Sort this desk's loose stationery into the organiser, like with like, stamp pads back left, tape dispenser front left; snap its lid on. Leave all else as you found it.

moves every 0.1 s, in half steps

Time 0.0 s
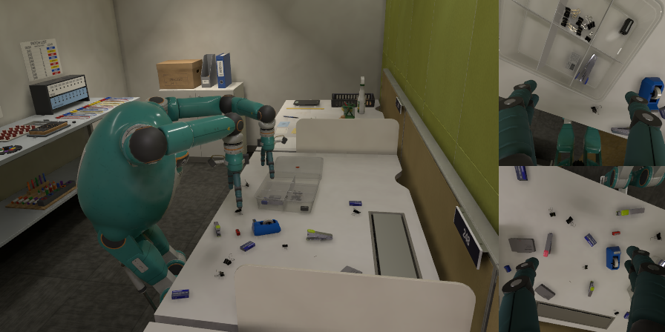C522 R487641541499600500484500599126t500425646i512574647m488574647e438577486 L516658638500600500516500401126t500575645i512426647m488426647e474602700

hold
L496496509499486502500
L490488522499466502500
L485480533499450504500
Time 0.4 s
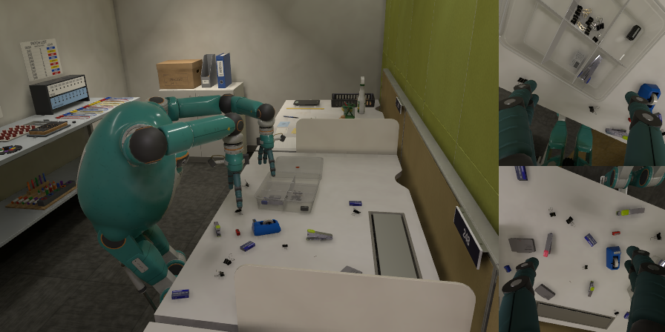C522 R487641541499600500484500599126t500425646i512574647m488574647e438577485 L515657641499600500527500404126t500575645i512426647m488426647e473601702

L481476540497438505500
L480474544497434505500
L478474544497432505500
L479474542497432505500
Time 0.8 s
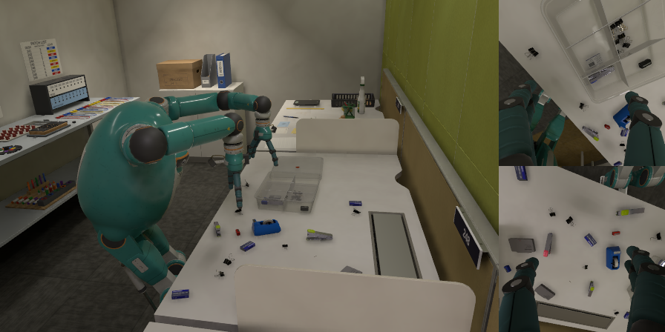C522 R487641541499600500484500599126t500425646i512574647m488574647e438577485 L510651651497600496574500433126t500575645i512426647m488426647e469599712

L481476542497432505500
L481476542495432503500
L478476544495432503500
L478474544495432503500
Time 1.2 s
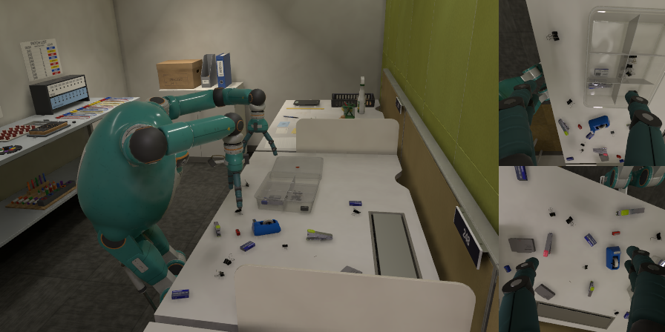C522 R487641541499600500484500599126t500425646i512574647m488574647e438577485 L505645660498600491598500478126t500575645i512426647m488426647e462597723

L480474544495432503500
L480474544494434500500
L478476544494434500500
L478476544494432500500
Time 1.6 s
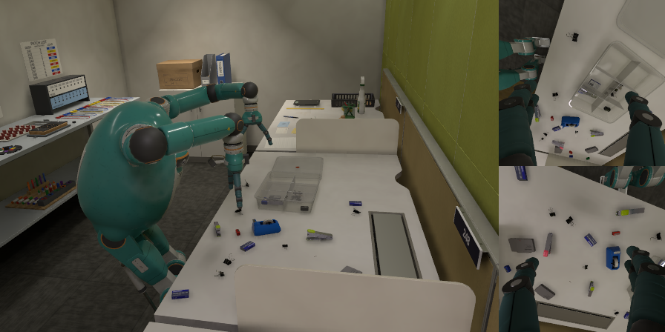C522 R487641541499600500484500599126t500425646i512574647m488574647e438577485 L500640670504599487596500529126t500575645i512426647m488426647e453594734

L479474542494432498500
L479474542496432499500
L477476541496432499500e450472532
Re500500500 L477476541497432497500
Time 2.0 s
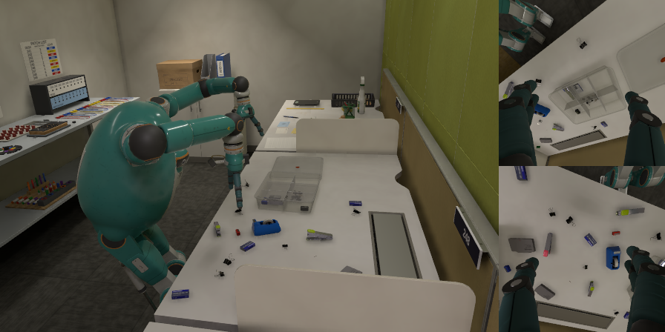C522 R487640541500600500484500599126t500425646i512574647m488574647e438576486 L496634679513598488568500573126t500575645i512426647m488426647e442589742

L479474542497432495500
L479476542497432495500
L479474542497434495500
L479474542499434498500
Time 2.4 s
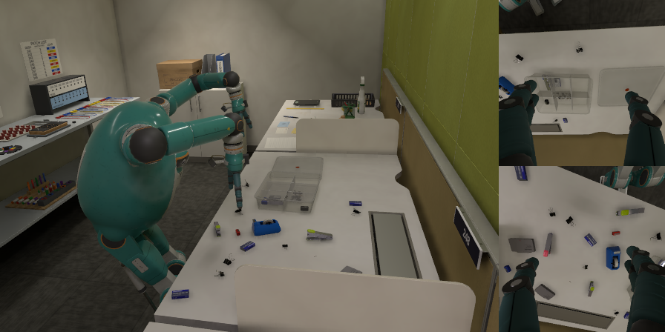C522 R487641541499600500484500599126t500425646i512574647m488574647e438577485 L492629687521598494530500595126t500575645i512426647m488426647e432584747

L479474540499432496500
L482478537499438496500
L486482529501446496500
L491488518501464498500
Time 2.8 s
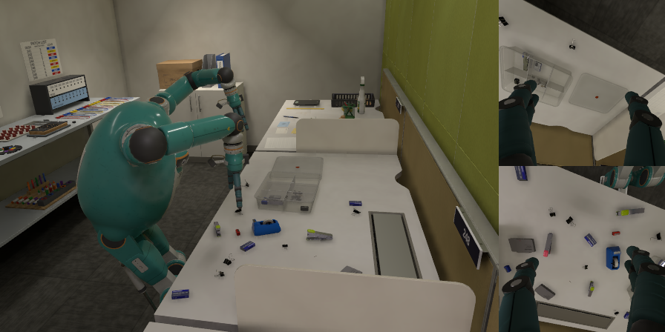C522 R487641541499600500484500599126t500425646i512574647m488574647e438577485 L488624696526597505480500598126t500575645i512426647m488426647e426581749

L496496509500486500500
hold
L499500502
hold
hold
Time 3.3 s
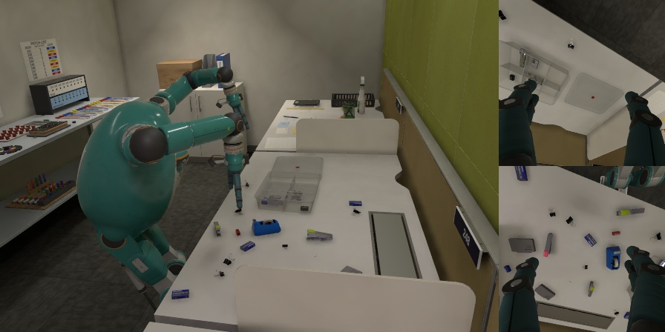C522 R487641541499600500484500599126t500425646i512574647m488574647e438577485 L487623697525597506477500597126t500575645i512426647m488426647e425580749

hold
hold
R502500501500502500500
R504498499501506498500
R506498500501508498500e504526491
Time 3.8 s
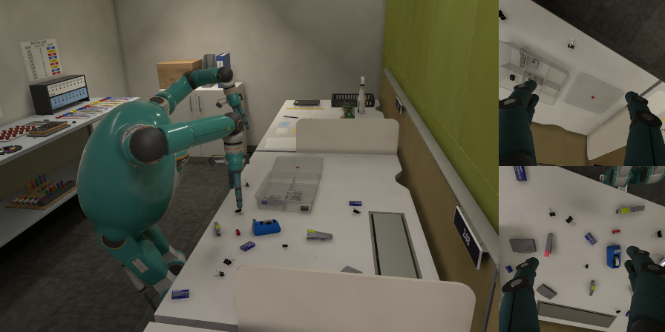C522 R487640541500600500486500599126t500425646i512574647m488574647e438577485 L487623697525597506478500597126t500575645i512426647m488426647e425580749

R508498500502512499500e507522496
R512496503502514499500e509520496
R513496506503516497500e511526497
R516496508503520497500e517530498 Le498494501
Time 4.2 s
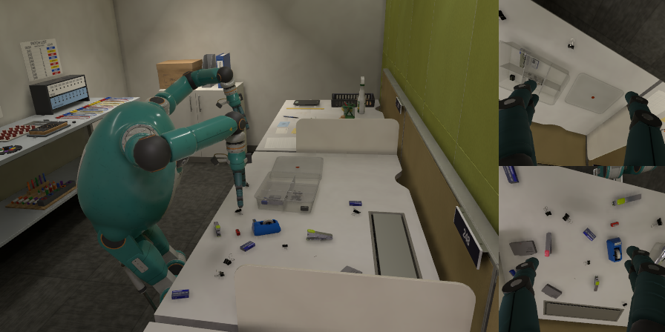C522 R490640542502600502498498600126t500425646i512574647m488574647e440583484 L487624697525597506478500597126t500575645i512426647m488426647e425580749

R518496509503520497500
R521492514503520497500
R522494520503522497500e533536507
R522492526501520496500e540530513 L500500500
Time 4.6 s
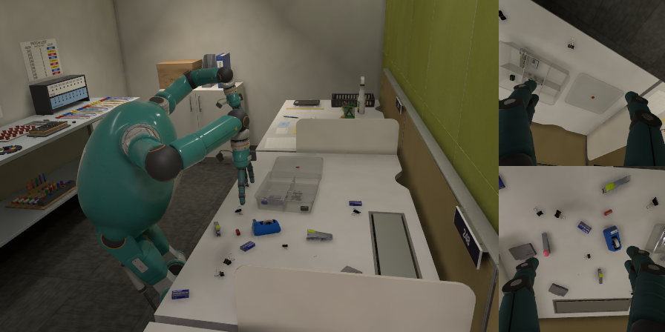C522 R495638546505600503514496599126t500425646i512574647m488574647e446590485 L487623697525597506478500597126t500575645i512426647m488426647e425579749

R523490529499520496500e543520516
R524486533499518496500e546520521
R524484535499518496500e549518525
R523482537497516495500e550508530
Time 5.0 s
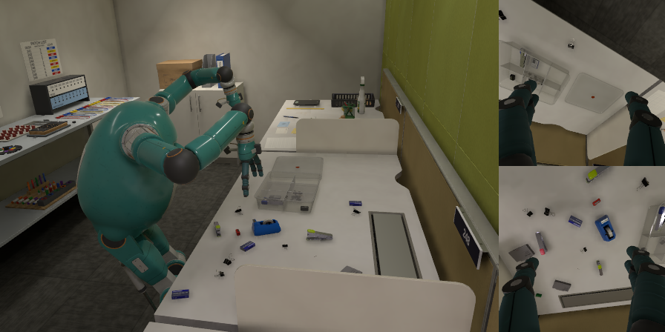C522 R500635553509600501528497596126t500425646i512574647m488574647e456594490 L487623697525597506478500597126t500575645i512426647m488426647e425579749

R521482539496514493500e548500531
R520476541494514490500e549496536
R519474538494514490500e546492537
R516474535494512490500e540488535
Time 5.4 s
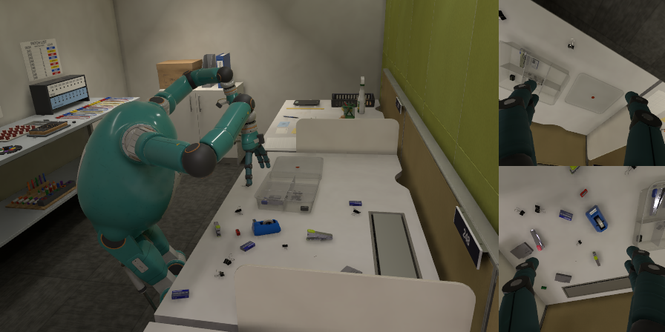C522 R505630562515599495538499593126t500425646i512574647m488574647e467594497 L487623697525597506478500597126t500575645i512426647m488426647e425579749

R513476530494510492500e534484534
R511476528494510492500e530486529
R510480523496508491500e523482529
R508484519496506493500e517484521
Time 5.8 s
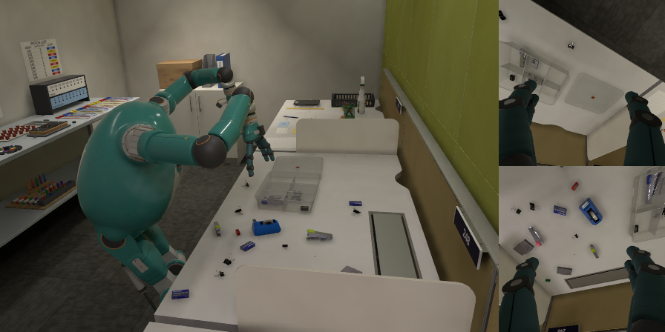C522 R507625567521597490544500590126t500425646i512574647m488574647e474590504 L487623697525597506478500597126t500575645i512426647m488426647e425579749

R505486514497504495500
R502492509499502498500
hold
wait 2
R500498500
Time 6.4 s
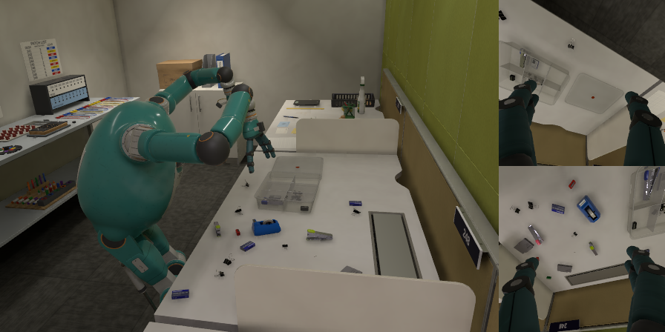C522 R508623569523597488545500589126t500425646i512574647m488574647e476589507 L487623697525597506478500597126t500575645i512426647m488426647e425579749

Re496486499
hold
hold
hold
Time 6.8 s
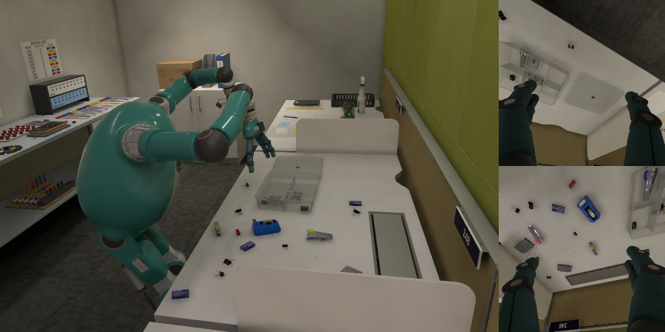C522 R508623569523597488545500589126t500425646i512574647m488574647e475587506 L487623697525597506478500597126t500575645i512426647m488426647e425579749

hold
R502508501e506516502 L500508500e508516502
R502526501499500502500e517548507 L502526501499500502500e517552505
R502544501e525574509 L502544501e527582507
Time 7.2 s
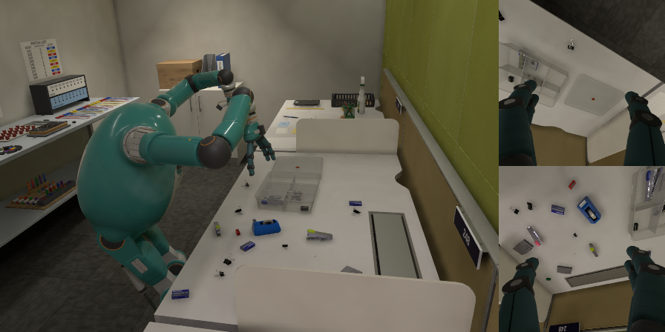C522 R508626569522597488545500589126t500425646i512574647m488574647e477592507 L487626697525597506478500597126t500575645i512426647m488426647e426584750

R502542501e525576509 L500544500e528590505
R498528499e517556505 L498528499e524578504
R496510499501500496500e508526502 L498510499501500498500e517554498
R498496499e500504500 L498498499501500498500e512526501
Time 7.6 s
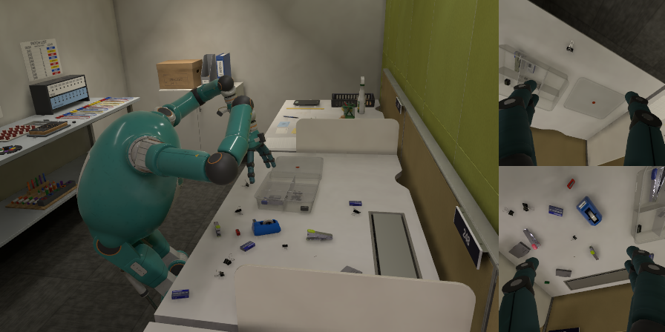C522 R508632569523597489545500589126t500425646i512574647m488574647e480604508 L487633697525597506478500597126t500575645i512426647m488426647e431601751

R500496500 Le504508499
hold
hold
hold
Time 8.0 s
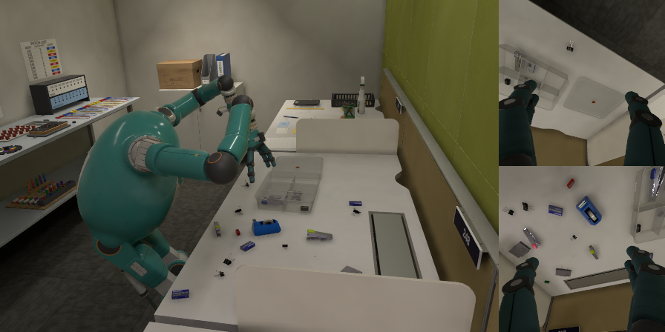C522 R508632569523597489545500589126t500425646i512574647m488574647e480604508 L487633697525597506478500597126t500575645i512426647m488426647e432602750

R495512495499492502500t500507500i500493500m500493500e487492486
R492524490501482502500t500512500i500488500m500488500
R489534487501476504500t500511500i500489500m500489500 L500500500
R490538485500472506500t500509499i500490499m500490499
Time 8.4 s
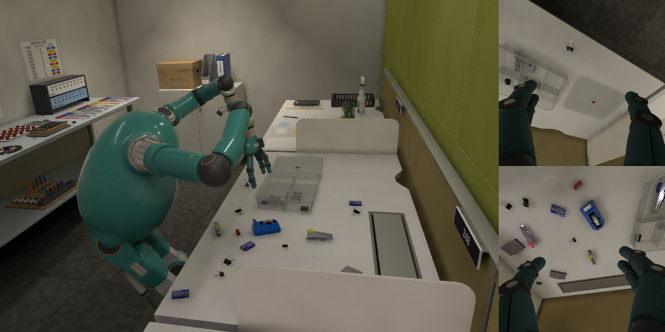C522 R506638567522597492532500595108t500437646i512562647m488562647e476604503 L487632697525597506478500597126t500575645i512426647m488426647e432602750

R490540485502472507500t500507500i500489500m500489500
R488540484503472505500t500506500i500489500m500489500
R488540484501470504500t500506500i500488500m500488500
R488538484500470506500t500506500i500489500m500489500
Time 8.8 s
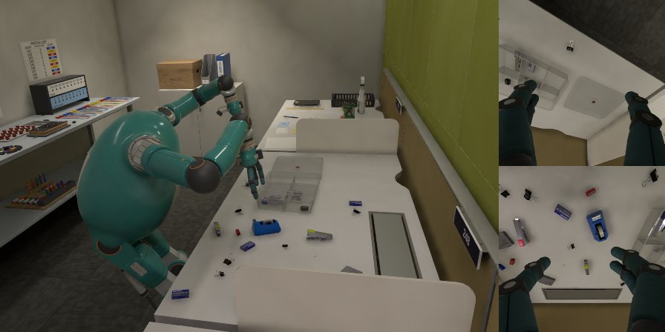C522 R503647563519598498510500599088t500444646i512549647m488549647e469605497 L487632697525597506478500597126t500575645i512426647m488426647e432602750

R490538485500472506500t500507500i500489500m500489500
R490540485500472506500t500508500i500488500m500488500
R487540486498470506500t500509500i500488500m500488500
R488538484498470506500t500509500i500489500m500489500
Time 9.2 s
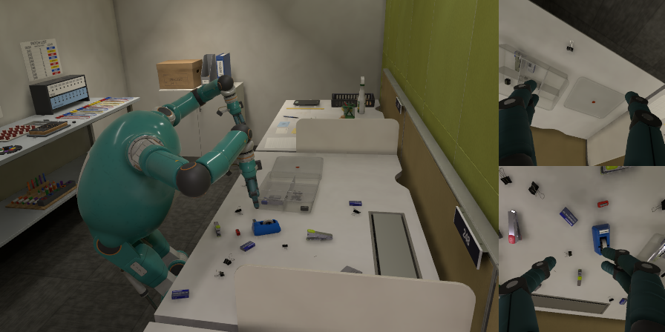C522 R501655560514599501487500599065t500453646i512535647m488535647e463605492 L487632697525597506478500597126t500575645i512426647m488426647e432602751

R488538484498472506500t500509500i500495500m500495500
R488540484498472506500t500509500i500496500m500496500
R490540485498470506500t500511500
R490538485498470506500t500504499i500495499m500495499
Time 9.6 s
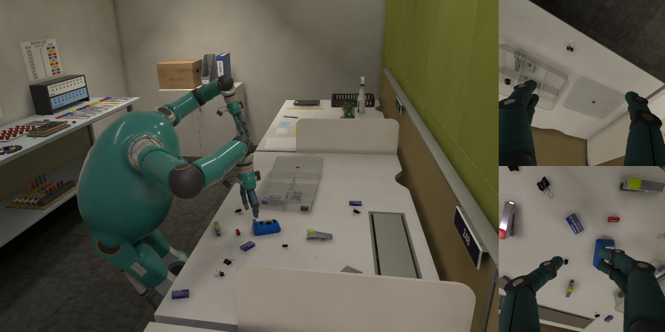C522 R498663557510600503468500595051t500463646i512531647m488531647e458605489 L487632697525597506478500597126t500575645i512426647m488426647e432602750

R489538487498472506500t500514497i500487497m500487497
R487540486497472505500t500503500i500498500m500498500
R488540484497472505500i500503501m500503501
R490538485497472505500
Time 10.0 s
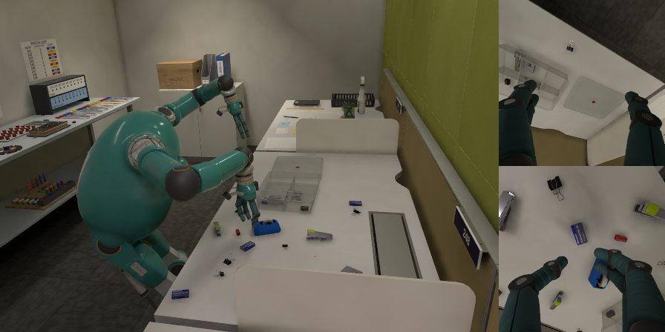C522 R495673554504600502446500584041t500469645i512527647m488527647e456606488 L487632697525597506478500597126t500575645i512426647m488426647e432602750

R489538487497470503500
R489538487497472503500i500502500m500502500
R489532487495476503500
R492524492497480503500
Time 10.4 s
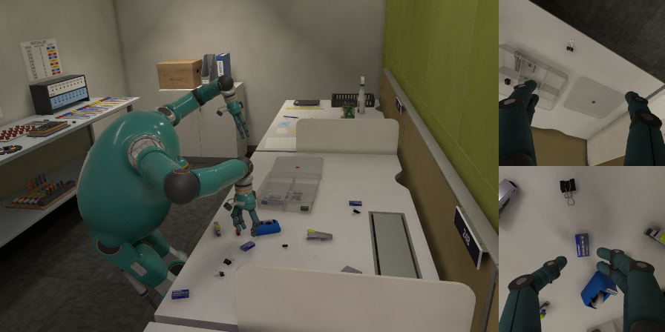C522 R493680551501600500430501572044t500469646i512530647m488530647e455608487 L487632697525597506478500597126t500575645i512426647m488426647e432602750

R495514497
R499506498
hold
R500500500
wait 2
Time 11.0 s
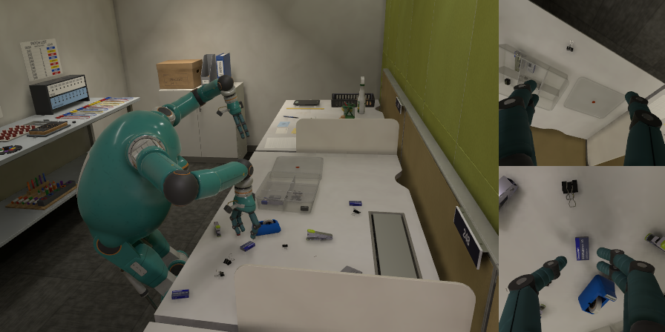C522 R492682551500600500429500570044t500469646i512530647m488530647e455609487 L487632697525597506478500597126t500575645i512426647m488426647e432602750

R501526502
R503550505498498499500e513532506
R501550504
R501536502500500500500
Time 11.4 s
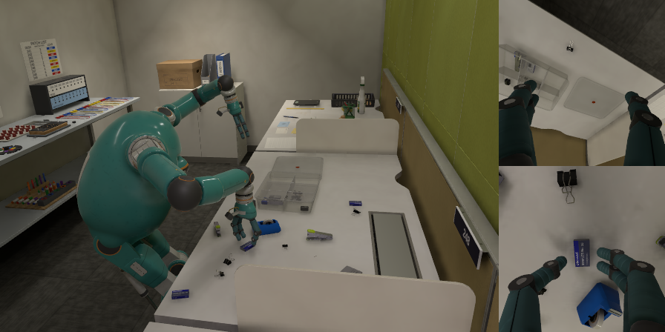C522 R493689551500600499428501569044t500469646i512530647m488530647e457614488 L487633697525597506478500597126t500575645i512426647m488426647e432602750

R500530500
R498526499
R498516499
hold
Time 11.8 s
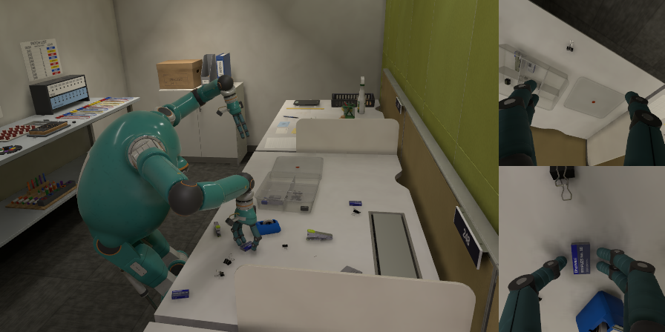C522 R492694551500600500428500570044t500469646i512530646m488530646e457617488 L487632697525597506478500597126t500575645i512426647m488426647e432602750

hold
R501506498t500505499i500496500m500496500
Rt500505500
Rt500505500m500495500
Rt500505500i500496500
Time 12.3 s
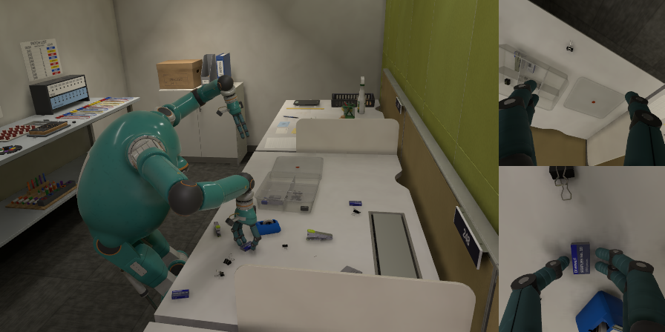C522 R492694551500600500428500570037t500473645i512528646m488527646e457617488 L487633697525597506478500597126t500575645i512426647m488426647e432602750

Rt500505500i500496500m500496500
Rt500505500i500496500m500496500
Rt500505500i500496500m500496500
Rt500505500i500496500m500496500
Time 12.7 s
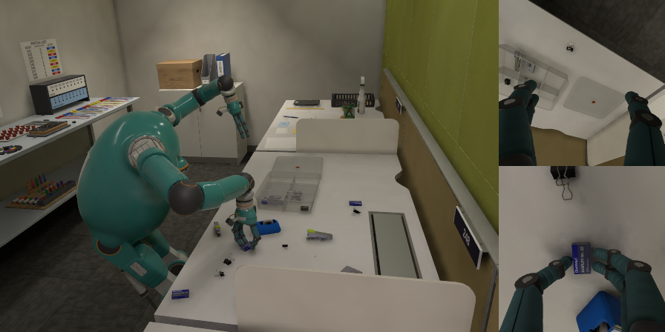C522 R493694551500600500428500570029t500478645i512525646m488523646e457617488 L487633697525597506478500597126t500575645i512426647m488426647e432602750

Rt500505500i500496500m500496500
Rt500505500i500496500m500496500
Rt500505500i500496500m500496500
Rt500500499i500496501m500501501
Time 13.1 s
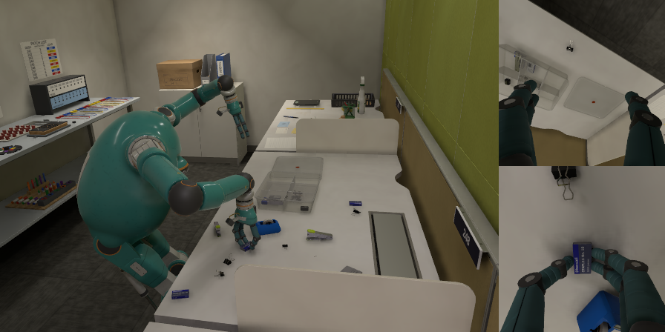C522 R493694551501600499428501570024t500480646i512521646m488521647e457617488 L487632697525597506478500597126t500575645i512426647m488426647e432602750

Rt500503499i500499500m500499500
Rt500508497i500497499m500496499
Rt500512496i500495498m500493498
Rt500512496i500494498
Rm500492498
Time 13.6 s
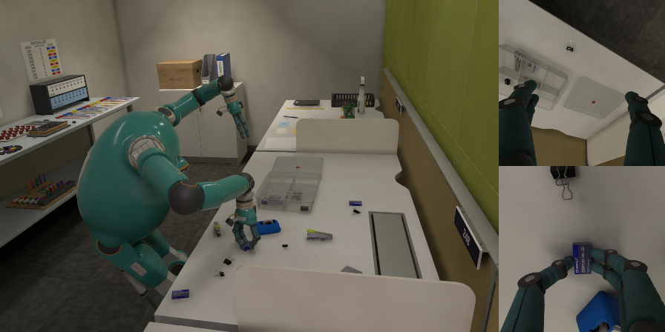C522 R493694551500600500428500570022t500481645i512520646m488520646e457617488 L487632697525597506478500597126t500575645i512426647m488426647e432602750

hold
hold
R500494500
R499480502
R505454514500498500500
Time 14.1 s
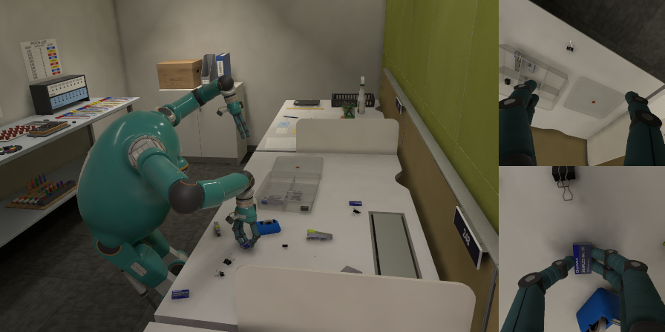C522 R493691552500600500428500569022t500482645i512521646m488520646e457616488 L487632697525597506478500597126t500575645i512426647m488426647e432602750

R509436529500496500500
R517432552500494500500
R523438570500492500500
R528458584500490500500
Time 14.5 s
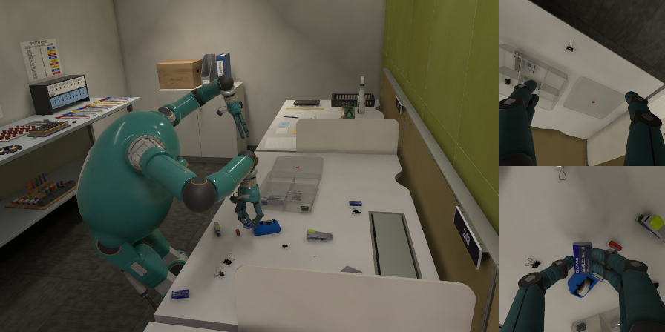C522 R497677564501600500425501566022t500482645i512521646m488520646e465618494 L487632697525597506478500597126t500575645i512426647m488426647e432602750

R529476594500486500500
R530488599500484500500
R530494599500486500500
R530496597500486500500
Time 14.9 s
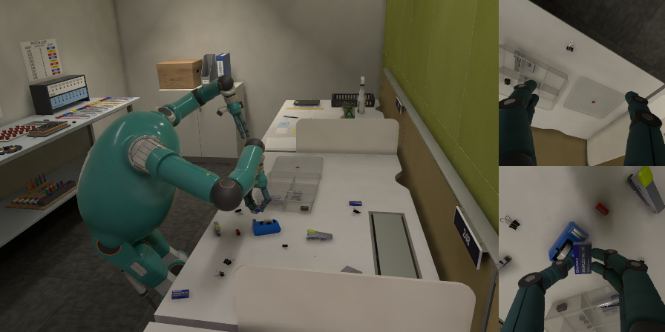C522 R503675586500600500418500557022t500482645i512521646m488520646e482627512 L487632697525597506478500597126t500575645i512426647m488426647e432602750

R530496597500486500500e556508593
R530496597500486500500e551484590
R532496597500486500500e542482590
R532496597501486498500e533492594
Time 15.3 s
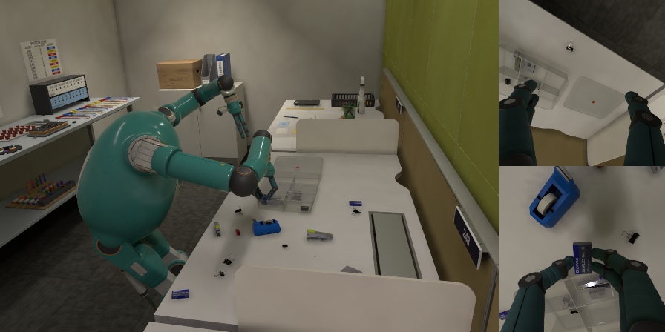C522 R510674605500600499413500549022t500482645i512521646m488520646e493626533 L487632697525597506478500597126t500575645i512426647m488426647e432602750

R530498597502488499500e526500596
R530500597502488499500e520498596
R530500599501488498500
R530498599500486500500
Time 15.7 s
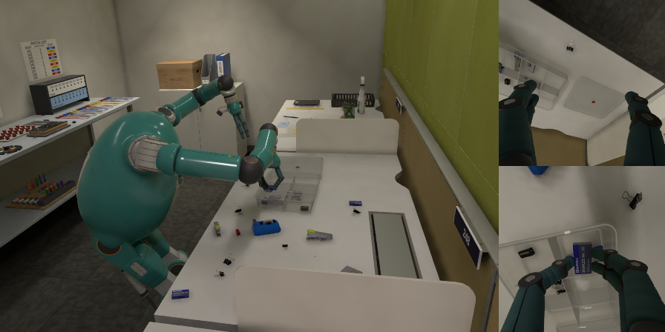C522 R517673629500600499408500539022t500482645i512521646m488520646e498625555 L487632697525597506478500597126t500575645i512426647m488426647e432602750

R530500597502486501500
R531500595502486499500
R530500591501486498500
R525500577501488498500
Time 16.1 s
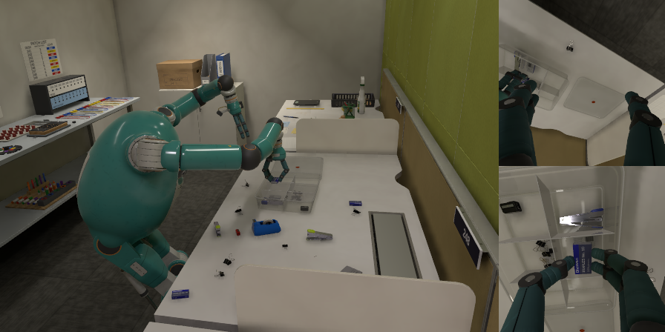C522 R524673649499600499404500529022t500482645i512521646m488520646e497622578 L487632697525597506478500597126t500575645i512426647m488426647e432602750

R521502561
R512502534501498498500
R505502512
hold
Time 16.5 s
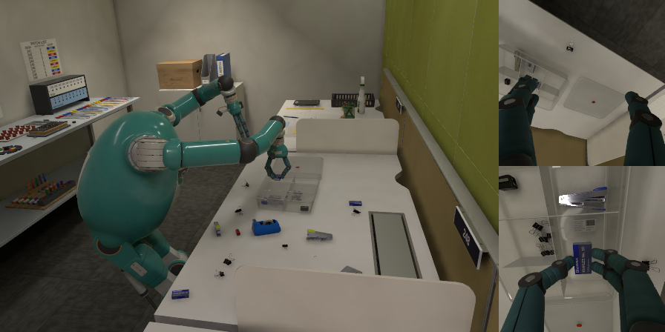C522 R526674656500600499404500527022t500482645i512521646m488520646e494620589 L487633697525597506478500597126t500575645i512426647m488426647e432602750

R500500500
hold
hold
R496530501502498501500
R493558502
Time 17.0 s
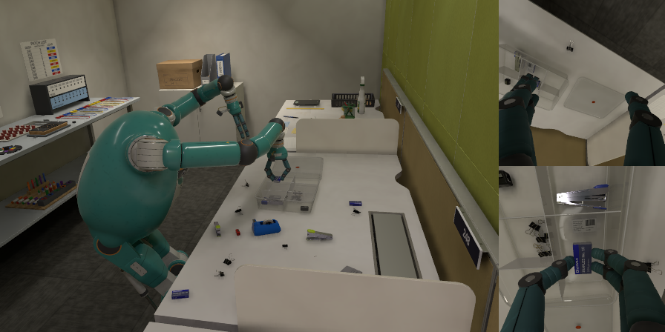C522 R525678656500600500403500526022t500482645i512521646m488520646e494622588 L487632697525597506478500597126t500575645i512426647m488426647e432602750

R496568501t500509497i500493498m500491497
R500562500
R500550500
R500532500
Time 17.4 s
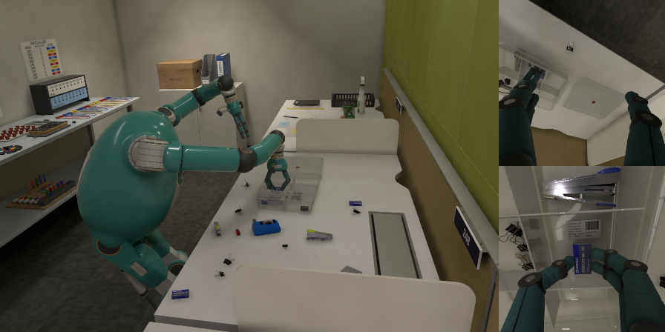C522 R525690656500600500403500526022t500482645i512521646m488520646e492629589 L487633697525597506478500597126t500575645i512426647m488426647e432602751

R500516500
hold
hold
Rt500507498i500495499m500493498
Rt500502499i500498499m500498499
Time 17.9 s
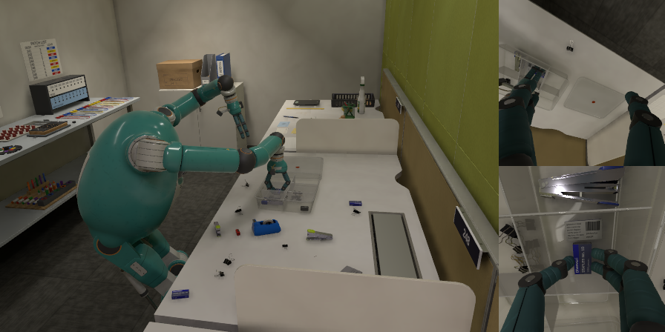C522 R525692656500600500403500526022t500481645i512521646m488520646e492630589 L487632697525597506478500597126t500575645i512426647m488426647e432602750

Rt500499500i500501500m500501500
Rt500498500i500502500m500502500
Rt500497500i500504500m500503500
Rm500503500
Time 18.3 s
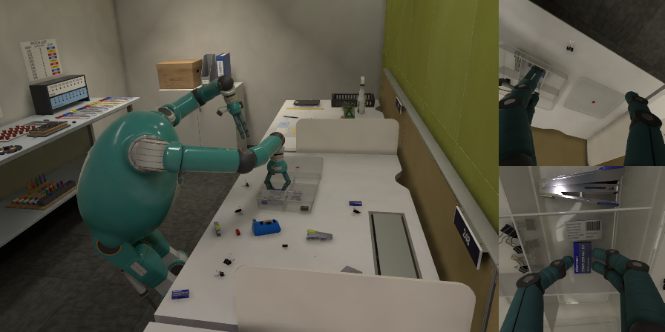C522 R525692656500600500403500526028t500478645i512523646m488523646e492630589 L487632697525597506478500597126t500575645i512426647m488426647e432602750

Rt500496500
Ri500500501
R500494500
R500466500
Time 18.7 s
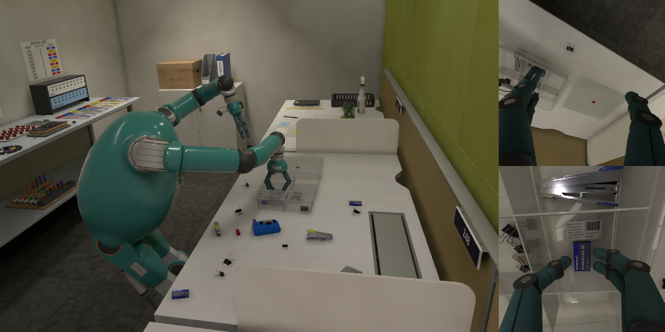C522 R525690656500600500403500526032t500475646i512525647m488524646e492630589 L487633697525597506478500597126t500575645i512426647m488426647e432602750

R501436498t500499500e513464491
R505422483e518456478
R509424465500504500500
R512450454500518500500
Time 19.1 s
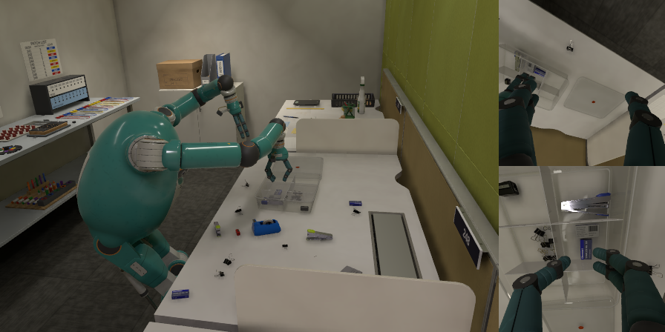C522 R526676652501600500404501527033t500474646i512524647m488524646e495622584 L487632697525597506478500597126t500575645i512426647m488426647e432602750

R515484444499530502500
R521500429499536502500
R524500415500536500500
R526500410500536500500
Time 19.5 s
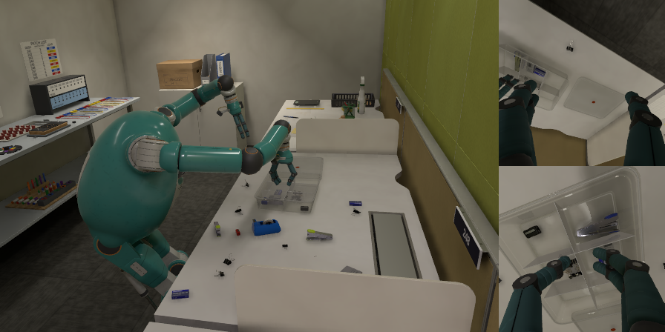C522 R531673635501600500415500553033t500474646i512524647m488524646e498623570 L487633697525597506478500597126t500575645i512426647m488426647e432602751

R525500413499536502500
R523500421499536502500
R522502425500536500500
R519502427500536500500e495498439
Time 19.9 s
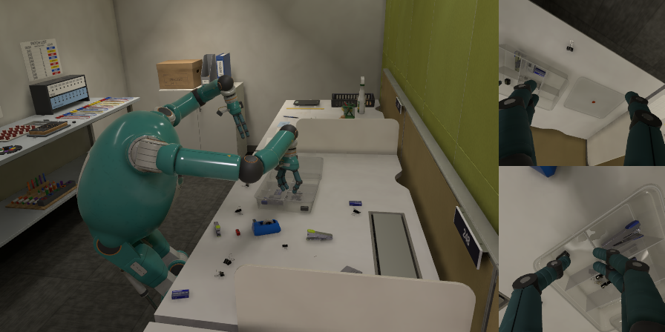C522 R536674617500600501433500574033t500474646i512524647m488524646e498624554 L487633697525597506478500597126t500575645i512426647m488426647e432602751

R519502427500536500500
R522502423500536500500
R523502419500536500500
R526502410499536502500
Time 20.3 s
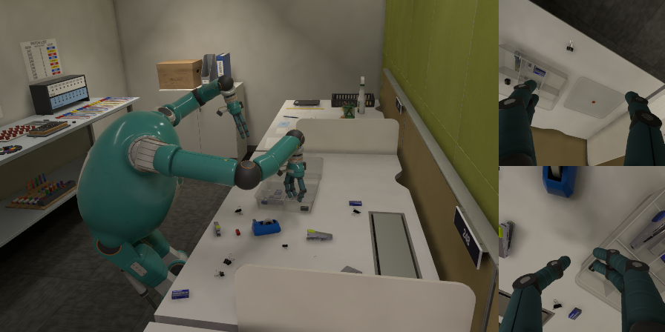C522 R541674600501600500456500590033t500474646i512524647m488524646e496624541 L487633697525597506478500597126t500575645i512426647m488426647e432602751

R528504402499536502500
R529506398500534500500
R529506398500534500500
R529506398500534500500
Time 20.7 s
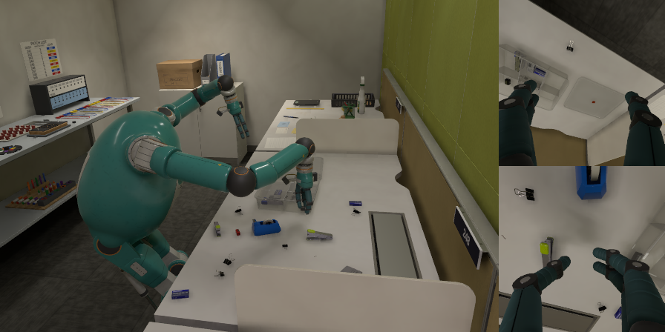C522 R547675577500600501482499598033t500474646i512524647m488524646e492624529 L487632697525597506478500597126t500575645i512426647m488426647e432602751

R528508402498534499500e481490456
R521506419498530499500
R516504438500524500500
R511502466500514500500
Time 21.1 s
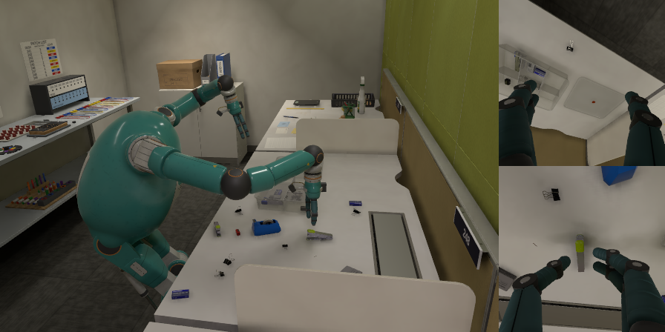C522 R552676561500600500502500600033t500474646i512524647m488524646e489623521 L487632697525597506478500597126t500575645i512426647m488426647e432602751

R505502489
hold
hold
hold
R512520501i500501500m500501500
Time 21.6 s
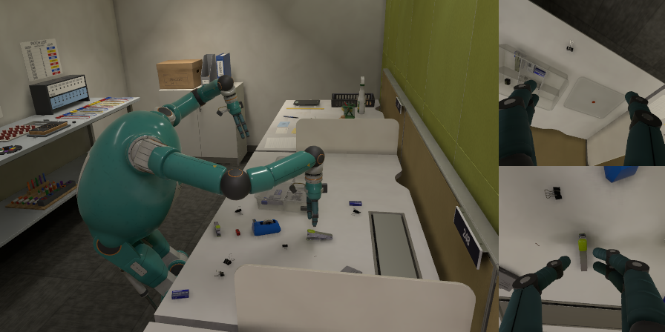C522 R552677560500600500503500600033t500474646i512524647m488524646e488623521 L487632697525597506478500597126t500575645i512426647m488426647e432602750

R526542503500498500500
R524554502
R516552500
R508542500
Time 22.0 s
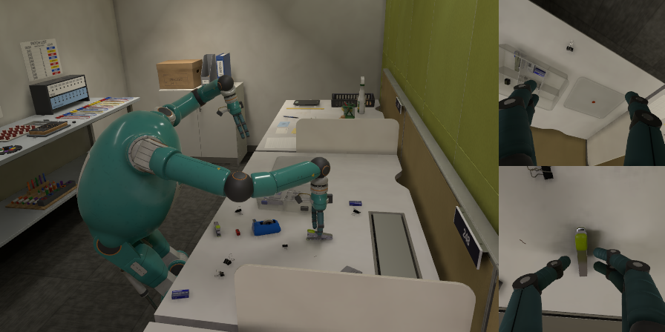C522 R557687561500600500502500600034t500474646i512525647m488525646e490627526 L487633697525597506478500597126t500575645i512426647m488426647e432602750

R502528501
R500514500
hold
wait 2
Rt500505500i500494500m500495500
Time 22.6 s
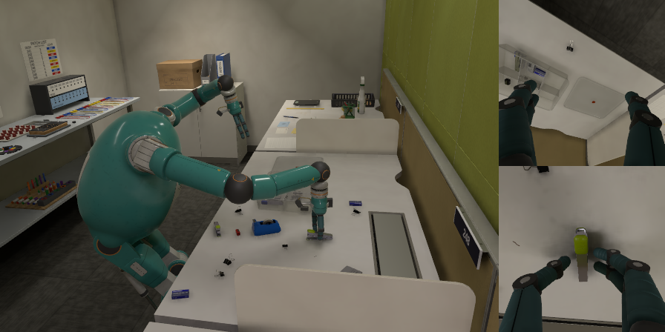C522 R557691561500600500502500600034t500474646i512525647m488525646e490629527 L487632697525597506478500597126t500575645i512426647m488426647e432602750

hold
Rt500505500i500494500
Rt500505500i500494500m500495500
Rt500505500i500494500m500495500
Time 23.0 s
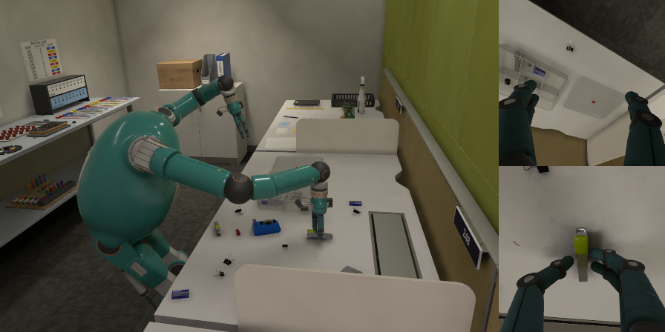C522 R557691561500600500502500600022t500480646i512519647m488520646e490629526 L487633697525597506478500597126t500575645i512426647m488426647e432602750

Rt500505500i500494500
Rt500505500i500494499m500495500
Rt500505500i500494499m500495500
Rt500500499i500499499m500495500
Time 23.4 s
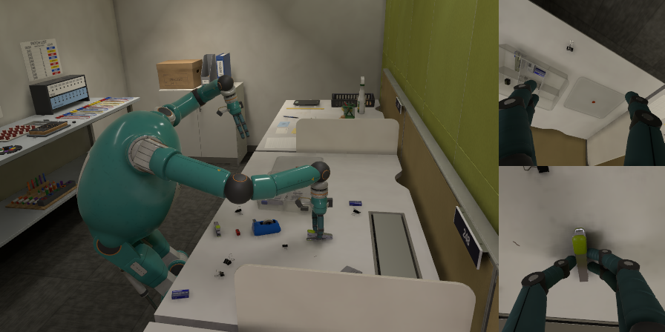C522 R557691561500600500502500600013t500484646i512514647m488515647e490629526 L487633697525597506478500597126t500575645i512426647m488426647e432602750

Rt500503499i500497499m500499500
Rt500508497i500494498m500496498
Rt500514495i500490497m500493497
Rt500514494i500489496m500491496
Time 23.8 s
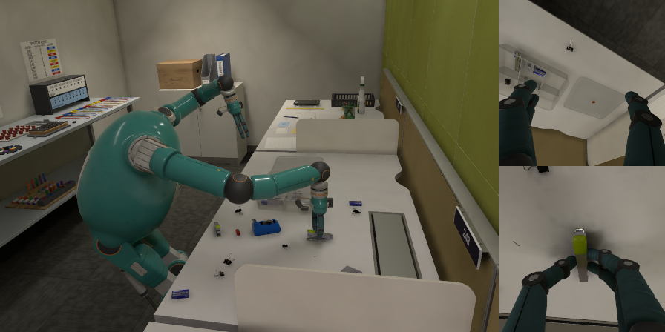C522 R557691561500600500502500600011t500486646i512513647m488514647e490629526 L487633697525597506478500597126t500575645i512426647m488426647e432602750

Ri500488495m500490496
hold
hold
R499488502
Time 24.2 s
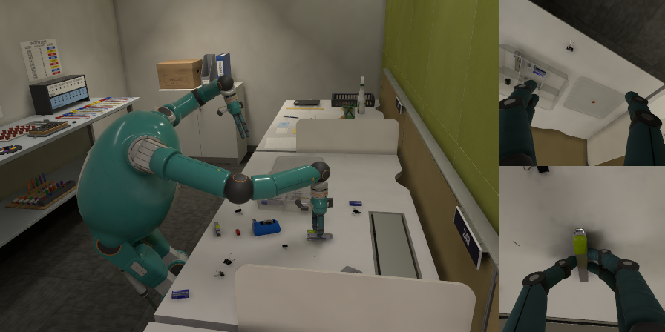C522 R557691561500600500502500600011t500486645i512513647m488514646e490629526 L487633697525597506478500597126t500575645i512426647m488426647e432602750

R497476505
R489462518498502499500
R478452536496504501500
R466452557494506500500
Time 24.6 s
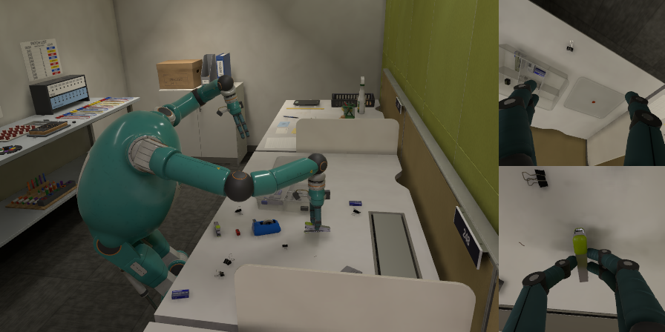C522 R554683565500600499503501600011t500486645i512513647m488514646e491626526 L487632697525597506478500597126t500575645i512426647m488426647e432602750

R456460573491508502500e511484520
R452470580491508502500e513488528
R449478582491508502500e516496535
R449482584491508502500
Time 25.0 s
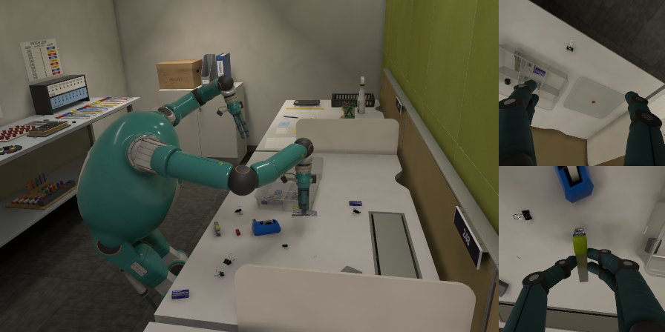C522 R545676579500600493509507599011t500486645i512513647m488514646e493624532 L487632697525597506478500597126t500575645i512426647m488426647e432602750

R448482586491508502500e518490550
R450480586491510502500e519474555
R450482586493510502500e520462559
R449486584491510502500e517456562
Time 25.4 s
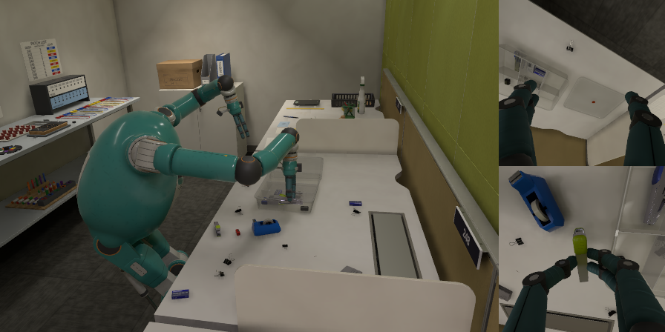C522 R533672600498599485516515598011t500486645i512513647m488514646e498619544 L487633697525597506478500597126t500575645i512426647m488426647e432602750

R449486584491510502500e514456572
R448492586491510504500e509468577
R449496584493508504500e504486580
R456502571495506503500e501492568
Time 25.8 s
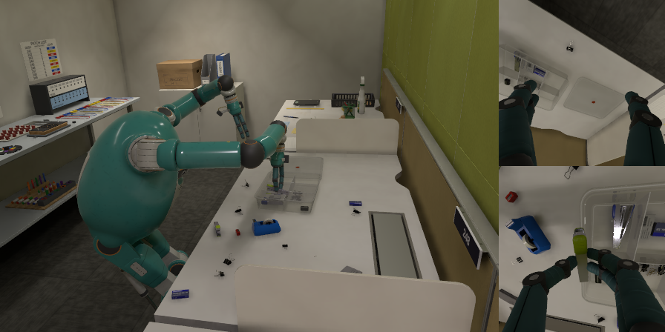C522 R521670619495598478522522595011t500486645i512513647m488514646e500613561 L487633697525597506478500597126t500575645i512426647m488426647e432602750

R467504553496506501500e498484553 L500500500
R482504530e498486531
R495500511
hold
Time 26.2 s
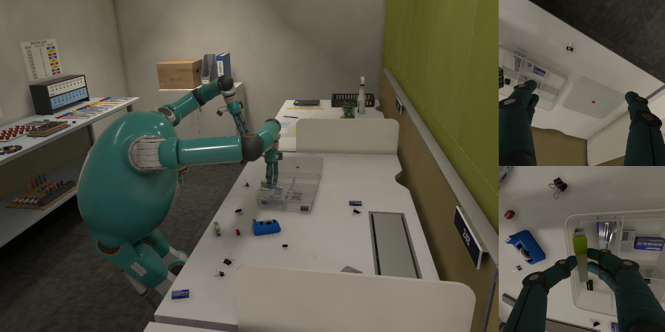C522 R517671626494597476525524594011t500486645i512513647m488514646e500610568 L487633697525597506478500597126t500575645i512426647m488426647e432602751

hold
R503528503500498500500
R504556507500496500500
R505564505
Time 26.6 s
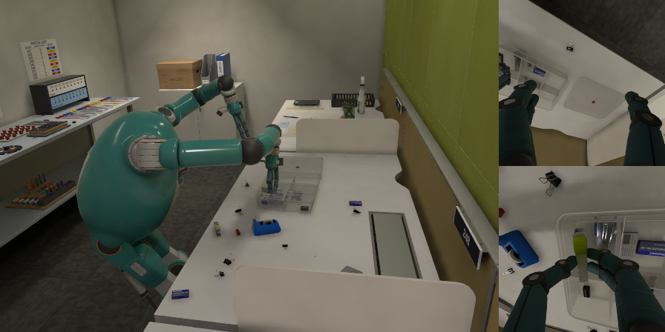C522 R517679627494597476523524594011t500486645i512513647m488514646e499614569 L487633697525597506478500597126t500575645i512426647m488426647e432602751

R504558501
R503546497
R502532499
R502514501
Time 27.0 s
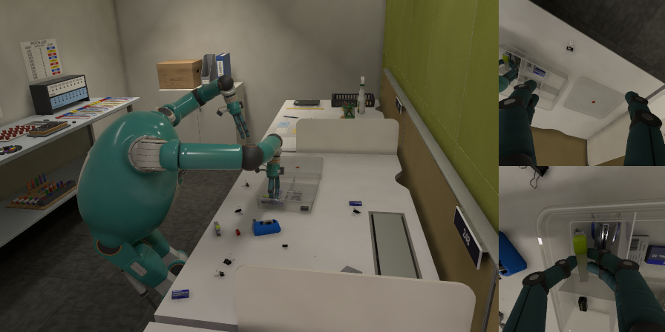C522 R518688627494597476523524594011t500486645i512513647m488514646e499619570 L487633697525597506478500597126t500575645i512426647m488426647e432602751

hold
R500500500
hold
Rt500509496i500491497m500492497
Rt500503499i500497499m500497499
Rt500499500i500501500m500501500
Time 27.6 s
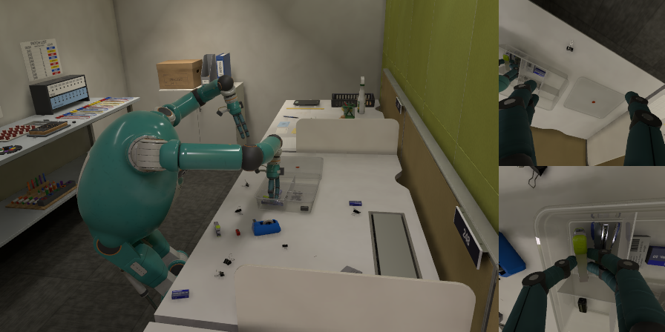C522 R518688627494597476523524594011t500485645i512513647m488514646e499620570 L487633697525597506478500597126t500575645i512426647m488426647e432602751

Rt500498500i500502500m500502500
Rt500497500i500503500m500504500
Ri500503500
hold
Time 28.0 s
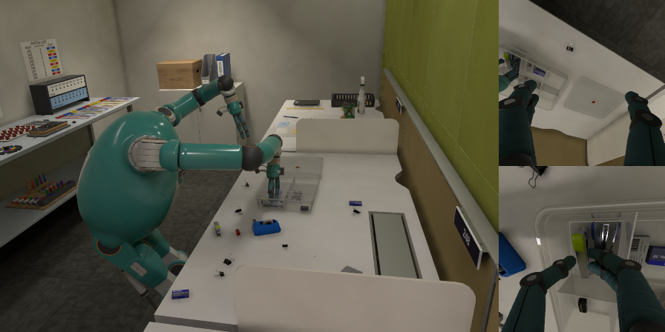C522 R518688627494597476523524594017t500482646i512516647m488517646e499620570 L487633697525597506478500597126t500575645i512426647m488426647e432602751

Rm500502500
R500498500m500502500
R500480500m500502500
R500460500502500501500m500502500
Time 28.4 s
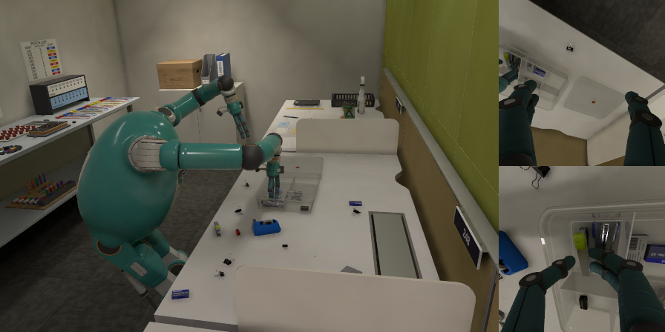C522 R518685627494597477523524594019t500482646i512518647m488519646e499619570 L487633697525597506478500597126t500575645i512426647m488426647e432602751

R500446500511500499500i500501499m500499500e505468472
R499444498518500496500m500499500e505466456
R499452496520500495500t500499500
R499464498520500495500
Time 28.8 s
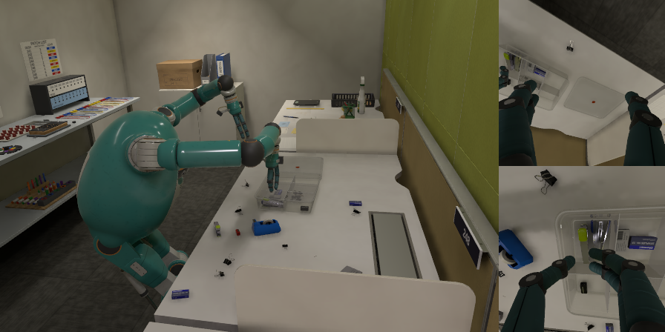C522 R518674627498599489524511597020t500481646i512518646m488518646e500613562 L487632697525597506478500597126t500575645i512426647m488426647e432602751

R500480500
R500492500504500499500
hold
hold
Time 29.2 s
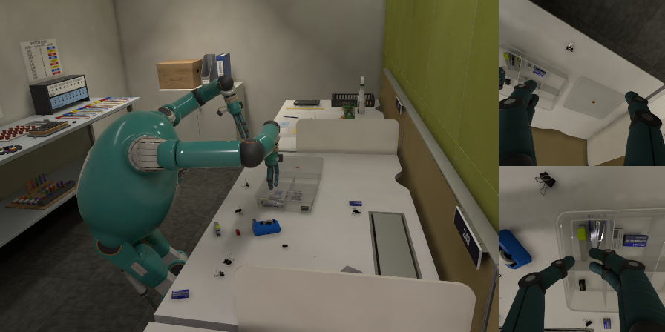C522 R518672627499600493524507597020t500481646i512518646m488518646e500612558 L487633697525597506478500597126t500575645i512426647m488426647e432602751

hold
R505504466499502502500t500494500i500505500m500506500
R508506430500506500500
R509506405502510501500i500505500
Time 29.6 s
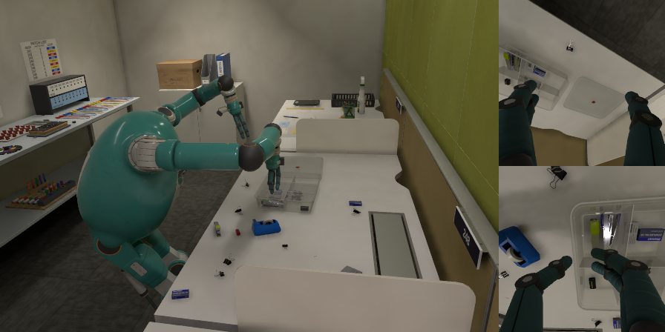C522 R519673617498600494527507596029t500476646i512522646m488523646e499612551 L487633697525597506478500597126t500575645i512426647m488426647e432602751

R509506397502510501500
R510506393500510500500e476492405
R512506393500510500500e469488405
R510508391502510501500e464490410
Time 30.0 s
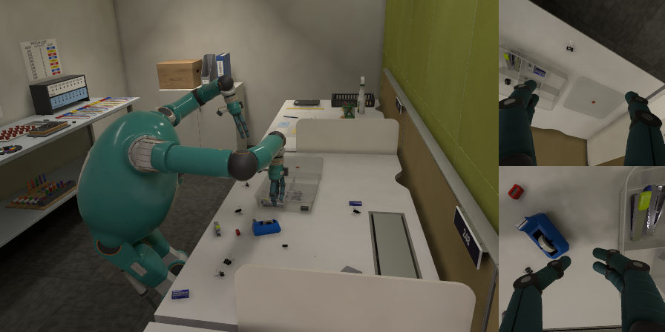C522 R521674596498600495533506594032t500475646i512524646m488524646e494611530 L487633697525597506478500597126t500575645i512426647m488426647e432602751

R510508391502510501500e458490415
R512506391500510500500
R510506393500508500500
R510506393501510498500
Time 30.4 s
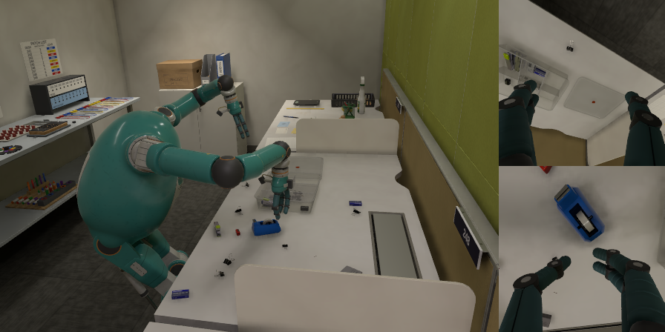C522 R523676572498600496540505591032t500475646i512524646m488524646e484609512 L487633697525597506478500597126t500575645i512426647m488426647e432602751

R510508391501510498500
R510508391500510500500
R512506393500510500500
R512506393502510501500e454478461
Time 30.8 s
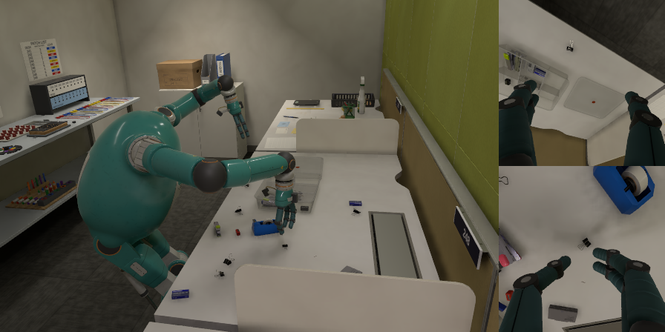C522 R526677545498600497548503588032t500475646i512524646m488524646e473606500 L487633697525597506478500597126t500575645i512426647m488426647e432602751

R510506391502510501500
R510506391501510498500
R510508391501510498500
R510508391501510498500
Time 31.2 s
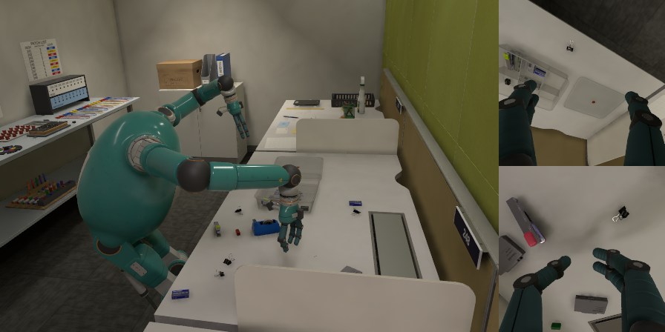C522 R528679521498600499555502584032t500475646i512524646m488524646e463602493 L487633697525597506478500597126t500575645i512426647m488426647e432602751

R510508393501510498500
R512506393500510500500
R510506391500510500500
R510508393501510498500
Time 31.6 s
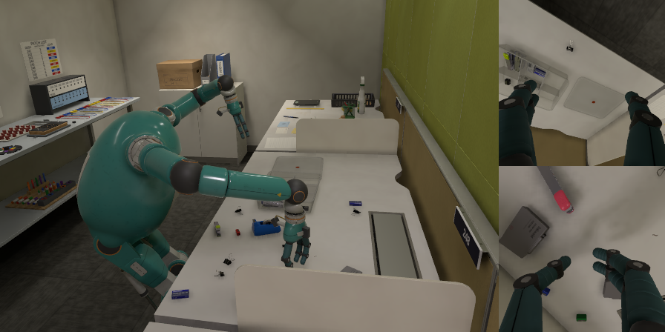C522 R530680497499600500561501579032t500475646i512524646m488524646e459602490 L487633697525597506478500597126t500575645i512426647m488426647e432602751

R509506395501510498500
R509504409500508500500e508508502
R507506427498506499500e513508506
R505504458
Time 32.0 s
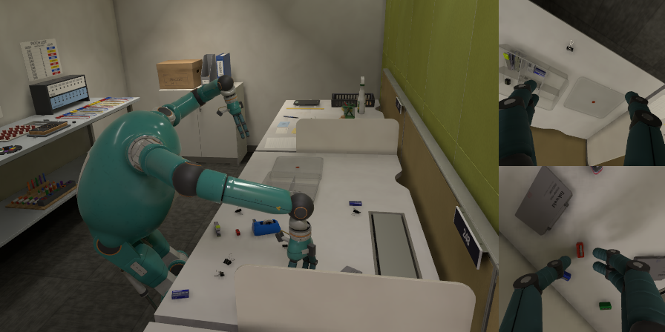C522 R532682479499600500565501576032t500475646i512524646m488524646e460604491 L487633697525597506478500597126t500575645i512426647m488426647e432602751

hold
R501498498
hold
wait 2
R499522502
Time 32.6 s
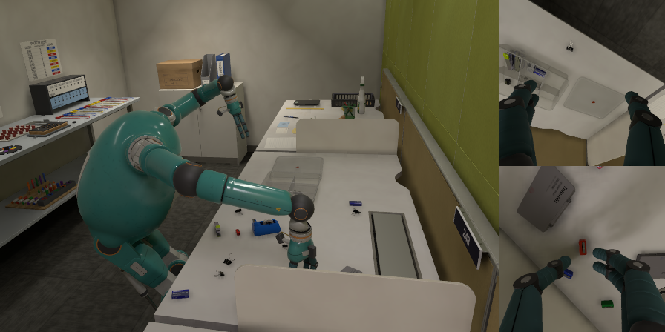C522 R532682479499600500565501576032t500475646i512524646m488524646e461605491 L487633697525597506478500597126t500575645i512426647m488426647e432602751

R499542504502498499500
R497550503
R500544500
R500534500
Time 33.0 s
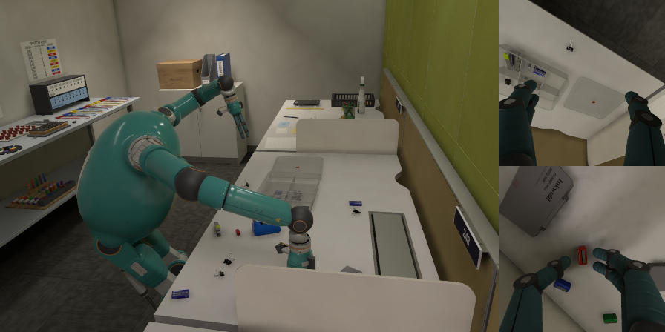C522 R531690479500600501565500576032t500475646i512524646m488524646e462609491 L487633697525597506478500597126t500575645i512426647m488426647e432602751

R499524502
R498514499
hold
hold
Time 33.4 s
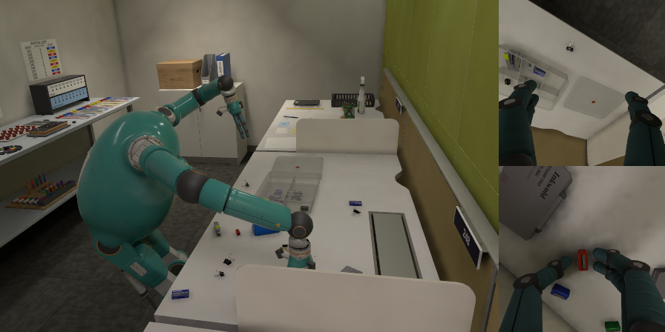C522 R531694479500600501565500576032t500476645i512524646m488524646e462610492 L487633697525597506478500597126t500575645i512426647m488426647e432602751

Rt500504500i500496500m500496500
Rt500505500
Ri500496500m500496500
Rt500505500i500496500m500496500
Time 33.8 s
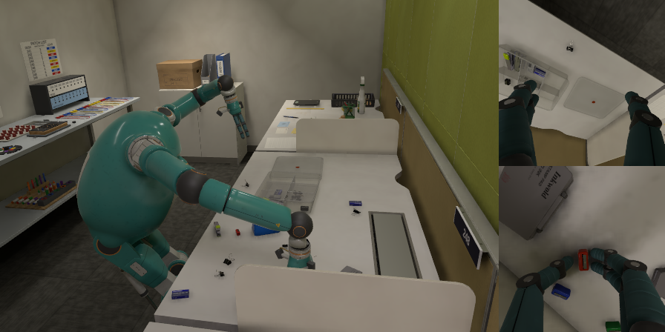C522 R531694479500600500565500576024t500479645i512520646m488520646e462610492 L487633697525597506478500597126t500575645i512426647m488426647e432602751

Rt500505500i500496500m500496500
R501502502i500496500m500496500
Rt500505500i500496500m500496500
Rt500505500i500496500m500496500
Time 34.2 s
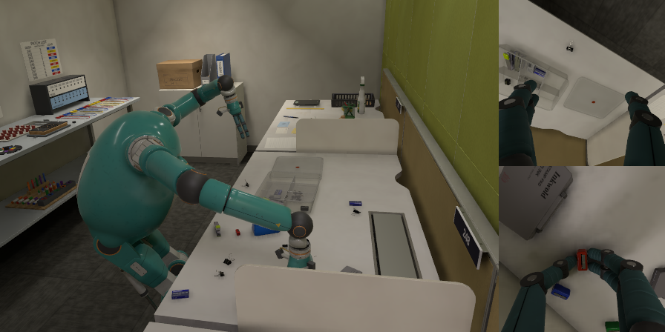C522 R531694479500600500565500576015t500484645i512516646m488516646e462610492 L487633697525597506478500597126t500575645i512426647m488426647e432602751

Ri500496500m500496500
Rt500499500i500498500m500498500
Rt500503499i500498499m500498499
Rt500507497i500496498m500496498
Rt500510497i500494498m500494498
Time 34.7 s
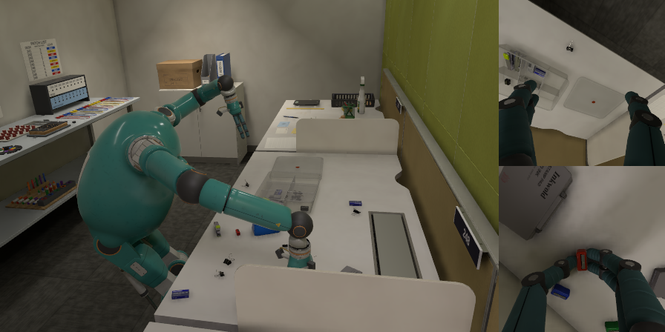C522 R531694479500600500565500576012t500485645i512514646m488514646e462610492 L487633697525597506478500597126t500575645i512426647m488426647e432602751

Ri500495498
Rt500508497i500494498m500494498
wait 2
R501490502
R502476507
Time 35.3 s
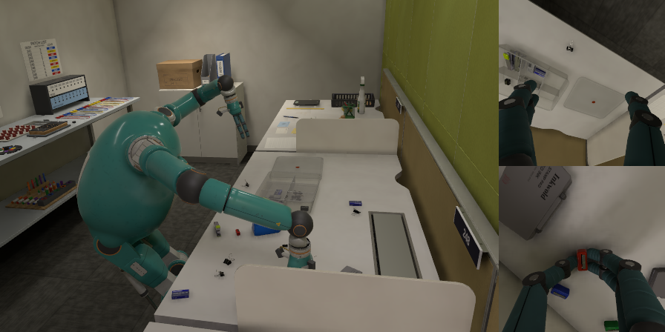C522 R532693479500600501565500576011t500486645i512515646m488515646e462610492 L487633697525597506478500597126t500575645i512426647m488426647e432602751

R504458526500504500500
R503450550500508500500
R507452574500514500500
R508462589500518500500
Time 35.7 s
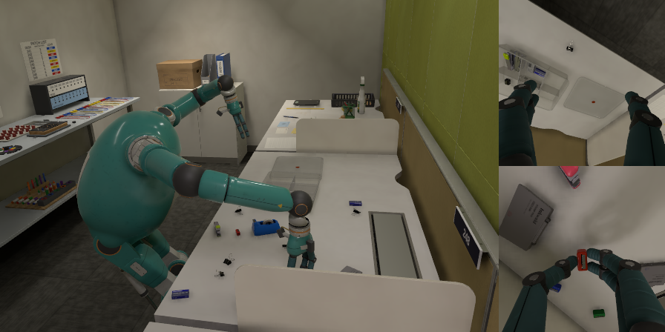C522 R533683492500600500570500571011t500486645i512515646m488515646e461605491 L487632697525597506478500597126t500575645i512426647m488426647e432602751

R508474593500516500500
R509484591500516500500e518492511
R510492596502518501500e523498514
R512492603502520501500e532502521
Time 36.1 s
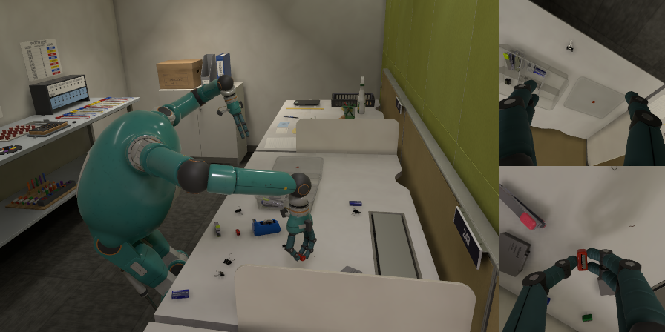C522 R535679510501600500578499563011t500486645i512515646m488515646e464603493 L487632697525597506478500597126t500575645i512426647m488426647e432602750

R510496604501520502500e533510523
R512492604502518501500
R510494604500518500500
R510492604500520500500
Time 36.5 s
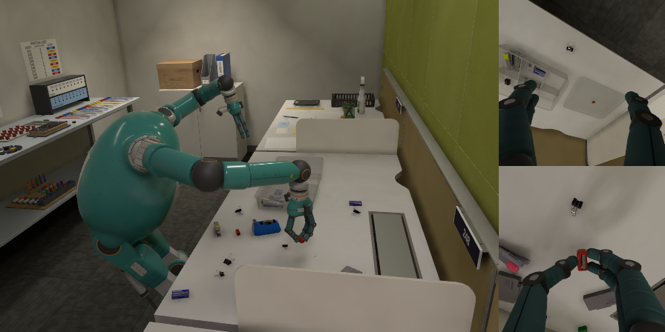C522 R537678536500600500587500549011t500486645i512515646m488515646e472605499 L487633697525597506478500597126t500575645i512426647m488426647e432602750

R510494604502520501500
R510494604502520501500
R510494604500520500500e548508554
R512494604500518500500e548506560
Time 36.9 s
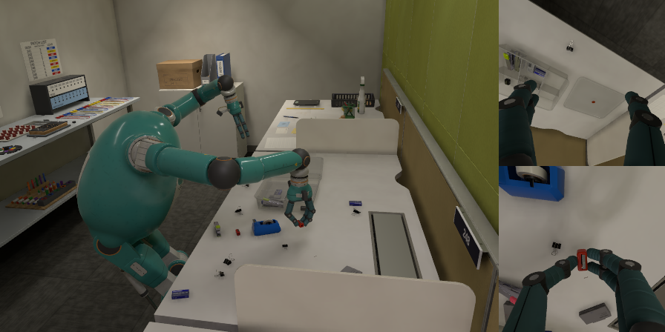C522 R540676559500600500593500536011t500486645i512515646m488515646e482608509 L487632697525597506478500597126t500575645i512426647m488426647e432602750

R510494604500518500500e544508561
R510494604500520500500e541510565
R510492604501520498500e539508570
R510492602500518500500e534506573
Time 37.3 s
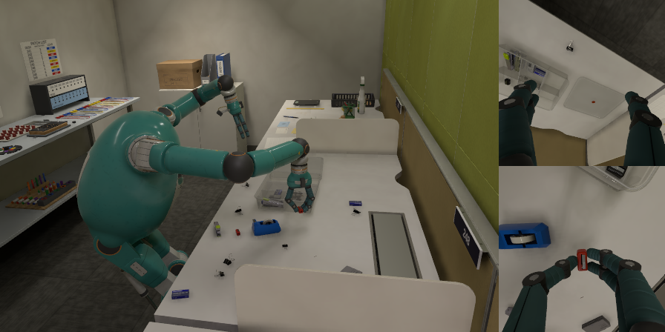C522 R542675582500600500598500522011t500486645i512515646m488515646e491610524 L487632697525597506478500597126t500575645i512426647m488426647e432602750

R510494602502520501500e533506579
R509496600502520501500e529506580
R510494596501518498500
R509496591501518498500
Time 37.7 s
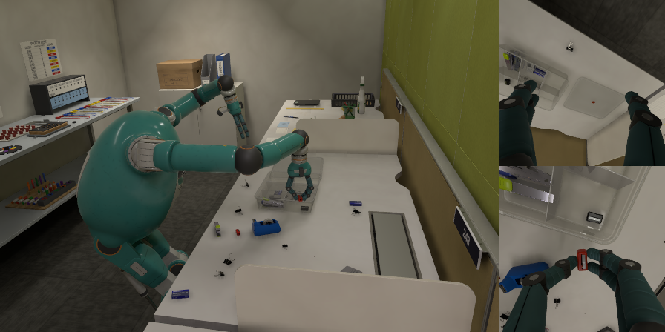C522 R544674603500600500600500507011t500486645i512515646m488515646e498611542 L487633697525597506478500597126t500575645i512426647m488426647e432602750

R510498596500518500500
R509500600500518500500
R508502587500514500500
R507502568501510498500
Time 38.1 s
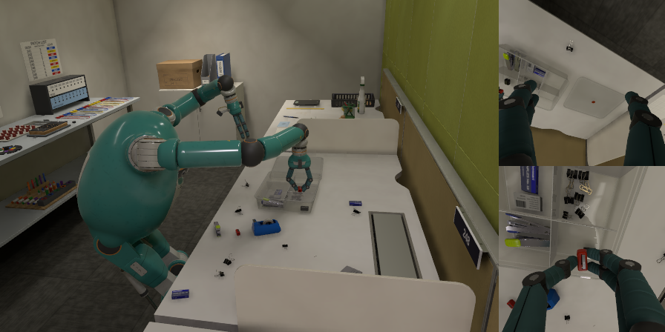C522 R546674623500600500600500495011t500486645i512515646m488515646e500613562 L487633697525597506478500597126t500575645i512426647m488426647e432602750

R504502538501506498500
R503500513
hold
hold
hold
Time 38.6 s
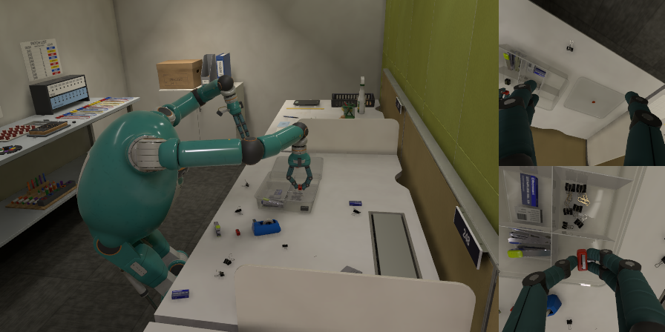C522 R546674626501600500600499493011t500486645i512515646m488515646e499613568 L487633697525597506478500597126t500575645i512426647m488426647e432602750

R495530495e500510492
R490560489501502502500e501524488
R494572490
R499568496
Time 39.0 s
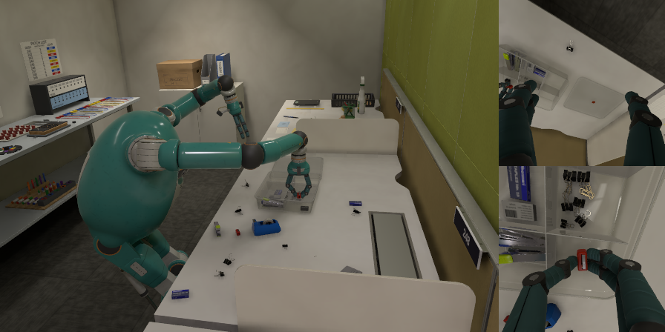C522 R545682625500600500600500492011t500486645i512515646m488515646e499618566 L487633697525597506478500597126t500575645i512426647m488426647e432602751

R500554500
R500536500
R500518500
hold
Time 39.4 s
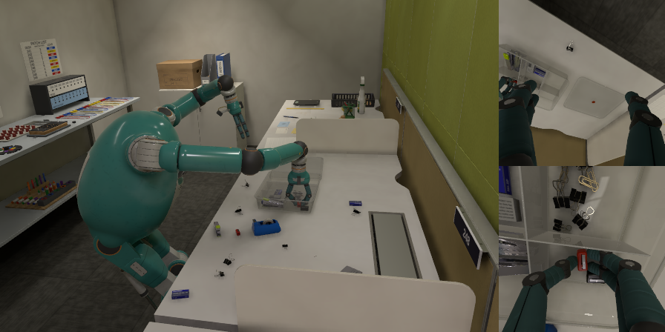C522 R545693625499600501600501492011t500486645i512515646m488515646e499622567 L487633697525597506478500597126t500575645i512426647m488426647e432602751

hold
hold
Rt500504499i500497499m500497499
Rt500501500i500499500m500499500
Rt500498500i500502500m500502500
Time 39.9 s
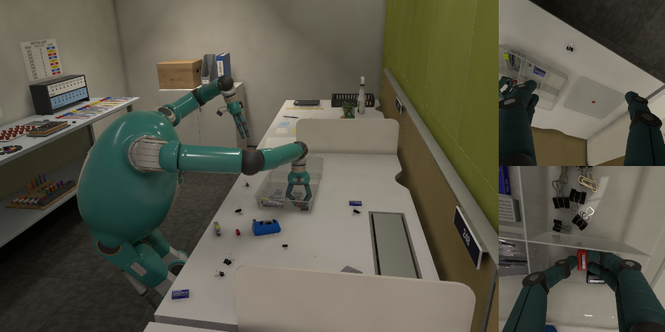C522 R545693625500600501600500492012t500485646i512515646m488515647e499622567 L487633697525597506478500597126t500575645i512426647m488426647e432602751

Rt500497500i500503500m500503500
Rt500497500i500504500m500504500
Rt500498500
Rt500498500i500501500m500501500
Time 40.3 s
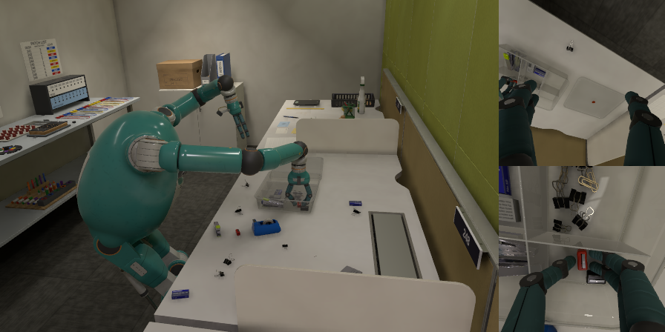C522 R545693625500600501600500492020t500482646i512519647m488519647e499622567 L487633697525597506478500597126t500575645i512426647m488426647e432602751

Rt500498500
R500490500
R500472500
R500448500
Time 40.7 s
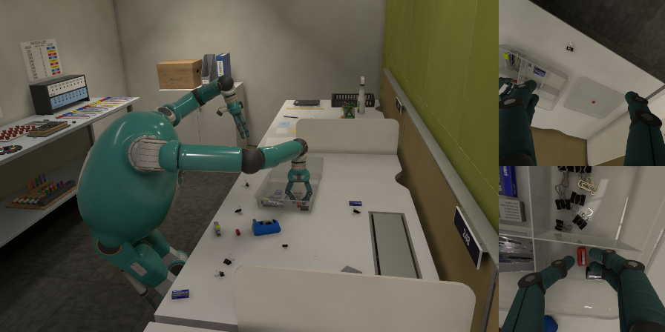C522 R545689625500600501600500492021t500480646i512519647m488519647e499621567 L487633697525597506478500597126t500575645i512426647m488426647e432602751

R498428499
R498424499
R500434500
R500456500e503470503
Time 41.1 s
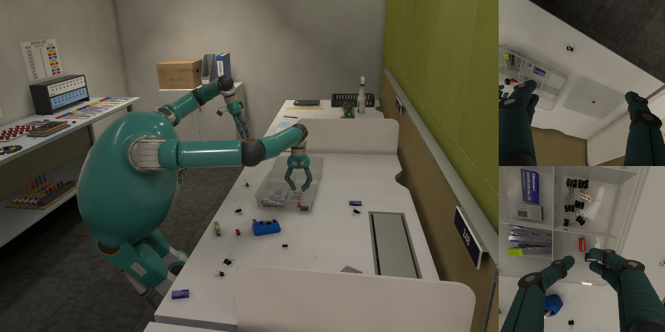C522 R545674625500600501600500492021t500480646i512519647m488519647e500614565 L487633697525597506478500597126t500575645i512426647m488426647e432602751

R499480502
R500494500
hold
R500500500
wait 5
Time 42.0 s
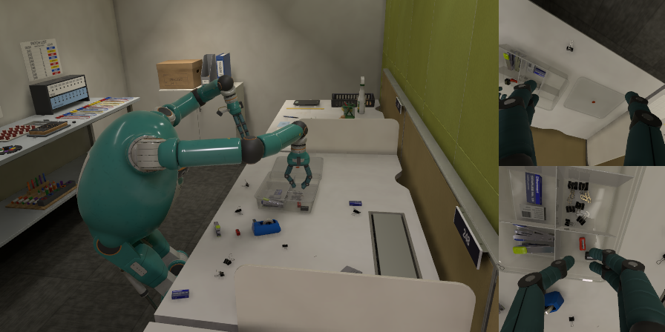C522 R545672625500600501600500492021t500480646i512519647m488519647e500611565 L487633697525597506478500597126t500575645i512426647m488426647e432602751

R488502491498490499500t500497500i500503500m500503500
R475502479498478499500t500490500i500510500m500510500
R466502470500470500500
R463502469500466500500
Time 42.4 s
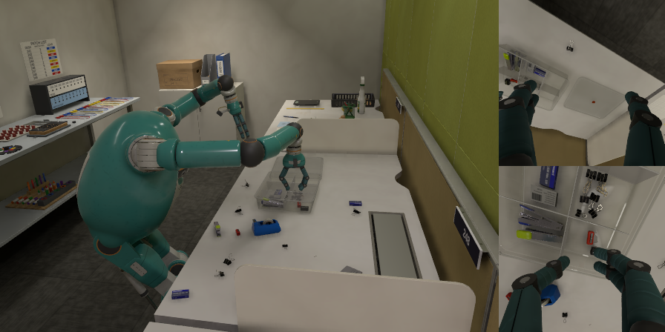C522 R539672620500600500600500510038t500472646i512527647m488527647e500611558 L487633697525597506478500597126t500575645i512426647m488426647e432602751

R461502469500464500500
R461502469499464502500
R461502469499464502500
R461502469500464500500
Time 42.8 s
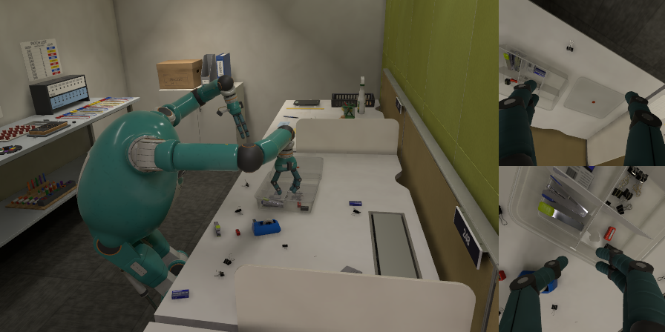C522 R531673613500600500593500537041t500471646i512528647m488528647e499612547 L487633697525597506478500597126t500575645i512426647m488426647e432602751

R461504469500466500500
R461502469499466502500
R461502467499464502500e490492460
R461504467500464500500e488490460
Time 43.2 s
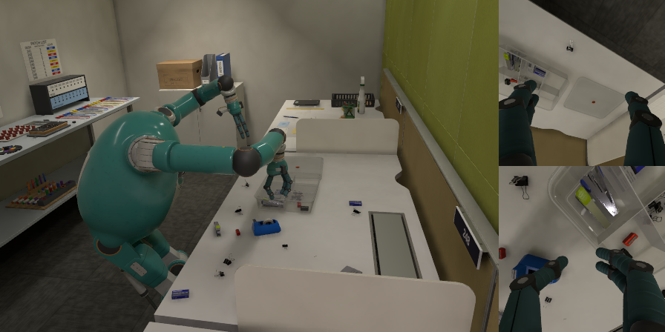C522 R522674606500600500580500561041t500471646i512528647m488528647e497611537 L487633697525597506478500597126t500575645i512426647m488426647e432602751

R461504469500466500500
R463504469500466500500
R463504469500464500500
R461504469498464501500
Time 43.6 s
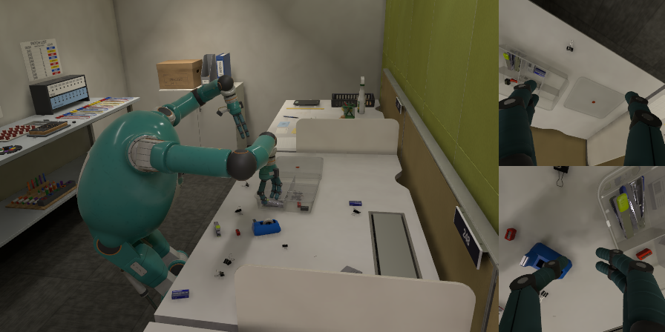C522 R513674600500600500560500580041t500471646i512528647m488528647e493610528 L487633697525597506478500597126t500575645i512426647m488426647e432602751

R461502469498466501500
R461504469500466500500
R461504469500464500500
R461504469500466500500
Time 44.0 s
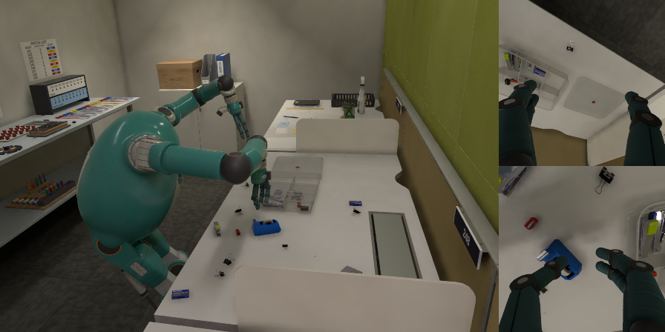C522 R505675593501600500537500593041t500471646i512528647m488528647e489610521 L487633697525597506478500597126t500575645i512426647m488426647e432602751

R461504469500466500500
R461504469499464502500
R464504470499464502500
R464506472500466500500
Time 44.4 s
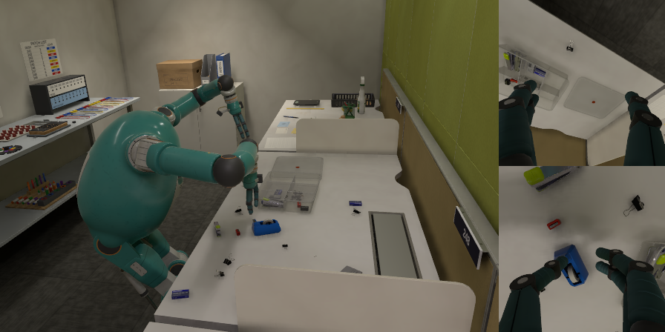C522 R497676587500600500514500599041t500471646i512528647m488528647e485609513 L487633697525597506478500597126t500575645i512426647m488426647e432602751

R461510469500466500500e478488474
R459512466500464500500
R459516466500464500500
R461518469500466500500
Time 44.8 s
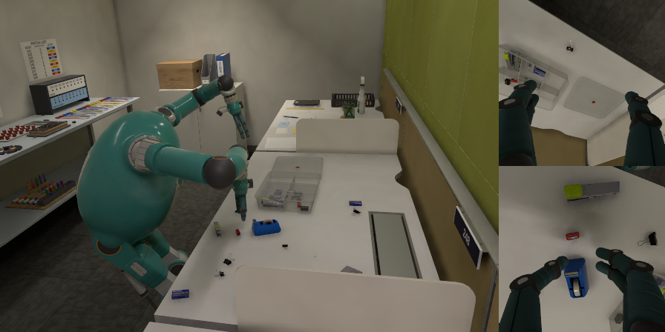C522 R487679579501600500484500599041t500471646i512528647m488529647e479607506 L487633697525597506478500597126t500575645i512426647m488426647e432602751

R466518472498470499500
R475514479498476499500
R485508488499486502500
hold
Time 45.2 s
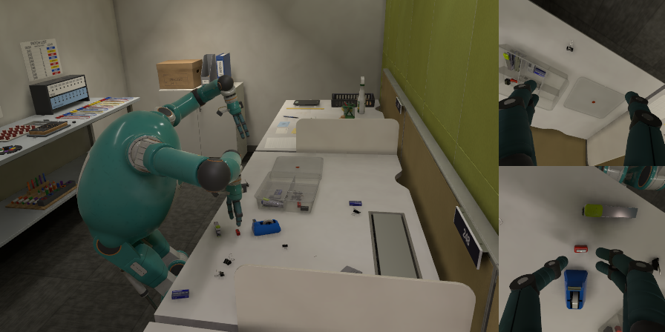C522 R482681575501600500469500595041t500471646i512528647m488529647e475607502 L487633697525597506478500597126t500575645i512426647m488426647e432602751

hold
hold
R501522498t500499500i500501500m500501500
R501544496
R501550496
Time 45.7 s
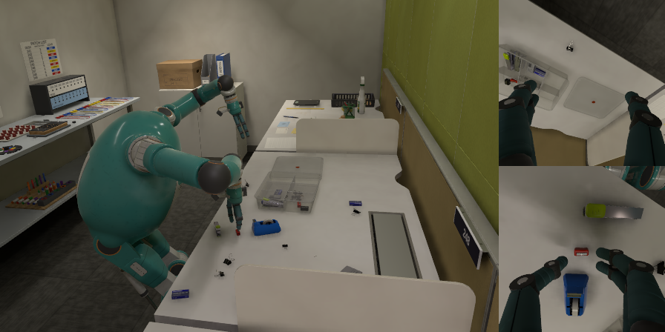C522 R482686575500600500469500595042t500470646i512529647m488529647e476609502 L487633697525597506478500597126t500575645i512426647m488426647e432602750

R502546499
R502536501
R500526500
hold
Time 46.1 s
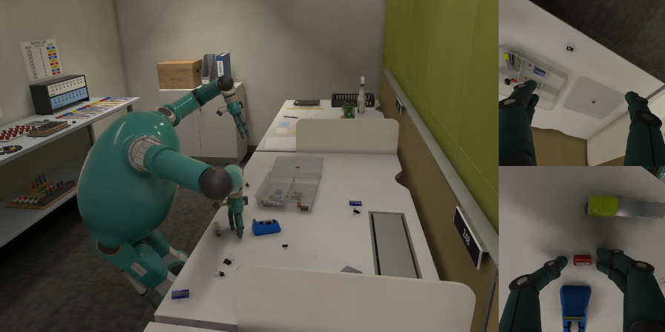C522 R483694575500600500469500595043t500469646i512529646m488529647e476614503 L487632697525597506478500597126t500575645i512426647m488426647e432602750

hold
hold
Rt500505500i500495500m500495500
hold
hold
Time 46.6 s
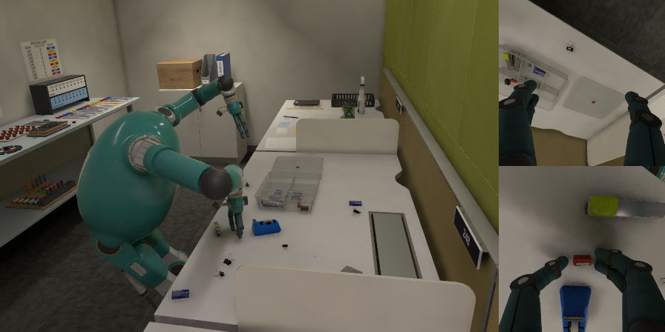C522 R483694574500600500469500595037t500471646i512526646m488526646e476614503 L487633697525597506478500597126t500575645i512426647m488426647e432602750

R498508499t500505500i500496500m500495500
Rt500505500i500496500m500495500
Ri500496500
Rt500506499i500496500m500495500
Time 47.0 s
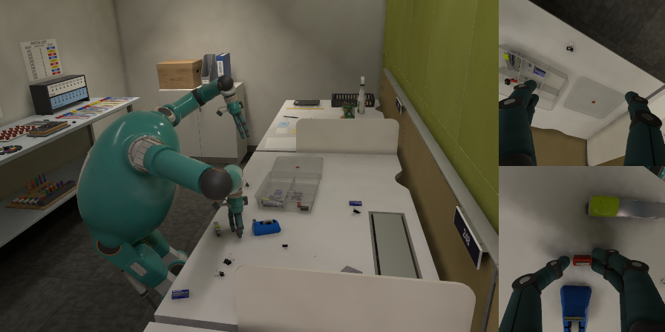C522 R483694574501600499469501595031t500473646i512522646m488521646e476614503 L487633697525597506478500597126t500575645i512426647m488426647e432602750

Ri500496500m500495500
Ri500496500
Rt500504500i500496500m500496500
Rt500499500m500501500
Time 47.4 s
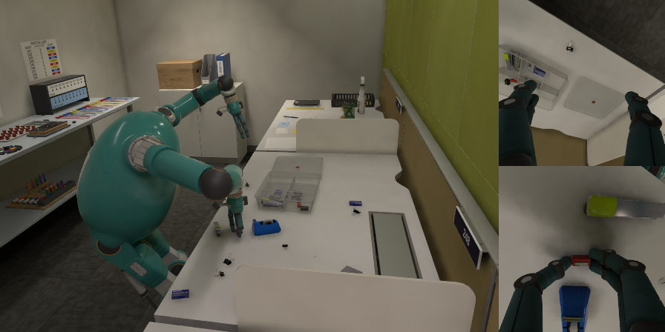C522 R483694575501600500469500595024t500477645i512518646m488518646e476614503 L487633697525597506478500597126t500575645i512426647m488426647e432602751

Ri500496500
R501506498t500501500i500500501m500499500
Rt500506499i500497499m500496499
Rt500510497i500495498m500493498
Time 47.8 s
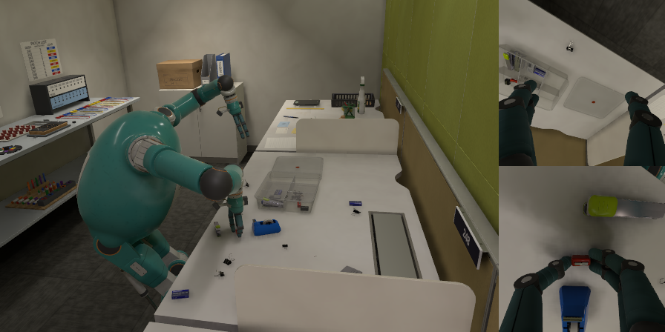C522 R483694575500600500469500595023t500478645i512517646m488518646e476614503 L487633697525597506478500597126t500575645i512426647m488426647e432602751

Rt500511497i500493498m500492498
hold
Rm500492498
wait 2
R500494500
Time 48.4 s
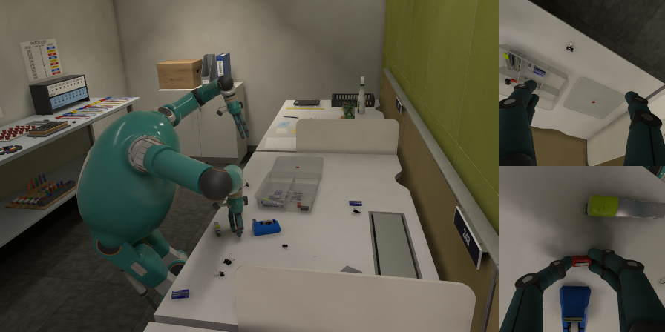C522 R483694575500600500469500595021t500479645i512517646m488517646e476614503 L487633697525597506478500597126t500575645i512426647m488426647e432602750

R502480501
R512456509
R524438519
R543434532500498500500e524466527
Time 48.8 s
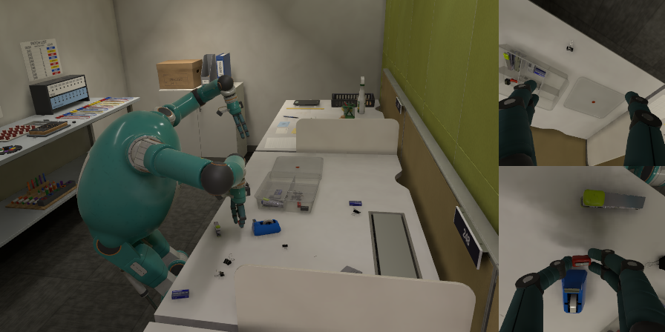C522 R487684577500600500469500595021t500479645i512517646m488517646e477610504 L487632697525597506478500597126t500575645i512426647m488426647e432602750

R559440544500496500500e533476538
R571456552500496500500e539494548
R576474557500494500500e543504557
R579486560500494500500e543508563
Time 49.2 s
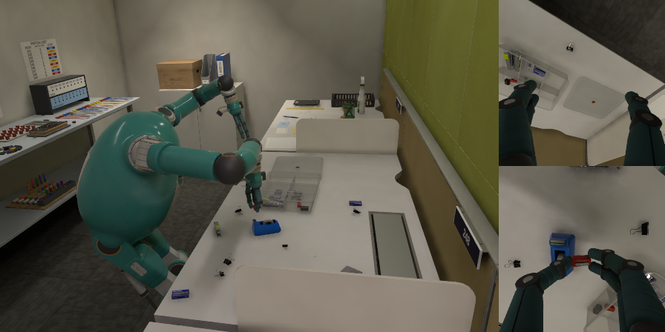C522 R502675589500600500465500594020t500479645i512517646m488517646e486608514 L487633697525597506478500597126t500575645i512426647m488426647e432602750

R581490561500496500500e540508567
R582494559500496500500
R582496559501494498500
R581496561501494498500
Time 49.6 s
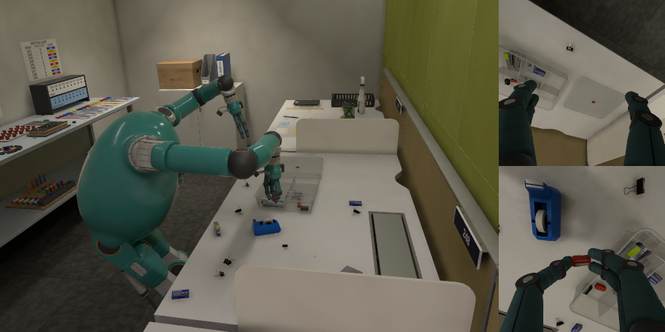C522 R520674602500600500462500592020t500479645i512517646m488517646e494610530 L487632697525597506478500597126t500575645i512426647m488426647e432602750

R579496560501496498500
R581498561501496498500
R582502559501496498500
R578512556501496498500
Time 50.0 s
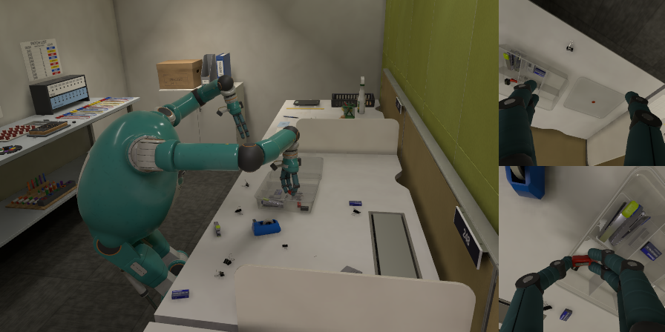C522 R538674616499600500459500591020t500479645i512517646m488517646e499612549 L487633697525597506478500597126t500575645i512426647m488426647e432602750

R570526549501496498500e507510593
R544550530
R518566511
R504564499
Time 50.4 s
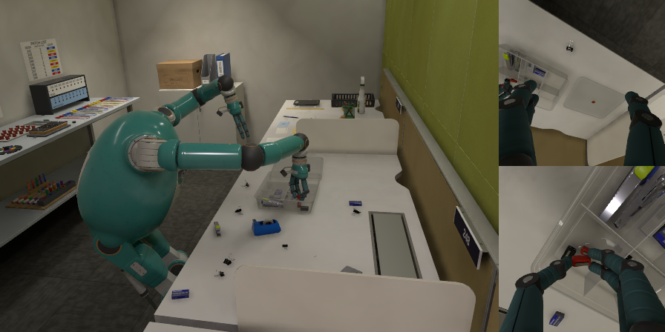C522 R546685621499600500457500590020t500479645i512517646m488517646e499617563 L487633697525597506478500597126t500575645i512426647m488426647e432602751

R502542499
R500520500
hold
hold
hold
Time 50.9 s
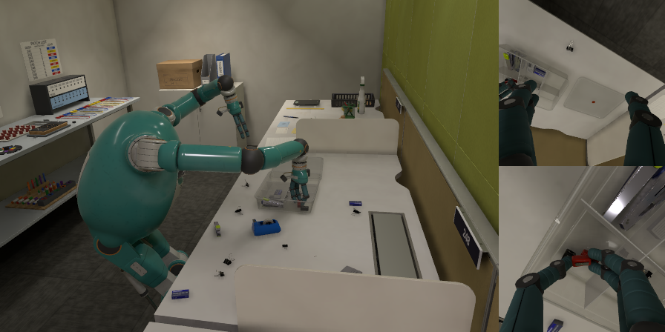C522 R546689621500600500457500590020t500479645i512517646m488517646e499620563 L487632697525597506478500597126t500575645i512426647m488426647e432602751

Rt500504499i500496499m500496499
Rt500501500i500499500m500499500
Rt500499500i500502500m500502500
Rt500497500i500503500m500503500
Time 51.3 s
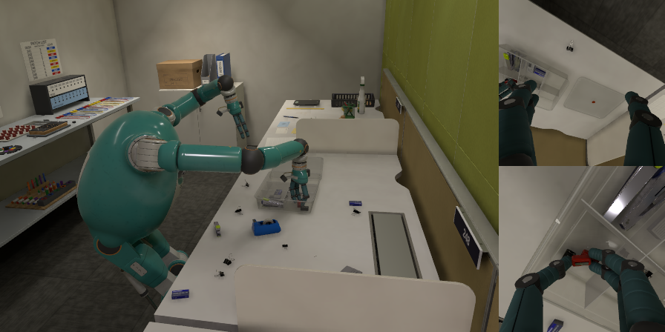C522 R546689621500600500457500590024t500478645i512518646m488519647e499620563 L487633697525597506478500597126t500575645i512426647m488426647e432602751

Rt500496500i500504500m500504500
hold
Rt500499500i500504500m500504500
hold
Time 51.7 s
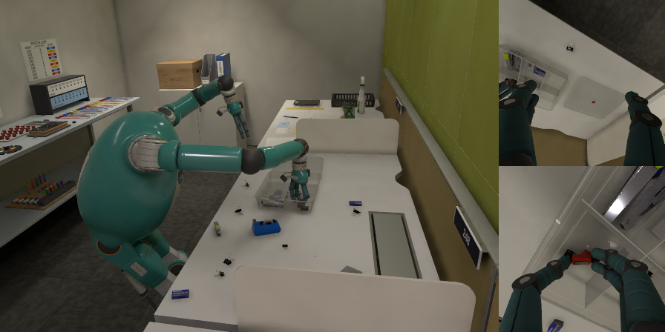C522 R546689621500600500457500591030t500475645i512522646m488522647e499620563 L487633697525597506478500597126t500575645i512426647m488426647e432602751

R500488500m500504500
R500466500
R500444500i500501500
R500428500
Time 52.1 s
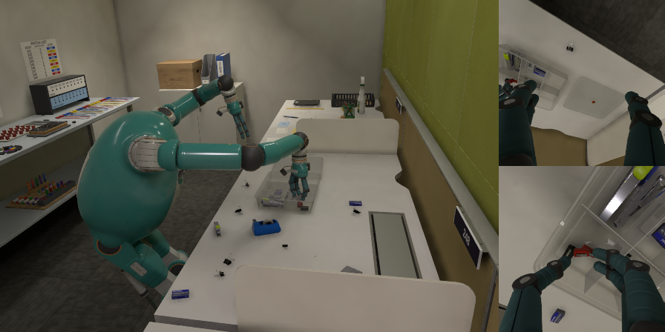C522 R546680621500600500457500590033t500475645i512524646m488525647e499617562 L487633697525597506478500597126t500575645i512426647m488426647e432602751

R500428500t500499500i500501500
R500442500e502464501
R500462500m500499500
R500482500
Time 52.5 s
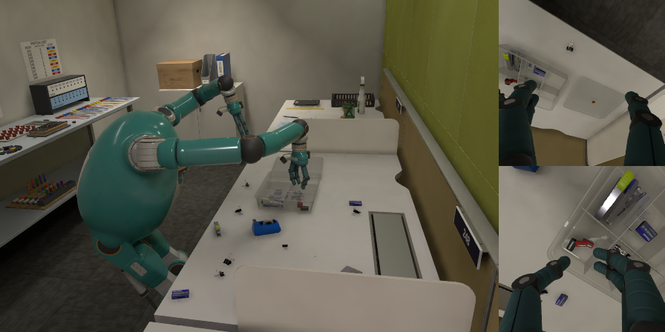C522 R546669621500600500458500591034t500474645i512524646m488525647e500609562 L487633697525597506478500597126t500575645i512426647m488426647e432602751

hold
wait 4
B501499500
B503495502
B505489504
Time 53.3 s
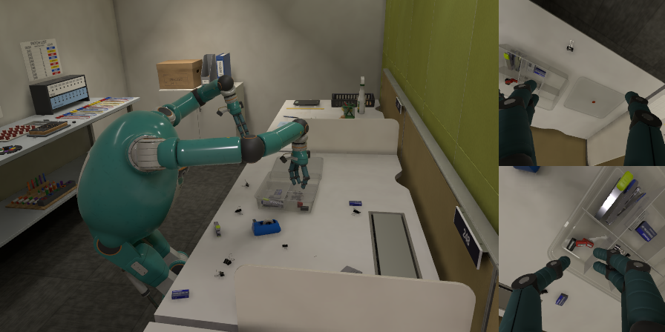C522 R546669621500600500457500590033t500474645i512525646m488525647e501609561 L487633697525597506477500597126t500575645i512426647m488426647e432602750

B508484506
B512479508
B515474510
B516470512
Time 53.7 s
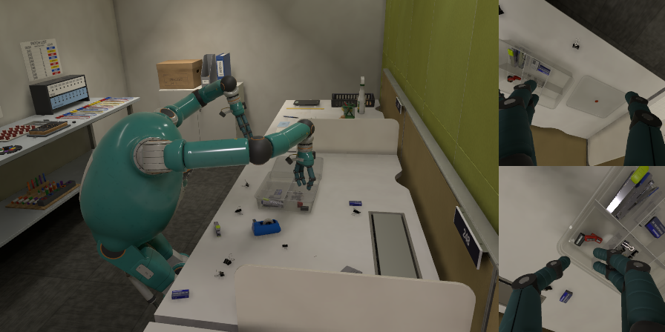C522 R551669617500600500456500590033t500474645i512525646m488525647e508609556 L491632692525597506476500597126t500575645i512426647m488426647e435602743

B517467513
B518466513
B519465513
B519466513
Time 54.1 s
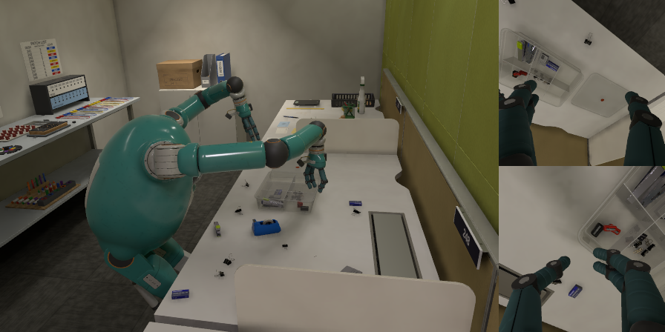C522 R563669610500600500452500588033t500474645i512525646m488525647e521609547 L499632681525597507471500596126t500575645i512426647m488426647e440602731

B518467513
B517469512
B515472511
B513476509
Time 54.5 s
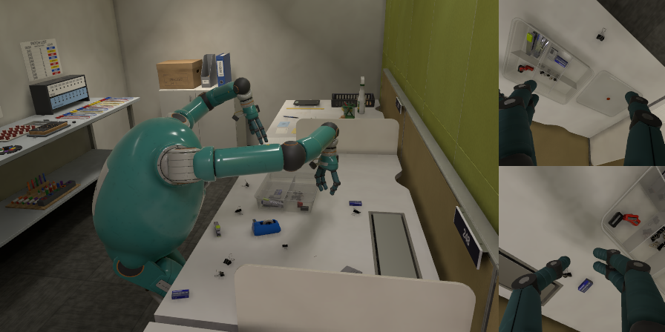C522 R573669603500600500448500586033t500474645i512525646m488524647e533609540 L506633673524597508468500595126t500575645i512426647m488426647e446602721

B510481508
B507487506
B504492503
hold
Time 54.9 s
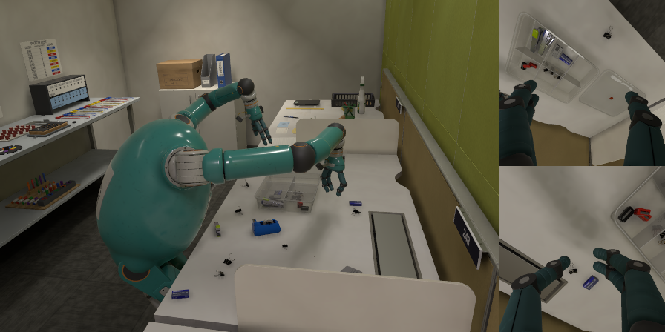C522 R577669601500600500447500585033t500474645i512525646m488524647e539609537 L510633669524597509466500594126t500575645i512426647m488426647e448602716

hold
hold
hold
hold
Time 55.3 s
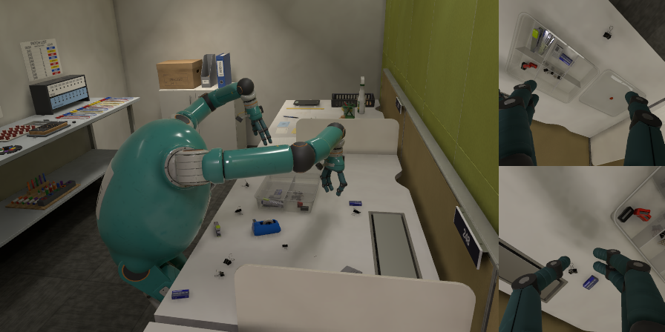C522 R577669601500600500447500585033t500474645i512525646m488524647e538609537 L509633669524597509466500594126t500575645i512426647m488426647e448602716

R499502479500512500500t500501500i500499500m500498500
R499504456500524500500
R501506442500532500500t500505499i500496499m500496499
R500506438500536500500t500501500i500499500m500499500
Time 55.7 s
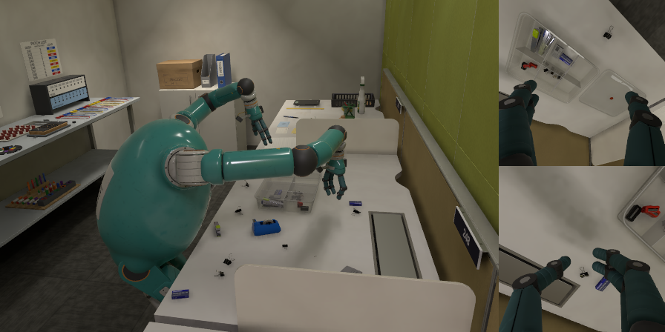C522 R577670593500600500460500592031t500475645i512523646m488523646e539610528 L509633669524597509466500594126t500575645i512426647m488426647e448602716

R500504436500538500500t500505499i500496499m500496499
R499506434499536502500t500500501i500500501m500499500
R499506434501536502500t500504499i500497499m500496499
R499506434500538500500t500498501i500501501m500502501e491494440
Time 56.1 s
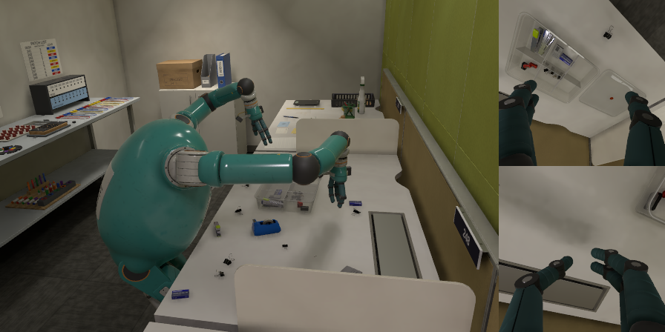C522 R577671581500600500484500599026t500478645i512522646m488520646e538610514 L509633669524597509466500594126t500575645i512426647m488426647e448602716

R500506436500538500500e490490444
R500506436499536502500
R501508434499536502500
R501502434500538500500
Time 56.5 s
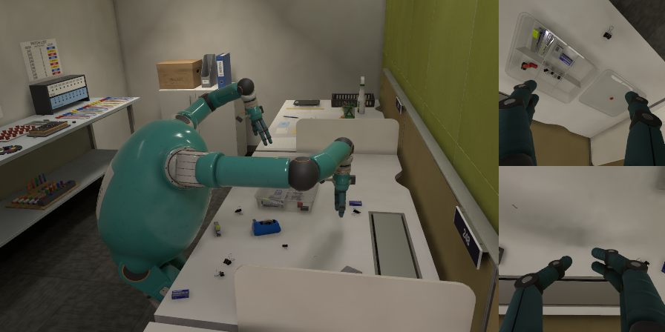C522 R577672564500600500516500599028t500477645i512522647m488522647e536609502 L510633669524597509466500594126t500575645i512426647m488426647e448602716

R499506434500538500500
R498506435500536500500
R498506435500536500500
R500506436500536500500
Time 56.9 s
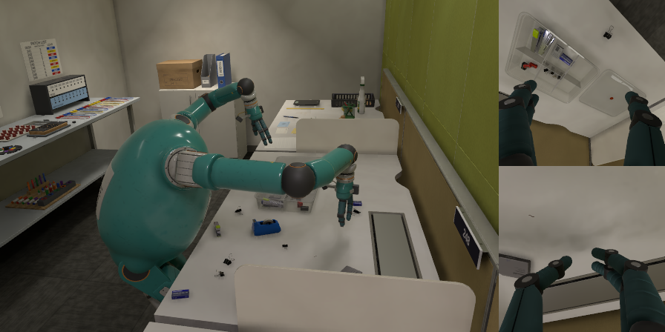C522 R576674550501600500543499590029t500477646i512522647m488522647e531608490 L510633669524597509466500594126t500575645i512426647m488426647e448602716

R501506434499538502500
R500506436499536502500e477488461
R499506434500536500500
R501504434500536500500
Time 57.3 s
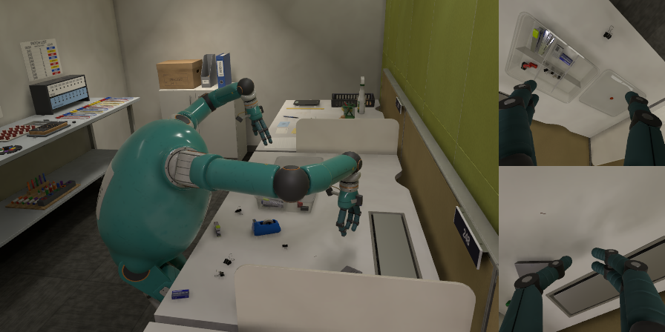C522 R576675535500600500567500574029t500477646i512522647m488522647e526606481 L510633669524597509466500594126t500575645i512426647m488426647e448602716

R499506434500538500500
R500506436500538500500
R500506436500536500500
R499506434500536500500
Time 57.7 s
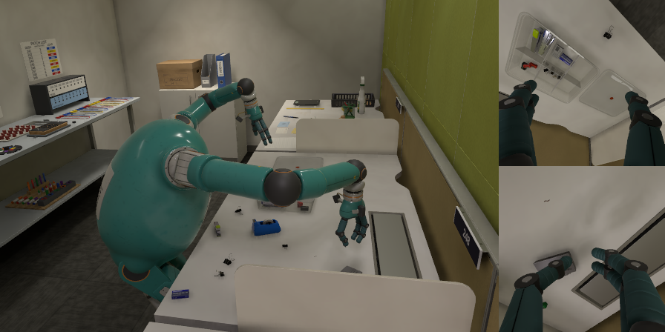C522 R576676523500600500583500555029t500477646i512522647m488522647e520605473 L509633669524597509466500594126t500575645i512426647m488426647e448602716

R499506434500538500500
R500506436500538500500
R500506436500536500500
R501504434500536500500
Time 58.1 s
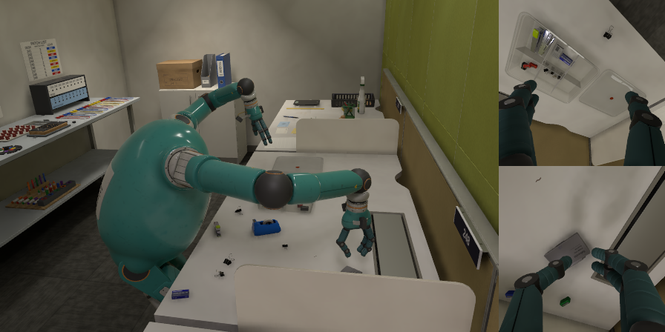C522 R576678507500600500597500526029t500477646i512522647m488522647e514603467 L509633669524597509466500594126t500575645i512426647m488426647e448602716

R499506434500538500500
R498506435500538500500e477488484
R501506434500536500500e481486487
R501504434500536500500
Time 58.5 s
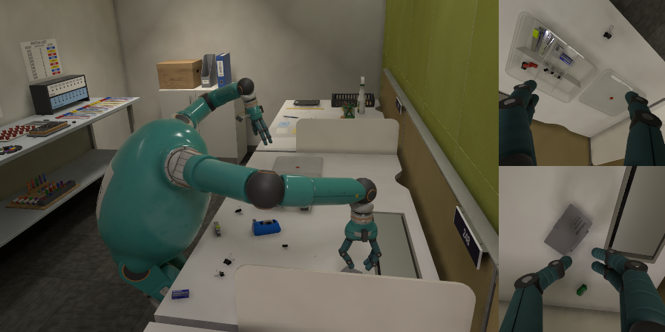C522 R576679492500600500600500498029t500477646i512522647m488522647e509601463 L510632669524597509466500594126t500575645i512426647m488426647e448602716

R498506435500536500500
R499506434500538500500
R499506434500538500500
R500506436500536500500
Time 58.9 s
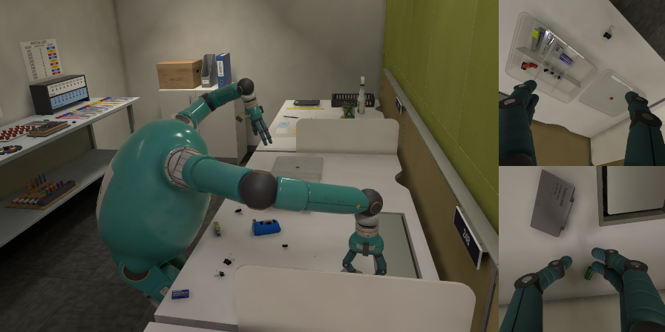C522 R576680479500600500596500473029t500477646i512522647m488522647e506600460 L509633669524597509466500594126t500575645i512426647m488426647e448602716

R500506436500536500500
R500506436500536500500
R499504442498532499500
R499504456500526500500
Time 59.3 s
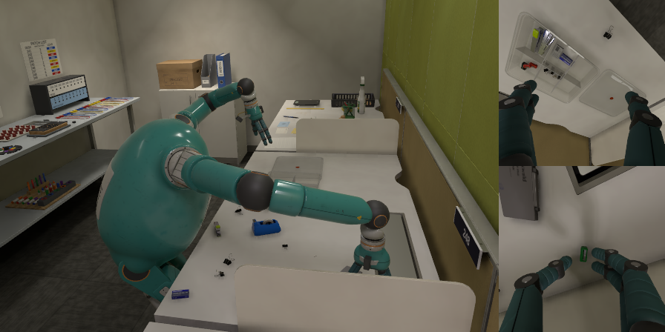C522 R576681464500600500584500446029t500477646i512522647m488522647e504600459 L510633669524597509466500594126t500575645i512426647m488426647e448602716

R500502475500514500500
R500502492
hold
hold
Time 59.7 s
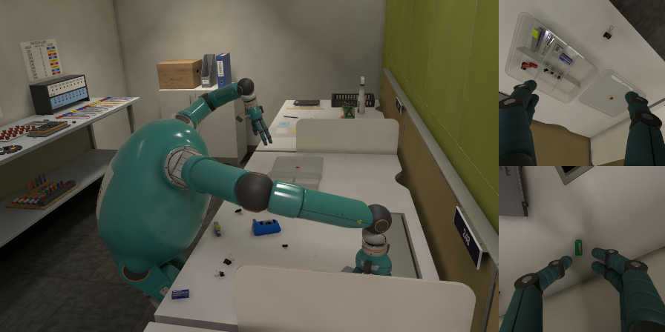C522 R576682461500600500580500440029t500477646i512522647m488522647e504601459 L509633669524597509466500594126t500575645i512426647m488426647e448602716

R497520503500502500500t500499500i500501500m500501500
R494542507500504500500
R494550507500504500500
R497544503
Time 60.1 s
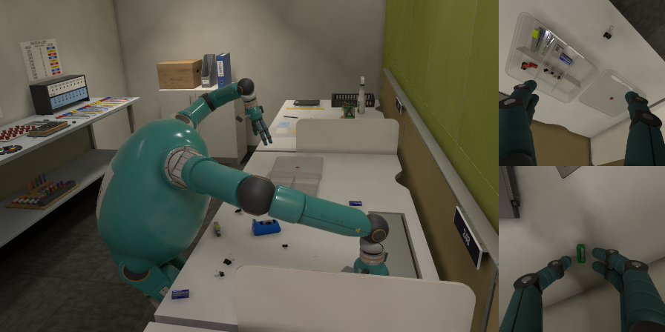C522 R575690462500600500579500438030t500476646i512523647m488523647e505603459 L510633669524597509466500594126t500575645i512426647m488426647e448602716

R499534502
R500524500
R500514500
hold
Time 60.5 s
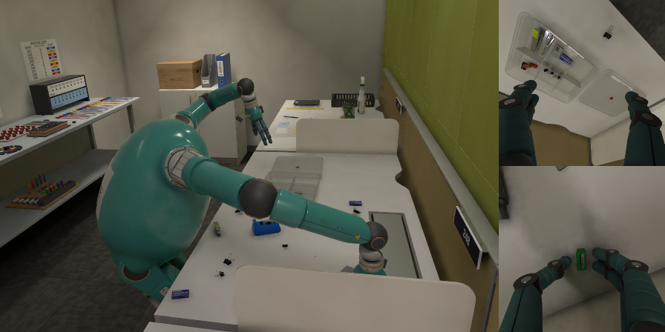C522 R575694462500600500579500438030t500476645i512523647m488523647e506605460 L509633669524597509466500594126t500575645i512426647m488426647e448602716

hold
Rt500505500i500494500m500495500
hold
Rm500495500
Rt500505500i500494500m500494500
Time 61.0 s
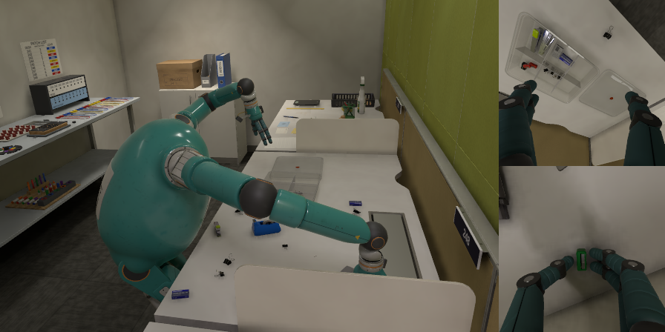C522 R575694462500600500579500438022t500480645i512518647m488519647e506606460 L509633669524597509466500594126t500575645i512426647m488426647e448602716

Rt500505500i500494500m500495500
Rt500505500i500494500m500495500
Rt500505500i500494500m500495500
Rt500499500i500499500m500494500
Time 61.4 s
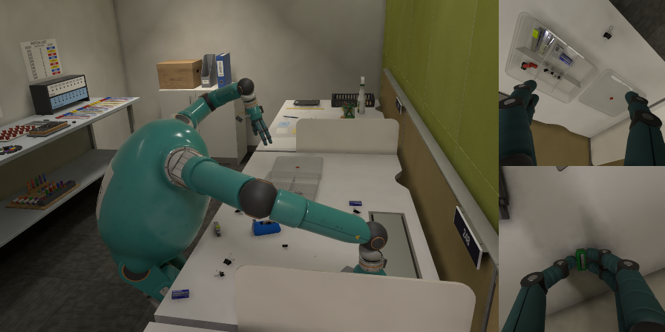C522 R575694462500600500579500438013t500484646i512513647m488514647e506605460 L509633669524597509466500594126t500575645i512426647m488426647e448602716

Rt500503499i500497499m500498499
Rt500506498i500495498m500496498
R498504499499500502500t500510496i500493497m500495497
Rt500510496
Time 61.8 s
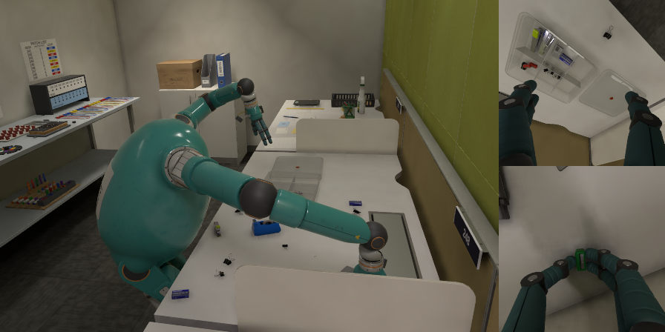C522 R575694462500600500579500438012t500484646i512512647m488513647e506606460 L509633669524597509466500594126t500575645i512426647m488426647e448602716

Ri500493497m500494497
R500502500
hold
Rm500494498
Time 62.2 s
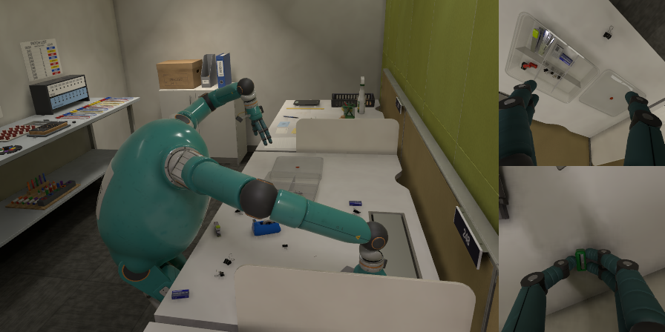C522 R575694462500600500579500438011t500485645i512512647m488513646e506606460 L509633669524597509466500594126t500575645i512426647m488426647e448602716

hold
R500494500
R499482502
R496466515500496500500
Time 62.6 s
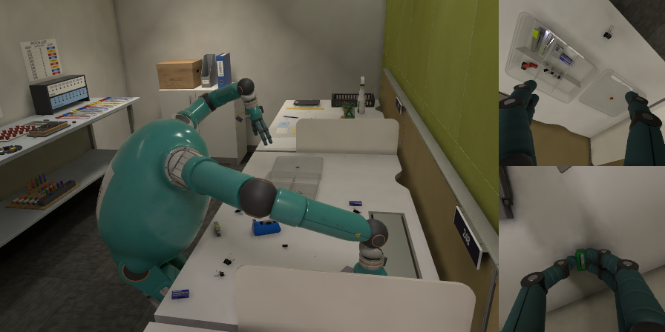C522 R574692462500600500579500439011t500485645i512512647m488513646e506605460 L510633669524597509466500594126t500575645i512426647m488426647e448602716

R492454537500490500500
R486452562500486500500
R479458586500484500500
R480468590500482500500
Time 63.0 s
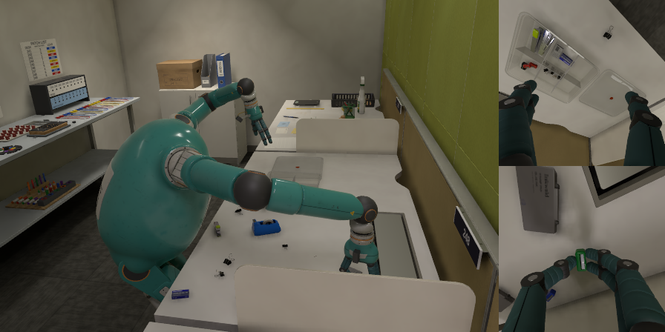C522 R572683475500600500584500446011t500485645i512512647m488513646e503599458 L509633669524597509466500594126t500575645i512426647m488426647e448602716

R483482580500478500500e505490505
R482492578500474500500e510492509
R478494591502472501500
R477494604502472501500
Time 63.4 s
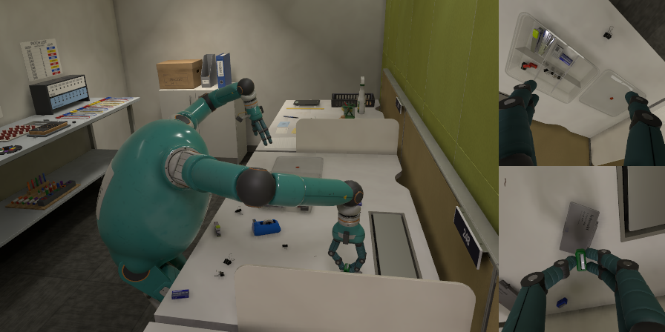C522 R567680496500600500594499466011t500485645i512512647m488513646e504598460 L509633669524597509466500594126t500575645i512426647m488426647e448602716

R476494607499472502500
R475494609499472502500
R475494609502472501500
R476494607502472501500
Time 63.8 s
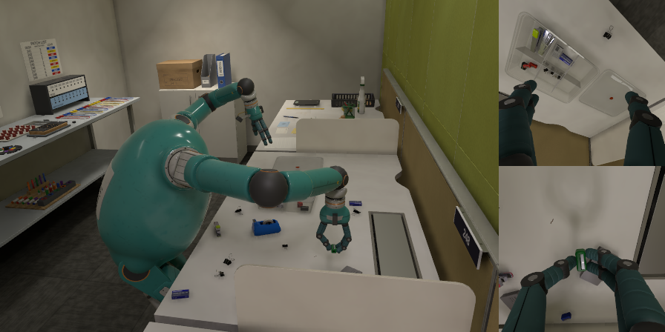C522 R561678520500600500599500487011t500485645i512512647m488513646e512601465 L510633669524597509466500594126t500575645i512426647m488426647e448602716

R476496605500472500500e548514546
R476494607500472500500
R476494607502472501500
R474494607502472501500
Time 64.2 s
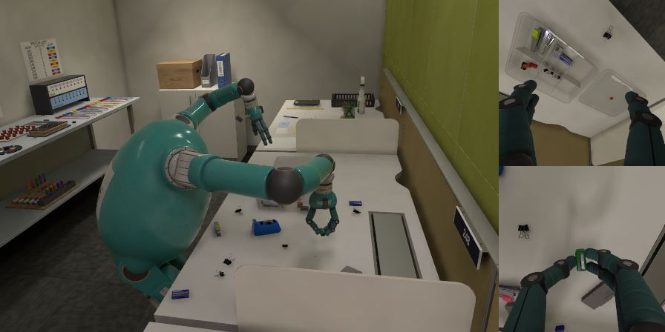C522 R556677544500600500600500508011t500485645i512512647m488513646e522605476 L509633669524597509466500594126t500575645i512426647m488426647e448602716

R476494607500472500500
R476494607500474500500
R476494607500474500500e541512581
R476494607500472500500e537508588
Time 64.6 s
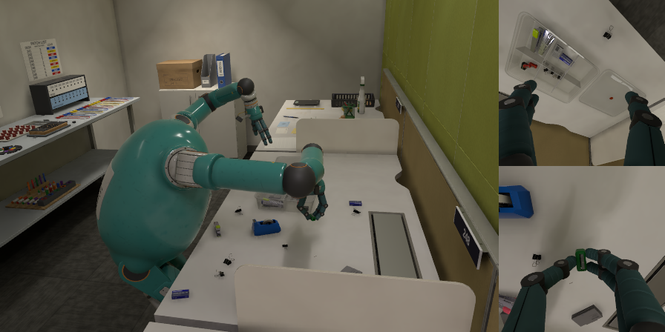C522 R551675568500600500596500529011t500485645i512512647m488513646e532609493 L510632669524597509466500594126t500575645i512426647m488426647e448602716

R474494607500472500500e532508591
R474496607502472501500e526510596
R476494605502472501500
R477494602500472500500
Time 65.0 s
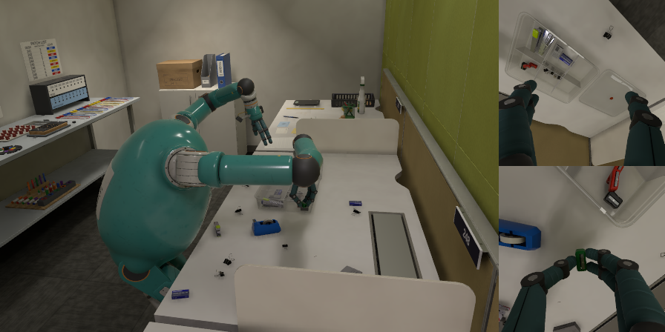C522 R545674591500600500587500549011t500485645i512512647m488513646e539611514 L510633669524597509466500594126t500575645i512426647m488426647e448602716

R477496593500470500500
R478496591501472498500
R478498598501478498500
R479500596502480501500e488498594
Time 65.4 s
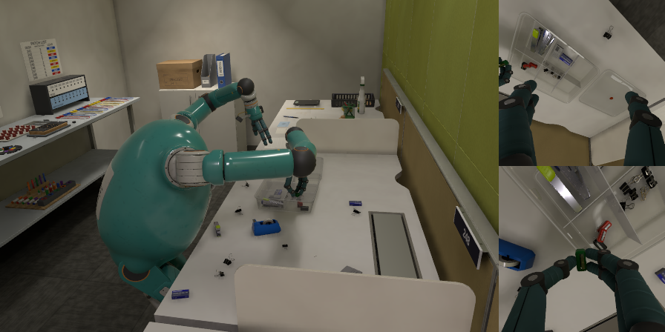C522 R540674612500600500576500565011t500485645i512512647m488513646e539612535 L509633669524597509466500594126t500575645i512426647m488426647e448602716

R480502582502480501500
R487500557501486498500
R493502525500494500500
R498500506
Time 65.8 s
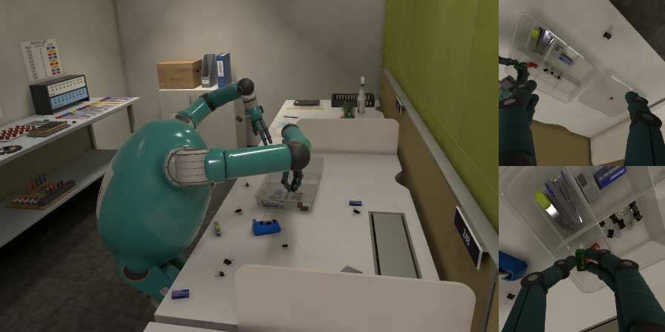C522 R538674622500600500570500571011t500485645i512512647m488513646e536612548 L509633669524597509466500594126t500575645i512426647m488426647e448602716

hold
R500500500
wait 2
R500526500
R499552502
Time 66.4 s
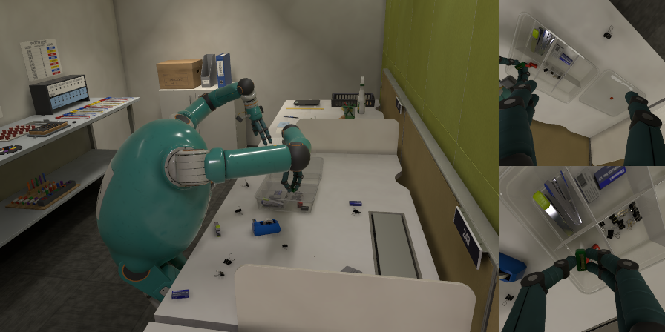C522 R538676623500600500570500571011t500485645i512512647m488513646e536613548 L509632669524597509466500594126t500575645i512426647m488426647e448602716

R499558502
R501550502
R501540502
R499528502
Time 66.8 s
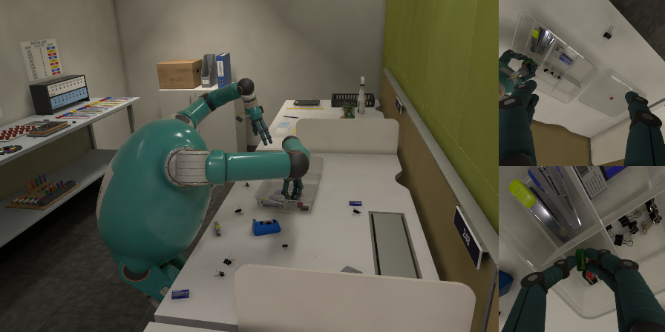C522 R538687623500600500570500571011t500485645i512512647m488513646e535620549 L509633669524597509466500594126t500575645i512426647m488426647e448602716

R500514500
R500504500500502500500
hold
hold
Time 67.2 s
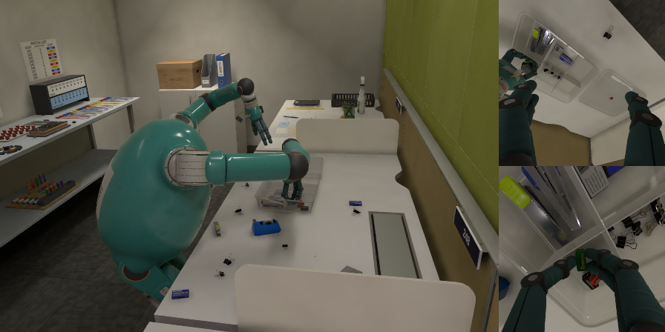C522 R538689623500600500571500570011t500485645i512512647m488513646e535621549 L509633669524597509466500594126t500575645i512426647m488426647e448602716

hold
Rt500505499i500496499m500497500 L497508503499502502500t500492500i500509500m500509500
Rt500499500i500499500m500499500 L493518504499504502500t500488500i500512500m500512500
R500500500t500498500i500502500m500501500 L490526508499506504500t500489500i500511500m500511500
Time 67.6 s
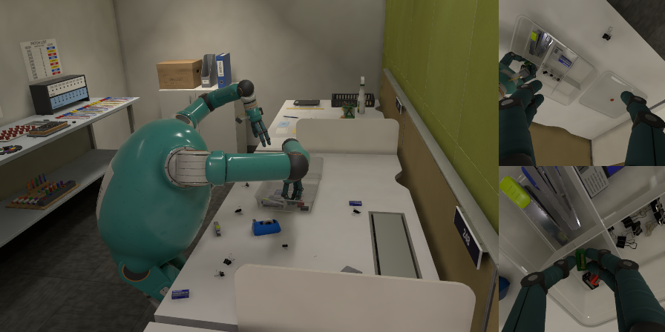C522 R538689623500600500571500570012t500484646i512513647m488514647e535621549 L509635670523597508468500595117t500568646i512434647m488434647e447602716

R500494500t500497500i500503500m500503500 L489530510499508504500t500491499i500511499m500511499
R500466500t500497500i500504500m500504500 L487534509499510504500t500493500i500511500m500511500
R499434496e508458494 L485536509498510506500t500494500i500511500m500511500
R498424468t500499500i500504500e515450467 L485536510498510506500t500494500i500512500m500512500
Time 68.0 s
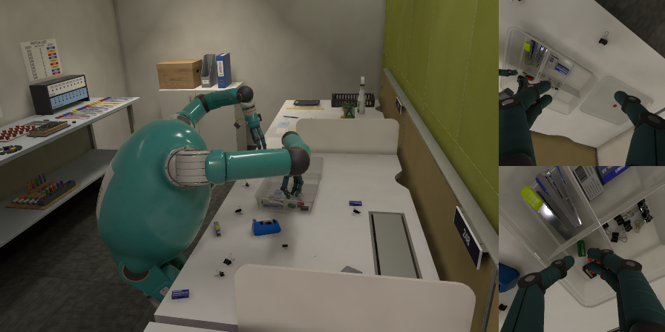C522 R538679622500600500571500571020t500480646i512517647m488517647e536617548 L505643672520598505475500597092t500558646i512448647m488448647e441603718

R498432437m500502500 L485538510498510506500t500493500i500512500m500512500
R498454413 L485538510498510506500t500492500i500512500m500512500
R498476398 L485538510498510506500t500492500i500512500m500512500
R498484392 L487538511498510506500t500491500i500512500m500512500
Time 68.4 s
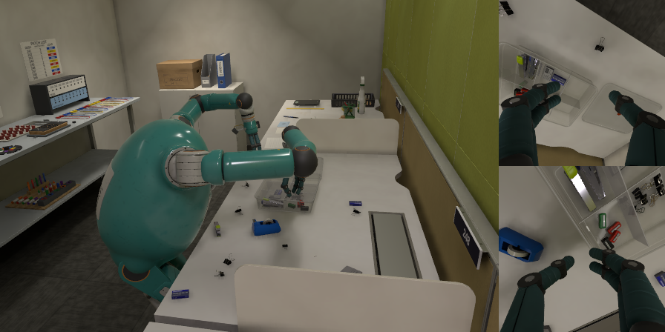C522 R537671605500600500571500570022t500480646i512519647m488519647e539610530 L502650674516599503482500598072t500550646i512460647m488460647e436604719

R496484389 L487538511498510506500t500491500i500512500m500512500
R496484389e489480394 L485538510498510506500t500491500i500510500m500510500
R498484392e481476394 L485538510500510506500t500490500i500505500m500505500
R498486392e472478395 L485538510500510506500t500488500i500504500m500504500
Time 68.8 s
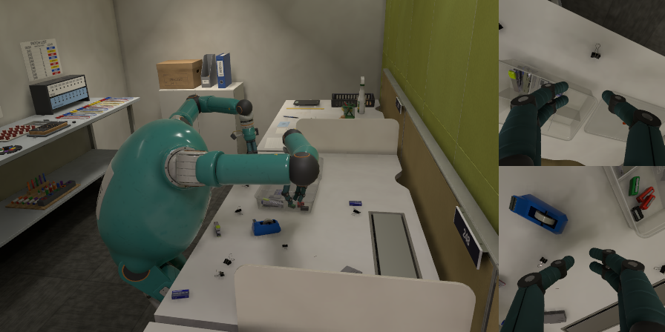C522 R537667578500600501571499570022t500480646i512519647m488519647e537607506 L499660677511599501490500600048t500538646i512472647m488472647e432604719

R498486392 L485540510500510506500t500488500i500502500m500502500
R498484392498500499500 L485538510501510504500t500492498i500508498m500508498
R498484392 L487538511501510504500t500497500i500501500m500501500
R496484391 L487538511498510506500t500498500i500499500m500499500
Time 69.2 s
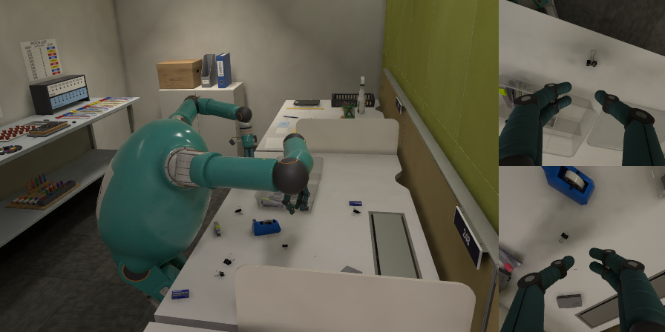C522 R536663554501600500571499570022t500480646i512519647m488519647e527602483 L495668679507600500498500600035t500528645i512477646m488477646e429605719

R498484392 L485538510498510506500
R498484392 L485538510500510506500
R498484392 L487536511500510506500
R498484390 L487534509501510504500
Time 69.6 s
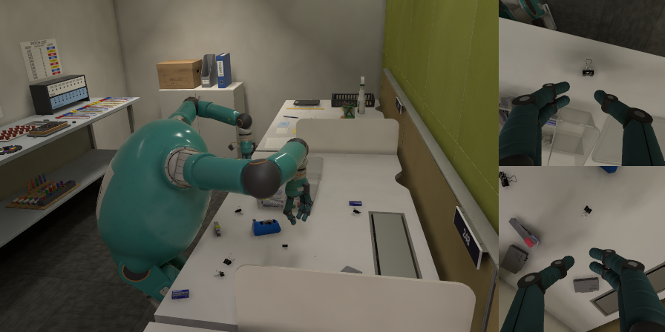C522 R535660530500600500571500570022t500480646i512519647m488519647e508594463 L492677681502600499506500600036t500527645i512474646m488474646e428607719

R498484390 L490530508501508504500
R498484392 L490522506501506504500
R497484394 L493516504501504502500
R498486406e419472479 L497510503
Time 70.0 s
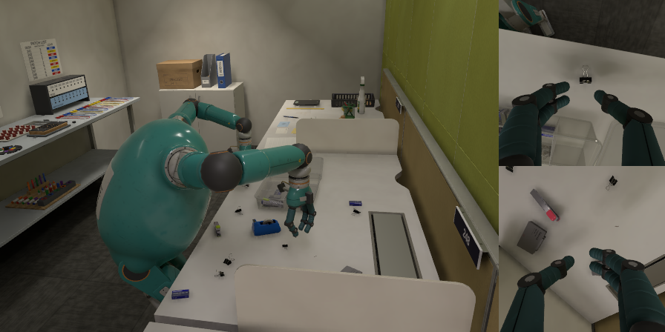C522 R534656506500600500571500570022t500480646i512519647m488519647e486585453 L490681682500600500510500599036t500527645i512474646m488474646e427608720

R498490423e440482486
R499494456 L500500500
hold
hold
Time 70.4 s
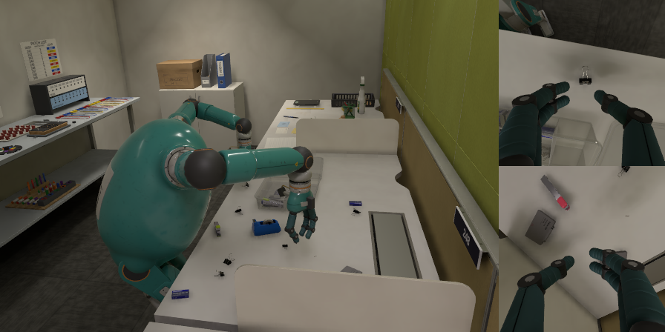C522 R534655499500600500571500570022t500480646i512519647m488519647e477582452 L490681682500600500510500599036t500527645i512474646m488474646e427608720

hold
hold
hold
L499512504500490500500
L496524507500478500500
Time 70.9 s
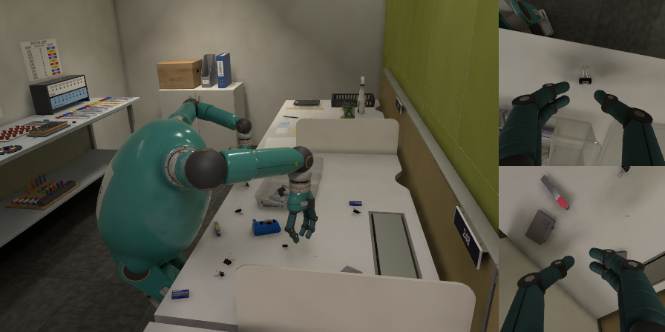C522 R534655499500600500571500570022t500480646i512519647m488519647e478582452 L490682683500600500509500600036t500527645i512474646m488474646e427609720

L494530507500472500500
L496530507500472500500
L497532505500482500500
L497534503
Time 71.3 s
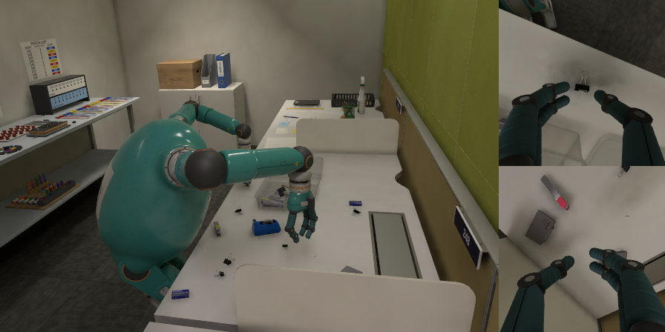C522 R534655499500600500571500570022t500480646i512519647m488519647e478582452 L489688684500600500490500599036t500527645i512474646m488474646e427611720

L499530502
L500526500
L501518498
hold
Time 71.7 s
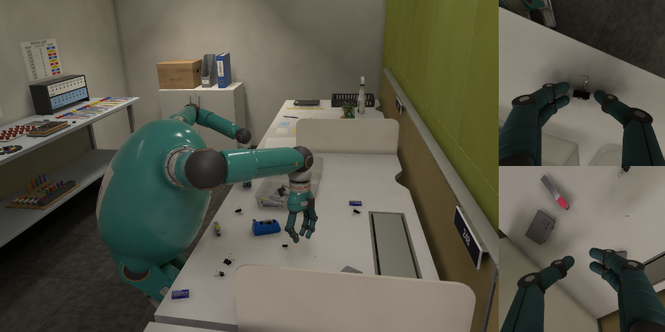C522 R534655499500600500571500570022t500480646i512519647m488519647e478582452 L489694684500600501489499599036t500527645i512474646m488474646e427615720

hold
R502500501
Lt500496500i500503500m500503500
Lt500495500i500504500m500504500
hold
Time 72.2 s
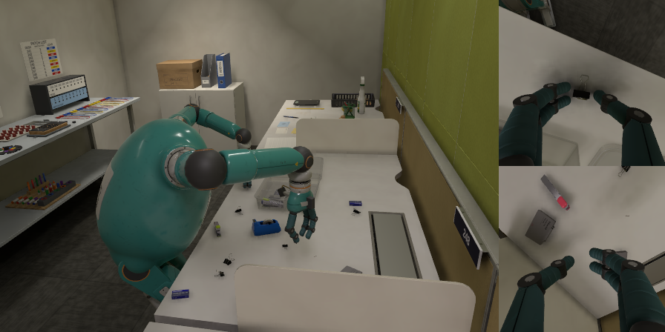C522 R534655499500600500571500570022t500480646i512519647m488519647e478582452 L489694684500600501489499599032t500525645i512476646m488477646e427615720

Lt500495500i500504500m500504500
Lt500495500i500504500m500504500
Lm500504500
Lt500495500i500504500m500504500
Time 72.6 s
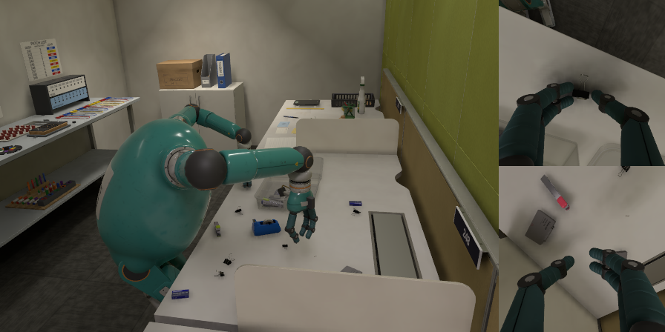C522 R534655499500600500571500570022t500480646i512519647m488519647e478582452 L489694685500600501489499599025t500523645i512480646m488481646e427615720

Lt500495500m500504500
Li500504501m500504501
Lt500495500i500504501m500504501
Lt500499500i500504500m500504500
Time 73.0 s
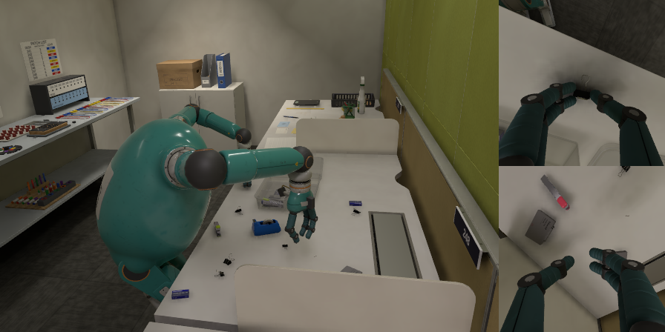C522 R534655499500600500571500570022t500480646i512519647m488519647e478582452 L489694684500600501489499599019t500520646i512484647m488485647e427615720

Li500499500m500505500
Li500498500m500506500
L498508499498500501500t500498499i500501499m500501499
Lt500494498i500505499m500503499
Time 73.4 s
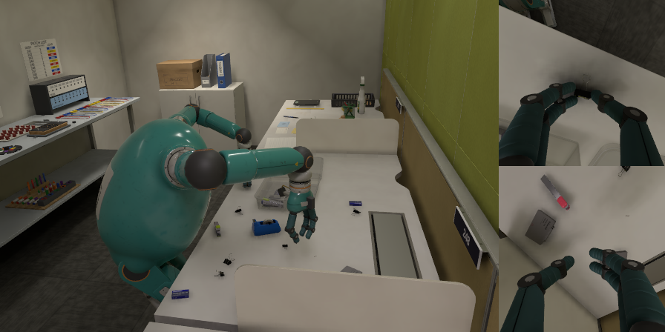C522 R534655498500600500571500570022t500480646i512519647m488519647e478582452 L489694684500600500489500599019t500521646i512483646m488486647e427615720

Lt500490497i500507498m500505498
Lt500490497i500507498m500507497
hold
hold
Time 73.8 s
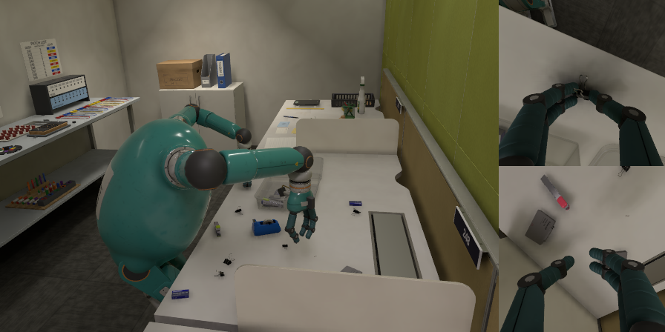C522 R534655499500600500571500570022t500480646i512519647m488519647e478582452 L489694684500600500489500599014t500518645i512487646m488486646e427615720

L498494501m500507498
L501480498
L515460491500504500500t500494498m500509497
L527448484500508500500e525490498
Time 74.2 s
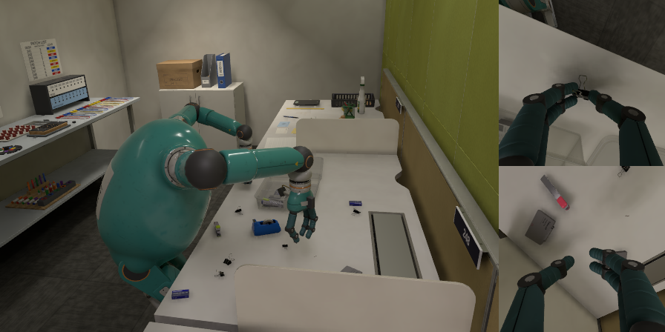C522 R534655499500600500571500570022t500480646i512519647m488519647e478582452 L491688683500600500491500600014t500517644i512487646m488486647e428613720

L546442473500516500500
L562444462500522500500
L573450457500524500500
L578458454500524500500
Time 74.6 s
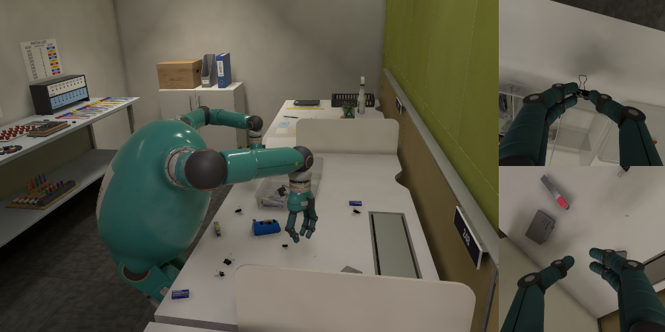C522 R534655499500600500571500570022t500480646i512519647m488519647e478582452 L505676675500600500507500600014t500517644i512487646m488486647e441618718

L573472457500526500500
L566486462500530500500
L571494459500532500500
L579498453500534500500
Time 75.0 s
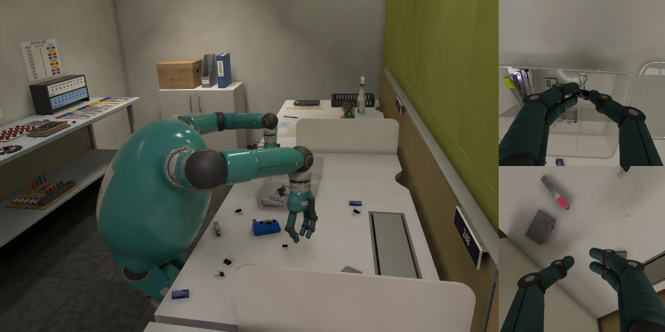C522 R534655499500600500571500570022t500480646i512519647m488519647e478582452 L521673666499600500530501596014t500517644i512487646m488486647e460624711

L584500450501534498500
L588500449501534498500
L589500447501534498500
L586500448501532498500
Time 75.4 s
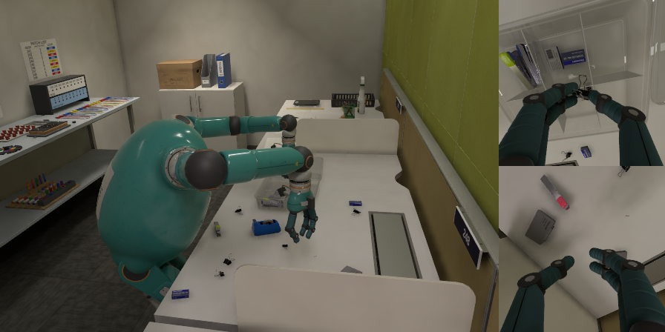C522 R534655499500600500571500570022t500480646i512519647m488519647e478582452 L538673655499600500551501586014t500517644i512487646m488486647e478626698

L581500453501532498500
L571500459501532498500
L561502464501526498500
L552504468501516498500
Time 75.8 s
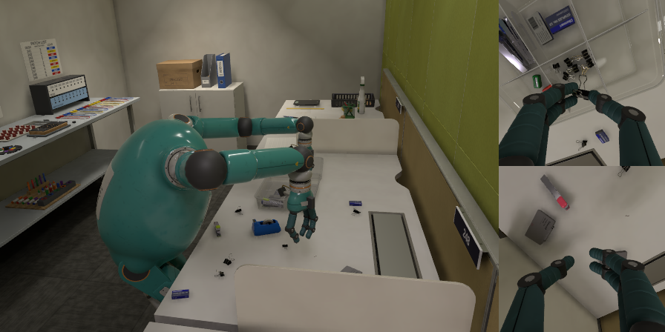C522 R534655499500600500571500570022t500480646i512519647m488519647e478582452 L554673646499600500569500573014t500517644i512487646m488486647e491625684

L532504482
L512500495500502500500
L502500501
hold
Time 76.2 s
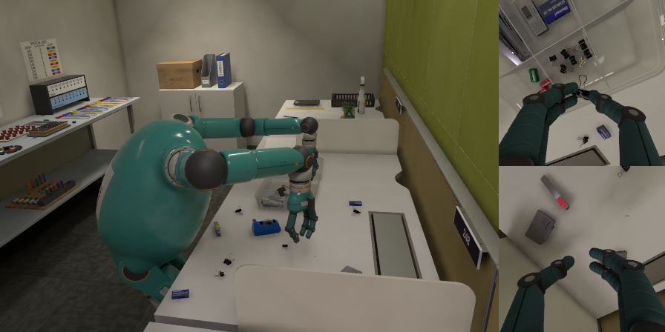C522 R534655499500600500571500570022t500480646i512519647m488519647e478582452 L558674644499600500571500570014t500517644i512487646m488486647e494624679

hold
hold
L498528501
L498554501499500498500
L498562499
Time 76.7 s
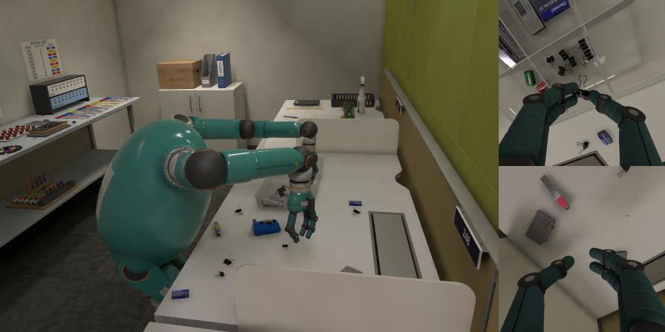C522 R534655499500600500571500570022t500480646i512519647m488519647e478582452 L558680644500600500571500570014t500517644i512487646m488486647e493627680

L500554500
L500544500
L499530502t500495499m500510496
L499514502
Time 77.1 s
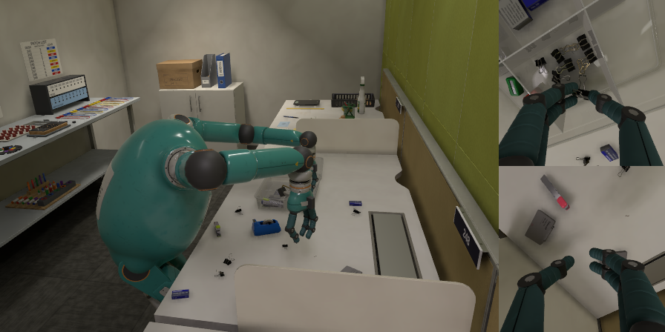C522 R534655499500600500571500570022t500480646i512519647m488519647e478582452 L558689644500600500571500570014t500518645i512487646m488486647e492632679

L500506500
hold
hold
Lt500495498i500503499m500507497
Lt500498500i500501500m500502499
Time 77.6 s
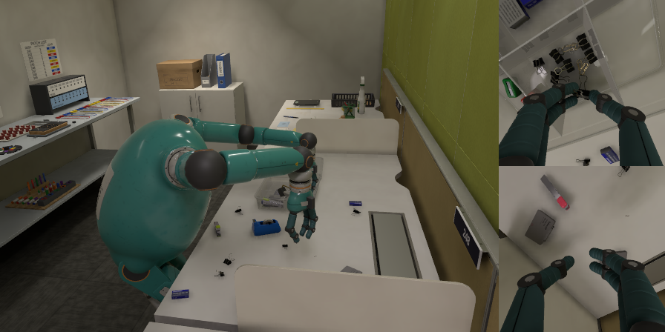C522 R534655499500600500571500570022t500480646i512519647m488519647e478582452 L558690644501600500571500570014t500518645i512487646m488487647e492632679

Lt500501500i500499500m500499500
Lt500502500i500498500m500498500
Lt500504500i500496500m500497500
Lt500505500i500495500m500495500
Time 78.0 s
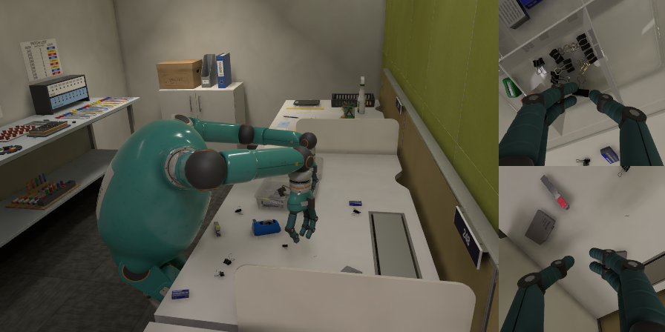C522 R534655499500600500571500570022t500480646i512519647m488519647e478582452 L558690644501600500571500570018t500520645i512485646m488485647e492632679

Li500493500m500492500
Lm500494500
Li500495500m500493500
Lt500503501i500497501m500492501
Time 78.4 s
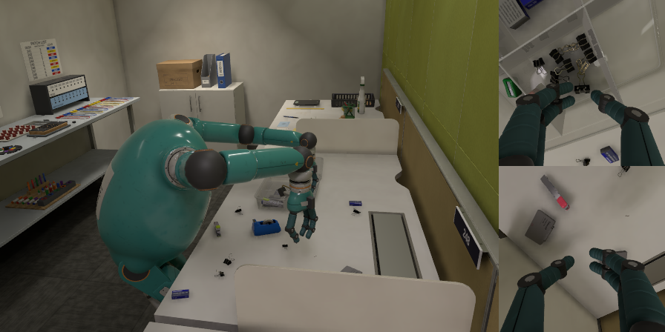C522 R534655499500600500571500570022t500480646i512519647m488519647e478582452 L558690644501600500571500570024t500522645i512479646m488482646e492632679

L498498499t500504501
L498484499m500491501
L500466500t500504501m500491501
L500444500t500502500m500493501
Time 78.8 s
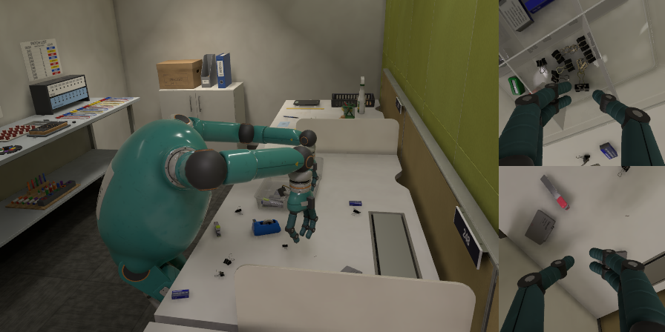C522 R534655499500600500571500570022t500480646i512519647m488519647e478582452 L558687644500600500571500570031t500525646i512477647m488477646e492630680

L500432500t500499500m500499500
L501436498m500503500
L500450500
L500472500m500503500
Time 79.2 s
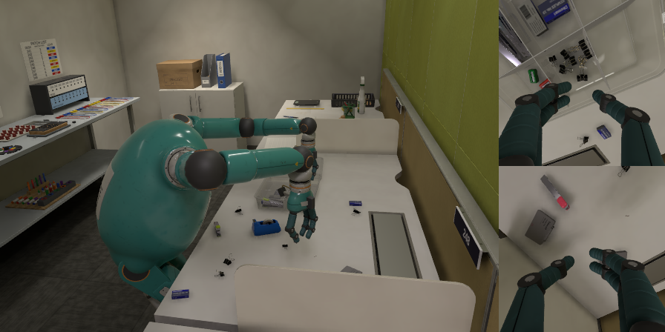C522 R534655499500600500571500570022t500480646i512519647m488519647e478582452 L558673644501600500571500570031t500524646i512477647m488475647e493624681

L502490501m500502500
hold
hold
hold
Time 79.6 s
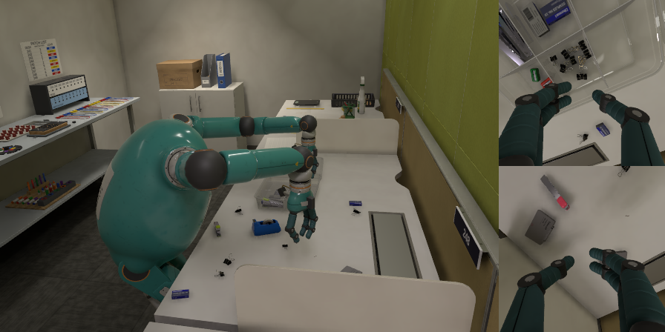C522 R534655499500600500571500570022t500480646i512519647m488519647e478582452 L558672644501600500571500570030t500524646i512477647m488477647e494623681

L491500487500512500500t500508500i500492500m500492500
L482502475500524500500t500516500i500484500m500484500
L478502467500530500500t500517500i500483500m500483500
L476502465500534500500
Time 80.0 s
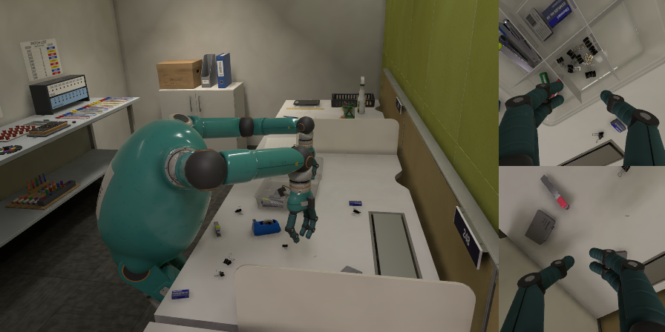C522 R534655499500600500571500570022t500480646i512519647m488519647e478582452 L554672638501600500583500556059t500539646i512463647m488463647e493624681

L475502462500536500500
L475502462500536500500
L475500462499536502500
L475500462499536502500
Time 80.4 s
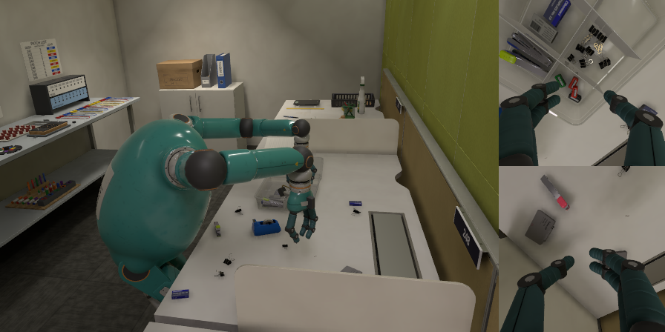C522 R534655499500600500571500570022t500480646i512519647m488519647e478582452 L548672630500600500595500531065t500542646i512459647m488459647e494625680

L475502462500536500500
L475502462500536500500
L475502462500536500500
L475502462500536500500
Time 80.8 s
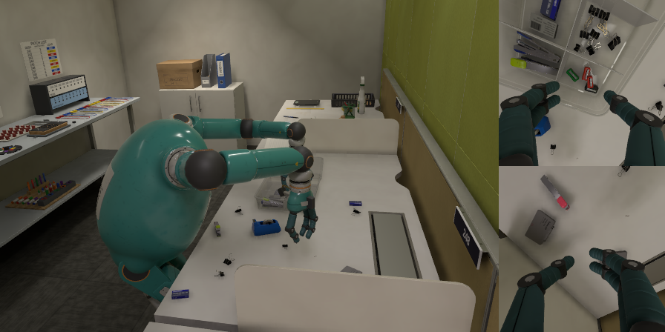C522 R534655499500600500571500570022t500480646i512519647m488519647e478582452 L544673623500600500600500507066t500542646i512459647m488459647e495625678

L475502462500536500500
L473500462500536500500
L475500462500536500500
L475502462500536500500
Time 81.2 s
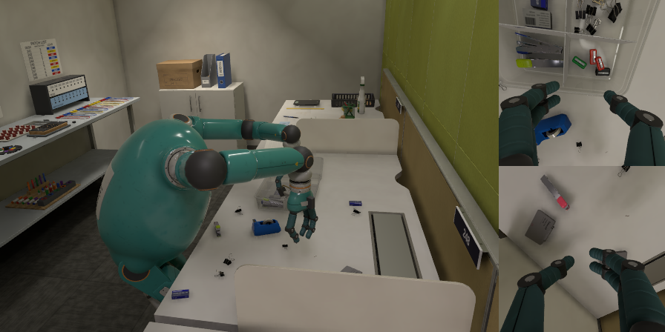C522 R534655499500600500571500570022t500480646i512519647m488519647e478582452 L537673613500600500597500476066t500542646i512459647m488459647e496625675

L475502462500534500500
L475502462500534500500
L475502462500536500500
L475502462500536500500
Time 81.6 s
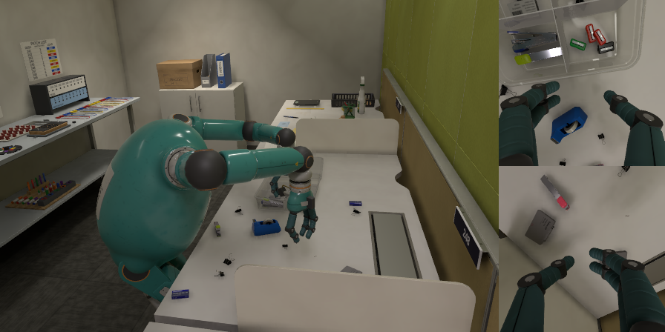C522 R534655499500600500571500570022t500480646i512519647m488519647e478582452 L532673605500600500587500451066t500542646i512459647m488459647e498626671

L475500462499536502500
L475500462499536502500
L473502462500536500500
L475502462500536500500
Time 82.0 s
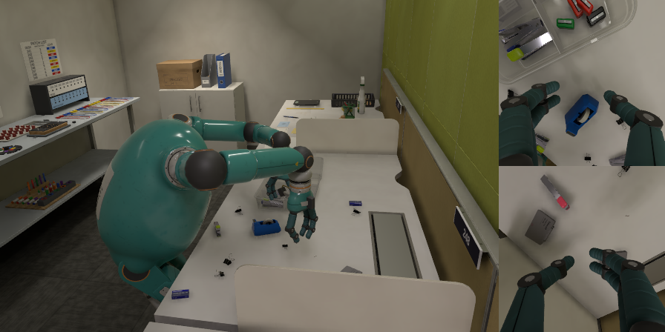C522 R534655499500600500571500570022t500480646i512519647m488519647e478582452 L526674597500600500570500429066t500542646i512459647m488459647e500626666

L475502462500536500500
L475502462500536500500
L475502462500536500500
L475502462500534500500
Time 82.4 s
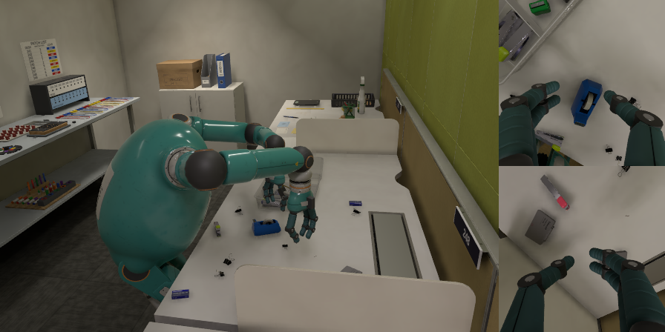C522 R534655499500600500571500570022t500480646i512519647m488519647e478582452 L520674588500600501548501412066t500542646i512459647m488459647e502626660

L475500462498534499500
L475500462498536499500
L479502470500532500500
L483502477500524500500
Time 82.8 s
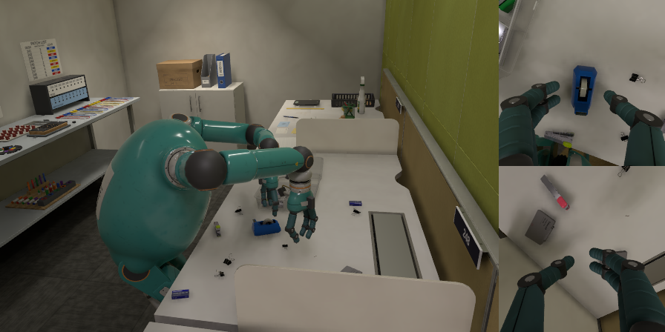C522 R534655499500600500571500570022t500480646i512519647m488519647e478582452 L515674581500600500525500403066t500542646i512459647m488459647e504625654

L490500485500514500500
hold
hold
hold
hold
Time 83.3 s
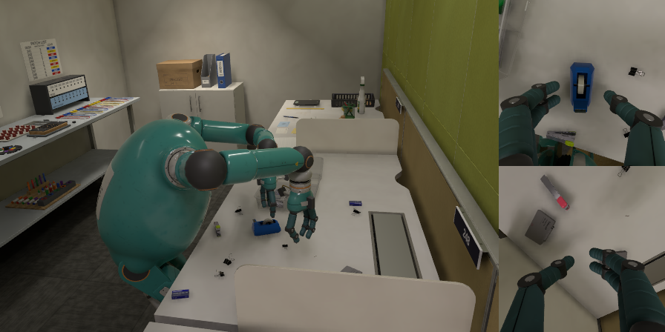C522 R534655499500600500571500570022t500480646i512519647m488519647e478582452 L514674580500600500521500402066t500542646i512459647m488459647e504625652

L486524498
L474548495500498500500
L478562496
L492562498
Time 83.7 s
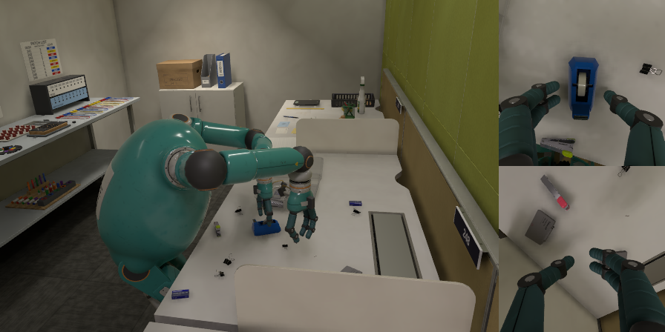C522 R534655499500600500571500570022t500480646i512519647m488519647e478582452 L510685579500600500522500402066t500542646i512459647m488459647e503630653

L498550499
L500532500
L500516500
hold
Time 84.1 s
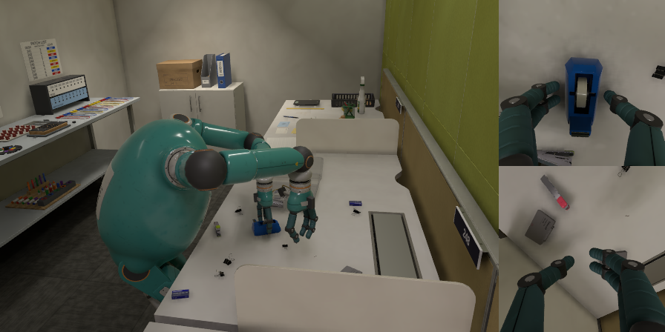C522 R534655499500600500571500570022t500480646i512519647m488519647e478582452 L510691579500600500522500402066t500542646i512459647m488459647e502635653

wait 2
L500500500t500492500i500508500m500508500
Lt500488500i500512500m500512500
Lt500488500i500512500m500512500
Lt500488500i500512500m500512500
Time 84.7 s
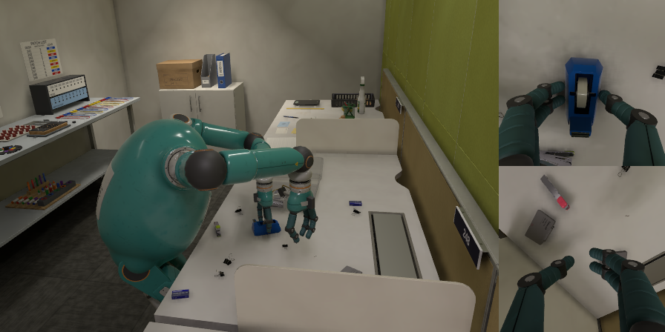C522 R534655499500600500571500570022t500480646i512519647m488519647e478582452 L510691579500600500522500402047t500533646i512468647m488469647e502635653

Lt500493498i500505499m500505499
Lt500481494i500513496m500513496
Lt500470487i500522492m500522492
Lt500468487i500524492m500524492
Lt500467487i500526492m500526492
Lt500468487
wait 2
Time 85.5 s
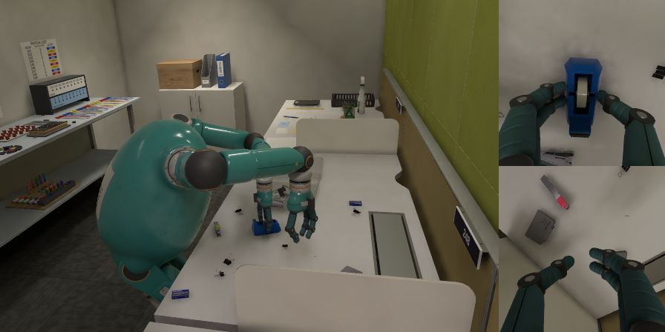C522 R534655499500600500571500570022t500480646i512519647m488519647e478582452 L510691579500600500522500402041t500529645i512471646m488471646e502635653

L499488502
L501474504
L505458520500502500500
L508446539499506502500
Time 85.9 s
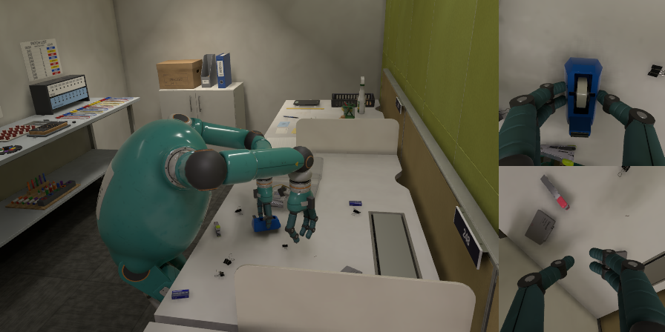C522 R534655499500600500571500570022t500480646i512519647m488519647e478582452 L510687580500600500522500402041t500529645i512471646m488471646e502632654

L512444563499510502500
L516448579500510500500
L518456588500510500500
L517462591500510500500
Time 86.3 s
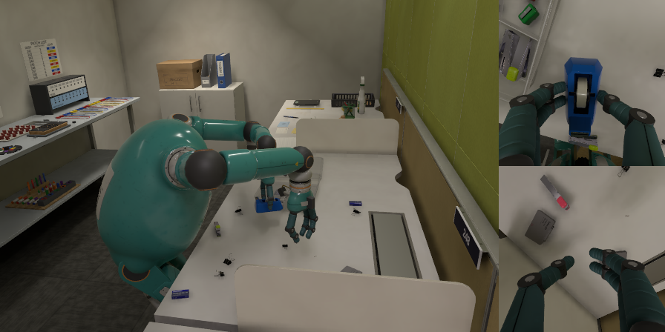C522 R534655499500600500571500570022t500480646i512519647m488519647e478582452 L514675597500600500514500401041t500529645i512471646m488471646e499625669

L518472596500512500500
L520482598500516500500
L520492598500518500500
L520496598500516500500
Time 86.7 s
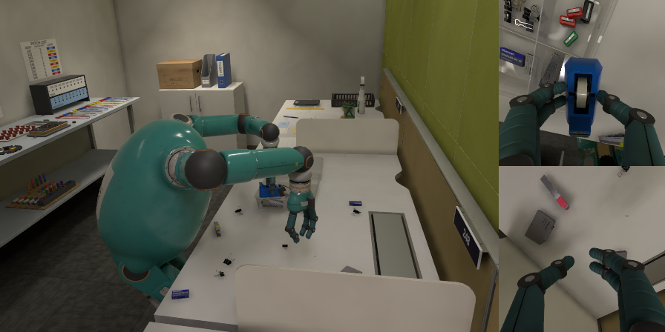C522 R534655499500600500571500570022t500480646i512519647m488519647e478582452 L518670618500600499503499400041t500529645i512471646m488471646e490621687

L520498598502516501500
L520500598502514501500
L520500598500514500500
L520500598500514500500
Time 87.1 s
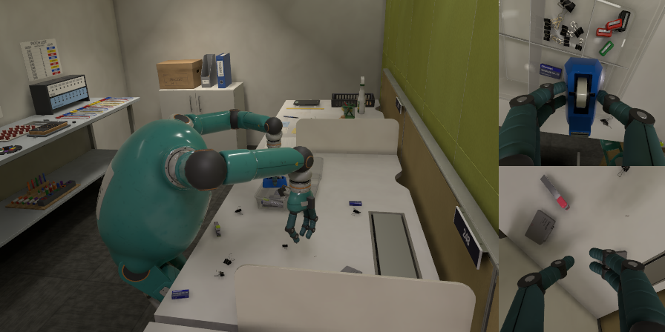C522 R534655499500600500571500570022t500480646i512519647m488519647e478582452 L522670640500600500492500400041t500529645i512471646m488471646e478618700

L520498598500514500500
L520498598500516500500
L519500594501516498500
L518500588502516499500
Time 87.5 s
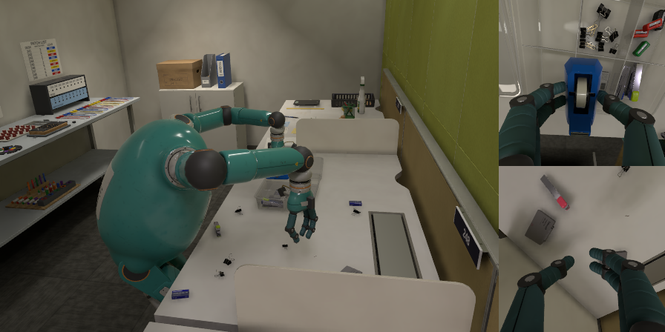C522 R534655499500600500571500570022t500480646i512519647m488519647e478582452 L527670662500600499480499402041t500529645i512471646m488471646e468616707

L514500578502512501500
L513502561500508500500
L507502535
L503500511
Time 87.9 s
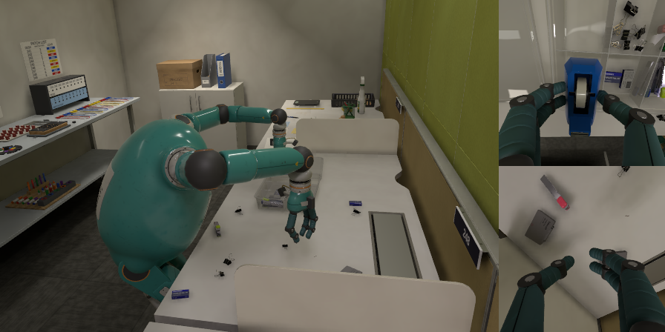C522 R534655499500600500571500570022t500480646i512519647m488519647e478582452 L529671675500600500474500403041t500529645i512471646m488471646e464615710

hold
L500498500
hold
hold
L500522500
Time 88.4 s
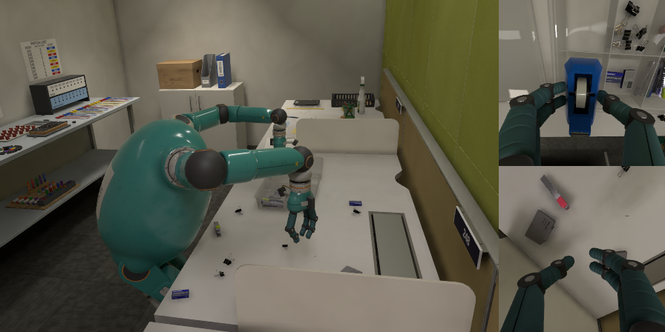C522 R534655499500600500571500570022t500480646i512519647m488519647e478582452 L529671675500600500474500403041t500529645i512471646m488471646e464615710

L500546500
L502552499500498500500
L504542499
L502534499
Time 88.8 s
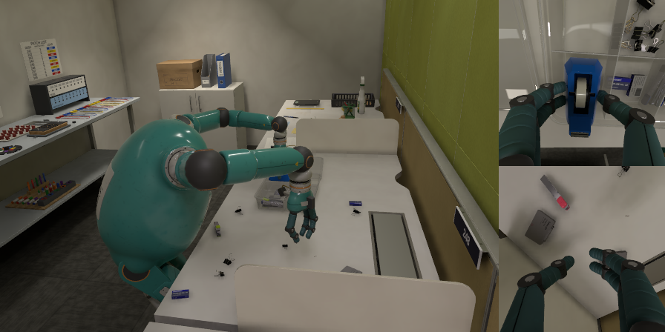C522 R534655499500600500571500570022t500480646i512519647m488519647e478582452 L530681675500600500475500403041t500529645i512471646m488471646e464619709

L502524499
L502514499
hold
hold
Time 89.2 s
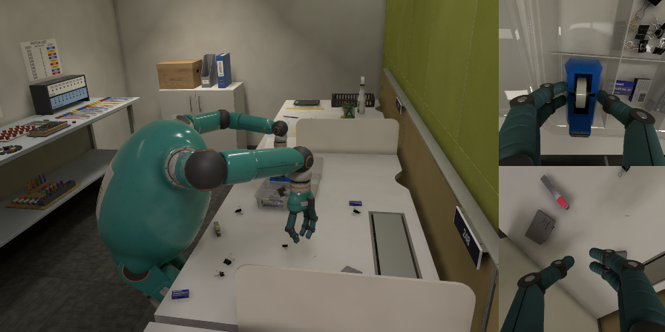C522 R534655499500600500571500570022t500480646i512519647m488519647e478582452 L530684675500600500475500403041t500529645i512471646m488471646e464621709

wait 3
Lt500475491i500520494m500520494
Lt500491498i500507499m500507499
Lt500501500i500499500m500499500
Lt500502500i500498500m500498500
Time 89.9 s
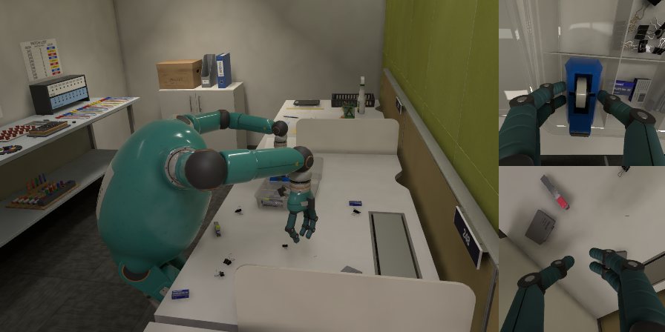C522 R534655499500600500571500570022t500480646i512519647m488519647e478582452 L530684675500600500475500403044t500531645i512470647m488470647e464621709

L500496500
L500478500
L500458500
L500446500
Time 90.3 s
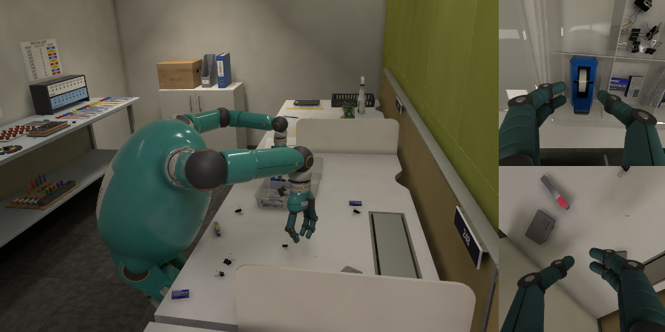C522 R534655499500600500571500570022t500480646i512519647m488519647e478582452 L530680675500600500475500403046t500532645i512469647m488469647e464619709

L498444499
L498464499
L500488500
hold
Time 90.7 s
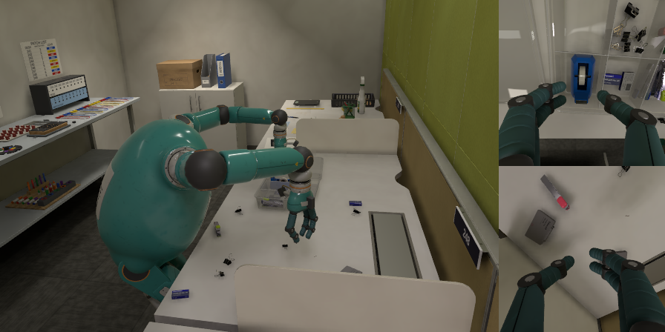C522 R534655499500600500571500570022t500480646i512519647m488519647e478582452 L530672675500600500475500403046t500532645i512469647m488469647e464616710

hold
hold
L472490513
L443482526
L422476537
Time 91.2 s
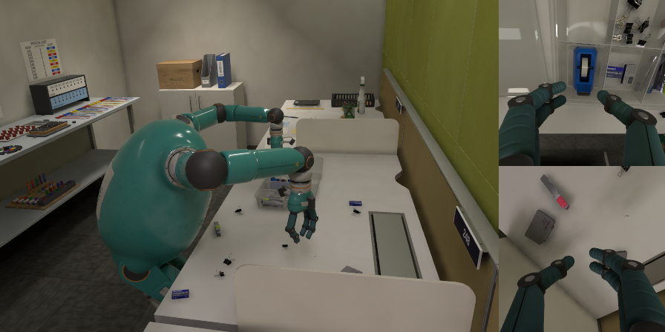C522 R534655499500600500571500570022t500480646i512519647m488519647e478582452 L524670678500600500475500403046t500532645i512469647m488469647e458613713

L413474541e411450530
L410472542
L410472542
L410472544
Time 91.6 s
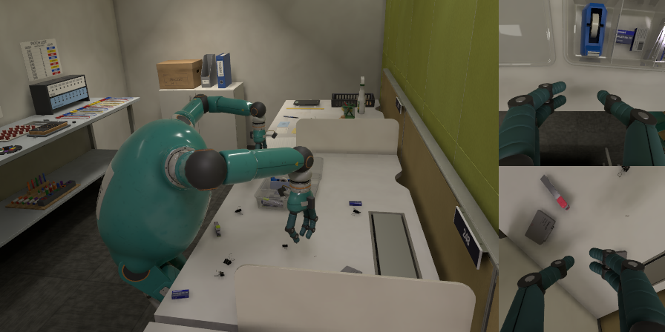C522 R534655499500600500571500570022t500480646i512519647m488519647e478582452 L505664687500600500475500403046t500532645i512469647m488469647e437602718

L412472545
L410472542
L413472541500500500500
L424476538
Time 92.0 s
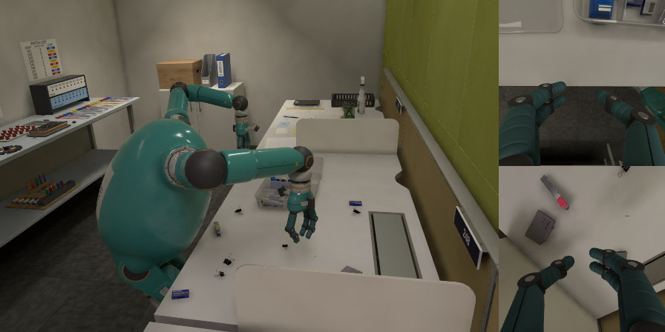C522 R534655499500600500571500570022t500480646i512519647m488519647e478582452 L485658697500600500475500403046t500532645i512469647m488469647e414585714

L440482530
L467490516
hold
hold
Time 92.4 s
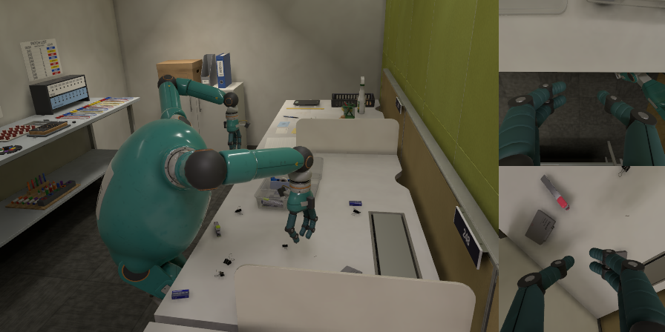C522 R534655499500600500571500570022t500480646i512519647m488519647e478582452 L477655700500600500474500403046t500532645i512469647m488469647e405578709

hold
B500501499
B501504492
L499500502 B502509479
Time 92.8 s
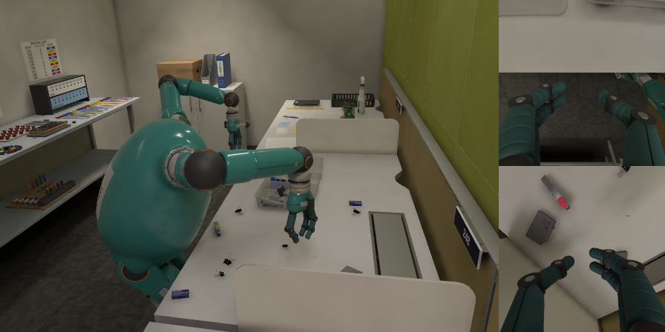C522 R533655498500600500572500570022t500480646i512519647m488519647e476582452 L478655700500600500474500404046t500532645i512469647m488469647e406578710

B505515464
B507521451
B508525441
B510528433
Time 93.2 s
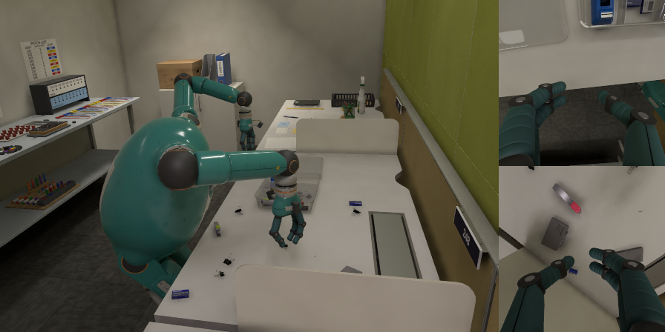C522 R522655492500600500581500559022t500480646i512519647m488519647e459582454 L495655701500600500460500408046t500532645i512469647m488469647e426578720

B511529429
B510529429
B509527433
B509525439
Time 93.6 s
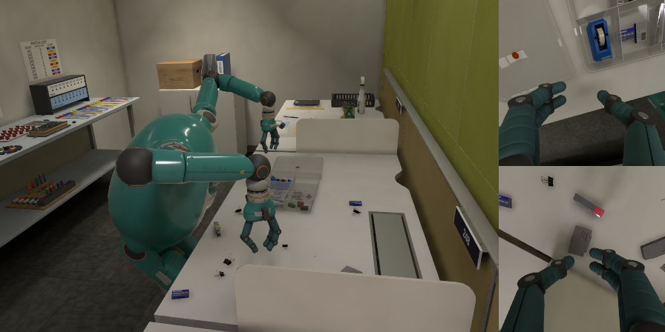C522 R503655486500600500591500540022t500480646i512519647m488519647e433582463 L521655696500600500442500419046t500532645i512469647m488469647e458578729

B507521449
B505516461
B503510476
B501504491
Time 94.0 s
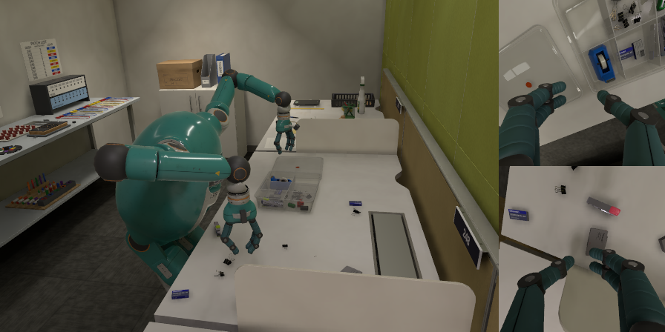C522 R492655485500600500596500529022t500480646i512519647m488519647e420582470 L536655690500600500432500427046t500532645i512469647m488469647e477578731

hold
hold
hold
hold
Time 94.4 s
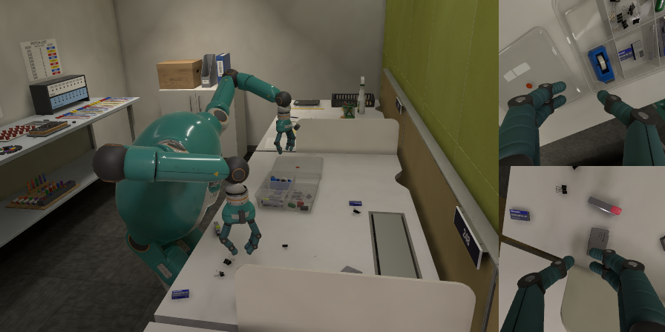C522 R492655485500600500596500529022t500480646i512519647m488519647e420582470 L536655690500600500432500427046t500532645i512469647m488469647e477578731

Lt500501500
Lt500507503i500494502m500494502
Lt500520504i500480503m500480503
Lt500532503i500466502m500466502
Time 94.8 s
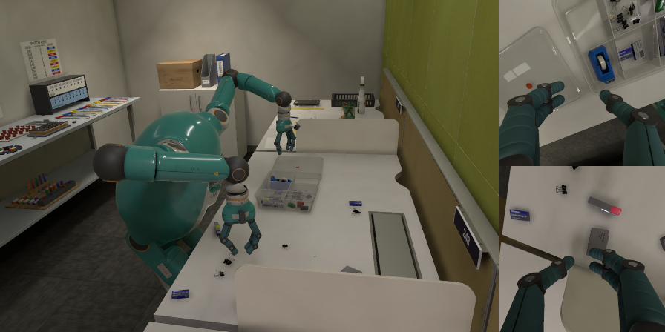C522 R492655485500600500596500529022t500480646i512519647m488519647e420582470 L536655690500600500432500427059t500539648i512463649m488462649e477578731

Lt500535498i500465498m500466498
Li500475496m500475496
Lt500514496i500487497m500487497
hold
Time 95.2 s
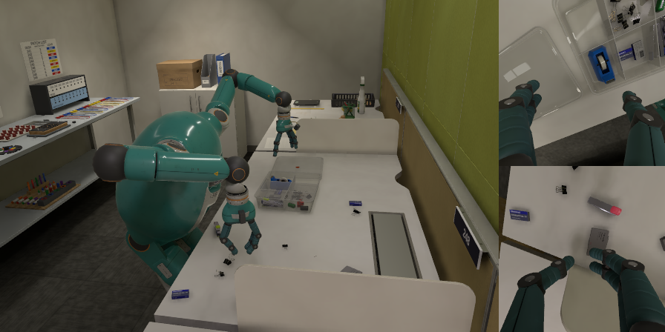C522 R492655485500600500596500529022t500480646i512519647m488519647e420582470 L536655690500600500432500427126t500573646i512428647m488428647e477578731

Lt500503499
Lt500501500
L499502496t500495500i500504500m500504500
L498506468500494500500t500487500i500512500m500512500
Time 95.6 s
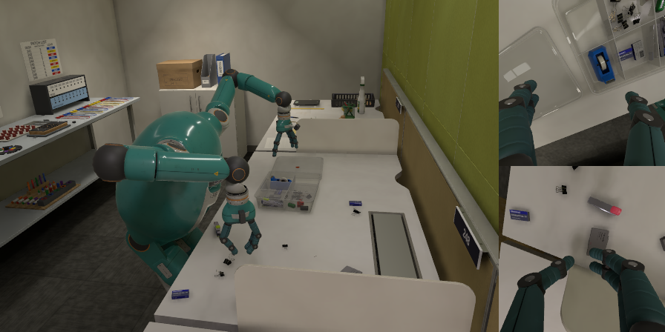C522 R492655485500600500596500529022t500480646i512519647m488519647e420582470 L536655690500600500432500427126t500574646i512427647m488427647e477578731

L496514437500490500500
L494520414500486500500t500490499i500511499m500511499
L493522401500484500500t500493500i500511500m500511500
L494522399499482502500t500494500i500511500m500511500
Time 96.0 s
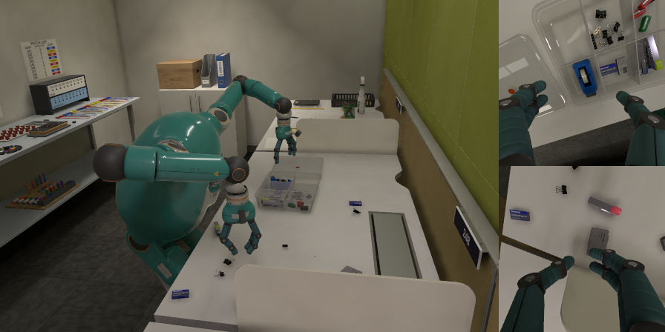C522 R492655485500600500596500529022t500480646i512519647m488519647e420582470 L535659672500600500440500420101t500560645i512442647m488442647e491588731

L494522399499482502500t500495500i500512500m500512500
L494522397500482500500t500495500i500512499m500512499e603578455
L494522397500482500500t500493500i500512495m500512495e598568441
L492522397500482500500t500492500i500512489m500512489
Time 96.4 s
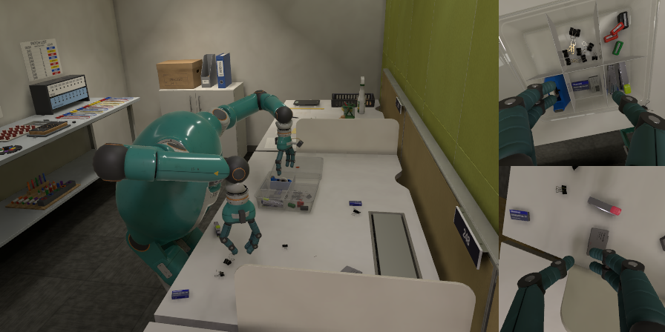C522 R492655485500600500596500529022t500480646i512519647m488519647e420582470 L533664650500600500451500413080t500554646i512456645m488456645e513605721

L492522397500482500500t500491499i500513485m500513485
L494522397500482500500t500491496i500511489m500511489
L494522397500482500500t500491492i500503494m500503494
L492522397498484499500t500491489i500503498m500503498
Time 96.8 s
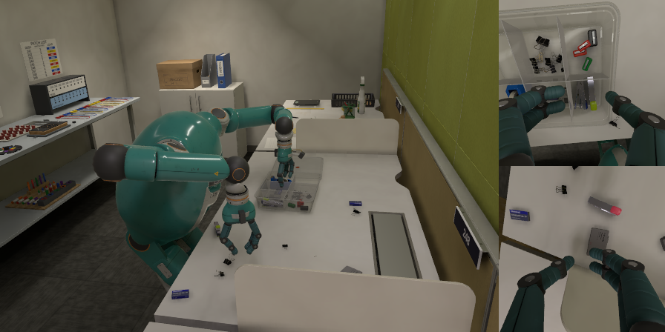C522 R492655485500600500596500529022t500480646i512519647m488519647e420582470 L532669627500600501463501407055t500542642i512470631m488470631e531618701

L492522399498484499500t500488487
L492524399500482500500t500489493
L494522397500482500500t500492501i500507498m500507498
L494522397498484499500t500504503i500501500m500501500
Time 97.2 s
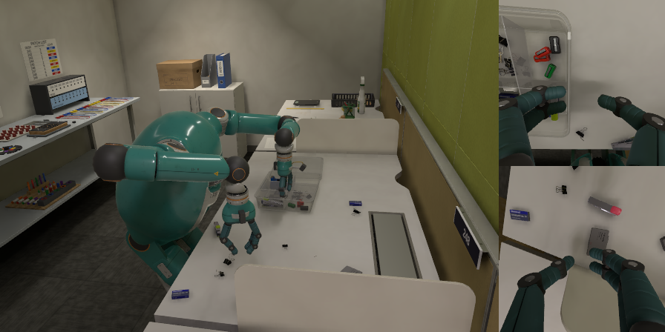C522 R492655485500600500596500529022t500480646i512519647m488519647e420582470 L530674604500600501476501403040t500529632i512472630m488472630e539625677

L492522399498484499500t500502498
L492522399500482500500t500500496
L494522399500482500500t500497496
L494522399498484499500t500497499i500504499m500504499
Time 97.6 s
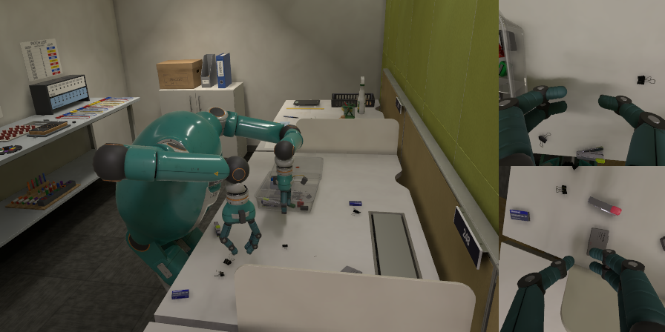C522 R492655485500600500596500529022t500480646i512519647m488519647e420582470 L529678585499600501487501401041t500531631i512473631m488473631e540629654

L494522399498484499500t500499499i500499500m500499500
L492522399499482498500i500499500m500499500
L493520401499482498500
L494518414498486499500
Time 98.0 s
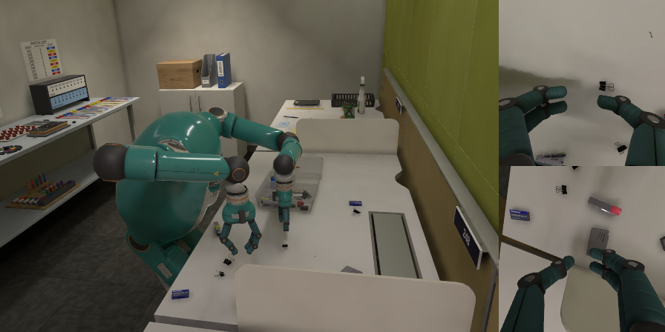C522 R492655485500600500596500529022t500480646i512519647m488519647e420582470 L527684559500600501502501400039t500529629i512473630m488473630e535631633

L495514433498490499500
L498508462498494499500
hold
L502500499
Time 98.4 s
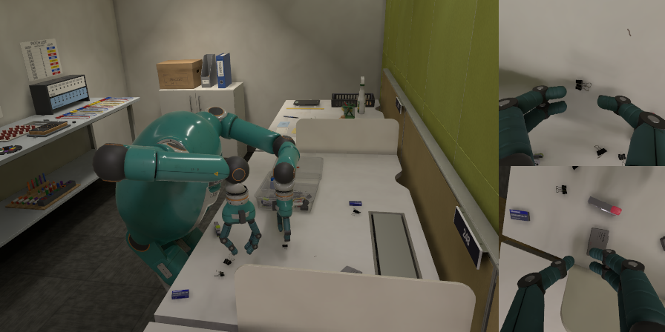C522 R492655485500600500596500529022t500480646i512519647m488519647e420582470 L527686550500600500507500400040t500529629i512472630m488472630e532631624

L502500501500500500500
L500500500
hold
L500504500
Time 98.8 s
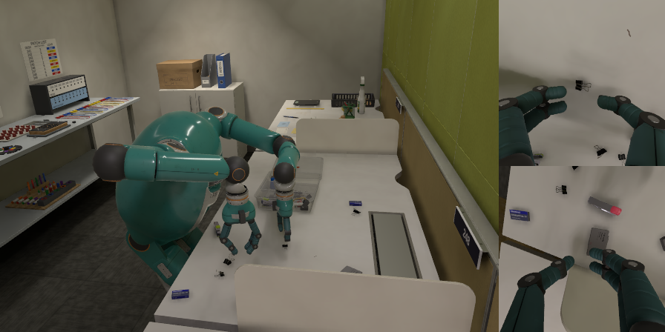C522 R492655485500600500596500529022t500480646i512519647m488519647e420582470 L527686550500600500507500400040t500529629i512472630m488472630e532631624

L499522498500502500500
L499540496500504500500
L499548498
L499544498
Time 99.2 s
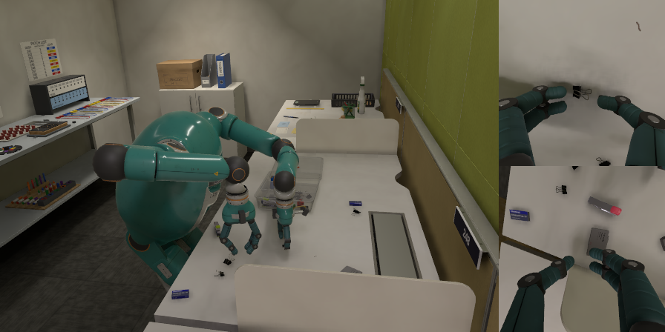C522 R492655485500600500596500529022t500480646i512519647m488519647e420582470 L526694549500600500505500400040t500529629i512472630m488472630e530634624

L500534500
L502526501
L500514500
hold
hold
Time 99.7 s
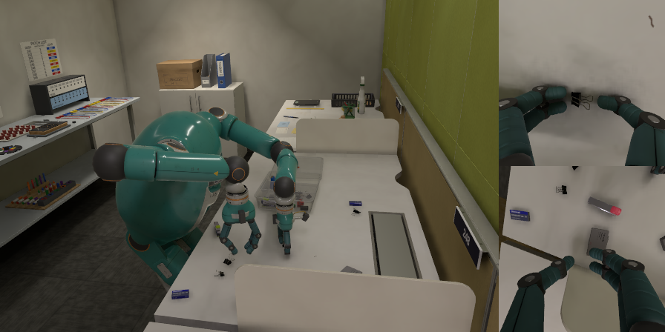C522 R491655485500600500596500529022t500480646i512519647m488519647e420582470 L527698549500600500505500400040t500529629i512472630m488472630e529636623

Lt500495501i500504501m500504501
hold
Li500504501m500504501
Lt500497500i500505500m500505500
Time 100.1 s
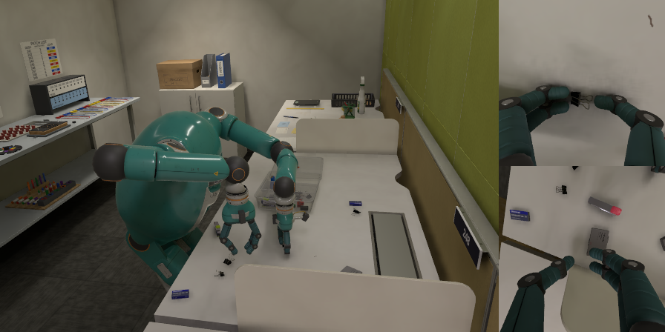C522 R491655485500600500596500529022t500480646i512519647m488519647e420582470 L527698549500600500505500400032t500525630i512476630m488476630e529636623

Li500505500m500505500
Lt500503500m500505500
Li500504500m500504500
Li500504501m500504501
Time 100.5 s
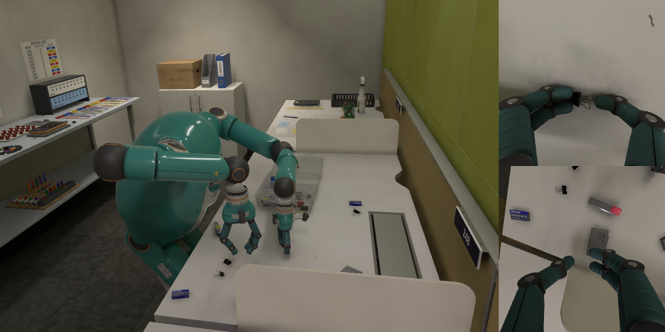C522 R492655485500600500596500529022t500480646i512519647m488519647e420582470 L526698549500600500505500400027t500526629i512481630m488481630e529636623

Li500504501m500504501
Li500504501m500504501
Li500504501m500504501
Li500504500m500505500
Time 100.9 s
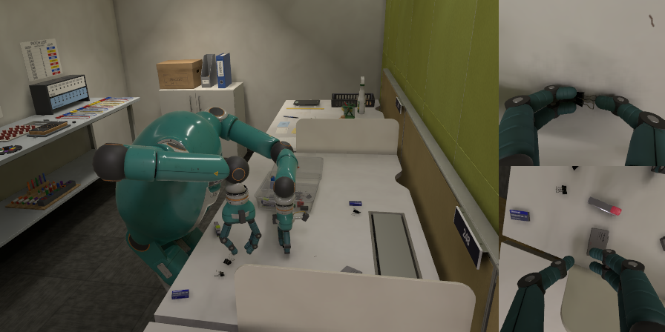C522 R492655485500600500596500529022t500480646i512519647m488519647e420582470 L526698549500600500505500400024t500527629i512486630m488486630e529636623

Li500504500m500505500
Li500505500m500500501
Lt500494500i500501500m500501500
Lt500492499i500501499m500501499
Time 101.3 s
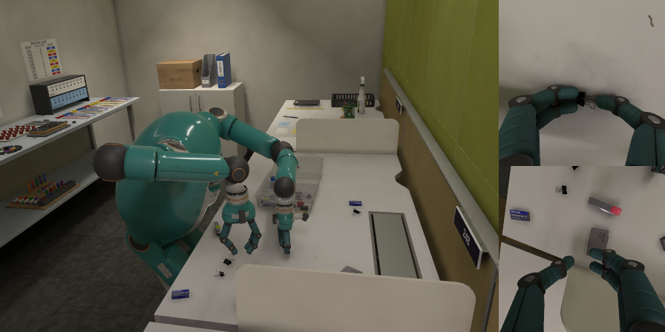C522 R491655485500600500596500529022t500480646i512519647m488519647e420582470 L526698549500600500505500400023t500527629i512488631m488487631e529636623

hold
Lm500503498
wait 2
L499496504
L500484506
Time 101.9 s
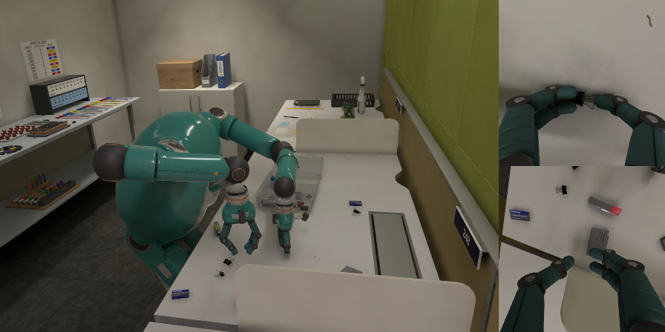C522 R492655485500600500596500529022t500480646i512519647m488519647e420582470 L526698549500600500505500400022t500525630i512486631m488486631e530636624

L505468514
L509456529500496500500
L514452555500486500500
L522456580500478500500
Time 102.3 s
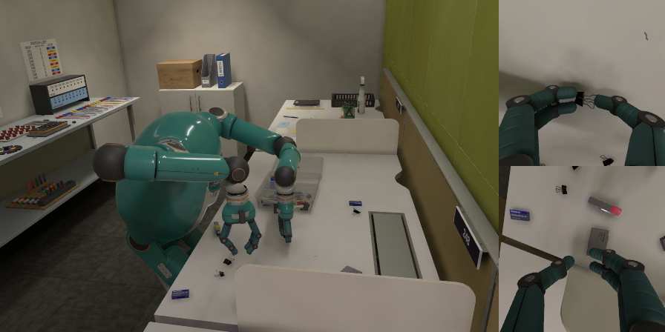C522 R492655485500600500596500529022t500480646i512519647m488519647e420582470 L528689556500600500510500401022t500525630i512486631m488486631e534633631

L525466592500478500500
L525474593502480501500
L524476595502480501500
L527478600502478501500
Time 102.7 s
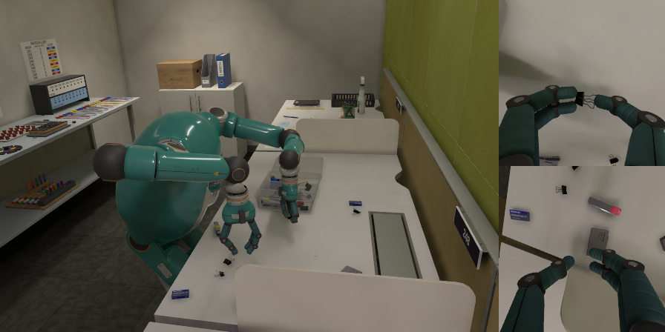C522 R492655485500600500596500529022t500480646i512519647m488519647e420582470 L534683577501600500526500403022t500525630i512486631m488486631e539631651

L527480600499478502500
L526482598499478502500
L526484596502478501500
L525488593502480501500
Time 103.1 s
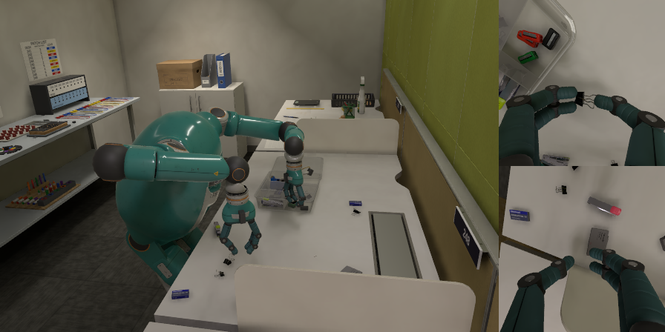C522 R492655485500600500596500529022t500480646i512519647m488519647e420582470 L540678599500600499542499409022t500525630i512486631m488486631e539629673

L526496596502480501500
L527500600502478501500
L529500603500476500500
L529500603500476500500
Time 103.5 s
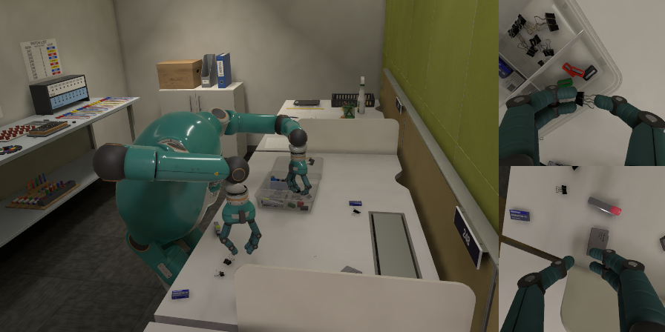C522 R492655485500600500596500529022t500480646i512519647m488519647e420582470 L546678621501600500557499418022t500525630i512486631m488486631e533626694

L526500596500476500500
L524500589500476500500
L521502578502482501500
L518504565502490501500
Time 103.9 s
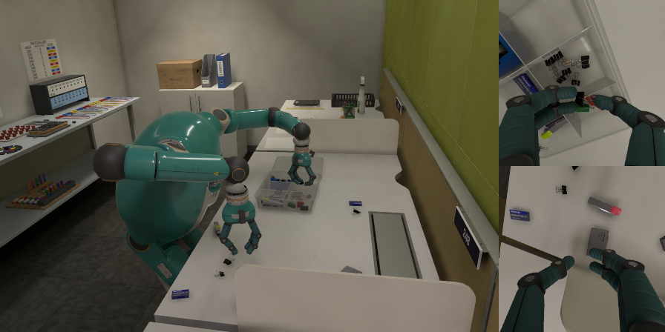C522 R492655485500600500596500529022t500480646i512519647m488519647e420582470 L550678639501600500569499427022t500525630i512486631m488486631e524621710

L511502538500494500500
L505502514500498500500
hold
L500500500
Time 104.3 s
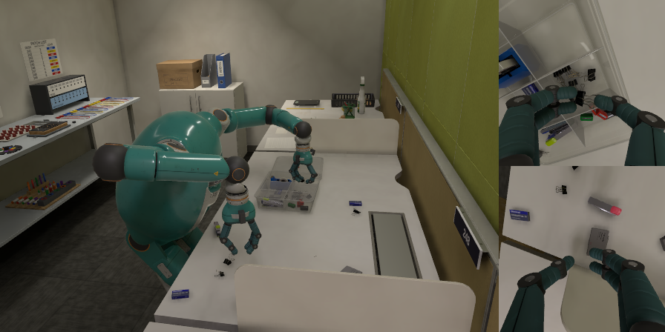C522 R492655485500600500596500529022t500480646i512519647m488519647e420582470 L552678646500600500571500430022t500525630i512486631m488486631e521619713

hold
hold
L498520499
L499540498
L501544498500502500500
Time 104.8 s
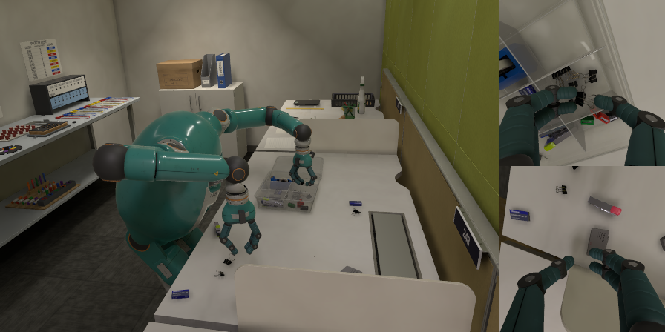C522 R492655485500600500596500529022t500480646i512519647m488519647e420582470 L552681646500600500571500430022t500525630i512486631m488486631e521621713

L500538500
L498530501
L498524499t500494497m500503499
L501512498
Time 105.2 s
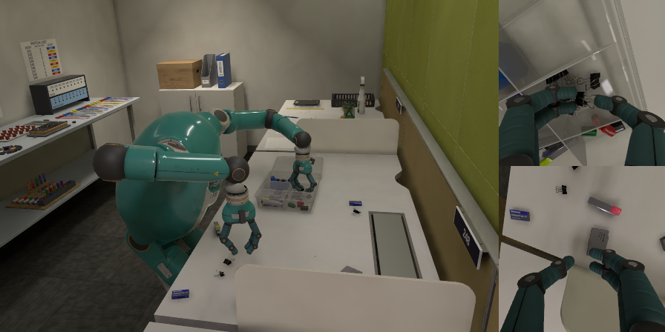C522 R492655485500600500596500529022t500480646i512519647m488519647e420582470 L552689645500600500571500429022t500525630i512486631m488486631e521625713

L500504500
hold
hold
R502508509500488500500t500496500i500504500m500504500 Lt500496498i500502500m500503499
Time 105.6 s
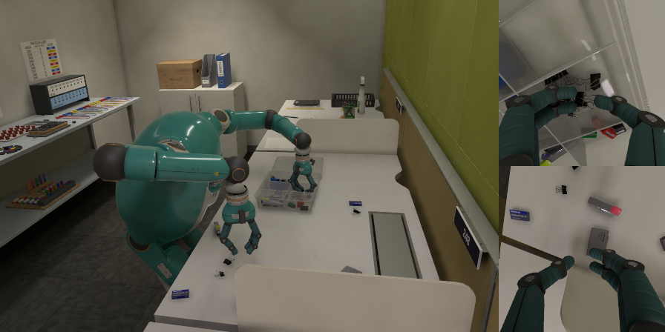C522 R492655485500600500596500529022t500480646i512519647m488519647e420582470 L552690645500600500571500429022t500525630i512485631m488485631e521625713

R504516518500478500500t500494500i500506500m500506500 Lt500499499i500501500m500501500
R506520524500470500500 Lt500501500i500499500m500499500
R507522527500466500500 Lt500503500i500498500m500498500
R505522528500466500500 Lt500504500i500496500m500496500
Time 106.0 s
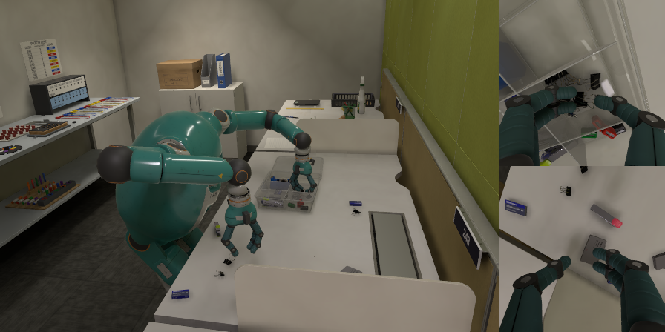C522 R493659489500600500588500548033t500475646i512524647m488524647e423583469 L552690645500600500571500429024t500526630i512485631m488485631e521625713

R505524528500466500500 L500494500t500504500i500491500m500491500
R507524529500466500500 L499466502t500499500
R507522529500466500500 L498438508i500495499m500495499
R505522526500466500500 L489428532t500497499
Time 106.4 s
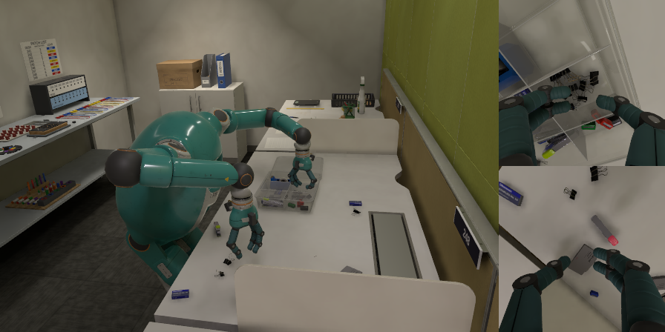C522 R494664496500600500572500569034t500474646i512525647m488525647e428585467 L552683646501600500571500429033t500527630i512477631m488477631e521621714

R505522528500464500500 L480430561t500498500
R505522528500464500500 L473440580
R505522528500466500500 L468452589
R505524528500466500500 L470456591
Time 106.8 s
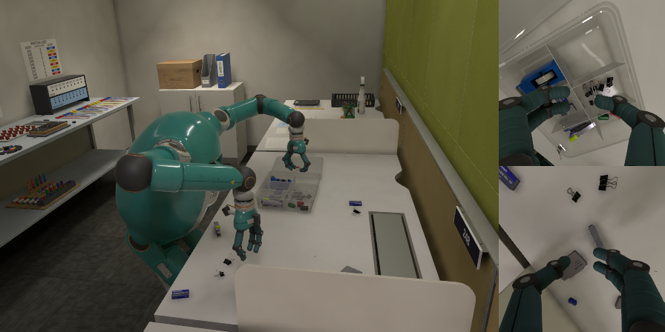C522 R495669502500600500551500586034t500474646i512525647m488525647e434588466 L546669662501600500571500429031t500525630i512477630m488477630e508606726

R507524527500466500500 L470454591
R507522527500466500500 L470454591
R505522526500466500500 L470456589
R504520524501470498500 L473462578e414416496
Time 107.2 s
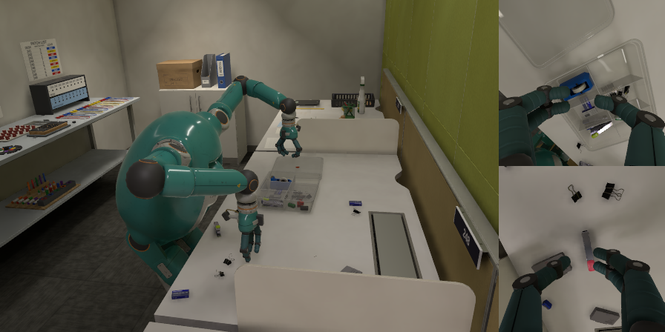C522 R497674508500600500527500596034t500474646i512525647m488525647e440592465 L539660682500600500570500429031t500525630i512477630m488477630e486583731

R503516519500476500500 L479468563e432442492
R503508511500486500500 L489482534498500499500e462470496
L497494512e488490499
R500502500
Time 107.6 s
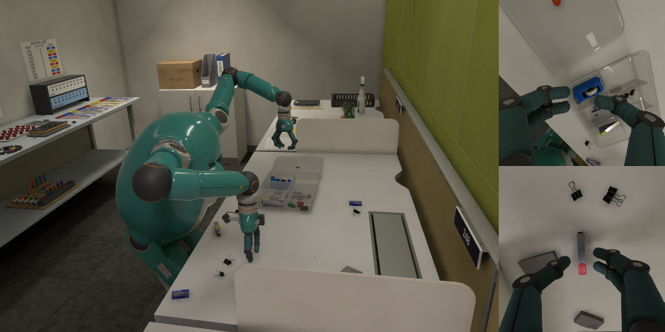C522 R497676511500600500515500599034t500474646i512525647m488525647e443594465 L537655691501600499570499429031t500525630i512477630m488477630e477575730

hold
hold
R514520495
R527542493500498500500
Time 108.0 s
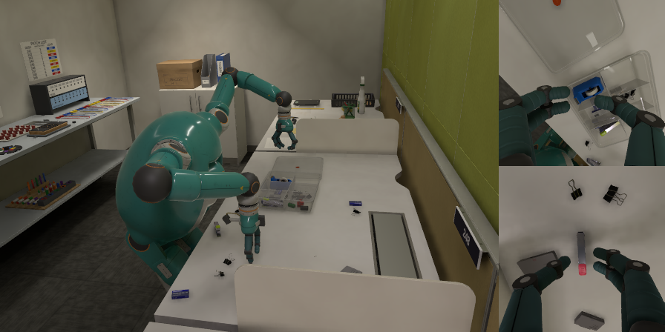C522 R498678510500600500516500599034t500474646i512525647m488525647e444595464 L536655691500600499570499429031t500525630i512477630m488477630e477575730

R526552495500496500500
R518552496
R509542498e524516504
R502528501e514508502
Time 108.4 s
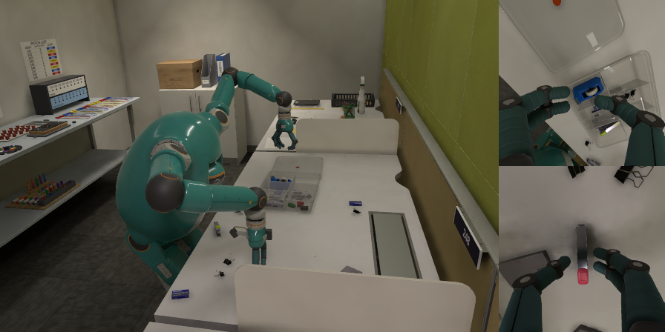C522 R502688509500600500514500599034t500474646i512525647m488525647e450601464 L537655691500600500570499429031t500525630i512477630m488477630e477575730

R500514500
hold
hold
hold
Rt500505500i500495500m500495500
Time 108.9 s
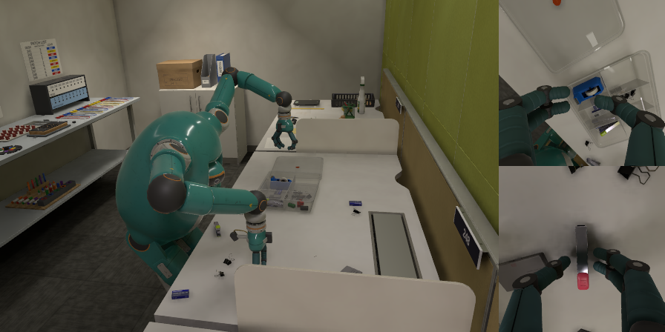C522 R502691509500600500514500599034t500474646i512525647m488525647e451602464 L537655691500600499570499429031t500525630i512477630m488477630e477575730

Ri500494500m500494500
Rt500505500i500494500
Rt500505500i500494500m500494500
Rt500505500i500494500m500494500
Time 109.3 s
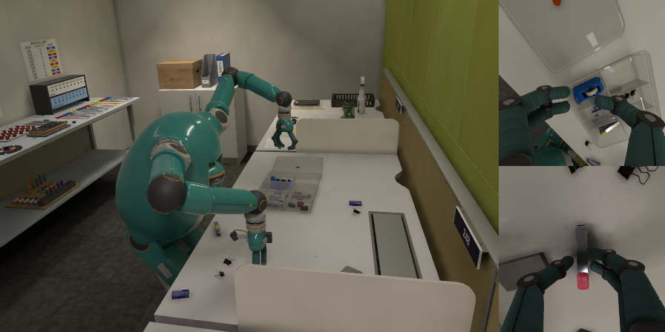C522 R502691509500600500514500599022t500480646i512519647m488519647e451602464 L537655691500600500570499429031t500525630i512477630m488477630e477575730

Rt500505500i500494500m500494500
Rt500505500i500494500m500494500
Rt500505500i500494500m500494500
Rt500503499i500497499m500497499
R500500500t500507497i500494497m500494497
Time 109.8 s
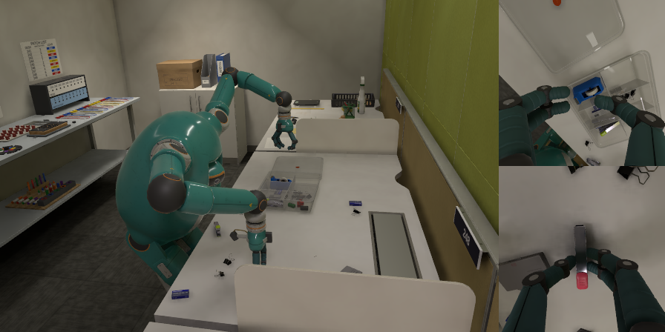C522 R502691509500600500514500599012t500484646i512513648m488513648e451602464 L537655691500600500571499429031t500525630i512477630m488477630e477575730

Rt500512494i500490495m500491495
Rt500514494m500490496
Rt500514494i500489496m500490496
hold
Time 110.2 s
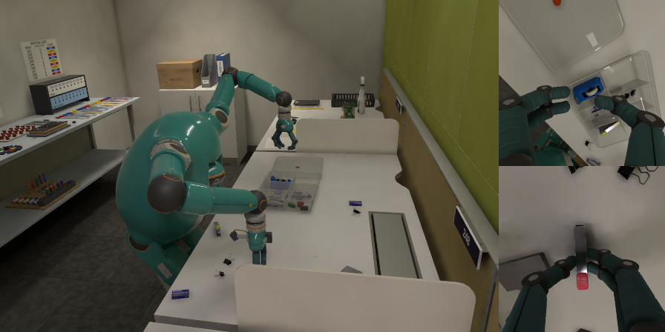C522 R502691509500600500514500599011t500485645i512513647m488513647e451602464 L537655691500600500570499429031t500525630i512477630m488477630e477575730

hold
R501486502
R502470509
R504458532
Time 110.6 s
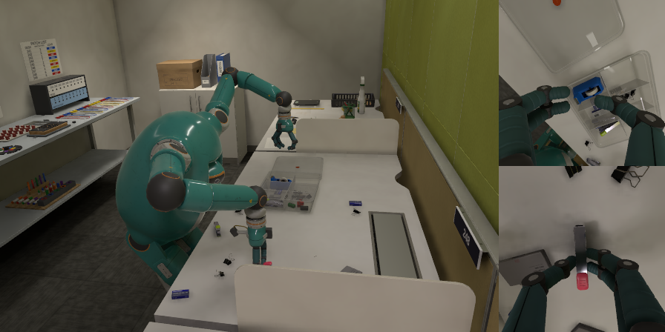C522 R503687511500600500514500599011t500485645i512513647m488513647e450601464 L537655691500600500570499429031t500525630i512477630m488477630e477575730

R507452558502502501500
R511454584504502501500
R513462599504502499500
R513474607506504500500e585520524
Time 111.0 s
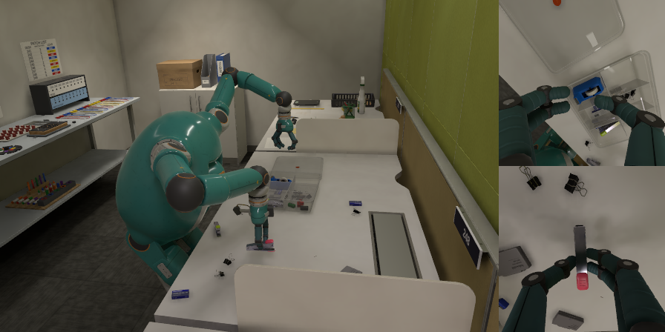C522 R505678530501600503515497599011t500485645i512513647m488513647e461603467 L537655691500600500570499429031t500525630i512477630m488477630e477575730

R513484609508504500500e592522535
R513488609508504500500e594526543
R513490609507504498500e593528554
R515490609507504498500e591524561
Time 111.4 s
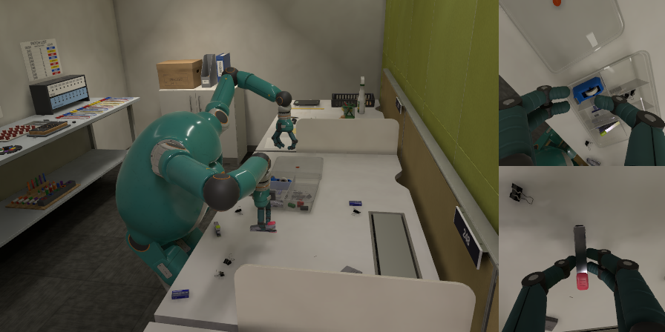C522 R508675554502600508518492598011t500485645i512513647m488513647e482608477 L537655691501600500570499429031t500525630i512477630m488477630e477575730

R515492609508504500500e588522573
R513492609506502500500e583520578
R513490609507502498500e575516584
R513492609507504498500e566514586
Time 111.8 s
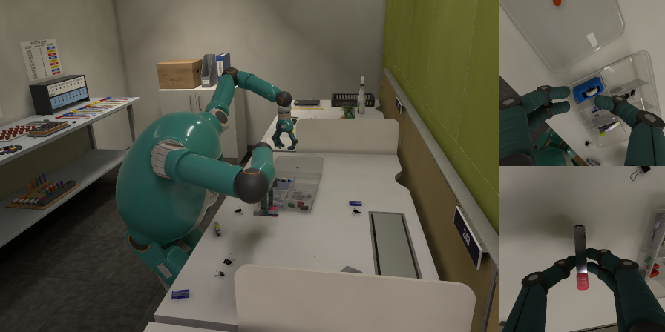C522 R511673578503599512521487597011t500485645i512513647m488513647e501612494 L537655691500600500570500429031t500525630i512477630m488477630e477575730

R513492609509504498500e557510590
R515490609
R515490609506502500500
R513492609509504498500
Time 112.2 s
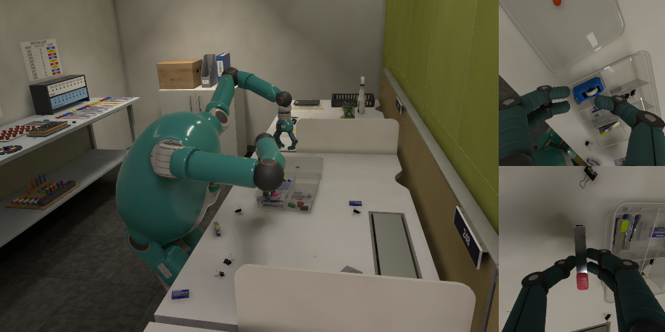C522 R514671603503599517523483596011t500485645i512513647m488513647e513614515 L537655691500600500571500429031t500525630i512477630m488477630e477575730

R513492607509506496500
R513494609509504498500 L500500500
R513498607507502498500
R513502592505502497500
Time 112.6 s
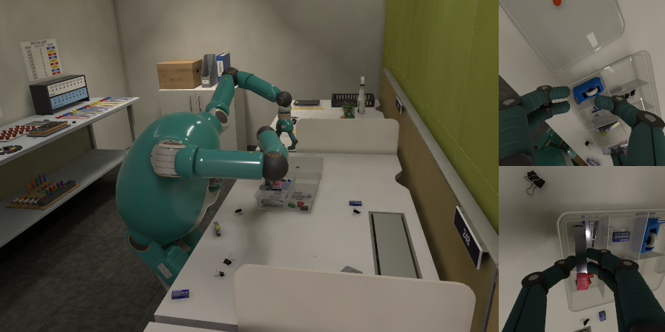C522 R517671626506598521525478594011t500485645i512513647m488513647e518616536 L537655691500600500571500429031t500525630i512477630m488477630e477575730

R508504572504502499500e503498561
R504502540
R503500513
hold
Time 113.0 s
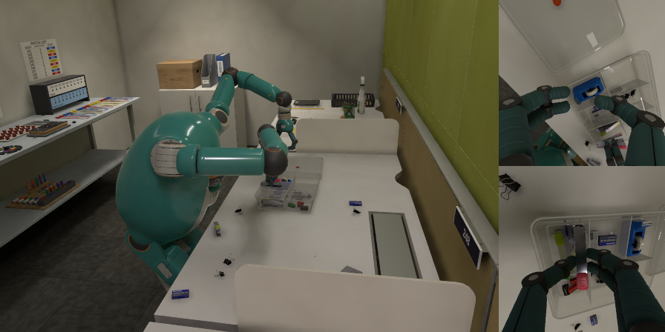C522 R518671634506597523526476594011t500485645i512513647m488513647e518615546 L537655691500600500570499429031t500525630i512477630m488477630e477575730

hold
hold
R511522497501498498500
R522546495
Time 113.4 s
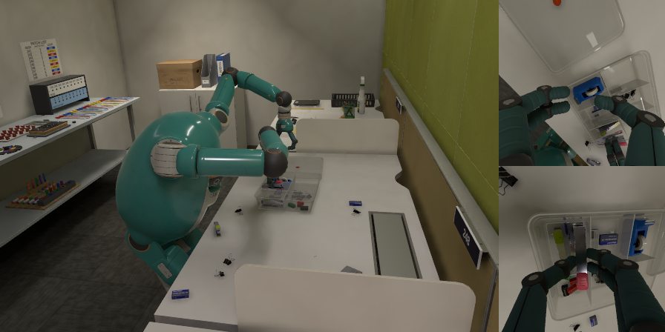C522 R520674633506597523525476594011t500485645i512513647m488513647e518617545 L537655691500600500571499429031t500525630i512477630m488477630e477575730

R518556496
R509552498
R502542499
R502530499
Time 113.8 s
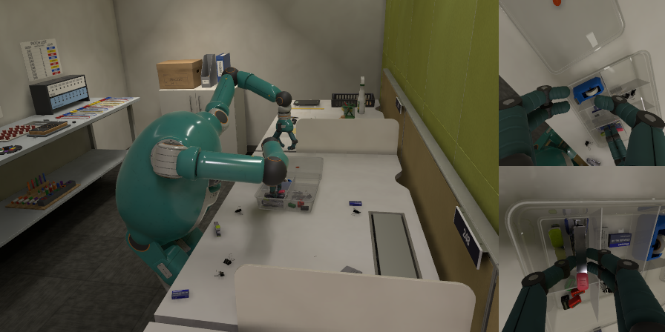C522 R522684633506597523525476594011t500485645i512513647m488513647e517623545 L537655691500600500571499429031t500525630i512477630m488477630e477575730

R502516499500498500500
hold
hold
hold
hold
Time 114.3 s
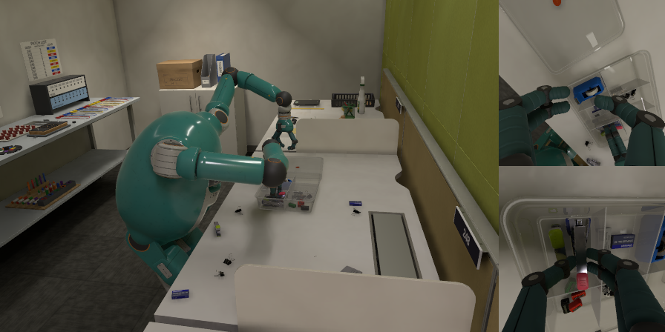C522 R522686633506597523524476594011t500485645i512513647m488513647e517624545 L537655691500600500571499429031t500525630i512477630m488477630e477575730

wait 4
Rt500513495
Rt500506498i500495499m500495499
Rt500499500i500501500m500501500
Rt500498500i500502500m500502500
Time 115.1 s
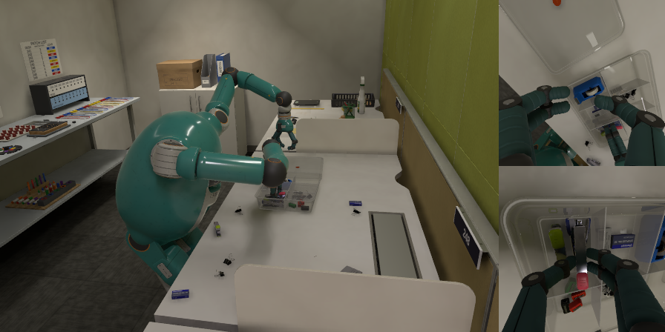C522 R522686633506597523524476594012t500484646i512513647m488513647e517624544 L537655691500600500570499429031t500525630i512477630m488477630e477575730

Rt500497500i500503500m500503500
Rt500498500i500503500m500504500
Ri500503500
Ri500503500
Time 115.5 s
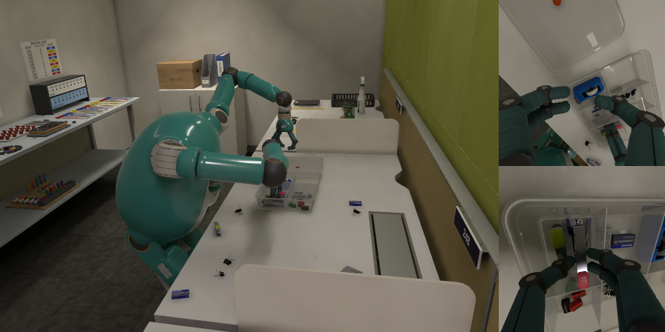C522 R522686633506597523524476594017t500481646i512515647m488515646e517624544 L537655691500600500570499429031t500525630i512477630m488477630e477575730

Ri500503500m500503500
R499488502i500503500m500503500
R499470502m500503500
R502456501494500500500i500501500m500501500
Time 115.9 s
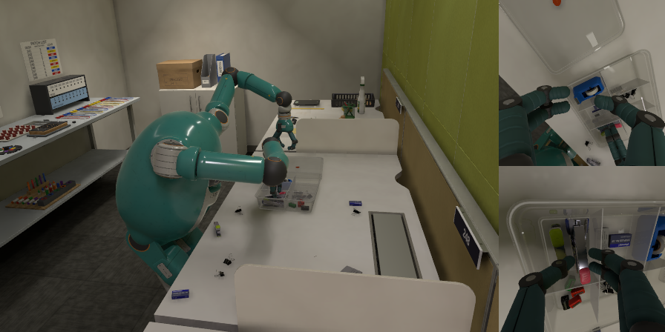C522 R522684633506597524524476594019t500481646i512518647m488518646e517623545 L537655691500600500570499429031t500525630i512477630m488477630e477575730

R500452500484500504500
R499456502480500507500
R499466504478500505500
R499478502485500502500
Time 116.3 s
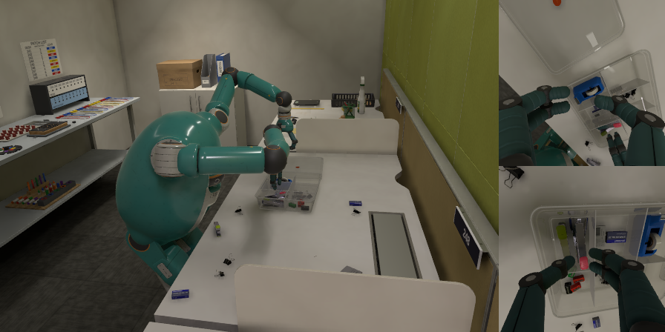C522 R522674633503599510525489596020t500481646i512518647m488518646e518615552 L537655691500600500571499429031t500525630i512477630m488477630e477575730

R500490500493500502500
hold
hold
hold
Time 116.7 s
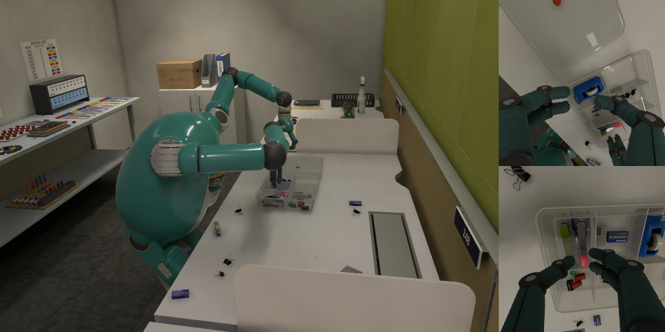C522 R522672633502600507525493597020t500481646i512518647m488518646e518613554 L537655691500600500570499429031t500525630i512477630m488477630e477575730

R504502468500506500500t500495500i500504500m500504500
R507504434500512500500t500487500i500513500m500513500e505496433
R507504411500516500500i500512500m500512500
R508506401498518499500
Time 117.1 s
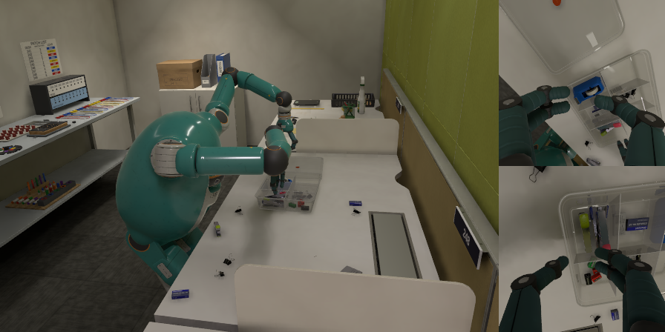C522 R523673618503600507534492594041t500470646i512529647m488529647e518613542 L537655691500600499571499429031t500525630i512477630m488477630e477575730

R509506397498518501500
R511506397498518501500
R511506395498518501500
R509506395498518501500e471494406
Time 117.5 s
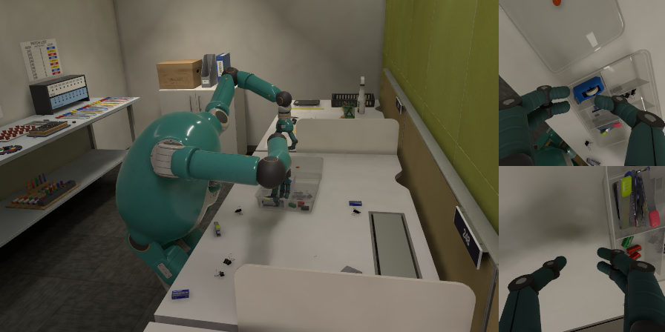C522 R525674598503600505545494589045t500468646i512531647m488531646e515614520 L537655691500600499571499429031t500525630i512477630m488477630e477575730

R509504397498518501500e465492406
R509506397499520502500e459494413
R511506397499520502500
R511506397498518501500
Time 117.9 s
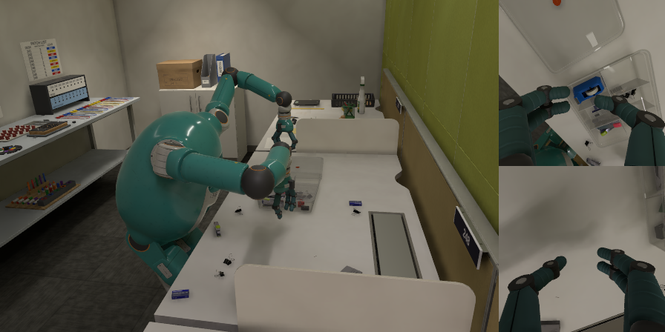C522 R527675572503600504559495580045t500468646i512531647m488531646e505613500 L537655691500600499571499429031t500525630i512477630m488477630e477575730

R511504397498518499500
R509506397498518499500
R509506395498518501500
R511506395498518501500
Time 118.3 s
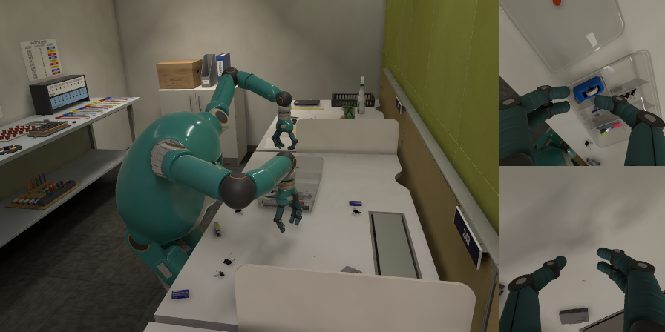C522 R529677549503600503570496572045t500468646i512531647m488531646e492611484 L537655691500600499571499429031t500525630i512477630m488477630e477575730

R511506397498518501500e439482449
R509506397499518502500e441480457
R511504397500518500500
R511504395498520499500
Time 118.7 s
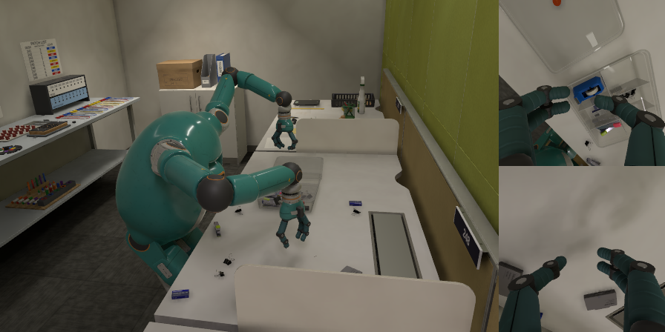C522 R531678526503600502579496561045t500468646i512531647m488531646e478608474 L537655691500600499570499429031t500525630i512477630m488477630e477575730

R511506397498520501500
R509506397499518502500
R509506397499518502500
R510504399498520501500
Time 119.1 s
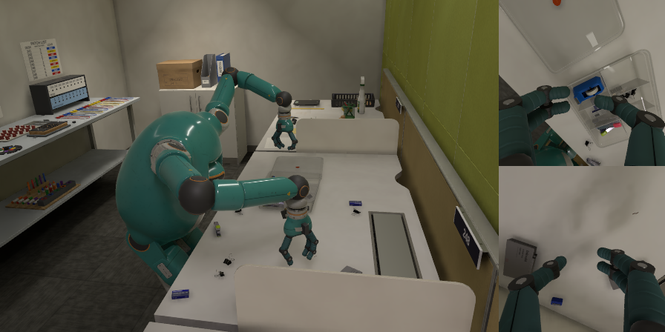C522 R533679503501600501587498549045t500468646i512531647m488531646e468606469 L537655691500600499570499429031t500525630i512477630m488477630e477575730

R508504413498522499500
R507504425498526499500e481492493
R506506421498522501500e490490497
R510504407499516502500e488496497
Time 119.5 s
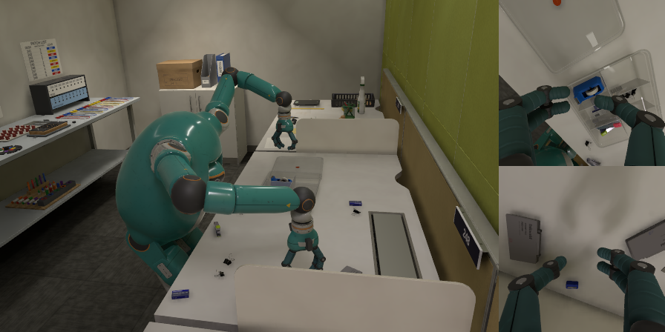C522 R535680485501600500594499534045t500468646i512531647m488531646e464605468 L537655691501600499570499429031t500525630i512477630m488477630e477575730

R510504399500512500500
R508510399499510502500
R508504413498508499500
R505506433498508499500
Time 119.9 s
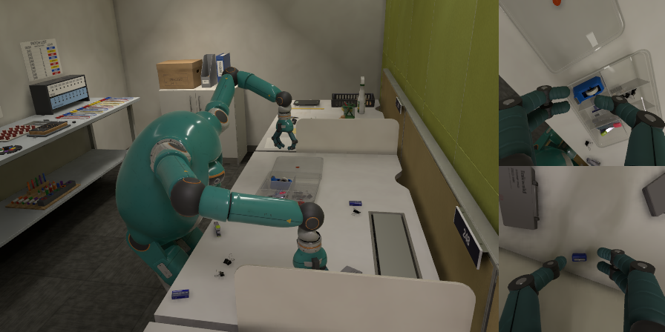C522 R537682465500600500596500527045t500468646i512531647m488531646e463606467 L537655691500600499570499429031t500525630i512477630m488477630e477575730

R504502462
R502500486
hold
hold
R499518498492500498500t500499500i500501500m500501500
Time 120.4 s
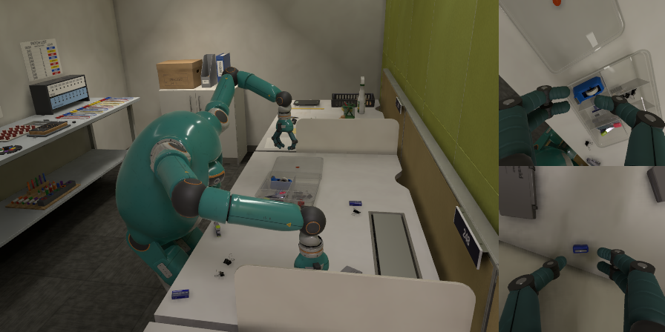C522 R537682461500600500597500525045t500468646i512531647m488531646e464607467 L537655691500600500570499429031t500525630i512477630m488477630e477575730

R498538493485500496500
R498548493484500498500
R499546496490500497500
R501538498
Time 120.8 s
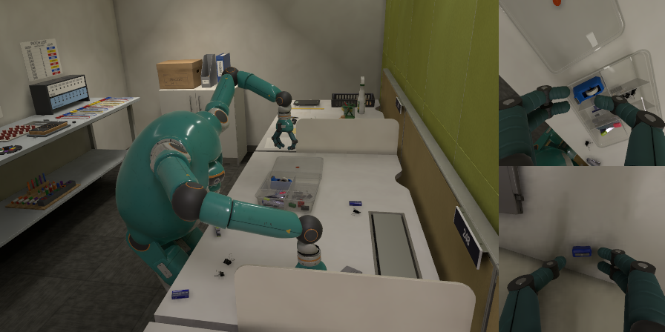C522 R537691460503599490597500525047t500468646i512531647m488531646e464610467 L537655691500600500571499429031t500525630i512477630m488477630e477575730

R499526498
R499512498
hold
hold
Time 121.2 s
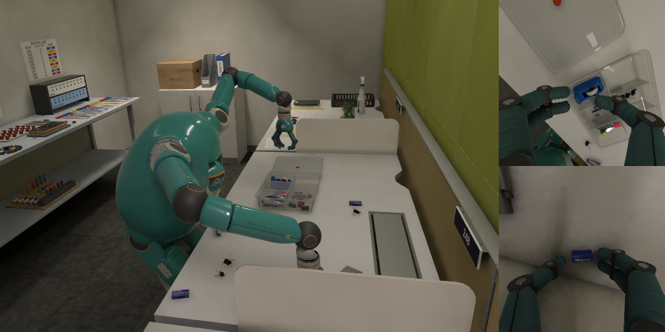C522 R537694460503599490597499525047t500468646i512531647m488531646e464611467 L537655691500600499571499429031t500525630i512477630m488477630e477575730

R500504500t500505500i500496500m500496500
Rt500506500i500495500m500495500
hold
Rt500506500i500495500m500495500
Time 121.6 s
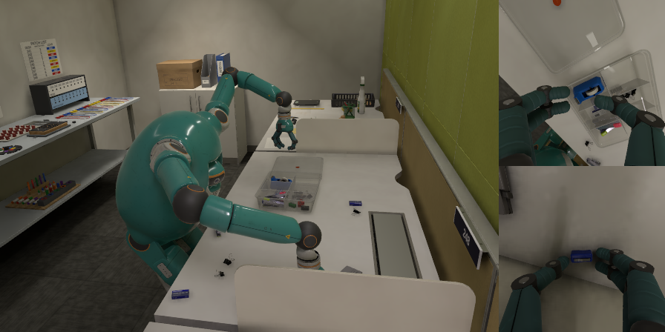C522 R537694460503599490597499525038t500473646i512528646m488527646e464611467 L537655691500600499570499429031t500525630i512477630m488477630e477575730

Rt500506500i500495500m500495500
Rt500506500i500495500m500495500
Rt500506500i500495500m500495500
Rt500506500i500495500m500495500
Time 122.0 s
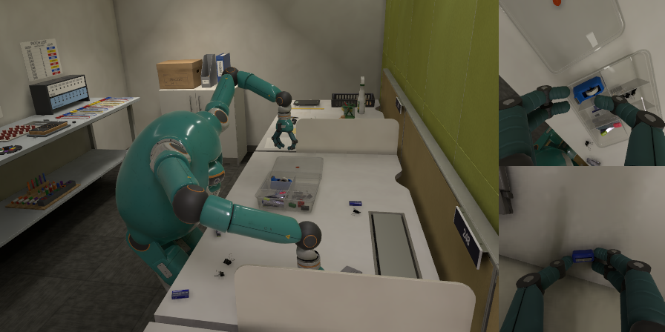C522 R537694460503599490597499525029t500478646i512525646m488522646e464611467 L537655691500600499570499429031t500525630i512477630m488477630e477575730

Rt500501499i500500501m500495500
Rt500500499m500495500
R498506499m500495500
Rm500495500
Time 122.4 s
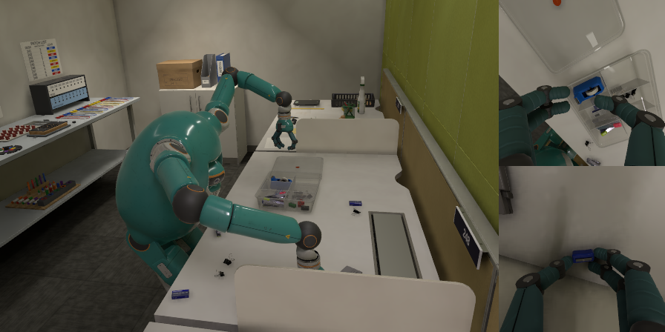C522 R537694460504599490597499525025t500478645i512525647m488516646e464611467 L537655691500600499570499429031t500525630i512477630m488477630e477575730

Rm500495500
Rm500495500
Rm500495500
Rm500495500
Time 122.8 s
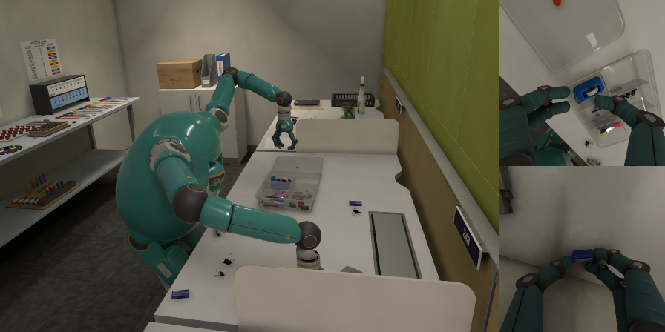C522 R537694460504599490597499525022t500478645i512525647m488510647e464611467 L537655691500600499570499429031t500525630i512477630m488477630e477575730

Rm500495500
Rm500495500
Rt500502499i500498499m500499499
Rt500506498i500495499m500497498
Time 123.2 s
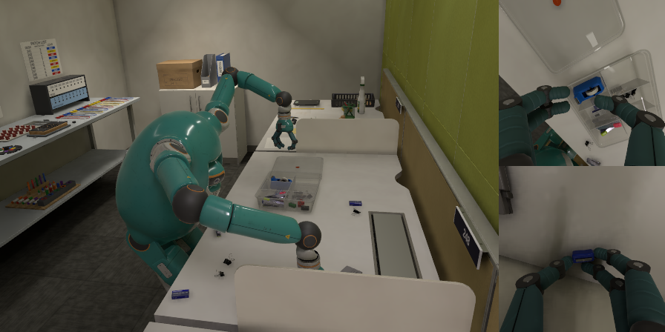C522 R537694460504599490597499525020t500479645i512525646m488506646e464611467 L537655691500600499570499429031t500525630i512477630m488477630e477575730

Rt500510497i500491498m500495497
Rt500510497i500490498
Rm500496498
hold
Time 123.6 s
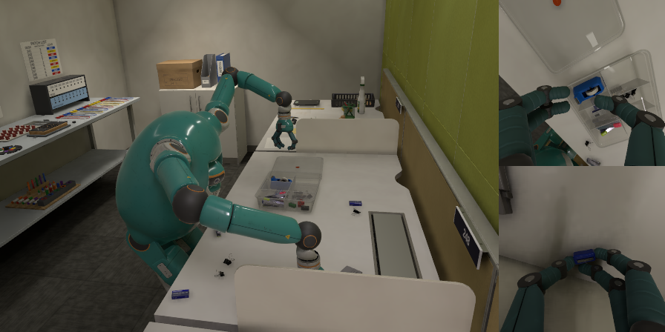C522 R537694460504599490597499525014t500482644i512525646m488501643e464611467 L537655691500600499570499429031t500525630i512477630m488477630e477575730

hold
R498492501
R498476506
R503458528499504502500t500505499m500500501e502476501
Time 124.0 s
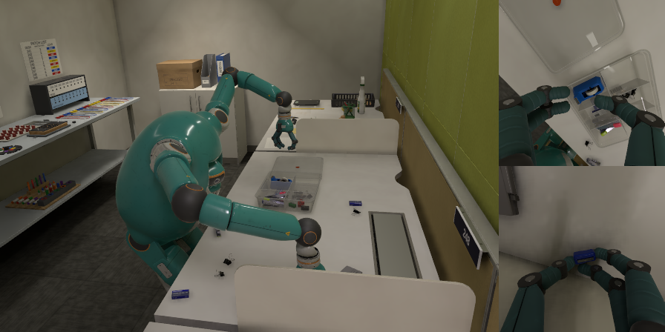C522 R537691461503599490597500525014t500482644i512526647m488501643e464610467 L537655691500600500571499429031t500525630i512477630m488477630e477575730

R504448555499506502500t500502500i500492498m500503502
R506452580500506500500t500501500m500504502
R508460595502508501500i500493498m500503501
R508476601504512501500i500494499
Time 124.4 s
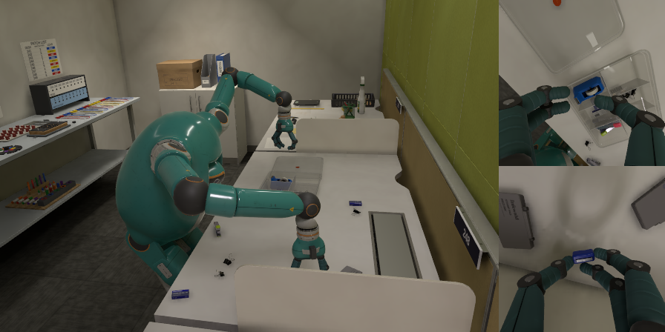C522 R538681479502599490598500519017t500480645i512525646m488504645e465606468 L537655691500600500571499429031t500525630i512477630m488477630e477575730

R510486602504514501500
R509492606504514501500e539504517
R509494608502514501500e548500523
R509494608502514501500
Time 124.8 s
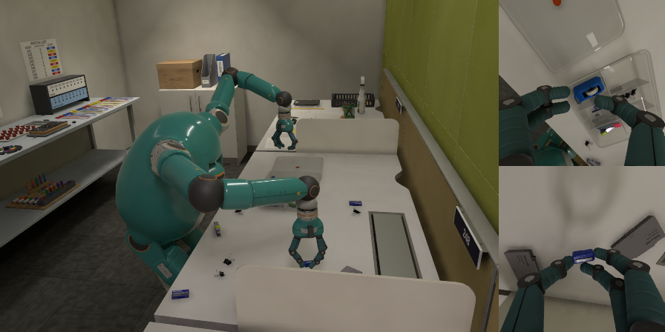C522 R540679502501600491600500508017t500480645i512525647m488504645e474606472 L537655691500600500570499429031t500525630i512477630m488477630e477575730

R509494608504514501500
R509496608504512501500
R509494608502512501500
R509496608502514501500
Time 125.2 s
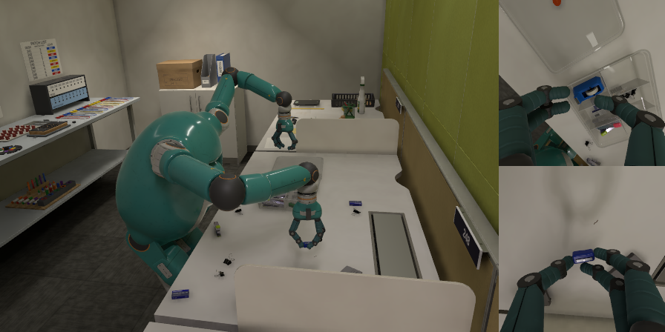C522 R542678526500600493600500499017t500480645i512525647m488504645e486609479 L537655691500600500570499429031t500525630i512477630m488477630e477575730

R509494608504512499500e559508551
R509494608504512499500e558504555
R509494608502512501500
R509496608502512501500
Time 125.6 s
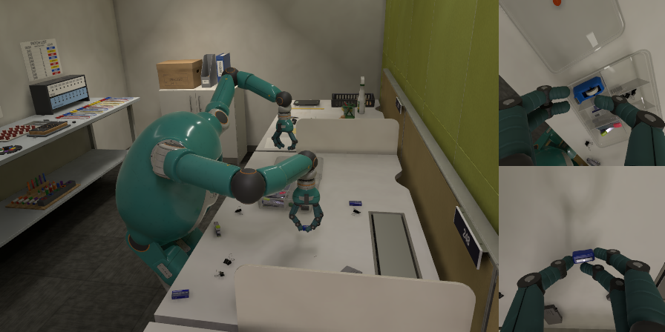C522 R544677547499600494600500490017t500480645i512525647m488504645e499611491 L537655691500600500571500429031t500525630i512477630m488477630e477575730

R509494608502514499500
R509494608502514499500
R509494608504512499500e545502580
R509494608504512501500e540498585
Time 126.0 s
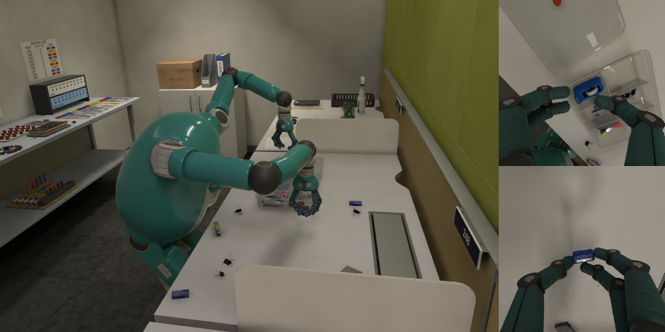C522 R546675574499600497598500479017t500480645i512525647m488504645e510613508 L537655691500600500570500429031t500525630i512477630m488477630e477575730

R507494605502512501500
R508494603502514499500
R508496601502516499500
R510494604502514499500
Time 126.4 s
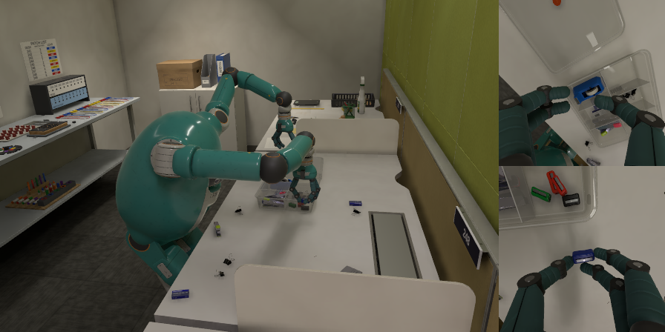C522 R548674597499600498595500469017t500480645i512525647m488504645e516613528 L537655691500600500570500429031t500525630i512477630m488477630e477575730

R509496606502510499500
R507500607502510499500e506496601
R507502605502512499500e500494603
R507502591502510499500t500505499i500494499m500499500
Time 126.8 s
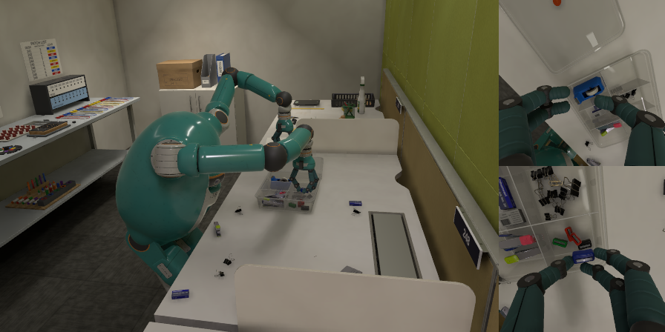C522 R550674620499600499592501461017t500480645i512525647m488504645e518613551 L537655691500600500571500429031t500525630i512477630m488477630e477575730

R506502572502506499500
R504502540502504499500t500504499
R501500513
R500500500501500498500i500493498
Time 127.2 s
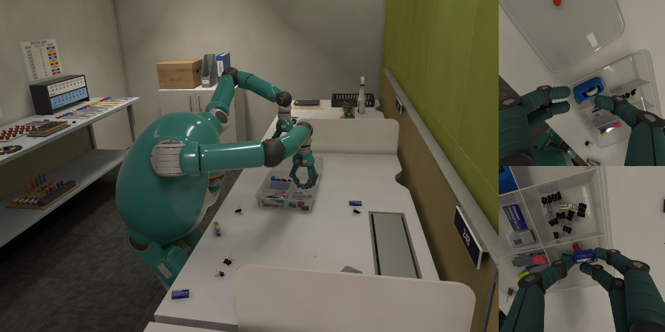C522 R550674628499600500591500459016t500481645i512525647m488503645e516613561 L537655691500600500570499429031t500525630i512477630m488477630e477575730

R500500500
hold
hold
R484522498
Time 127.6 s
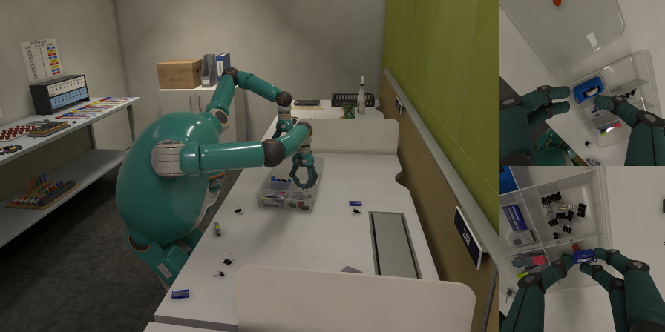C522 R550674628500600500591500459016t500481646i512525647m488503645e516613561 L537655691500600500571499429031t500525630i512477630m488477630e477575730

R472544497
R478556498
R494556498
R500546500
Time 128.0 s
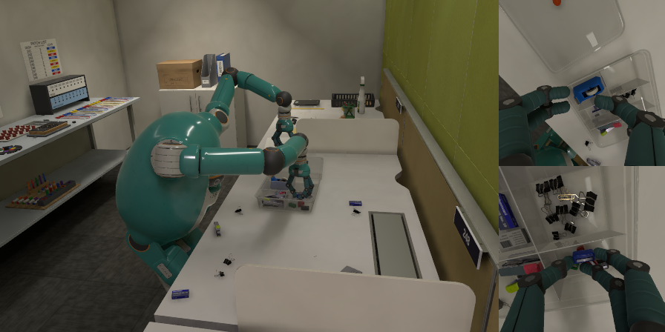C522 R546686627500600500591500459016t500481645i512524647m488503645e516620559 L537655691500600500571499429031t500525630i512477630m488477630e477575730

R500530500
R498518499t500505498
Rt500506498i500493499m500502502
hold
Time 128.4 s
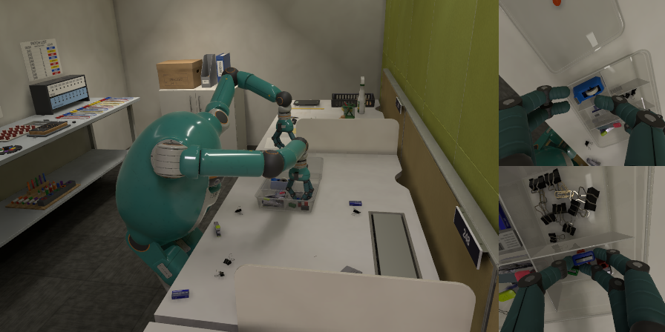C522 R546689627500600500591500459015t500481645i512524647m488503645e516623559 L537655691500600500570499429031t500525630i512477630m488477630e477575730

hold
Rt500504499i500494499
Rt500501500i500498500
Rt500499500i500501500m500501500
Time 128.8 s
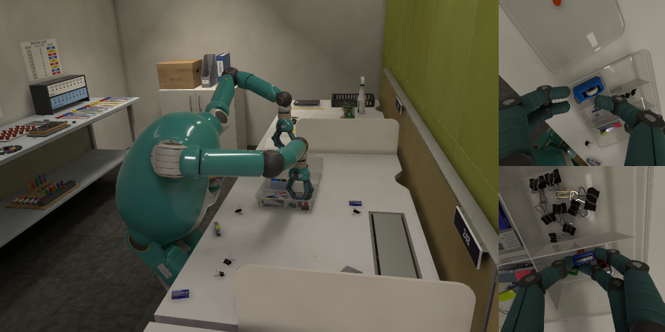C522 R546689627500600500591500459016t500481645i512525647m488503645e516622559 L537655691500600500571499429031t500525630i512477630m488477630e477575730

Rt500498500i500502500m500503500
Rt500496500i500503500m500504500
Rt500495500i500504500m500505500
Rt500493500i500506499m500518501
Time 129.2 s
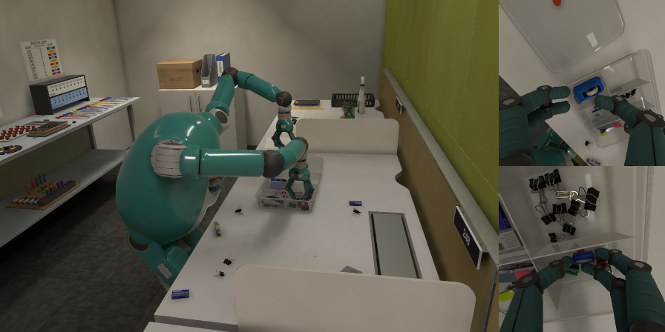C522 R546689627500600500591500459024t500477645i512528647m488507645e516622559 L537655691500600500571499429031t500525630i512477630m488477630e477575730

Rt500495500i500503499m500520501
Ri500499499
Ri500496500
R500498500m500504500
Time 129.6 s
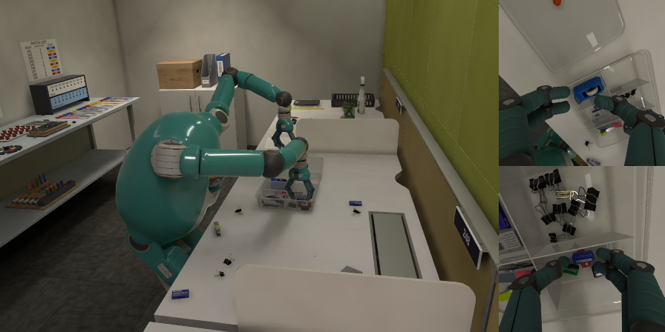C522 R546689627500600500591500459037t500473645i512528647m488525646e516622559 L537655691500600500571499429031t500525630i512477630m488477630e477575730

R500484500
R502466501e504474499
R500448500
R500438500
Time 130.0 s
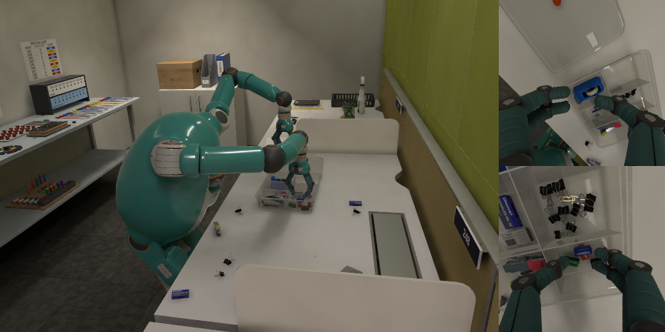C522 R546681627500600500591500459037t500473645i512527647m488526646e516618559 L537655691500600500570499429031t500525630i512477630m488477630e477575730

R500440500
R500452500
R499474502
R500492500
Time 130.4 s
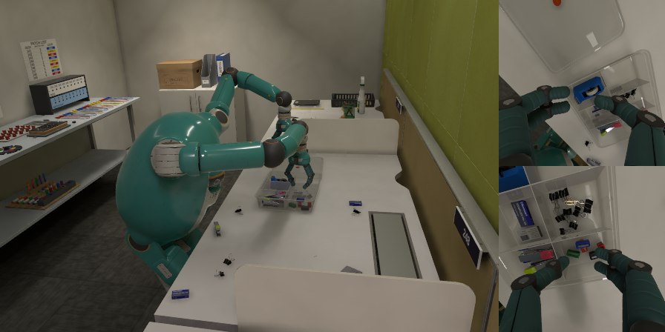C522 R546672627500600500591500459037t500473645i512527647m488526646e517613558 L537655691500600500571499429031t500525630i512477630m488477630e477575730

R500498500
hold
hold
hold
R490502468500496500500t500491500i500508500m500509500
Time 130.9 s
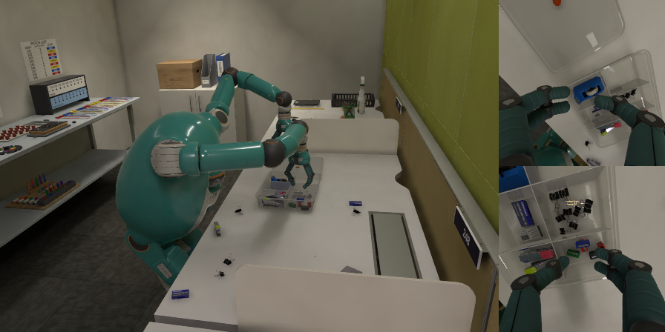C522 R546672627500600500591500459037t500473645i512527647m488526646e517613559 L537655691500600500571499429031t500525630i512477630m488477630e477575730

R481502433500494500500t500483500i500517500m500517500
R476504409500492500500t500481500i500519500m500520500e506500400
R472504402500490500500t500486500e499498394
R471504399499488502500e491500392
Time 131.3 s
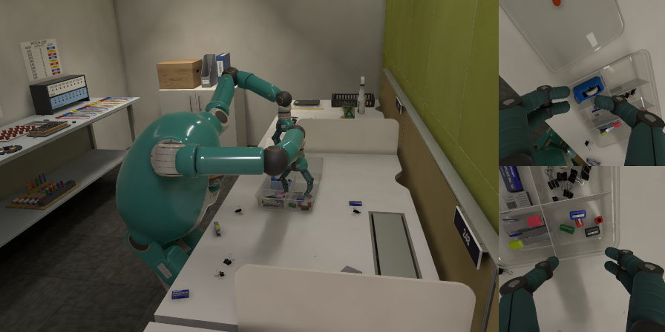C522 R541673610501600500593499464072t500455646i512544647m488544647e518613538 L537655691500600499570499429031t500525630i512477630m488477630e477575730

R471504397499488502500
R471504397499490502500
R469504397499490502500i500501500
R469504399498490501500
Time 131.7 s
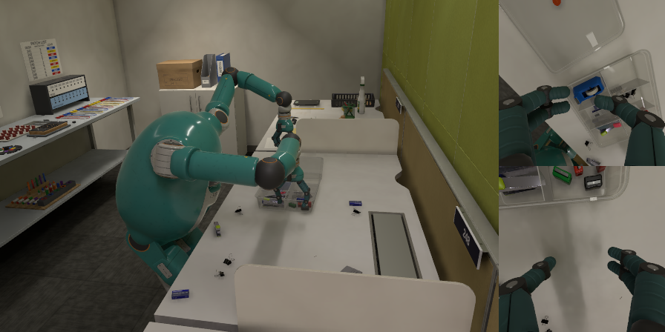C522 R535673590500600500596500471078t500452646i512546647m488547646e513614515 L537655691500600499571499429031t500525630i512477630m488477630e477575730

R471502399498490499500e457490406
R471502397500490500500e448488408
R471504397499488502500e441490410
R471504397499488502500
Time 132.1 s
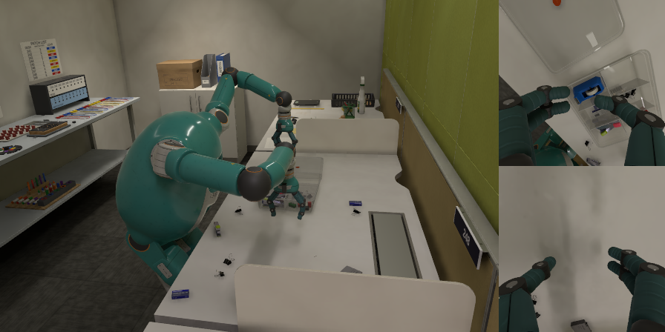C522 R528674564500600500598500480078t500452646i512547647m488547646e501612494 L537655691500600499571499429031t500525630i512477630m488477630e477575730

R471504399499490502500
R471502397498490499500
R471504397498490499500
R471504397500490500500
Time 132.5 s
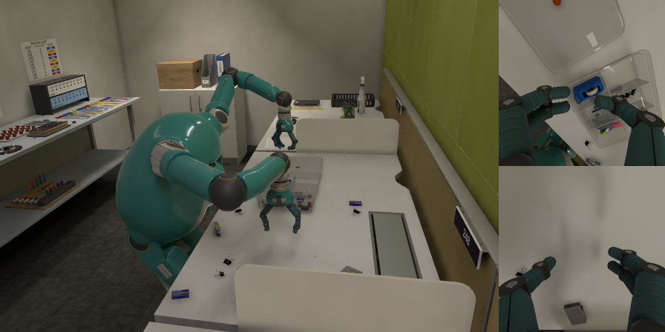C522 R521675542501600500599499488078t500452646i512547647m488547646e483609477 L537655691500600499571499429031t500525630i512477630m488477630e477575730

R471504397499490502500e410470449
R471504397499488502500
R471504399500488500500
R471504399498490499500
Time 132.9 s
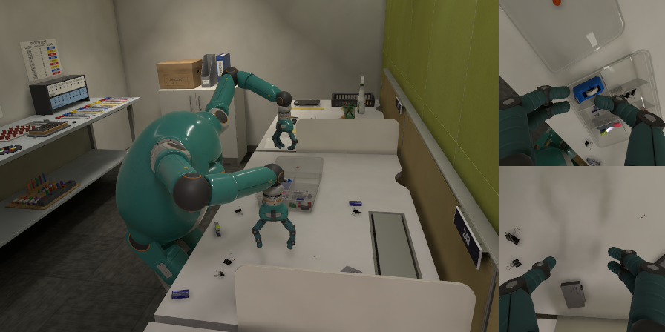C522 R516676522500600500600500496078t500452646i512547647m488547646e462603467 L537655691500600499570499429031t500525630i512477630m488477630e477575730

R471502397498490499500
R472502395500490500500
R471502399500490500500
R475502415498490499500
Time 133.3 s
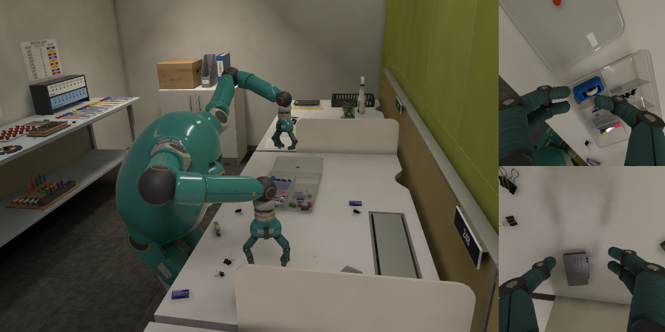C522 R508676497500600500600500504078t500452646i512547647m488547646e444595464 L537655691500600499570499429031t500525630i512477630m488477630e477575730

R481502433498492499500
R490502460
R496502484499498502500
hold
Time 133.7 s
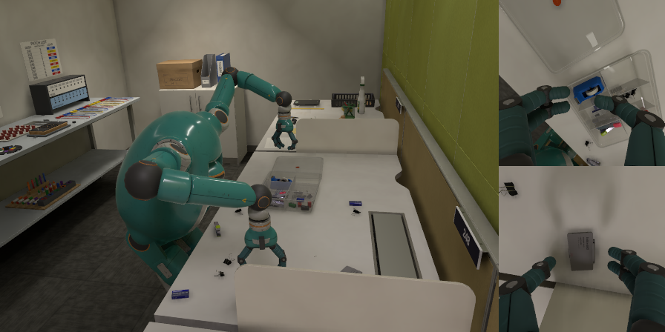C522 R505677487500600500600500508078t500452646i512547647m488547646e439593465 L537655691500600500571499429031t500525630i512477630m488477630e477575730

hold
hold
R498528506
R498556508500498500500
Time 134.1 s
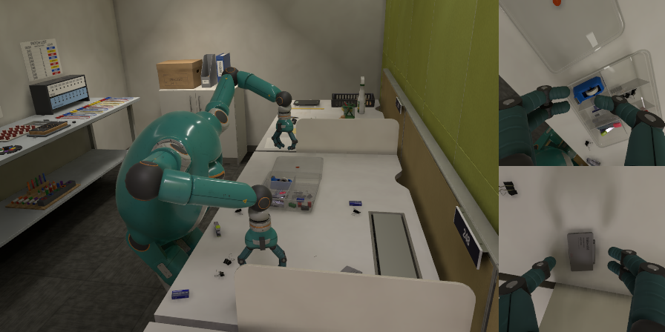C522 R505679487500600500600500508078t500452646i512547647m488547646e440594465 L537655691500600500570499429031t500525630i512477630m488477630e477575730

R496568507
R498564506
R499550504
R500534500
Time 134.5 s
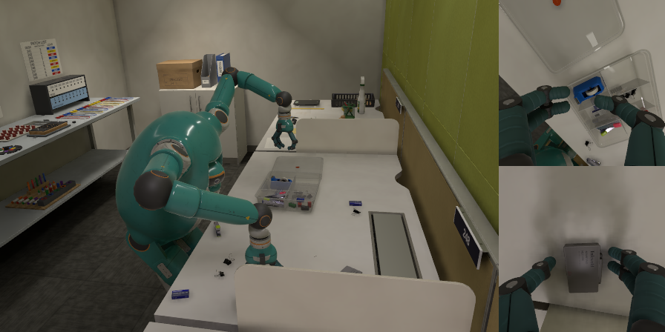C522 R505692489500600500600500509078t500452646i512547647m488547646e444599464 L537655691500600500570499429031t500525630i512477630m488477630e477575730

R500518500
hold
hold
R498504499t500504500i500496500m500495500
Rt500505500i500495500
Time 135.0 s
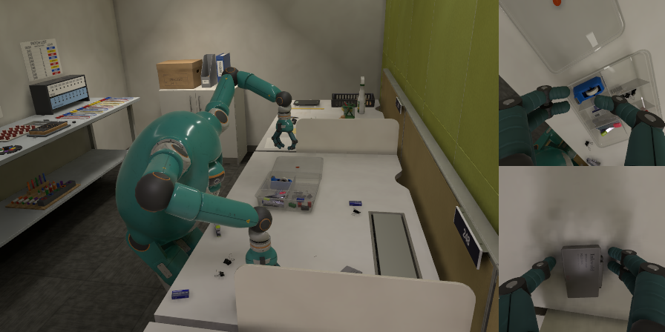C522 R505694489500600500600500509077t500452646i512546646m488547646e444600464 L537655691500600500571499429031t500525630i512477630m488477630e477575730

Rm500494500
Ri500495500m500495500
Rt500505500i500495500m500495500
Ri500495500m500495500
Rt500505500i500495500m500495500
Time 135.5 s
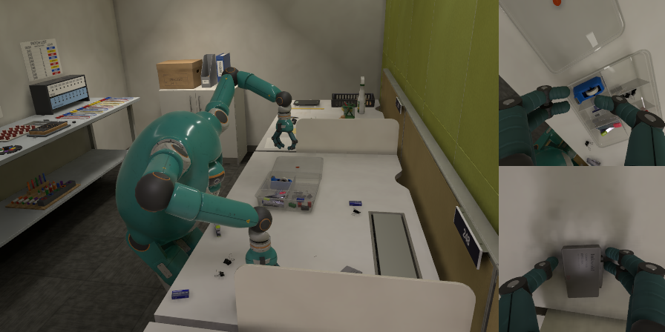C522 R505694489500600500600500509068t500456645i512542646m488540646e444600464 L537655691500600499570499429031t500525630i512477630m488477630e477575730

Rt500505500i500495500m500495500
Rt500505500i500495500m500495500
Rt500505500i500495500m500495500
Rt500505500i500495500m500495500
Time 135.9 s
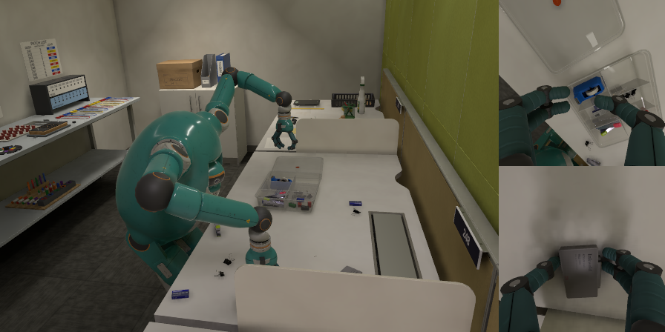C522 R505694489500600500600500509061t500459645i512537646m488536646e444600464 L537655691500600499570499429031t500525630i512477630m488477630e477575730

Rt500505500i500495500
Rt500501500i500495500m500500501
hold
Ri500496500
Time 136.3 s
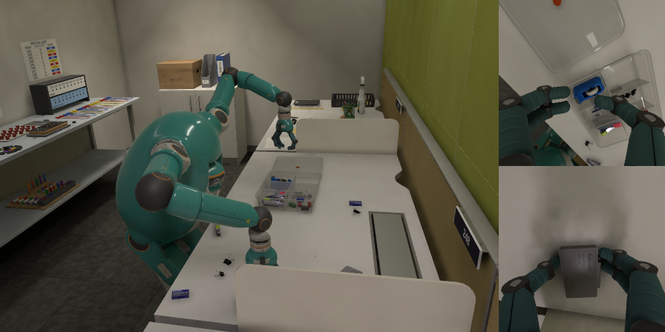C522 R505694489500600500600500509057t500460645i512533646m488535646e444600464 L537655691500600499570499429031t500525630i512477630m488477630e477575730

Ri500496500m500501500
Ri500496500
Ri500496500
Ri500500501
Rt500507500i500496500m500495500
Rt500513498i500492499m500490499
Rt500519497i500488498m500486498
Rt500517497i500487497
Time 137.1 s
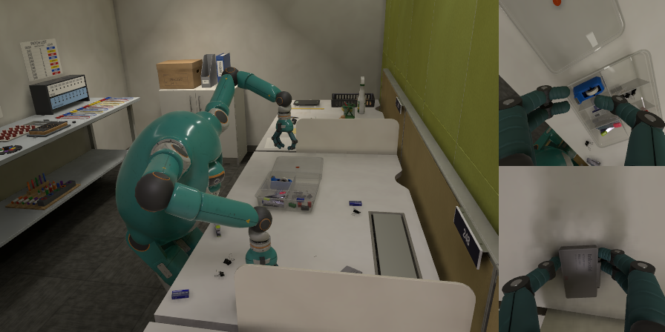C522 R505694489500600500600500509053t500462645i512530646m488534646e444600464 L537655691500600499571499429031t500525630i512477630m488477630e477575730

Rt500518497i500486497m500486498
hold
hold
R498474499
R498442499
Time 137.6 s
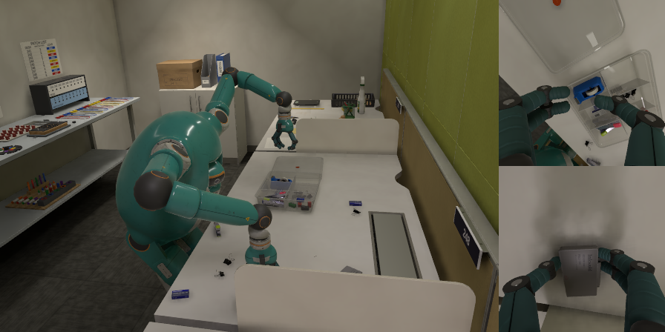C522 R505690489500600500600500509053t500462645i512529646m488534647e443599464 L537655690500600500570499429031t500525630i512477630m488477630e477575730

R500416500
R499406502
R500414500
R500434500
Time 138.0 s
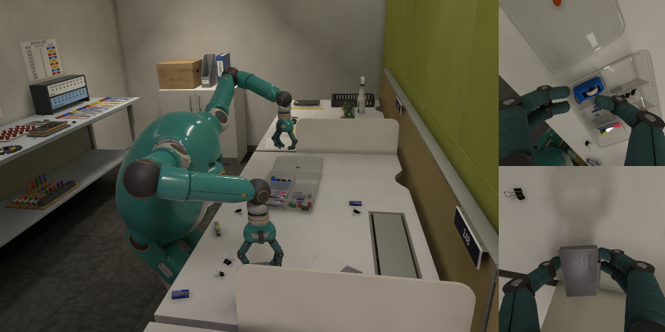C522 R505672489500600500600500509053t500462645i512529646m488534647e438592465 L537655691500600500571499429031t500525630i512477630m488477630e477575730

R500464500
hold
R500500500
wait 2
B501503502
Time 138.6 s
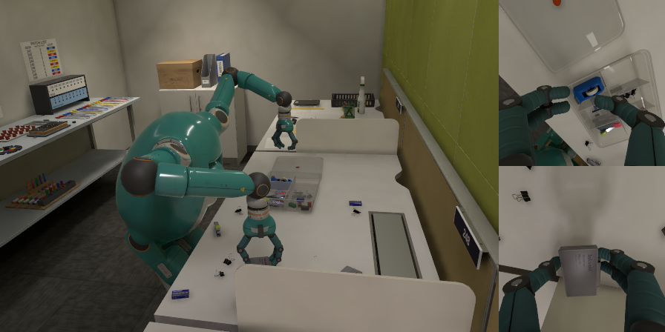C522 R505669489500600500600500509053t500462645i512529646m488534647e437590465 L537655691500600500570499429031t500525630i512477630m488477630e477575730

B502508506
B504513511
B506519514
B508524517
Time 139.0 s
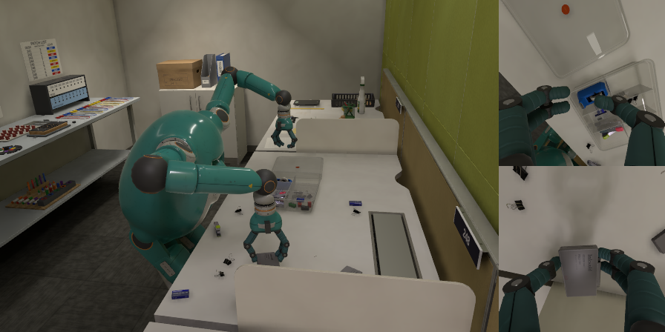C522 R511669496500600500599500512053t500462645i512529646m488534647e443590470 L537655698500600500573499431031t500525630i512477630m488477630e476575736

B509528520
B509531524
B510534525
B510535526
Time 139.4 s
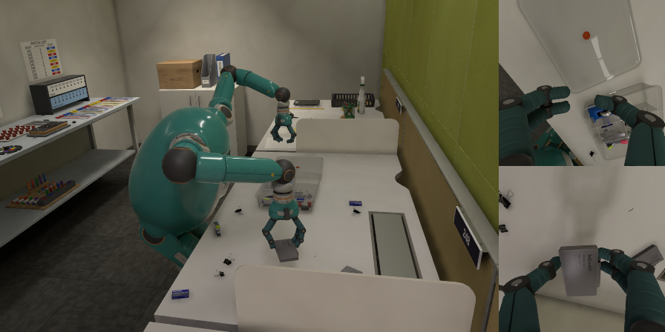C522 R525669514500600500598500519053t500462645i512529646m488534647e459590484 L537655718500600500577499436031t500525630i512477630m488477630e473575752

B511536526
B511535526
B510534525
B509531524
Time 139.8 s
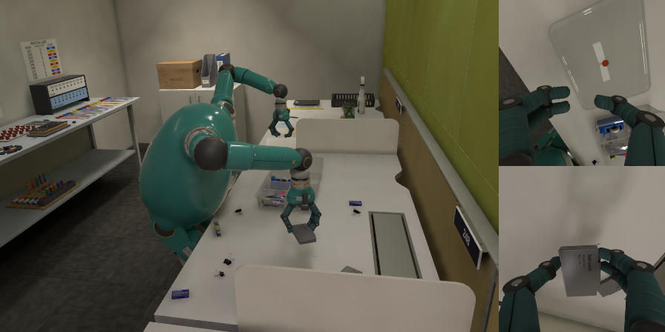C522 R540669537500600500596500527053t500462645i512529646m488534647e477590501 L535655741500600500582499443031t500525630i512477630m488477630e469575769

B508528521
B507525518
B506520515
B505515511
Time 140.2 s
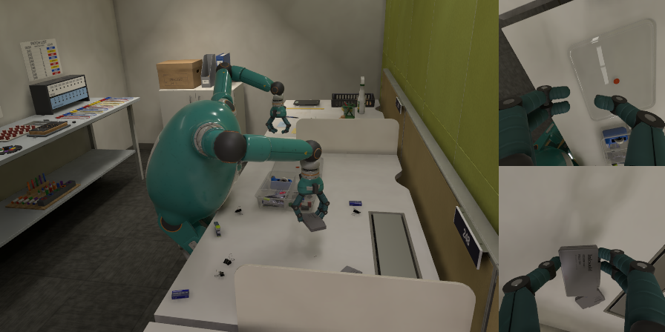C522 R549669553500600500595500532053t500462645i512529646m488534647e488590515 L533655757500600499585499448031t500525630i512477630m488477630e465575782

B503510507
hold
hold
hold
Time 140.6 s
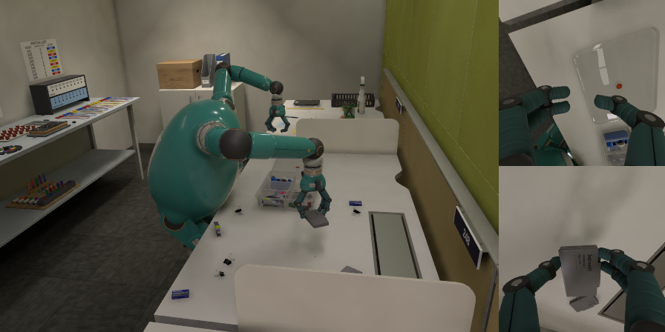C522 R551669557500600500594500534053t500462645i512529646m488534647e490590518 L532655761500600499586499449031t500525630i512477630m488477630e464575784

hold
hold
hold
hold
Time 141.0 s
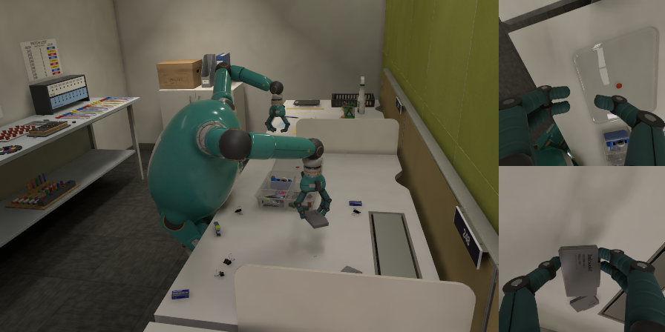C522 R550669557500600500594500533053t500462645i512529646m488534647e490590517 L532655761500600500586499449031t500525630i512477630m488477630e464575784

hold
R500478516
R500460537500498500500
R499472558500488500500
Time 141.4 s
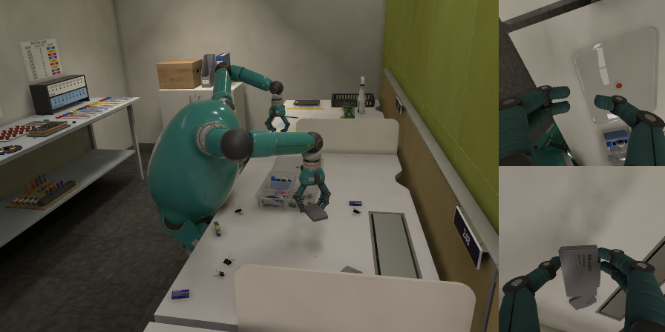C522 R551664562500600500594500535053t500462645i512529646m488534647e491590518 L532655761500600500586499449031t500525630i512477630m488477630e464575784

R500496570500478500500
R500508587500472500500
R501510599500472500500
R502510604500474500500
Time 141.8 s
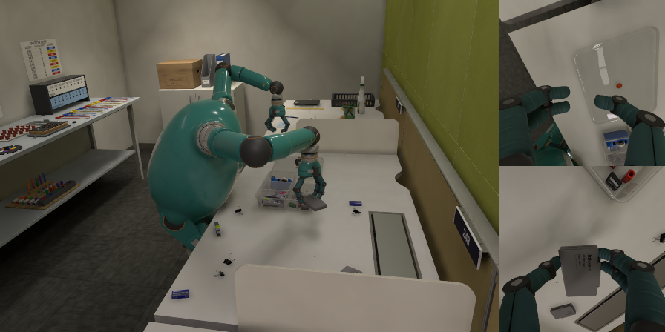C522 R551665582500600500585500553053t500462645i512529646m488534647e505597521 L532655761500600500586499449031t500525630i512477630m488477630e464575784

R501510606500474500500e590538544
R501512606502474501500
R500512603502474501500
R500512603500474500500
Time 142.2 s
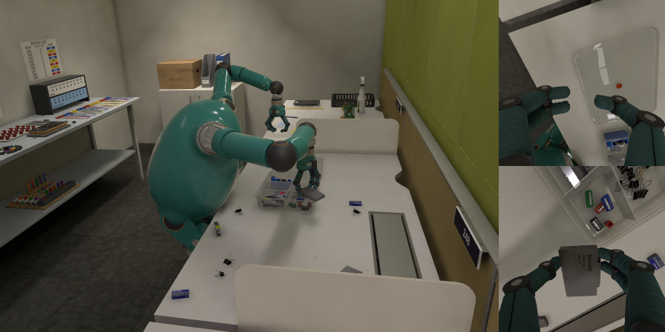C522 R551668605500600500572500569053t500462645i512529646m488534647e524606532 L532655761500600500586500449031t500525630i512477630m488477630e464575784

R501510606500474500500
R499510605500476500500
R500510603500476500500e563518589
R500510603502474499500
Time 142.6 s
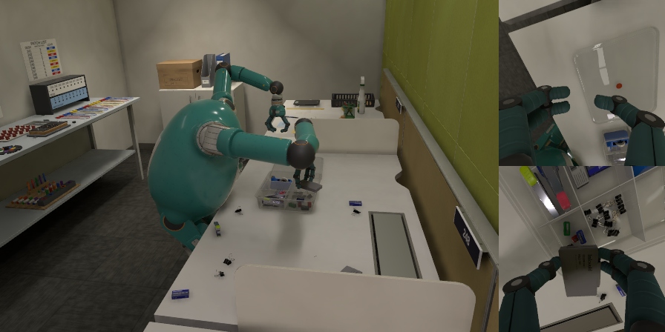C522 R551670628500600500558500582053t500462645i512529646m488534647e540613552 L532655761500600500586500449031t500525630i512477630m488477630e464575784

R502510604502474499500
R500510603500474500500
R500510603500474500500
R499510605502474501500
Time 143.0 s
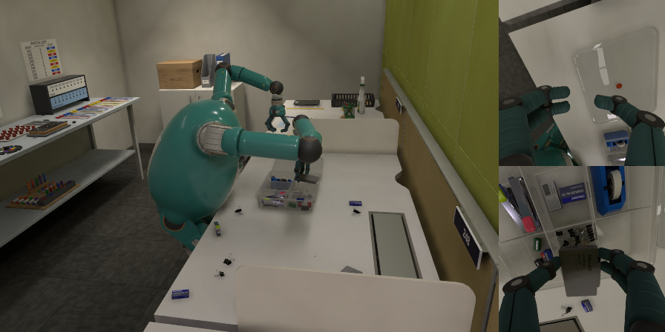C522 R551672651500600500540500592053t500462645i512529646m488534647e549616574 L532655761500600500586500449031t500525630i512477630m488477630e464575784

R500510601502474499500
R502508587501478498500
R501506568500482500500e505496567
R500504539
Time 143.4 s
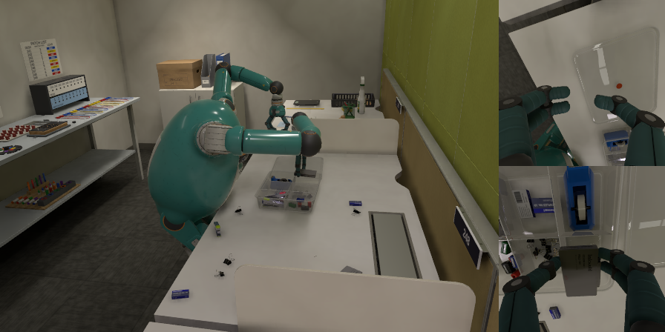C522 R551674669500600500525501597053t500462645i512529646m488534647e552617593 L532655761500600500586500449031t500525630i512477630m488477630e464575784

hold
R500500500502500499500
hold
hold
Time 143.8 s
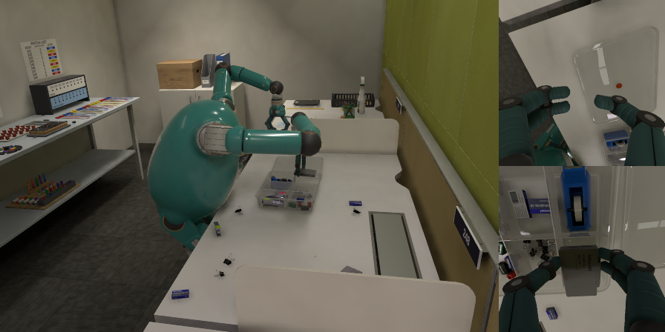C522 R551674669500600501525499597053t500462645i512529646m488534647e552617594 L532655760500600500586499449031t500525630i512477630m488477630e464575784

hold
R502506492502500509500
R504512485503498519500
R506510487505498528500
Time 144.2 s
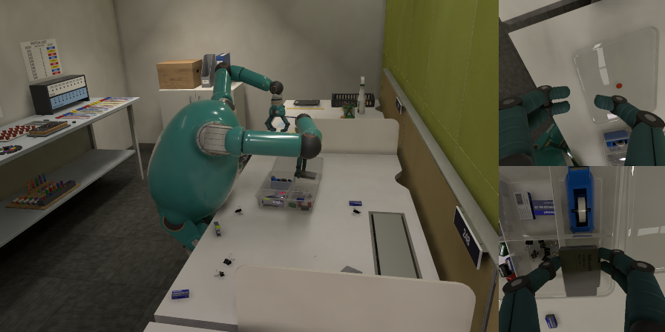C522 R551676668490599502525500597053t500462645i512529646m488534647e552619592 L532655761500600500586499449031t500525630i512477630m488477630e464575784

R508506494508500533500
R509508498509500536500
R511512497509500536500
R511514497509500536500
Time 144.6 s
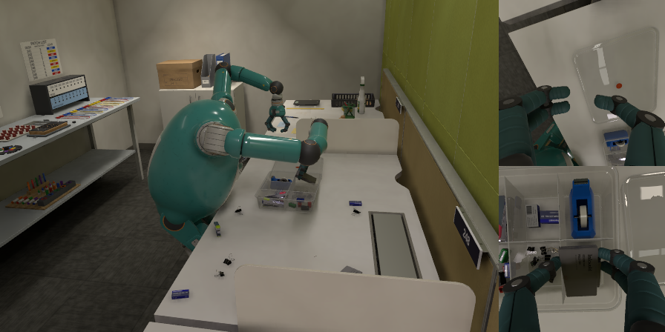C522 R553677667467594508525500597053t500462645i512529646m488534647e551625590 L532655761500600500586499449031t500525630i512477630m488477630e464575784

R513514497509500536500
R513512497508500531500
R513512497509500529500
R516512496508500531500
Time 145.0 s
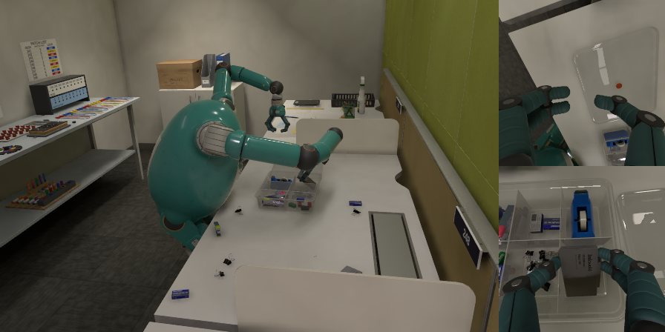C522 R555680666442580515525500597053t500462645i512529646m488534647e550631594 L532655761500600500586499449031t500525630i512477630m488477630e464575784

R516514496508500531500
R509510498505500520500
Rt500517497m500485497
hold
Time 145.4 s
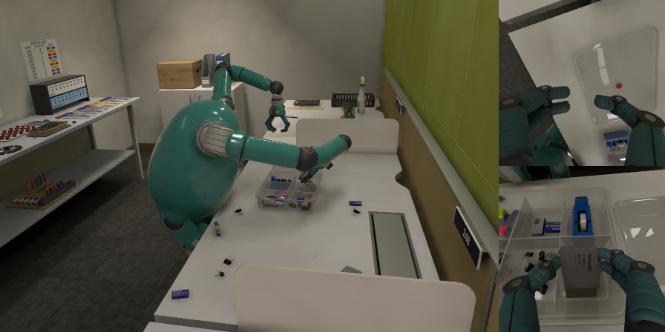C522 R557681666433572517525500597053t500462645i512529646m488534647e549634598 L532655761500600500586499449031t500525630i512477630m488477630e464575784

hold
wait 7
Rt500510499i500493499m500492499
Rt500501500i500499500m500499500
Rt500499500i500501500m500501500
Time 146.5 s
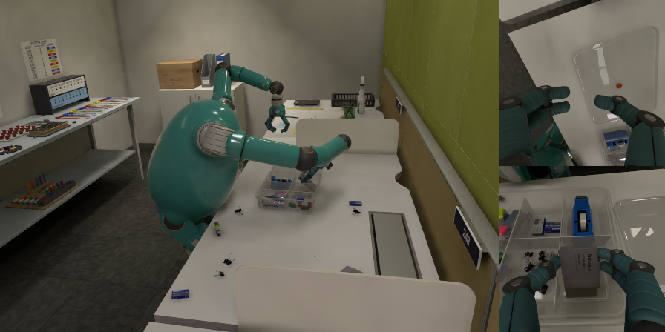C522 R557681666433572517525500597055t500461646i512530647m488535647e549634598 L532655761500600500586499449031t500525630i512477630m488477630e464575784

Rt500498500i500503500m500503500
Rt500498500
hold
R500494500499500496500
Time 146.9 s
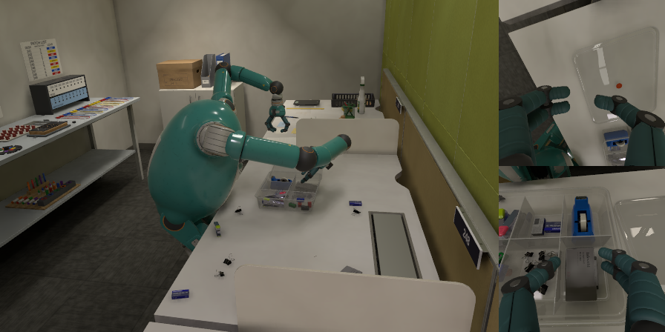C522 R557681666433572517525500597058t500459646i512532647m488537647e549634598 L532655761500600500586499449031t500525630i512477630m488477630e464575784

R498482499496500484500
R498472499493500473500t500501500i500505500
R498468501492500469500t500502500e511458474
R498468501492500469500
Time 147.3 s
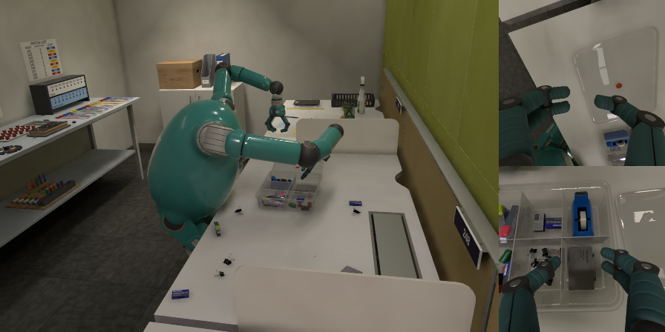C522 R556676666449585513525500597060t500460646i512536647m488537647e550628593 L532655761500600500586499449031t500525630i512477630m488477630e464575784

R498472501493500471500t500502500
R498480499495500480500
R500490500496500491500
R500496500
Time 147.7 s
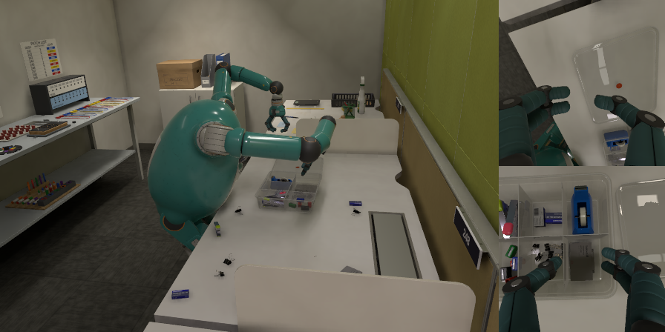C522 R556672666460591510525501597059t500461646i512537647m488537647e551623591 L532655761500600500586499449031t500525630i512477630m488477630e464575784

hold
hold
R519500476499488496500t500508500i500492500m500492500
R540502451499478489500t500502500i500499500m500499500
R555504432499472487500t500507499i500495499m500494499
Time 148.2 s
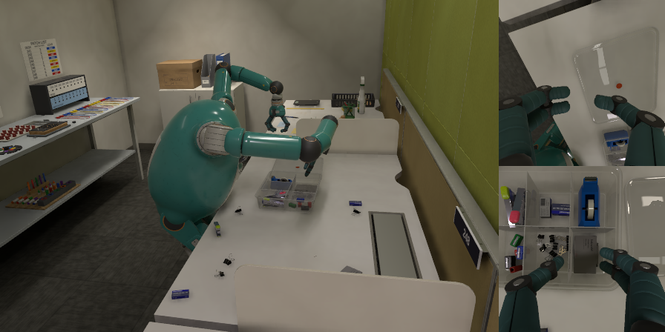C522 R561672661463593506517500599051t500465646i512533647m488534647e551622589 L532655761500600500586499449031t500525630i512477630m488477630e464575784

R562506421500468485500t500505500i500495500m500495500
R565508418500466485500i500495500
R563510419500466485500t500504500i500496500m500495500
R557512426500466484500t500501500i500499500m500499500e495486464
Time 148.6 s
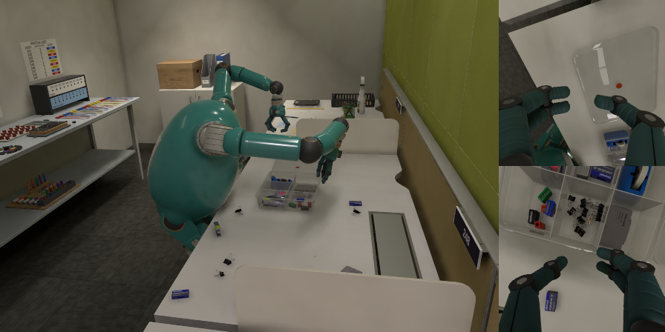C522 R575674643472596498492500600042t500470646i512529646m488529647e551620581 L532655761500600500586499449031t500525630i512477630m488477630e464575784

R550510435502464484500t500508498i500495499m500494499e495486465
R546510444502464484500t500502500i500497500m500498500e494492467
R543512445504466485500t500505499i500496499m500496499e493496463
R541512445506466487500t500498501i500500501m500500501
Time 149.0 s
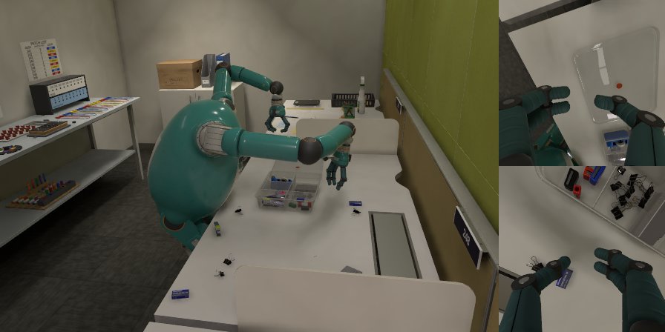C522 R586677630485599495466500594034t500474645i512526646m488526646e549618573 L532655761500600500586499449031t500525630i512477630m488477630e464575784

R544512441506466487500
R547516438506466485500
R550516435508466486500
R547514440507470489500
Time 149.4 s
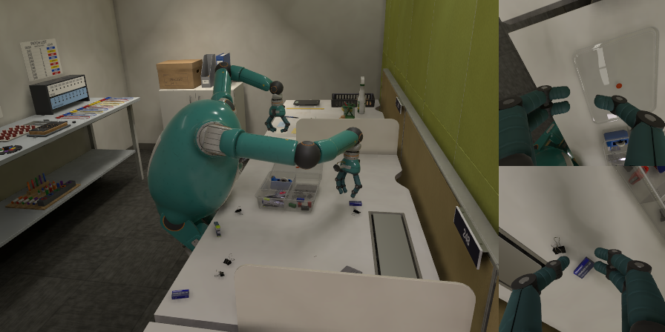C522 R596680616496600497443500582036t500473645i512527647m488526647e546618564 L532655761500600500586499449031t500525630i512477630m488477630e464575784

R538512452506476491500
R520506472503486495500
R506502491
hold
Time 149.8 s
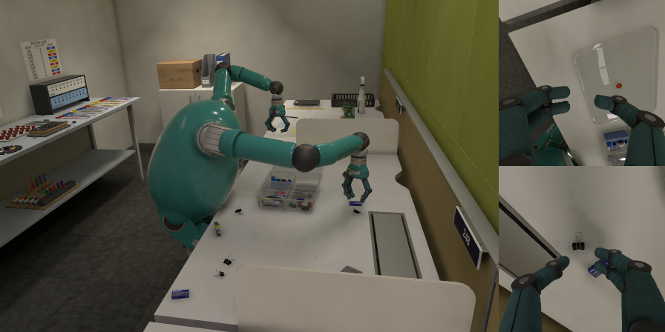C522 R601681609500600500433500575036t500473646i512527647m488526647e545619561 L532655761500600500586499449031t500525630i512477630m488477630e464575784

hold
R500500500
hold
R501504498
R500522492500502500500
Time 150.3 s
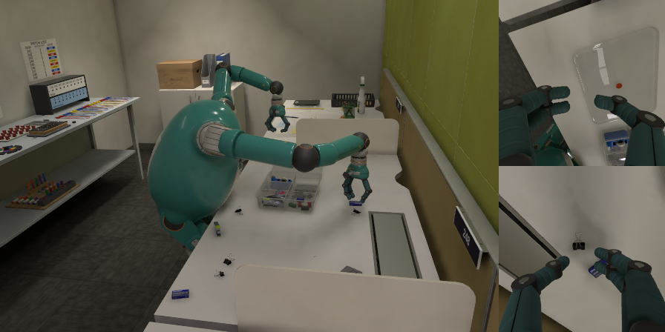C522 R602682609500600500434500575036t500473646i512527647m488526647e545619561 L532655761500600500586499449031t500525630i512477630m488477630e464575784

R499542487
R501548490500502500500
R502544494
R501536498
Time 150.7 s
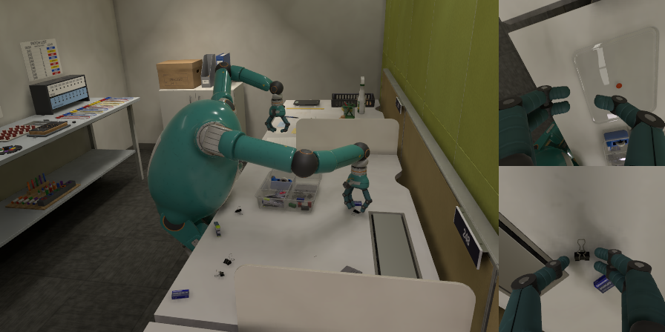C522 R602692607500600500435500576036t500473646i512527647m488526647e544624560 L532655761500600500586499449031t500525630i512477630m488477630e464575784

R501526498
R501514498
hold
Rm500501500
hold
Rt500504500i500495500m500495500
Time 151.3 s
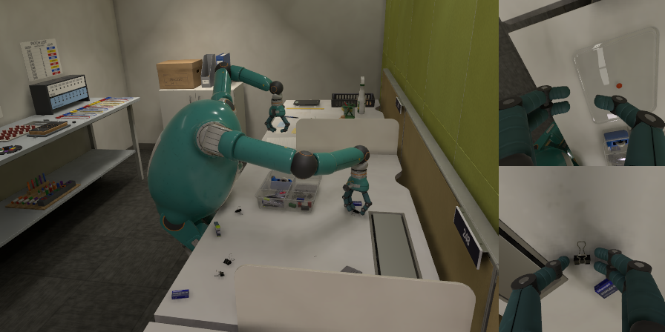C522 R602694607500600500434499576036t500473645i512526647m488526647e544625561 L532655761500600500586499449031t500525630i512477630m488477630e464575784

Rt500505500
hold
R500506500t500505500i500495500m500495500
Rt500505500i500495500m500495500
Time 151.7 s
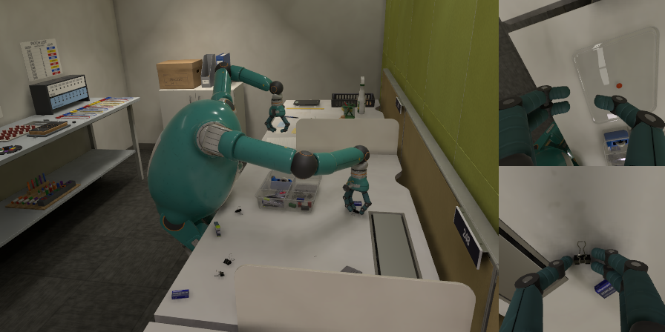C522 R602694607500600500435500576026t500478645i512521647m488520647e544625561 L532655761500600500586499449031t500525630i512477630m488477630e464575784

Rt500505500i500495500m500495500
Rt500505500i500495500m500495500
Rt500505500i500495500m500495500
Rt500505500i500495500m500495500
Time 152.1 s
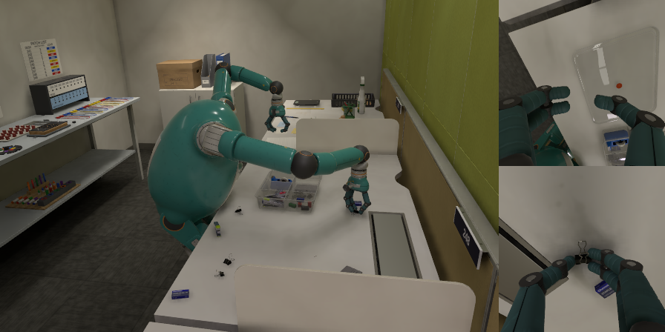C522 R602694607500600500435500576017t500482646i512516647m488516647e544625561 L532655761500600500586499449031t500525630i512477630m488477630e464575784

Rt500499500i500495500m500495500
Rt500499500i500495500m500497500
Ri500495500m500499500
Ri500495500
Ri500494500
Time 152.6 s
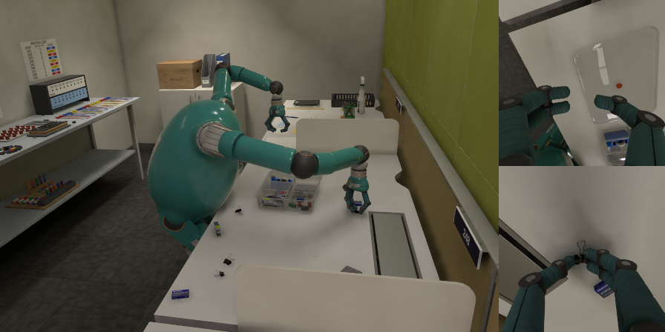C522 R602694607500600500435500576014t500481646i512510647m488514647e544625561 L532655761501600500586499449031t500525630i512477630m488477630e464575784

Ri500494500
Rt500501500i500497500m500499500
Rt500505499i500498499m500496499
Rt500508498i500496498m500494498
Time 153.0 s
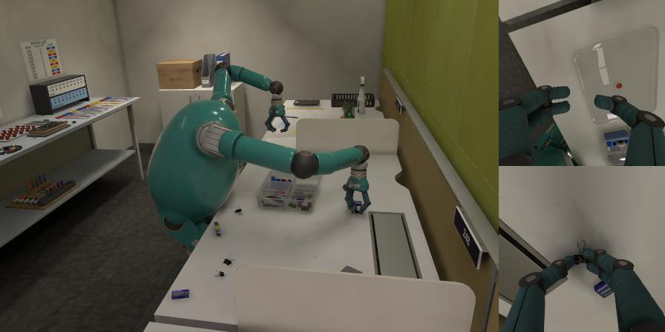C522 R602694607500600500435500576013t500481646i512507647m488514647e544625561 L532655761501600500586499449031t500525630i512477630m488477630e464575784

Rt500510496i500495497m500492497
Ri500494497
Rm500491497
Rt500508497i500494497
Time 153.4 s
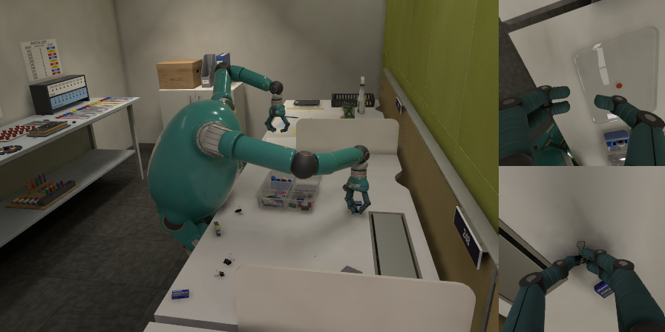C522 R602694607500600500435500576011t500483645i512507646m488514647e544625561 L532655761500600500586499449031t500525630i512477630m488477630e464575784

hold
R501504498
R498494499e501488498
R496480501500502500500
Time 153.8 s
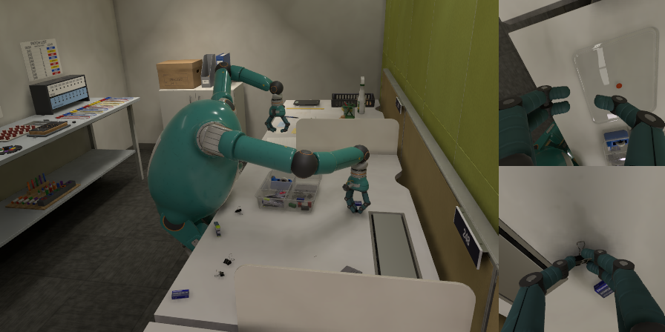C522 R601693607500600500435500576010t500483645i512507646m488514647e544624561 L532655761500600500586499449031t500525630i512477630m488477630e464575784

R485462510500506500500
R467456522500512500500
R447454538500522500500
R430454548500530500500
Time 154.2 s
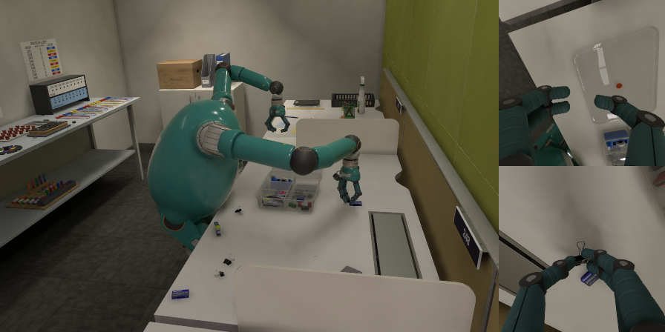C522 R592683613500600500445500583010t500483645i512507646m488514647e543620558 L532655761500600500586499449031t500525630i512477630m488477630e464575784

R422456554499532502500t500507498m500490496
R419460555499532502500
R419466557499530502500
R419474557501530502500e507490512
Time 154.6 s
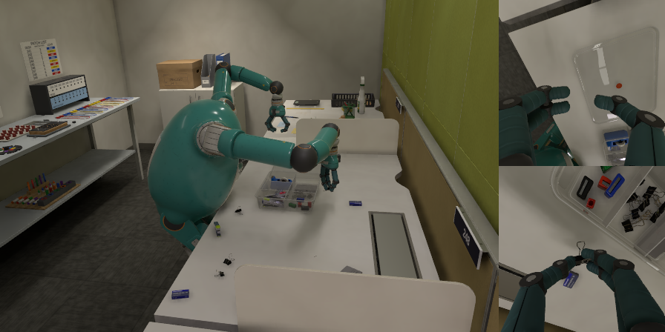C522 R575675626500600500466500594010t500483645i512507646m488514647e543618557 L532655761500600500586499449031t500525630i512477630m488477630e464575784

R422486554501532502500
R425494550499534502500
R422498554500536500500
R419502557502536501500
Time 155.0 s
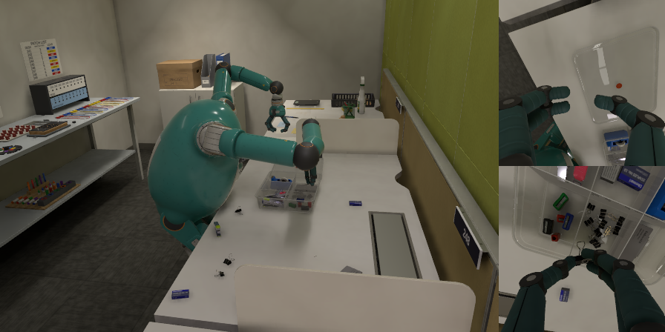C522 R557674637501600500491500600010t500483645i512507646m488514647e545618562 L532655761500600500586499449031t500525630i512477630m488477630e464575784

R422510554501534502500
R434520545499528502500
R461548529500516500500
R484572512
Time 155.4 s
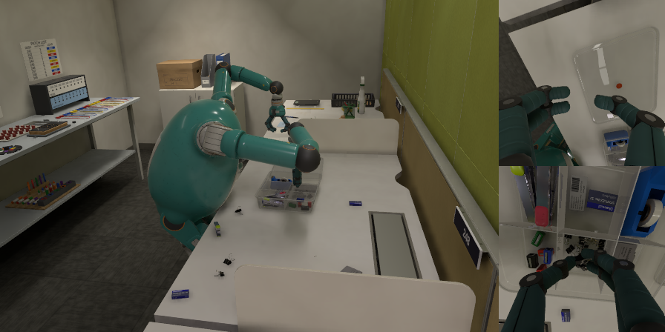C522 R546681646500600500507500600010t500483645i512507646m488514647e548624571 L532655761500600500586499449031t500525630i512477630m488477630e464575784

R495566503501502502500
R500544500
R501522498500500500500e498504499
Ri500494498m500489495
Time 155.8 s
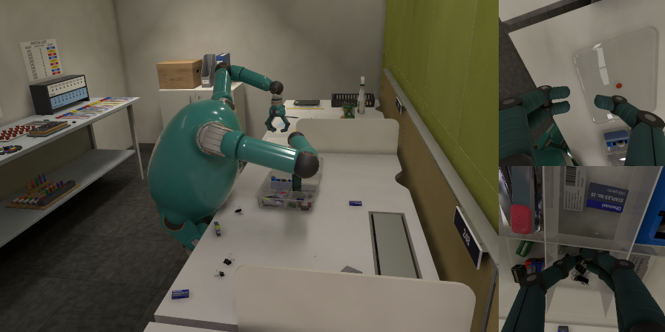C522 R545689646500600500508500600010t500484645i512507646m488514647e547629571 L532655761501600500586499449031t500525630i512477630m488477630e464575784

hold
hold
hold
R500502500t500505499i500496498m500491497
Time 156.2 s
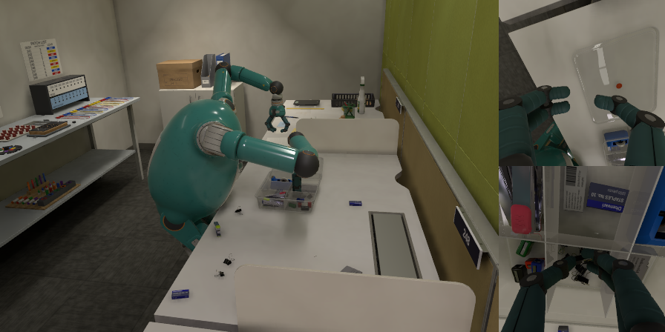C522 R545689646500600500508500600010t500484645i512507647m488514647e547629571 L532655761500600500586499449031t500525630i512477630m488477630e464575784

Rt500502500i500498500m500497499
Rt500499500i500501500m500501500
Rt500498500i500502500m500502500
Rt500496500i500503500m500504500
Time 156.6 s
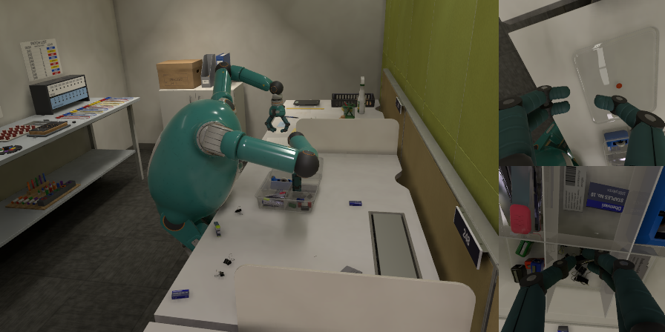C522 R545689646500600500508500600012t500483645i512509647m488516647e547629571 L532655761500600500586499449031t500525630i512477630m488477630e464575784

Rt500494500i500504500m500505500
Rt500492501i500511500m500506500
Rt500491501m500507500
Rt500490501
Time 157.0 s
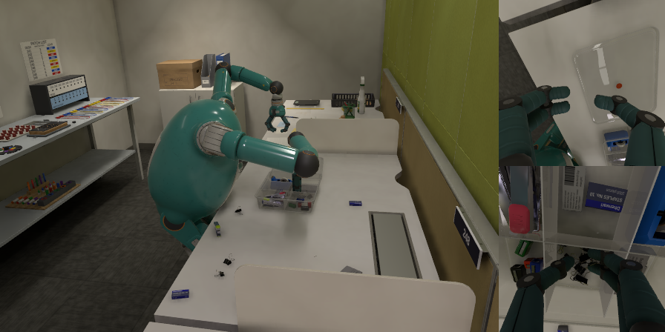C522 R545689646500600500508500600019t500480645i512518647m488516646e547629571 L532655761500600500586499449031t500525630i512477630m488477630e464575784

Rt500490501m500508501
R499500498t500489501m500509501
R499486498t500489502m500511502
R501470498t500489502
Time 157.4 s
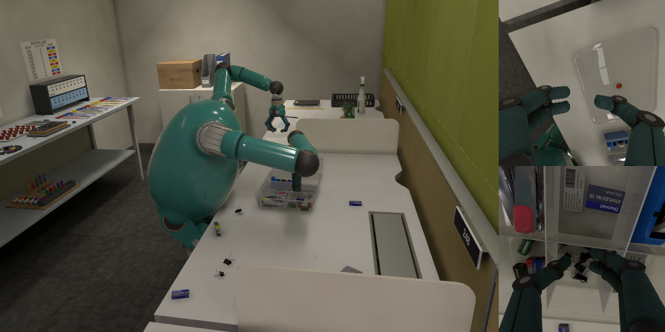C522 R545687646500600500508500600030t500473645i512520647m488521646e547628571 L532655761500600500586499449031t500525630i512477630m488477630e464575784

R500450500t500498501m500506501
R500434500t500503499i500498499m500497499
R500438500t500509498i500495498m500492498
R500452500t500504500i500501500m500496500
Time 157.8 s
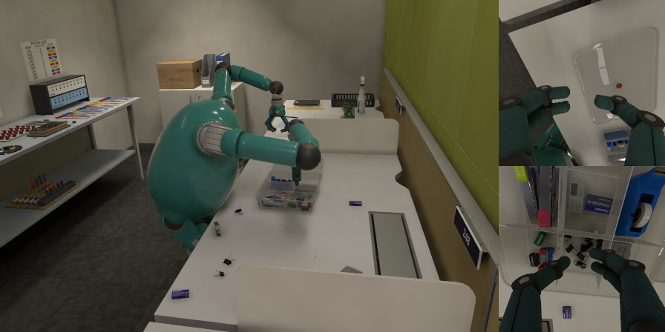C522 R545675646500600500508500600026t500476645i512518646m488520646e548622571 L532655761500600500586499449031t500525630i512477630m488477630e464575784

R500474500t500504500i500502500
R502490501t500500501i500501500
Rt500504499i500497499m500497499
Rt500501500i500499500m500499500
Rt500501500i500501501m500501500
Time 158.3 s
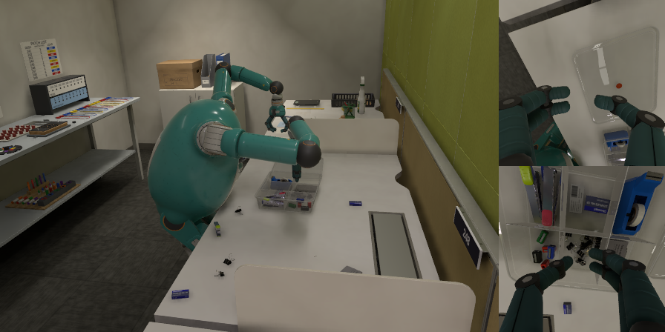C522 R546672646500600500508500600022t500479645i512518646m488518646e548620571 L532655761500600500586499449031t500525630i512477630m488477630e464575784

hold
hold
Ri500501500
hold
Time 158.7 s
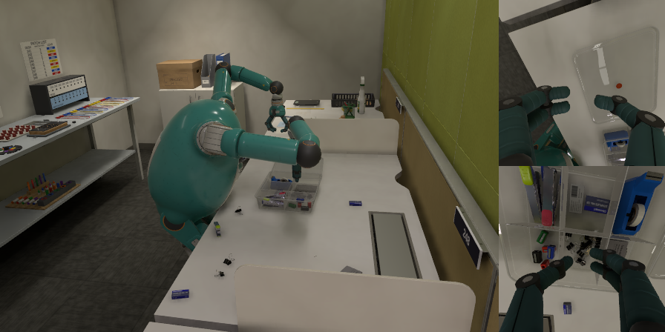C522 R546672646500600500508500600025t500478645i512519647m488520647e548620571 L532655761500600500586499449031t500525630i512477630m488477630e464575784

hold
hold
hold
R500500494t500499500i500502500m500501500
R503502466500494500500t500491500i500510500m500510500
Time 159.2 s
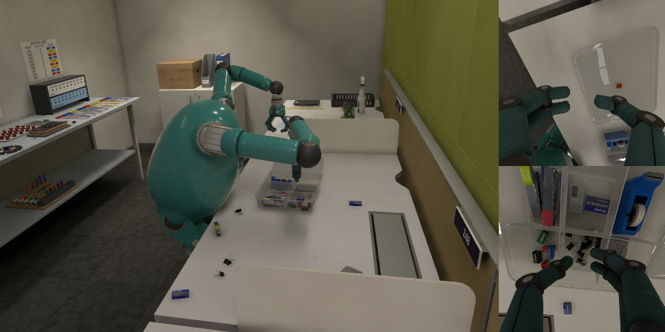C522 R545672645500600500508500600025t500478645i512520647m488520647e548620571 L532655761500600500586499449031t500525630i512477630m488477630e464575784

R510502432500488500500t500482500i500518500m500518500
R514502408500484500500t500476500i500524500m500524500
R515504396500482500500t500481500i500519500m500519500
R514504392500480500500
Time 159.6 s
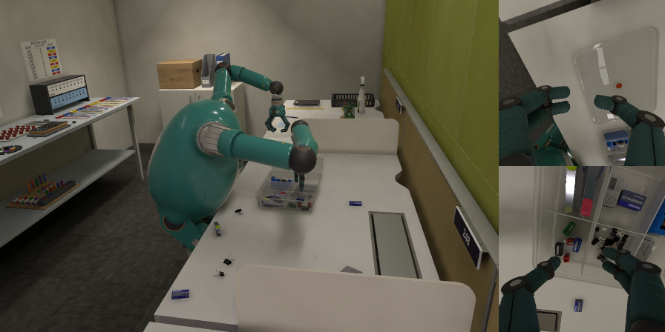C522 R548673627500600500497500600068t500456646i512542647m488542647e540618552 L532655760500600500586499449031t500525630i512477630m488477630e464575784

R515502390500480500500e434470406
R514502392500482500500e429464415
R514504392498482499500
R515504390498480499500
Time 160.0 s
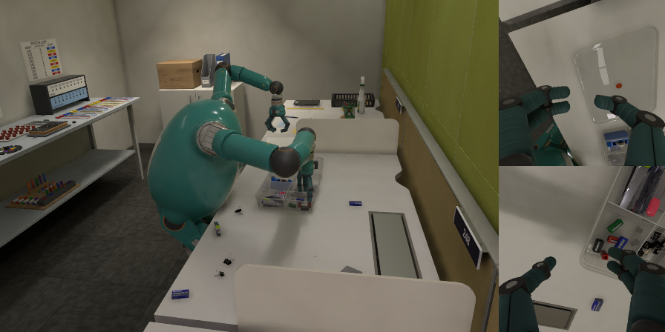C522 R551673606500600500484500599077t500452645i512546647m488546647e525611533 L532655761501600500586499449031t500525630i512477630m488477630e464575784

R514504392500480500500
R516502393500480500500
R516502391498480499500
R515504390498480499500
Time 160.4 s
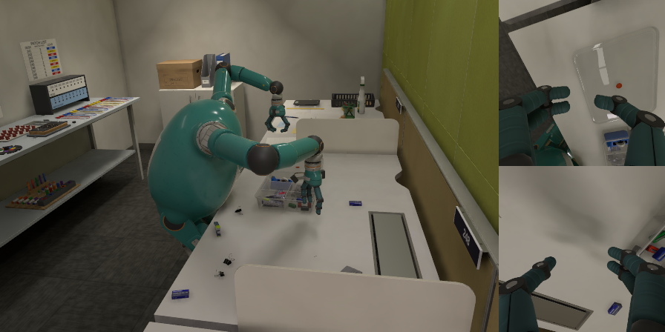C522 R554674579500600500468500595077t500452645i512546647m488546647e508603522 L532655761501600500586499449031t500525630i512477630m488477630e464575784

R514504392500482500500
R514502392500482500500
R514502392498480499500
R516504393498480499500
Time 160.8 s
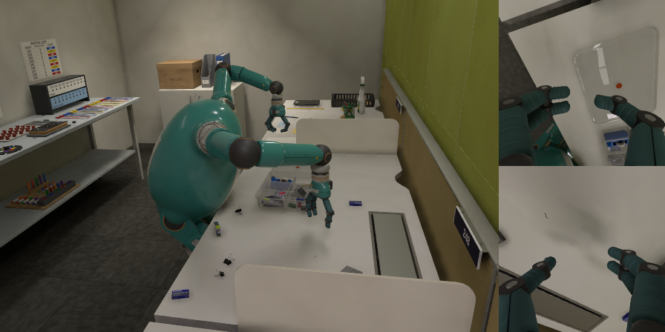C522 R557675555499600500455499589077t500452645i512546647m488546647e496596518 L532655761500600500586499449031t500525630i512477630m488477630e464575784

R516504391501480498500
R514502392501480498500
R514502392498480499500
R514504392498480499500
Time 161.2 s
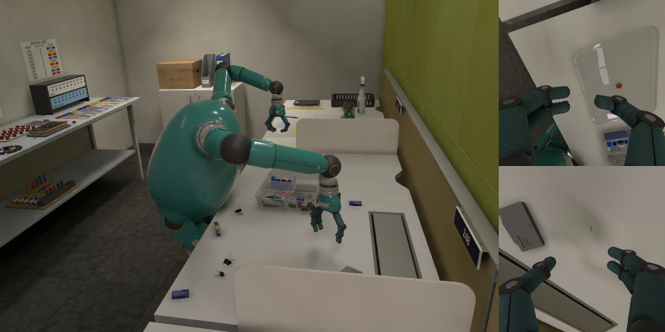C522 R561676531500600501442499582077t500452645i512546647m488547647e491593517 L532655761501600500586499449031t500525630i512477630m488477630e464575784

R514504392498480499500
R515504390498480499500
R515504394498482499500
R512502408498484499500
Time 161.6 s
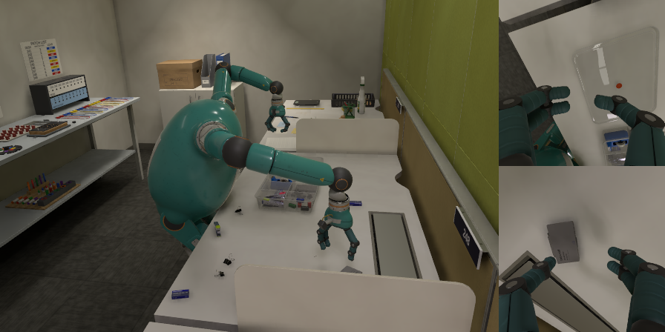C522 R564676507500600501431499573077t500452645i512546647m488547647e493597517 L532655761500600500586499449031t500525630i512477630m488477630e464575784

R509502428498486499500e522514504
R505500458
R504500486
hold
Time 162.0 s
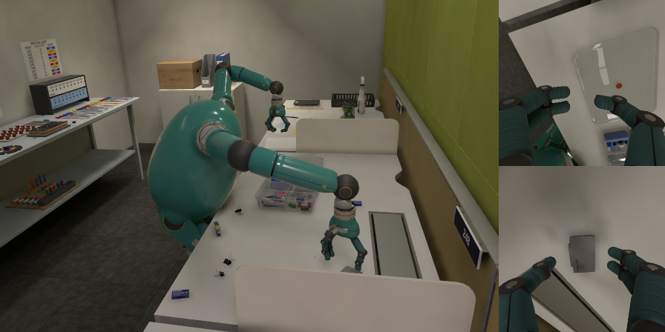C522 R565677497500600500427500568077t500452645i512546647m488547647e496599517 L532655761500600500586499449031t500525630i512477630m488477630e464575784

hold
hold
R501528498500496500500
R501556498500494500500
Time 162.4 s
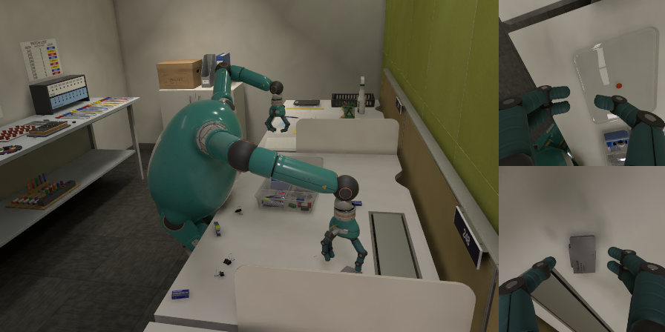C522 R565679497500600500426500567077t500452645i512546647m488547647e496600517 L532655761501600500586499449031t500525630i512477630m488477630e464575784

R502568499499496502500
R503564497500498500500
R501550498500498500500
R498534499
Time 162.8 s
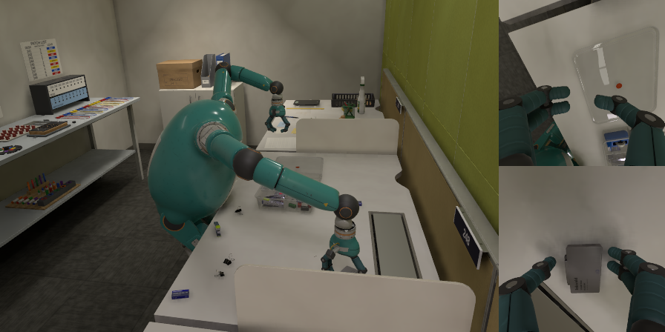C522 R565692496499600500424499565077t500452645i512546647m488547647e499606518 L532655761500600500586499449031t500525630i512477630m488477630e464575784

R499516502
R500504500
Ri500501500
hold
Rt500505500i500496500m500496500
Ri500495500m500495500
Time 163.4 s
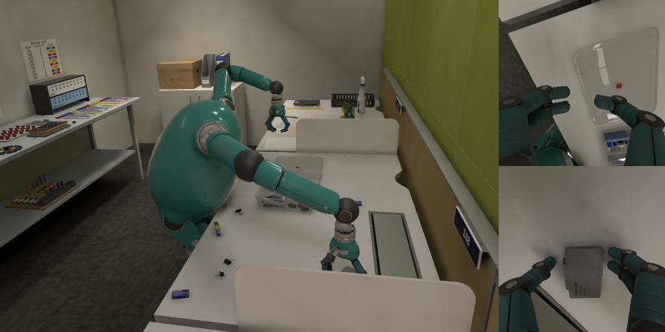C522 R565694496499600500424499565077t500453645i512546647m488547647e500607518 L532655761500600500586499449031t500525630i512477630m488477630e464575784

hold
Rt500504500i500495500m500495500
Rt500504500i500495500m500495500
Rt500504500i500495500m500495500
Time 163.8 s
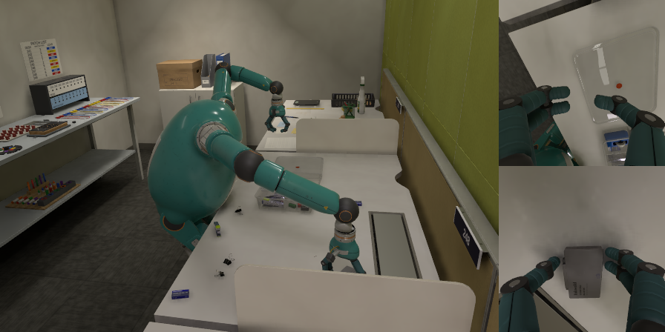C522 R565694497499600500424499565066t500459645i512542646m488542647e500607518 L532655761500600500586499449031t500525630i512477630m488477630e464575784

Rt500505500i500495500m500495500
Rt500505500i500495500m500495500
Rt500505500i500495500m500495500
Rt500505500i500495500m500495500
Rt500499500i500500501m500499500
Rt500506499i500495500m500495500
Rt500513497i500490499m500491499
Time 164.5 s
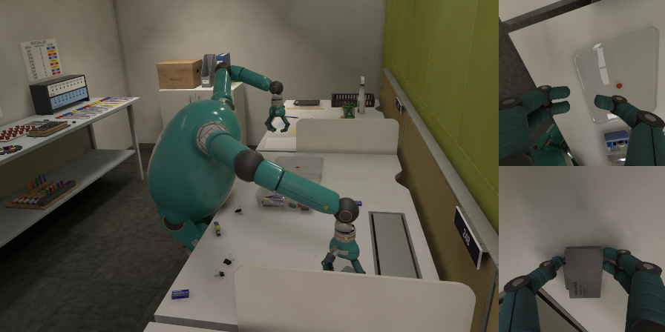C522 R565694497499600500424499565058t500463646i512539647m488538647e500607518 L532655761500600500586499449031t500525630i512477630m488477630e464575784

Rt500518496i500486498m500487498
hold
Rt500517497i500485498m500485498
Rt500517496
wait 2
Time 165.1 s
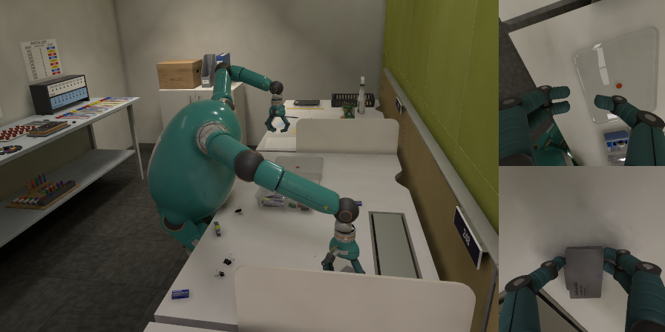C522 R565694497499600500424499565055t500466645i512538646m488537646e500607518 L532655761500600500586499449031t500525630i512477630m488477630e464575784

R500490500
R500476506
R499458527499504498500
R495448548500510500500
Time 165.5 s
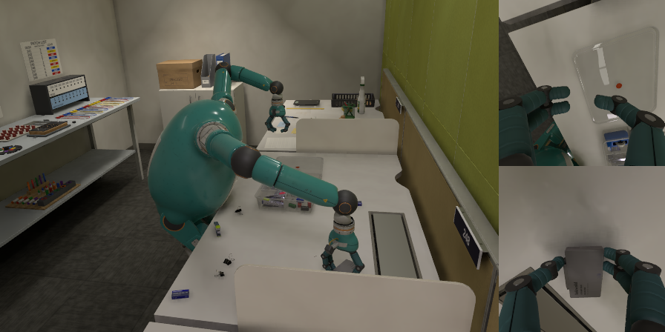C522 R565688500500600500426500567055t500466645i512538647m488537647e498604517 L532655760500600500586499449031t500525630i512477630m488477630e464575784

R493452573500512500500
R492462591500512500500
R491472595502516501500
R492480593502520501500
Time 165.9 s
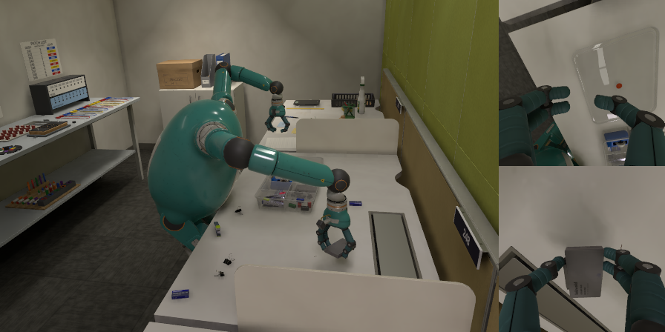C522 R563680520500600500434500575055t500466645i512538647m488537647e493597517 L532655761500600500586499449031t500525630i512477630m488477630e464575784

R493486597502522501500
R491490603502522501500
R491492605502520501500
R493492606502520501500
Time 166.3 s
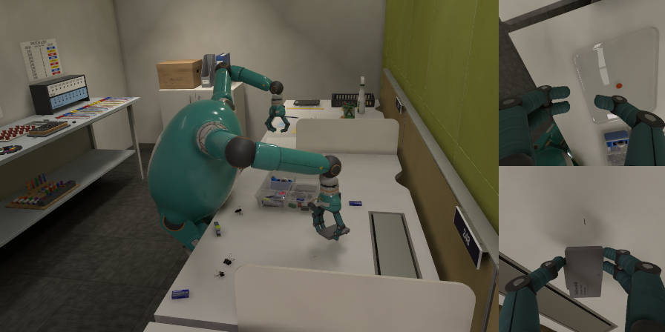C522 R561678542500600500446500584055t500466645i512538647m488537647e494596517 L532655761500600500586499449031t500525630i512477630m488477630e464575784

R493492606502520501500
R491490603500520500500e536512512
R491490603500520500500
R491492605502520501500
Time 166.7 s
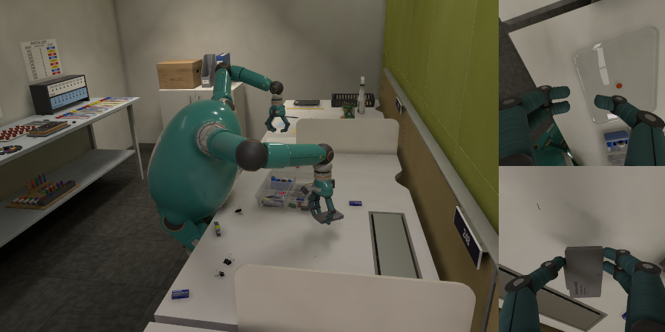C522 R560676565500600499459501591055t500466645i512538647m488537647e501599519 L532655761500600500586499449031t500525630i512477630m488477630e464575784

R489494605501522502500
R491492603502522501500
R491494605502520501500
R491496605502520501500
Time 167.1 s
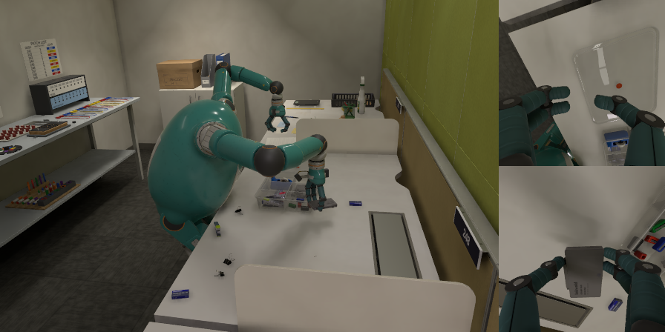C522 R558674585500600500472500596055t500466645i512538647m488537647e514607525 L532655761500600500586499449031t500525630i512477630m488477630e464575784

R492496608502520501500
R491496605500520500500e572526563
R491498603500518500500e570522570
R491498603502518501500e565524573
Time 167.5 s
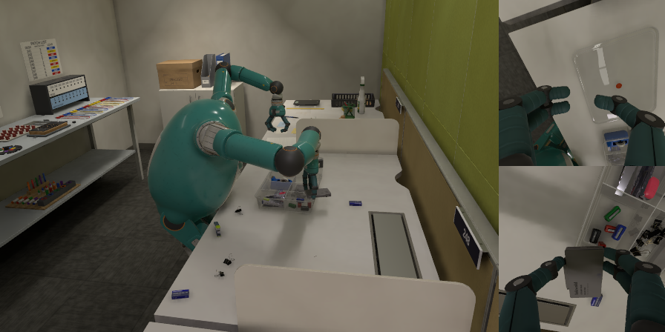C522 R556674612500600500488500599055t500466645i512538647m488537647e530613538 L532655761500600500586499449031t500525630i512477630m488477630e464575784

R491500605502520501500e564526585
R491498605500520500500e559520590
R491500605502520501500e552516594
R491500605502518501500
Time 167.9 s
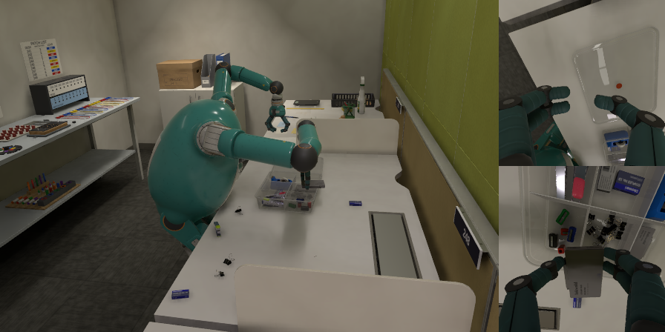C522 R554673632500600500502500600055t500466645i512538647m488537647e543618558 L532655761500600500586499449031t500525630i512477630m488477630e464575784

R491500603500518500500
R491500603500520500500
R491500595502520501500
R492500585502520501500
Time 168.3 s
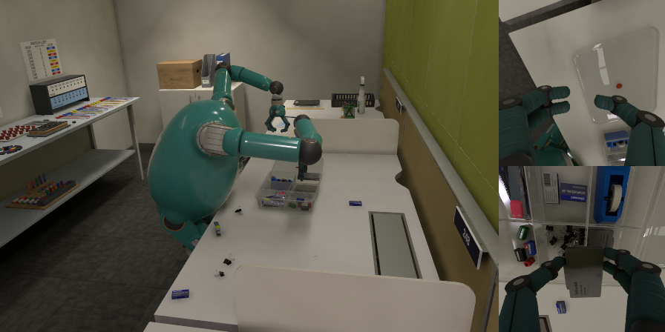C522 R552674654499600500516500599055t500466645i512538647m488537647e550620580 L532655761500600500586500449031t500525630i512477630m488477630e464575784

R493502575501514498500
R493502564501508498500
R496502538
R501500513502502501500
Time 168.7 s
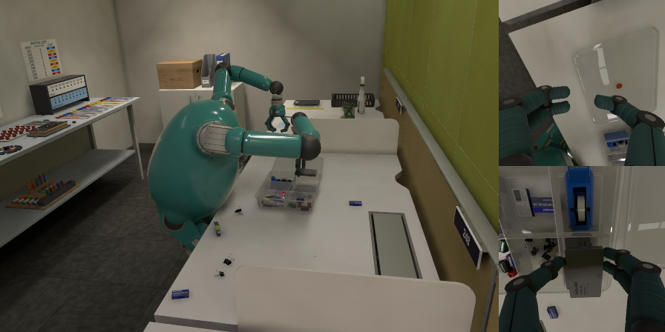C522 R551674668500600500524500597055t500466645i512538647m488537647e552621593 L532655761500600500586499449031t500525630i512477630m488477630e464575784

R502500501
hold
hold
hold
R501506496500502506500
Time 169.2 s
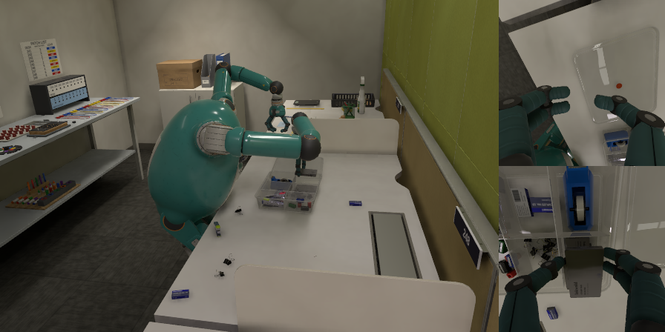C522 R551674668500600501524499597055t500466645i512538647m488537647e551621593 L532655761500600500586499449031t500525630i512477630m488477630e464575784

R504512493502504515500
R506512493506504524500
R507508496507502529500
R509508498508500531500
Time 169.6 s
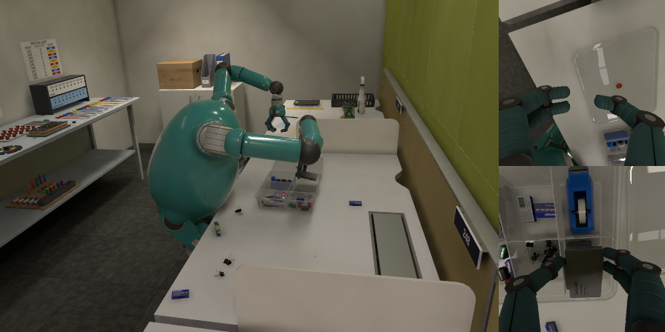C522 R552676667483599504527500596055t500466645i512538647m488537647e551625590 L532655761500600500586499449031t500525630i512477630m488477630e464575784

R508510500508500531500
R509514498507500529500
R509514496507500527500
R509514496509500529500
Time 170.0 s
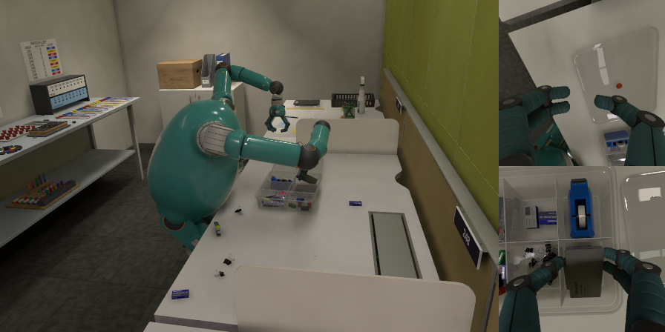C522 R553679666462592510526501596055t500466645i512538647m488537647e550630591 L532655761500600500586499449031t500525630i512477630m488477630e464575784

R511512497509500529500
R507508498506500518500
hold
hold
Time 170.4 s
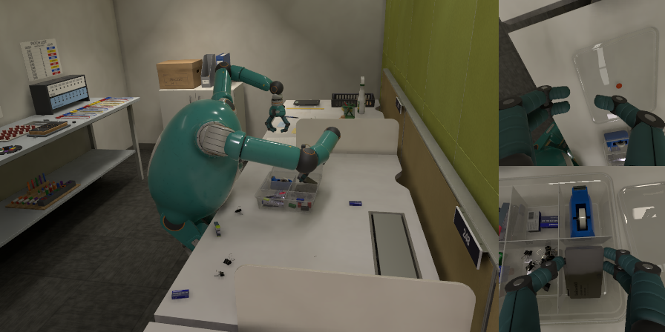C522 R554680666449585514526500596055t500466645i512538647m488537647e549634592 L532655761500600500586499449031t500525630i512477630m488477630e464575784

hold
hold
hold
hold
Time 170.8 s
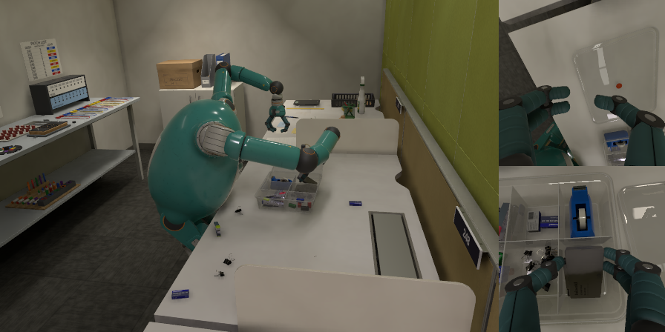C522 R554680666449585514526500596055t500466645i512538647m488537647e549633592 L532655761500600500586499449031t500525630i512477630m488477630e464575784

hold
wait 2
Rt500508499i500493499m500493499
Rt500501500i500499500m500499500
Rt500499500i500502500m500502500
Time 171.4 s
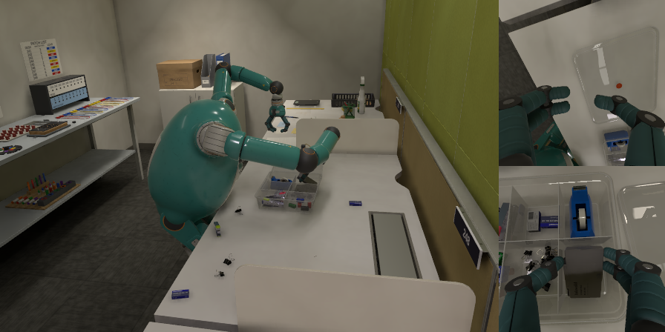C522 R554680666449585514526500596056t500464646i512538647m488537647e549633592 L532655761500600500586499449031t500525630i512477630m488477630e464575784

Rt500498500i500503500m500503500
hold
hold
R499494502499500496500t500498500i500499500m500499500e504486499
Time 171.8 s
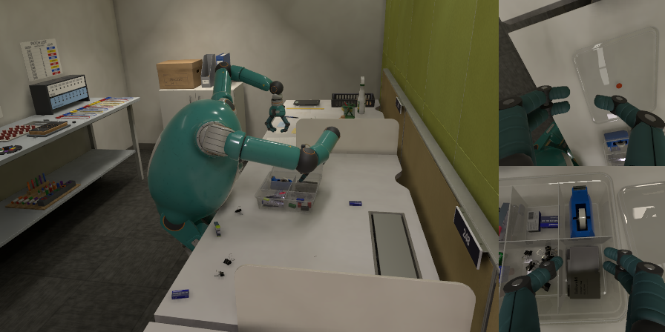C522 R554680666449585514527500596060t500463646i512540647m488540647e549633592 L532655761500600500586499449031t500525630i512477630m488477630e464575784

R499484502495500488500i500498500
R498476499493498480500t500498500
R498472499494500476500
R498472501495500478500
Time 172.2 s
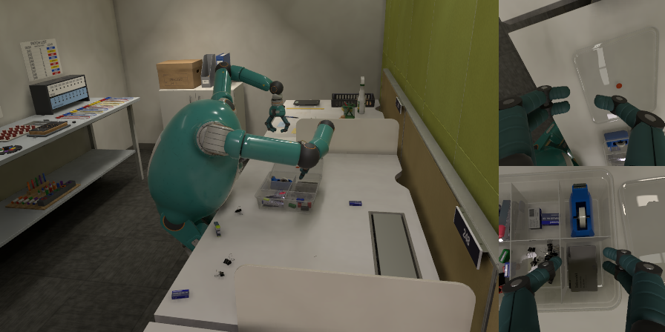C522 R554676666461592510526500597061t500461646i512539647m488539647e550628591 L532655761500600500586499449031t500525630i512477630m488477630e464575784

R498476501495500480500
R498484499495500486500
R500492500
R500498500
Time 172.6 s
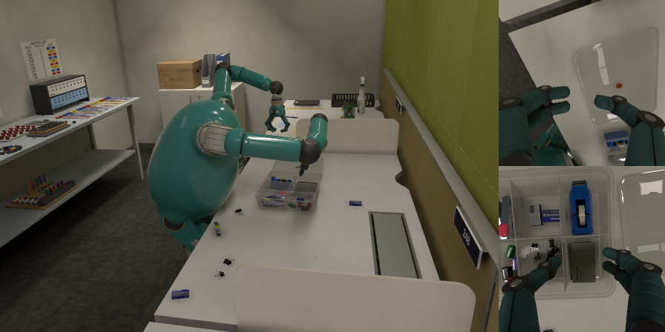C522 R554672666471595507526500596061t500461646i512539647m488539647e551624590 L532655761500600500586499449031t500525630i512477630m488477630e464575784

R500500500500500500500
hold
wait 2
R500500500
hold
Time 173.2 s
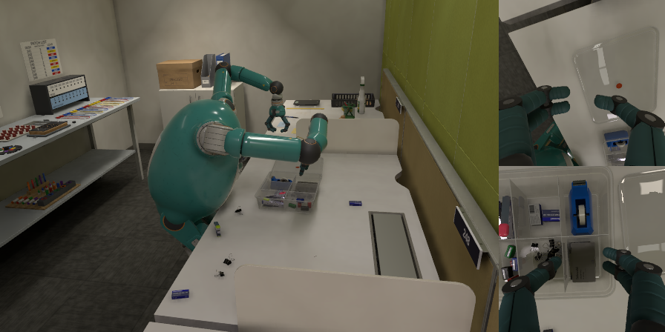C522 R554672666471595507526500596061t500461646i512539647m488539647e551624590 L532655761500600500586499449031t500525630i512477630m488477630e464575784

hold
R526500478499498496500t500504500i500496500m500496500
R555502457498496491500t500505500i500495500m500495500
R574504441497494487500t500505500i500495500m500495500
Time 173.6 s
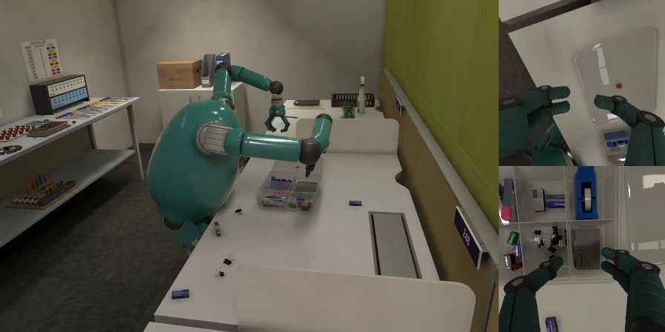C522 R562672660475597506524500597055t500464646i512536647m488536647e551623587 L532655761500600500586499449031t500525630i512477630m488477630e464575784

R579506434496492484500t500505500i500495500m500495500
R582510433496492484500t500505500i500495500m500495500
R582514433498494485500t500501500i500499500m500499500
R582520433497494487500t500506499i500496499m500496499
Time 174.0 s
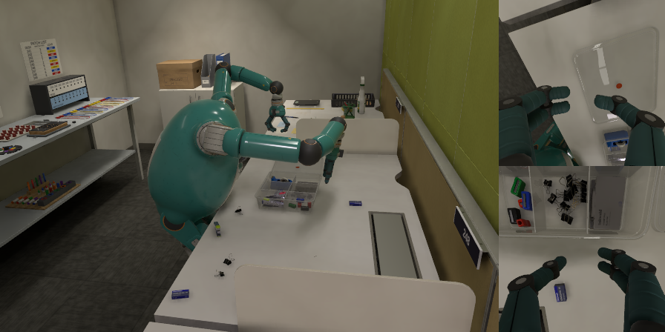C522 R581675645486599503519500598047t500468646i512532647m488532647e550621580 L532655761500600500586499449031t500525630i512477630m488477630e464575784

R582522433498494485500t500501500i500498500m500497500e498490477
R581522435498494485500t500506499i500496499m500496499
R579520436498494485500t500499500i500499500m500499500
R569518444497494487500
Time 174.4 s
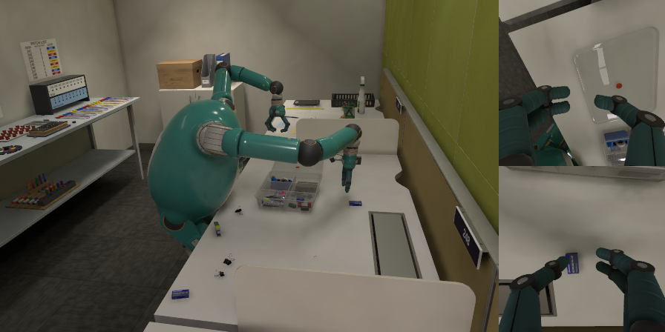C522 R596680632494600501515500599040t500472645i512529646m488529646e550620576 L532655761500600500586499449031t500525630i512477630m488477630e464575784

R555514455497496487500
R532508473
R511504490
hold
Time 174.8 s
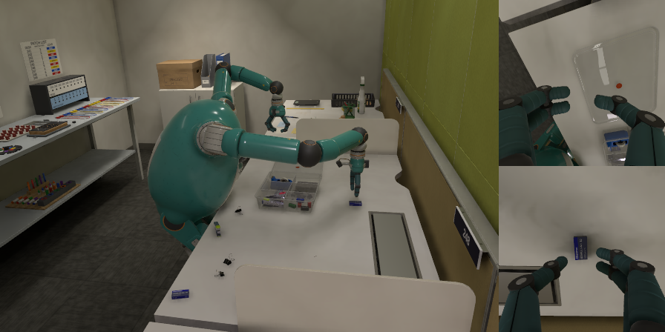C522 R604682626500600500513500599042t500470645i512529646m488529646e549620575 L532655761500600500586499449031t500525630i512477630m488477630e464575784

R499500502500498500500
hold
hold
R501522498t500499500i500501500m500501500
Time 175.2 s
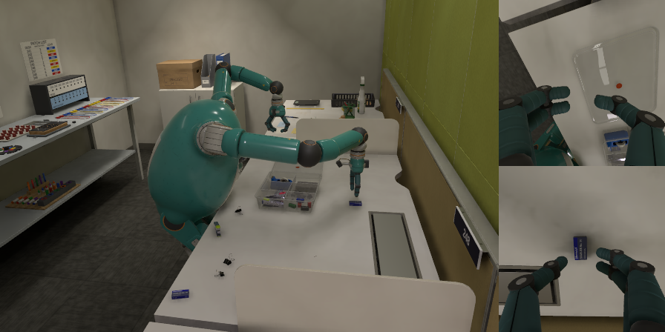C522 R604682626500600500512500599042t500470645i512529646m488529646e549620575 L532655761500600500586499449031t500525630i512477630m488477630e464575784

R499542496
R499550498
R501544498
R500536500
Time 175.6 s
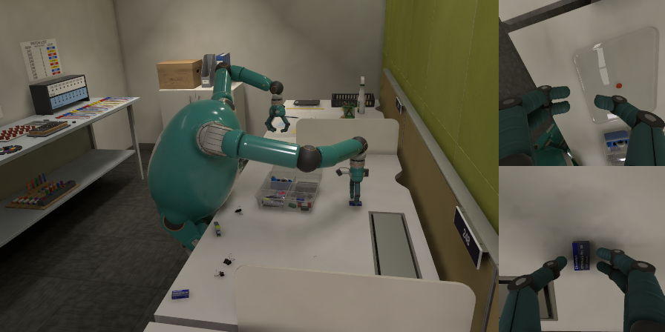C522 R604691625500600500512500599044t500469645i512530646m488530646e549625576 L532655761500600500586499449031t500525630i512477630m488477630e464575784

R500526500
R500514500
hold
Ri500501501
Rm500501501
Rt500503501i500497501m500497501
Rt500504500i500496500m500496500
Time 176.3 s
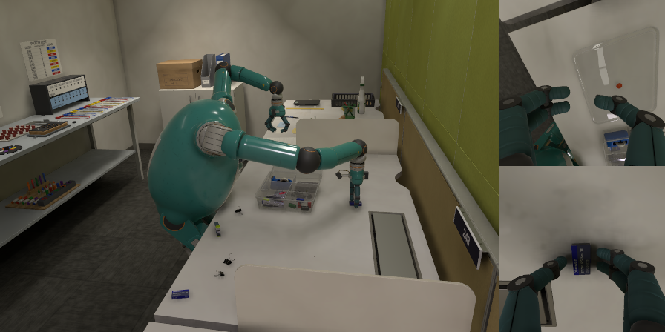C522 R604694625500600500512500599043t500469645i512529646m488529647e548627576 L532655761500600500586499449031t500525630i512477630m488477630e464575784

Rt500504500i500495500m500495500
Rt500505500i500495500m500495500
Rt500505500i500495500m500495500
Rt500505500i500495500m500495500
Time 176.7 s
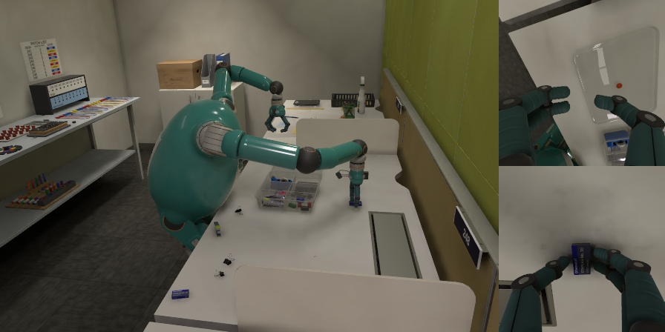C522 R604694625500600500512500599034t500474645i512524646m488524647e548627576 L532655761500600500586499449031t500525630i512477630m488477630e464575784

Rt500505500i500495500m500495500
Rt500505500i500495500m500495500
Rt500505500i500495500m500495500
Rt500505500i500495500m500495500
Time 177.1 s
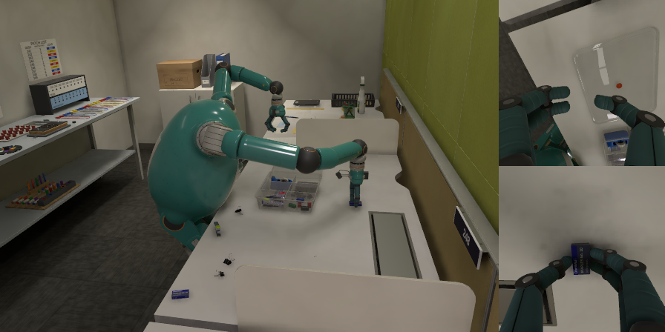C522 R604694625500600500512500599025t500477646i512520647m488519647e548627576 L532655761500600500586499449031t500525630i512477630m488477630e464575784

Rt500501500i500499500m500499500
Rt500505498i500498499m500497499
Rt500509497i500495498m500494498
Rt500512496i500493497m500492497
hold
Ri500492498
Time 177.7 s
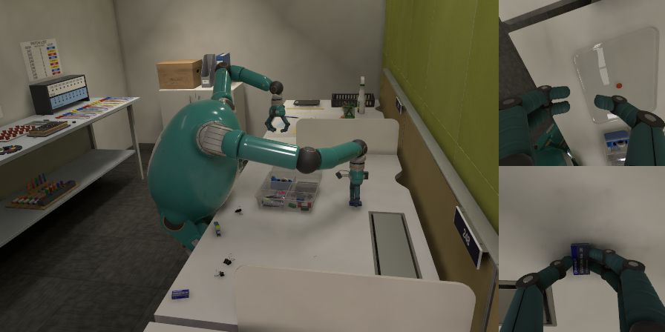C522 R604694625500600500512500599022t500479645i512518646m488518646e548627576 L532655761500600500586499449031t500525630i512477630m488477630e464575784

hold
hold
R500474500
R500442500
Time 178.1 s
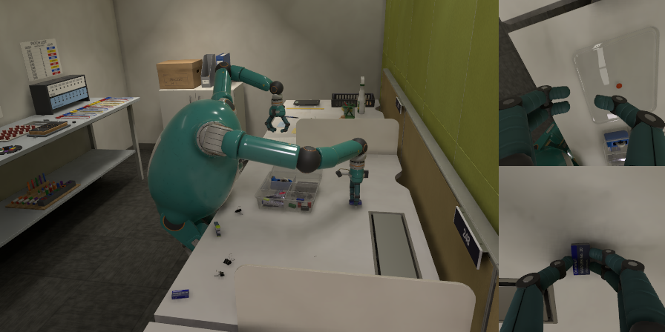C522 R604690625500600500512500599022t500479645i512518646m488518646e549626576 L532655761500600500586499449031t500525630i512477630m488477630e464575784

R500414500e505452489
R498408499e504448491
R499414502e503454495
R500434500
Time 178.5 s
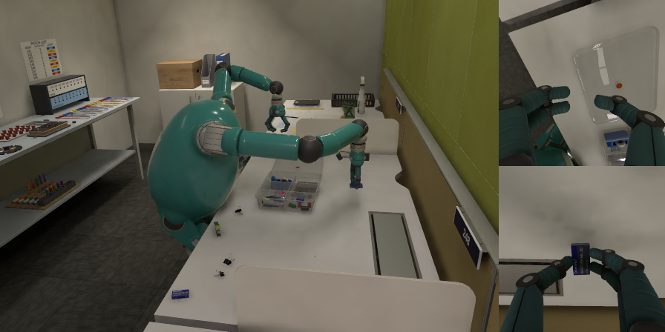C522 R604674625500600500512500599022t500479645i512518646m488518646e550616574 L532655761500600500586499449031t500525630i512477630m488477630e464575784

R500462500
hold
hold
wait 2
B499500499
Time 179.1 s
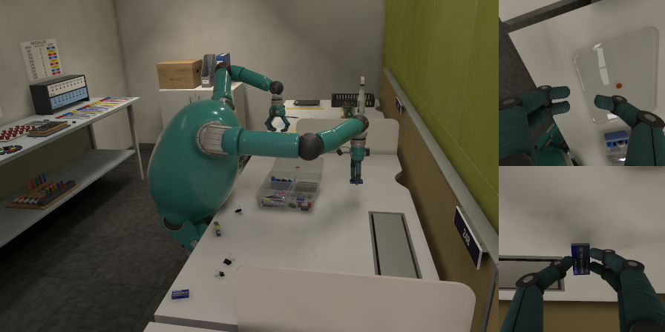C522 R604669625500600500512500599022t500479645i512518646m488518646e550614574 L532655761500600500586499449031t500525630i512477630m488477630e464575784

B494502492
B484507479
B472512464
B462517451
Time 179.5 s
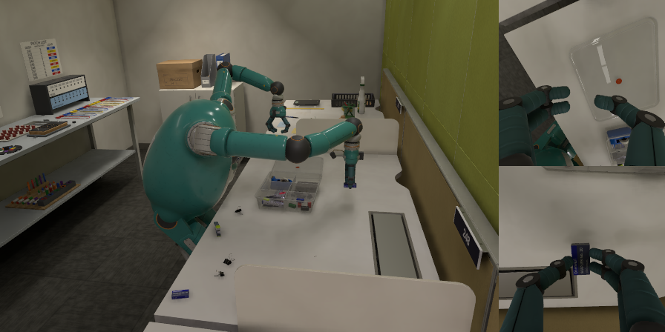C522 R596670618499600500518500598022t500479645i512518646m488518646e538614571 L532655758500600500582500443031t500525630i512477630m488477630e466575786

B455521441
B449524433
B446526429
B446526429
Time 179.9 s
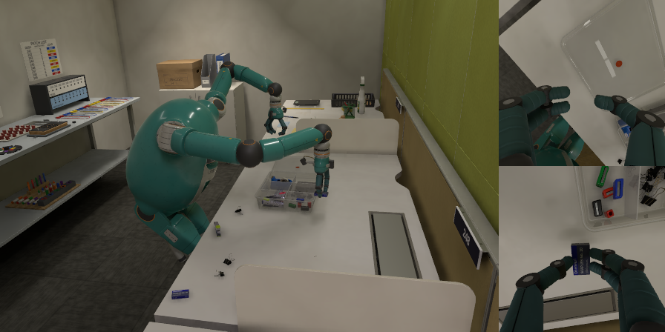C522 R560669598500600500540500592022t500479645i512518646m488518646e499614564 L529655748500600500568500426031t500525630i512477630m488477630e470575790

B449524432
B455522439
B462518448
B470514460
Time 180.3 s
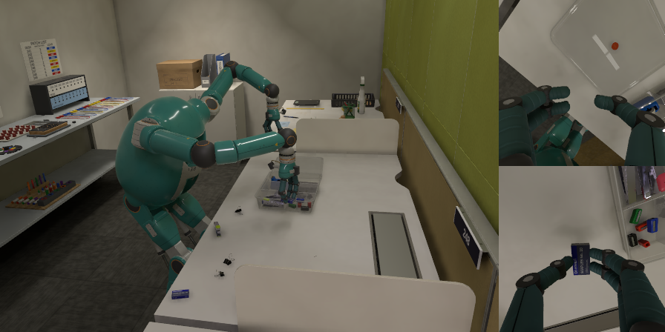C522 R529669588500600500555500583022t500479645i512518646m488518646e461614566 L525655742500600499554499416031t500525630i512477630m488477630e475575793

B480509474
B492503489
hold
hold
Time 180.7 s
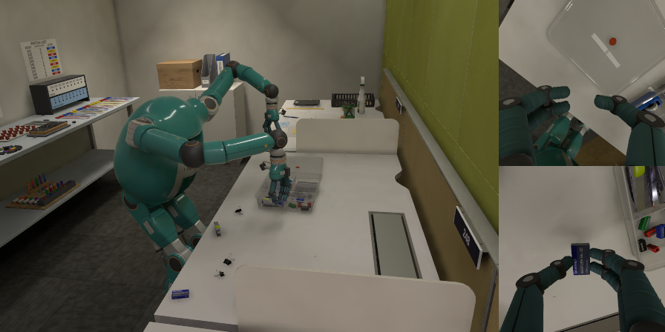C522 R524669587500600500558500581022t500479645i512518646m488518646e451614568 L525655740500600500551500414031t500525630i512477630m488477630e476575793

hold
hold
hold
hold
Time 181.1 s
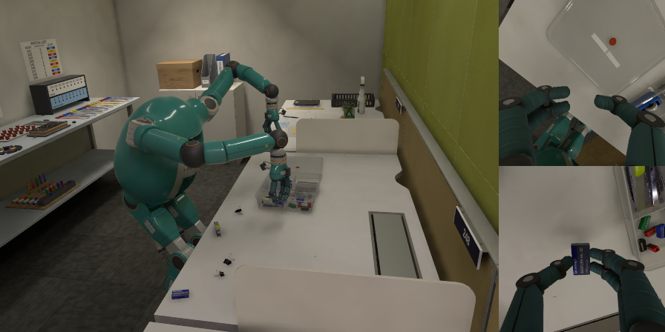C522 R524669587500600500558500581022t500479645i512518646m488518646e452614568 L525655740500600499551499414031t500525630i512477630m488477630e477575793

hold
hold
R500478516
R500462533500502500500
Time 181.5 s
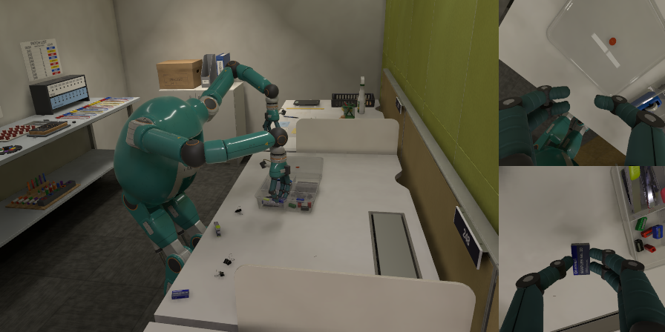C522 R524666589500600500558500581022t500479645i512518646m488518646e452613568 L525655740500600499551499414031t500525630i512477630m488477630e477575793

R499476549500514500500
R499500560500526500500
R498512578500530500500
R498518593500532500500
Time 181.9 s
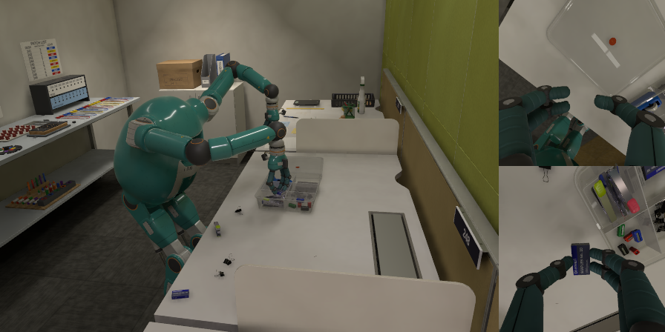C522 R524666604500600500572500569022t500479645i512518646m488518646e455613572 L525655740500600500551499414031t500525630i512477630m488477630e477575793

R499520599502532501500
R497518598502532501500e529508541
R497518598500532500500
R499518599500532500500
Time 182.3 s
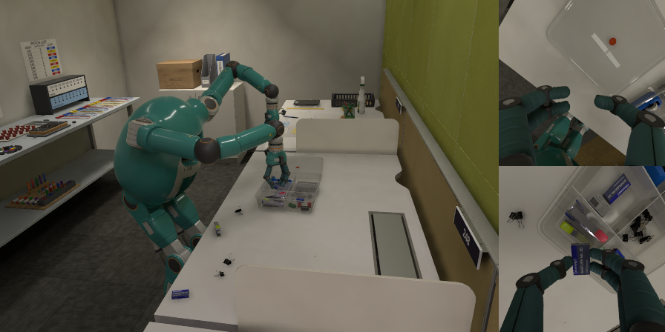C522 R523670626500600500587500549022t500479645i512518646m488518646e461616581 L525655740500600500551499414031t500525630i512477630m488477630e477575793

R499518599502532501500
R498518595502532501500
R497516582500528500500
R498512564500522500500
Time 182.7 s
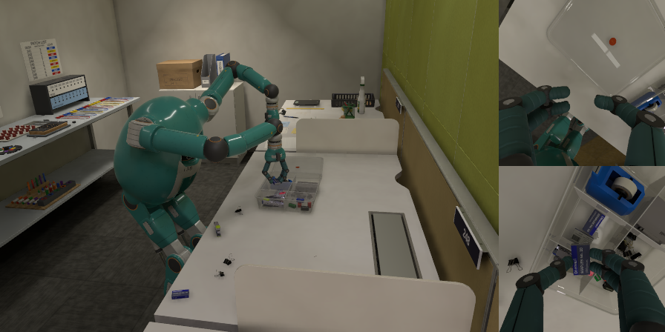C522 R523674645500600500596500529022t500479645i512518646m488518646e467619593 L525655740500600500551499414031t500525630i512477630m488477630e476575793

R499506537
hold
R502500501
hold
hold
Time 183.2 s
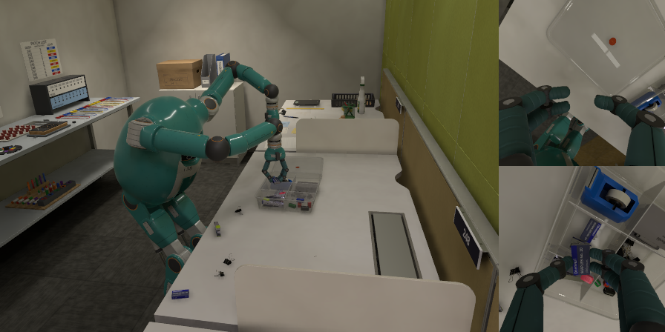C522 R523674648500600500596500526022t500479645i512518646m488518646e468620597 L525655740500600499551499414031t500525630i512477630m488477630e476575793

hold
R502526499t500510497i500491497
R505554497499500498500
R504562499
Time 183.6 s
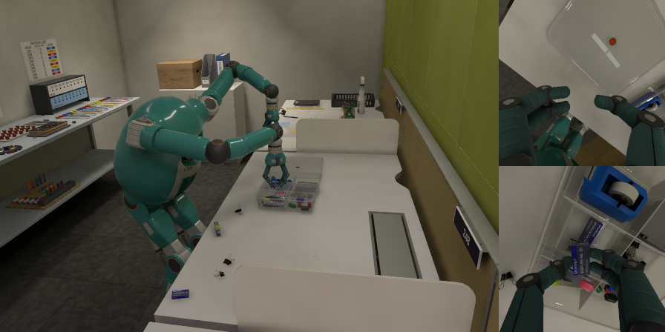C522 R523682648500600500596500526022t500479645i512518646m488518646e468623597 L525655740500600499551499414031t500525630i512477630m488477630e476575793

R502554501e497522505
R501544498i500494498m500491498e497516503
R501530498e498512501
R499524498i500500501m500489497
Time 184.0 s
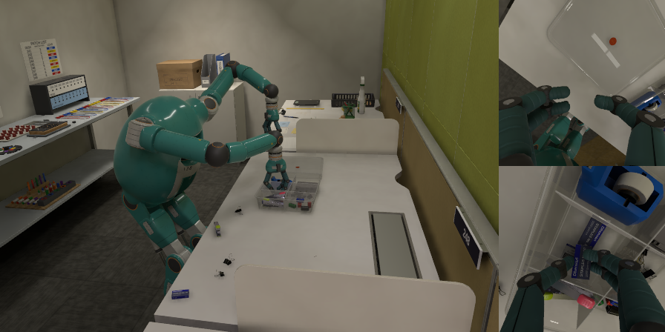C522 R524688648502600500596498527016t500481645i512509642m488518646e468626598 L524655740500600499551499414031t500525630i512477630m488477630e477575793

hold
Rt500510497m500491498
R497518495
hold
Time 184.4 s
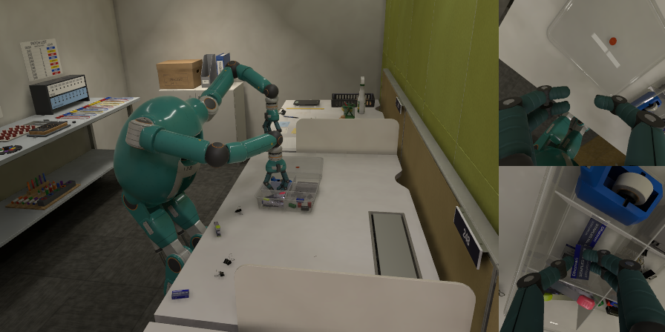C522 R524688648502600501596498527016t500480645i512509642m488517647e467626598 L524655740500600499551499414031t500525630i512477630m488477630e477575793

hold
hold
hold
hold
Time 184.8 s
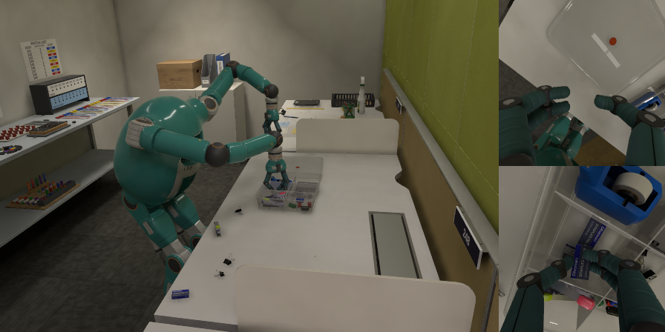C522 R524688648502600501596498527016t500480645i512509642m488517647e467626598 L524655740500600499551499414031t500525630i512477630m488477630e477575793

hold
hold
R499510498
R500504500
R500504500
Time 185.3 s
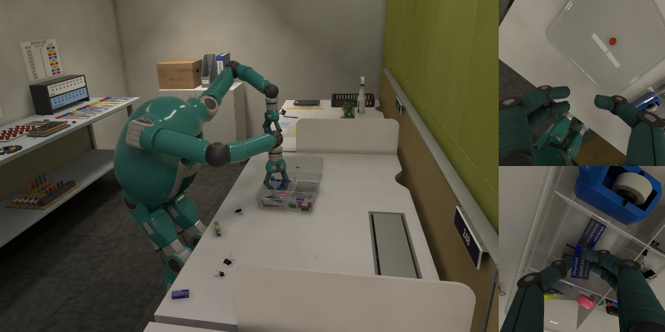C522 R524688648501600500596499527016t500481645i512509643m488518647e468626598 L525655740500600499551499414031t500525630i512477630m488477630e477575793

R500504500
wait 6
Ri500500501m500490497
hold
hold
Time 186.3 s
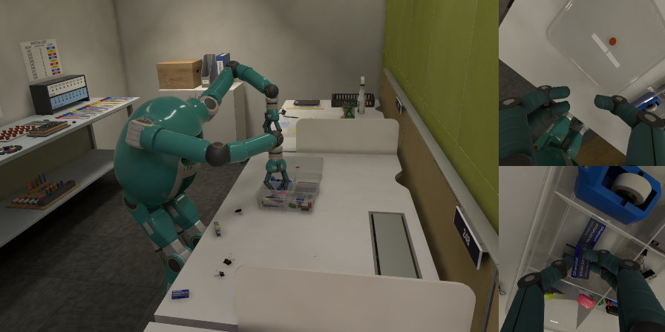C522 R524688648501600500596499527016t500481645i512509643m488518647e468626598 L525655740500600499551499414031t500525630i512477630m488477630e477575793

hold
hold
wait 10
Ri500499500
hold
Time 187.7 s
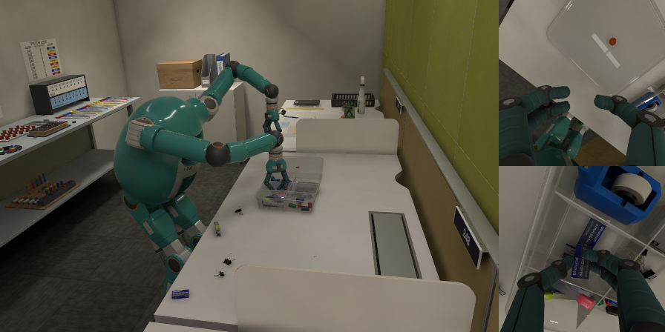C522 R524688648501600500596499527016t500481645i512509643m488518647e468626598 L525655740500600499551499414031t500525630i512477630m488477630e477575793

hold
hold
hold
hold
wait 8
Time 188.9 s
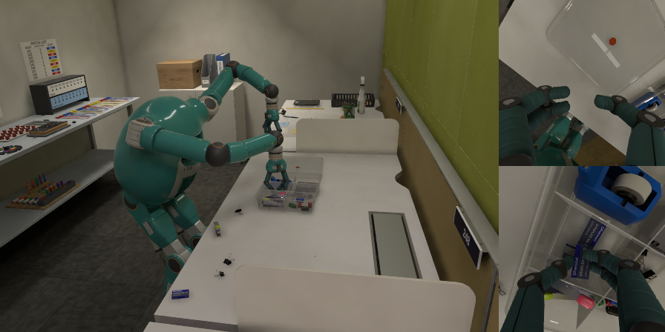C522 R524688648501600500596499526016t500481645i512509643m488518647e468626598 L525655740500600499551499414031t500525630i512477630m488477630e477575793

hold
hold
hold
hold
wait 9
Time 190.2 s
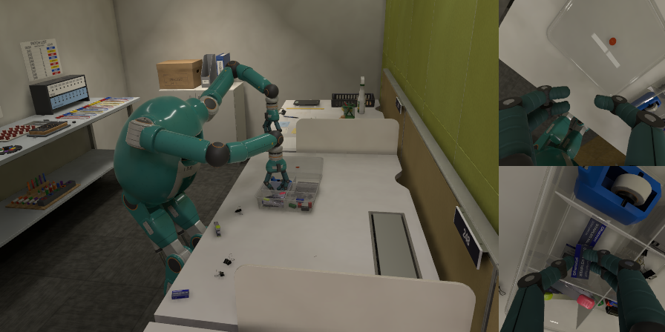C522 R524688648501600500596499526016t500481645i512509643m488518647e468626598 L525655740500600499551499414031t500525630i512477630m488477630e477575793

hold
hold
hold
hold
hold
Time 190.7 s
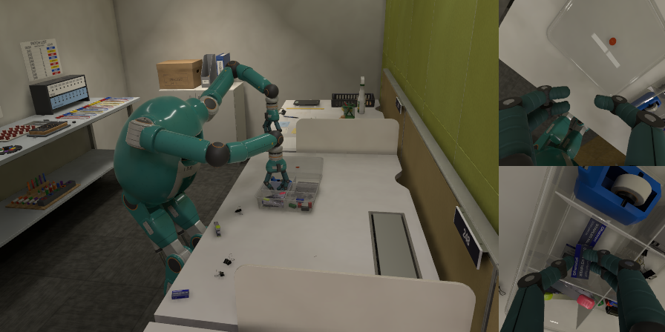C522 R524688648501600500596499526016t500481645i512509643m488518647e468626598 L525655740500600499551499414031t500525630i512477630m488477630e477575793

hold
hold
hold
hold
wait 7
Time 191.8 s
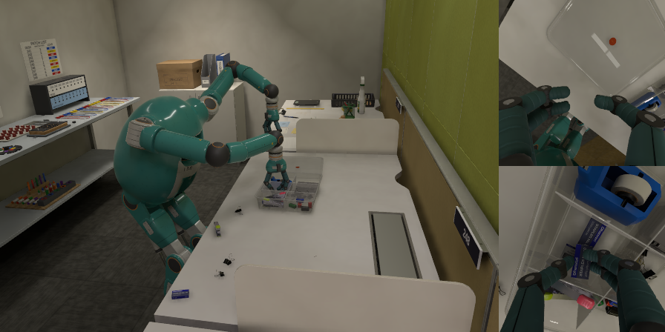C522 R524688648501600500596499526016t500481645i512509643m488518647e468626598 L525655740500600499551499414031t500525630i512477630m488477630e477575793

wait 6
Rt500509497i500498500
hold
hold
hold
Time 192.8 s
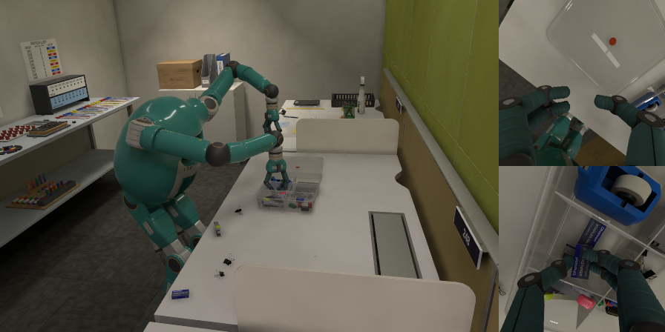C522 R524688648501600500596499526016t500481645i512509643m488517647e468626598 L525655740500600499551499414031t500525630i512477630m488477630e477575793

hold
hold
hold
hold
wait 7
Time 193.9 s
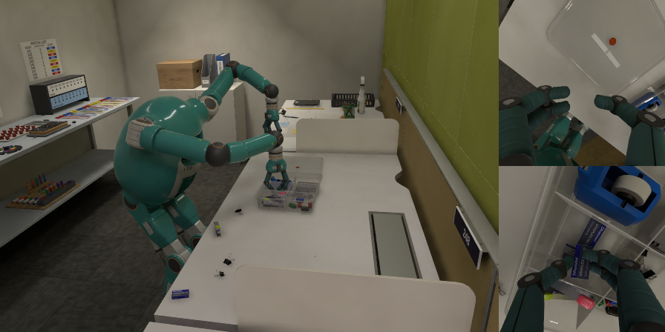C522 R524688648501600500596499526016t500481645i512509643m488517647e468626598 L525655740500600499551499414031t500525630i512477630m488477630e477575793

hold
hold
hold
hold
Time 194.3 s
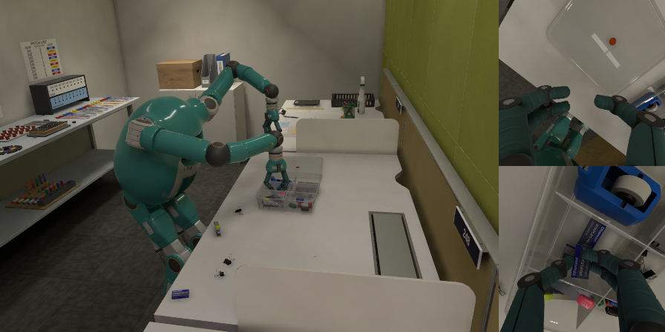C522 R524688648501600500596499526016t500481645i512509643m488517647e468626598 L525655740500600499551499414031t500525630i512477630m488477630e477575793

hold
hold
hold
hold
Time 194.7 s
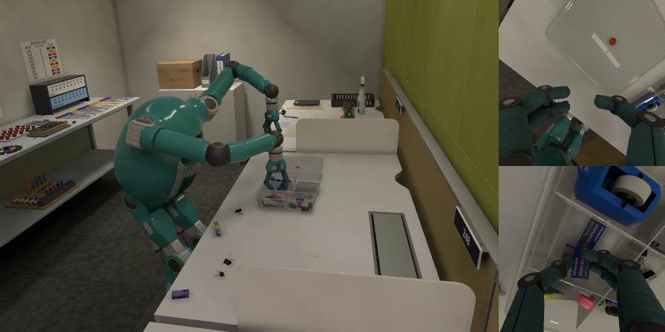C522 R524688648501600500596499526016t500481645i512509643m488517647e468626598 L525655740500600499551499414031t500525630i512477630m488477630e477575793

hold
hold
R498504501499500502500t500505499i500499500m500495499
Rt500501500i500499500m500499500
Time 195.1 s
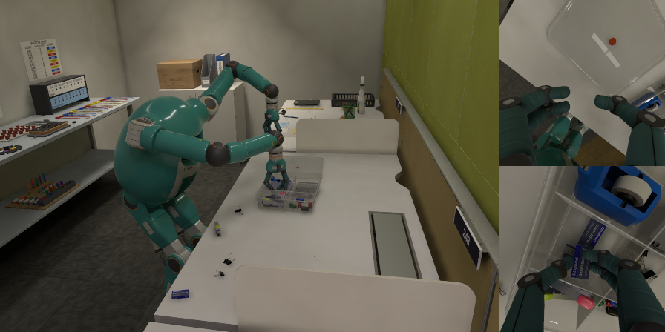C522 R524688648501600500596499526016t500480646i512509642m488518647e468626599 L525655740500600499551499414031t500525630i512477630m488477630e477575793

Rt500499500i500502500m500502500
Rt500497500i500504501m500503500
Rt500496500i500505501m500504500
R500502500t500495499i500510502m500506499
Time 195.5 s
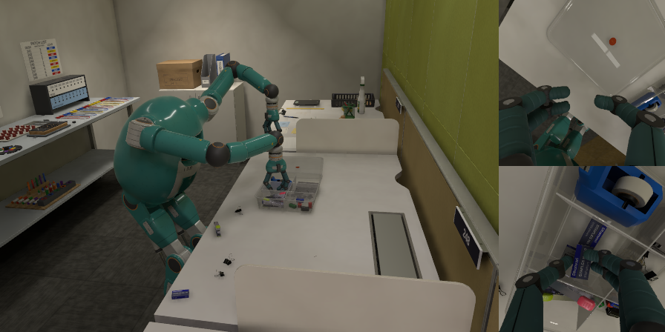C522 R524688649501600500596500527021t500477646i512510642m488521647e468626599 L525655740500600499551499414031t500525630i512477630m488477630e477575793

Rt500497500i500514504
Ri500516505
Ri500515504m500501500
Ri500505501
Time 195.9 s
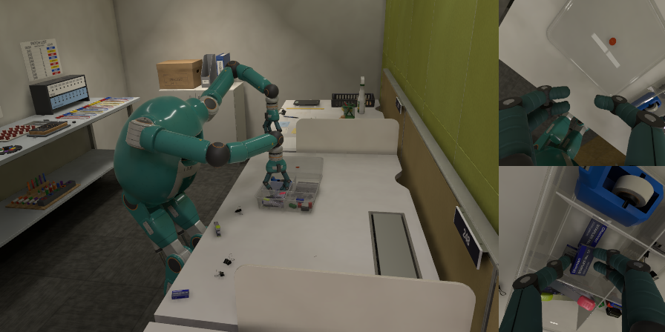C522 R524688648500600500596500527034t500474646i512526647m488525647e468626599 L525655740500600499551499414031t500525630i512477630m488477630e477575793

R500482500i500503501
R500450500i500498500
R487432488
R465436468500502500500i500498500
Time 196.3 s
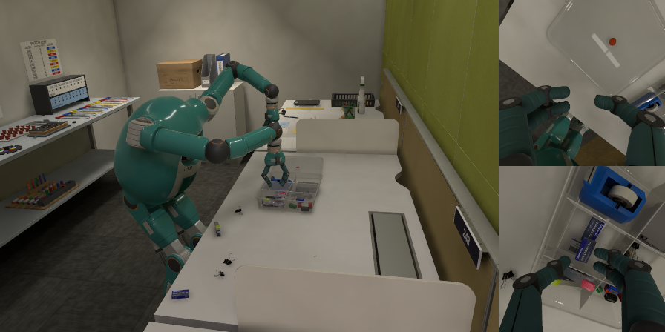C522 R523679648500600500596500527034t500474646i512526647m488525647e468622596 L525655740500600499551499414031t500525630i512477630m488477630e477575793

R444456444
R431480432i500499500e458494410
R426498427499502502500e447500410
R424502426e442504414
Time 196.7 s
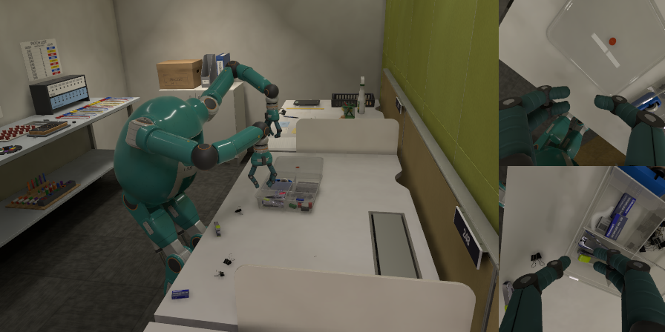C522 R507673632501600500597499525034t500474646i512525647m488525647e459620578 L525655740500600499551499414031t500525630i512477630m488477630e476575793

R424502426499502502500e437504419
R424502426e430500421
R424502426500502500500
R424506426
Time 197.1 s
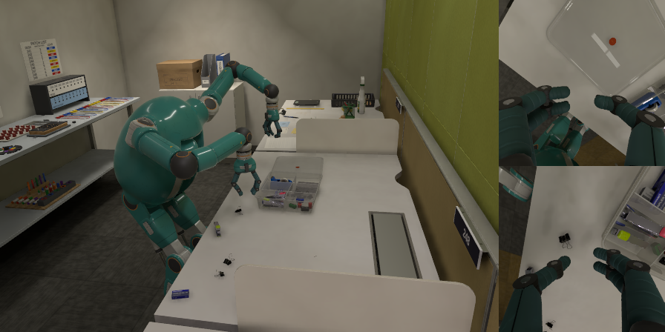C522 R490674615501600500597499523034t500474646i512525647m488525647e443621560 L525655740500600499551499414031t500525630i512477630m488477630e476575793

R424506426499502502500
R424506426
R426506427499502502500
R426508427
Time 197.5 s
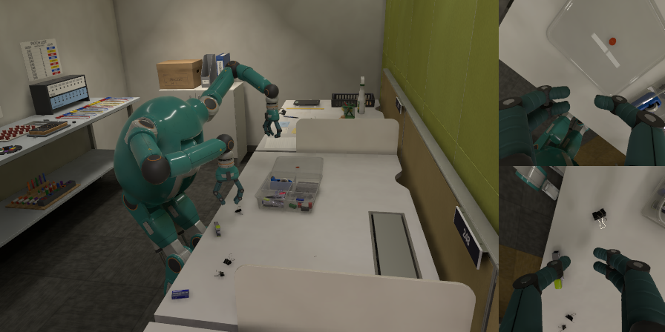C522 R475675601501600499597499522034t500474646i512525647m488525647e422618548 L525655740500600499551499414031t500525630i512477630m488477630e476575793

R432508435502502501500
R443506443
R461504461499502502500
R482502483
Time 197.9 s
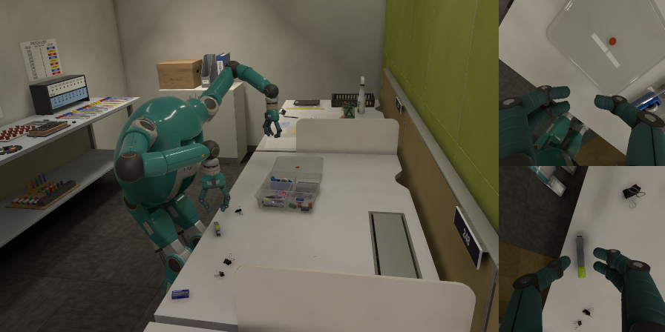C522 R462676589500600500598500521034t500474646i512525647m488525647e404613542 L525655740500600499551499414031t500525630i512477630m488477630e476575793

R497502497
hold
hold
hold
R505516474500498500500e490496499
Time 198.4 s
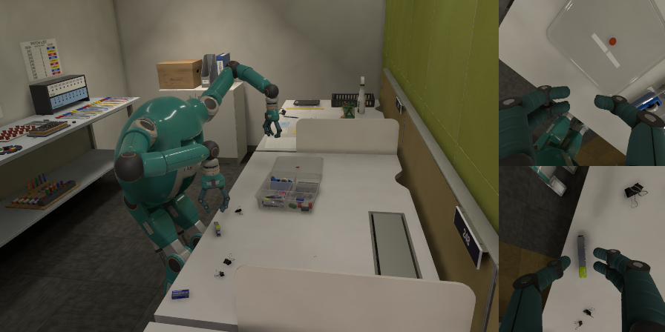C522 R462677589500600500598500521034t500474646i512525647m488525647e403613542 L525655740500600499551499414031t500525630i512477630m488477630e476575793

R509532449e476494496
R511546443500498500500
R508550453498496499500
R505542472
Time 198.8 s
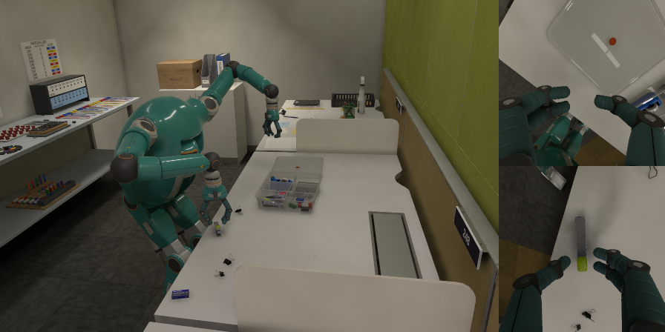C522 R464684579500600500597500522034t500474646i512525647m488525647e400614542 L525655740500600499551499414031t500525630i512477630m488477630e476575793

R503532490
R501518498
hold
hold
Rt500505500i500495500m500496500
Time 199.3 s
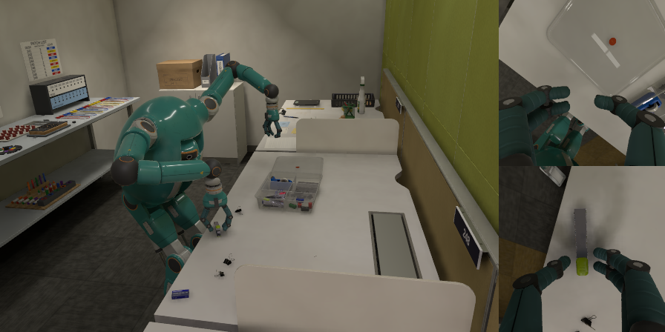C522 R464690577500600499597500523034t500474646i512525647m488525647e400616542 L525655740500600499551499414031t500525630i512477630m488477630e476575793

Rt500506500m500495500
Ri500495500m500495500
Rt500506500i500494500m500495500
Rt500506500i500495500m500495500
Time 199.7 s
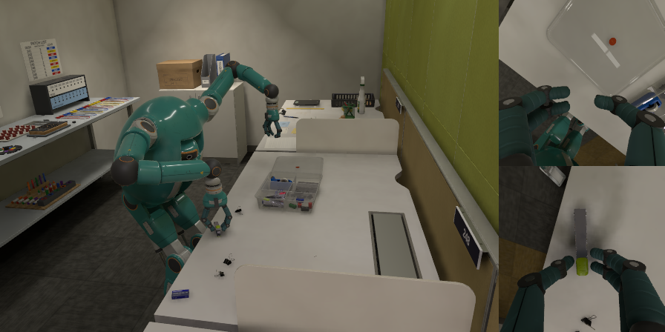C522 R464690577500600499597500523023t500480646i512520647m488520647e400616542 L525655740500600499551499414031t500525630i512477630m488477630e476575793

Rt500506500i500494500m500495500
Rt500506500i500494500m500495500
Rt500506500i500494500m500495500
Rt500502499i500498499m500499499
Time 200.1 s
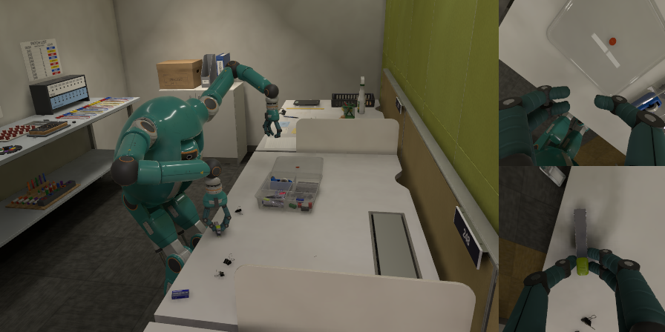C522 R464690577500600499597500523012t500486647i512515648m488515647e400616542 L525655740500600499551499414031t500525630i512477630m488477630e476575793

Rt500506497i500495498m500496498
Rt500511495i500491496m500492497
Rt500514493i500489495m500490496
hold
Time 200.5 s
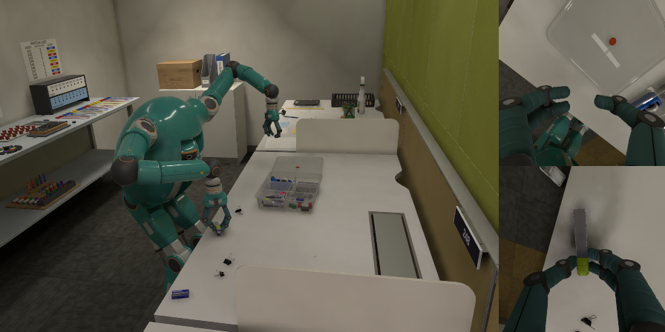C522 R464690577500600499597500523011t500487645i512514647m488515646e400616542 L525655740500600499551499414031t500525630i512477630m488477630e476575793

Rt500513494i500489496
Rm500490497
hold
hold
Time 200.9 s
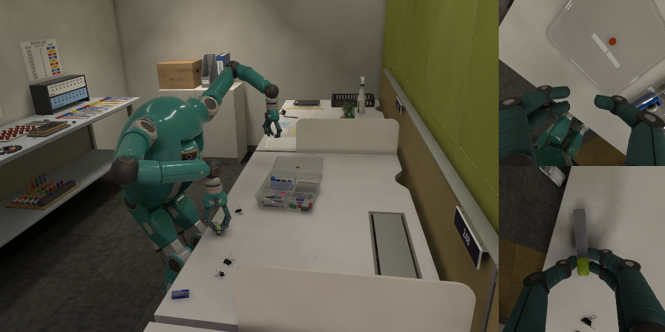C522 R464690577500600499597500523011t500487645i512515647m488515647e400616542 L525655740500600499551499414031t500525630i512477630m488477630e476575793

R501486502
R503474505
R510464511502506501500
R518464519502516501500
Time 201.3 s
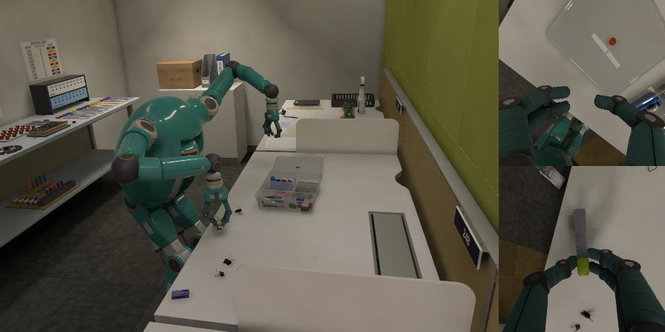C522 R466684578500600500598500520011t500487645i512515647m488515647e401615542 L525655740500600499551499414031t500525630i512477630m488477630e476575793

R523470523500526500500
R522480525500532500500
R528484528500536500500
R531482533500538500500
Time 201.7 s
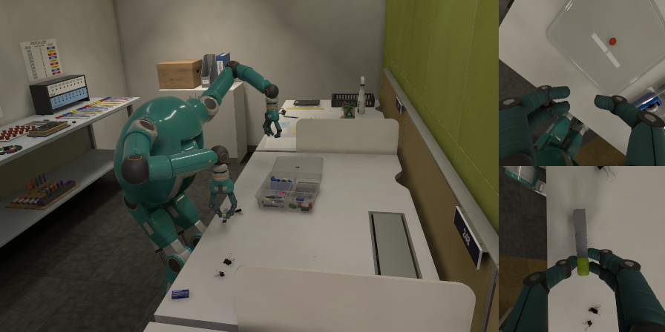C522 R471680584500600500600500495011t500487645i512515647m488515647e408616543 L525655740500600500551499414031t500525630i512477630m488477630e476575793

R532480535500536500500
R532482535500536500500
R533482533500536500500
R533482533500536500500
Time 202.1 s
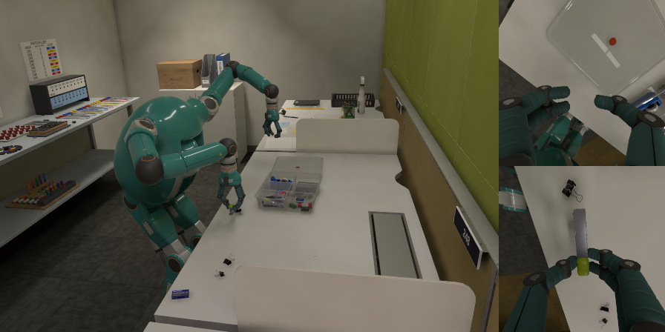C522 R479675592500600499595500468011t500487645i512515647m488515647e418618546 L525655740500600500551499414031t500525630i512477630m488477630e476575793

R534482536501538498500e545498518
R536482536501538498500
R537482539502536501500
R538484543502536501500
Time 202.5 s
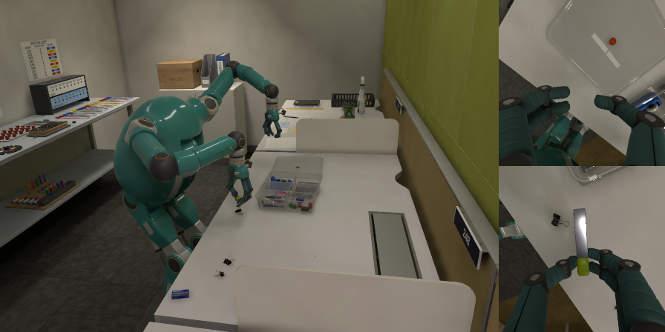C522 R487671600500600500582500443011t500487645i512515647m488515647e429618551 L525655740500600499551499414031t500525630i512477630m488477630e477575793

R539486541500536500500
R536490536500538500500
R529494532500538500500
R526498528500536500500
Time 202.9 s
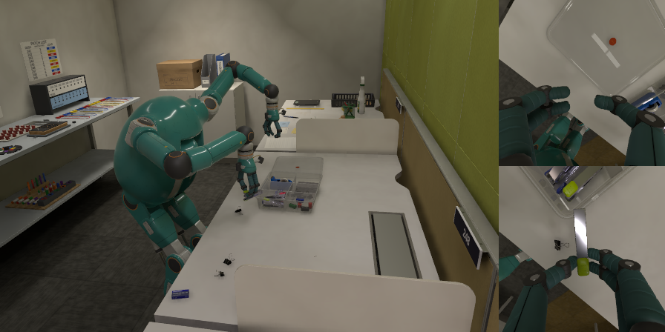C522 R494670608499600500562500422011t500487645i512515647m488515647e439619557 L525655740500600500551499414031t500525630i512477630m488477630e477575793

R526500528501536498500
R528500528501536498500
R529498530500536500500m500489496
R533498533500536500500
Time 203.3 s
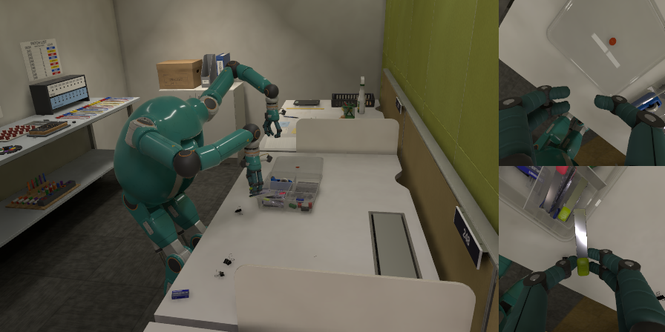C522 R500669614500600500539500408011t500487645i512515647m488515647e446620563 L525655740500600500551499414031t500525630i512477630m488477630e477575793

R534500536500538500500
R532500535500538500500
R531500533501536498500e531494533
R531500533501536498500
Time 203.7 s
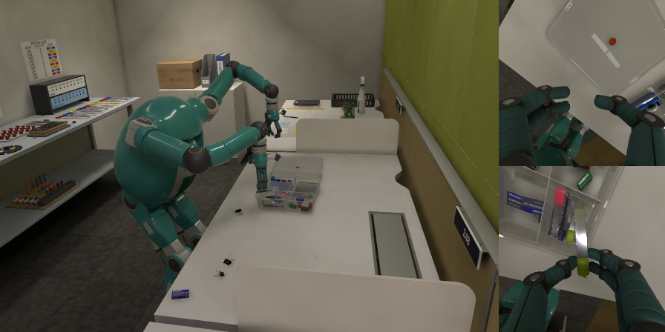C522 R508670622500600500511500401011t500487645i512515647m488515647e453620570 L525655740500600500551499414031t500525630i512477630m488477630e477575793

R526500528500536500500
R521500522500536500500
R526502526500532500500
R529502530501524498500
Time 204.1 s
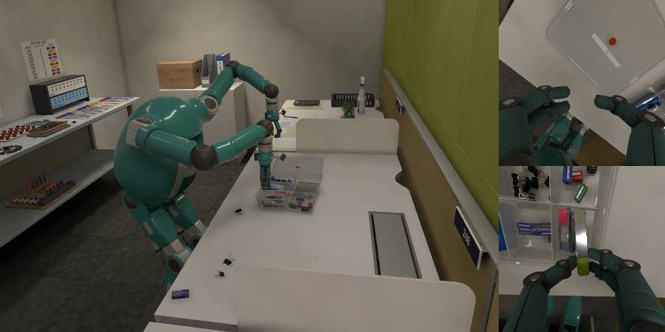C522 R513670628499600500486500401011t500487645i512515647m488515647e458621577 L525655740500600500551499414031t500525630i512477630m488477630e477575793

R519502524501514498500t500512496
R508500508
R502500501500500500500
hold
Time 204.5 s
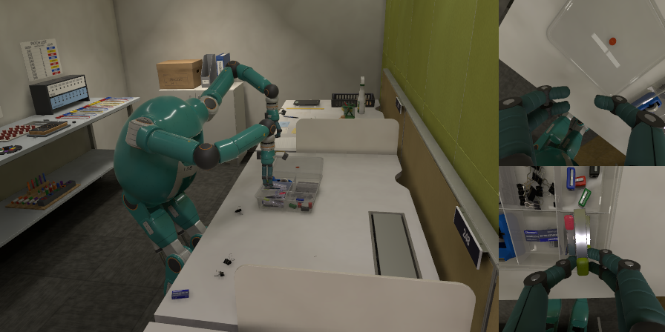C522 R515670630500600500482500402011t500487646i512514647m488514647e460621580 L525655740500600499551499414031t500525630i512477630m488477630e477575793

hold
R499526504500502500500
R498550508500506500500
R498550506
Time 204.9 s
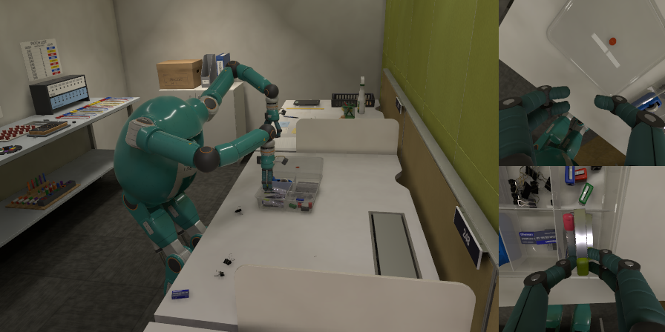C522 R515677631500600500479500402011t500487646i512514647m488514647e460624581 L525655740500600499551499414031t500525630i512477630m488477630e477575793

R500538500
R500530500
R500526500
hold
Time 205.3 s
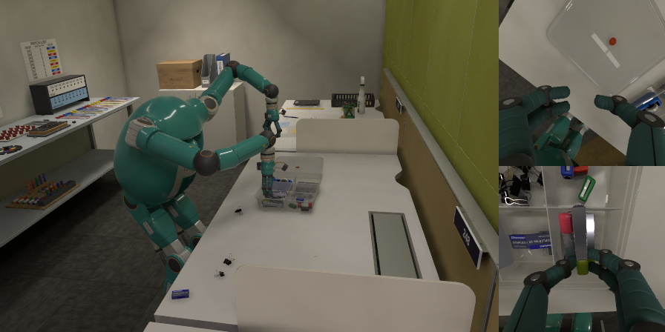C522 R515683631500600500479500402011t500486646i512514646m488514647e459628581 L525655740500600499551499414031t500525630i512477630m488477630e477575793

R500506500
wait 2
Rt500510496i500492498m500492497
Rt500503499i500497499m500497499
Rt500499500i500501500m500501500
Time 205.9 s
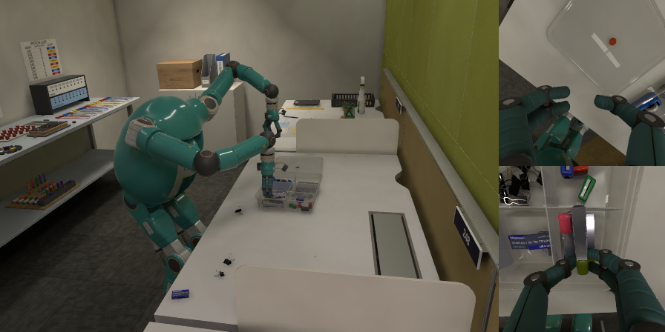C522 R515683631500600500479500402011t500486646i512514647m488514647e459628581 L525655740500600499551499414031t500525630i512477630m488477630e477575793

Rt500498500i500502500m500502500
Rt500497500i500503500m500504500
Rt500495500i500504500m500504500
Ri500502500m500502500
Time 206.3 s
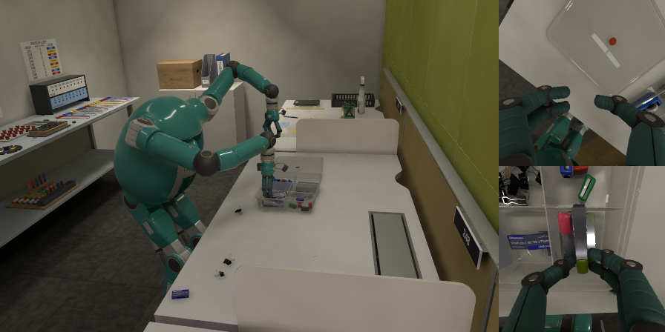C522 R515683631500600500479500402018t500483646i512517647m488518647e459628581 L525655740500600499551499414031t500525630i512477630m488477630e477575793

hold
R500496500t500499499
R500480500t500500499
R500464500e505474495
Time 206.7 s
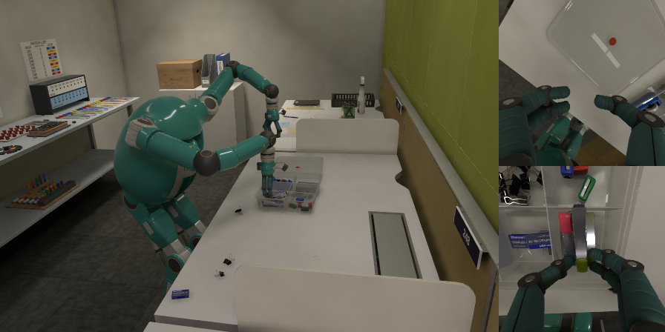C522 R515682631500600500479500402021t500480646i512518647m488518647e459627581 L525655740500600499551499414031t500525630i512477630m488477630e477575793

R500452500
R500452500
R501468498
R501490498
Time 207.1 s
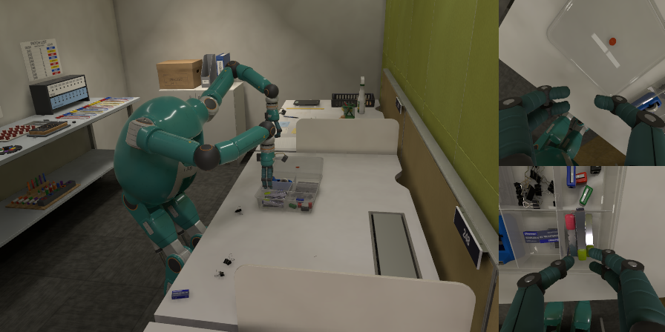C522 R515672631500600500479500402021t500480645i512518647m488518647e460622580 L525655740500600499551499414031t500525630i512477630m488477630e476575793

hold
hold
hold
R499522502t500499500i500502500m500502500
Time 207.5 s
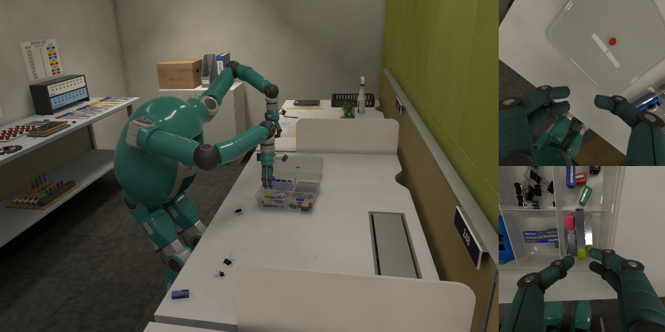C522 R515672631500600500479500402021t500480645i512518647m488518647e460622580 L525655740500600499551499414031t500525630i512477630m488477630e476575793

R501542502
R502542501
R502530499
R500524500
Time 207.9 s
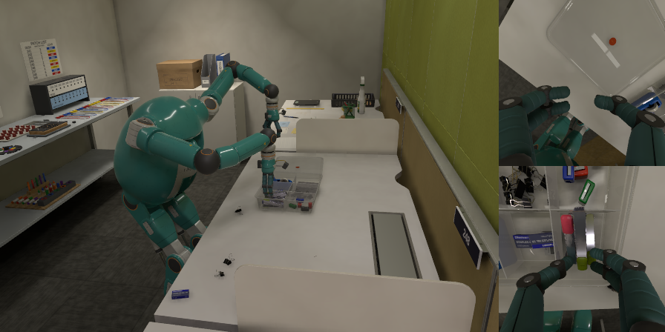C522 R515680631500600500479500402024t500479645i512520647m488520647e460626581 L525655740500600499551499414031t500525630i512477630m488477630e476575793

R500520500
R500512500
hold
hold
Rt500504500i500496500m500495500
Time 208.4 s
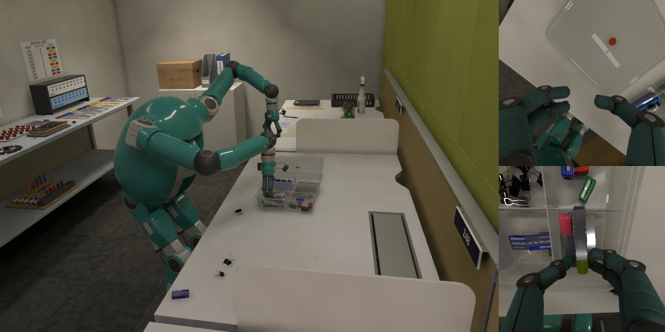C522 R515683631500600500479500402024t500479645i512520647m488520647e460628581 L525655740500600499551499414031t500525630i512477630m488477630e476575793

Rt500505500i500495500m500494500
Ri500495500
Rt500505500i500495500m500494500
Rt500505500i500495500m500494500
Rt500501500i500499500m500499500
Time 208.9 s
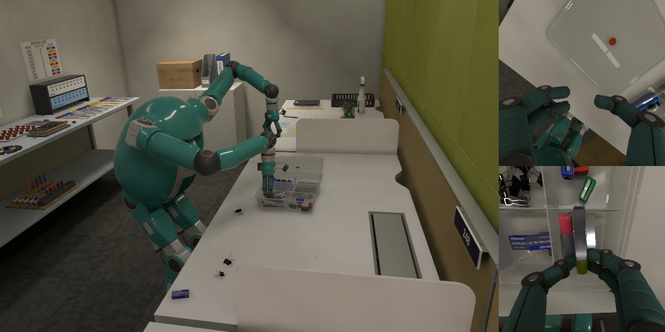C522 R515683631500600500479500402013t500484646i512514647m488514648e460628581 L525655740500600499551499414031t500525630i512477630m488477630e476575793

Rt500505498i500496498m500496498
Rt500510495i500493496m500492496
Rt500513494i500490496m500489495
hold
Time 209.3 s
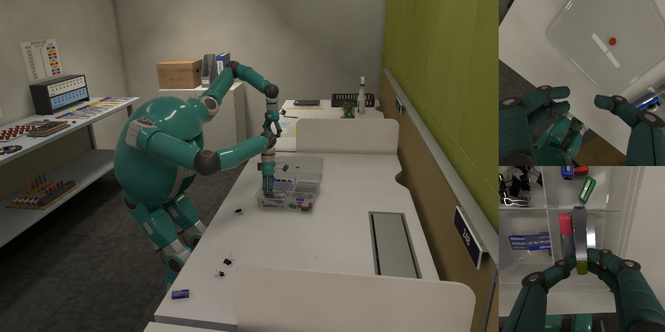C522 R515683631500600500479500402011t500486645i512514646m488513647e460628581 L525655740500600499551499414031t500525630i512477630m488477630e476575793

Rt500512495i500490497
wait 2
R491500502501500502500
R484498504502500507500
R489500501502500515500
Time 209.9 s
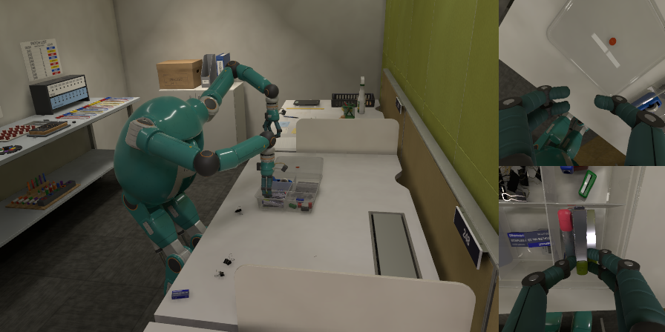C522 R514683631499600500479500402011t500486645i512514647m488513647e459628581 L525655740500600499551499414031t500525630i512477630m488477630e476575793

R498502501504500524500
R502502501507500529500
R502502499507500527500
R502502501504500516500
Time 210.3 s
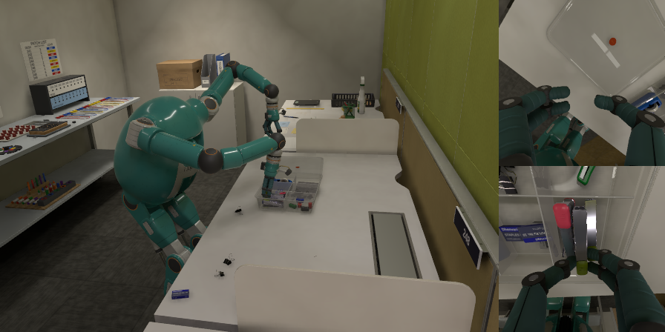C522 R513683632478598505479500402011t500486645i512514647m488513647e463628587 L525655740500600499551499414031t500525630i512477630m488477630e476575793

hold
R500500500
hold
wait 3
Rt500506498i500495498m500495498
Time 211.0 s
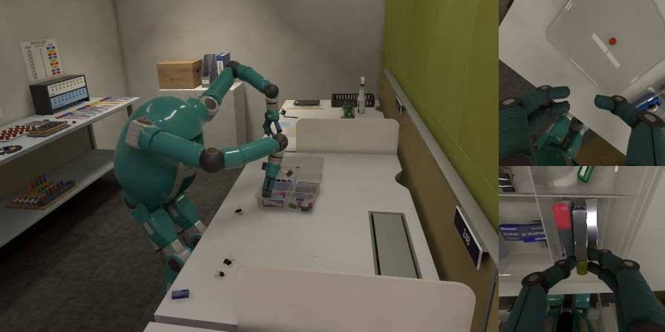C522 R513683632476597505479500402011t500486645i512514647m488513647e463628588 L525655740500600499551499414031t500525630i512477630m488477630e476575793

Rt500500501i500499500m500499500
Rt500498500i500502500m500501500
Rt500498500i500503500m500503500
Rt500497499i500504500m500504500
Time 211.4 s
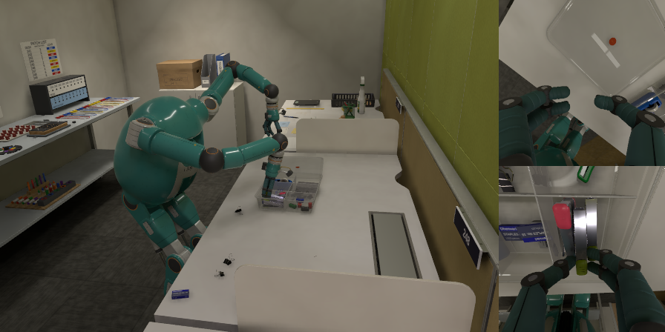C522 R513683632477597505479500402015t500483646i512515647m488515647e463628588 L525655740500600499551499414031t500525630i512477630m488477630e476575793

hold
Ri500503500m500503500
hold
R500490500499500498500t500499500
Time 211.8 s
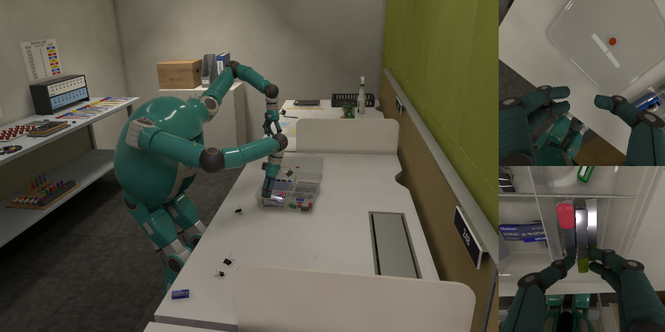C522 R513683632477597505479500402021t500481645i512519647m488518647e463628588 L525655740500600499551499414031t500525630i512477630m488477630e476575793

R498472499498500493500
R498456499497500489500
R498450499497500487500e494470478
R498458501499500489500
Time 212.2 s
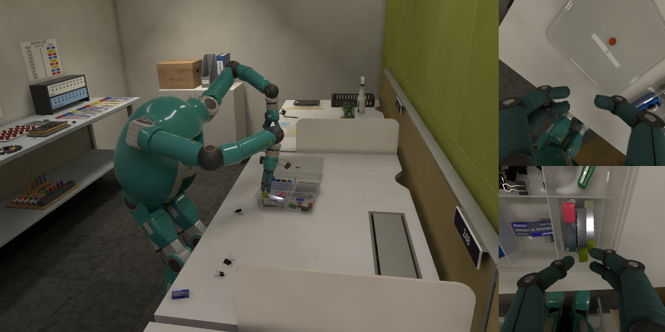C522 R513675632484599503479500402022t500480645i512519647m488519647e463623585 L525655740500600499551499414031t500525630i512477630m488477630e476575793

R500478500500500494500
R500496500
hold
hold
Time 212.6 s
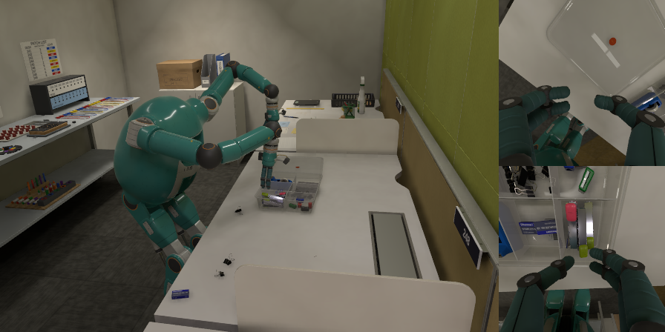C522 R513672632487599503479500402022t500480645i512519647m488519647e462622584 L525655740500600499551499414031t500525630i512477630m488477630e477575793

R485502471500498500500t500491500i500508500m500508500
R471504438498496499500t500489500i500510500m500511500
R460506415499496498500
R454506407501494498500
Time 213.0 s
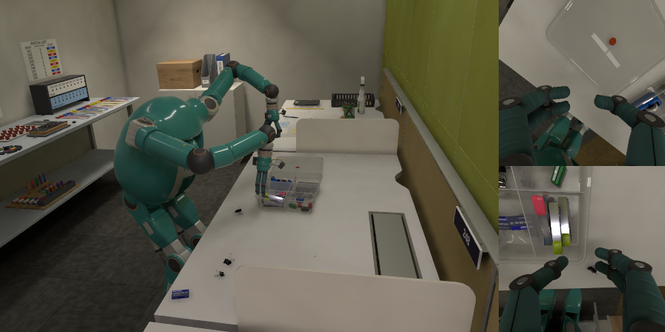C522 R506673618488599502482500402041t500470645i512528647m488528647e455623574 L525655740500600499551499414031t500525630i512477630m488477630e477575793

R453506405501494498500
R453506405499494498500e432492430
R453508405499494498500
R453508405501494498500
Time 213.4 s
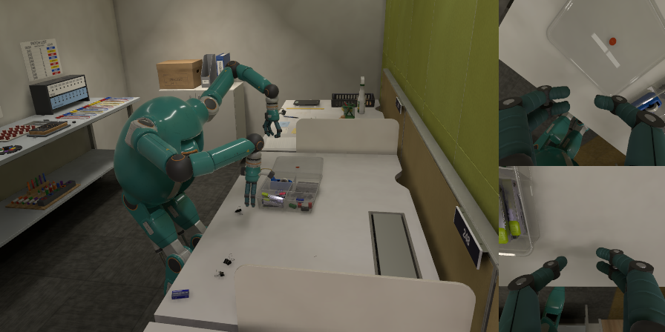C522 R496675597490600501486500401043t500469645i512529647m488530647e440622558 L525655740500600499551499414031t500525630i512477630m488477630e476575793

R453504405501494498500
R453506403498494499500
R453506403498492499500
R453506405499492498500
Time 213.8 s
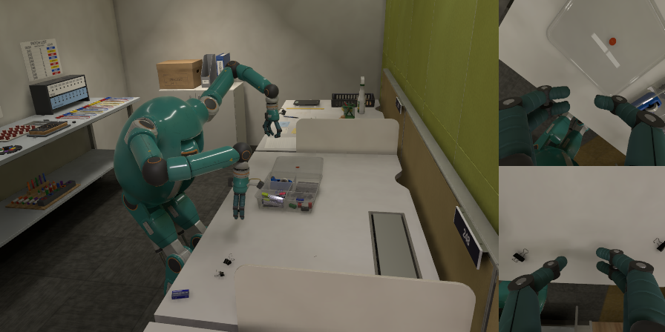C522 R485676575492600501492500400043t500469645i512529647m488530647e423620548 L525655740500600499551499414031t500525630i512477630m488477630e476575793

R453506405499494498500e425476472
R453506405501494498500e428474477
R453506403501494498500e432476482
R453508405499494498500
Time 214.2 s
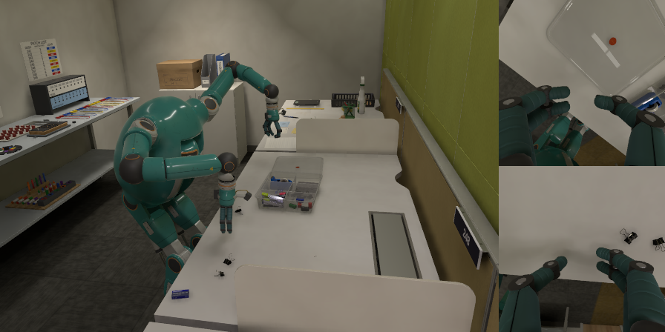C522 R475677554493600500497500400043t500469645i512529647m488530647e406615543 L525655740500600499551499414031t500525630i512477630m488477630e476575793

R455504403499494498500
R453506405499494498500
R453506405499494498500
R453506405499494498500
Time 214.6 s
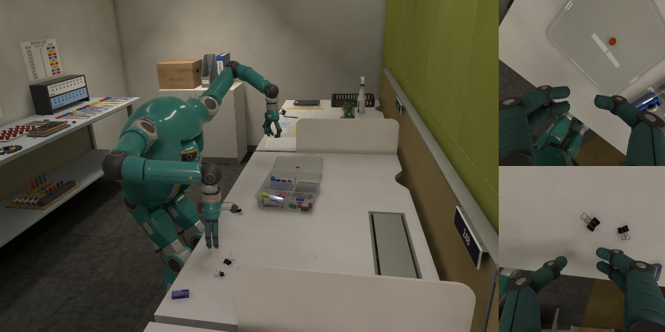C522 R464679533495600500501500400043t500469645i512529647m488530647e394611541 L525655740500600499551499414031t500525630i512477630m488477630e476575793

R453506403499494498500
R453506403501494498500
R453506405501494496500
R453506405499494496500
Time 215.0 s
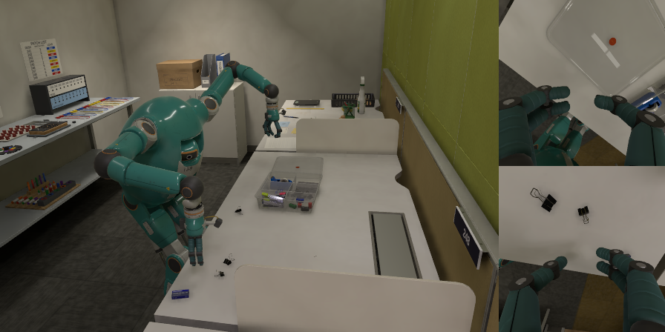C522 R454680512498600500505501400043t500469645i512529647m488530647e388610541 L525655740500600499551499414031t500525630i512477630m488477630e476575793

R453506405499494498500e498498499
R455506405499494498500
R461506419499494498500
R469506438
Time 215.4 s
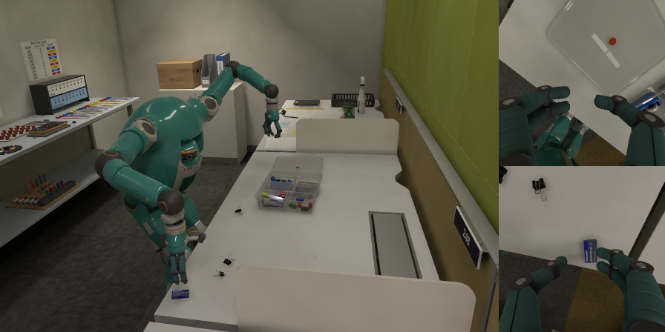C522 R445681495500600500509500400043t500469645i512529647m488530647e389611541 L525655740500600499551499414031t500525630i512477630m488477630e477575793

R483502464498498499500
R495500486
hold
hold
hold
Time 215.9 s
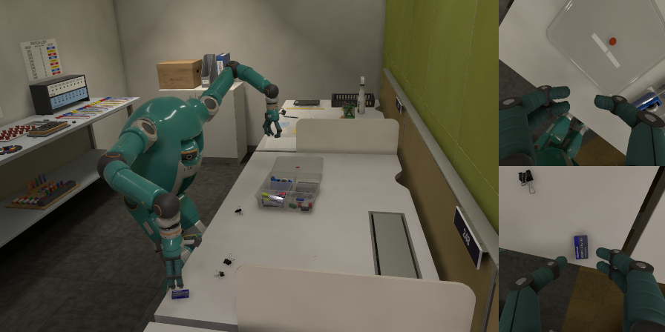C522 R443682490500600500510500401043t500469645i512529647m488530647e390612541 L525655740500600499551499414031t500525630i512477630m488477630e477575793

hold
R499522502500498500500i500501500
R499544502
R501550502502498501500
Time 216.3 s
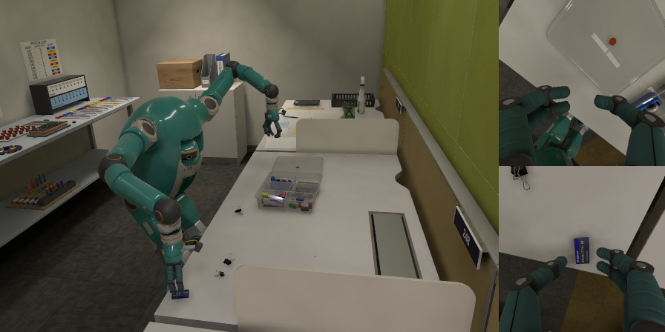C522 R443686490500600500511500401043t500469645i512530647m488530647e390614541 L525655740500600499551499414031t500525630i512477630m488477630e477575793

R500544500
R500536500
R500526500
hold
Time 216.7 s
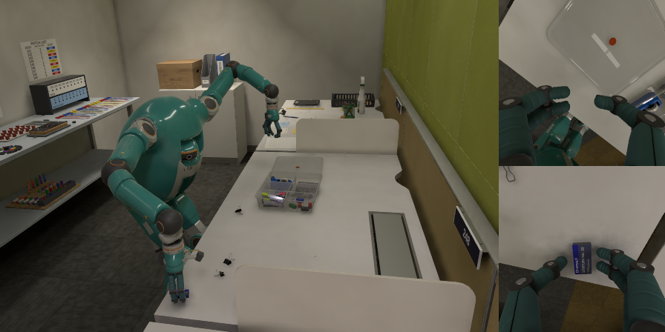C522 R443694490500600500512500401043t500469645i512529647m488529647e392618542 L525655740500600499551499414031t500525630i512477630m488477630e476575793

hold
R500504500m500501500
hold
Rt500504500i500496500m500496500
Ri500495500m500495500
Rt500504500
R499504502t500504500i500495500m500495500
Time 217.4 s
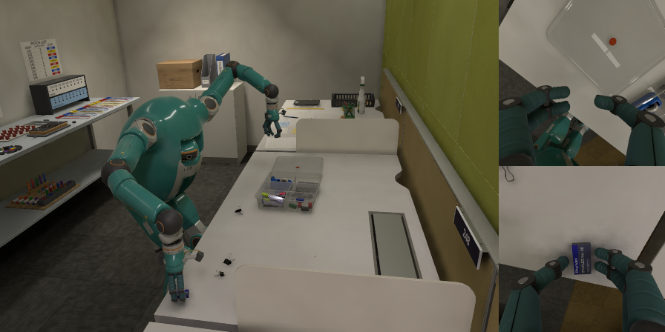C522 R443694490500600500512500401037t500473645i512526647m488526646e392618542 L525655740500600499551499414031t500525630i512477630m488477630e477575793

Rt500504500i500495500m500495500
Rt500504500i500495500
Rt500504500i500495500m500496500
Rt500504500i500495500m500496500
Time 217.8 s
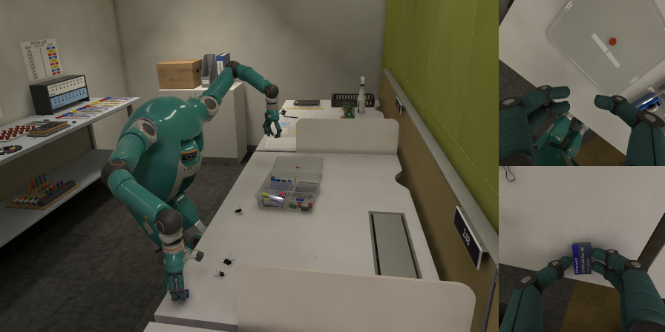C522 R443694490500600500512500401028t500476645i512521646m488521646e392618542 L525655740500600499551499414031t500525630i512477630m488477630e477575793

Rt500504500i500495500m500496500
Rt500504500i500495500m500496500
Rt500501500i500499500m500500501
Rt500504499i500497499m500497499
Rt500509497i500494498m500494498
Rt500511496i500492497m500492497
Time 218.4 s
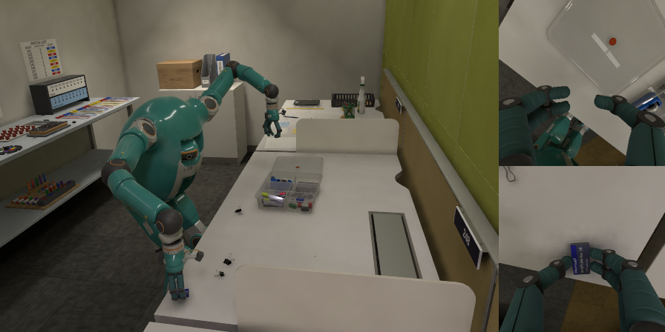C522 R443694490500600500512500401024t500478646i512519647m488519647e392618542 L525655740500600499551499414031t500525630i512477630m488477630e477575793

hold
Rt500511497i500492498
hold
hold
R500490500
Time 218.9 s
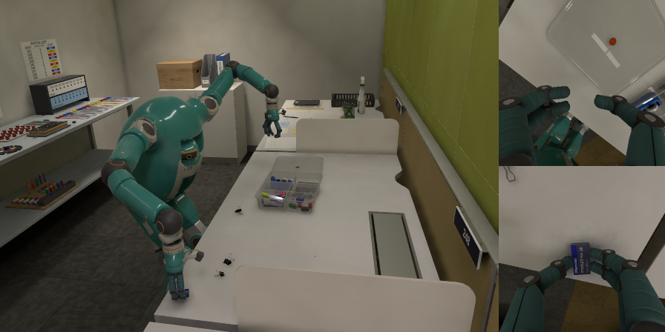C522 R443694490500600500512500401022t500480645i512518646m488518646e392618542 L525655740500600499551499414031t500525630i512477630m488477630e476575793

R502476507500498500500
R514458526498494499500
R524448550500490500500
R535450569500488500500
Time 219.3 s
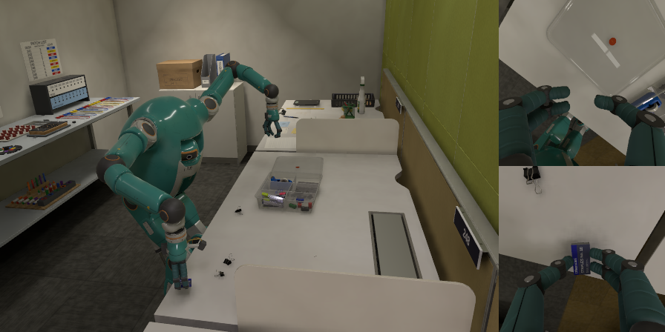C522 R446686496500600500516500401022t500480645i512518647m488518646e388613541 L525655740500600499551499414031t500525630i512477630m488477630e476575793

R544460584500486500500e487466501
R543474586502482501500
R541484581502480501500
R544490584502478501500
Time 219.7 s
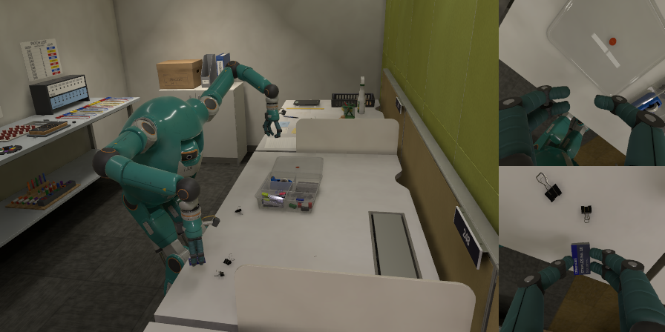C522 R454680512500600500527500404022t500480645i512518647m488518646e387608542 L525655740500600499551499414031t500525630i512477630m488477630e476575793

R548494593500478500500
R549494596500478500500
R551494596502480501500
R551494598502480501500
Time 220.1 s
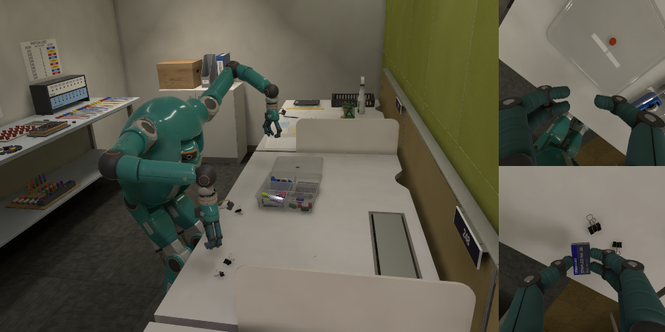C522 R466678535499600500544500410022t500480645i512518647m488518646e392611541 L525655740500600500551499414031t500525630i512477630m488477630e476575793

R551494598502478501500e549514503
R551494598502478501500
R549494598500480500500
R549494598501480498500
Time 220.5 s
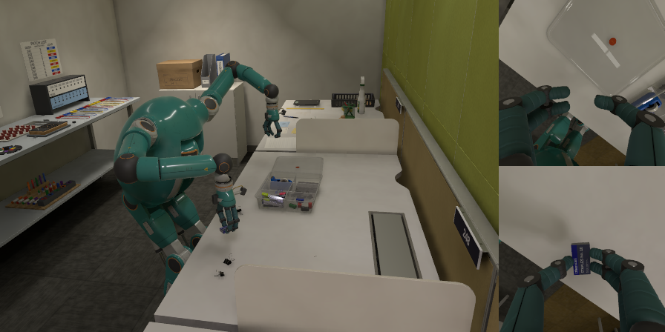C522 R477677556499600500558500419022t500480645i512518647m488518646e404615542 L525655740500600500551499414031t500525630i512477630m488477630e476575793

R549494596501480498500
R551494598502480501500
R551494598502478501500
R549494598500478500500e580512534
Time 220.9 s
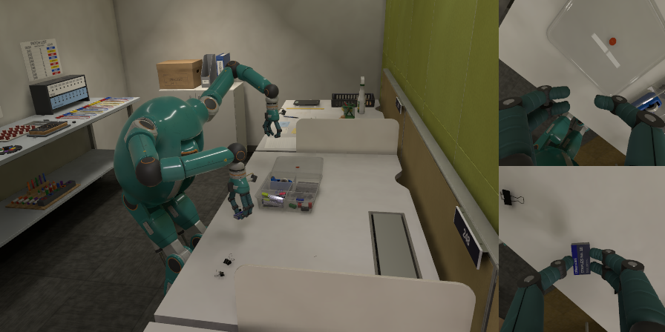C522 R488676578500600500570500429022t500480645i512518647m488518646e420620547 L525655740500600500551500414031t500525630i512477630m488477630e476575793

R549494596500478500500e582508540
R548494591500474500500e578508543
R545496588500472500500e573508546
R544496590501476498500e571506552
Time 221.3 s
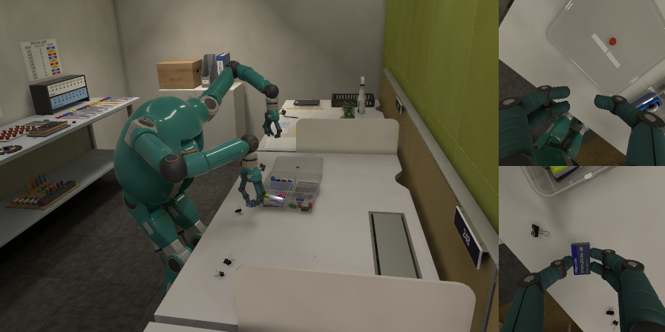C522 R499674598499600500583500444022t500480645i512518647m488518646e437622556 L525655740500600500551500414031t500525630i512477630m488477630e477575793

R547496595501480498500e572504558
R549498596500484500500
R551498596500486500500
R549498598500484500500
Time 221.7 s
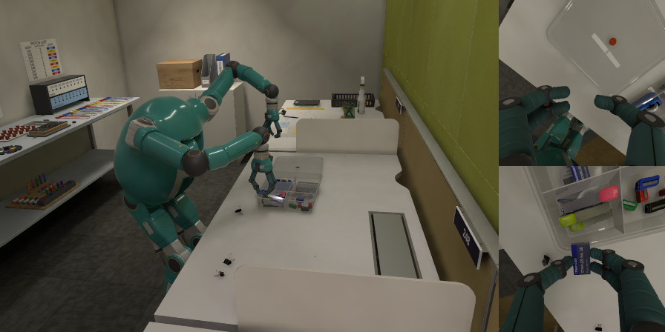C522 R510674619500600499589500455022t500480645i512518647m488518646e453623571 L525655740500600500551500414031t500525630i512477630m488477630e477575793

R549498598501482498500
R548500593501480498500t500510496i500491497m500493498
R543502586500478500500
R538502576500482500500
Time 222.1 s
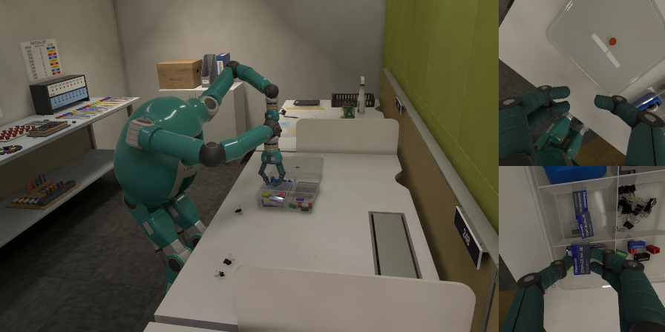C522 R520674640499600499595500469022t500480645i512518647m488518646e465622590 L525655740500600500551500414031t500525630i512477630m488477630e477575793

R533502563502490499500e527488563
R519502536501496498500
R507500512501498498500
hold
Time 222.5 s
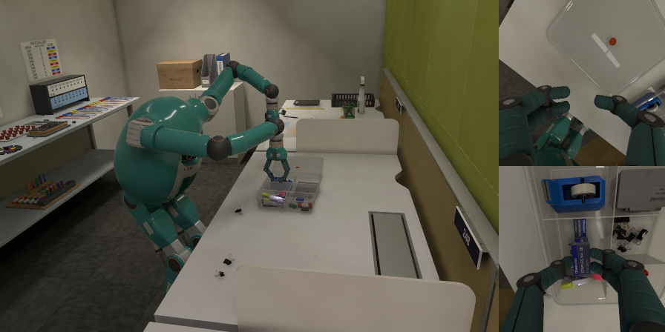C522 R525674649500600500597500474022t500480645i512518647m488519646e469620599 L525655740500600499551499414031t500525630i512477630m488477630e477575793

hold
hold
R492508469
R486518443
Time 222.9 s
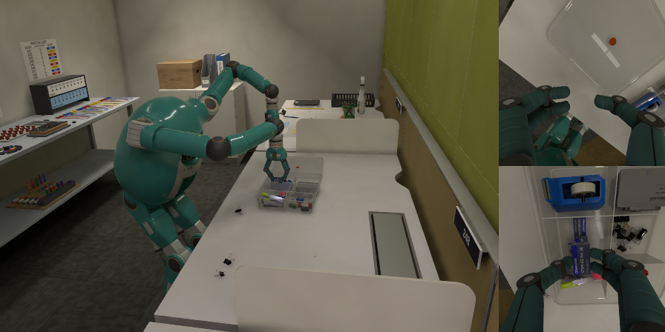C522 R524674648500600500597500474022t500480645i512518647m488519646e468621597 L525655740500600499551499414031t500525630i512477630m488477630e476575793

R489542449
R495560478
R499556496
R499548498
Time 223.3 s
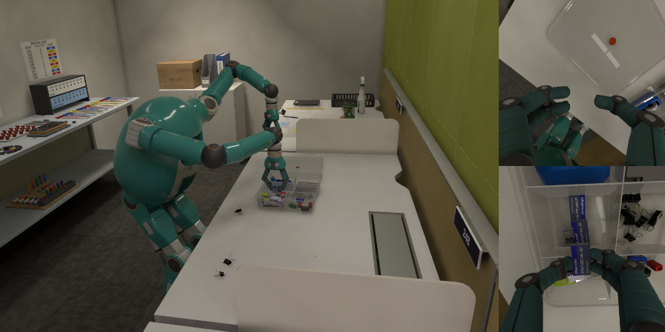C522 R522681640501600500597500474021t500480644i512518646m488518646e465625591 L524655740501600499551499414031t500525630i512477630m488477630e477575793

R501550498
R504504499500500500500
R504504499500500500500
hold
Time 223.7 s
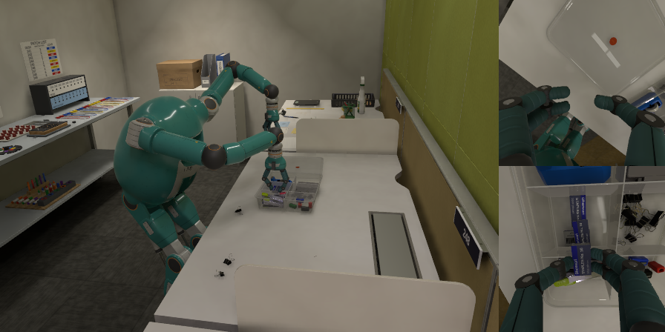C522 R523681640499600502597502475022t500480644i512519647m488519646e465626591 L525656740500600499551500414031t500525630i512477630m488477630e477575793

hold
hold
R502506501
hold
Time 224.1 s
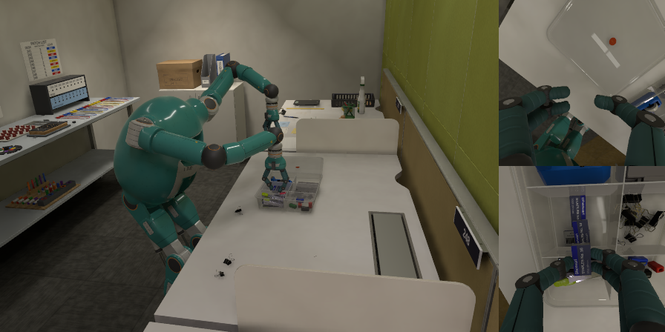C522 R522681640499600501597501475021t500481644i512519647m488519647e465626591 L525655740500600499551499414031t500525630i512477630m488477630e476575793

R500504500
R500502500i500492497
hold
R500502500
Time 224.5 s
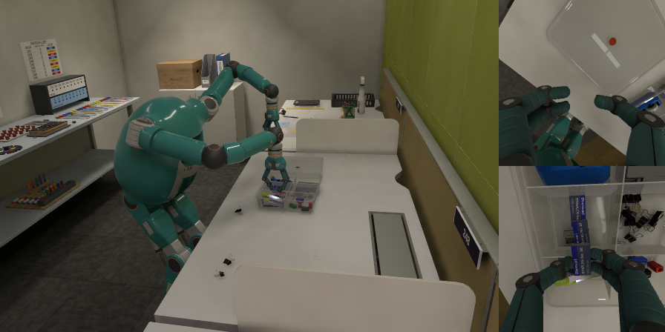C522 R523681640500600501597501475022t500480644i512519647m488519647e465626591 L525655740500600499551499414031t500525630i512477630m488477630e476575793

hold
hold
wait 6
Rt500510497i500492498
hold
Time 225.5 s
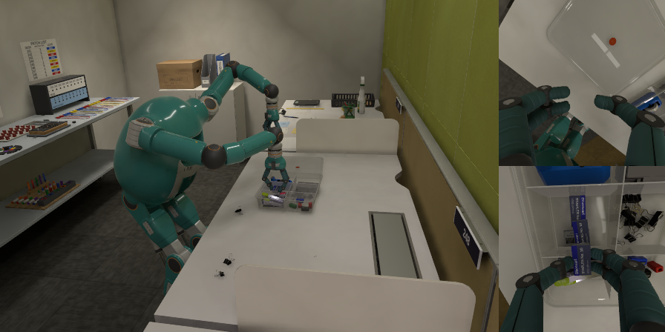C522 R523681640500600501597501475022t500480644i512519647m488519647e465625591 L525655740500600499551499414031t500525630i512477630m488477630e476575793

hold
hold
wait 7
Rt500511496
hold
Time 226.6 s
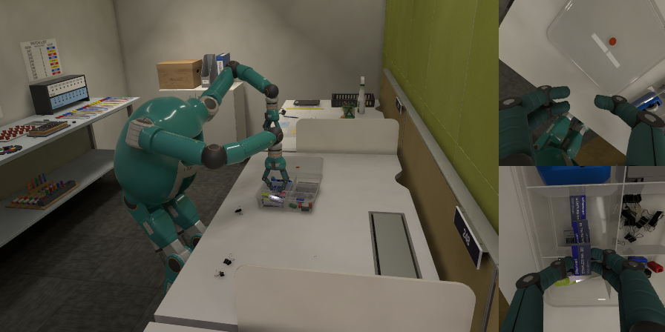C522 R523681640500600501597501475022t500481644i512519647m488519647e465625591 L525655740500600499551499414031t500525630i512477630m488477630e476575793

hold
hold
hold
hold
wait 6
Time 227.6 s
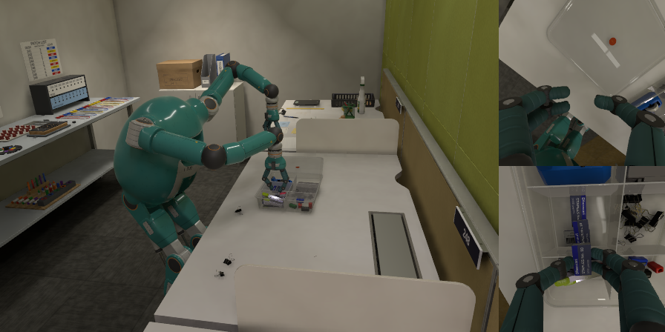C522 R523681640500600501597501475021t500481644i512519647m488520647e465626591 L525655740500600499551499414031t500525630i512477630m488477630e476575793

hold
hold
hold
hold
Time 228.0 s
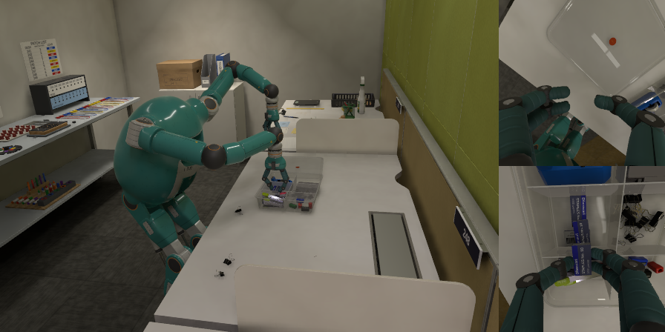C522 R523681640500600501597501475021t500481644i512519647m488520647e465626591 L525655740500600499551499414031t500525630i512477630m488477630e476575793

hold
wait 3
R503488513498500499500
R505478528m500493498
R507482543498500499500
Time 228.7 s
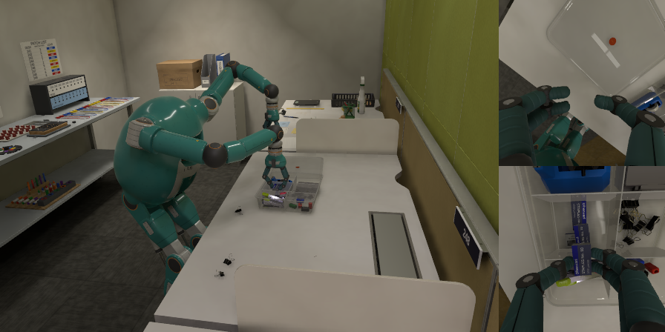C522 R523680641500600501597500475021t500481644i512519647m488520647e466624594 L525655740500600500551499414031t500525630i512477630m488477630e476575793

R510500548
R508524533
R502542515
R501542504
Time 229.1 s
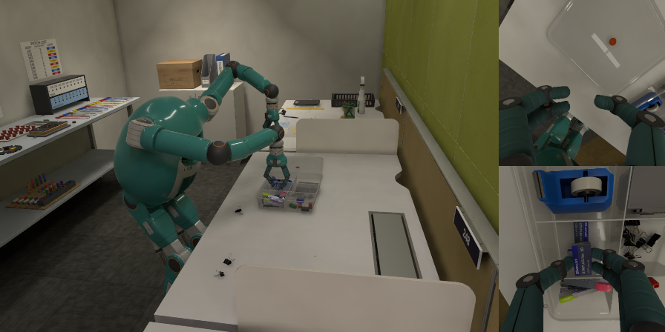C522 R524683650500600500597500475022t500481644i512520647m488520647e468626600 L525655740500600499551499414031t500525630i512477630m488477630e477575793

R500532500
R500518500
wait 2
Li500499501m500499501
Lt500505506i500494506m500494506
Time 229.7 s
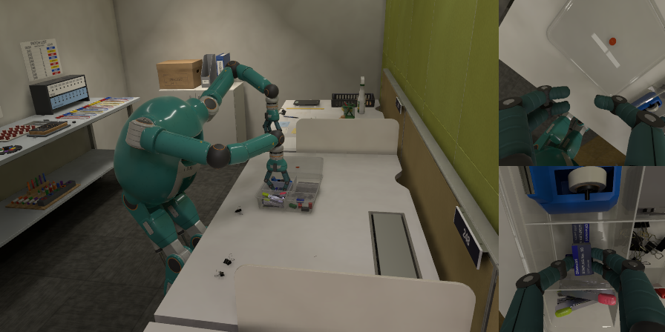C522 R525688650500600500597500475022t500481644i512520647m488520647e468629601 L525655740500600499551499414031t500525630i512477630m488477630e476575793

Lt500518514i500479515m500479515
Lt500535516i500461516m500461516
Lt500542510i500457510m500457510
Lm500470502
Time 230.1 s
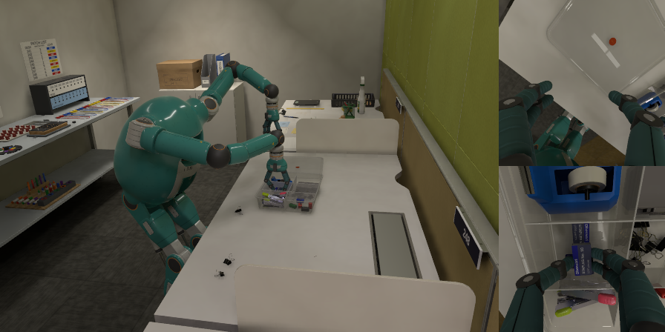C522 R525688650500600500597500475022t500481644i512520647m488520647e468629601 L525655740500600499551499414099t500557647i512441648m488441648e476575793

Lt500518499i500485499m500485499
Li500496499m500496499
Lt500503499
Rt500508498i500494499m500495499 Lt500496500i500504500m500504500
Rt500503499i500498499m500498499 Lt500488500i500512500m500512500
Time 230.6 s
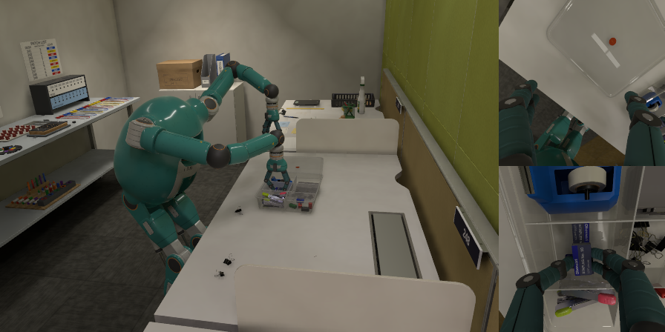C522 R525688650500600500597500475022t500481644i512520647m488520647e468629601 L525655740500600499551499414126t500574646i512427647m488427647e476575793

Rt500499500i500501500m500501500
Rt500498500i500502500m500502500 Lt500490499i500510499m500510499
Rt500497500i500503500m500503500 Lt500493499i500510499m500510499
Rt500497500 Lt500494500i500511500m500511500
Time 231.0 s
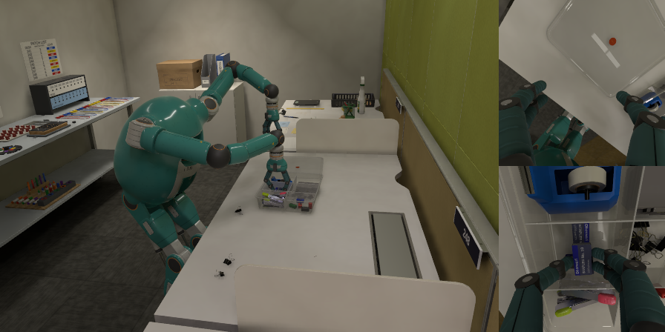C522 R525688650500600500597500475026t500479644i512522648m488522647e468629601 L525655740500600499551499414104t500561646i512440647m488440647e476575793

Ri500503500m500503500 Lt500495500i500512500m500512500
Ri500502499 Lt500494500i500512500m500512500
Rt500498501 Lt500493500i500512500m500512500
Rt500498501m500500499 Lt500492500i500512500m500512500
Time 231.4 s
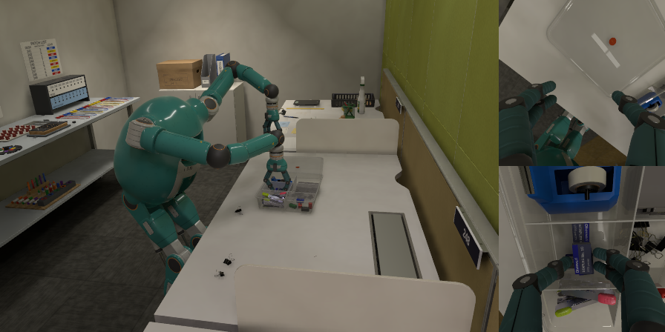C522 R525688650500600500597500475031t500476644i512524647m488525647e468629601 L525655740500600499551499414081t500553646i512456647m488456647e476575793

Lt500491500i500512500m500512500
Lt500491500i500512500m500512500
Rt500499500 Lt500491500i500512500m500512500
Lt500491500i500505500m500505500
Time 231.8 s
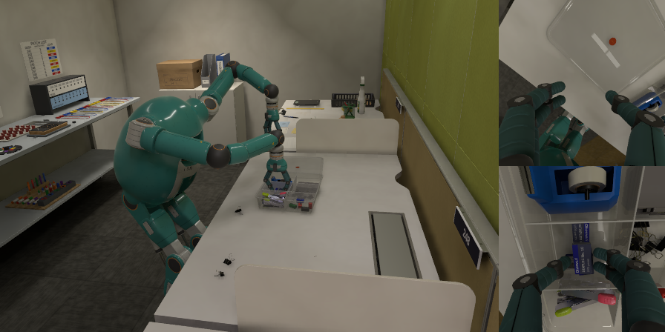C522 R525688650500600500597500475033t500475645i512525647m488525646e468629601 L525655740500600499551499414057t500543646i512469647m488469647e477575793

Lt500489500i500505500m500505500
Lt500488500
Lt500499500
Lt500496499i500505499m500505499
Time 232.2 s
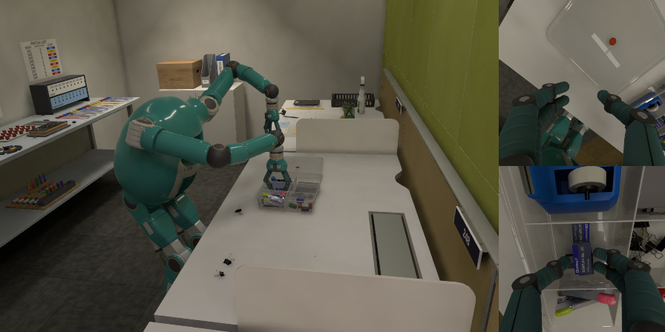C522 R525688650500600500597500475033t500474645i512525647m488525646e468629601 L525655740500600499551499414041t500532646i512474647m488474647e477575793

L499502496500502500500i500501500m500501500
L489504470500510500500t500493499i500503499m500503499
R500496500 L478508441500522500500t500497500i500498500m500498500
R498468499 L471512420500530500500t500499500i500500499m500500499
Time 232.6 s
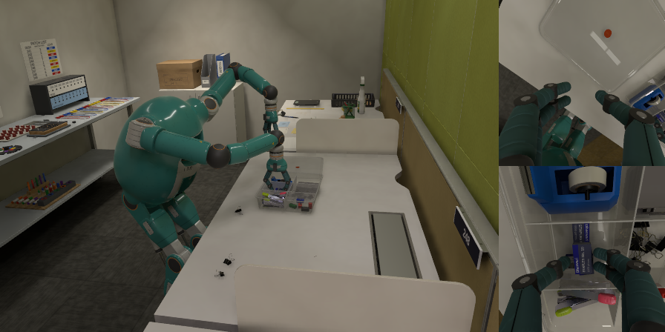C522 R524687650500600500597500475033t500474645i512525647m488525646e468628601 L522656734500600499543499410035t500528645i512476646m488476646e481579793

R495438495e502462484 L468514409500532500500t500499500i500498500m500498500
R476430473 L465514404500534500500
R453440450 L465514404500536500500m500499501
R437462434 L466514402500536500500i500499501e592590433
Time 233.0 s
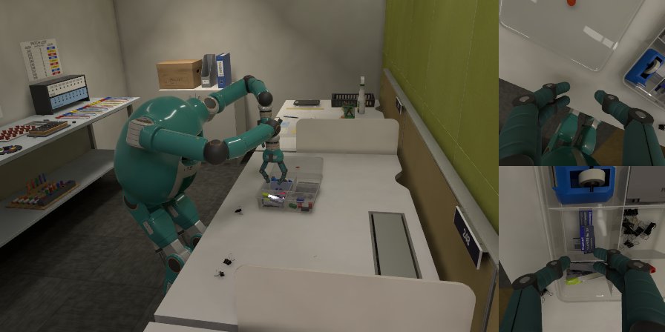C522 R519674644500600500597500475033t500474645i512525647m488525646e466622592 L515659713500600500519500402036t500528645i512475646m488474646e499597786

R431478426 L466514402500534500500
R427486423 L465514404500534500500
R427488423 L465516404500536500500
R426486420 L465514404500536500500
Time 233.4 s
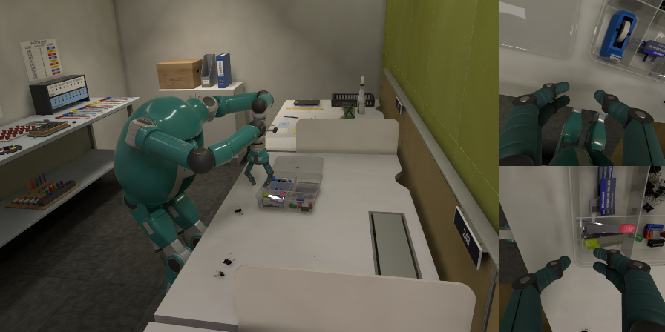C522 R503670627501600500597499475033t500474645i512525647m488525646e454622572 L508663692500600500492500400036t500527645i512474647m488474647e516614765

R427486423e429488423 L465514404500536500500
R427486423 L463514403500536500500e532530386
R427486423 L463514403499534502500e525504391
R427486423 L465514404500534500500e516498393
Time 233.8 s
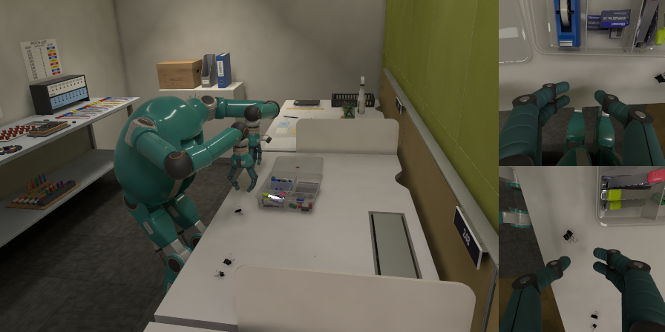C522 R487666610500600500597500475033t500474645i512525647m488525646e437620556 L500666671500600500466500406036t500527645i512474647m488474647e524620740

R427486423 L467514404498534499500
R427484423 L465514404498534499500
R427486423 L465516406500536500500
R427486423 L465514406500536500500
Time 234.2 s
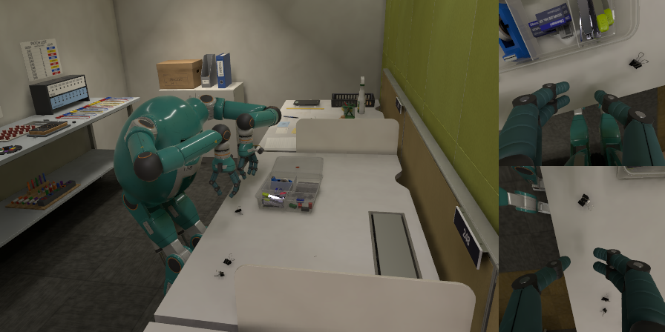C522 R471663593500600500597500475033t500474645i512525647m488525646e414614545 L492669650500600501442501419036t500527645i512474647m488474647e523622716

R427486423 L465514404498534499500
R427484423 L465514404498534499500
R427484423 L466514408498534499500
R427486423498500499500 L472516424498530499500
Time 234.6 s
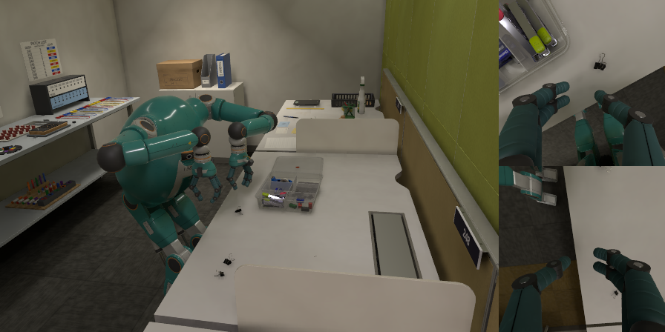C522 R455660576500600500597500475033t500474645i512525647m488525646e388602542 L485672629500600501423500437036t500527645i512474647m488474647e517623695

R427486423 L480520443498524499500
R427484423 L489536464498514501500
R429484423 L494548482
R437486432e435432551 L498536493500500500500
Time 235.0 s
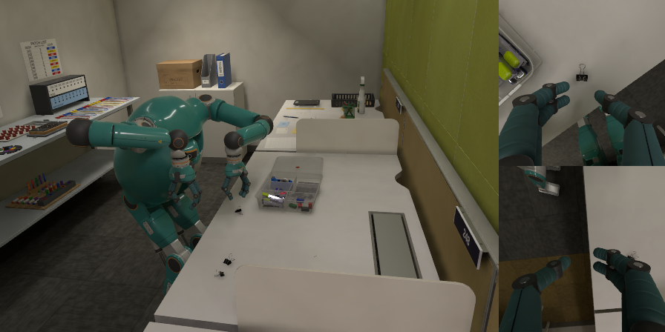C522 R439657559500600500597500475033t500474645i512525647m488525646e366582551 L482680620500600500416500446036t500527645i512474647m488474647e512626687

R450490445e456456540 L501514498
R473494470
R490498489
hold
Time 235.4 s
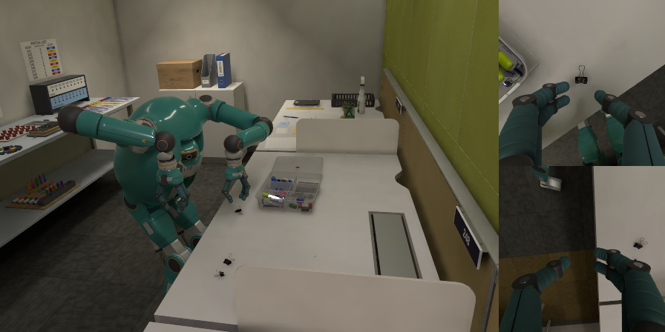C522 R432655552500600500597500475033t500474645i512525647m488525646e360576557 L482681619500600500416500446036t500527645i512474647m488474647e512627687

hold
L501522498500498500500
L503542495
L505548495498498499500
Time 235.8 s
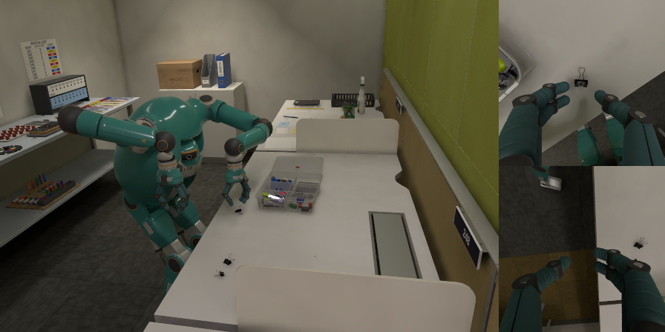C522 R432656552500600500597500475033t500474645i512525647m488525646e360576557 L482686619500600500416500446036t500527645i512474647m488474647e511629687

L504544499
L500536500
L500526500
L500514500
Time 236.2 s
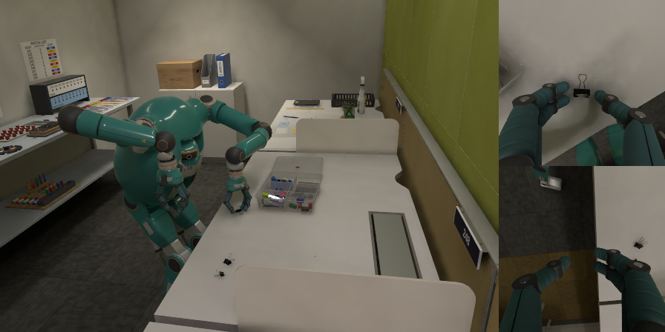C522 R432656552500600500597500475033t500474645i512525647m488525646e360576557 L483694619500600500416500445036t500527645i512474647m488474647e511633688

hold
hold
Lt500496500i500505500m500505500
hold
Lt500496500i500505500
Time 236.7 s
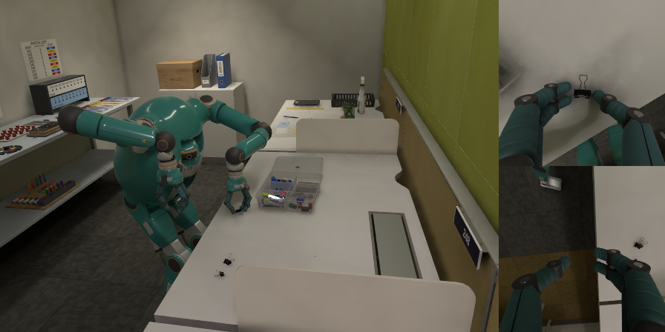C522 R432656552500600500597500475033t500474645i512525647m488525646e360576557 L483694619501600500416500445029t500524645i512478646m488478646e511633688

Lt500496500i500505500m500505500
Lt500496500i500505500
Lt500496500m500504500
Lt500496500i500504500m500504500
Lt500496500i500504500m500504500
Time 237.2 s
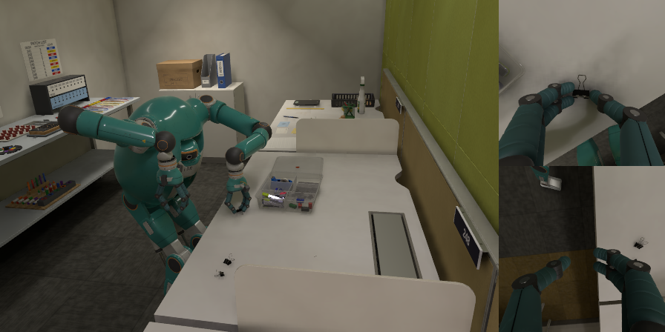C522 R432656552500600500597500475033t500474645i512525647m488525646e360576557 L483694619501600500416500445021t500519645i512482646m488482646e511633688

Lt500496500i500504500m500504500
Lt500501500i500504500m500499500
Li500504500
Li500504500
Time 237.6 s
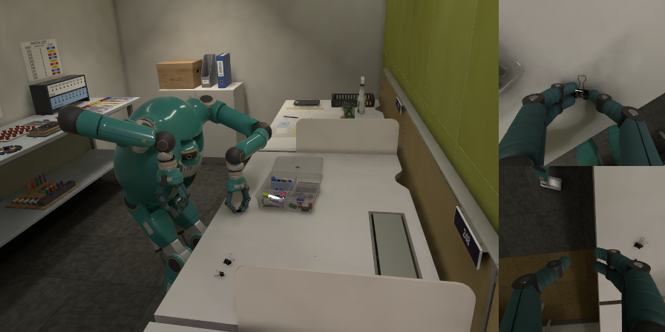C522 R432656552500600500597500475033t500474645i512525647m488525646e360576557 L483694619500600499416500445017t500518645i512486646m488483646e511633688

Li500504500
Li500504501
Li500504501
Li500504501
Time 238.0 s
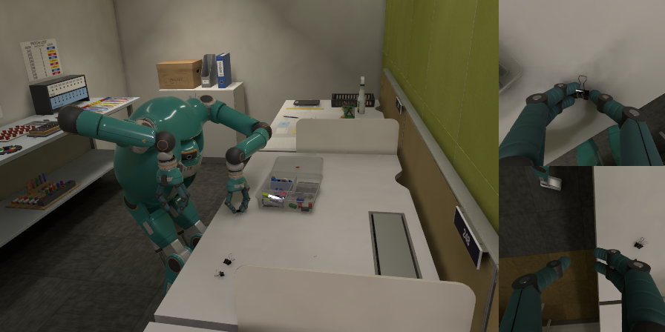C522 R432656552500600500597500475033t500474645i512525647m488525646e360576557 L483694619500600499416500445017t500519645i512490647m488482646e511633688

Li500505500
Li500505500
Lt500497499i500502499m500502500
Lt500494498i500503498m500504499
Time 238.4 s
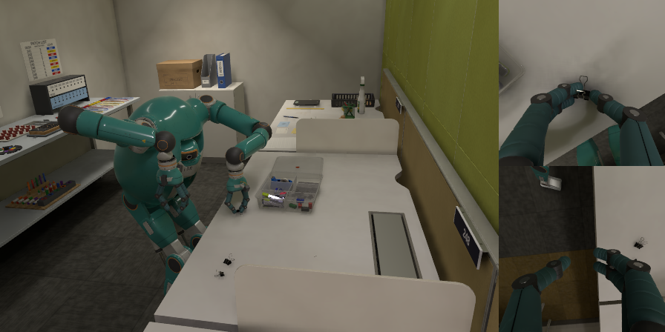C522 R432656552500600500597500475033t500474645i512525647m488525646e360576557 L483694619501600499416500445015t500520645i512494646m488482646e511633688

Lt500491497i500504497m500506498
Li500505498
Lt500494498i500506497m500503499
hold
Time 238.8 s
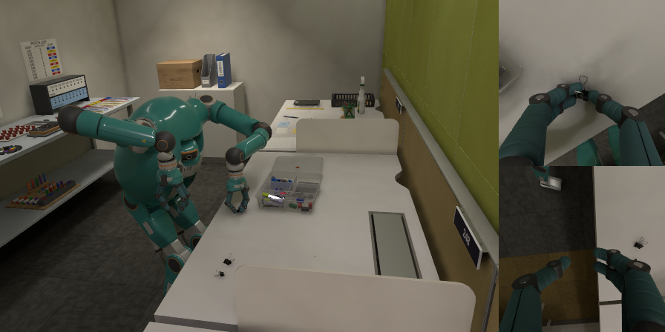C522 R432656552500600500597500475033t500474645i512525647m488525646e360576557 L483694619500600499416500445011t500517644i512493646m488484645e511633688

hold
L500490500
L502474501
L508450502
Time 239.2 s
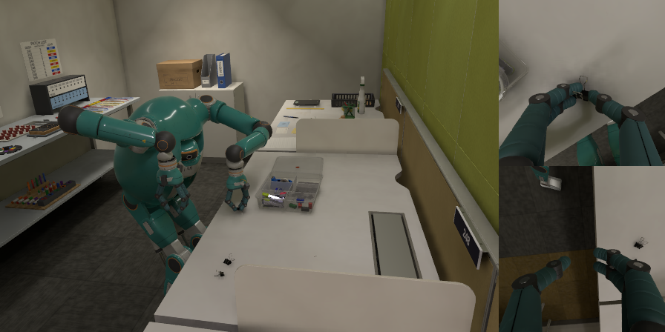C522 R432656552500600500597500475033t500474645i512525647m488525646e360576557 L483692619500600499416500445011t500517644i512493646m488484645e511632688

L514432508
L531422514
L546424521
L567452528502498501500
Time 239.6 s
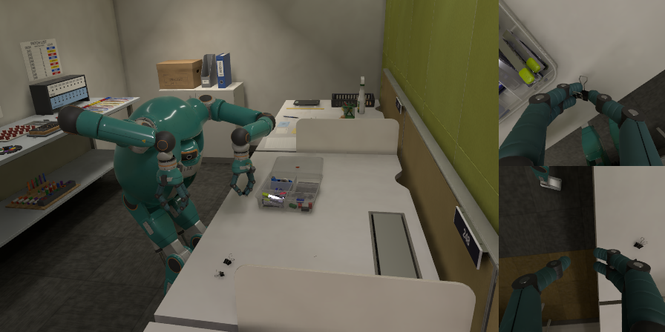C522 R432655552500600500597500475033t500474645i512525647m488525646e360576557 L491674622500600499417500445011t500517644i512493646m488484645e515623691

L584482535
L593498539
L593500539500498500500
L591500539
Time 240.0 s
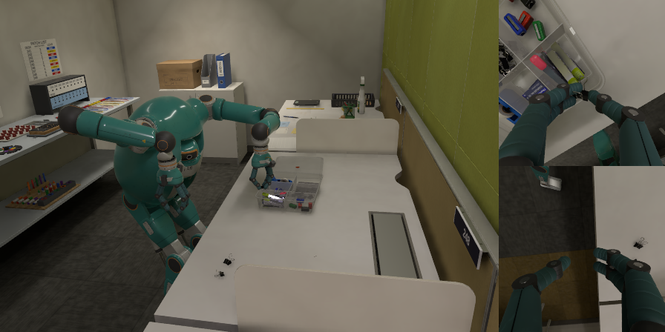C522 R432656552500600500597500475033t500474645i512525647m488525646e360576557 L509673630500600500417500444011t500517644i512493646m488484645e521621703

L591500539500498500500
L591500540
L591500540
L591502539501498498500
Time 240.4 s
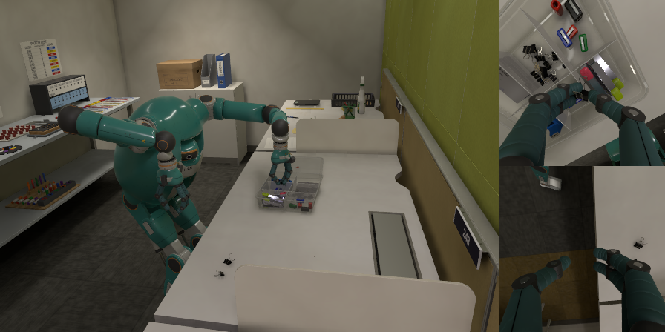C522 R432656552500600500597500475033t500474645i512525647m488525646e360576557 L531673640500600500418500443011t500517644i512493646m488484645e523619712

L590502536
L576502533
L557502525498498499500
L533502515
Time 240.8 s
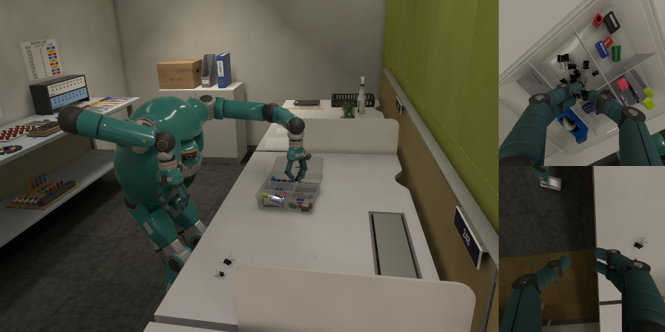C522 R432656552500600500597500475033t500474645i512525647m488525646e360576557 L546674646500600500419500442011t500517644i512493646m488484645e524618717

L513502506
hold
hold
hold
hold
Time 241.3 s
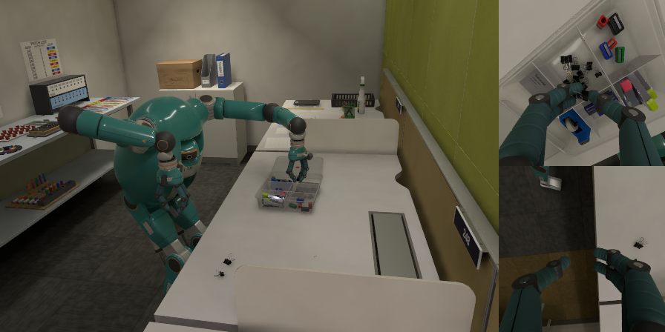C522 R432656552500600500597500475033t500474645i512525647m488525646e360576557 L547674646500600499419500442011t500517644i512493646m488484645e524618717

L503524497502504501500
L506548493502506501500
L503556495
L502550499
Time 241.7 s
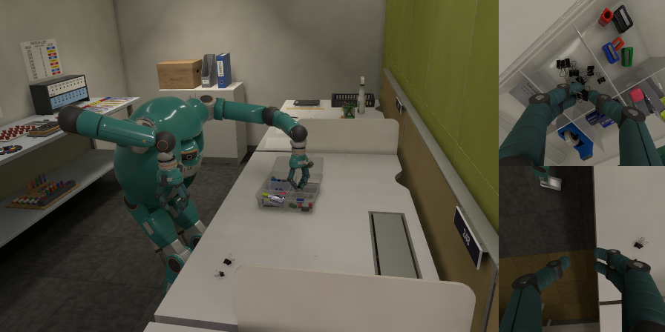C522 R432656552500600500597500475033t500474645i512525647m488525646e360576557 L548683645500600501417500444011t500517644i512493646m488484645e523622715

L499540502
L499528502
L500516500
hold
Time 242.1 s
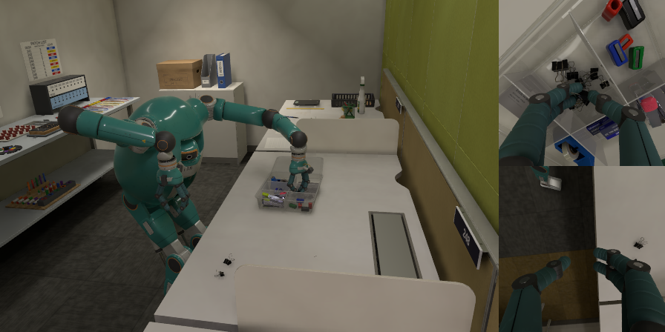C522 R432656552500600500597500475033t500474645i512525647m488525646e360576557 L548688645500600500417500444011t500517644i512493646m488484645e523625715

hold
hold
Rt500497501i500502501m500503501
Rt500486505i500514504m500514504
Rt500470505i500531504m500531504
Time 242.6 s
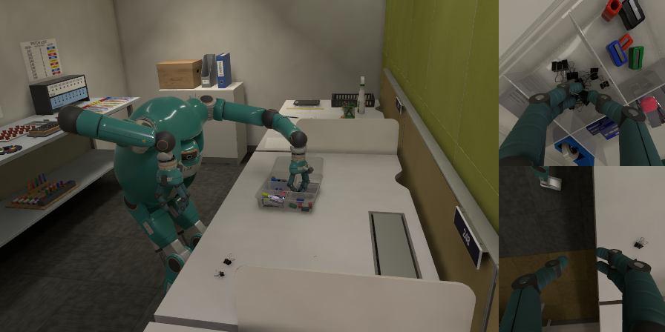C522 R432656552500600500597500475048t500467648i512532649m488532649e360576557 L548688645500600500417500444011t500516644i512493646m488484645e523625715

Rt500458500i500538500m500542500
Rt500467497i500536496
Rt500478496m500523496
Rt500489496
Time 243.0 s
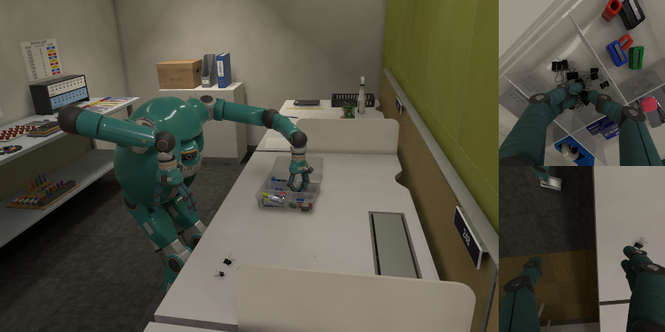C522 R432656552500600500597500475126t500428647i512571647m488571648e360576557 L548688645500600500417500444011t500516644i512493646m488484645e523625715

Rt500494498i500505499
Rt500498499
R505502495500498500500t500508500i500491500m500492500 Lt500498500i500504499m500502500
R511508489500494500500t500512500i500488500m500488500 Lt500499500i500501500m500500501
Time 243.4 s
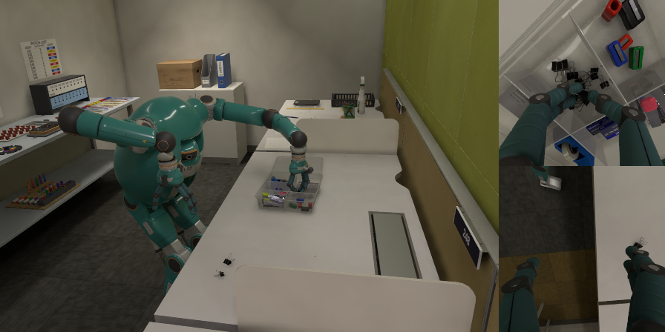C522 R432656551500600500597500476123t500429646i512569647m488570648e360577556 L548688645500600500417500444011t500517644i512493646m488484646e523625715

R520516480500492500500t500511499i500489499 Lt500502500i500498500m500498500
R528522472500490500500t500509499i500490499m500491499 Lt500503500i500497500m500497500
R531524469500488500500t500507500i500489500m500490499 Lt500505500i500496500m500496500
R531526467500488500500t500506500i500488500m500490499 Lt500505500i500491500m500495500
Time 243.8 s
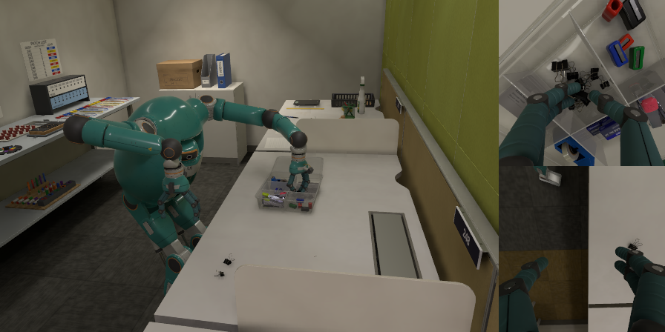C522 R438661545500600500599500484098t500441646i512555647m488556647e365583552 L548689645500600500417500444018t500520644i512490646m488481646e523625715

R534526466500488500500t500506500i500488500m500489500 L500488500t500503500i500488500m500495500
R534524466500488500500t500507500i500488496m500488498 L500466500t500502501m500495501
R531524467498488499500t500507500i500488491m500488494 L502444501m500498501
R531526467498486499500t500508500i500486485m500488489 L500430500m500500501
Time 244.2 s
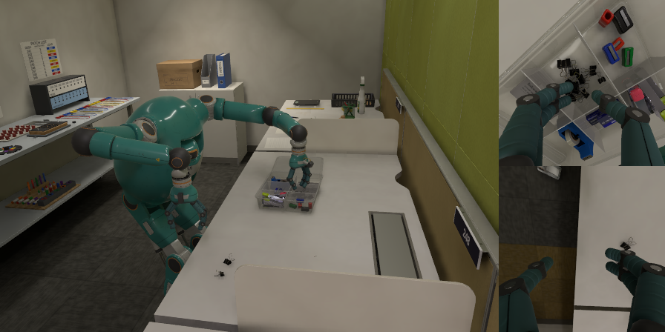C522 R445666539500600500600500492078t500448646i512541643m488544645e372591546 L548682645500600500417500444028t500523645i512479646m488477646e523622716

R533526467500486500500t500508499i500488488m500487486 L498430499m500501500
R534526466500488500500t500509495i500496493m500489489 L500442500
R534526466498488499500t500509491i500497497m500496494 L502462501
R531526467498488499500t500510488i500497499m500497498 L500482500
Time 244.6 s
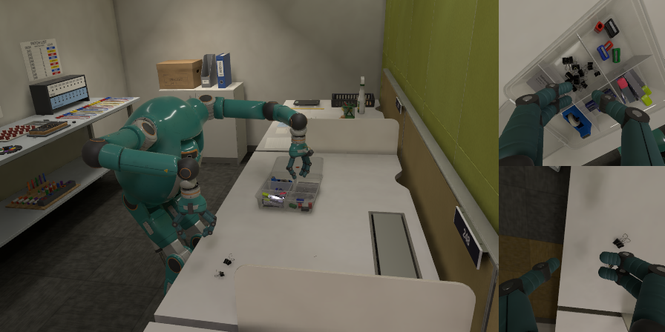C522 R453672530500600500600500503053t500460640i512531631m488530631e379600543 L548669645500600500417500444028t500523645i512478646m488478647e524616716

R531524467498486499500t500512488 L500496500
R534524466500486500500t500508496i500499500
R534526466500488500500t500500503i500497499m500496499 Li500499500
R534526466498488499500t500497502i500499500m500499500e538528498
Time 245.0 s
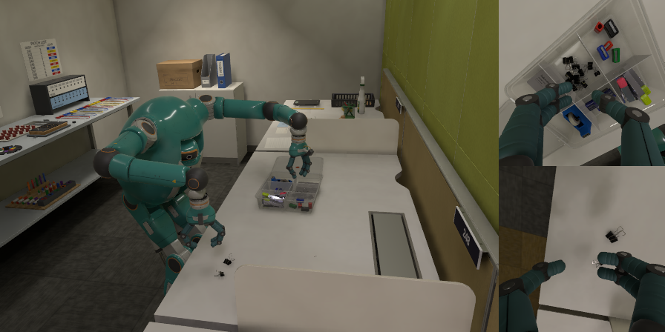C522 R460678523500600501599500513043t500468634i512528630m488528630e387608542 L548669645500600500417500444028t500523645i512478646m488478647e524615716

R531526467498488499500t500500496e542524499
R531524467498486499500t500503495
R531526467500488500500t500504496i500501500
R531524469500488500500t500501500i500498500m500498500
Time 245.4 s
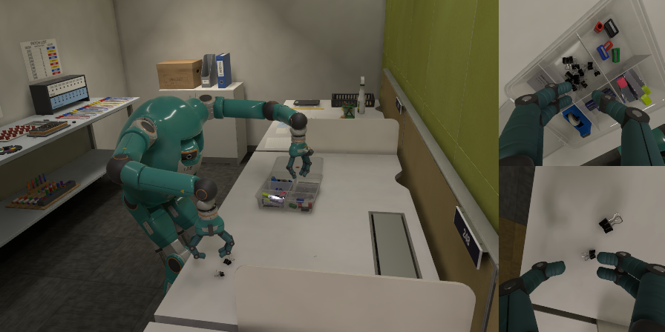C522 R467683515500600501597500522041t500470630i512528631m488528630e397614542 L548669645500600500417500444028t500523645i512478646m488478647e524615716

R526520474498490499500t500502500i500501500m500501500
R520514480498492499500t500501500m500501500
R512508487i500501500m500501500
R506504493
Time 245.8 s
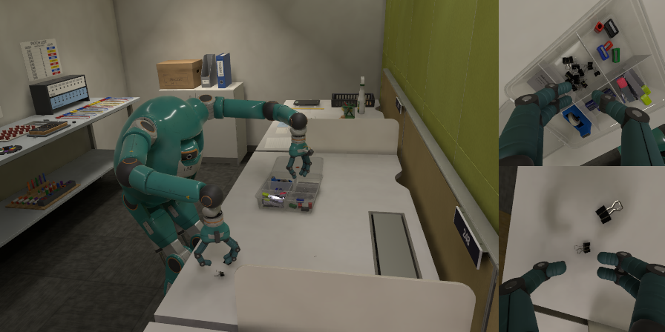C522 R471686511500600500596500527040t500471630i512528631m488528630e404618543 L548669645500600500417500444028t500523645i512478646m488478647e524615716

hold
hold
hold
R500522506500498500500
R499544510500496500500
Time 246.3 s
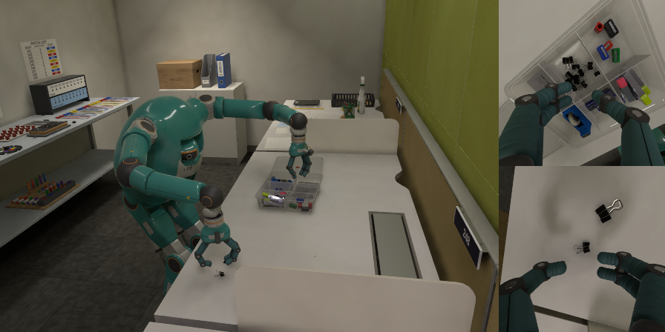C522 R471686511500600500596500527040t500471630i512528631m488528630e404619543 L548669645500600500417500444028t500523645i512478646m488478647e524615716

R497550510500496500500
R499544504
R499536502
R500526500
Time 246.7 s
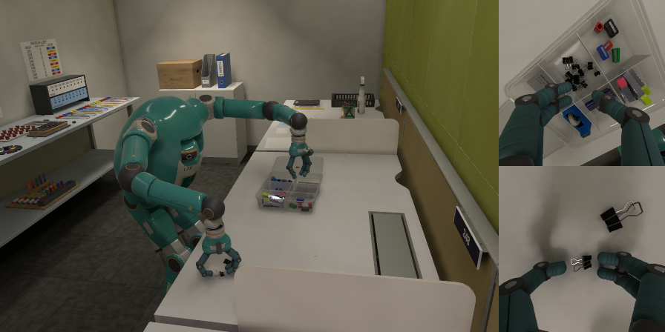C522 R471698513500600500596500530040t500471630i512528631m488528630e404624543 L548669645500600500417500444028t500523645i512478646m488478647e524615716

R500512500
hold
hold
Rt500504500i500496500m500496500
Rt500505500
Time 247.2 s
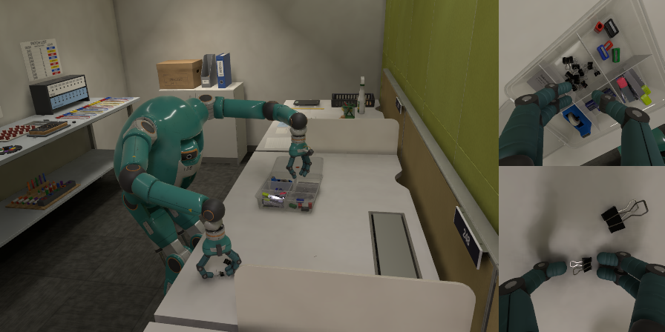C522 R471699513500600500596500529037t500472629i512526630m488526630e404624543 L548669646500600500417500444028t500523645i512478646m488478647e524615716

R498506499i500496500m500495500
Ri500496501m500496501
Rt500502501i500496501m500496501
Ri500496501m500496501
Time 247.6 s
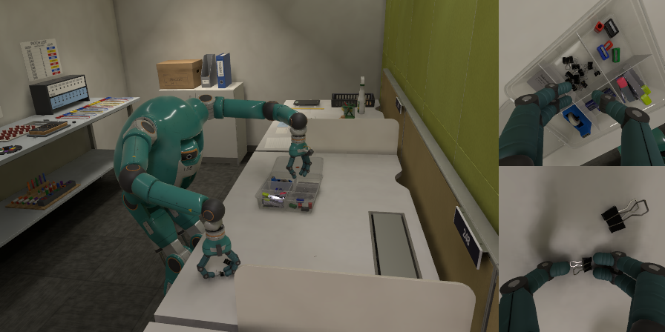C522 R471699513500600500596500529029t500476629i512522630m488522630e404624543 L548669646500600500417500444028t500523645i512478646m488478647e524615716

Rt500503500i500496500m500495500
Rt500503500i500495500m500495500
Rt500504500i500495500m500495500
Rt500499501m500500501
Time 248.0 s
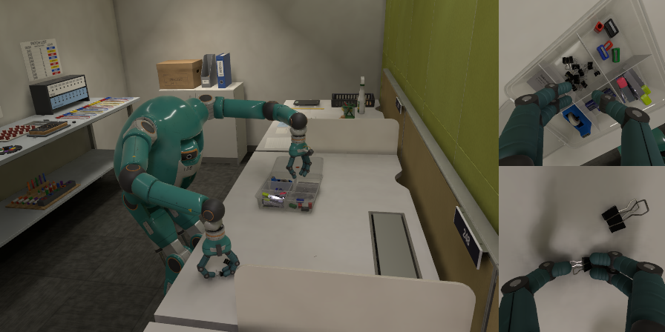C522 R471698513500600500596500529023t500478629i512518630m488518631e404624543 L548669646500600500417500444028t500523645i512478646m488478647e524615716

Rt500501500i500499500m500499500
Rt500502499i500499499m500498499
hold
Rt500504499i500497499m500497499
hold
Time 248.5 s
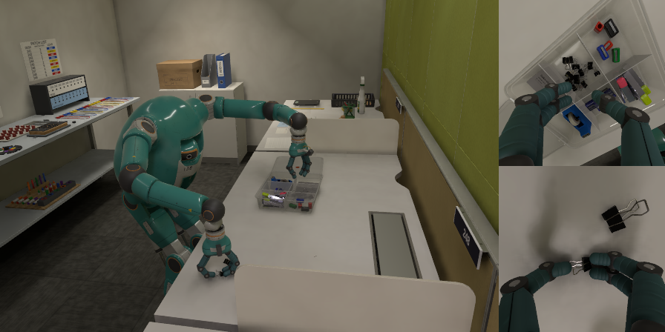C522 R471699513500600500596500529023t500478629i512518630m488517630e404624543 L548669646500600500417500444028t500523645i512478646m488478647e524615716

hold
R499476502 L485494525
R499444502 L470488552
R500412500 L461484570
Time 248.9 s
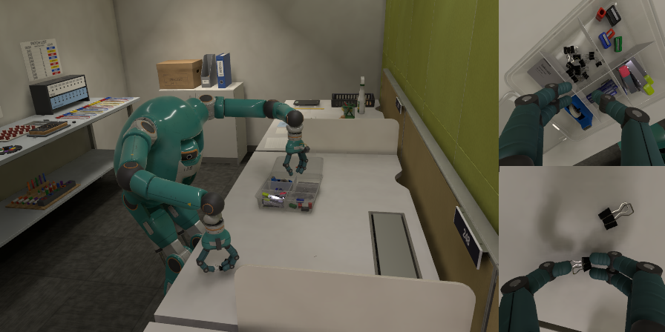C522 R471691513500600500596500530023t500478630i512518630m488517631e403621543 L544667653500600500417500444028t500523645i512478646m488478647e525615722

R499404502e489452495 L454482581
R500416500e495456497 L453482583
R500436500 L451482582
R500464500 L451482582
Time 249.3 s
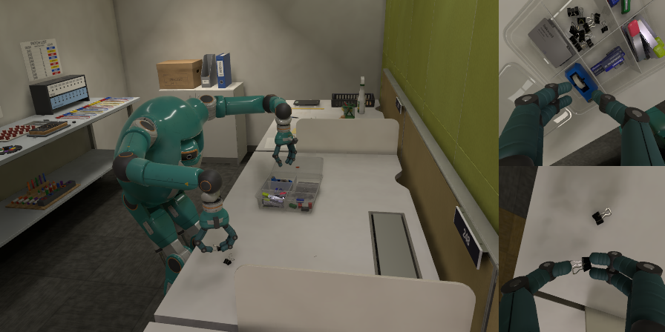C522 R471674513500600500596500529023t500478630i512518630m488517631e402613542 L533663671501600500417501444028t500523645i512478646m488478647e524612742

L453480583
L453480583
L453482583
L453482583
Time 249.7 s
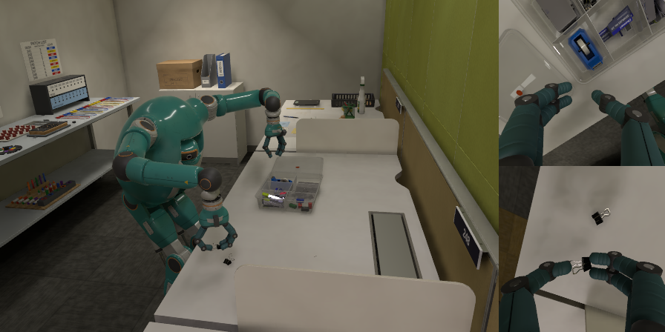C522 R471673513500600500596500529023t500478630i512518630m488517631e402612542 L523659689501600500417501444028t500523645i512477646m488478647e518607761

R500500500 L454482579
L459484568
L467488553
L482494530
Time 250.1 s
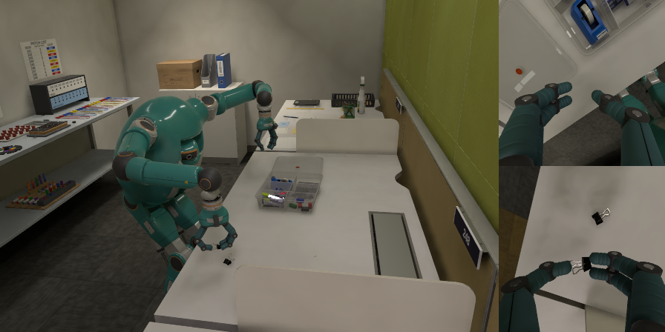C522 R471673513500600500596500529023t500478630i512518630m488517631e402612542 L515655703500600500417501444028t500523645i512477646m488478647e509600776

L496498509
hold
hold
hold
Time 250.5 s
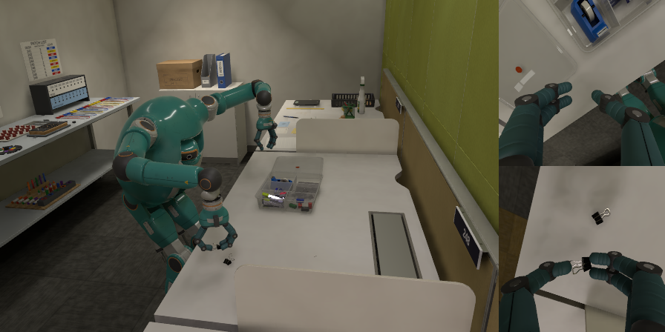C522 R471673513500600500596500529023t500478630i512518630m488517631e402612542 L514655703500600500417500444028t500523645i512477646m488478647e508599777

B501503500
B504508500
B506514500
B509520501
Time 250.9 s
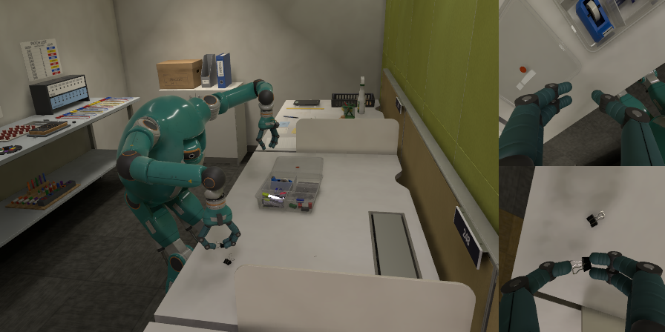C522 R473674515500600500596500529023t500478630i512518630m488517631e404612544 L517655705500600501417500444028t500523645i512477646m488478647e510599780

B511525501
B513528501
B514531501
B515534502
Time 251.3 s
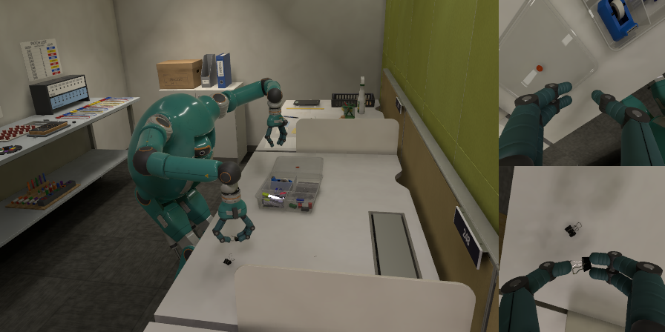C522 R486674525500600500595500530023t500478630i512518630m488517631e415612553 L529655716500600500418500443028t500523645i512477646m488478647e520599788

B516535502
B516535501
L500500500 B516534501
B515533501
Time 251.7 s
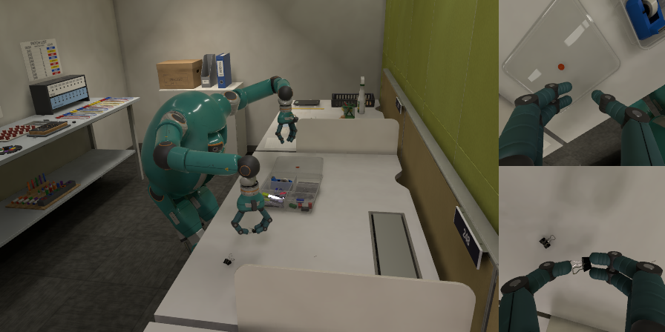C522 R500673536500600500595500530023t500478630i512518630m488517631e429612564 L542655727500600500418500443028t500523645i512477646m488478647e533599800

B514530501
B512526501
B510522501
B508518501
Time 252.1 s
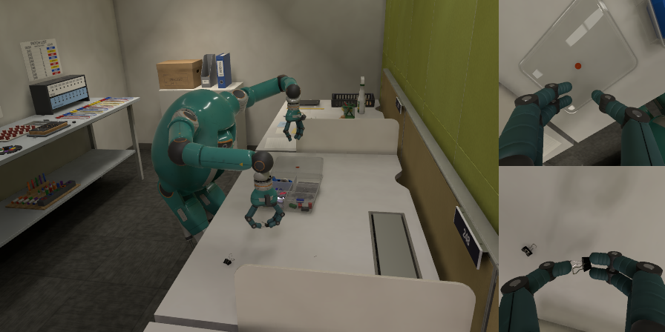C522 R510673545500600500595500531023t500478630i512518630m488517631e440612572 L551655735500600500418500443028t500523645i512477646m488478647e543599808

B506512500
B503506500
hold
hold
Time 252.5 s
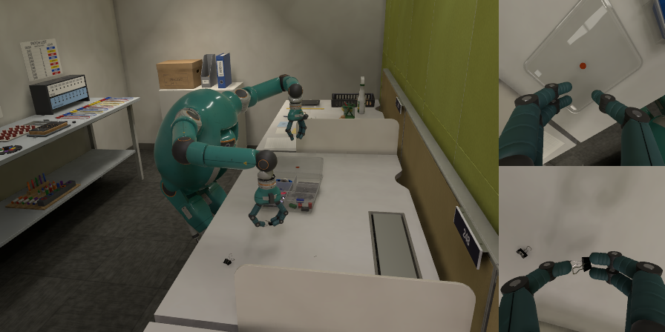C522 R512673546500600500595500531023t500478630i512518630m488517631e443612574 L553655737500600500418500443028t500523645i512477646m488478647e546599811

hold
hold
hold
R506478516
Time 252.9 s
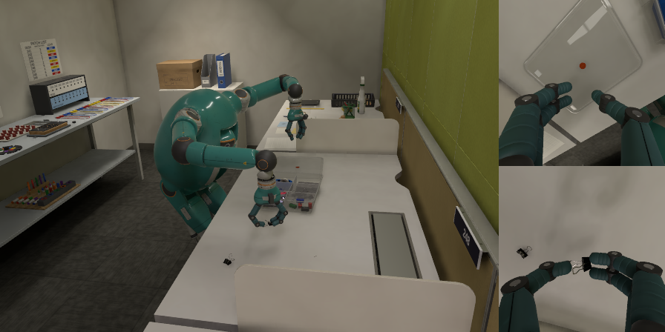C522 R512673547500600500595500531023t500478630i512518630m488517631e443612574 L553655737500600500418500443028t500523645i512477646m488478647e546599811

R515460537t500504497
R528474565
R537500588500502500500
R540512598
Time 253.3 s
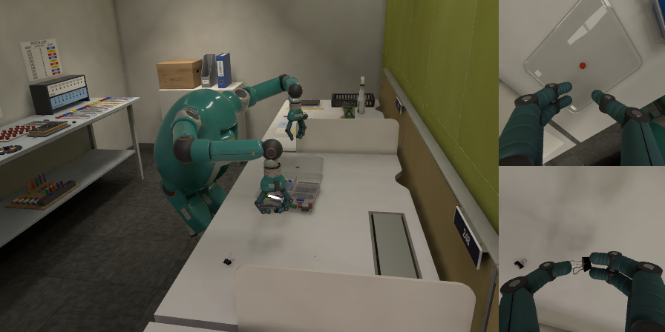C522 R519669562500600499595500530023t500478629i512518630m488517631e444611574 L553655737500600500418500443028t500523645i512477646m488478647e546599811

R540512598502502501500
R540510598502502501500e537512508
R540510599500502500500e541512511
R542512600500502500500e546516514
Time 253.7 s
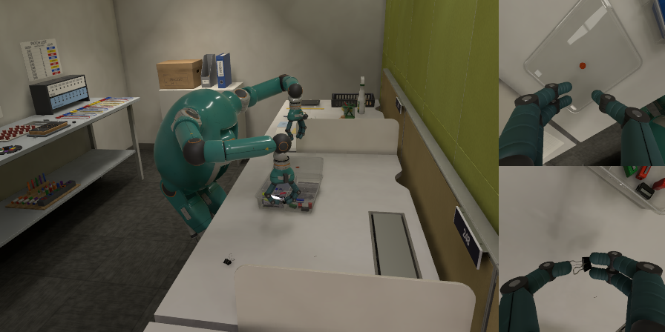C522 R526671581500600499596500529023t500478629i512518630m488517631e452615576 L553655737500600500418500443028t500523645i512477646m488478647e546599811

R542512598502502501500e551518518
R540514598502502501500
R540512598
R540510598501502498500
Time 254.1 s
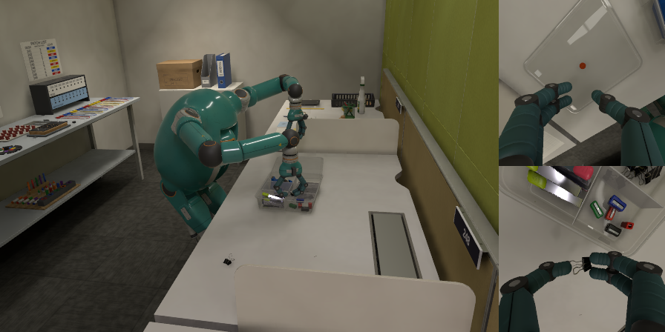C522 R537674606500600500596500527023t500478629i512518630m488517631e464619581 L553655737500600500418500443028t500523645i512477646m488478647e546599811

R540512599
R540512599502502501500
R540512598
R540512598500502500500e565508550
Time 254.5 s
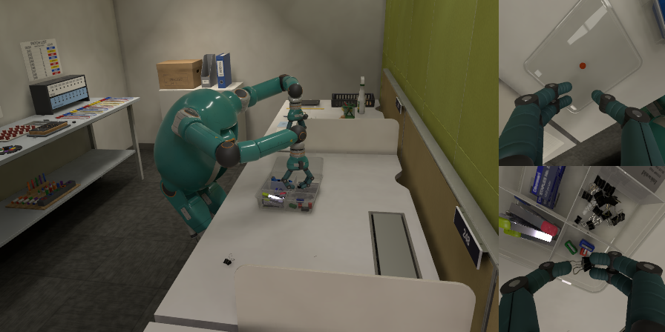C522 R545676625500600500597500526023t500478629i512518630m488517631e479624590 L553655737500600500418500443028t500523645i512477646m488478647e546599811

R539510595
R536508584500502500500
R528508565
R515504537
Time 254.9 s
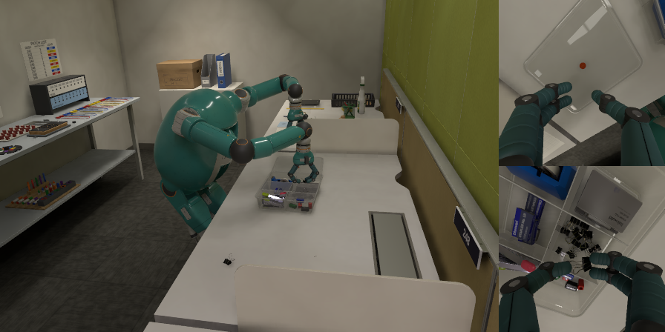C522 R552678643499600500597501525023t500478629i512518630m488517631e491625601 L553655737500600500418500443028t500523645i512477646m488478647e546599811

R503502511501500498500
R500500500
hold
hold
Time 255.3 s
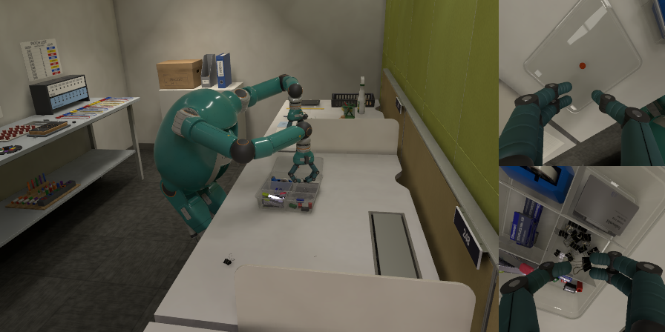C522 R553679645500600500597500525023t500478629i512518630m488517631e491625602 L553655737500600500418500443028t500523645i512477646m488478647e546599811

R497520495
R492538492
R493542494
R498534499
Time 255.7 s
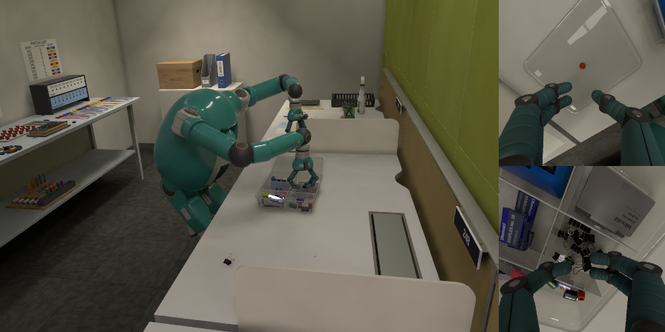C522 R552685644500600500597500525023t500478629i512518630m488517631e490629601 L553655737500600500418500443028t500523645i512477646m488478647e546599811

R499528502
R500522500
R500512500
R500508500
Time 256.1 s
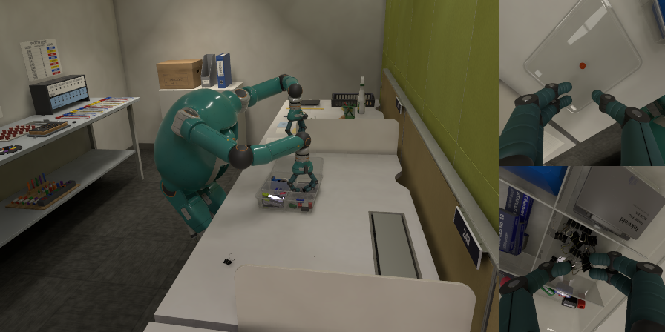C522 R552689644500600500597500525023t500477629i512517629m488517630e489631602 L553655737500600500418500443028t500523645i512477646m488478647e546599811

Ri500499501
hold
hold
hold
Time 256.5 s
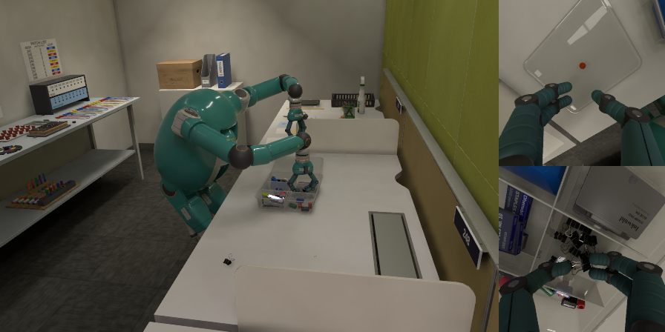C522 R552689643501600500597499525023t500477629i512517629m488516630e489631602 L553655737500600500418500443028t500523645i512477646m488478647e546599811

hold
Rt500503499m500499500
Rt500501500i500499500m500499500
Rt500499500i500501500m500501500
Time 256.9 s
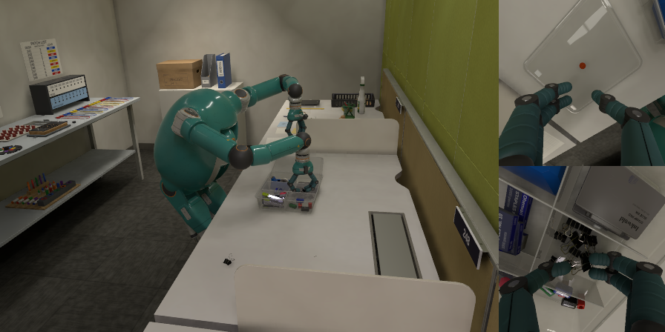C522 R552689643501600500597499525023t500477630i512517629m488516630e489631602 L553655737500600500418500443028t500523645i512477646m488478647e546599811

Rt500497500i500503500m500503500
Rt500496500i500505501m500505500
Rt500495500i500508502m500508500
Rt500498500i500509503m500507500
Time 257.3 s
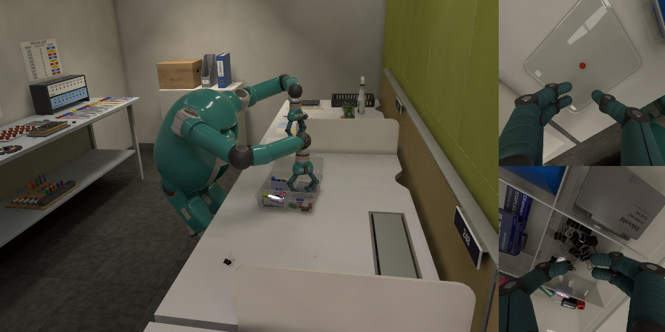C522 R552690643500600500597500525029t500473630i512519628m488521630e489631602 L553655737500600500418500443028t500523645i512477646m488478647e546599811

Ri500510503
Ri500510503
Ri500504501
R498488499i500499500
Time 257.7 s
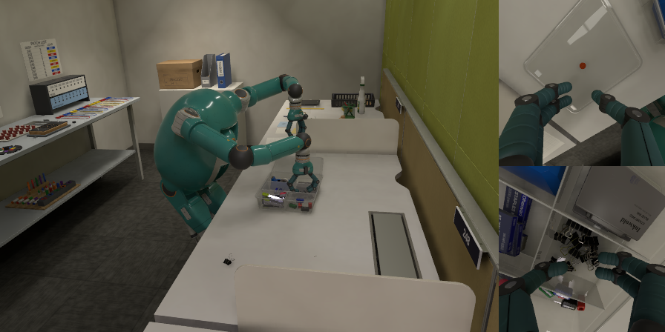C522 R552690644500600500597500525037t500473629i512529631m488525630e489631602 L553655737500600500418500443028t500523645i512477646m488478647e546599811

R497458497
R491440485500504500500
R478448465500512500500
R465470443500518500500i500499500e460478454
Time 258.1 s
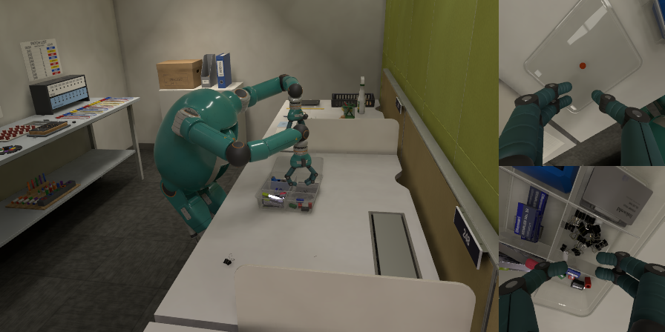C522 R548679638501600500598499519036t500473629i512527631m488525630e487627598 L553655737500600500418500443028t500523645i512477646m488478647e546599811

R454488424502522501500
R446498413501524502500
R444500413499526502500
R448500416500526500500
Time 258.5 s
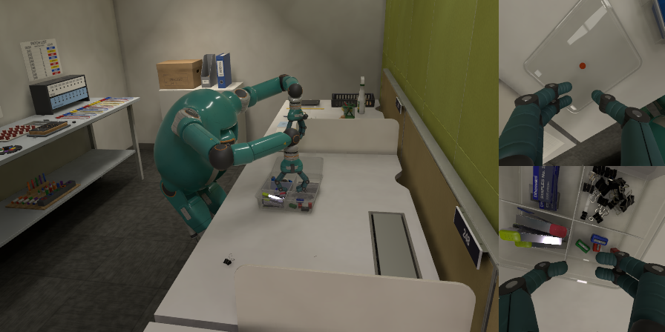C522 R537678620500600500600500500036t500473629i512526631m488525630e473624586 L553655737500600500418500443028t500523645i512477646m488478647e546599811

R449500418500526500500
R453502421500524500500
R452502423500522500500
R450506423499520502500e434476474
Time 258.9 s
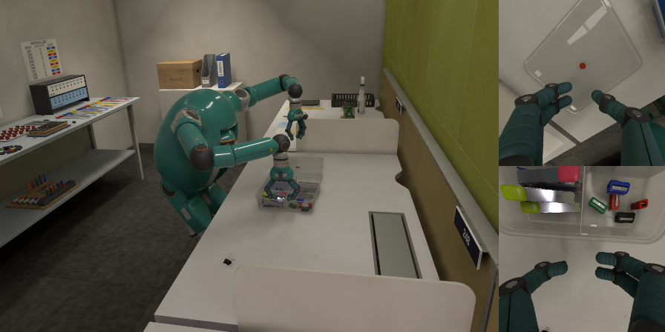C522 R526679603501600500598500482036t500473629i512526631m488525630e457622578 L553655737500600500418500443028t500523645i512477646m488478647e546599811

R451508421499522502500
R450508416500524500500
R448508414500526500500
R446508413500526500500
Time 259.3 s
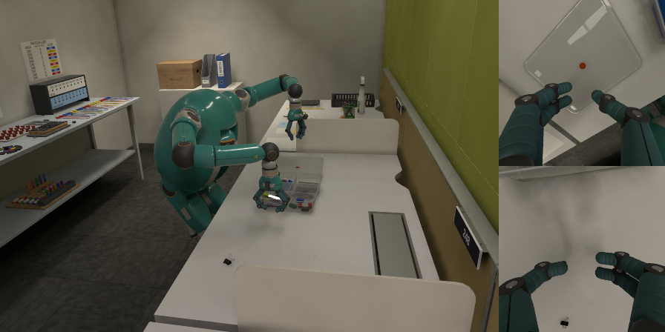C522 R516680586500600500594500467036t500473629i512526631m488525630e442617574 L553655737500600500418500443028t500523645i512477646m488478647e546599811

R446508413500526500500
R445508411500526500500
R445510411500526500500
R447508411498526499500
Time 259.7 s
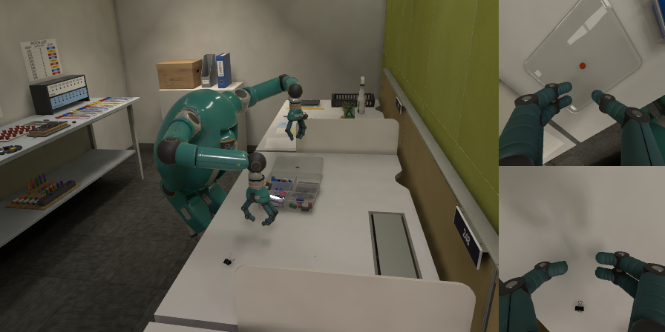C522 R502683565500600501584500446036t500473629i512526631m488525630e430612573 L553655737500600500418500443028t500523645i512477646m488478647e546599811

R446508413498526499500
R444508413500526500500
R444510413500526500500
R446510413500526500500e487492501
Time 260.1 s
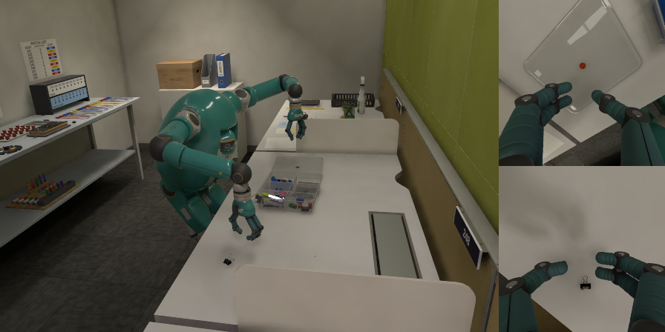C522 R490685546501600501572500431036t500473629i512526631m488525630e423609574 L553655737500600500418500443028t500523645i512477646m488478647e546599811

R446508413499524502500e496494501
R450506416498524501500
R458508431498520499500
R469508453500516500500
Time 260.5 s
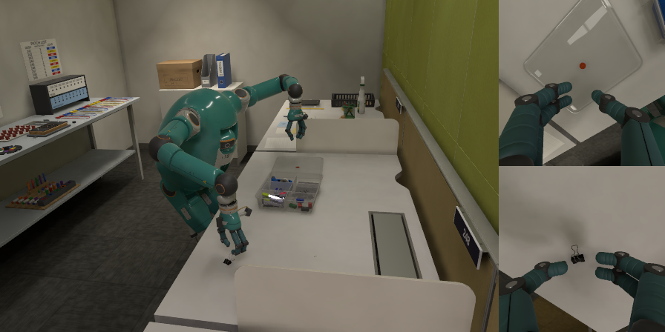C522 R480686529501600500559500420036t500473629i512526631m488525630e423609574 L553655737500600500418500443028t500523645i512477646m488478647e546599811

R484502475
R496500493
R500500500
R500500500
hold
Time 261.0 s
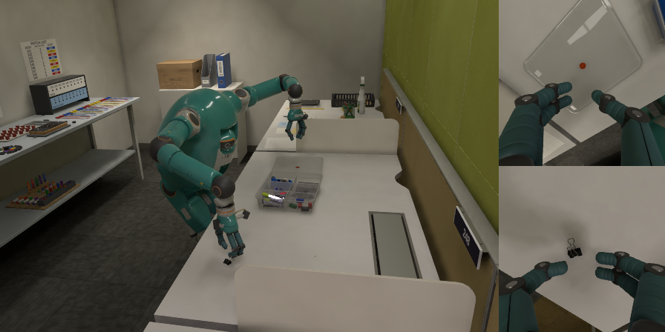C522 R479686527500600500558500418036t500473629i512526631m488525630e423610574 L553655737500600500418500443028t500523645i512477646m488478647e546599811

hold
Rt500500501i500501501m500501501
Rt500492509i500509509m500509509
Rt500475517i500526516m500526516
Rt500463515i500539515m500540515
Rt500464508i500534508m500535508
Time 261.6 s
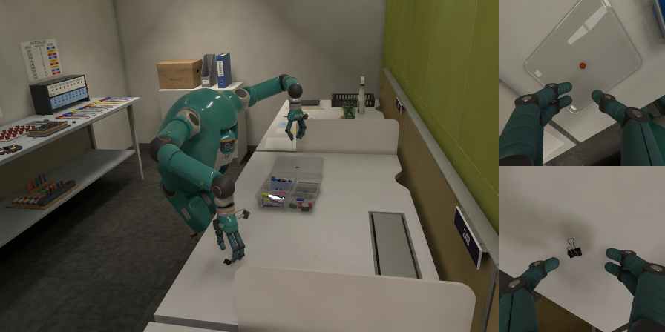C522 R479686527500600500558500418082t500451645i512550646m488549646e423610574 L553655737500600500418500443028t500523645i512477646m488478647e546599811

Rt500476501
Rt500487499i500511499m500511499
Rt500494498i500506499
hold
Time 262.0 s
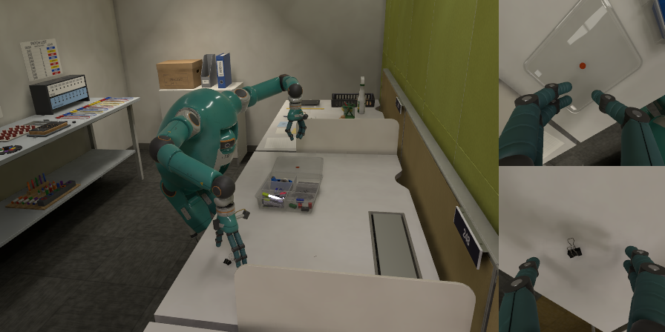C522 R479686527500600500558500418126t500426646i512573647m488573647e423610574 L553655737500600500418500443028t500523645i512477646m488478647e546599811

Rt500506500i500493500m500493500
R500500500500498500500t500512500i500488500m500488500
R499498502t500512500i500489500
R498498501500496500500t500510499i500490499m500490499
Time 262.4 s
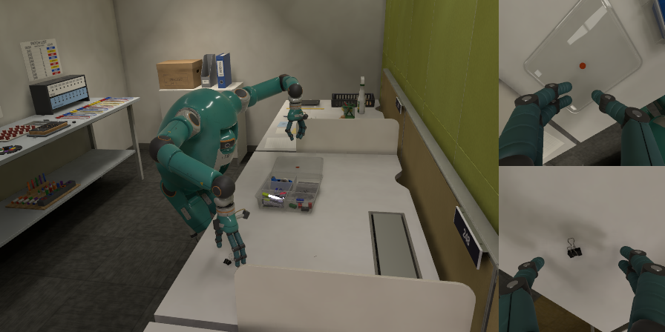C522 R479686527500600500559500419110t500436646i512563647m488563647e423610574 L553655737500600500418500443028t500523645i512477646m488478647e546599811

R498498501500496500500t500507499i500490499m500490499
R498496501500496500500t500505500i500489500m500489500
R498496501500496500500t500505500i500488500m500488500
R498496501500496500500t500506500i500488500m500488500
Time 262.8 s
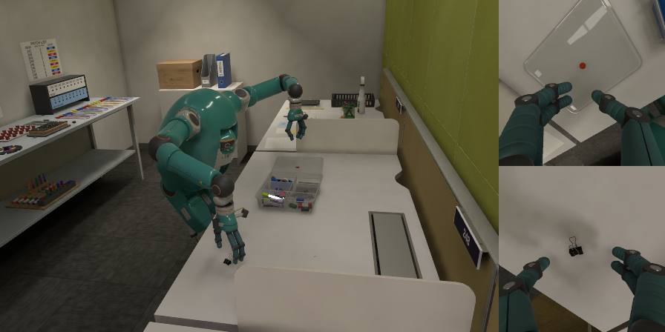C522 R478685527500600500561500421091t500443646i512551647m488551647e422609574 L553655737500600500418500443028t500523645i512477646m488478647e546599811

R499496502500494500500t500508500i500488500m500488500
R499496504500494500500t500509500i500488500m500488500
R497496503500494500500t500509500i500488500m500488500
R498496501500494500500t500509500i500488500m500488500
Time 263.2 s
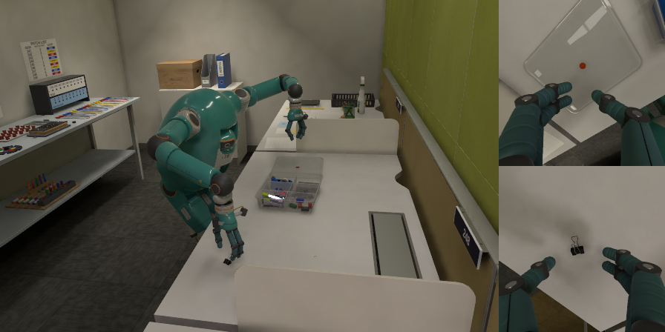C522 R478685528500600500565500424067t500453646i512537647m488537647e421608574 L553655737500600500418500443028t500523645i512477646m488478647e546599811

R498496501500494500500t500509500i500489500m500489500
R497496503500494500500t500509500i500495500m500495500
R497496503500494500500t500512500i500496500m500496500
R497496503500494500500t500512500
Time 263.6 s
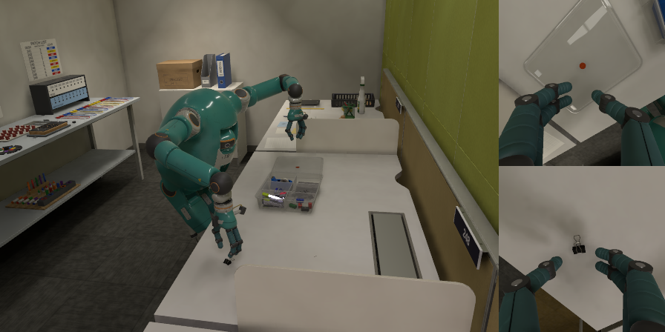C522 R477684529500600500568500426049t500462646i512528647m488528647e420607574 L553655737500600500418500443028t500523645i512477646m488478647e546599811

R498496501500494500500t500501500i500497500m500497500
R498496501500494500500t500502500i500499500m500499500
R497498503500494500500t500502500i500499500m500499500
R497498503500494500500t500507499i500497499m500497499
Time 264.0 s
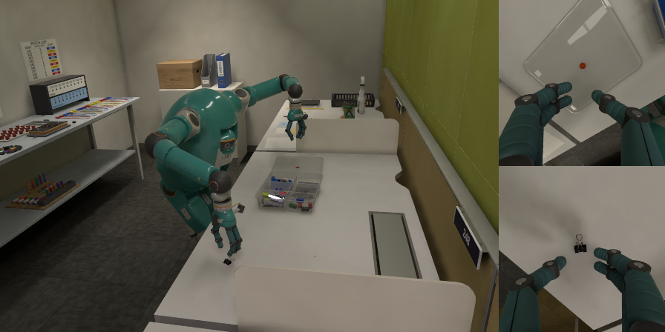C522 R477683529500600500571500430040t500469646i512526647m488526647e420606574 L553655737500600500418500443028t500523645i512477646m488478647e546599811

R498496501500496500500t500504500i500501500m500501500
R500496500500496500500i500501500m500501500
R499498502500496500500
R498498501500496500500
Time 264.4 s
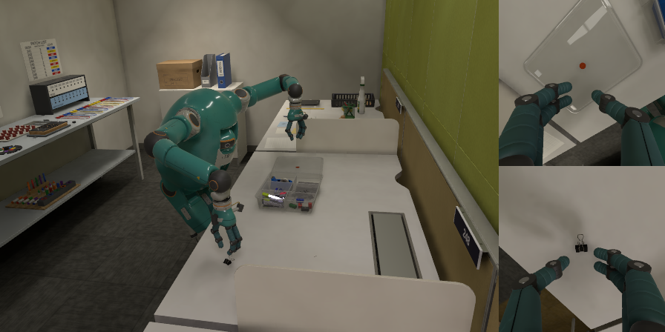C522 R476682530500600500574500432036t500473646i512526646m488526646e419606575 L553655737500600500418500443028t500523645i512477646m488478647e546599811

hold
R500498500500498500500
R500500500500498500500
R499498502500498500500
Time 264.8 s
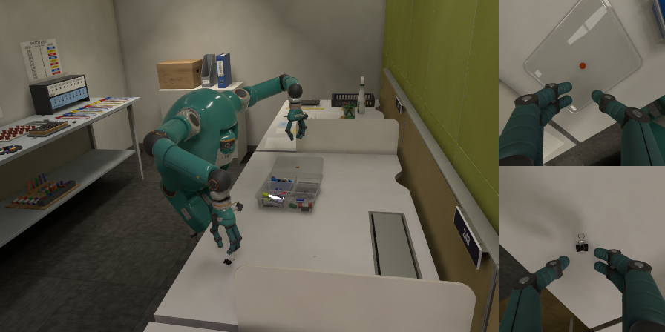C522 R476682530500600500575500434036t500473646i512526646m488526646e419605575 L553655737500600500418500443028t500523645i512477646m488478647e546599811

hold
hold
hold
R500524500
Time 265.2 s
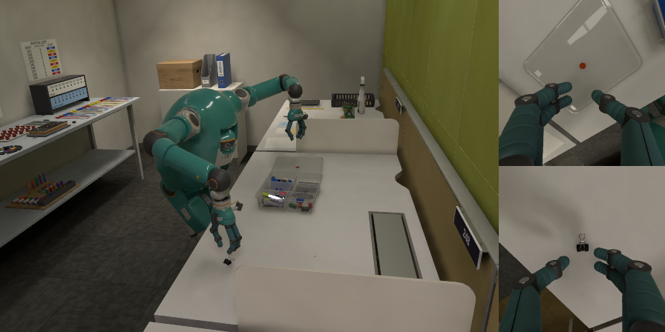C522 R476682530500600500575500434036t500473646i512526646m488526646e419605575 L553655737500600500418500443028t500523645i512477646m488478647e546599811

R500544500
R500550500
R500544500
R502534501
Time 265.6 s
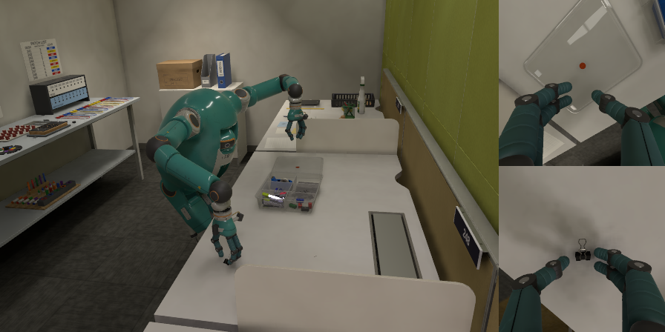C522 R476692530500600500575500434036t500473646i512526646m488526646e420610574 L553655737500600500418500443028t500523645i512477646m488478647e546599811

R500524500
R500514500
hold
R500504500500498500500
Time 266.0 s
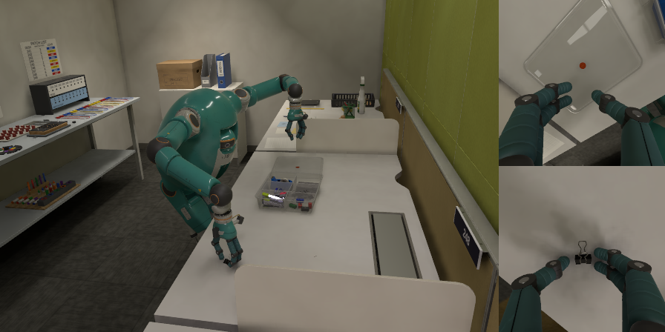C522 R476694530500600500575500434036t500473645i512526646m488526646e421612574 L553655737500600500418500443028t500523645i512477646m488478647e546599811

hold
hold
Rt500504500i500496500m500496500
Rt500505500i500495500m500495500
R501504498
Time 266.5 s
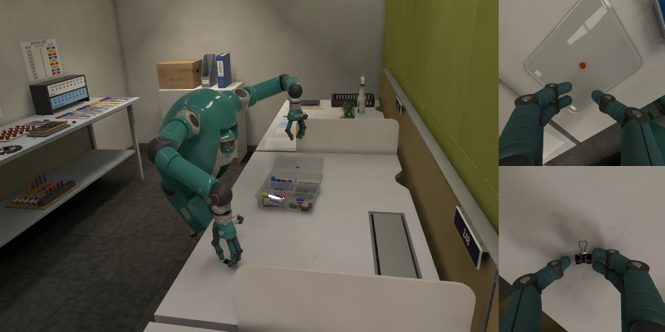C522 R476694530500600500576500435030t500475645i512522646m488523646e421612574 L553655737500600500418500443028t500523645i512477646m488478647e546599811

Rt500505500i500495500m500495500
Rt500505500i500495500m500495500
hold
Rt500505500i500495500m500495500
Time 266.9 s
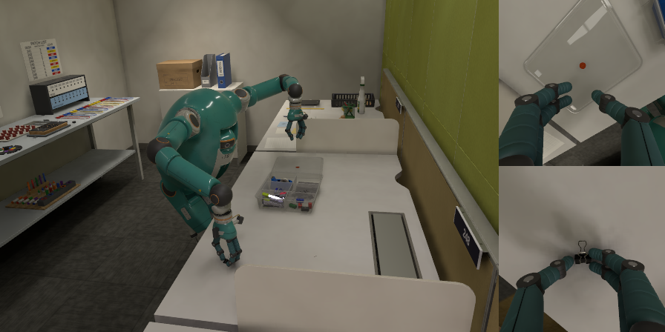C522 R476694530500600500576500435022t500479645i512518646m488518646e421612574 L553655737500600500418500443028t500523645i512477646m488478647e546599811

Rt500505500i500495500m500495500
Ri500495500
Rt500499500i500495500m500495500
Rt500499500i500495500m500495500
Ri500495500m500494500
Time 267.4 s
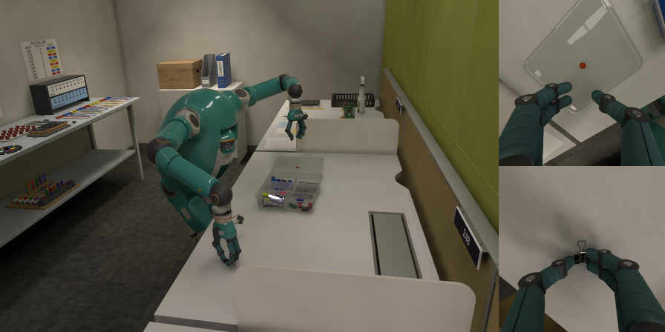C522 R476694530500600500576500435015t500480646i512512647m488513647e421612574 L553655737500600500418500443028t500523645i512477646m488478647e546599811

Ri500494500m500499500
Ri500494500
Ri500499499m500498499
Rt500505498i500498498m500495498
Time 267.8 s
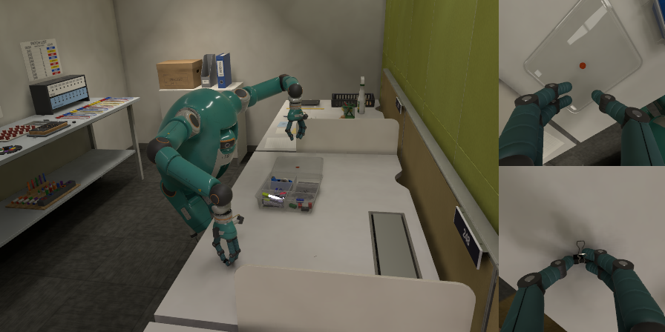C522 R476694530500600500576500435014t500480646i512508647m488513647e421612574 L553655737500600500418500443028t500523645i512477646m488478647e546599811

Rt500508497i500496497m500493497
Rt500510497i500494497m500491497
Rt500509497
Ri500496499
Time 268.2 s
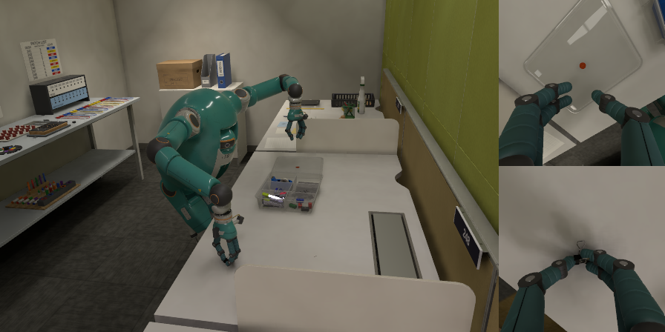C522 R476694530500600500576500435011t500482645i512506645m488513647e421612574 L553655737500600500418500443028t500523645i512477646m488478647e546599811

hold
hold
hold
Ri500499500
hold
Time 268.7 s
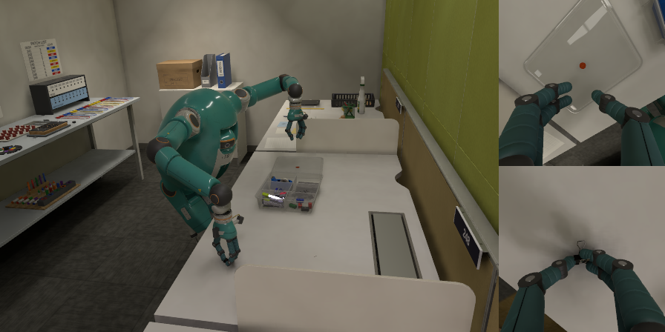C522 R476694530500600500576499435010t500482645i512505645m488513647e421612574 L553655737500600500418500443028t500523645i512477646m488478647e546599811

R499496502
R501482504
R513462520t500505499i500500499m500488496
R528448543500502500500t500502499i500501500m500488495
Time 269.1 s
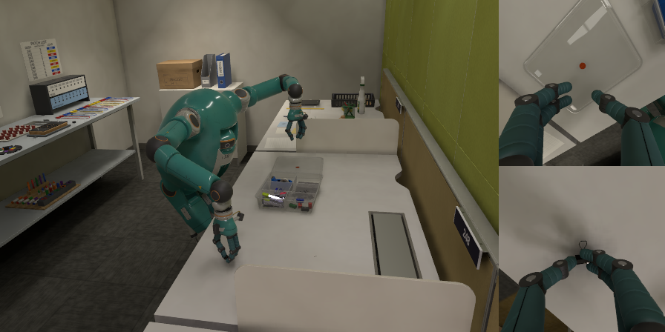C522 R477690532500600500576500435009t500484644i512505645m488514648e420609574 L553655737500600500418500443028t500523645i512477646m488478647e546599811

R541450565
R549458579t500503499
R556470587502502501500i500499500m500490496
R559480590e519500497
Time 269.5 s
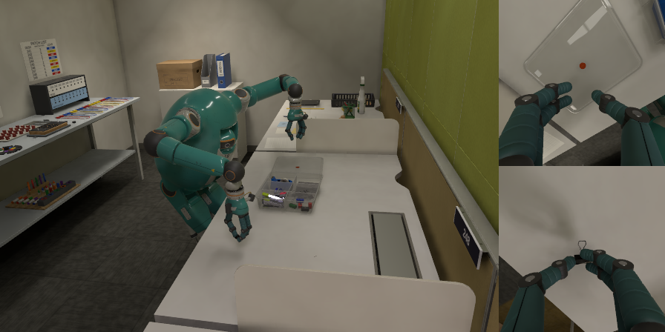C522 R488681548500600500575500434010t500482645i512505645m488513647e420605574 L553655737500600500418500443028t500523645i512477646m488478647e546599811

R558488592500502500500e526506496
R558490592500502500500
R558492592502502501500
R559490590
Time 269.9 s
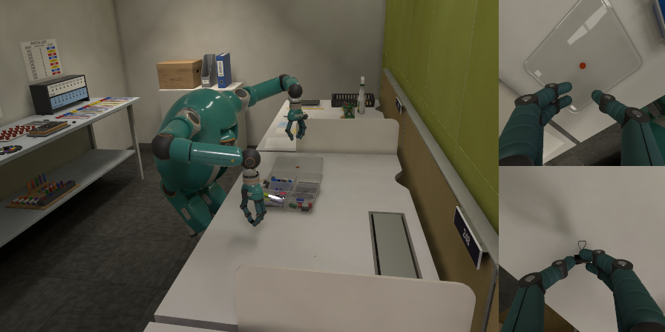C522 R501678568500600500574500433010t500482645i512505645m488513647e427608574 L553655737500600500418500443028t500523645i512477646m488478647e546599811

R558490592502502501500
R558490592
R559490590501502498500
R558492592501504498500e572520509
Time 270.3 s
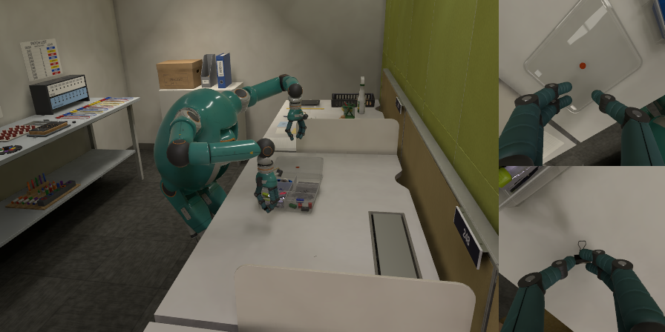C522 R514676588500600500573500432010t500482645i512505645m488513647e440615574 L553655737500600500418500443028t500523645i512477646m488478647e546599811

R558492592e577520514
R557492590502502501500
R559492590
R558500592500502500500
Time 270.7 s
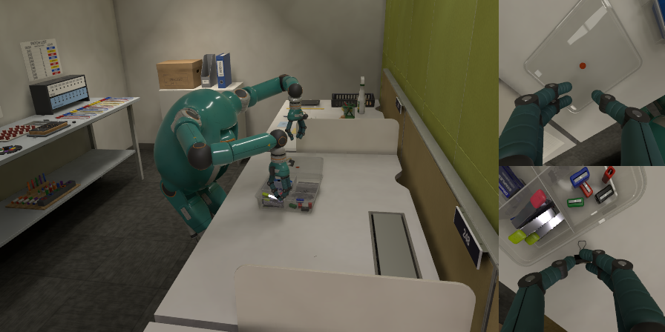C522 R526674608500600500572500430010t500482645i512505645m488513647e458620578 L553655737500600500418500443028t500523645i512477646m488478647e546599811

R560498592
R558498592
R558498592500502500500
R557500591e578504556
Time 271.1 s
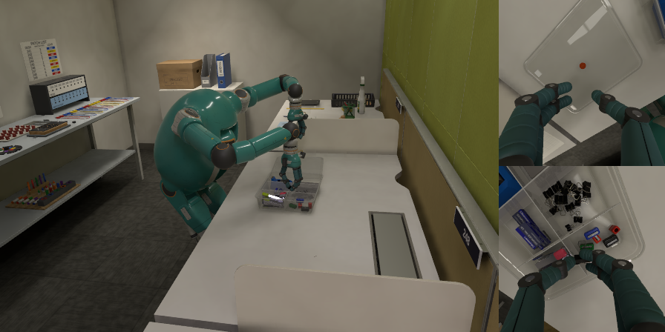C522 R538674626500600500571500430010t500482645i512505645m488513647e477624589 L553655737500600500418500443028t500523645i512477646m488478647e546599811

R557502591501502498500
R558506588501502498500t500503500
R543534565
R523562537
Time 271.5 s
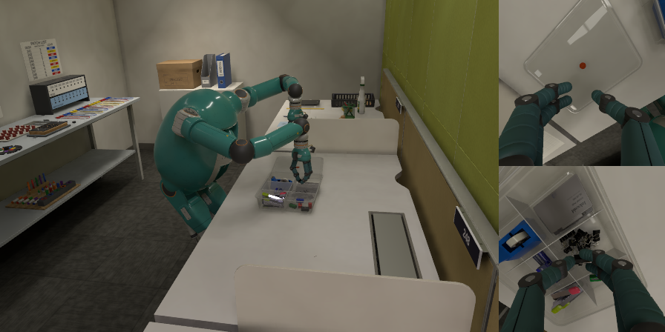C522 R551677647500600500570500429010t500481645i512504645m488513647e491626602 L553655737500600500418500443028t500523645i512477646m488478647e546599811

R509566513
R501548502500500500500t500505498i500499499
R500526500t500506498i500498499m500489495
Rt500509497m500492497
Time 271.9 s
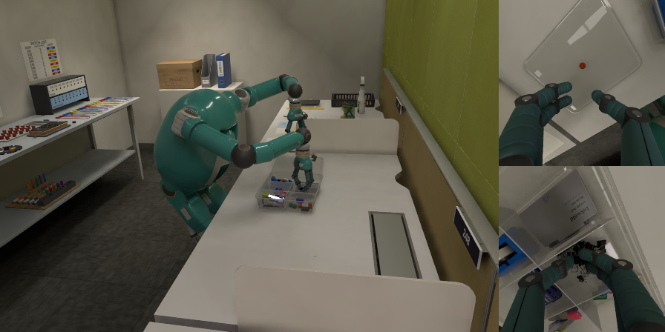C522 R552687648500600499570500428010t500481645i512503644m488512647e492631605 L553655737500600500418500443028t500523645i512477646m488478647e546599811

R500508500i500498500m500491497
Rt500507498i500499500m500492497
Rt500504499
Rm500489496
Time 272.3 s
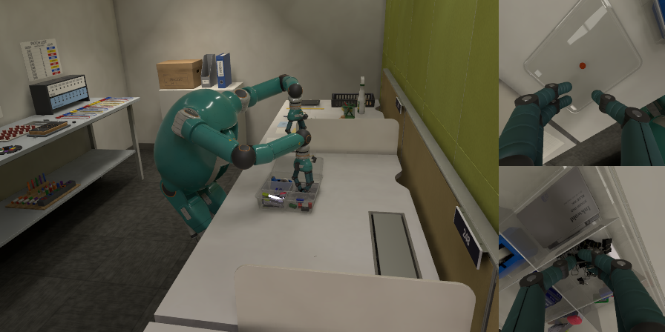C522 R552688648500600500570500428008t500484645i512503645m488514648e492632605 L553655737500600500418500443028t500523645i512477646m488478647e546599811

Lt500507500i500493500m500493500
Ri500501500 Lt500516500i500485500m500485500
Lt500523500i500478500m500477500
Lt500526500i500474500m500473500
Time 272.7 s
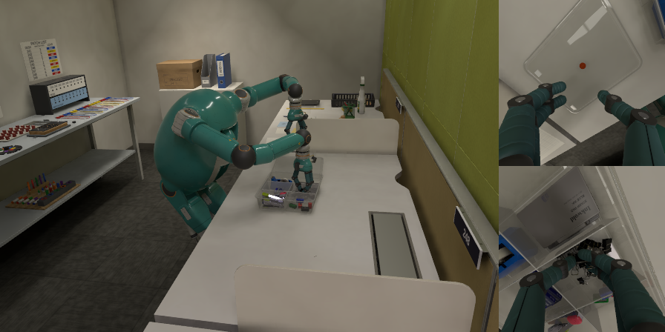C522 R552688648500600500570500428008t500483645i512503644m488513648e492632605 L553655737500600500418500443054t500536645i512465646m488465647e546599811

Lt500527500i500472500m500472500
Lt500529500i500476501m500472500
Lt500520500i500481500m500478499
Lt500511500i500485499
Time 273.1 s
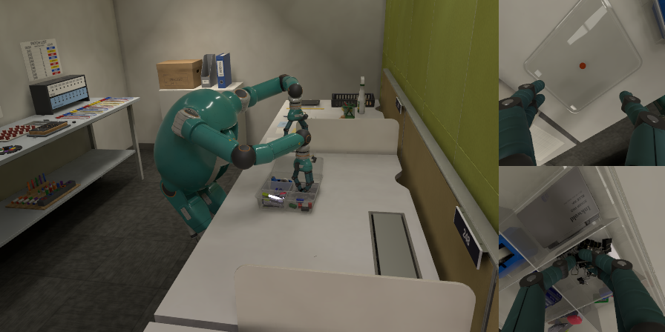C522 R552688648500600500570500428008t500483645i512503644m488513648e492632605 L553655737500600500418500443119t500570646i512435647m488432647e546599811

Lt500505499
hold
Li500499500
Rt500503499m500491496
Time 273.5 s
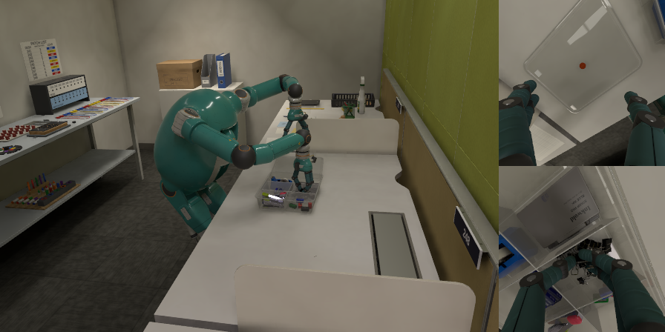C522 R552688648500600500570500428008t500483645i512503644m488513648e492632605 L553655737500600500418500443126t500574645i512426646m488426646e546599811

Rt500501500m500496499 Lt500501500
Rt500499500m500501500
Rt500498500i500502500m500502500
Rt500497500i500504500m500504500
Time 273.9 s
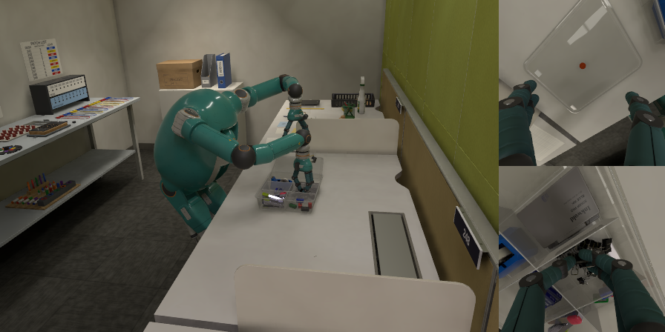C522 R552688648500600500570500428010t500482645i512503644m488514648e492632605 L553655737500600500418500443126t500575645i512426646m488426646e546599811

Rt500496500i500505500m500505500
Rt500495500i500513501m500508499
Rt500498500i500513502m500505499
Ri500511502
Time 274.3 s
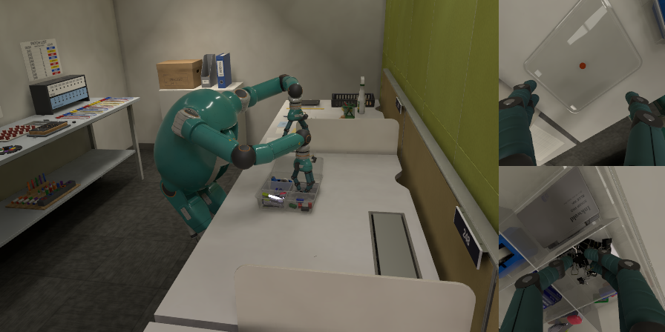C522 R552688648500600500570500428023t500477645i512514645m488521647e492632605 L553655737500600500418500443126t500575645i512426646m488426646e546599811

Rt500501500m500500499
R500498500
R500488500i500502500
R500474500
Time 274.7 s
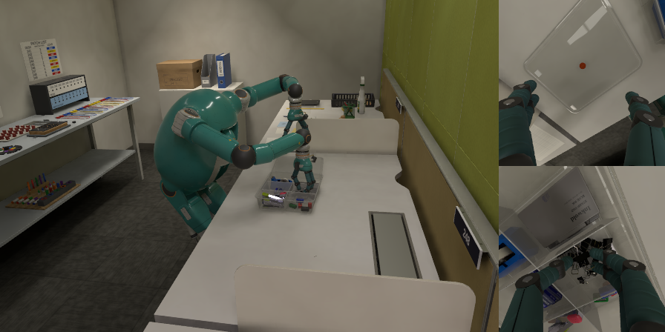C522 R552687648500600500570500428025t500478645i512519646m488521646e492631604 L553655737500600500418500443126t500575645i512426646m488426646e546599811

R500456500i500501500
R500444500e505466495
R500446500
R500456500
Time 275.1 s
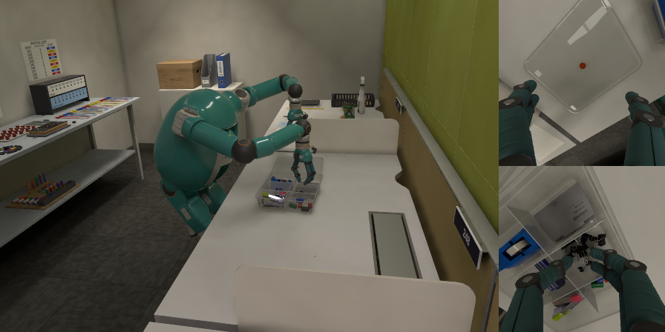C522 R552676648500600500570500428025t500478645i512520646m488520646e493625604 L553655737500600500418500443126t500575645i512426646m488426646e546599811

R500474500
R500488500
hold
hold
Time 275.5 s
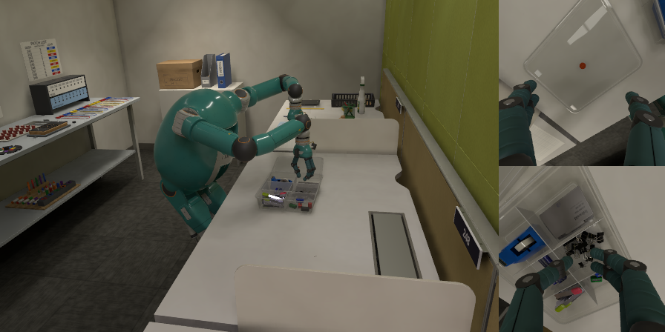C522 R552672648500600500570500428025t500478645i512520646m488520646e493624604 L553655737500600500418500443126t500575645i512426646m488426646e546599811

hold
hold
Rt500498500i500503500m500503500
Rt500489500i500511500m500511500
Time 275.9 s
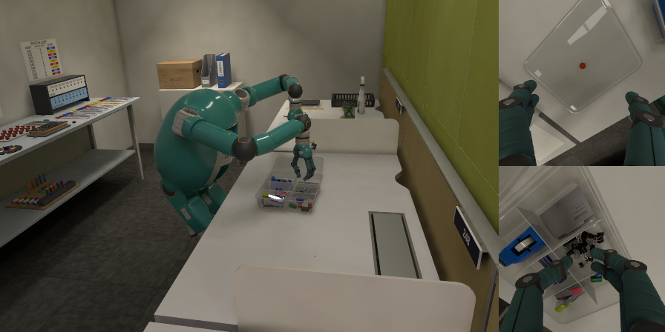C522 R552672648500600500570500428026t500478645i512521646m488521646e493624604 L553655737500600500418500443126t500575645i512426646m488426646e546599811

Rt500481500i500519500m500519500
Rt500475500i500525500m500525500
Rt500473500i500528500m500528500
Rt500473500i500529500m500528500
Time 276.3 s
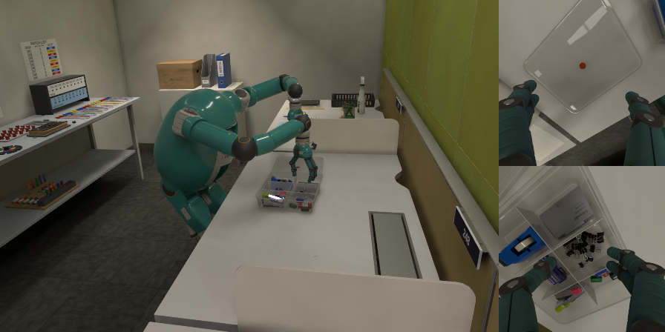C522 R552672648500600500570500428084t500449646i512549647m488550647e493624604 L553655737500600500418500443126t500575645i512426646m488426646e546599811

Rt500471500i500529500m500528500
Rt500481500i500519500
Ri500510499m500511499
Rt500497499
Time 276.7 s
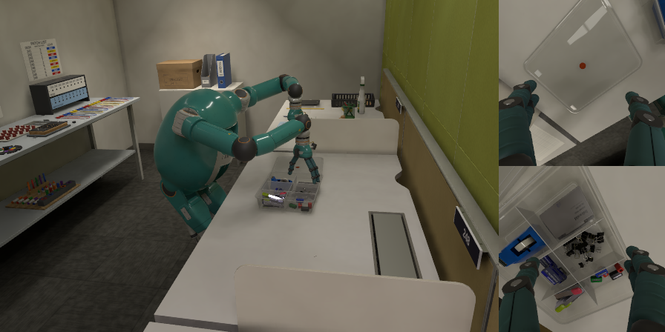C522 R552672648500600500570500428126t500426646i512573647m488573647e493624604 L553655737500600500418500443126t500575645i512426646m488426646e546599811

Rt500501500i500498500m500498500 Lt500497500i500503500m500503500
R500500508500490500500t500510499i500490500m500489500 L504508509499490502500t500488500i500512500m500512500
R499500520500478500500t500511500i500488500m500488500 L506518522498478501500t500487500i500512500m500512500
R498500531501470498500t500510499i500490499m500490499 L510524532497470503500t500494501i500501500m500501500
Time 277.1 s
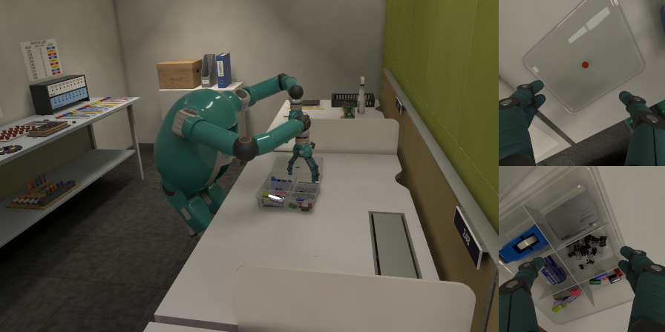C522 R552672650500600500575500434113t500434646i512564647m488564647e494624605 L554657739499600500423499436112t500566646i512436647m488436647e544599813

R498498532499466498500t500500501i500501500m500501500 L511526536497466503500t500497501i500501501m500502501
R500498533498464499500t500496500i500500499m500499500 L511528536497462503500t500501500i500503500m500503500
R499500535498464499500t500500499i500499500 L511530538495462503500t500499500i500504500m500504500
R499500535499464498500t500503499 L511530538495464503500t500498499i500503499m500503499
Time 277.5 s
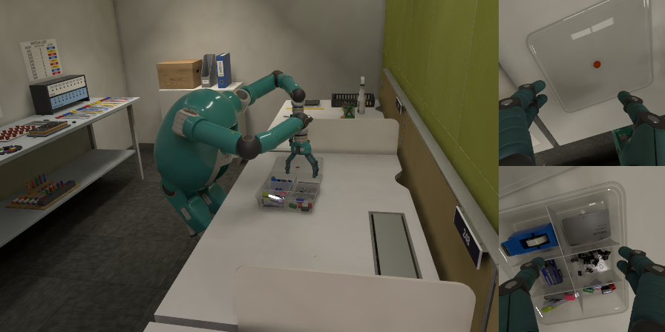C522 R552672659501600499592498460109t500435646i512561647m488561647e497624608 L557664748497600496446495416108t500564646i512438647m488439647e536595820

R497500534501462498500t500503500i500499500m500500499 L511528538495464503500t500499500i500499500m500500499
R498500532501464498500t500504501i500496501m500497501 L511528536496462501500t500495501i500503501m500503501
R500500533501464498500t500501500i500499500m500499500 L511530536496462501500t500500499i500500499m500501500
R499500535501462498500t500504501i500497501m500497501 L510526534496468501500t500498500i500503500m500503500
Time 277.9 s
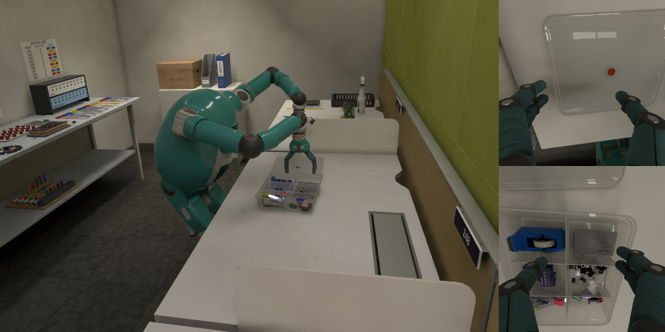C522 R552672665503600500599497484104t500439646i512559647m488559647e499624611 L559670755497600492468491405103t500560646i512440647m488441647e529590824

R499500535499462498500t500507501i500495501m500495501 L509520527496472501500t500501499i500500499m500499499
R499500535499464498500t500500499i500501499m500501499e512490516 L506512516498482499500
R498500532501464498500t500498499m500502499 L502506507500494500500m500498500
R498500532501464498500i500504499
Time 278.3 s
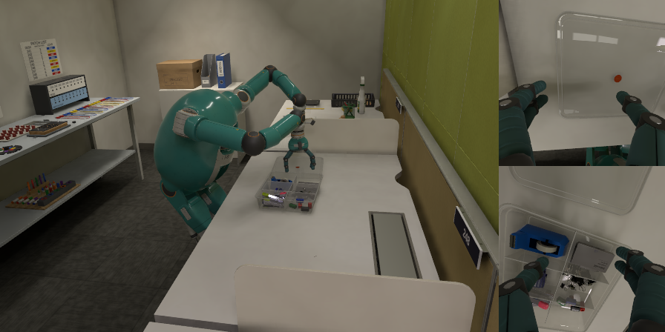C522 R551672674505600500599495516102t500440646i512559647m488559647e502622615 L560673759498599490482489402104t500561645i512440646m488440646e526588825

R499498535501464498500
R500498533500464500500
R500500533500464500500
R497500534502464499500
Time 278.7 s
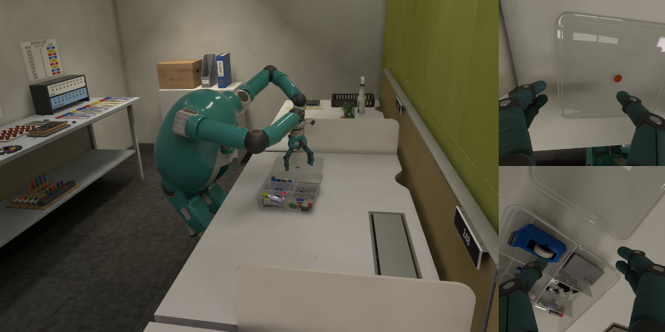C522 R551672681505600502591495542104t500439646i512560647m488560646e504622619 L560673759498599490482490402104t500561645i512440646m488440647e526588825

R498500532502464499500
R500500533501462498500
R500500533501462498500
R499500535502464499500
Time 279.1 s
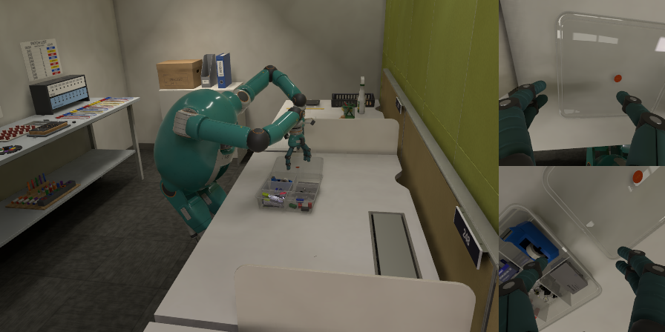C522 R551672689505600505575493566104t500439646i512560647m488560646e506622624 L560673759498599490482490402104t500561645i512440646m488440647e526588825

R499500535502464499500
R498500532501464498500
R498500532501464498500
R499498535502464499500
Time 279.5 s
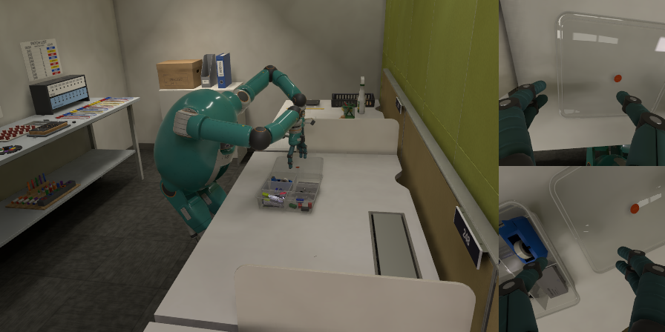C522 R550672696505600507554491584104t500439646i512560647m488560646e508622628 L560673759498599490482490402104t500561645i512440646m488440647e526588825

R500498533502464499500
R499500527502464501500
R499502518500464500500e505492514
R500504523501468498500
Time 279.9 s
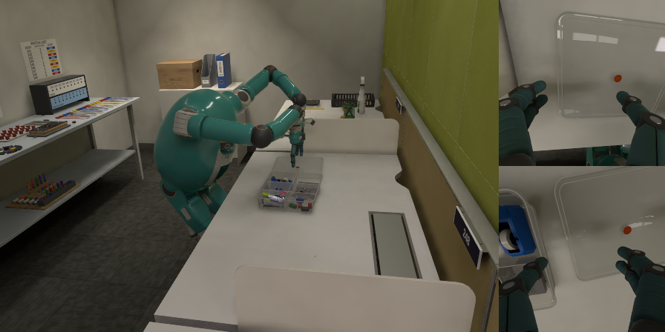C522 R550672702503600509529491595104t500439646i512560647m488560646e509621633 L560673759498599490482490402104t500561645i512440646m488440647e526588825

R500508533502472499500
R499508527502482501500
R499504512
hold
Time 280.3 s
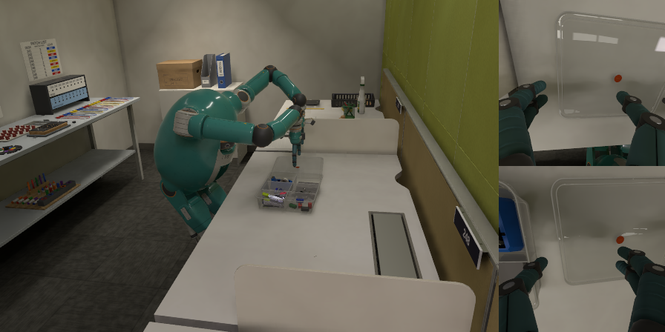C522 R550673706501599510518490598104t500439646i512560647m488560646e510621637 L560673759498599490482490402104t500561645i512440646m488440647e527588825

R500500500
hold
hold
R498534499 L497534503
R497566497500502500500 L497566505
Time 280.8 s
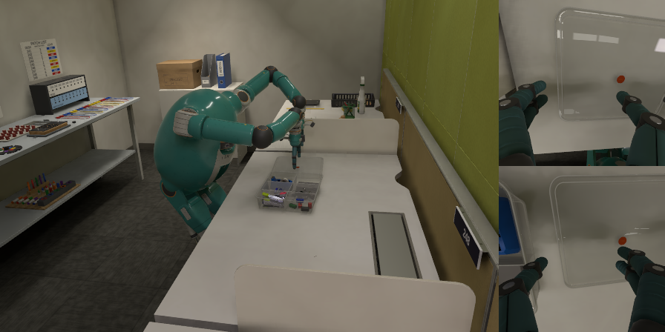C522 R550678706502599510519490598104t500439646i512560647m488560646e510623637 L560678759498599490482490402104t500561645i512440646m488440647e527589825

R497580497 L499578504
R498574499 L501574504
R500556500 L499556502
R500534500 L498534499
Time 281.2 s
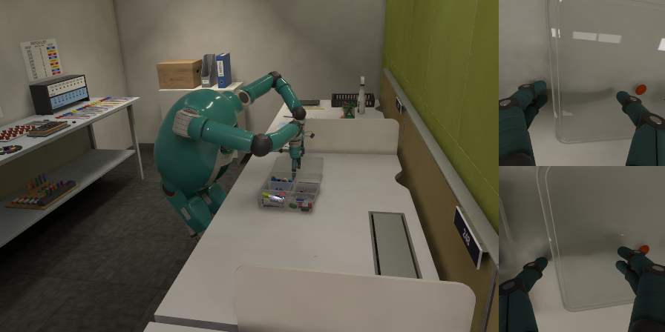C522 R550692706502599510519490598104t500439646i512560647m488560646e508632637 L560692760498599490481489402104t500561645i512440646m488440647e532596824

R500516500 L500514500
L499506502500502500500
R498506499500500500500
L500506500
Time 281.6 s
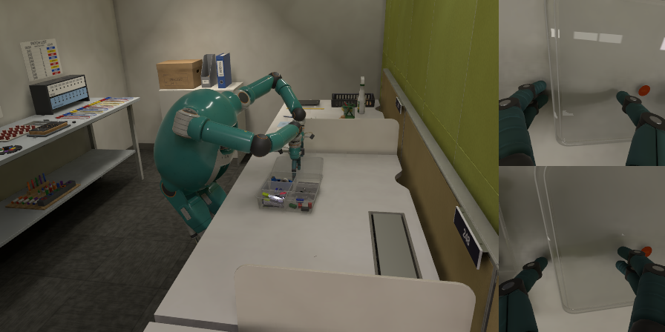C522 R549693706502600509519490598104t500439646i512560647m488560646e508632638 L559692760498600491481491402104t500561645i512440646m488441646e532597824

hold
Li500500501
R501502504 L499502496
R502500509 L499500489
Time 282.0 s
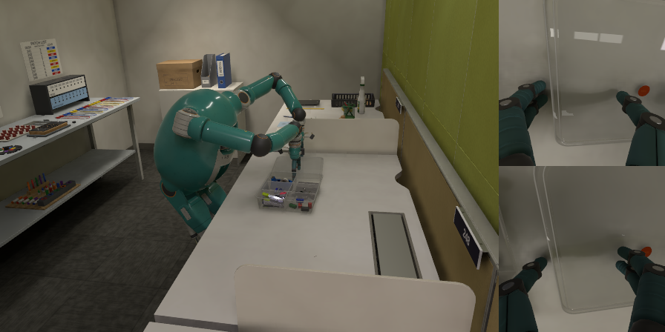C522 R550693707502600509519491598105t500438645i512560647m488560646e508632638 L559692760498600491481491402105t500561645i512438647m488440646e532598824

R503498511 L499500487m500499500
R503498511 L499500487
R500500506 L498500491m500500501
R499500502 Li500503500m500501500
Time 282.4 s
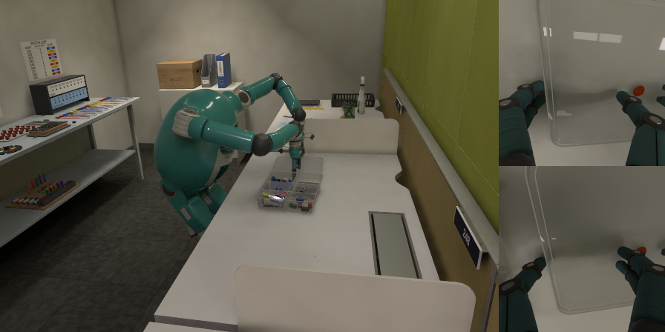C522 R550693708502599510519490598105t500438645i512560647m488560646e508632640 L559692758498600490481490402107t500561645i512438647m488438647e533599823

Li500504500
Lm500503500
Rt500502500 Li500504501
Li500504501m500503501
R501500502 L499500498m500503501
R501500504t500503500 L499500496i500505501
Lm500504501
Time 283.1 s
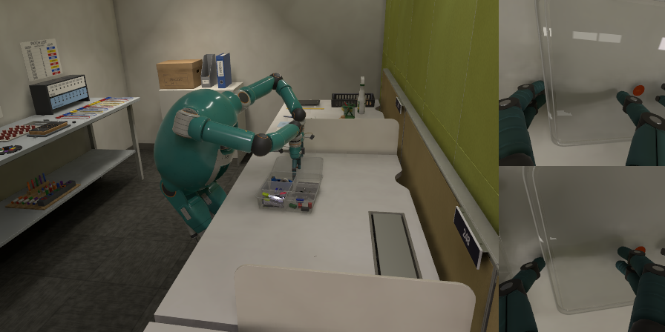C522 R550693709502599510519490598107t500436645i512560647m488560646e508632640 L559692758498599490481490402106t500562645i512439646m488438646e533599823

Rt500505501
hold
Rt500506501 Li500505501m500505501
R499498502 L501498498
R499486502t500507502 L499486498i500506501
R501468504t500507502e506476500 L499470496
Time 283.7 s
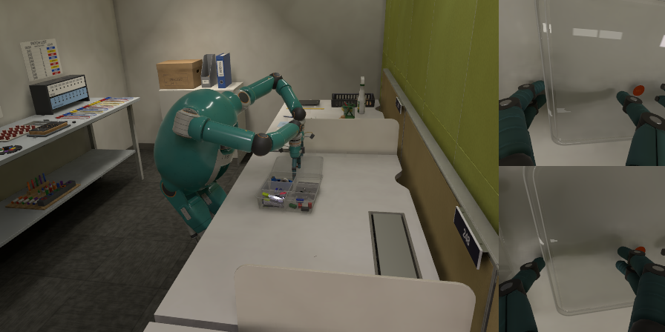C522 R550691708502599510519490598106t500437645i512560647m488560646e509632639 L559690758498599490481490402105t500562645i512439647m488439647e533598823

R501442504t500508502 L499444496m500505500
R500422500 L500422494
R495416486 L497416479i500506501
R491424464t500509501 L493424457
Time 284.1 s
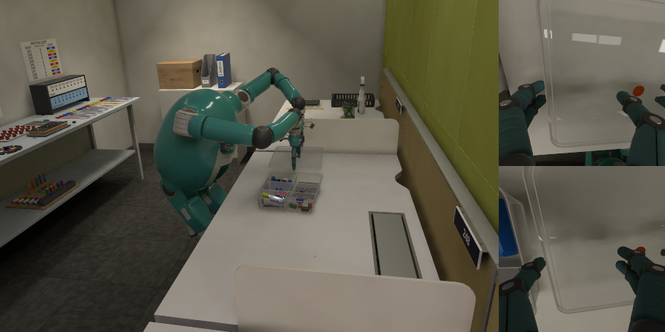C522 R549675706502599510519490598106t500437645i512560647m488560646e510623637 L559675755498599490481490402105t500562645i512439646m488439646e530591824

R486454436500502500500 L488454429500502500500m500506501
R483482417500504500500t500509501 L485484407500504500500e567554458
R481498406 L484496396i500507501
R479498406502502501500t500509501 L482498396498504499500
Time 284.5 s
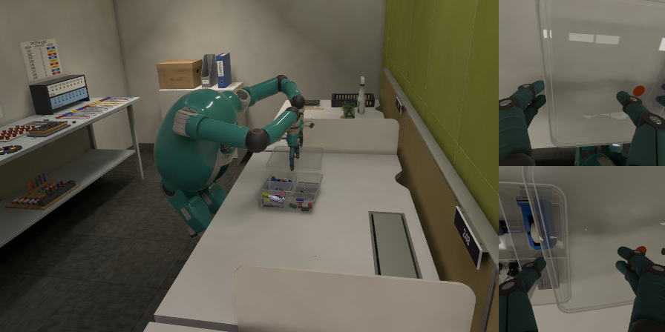C522 R546671687502600509521490597105t500438645i512560647m488560646e505621621 L556671736498600491479490403105t500562645i512439646m488439646e541601816

R477500407502502501500 L482500396m500507502
R479498406500502500500e453494421 L482498396
R481498406500502500500 L482498396499504502500
R479498406 L482498396
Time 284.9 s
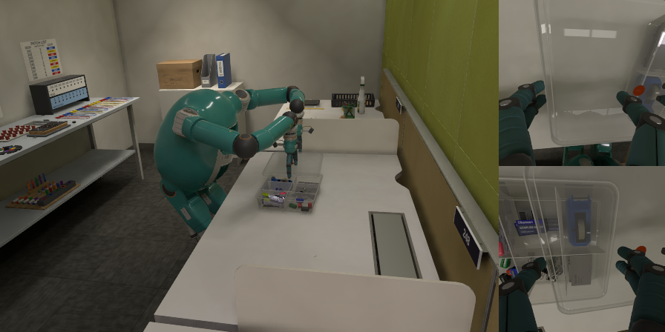C522 R541671666503600509523490597105t500438645i512560647m488560646e494621604 L552671715497600491477490403105t500562645i512439646m488439647e555613797

R479498406502502501500t500509501 L482498396498504499500i500508501e540526395
R479500406502504501500 L482498396m500507501
R479498408500504500500 L482498396498502499500
R479500406 L482498394498504499500
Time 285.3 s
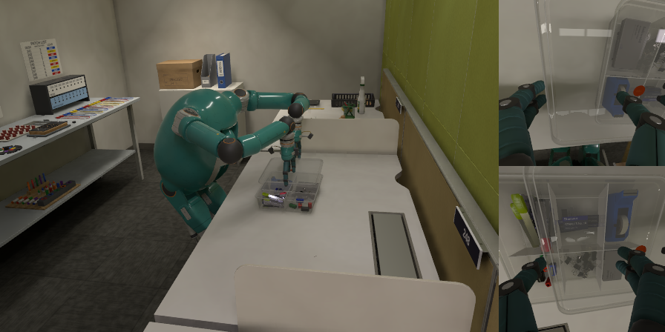C522 R536671644503600510526490596105t500438645i512560647m488560646e481620591 L548671693497600491475490404105t500562645i512439646m488439647e562619775

R479498406500502500500 L482498396m500508501
R480500410t500510501 L483500400498502499500
R484510428500502500500 L485510415498502499500
R489520447 L490518437498502499500
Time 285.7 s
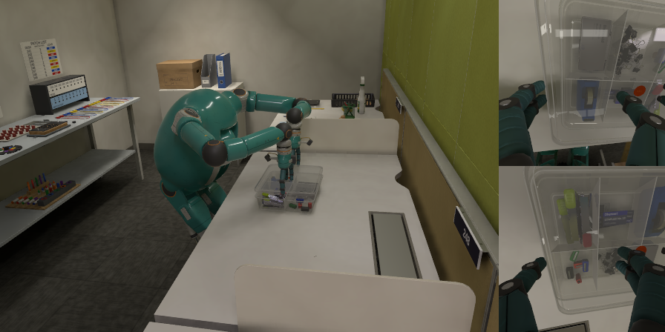C522 R532673626503600509527490596105t500438645i512560647m488560646e468619582 L545673675497600491474490404105t500562645i512440646m488440647e563621754

R495516474 L495514464
R500506494t500510502 L496506484
L498500493
hold
hold
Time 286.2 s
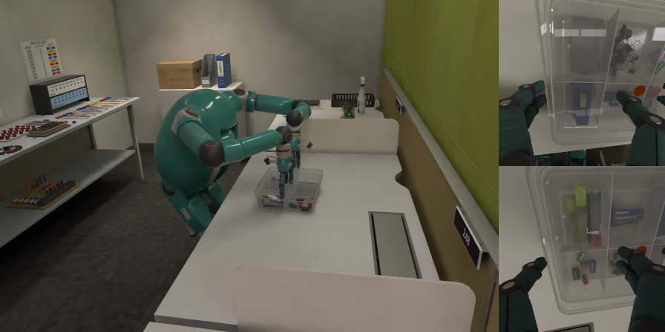C522 R532674623503600509527491596104t500439646i512560647m488560646e465619581 L545674672497600491473490404105t500562645i512440646m488440647e562623750

R508504500509500506500 L504496491504500507500
R515510498513500512500e518502509 L512496487509500513500
R512512501510500509500t500509501 L509500488508500510500
R504510507 L501506496i500508502
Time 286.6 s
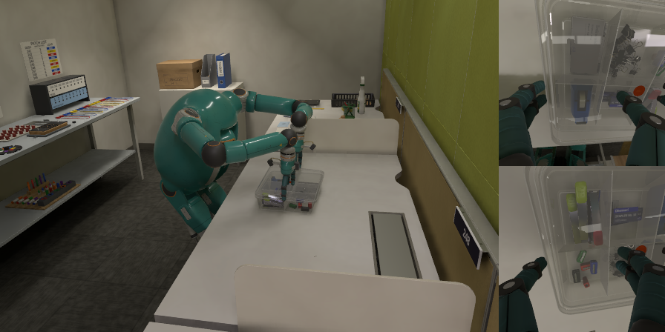C522 R533676622497599515528487595104t500439646i512560647m488560646e467620582 L547674671491599496474494404105t500562645i512440646m488440647e562622747

R497504512 L494504500
R496500515 L493500504
R496500515 L493498504
R498500516500498500500 L495500505
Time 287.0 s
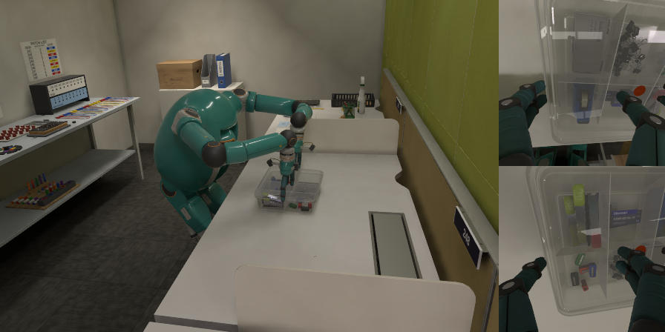C522 R532677624497599515528487595105t500438646i512560647m488560646e467620582 L546675672491599496474494404104t500561645i512440647m488440647e562623748

R498500514498498499500t500510501 L495504505494500498500i500507501
R498500514495500497500 L493510502490500497500
R499504510493500494500 L494512500493500496500
R500506508496500493500t500511501 L494512498494500492500
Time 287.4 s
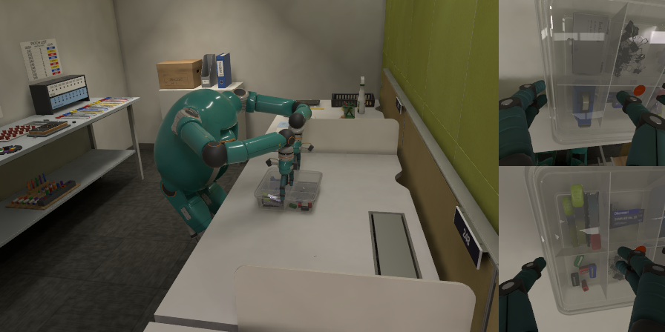C522 R532678625498599511528490596105t500438645i512560647m488560646e467620582 L545677674493599492474490404104t500561645i512440647m488440647e562624751

R500508506498500491500 L497510495496500493500
R501506502 L500506492497500495500i500507500m500506500
R504504499501498496500t500511501 L501504488
R505504497 L504502486
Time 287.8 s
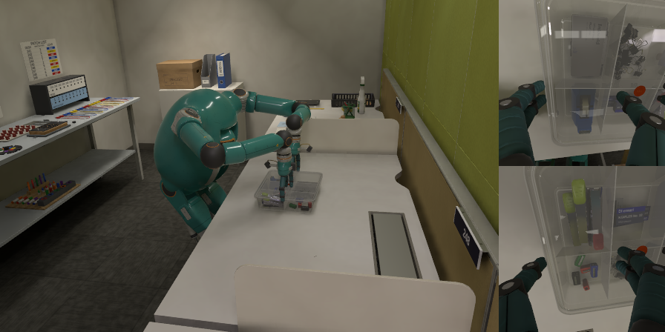C522 R532679624503600509527491596104t500439645i512560647m488560646e466621582 L545679673497600491474490404105t500561645i512439646m488439646e562625751

L503502488
R503502503
Rt500509501 Lm500508502
Rt500508501 Li500509502m500509502
R503502505
R501508502 L501506498m500509502
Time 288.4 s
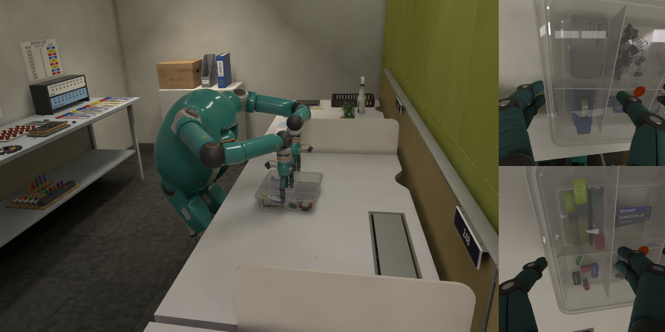C522 R532679624503600509527491596103t500440645i512560647m488560646e465621582 L545679672497600491474491404106t500561645i512439646m488439646e562625750

R502512499 L500512500
R501516496t500507501 L501516502i500509502m500509502
R499516496 L501516502
R499520498t500504502 L502518501498500499500
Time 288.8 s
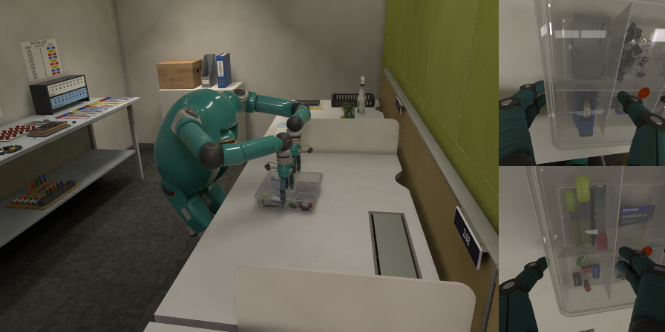C522 R532680623503599510527490596102t500442646i512562646m488561646e465622581 L546681673497599490473490404104t500562645i512441647m488442647e562626752

R501524498i500497501 L501522498
R500522500t500502501m500498501 Lt500497501i500505501m500505501
Rt500501500i500496501
R500520500i500495502m500497502 Li500504501m500504501
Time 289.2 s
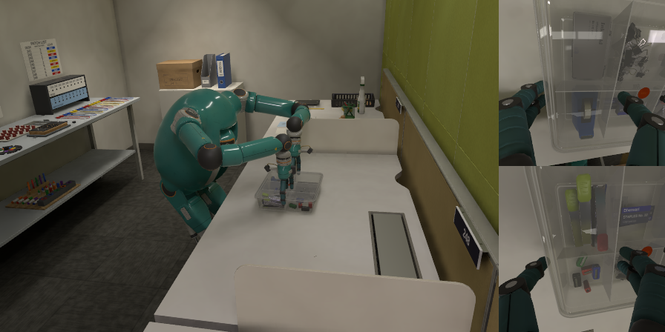C522 R532681623504599512526487596103t500442647i512563646m488562646e464622581 L546682673497599487473487404103t500563645i512442647m488442647e562627754

Rt500500499 Lt500496502m500503501
Ri500495502 Li500503501
R500520500493502504500t500499500i500494502 L501518498i500503500m500503500
Rt500499500m500497501 L501522498i500503500m500502500
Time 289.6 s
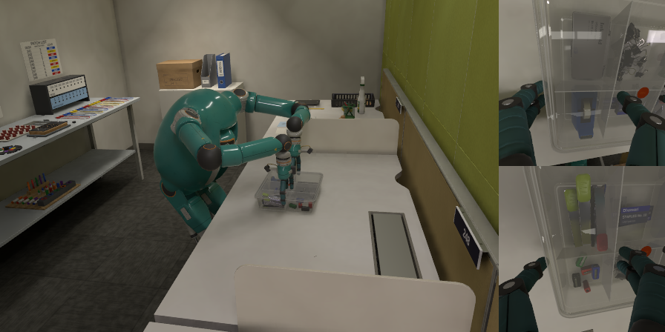C522 R532681623505599513526486595103t500441646i512562646m488561646e463622581 L546682673497599486473486405103t500562645i512442647m488442647e562627754

Rt500499500m500496501 Lt500496501i500502500
Rt500499500i500494501
Rt500499500 Lm500501500
Rt500499500 Li500501500
R499518498t500499500i500494502 L502518499t500496501m500501500
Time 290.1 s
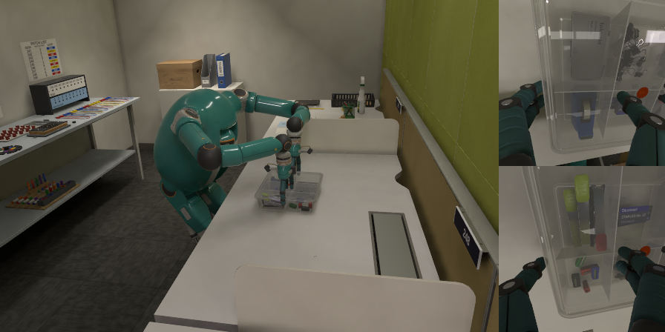C522 R532681623505599513526486595104t500439646i512561646m488560646e463622581 L546682673497599485473485405103t500562645i512441647m488441647e562627754

R499504498 L502502499i500501500m500501500
R501490498 L501486498i500501500
R502488501m500497501 L499484496t500495502m500501500
R500494506i500498500m500501500 L498488493t500497501i500501500m500501500
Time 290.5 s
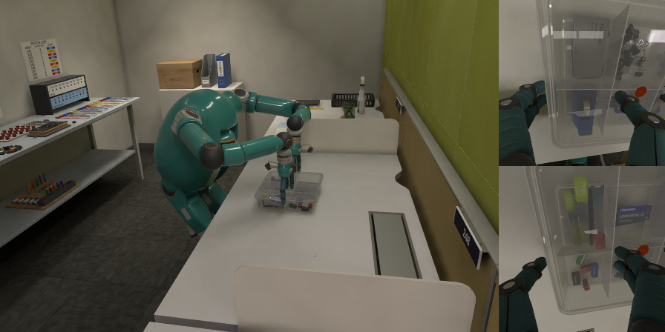C522 R533680623503599511527489596101t500439646i512556648m488558647e465621581 L546680673497599489473489404100t500558647i512441647m488440647e562626752

Ri500503499 Lt500502500m500501500
R499500502i500504499m500502499 Lt500503499i500501500m500501500
Lt500503499
Rt500502500 Lt500502499
R500498500 L501498498
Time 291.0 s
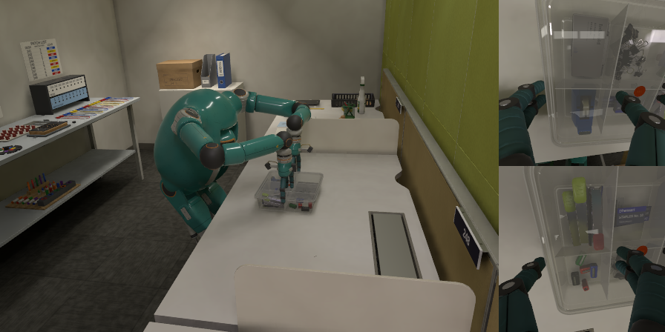C522 R532680624503599510527490596105t500437646i512559647m488560647e465621582 L546679672497599490473489404104t500561646i512439646m488439646e562625751

R500488500 L501488498
R500478500t500503500 L500478500
R500474500 L498474499
R500478500t500501500 L500476500
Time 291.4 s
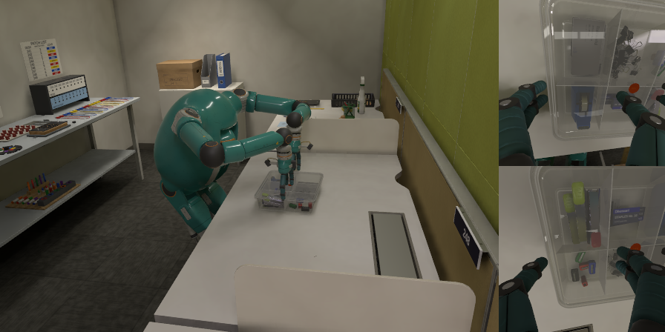C522 R532676624503599510527490596103t500439645i512559647m488560646e465619581 L546676672497599490473489404104t500561645i512440646m488440646e562623751

R500486500t500499500 L500484500i500499500m500499500
R500494500 Li500499500m500499500
hold
hold
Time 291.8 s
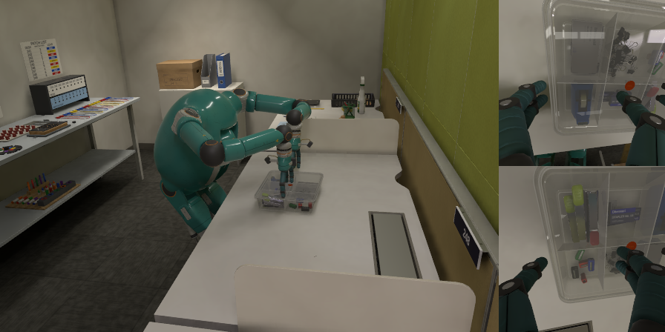C522 R532673624503599510527490596103t500439645i512559647m488560646e466619581 L545673672497599490473489404104t500561645i512440647m488440647e562622751

hold
hold
hold
R498482499t500496500i500505499m500504500 L500470506t500504500i500496500m500496500
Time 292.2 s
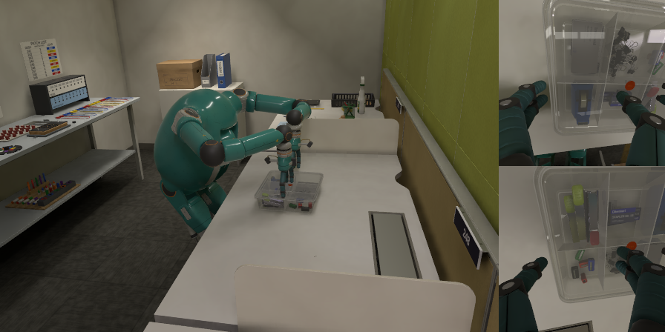C522 R532673624503599510527490596104t500439645i512559647m488560646e466619581 L545673672497599490473489404104t500561645i512440647m488440647e562622751

R496462499t500487500i500513499m500513500 L502442517t500512500i500488500m500488500
R484448500t500487500i500514499 L501436544502500501500t500509501i500487500m500487500
R467444500i500510500m500510500 L502448571504500499500t500508500
R451452497498500501500 L504464588504500499500t500504500
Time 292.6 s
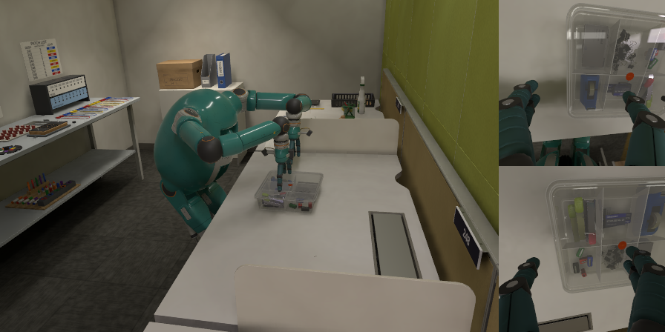C522 R529663623503599510527490596126t500426645i512573646m488573646e463614580 L546661681498600491473491404126t500572646i512427646m488427646e564615758

R439466496493500502500t500499500m500501500e459466483 L502476596504500499500e498472586
R433474495493500502500 L503482600506500500500t500502500
R431478494495500503500 L503482598506500500500
R431480494495500503500 L503482598506500500500
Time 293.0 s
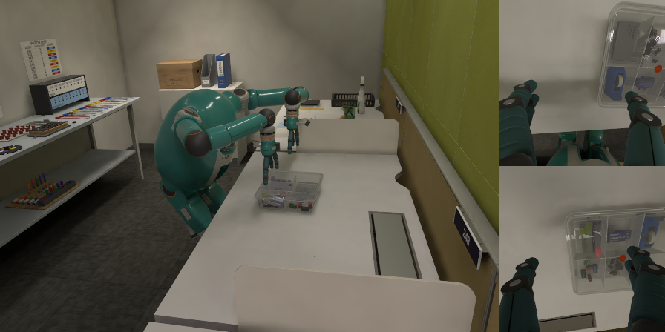C522 R514657622502600505527495596126t500425645i512574647m488574647e453607576 L547656703499600494474494404126t500575646i512426646m488426646e562610778

R431480494495500503500 L505482599506500500500
R433480495495500503500 L505482599506500500500
R437480496495500503500 L504482594
R447484498 L503484582504500499500
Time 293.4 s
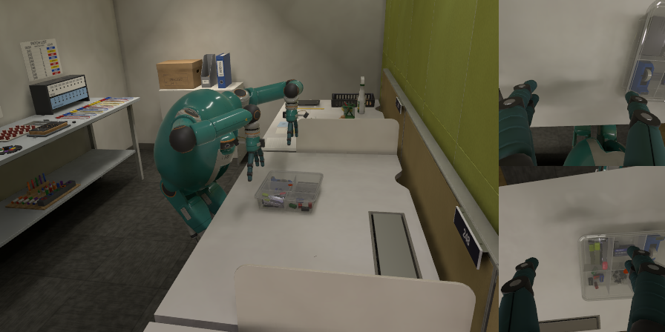C522 R500652621501600501527499596126t500425645i512574647m488574646e441601575 L547652725499600498474498404126t500575646i512426646m488426646e554603800

R459488498498500501500 L502488565
R478494496 L501494535
R494498498 L501498511502500501500
hold
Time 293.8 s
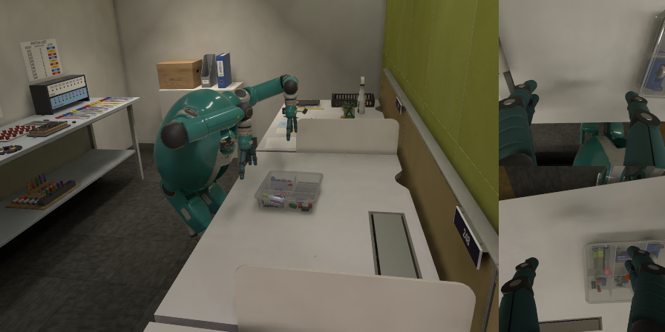C522 R494650621501600500527500596126t500425645i512574647m488574646e435598575 L548650734500600499473499404126t500575646i512426646m488426646e548599808

hold
L500500500
hold
hold
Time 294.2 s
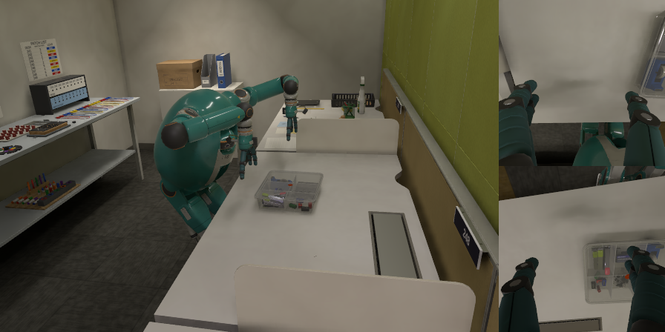C522 R494650621500600500527500596126t500425645i512574647m488574646e435599575 L548650734500600500473500404126t500575646i512426646m488426646e548599808

hold
hold
hold
hold
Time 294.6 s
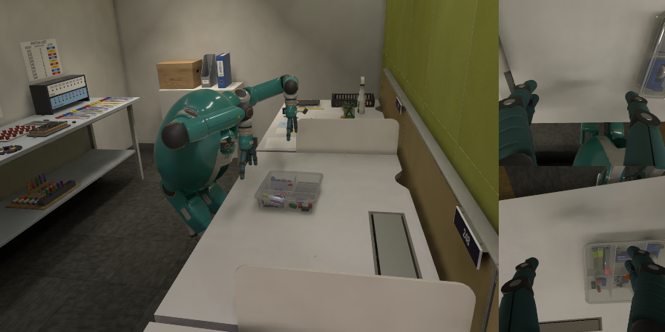C522 R494650621500600500527500596126t500425645i512574647m488574646e436599575 L548650734500600500474500404126t500575646i512426646m488426646e548599808

done
